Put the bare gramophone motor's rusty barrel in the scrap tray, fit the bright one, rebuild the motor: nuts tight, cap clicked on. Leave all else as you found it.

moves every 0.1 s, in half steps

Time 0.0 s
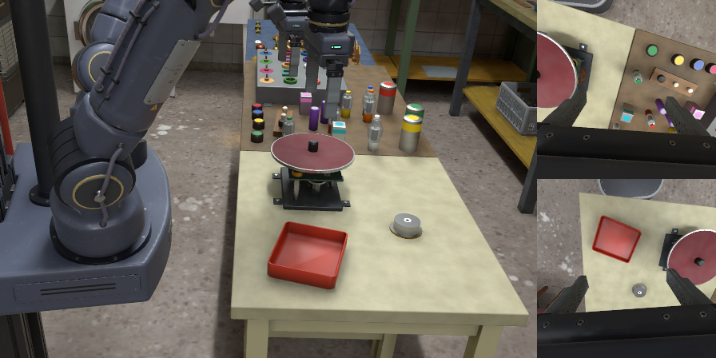C529 R531598493500600500480500598110e486530429 L521618602500600500480500598110e451533577

R498498499 L498498499
B501504501
B502513505
R497500500 L497500500 B503526510
B505539515
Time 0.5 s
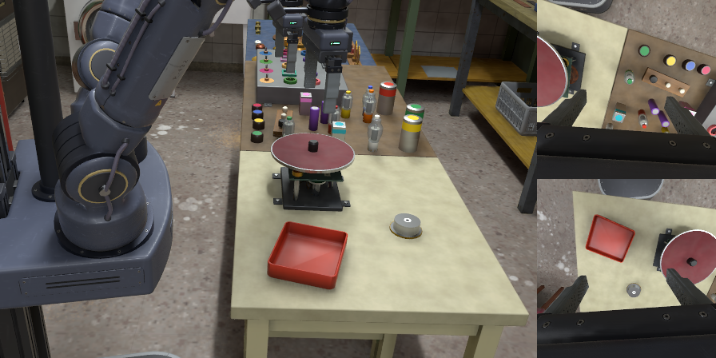C529 R531598501500600500478500598110e487530435 L519618610500600500478500598110e450533583

B506550518
B507558521
B508565524
B508567525
B508567525
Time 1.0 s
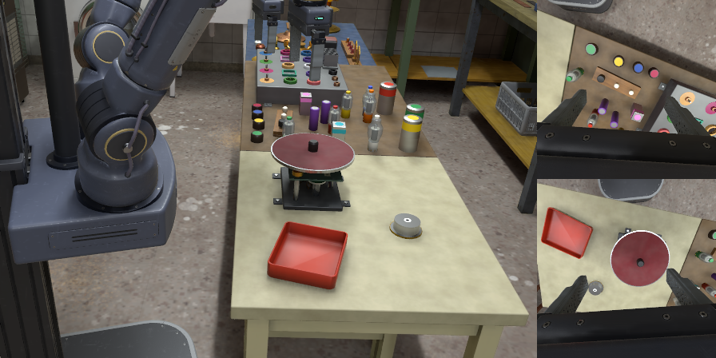C529 R526598542500600500471500596110e488530470 L505619650500600500470500596110e439533615

B507563524
B507556521
B506547518
B505536514
B503523509
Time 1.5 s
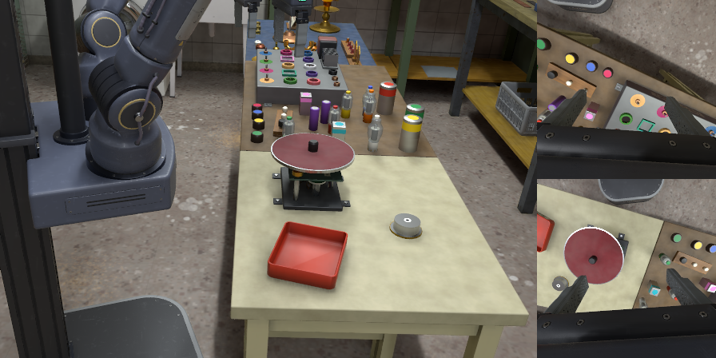C529 R519598574500600499464501593110e486530502 L492619680500600499464500593110e428533643

hold
hold
hold
hold
hold
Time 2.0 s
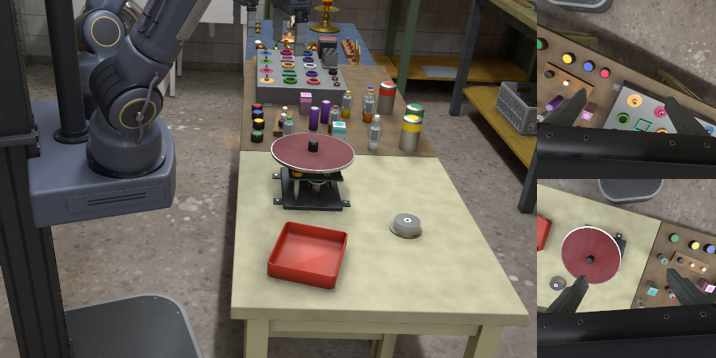C529 R519598575500600500464500593110e486530504 L491618681500600500464500593110e427533645

hold
hold
hold
R506510487500504500460 L535516504510520487460
R514524476500510500460 L570534512520538475460
R528544458500516500460 L588540511526548470460
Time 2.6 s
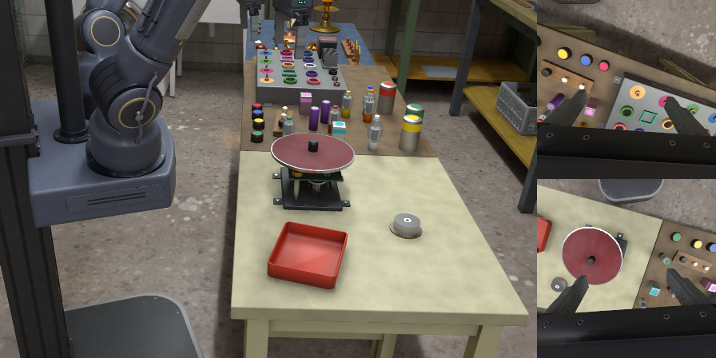C529 R521600573500600500467500594110e486530504 L498622682508600505476497597110e428534646

R535560446500520500500 L593534508528554468500
R540570437501522498500 L595526499530556468460
R540574437501524498500 L597520493533558465460
R538578439500524500500 L599516478537562463460
R535580443500522500463 L597510467540564463463
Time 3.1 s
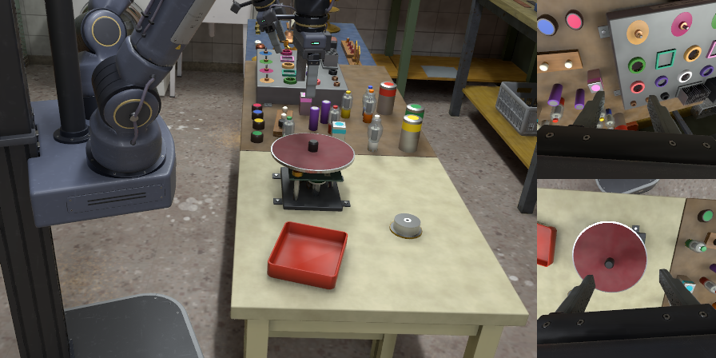C529 R531618559500600500486500599083e488532499 L522629682542589519520471593053e433538649

R530584452500518500500 L595502450541566461500
R524582460500514500500 L590494434543568458500
R514564476501510498500 L577488415545568456500
R507546485 L565484396546568455500
R501520496 L543476381542564454500e547494453
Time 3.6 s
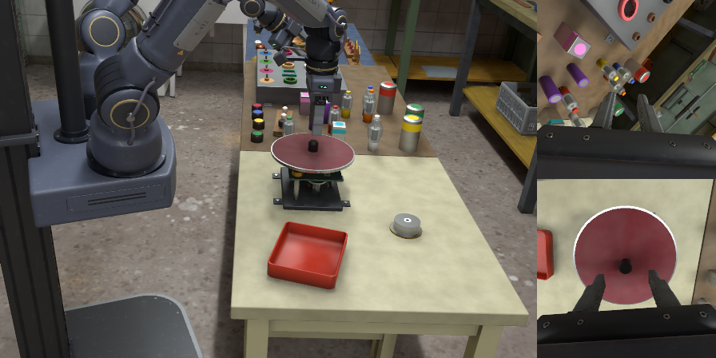C529 R536635551500600501497499600061e494536498 L542629667576564514546433558031e442539646

L526474373539560454500e540500463
R497498500 L504474368536554452500e534506473
L487476362533550452500e533510480
L467480364526542454500
L456486366521538458500
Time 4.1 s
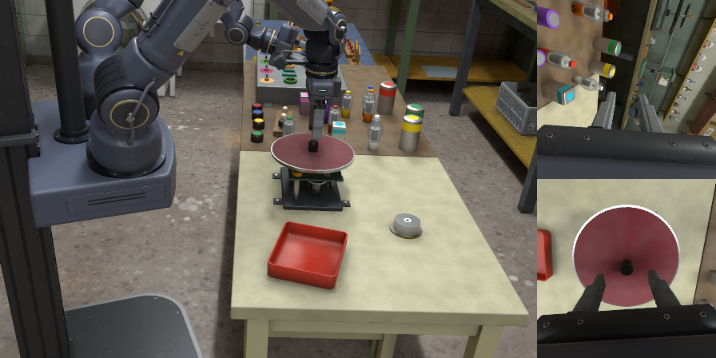C529 R536637550500600501497499600061e494536498 L544623631596525484526404507031e450540638

L446494371516532464500
L442500380510528467500
L437508389505524474500
L437516399503522480500
L441524407501518486500
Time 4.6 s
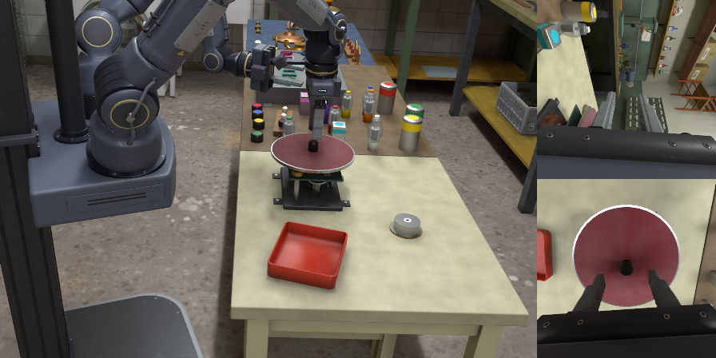C529 R536637550500600501497499600061e494536498 L531624603593504464502400495031e461547636

L446532414499516489500
L450538422498514493500
L455542428498512496500
L460546435497510500500
L466548440496510502500
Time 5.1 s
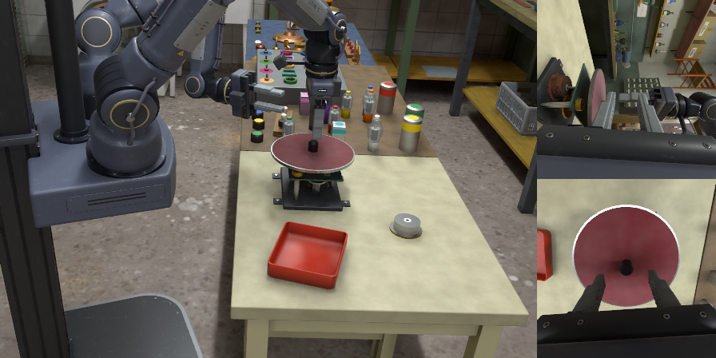C529 R536637550500600501497499600061e494536498 L518635581588497452495400497031e475562631

L469546445498510503500
L474548449496510505500
L476550450498508506500
L479550455498508506500
L485532470
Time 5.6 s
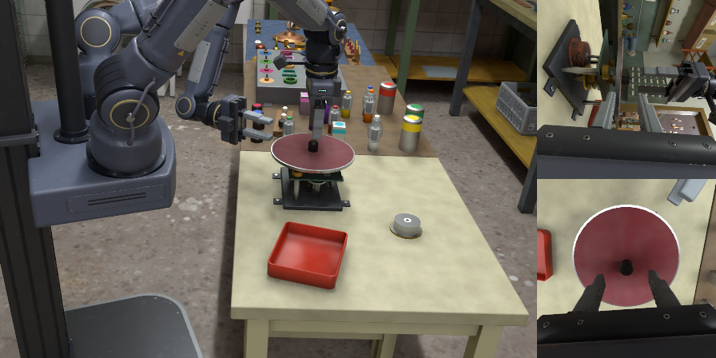C529 R536637550500600501497499600061e494536498 L512647568584499446499400499031e484577625

hold
hold
hold
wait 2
R497498500 L496498502
hold
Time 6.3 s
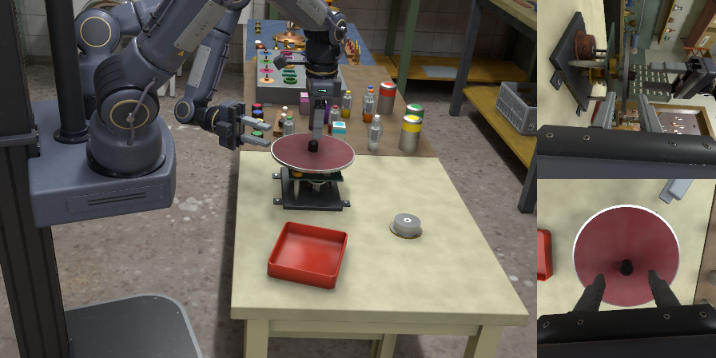C529 R536637550500600501497499600061e494536498 L511649567584500445499400500031e484579624

hold
R497498500
hold
R497500500 L501498498
R497510500 L512500491499500502500
R497524500497500500500 L524500483
R497534500 L537502473
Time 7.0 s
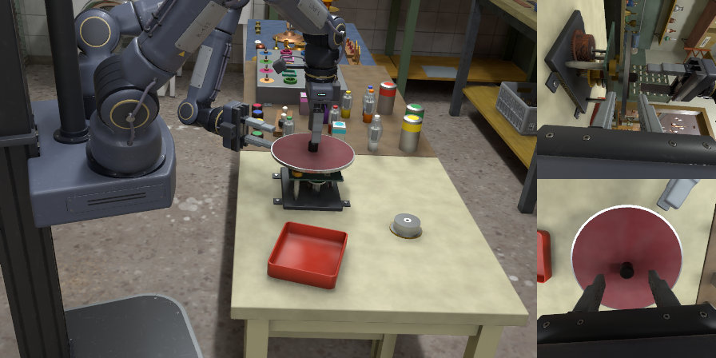C529 R536639550500600500497500600061e495537499 L514649565584500445500400500031e485578623

R496536502e522518505 L543500468
R496534499 L539500473
R497528500 L529498480
R497516500 L514500488
hold
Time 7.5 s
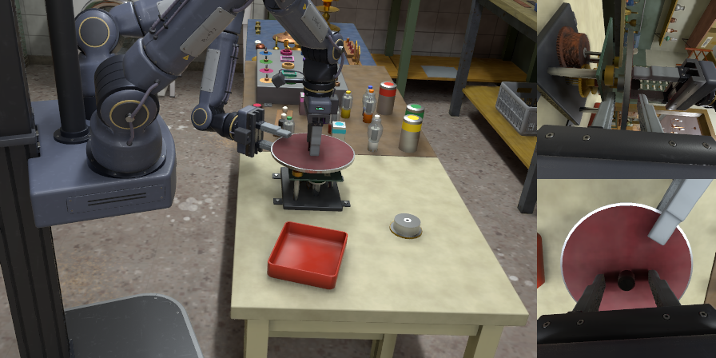C529 R536647550500600499497501600061e499540501 L523649559584500445500400500031e485577619

L497498500
R498498499500500500460 L496498502500500500470
R498498499500500500460
R497498500500500500460
R499498502500500500460
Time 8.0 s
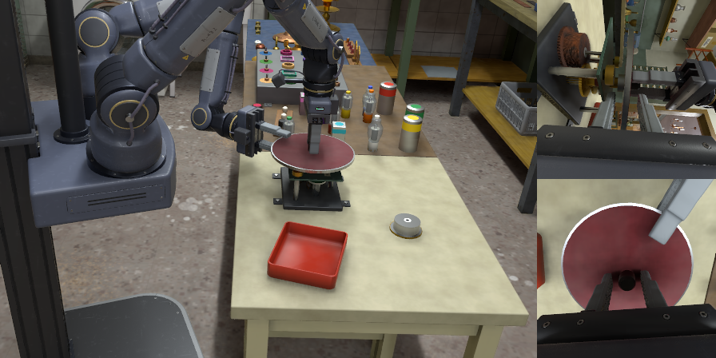C529 R536647550500600500497500600032e499540500 L523649559584500445500400500025e485577619

R499498502500500500461
hold
L500498500
hold
hold
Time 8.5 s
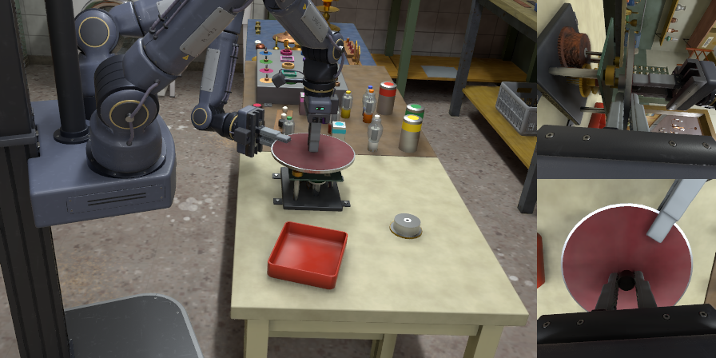C529 R536647550500600499497501600022e499540501 L523649559583501445501400500007e485577619

hold
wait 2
R497488500
R497476500501500498500
R497462500
R498458499
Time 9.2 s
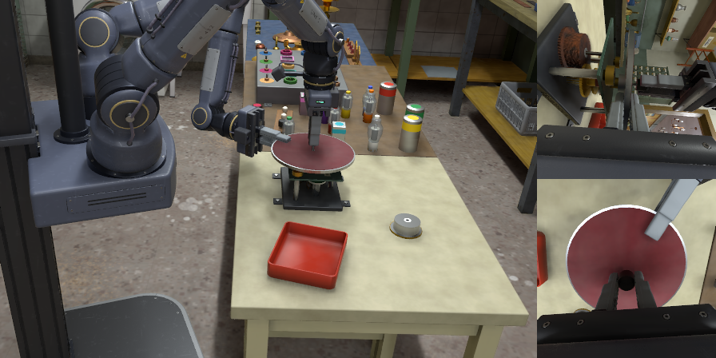C529 R536642550500600500497500600022e497539499 L523649559583501445501400500007e485577619

R500466497
R503468492
R515478468
R529492441
R540508420
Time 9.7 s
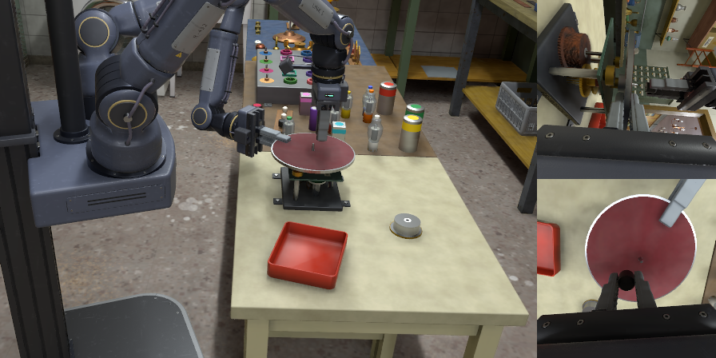C529 R539637544500600500497500600022e494537495 L523649559583501445501400500007e485577619

R546520409
R549530406
R546536409
R547544412
R544552415e529538467
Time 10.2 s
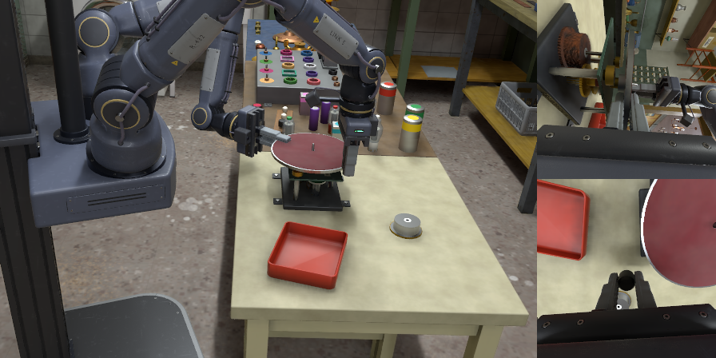C529 R553647519500600500497500600022e497542487 L523649559583501445501400500007e485577619

R542558421
R537566427
R532576436
R525584449
R516578467
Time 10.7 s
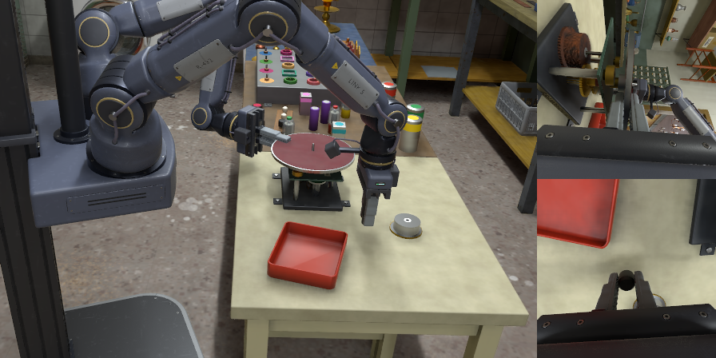C529 R562666502500600500497500600022e506554481 L523649559583501445501400500007e485577619

R507564485
R500542497
R497524500
R497508500
hold
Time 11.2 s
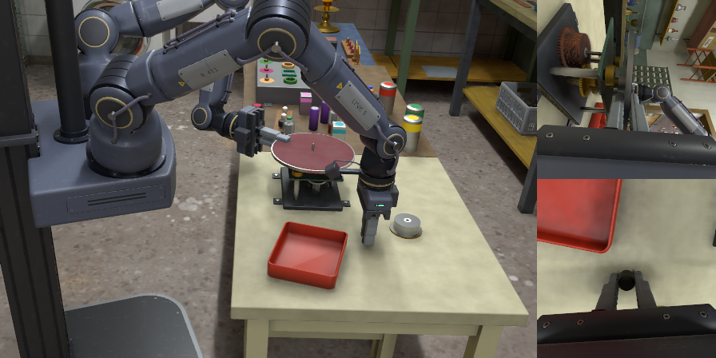C529 R563674501500600500497500600022e511560481 L523649559583501445501400500007e485577619

hold
R499498502
hold
hold
hold
R497498500500500500518
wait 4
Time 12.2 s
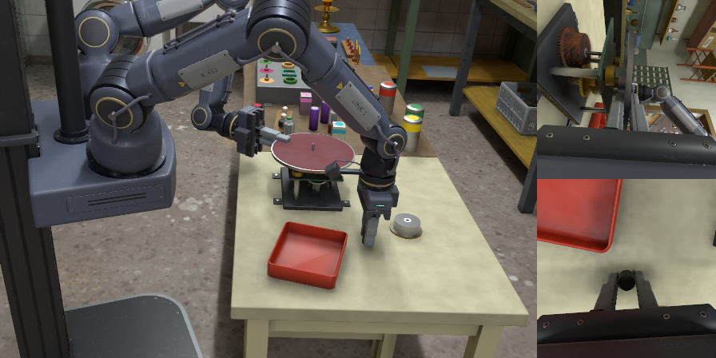C529 R563674501500600500497500600032e511560481 L523649559583501445501400500007e485577619

hold
hold
hold
L497484500
L497470500
L497456500
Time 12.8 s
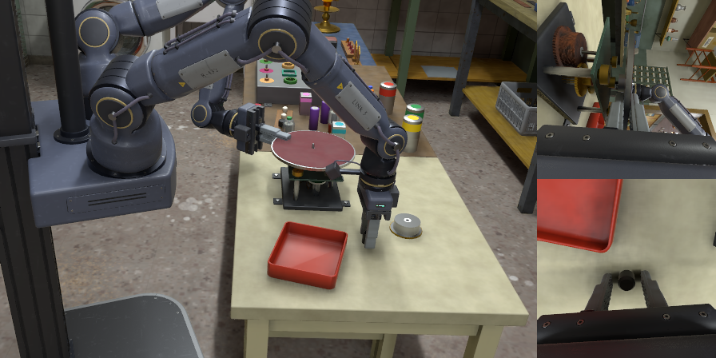C529 R563674501500600500497500600040e511560481 L523647559584501445501400500007e484574620

L499452502
L498450506
R499496502 L493450515
R498482503 L485456539
R498462503 L476468565
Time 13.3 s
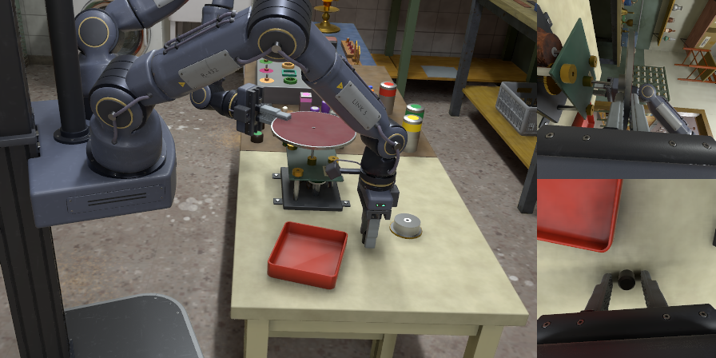C529 R563674501500600500497500600040e510560481 L522636561583501445501400500007e478562623

R496432505 L468474589500502497500
R492412507500498500540 L466478595500504497500
R484404520500500500540 L465480600
R475408539500500500540 L465482602498502499500
R464416558500500500540 L465484602498502499500
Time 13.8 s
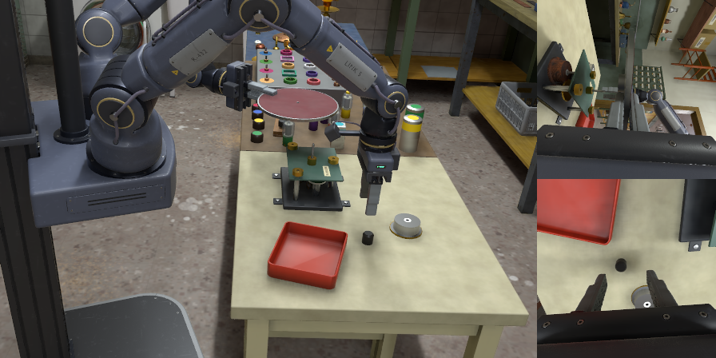C529 R560653505500600500497500600063e501548482 L513630586582501443500400500007e465554639

R457426568500500500540 L465484602498502499500
R452438574500500500533 L466486601498502499500
R449446577 L465486600498504499500
R450452580e478476518 L465488600
R446454585 L465486602501502498500
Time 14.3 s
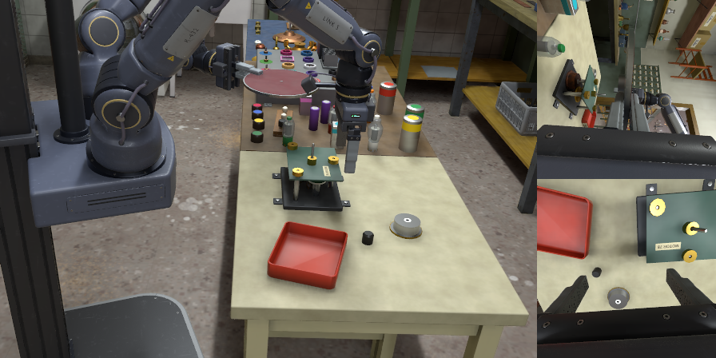C529 R549637524501600500497500600110e492537488 L504627612580500440501400500007e451549650

R445460586 L468488599501502498500
R446464585 L467488594498502499500
R447472583 L470490583498502499500
R448482579 L474490571e486504514
R463498557 L483492550
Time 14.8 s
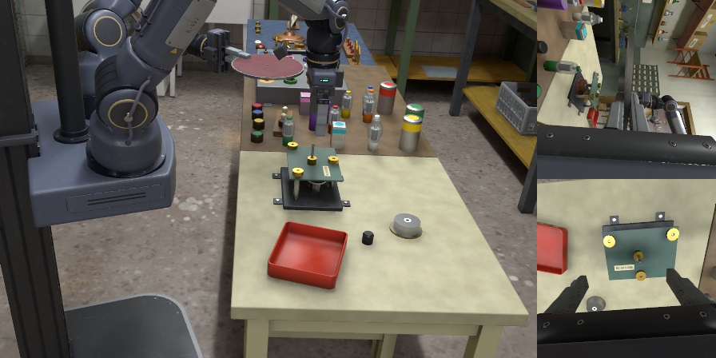C529 R536630544501600500497500600110e489533494 L497625634579501439501400500007e442548656

R478510531 L489496530498500499500
R490510513 L494496513
R495504503
L498496499
hold
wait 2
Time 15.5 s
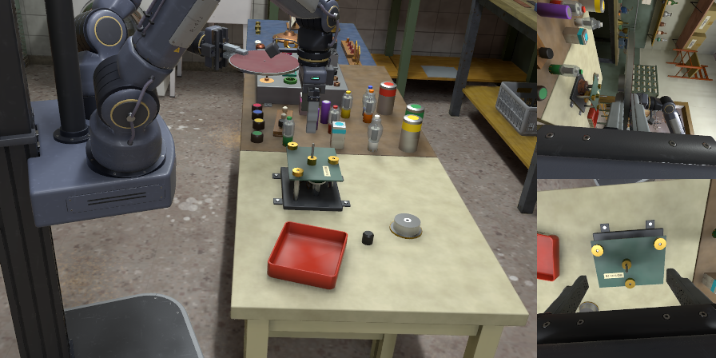C529 R532631550500600500497500600110e490533497 L495624640579501439501400500007e442548657

R500498497 L500498497
R501498496 L501498496
hold
hold
hold
R495494503500516500500
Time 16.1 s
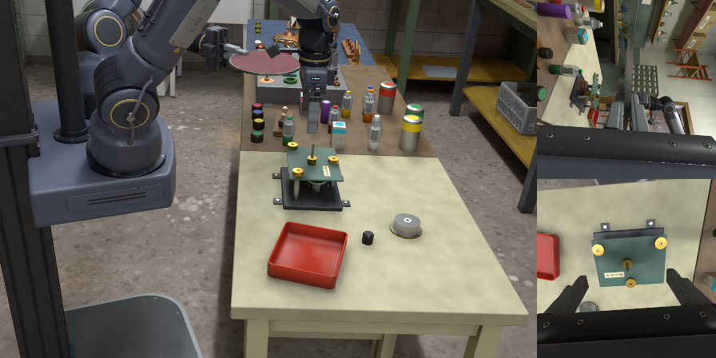C529 R532631550500600500497500600110e490533496 L495624640579501439501400500007e442548657

R493492509500538500460
R491496518500568500460
R490506525500592500460
R488514531500608500500
R487516533500612500460e504500537
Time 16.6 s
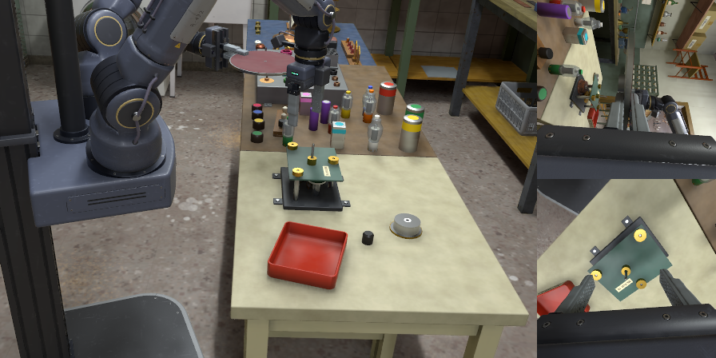C529 R530632555500600500557500582092e489532503 L495624640579501439501400500007e442548657

R485520532500616500460
R485524532501620498460
R486528530501616498461
R486534530501614498500
R486546530500608500500
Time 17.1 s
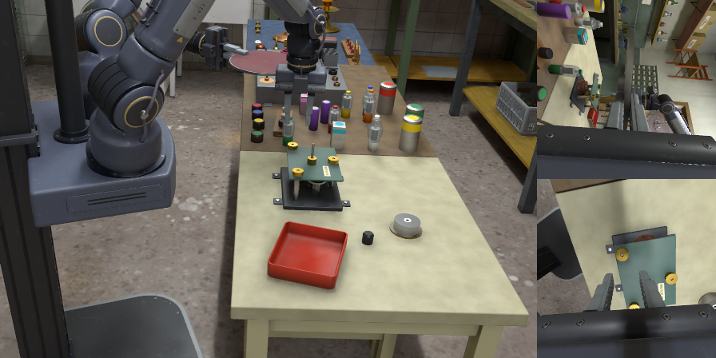C529 R527640565500600500599500484031e489532515 L495624640579501439501400500007e442548657

R488556529500598500500e496510579
R492556517500562500500e495512575
R498542503501524498500e498510552
R500524497e501508524
hold
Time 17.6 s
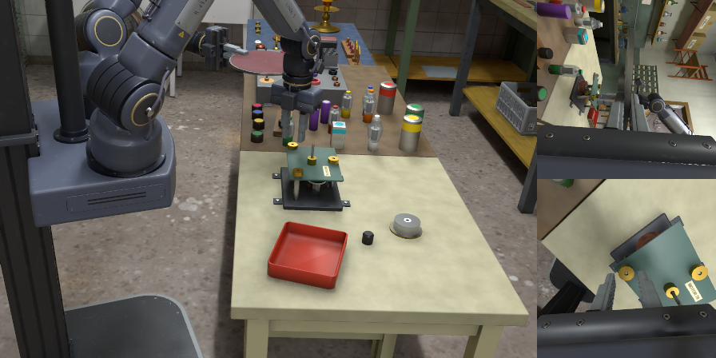C529 R526650568500600500586500449031e488534529 L495624640579501439501400500007e442548657

hold
hold
R498510499
R498522499e506510518
R498528499e507512523
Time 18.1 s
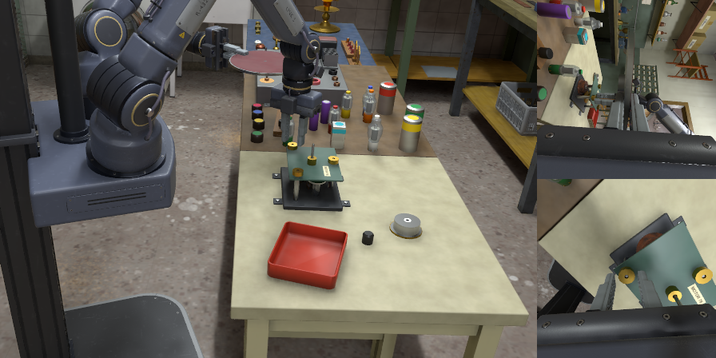C529 R526654568500600500586500449031e489536531 L495624640579501439501400500007e442548657

R498524499e505510522
R500514497e504508514
R500504497
hold
R497498498500500500469
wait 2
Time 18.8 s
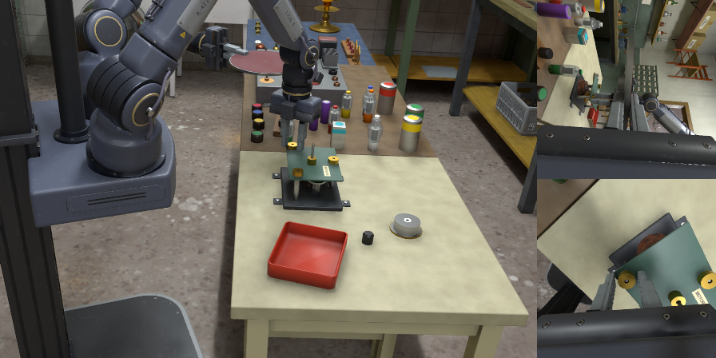C529 R526656568500600500586500450031e489537534 L495624640579501439501400500007e442548657

hold
hold
hold
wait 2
R498498499500454500500e503502500
R498498499500408500500
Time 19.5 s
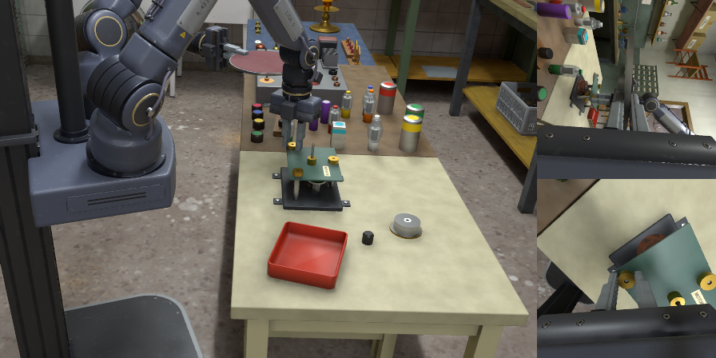C529 R526656568500600500591500459023e489537534 L495624640579501439501400500007e442548657

R498498499502384501500
R498498499502384501500
R498498499502384501500
R498498499500382500500
R498498499500384500500
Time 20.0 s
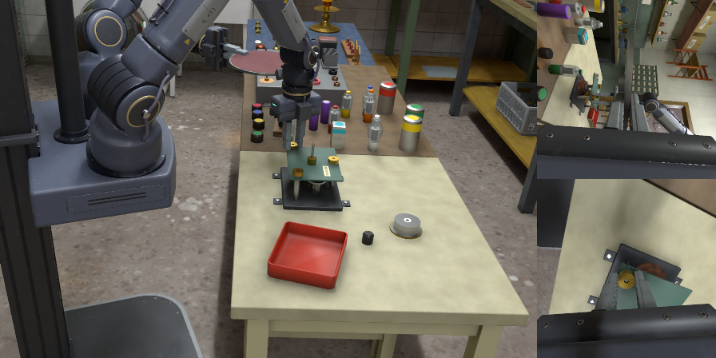C529 R526656568500600500582500557022e495539526 L495624640579501439501400500007e442548657

R498498499500382500500
R498498499502382501500e530518462
R498498499502382501500
R498498499500384500500
R498498499500382500500
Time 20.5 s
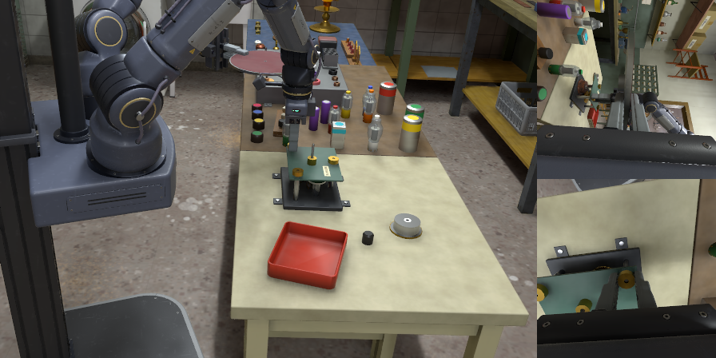C529 R526656568500600500503500600022e501542518 L495624640579501439501400500007e442548657

R498498499500382500500
R498498499500384500500
R498498499500384500500e525524469
R500498497500384500500
R500498497500384500500
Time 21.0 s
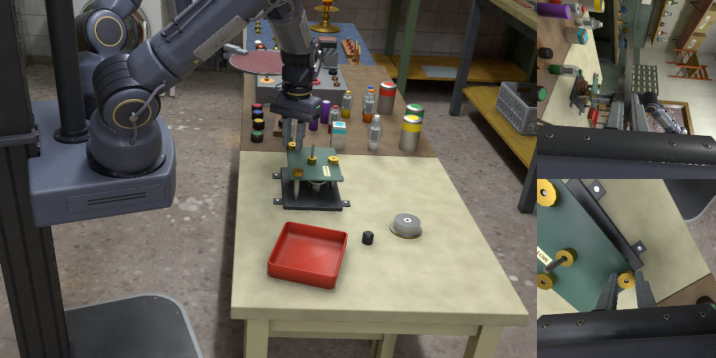C529 R526656568500600500415500552022e507547510 L495624640579501439501400500007e442548657

R500498497500384500500
R500498497500380500500
R500498497500382500500
R500498497500382500500e520528475
R500498497500380500500
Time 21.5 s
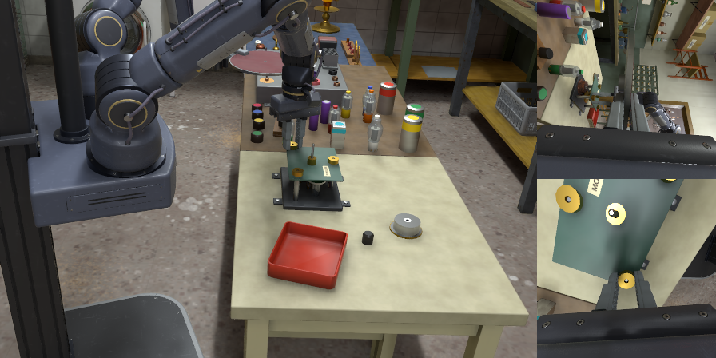C529 R526656568500600500417500445022e511553505 L495624640579501439501400500007e442548657

R500498497500380500500
R500498497500384500500
R500498497500384500500
R500498497500384500500e516530480
R500498497500380500500
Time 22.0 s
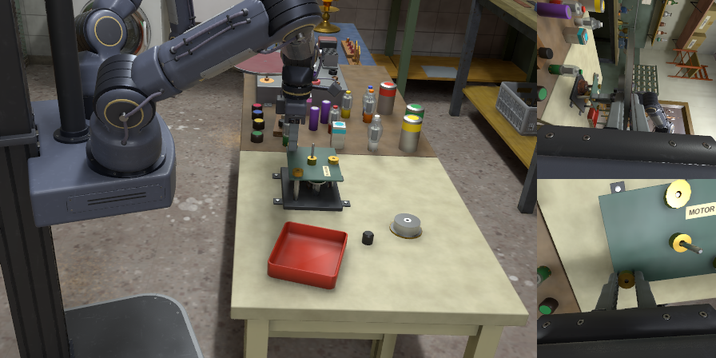C529 R526656568500600500506500400022e515560500 L495624640579501439501400500007e442548657

R500498497500388500510
R500498497500430500509
R500498497500470500500
hold
hold
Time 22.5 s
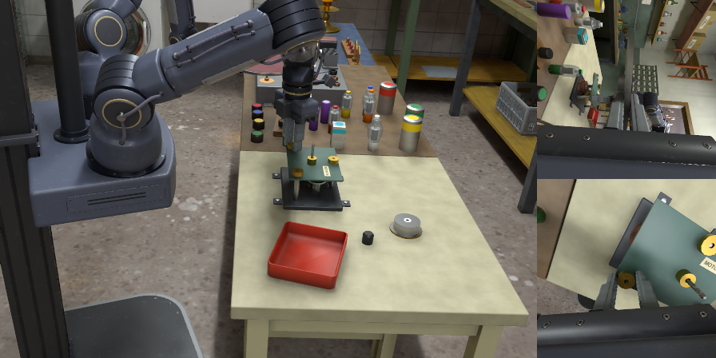C529 R526656568500600500556500417031e517563498 L495624640579501439501400500007e442548657

R498500499
R497500500500508500500
R497500500500546500500
R498498499500590500500e493484509
R498498499500614500500
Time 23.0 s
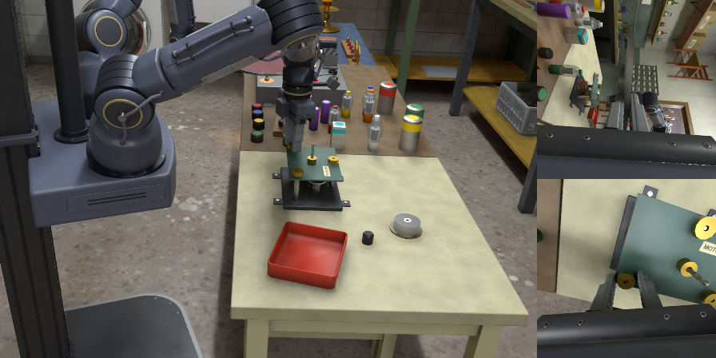C529 R526656568500600500538500408031e516561499 L495625639579501439501400500007e442548657

R498498499500618500500
R498498499500618500500
R498498499500618500500e488478516
R498498499500616500500
R498500499500618500500
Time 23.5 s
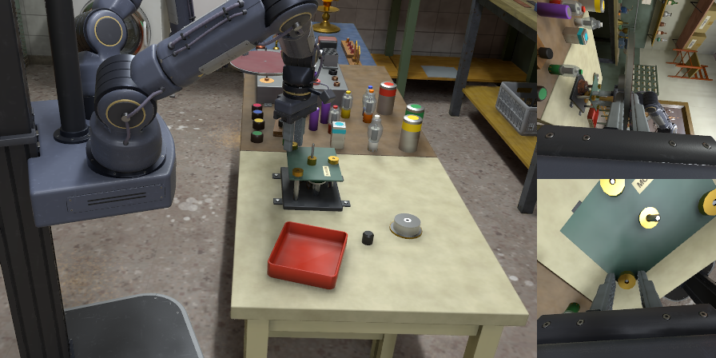C529 R526656568500600500431500428031e512555503 L495625640579501439501400500007e442548657

R498498499500616500500
R498498499500616500500
R498498499500616500500e485480522
R498500499500616500500
R498498499500616500500
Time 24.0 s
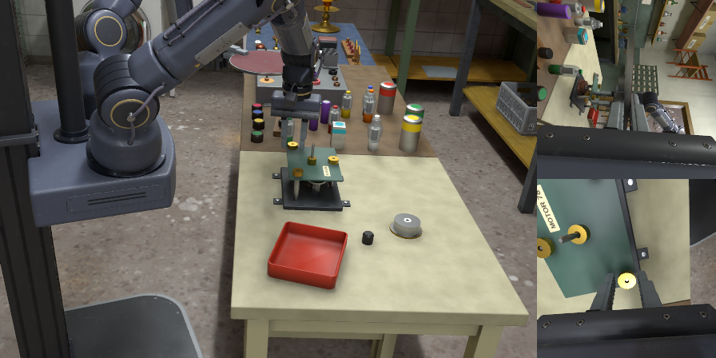C529 R526656568500600500401500513031e508548509 L495624640579501439501400500007e442548657

R497498498500618500500
R497498498500618500500e483484525
R498498499500618500500
R500498497500616500500
R498498499500616500500
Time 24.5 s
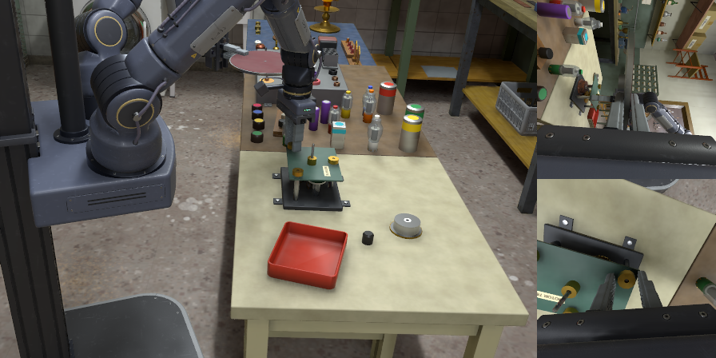C529 R526656568500600500470500595031e502543516 L495624640579501439501400500007e442548657

R498500499500620500500
R498500499500618500500
R498498499500618500500e483488528
R498498499500616500500
R500500497500618500500
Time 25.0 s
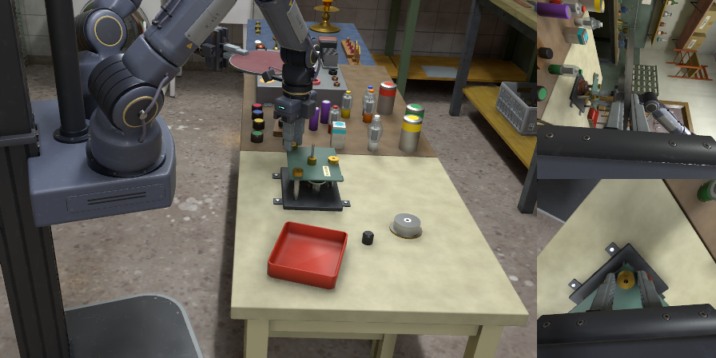C529 R526656568500600500567500574031e497539523 L495624640579501439501400500007e442548657

R498500499500620500500
R498498499500618500500
R498498499500616500500
R500498497501616498500
R498498499501608498500
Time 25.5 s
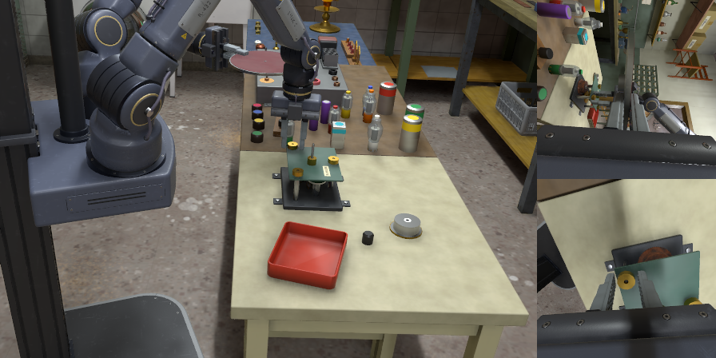C529 R526656568500600500598500478031e490537533 L495625640579501439501400500007e442548657

R497498498500570500500e477498533
hold
R500500497500504500500
R500500497500500500469
hold
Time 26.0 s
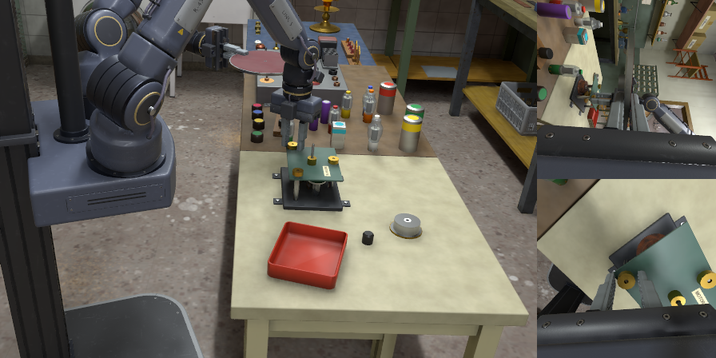C529 R526656568500600500586500449031e487536537 L495624640579501439501400500007e442548657

hold
hold
hold
hold
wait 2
R498498499500454500500
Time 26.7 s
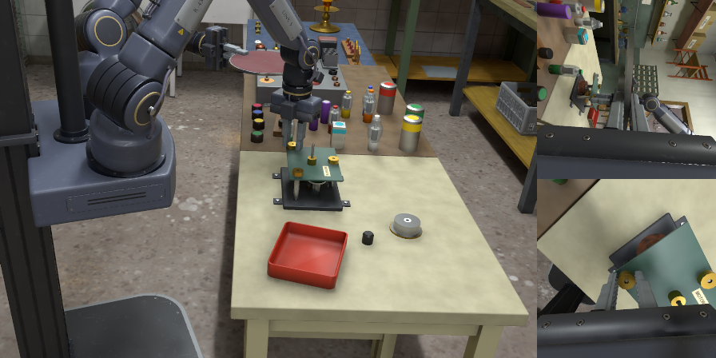C529 R526656568500600500587500451024e487537537 L495625640579501439501400500007e442548657

R500498497500406500500
R500498497500384500500
R500498497500384500500
R500498497500384500500
R500498497500382500500e529512460
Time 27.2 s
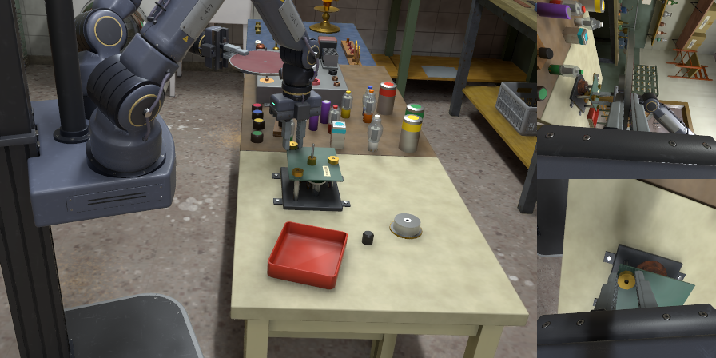C529 R526656568500600500587500549024e492538530 L495625640579500439501400500007e442548657

R500498497500382500500
R500498497502384501500
R500498497502384501500
R500498497500382500500
R500498497500382500500
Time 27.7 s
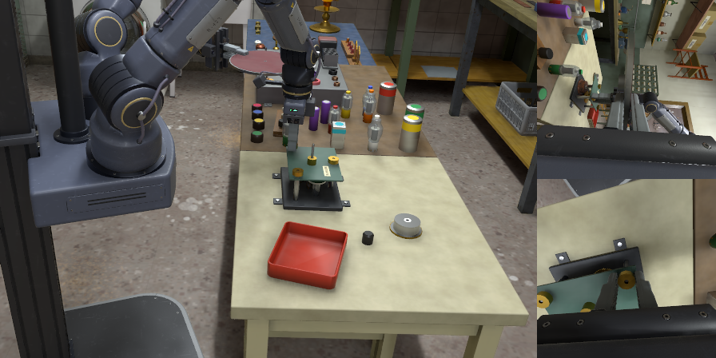C529 R526656568500600500513500599024e499541520 L495624640579501439501400500007e442548657

R500498497500382500500
R501498498500380500500e526520467
R501498498500382500500
R501498498500384500500
R500498500501382498500
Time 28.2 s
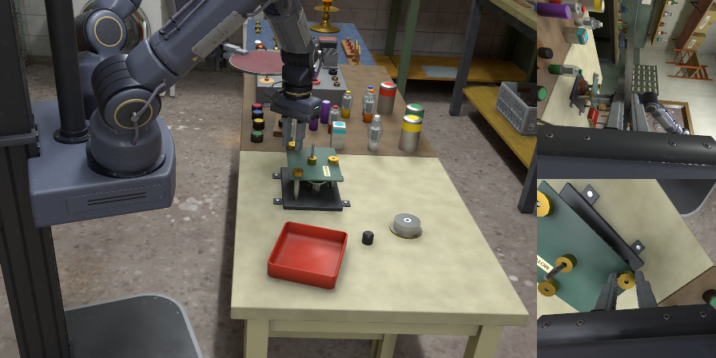C529 R526656568500600500414500552024e505545513 L495624640579501439501400500007e442548657

R500498500501384498500
R498498499500384500500
R498498499500382500500e524528473
R498498499500382500500
R498498499500384500500
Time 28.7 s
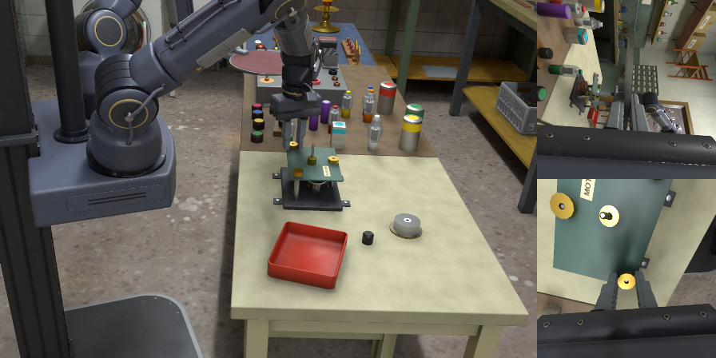C529 R526656568500600500412500452024e510551506 L495624640579501439501400500007e442548657

R498498499500384500500
R498498499500384500500
R498498499500384500500
R498498499500382500500e519532479
R498498499500380500500
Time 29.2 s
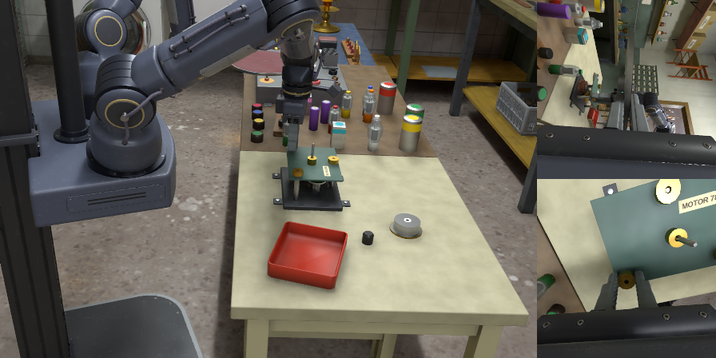C529 R526656568500600500485500401024e514557501 L495624640579501439501400500007e442548657

R498498499500380500500
R498498499500390500510
R500498497500428500508
hold
hold
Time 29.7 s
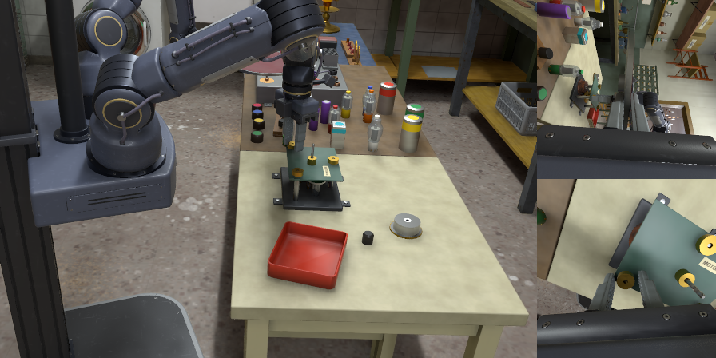C529 R526656568500600500556500417034e516562498 L495624640579501439501400500007e442548657

R497500500500508500500
R497500500500546500500
R498498499500588500500e494486511
R498498499500612500500
R498498499500616500500
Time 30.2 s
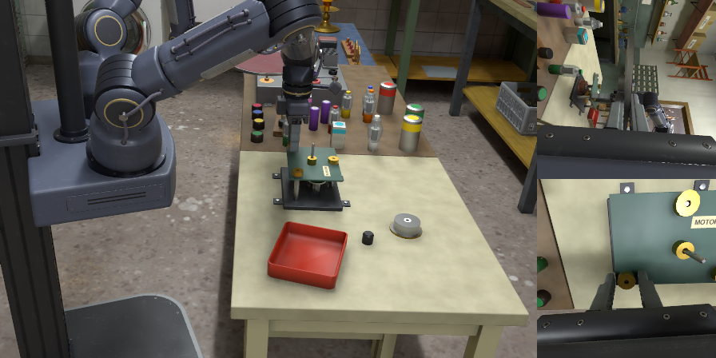C529 R526656568500600500498500400032e515559500 L495624639579501439501400500007e442548657

R498498499500616500500
R498498499500618500500
R500498497500620500500e486480517
R498498499500616500500
R498498499500616500500
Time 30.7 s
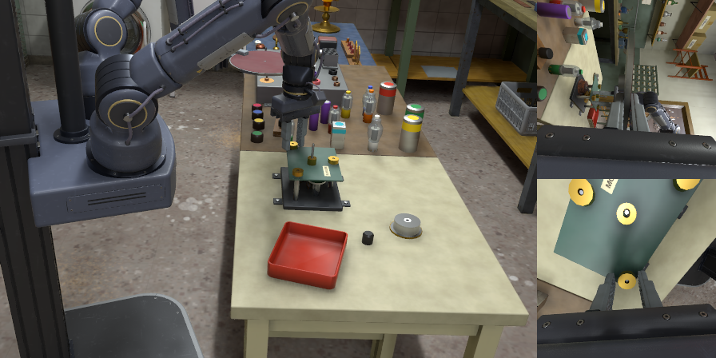C529 R526656568500600500413500451032e511553505 L495624640579501439501400500007e442549657

R498498499500618500500
R498500499500618500500
R497500498500616500500
R497498498500616500500e484482520
R498498499500620500500
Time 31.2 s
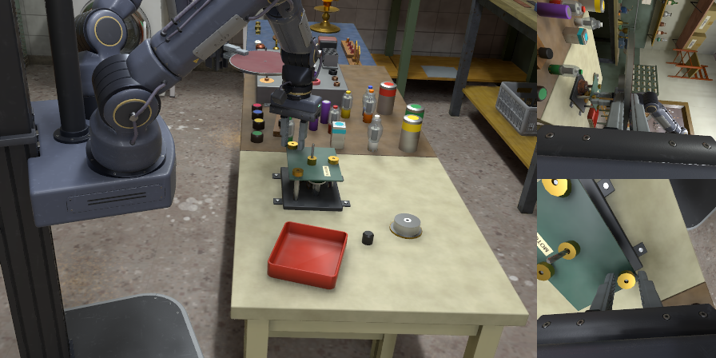C529 R526656568500600500409500541032e506546511 L495624640579501439501400500007e442548657

R500498497500620500500
R498498499500618500500
R498498499500618500500
R498500499500616500500
R498498499500618500500
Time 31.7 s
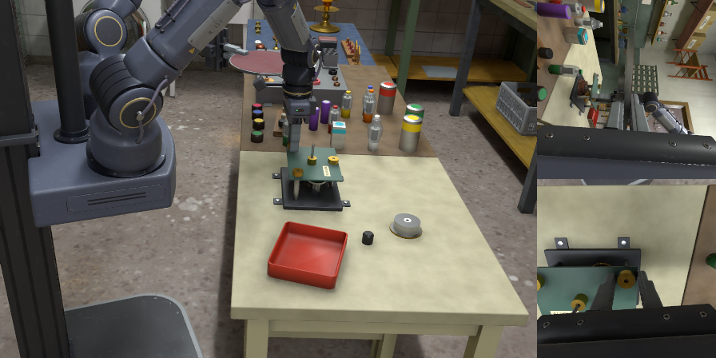C529 R526656568500600500500500600032e500542519 L495624640579501439501400500007e442548657

R498498499500618500500e482488526
R498498499500618500500
R500500497500618500500
R500500497500618500500
R498498499500618500500
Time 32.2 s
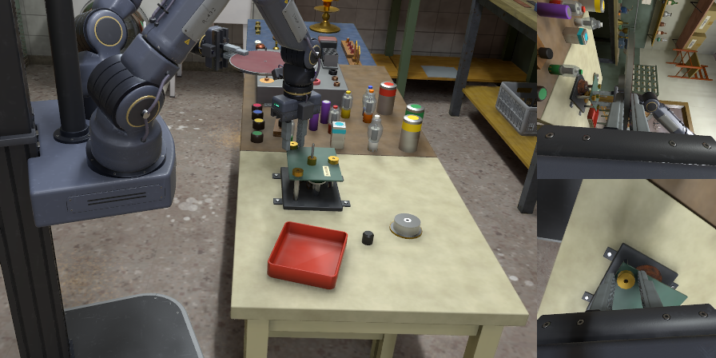C529 R526656568500600500587500550032e494538527 L495624640579501439501400500007e442548657

R498498499500616500500
R497498498498616499500e477494535
R497500498498616499500
R498500499500608500500
R500498497500570500500
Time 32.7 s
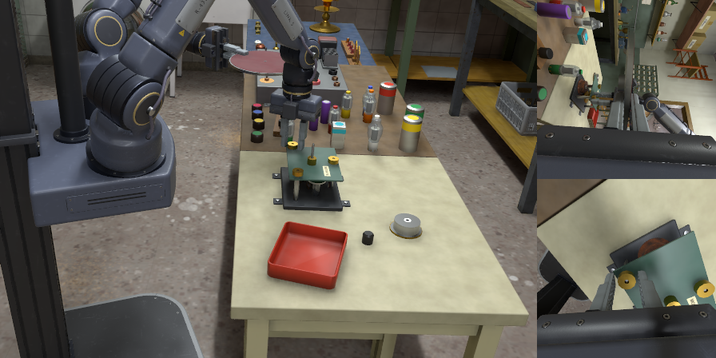C529 R526656568500600500589500454032e488537536 L495625640579501439501400500007e442548657

R500498497500530500500
hold
R498500499501500498469
hold
R498498499500498500500
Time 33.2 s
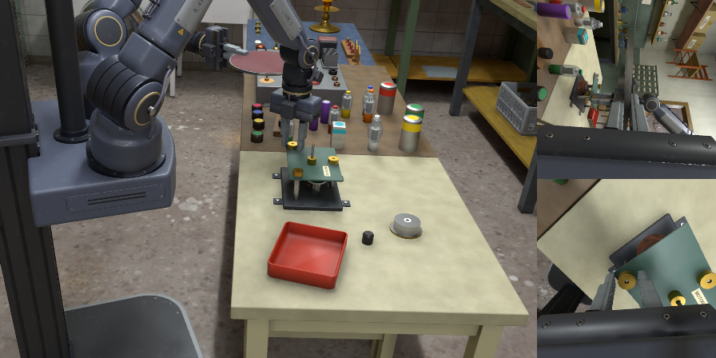C529 R526656568500600500586500449032e487536537 L495625640579501439501400500007e442548657

hold
hold
hold
hold
hold
R498500496500454500500
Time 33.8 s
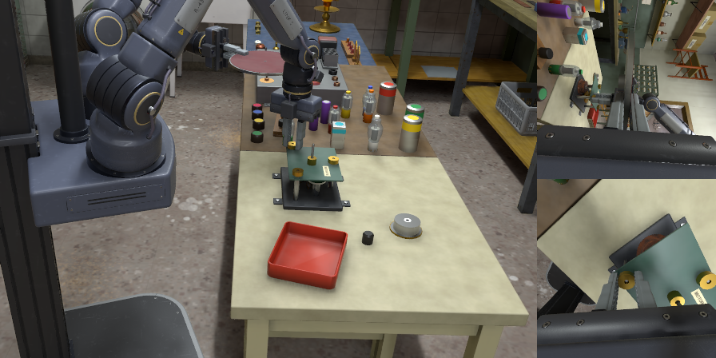C529 R526656568500600500588500452022e487536537 L495625640579501439501400500007e442548657

R498500496500408500500
R498500496500384500500
R500500497500384500500
R500500497500382500500
R500500497500382500500
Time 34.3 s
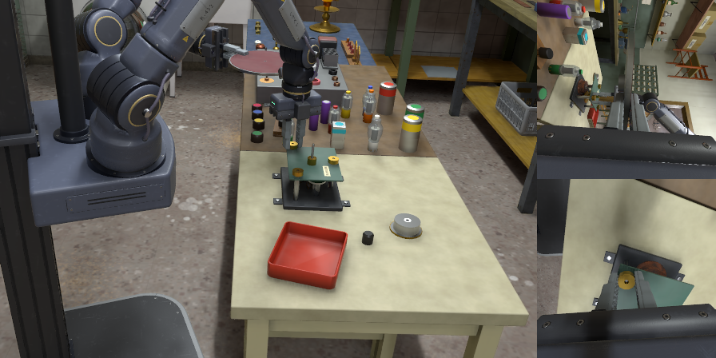C529 R526656568500600500587500550022e493537529 L495624640579500439501400500007e442548657

R500498497500384500500
R500498497500386500500
R500498497500384500500
R500500497500384500500
R501498498500384500500
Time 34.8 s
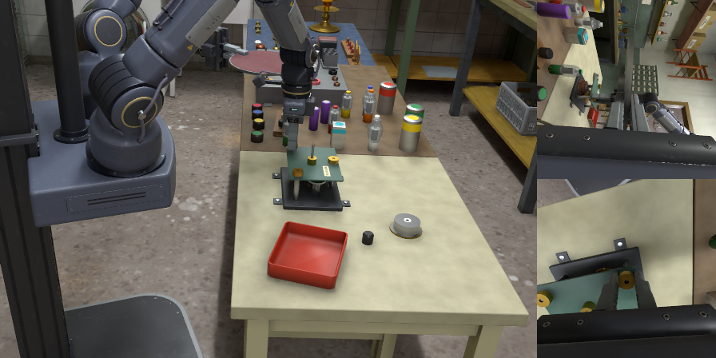C529 R526656568500600500501500600022e498540521 L495624640579501439501400500007e442548657

R501498498500384500500e529522464
R501498498500384500500
R501500498500384500500
R501500498500382500500
R501498498500380500500
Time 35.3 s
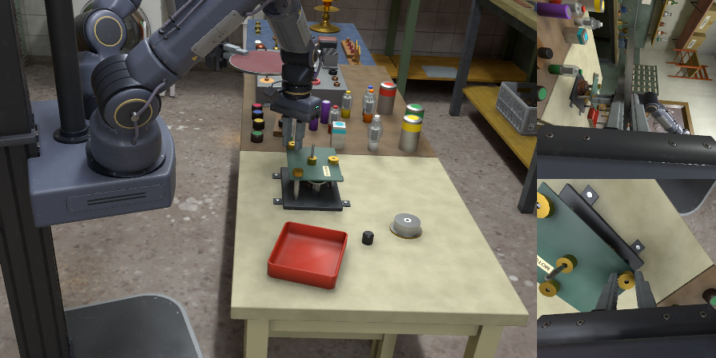C529 R526656568500600500415500552022e504545513 L495624640579501439501400500007e442548657

R500498500500382500500
R500498500500382500500
R500498500500380500500
R500498500500382500500
R500498500500384500500e523528475
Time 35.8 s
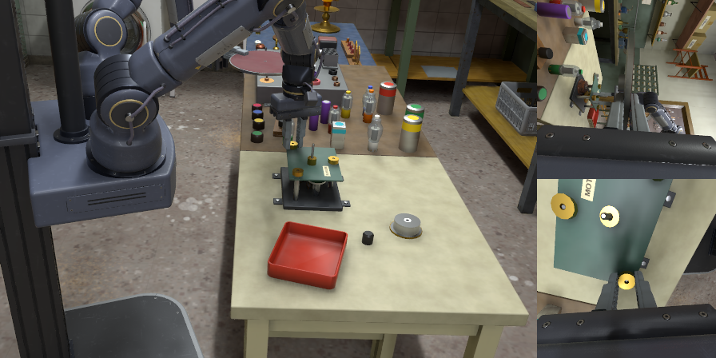C529 R526656568500600500412500452022e509550507 L495624640579501439501400500007e442548657

R498498499500384500500
R498496499500384500500
R498496499500382500500
R498496499500384500500
R498494499500384500500e516528480
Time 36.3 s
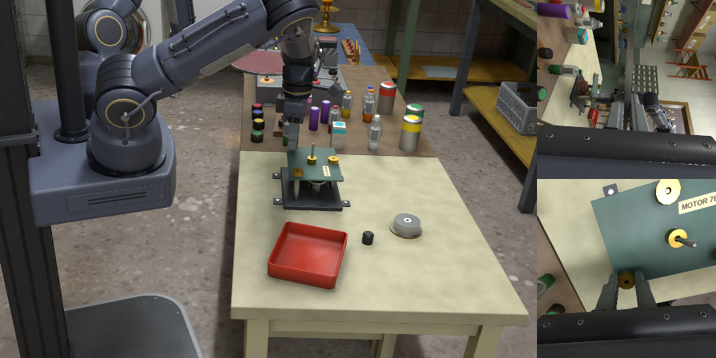C529 R526656568500600500496500400022e513557502 L495624640579501439501400500007e442548657

R498494499500382500500
R498494499500390500500
R497494498500428500500
R497494498500470500500
hold
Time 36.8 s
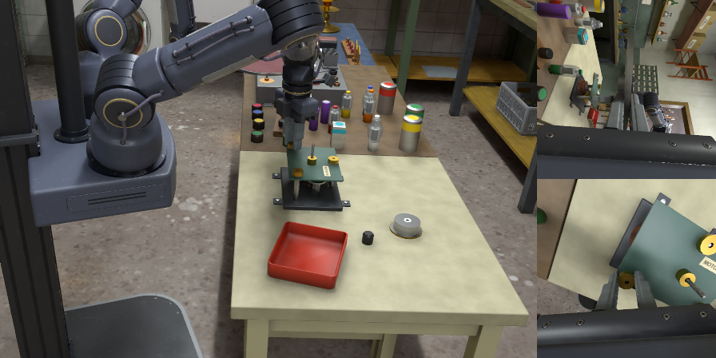C529 R526656568500600500556500417022e516561499 L495624640579501439501400500007e442548657

hold
R498498499500500500500
hold
hold
hold
R498498499500500500510
R498498499500500500509
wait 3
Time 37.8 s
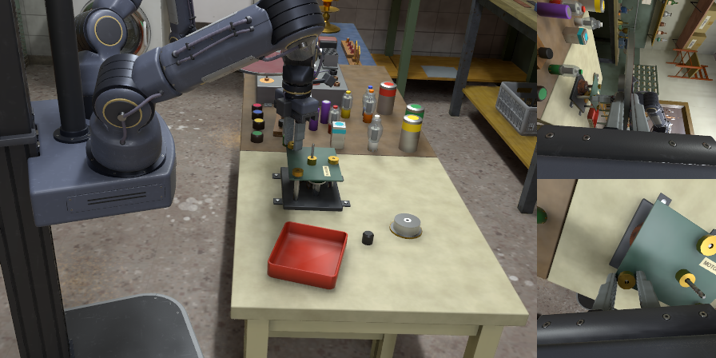C529 R526655568500600500556500417032e516561499 L495624640579501439501400500007e442548657

hold
R497500498500504500500
R498498496500538500500
R498494496500582500500
R498494499500612500500
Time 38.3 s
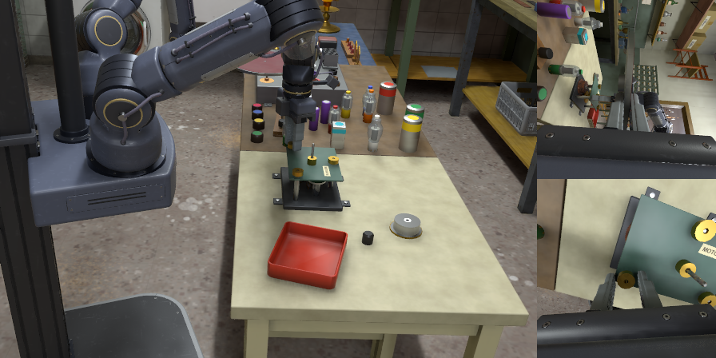C529 R526655568500600500532500405031e515559500 L495625639579501439501400500007e442548657

R498496499500618500500e488478516
R498500499500618500500
R498500499500618500500
R498498499500618500500
R498498499500616500500
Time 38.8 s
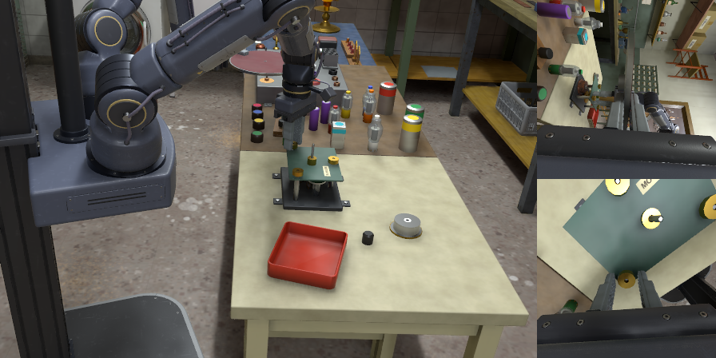C529 R526655568500600500434500425031e511553504 L495624640579501439501400500007e442548657

R498498499500618500500
R498500499500618500500e487482520
R500498497500618500500
R500500497500618500500
R498500499500618500500
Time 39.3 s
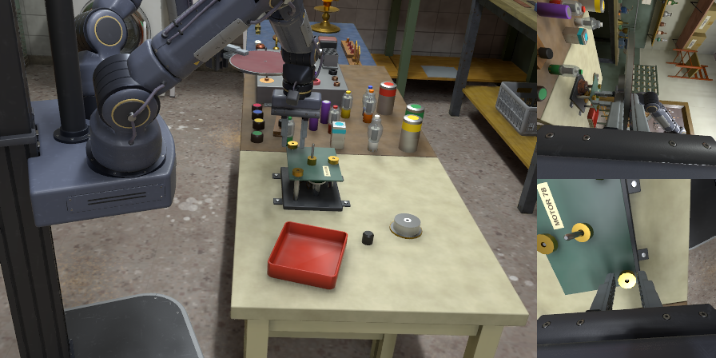C529 R526655568500600500402500518031e506547510 L495624640579501439501400500007e442548657

R497500500500618500500
R498498499500618500500
R498498499500618500500e483484525
R500498497500618500500
R498500496500618500500
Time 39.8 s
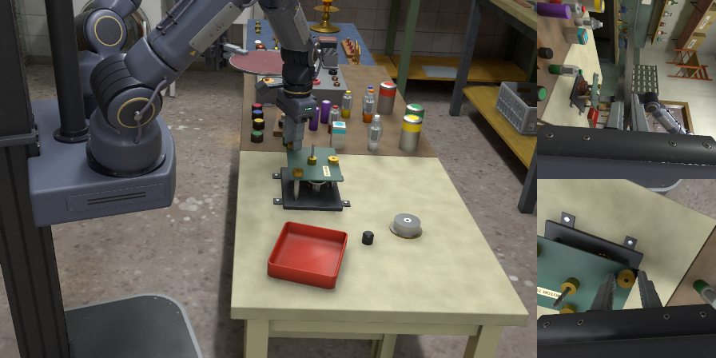C529 R526655568500600500466500594031e501542517 L495624640579501439501400500007e442548657

R498500499500620500500
R498500499500618500500
R498498499500616500500
R498498499500616500500
R498498499500620500500e479492529
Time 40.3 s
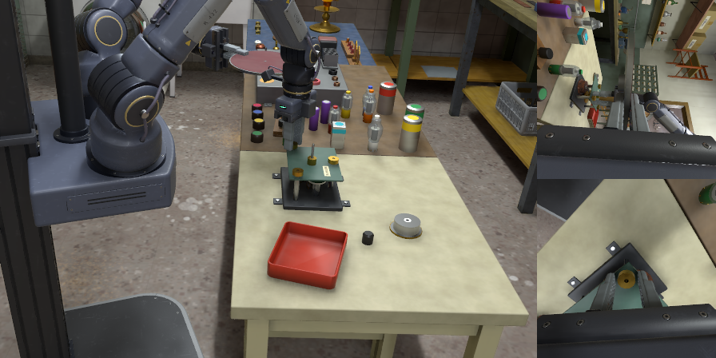C529 R526655568500600500565500576031e495538526 L495625640579501439501400500007e442548657

R498500499500618500500
R498500496500618500500
R498500499500614500500
R498500499500614500500
R498500499500616500500
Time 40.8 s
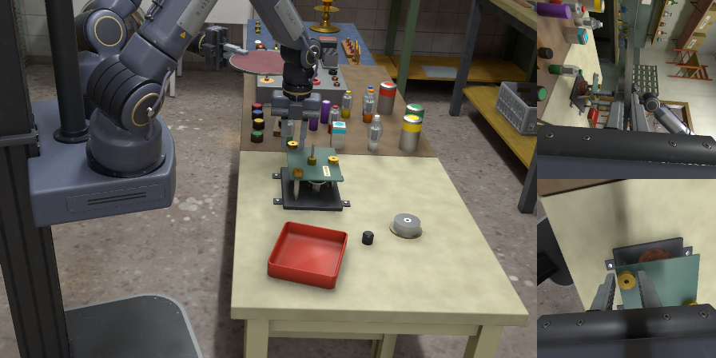C529 R526656568500600500599500483031e489537534 L495624640579501439501400500007e442548657

R500498497500580500500
R500498497500534500500
hold
R498498499498500499469
hold
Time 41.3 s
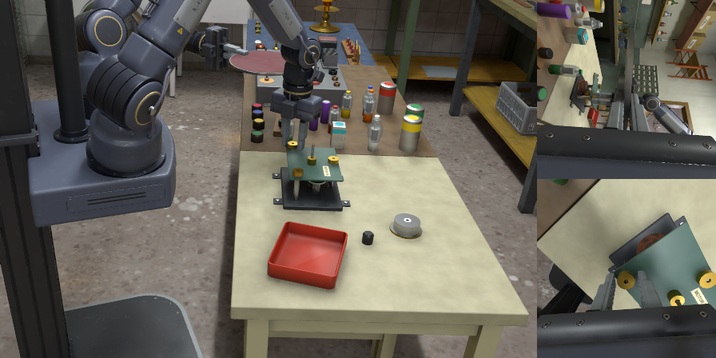C529 R526656568500600500586500449031e486536538 L495625640579501439501400500007e442548657

hold
R498500496
hold
hold
R498500496500496500500
R498500496502462501500
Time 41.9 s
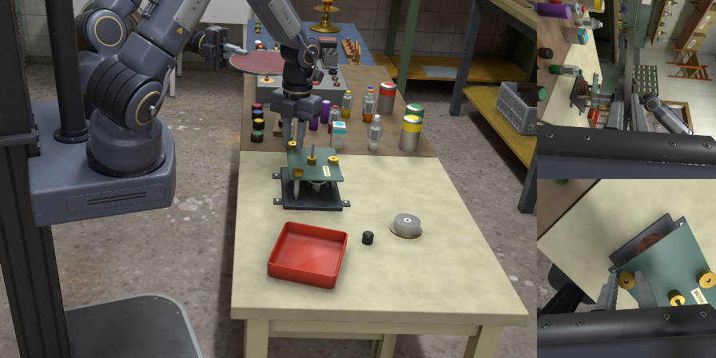C529 R526655568500600500586500450024e486536538 L495625640579500439501400500007e442548657

R498500496502418501500
R498500496500392500500
R498498496500382500500
R498498496500382500500
R500498497500382500500
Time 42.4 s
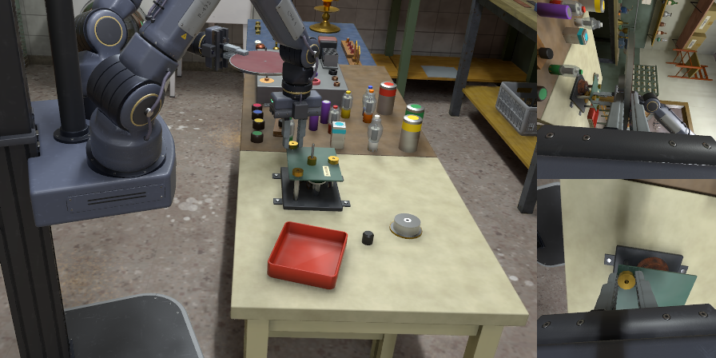C529 R526655568500600500593500536024e491537530 L495625640579501439501400500007e442548657

R500496497500384500500
R500496497500382500500
R500494497500382500500e529514460
R500494497500386500500
R501494498500420500500
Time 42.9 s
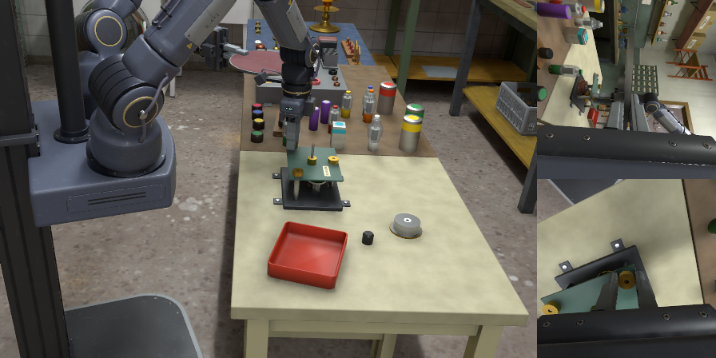C529 R526655568500600500518500598024e498540521 L495625640579501439501400500007e442548657

R501494498500462500500
hold
hold
R501494498500456500500
R501494498500410500500
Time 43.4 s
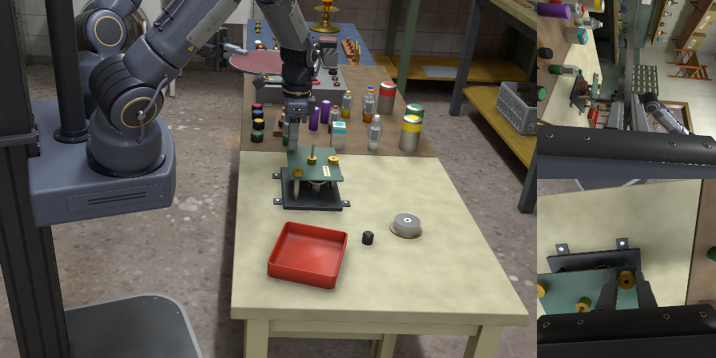C529 R526655568500600500490500600024e499541519 L495624640579500439501400500007e442548657

R501494498500386500500
R501494498501384498500
R501494498501382498500
R501494498500384500500
R500494500500384500500
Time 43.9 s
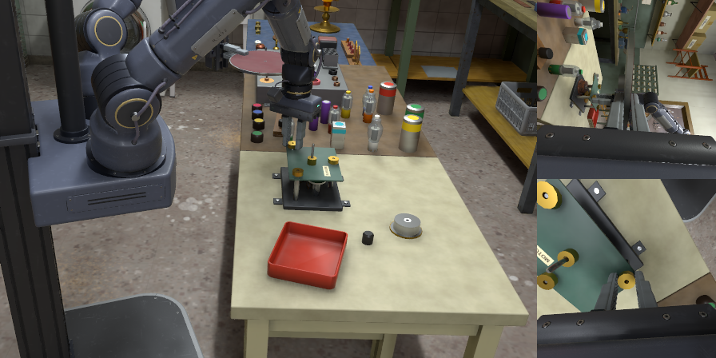C529 R526655568500600500410500544024e504545513 L495624640579501439501400500007e442548657

R500494500501380498500e524524470
R500494500501380498500
R498496499500390500500
R498500499500430500500
hold
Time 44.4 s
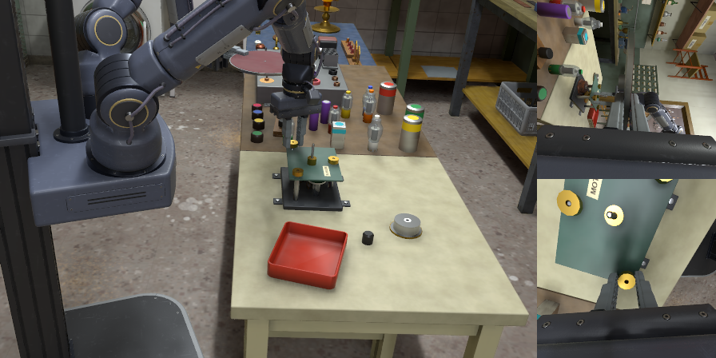C529 R526655568500600500411500454024e509550507 L495625640579501439501400500007e442548657

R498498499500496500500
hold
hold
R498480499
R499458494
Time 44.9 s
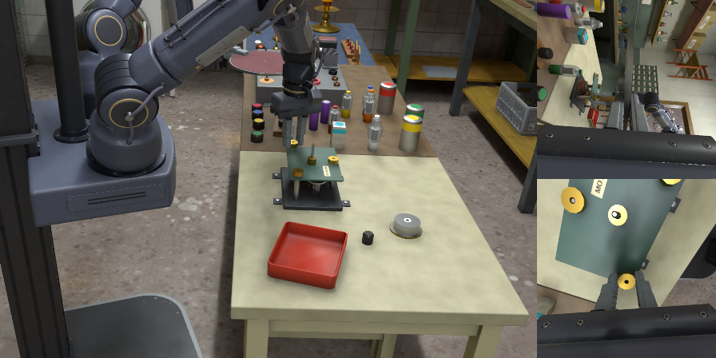C529 R526654568500600500412500453024e509549506 L495625640579501439501400500007e442548657

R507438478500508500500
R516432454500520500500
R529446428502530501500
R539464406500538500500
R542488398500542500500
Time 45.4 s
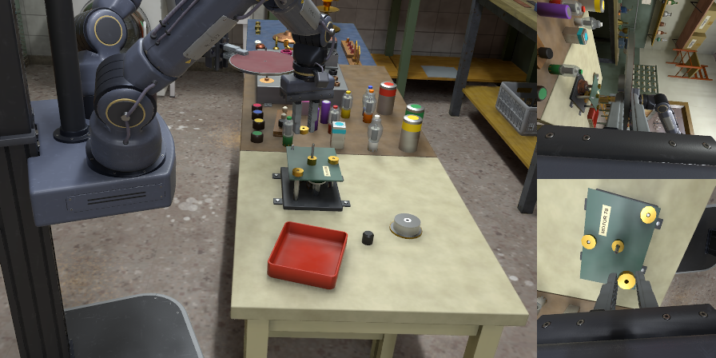C529 R532640555500600500405500470025e500541495 L495624640579500439501400500007e442548657

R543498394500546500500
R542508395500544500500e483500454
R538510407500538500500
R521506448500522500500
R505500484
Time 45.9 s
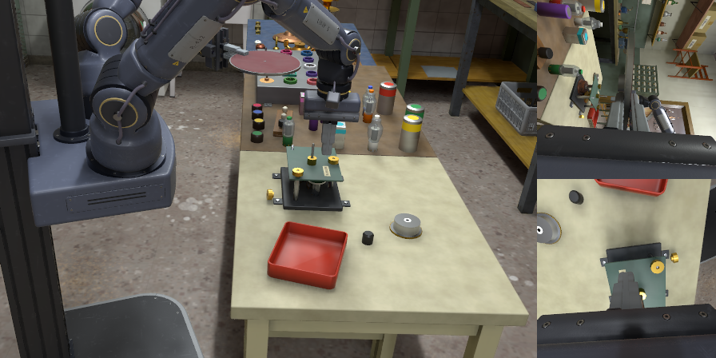C529 R542641532500600501400500503000e495540485 L495624639579501439501400500007e442548657

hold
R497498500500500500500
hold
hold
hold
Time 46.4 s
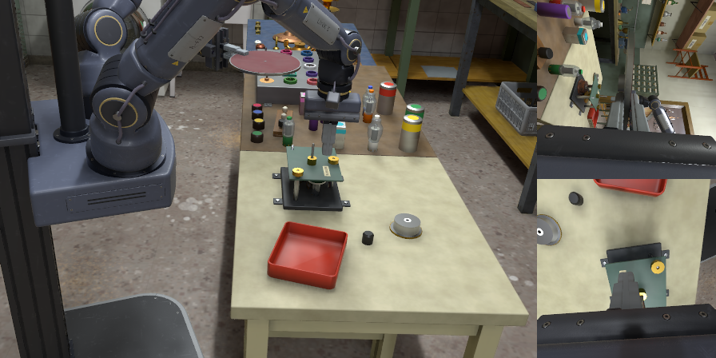C529 R542641532500600501400500504000e495540485 L495624639579501439501400500007e442548657

hold
R498500499
R497500498500500500540
R479500494500500500540 L498498499
R457498489498500499540
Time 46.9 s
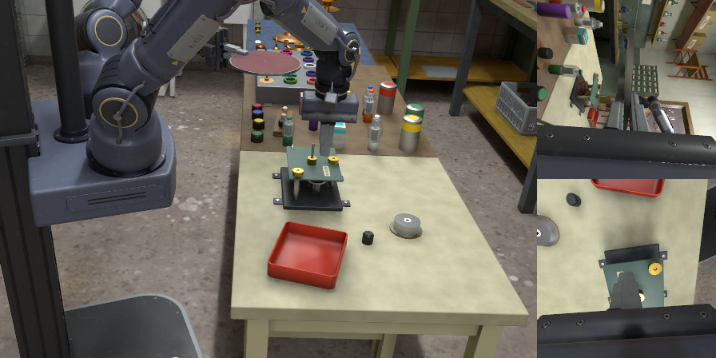C529 R539642532500600501400500504000e494540484 L495625639579501439501400500007e442548657

R428498481498500499540
R406498477500500500540
R390498474500500500540
R387498475500500500534
R389500473
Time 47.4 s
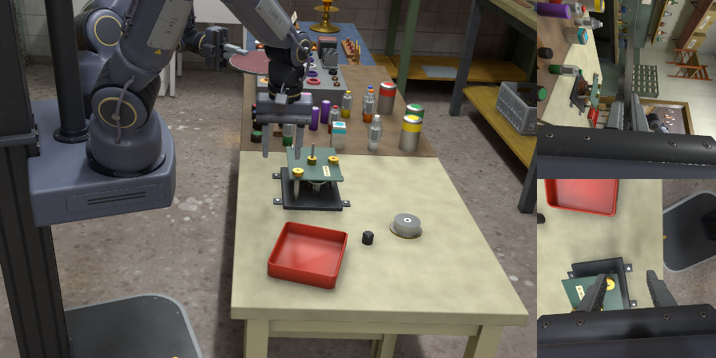C529 R514641526500600500400500504060e479531482 L495625639579501439501400500007e442549657

R396500474
R421500481
R444500487
R472500493
hold
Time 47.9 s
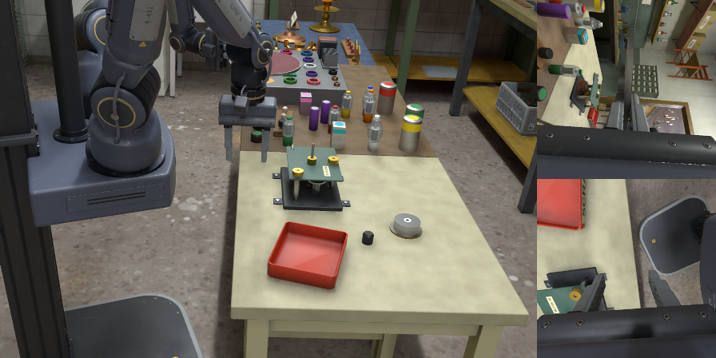C529 R499642522500600500400500504061e465526481 L495625639579501439501400500007e442549657

R498498499
hold
hold
B493500500
B482500500
B468500500
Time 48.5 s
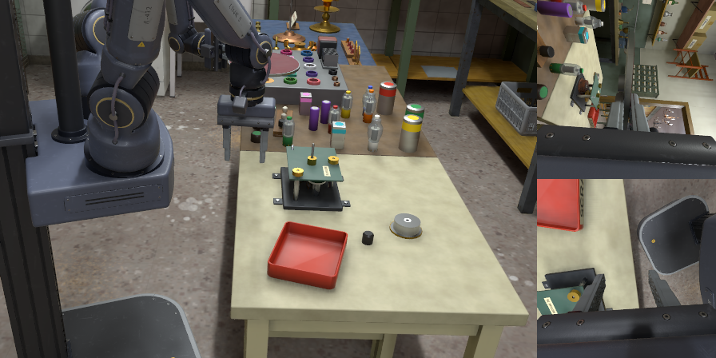C529 R498642522500600500400500504061e462525480 L494625639579501439501400500007e439549656

B456500500
B446500500
B439500501
B434500501
B432500500
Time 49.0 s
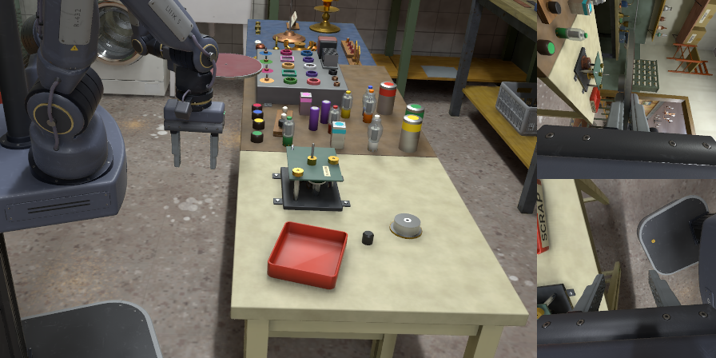C529 R471642511500600500400500503061e436525470 L466625629579501439501400500007e413548646

B435500500
B440500500
B445500500
B456500500
B468500500
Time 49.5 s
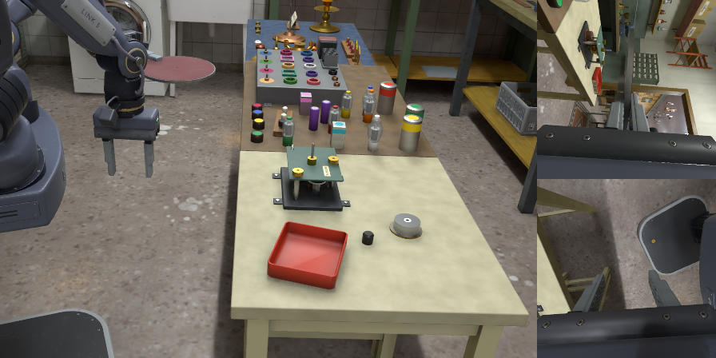C529 R443641500500600500400500504061e409526459 L438624618579500439500400500007e386549635

B480500500
hold
hold
hold
hold
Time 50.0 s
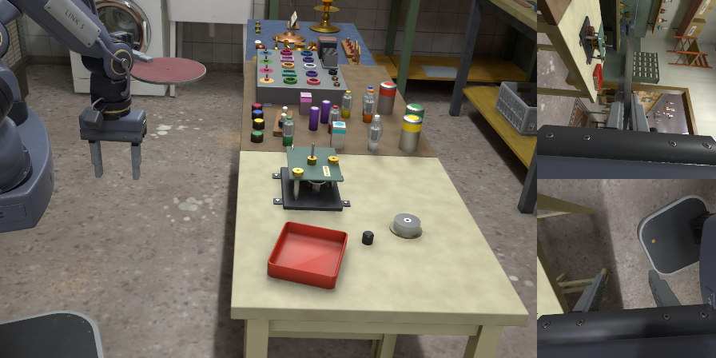C529 R439642498500600500400500504061e404526457 L434625616579501439501400500007e381549633

hold
hold
hold
hold
R498500499 L498500499
R498506499e500508500 L498504499e500506500
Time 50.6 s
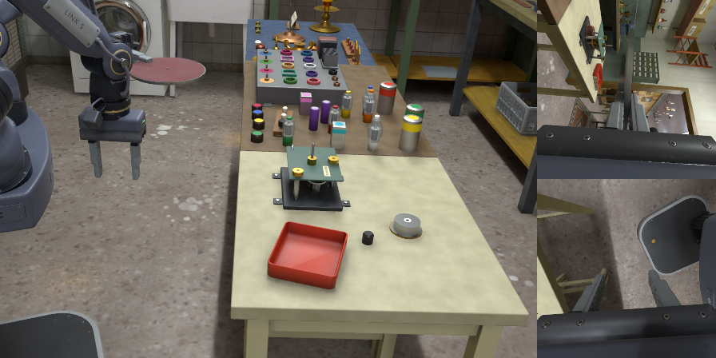C529 R438642498500600500400500504061e404526457 L434625616579501439501400500007e381549633

R498516499e500516500 L498514499e498516499
R498526499e500528500 L498524499e498526499
R498534499e500536500 L498532499e500536500
R498542499e503542500 L498540499e502544501
R498550499e510546500 L498548499e505550504
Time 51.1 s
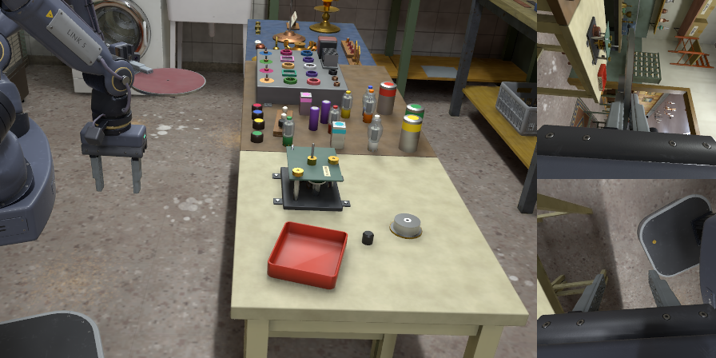C529 R438650498500600500400500504061e404533457 L434633616579501439501400500007e381556633

R498552499e513548500 L498552499e506552505
R498550499e510546500 L498550499e505550504
R498544499e503544500 L498542499e502544501
R498544499e502546501 L498542499e500544500
R498542499e500546500 L498542499e498544499
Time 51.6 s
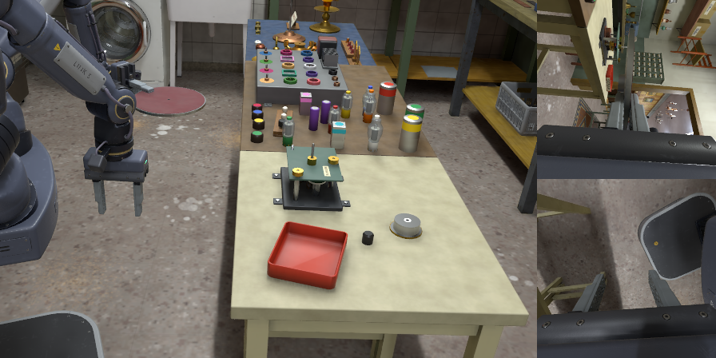C529 R438662498500600500400500504061e406545457 L434645616579501439501400500007e382569634

R498540499e497544500 L498540499e498542499
R498542499e500544500 L498540499e498542499
R498544499e503544500 L498542499e500544500
R498544499e503546500 L498542499e500544500
R498544499e502544501 L498542499e500544500
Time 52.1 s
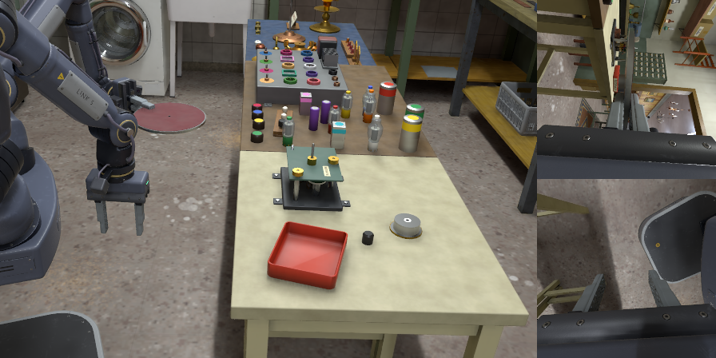C529 R438674498500600500400500503061e406556457 L434658616579501439501400500007e382580634

R498542499e500544500 L498540499e498542499
R497542500e500544500 L498542499e500544500
R498542499e503544500 L498542499e500544500
R498542499e500544500 L498540499e500542500
R500540500e500542500 L498538499e498542499
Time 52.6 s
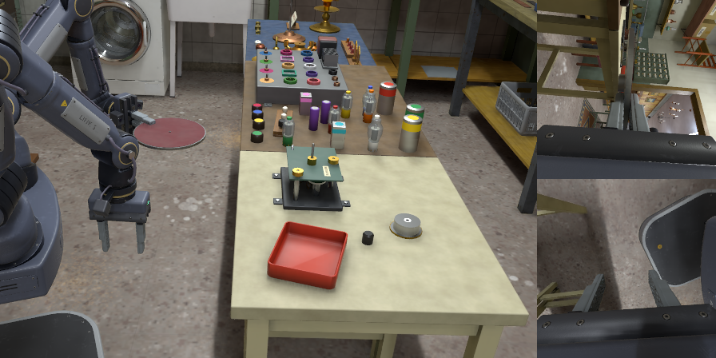C529 R438686498500600500400500503061e406567457 L434669616579501439501400500007e382591634

R498544499e502546501 L498542499e500544500
R498542499e500544500 L498540499e500544500
R498542499e500544500 L498542499e500544500
R500542500e502544501 L498540499e500544500
R498544499e503544500 L498544499e502546501
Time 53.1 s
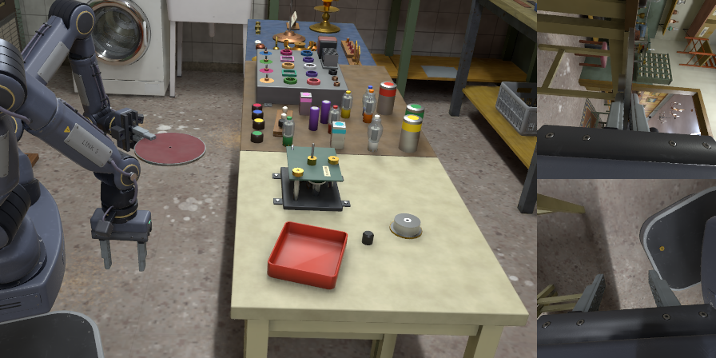C529 R438697498500600500400500504061e406579457 L434680616579501439501400500007e382603634

R498542499e500544500 L498540499e500542500
R498536499e494542501 L498536499e497538498
R498530499e487540500 L498528499e493532492
R500520500e490528500 L498518499e497522495
R498510499e497514500 L498508499e498512499
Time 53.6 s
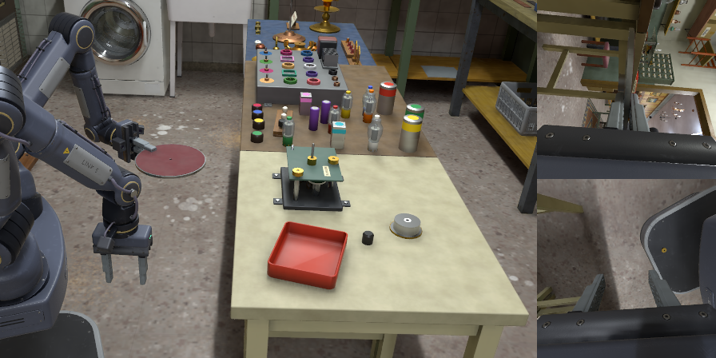C529 R438705498500600500400500503061e404589457 L434688616579501439501400500007e381612633

hold
hold
hold
R500504500500500500480 L500498500
R508516499
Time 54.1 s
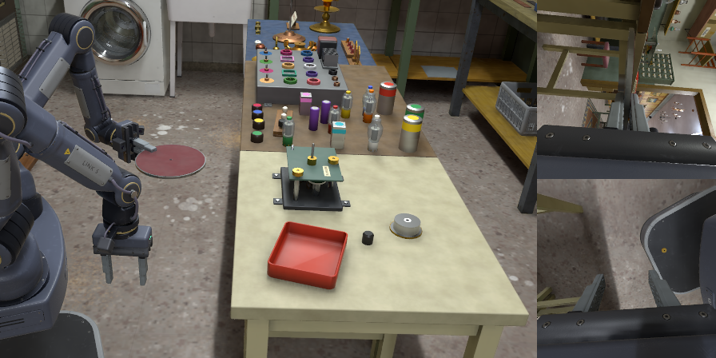C529 R439706498500600500400500504061e404589457 L434688616579501439501400500007e381612633

R520534501
R530562504 L498498499
R536584506
R535598507
R528602510
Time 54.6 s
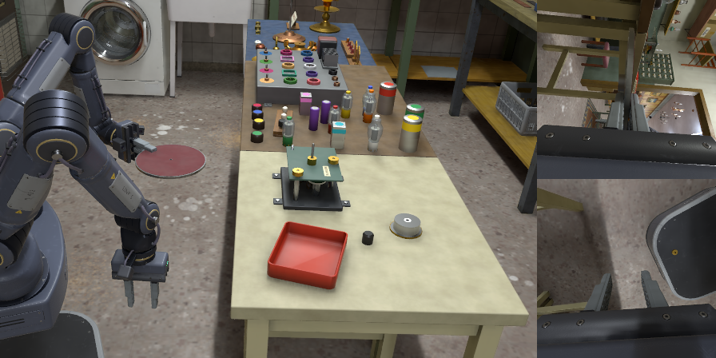C529 R447725500499600500400499503041e427599460 L434688616579501439501400500007e381612633

R520608510
R511608511
R503606515e588578567
R495608516e581586569
R485608519e573600555
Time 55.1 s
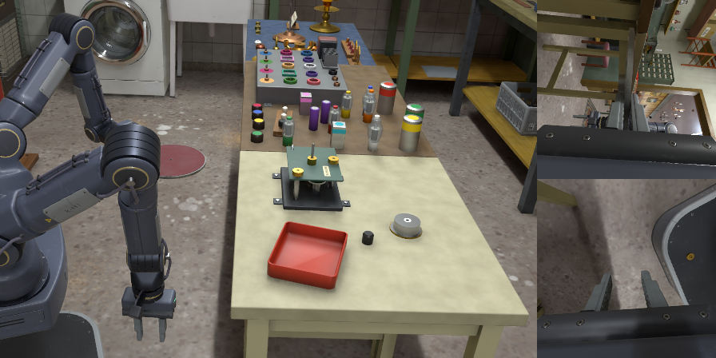C529 R448750503499600500400499503041e451619475 L434688616579501439501400500007e381612633

R478606518500502500500e566616529
R470600519
R461598520
R450598524
R445592525
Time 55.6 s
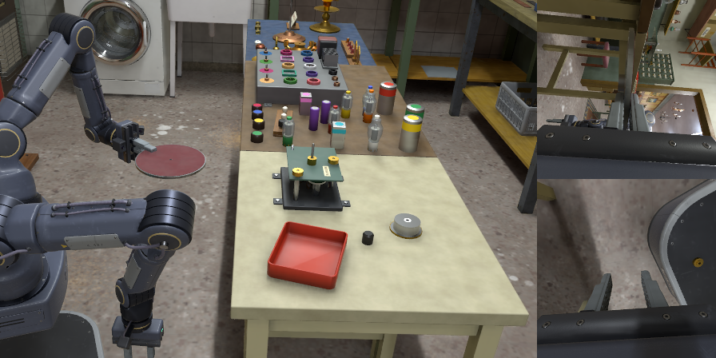C529 R438779509499600500400499504041e465651477 L434688616579501439501400500007e381612633

R436584526
R426580526
R421570526
R415564527501502498500
R406556528
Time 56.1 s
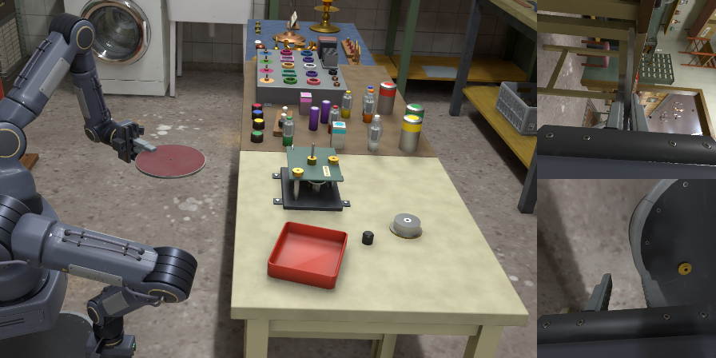C529 R418799516500600500400500505041e464684479 L434688616579501439501400500007e381612633

R404546528e470604538
R405536527e467590542
R407528524e463582540
R427516519e468562528
R450508512
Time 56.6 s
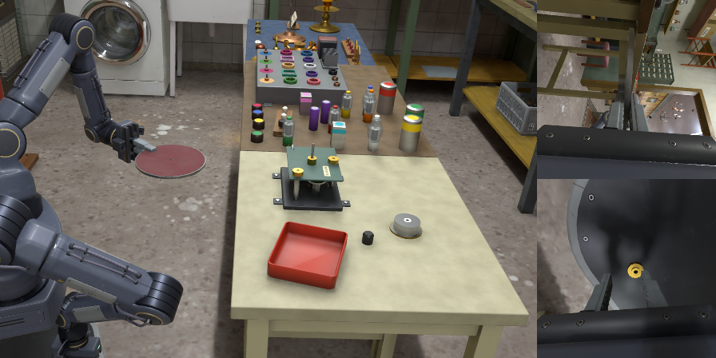C529 R396806522500600500400500505041e456707488 L434688616579501439501400500007e381612633

R475504506
hold
R500500500
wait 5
R500500500
hold
hold
hold
R498510499500500500493
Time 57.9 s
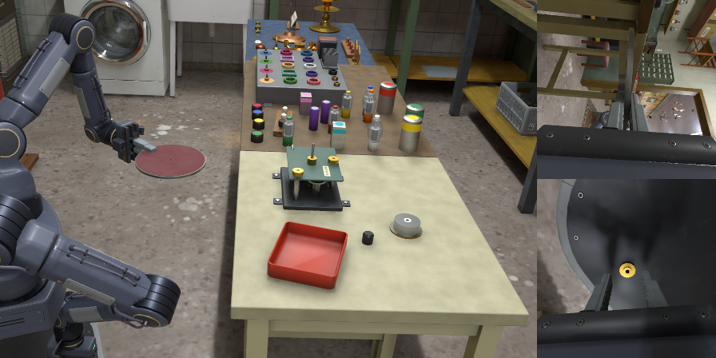C529 R394807522500600500400500505041e454710490 L434688616579501439501400500007e381612633

R497520495
R497524495
R498522496
R498514499
R500506500
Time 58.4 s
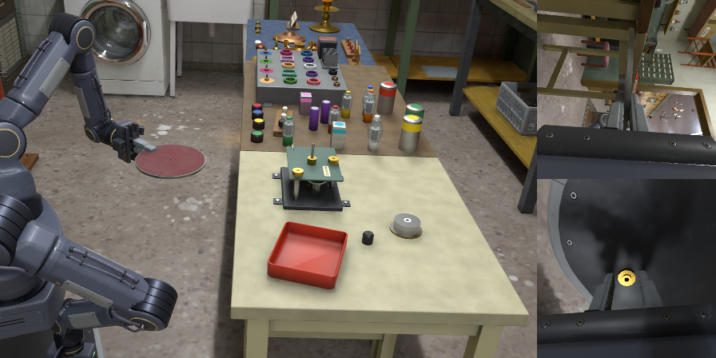C529 R394812522500600500400500505034e452713489 L434688616579501439501400500007e381612633

hold
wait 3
R500500500500498500494
hold
hold
R498498499500500500494
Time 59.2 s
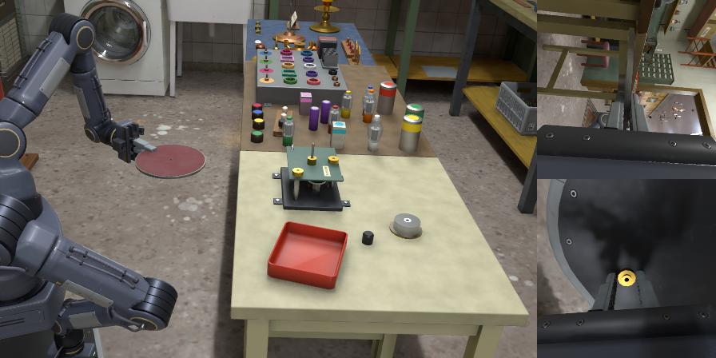C529 R394812522500600500400500504028e452712490 L434688616579501439501400500007e381612633

R498498499500500500494
R500500500500500500494
R500500500
R500500500501500498494
hold
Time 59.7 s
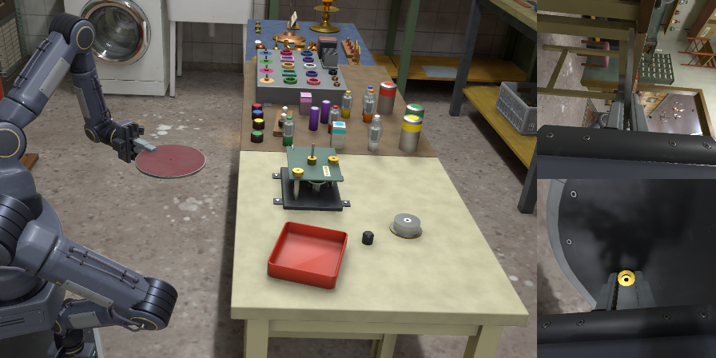C529 R394812522500600500400500504023e452712490 L434688616579501439501400500007e381612633

hold
hold
R500494500 L498492499
R500486500e500486500 L498484499e500486500
R500476500e500476500 L498474499e502476501
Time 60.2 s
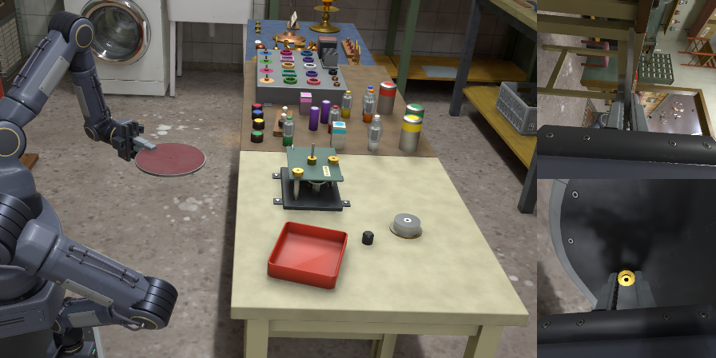C529 R394810522500600500400500504022e452712490 L434686616579501439501400500007e381611633

R501468498e500466500 L498466499e503468502
R498458499e501460498 L498458499e500460500
R498450499e503454500 L500448497e497452498
R500448500e503452500 L500446497e495450496
R501450498e503452500 L498448499e497452498
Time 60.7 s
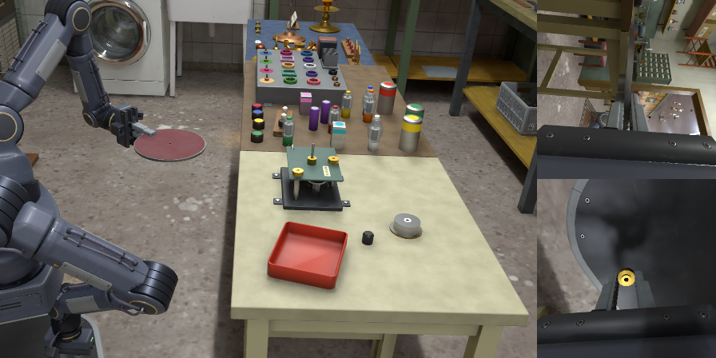C529 R394800522500600500400500504022e453701490 L434676616579501439501400500007e380600633

R500454500e500454500 L498452499e500456500
R498458499e500458500 L498456499e502458501
R498460499e500458500 L500458500e502460501
R498458499e500458500 L498456499e500458500
R500458500e500458500 L498456499e502460501
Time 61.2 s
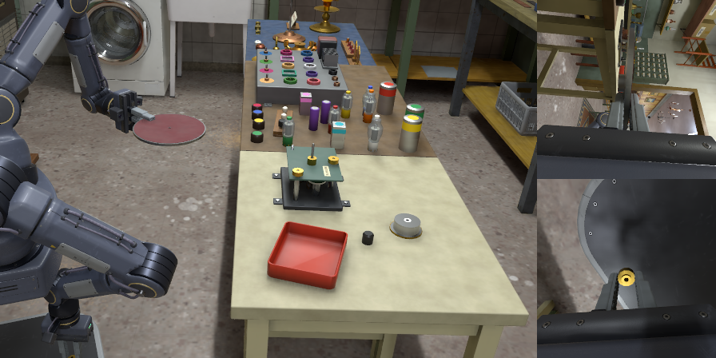C529 R394787522500600500400500504022e453690490 L434664616579501439501400500007e380589632

R500454500e500456500 L498454499e500456500
R500456500e500456500 L498456499e502458501
R500458500e500458500 L500456497e502458501
R498460499e500458500 L500458497e502460501
R498460499e500460500 L498458499e502460501
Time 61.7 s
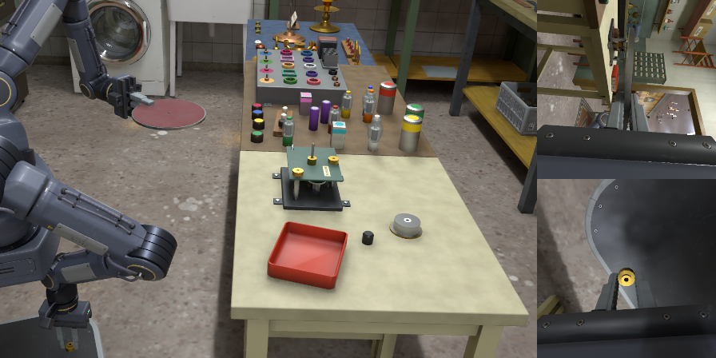C529 R394776522500600500400500504022e453679490 L434653616579501439501400500007e380578632

R498460499e500460500 L498458499e502462501
R500458500e500458500 L498456499e500458500
R500458500e500458500 L498456499e502460501
R500458500e500456500 L498456499e502458501
R498458499e500458500 L498456499e502460501
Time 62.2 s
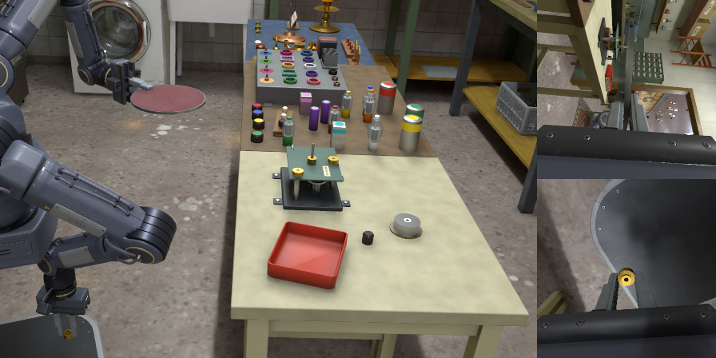C529 R394766522500600500400500504022e453669490 L434642616579501439501400500007e380568633

R498458499e500458500 L500456497e500458500
R498460499e500460500 L500458497e502462501
R500460500e500458500 L498458499e502460501
R500458500e500458500 L498456499e502460501
R500456500e500456500 L498454499e500458500
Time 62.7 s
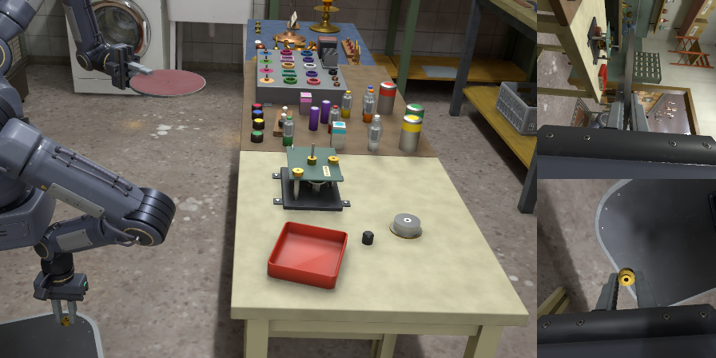C529 R394755522500600500400500504022e453658490 L434632616579501439501400500007e380557633

R500458497e500458500 L500456497e502458501
R500464497e497460500 L498462499e505464504
R498472499e496466499 L498470499e508472506
R500482500e497478500 L498480499e506482505
hold
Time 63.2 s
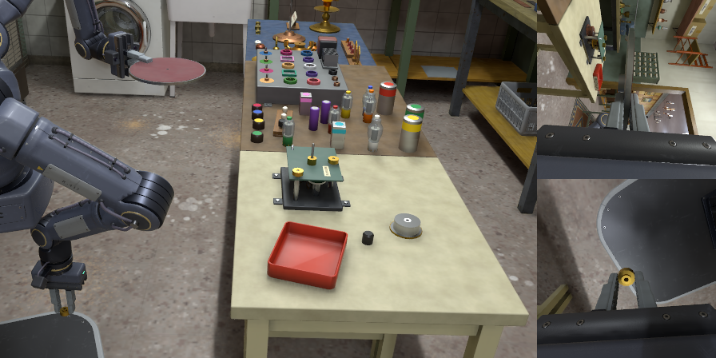C529 R394748522500600500400500504022e452649490 L434625616579501439501400500007e381549633

hold
R501496498
R515494494
R536490490499500502500
R565482482
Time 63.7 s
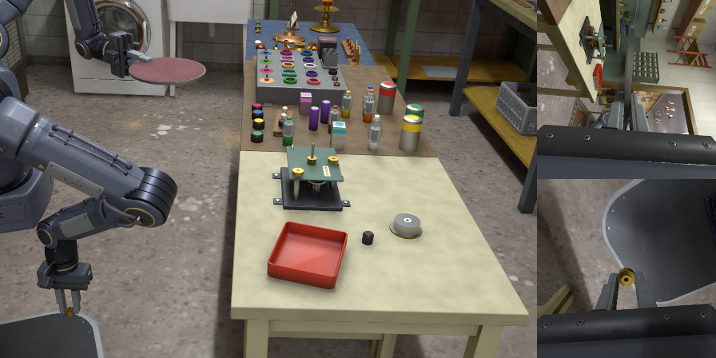C529 R399747521499600500400499504022e454646488 L434625616579501439501400500007e381549633

R584472477
R596460472
R592452471
R592444471
R588438473
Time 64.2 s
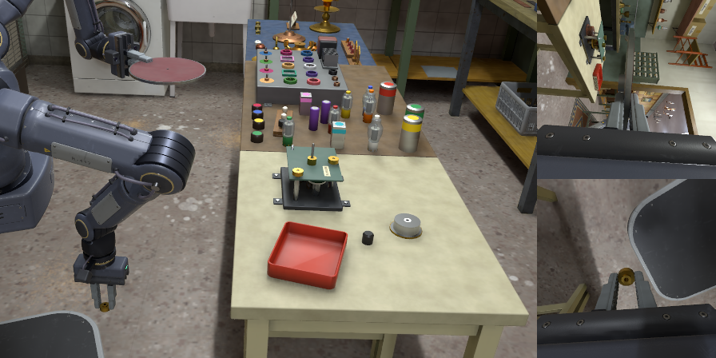C529 R423736514499600500400499504022e464623481 L434625616579501439501400500007e381549633

R581430475
R575424475
R570420476
R564414477e491370511
R559410477e482366516
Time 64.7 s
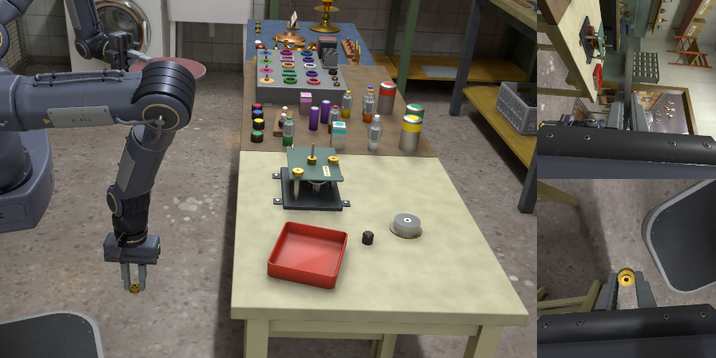C529 R440718508499600500400499504022e465592478 L434625616579501439501400500007e381549633

R555406479e469366529
R549406480
R544406483e452380528
R544402486e448398485
R541396487e444416435
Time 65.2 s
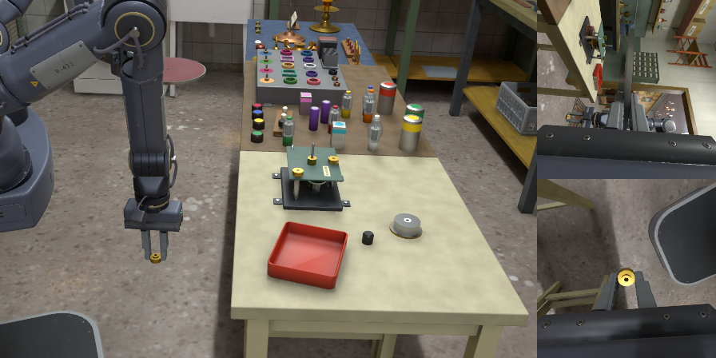C529 R455691504500600500400500504022e455560482 L434625616579501439501400500007e381549633

R531396486e443432411
R528394487e438440418
R526394490e435446434
R526392493
R523392493
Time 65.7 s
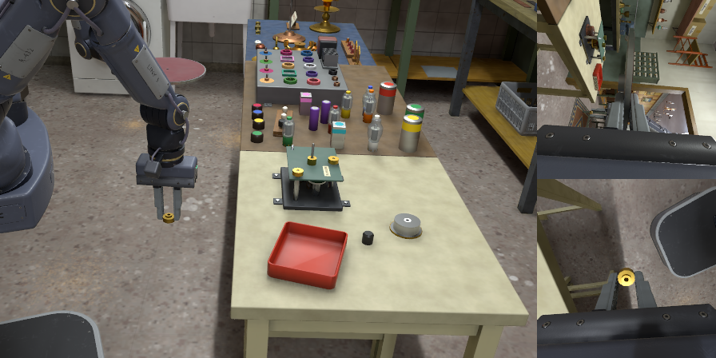C529 R462663502500600500400500504022e438543463 L434625616579501439501400500007e381549633

R521394496
R520394498
R517400501
R512420501
R507444501
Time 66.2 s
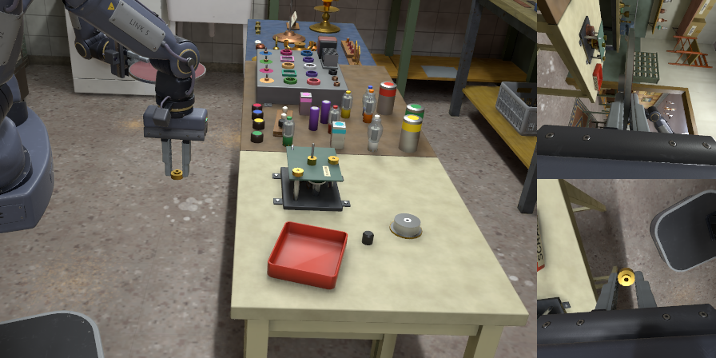C529 R467641502500600500400500504022e423533459 L434625616579501439501400500007e381549633

R504470501
hold
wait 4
R497500498
hold
hold
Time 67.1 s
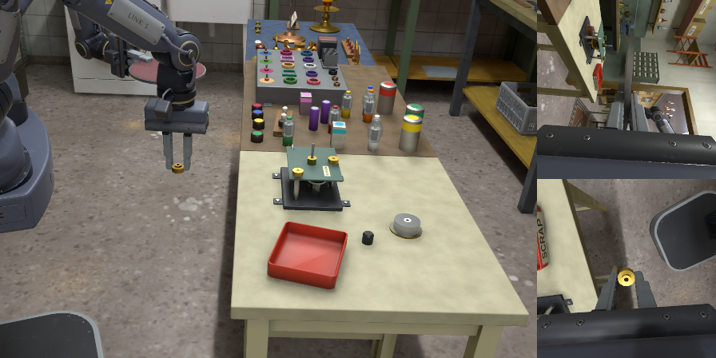C529 R467637502499600500400500504022e421532459 L434625616579501439501400500007e381549633

hold
B502500500
B511500500
L498498499 B524500500
B537501500
B548501500
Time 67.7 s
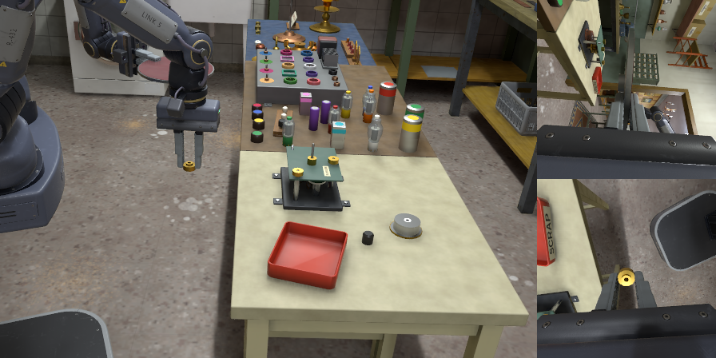C529 R474637505500600500400500504022e429532462 L441624619579501439501400500007e389549636

B558501500
B564501500
B566501499
B566501499
B565501500
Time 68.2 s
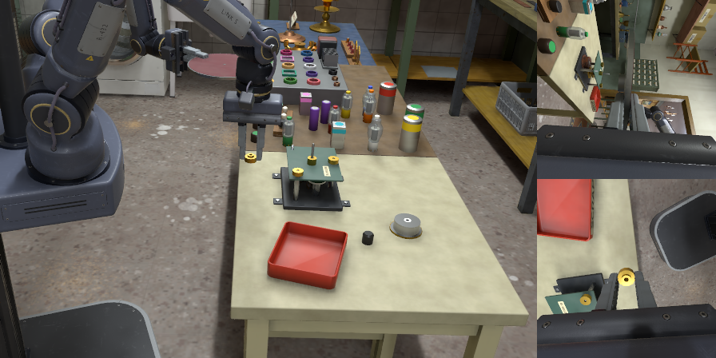C529 R505637517500600500400500504022e459532474 L472625631579501439501400500007e419549649

B559501500
B552501500
B541501500
B528500500
B516500500
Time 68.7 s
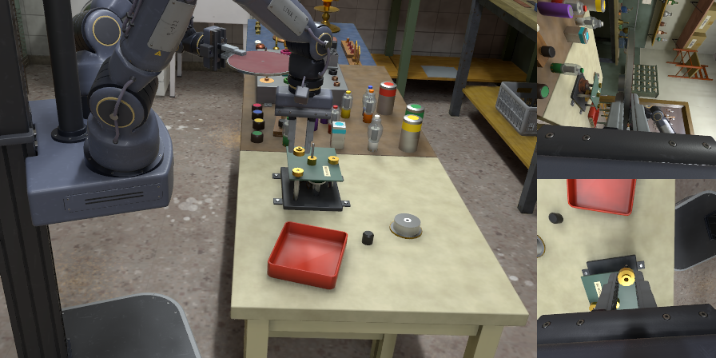C529 R527637526499600500400499504022e481532483 L494625640579501439501400500007e441548658

hold
hold
hold
hold
R502498497
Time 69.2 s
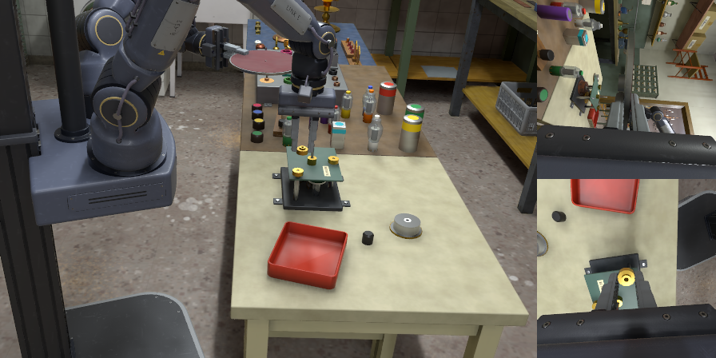C529 R528637526500600500400500504022e482532483 L495625641579501439501400500007e442549658

R509492489 L498498499
R519486476501502498500
R540496453501506498500
R556512432500508500500
R568528421500510500500
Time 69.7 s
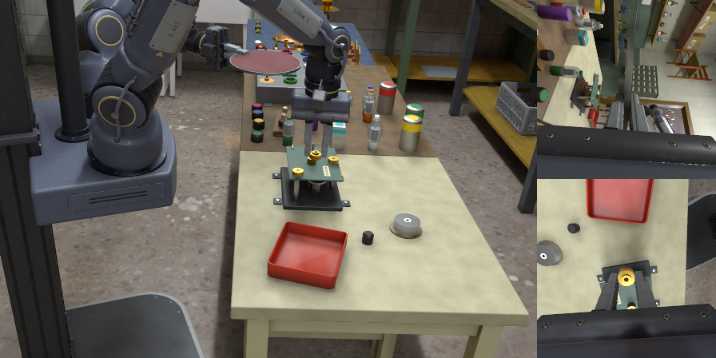C529 R536637518500600500400500508022e483534481 L495625641579501439501400500007e442549658

R568534421500510500500
R568538421498510499500
R565542424498508499500
R565550424500508497500
R564554426501508498500
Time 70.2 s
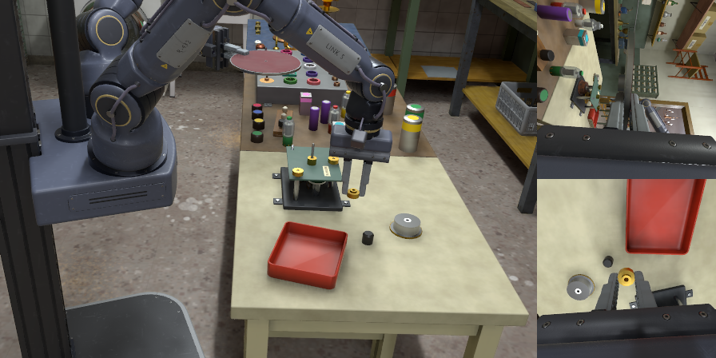C529 R554648498499600500401499516022e494544476 L495625641579501439501400500007e442549658

R560560430500508500500
R556566435498508499500
R550576443498506499500
R542578454500506497500
R526574470
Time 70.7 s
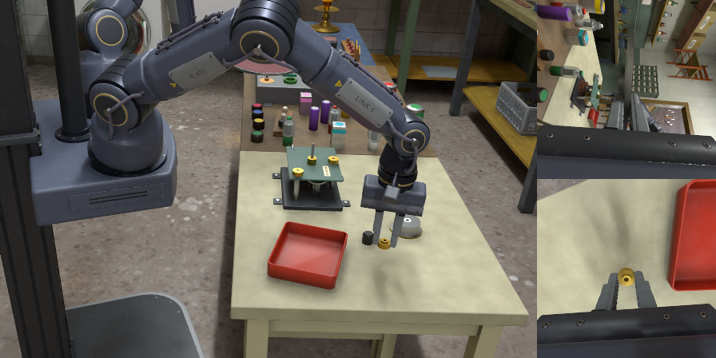C529 R568666483499600500402499522022e506561472 L495625641579501439501400500007e442549658

R511558486
R501536498
R497520500e507518495
hold
hold
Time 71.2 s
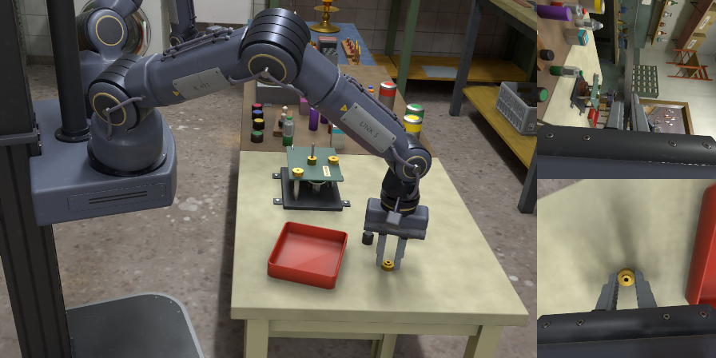C529 R570675481500600500403500523022e509567471 L495625641579501439501400500007e442549658

hold
R500504500500500500522
R500500500499500502500
R500496500496500502500
R498494499489502504500
R498490499481502505500
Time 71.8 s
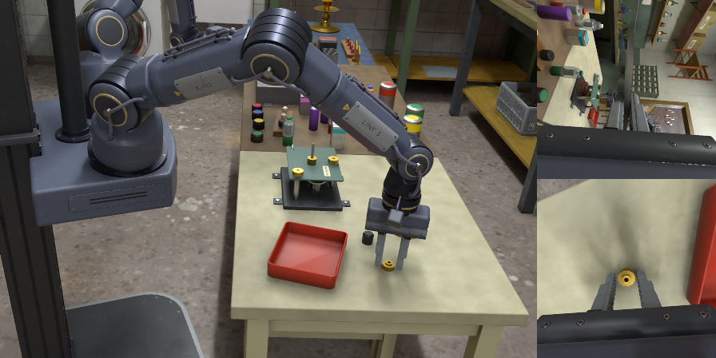C529 R570674480499600496403500523037e510567473 L496625641579501439501400500007e442549658

R497488500472500506500
R496490499468500508500
R497492498465502508500
R497494498465502508500
R498494499464502510500
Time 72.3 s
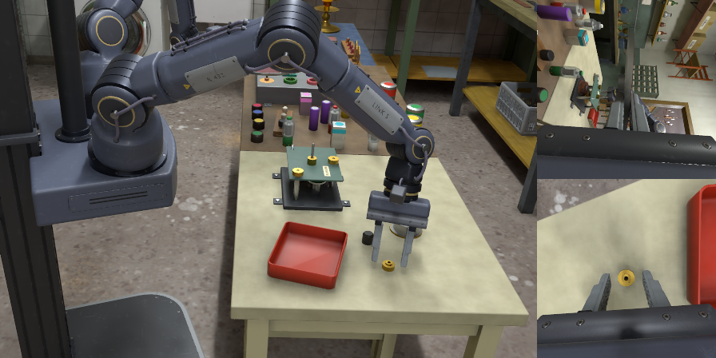C529 R570673480492595469403500524044e516566486 L495625641579501439501400500007e442549658

R497494498464502510500
R497496498465502508500
R497496498465500508500
R498498496465500508500
R497498498465502508500
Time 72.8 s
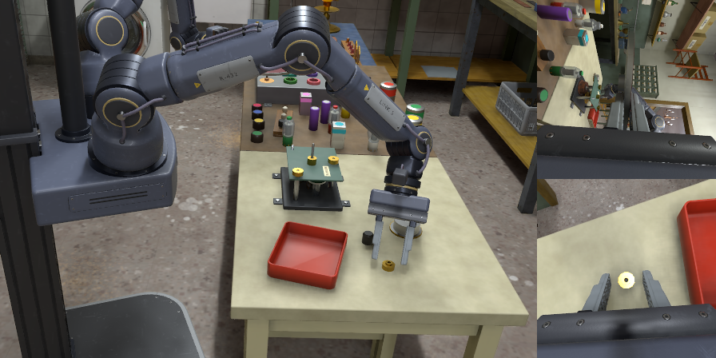C529 R570672479485580442403500525044e522573500 L495625641579501439501400500007e442549658

R497500500468502508500
R498500499477500507500
R498502499483500505500
hold
hold
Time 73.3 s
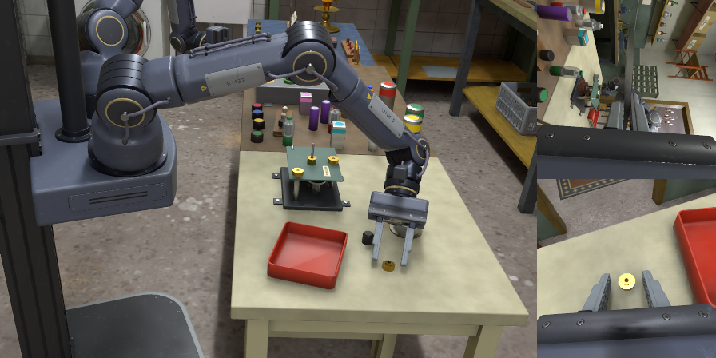C529 R570672479480567428403500526044e525580509 L495625641579501439501400500007e442549658

hold
hold
R497502498
R497506498500502500494
hold
hold
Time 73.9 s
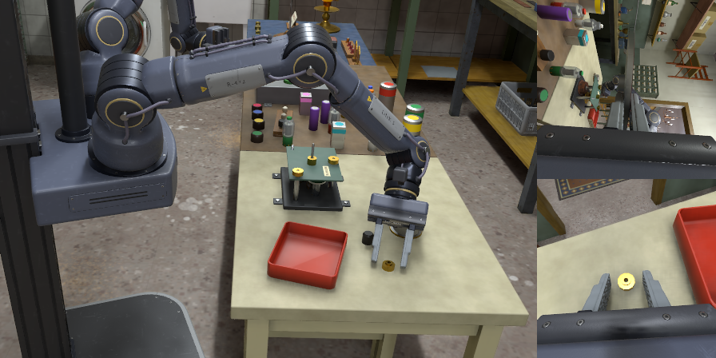C529 R570673479480567428404500527044e525581509 L495625641579501439501400500007e442549658

hold
hold
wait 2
R498500499501500498494
R498500499501500498494
R497498498500500500494
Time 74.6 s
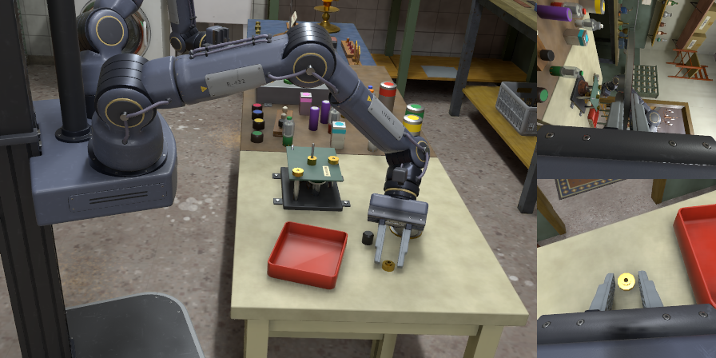C529 R570673479480567429404500527032e525581508 L495625641579501439501400500007e442549658

R498498499500500500494
R498498499500500500494
R498498499500500500494
R498498499500500500494
hold
hold
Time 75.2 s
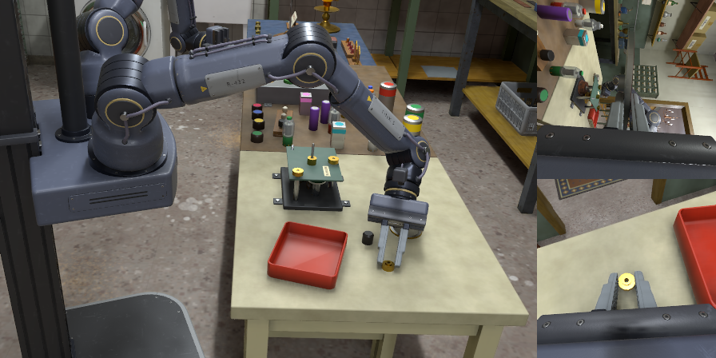C529 R570673479480567428404500527022e525581508 L495625641579501439501400500007e442549658

R497498500500500500494
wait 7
R498488499510500497500
R498478499519500495500
R498476496533500490500
R497484498543500488500
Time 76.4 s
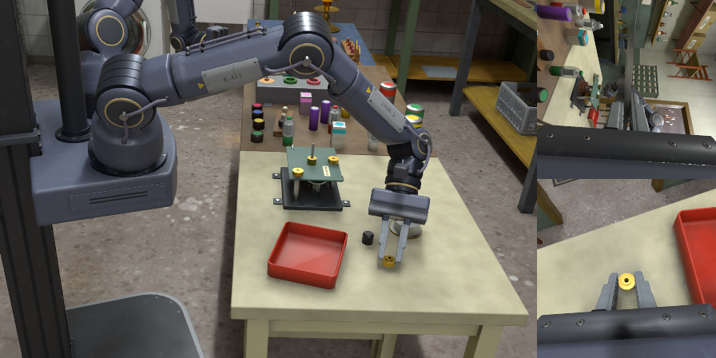C529 R570670479482576437404500527022e522574503 L495625641579501439501400500007e442549658

R497488498550500486500
R498490499554500484500
R498494499555500485500
R498496499555500485500
R497498500554500484500
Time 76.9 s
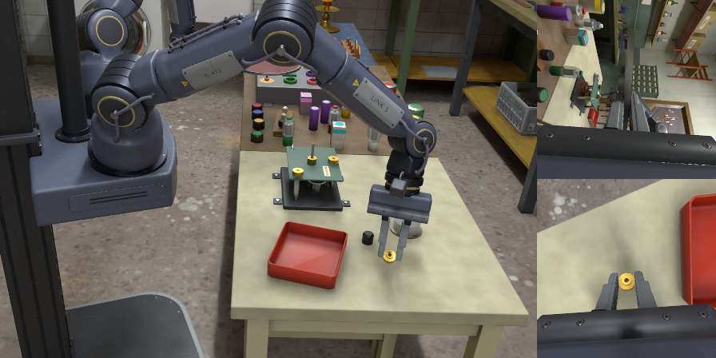C529 R570669479493597478404499527022e512563482 L495625641579501439501400500007e442549658

R498498499554500484500
R498500499555500485500
R498504499555500485500e456534407
R499504502554502484500
R497506500554502484500
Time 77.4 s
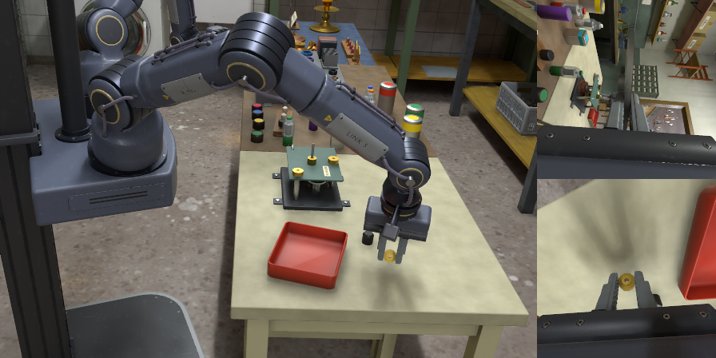C529 R570669479507596525404500527022e501567459 L495625641579501439501400500007e442549658

R499508502554500484500
R499510502552500485500
R500510500543500488500
R497510500531500489500
R496510502518500494500
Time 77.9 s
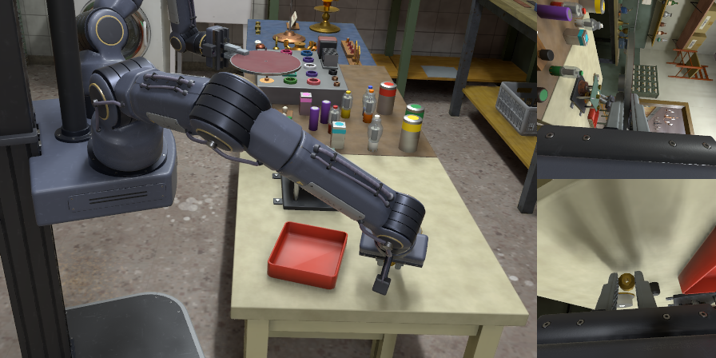C529 R570672479517577561404500527022e493584444 L495625640579501439501400500007e442549658

R496510502510500497500
hold
hold
R497498500501500498500
hold
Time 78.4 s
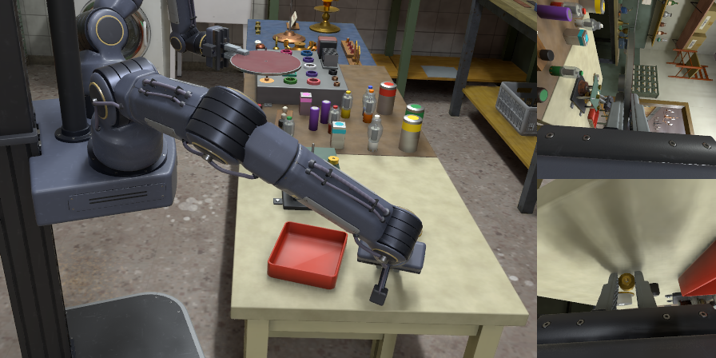C529 R570673479518574564404500527022e493588443 L495625641579501439501400500007e442549658

hold
R499498502
hold
R499498502
R499498502
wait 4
R497500500500500500522
hold
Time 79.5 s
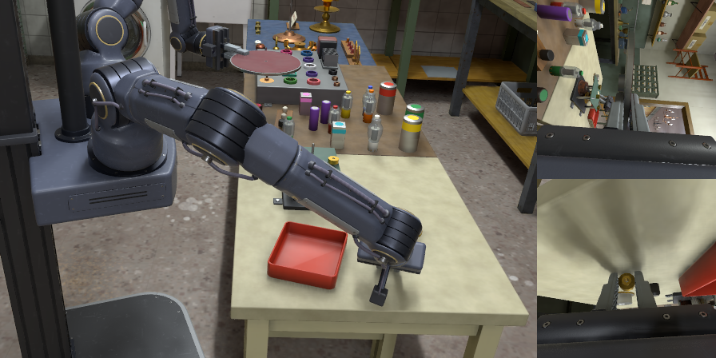C529 R570673479518574565404500527022e493588443 L495625641579501439501400500007e442549658

hold
hold
hold
hold
R499498502497500500500
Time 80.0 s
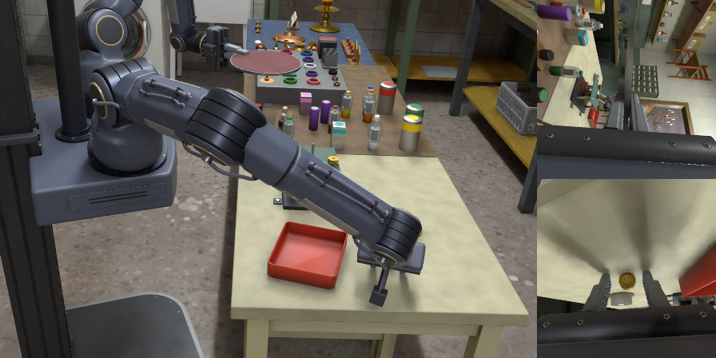C529 R570674479518574565404500527044e493588443 L495625641579501439501400500007e442549658

R499494502490500503500
R499492502481500505500
R499492502466500511500
R498492503453500514500
R499492504448500515500
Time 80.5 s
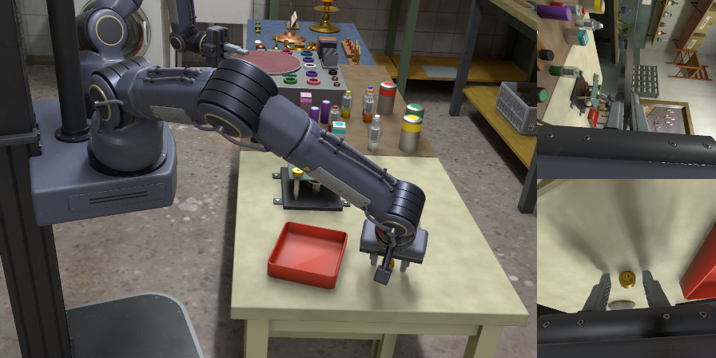C529 R570673479513588547404500527044e497577450 L495625640579501439501400500007e442549658

R499494502445500515500
R498496499444500517500
R497494500444500517500
R497496500446500516500
R499496502445500515500
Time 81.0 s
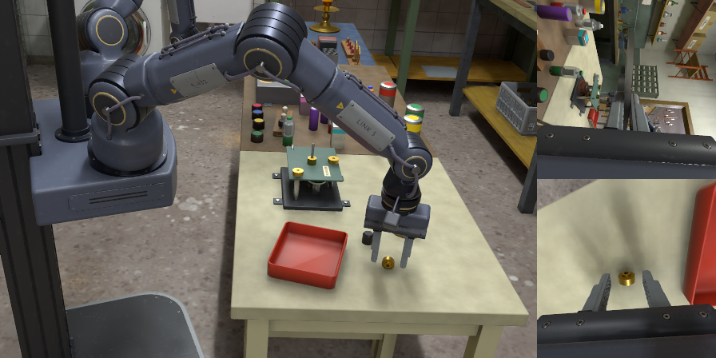C529 R570672480501600505404500527044e509564472 L496625641579501439501400500007e442549658

R499498502444500517500
R499498502444500517500
R497500500444500517500e543534588
R497500500445500515500
R498500499448500515500
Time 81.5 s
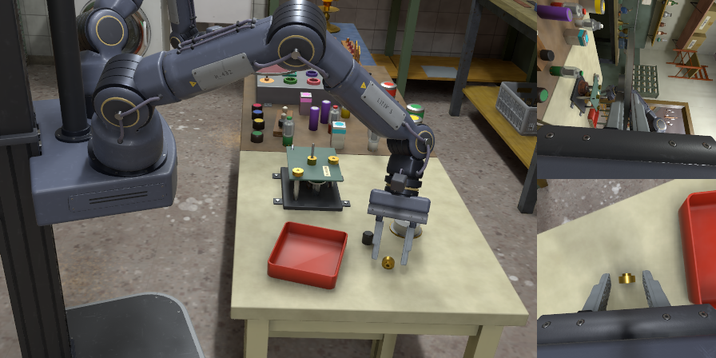C529 R570672480487587452404500527044e519569496 L495625641579501439501400500007e442549658

R499500502450500514500
R499504502460500512500
R497506500473500509500
R497502498486500504500
hold
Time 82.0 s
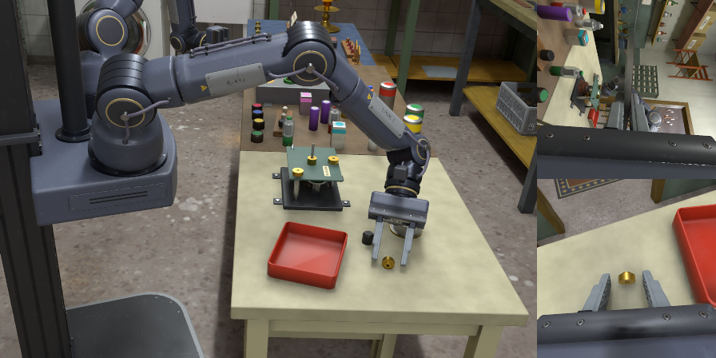C529 R570673480480567429404500527044e525581509 L495625641579501439501400500007e442549658

hold
hold
hold
R497502498
hold
hold
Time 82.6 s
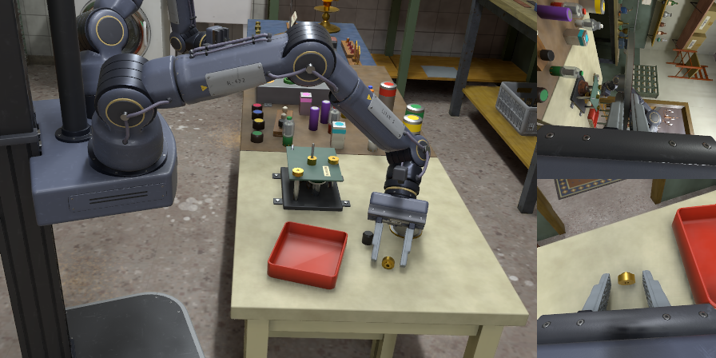C529 R570673480480567429404500527044e525581509 L495625641579501439501400500007e442549658

R498498499
hold
hold
R499498502
R500498503500498500494
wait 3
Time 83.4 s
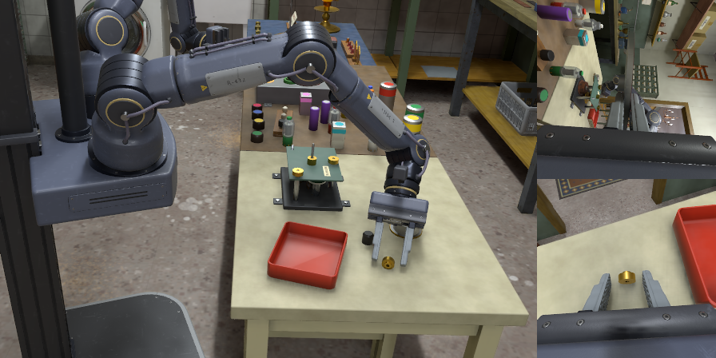C529 R570673480480567428404500526039e525580510 L495625641579501439501400500007e442549658

R497498500500500500494
hold
R498498499500500500494
hold
R498500499500500500494
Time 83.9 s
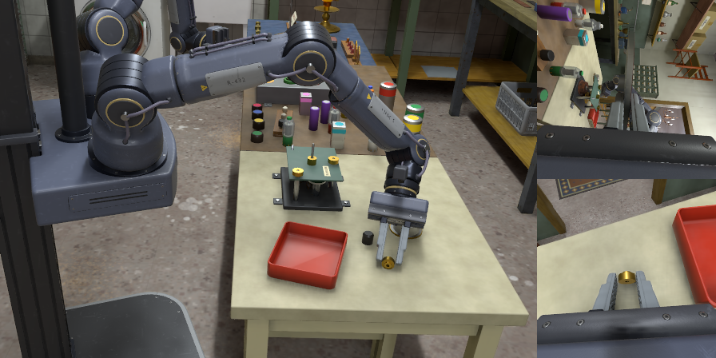C529 R570673480480567428404500526027e525580510 L495625641579501439501400500007e442549658

hold
R497500500500500500494
hold
hold
R498500499
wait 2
R498492499508500496500
R498486499518500494500
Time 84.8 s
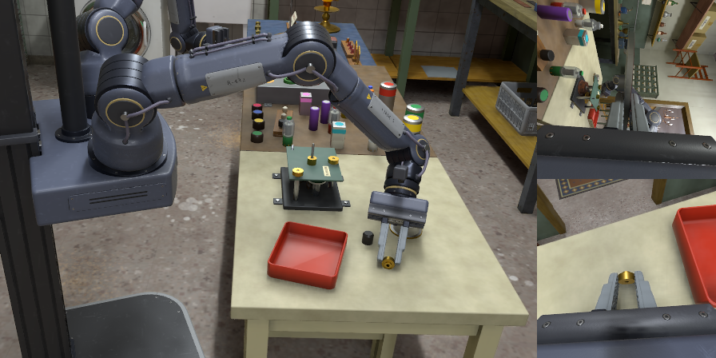C529 R570673480480568429404500526022e524580509 L495625641579501439501400500007e442549658

R498482499533502490500
R498486499544500489500
R498488499550500486500
R498490499554500484500
R499494502555500485500
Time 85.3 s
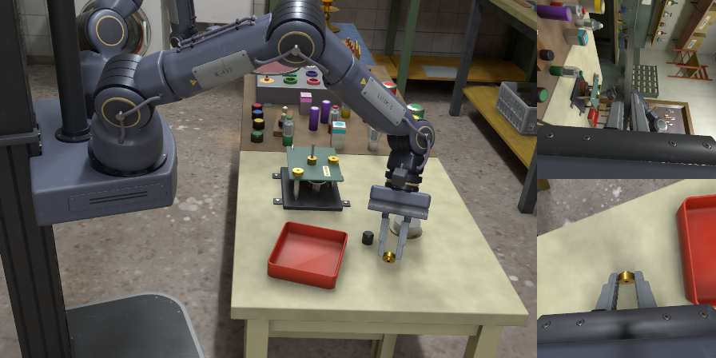C529 R570669480489591459404500526022e517566492 L495625641579501439501400500007e442549658

R500496500555500485500
R499498502554500484500
R499498502554500484500
R499500502555500485500
R498500499552500485500
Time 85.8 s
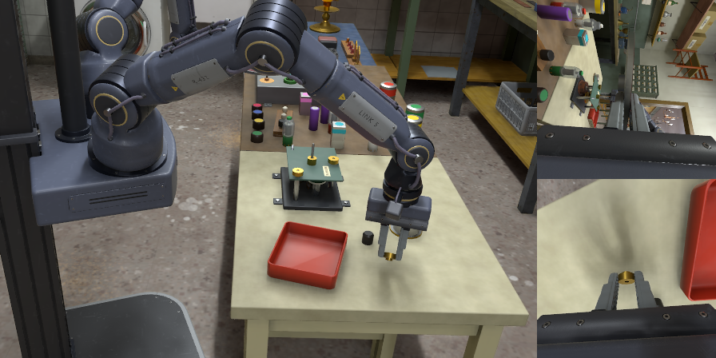C529 R570669481500600502404500526022e507564470 L495625641579501439501400500007e442549658

R497502500552500485500
R499504502554500484500
R499506502555500485500
R500508500552500485500
R498510499544502486500
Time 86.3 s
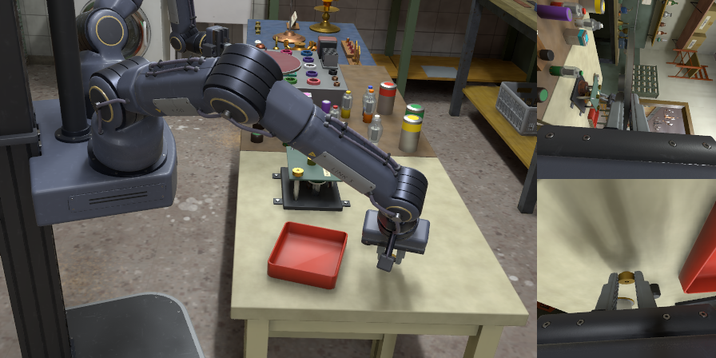C529 R570671481513585550403500526022e497577450 L495625641579501439501400500007e442549658

R497510500534502489500
R497510500521500493500
R499510502510500497500
R498506503504500498500
hold
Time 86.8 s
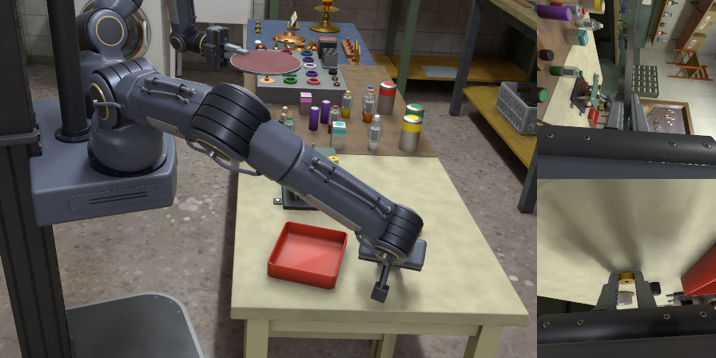C529 R571673481518574564404500527022e494587444 L496625640579501439501400500007e442549658

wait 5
R499496502
hold
hold
hold
R497500500500500500490
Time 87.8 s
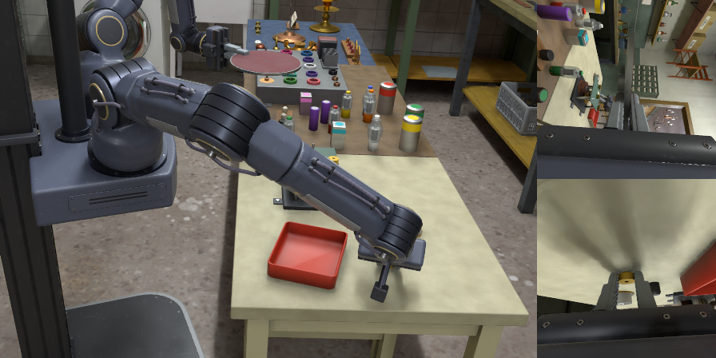C529 R570673481518574564404500527022e494587444 L495625641579501439501400500007e442549658

R497500500500500500522
hold
R500498500
hold
hold
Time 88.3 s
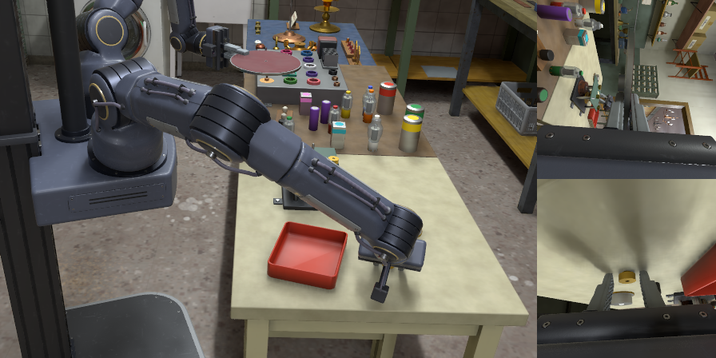C529 R571674481518574564404500527043e494587444 L495625641579501439501400500007e442549658

hold
R497496500499500502500
R497482500493500502500
R497468500483500505500
R499460502468498508500
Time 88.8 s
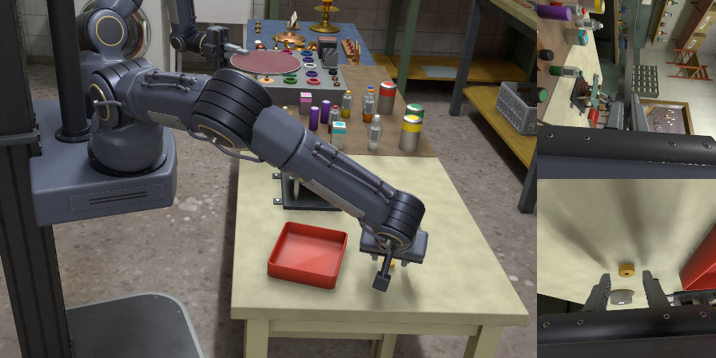C529 R570670481516579558404500527044e494582446 L495625640579501439501400500007e442549658

R498462503456498514500
R499462502448500515500
R496468499446500516500
R497470498446500513500
R498474499449500513500
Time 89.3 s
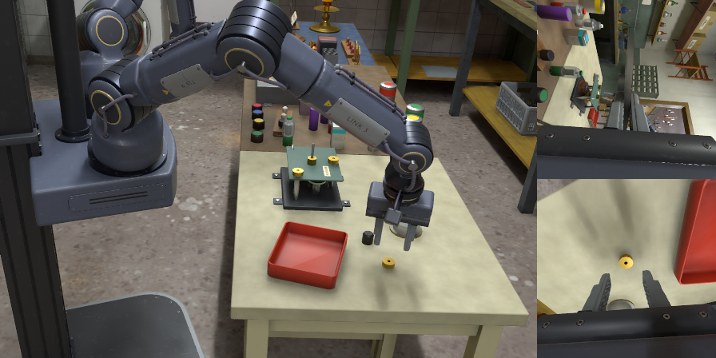C529 R570662481506597522404500527044e501562463 L495625641579501439501400500007e442549658

R498480499460500512500
R498488499473500509500
R497494498486500504500
R497496500494500501500
hold
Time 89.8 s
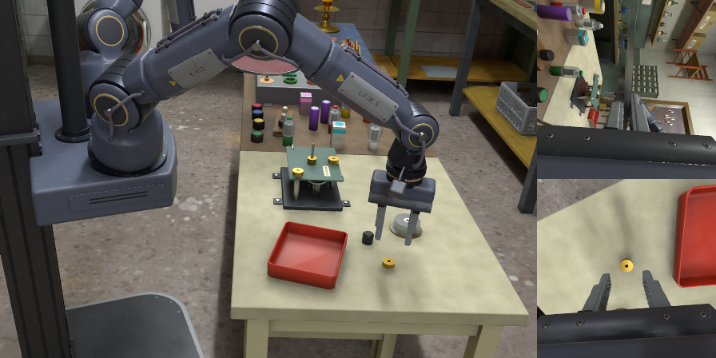C529 R570660480500600500404500527044e505558473 L495625641579501439501400500007e442549658

hold
R494484508500512500500
R486470517500530500487
R471462536500562500500e481462518
R458466551500590500500
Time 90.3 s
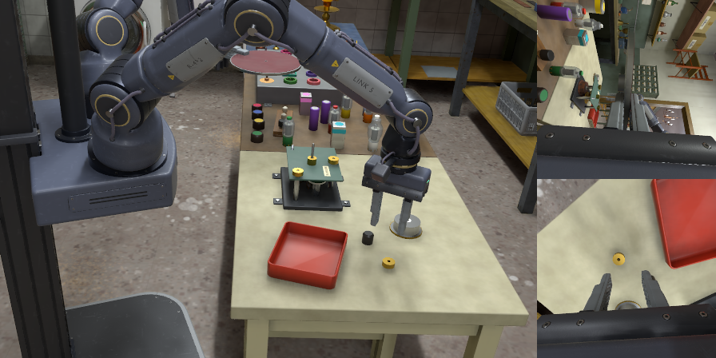C529 R566654486500600500416500555034e502553475 L495625641579501439501400500007e442549658

R452470561500610500500
R450476563502616501500
R449482564502618501500
R450484563500616500500
R449486564500616500500
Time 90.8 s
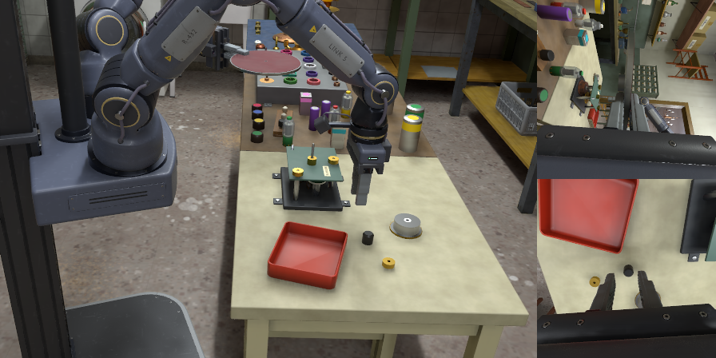C529 R554649502500600500502500600031e496541487 L495625641579501439501400500007e442549658

R450488563500616500500
R449490564502620501500
R449492564500618500500
R450494563500616500500
R450494563500616500500
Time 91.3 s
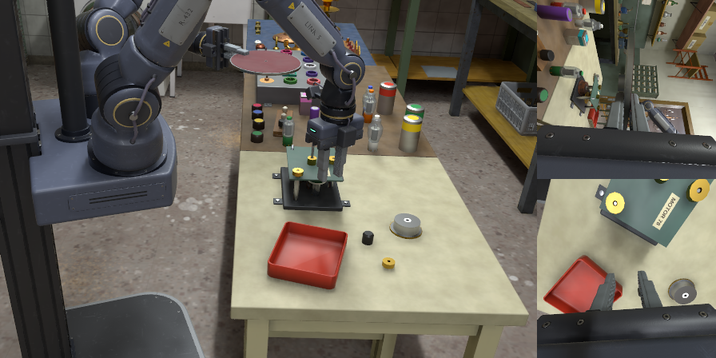C529 R541647518500600500587500549031e490533499 L495625641579501439501400500007e442549658

R450496563500616500500
R450500563500616500500e481484546
R450504560500614500500e483488548
R454508555502606501500e483490553
R465514541500578500500e490496548
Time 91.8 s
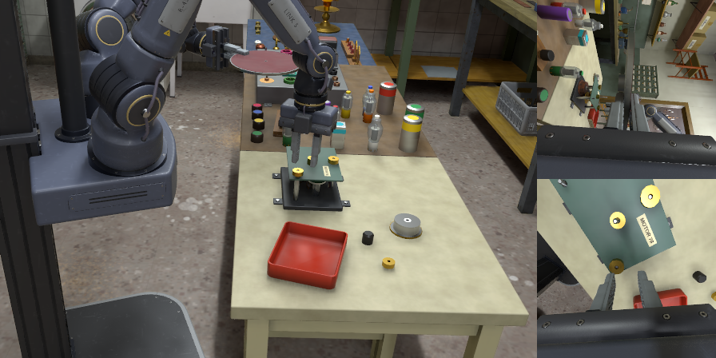C529 R529648534500600500590500455031e484529512 L495625641579501439501400500007e442549658

R480518525500550500500
R490512510500524500500
hold
hold
hold
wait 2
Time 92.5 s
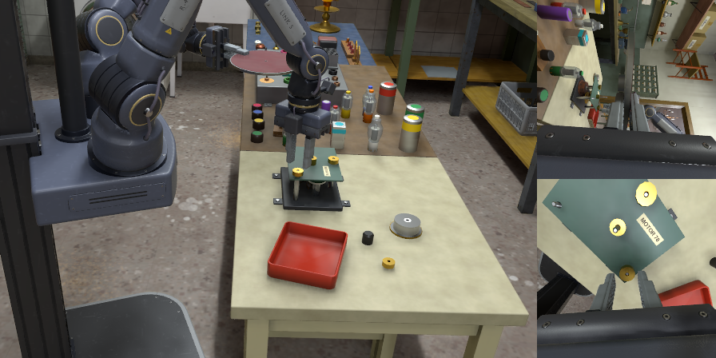C529 R528650536500600500582500442031e484529517 L495625641579501439501400500007e442549658

R500500497
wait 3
R498510499
R498522499
R500528497
R498524496
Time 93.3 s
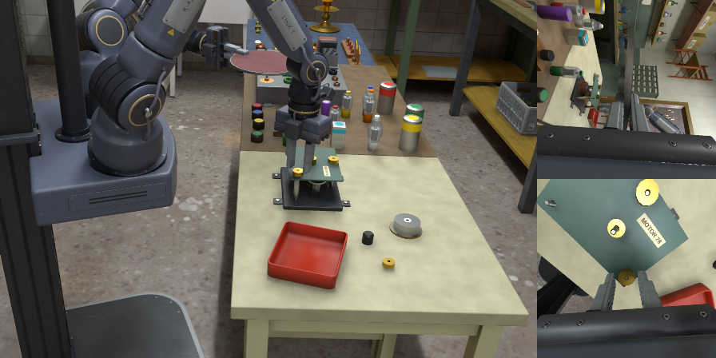C529 R528654536500600500582500442031e487531518 L495625641579501439501400500007e442549658

R497514498
hold
R498500499501500498500
R501500498501500498469
hold
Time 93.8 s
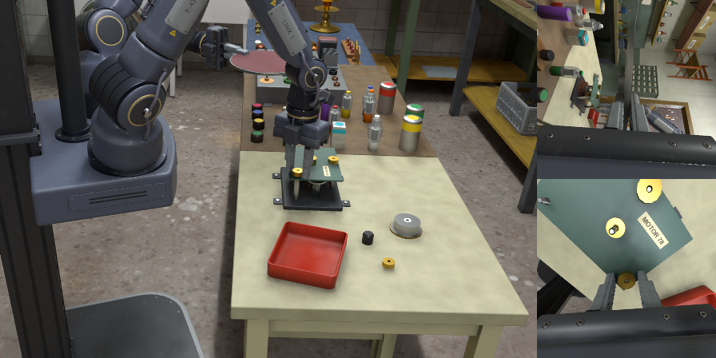C529 R528656535500600500582500442031e488532519 L495625641579501439501400500007e442549658

hold
hold
hold
hold
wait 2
R500498497500454500500
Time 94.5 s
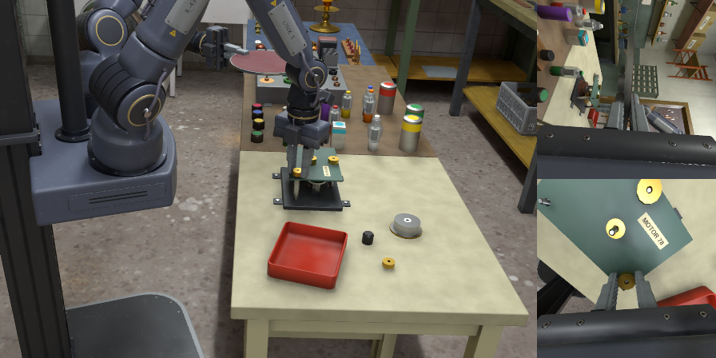C529 R528656536500600500582500442023e488532519 L495625641579501439501400500007e442549658

R500498497500408500500
R500498497500384500500
R500498497500382500500
R500498497500382500500
R500498497500382500500
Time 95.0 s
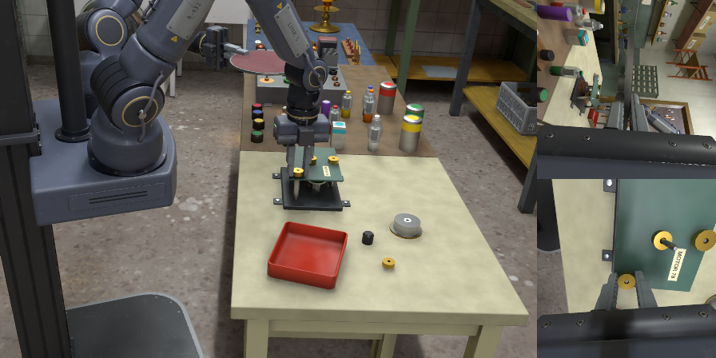C529 R527656536500600500595500530023e491533511 L495625641579501439501400500007e442549658

R500498497500380500500
R501498498500380500500e515512458
R501498498500380500500
R501498498500380500500
R501498498500384500500
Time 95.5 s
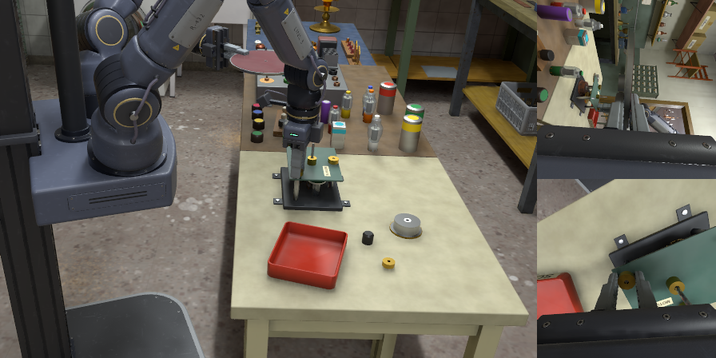C529 R527656536500600500521500598023e494535501 L495625641579501439501400500007e442549658

R501498498501382498500
R501498498501382498500
R501498498501380498500
R503498500500382500500
R503498500500382500500
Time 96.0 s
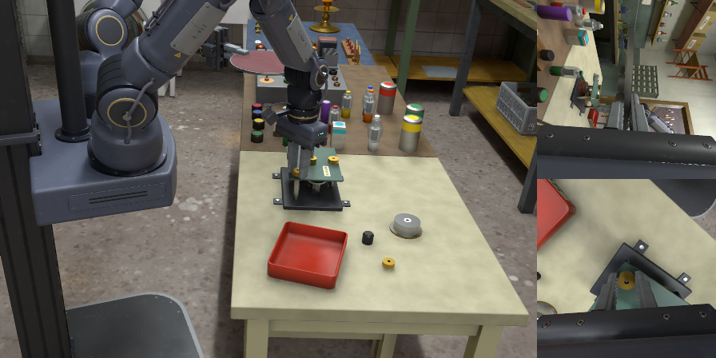C529 R527656535500600500426500568023e496538494 L495625641579501439501400500007e442549658

R502498501501382498500
R502498501501382498500e510518467
R500498500501382498500
R500498500501382498500
R500498500500382500500
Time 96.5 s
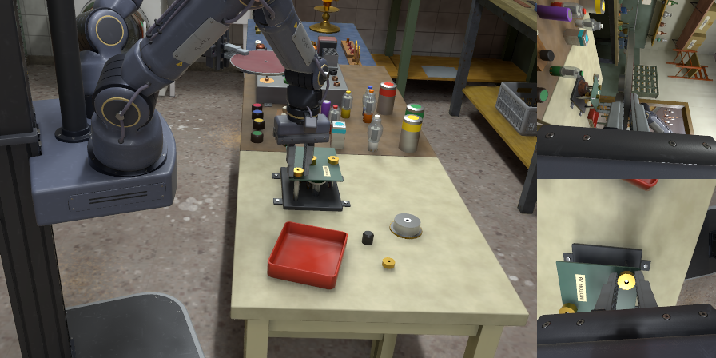C529 R527656535500600500405500470023e499543487 L495625641579501439501400500007e442549658

R500498500500384500500
R500498500500384500500
R500498500500384500500
R500498500500382500500e510524472
R498498499500382500500
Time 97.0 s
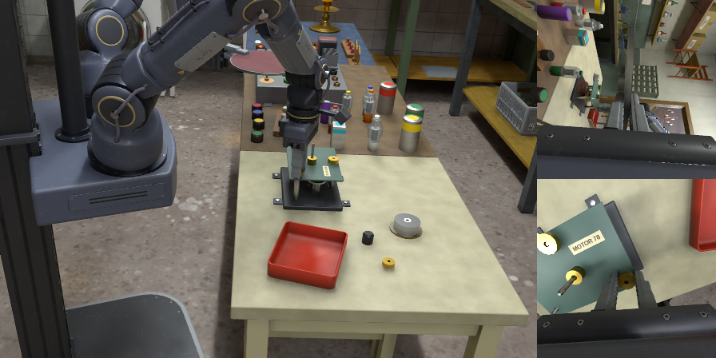C529 R528656535500600500477500403023e501548481 L495625641579501439501400500007e442549658

R498498499500382500500
R498498499500390500510
R498498499500430500508
R498498499500470500500
hold
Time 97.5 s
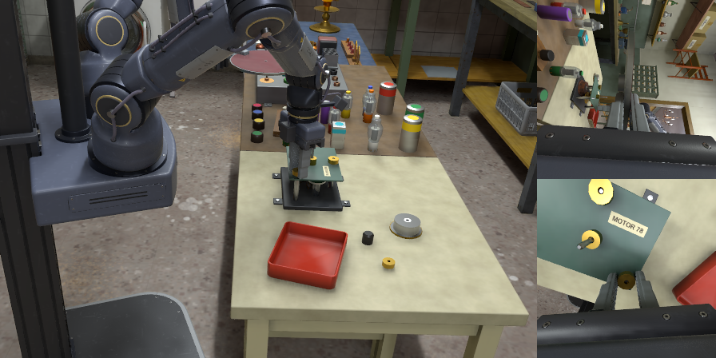C529 R528656536500600500549500413033e502551477 L495625641579501439501400500007e442549658

R498498499502508501500
R498500499500546500500
R498500499500588500500
R497498500500614500500e495482519
R498498499500618500500
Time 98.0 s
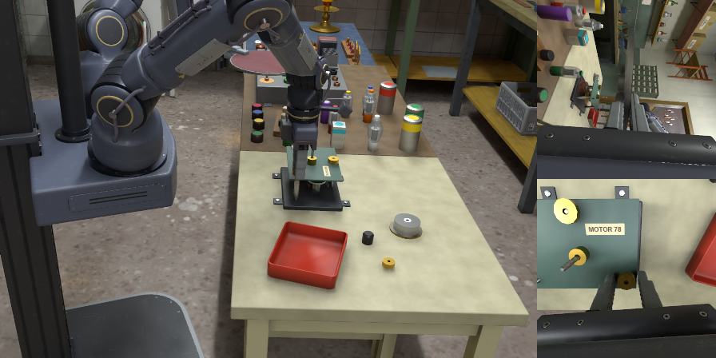C529 R528656535500600500510500401031e501549480 L495625641579501439501400500007e442549658

R498498499500618500500
R498498499500620500500
R498498499500620500500
R498500499500618500500
R497500500500616500500
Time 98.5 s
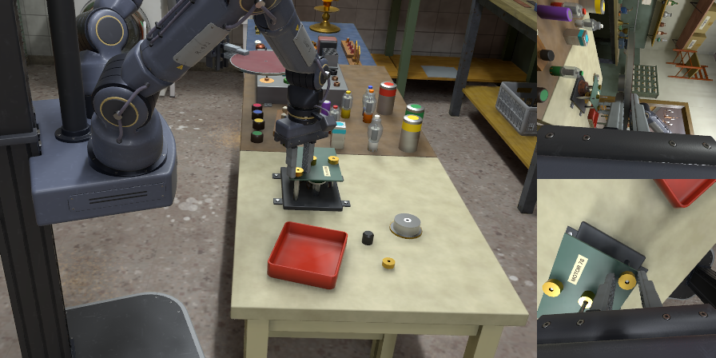C529 R528656535500600500413500450031e499543486 L495625641579501439501400500007e442549658

R498498499500618500500e494486521
R498498499500618500500
R498498499500616500500
R498498499500620500500
R498498499500618500500
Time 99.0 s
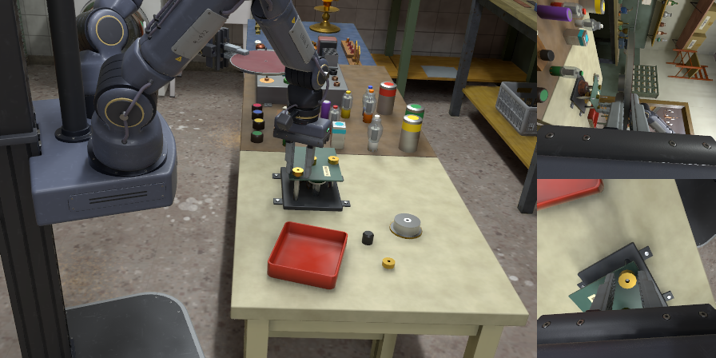C529 R528656535500600500413500550031e497539492 L495625641579501439501400500007e442549658

R498500499500618500500
R498500499500618500500
R498498499500616500500
R498498499500616500500e494492523
R498498499500616500500
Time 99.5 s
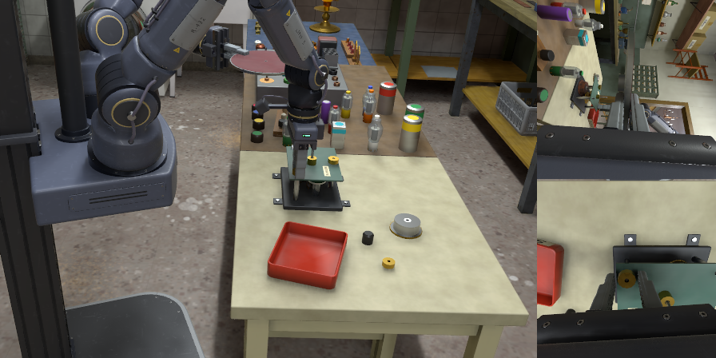C529 R528656535500600500500500600031e494536500 L495625641579501439501400500007e442549658

R498500499500616500500
R497500500500618500500
R497500500500618500500
R498498499500618500500
R498498499500618500500
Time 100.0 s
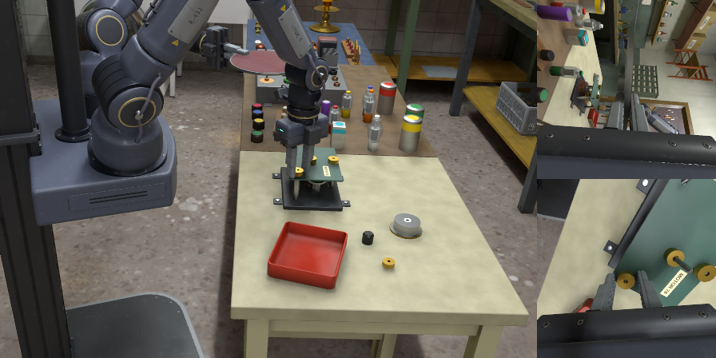C529 R528656536500600500586500551031e492533508 L495625641579501439501400500007e442549658

R498498499500618500500
R498498499501616498500
R498500499500618500500e491496534
R498500499500608500500
R500500497500570500500
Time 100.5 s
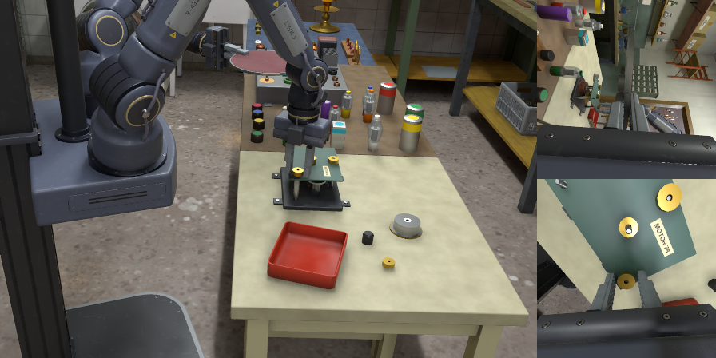C529 R528656536500600500588500452031e489532517 L495625641579501439501400500007e442549658

R498498499500528500500
hold
R498498499500500500469
hold
hold
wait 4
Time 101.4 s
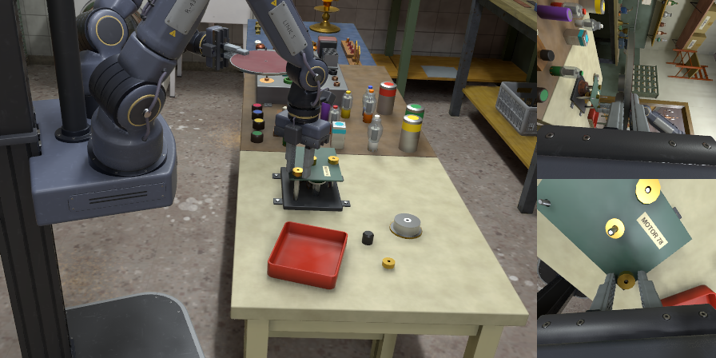C529 R528656536500600500581500442027e488532518 L495625641579501439501400500007e442549658

hold
hold
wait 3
R500500497501454498500
R500500497501406498500
R500500497500384500500
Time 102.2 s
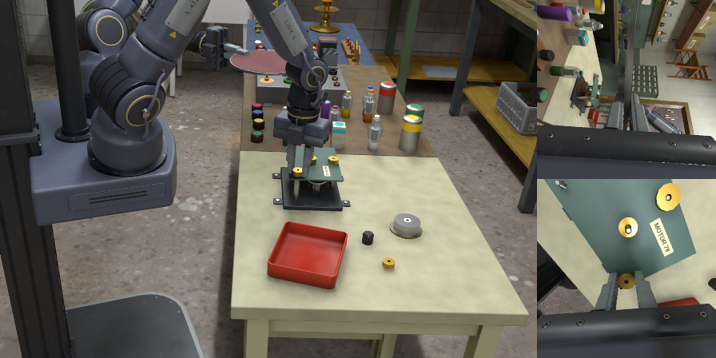C529 R528656536500600500592500460023e489532515 L495625641579500439501400500007e442549658

R500500497498382499500
R500500497501382498500e514508460
R500500497501384498500
R500500497501382498500
R501500498500380500500
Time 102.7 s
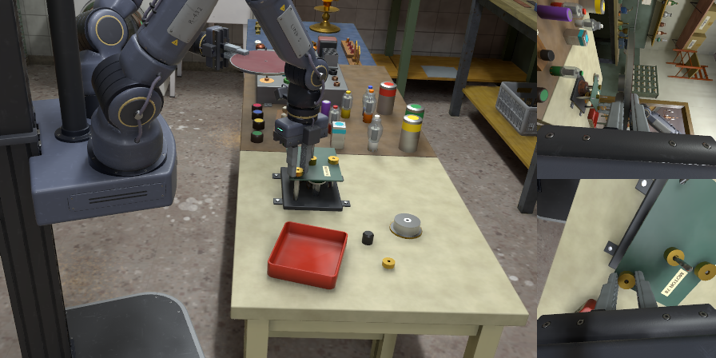C529 R527656536500600500581500558023e492534506 L495625641579501439501400500007e442549658

R501500498500380500500
R501500498501384498500
R501500498501380498500e513514464
R501500498501384498500
R501500498501382498500
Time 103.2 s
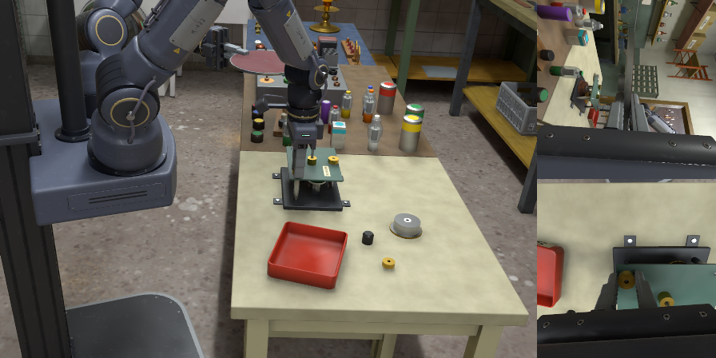C529 R527656535500600500480500598023e495537498 L495625641579501439501400500007e442549658

R501500498501382498500
R501500498501382498500
R501500498500384500500
R500500500500382500500
R500500500501382498500e512520469
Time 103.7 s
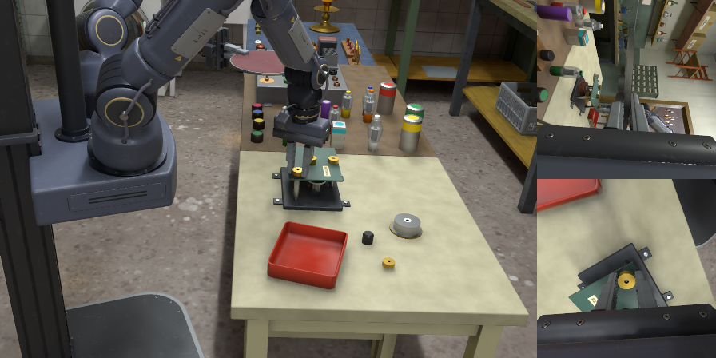C529 R527656535500600500405500532023e497540491 L495625641579501439501400500007e442549658

R500500500501384498500
R500500500500380500500
R500500500500382500500
R500500500500382500500
R500500500500382500500
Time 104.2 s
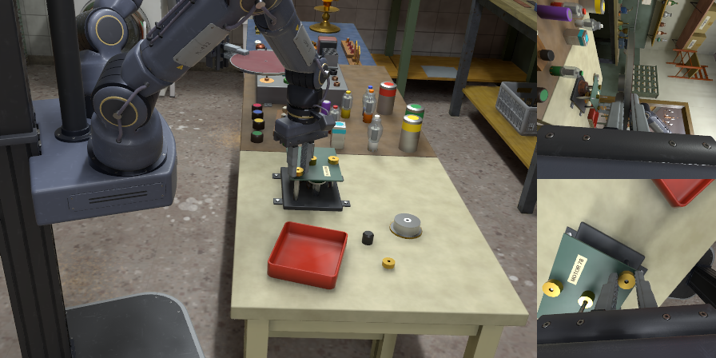C529 R528656535500600500418500442023e499544485 L495625641579501439501400500007e442549658

R500500500500382500500
R500500500500382500500e511526473
R498500499500380500500
R498500499500382500500
R498500499500390500510
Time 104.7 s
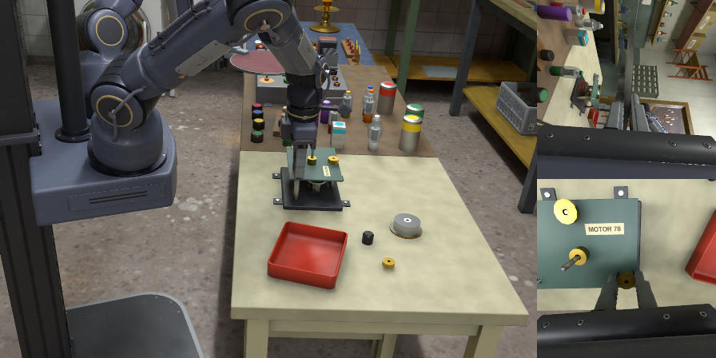C529 R528656536500600500509500400023e502550479 L495625641579501439501400500007e442549658

R498500499500428500508
hold
hold
hold
R498498499
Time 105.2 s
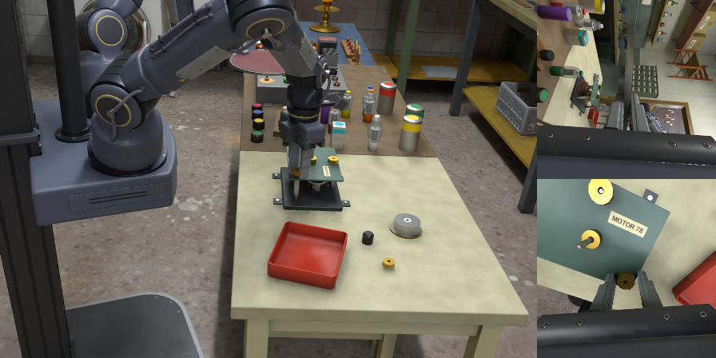C529 R528656535500600500549500413031e502552477 L495625641579501439501400500007e442549658

R498498499500508500500
R498498499500546500500
R497498500500588500500
R497498500500612500500e495484516
R498498499501618498500
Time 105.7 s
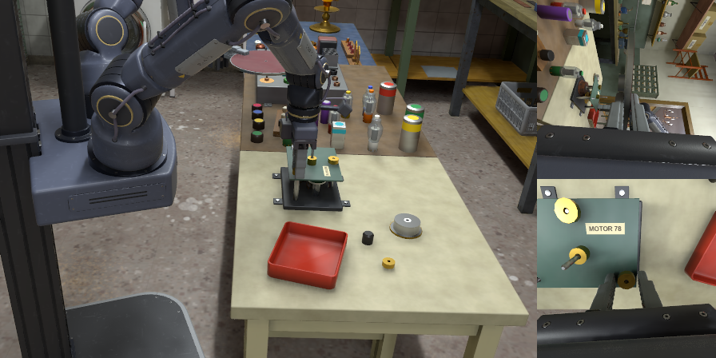C529 R528656535500600500500500400031e501549480 L495625641579501439501400500007e442549658

R498500499500620500500
R498498499500618500500
R500498500500616500500
R498498499500616500500
R498500499500618500500
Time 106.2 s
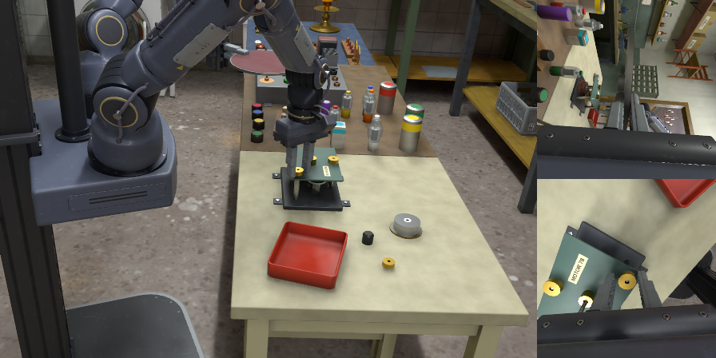C529 R528656535500600500419500441031e499544486 L495625641579501439501400500007e442549658

R498498499500618500500
R498498499500618500500
R498498499500616500500e495488522
R497500500500616500500
R498500499500618500500
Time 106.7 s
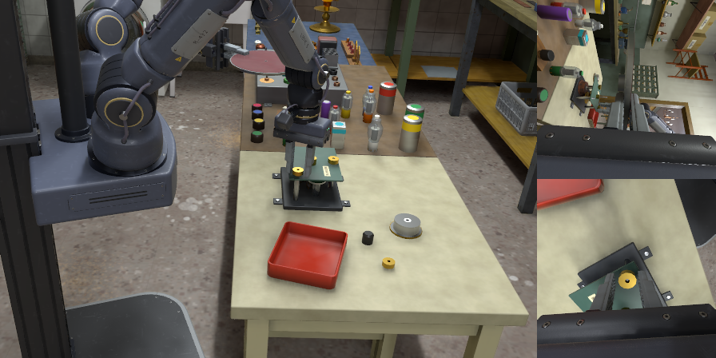C529 R528656535500600500413500549031e497539492 L495625641579501439501400500007e442549658

R498498499500620500500
R498498499500616500500
R498498499500618500500
R498500499500616500500
R498500499500616500500e493492525
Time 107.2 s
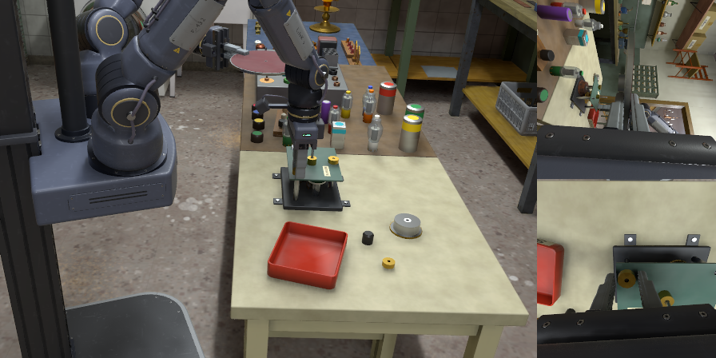C529 R528656535500600500500500600031e494536500 L495625641579501439501400500007e442549658

R497500500500616500500
R498498499500618500500
R498498499500618500500
R498498499500616500500
R498500499500616500500
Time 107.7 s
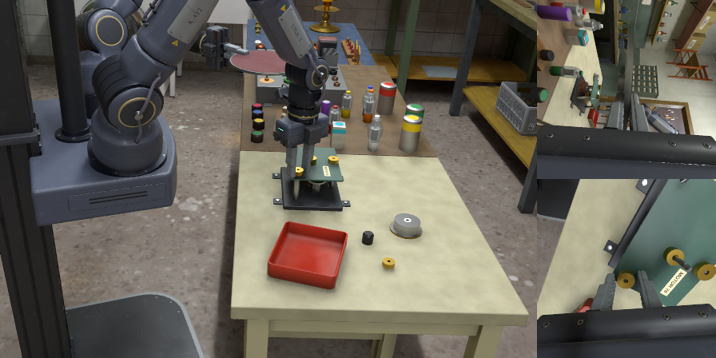C529 R528656536500600500586500550031e491533508 L495625641579501439501400500007e442549658

R498500499500616500500
R498498499500616500500e492494532
R498498499500618500500
R498500499500610500500
R498500499498574499500
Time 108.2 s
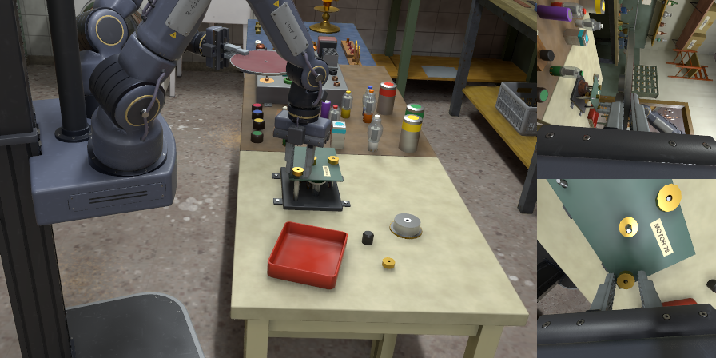C529 R528656535499600500592501462031e489532516 L495625641579501439501400500007e442549658

hold
hold
R498498499500498500469
R498498499
hold
hold
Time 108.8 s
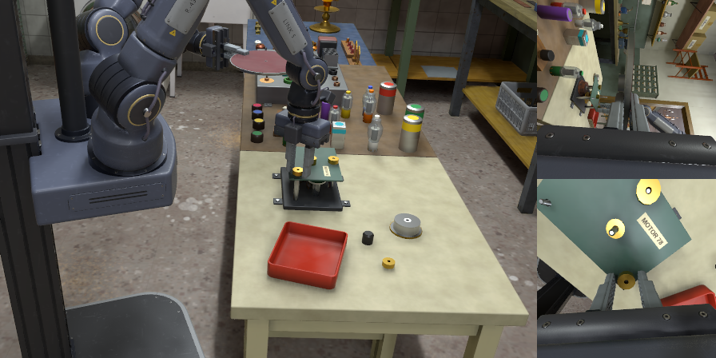C529 R528656536500600500582500442031e488531518 L495625641579501439501400500007e442549658

hold
hold
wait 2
R500500497501454498500
R500500497501408498500
R500500497500386500500e515508456
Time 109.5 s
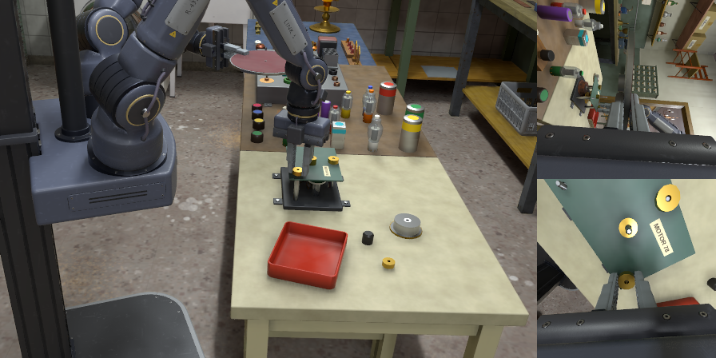C529 R528656536500600500595500469022e489532515 L495625641579500439501400500007e442549658

R500500497500382500500
R500500497500380500500
R500500497500382500500
R501500496500382500500
R502500497500382500500
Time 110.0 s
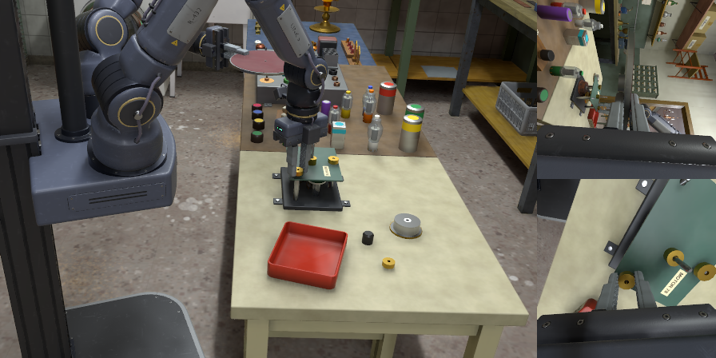C529 R527656536500600500574500567022e492534506 L495625641579501439501400500007e442549658

R502500497500382500500
R502500497500380500500
R502500497500382500500
R501500498500384500500
R503500500501380498500e514516466
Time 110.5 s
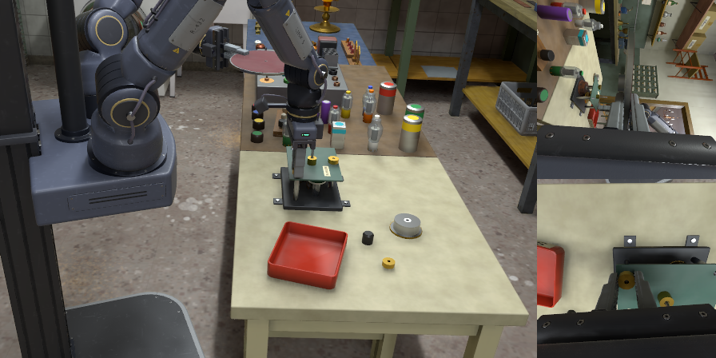C529 R527656535500600500480500598022e494536498 L495625641579501439501400500007e442549658

R503500500501382498500
R503500500501384498500
R503500500501380498500
R502500501501378498500
R502500501501380498500
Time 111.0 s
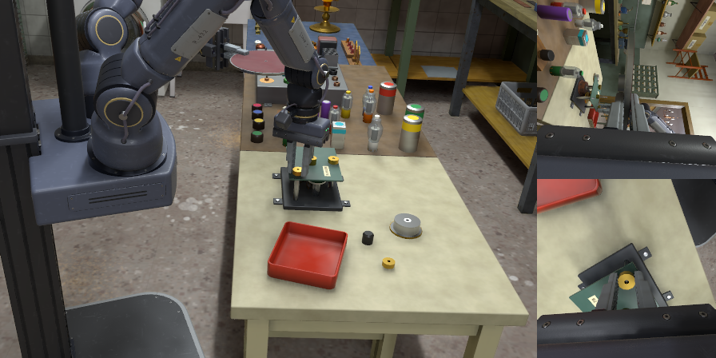C529 R527656535500600500405500532022e497540491 L495625641579501439501400500007e442549658

R502500501501382498500
R502500501500382500500
R500500500500382500500e511524470
R500500500502382501500
R499500502502382501500
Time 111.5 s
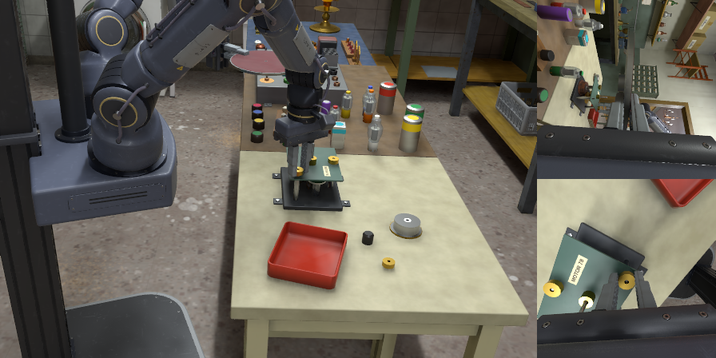C529 R528656535500600500424500435022e499545484 L495625641579501439501400500007e442549658

R499500502501382498500
R499500502501382498500
R498500499500382500500
R498500499500382500500e511526473
R498500499500390500510
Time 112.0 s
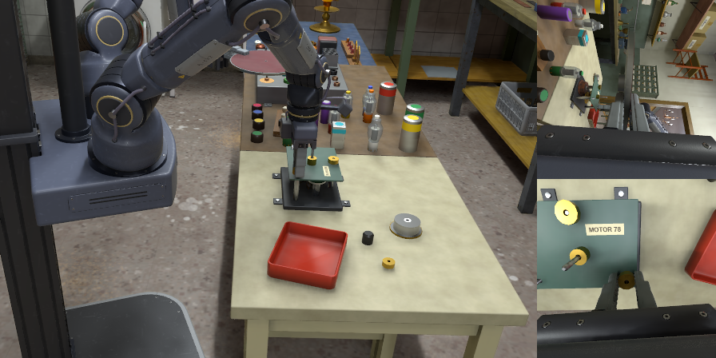C529 R528655536500600500519500402022e501550478 L495625641579501439501400500007e442549658

R498500499500428500509
hold
hold
R498498499500508500500
R497498500500546500500
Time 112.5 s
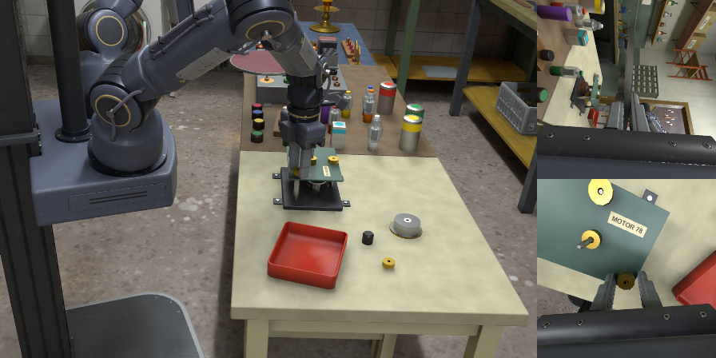C529 R528656535500600500548500413031e502552477 L495625641579501439501400500007e442549658

R497498500500588500500
R498498499500614500500
R498498499500618500500
R498498499501620498500e494482518
R498500499501618498500
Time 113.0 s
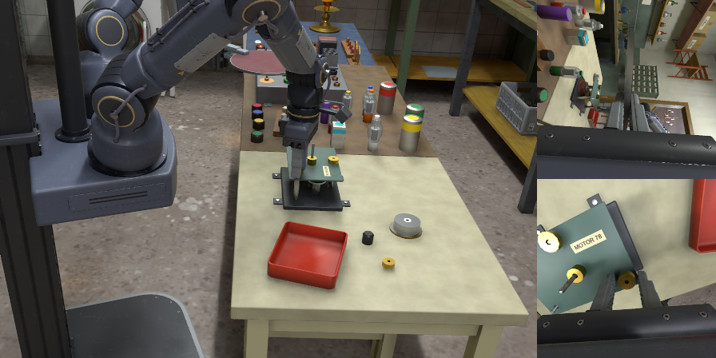C529 R528655536500600500460500409031e500547482 L495625641579501439501400500007e442549658

R498500499500618500500
R498498499500616500500
R497498500500618500500
R498498499500618500500
R498498499500616500500
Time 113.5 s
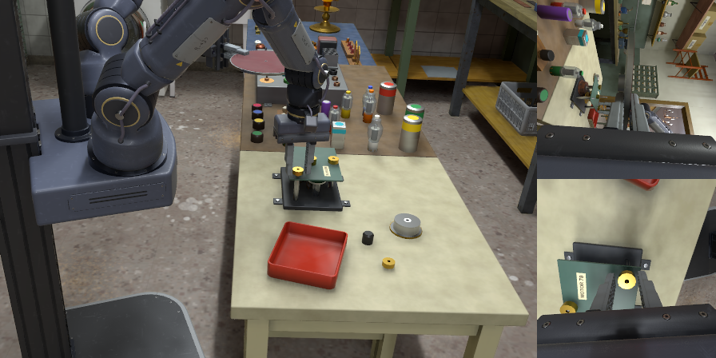C529 R528656535500600500401500490031e498542488 L495625641579501439501400500007e442549658

R498498499500616500500
R498500499500620500500
R500500500500618500500e494490521
R498498499500618500500
R498498499500618500500
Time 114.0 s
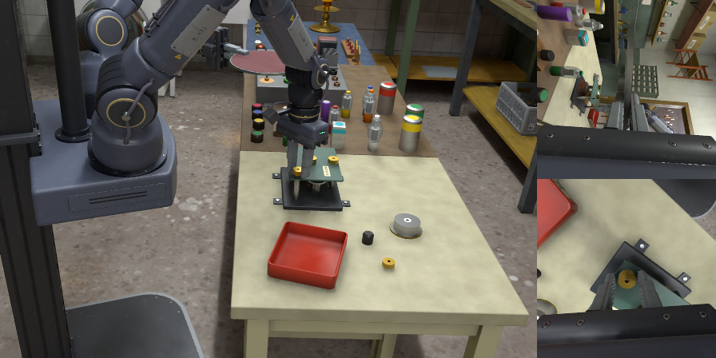C529 R528656535500600500441500581031e496538494 L495625641579501439501400500007e442549658

R498498499500616500500
R498500499500618500500
R498500499500616500500
R497498500500610500500
R497498500501570498500
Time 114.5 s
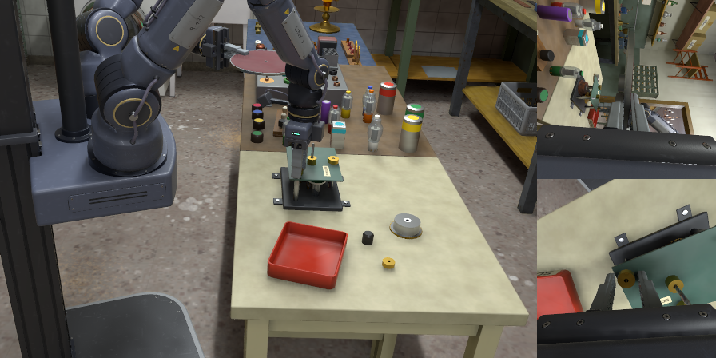C529 R528656536500600500537500593031e493535502 L495625641579501439501400500007e442549658

hold
R498500496500504500500
R500500497500500500469
hold
hold
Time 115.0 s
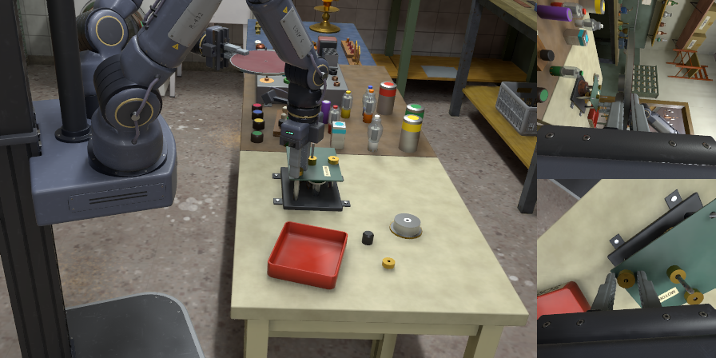C529 R528656535500600500550500587030e493535503 L495625641579501439501400500007e442549658

hold
hold
hold
R497498500500452500500
R497498500500406500500
R497498500500384500500e514514466
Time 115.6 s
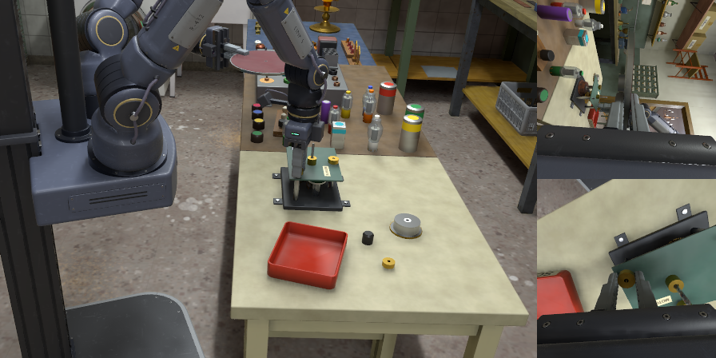C529 R528656535500600500520500598023e493535501 L495625641579501439501400500007e442549658

R498498499500384500500
R498498499500384500500
R498498499500382500500
R498498499500384500500
R498498499500384500500
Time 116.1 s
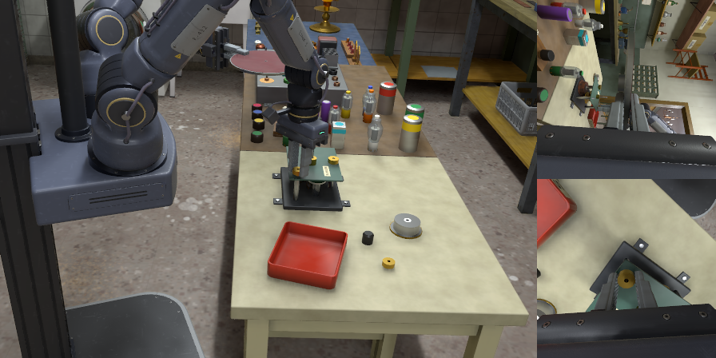C529 R528656536500600500433500574023e496539493 L495625641579501439501400500007e442549658

R500498497500384500500
R500498497500382500500
R500498497500382500500
R500498497500382500500e511522470
R501498496500384500500
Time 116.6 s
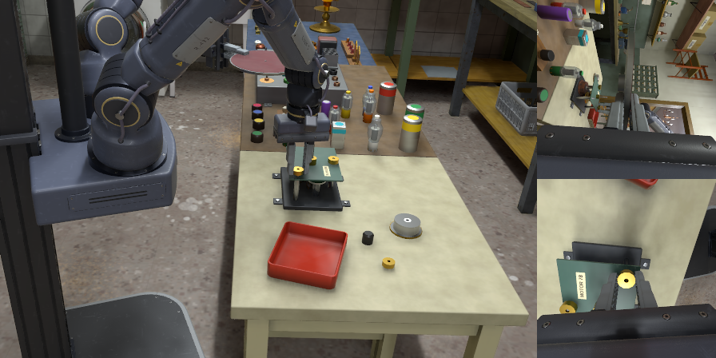C529 R527656536500600500402500480023e498543487 L495625641579501439501400500007e442549658

R501496496500382500500
R502496497501384498500
R502496497501382498500
R502494497500384497500
R502494497500384497500e509522476
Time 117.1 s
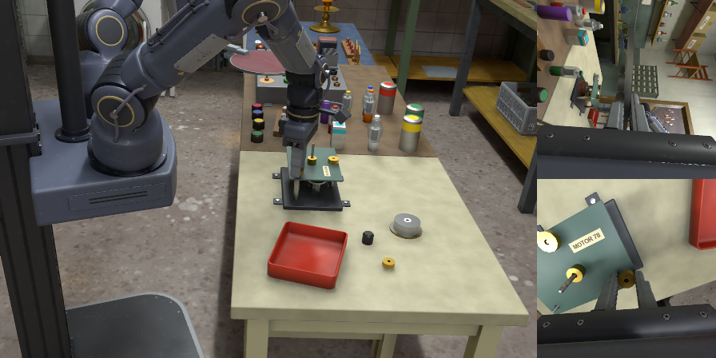C529 R527655536499600500477500403023e500548480 L495625641579501439501400500007e442549658

R502494497501382498500
R503492500501388498500
R501496498501428498500
hold
R501500498498496499500
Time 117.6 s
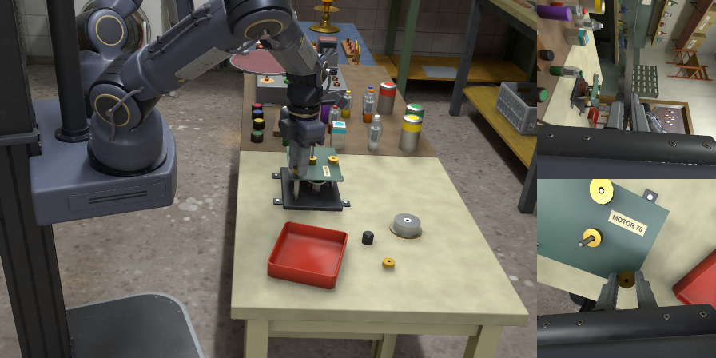C529 R527655535499600501549501413023e502552476 L495625641579501439501400500007e442549658

hold
hold
R500480500
R505462497501508498500
R525462479501542498500
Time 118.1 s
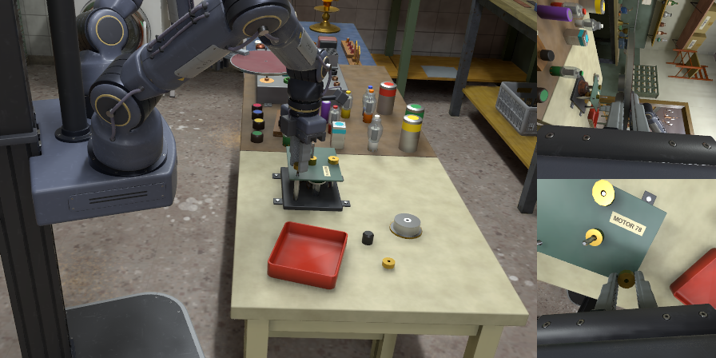C529 R528651535500600500548500412023e500550476 L496625641579501439501400500007e442549658

R542478459500580500500
R556494445500606500500
R560504443500612500500e499504494
R563510440500614500500
R561514442500612500500
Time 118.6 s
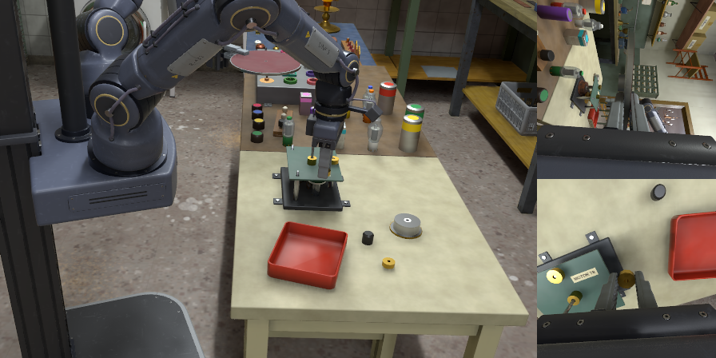C529 R542650523500600500464500407023e497548474 L495625641579501439501400500007e442549658

R563518443500614500500
R563522443498616499500
R563524443498616499500
R563526443498616499500
R564530441500616500500
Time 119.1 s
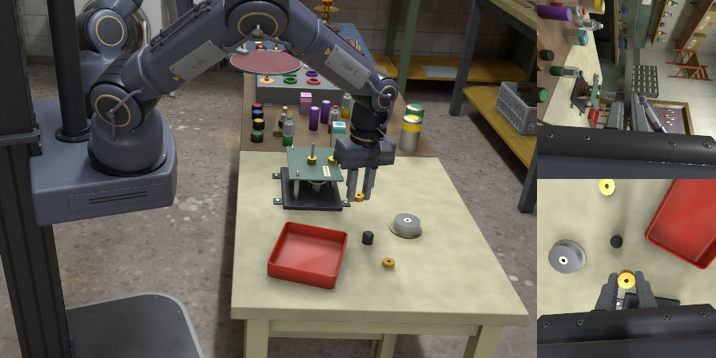C529 R559656508500600500402500482023e503552477 L495625641579501439501400500007e442549658

R563536440500616500500e535540504
R560546443500612500500e538548504
R556554445498608499500e539554508
R543558462498578499500
R526556477500548497500
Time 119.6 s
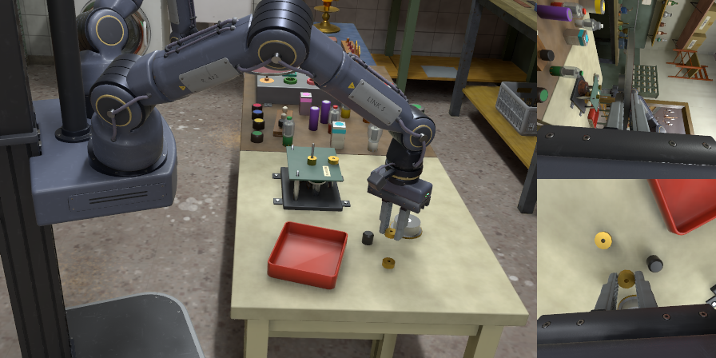C529 R574669495499600500427499568023e512565479 L495625641579501439501400500007e442549658

R509540492500520497500
R501524496
R498508499500500500500
hold
hold
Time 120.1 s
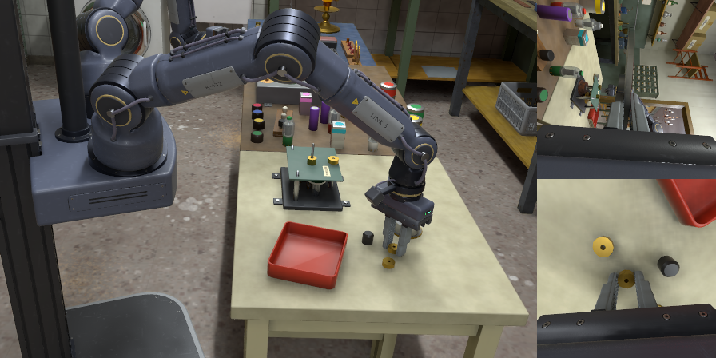C529 R575675494500600500433500574023e514569479 L495625641579501439501400500007e442549658

R497498500500500500510
R497498500500500500508
hold
hold
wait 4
R498480499
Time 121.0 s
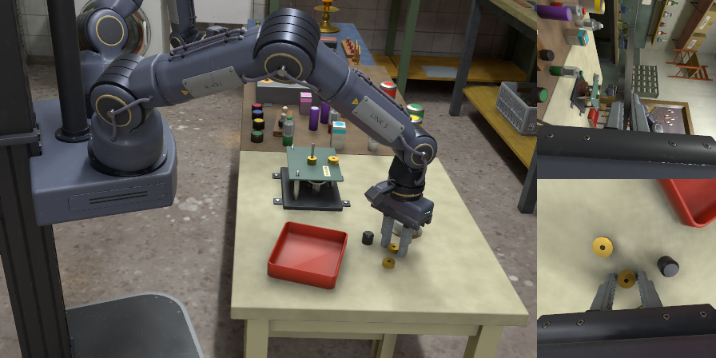C529 R575675494500600500433500574031e514569479 L495625641579501439501400500007e442549658

R498456503500506500500
R490434523500530500500
R478422544500560500500
R469430565500590500500
R463444576500608500500
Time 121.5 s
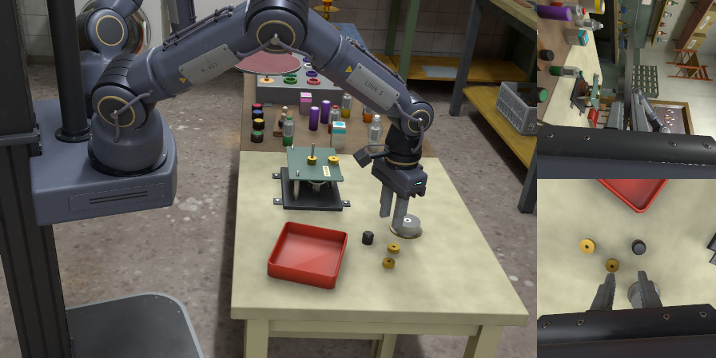C529 R572660501500600500465500594031e509556484 L495625641579501439501400500007e442549658

R461460581500618500500
R461466581500618500500
R460472583502618501500
R462474580502618501500
R461478581502622501500e483472560
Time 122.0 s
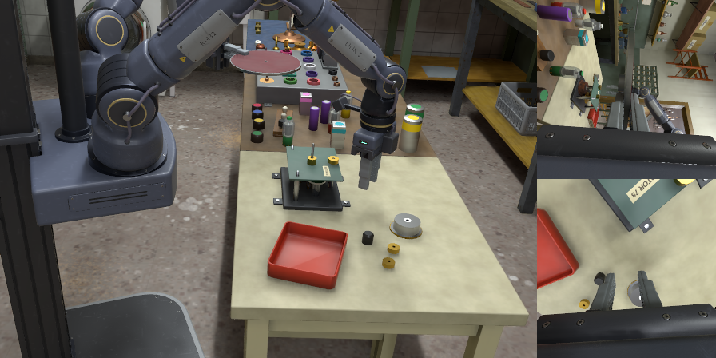C529 R562652522500600500563500578031e504544501 L495625641579501439501400500007e442549658

R460480583500620500500e482476562
R461484581500618500500
R462488580500618500500
R464494578500616500500
R465498574500610500500
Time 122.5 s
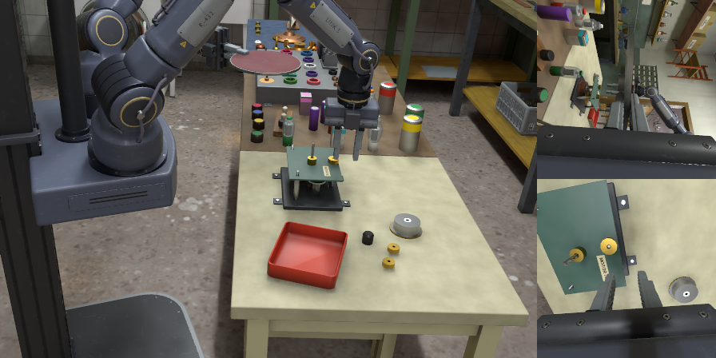C529 R553648543500600500599500484031e498539518 L495625641579501439501400500007e442549658

R472508555500582500500
R484514533500552500500
R492512514500524500500
hold
hold
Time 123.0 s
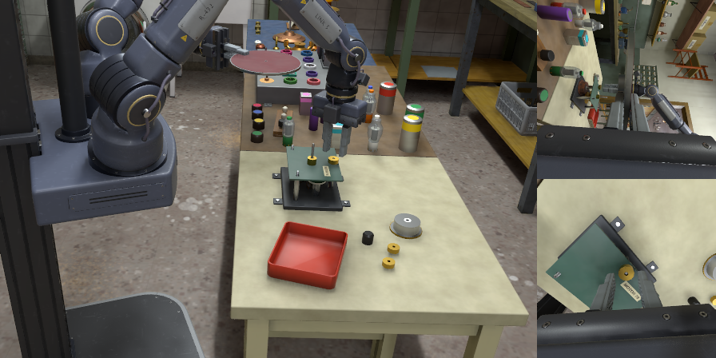C529 R549650552500600500583500444031e496539527 L495625641579501439501400500007e442549658

hold
R498512499
R498524499
R498528499
R500524497
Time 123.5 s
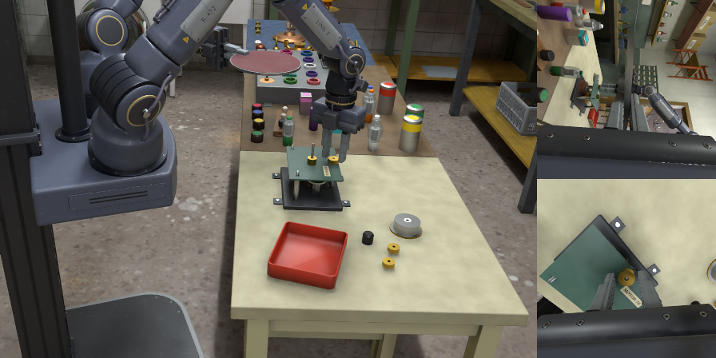C529 R549655552500600500583500445031e497541528 L495625641579501439501400500007e442549658

R500516497
hold
R498498499
R498498499500500500469
R498498499
R498498499
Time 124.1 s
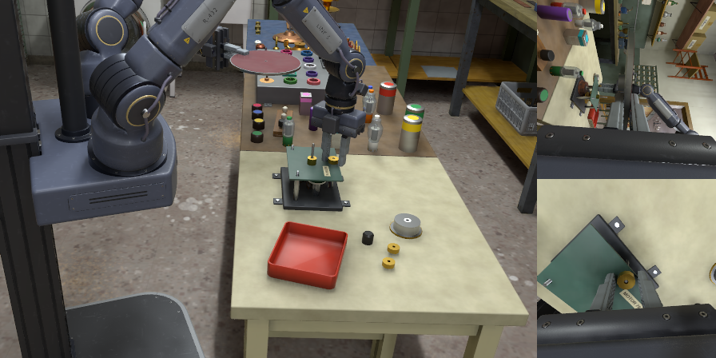C529 R549656552500600499583500445025e499542529 L495625641579501439501400500007e442549658

hold
hold
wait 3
R498498499501454498500
R498498499501408498500
R500498497502384501500e522508453
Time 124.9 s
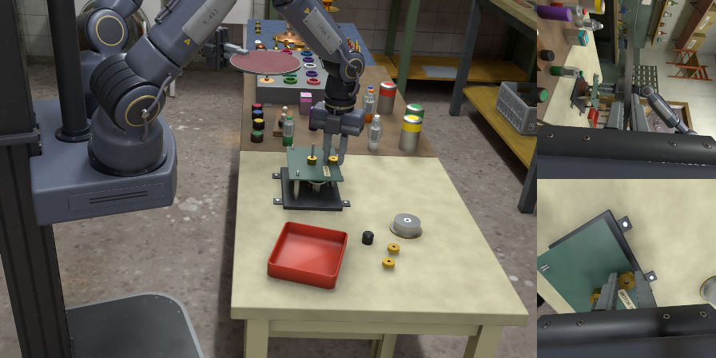C529 R549656552501600500593499463023e499542526 L495625641579501439501400500007e442549658

R500498497500382500500
R500498497500384500500
R500498497500384500500
R500498497500382500500
R500498497500384500500
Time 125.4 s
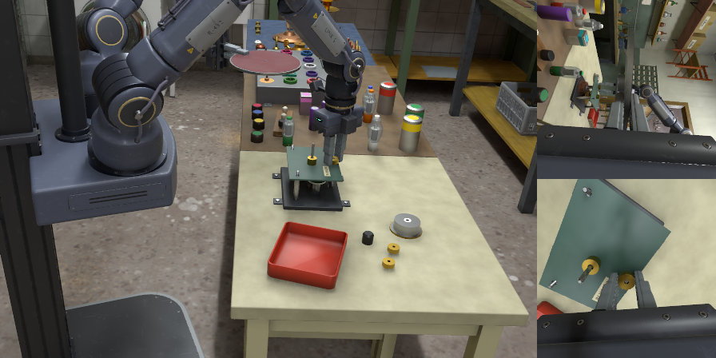C529 R548656552500600500579500561022e504544516 L495625641579501439501400500007e442549658

R500498497500384500500
R500498497500382500500e518518461
R501498498500382500500
R501498498500382500500
R501498498500382500500
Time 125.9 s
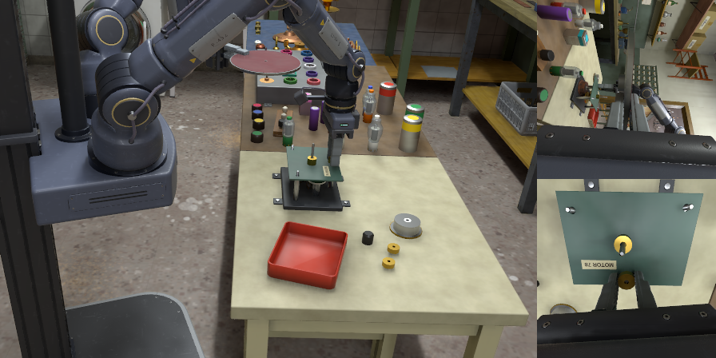C529 R548656552500600500478500597022e507547507 L495625641579501439501400500007e442549658

R501498498500380500500
R501498498500382500500
R501498498501384498500
R500498500501382498500
R500498500500382500500e514526470
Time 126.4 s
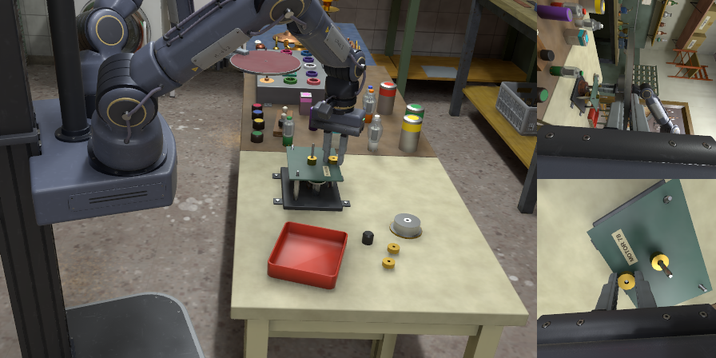C529 R549656552500600500404500529022e510552501 L495625641579501439501400500007e442549658

R500498500500384500500
R500498500500382500500
R500498500500384500500
R498498499500382500500
R498498499502384501500
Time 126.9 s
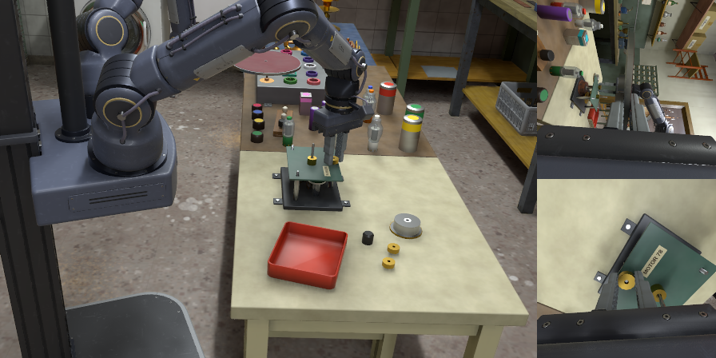C529 R549656552500600500426500432022e513557494 L495625641579501439501400500007e442549658

R498498499502382501500e511528476
R498498499500384500500
R498498499500382500500
R498498499500380500500
R498498499500388500510e509526482
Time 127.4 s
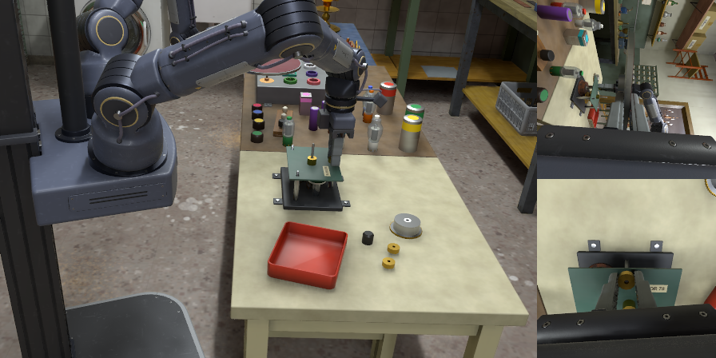C529 R549656552500600500522500402022e515563489 L495625641579501439501400500007e442549658

R498498499500430500509
R500498497500470500500
hold
R497498500500508500500
R497498500500548500500
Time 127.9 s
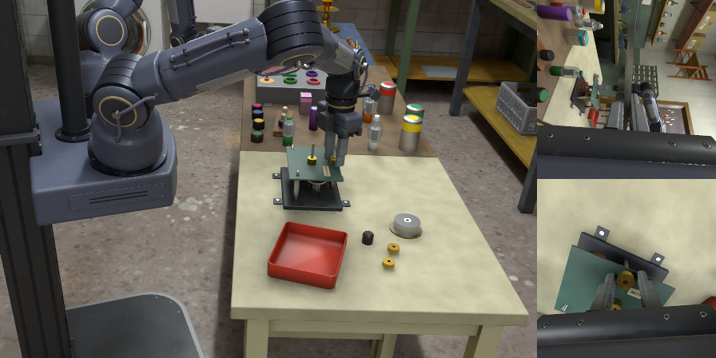C529 R549656552500600500550500413031e516565488 L495625641579501439501400500007e442549658

R497498500500588500500
R498498499501614498500
R498498499501616498500e493482515
R498500499500618500500
R498500499502618501500
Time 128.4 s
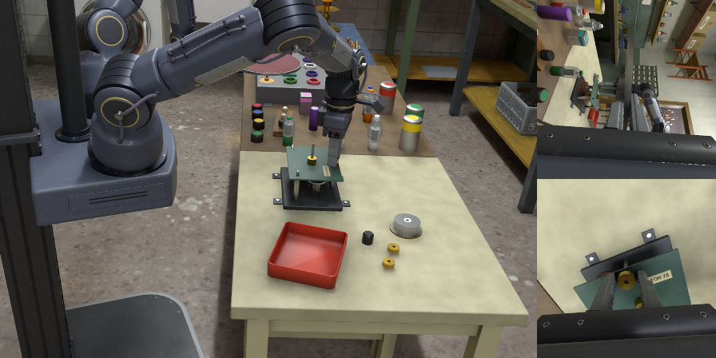C529 R549656552500600500462500407031e514560492 L495625641579501439501400500007e442549658

R498498499500620500500
R497498498500618500500
R498498499500616500500
R498498499500616500500e494484521
R498498499500616500500
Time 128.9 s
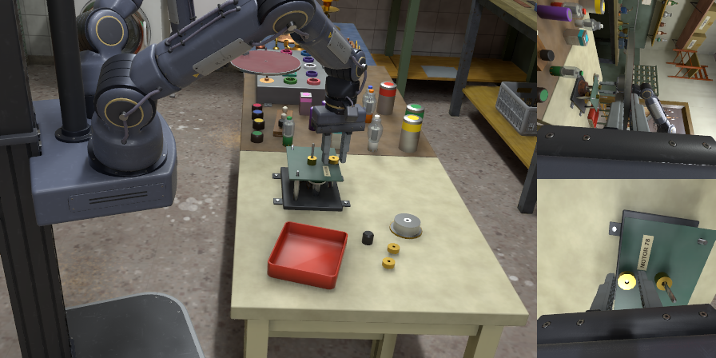C529 R549656552500600500403500476031e511554497 L495625641579501439501400500007e442549658

R498498499500618500500
R498498499500620500500
R497498500500616500500
R498498499500616500500
R498498499500618500500e491488524
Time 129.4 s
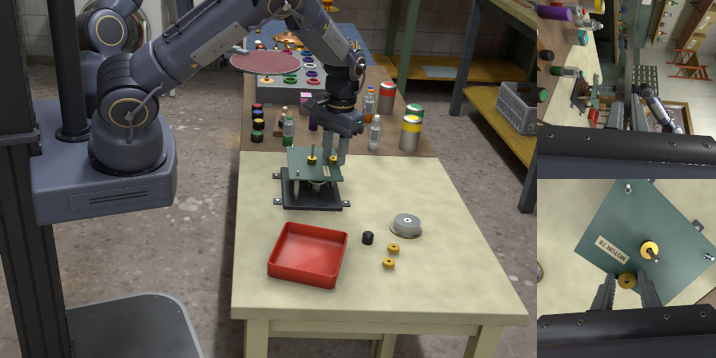C529 R549656552500600500439500579031e508549505 L495625641579501439501400500007e442549658

R498498499500616500500
R498500499500620500500
R498498499500616500500
R498498499500616500500
R498498499501616498500
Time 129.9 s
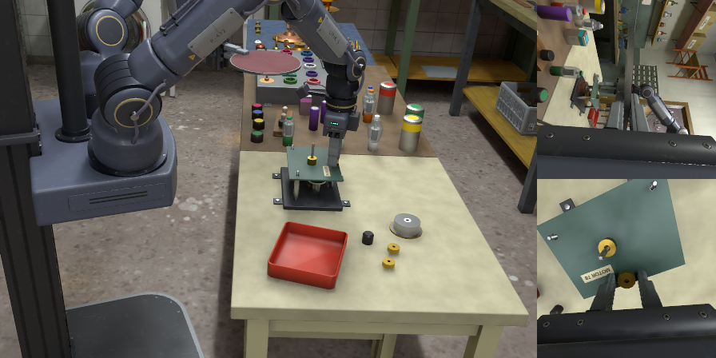C529 R549656552500600500537500593031e505545512 L495625641579501439501400500007e442549658

R498500499501616498500
R498500499500618500500
R498500499502616501500e491494531
R498498499500616500500
R497498498500616500500
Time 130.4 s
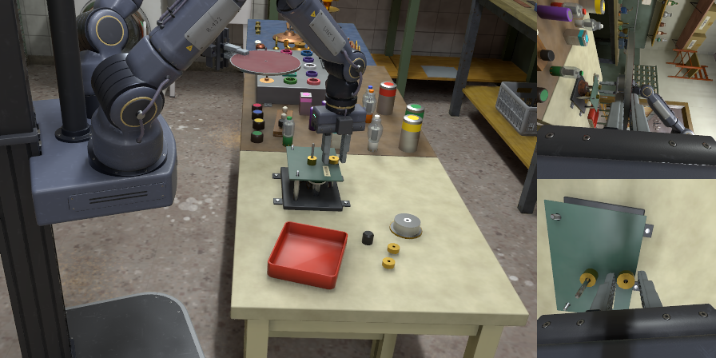C529 R549656552500600500599500514031e502543521 L495625641579501439501400500007e442549658

R497498500500616500500
R498498499500612500500
R500498497500574500500
Re502502504
hold
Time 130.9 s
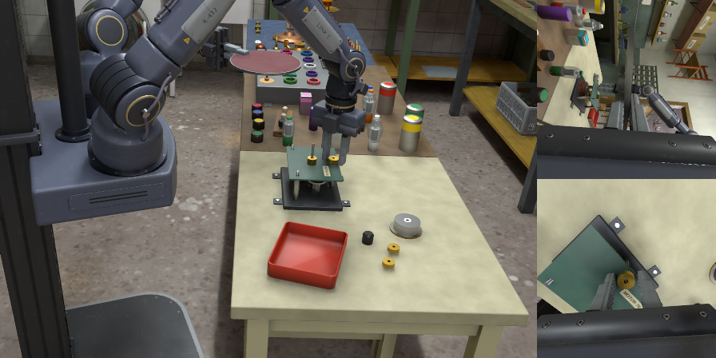C529 R549656552500600500583500444031e499542528 L495625641579501439501400500007e442549658

R498500499500500500469
hold
hold
hold
hold
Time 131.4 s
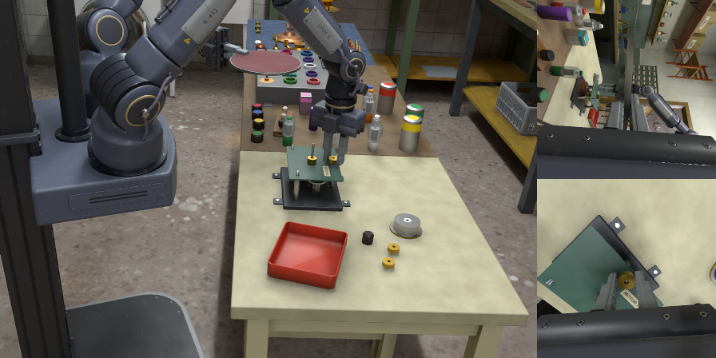C529 R549656552500600500583500444024e499542528 L495625641579501439501400500007e442549658

hold
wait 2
R500498497500452500500
R500498497500406500500
R500498497500384500500
R500498497501384498500
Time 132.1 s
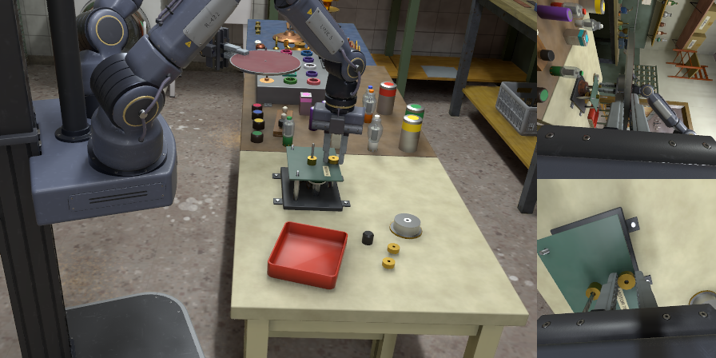C529 R549656552500600500600500492024e501542523 L495625641579501439501400500007e442549658

R500498497501382498500
R500498497500382500500e518512458
R500498497500382500500
R500498497500382500500
R500498497500384500500
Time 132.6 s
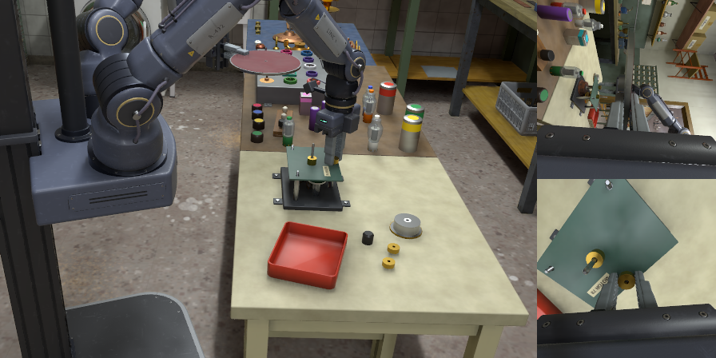C529 R548656552500600500564500577024e505545513 L495625641579501439501400500007e442549658

R500498497500384500500
R501498498500382500500
R501498498500382500500
R501498498501384498500e516520467
R501498498501382498500
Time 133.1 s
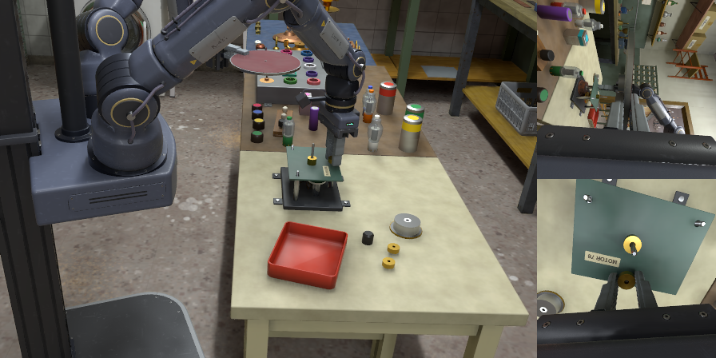C529 R548656552500600500457500590024e508548506 L495625641579501439501400500007e442549658

R501498498500384500500
R501498498500384500500
R500498500501382498500
R500498500501380498500
R500498500500382500500e512526471
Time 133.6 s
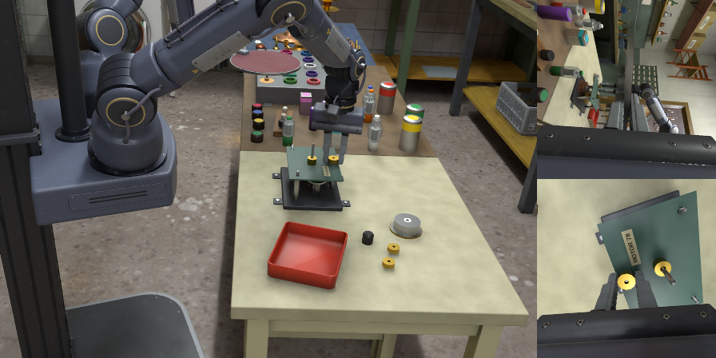C529 R549656552500600500402500520024e511553499 L495625641579501439501400500007e442549658

R500498500500382500500
R500498500500384500500
R498498499500384500500
R498498499502380501500
R498498499502382501500
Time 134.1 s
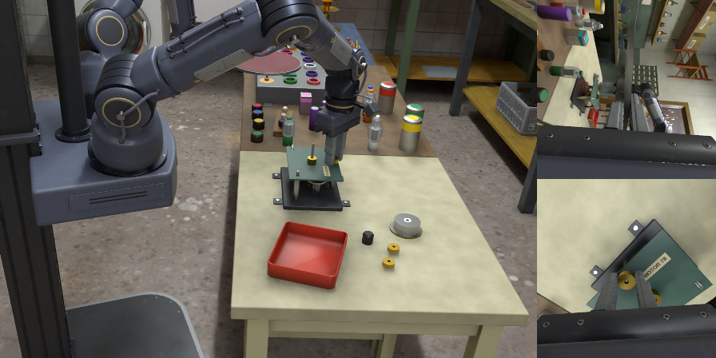C529 R549656552500600500434500425024e513559493 L495625641579501439501400500007e442549658

R498498499500382500500e512528479
R498498499501384498500
R498498499500382500500
R498498499500388500510
R498498499500430500508
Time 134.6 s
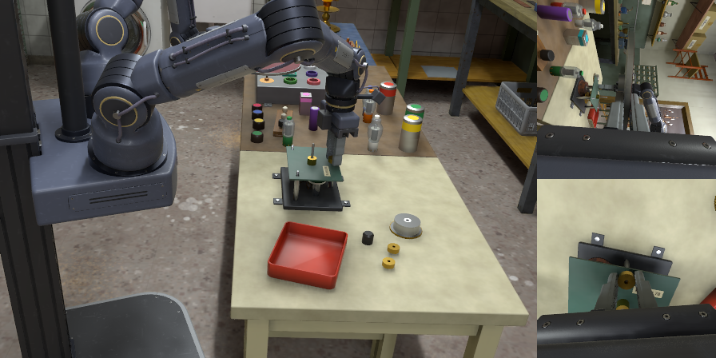C529 R549656552500600500540500408024e516565488 L495625641579501439501400500007e442549658

R498498499500470500500
hold
R498498499500508500500
R498498499500548500500e499498502
R498498499500588500500
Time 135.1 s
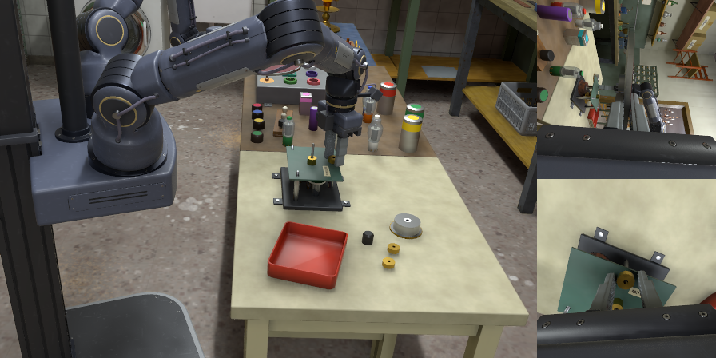C529 R549656552500600500541500409032e516565488 L495625641579501439501400500007e442549658

R498500499500614500500
R498498499501618498500
R497498500500616500500
R496498499500620500500e494480518
R498498499500618500500
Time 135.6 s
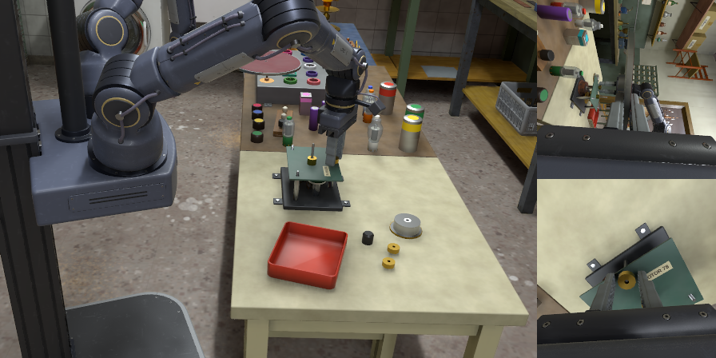C529 R549656552500600500443500418032e513559493 L495625641579501439501400500007e442549658

R498500499500616500500
R498498499500616500500
R498498499500620500500
R498498499500620500500
R498498499500618500500e493484522
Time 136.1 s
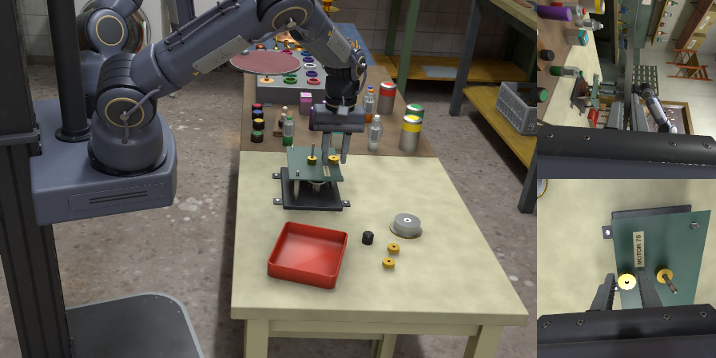C529 R549656552500600500400500508032e511553499 L495625641579501439501400500007e442549658

R498498499500616500500
R498500499500616500500
R497500500500618500500
R498498499500618500500
R498498499500616500500
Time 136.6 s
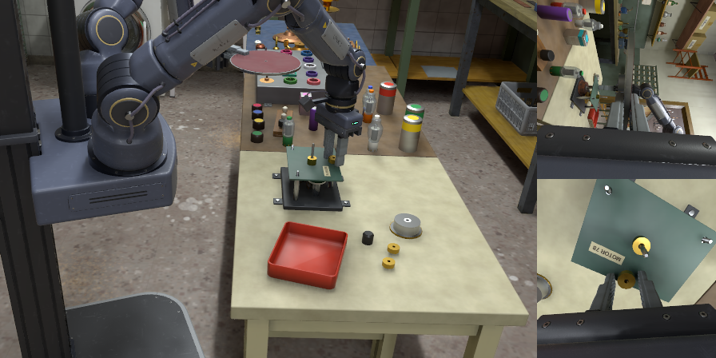C529 R549656552500600500456500590032e508548505 L495625641579501439501400500007e442549658

R498498499500618500500
R498498499500618500500e490490525
R498498499500620500500
R498498499500618500500
R498498499501618498500
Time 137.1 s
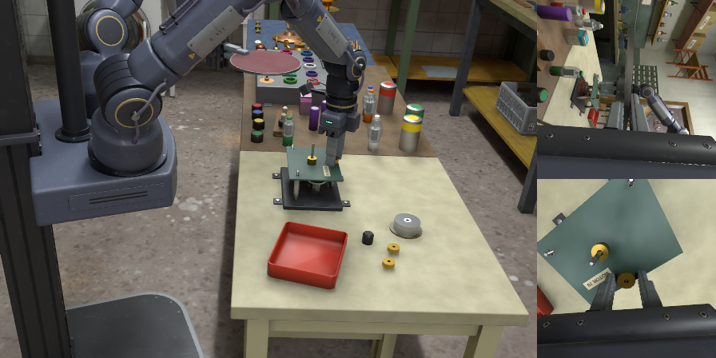C529 R549656552500600500556500583032e505545513 L495625641579501439501400500007e442549658

R498498499500616500500
R498500499500616500500
R498500499500616500500
R498500499500616500500e490494533
R498498499500616500500
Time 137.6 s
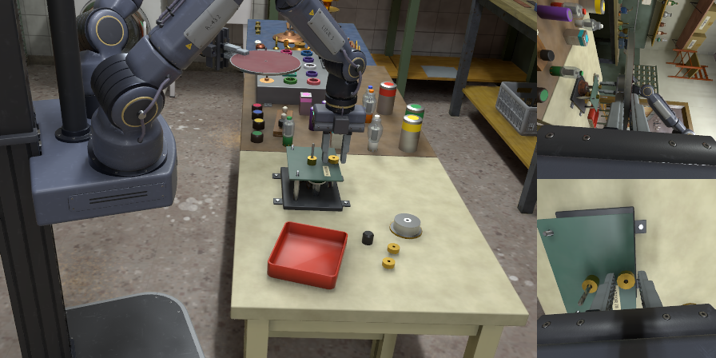C529 R549656552500600500600500504032e501542522 L495625641579501439501400500007e442549658

R498498499500610500500
R498498499501570498500
hold
R498498496500504500500
R498500499500500500469
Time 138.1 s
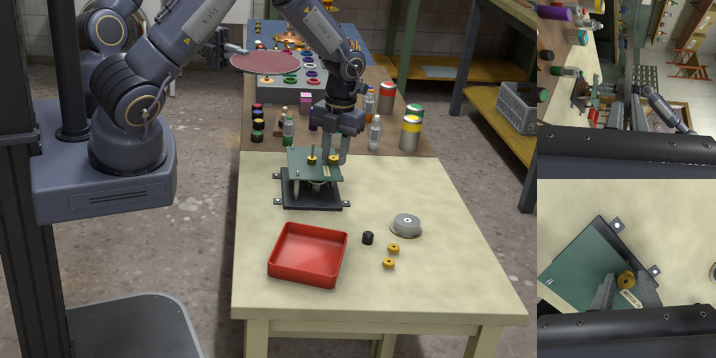C529 R549656552500600500583500444032e499541527 L495625641579501439501400500007e442549658

R498500499
hold
hold
hold
hold
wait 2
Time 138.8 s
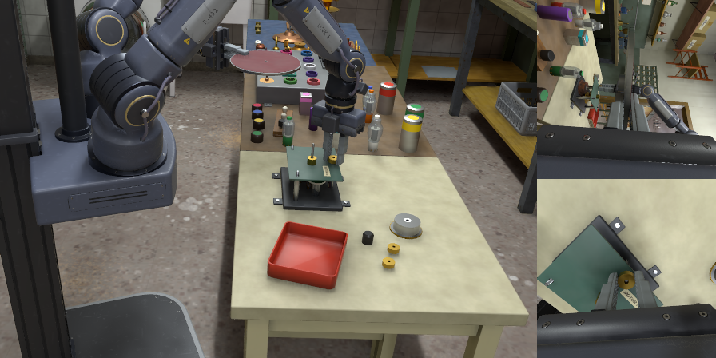C529 R549656552500600500583500444023e499541527 L495625641579501439501400500007e442549658

R500498497500452500500
R500498497500406500500
R500498497500384500500
R500498497500384500500e518510458
R500498497500384500500
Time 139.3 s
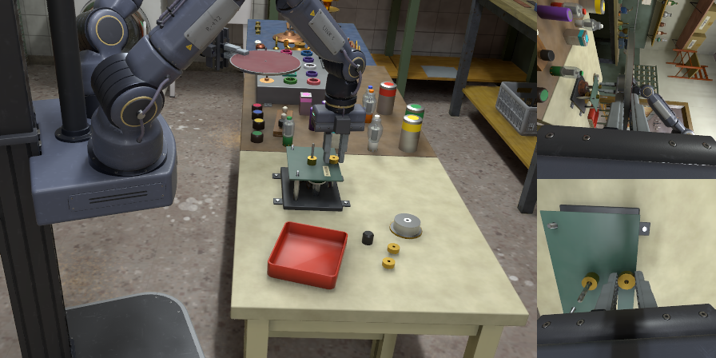C529 R549656552500600500597500524023e502542520 L495625641579501439501400500007e442549658

R500498497500384500500
R500498497500382500500
R500498497500382500500
R498498499500384500500
R498498499500382500500
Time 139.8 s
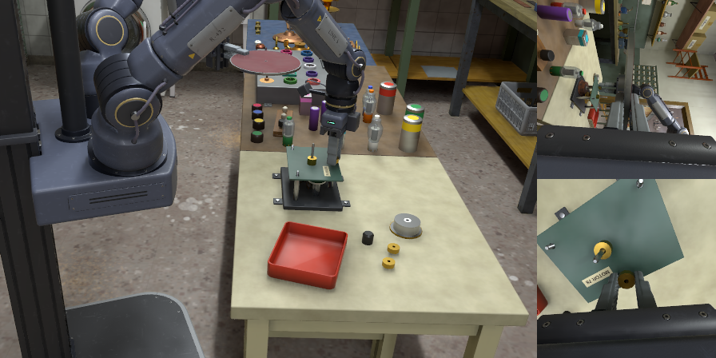C529 R549656552500600500529500596022e505545512 L495625641579501439501400500007e442549658

R498498499500380500500e517518462
R498498499500382500500
R498498499500382500500
R498498499500382500500
R498498499500382500500
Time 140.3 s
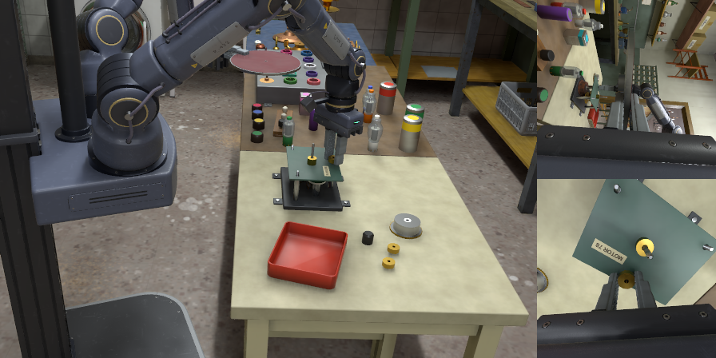C529 R549656552500600500432500573022e509549504 L495625641579501439501400500007e442549658

R500498497502382501500
R500498497500382500500
R500498497500382500500e514526470
R500498497500382500500
R500498497500382500500
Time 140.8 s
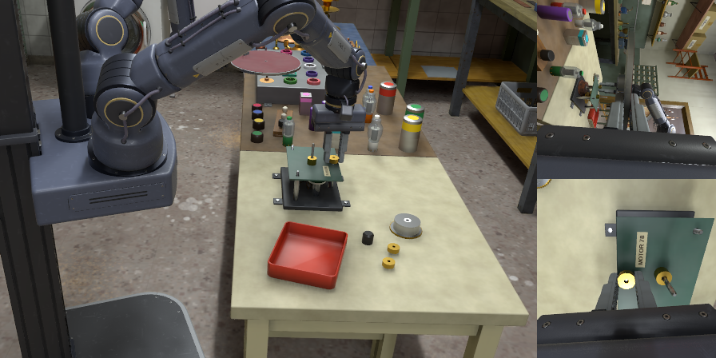C529 R549656552500600500403500478022e512555497 L495625641579501439501400500007e442549658

R500498497500382500500
R500498497500382500500
R500498497500382500500
R500498497501382498500e510528477
R500498497501382498500
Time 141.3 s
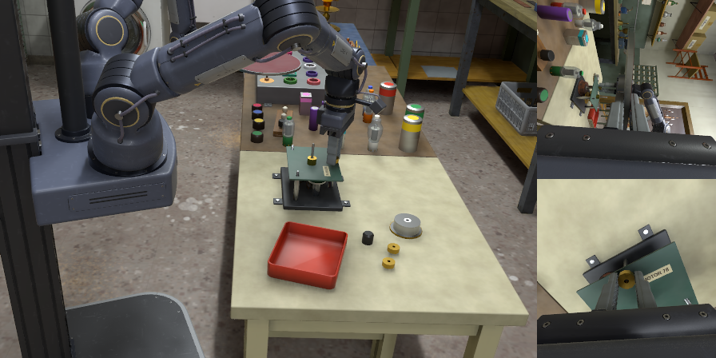C529 R548656552500600500471500404022e514560491 L495625641579501439501400500007e442549658

R500498497500384500500
R500498497500384500500
R501498498500392500510
R501498498500428500509
R501498498501472498500
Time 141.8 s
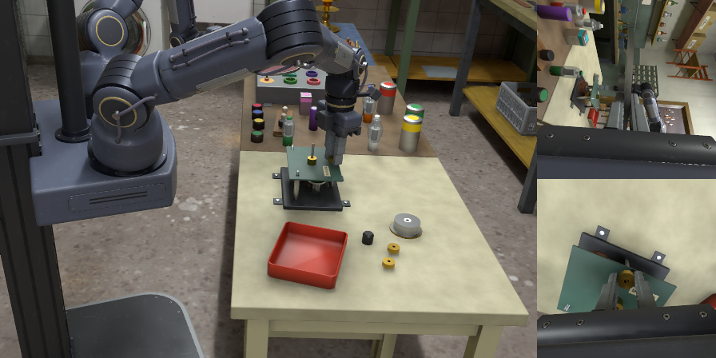C529 R548656552500600500549500413022e516565488 L495625641579501439501400500007e442549658

hold
R497500500500500500500
R496500499
R496498499500508500500
R497498498500546500500e500498503
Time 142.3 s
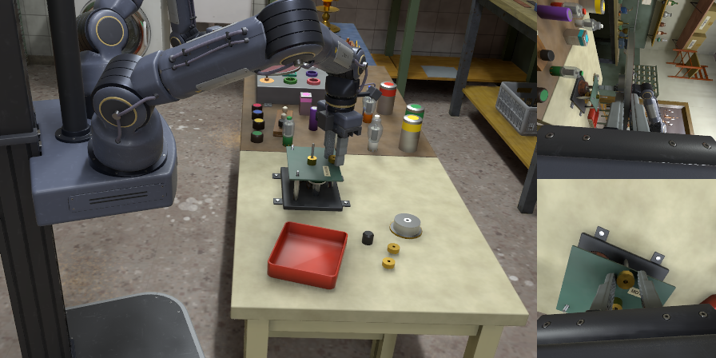C529 R549656552500600500547500412031e516565488 L495625641579501439501400500007e442549658

R498498499500588500500
R500500500500612500500
R499498502500618500500
R497498500500620500500
R498498499500618500500e493480515
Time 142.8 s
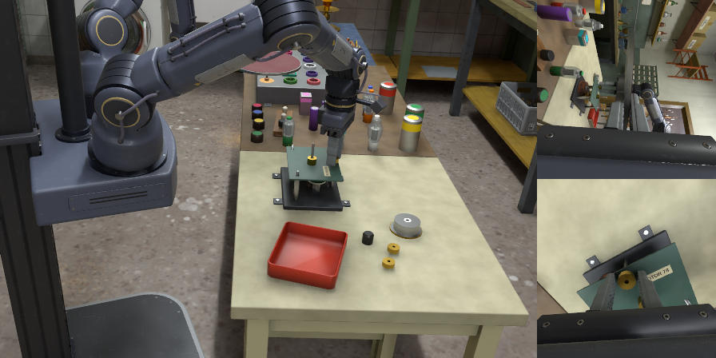C529 R549656552500600500452500412031e514560492 L495625641579501439501400500007e442549658

R498498499500616500500
R498498499500616500500
R498498499500618500500
R498498499500620500500
R498500499500618500500e491484521
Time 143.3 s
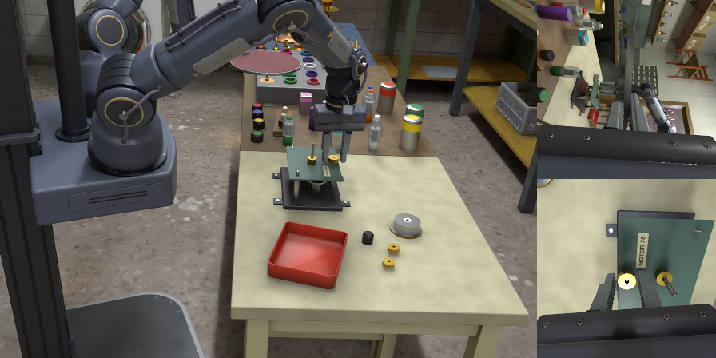C529 R549656552500600500400500496031e512554497 L495625641579501439501400500007e442549658

R498498499500616500500
R498498499500618500500
R498498499500616500500
R498500499500616500500
R498498499500616500500e491486524
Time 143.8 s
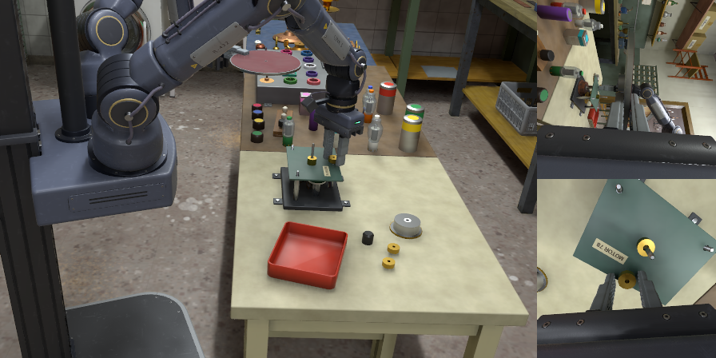C529 R549656552500600500447500585031e509549504 L495625641579501439501400500007e442549658

R498498499500616500500
R497498498500616500500
R498498499500618500500
R498498499500608500500
R498498499500572500500
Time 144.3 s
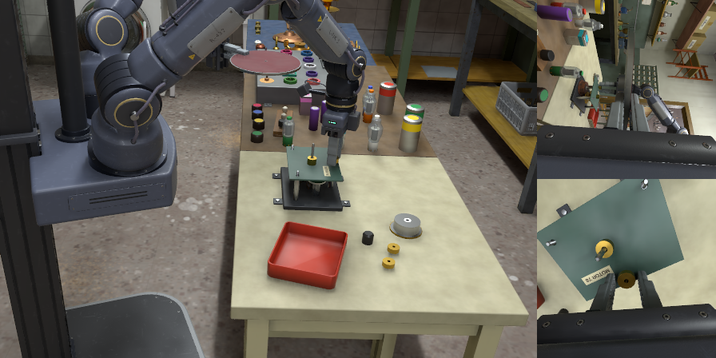C529 R549656552500600500541500591031e505545511 L495625641579501439501400500007e442549658

R498498499500528500500
hold
R498500499500500500469
hold
hold
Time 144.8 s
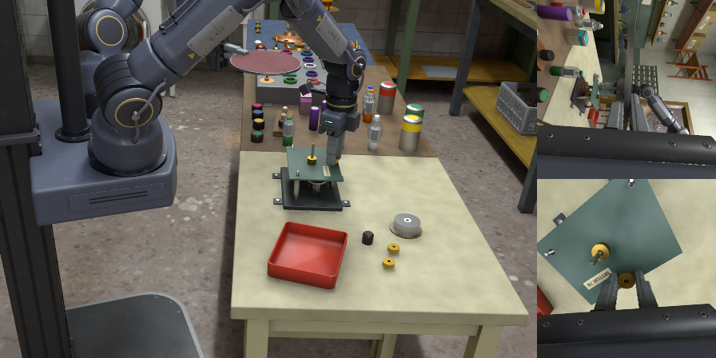C529 R549656552500600500547500588024e505545512 L495625641579501439501400500007e442549658

hold
hold
hold
R498498499500454500500
R498498499500408500500
R498498499501384498500e516518464
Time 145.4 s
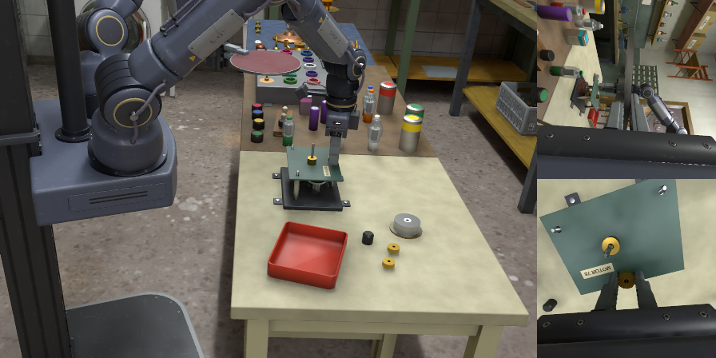C529 R549656552500600500507500600023e506546510 L495625641579501439501400500007e442549658

R498498499501382498500
R498498499500382500500
R498498499500384500500
R498498499500384500500
R500498497500384500500
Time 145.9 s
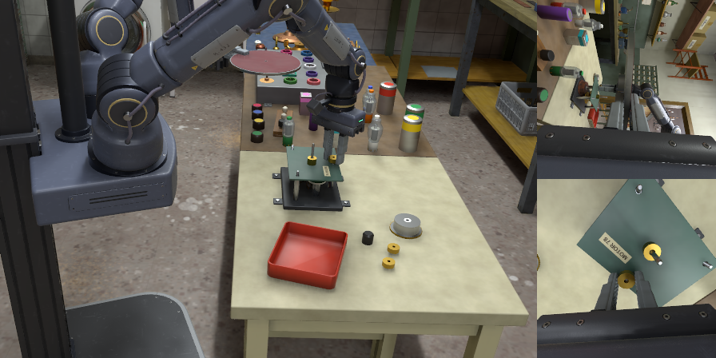C529 R549656552500600500418500557023e509550502 L495625641579501439501400500007e442549658

R500498497500384500500e515524471
R500498497500382500500
R500498497500384500500
R500498497500382500500
R500498497500382500500
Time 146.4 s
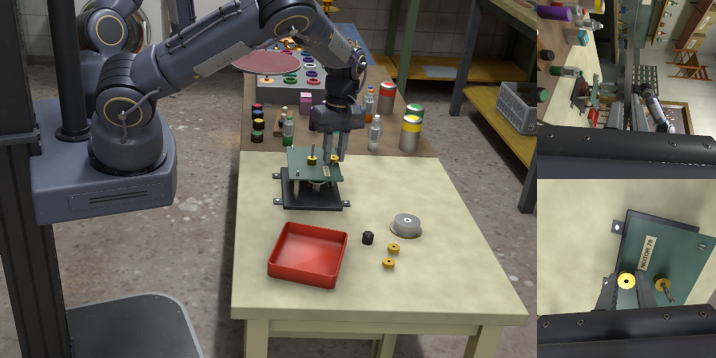C529 R549656552500600500410500457023e512556496 L495625641579501439501400500007e442549658

R500498497500382500500e511526476
R500496497500384500500
R500496497500382500500
R500496497501382498500
R498494499501380498500e509526479
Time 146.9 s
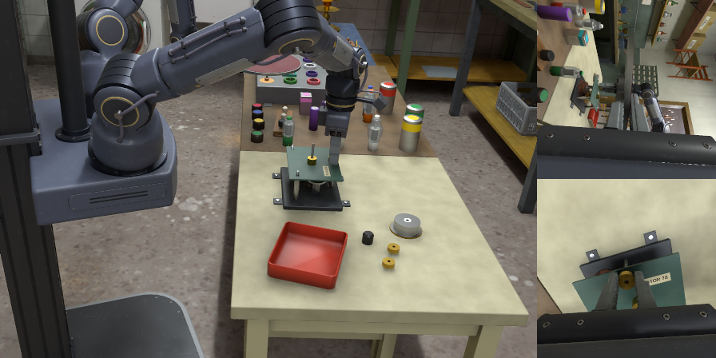C529 R549655552500600500491500400022e514561490 L495625641579501439501400500007e442549658

R498494499500382500500
R498494499500392500500
R498494499500428500500
R497498498
R498500499500494500500
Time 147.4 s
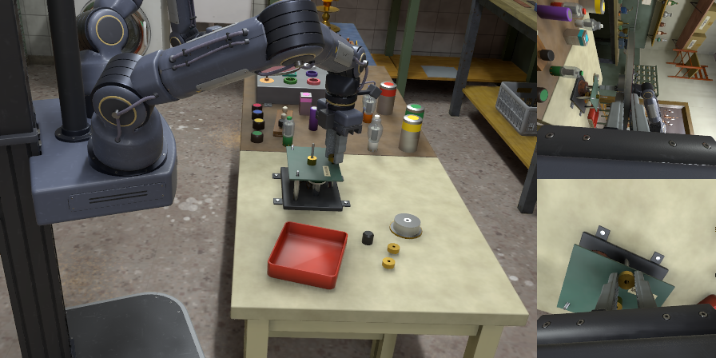C529 R549655552500600500551500414022e516565487 L495625641579501439501400500007e442549658

hold
hold
R498480499
R501462493500508500500
R518462468500542500500
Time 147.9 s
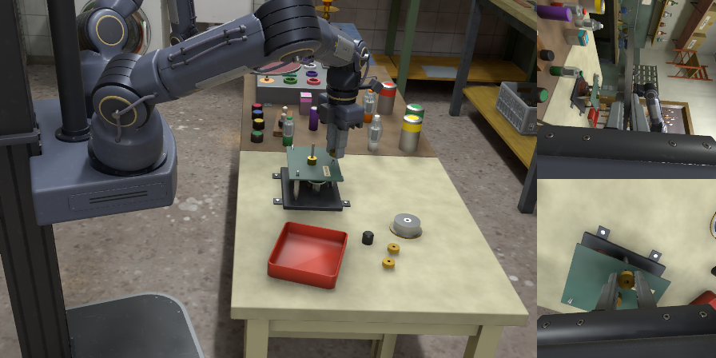C529 R549650551500600500548500412022e515563487 L495625641579501439501400500007e442549658

R536478442500580500500e483486476
R551494423500604500500
R553504417500614500500
R553510417500616500500
R554514415500616500500
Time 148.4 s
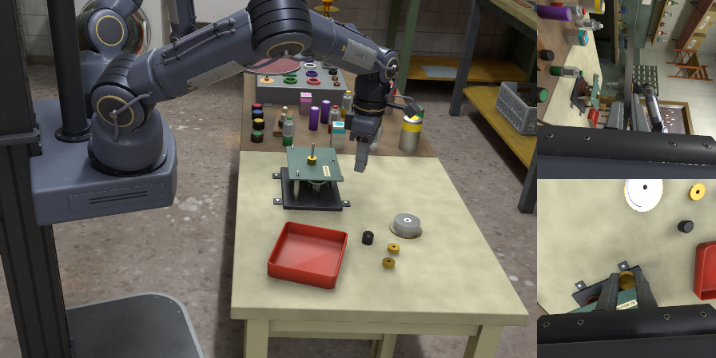C529 R561650534500600500466500406022e511560482 L495625641579501439501400500007e442549658

R554518415498616499500
R552522418498614499500e506516489
R552524418498614499500
R554528415500616500500
R556532417501616498500
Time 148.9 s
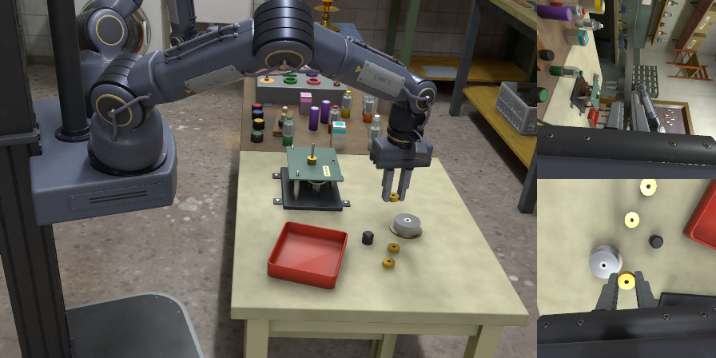C529 R577657510499600500400499490022e512564479 L495625641579501439501400500007e442549658

R553536420500614500500
R550546420498614499500
R547552428498602499500
R535558443498578499500
R519554466500546500500
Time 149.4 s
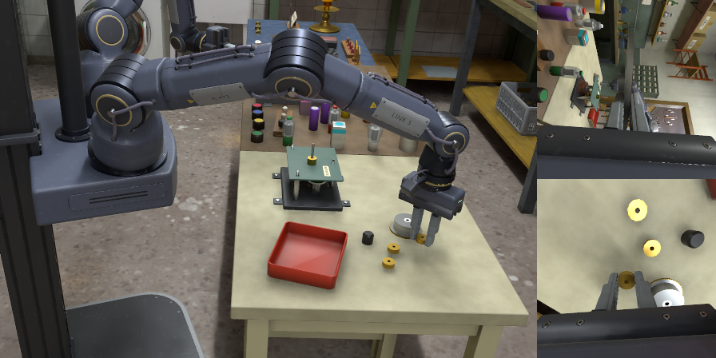C529 R589670493499600500427500569022e518577481 L495625641579501439501400500007e442549658

R506540487500522500500e510538497
R500522497
R498510499
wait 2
R497500500500500500510
R497500500500500500509
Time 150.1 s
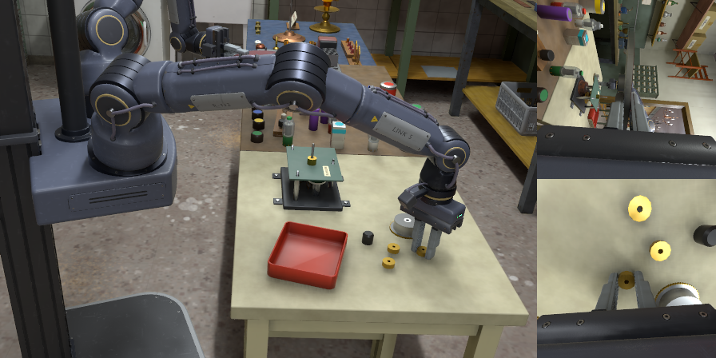C529 R589675492500600500431500573022e520582480 L495625641579501439501400500007e442549658

hold
hold
hold
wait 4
R499498502
R498496503
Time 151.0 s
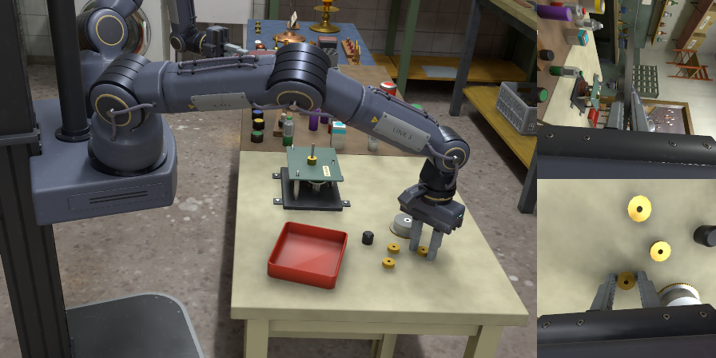C529 R589675492499600500431500573031e520582480 L495625641579501439501400500007e442549658

hold
hold
hold
R498478499
R496456502
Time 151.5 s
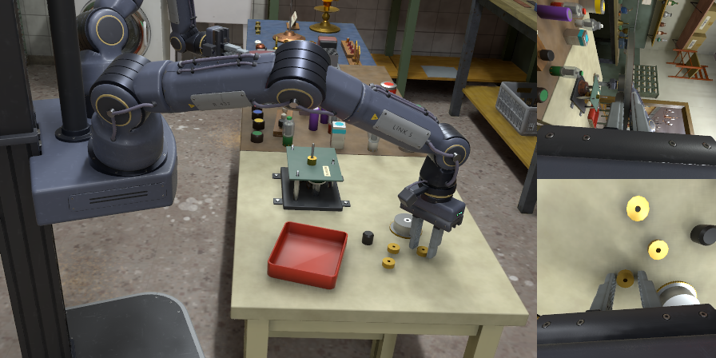C529 R589672492499600500431500573031e520581480 L496625641579501439501400500007e442549658

R485428516501504498500
R468418531500510500504
R450420550500518500500
R438432566500524500500
R431444575500528500500
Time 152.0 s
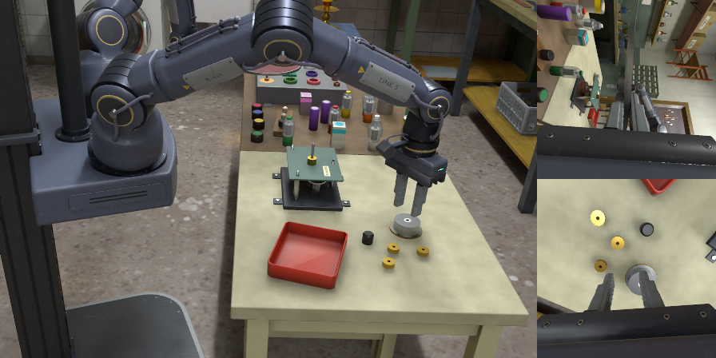C529 R581656501500600500440500580035e512563482 L495625641579501439501400500007e442549658

R427450580500528500500
R426458581500528500500
R424462583502530501500e469450524
R423464585502530501500e470456525
R423468585502530501500e470460528
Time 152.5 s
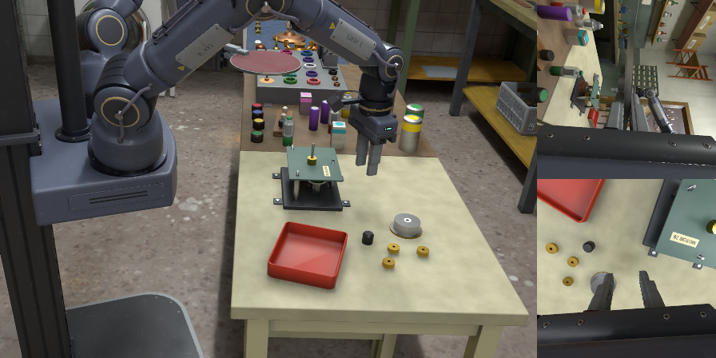C529 R560644525501600500465500594035e503547488 L495625641579501439501400500007e442549658

R423472582499530502500
R421476583499530502500
R422480586500532500500
R427490580502530501500
R437516567502524501500
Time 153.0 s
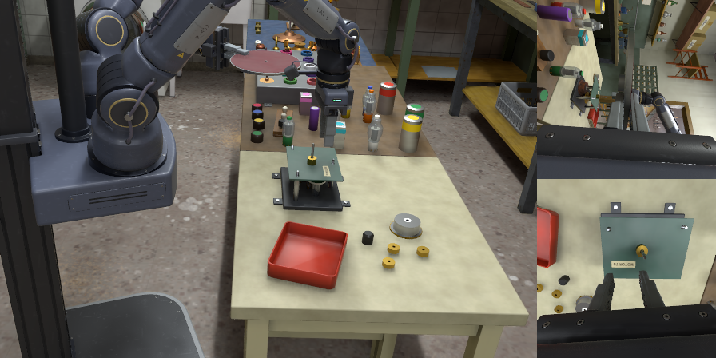C529 R542640544500600500489500599035e496538497 L495625641579501439501400500007e442549658

R452540548502518501500
R474552523500510500500
R489546507
R497526500
hold
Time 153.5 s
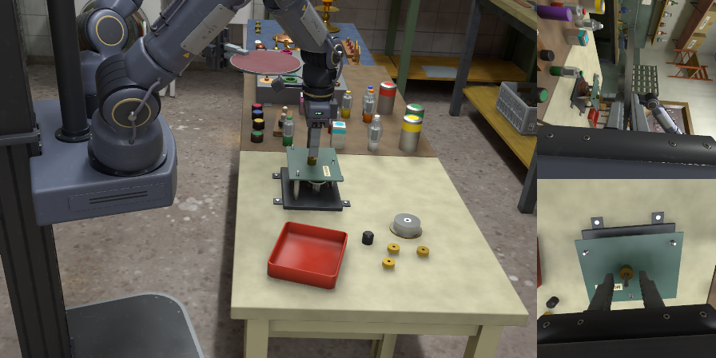C529 R536650550500600500497500600035e500540503 L495625641579501439501400500007e442549658

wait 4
R501500498
R502500497
R500500497
hold
hold
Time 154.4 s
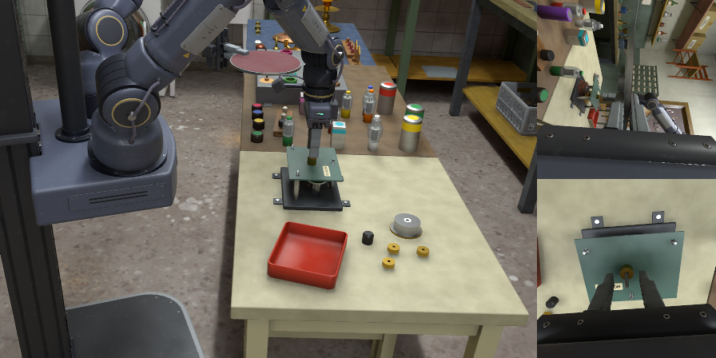C529 R536650550500600500497500600035e500540503 L495625641579501439501400500007e442549658

R498510499
R497524498
R497530498
R497526498e517516501
R498516499
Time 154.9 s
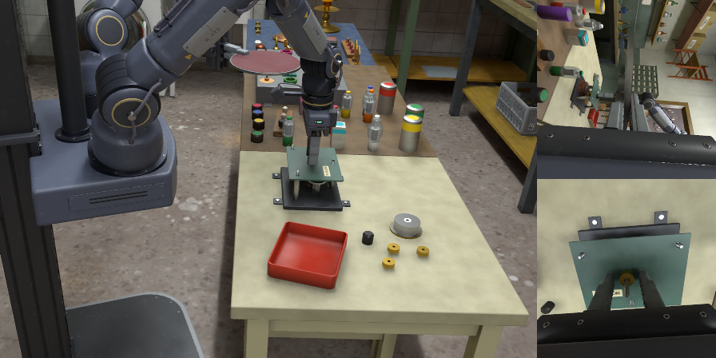C529 R536655550500600500497500600035e502543504 L495625641579501439501400500007e442549658

hold
hold
R497498500500500500465
hold
R498498499
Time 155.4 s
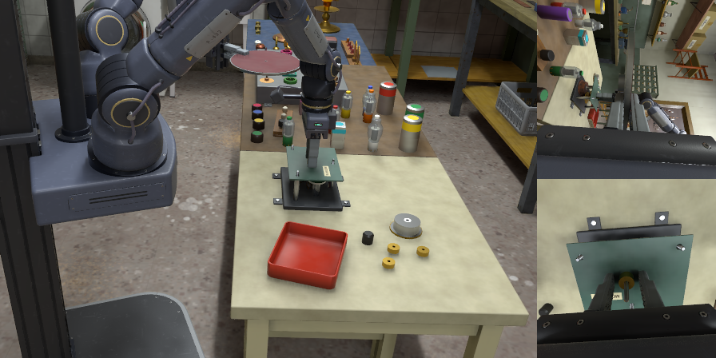C529 R536656550500600500497500600027e503543504 L495625641579501439501400500007e442549658

hold
hold
hold
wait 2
R498478499
R498458499
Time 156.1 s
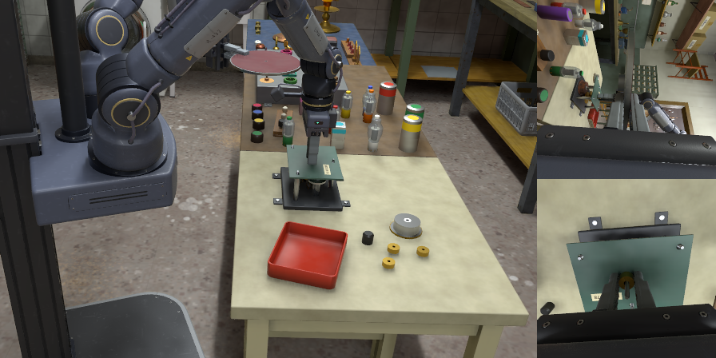C529 R536654550500600500497500600021e503543504 L495625641579501439501400500007e442549658

R498438499
R501428498
R513424500
R531434499
R566456501
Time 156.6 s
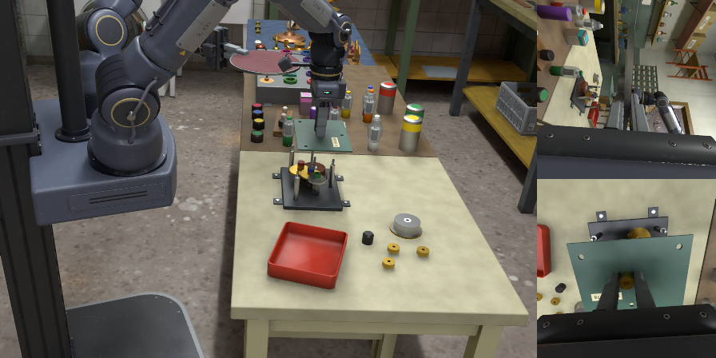C529 R540637550500600500497500600021e496537500 L495625641579501439501400500007e442549658

R591482501
R607504500
R611516501
R608530502501500498500
R598542501
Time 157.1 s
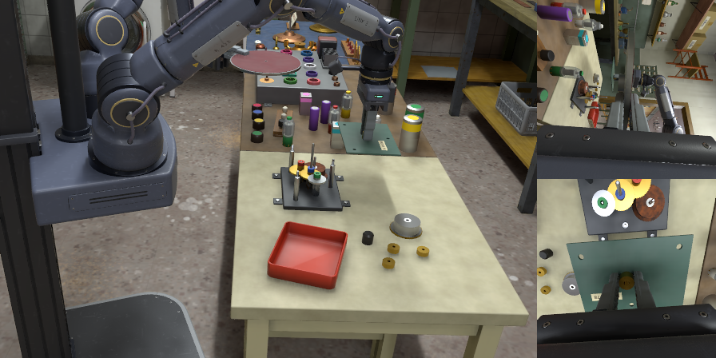C529 R568641551499600500497500600021e509550506 L495625641579501439501400500007e442549658

R584562500e559584526
R568582501
R541600499
R517606501
R500594500
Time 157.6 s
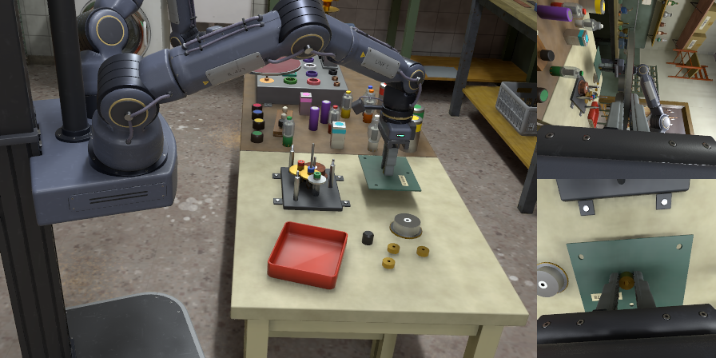C529 R580664552499600500497500600021e521569512 L495625641579501439501400500007e442549658

R498578499
R498550499
R498530499
hold
hold
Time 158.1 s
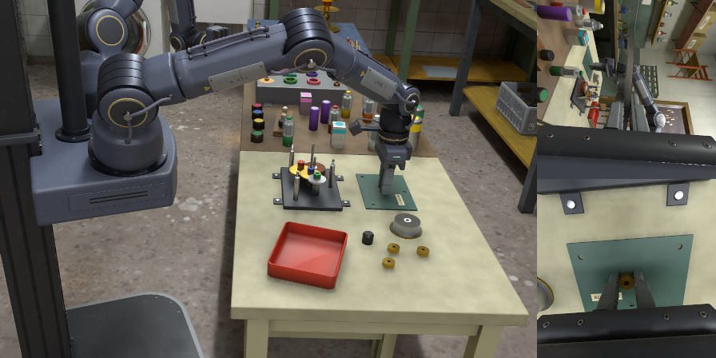C529 R580674552500600500497500600021e523576514 L495625641579501439501400500007e442549658

hold
hold
hold
R498498499500500500515
hold
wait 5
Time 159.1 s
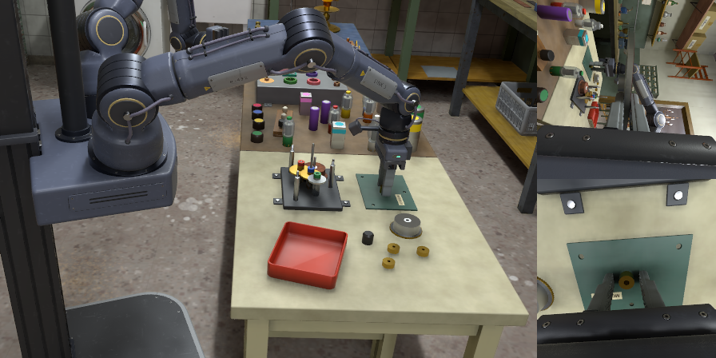C529 R580674552500600500497500600036e523576514 L495625641579501439501400500007e442549658

hold
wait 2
R498484499
R496464499
R491436498
R483420499500500500540
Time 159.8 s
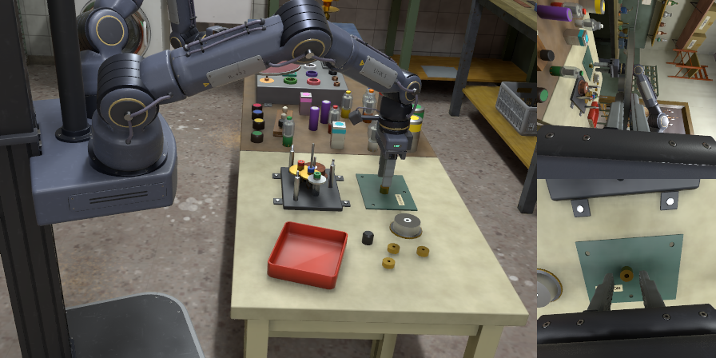C529 R579665552500600500497500600036e522572513 L495625641579501439501400500007e442549658

R466412498500500500540
R443418498500500500540e464430471
R426426497500500500540
R418436494500500500539
R414446496
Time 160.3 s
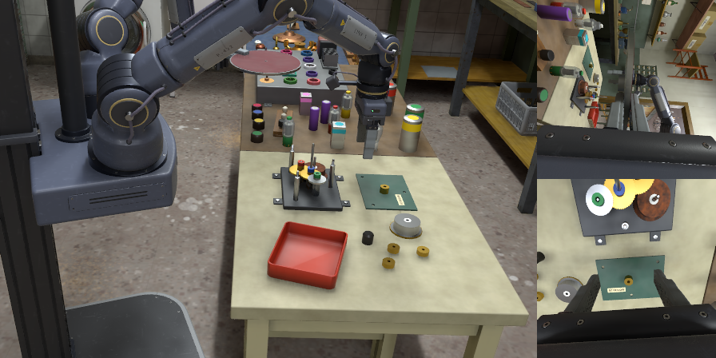C529 R565647551501600500497500600076e511553506 L495625641579501439501400500007e442549658

R408454497
R403460497
R403466497
R404476496
R414486496
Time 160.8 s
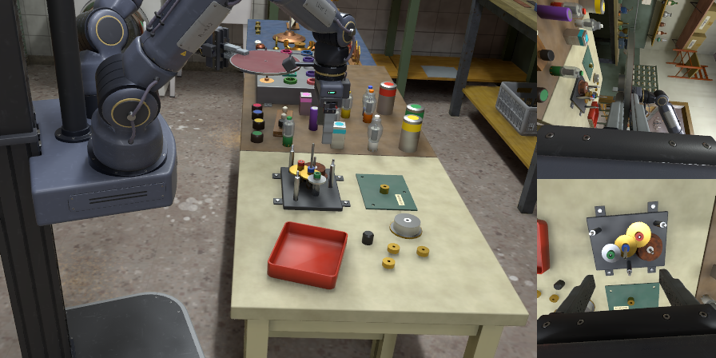C529 R541638550501600500497500600090e497538501 L495625641579501439501400500007e442549658

R437502496
R463512499
R484512498
hold
hold
R498498499
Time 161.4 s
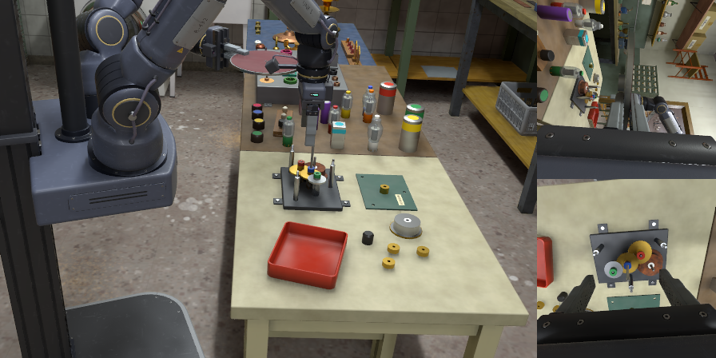C529 R532640550500600500497500600090e493535500 L495625641579501439501400500007e442549658

R498498499500502500500
R502494494500512500500
R510490487500526500460
R519492476500550500460
R525502469500570500460
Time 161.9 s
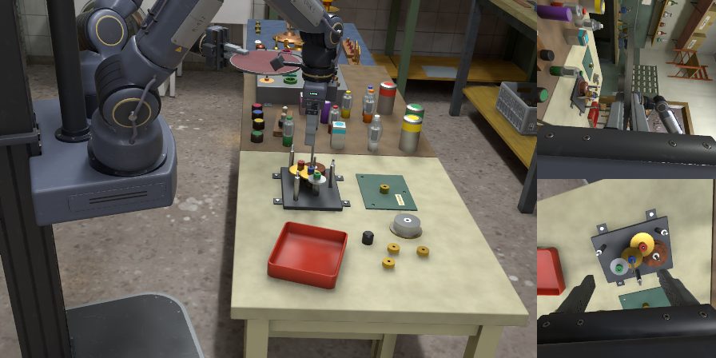C529 R535638547500600500522500598090e492534499 L495625641579501439501400500007e442549658

R524522466500574500500e512508501
R522544472500564500500
R512562481500538500460
R503568492501514498466
R498558499
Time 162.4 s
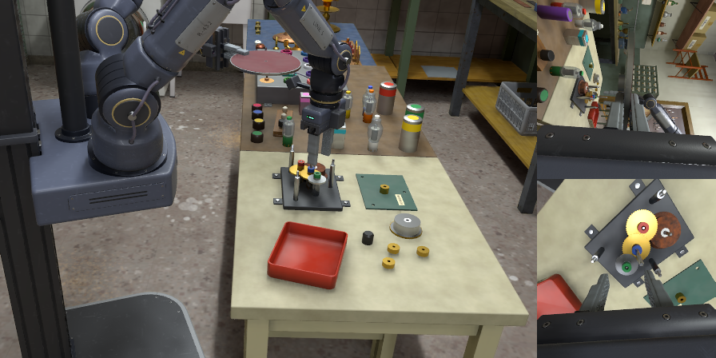C529 R539652542500600500557500582042e498538502 L495625641579501439501400500007e442549658

R498542499
R497520500
hold
R498498499
hold
hold
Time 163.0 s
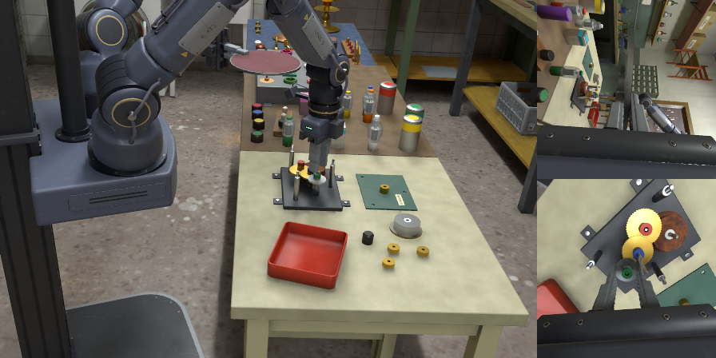C529 R539656542500600500556500583028e500541503 L495625641579501439501400500007e442549658

hold
R500510500
R500522500
R498526499
R497524498
R498514499
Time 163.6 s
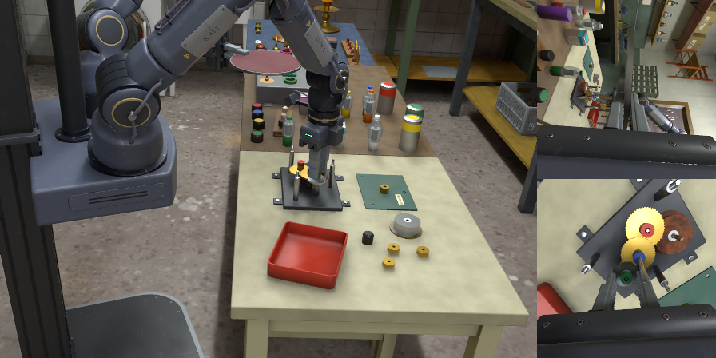C529 R539661542500600500556500583028e503543505 L495625641579501439501400500007e442549658

hold
hold
R497498500500500500473
hold
hold
hold
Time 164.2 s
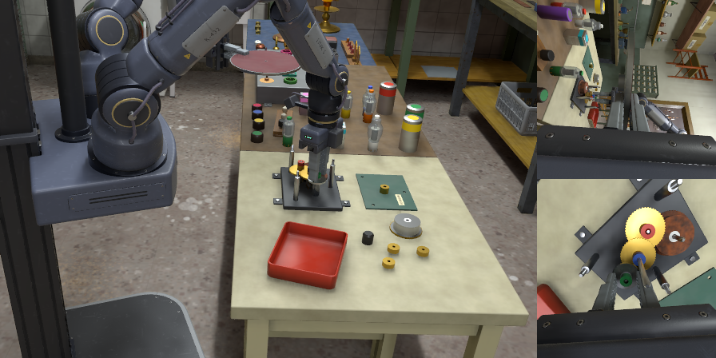C529 R539661543500600500556500583022e503543505 L495625641579501439501400500007e442549658

hold
hold
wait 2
R498482499
R498464499
R498444499
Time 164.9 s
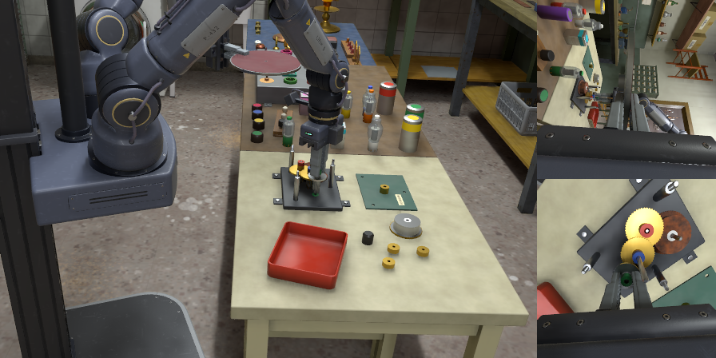C529 R539658543500600500556500583015e502542504 L495625641579501439501400500007e442549658

R498434499
R500430497
R501430496
R508444481
R517462462
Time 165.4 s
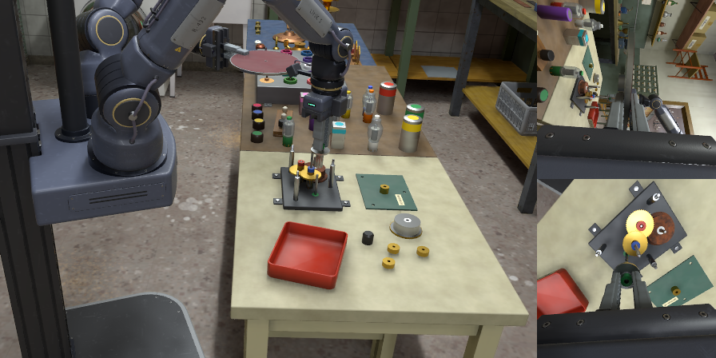C529 R540642541500600500556500583015e493535500 L495625641579500439501400500007e442549658

R528494438e502506468
R538522423
R541544415
R539556419
R533564432
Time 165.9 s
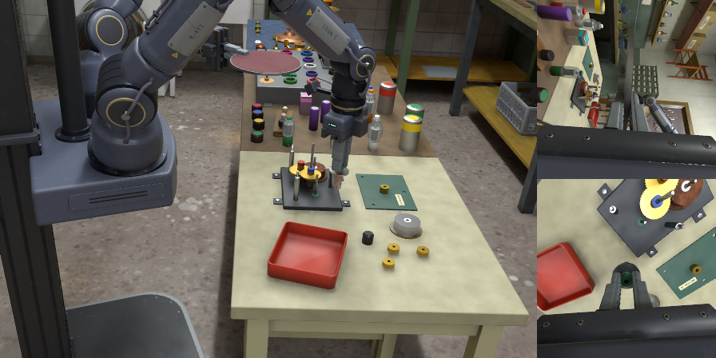C529 R549648523500600500556500583015e497539493 L495625641579501439501400500007e442549658

R527570443
R517566462
R508556481
R501538493
R500520497
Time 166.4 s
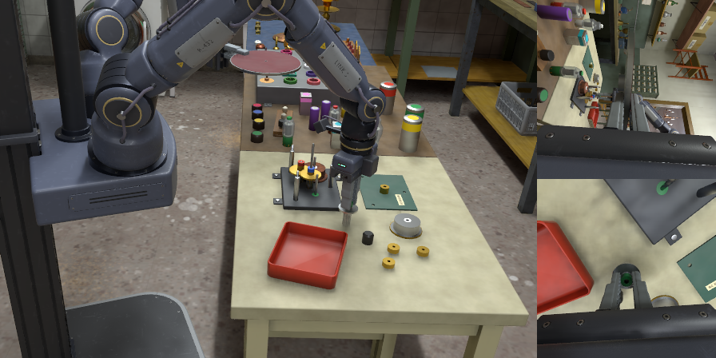C529 R554663515500600500556500583015e505547491 L495625641579501439501400500007e442549658

R498506499
hold
hold
R497500500500500500512
hold
hold
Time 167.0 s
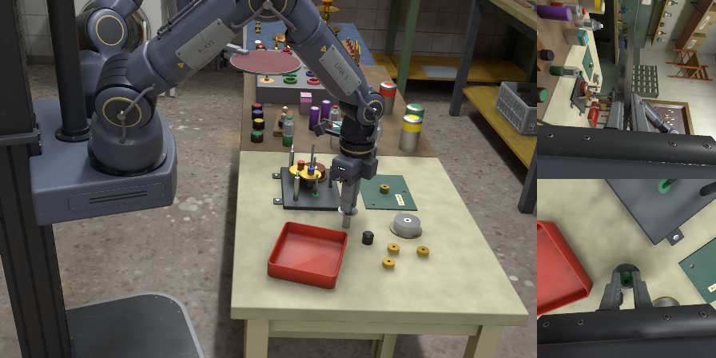C529 R554664515500600500556500583022e505548491 L495625641579501439501400500007e442549658

hold
hold
hold
R498482499
R499462502
R493438512
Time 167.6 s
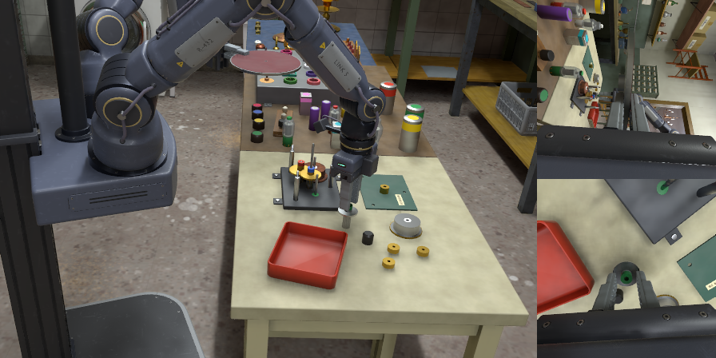C529 R554661515500600500556500583027e503546491 L495625641579501439501400500007e442549658

R486426524
R476426547e465466508
R466434565
R461448579
R457458583
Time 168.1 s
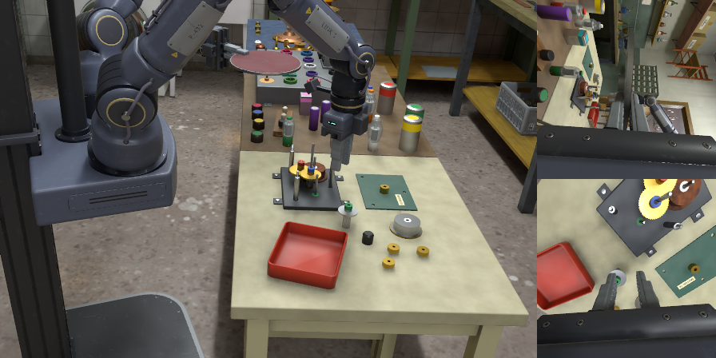C529 R548645526500600500556500583027e495537494 L495625641579501439501400500007e442549658

R455468586
R456478588
R460502580
R465528567
R479558537
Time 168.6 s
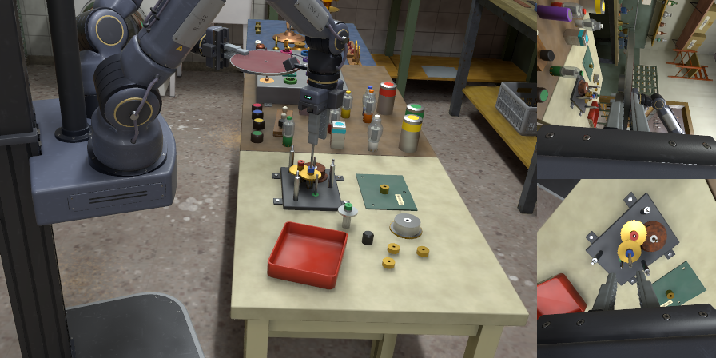C529 R537642549500600500556500583027e494535504 L495625641579501439501400500007e442549658

R492576514
R498570499e539534515
R500546497
R497522498
hold
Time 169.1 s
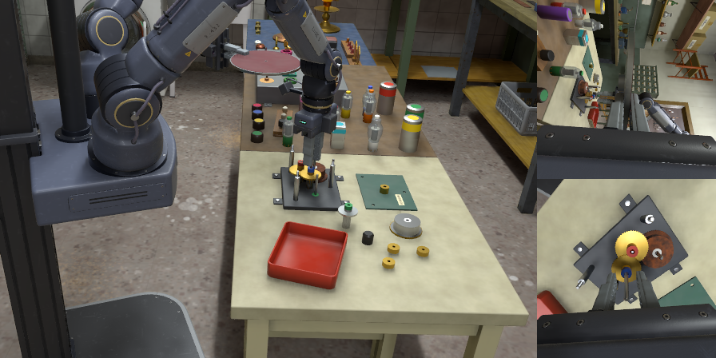C529 R536657550500600500556500583027e501541508 L495625641579501439501400500007e442549658

hold
hold
R500510500
R500522500
R498530499
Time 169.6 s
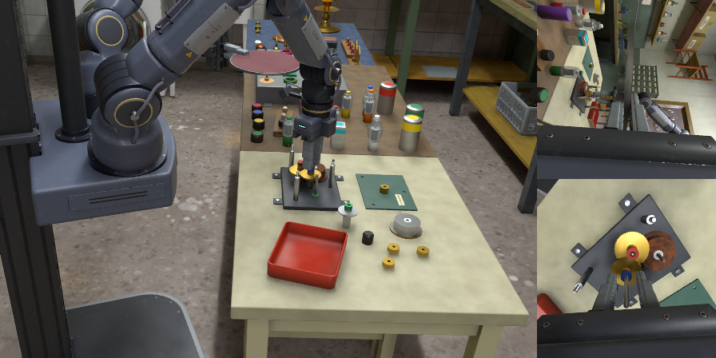C529 R536660551500600500556500583027e502542509 L495625641579501439501400500007e442549658

R498528499
R498516499
hold
hold
R498498499500500500473
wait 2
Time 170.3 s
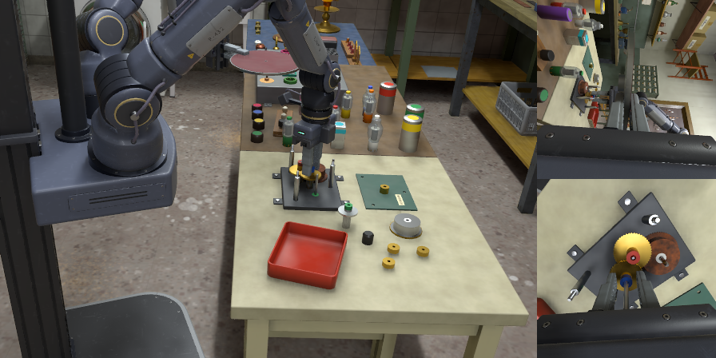C529 R536663551500600500556500583027e504544510 L495625641579501439501400500007e442549658

hold
hold
hold
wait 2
R498482499
R498462499
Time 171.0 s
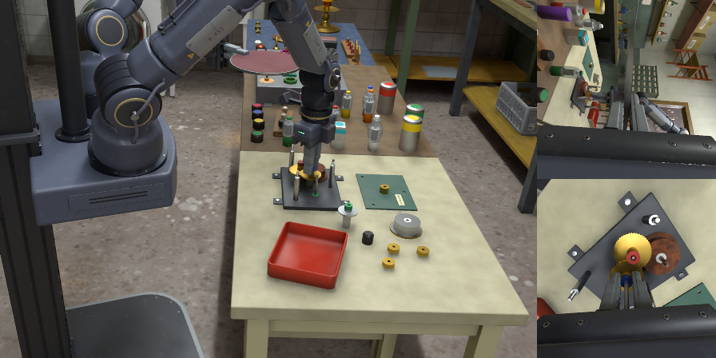C529 R536662551500600500556500583015e504544510 L495625641579501439501400500007e442549658

R498442499
R498432499
R498428499
R500428497
R500428497
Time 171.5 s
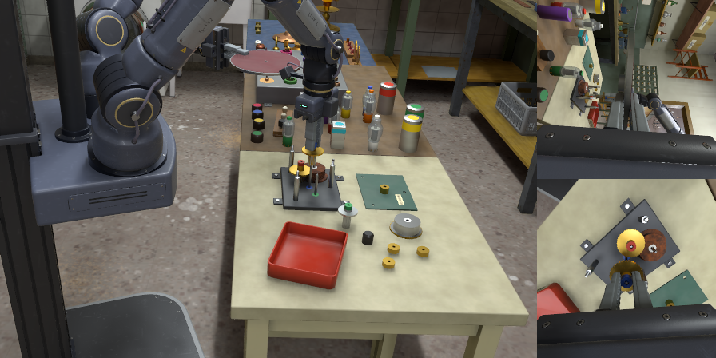C529 R536645550500600500556500583015e496537505 L495625641579501439501400500007e442549658

R498428499
R497434490
R497442478
R498478445
R499516418
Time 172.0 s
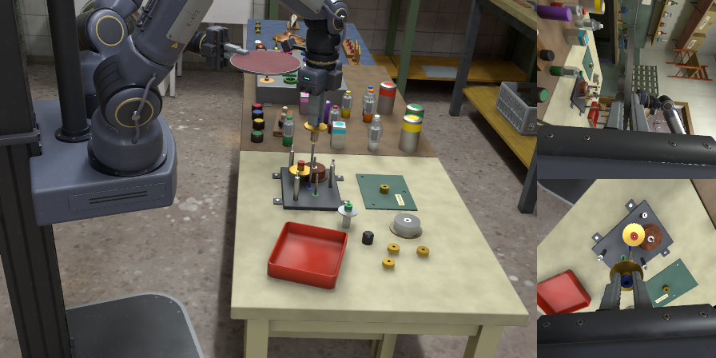C529 R536631546500600500556500583015e487531499 L495625641579500439501400500007e442549658

R499546405
R498556409e506510467
R498566419
R499574428
R499584440
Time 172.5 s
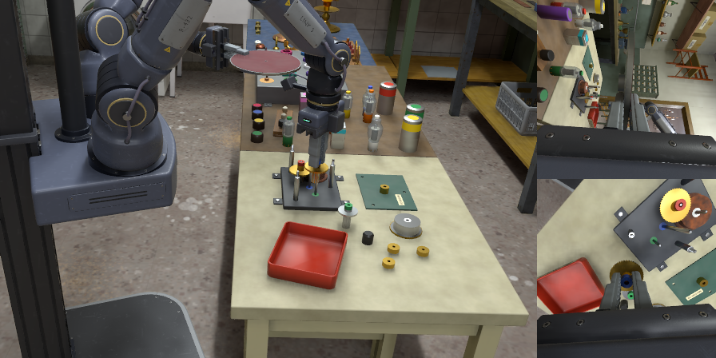C529 R536647524500600500556500583015e489534492 L495625641579501439501400500007e442549658

R498586458
R499576476
R497560490
R497536498
R497520500
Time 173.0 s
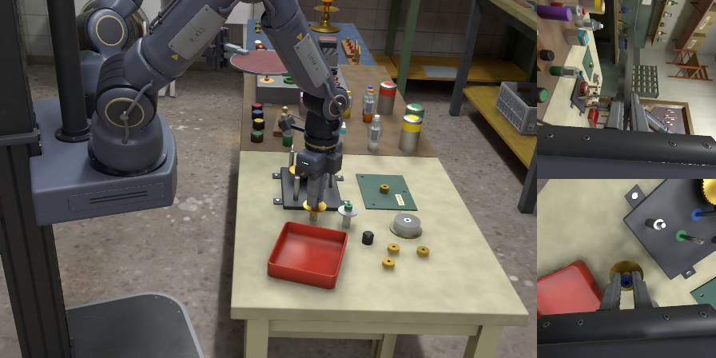C529 R536664518500600500556500583015e499541493 L495625641579501439501400500007e442549658

hold
hold
R498500499
hold
R498500499500500500512
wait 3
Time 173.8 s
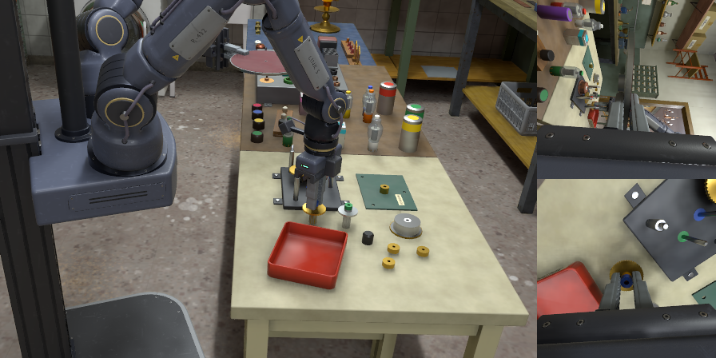C529 R536665518500600500556500583024e500542493 L495625641579501439501400500007e442549658

hold
hold
hold
hold
R498482499
R499462502
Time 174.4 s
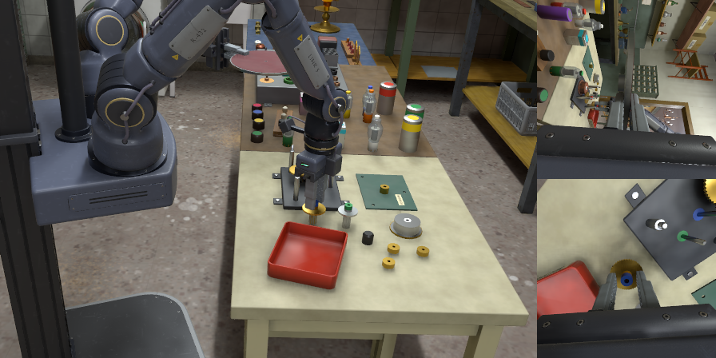C529 R536664518500600500556500583027e499541493 L495625641579501439501400500007e442549658

R499438512
R495424526
R492420549
R488430570
R488442583e488488521
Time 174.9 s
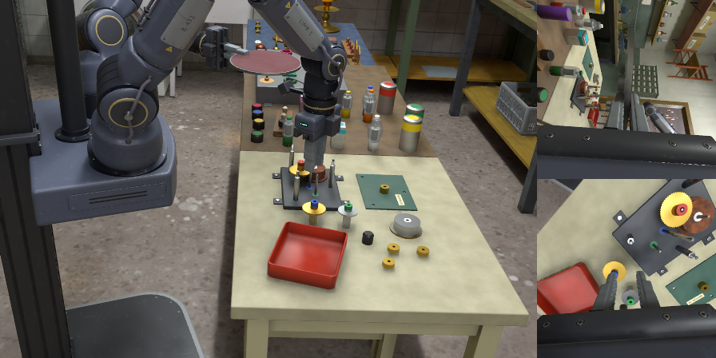C529 R535647527500600500556500583027e490534494 L495625641579501439501400500007e442549658

R489452591
R487464594
R486476596
R485502593
R489530578
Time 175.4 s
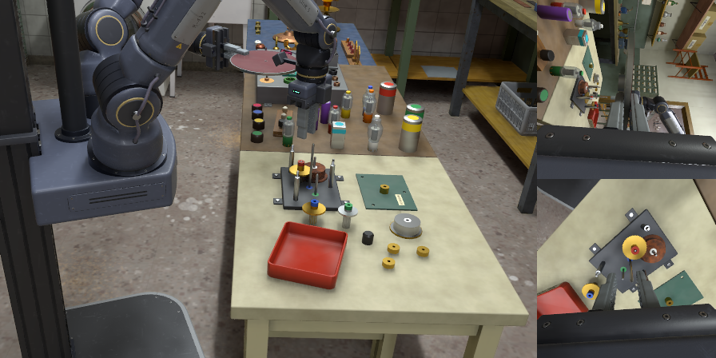C529 R531641553500600500556500583027e491533504 L495625641579501439501400500007e442549658

R493560548
R498576516
R497568498
R498548496
R498522499
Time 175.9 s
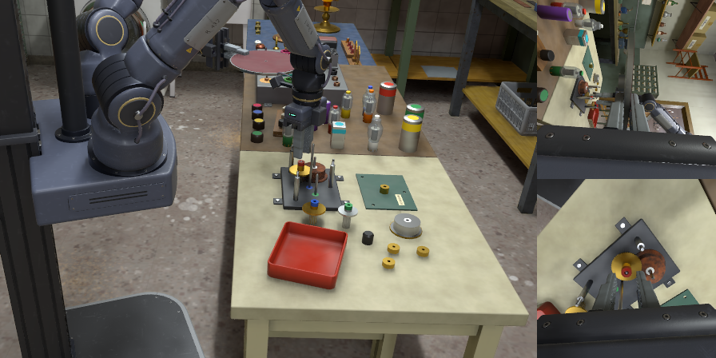C529 R531656558500600500557500582027e500540513 L495625641579501439501400500007e442549658

hold
hold
hold
R498512499
R498524499
R497532498e519520508
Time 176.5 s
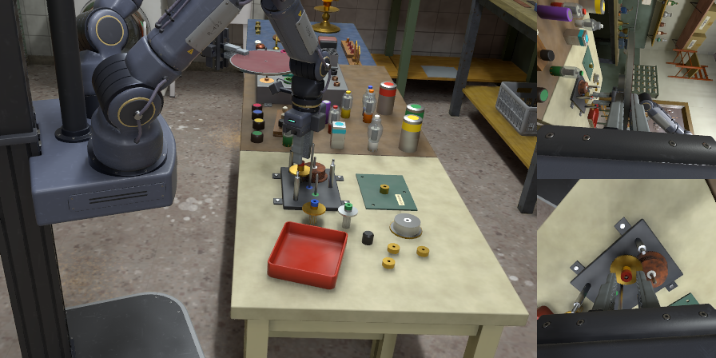C529 R531660558500600500556500583027e501542514 L495625641579501439501400500007e442549658

R498528499
R496518499
R498504499
hold
R498498499500500500473
hold
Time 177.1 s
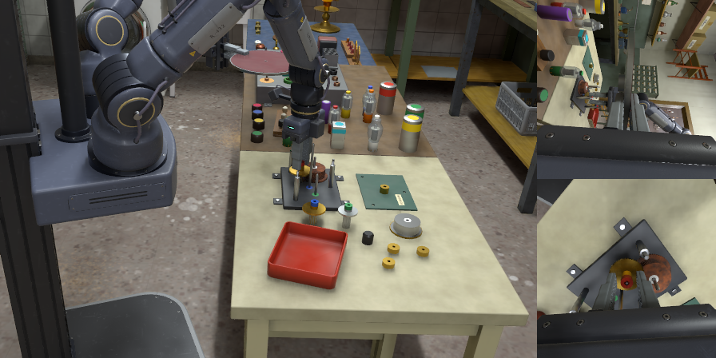C529 R531663558500600500556500583027e504544515 L495625641579501439501400500007e442549658

hold
hold
hold
hold
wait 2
R500480497
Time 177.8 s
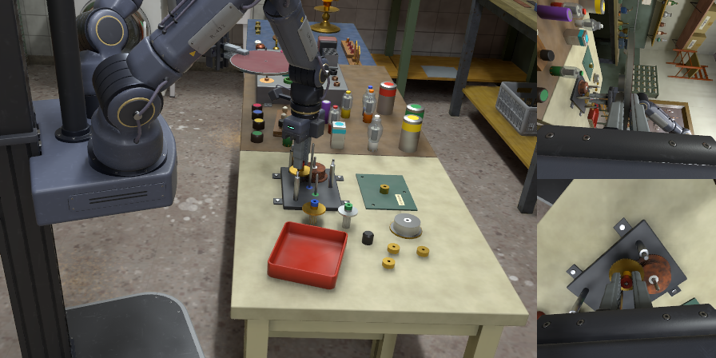C529 R531663558500600500556500583015e504544515 L495625641579501439501400500007e442549658

R500460497
R498438499
R498428499
R498422499
R498424496
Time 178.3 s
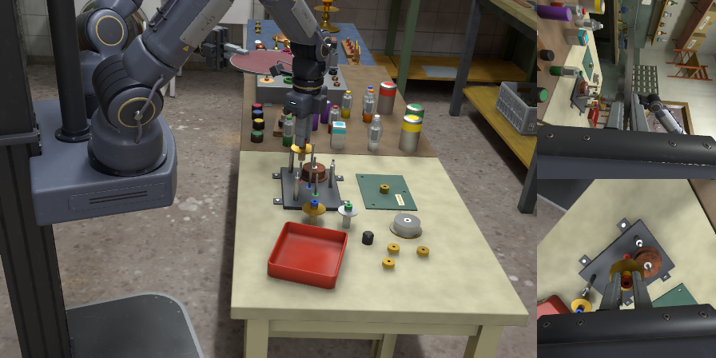C529 R530646557500600500556500583015e496537510 L495625641579501439501400500007e442549658

R494426482
R487436462
R475466432
R466496407
R462522396
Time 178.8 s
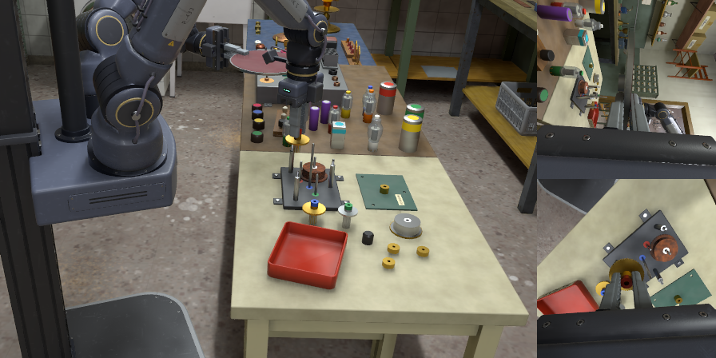C529 R525637542500600500556500583015e485530499 L495625641579501439501400500007e442549658

R464536400
R465550406
R465560412
R471570424
R477578436e539524490
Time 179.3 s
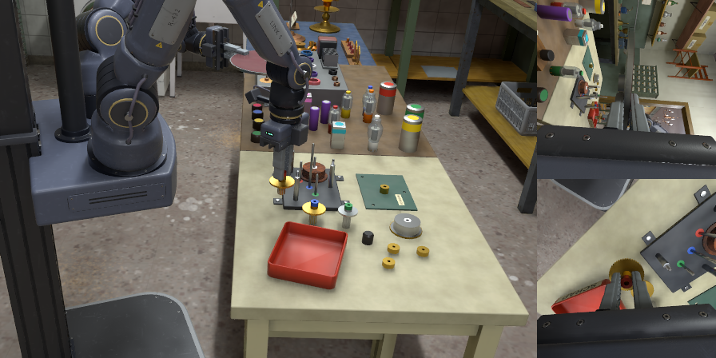C529 R518653520500600500556500583015e482530491 L495625641579501439501400500007e442549658

R485576458
R491564480
R495544493
R497526498
R498510499
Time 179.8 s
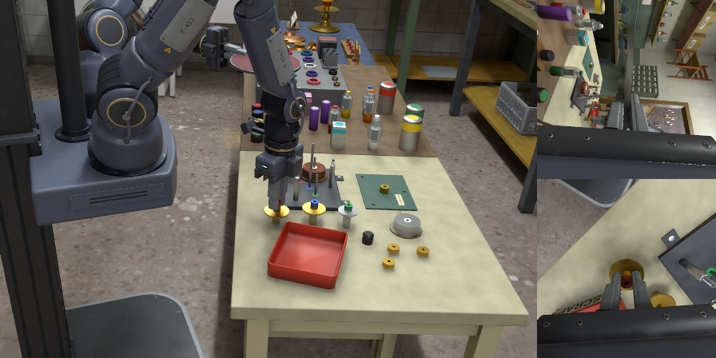C529 R516666516500600500556500583015e492536493 L495625641579501439501400500007e442549658

hold
hold
hold
R498500499500500500512
hold
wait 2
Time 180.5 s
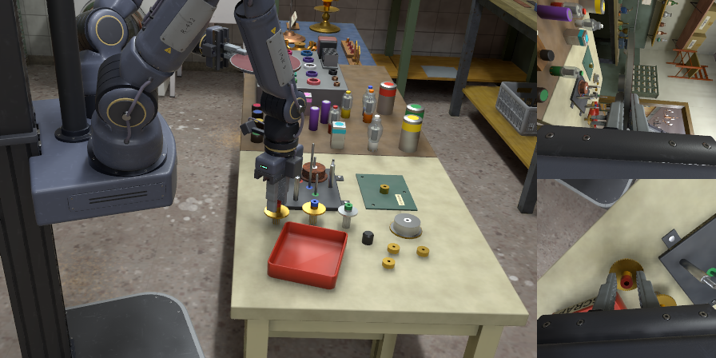C529 R516666516500600500556500583027e493536493 L495625641579501439501400500007e442549658

hold
hold
R498480499
R500456503500498500500
R508432516500488500500
R517420534500474500540
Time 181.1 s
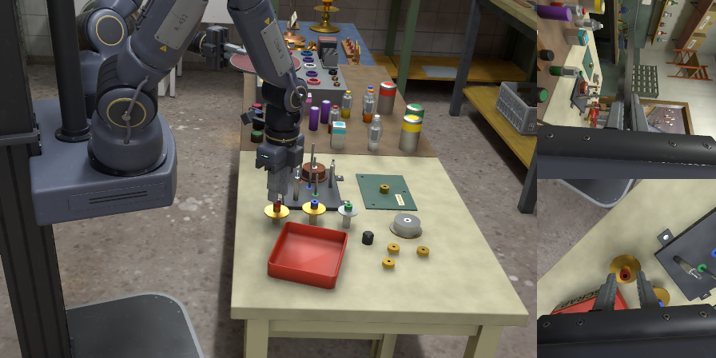C529 R516660517500600500555500583027e486532491 L495625641579501439501400500007e442549658

R527424557500458500540
R536432577500444500540
R543444590502434501540
R545454594502432501527
R547464596501430498500
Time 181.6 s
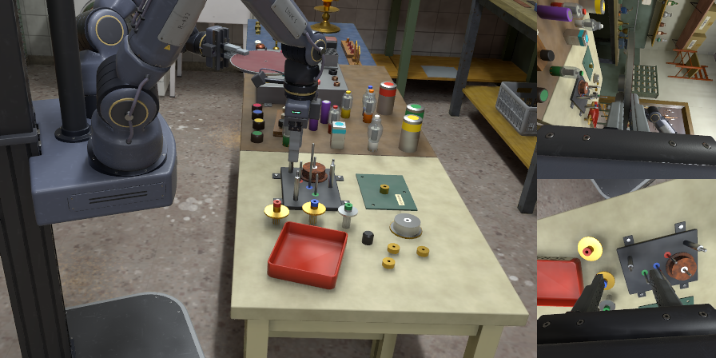C529 R526642536499600500508500600069e486532493 L495625641579501439501400500007e442549658

R547472598501428498500
R548486597500428500500e565540541
R547502596500430500500e569548545
R537536575501444498500
R524570550501462498500
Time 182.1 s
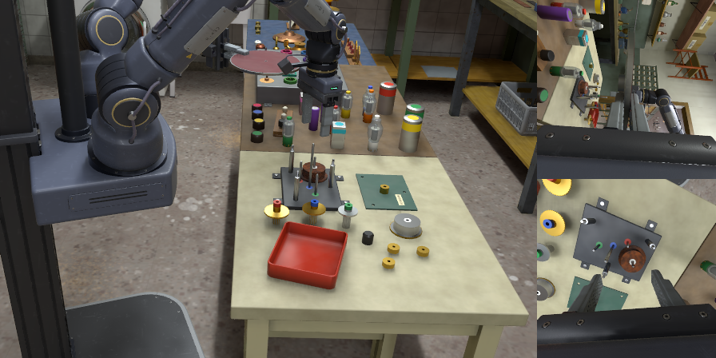C529 R538641561500600500450500587069e502542504 L495625641579501439501400500007e442549658

R511592521501482498500
R502596507
R497580498
R497556498
R500526497
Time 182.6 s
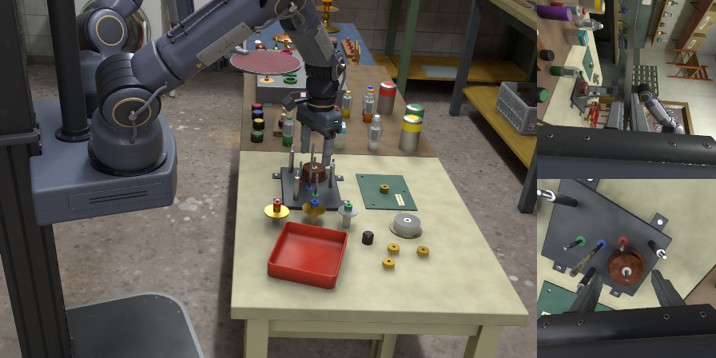C529 R539662564500600500443500582069e511552512 L495625641579501439501400500007e442549658

R500508497500500500500
hold
R498498499
R498500499
R498512499
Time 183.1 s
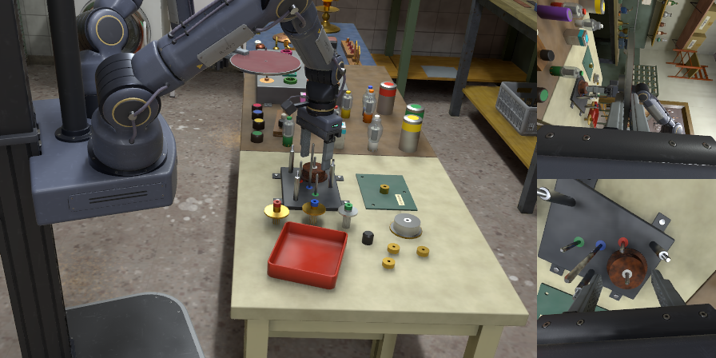C529 R539664564500600500443500582069e511553512 L495625641579501439501400500007e442549658

R497522500
R497528500
R497524500
R497516498
hold
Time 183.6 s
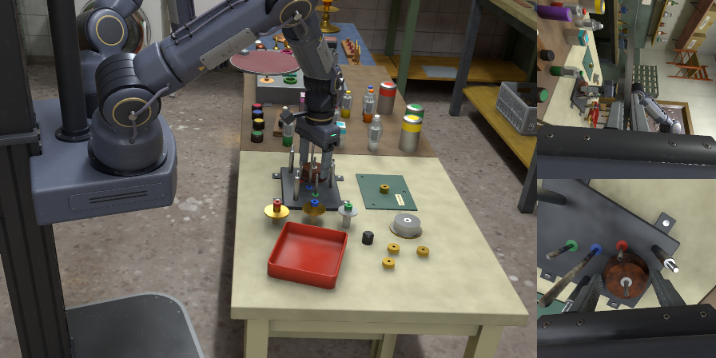C529 R539669564500600500443500582069e513556514 L495625641579501439501400500007e442549658

hold
R500498497500500500475
hold
hold
hold
hold
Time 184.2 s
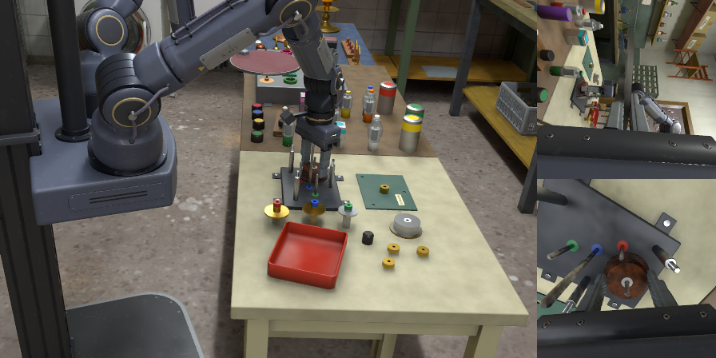C529 R539669564500600500443500582056e513556514 L495625641579501439501400500007e442549658

hold
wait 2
R500480500
R500458500
R498434499e480472477
R498424499
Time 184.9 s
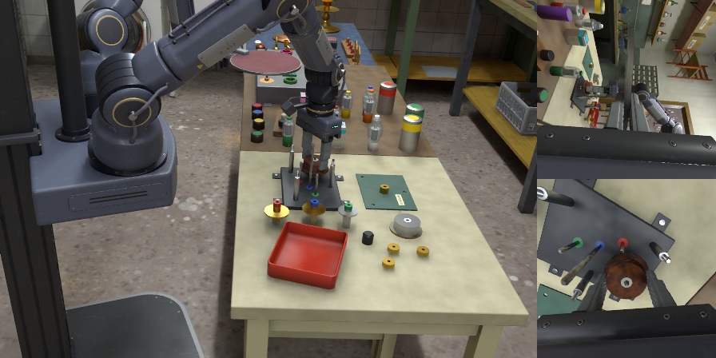C529 R539662564500600500443500582054e511552512 L495625641579501439501400500007e442549658

R498420499
R500416497
R498408486500502500500
R495404468500506500500
R491416437500510500500
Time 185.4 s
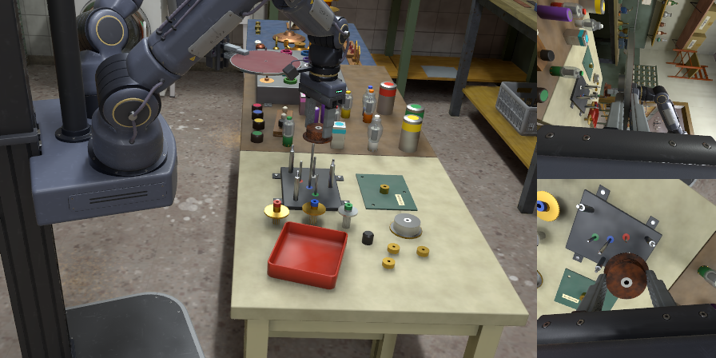C529 R539640561500600500445500583054e502542504 L495625641579501439501400500007e442549658

R489440410500514500500
R490468393500516500500
R489488384500518500500
R488506383500518500500
R488516383500518500500
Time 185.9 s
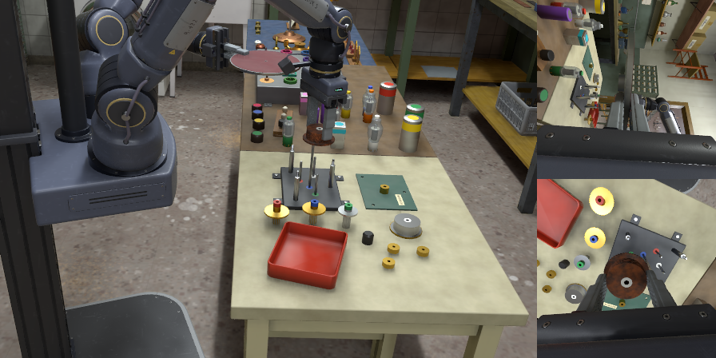C529 R537633535500600500457500590054e487533490 L495625641579501439501400500007e442549658

R488524386499518502500
R488530389499518502500
R489536392500516500500e480502467
R488542389498516499500
R487546393498516499500
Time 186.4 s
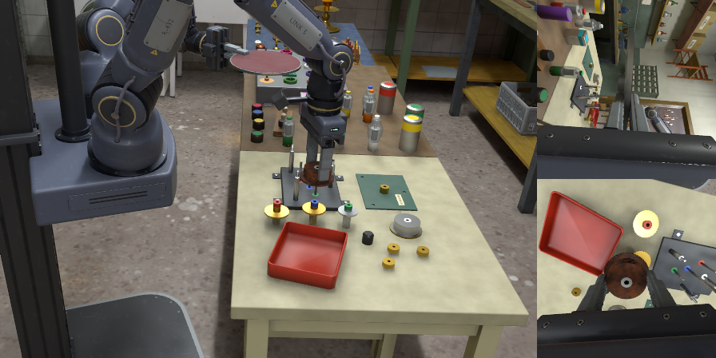C529 R535642506500600500471500596054e480532481 L495625641579501439501400500007e442549658

R488550399500516500500
R490558403500516500500
R493560413500514500500
R493552441498510499500
R495540468
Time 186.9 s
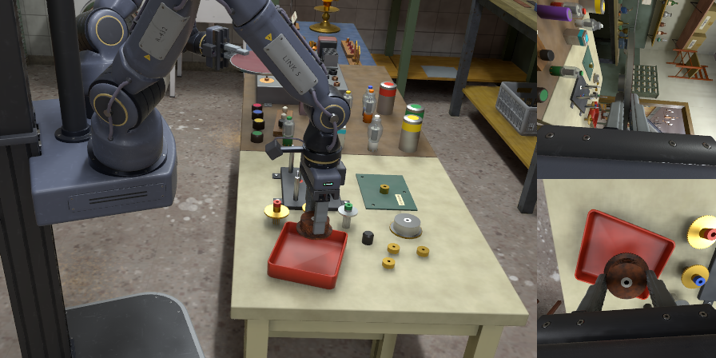C529 R533656484500600500483500599054e484537475 L495625641579501439501400500007e442549658

R496522489
R498506496500500500500
hold
hold
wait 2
R498498503
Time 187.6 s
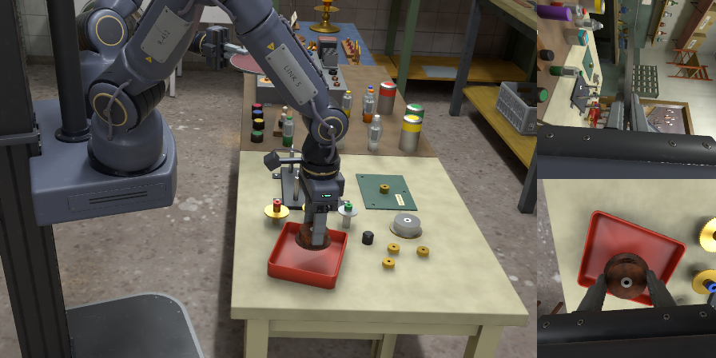C529 R533659483500600500484500599054e485538474 L495625641579501439501400500007e442549658

hold
hold
hold
R497508500
R497520500
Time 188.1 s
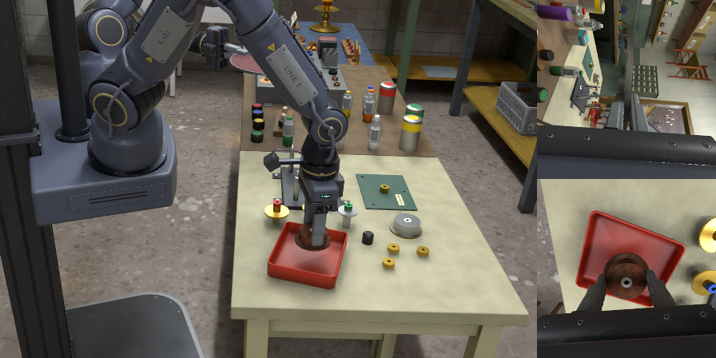C529 R532660483500600500484500599054e486539474 L495625641579501439501400500007e442549658

R498528499
R498528499
R498530499
R497530500
R500528500
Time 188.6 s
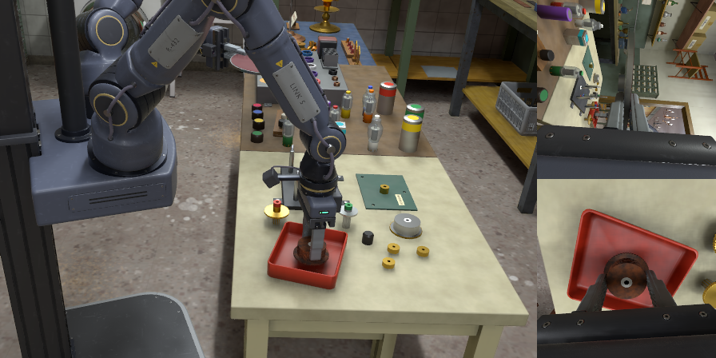C529 R532669483500600500484500599054e491543473 L495625641579501439501400500007e442549658

R499522502
R497512500
hold
hold
R498500499
R498498499
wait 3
R499498502500500500514
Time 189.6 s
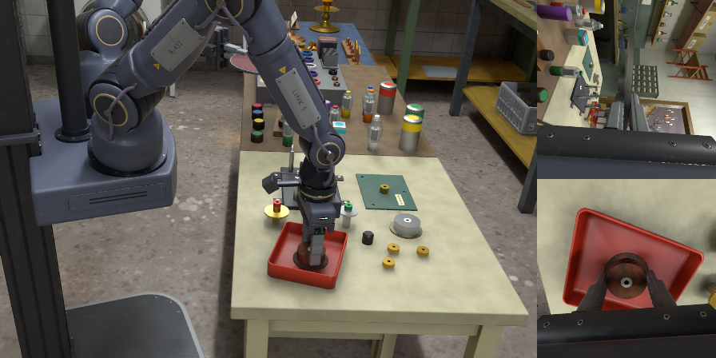C529 R532671483500600500484500599054e493545473 L495625641579501439501400500007e442549658

hold
hold
R498498499
hold
hold
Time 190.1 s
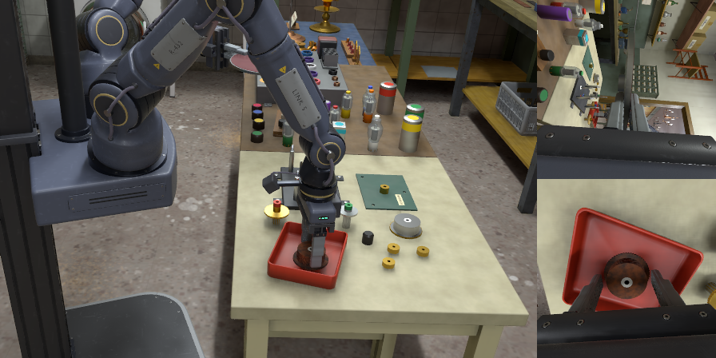C529 R532671483500600500484500599068e493545474 L495625641579501439501400500007e442549658

hold
hold
R498482499
R500464500
R515446510500498500500
R534442522500496500507
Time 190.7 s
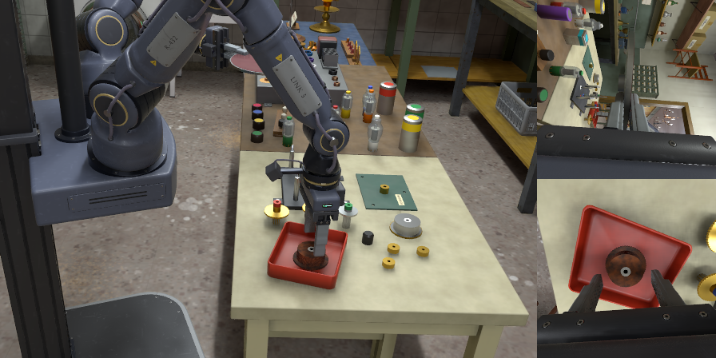C529 R534665484500600500483500599068e490542474 L495625641579501439501400500007e442549658

R563454537500492500500
R582474547500490500500
R593492553500488500500
R593498553500488500500
R593500553501488498500
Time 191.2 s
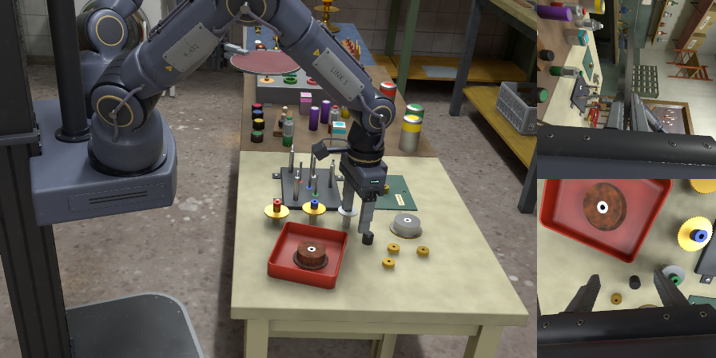C529 R554659495499600500475500597075e499547479 L496625641579501439501400500007e442549658

R593502553501488498500
R592506552500488500500
R592510552500488500500
R589516552500490497500
R579522545500490497500e553574537
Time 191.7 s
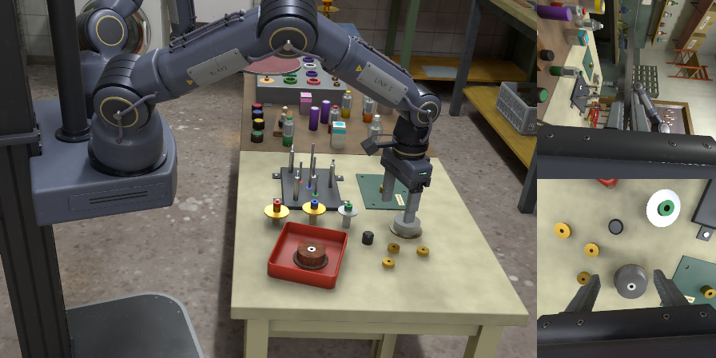C529 R580662511500600500464500593075e514562489 L496625641579501439501400500007e442549658

R555526531
R532526518500496500500
R511514506
hold
R498500499
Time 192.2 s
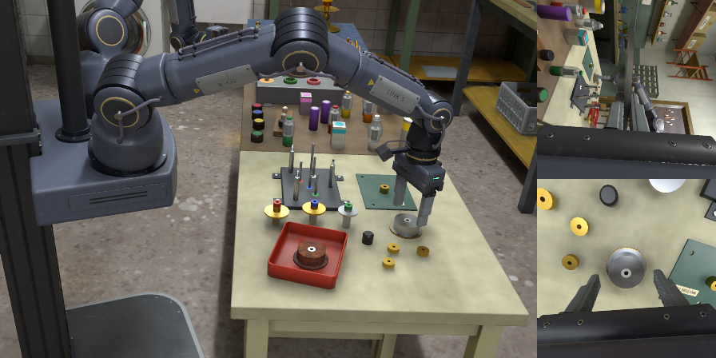C529 R586666514499600500461500592075e520571493 L495625641579501439501400500007e442549658

R498500499
R498502499
R497510498
R494520498
R494528498
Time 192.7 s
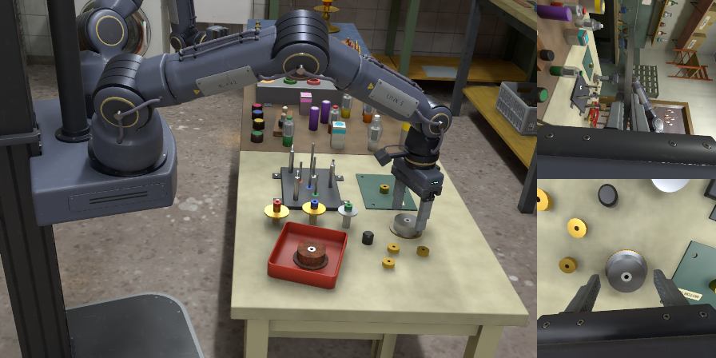C529 R586669514499600500461500592075e520572493 L495625641579501439501400500007e442549658

R497526500
R498516499
hold
R498498499
R497498500501500498468
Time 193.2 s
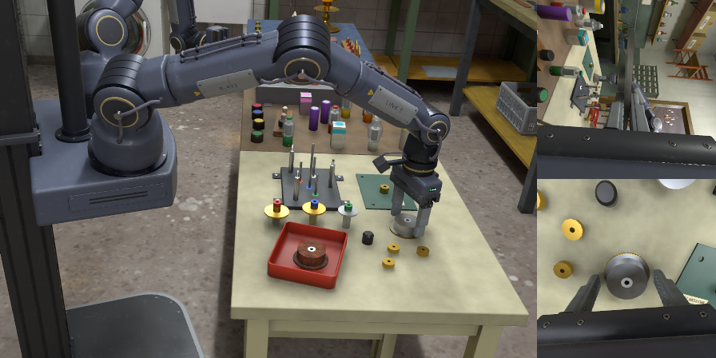C529 R586672514499600500461500592075e521574493 L495625641579501439501400500007e442549658

hold
hold
hold
hold
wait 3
R496478502
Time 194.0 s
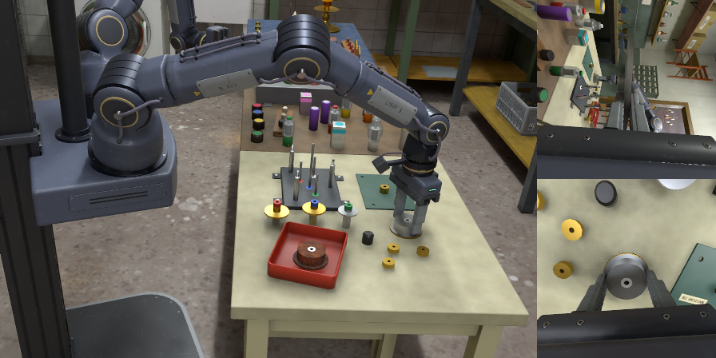C529 R585672514500600501462499592054e521574493 L495625641579501439501400500007e442549658

R491458508
R477434525498496499500
R459424542500494500500
R447420557500492500500
R439430564500492500500
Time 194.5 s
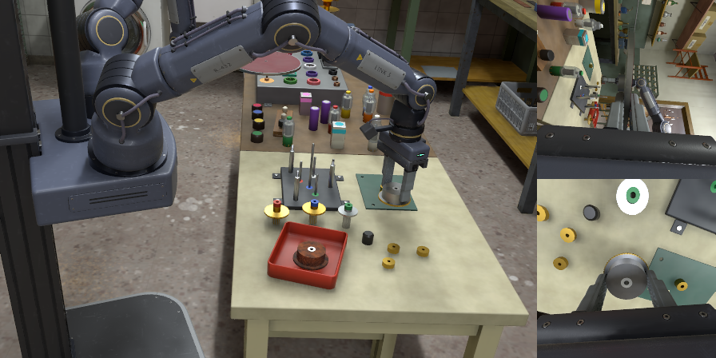C529 R577656523500600500457500590054e515561494 L495625641579501439501400500007e442549658

R433436572500492500500
R430442572500492500500
R429448574502492501500
R429454577500490503500e474464517
R425462579499490502500
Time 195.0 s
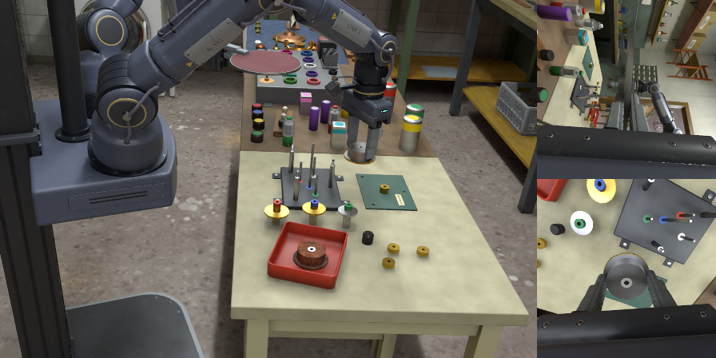C529 R561644541500600500451500587054e506547499 L495625641579501439501400500007e442549658

R425470579500490500500
R423482582500490500500
R424494580500490500500
R437522567500492500500
R452544551502494501500
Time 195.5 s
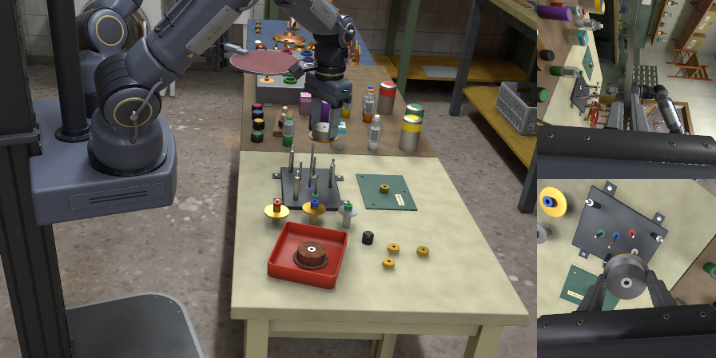C529 R541643562500600499444501583054e502542507 L495625641579501439501400500007e442549658

R473548527
R488540509
R497530498
R500526497
R500522497
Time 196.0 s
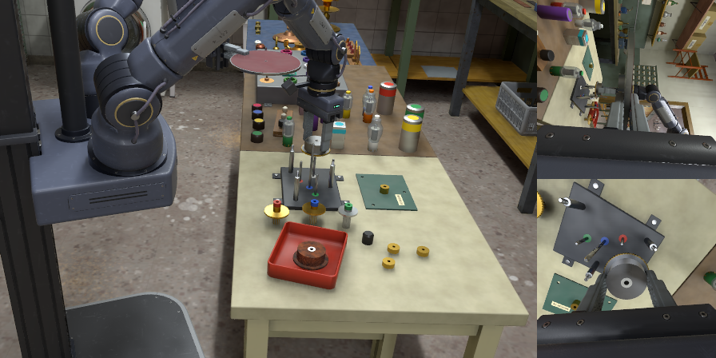C529 R539653564500600500443500582054e505545512 L495625641579501439501400500007e442549658

R498522499
R498520499
R498516499
R498510499
hold
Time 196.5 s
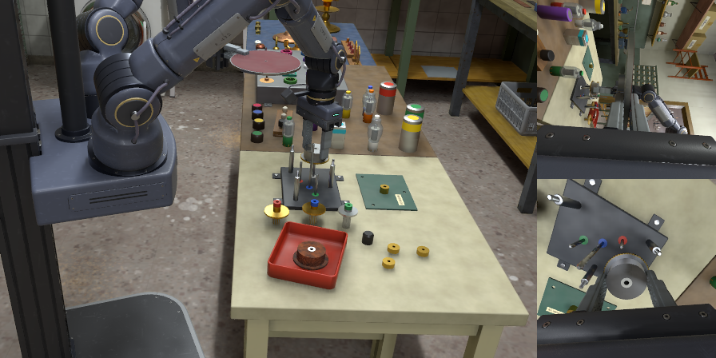C529 R539657564500600500443500582054e507547513 L495625641579501439501400500007e442549658

R498498499
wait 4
R500498497
hold
hold
hold
R497510498
R497524498
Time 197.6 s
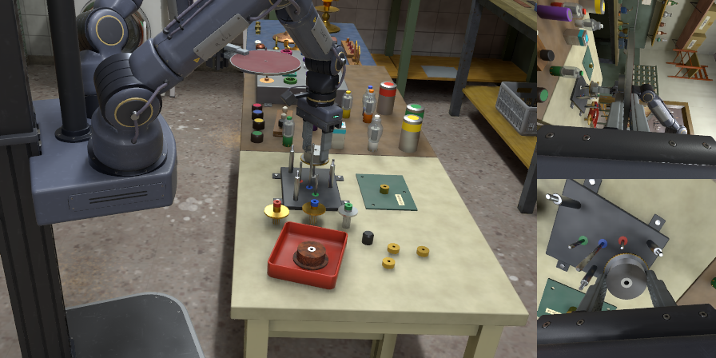C529 R539659564500600500443500582054e508548513 L495625641579501439501400500007e442549658

R498534499e518524506
R498538499
R498536499
R498530499
R498522499
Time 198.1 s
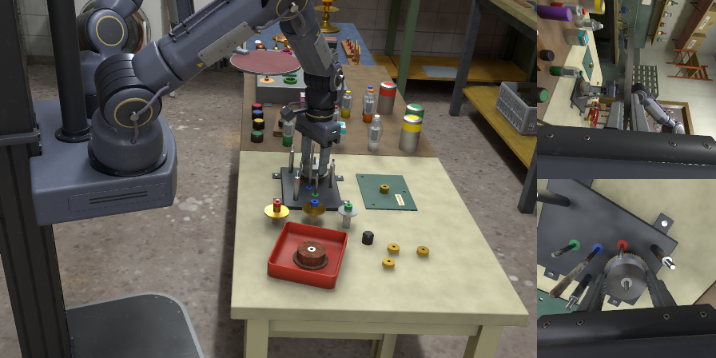C529 R539667564500600500443500582054e511553516 L495625641579501439501400500007e442549658

R498514499
hold
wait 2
R498498499500500500514
hold
hold
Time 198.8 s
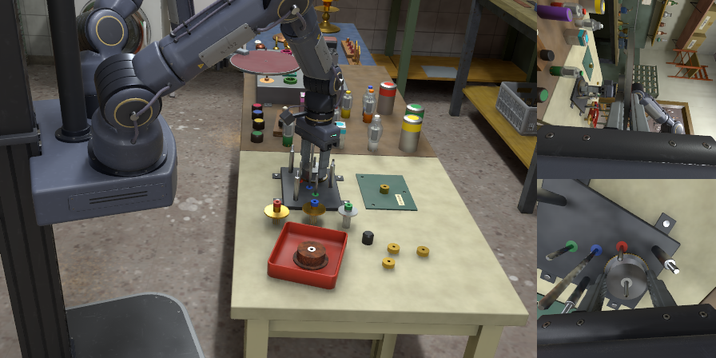C529 R539669564500600500443500582054e512554516 L495625641579501439501400500007e442549658

hold
hold
R500500497
hold
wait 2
R498478499
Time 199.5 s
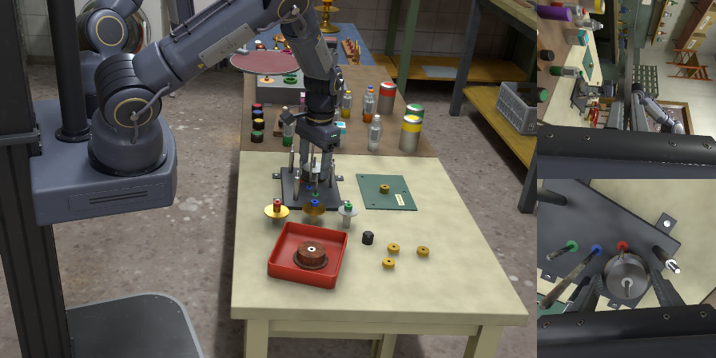C529 R539669564500600500443500582068e512554516 L495625641579501439501400500007e442549658

R498456499
R498426499
R497406498
R497390498
R495390491500506500465
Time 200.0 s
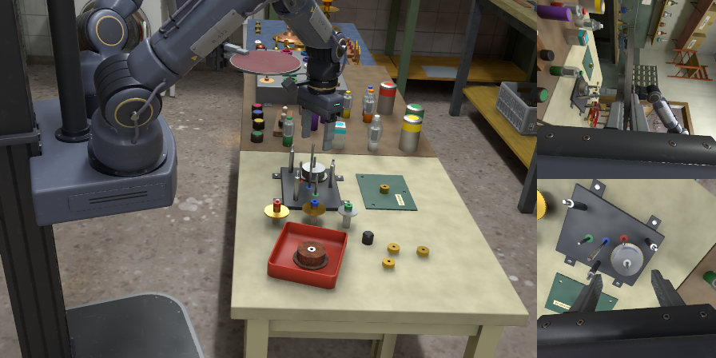C529 R539647564500600500443500582068e505545511 L495625641579500439501400500007e442549658

R481414462500528500500
R465450429500550500500
R453482404500566500500
R450504399500570500500
R451522400500572500500
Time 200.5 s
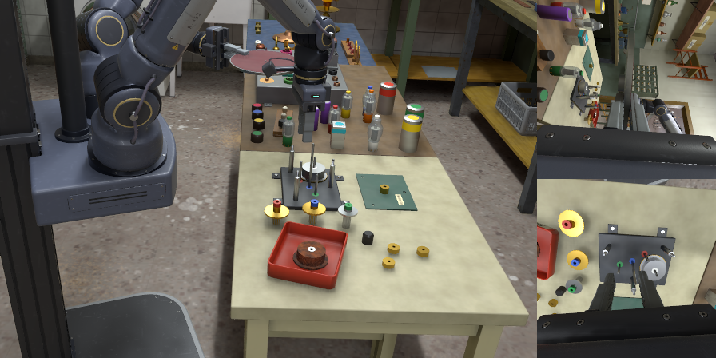C529 R529640544501600500490500599033e489532499 L495625641579501439501400500007e442549658

R452532403500570500500
R452538406499568502500
R454546407499566502500
R457556412500562500500e495502478
R463562425500552500500
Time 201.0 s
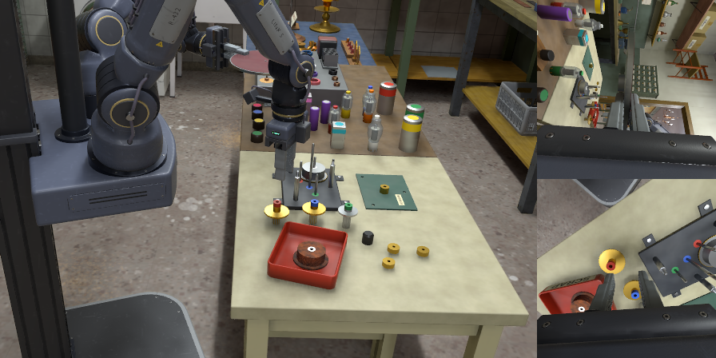C529 R518652521500600500546500589033e482529492 L495625641579501439501400500007e442549658

R474556452500534500500
R486544476500518500500
R495522493
hold
R498500499
hold
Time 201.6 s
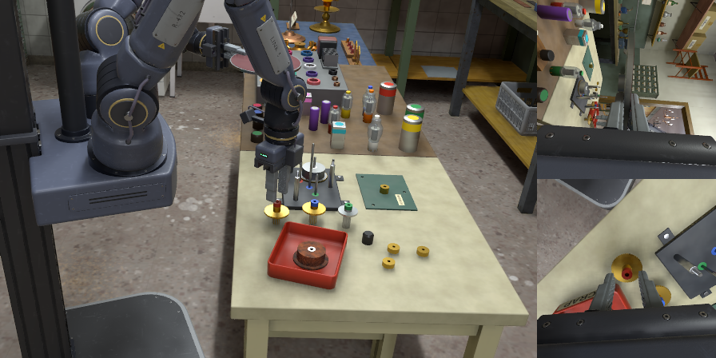C529 R516659516500600500556500583033e486532492 L495625641579501439501400500007e442549658

R498502499
R500512500
R500524500
R500528500
R498526499
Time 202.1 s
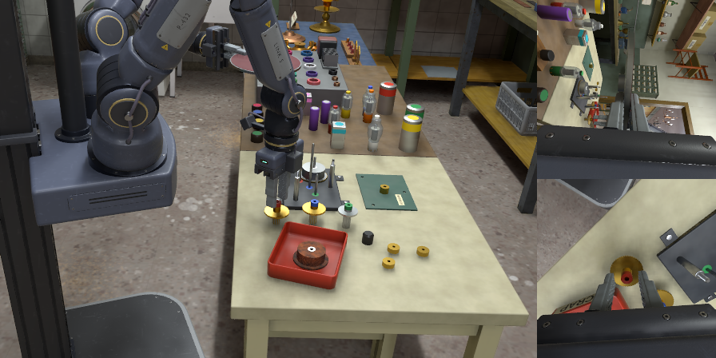C529 R516663516500600500556500583033e490534494 L495625641579501439501400500007e442549658

R498516499
hold
R498500499
R498500499500500500467
hold
R498498499
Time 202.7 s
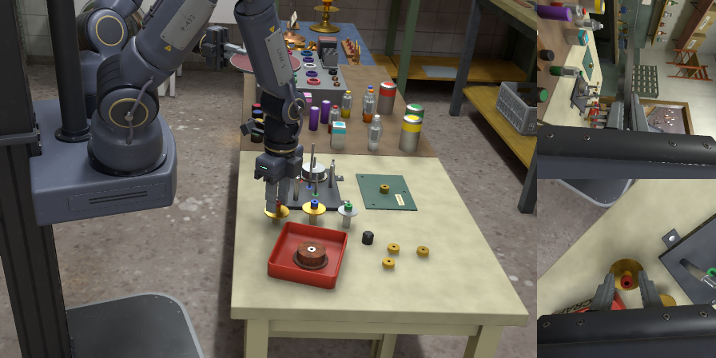C529 R516666516500600500556500583033e492535496 L495625641579501439501400500007e442549658

hold
hold
hold
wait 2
R500480500
R502460504
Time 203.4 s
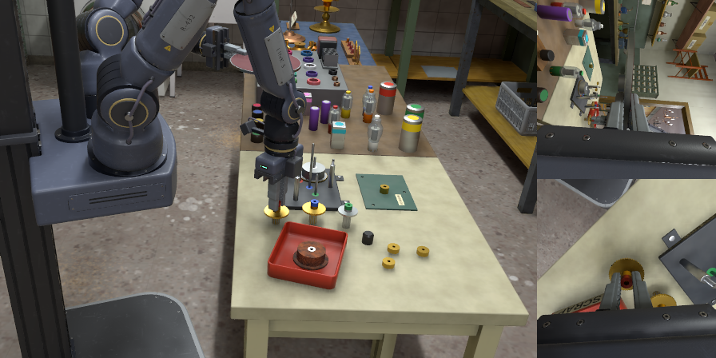C529 R516665516500600500556500583015e491535495 L495625641579501439501400500007e442549658

R506434518
R511420534
R516416554
R522424569
R527436582
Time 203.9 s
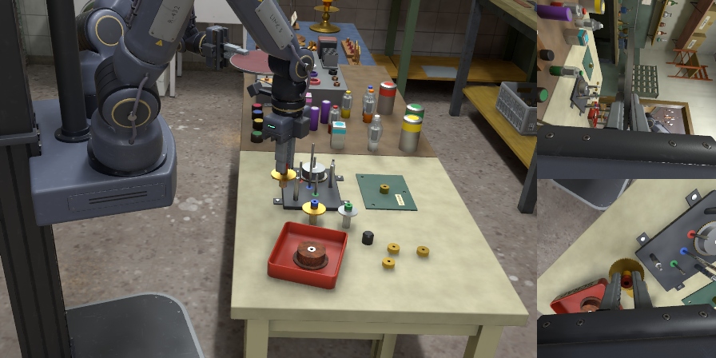C529 R520646526500600500556500583015e480528494 L495625641579501439501400500007e442549658

R530446588
R532456594
R532468594
R531486593
R528504584
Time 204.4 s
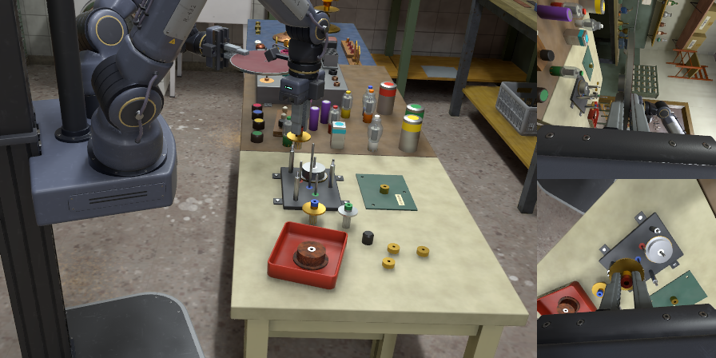C529 R528636550500600500556500583015e486530504 L495625641579501439501400500007e442549658

R519522553
R509530525
R500530503
R497526498
R497524498e518512504
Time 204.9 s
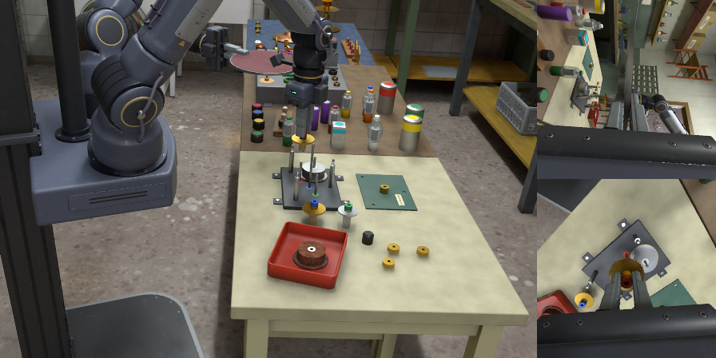C529 R531643558500600500556500583015e492534511 L495625641579501439501400500007e442549658

R500524497
R500522497
R498522499
R498518499
R498514499
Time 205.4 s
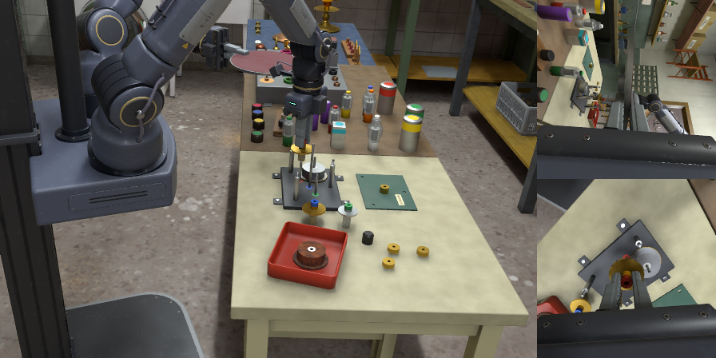C529 R531649558500600500556500583015e496536513 L495625641579501439501400500007e442549658

R498508499
hold
hold
R498498499
R498500499
R498512499
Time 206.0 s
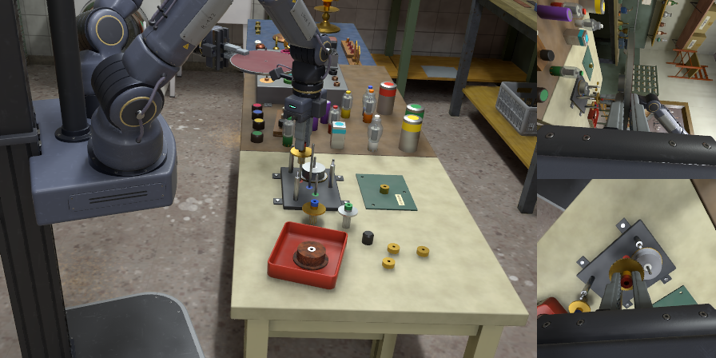C529 R531651558500600500556500583015e496537513 L495625641579501439501400500007e442549658

R498524499
R498536499
R498540499
R498538499
R498530499
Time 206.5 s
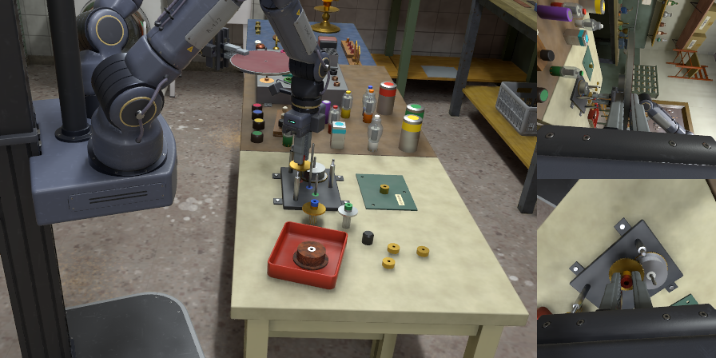C529 R531660558500600500556500583015e501541517 L495625641579501439501400500007e442549658

R498520499
R498514499
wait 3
R498500499500500500512
hold
hold
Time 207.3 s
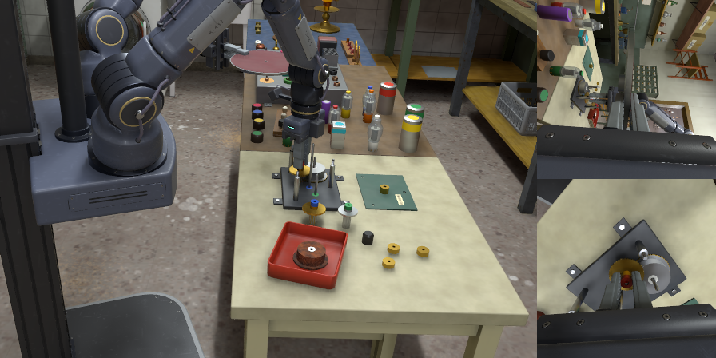C529 R531663558500600500556500583015e502543518 L495625641579501439501400500007e442549658

hold
hold
hold
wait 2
R500482497
R500460497
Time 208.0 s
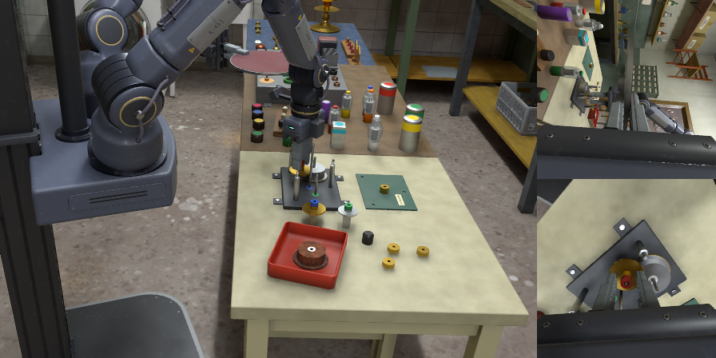C529 R531662558500600500556500583027e502542518 L495625641579501439501400500007e442549658

R498434499
R497414498
R499408489
R501412473500500500506
R506448441
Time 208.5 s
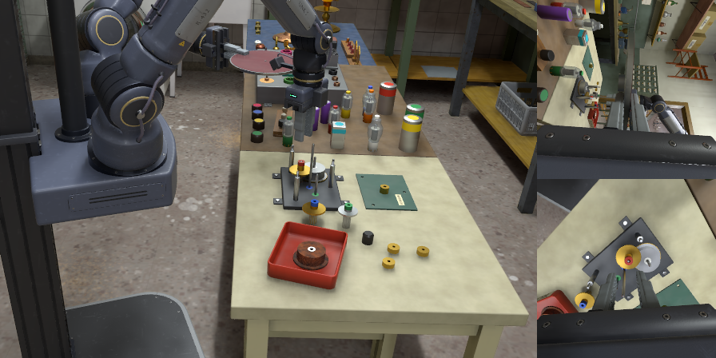C529 R531642555500600500556500583027e491533509 L495625641579500439501400500007e442549658

R511486412
R513514396e491500444
R512524397
R510536401
R510544406
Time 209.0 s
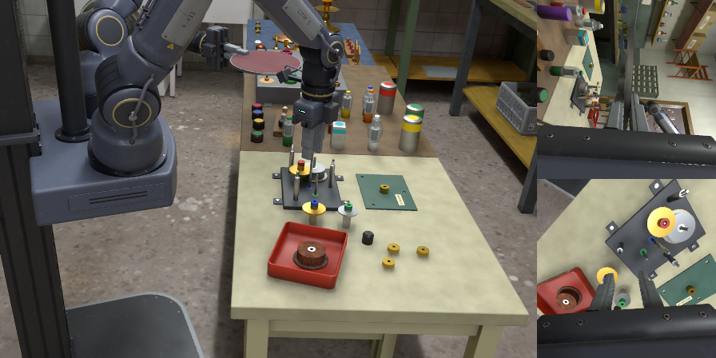C529 R534644531500600500556500583033e488532496 L495625641579501439501400500007e442549658

R509556421
R507562437
R504556462
R499544482
R498522496
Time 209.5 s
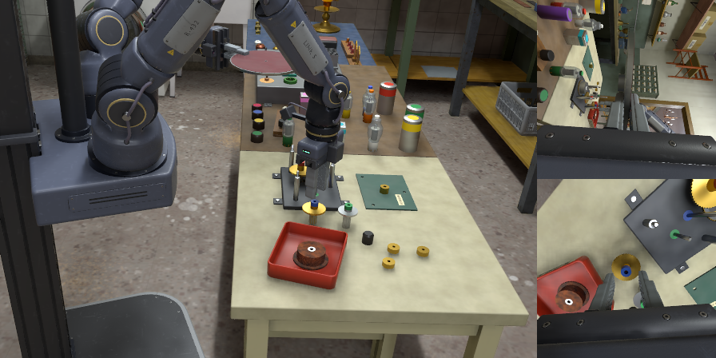C529 R536658518500600500556500583033e495538494 L495625641579501439501400500007e442549658

hold
hold
hold
R500510500
R499522502
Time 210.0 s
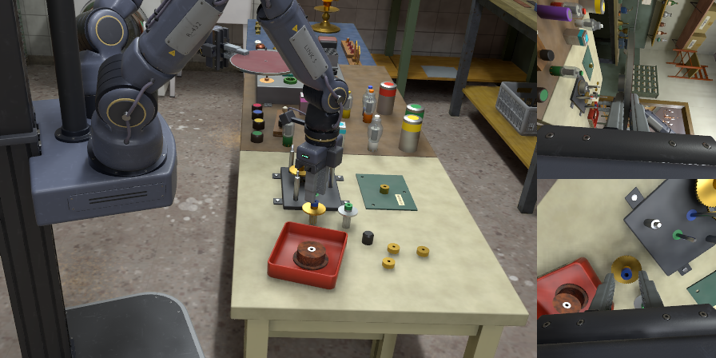C529 R536660518500600500556500583033e496538494 L495625641579501439501400500007e442549658

R497530500
R498526499
R498516499
hold
hold
R498498499500500500467
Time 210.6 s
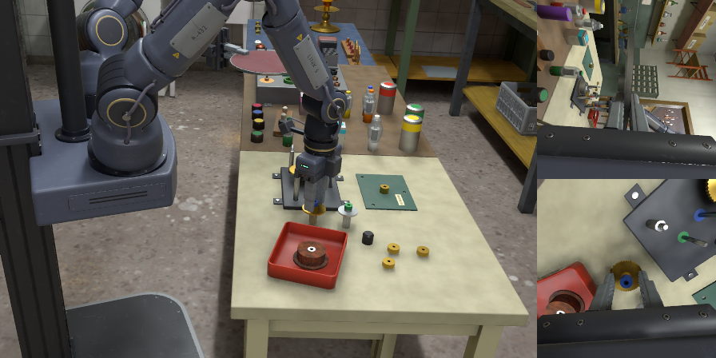C529 R536666518500600500556500583033e499541496 L495625641579501439501400500007e442549658

hold
hold
hold
hold
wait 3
R498480499
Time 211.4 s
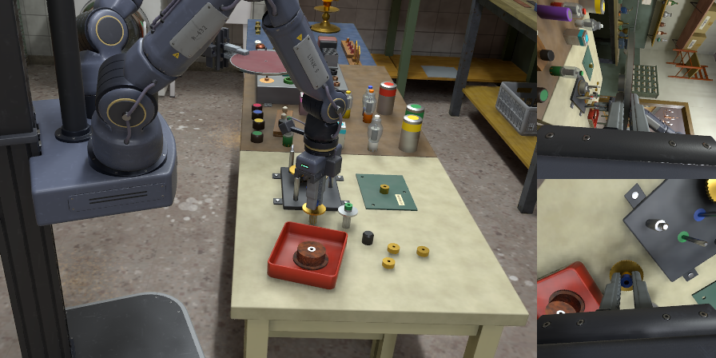C529 R536665518500600500556500583015e499541496 L495625641579501439501400500007e442549658

R497460500
R498432509
R498414519
R500406538
R498414557
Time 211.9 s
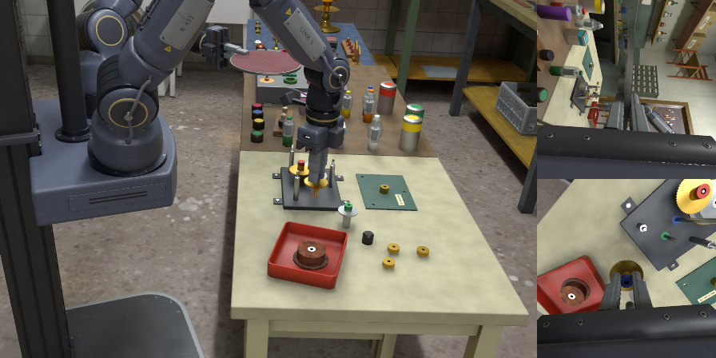C529 R536649522500600500556500583015e489533494 L495625641579501439501400500007e442549658

R499422573
R498430580
R500438587
R500450587e510502526
R499472576
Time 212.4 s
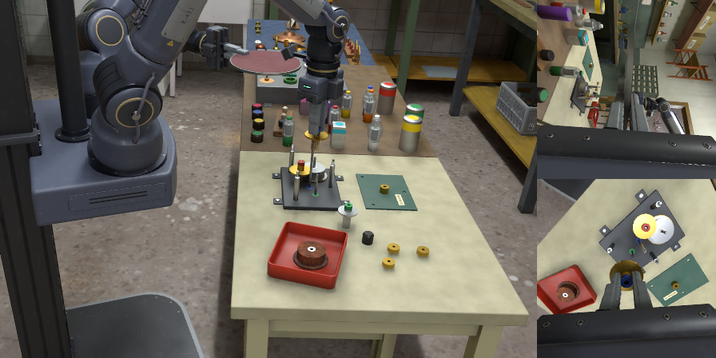C529 R536632543500600500556500583015e486530500 L495625641579501439501400500007e442549658

R498492554
R499510527
R498518509
R498520499
R500516497
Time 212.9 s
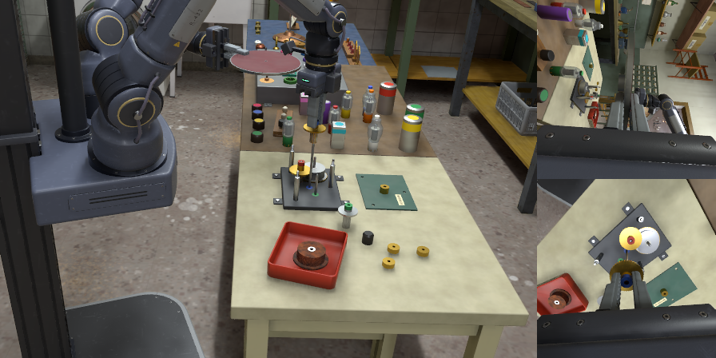C529 R536633550500600500556500583015e489532504 L495625641579501439501400500007e442549658

R500510497
hold
hold
hold
R498514499
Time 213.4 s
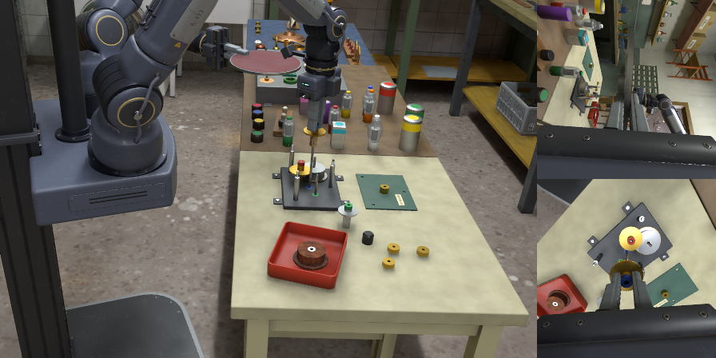C529 R536635550500600500556500583015e490533504 L495625641579501439501400500007e442549658

R498532499
R498546499
R498550499
R497554498
R498552499
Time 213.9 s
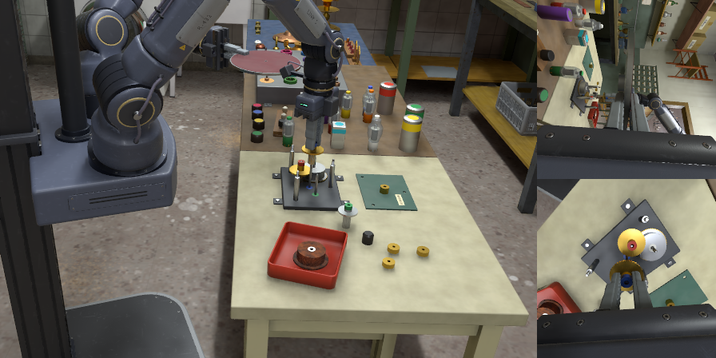C529 R536648550500600500556500583015e495536508 L495625641579501439501400500007e442549658

R498554499
R498552499
R498548499
R498542499
R498532499
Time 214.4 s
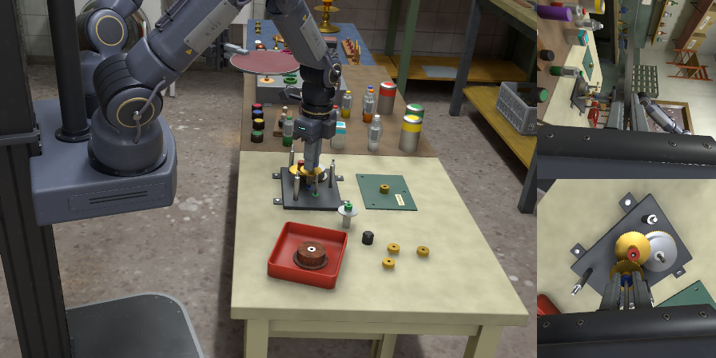C529 R536660550500600500556500583015e502542512 L495625641579501439501400500007e442549658

R498518499
R498508499
hold
hold
R498500499500500500512
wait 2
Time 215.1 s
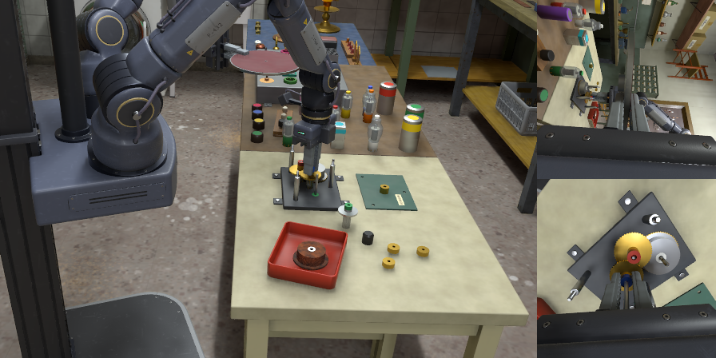C529 R536663550500600500556500583015e503543513 L495625641579501439501400500007e442549658

hold
hold
R498498499
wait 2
R498482499
R498460499
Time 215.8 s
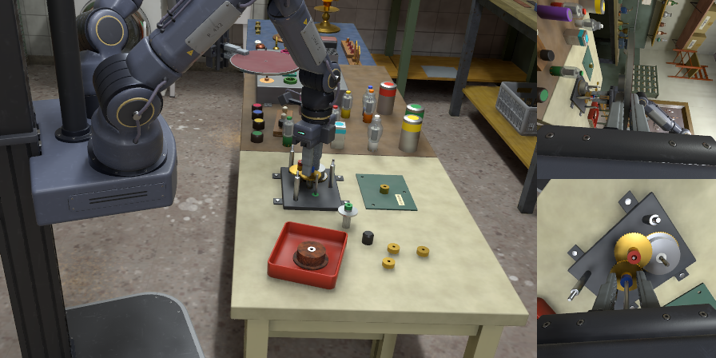C529 R536663550500600500556500583027e503543513 L495625641579501439501400500007e442549658

R498432499
R500416497
R503408490
R507414478500500500506
R521446451e478486457
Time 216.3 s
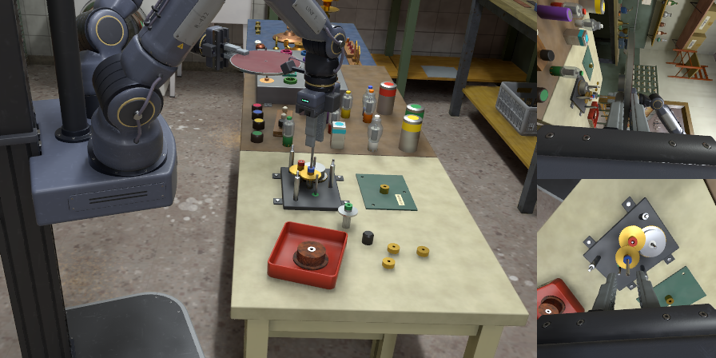C529 R536644549500600500556500583027e492534506 L495625641579501439501400500007e442549658

R535486423
R545516408
R543528407
R541538410
R538544413
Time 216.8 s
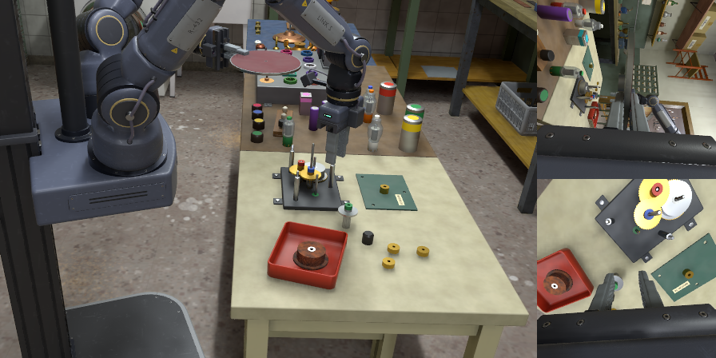C529 R547644527500600500556500583033e494537496 L495625641579501439501400500007e442549658

R535552426
R527560440
R516552464
R506540482
R501520496
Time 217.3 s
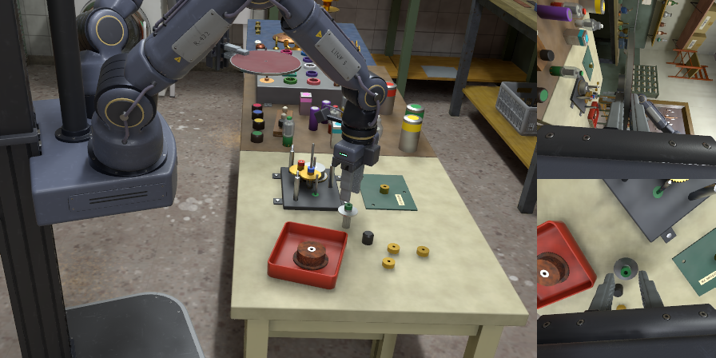C529 R554657515500600500556500583033e502544493 L495625641579501439501400500007e442549658

hold
R498498499
R498498499
R498500499
R497510500
R497520500
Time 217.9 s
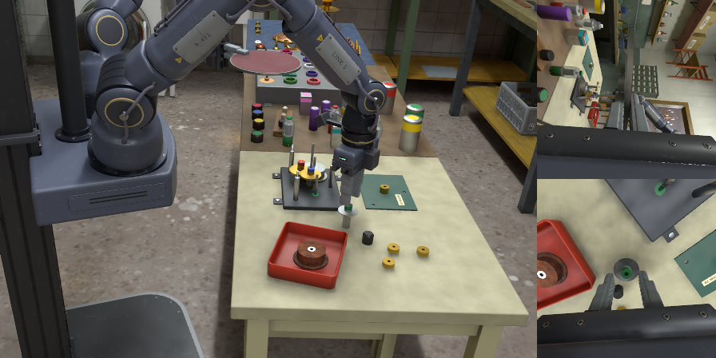C529 R554659515500600500556500583033e503545494 L495625641579501439501400500007e442549658

R497526500
R498522499
R496514499
R498504499
hold
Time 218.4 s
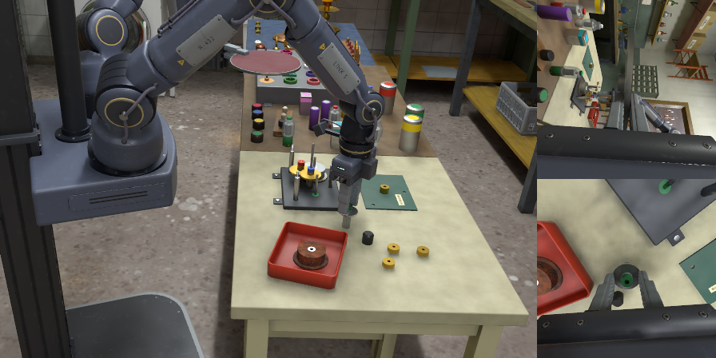C529 R553664515500600500556500583033e505547494 L495625641579501439501400500007e442549658

R498498499500500500467
hold
hold
hold
hold
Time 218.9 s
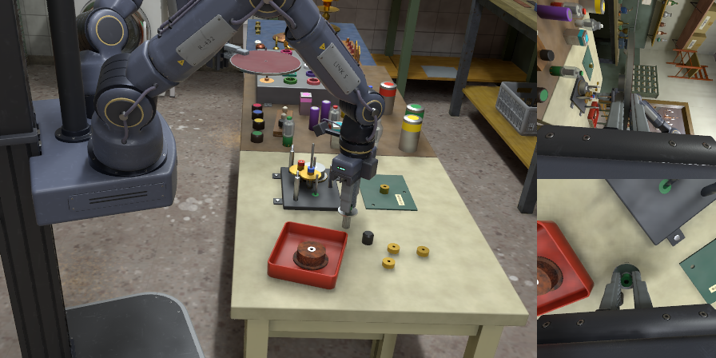C529 R553664515500600500556500583015e505547494 L495625641579501439501400500007e442549658

hold
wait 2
R499480502
R495460506
R488436521
R477424538e460462502
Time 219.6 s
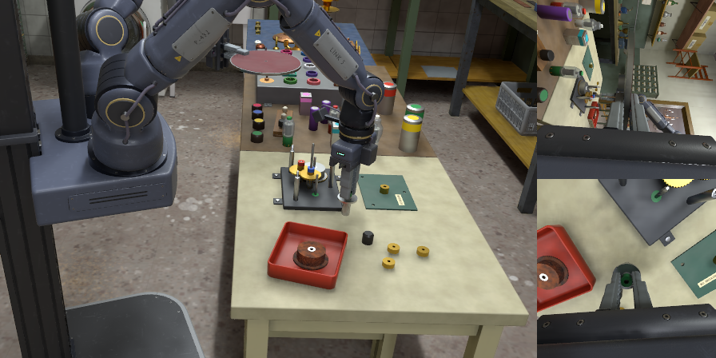C529 R553657516500600500556500583015e501543494 L495625641579501439501400500007e442549658

R467422558
R461432571
R457442581
R457452581
R461472571
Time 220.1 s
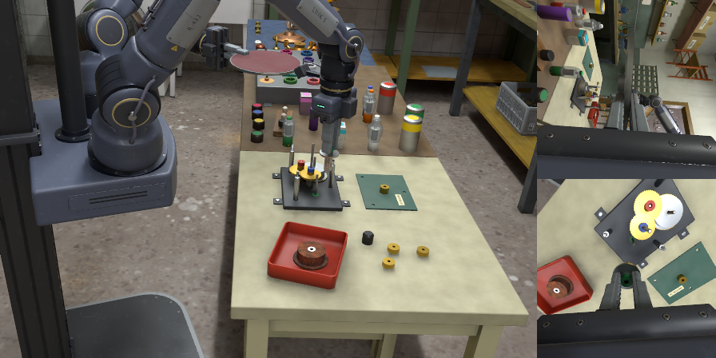C529 R542640537500600500556500583015e492534499 L495625641579501439501400500007e442549658

R470492558
R482510532
R491520511
R497524498
R498524496
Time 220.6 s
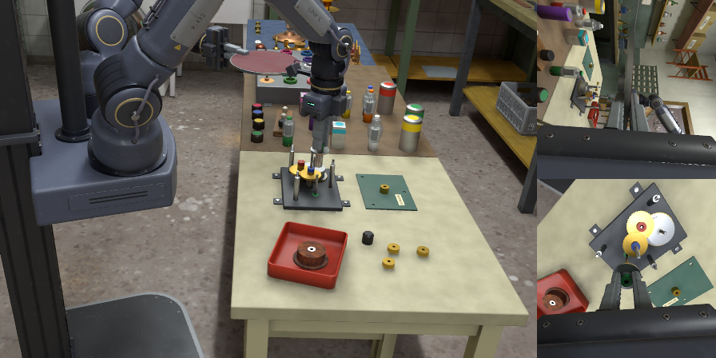C529 R539643542500600500556500583015e493535503 L495625641579501439501400500007e442549658

R498524499
R498522499
R498520499
R498516499
R498508499
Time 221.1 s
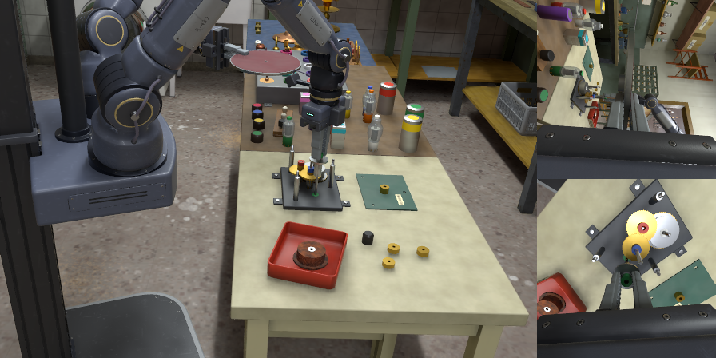C529 R539649543500600500556500583015e496537504 L495625641579501439501400500007e442549658

hold
hold
R498512499
R498526499
R498536499
R498540499
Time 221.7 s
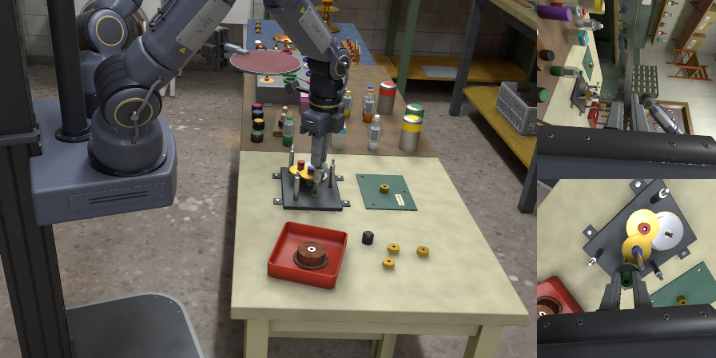C529 R539654543500600500556500583015e498539506 L495625641579501439501400500007e442549658

R498536499
R498530499
R498522499
R498514499
hold
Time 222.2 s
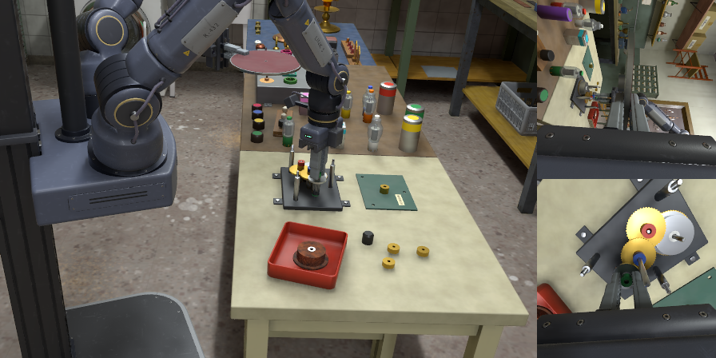C529 R539661543500600500556500583015e502542508 L495625641579501439501400500007e442549658

hold
hold
R498500499500500500512
hold
hold
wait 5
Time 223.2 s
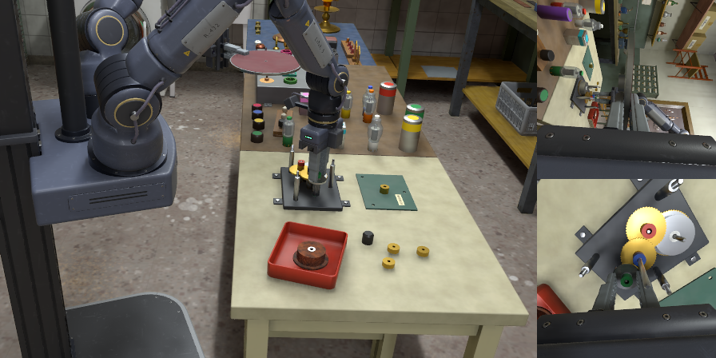C529 R539661543500600500556500583027e502542509 L495625641579501439501400500007e442549658

R498480499
R498456499e482484481
R498426499
R501410498501498498500
R520412503501490498500
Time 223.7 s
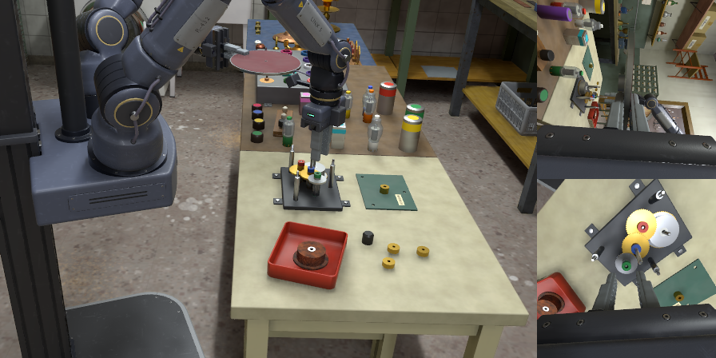C529 R540646543501600500555500583027e496537504 L495625641579501439501400500007e442549658

R542432508500482500514
R573474514499470502500
R592510519500460500500
R598538521500456500500
R595546519500456500500
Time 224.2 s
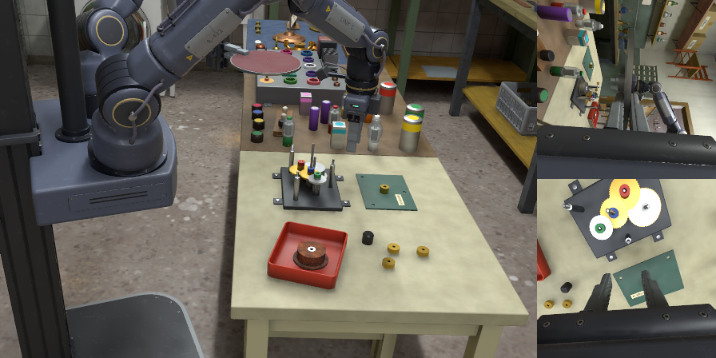C529 R560645547500600500527500596041e504544506 L496625641579501439501400500007e442549658

R590556518500460500500
R585564519501462498500
R572574516501468498500
R555576511501474498500
R533566506500484497500
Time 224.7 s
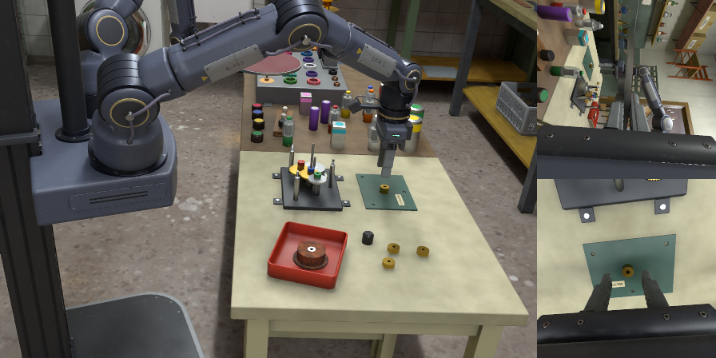C529 R579663551499600500498500600041e519566514 L495625641579501439501400500007e442549658

R514548501
R503524500
hold
hold
hold
R498512499
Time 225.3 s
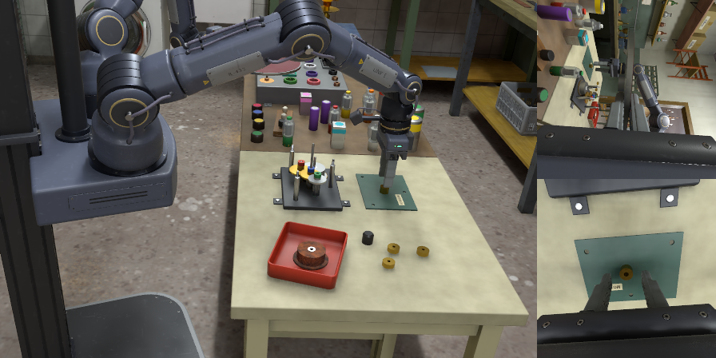C529 R580667552500600500497500600041e521571515 L495625641579501439501400500007e442549658

R498524499
R498532499
R501526498
R498516499
hold
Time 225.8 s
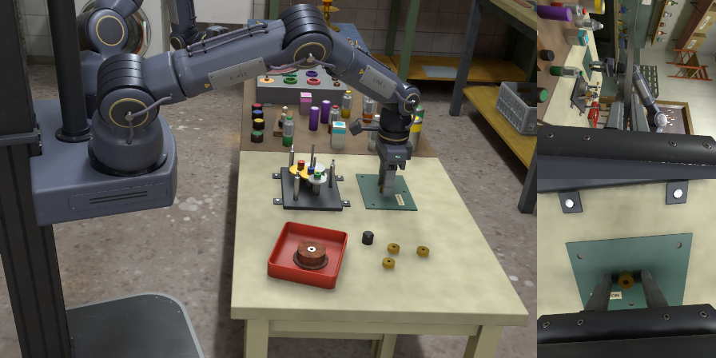C529 R581674552500600500497500600041e523575516 L495625641579501439501400500007e442549658

hold
R498498499500500500460
hold
hold
hold
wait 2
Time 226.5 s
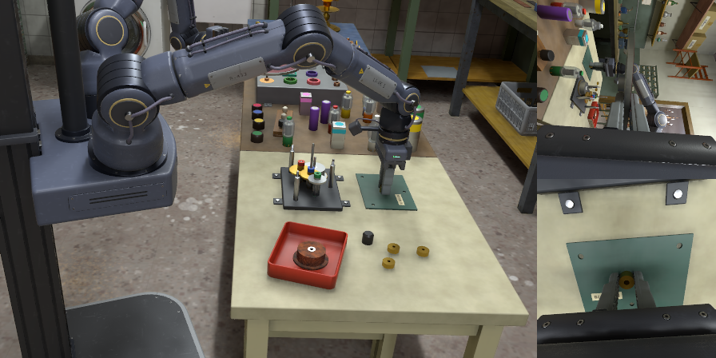C529 R580674552500600500497500600021e523575516 L495625641579501439501400500007e442549658

hold
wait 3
R498478499e499496492
R498454499
R501420498
R496398499
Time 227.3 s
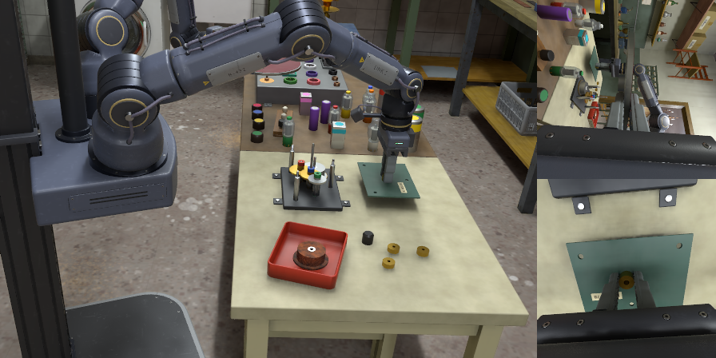C529 R580666552500600500497500600021e521571514 L495625641579501439501400500007e442549658

R482388501
R460392499
R433408498
R413428495
R398448496
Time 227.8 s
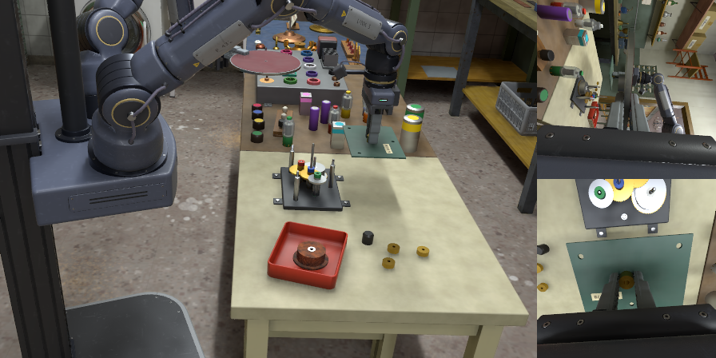C529 R566640551501600500497500600021e510551509 L495625641579501439501400500007e442549658

R390462497
R386478496
R387490495e448454472
R401506496
R426518497
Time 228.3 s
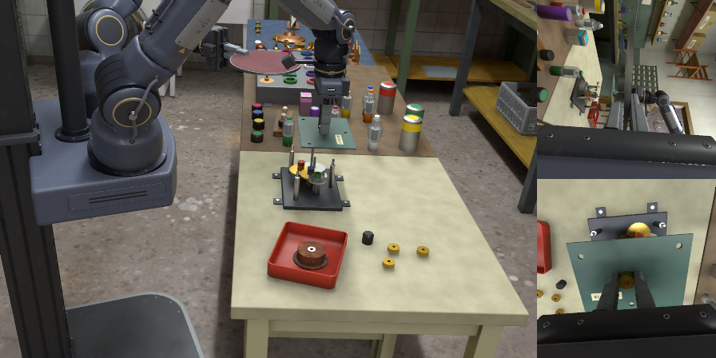C529 R541637550501600500497500600021e495536502 L495625641579501439501400500007e442549658

R457526499
R484524498
R497522498
R500518497
R498510499
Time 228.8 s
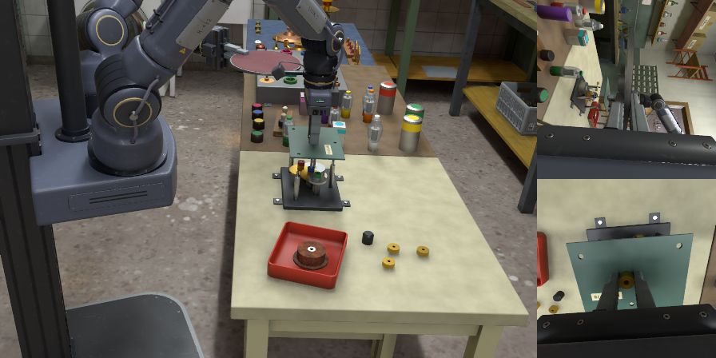C529 R536643550500600500497500600021e495536502 L495625641579501439501400500007e442549658

hold
hold
R498512499
R498528499
R498540499
R498538499
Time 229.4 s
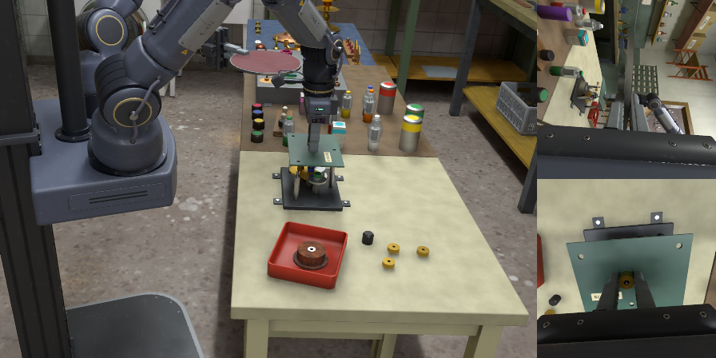C529 R536649550500600500497500600021e498539504 L495625641579501439501400500007e442549658

R498530499
R498518499
R498506499
hold
hold
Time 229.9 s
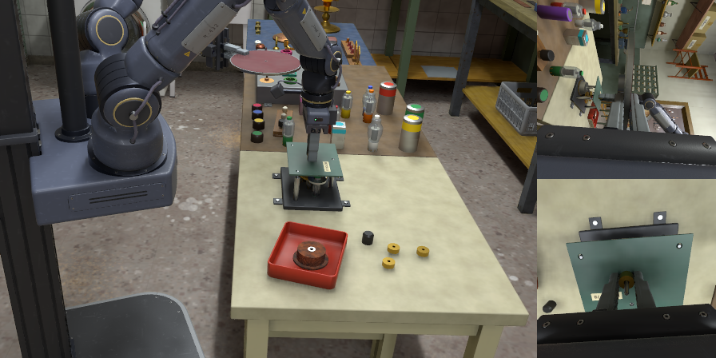C529 R536653550500600500497500600021e500540506 L495625641579501439501400500007e442549658

R498504499
R498512499
R498514499
R498510499
R498504499
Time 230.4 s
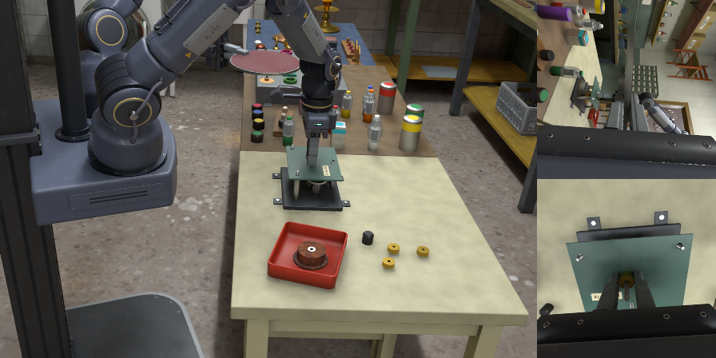C529 R536656550500600500497500600021e502542506 L495625641579501439501400500007e442549658

hold
hold
R498500499500502500515
hold
hold
hold
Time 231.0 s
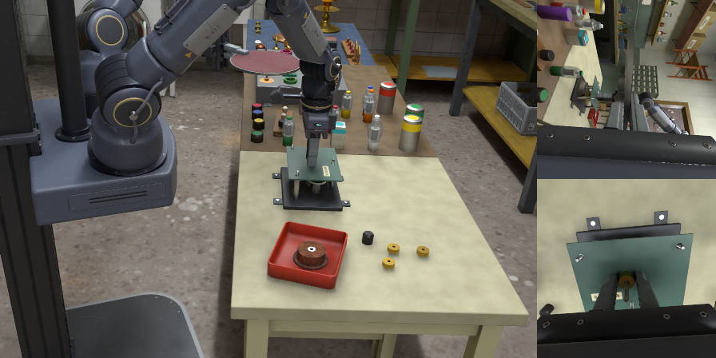C529 R536656550500600500498500600033e502542507 L495625641579501439501400500007e442549658

hold
hold
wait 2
R498480499
R498460499
R498432499
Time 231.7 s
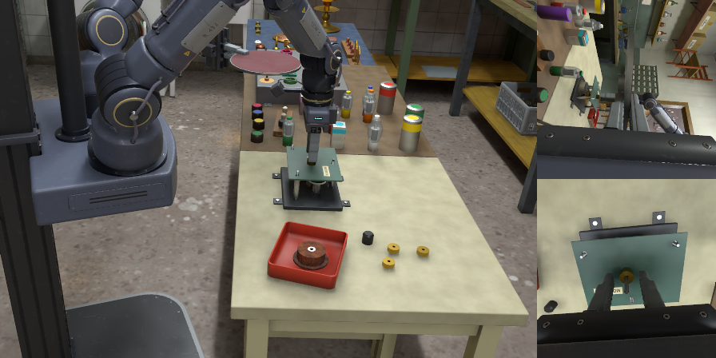C529 R536651550500600500498500600036e500540506 L495625641579501439501400500007e442549658

R502418494500498500500
R522430472500490500500
R546460445500480500500
R563490427502474501500
R570506421500472500500e523528462
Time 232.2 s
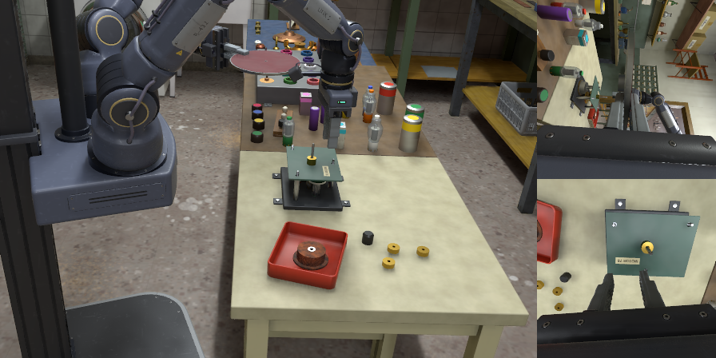C529 R544639542500600500486500599036e495537498 L495625641579501439501400500007e442549658

R569516419500472500500
R569520419500472500500
R566522422500472500500
R567524425498472499500
R568528424500474497500
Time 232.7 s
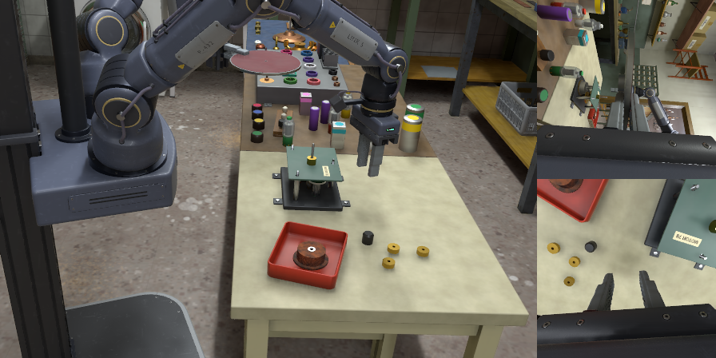C529 R562645522499600500462500593036e503546490 L495625641579501439501400500007e442549658

R566530422501474498500
R565532424500474500500
R563536427498472499500
R564542428498474499500
R560548430500476497500
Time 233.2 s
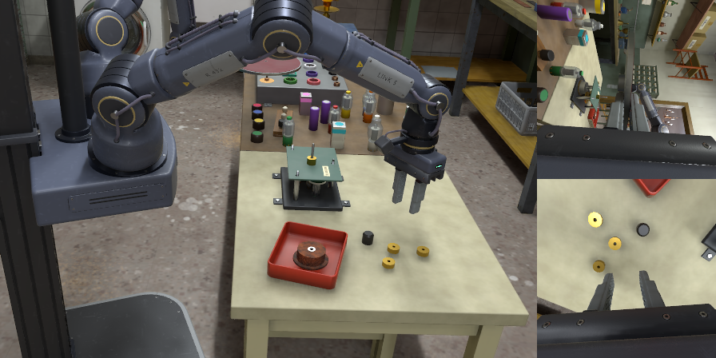C529 R581655501499600500440499580036e512561484 L495625641579501439501400500007e442549658

R553556440501478498500
R542560449500480500500
R528554468498488499500
R511540486
R501520496
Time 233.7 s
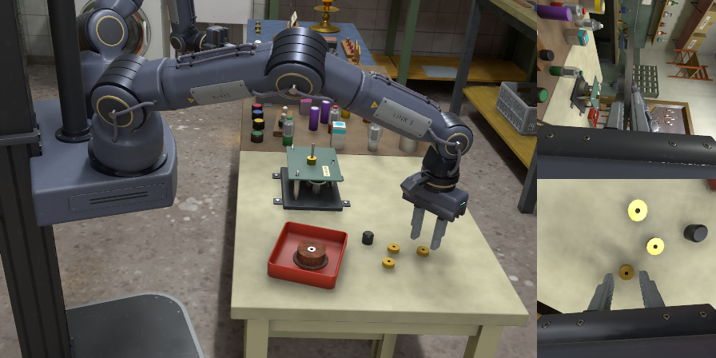C529 R589668492500600500431500573036e519576482 L496625641579501439501400500007e442549658

hold
hold
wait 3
R498498503
hold
hold
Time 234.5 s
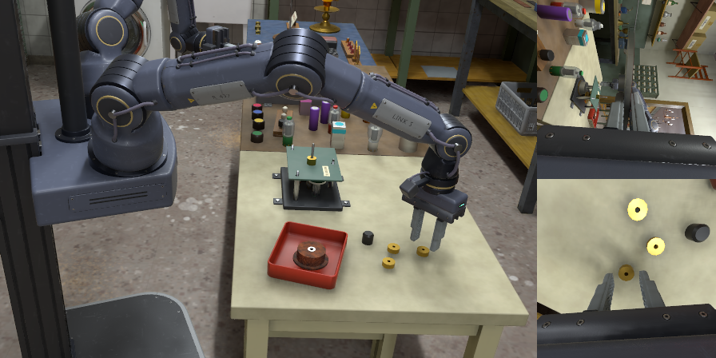C529 R590669492500600500431500573036e519577482 L495625641579501439501400500007e442549658

hold
R497510500
R497522500
R497528500
R498522499
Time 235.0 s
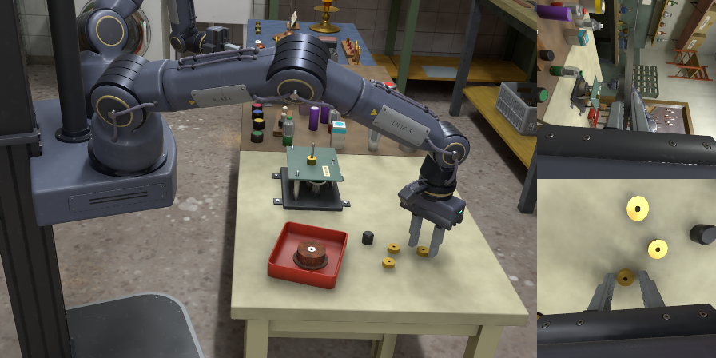C529 R589674492500600500431500573036e520579483 L495625641579501439501400500007e442549658

R498512499
hold
hold
R497498500500498500465
hold
R499498502500500500500
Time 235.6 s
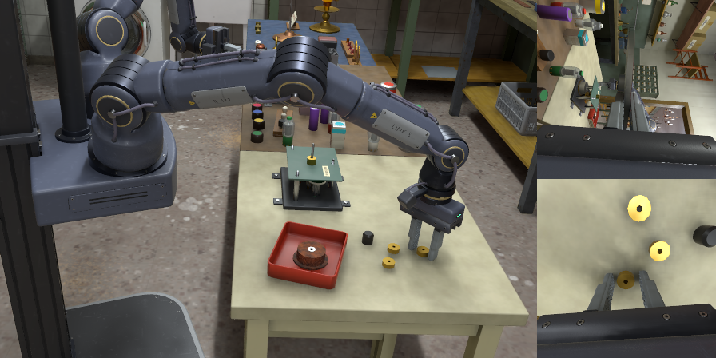C529 R589675492500600500431500572036e520580483 L495625641579501439501400500007e442549658

hold
hold
hold
hold
hold
R496480502500496500500e496496492
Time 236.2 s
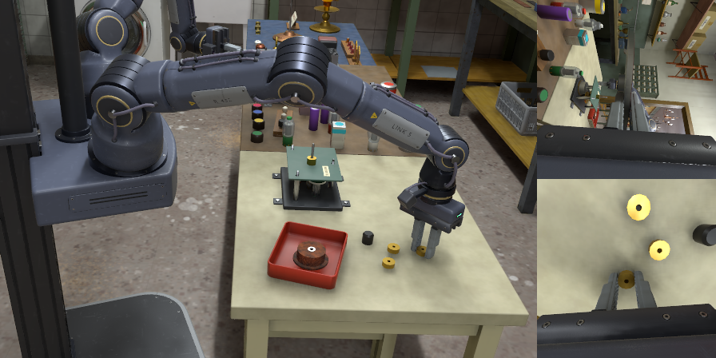C529 R589675492500600500431500572022e520580483 L495625641579501439501400500007e442549658

R492462507500488500500e491480493
R479444527501462498500
R465438551500432500500
R454438568500406500500
R448448576500396500500
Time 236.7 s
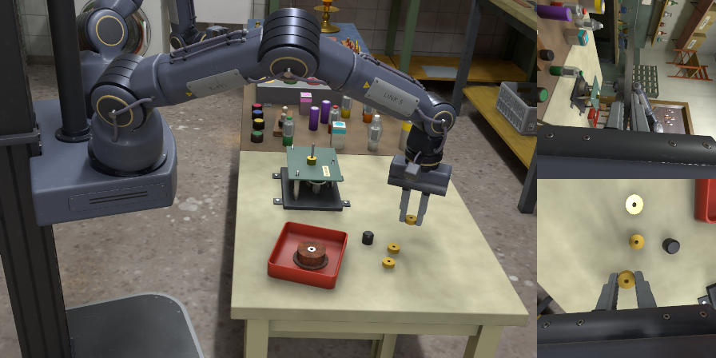C529 R582661503500600500404500528022e515569481 L495625641579501439501400500007e442549658

R445458576500392500500
R445462579500388500500
R444468578500390500500e488480499
R444472578502388501500
R446476575500392500500
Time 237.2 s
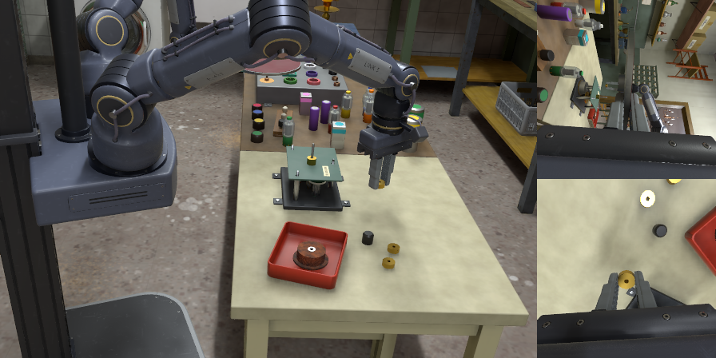C529 R568653523500600500424500435022e511560481 L495625641579501439501400500007e442549658

R445478579500390500500
R444480581500388500500
R446484577500390500500
R448488576500392500500
R448492576500392500500e516514518
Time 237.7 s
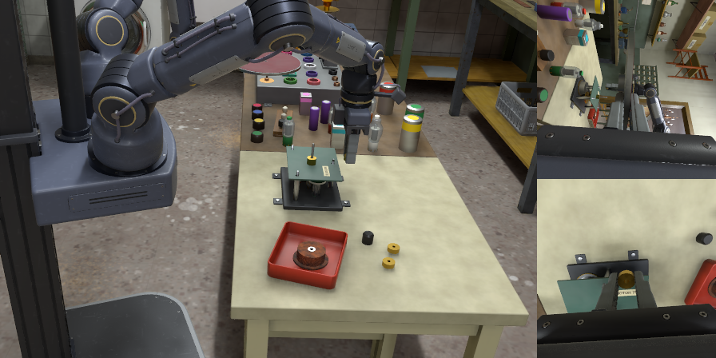C529 R554649543501600500511500401022e511558485 L495625641579501439501400500007e442549658

R456500562502412501500e519520515
R464510548502430501500e518520516
R479516527500462500500e514518514
R491520508500486500500
R498520499
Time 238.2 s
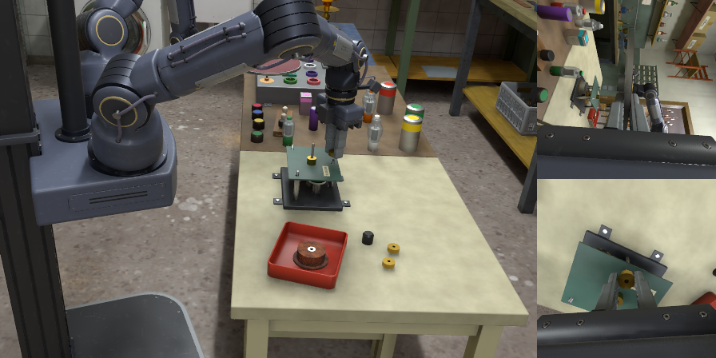C529 R548652552500600500552500414022e514563488 L495625641579501439501400500007e442549658

R500518497
R498510499
hold
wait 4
R500498497
hold
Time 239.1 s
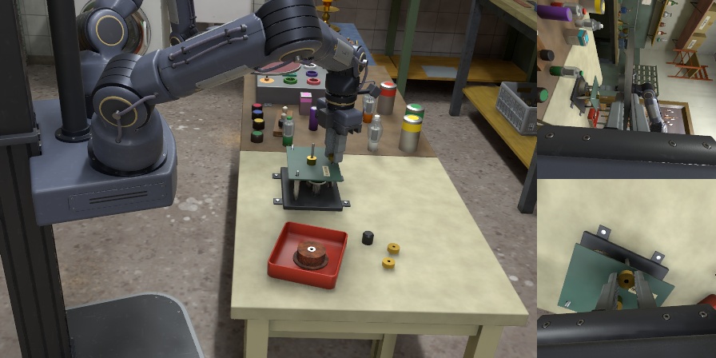C529 R548654552500600500551500414022e515564488 L495625641579501439501400500007e442549658

hold
hold
R498504499
R498510499500508500500
R498508499500546500500
R500502497500588500500
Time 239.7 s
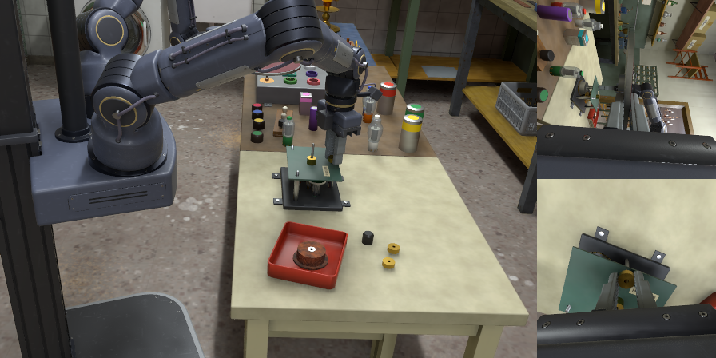C529 R548655552500600500540500408022e515564489 L495625641579501439501400500007e442549658

R500500497500612500500
R500500497500616500500
R500500497500620500500e494482521
R500500497500620500500
R500500497500618500500
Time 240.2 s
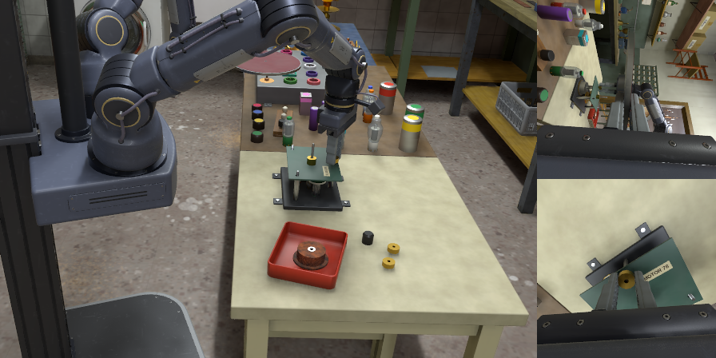C529 R548655552500600501443500418022e513558493 L495625641579501439501400500007e442549658

R500500497500618500500
R500500497500616500500
R500500497499618502500e494484523
R500500497499620502500
R500500497500618500500
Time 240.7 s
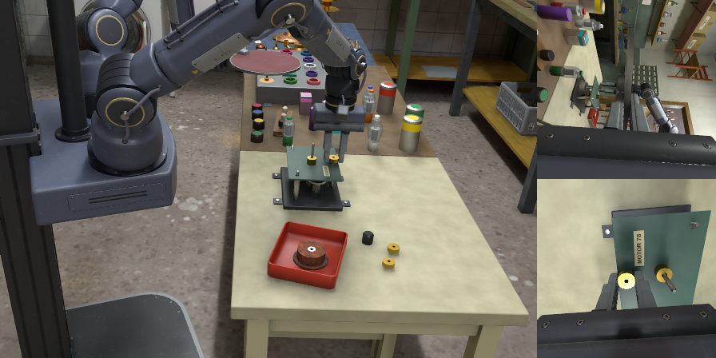C529 R549656552500600500400500508022e510552500 L495625641579501439501400500007e442549658

R500500497500618500500
R500500497500618500500
R500500497500616500500
R500500497500620500500e492488527
R498500499500620500500
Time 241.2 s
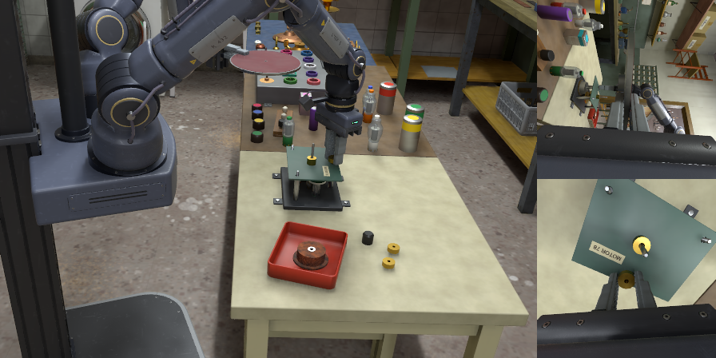C529 R549656552500600500456500590022e507547507 L495625641579501439501400500007e442549658

R498500499500618500500
R498500499500616500500
R498500499500618500500
R498500499500618500500
R498500499500616500500
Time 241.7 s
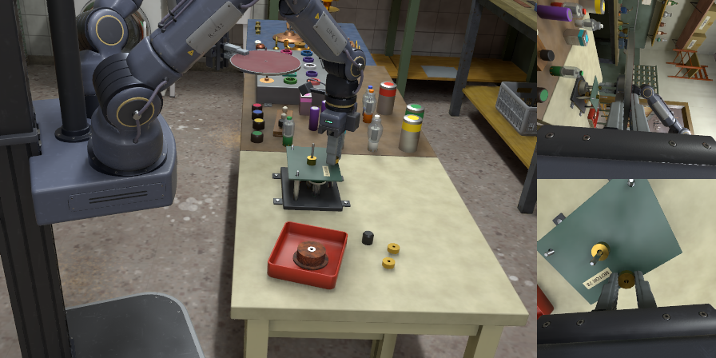C529 R549656552500600500556500583022e504544515 L495625641579501439501400500007e442549658

R498500499500618500500
R498500499500618500500e489496530
R498500499500616500500
R498500499500618500500
R498500499500618500500
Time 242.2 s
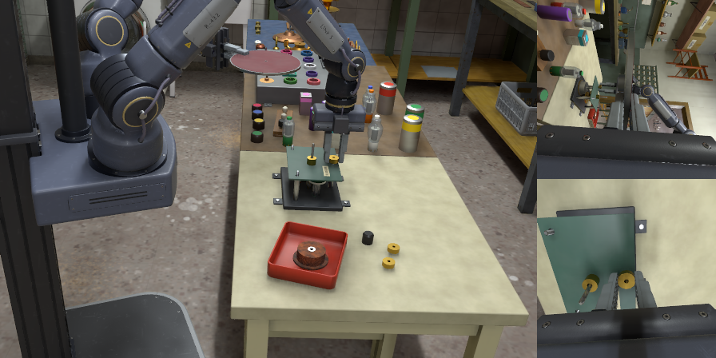C529 R549656552500600500600500494022e500542524 L495625641579501439501400500007e442549658

R498500499500612500510
R498500499500570500509
R498498499501528498500
hold
R500498497500500500500
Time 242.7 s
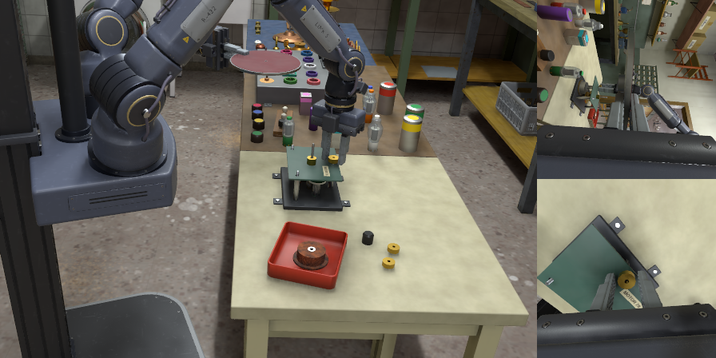C529 R549656552500600500583500444031e498541529 L495625641579501439501400500007e442549658

hold
R498500499500492500500
R498500499500454500500
R498498499500412500500
R500498497500386500500
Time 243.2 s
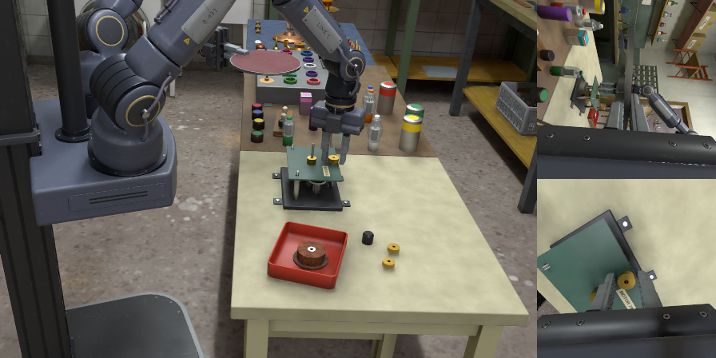C529 R549656552500600500596500472031e499541527 L495625641579501439501400500007e442549658

R500498497500382500500e520508455
R498500499500382500500
R498498499500382500500
R497500498502384501500
R498498499502382501500
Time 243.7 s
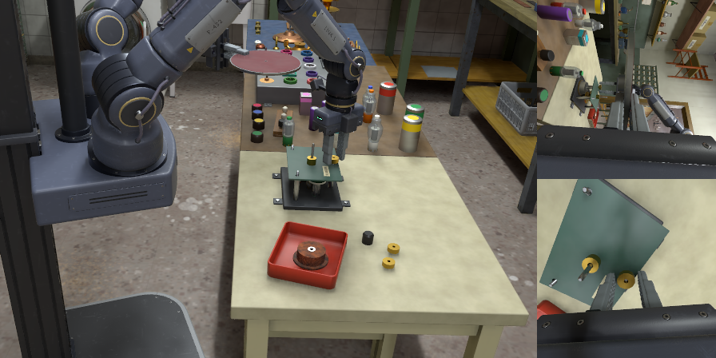C529 R549656552500600500579500561031e503543516 L495625641579501439501400500007e442549658

R498500499500382500500
R498498499500382500500
R497500498500384500500
R498498499500382500500
R498500499500380500500e517520465
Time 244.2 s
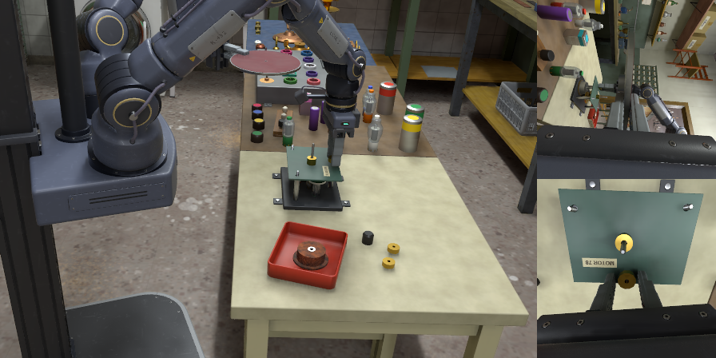C529 R549656552500600500477500597031e506546509 L495625641579501439501400500007e442549658

R498500499500382500500
R498500499500382500500
R498498499500384500500
R498498499500382500500
R498498499500384500500
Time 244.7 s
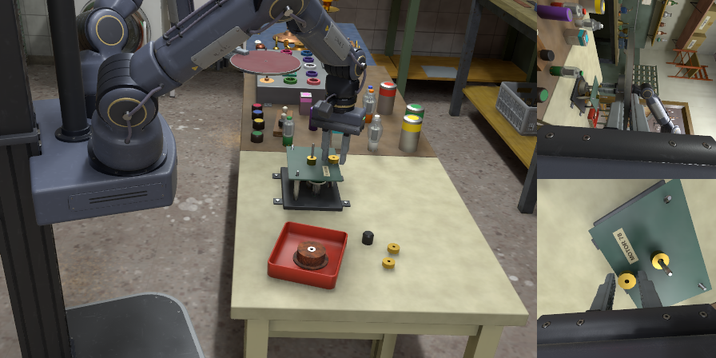C529 R549656552500600500408500539031e510551501 L495625641579501439501400500007e442549658

R498500499502382501500
R498500499502382501500e514526470
R498500499500382500500
R498498499501384498500
R498498499501382498500
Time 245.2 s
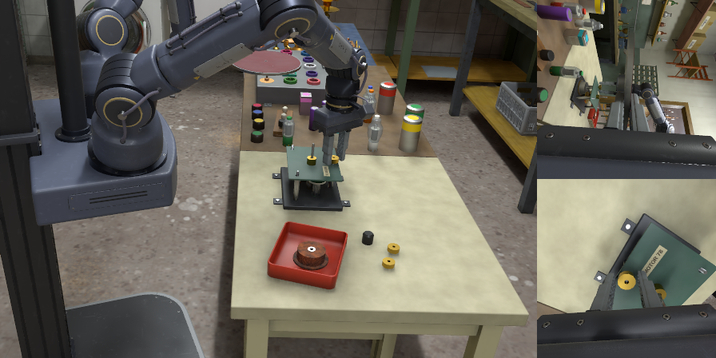C529 R549656552500600500420500440031e513557495 L495625641579501439501400500007e442549658

R498498499500382500500
R498498499500380500500e512528479
R498500499500384500500
R498500499501382498500
R497498500501388498500
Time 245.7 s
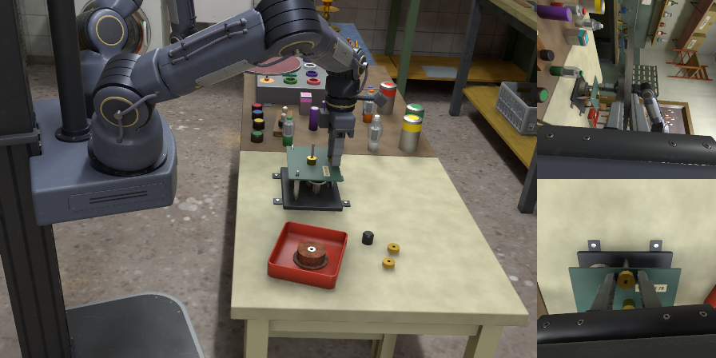C529 R549656552500600500521500402031e515562490 L495625641579501439501400500007e442549658

R498498499500428500500
R498498499500470500500
hold
R498500499500500500469
hold
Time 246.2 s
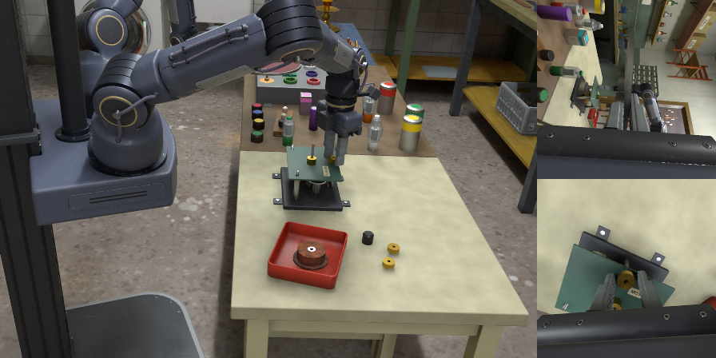C529 R549656552500600500552500414031e515564488 L495625641579501439501400500007e442549658

hold
R498498499
hold
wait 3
R500498497500548500500e499496504
R500498497500594500500
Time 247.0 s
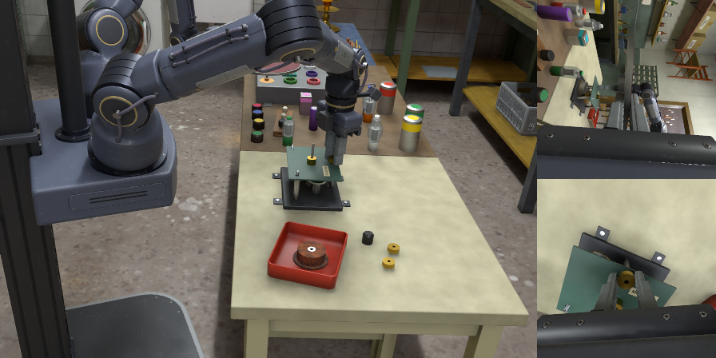C529 R549656552500600500542500409024e515564489 L495625641579501439501400500007e442549658

R500498497500616500500
R498498499500616500500
R498498499500618500500e494482518
R498498499500618500500
R498498499500618500500
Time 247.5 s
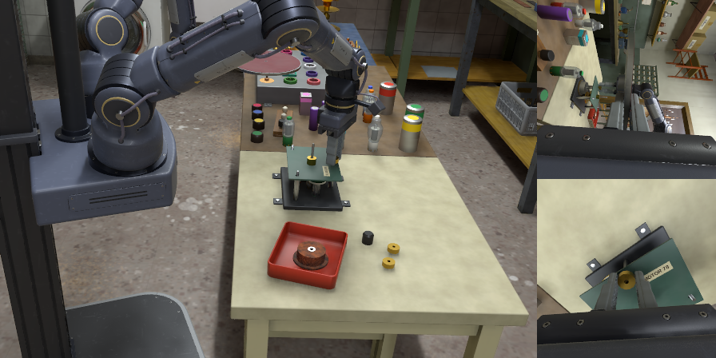C529 R549656552500600500452500412024e513558493 L495625641579501439501400500007e442549658

R498498499500618500500
R498498499500616500500
R498498499500616500500
R498498499500618500500e493484522
R498498499500620500500
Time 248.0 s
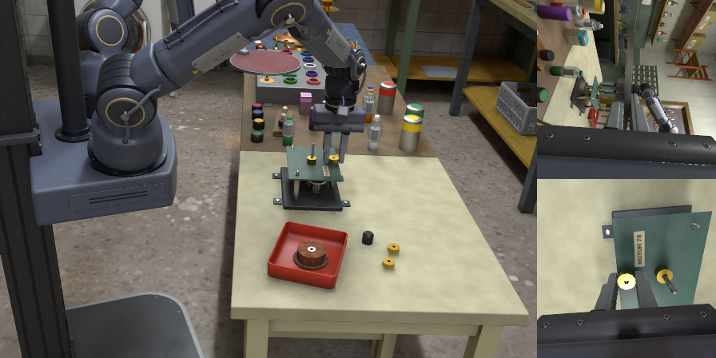C529 R549656552500600500400500508024e510552499 L495625641579501439501400500007e442549658

R498498499500618500500
R498498499499616502500
R498498499499618502500
R498498499500618500500
R500498497500618500500
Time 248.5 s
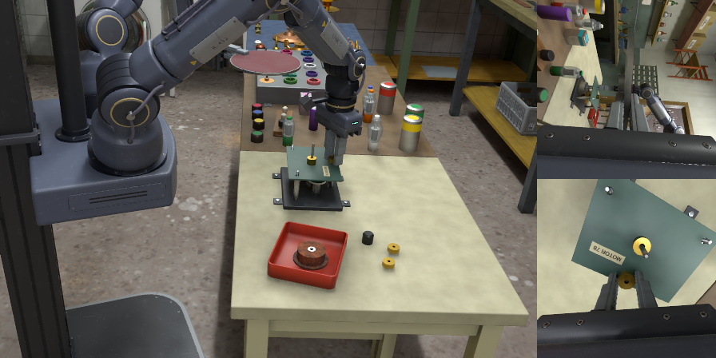C529 R548656552500600500456500590024e507548507 L495625641579501439501400500007e442549658

R500498497500618500500e490488525
R500498497500618500500
R500498497500618500500
R500498497500618500500
R500498497500618500500
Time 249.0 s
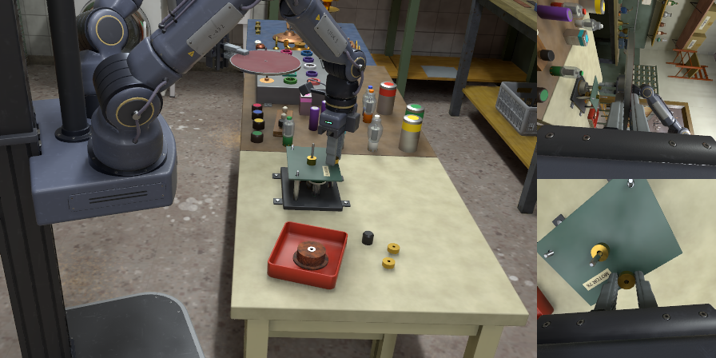C529 R548656552500600500556500583024e504544515 L495625641579501439501400500007e442549658

R500498497500616500500
R500498497498618499500
R500498497498616499500e488494534
R500498497500618500500
R500498497500618500500
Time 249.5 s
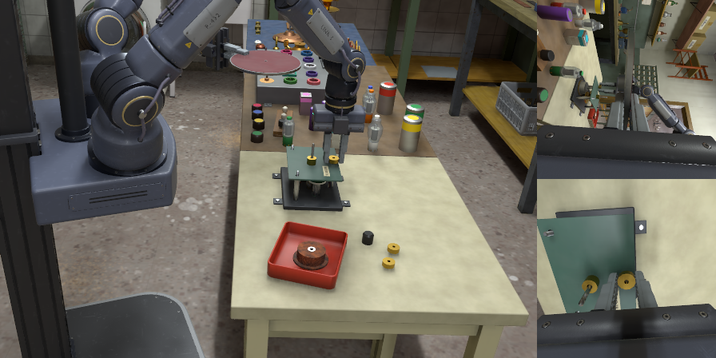C529 R549656552500600500600500494024e500542523 L495625641579501439501400500007e442549658

R500498497500610500510
R500498497500570500508
R500498497500528500500
hold
hold
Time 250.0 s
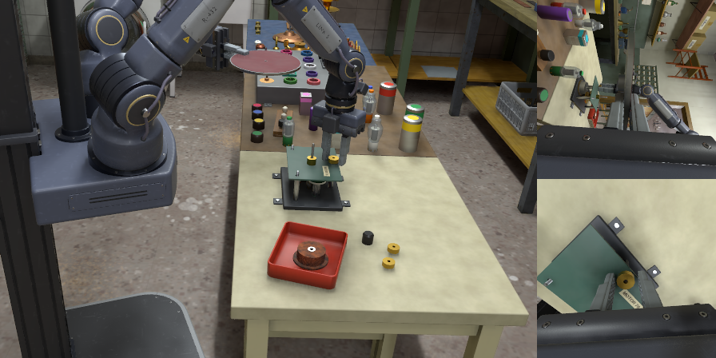C529 R549656552500600500583500444032e498541529 L495625641579501439501400500007e442549658

hold
R497498500499492502500
R497498500500454500500
R497500498500410500500
R498500496500388500500
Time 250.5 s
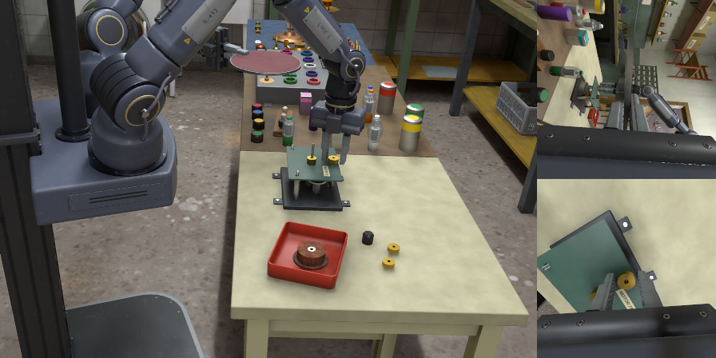C529 R549656552500600500596500472032e499541526 L495625641579501439501400500007e442549658

R497500498500382500500
R498498499500384500500e518510458
R498498499500382500500
R501498498500382500500
R498498499500384500500
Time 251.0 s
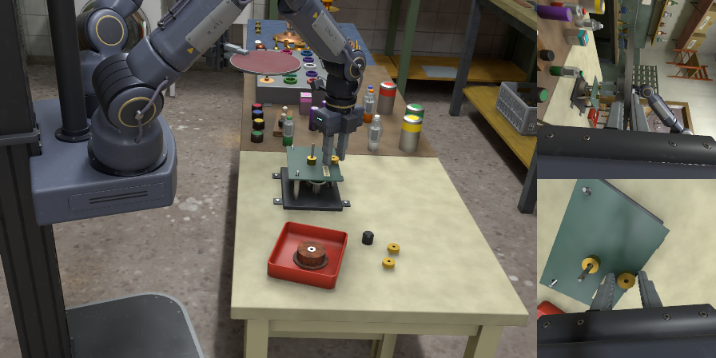C529 R549656552500600500573500568032e503544516 L495625641579501439501400500007e442549658

R498500499500380500500
R498500499500382500500
R498500499502382501500
R498498499502386501500
R498498499500384500500e514520466
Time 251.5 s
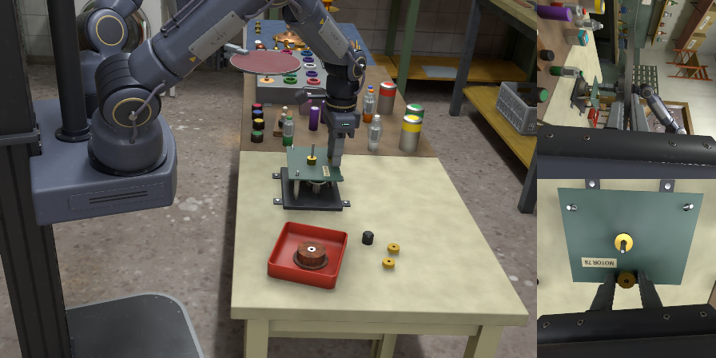C529 R549656552500600500477500597032e507547508 L495625641579501439501400500007e442549658

R497498498500382500500
R497500498500382500500
R498500499501384498500
R498500499501382498500
R498498499500382500500
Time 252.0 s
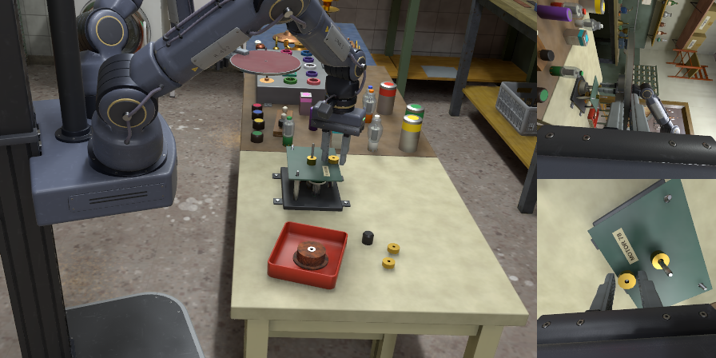C529 R549656552500600500408500539032e510551501 L495625641579501439501400500007e442549658

R498498499500382500500
R498498499500384500500e515526474
R498500499500384500500
R498500499500384500500
R498500499501382498500
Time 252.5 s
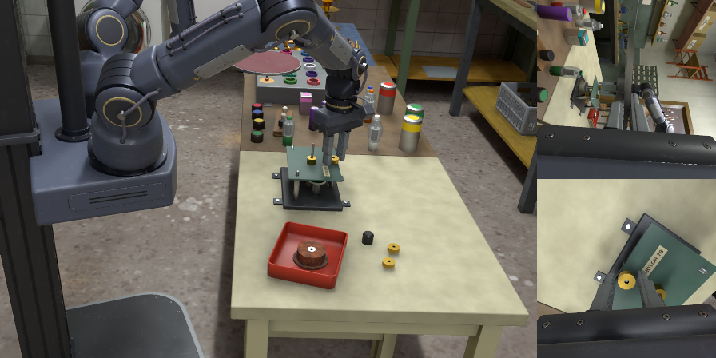C529 R549656552500600500427500432032e513557494 L495625641579501439501400500007e442549658

R498498499501382498500
R498498499500382500500
R498498499500384500500e512530481
R498498499500382500500
R498500499500390500500
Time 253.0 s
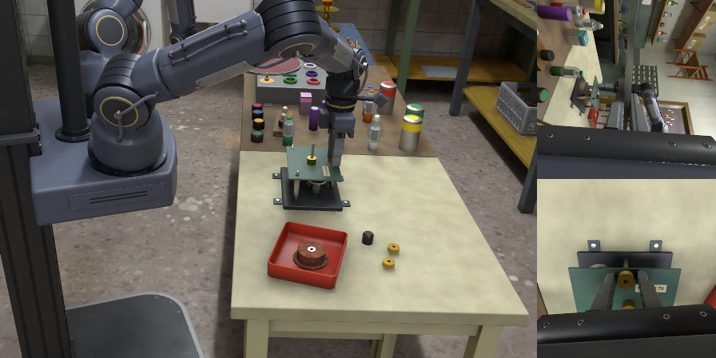C529 R549656552500600500521500402032e515563489 L495625641579501439501400500007e442549658

R497500500500428500500
R498498499501472498500
hold
R498498499500500500469
hold
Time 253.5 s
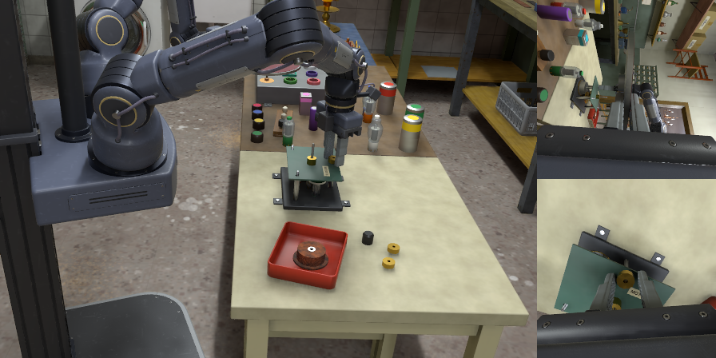C529 R549656551500600500552500414032e516565488 L495625641579501439501400500007e442549658

hold
hold
hold
hold
R500498497500546500500
R500498497500592500500e496486512
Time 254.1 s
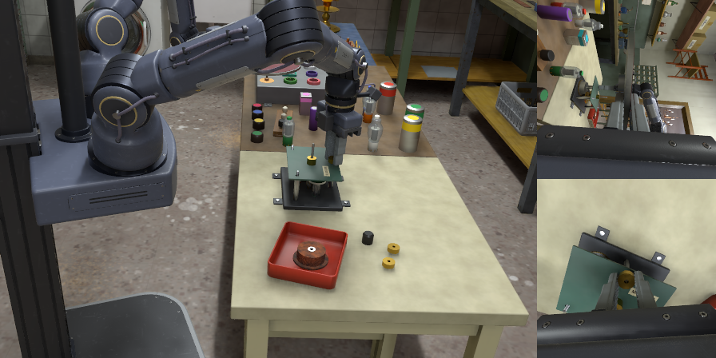C529 R549656552500600500542500409022e515564489 L495625641579501439501400500007e442549658

R500498497500618500500
R498498499500618500500
R498498499500618500500
R498500499500618500500e492480519
R498498499500616500500
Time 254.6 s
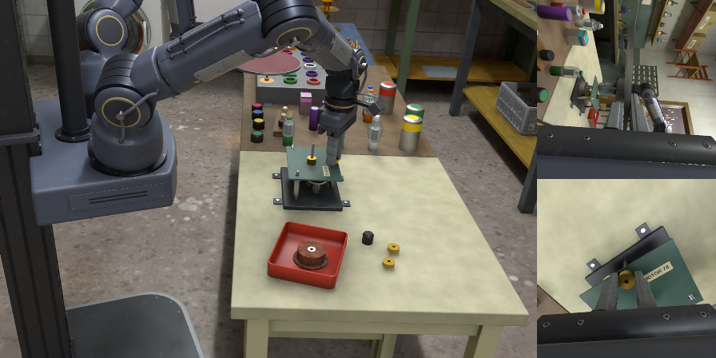C529 R549656552500600500452500412022e513558493 L495625641579501439501400500007e442549658

R498498499500618500500
R498498499500620500500
R498498499500618500500e493484522
R498498499500618500500
R498498499500618500500
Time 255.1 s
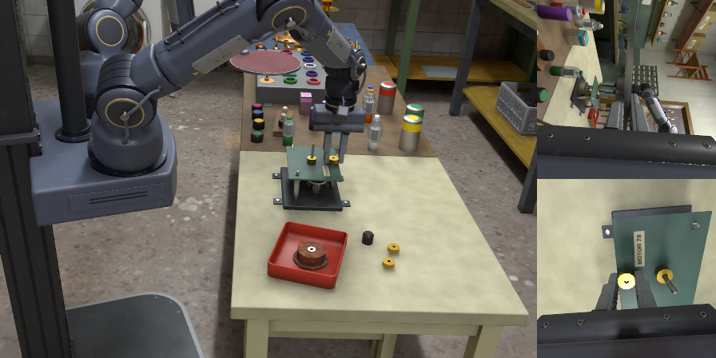C529 R549656552500600500400500507022e511553499 L495625641579501439501400500007e442549658

R498498499500618500500
R498498499500618500500
R498498499500618500500
R500498497500618500500
R500498497500618500500e493488525
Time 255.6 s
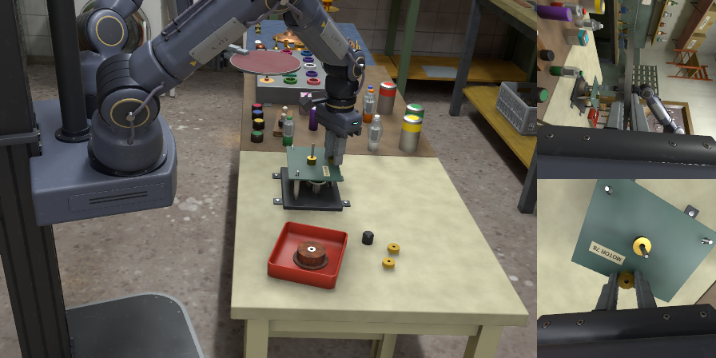C529 R549656552500600500456500590022e507548506 L495625641579501439501400500007e442549658

R500498497500618500500
R500498497500616500500
R498498499500616500500
R498498499502616501500
R498498499500618500500
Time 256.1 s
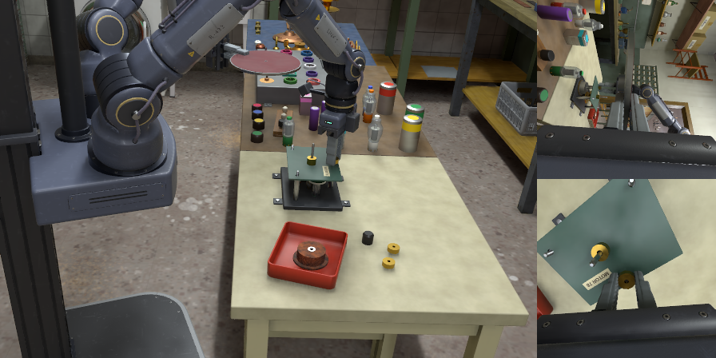C529 R549656552500600500556500583022e504544514 L495625641579501439501400500007e442549658

R500498497500618500500
R500498497500618500500
R500498497500616500500e490496533
R500498497500618500500
R500500497500618500500
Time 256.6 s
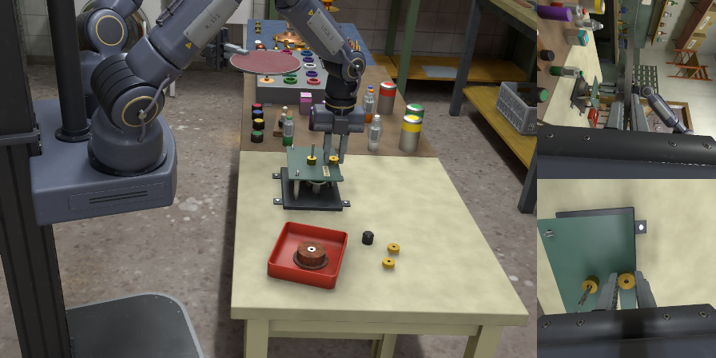C529 R549656552500600500600500504022e501542523 L495625641579501439501400500007e442549658

R500498497500610500510
R500498497500570500509
R498498499500528500500
hold
hold
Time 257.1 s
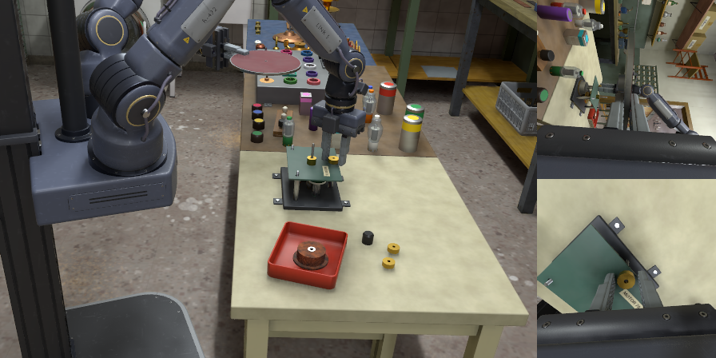C529 R549656552500600501583500444031e498541528 L495625641579501439501400500007e442549658

R498500499
R498500499500492500500
R498500499500456500500
R497498498500416500500
R498498496500390500500e518506461
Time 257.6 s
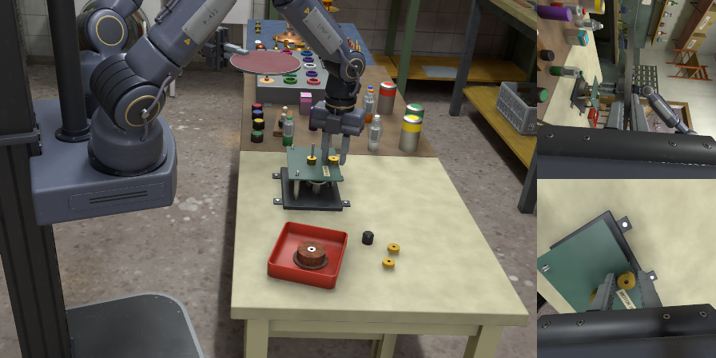C529 R549656552500600500596500471031e499542526 L495625641579501439501400500007e442549658

R500500497500386500500
R500500497500388500500
R498498499500388500500
R498498499500390500500
R498498499500390500500e517514462
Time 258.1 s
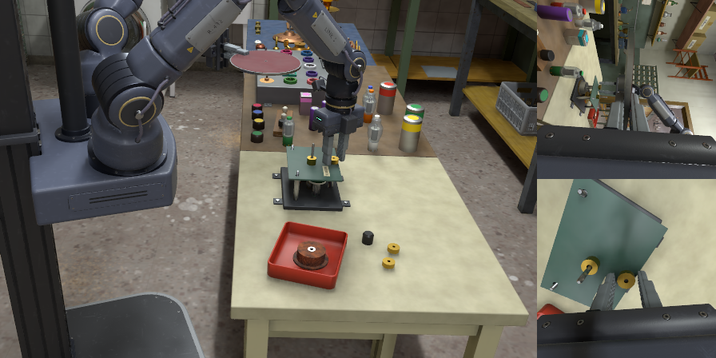C529 R549656552500600500576500565031e503543517 L495625641579501439501400500007e442549658

R498498499500390500500
R498498499501388498500
R498500499500390500500
R498500499500390500500
R498500499500388500500
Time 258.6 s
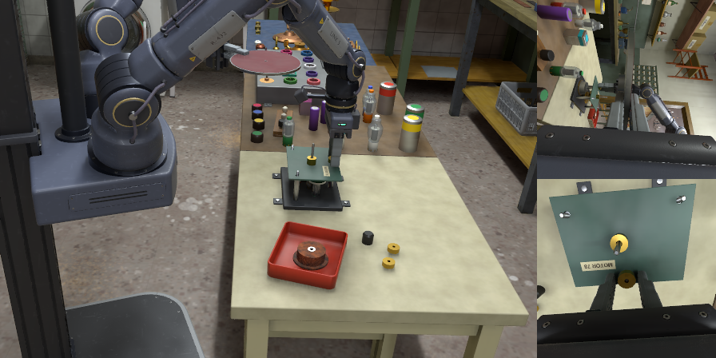C529 R549656552500600500488500599031e507547509 L495625641579501439501400500007e442549658

R497498498500386500500
R497498498500386500500
R498500499500388500500e515524468
R498500499500390500500
R498498499500388500500
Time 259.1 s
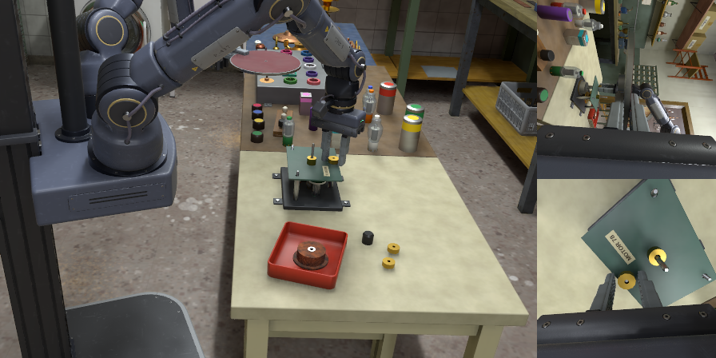C529 R549656552500600500410500544031e510552501 L495625641579501439501400500007e442549658

R498498499500388500500
R498500499500388500500
R498500499500390500500
R498498499500386500500
R498498499500388500500
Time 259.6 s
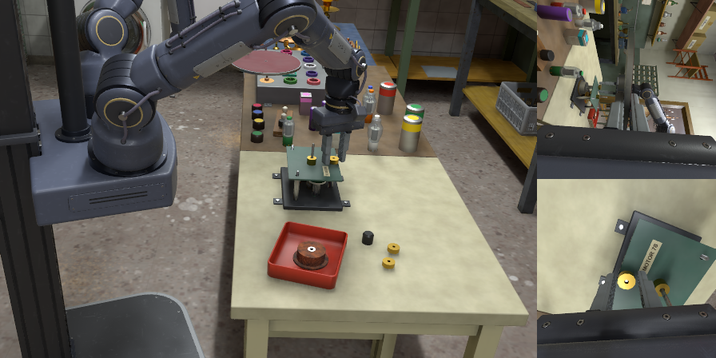C529 R549656552500600500415500448031e512556496 L495625641579501439501400500007e442549658

R498498499501398498500e512526479
R498500499501432498500
R498500499500472500500
hold
R497498500500500500469
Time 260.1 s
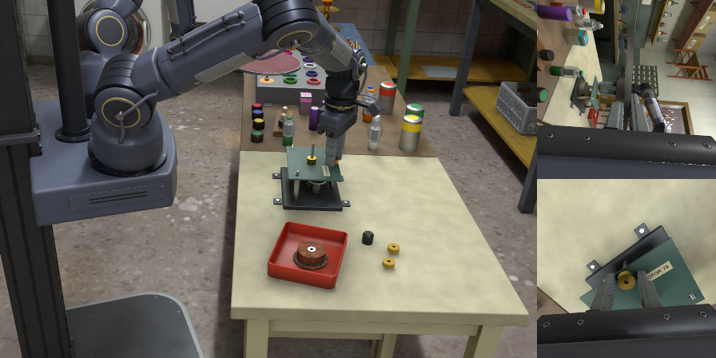C529 R549656552500600500450500413031e514559492 L495625641579501439501400500007e442549658

R498498499
hold
hold
hold
hold
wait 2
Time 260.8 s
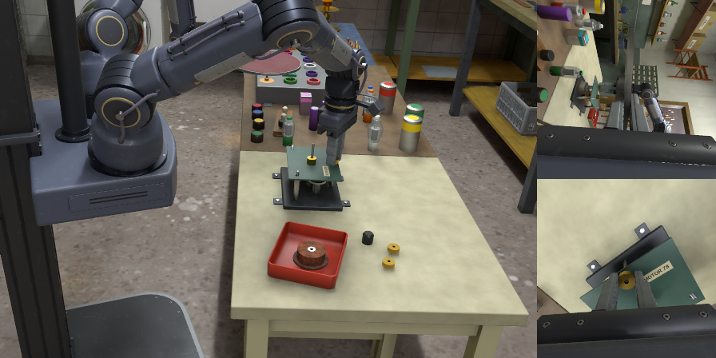C529 R549656552500600500450500414022e514559492 L495625641579501439501400500007e442549658

R498498499500546500500
R498498499500592500500
R498498499500616500500
R498498499500618500500
R498498499500616500500
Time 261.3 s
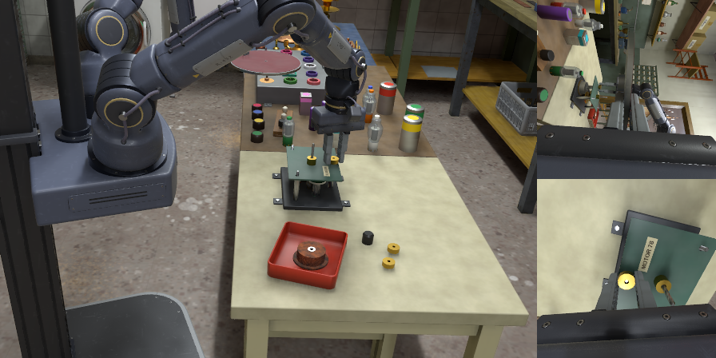C529 R549656552500600500402500478022e512555497 L495625641579501439501400500007e442549658

R498498499500616500500e494484521
R498498499500616500500
R500498500500616500500
R500498500500618500500
R500498500500614500500
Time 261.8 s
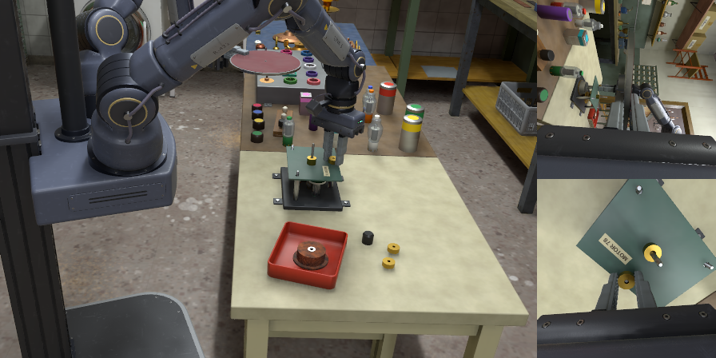C529 R548656552500600500424500565022e509550503 L495625641579501439501400500007e442549658

R500498500500602500500
R501498498500586500500
R501498498500578500500
R501498498500576500500
R501498498500576500500e495494516
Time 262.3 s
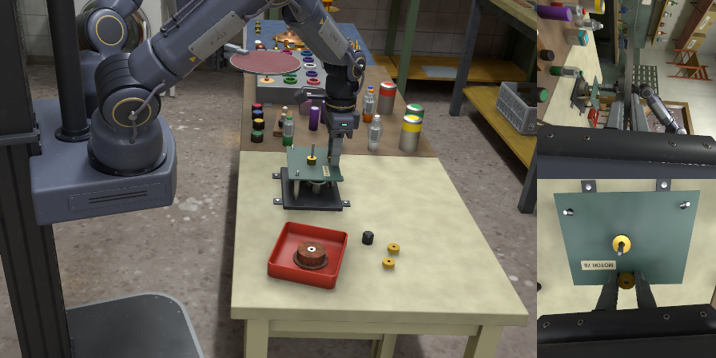C529 R548656552499600500499500600022e507547509 L495625641579501439501400500007e442549658

R501498498500578500500
R501498498500576500500
R501498498498576499500
R501498498498576499500
R500498497500576500500
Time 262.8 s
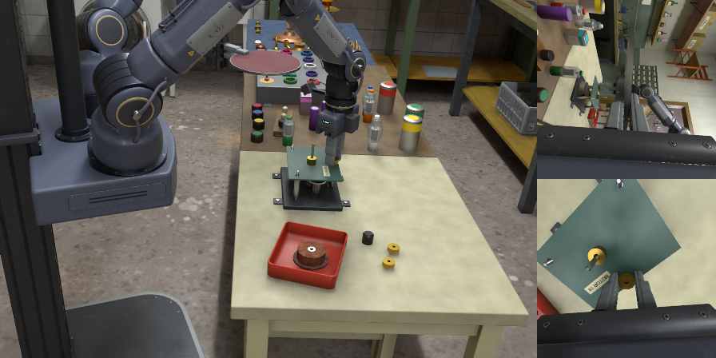C529 R548656552500600500556500583022e504544514 L495625641579501439501400500007e442549658

R500498497500576500500
R500498497500576500500e494496518
R500498497498578499500
R500498497498574499500
R500498497500558500500
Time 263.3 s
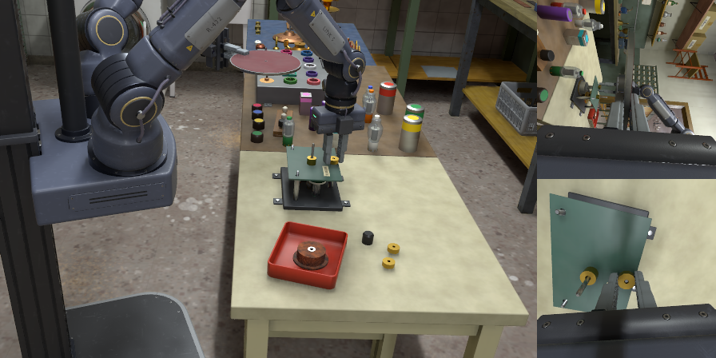C529 R549656552500600500595500531022e502543520 L495625641579501439501400500007e442549658

R498498499500476500500
hold
hold
hold
hold
R498498499500508500500
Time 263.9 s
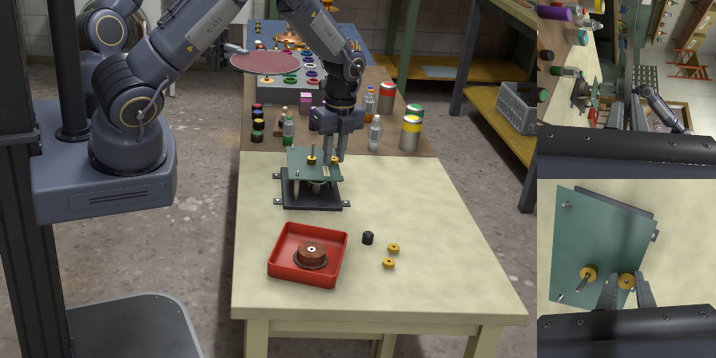C529 R549656552500600500592500540022e502543519 L495625641579501439501400500007e442549658

R498498499500518500510
R498498499500518500509
hold
hold
hold
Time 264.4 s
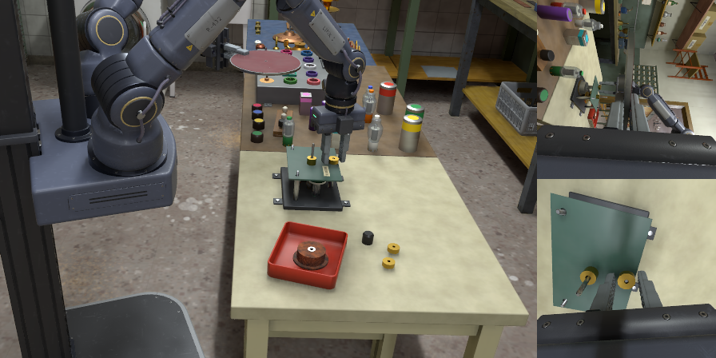C529 R549656552500600500595500532031e502543520 L495625641579501439501400500007e442549658

hold
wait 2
R498480499
R501462493503496500500
R512458466503468500500
R528470433500438500506
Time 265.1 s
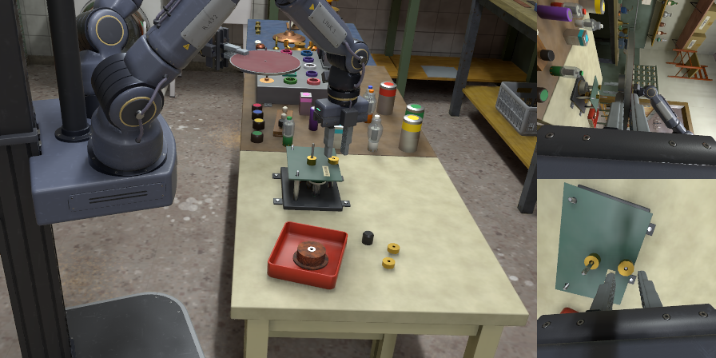C529 R550650548500600501589500545031e500540516 L495625641579500439501400500007e442549658

R539486409500414500500
R544502399500406500500
R543514397500402500500
R545518395500398497500 L498498499
R542524398501400498500e521540428
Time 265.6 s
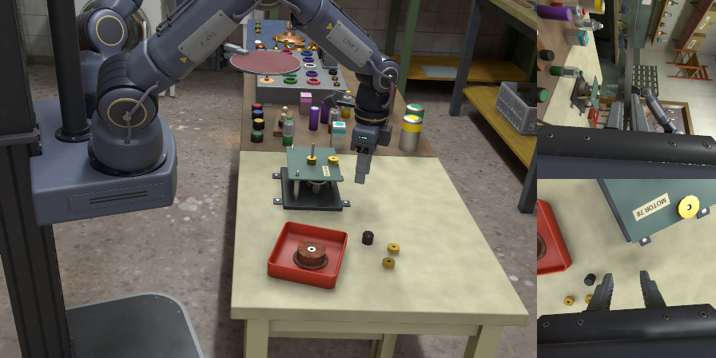C529 R561651525500600501535499594037e504545498 L495625641579501439501400500007e442549658

R542528398500400500500e522546431
R544532399498402499500e522552436
R543538404500406497500
R538548410501412498500
R531554422500424500500
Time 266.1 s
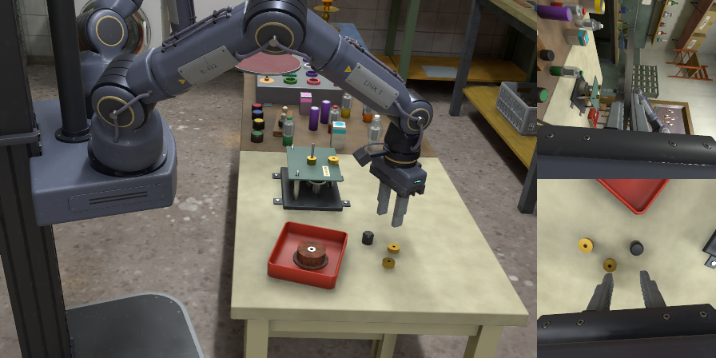C529 R573662498499600501448499585037e509558482 L495625641579501439501400500007e442549658

R520550452498450499500
R510542475498472499500
R502522494
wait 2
R497498500
hold
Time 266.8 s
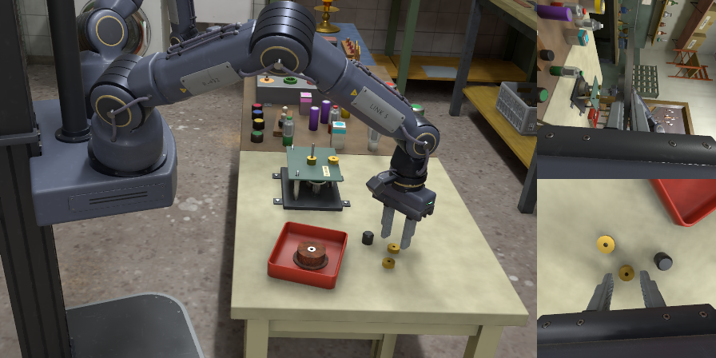C529 R575669493500600500434500575037e512566478 L495625641579501439501400500007e442549658

hold
R498510499
R497520500500498497500
R497526500
R497522500
R498512499
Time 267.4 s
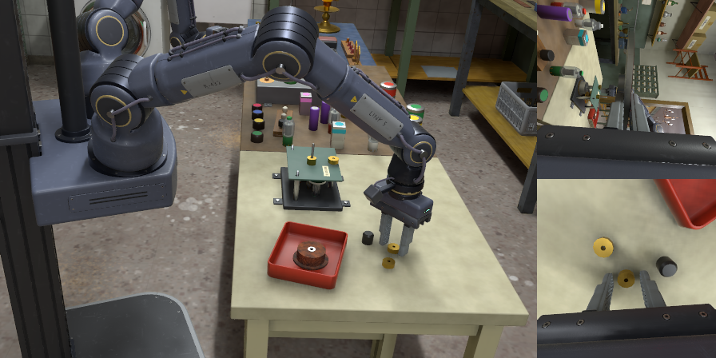C529 R575674493501600500433500574037e514568478 L495625641579501439501400500007e442549658

R498504499
hold
R497498500500500500463
hold
hold
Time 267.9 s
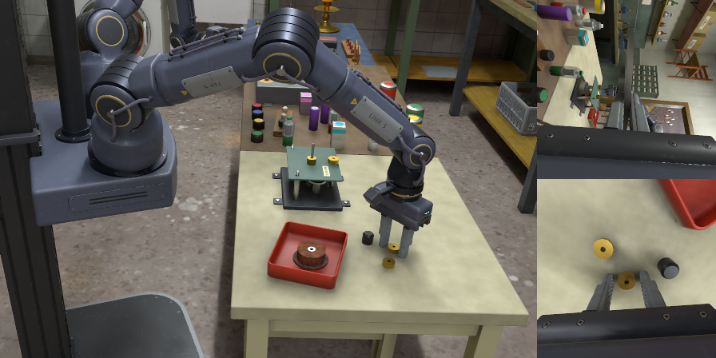C529 R575675493501600500433500574035e514568478 L495625641579501439501400500007e442549658

hold
hold
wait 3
R496482502500498500500
R492462507500488500500
R477442520500460500500
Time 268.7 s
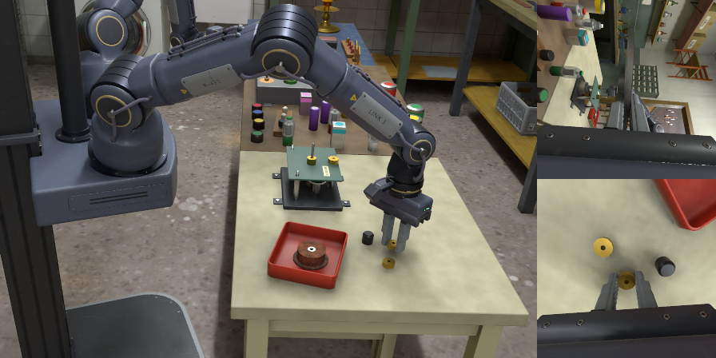C529 R574672494501600500431500572023e513566478 L496625641579501439501400500007e442549658

R459434536500428500500
R444440548500406500500
R438450553499394502500
R437460554499392502500e470468486
R438464556500390500500
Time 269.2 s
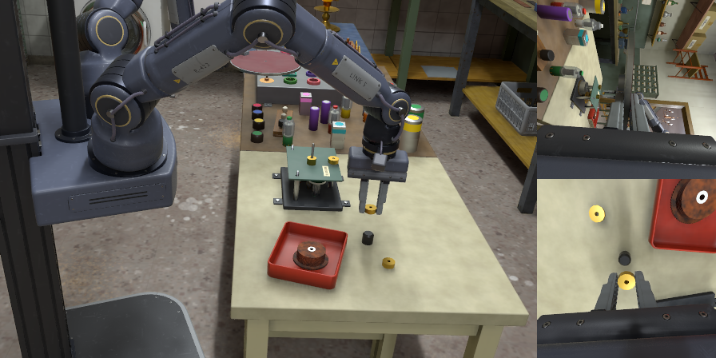C529 R561658505500600500400500501023e504554476 L495625641579501439501400500007e442549658

R438468556500388500500
R437472554500390500500
R437476554500392500500
R435478556500390500500
R438482556500390500500
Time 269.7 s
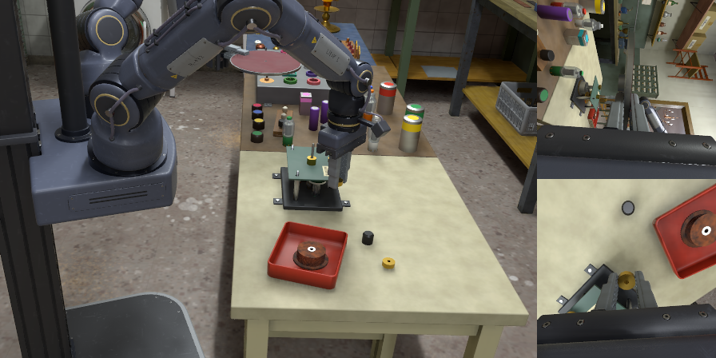C529 R545651520501600500444500417023e498548475 L495625641579501439501400500007e442549658

R438484556500388500500e497500495
R437488554499390502500
R438492553500394503500
R448502546502412501500
R461510533500434500500
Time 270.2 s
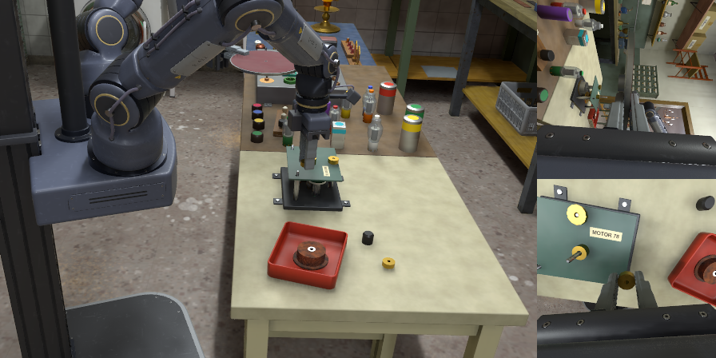C529 R530649533500600500533500406023e498549475 L495625641579501439501400500007e442549658

R478518518500460500500
R491520505
R498520499
R498516499
R498510499
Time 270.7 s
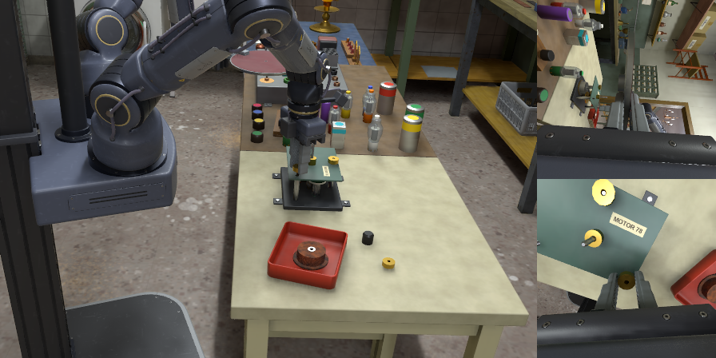C529 R528654536500600500549500413023e502551476 L495625641579501439501400500007e442549658

hold
hold
hold
R498502499
R498508499500508500500
R498508499500546500500
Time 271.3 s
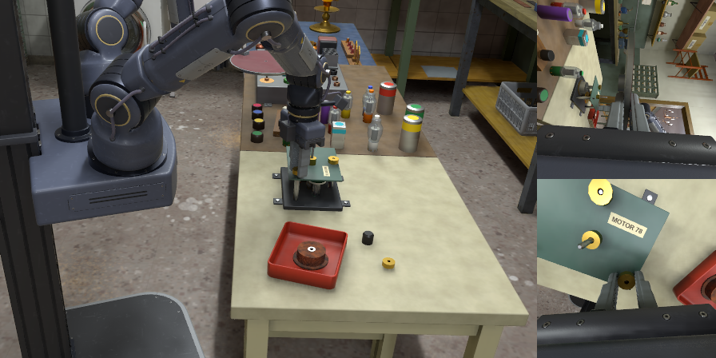C529 R528656536500600500545500411023e502552476 L495625641579501439501400500007e442549658

R498502499500588500500e499490514
R498502499500614500500
R498502499500620500500
R498502499500618500500
R498502499500620500500
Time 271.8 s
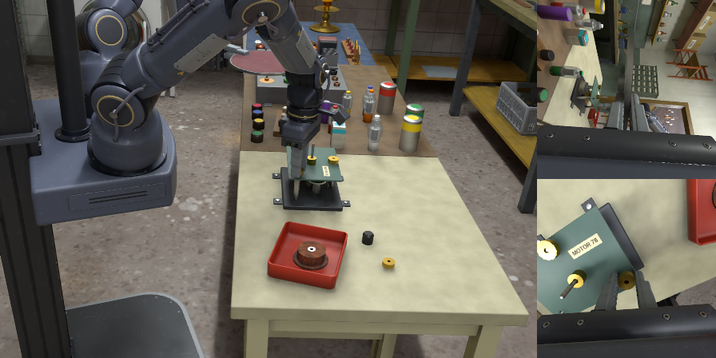C529 R528656535500600500451500413023e500547481 L495625641579501439501400500007e442549658

R497502500500618500500
R497502500500620500500e495486522
R499502502500620500500
R499502502500618500500
R499502502500618500500
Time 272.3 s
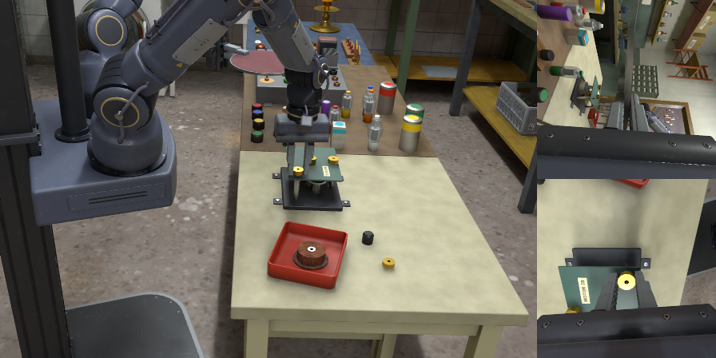C529 R527656535500600500401500489023e498543487 L495625641579501439501400500007e442549658

R499502502501618498500
R500502500501620498500
R500500500503620500500
R502500501501620498500
R502500501500618500500
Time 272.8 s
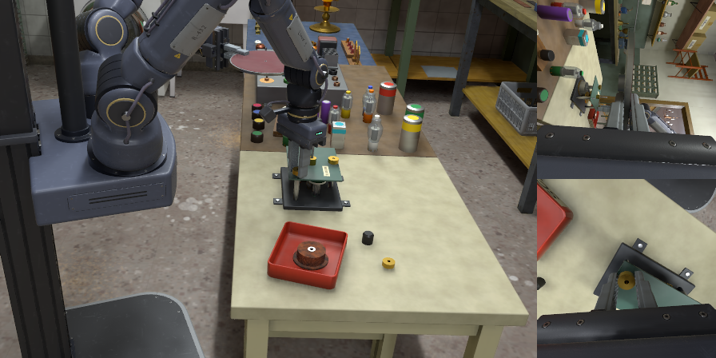C529 R527656535500600500450500586023e496538494 L495625641579501439501400500007e442549658

R502500501501618498500e496490525
R502500501501618498500
R503500500501622498500
R501500498501618498500
R501500498501620498500
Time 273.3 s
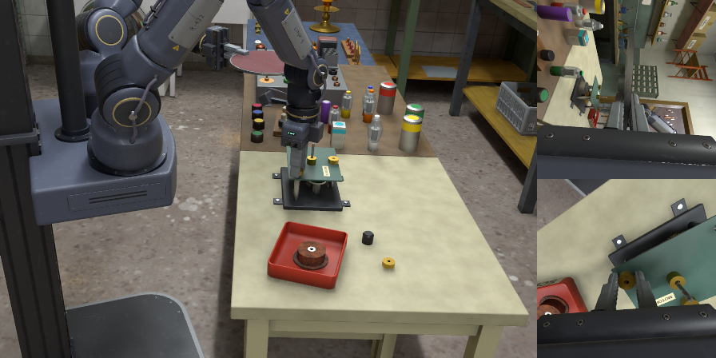C529 R527656536500600500549500587023e494535501 L495625641579501439501400500007e442549658

R501500498500618500500
R501500498500618500500
R501500498500618500500e491494531
R501500498500616500500
R501500498500616500500
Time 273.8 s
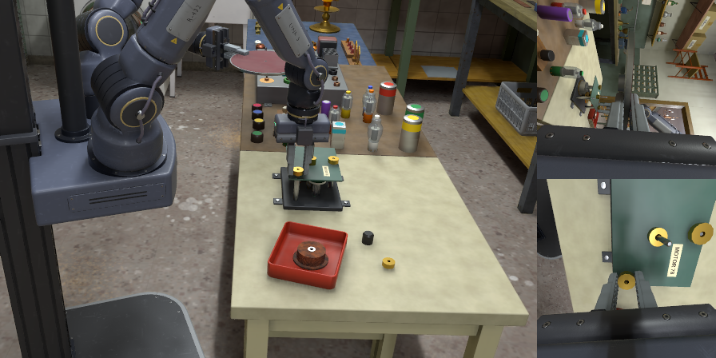C529 R527656536500600500600500503023e491533509 L495625641579501439501400500007e442549658

R500500497498620499500
R500500497498612499510
R500500497500572500508
R498500499500530500500
hold
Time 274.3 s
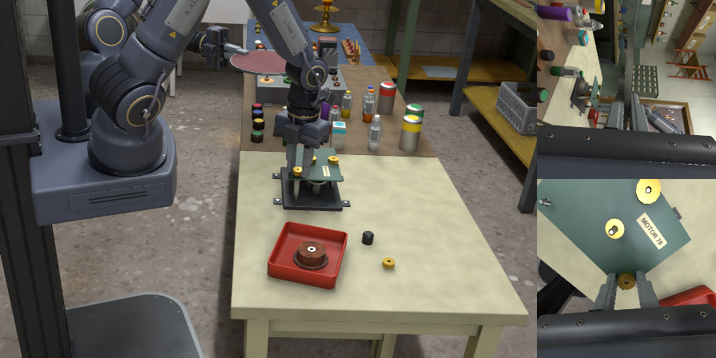C529 R528656536500600500581500442027e488532517 L495625641579501439501400500007e442549658

hold
hold
R498498499500492500500
R498498499500454500500e509502476
R500498497501412498500
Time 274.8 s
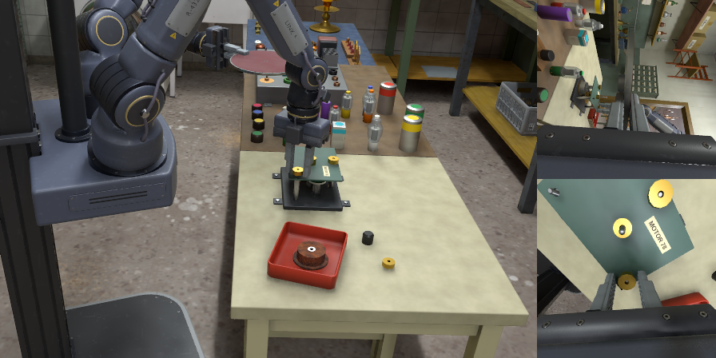C529 R528656536500600500592500460031e489532515 L495625641579501439501400500007e442549658

R500500497501386498500
R498500499500382500500
R498498499500384500500
R498498499500382500500
R498500499500384500500
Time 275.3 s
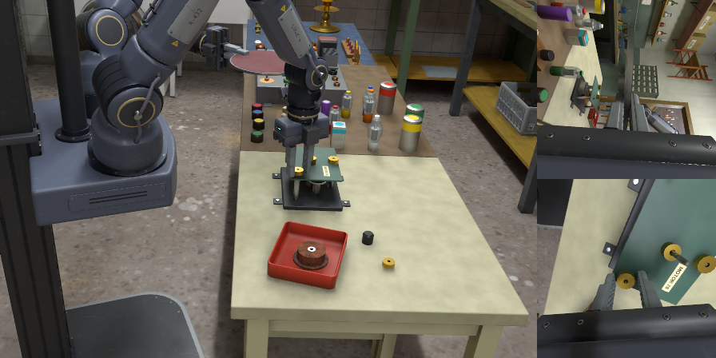C529 R528656536500600500580500560031e492534506 L495625641579501439501400500007e442549658

R498500499500384500500
R498500499500384500500
R498498499500382500500e513514464
R498498499500382500500
R498500499500384500500
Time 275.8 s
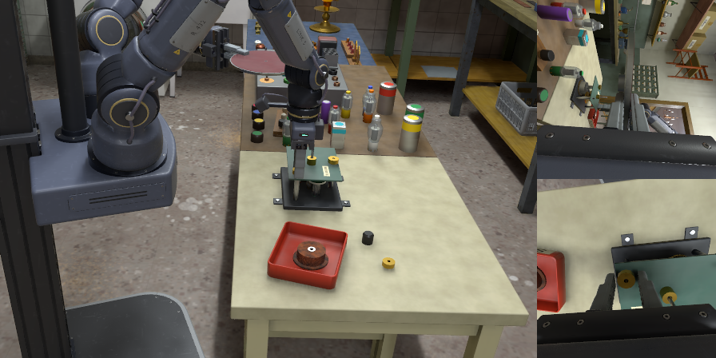C529 R528656536500600500489500599031e495537498 L495625641579501439501400500007e442549658

R498500499500384500500
R498500499500384500500
R498498499500382500500
R498498499500382500500
R498498499501384498500
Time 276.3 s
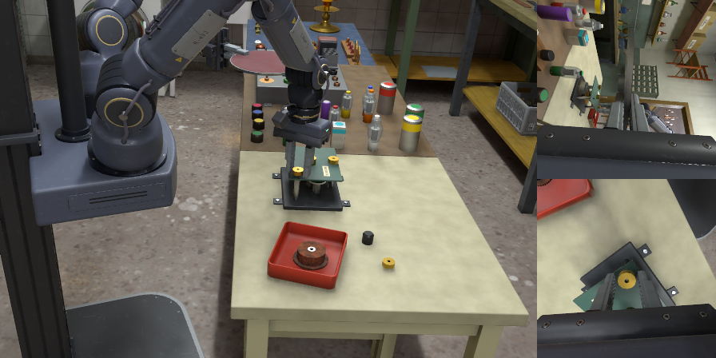C529 R528656536500600500409500541031e497540491 L495625641579501439501400500007e442549658

R498500499501382498500e511520470
R498500499500382500500
R498500499498382499500
R498498499498384499500
R498498499500382500500
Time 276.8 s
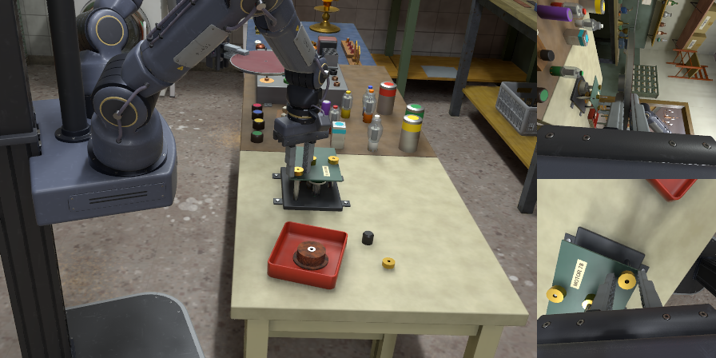C529 R528656536500600500418500443031e499544485 L495625641579501439501400500007e442549658

R498500499500382500500
R498500499500380500500e512526471
R498498499500382500500
R498498499500384500500
R498500499500382500500
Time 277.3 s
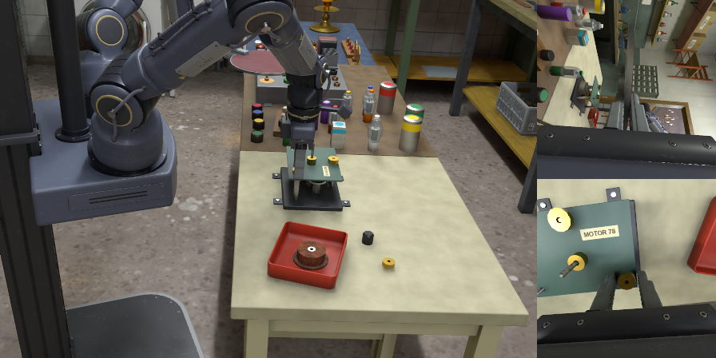C529 R528656536500600500498500400031e502550478 L495625641579501439501400500007e442549658

R498500499500390500500
R498500499500428500500
hold
hold
R498498499501500498469
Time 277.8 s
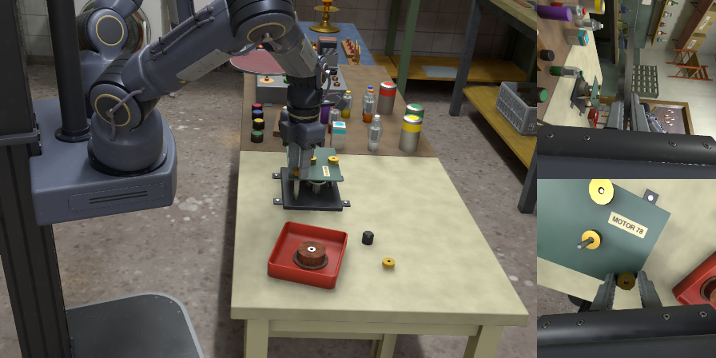C529 R528656536500600500549500413031e503553476 L495625641579501439501400500007e442549658

hold
R498498499500500500500
hold
hold
hold
R498500499500546500500e499496504
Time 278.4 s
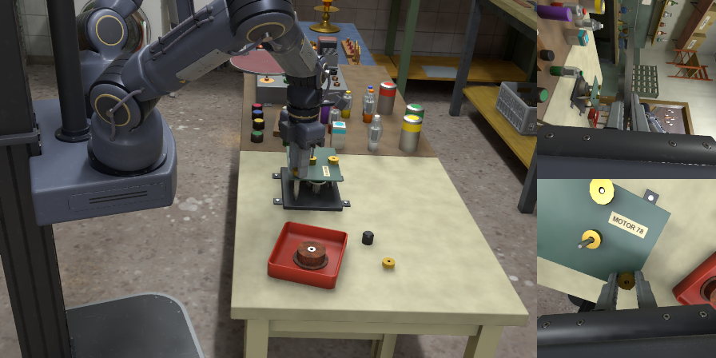C529 R528656536500600500549500413023e503553476 L495625641579501439501400500007e442549658

R498500499500592500500
R498500499500618500500
R498500499500620500500
R498500499500618500500
R498500499500618500500e495484519
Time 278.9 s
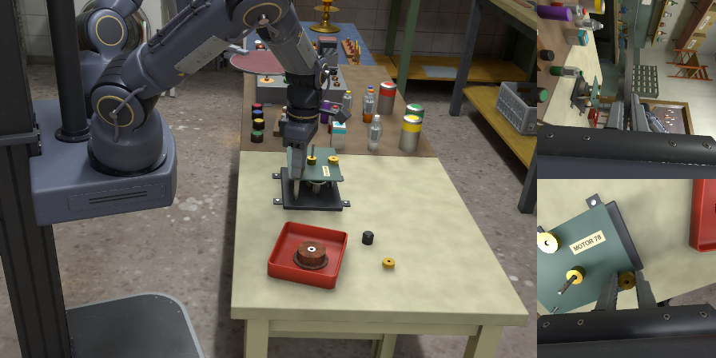C529 R528656535500600500458500409023e501547481 L495625641579501439501400500007e442549658

R498500499500616500500
R500500500500618500500
R500500500500616500500
R500500500501616498500
R500500500501618498500
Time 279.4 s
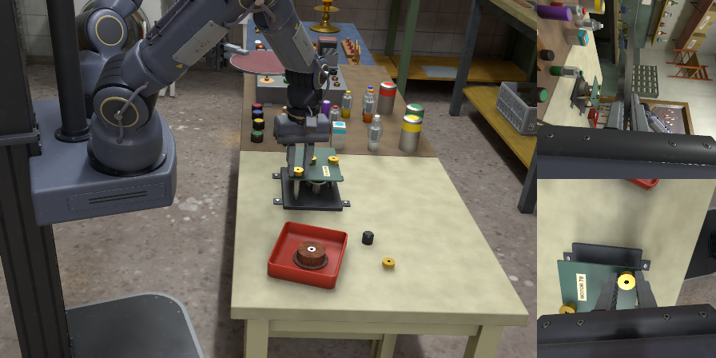C529 R527656535500600500401500490023e498543487 L495625641579501439501400500007e442549658

R500500500500616500500
R500498500500618500500e494488523
R500498500500616500500
R500498500500616500500
R500498500500618500500
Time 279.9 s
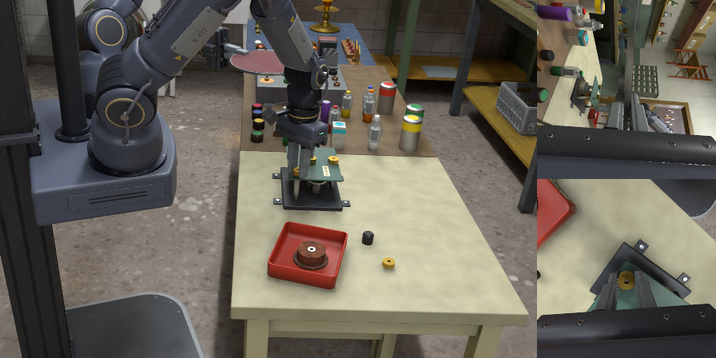C529 R527656535500600500441500581022e496539494 L495625641579501439501400500007e442549658

R500498500500616500500
R500498500500618500500
R500498500500616500500
R500498500500616500500e493492525
R500498500500618500500
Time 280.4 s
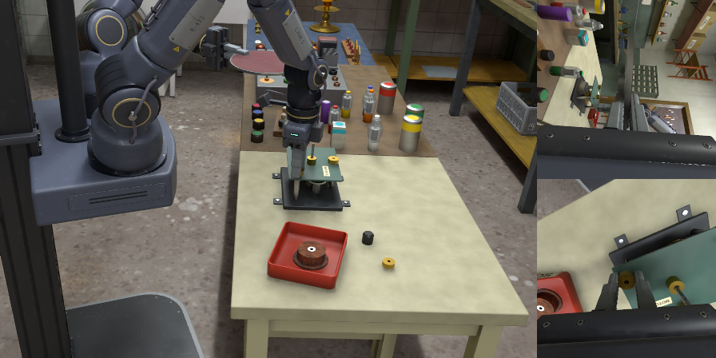C529 R527656536500600500540500592022e494535501 L495625641579501439501400500007e442549658

R501498498500618500500
R501498498500616500500
R501498498500618500500
R500498500500618500500
R500498500500618500500
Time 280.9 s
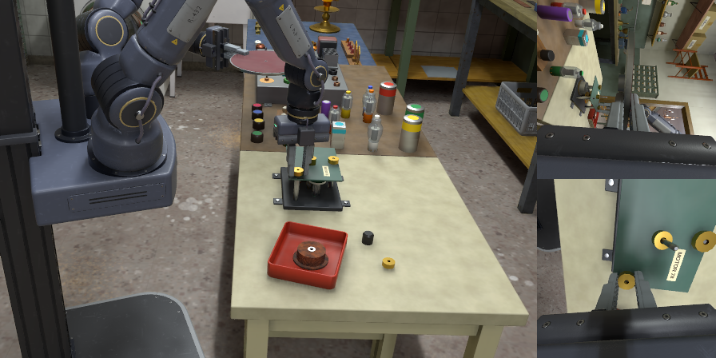C529 R527656536500600500599500512022e491533509 L495625641579501439501400500007e442549658

R500498500500618500500e491494534
R498498499500608500510
R498498499500572500509
hold
hold
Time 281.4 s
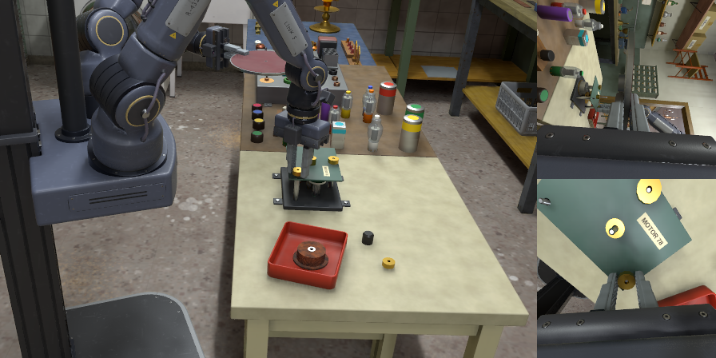C529 R528656536500600500582500442031e489532516 L495625641579501439501400500007e442549658

R498500499500500500500
R498500499
R498500499500492500500
R498498499500454500500
R498498499500410500500
R500498497500388500500
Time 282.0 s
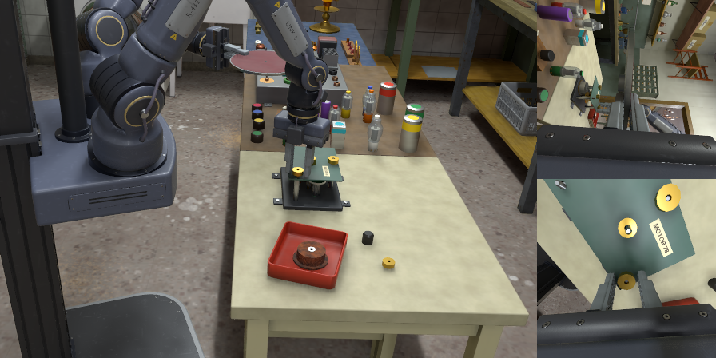C529 R528656536500600500595500469031e490532513 L495625641579501439501400500007e442549658

R500500497500382500500
R498500499500382500500e515510461
R498500499500382500500
R497498498500382500500
R498498499500382500500
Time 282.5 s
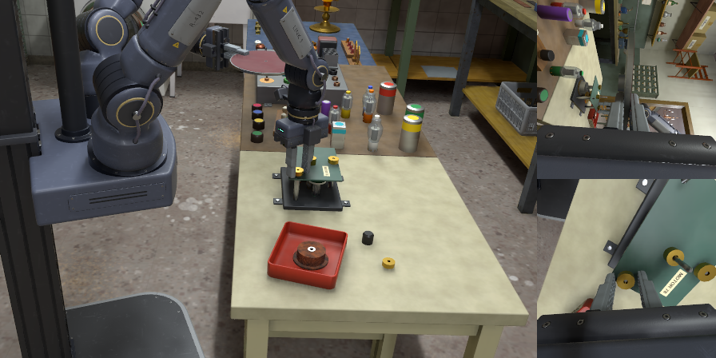C529 R528656536500600500574500567031e493534504 L495625641579501439501400500007e442549658

R498498499500384500500
R498500499500382500500
R498500499500382500500
R498500499500382500500e513516467
R498500499500380500500
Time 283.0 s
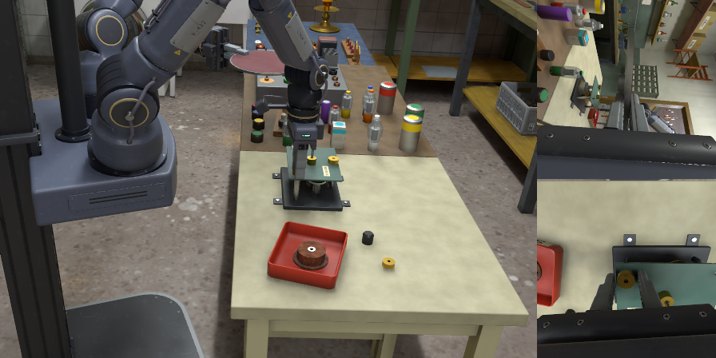C529 R528656536500600500479500598031e495537496 L495625641579501439501400500007e442549658

R498500499500384500500
R498498499500382500500
R498498499500382500500
R498498499500382500500
R498500499500384500500
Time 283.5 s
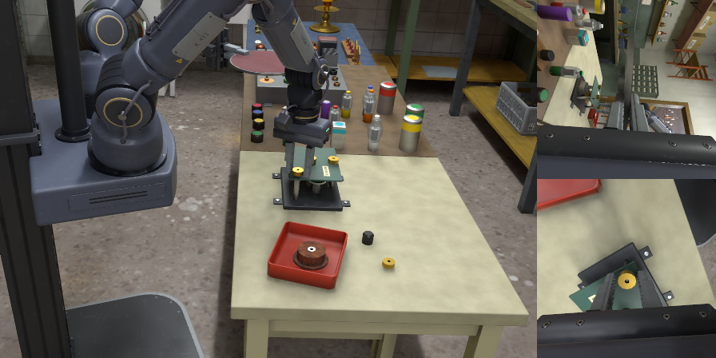C529 R528656536500600500405500532031e498541490 L495625641579501439501400500007e442549658

R498500499500382500500e511522470
R498500499500382500500
R498498499500384500500
R498498499500382500500
R498498499500384500500
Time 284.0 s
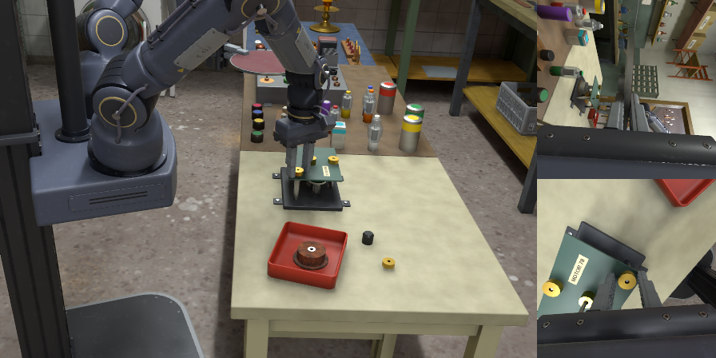C529 R528656536500600500419500442031e500546483 L495625641579501439501400500007e442549658

R498500499501384498500
R498498499501384498500e511524473
R497500500500380500500
R498500499500384500500
R498500499500388500500
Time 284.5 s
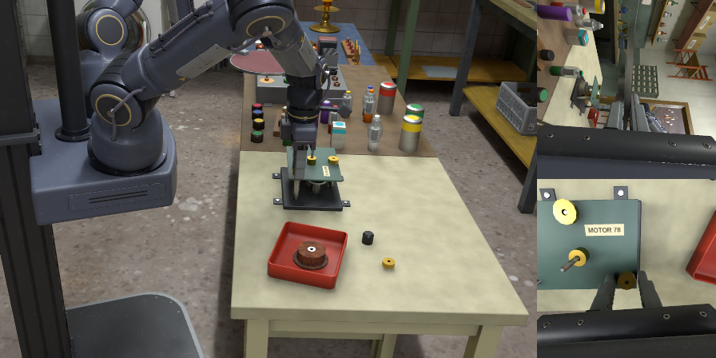C529 R528656536500600500518500402031e502552477 L495625641579501439501400500007e442549658

R498498499500428500500
R497498500500470500500
R498498499
R498500499500500500469
hold
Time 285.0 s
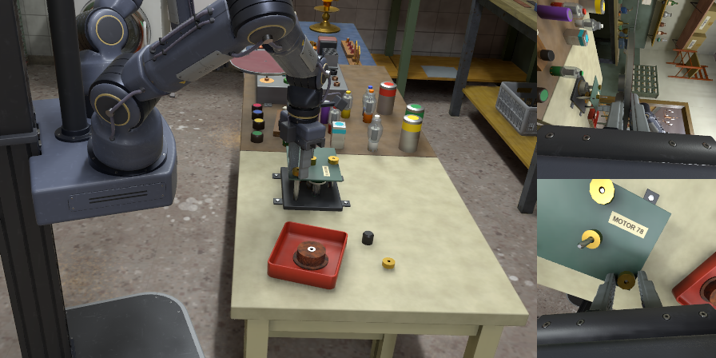C529 R528656536500600500549500413031e503553476 L495625641579501439501400500007e442549658

hold
R498498499
hold
hold
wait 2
R498498499500546500500
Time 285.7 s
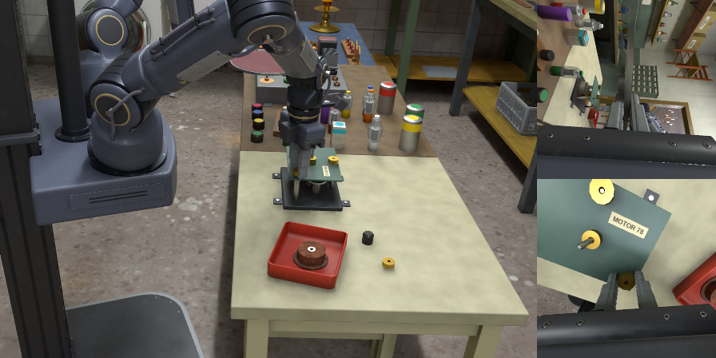C529 R528656536500600500549500413024e503553476 L495625641579501439501400500007e442549658

R498498499500594500500e494486513
R498498499500616500500
R498498499500616500500
R498498499500620500500
R498498499500618500500
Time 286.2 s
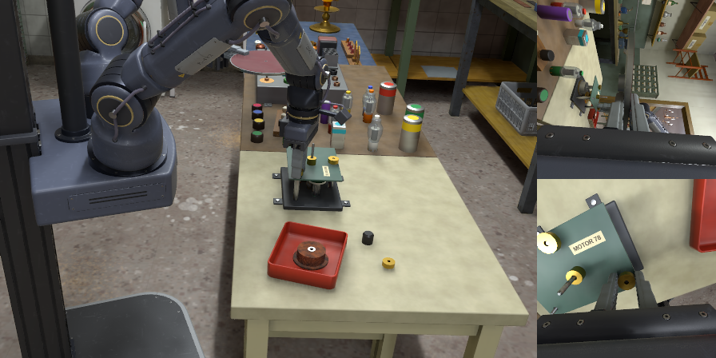C529 R528656535500600500458500409024e501548481 L495625641579501439501400500007e442549658

R497498500500616500500
R497498500500618500500e494484521
R499498502500618500500
R499498502500618500500
R500498500500616500500
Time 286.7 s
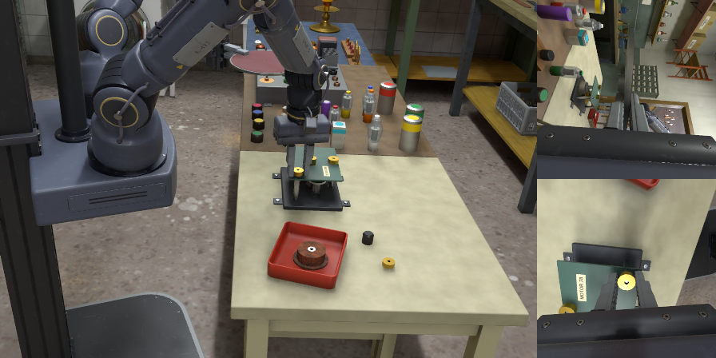C529 R527656535500600500402500479024e499543487 L495625641579501439501400500007e442549658

R500498500500618500500
R500498500500618500500
R500498500500616500500
R502498501500618500500e495488522
R502498501500618500500
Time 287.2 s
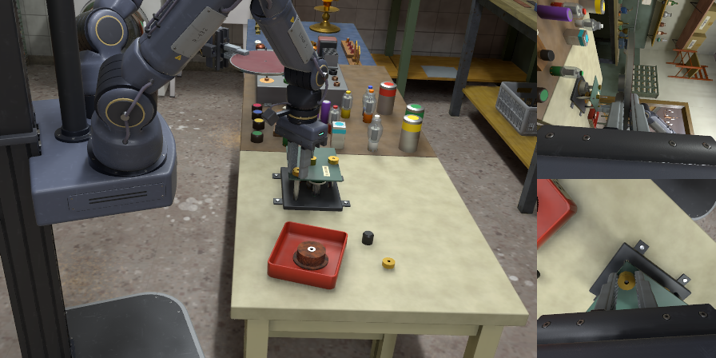C529 R527656535500600500432500574024e497539493 L495625641579501439501400500007e442549658

R502498501501620498500
R502498501501616498500
R503498500501616498500
R501498498501618498500
R501498498501620498500
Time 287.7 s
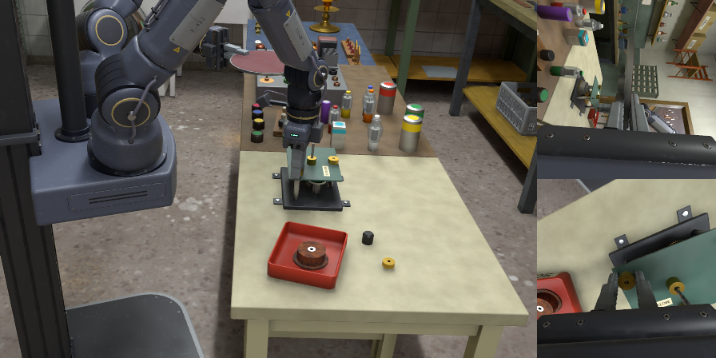C529 R527656536500600500540500592024e494536501 L495625641579501439501400500007e442549658

R501498498500618500500e492492527
R501498498500618500500
R501498498500618500500
R501498498498618499500
R501498498498618499500
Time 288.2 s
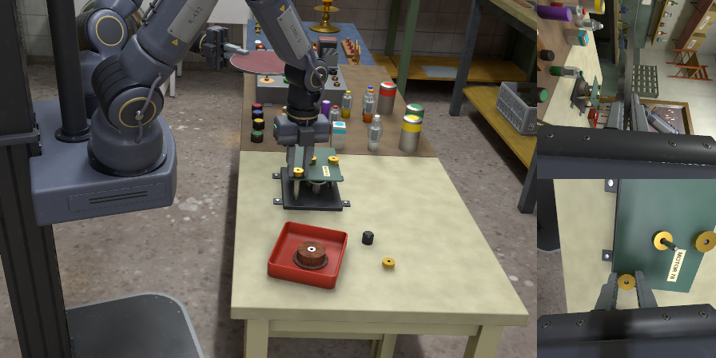C529 R527656536500600500599500512024e491533509 L495625641579501439501400500007e442549658

R500498497500616500500
R500498497500610500510e491494531
R500498497500570500508
R500498497500528500500
hold
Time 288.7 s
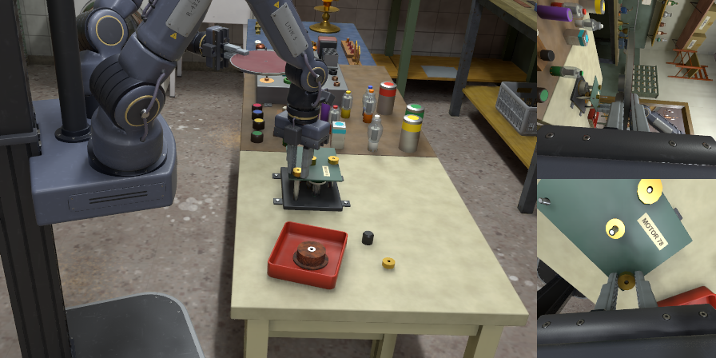C529 R528656536500600500582500442029e489532515 L495625641579501439501400500007e442549658

R498498499
hold
R497500500500492500500
R497500498500456500500
R497500498500416500500
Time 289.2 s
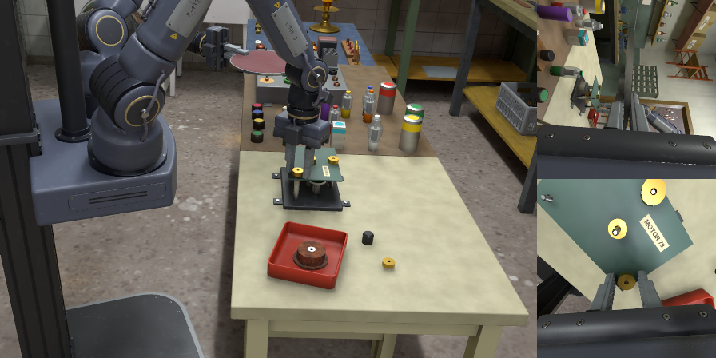C529 R528656536500600500588500452032e490532514 L495625641579501439501400500007e442549658

R498498499500392500500
R498498499500386500500
R498498499500388500500
R498500499501386498500e513510462
R498500499501388498500
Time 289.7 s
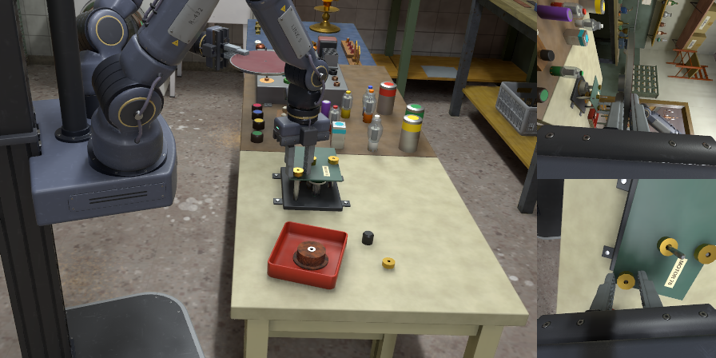C529 R528656536500600500588500547032e492534506 L495625641579501439501400500007e442549658

R500498497500390500500
R498498499500388500500
R498500499500386500500
R498500499500388500500
R498500499498390499500
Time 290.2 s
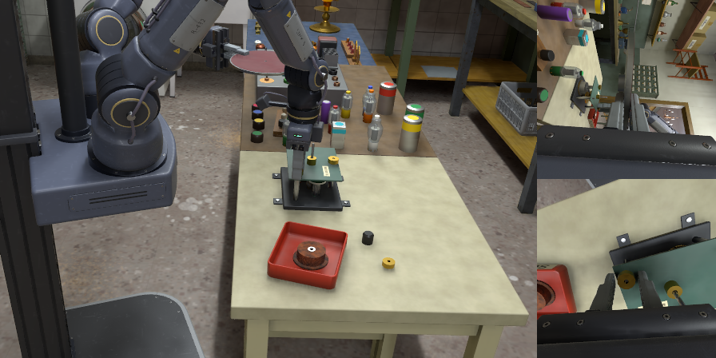C529 R528656536500600500519500598032e495537498 L495625641579501439501400500007e442549658

R498498499500390500500e511516470
R497498500500386500500
R500498497500388500500
R498500499500390500500
R498500499500386500500
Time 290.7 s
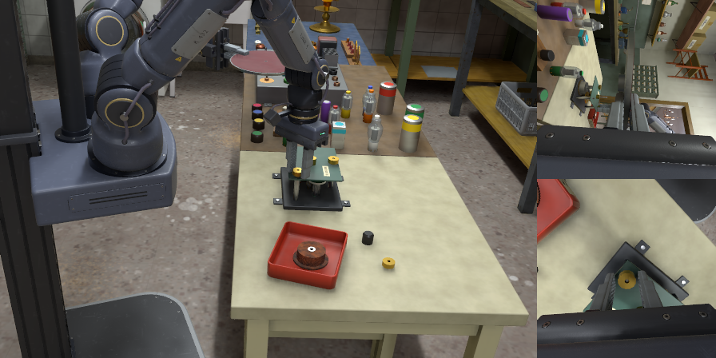C529 R528656536500600500422500562032e497540491 L495625641579501439501400500007e442549658

R498500499500388500500
R498498499500386500500e512520471
R498498499500390500500
R498498499501388498500
R498500499501396498500
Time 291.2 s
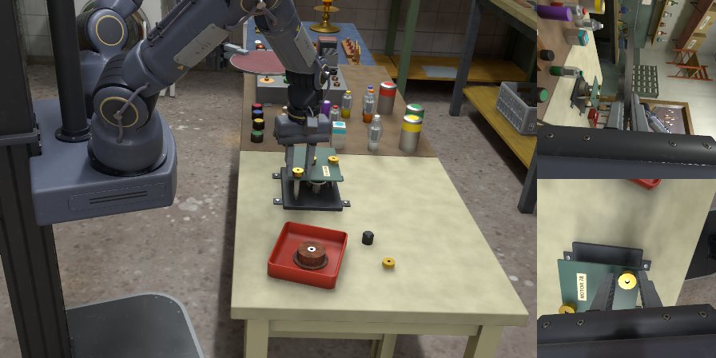C529 R528656536500600500405500469032e499544485 L495625641579501439501400500007e442549658

R498500499500430500500
hold
hold
R497498500501500498469
hold
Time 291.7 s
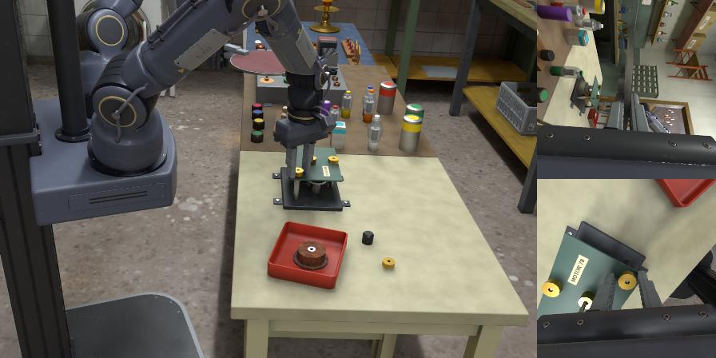C529 R528656536500600500419500441032e500546483 L495625641579501439501400500007e442549658

hold
hold
hold
hold
hold
hold
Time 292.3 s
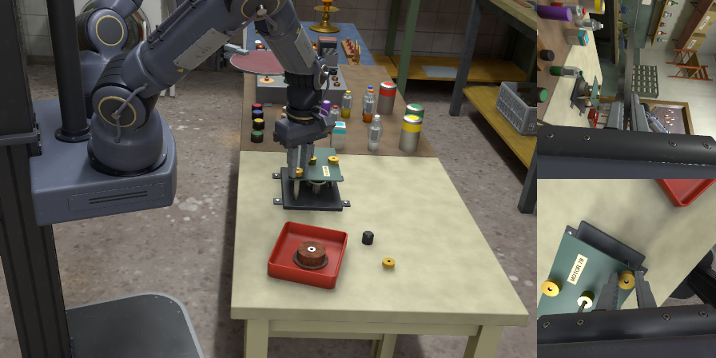C529 R527656536500600500419500441022e500546483 L495625641579501439501400500007e442549658

R500500500500544500500
R500500500500588500500
R500500500500610500500
R500500500500612500500e495488522
R500500500500612500500
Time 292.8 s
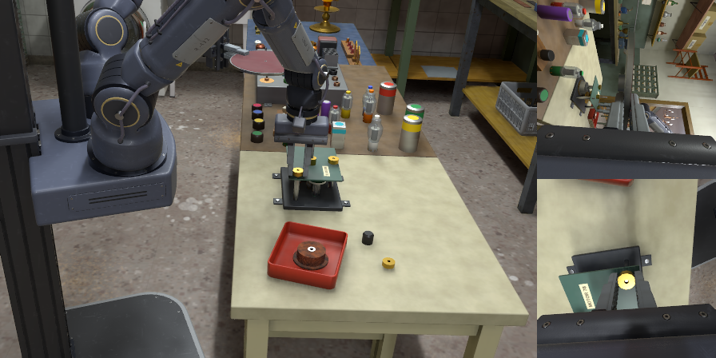C529 R527656536500600500400500505022e498543487 L495625641579501439501400500007e442549658

R500500500500614500500
R500500500500614500500
R500500500500614500500
R500500500500614500500
R500500500500614500500
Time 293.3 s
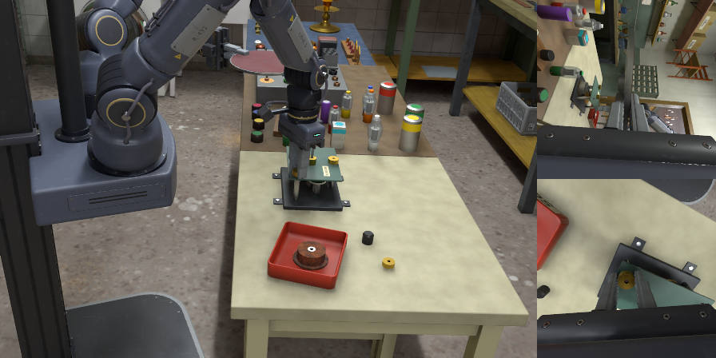C529 R527656535500600500458500591022e496539494 L495625641579501439501400500007e442549658

R500500500500614500500e494490521
R500500500501614498500
R500500500501614498500
R500500500501614498500
R500500500501612498500
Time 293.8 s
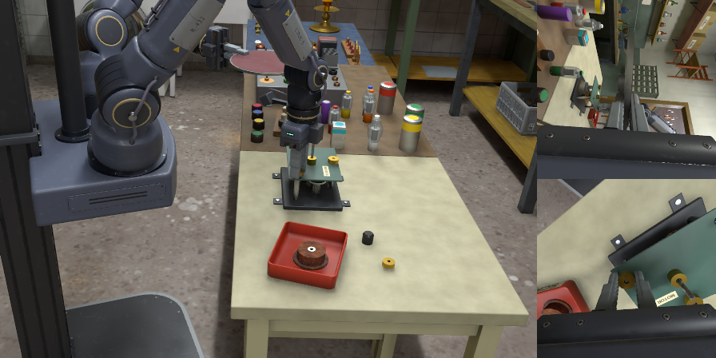C529 R527656535500600500553500585022e494536501 L495625641579501439501400500007e442549658

R500500500501608498500
R500498500501590498500
R500498500501572498500
R500498500501560498500
R500498500501558498500
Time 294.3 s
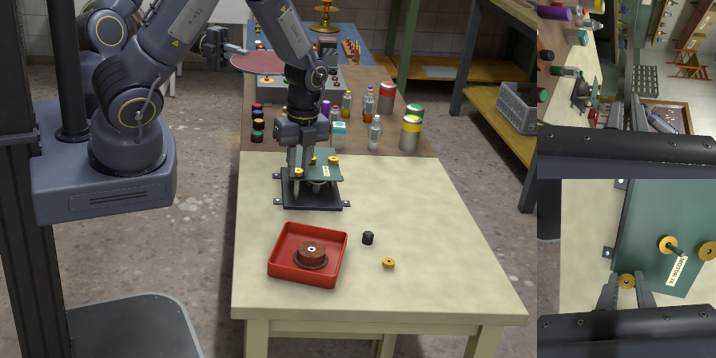C529 R527656535500600500596500529022e492534507 L495625641579501439501400500007e442549658

R500498500501556498500
R500498500501556498500e499498512
R500498500501556498500
R500498500501558498500
R500498500501556498500
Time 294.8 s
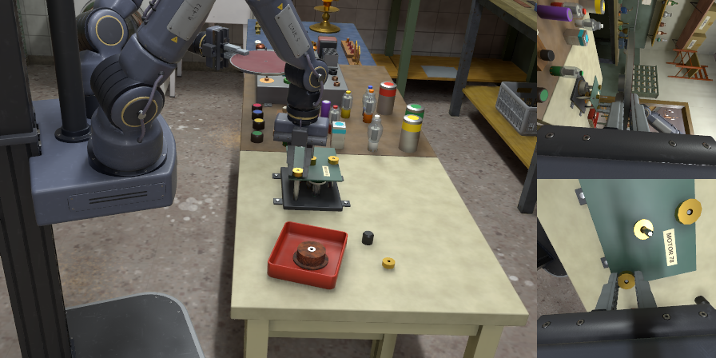C529 R527656535500600500598500480022e491533511 L495625641579501439501400500007e442549658

R500498500501554498500
R500498500500544500500
R498498499500500500500
hold
hold
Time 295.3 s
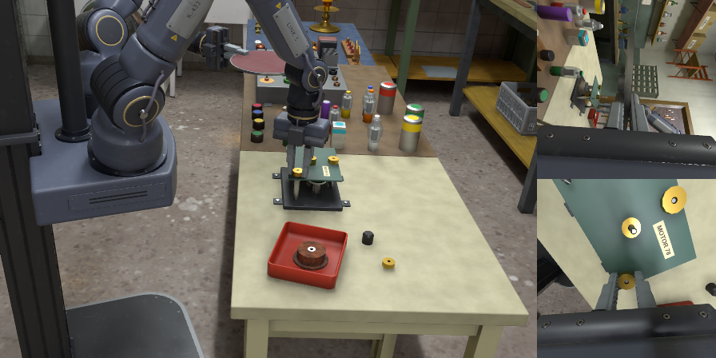C529 R528656536500600500594500465022e490532513 L495625641579501439501400500007e442549658

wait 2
R498498499500500500500
R498498499500510500500
R498498499500518500510
R498498499500518500509
hold
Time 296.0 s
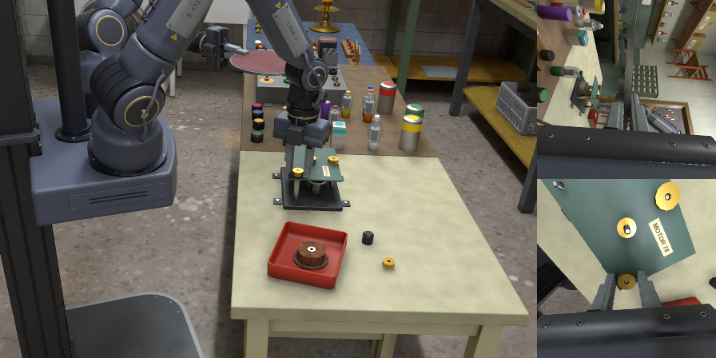C529 R528656536500600500591500458032e490532514 L495625641579501439501400500007e442549658

hold
hold
hold
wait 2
R497480498
R501462493500494500500
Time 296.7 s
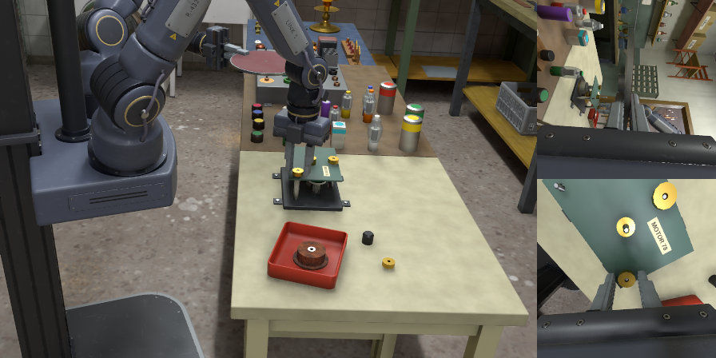C529 R527655536500600500590500457031e489532513 L495625641579501439501400500007e442549658

R518458474500464500500
R537470450500428500506
R551486428500402500500
R558498421500390500500
R559508419500384500500
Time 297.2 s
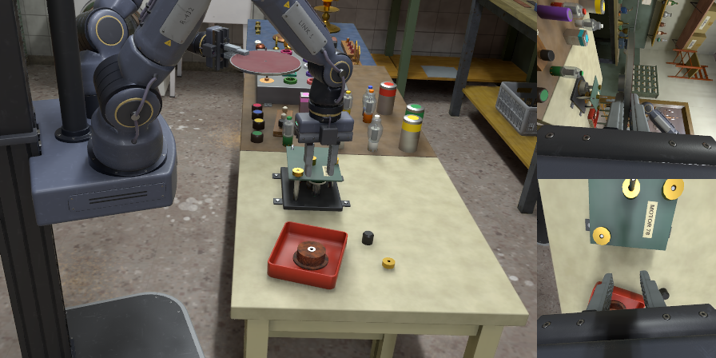C529 R539649521500600500596500529037e489532501 L495625641579501439501400500007e442549658

R559512422500384500500
R558514421500384500500
R558518421501384498500e531542441
R559522419501382498500e533548439
R558524421500384500500e532552444
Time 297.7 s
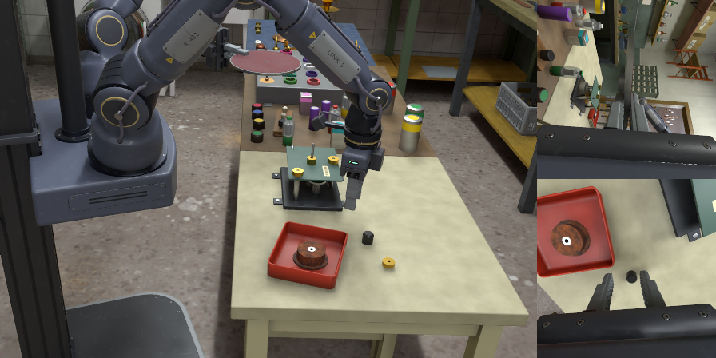C529 R553653503500600501534500594037e497542486 L495625641579501439501400500007e442549658

R559528422498384499500
R559534422500384497500
R555544427501390498500
R548552433500404500500
R532550454498434499500
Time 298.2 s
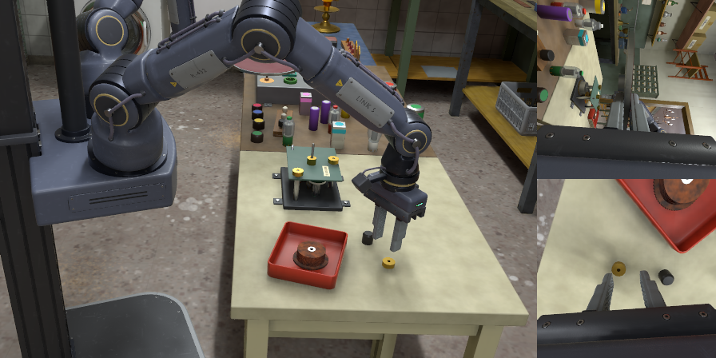C529 R569665482499600500437499577037e506559473 L495625641579501439501400500007e442549658

R515540478498466499500
R504520495500486497500
hold
R497498500
hold
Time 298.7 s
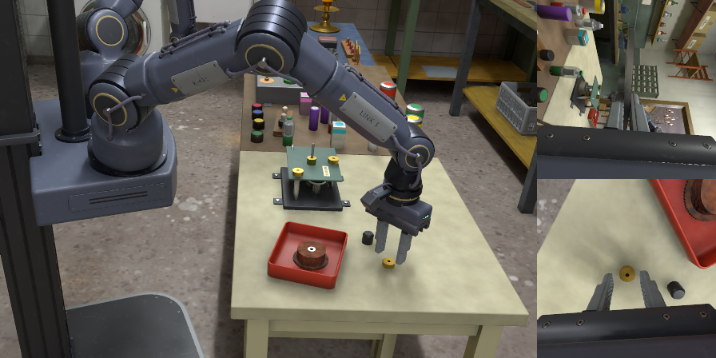C529 R570669481500600500429500571037e508563472 L495625641579501439501400500007e442549658

hold
hold
R499498502
hold
R499498502
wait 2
R497510500
R497520500499500502500
R497526500
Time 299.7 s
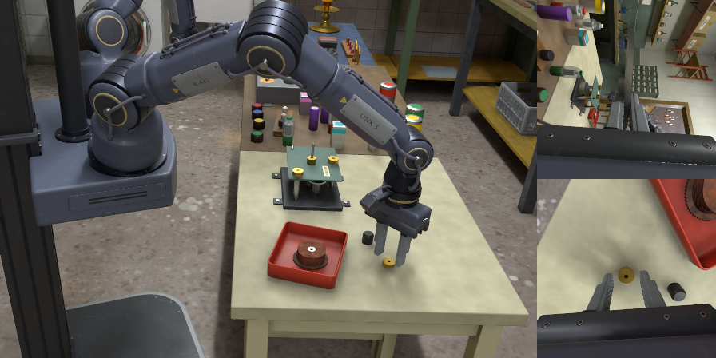C529 R570672481500600500430500571037e509565472 L495625641579501439501400500007e442549658

R499522502
hold
R498502499
R498498499
R498498499500500500463
hold
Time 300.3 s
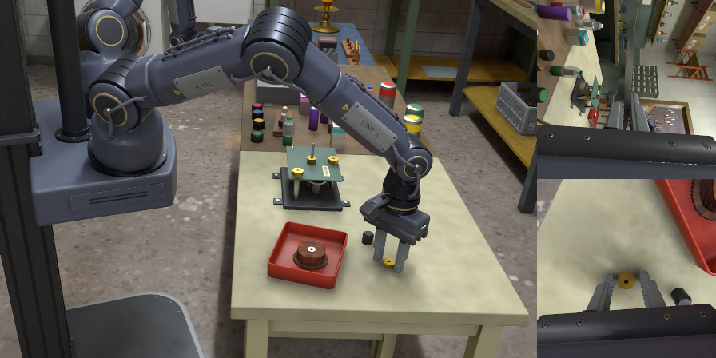C529 R570675481499600500430500571037e510567472 L495625641579501439501400500007e442549658

hold
hold
hold
hold
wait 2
R496480505501496498500
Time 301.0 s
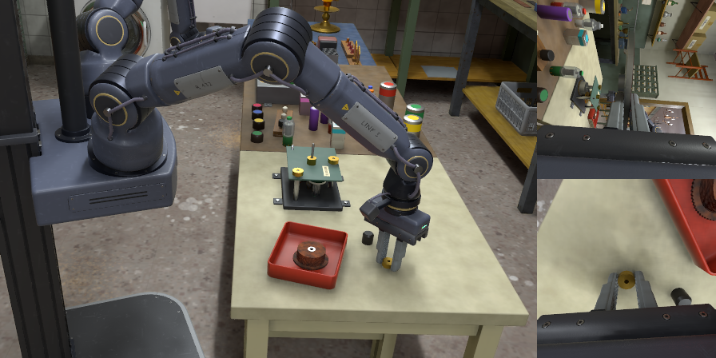C529 R570675481499600500430500571024e510567472 L495625641579501439501400500007e442549658

R493460512501490498500
R482440532500470500500
R469434555500448500500
R462430574500428500500
R457438581500420500500e472458506
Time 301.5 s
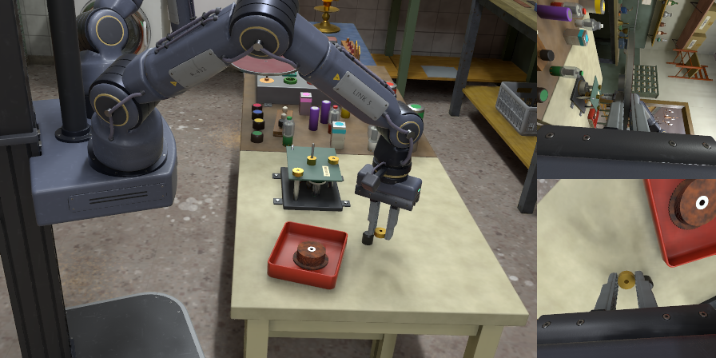C529 R565661491500600500410500543024e504556474 L495625641579501439501400500007e442549658

R455444586500416500500
R455450586500416500500
R452452592500412500500
R451456594500410500500
R452460592502410501500
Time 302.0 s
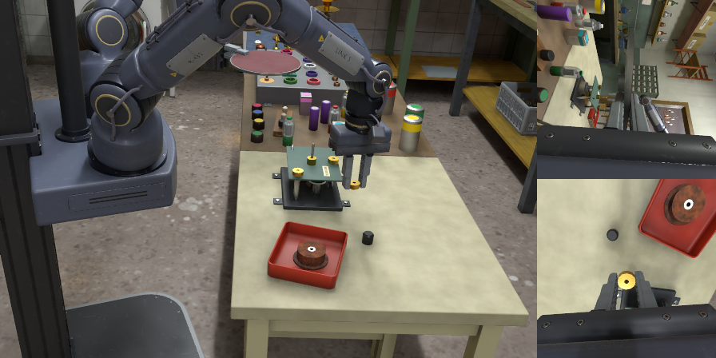C529 R553648514501600500405501468024e498547477 L495625641579501439501400500007e442549658

R452464592500408503500
R450468596500406500500
R449470597500406500500e512504520
R450474596500406500500e519510520
R450480596502406501500
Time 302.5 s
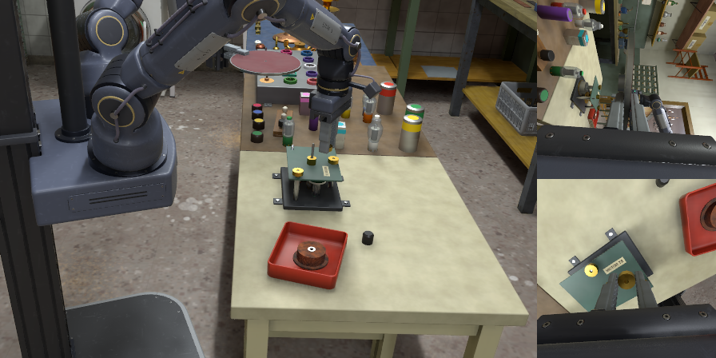C529 R541640539500600499460500408024e500546482 L495625641579501439501400500007e442549658

R448488599502404501500
R449498597500404500500
R450516596500406500500
R456532585500416500500
R466548562502438501500
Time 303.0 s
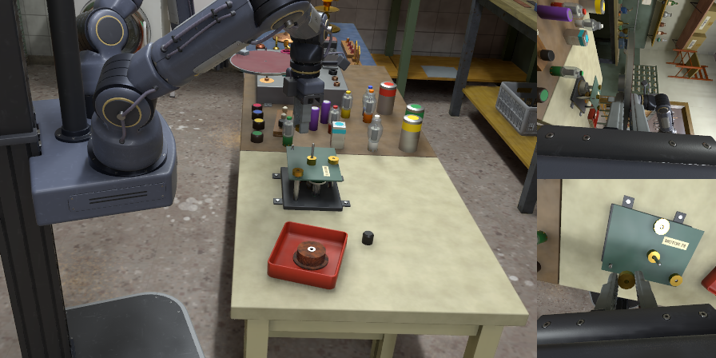C529 R529641561500600499535499406024e510553494 L495625641579501439501400500007e442549658

R480554535502464501500
R492548514
R498534503501496498500e516524505
R498522499
R497518498
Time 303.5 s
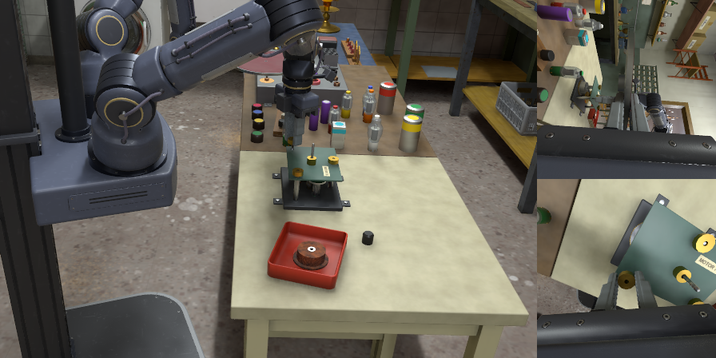C529 R526653568500600500556500417024e515560499 L495625641579501439501400500007e442549658

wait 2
R498498499
hold
R498500499
R498504499
R498508499500508500500
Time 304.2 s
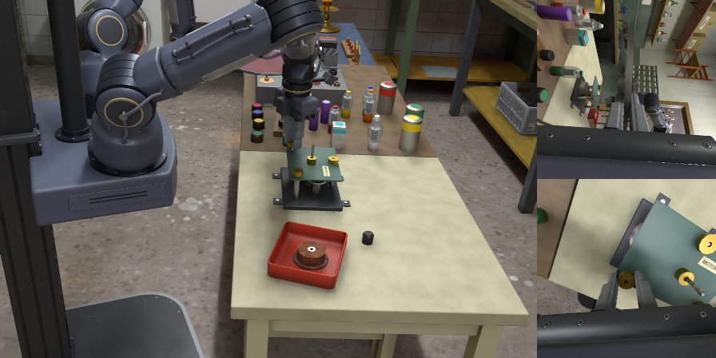C529 R526655568500600500556500417024e516561499 L495625641579501439501400500007e442549658

R498506499500546500500
R498502499500588500500
R498502499500614500500
R497502500500618500500
R497502500500618500500e489482517
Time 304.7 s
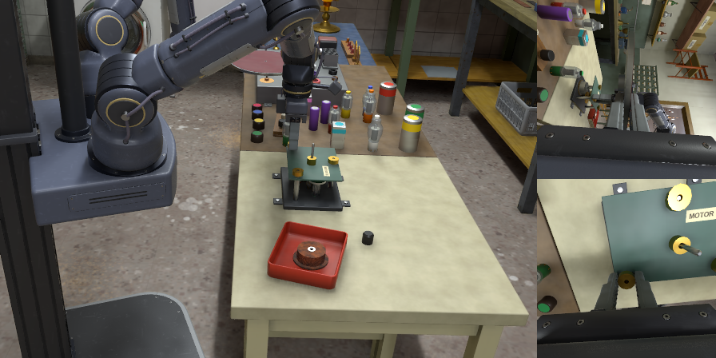C529 R526655568500600500488500401024e513556502 L495625641579501439501400500007e442549658

R497502500500620500500
R497502500500620500500
R497502500500620500500
R497502500501620498500
R499502502501620498500
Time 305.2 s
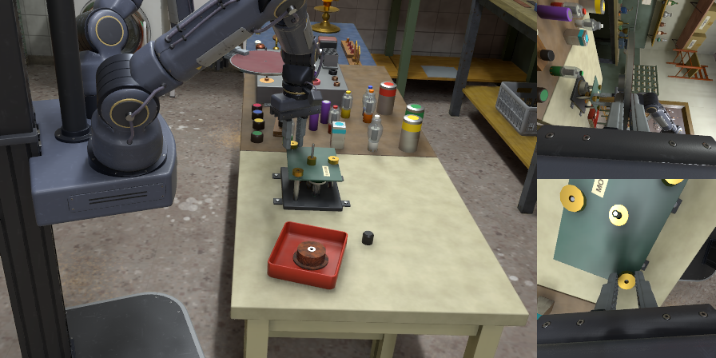C529 R526655568500600500408500461024e509550507 L495625641579501439501400500007e442549658

R499502502500620500500e487482523
R499502502500618500500 L498498499
R499502502500620500500
R499502502501620498500
R499502502501620498500
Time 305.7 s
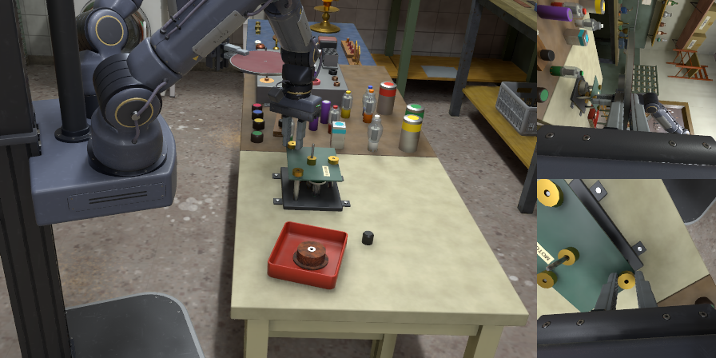C529 R526655568500600499420500560024e504544514 L495625641579501439501400500007e442549658

R499502502501620498500
R499502502501620498500
R500502500501616498500e483488528
R500502500500620500500
R500502500500620500500
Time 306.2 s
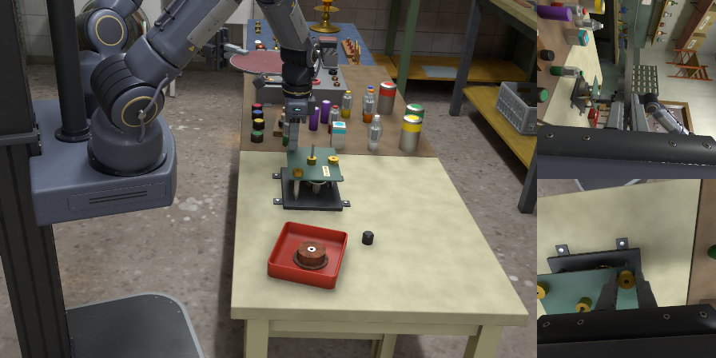C529 R526656568500600500511500599024e499540521 L495625641579501439501400500007e442549658

R500502500501618498500
R500502500501618498500
R500502500500620500500
R500502500500620500500
R500500500498620499500e477494535
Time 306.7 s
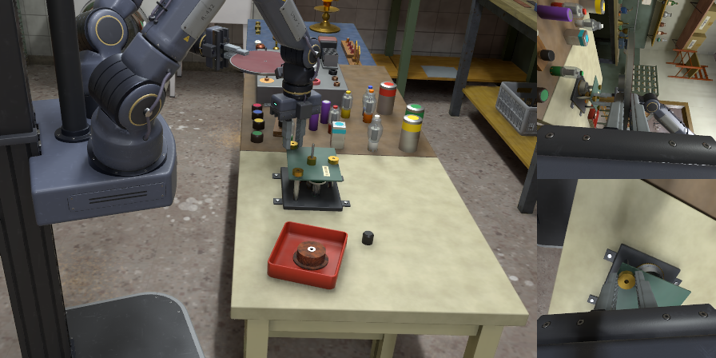C529 R526656568499600500592501540023e493537530 L495625641579501439501400500007e442549658

R498500499498618499500
R498500499501620498500
R498502499501612498510
R498500499500570500508
R498500499500530500500
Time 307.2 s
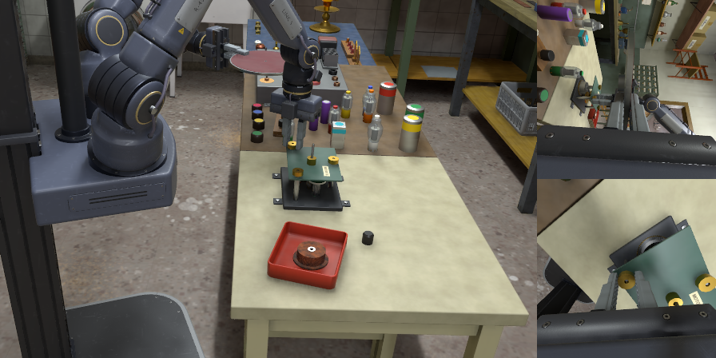C529 R526656568500600500587500451023e487536538 L495625641579501439501400500007e442549658

hold
hold
R498500499
R498500499500492500500
R498500499500452500500
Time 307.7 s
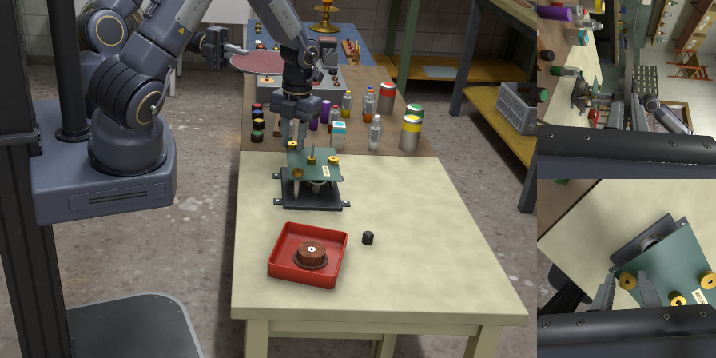C529 R526656568500600500587500450031e487536538 L495625641579501439501400500007e442549658

R500498497500410500500
R500498497500388500500
R500498497500384500500
R498498499500382500500
R498498499500384500500
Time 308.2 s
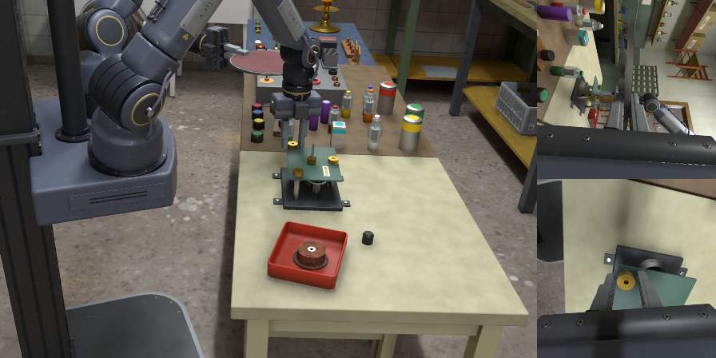C529 R526656568500600499592500539031e492537531 L495625641579501439501400500007e442549658

R500500497500382500500
R498500496500382500500
R497500498502386501500
R498498499502386501500
R501498498500384500500e529518464
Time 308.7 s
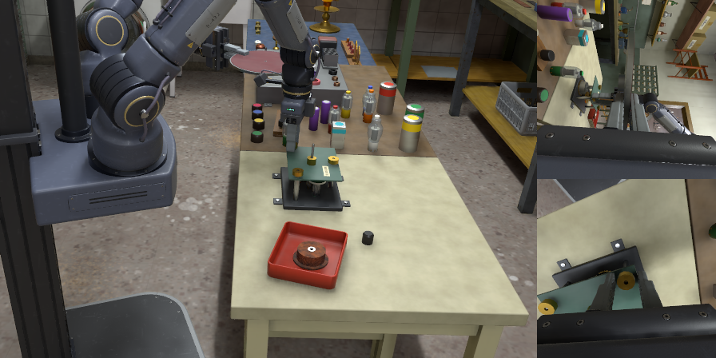C529 R526656568500600500513500599031e498540522 L495625641579501439501400500007e442549658

R500498497500382500500
R498500499500384500500
R498500499500382500500
R498500499500382500500
R497498498500382500500
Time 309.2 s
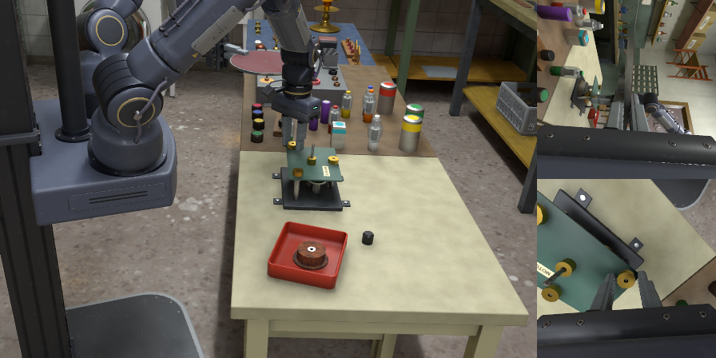C529 R526656568500600500420500561031e504544514 L495625641579501439501400500007e442549658

R497498498500384500500
R498500499500382500500
R498500499500382500500e524528473
R500500497500382500500
R500500497500382500500
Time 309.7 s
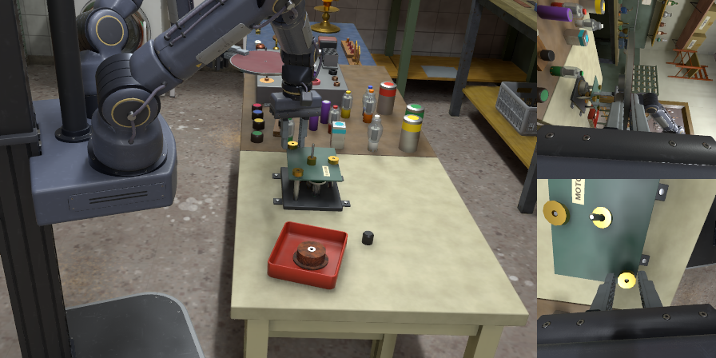C529 R526656568500600500407500463031e509550508 L495625641579501439501400500007e442549658

R498498499500382500500
R498498499500382500500
R498500499500382500500
R498500499500382500500e519530479
R498498499500384500500
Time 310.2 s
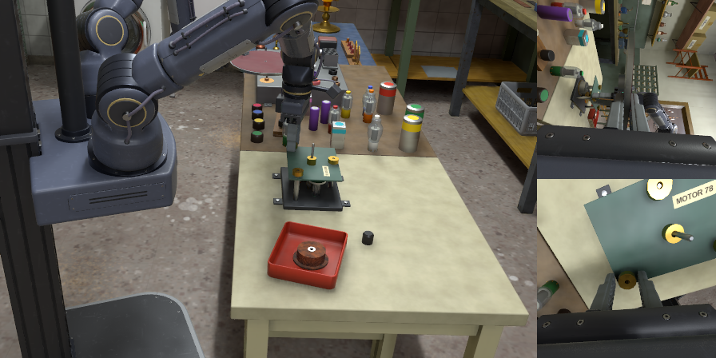C529 R526656568500600500486500401031e513556503 L495625641579501439501400500007e442549658

R498498499500382500500
R498498499500392500500
R498500499500430500500
R498500499500472500500
hold
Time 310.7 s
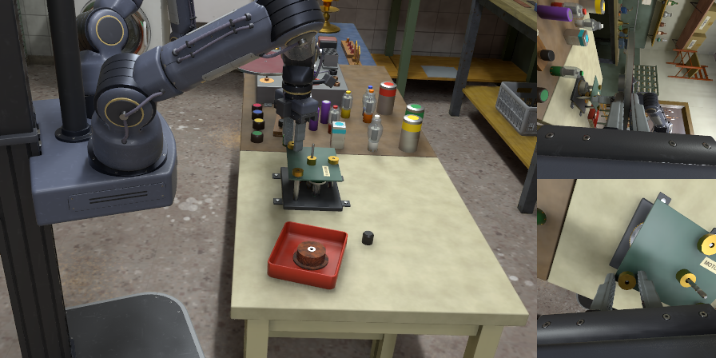C529 R526656568500600500555500417031e516560500 L495625641579501439501400500007e442549658

R498498499500500500469
hold
hold
hold
hold
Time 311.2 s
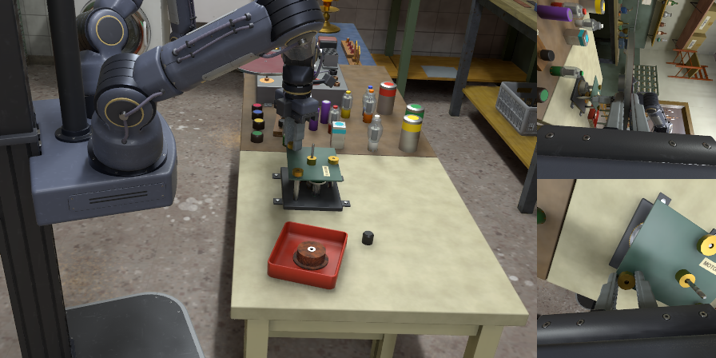C529 R526656568500600499556499417024e516560500 L495625641579501439501400500007e442549658

hold
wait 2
R498500499502546501500e499496502
R498500499501594498500
R497500500501614498500
R497500500500616500500e488480516
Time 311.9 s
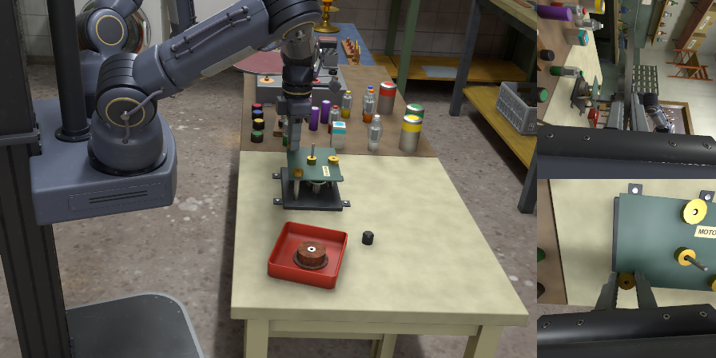C529 R526656568500600500508500400023e514557502 L495625641579501439501400500007e442549658

R497500500502620501500
R497500500500618500500
R497500500500616500500
R497498500501616498500
R497498500501618498500
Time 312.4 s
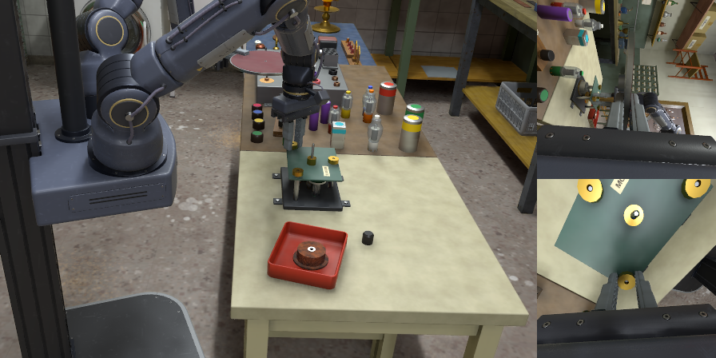C529 R526656568500600499424500435023e510551507 L495625641579501439501400500007e442549658

R499500502501618498500e488482521
R499500502500618500500
R499500502500618500500
R499500502501618498500
R499500502501616498500
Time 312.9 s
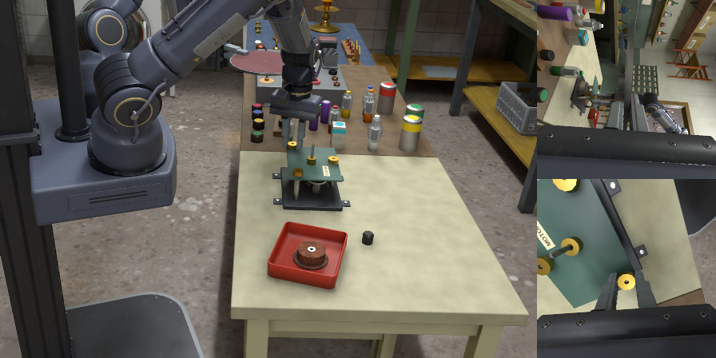C529 R526656568500600499410500543023e505545513 L495625641579501439501400500007e442549658

R499500502501616498500
R499498502500616500500
R499500502500618500500
R500500500500618500500e480488528
R500500500501618498500
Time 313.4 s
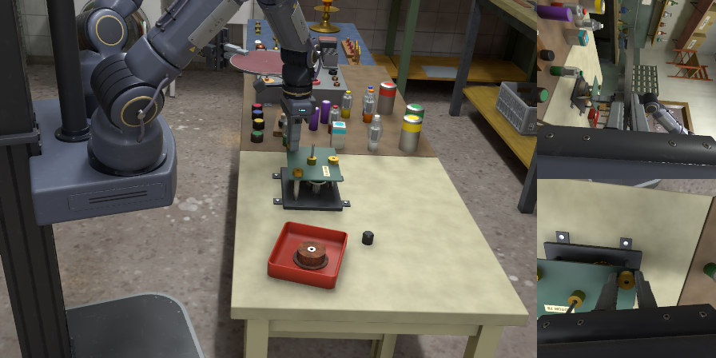C529 R526656568499600500490500600023e500541520 L495625641579501439501400500007e442549658

R500498500500618497500
R500498500498618499500
R500500500500618500500
R500498500500616500500e481492531
R500498500501616498500
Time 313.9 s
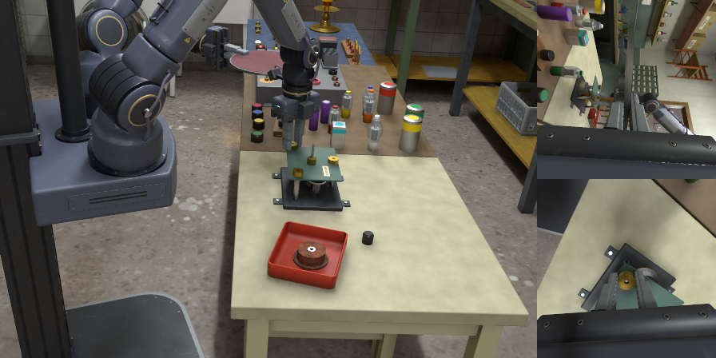C529 R526656568500600500582501558023e494538529 L495625641579501439501400500007e442549658

R500498500501616498500
R498500499500618500500
R498500499500620500500
R498500499500610500510
R498498499498570499509
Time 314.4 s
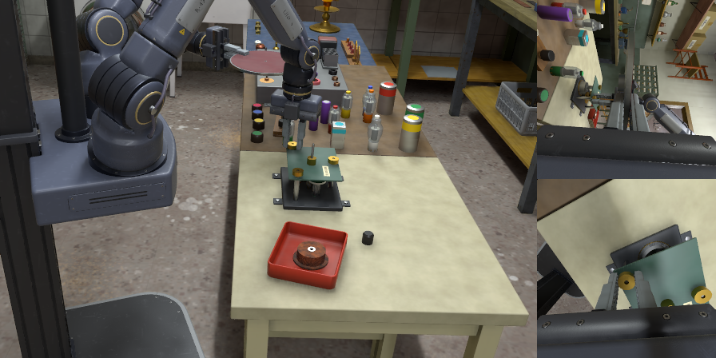C529 R526656568500600500592500461022e487536538 L495625641579501439501400500007e442549658

R498498499498530499500
hold
hold
hold
R498500496500490500500
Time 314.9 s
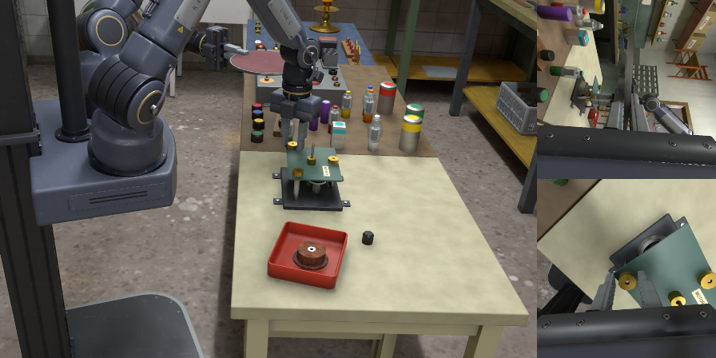C529 R526656568500600500586500449031e486536540 L495625641579501439501400500007e442549658

R498500496500452500500
R498500496500412500500
R498498499500388500500
R500498497500382500500
R500498497502382501500
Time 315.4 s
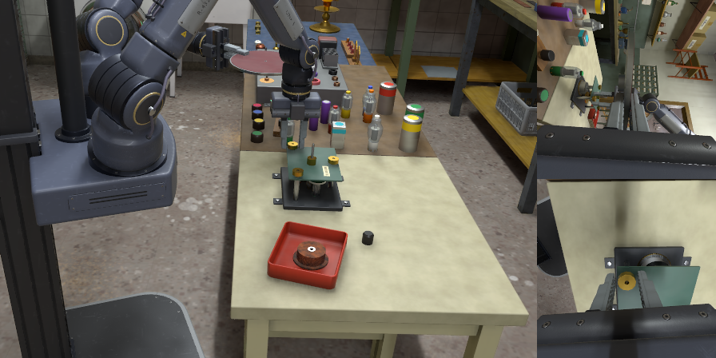C529 R526656568500600499598500520031e490537533 L495625641579501439501400500007e442549658

R500500497502384501500
R498500499500382500500
R498498499500382500500e530514462
R498498499500384500500
R500498497500384500500
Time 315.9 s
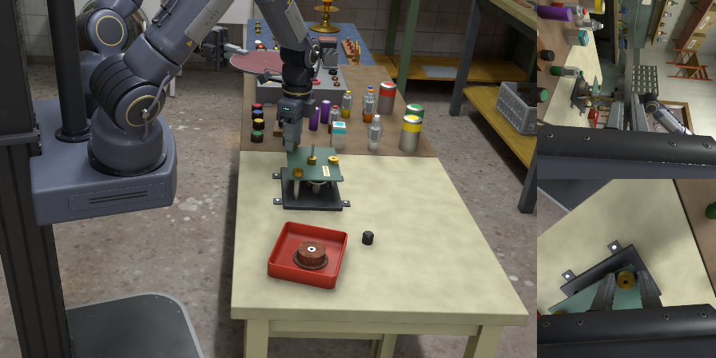C529 R526656568500600500533500594031e497539524 L495625641579501439501400500007e442549658

R498500499500382500500
R498500499500384500500
R498500499500382500500
R500498497500382500500
R498498496500382500500
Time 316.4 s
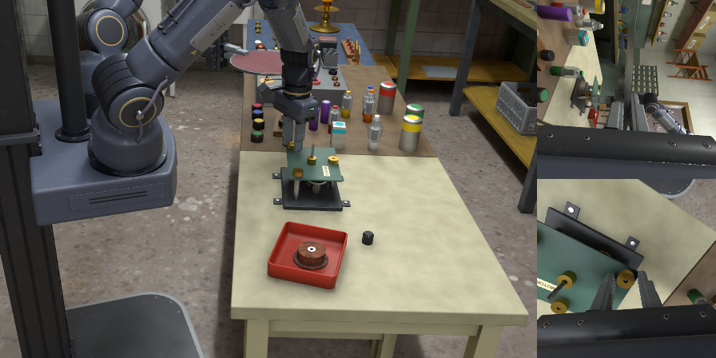C529 R526656568500600500444500583031e502543517 L495625641579501439501400500007e442549658

R498500499500380500500e528524468
R498500499500382500500
R498500499500382500500
R498498499500384500500
R497498498500382500500
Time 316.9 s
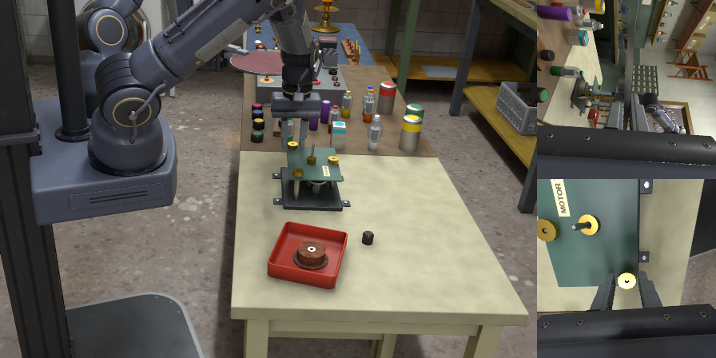C529 R526656568500600500402500482031e508548509 L495625641579501439501400500007e442549658

R498500499500382500500
R498500499500382500500
R498498499500382500500e519530476
R498498499500382500500
R500500497500382500500
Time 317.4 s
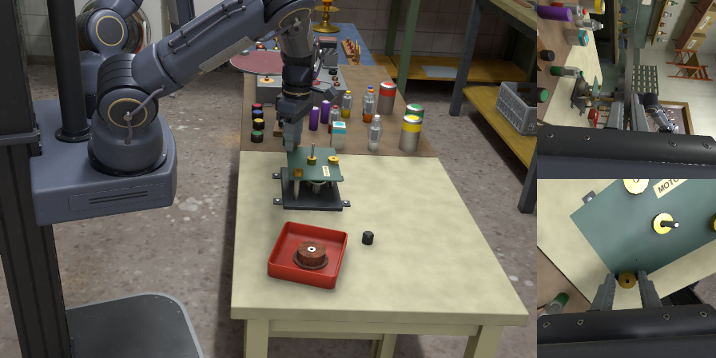C529 R526656568500600500456500410031e513555504 L495625641579501439501400500007e442549658

R500498497500382500500
R498500499500382500500
R498500499500392500500e515528484
R498500499500428500500
R498498499500470500500
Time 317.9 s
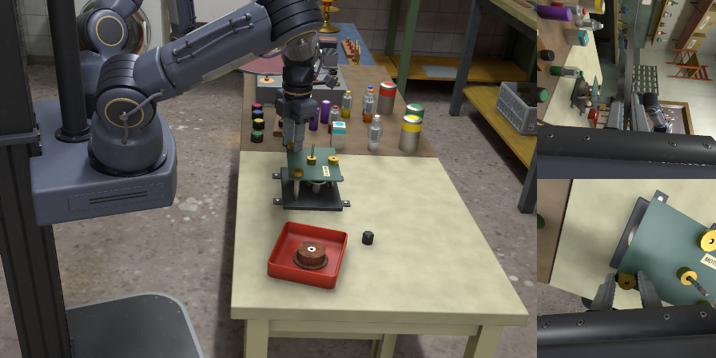C529 R526656568500600500554500416031e516561500 L495625641579501439501400500007e442549658

hold
R498498499500500500469
hold
hold
hold
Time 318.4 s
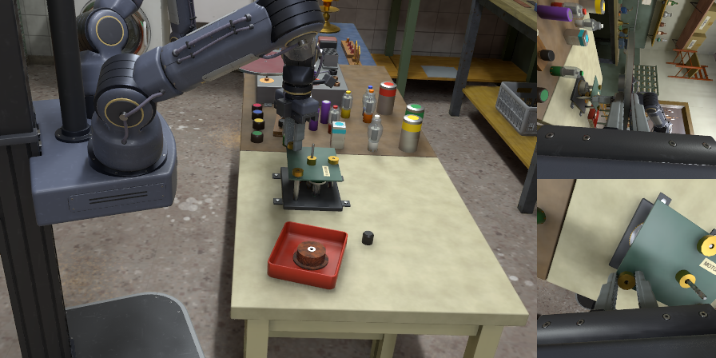C529 R526656568500600499556499417024e516561500 L495625641579501439501400500007e442549658

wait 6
R497500498
hold
hold
R497500498501546498500
R497500498501592498500
R497500498500616500500
R497500498502618501500e490480515
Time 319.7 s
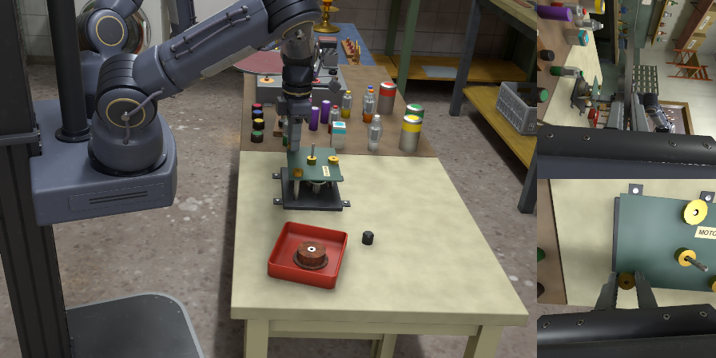C529 R526656568500600500508500400024e514557502 L495625641579501439501400500007e442549658

R497500498502618501500
R496500499500620500500
R496500499500618500500
R496500499500618500500
R497500500500616500500e487482520
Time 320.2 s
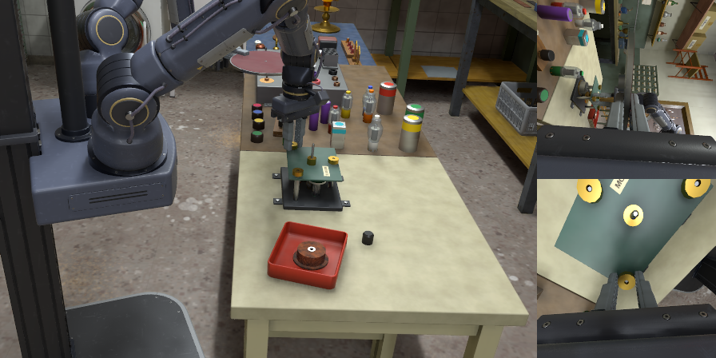C529 R526656568500600500424500435024e510550507 L495625641579501439501400500007e442549658

R497500500500616500500
R497500500500618500500
R497500500500618500500
R497500500501616498500
R499500502501616498500
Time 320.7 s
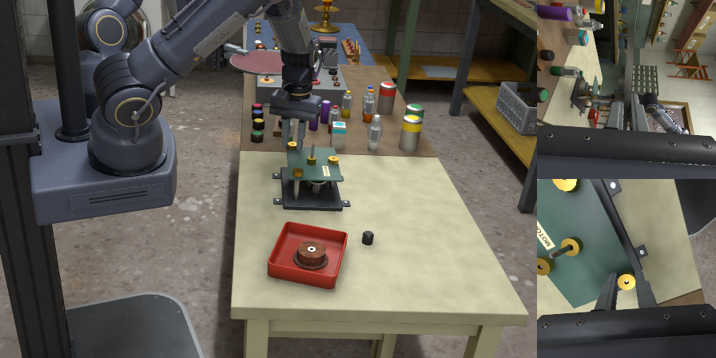C529 R526656568500600500410500543024e505545513 L495625641579501439501400500007e442549658

R500500500500616500500
R500500500500616500500e485488526
R500500500501620498500
R500500500501618498500
R500500500500618500500
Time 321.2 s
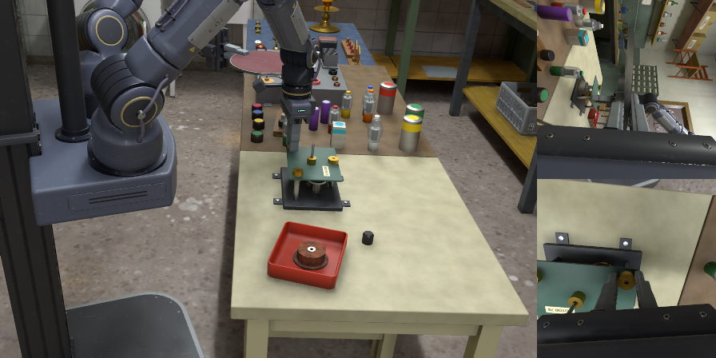C529 R525656568500600500492500600024e500541520 L495625641579501439501400500007e442549658

R501500498500616500500
R501500498498618499500
R500500497498616499500
R500500497498616499500e480492532
R500500497500618500500
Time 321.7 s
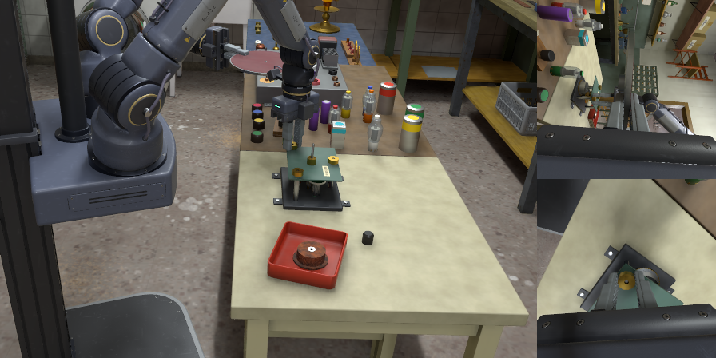C529 R526656568500600500581500559024e494538529 L495625641579501439501400500007e442549658

R500500497500620500500
R498500496498616499500
R498500496498616499500
R498500496498610499510
R498500496500574500508
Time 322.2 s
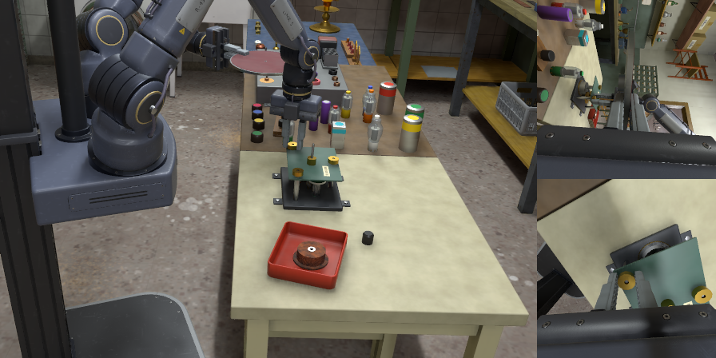C529 R526656568500600500592500460024e487536538 L495625641579501439501400500007e442549658

hold
hold
R498500499498492499500
R498500499500456500500
R498498499500416500500e523504467
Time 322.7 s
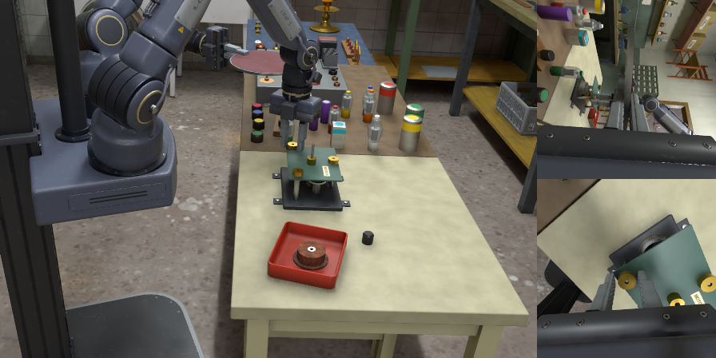C529 R526657568500600500591500459032e487536539 L495625641579500439501400500007e442549658

R500498497500394500500
R500498497500390500500
R498498499500390500500
R498498499500388500500
R497500498502390501500
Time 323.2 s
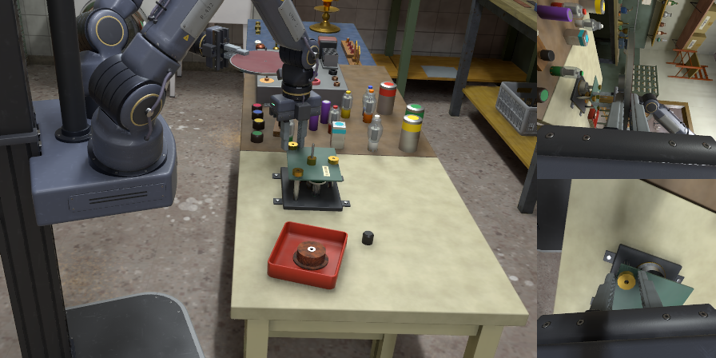C529 R526656568500600499585500552032e493537530 L495625641579501439501400500007e442549658

R500500497502390501500
R500500497500390500500e529514464
R498498499500390500500
R498498499500388500500
R500498497500390500500
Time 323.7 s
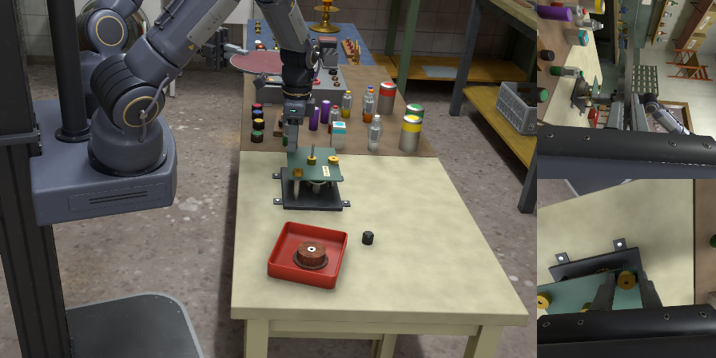C529 R526656568500600500503500600032e499541521 L495625641579501439501400500007e442549658

R500500497500390500500
R498500499500392500500
R498500499500390500500
R498498499500388500500
R497498498500388500500
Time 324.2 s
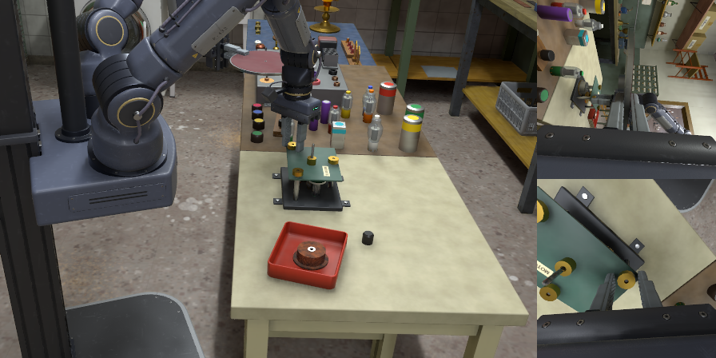C529 R526656568500600500419500558032e504544515 L495625641579501439501400500007e442549658

R497500498500390500500e525524471
R497500498500388500500
R500500497500390500500
R498498499500390500500
R498498499500390500500
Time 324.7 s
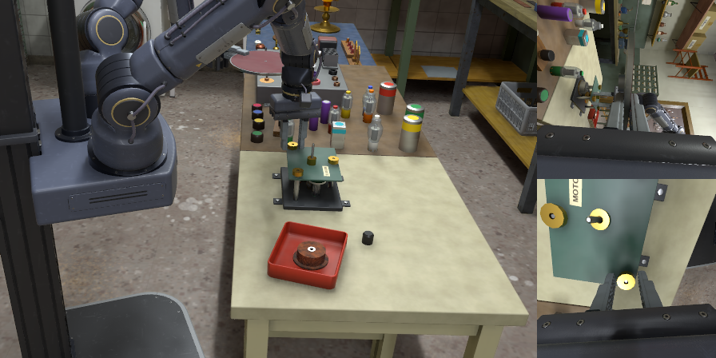C529 R526656568500600500407500464032e509550508 L495625641579501439501400500007e442549658

R498498499500390500500
R498500499500396500500
R500500500500432500500
R500500497500470500500
R498498499
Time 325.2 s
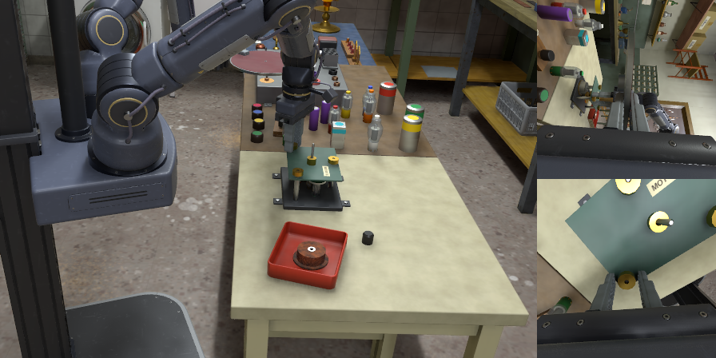C529 R526656568500600500451500413032e512554505 L495625641579501439501400500007e442549658

R498498499500500500469
hold
hold
hold
hold
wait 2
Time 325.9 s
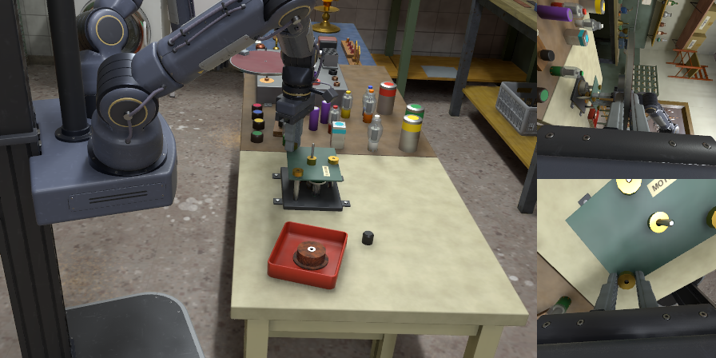C529 R526656568500600500451500413025e512554505 L495625641579501439501400500007e442549658

hold
hold
hold
R498498499500544500500e498496503
R498498499500588500500
R498498499500608500500
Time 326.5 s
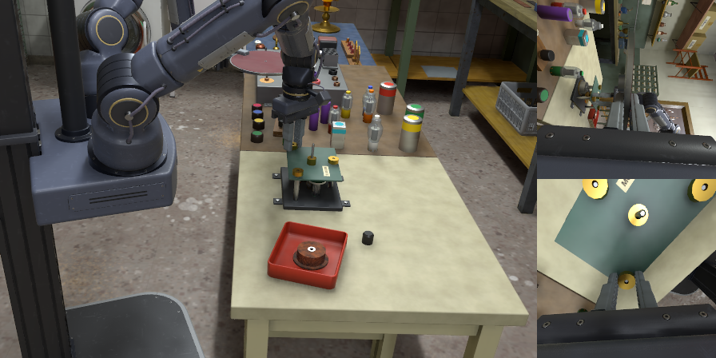C529 R526656568500600500421500438024e511552506 L495625641579501439501400500007e442549658

R498498499500610500500
R498498499500608500500
R498498499500608500500
R498498499498610499500e485484522
R498498499498610499500
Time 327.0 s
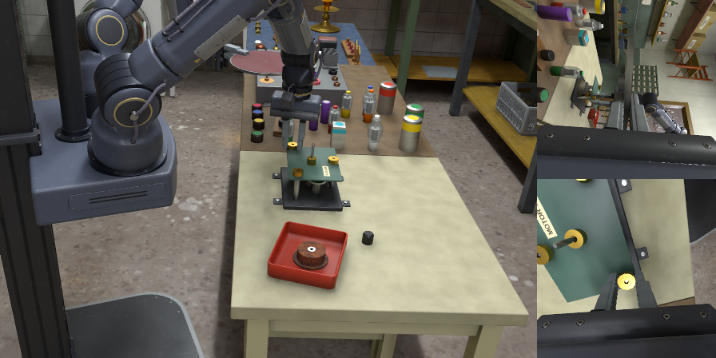C529 R526656568500600500405500530024e507547511 L495625641579501439501400500007e442549658

R498498499500612500500
R498498499501610498500
R498498499501610498500
R498498499500610500500
R498498499500610500500
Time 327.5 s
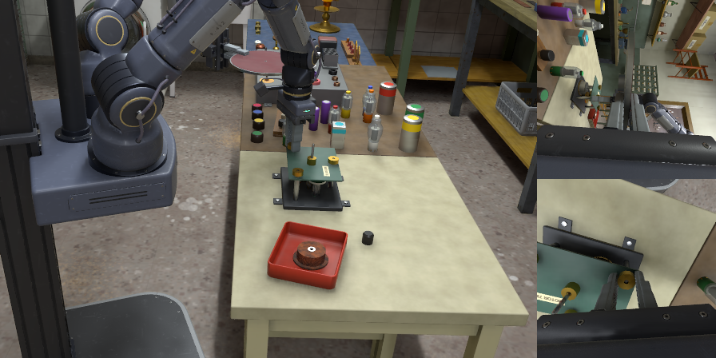C529 R526656568500600500462500592024e502542518 L495625641579501439501400500007e442549658

R498498499500610500500
R498498499500612500500
R498498499498610499500e483490528
R498498499498610499500
R498498499500606500500
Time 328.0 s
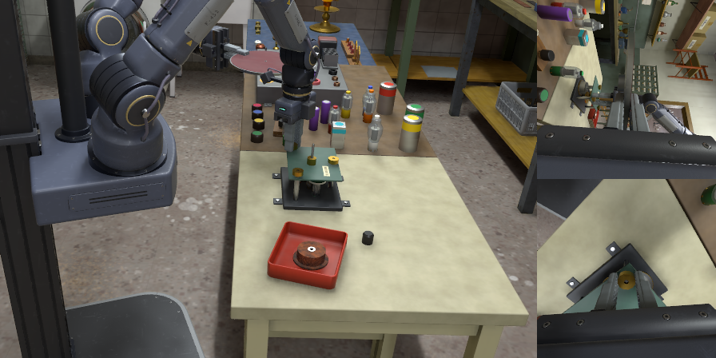C529 R526656568500600500555500583024e496539525 L495625641579501439501400500007e442549658

R498498499500588500500
R498498499500570500500
R498498499500560500500
R500498497500558500500
R498498499500556500500
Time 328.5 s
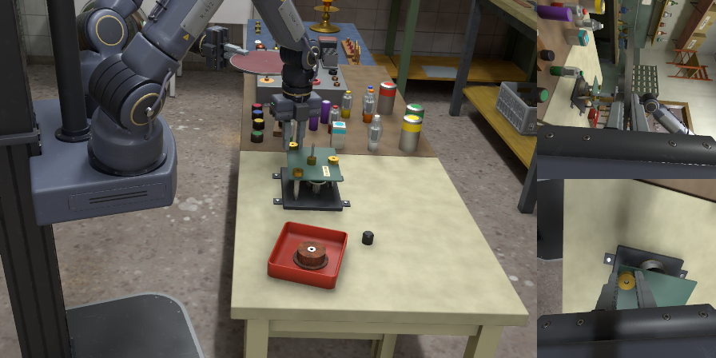C529 R526656568500600500596500528022e492537531 L495625641579501439501400500007e442549658

R500498497500556500500
R498498499500558500500
R500498497500558500500
R498498499500496500500
hold
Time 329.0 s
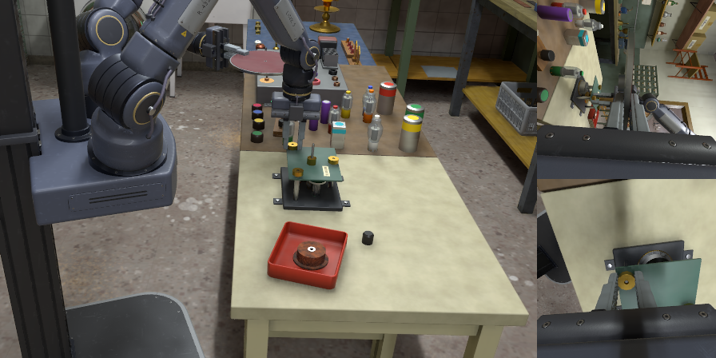C529 R526656568500600500600500503022e490537535 L495625641579500439501400500007e442549658

hold
hold
hold
R500498497500508500500
R500498497501518498510
R500498497501518498509
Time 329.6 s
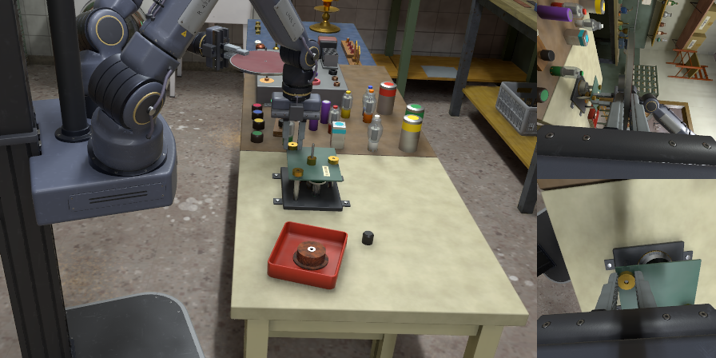C529 R526656568500600500600500498022e490537535 L495625641579501439501400500007e442549658

hold
hold
hold
hold
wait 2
R497482498
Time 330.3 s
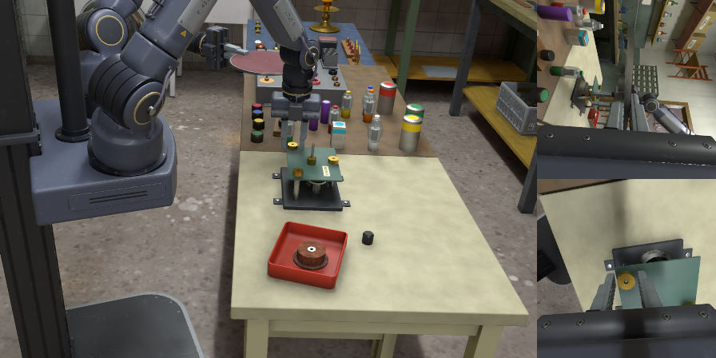C529 R526656568500600500600500495031e489536535 L495625641579501439501400500007e442549658

R498460496499498502500
R505436484499490502500
R516424467500478500509
R530436440500460500500
R543458417500444500500 L499498494
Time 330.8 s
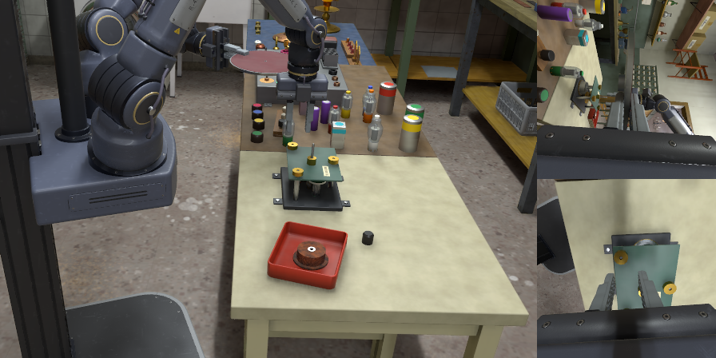C529 R529642562500600500599500511039e485530524 L495625641579500439501400500007e442549658

R549484406500436500500 L504500485
R551498403500432500500 L508502471
R551508403500432500500 L513504452
R551516403500432500500 L519506434498498499500
R548522403500432500500 L526510416
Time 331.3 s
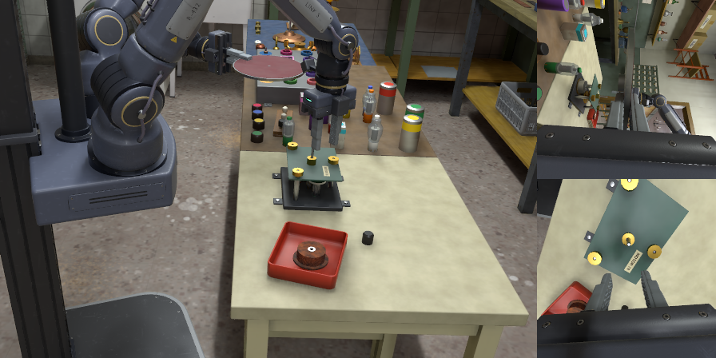C529 R543642538500600500577500564040e490532508 L498626632579500439501400500007e445549657

R550528404500432500500 L529512405500496497500
R549534406500434500500 L529514398e548512474
R546540409500436500500 L529512398500498500500
R546546409500436500500 L531514397500498500500
R544552415501440498500e541548451 L529514398
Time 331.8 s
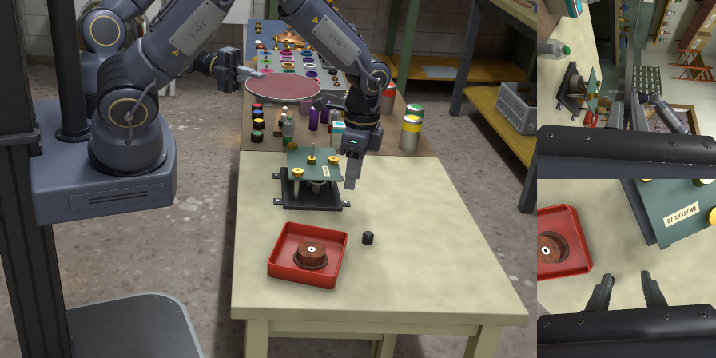C529 R554650516499600500535500594040e499541496 L506630610581501441501400500007e456552650

R537560427500448497500e540552455 L528514400498498499500
R531564438498456499500 L529512398498498499500
R520556462498470499500 L531512400
R508540483501486498500 L530512401500498497500
R500522497 L530512401
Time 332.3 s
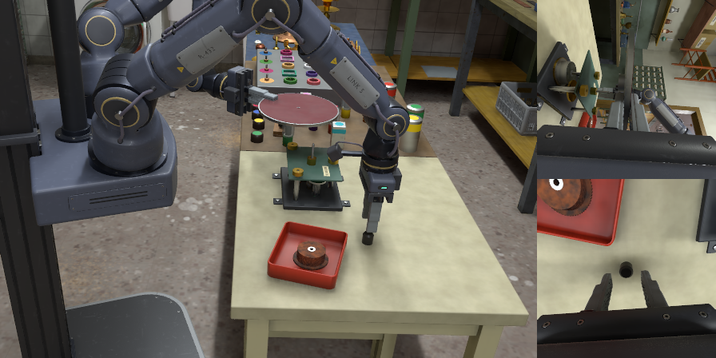C529 R563666501500600500497500600040e508552488 L515634581582500443500400500007e471560638

L528512407498498499500
R499498502498500499500 L524510417498498499500
L519508431
L514504450500498497500
R497498500 L509502466
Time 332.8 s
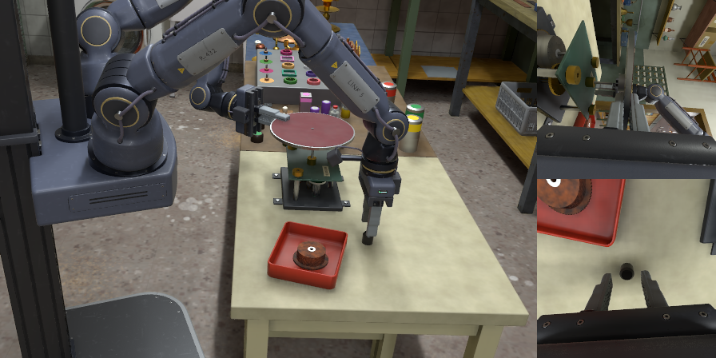C529 R563667501500600500497500600040e508553488 L522637561583500445500400500007e480566625

L504500482
hold
hold
L498496503
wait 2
R498496503 L498496503
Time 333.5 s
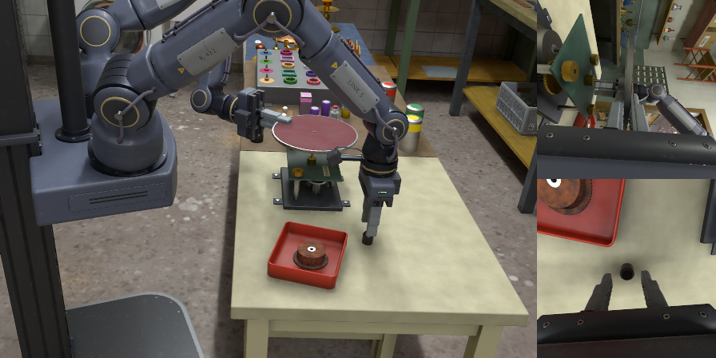C529 R563667501500600500497500600040e508553488 L523638559584500445500400500007e481567623

L496496505
hold
hold
hold
R499512502 L497504500
R499528502 L497512500
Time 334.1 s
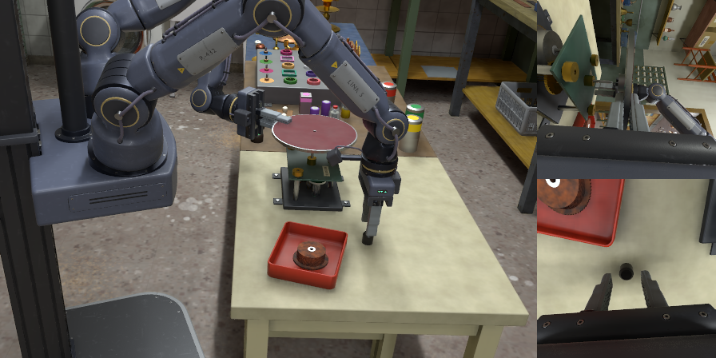C529 R563668501500600500497500600040e509553489 L522638559584500445500400500007e481567624

R500536500 L499516502498500499500
R500532500 L499514502
R497520500 L499508502
L497502500
hold
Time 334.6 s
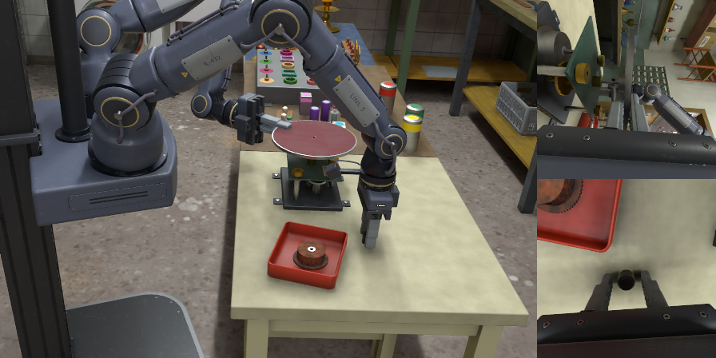C529 R563674501500600500497500600040e512557489 L523641559584500445500400500007e483570623

R497498500500500500460
hold
hold
hold
hold
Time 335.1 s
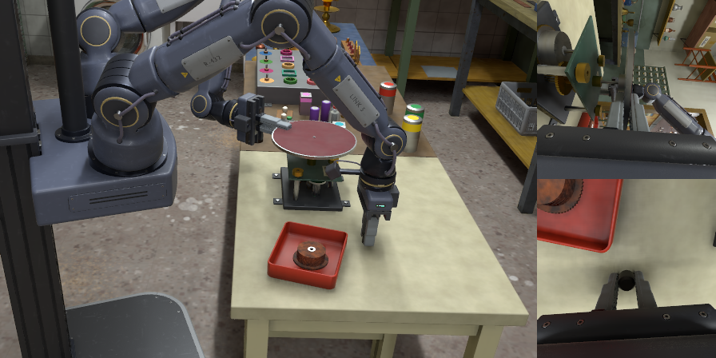C529 R563675501500600500497500600022e512557489 L523641559584500445500400500007e483570623

hold
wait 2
L497510500
R499494502 L497522500
R498480503 L499530502
R496460505 L499528502
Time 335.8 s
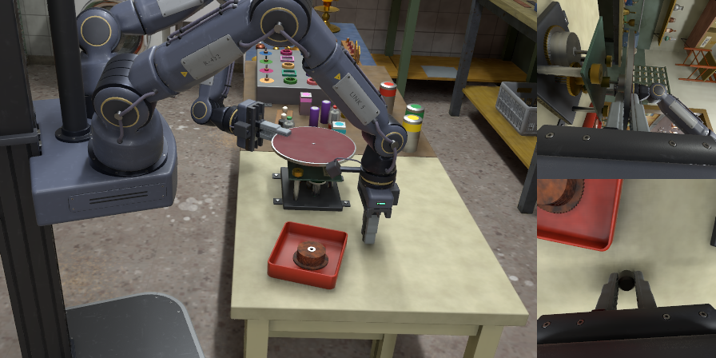C529 R563673501500600500497500600022e511557489 L523645559584500445500400500007e484575623

R489436517 L496524502
R482420529 L496516502500500500523
R473414547 L498506503
R464420561 L499500502
R460434570
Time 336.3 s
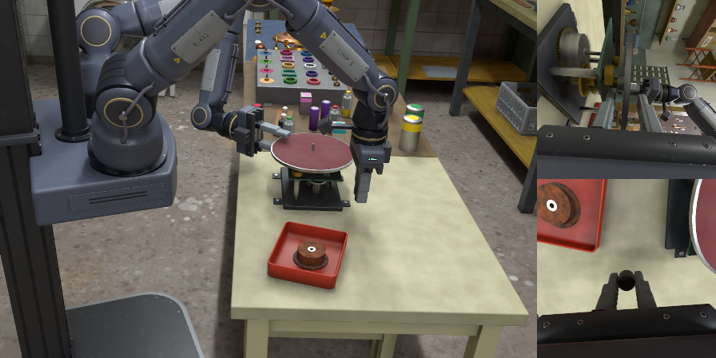C529 R557653512500600500497500600022e502544492 L523649559583500445500400500030e486578622

R458440576
R454448581
R452452587
R451460588
R451466588
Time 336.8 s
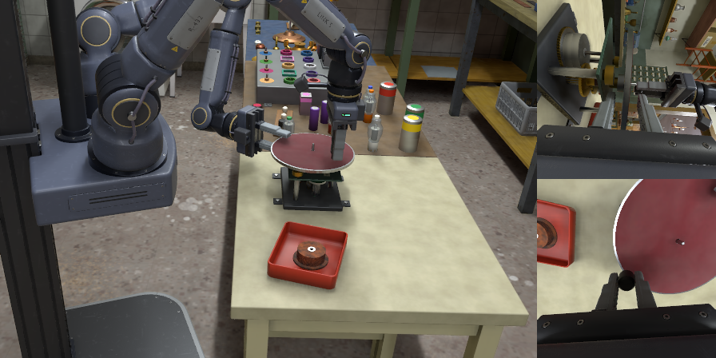C529 R545641533500600500497500600022e493535499 L523649559583500445500400500030e486578622

R451474588
R453482585
R461496569
R474510546
R485518522
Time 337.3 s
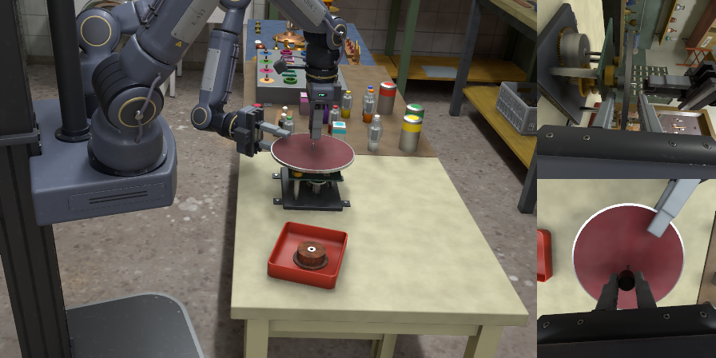C529 R536639550500600500497500600022e491533507 L522649559583500445500400500030e486578622

R494522508e515512504
R497520500
R498516499
hold
R497502500
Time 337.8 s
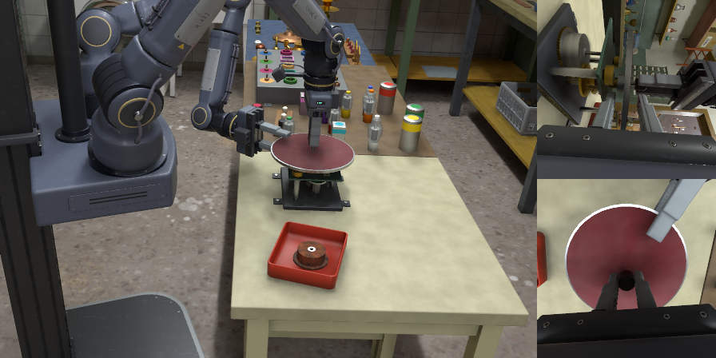C529 R536644550500600500497500600022e494535508 L522649559583500445500400500030e486578622

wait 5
L498500499
hold
hold
L497498500
hold
R499502502 L489498507
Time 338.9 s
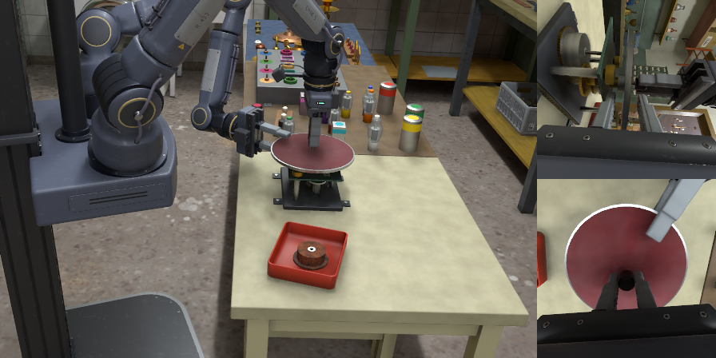C529 R536644550500600500497500600022e494535508 L522649559583500445500400500030e486579622

R499508502 L475498516
R497512500 L454498530
R497514500 L432498544
R497514500 L417492554
R497514500 L415484556
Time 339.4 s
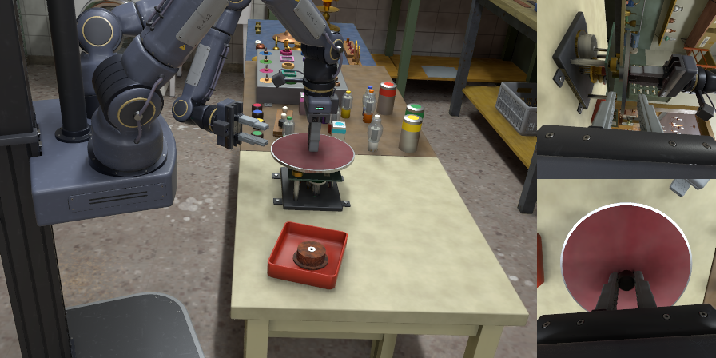C529 R536647550500600500497500600022e495536509 L510649567584500445500400500030e485580627

R497516500 L427478547
R497522500 L451476533
R497526500 L472480519e487494526
Le492498519
hold
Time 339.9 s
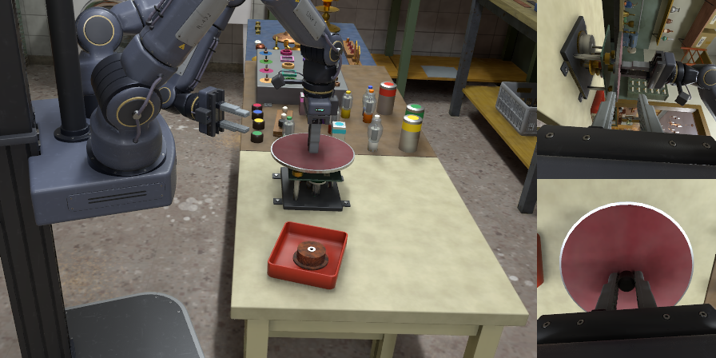C529 R536648550500600500497500600022e496536509 L498644575584500445500400500030e482579634

hold
hold
R497512500
R497506500
R496500502 L497498500
R496494502
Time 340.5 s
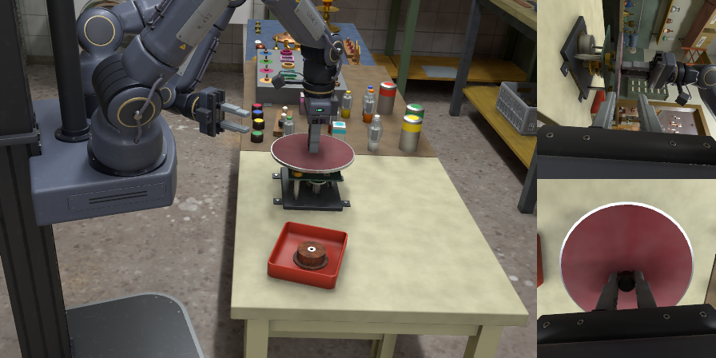C529 R536648550500600500497500600022e496536509 L498644575583500445500400500030e482579634

R496492502
hold
hold
R498496503
R498498503500500500518
hold
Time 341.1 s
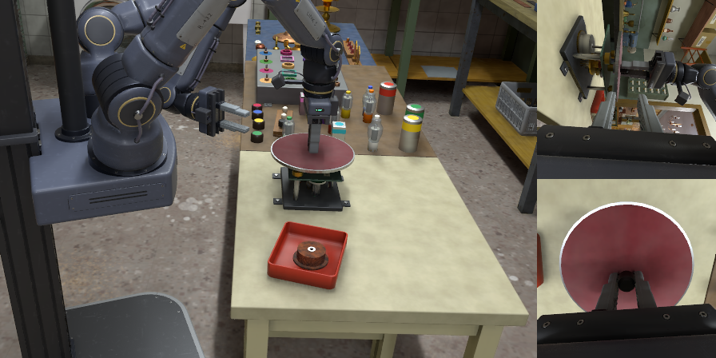C529 R536648550500600500497500600022e496536509 L498644575583500445500400500030e482579634

hold
hold
hold
hold
R498496499
R498484499
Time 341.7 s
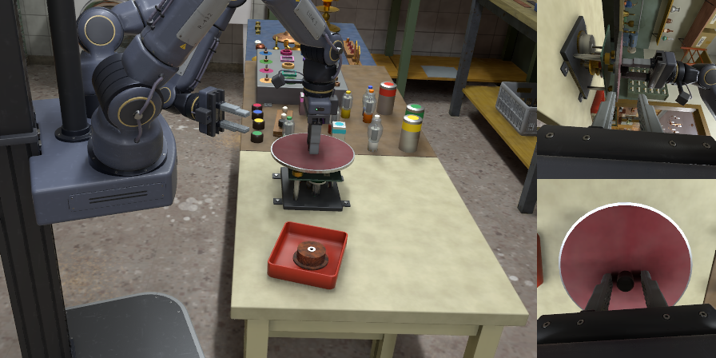C529 R536647551500600500497500600040e496536509 L498644575583500445500400500030e482579634

R498466499
R493440499
R487422500500500500540
R467414500
R447420499
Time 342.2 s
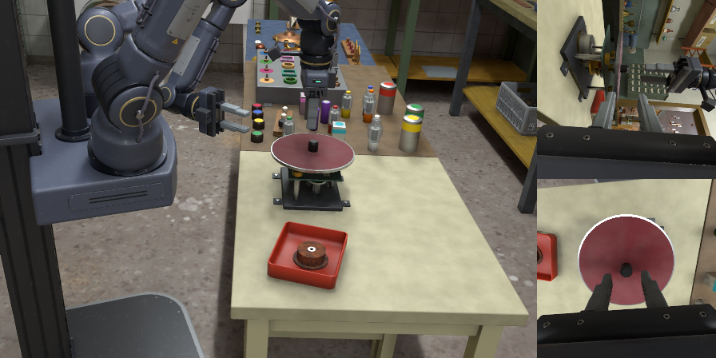C529 R532631550500600500497500600040e487530504 L498644575583500445500400500030e482579634

R433434498
R430450498
R443474498
R463494499
R483502499
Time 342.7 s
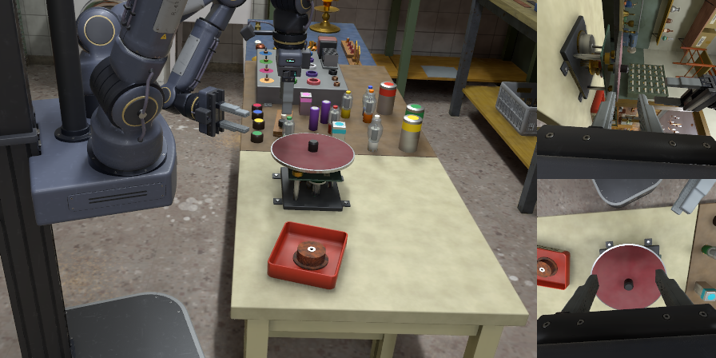C529 R519622550500600500497500600080e475525498 L498644575583500445500400500030e482579634

hold
hold
hold
hold
hold
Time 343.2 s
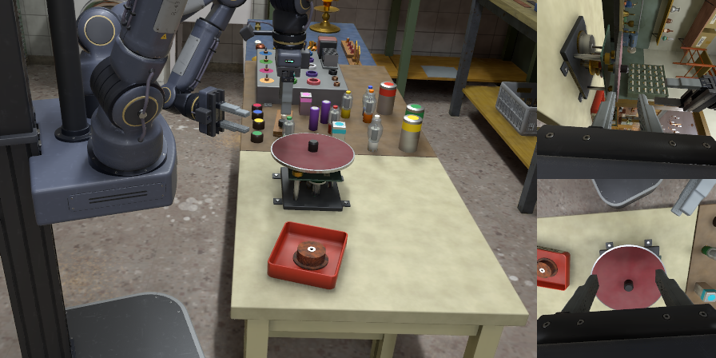C529 R519623550500600500497500600080e475525498 L498644575583500445500400500030e482579634

R498500499
hold
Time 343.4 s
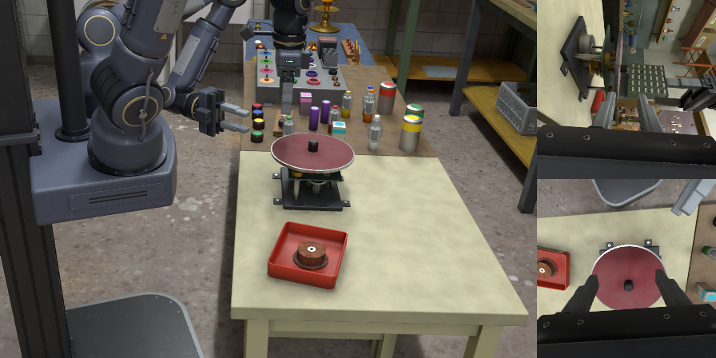C529 R519623550500600500497500600080e475525498 L498644575583500445500400500030e482579634

hold
hold
hold
hold
hold
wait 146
done
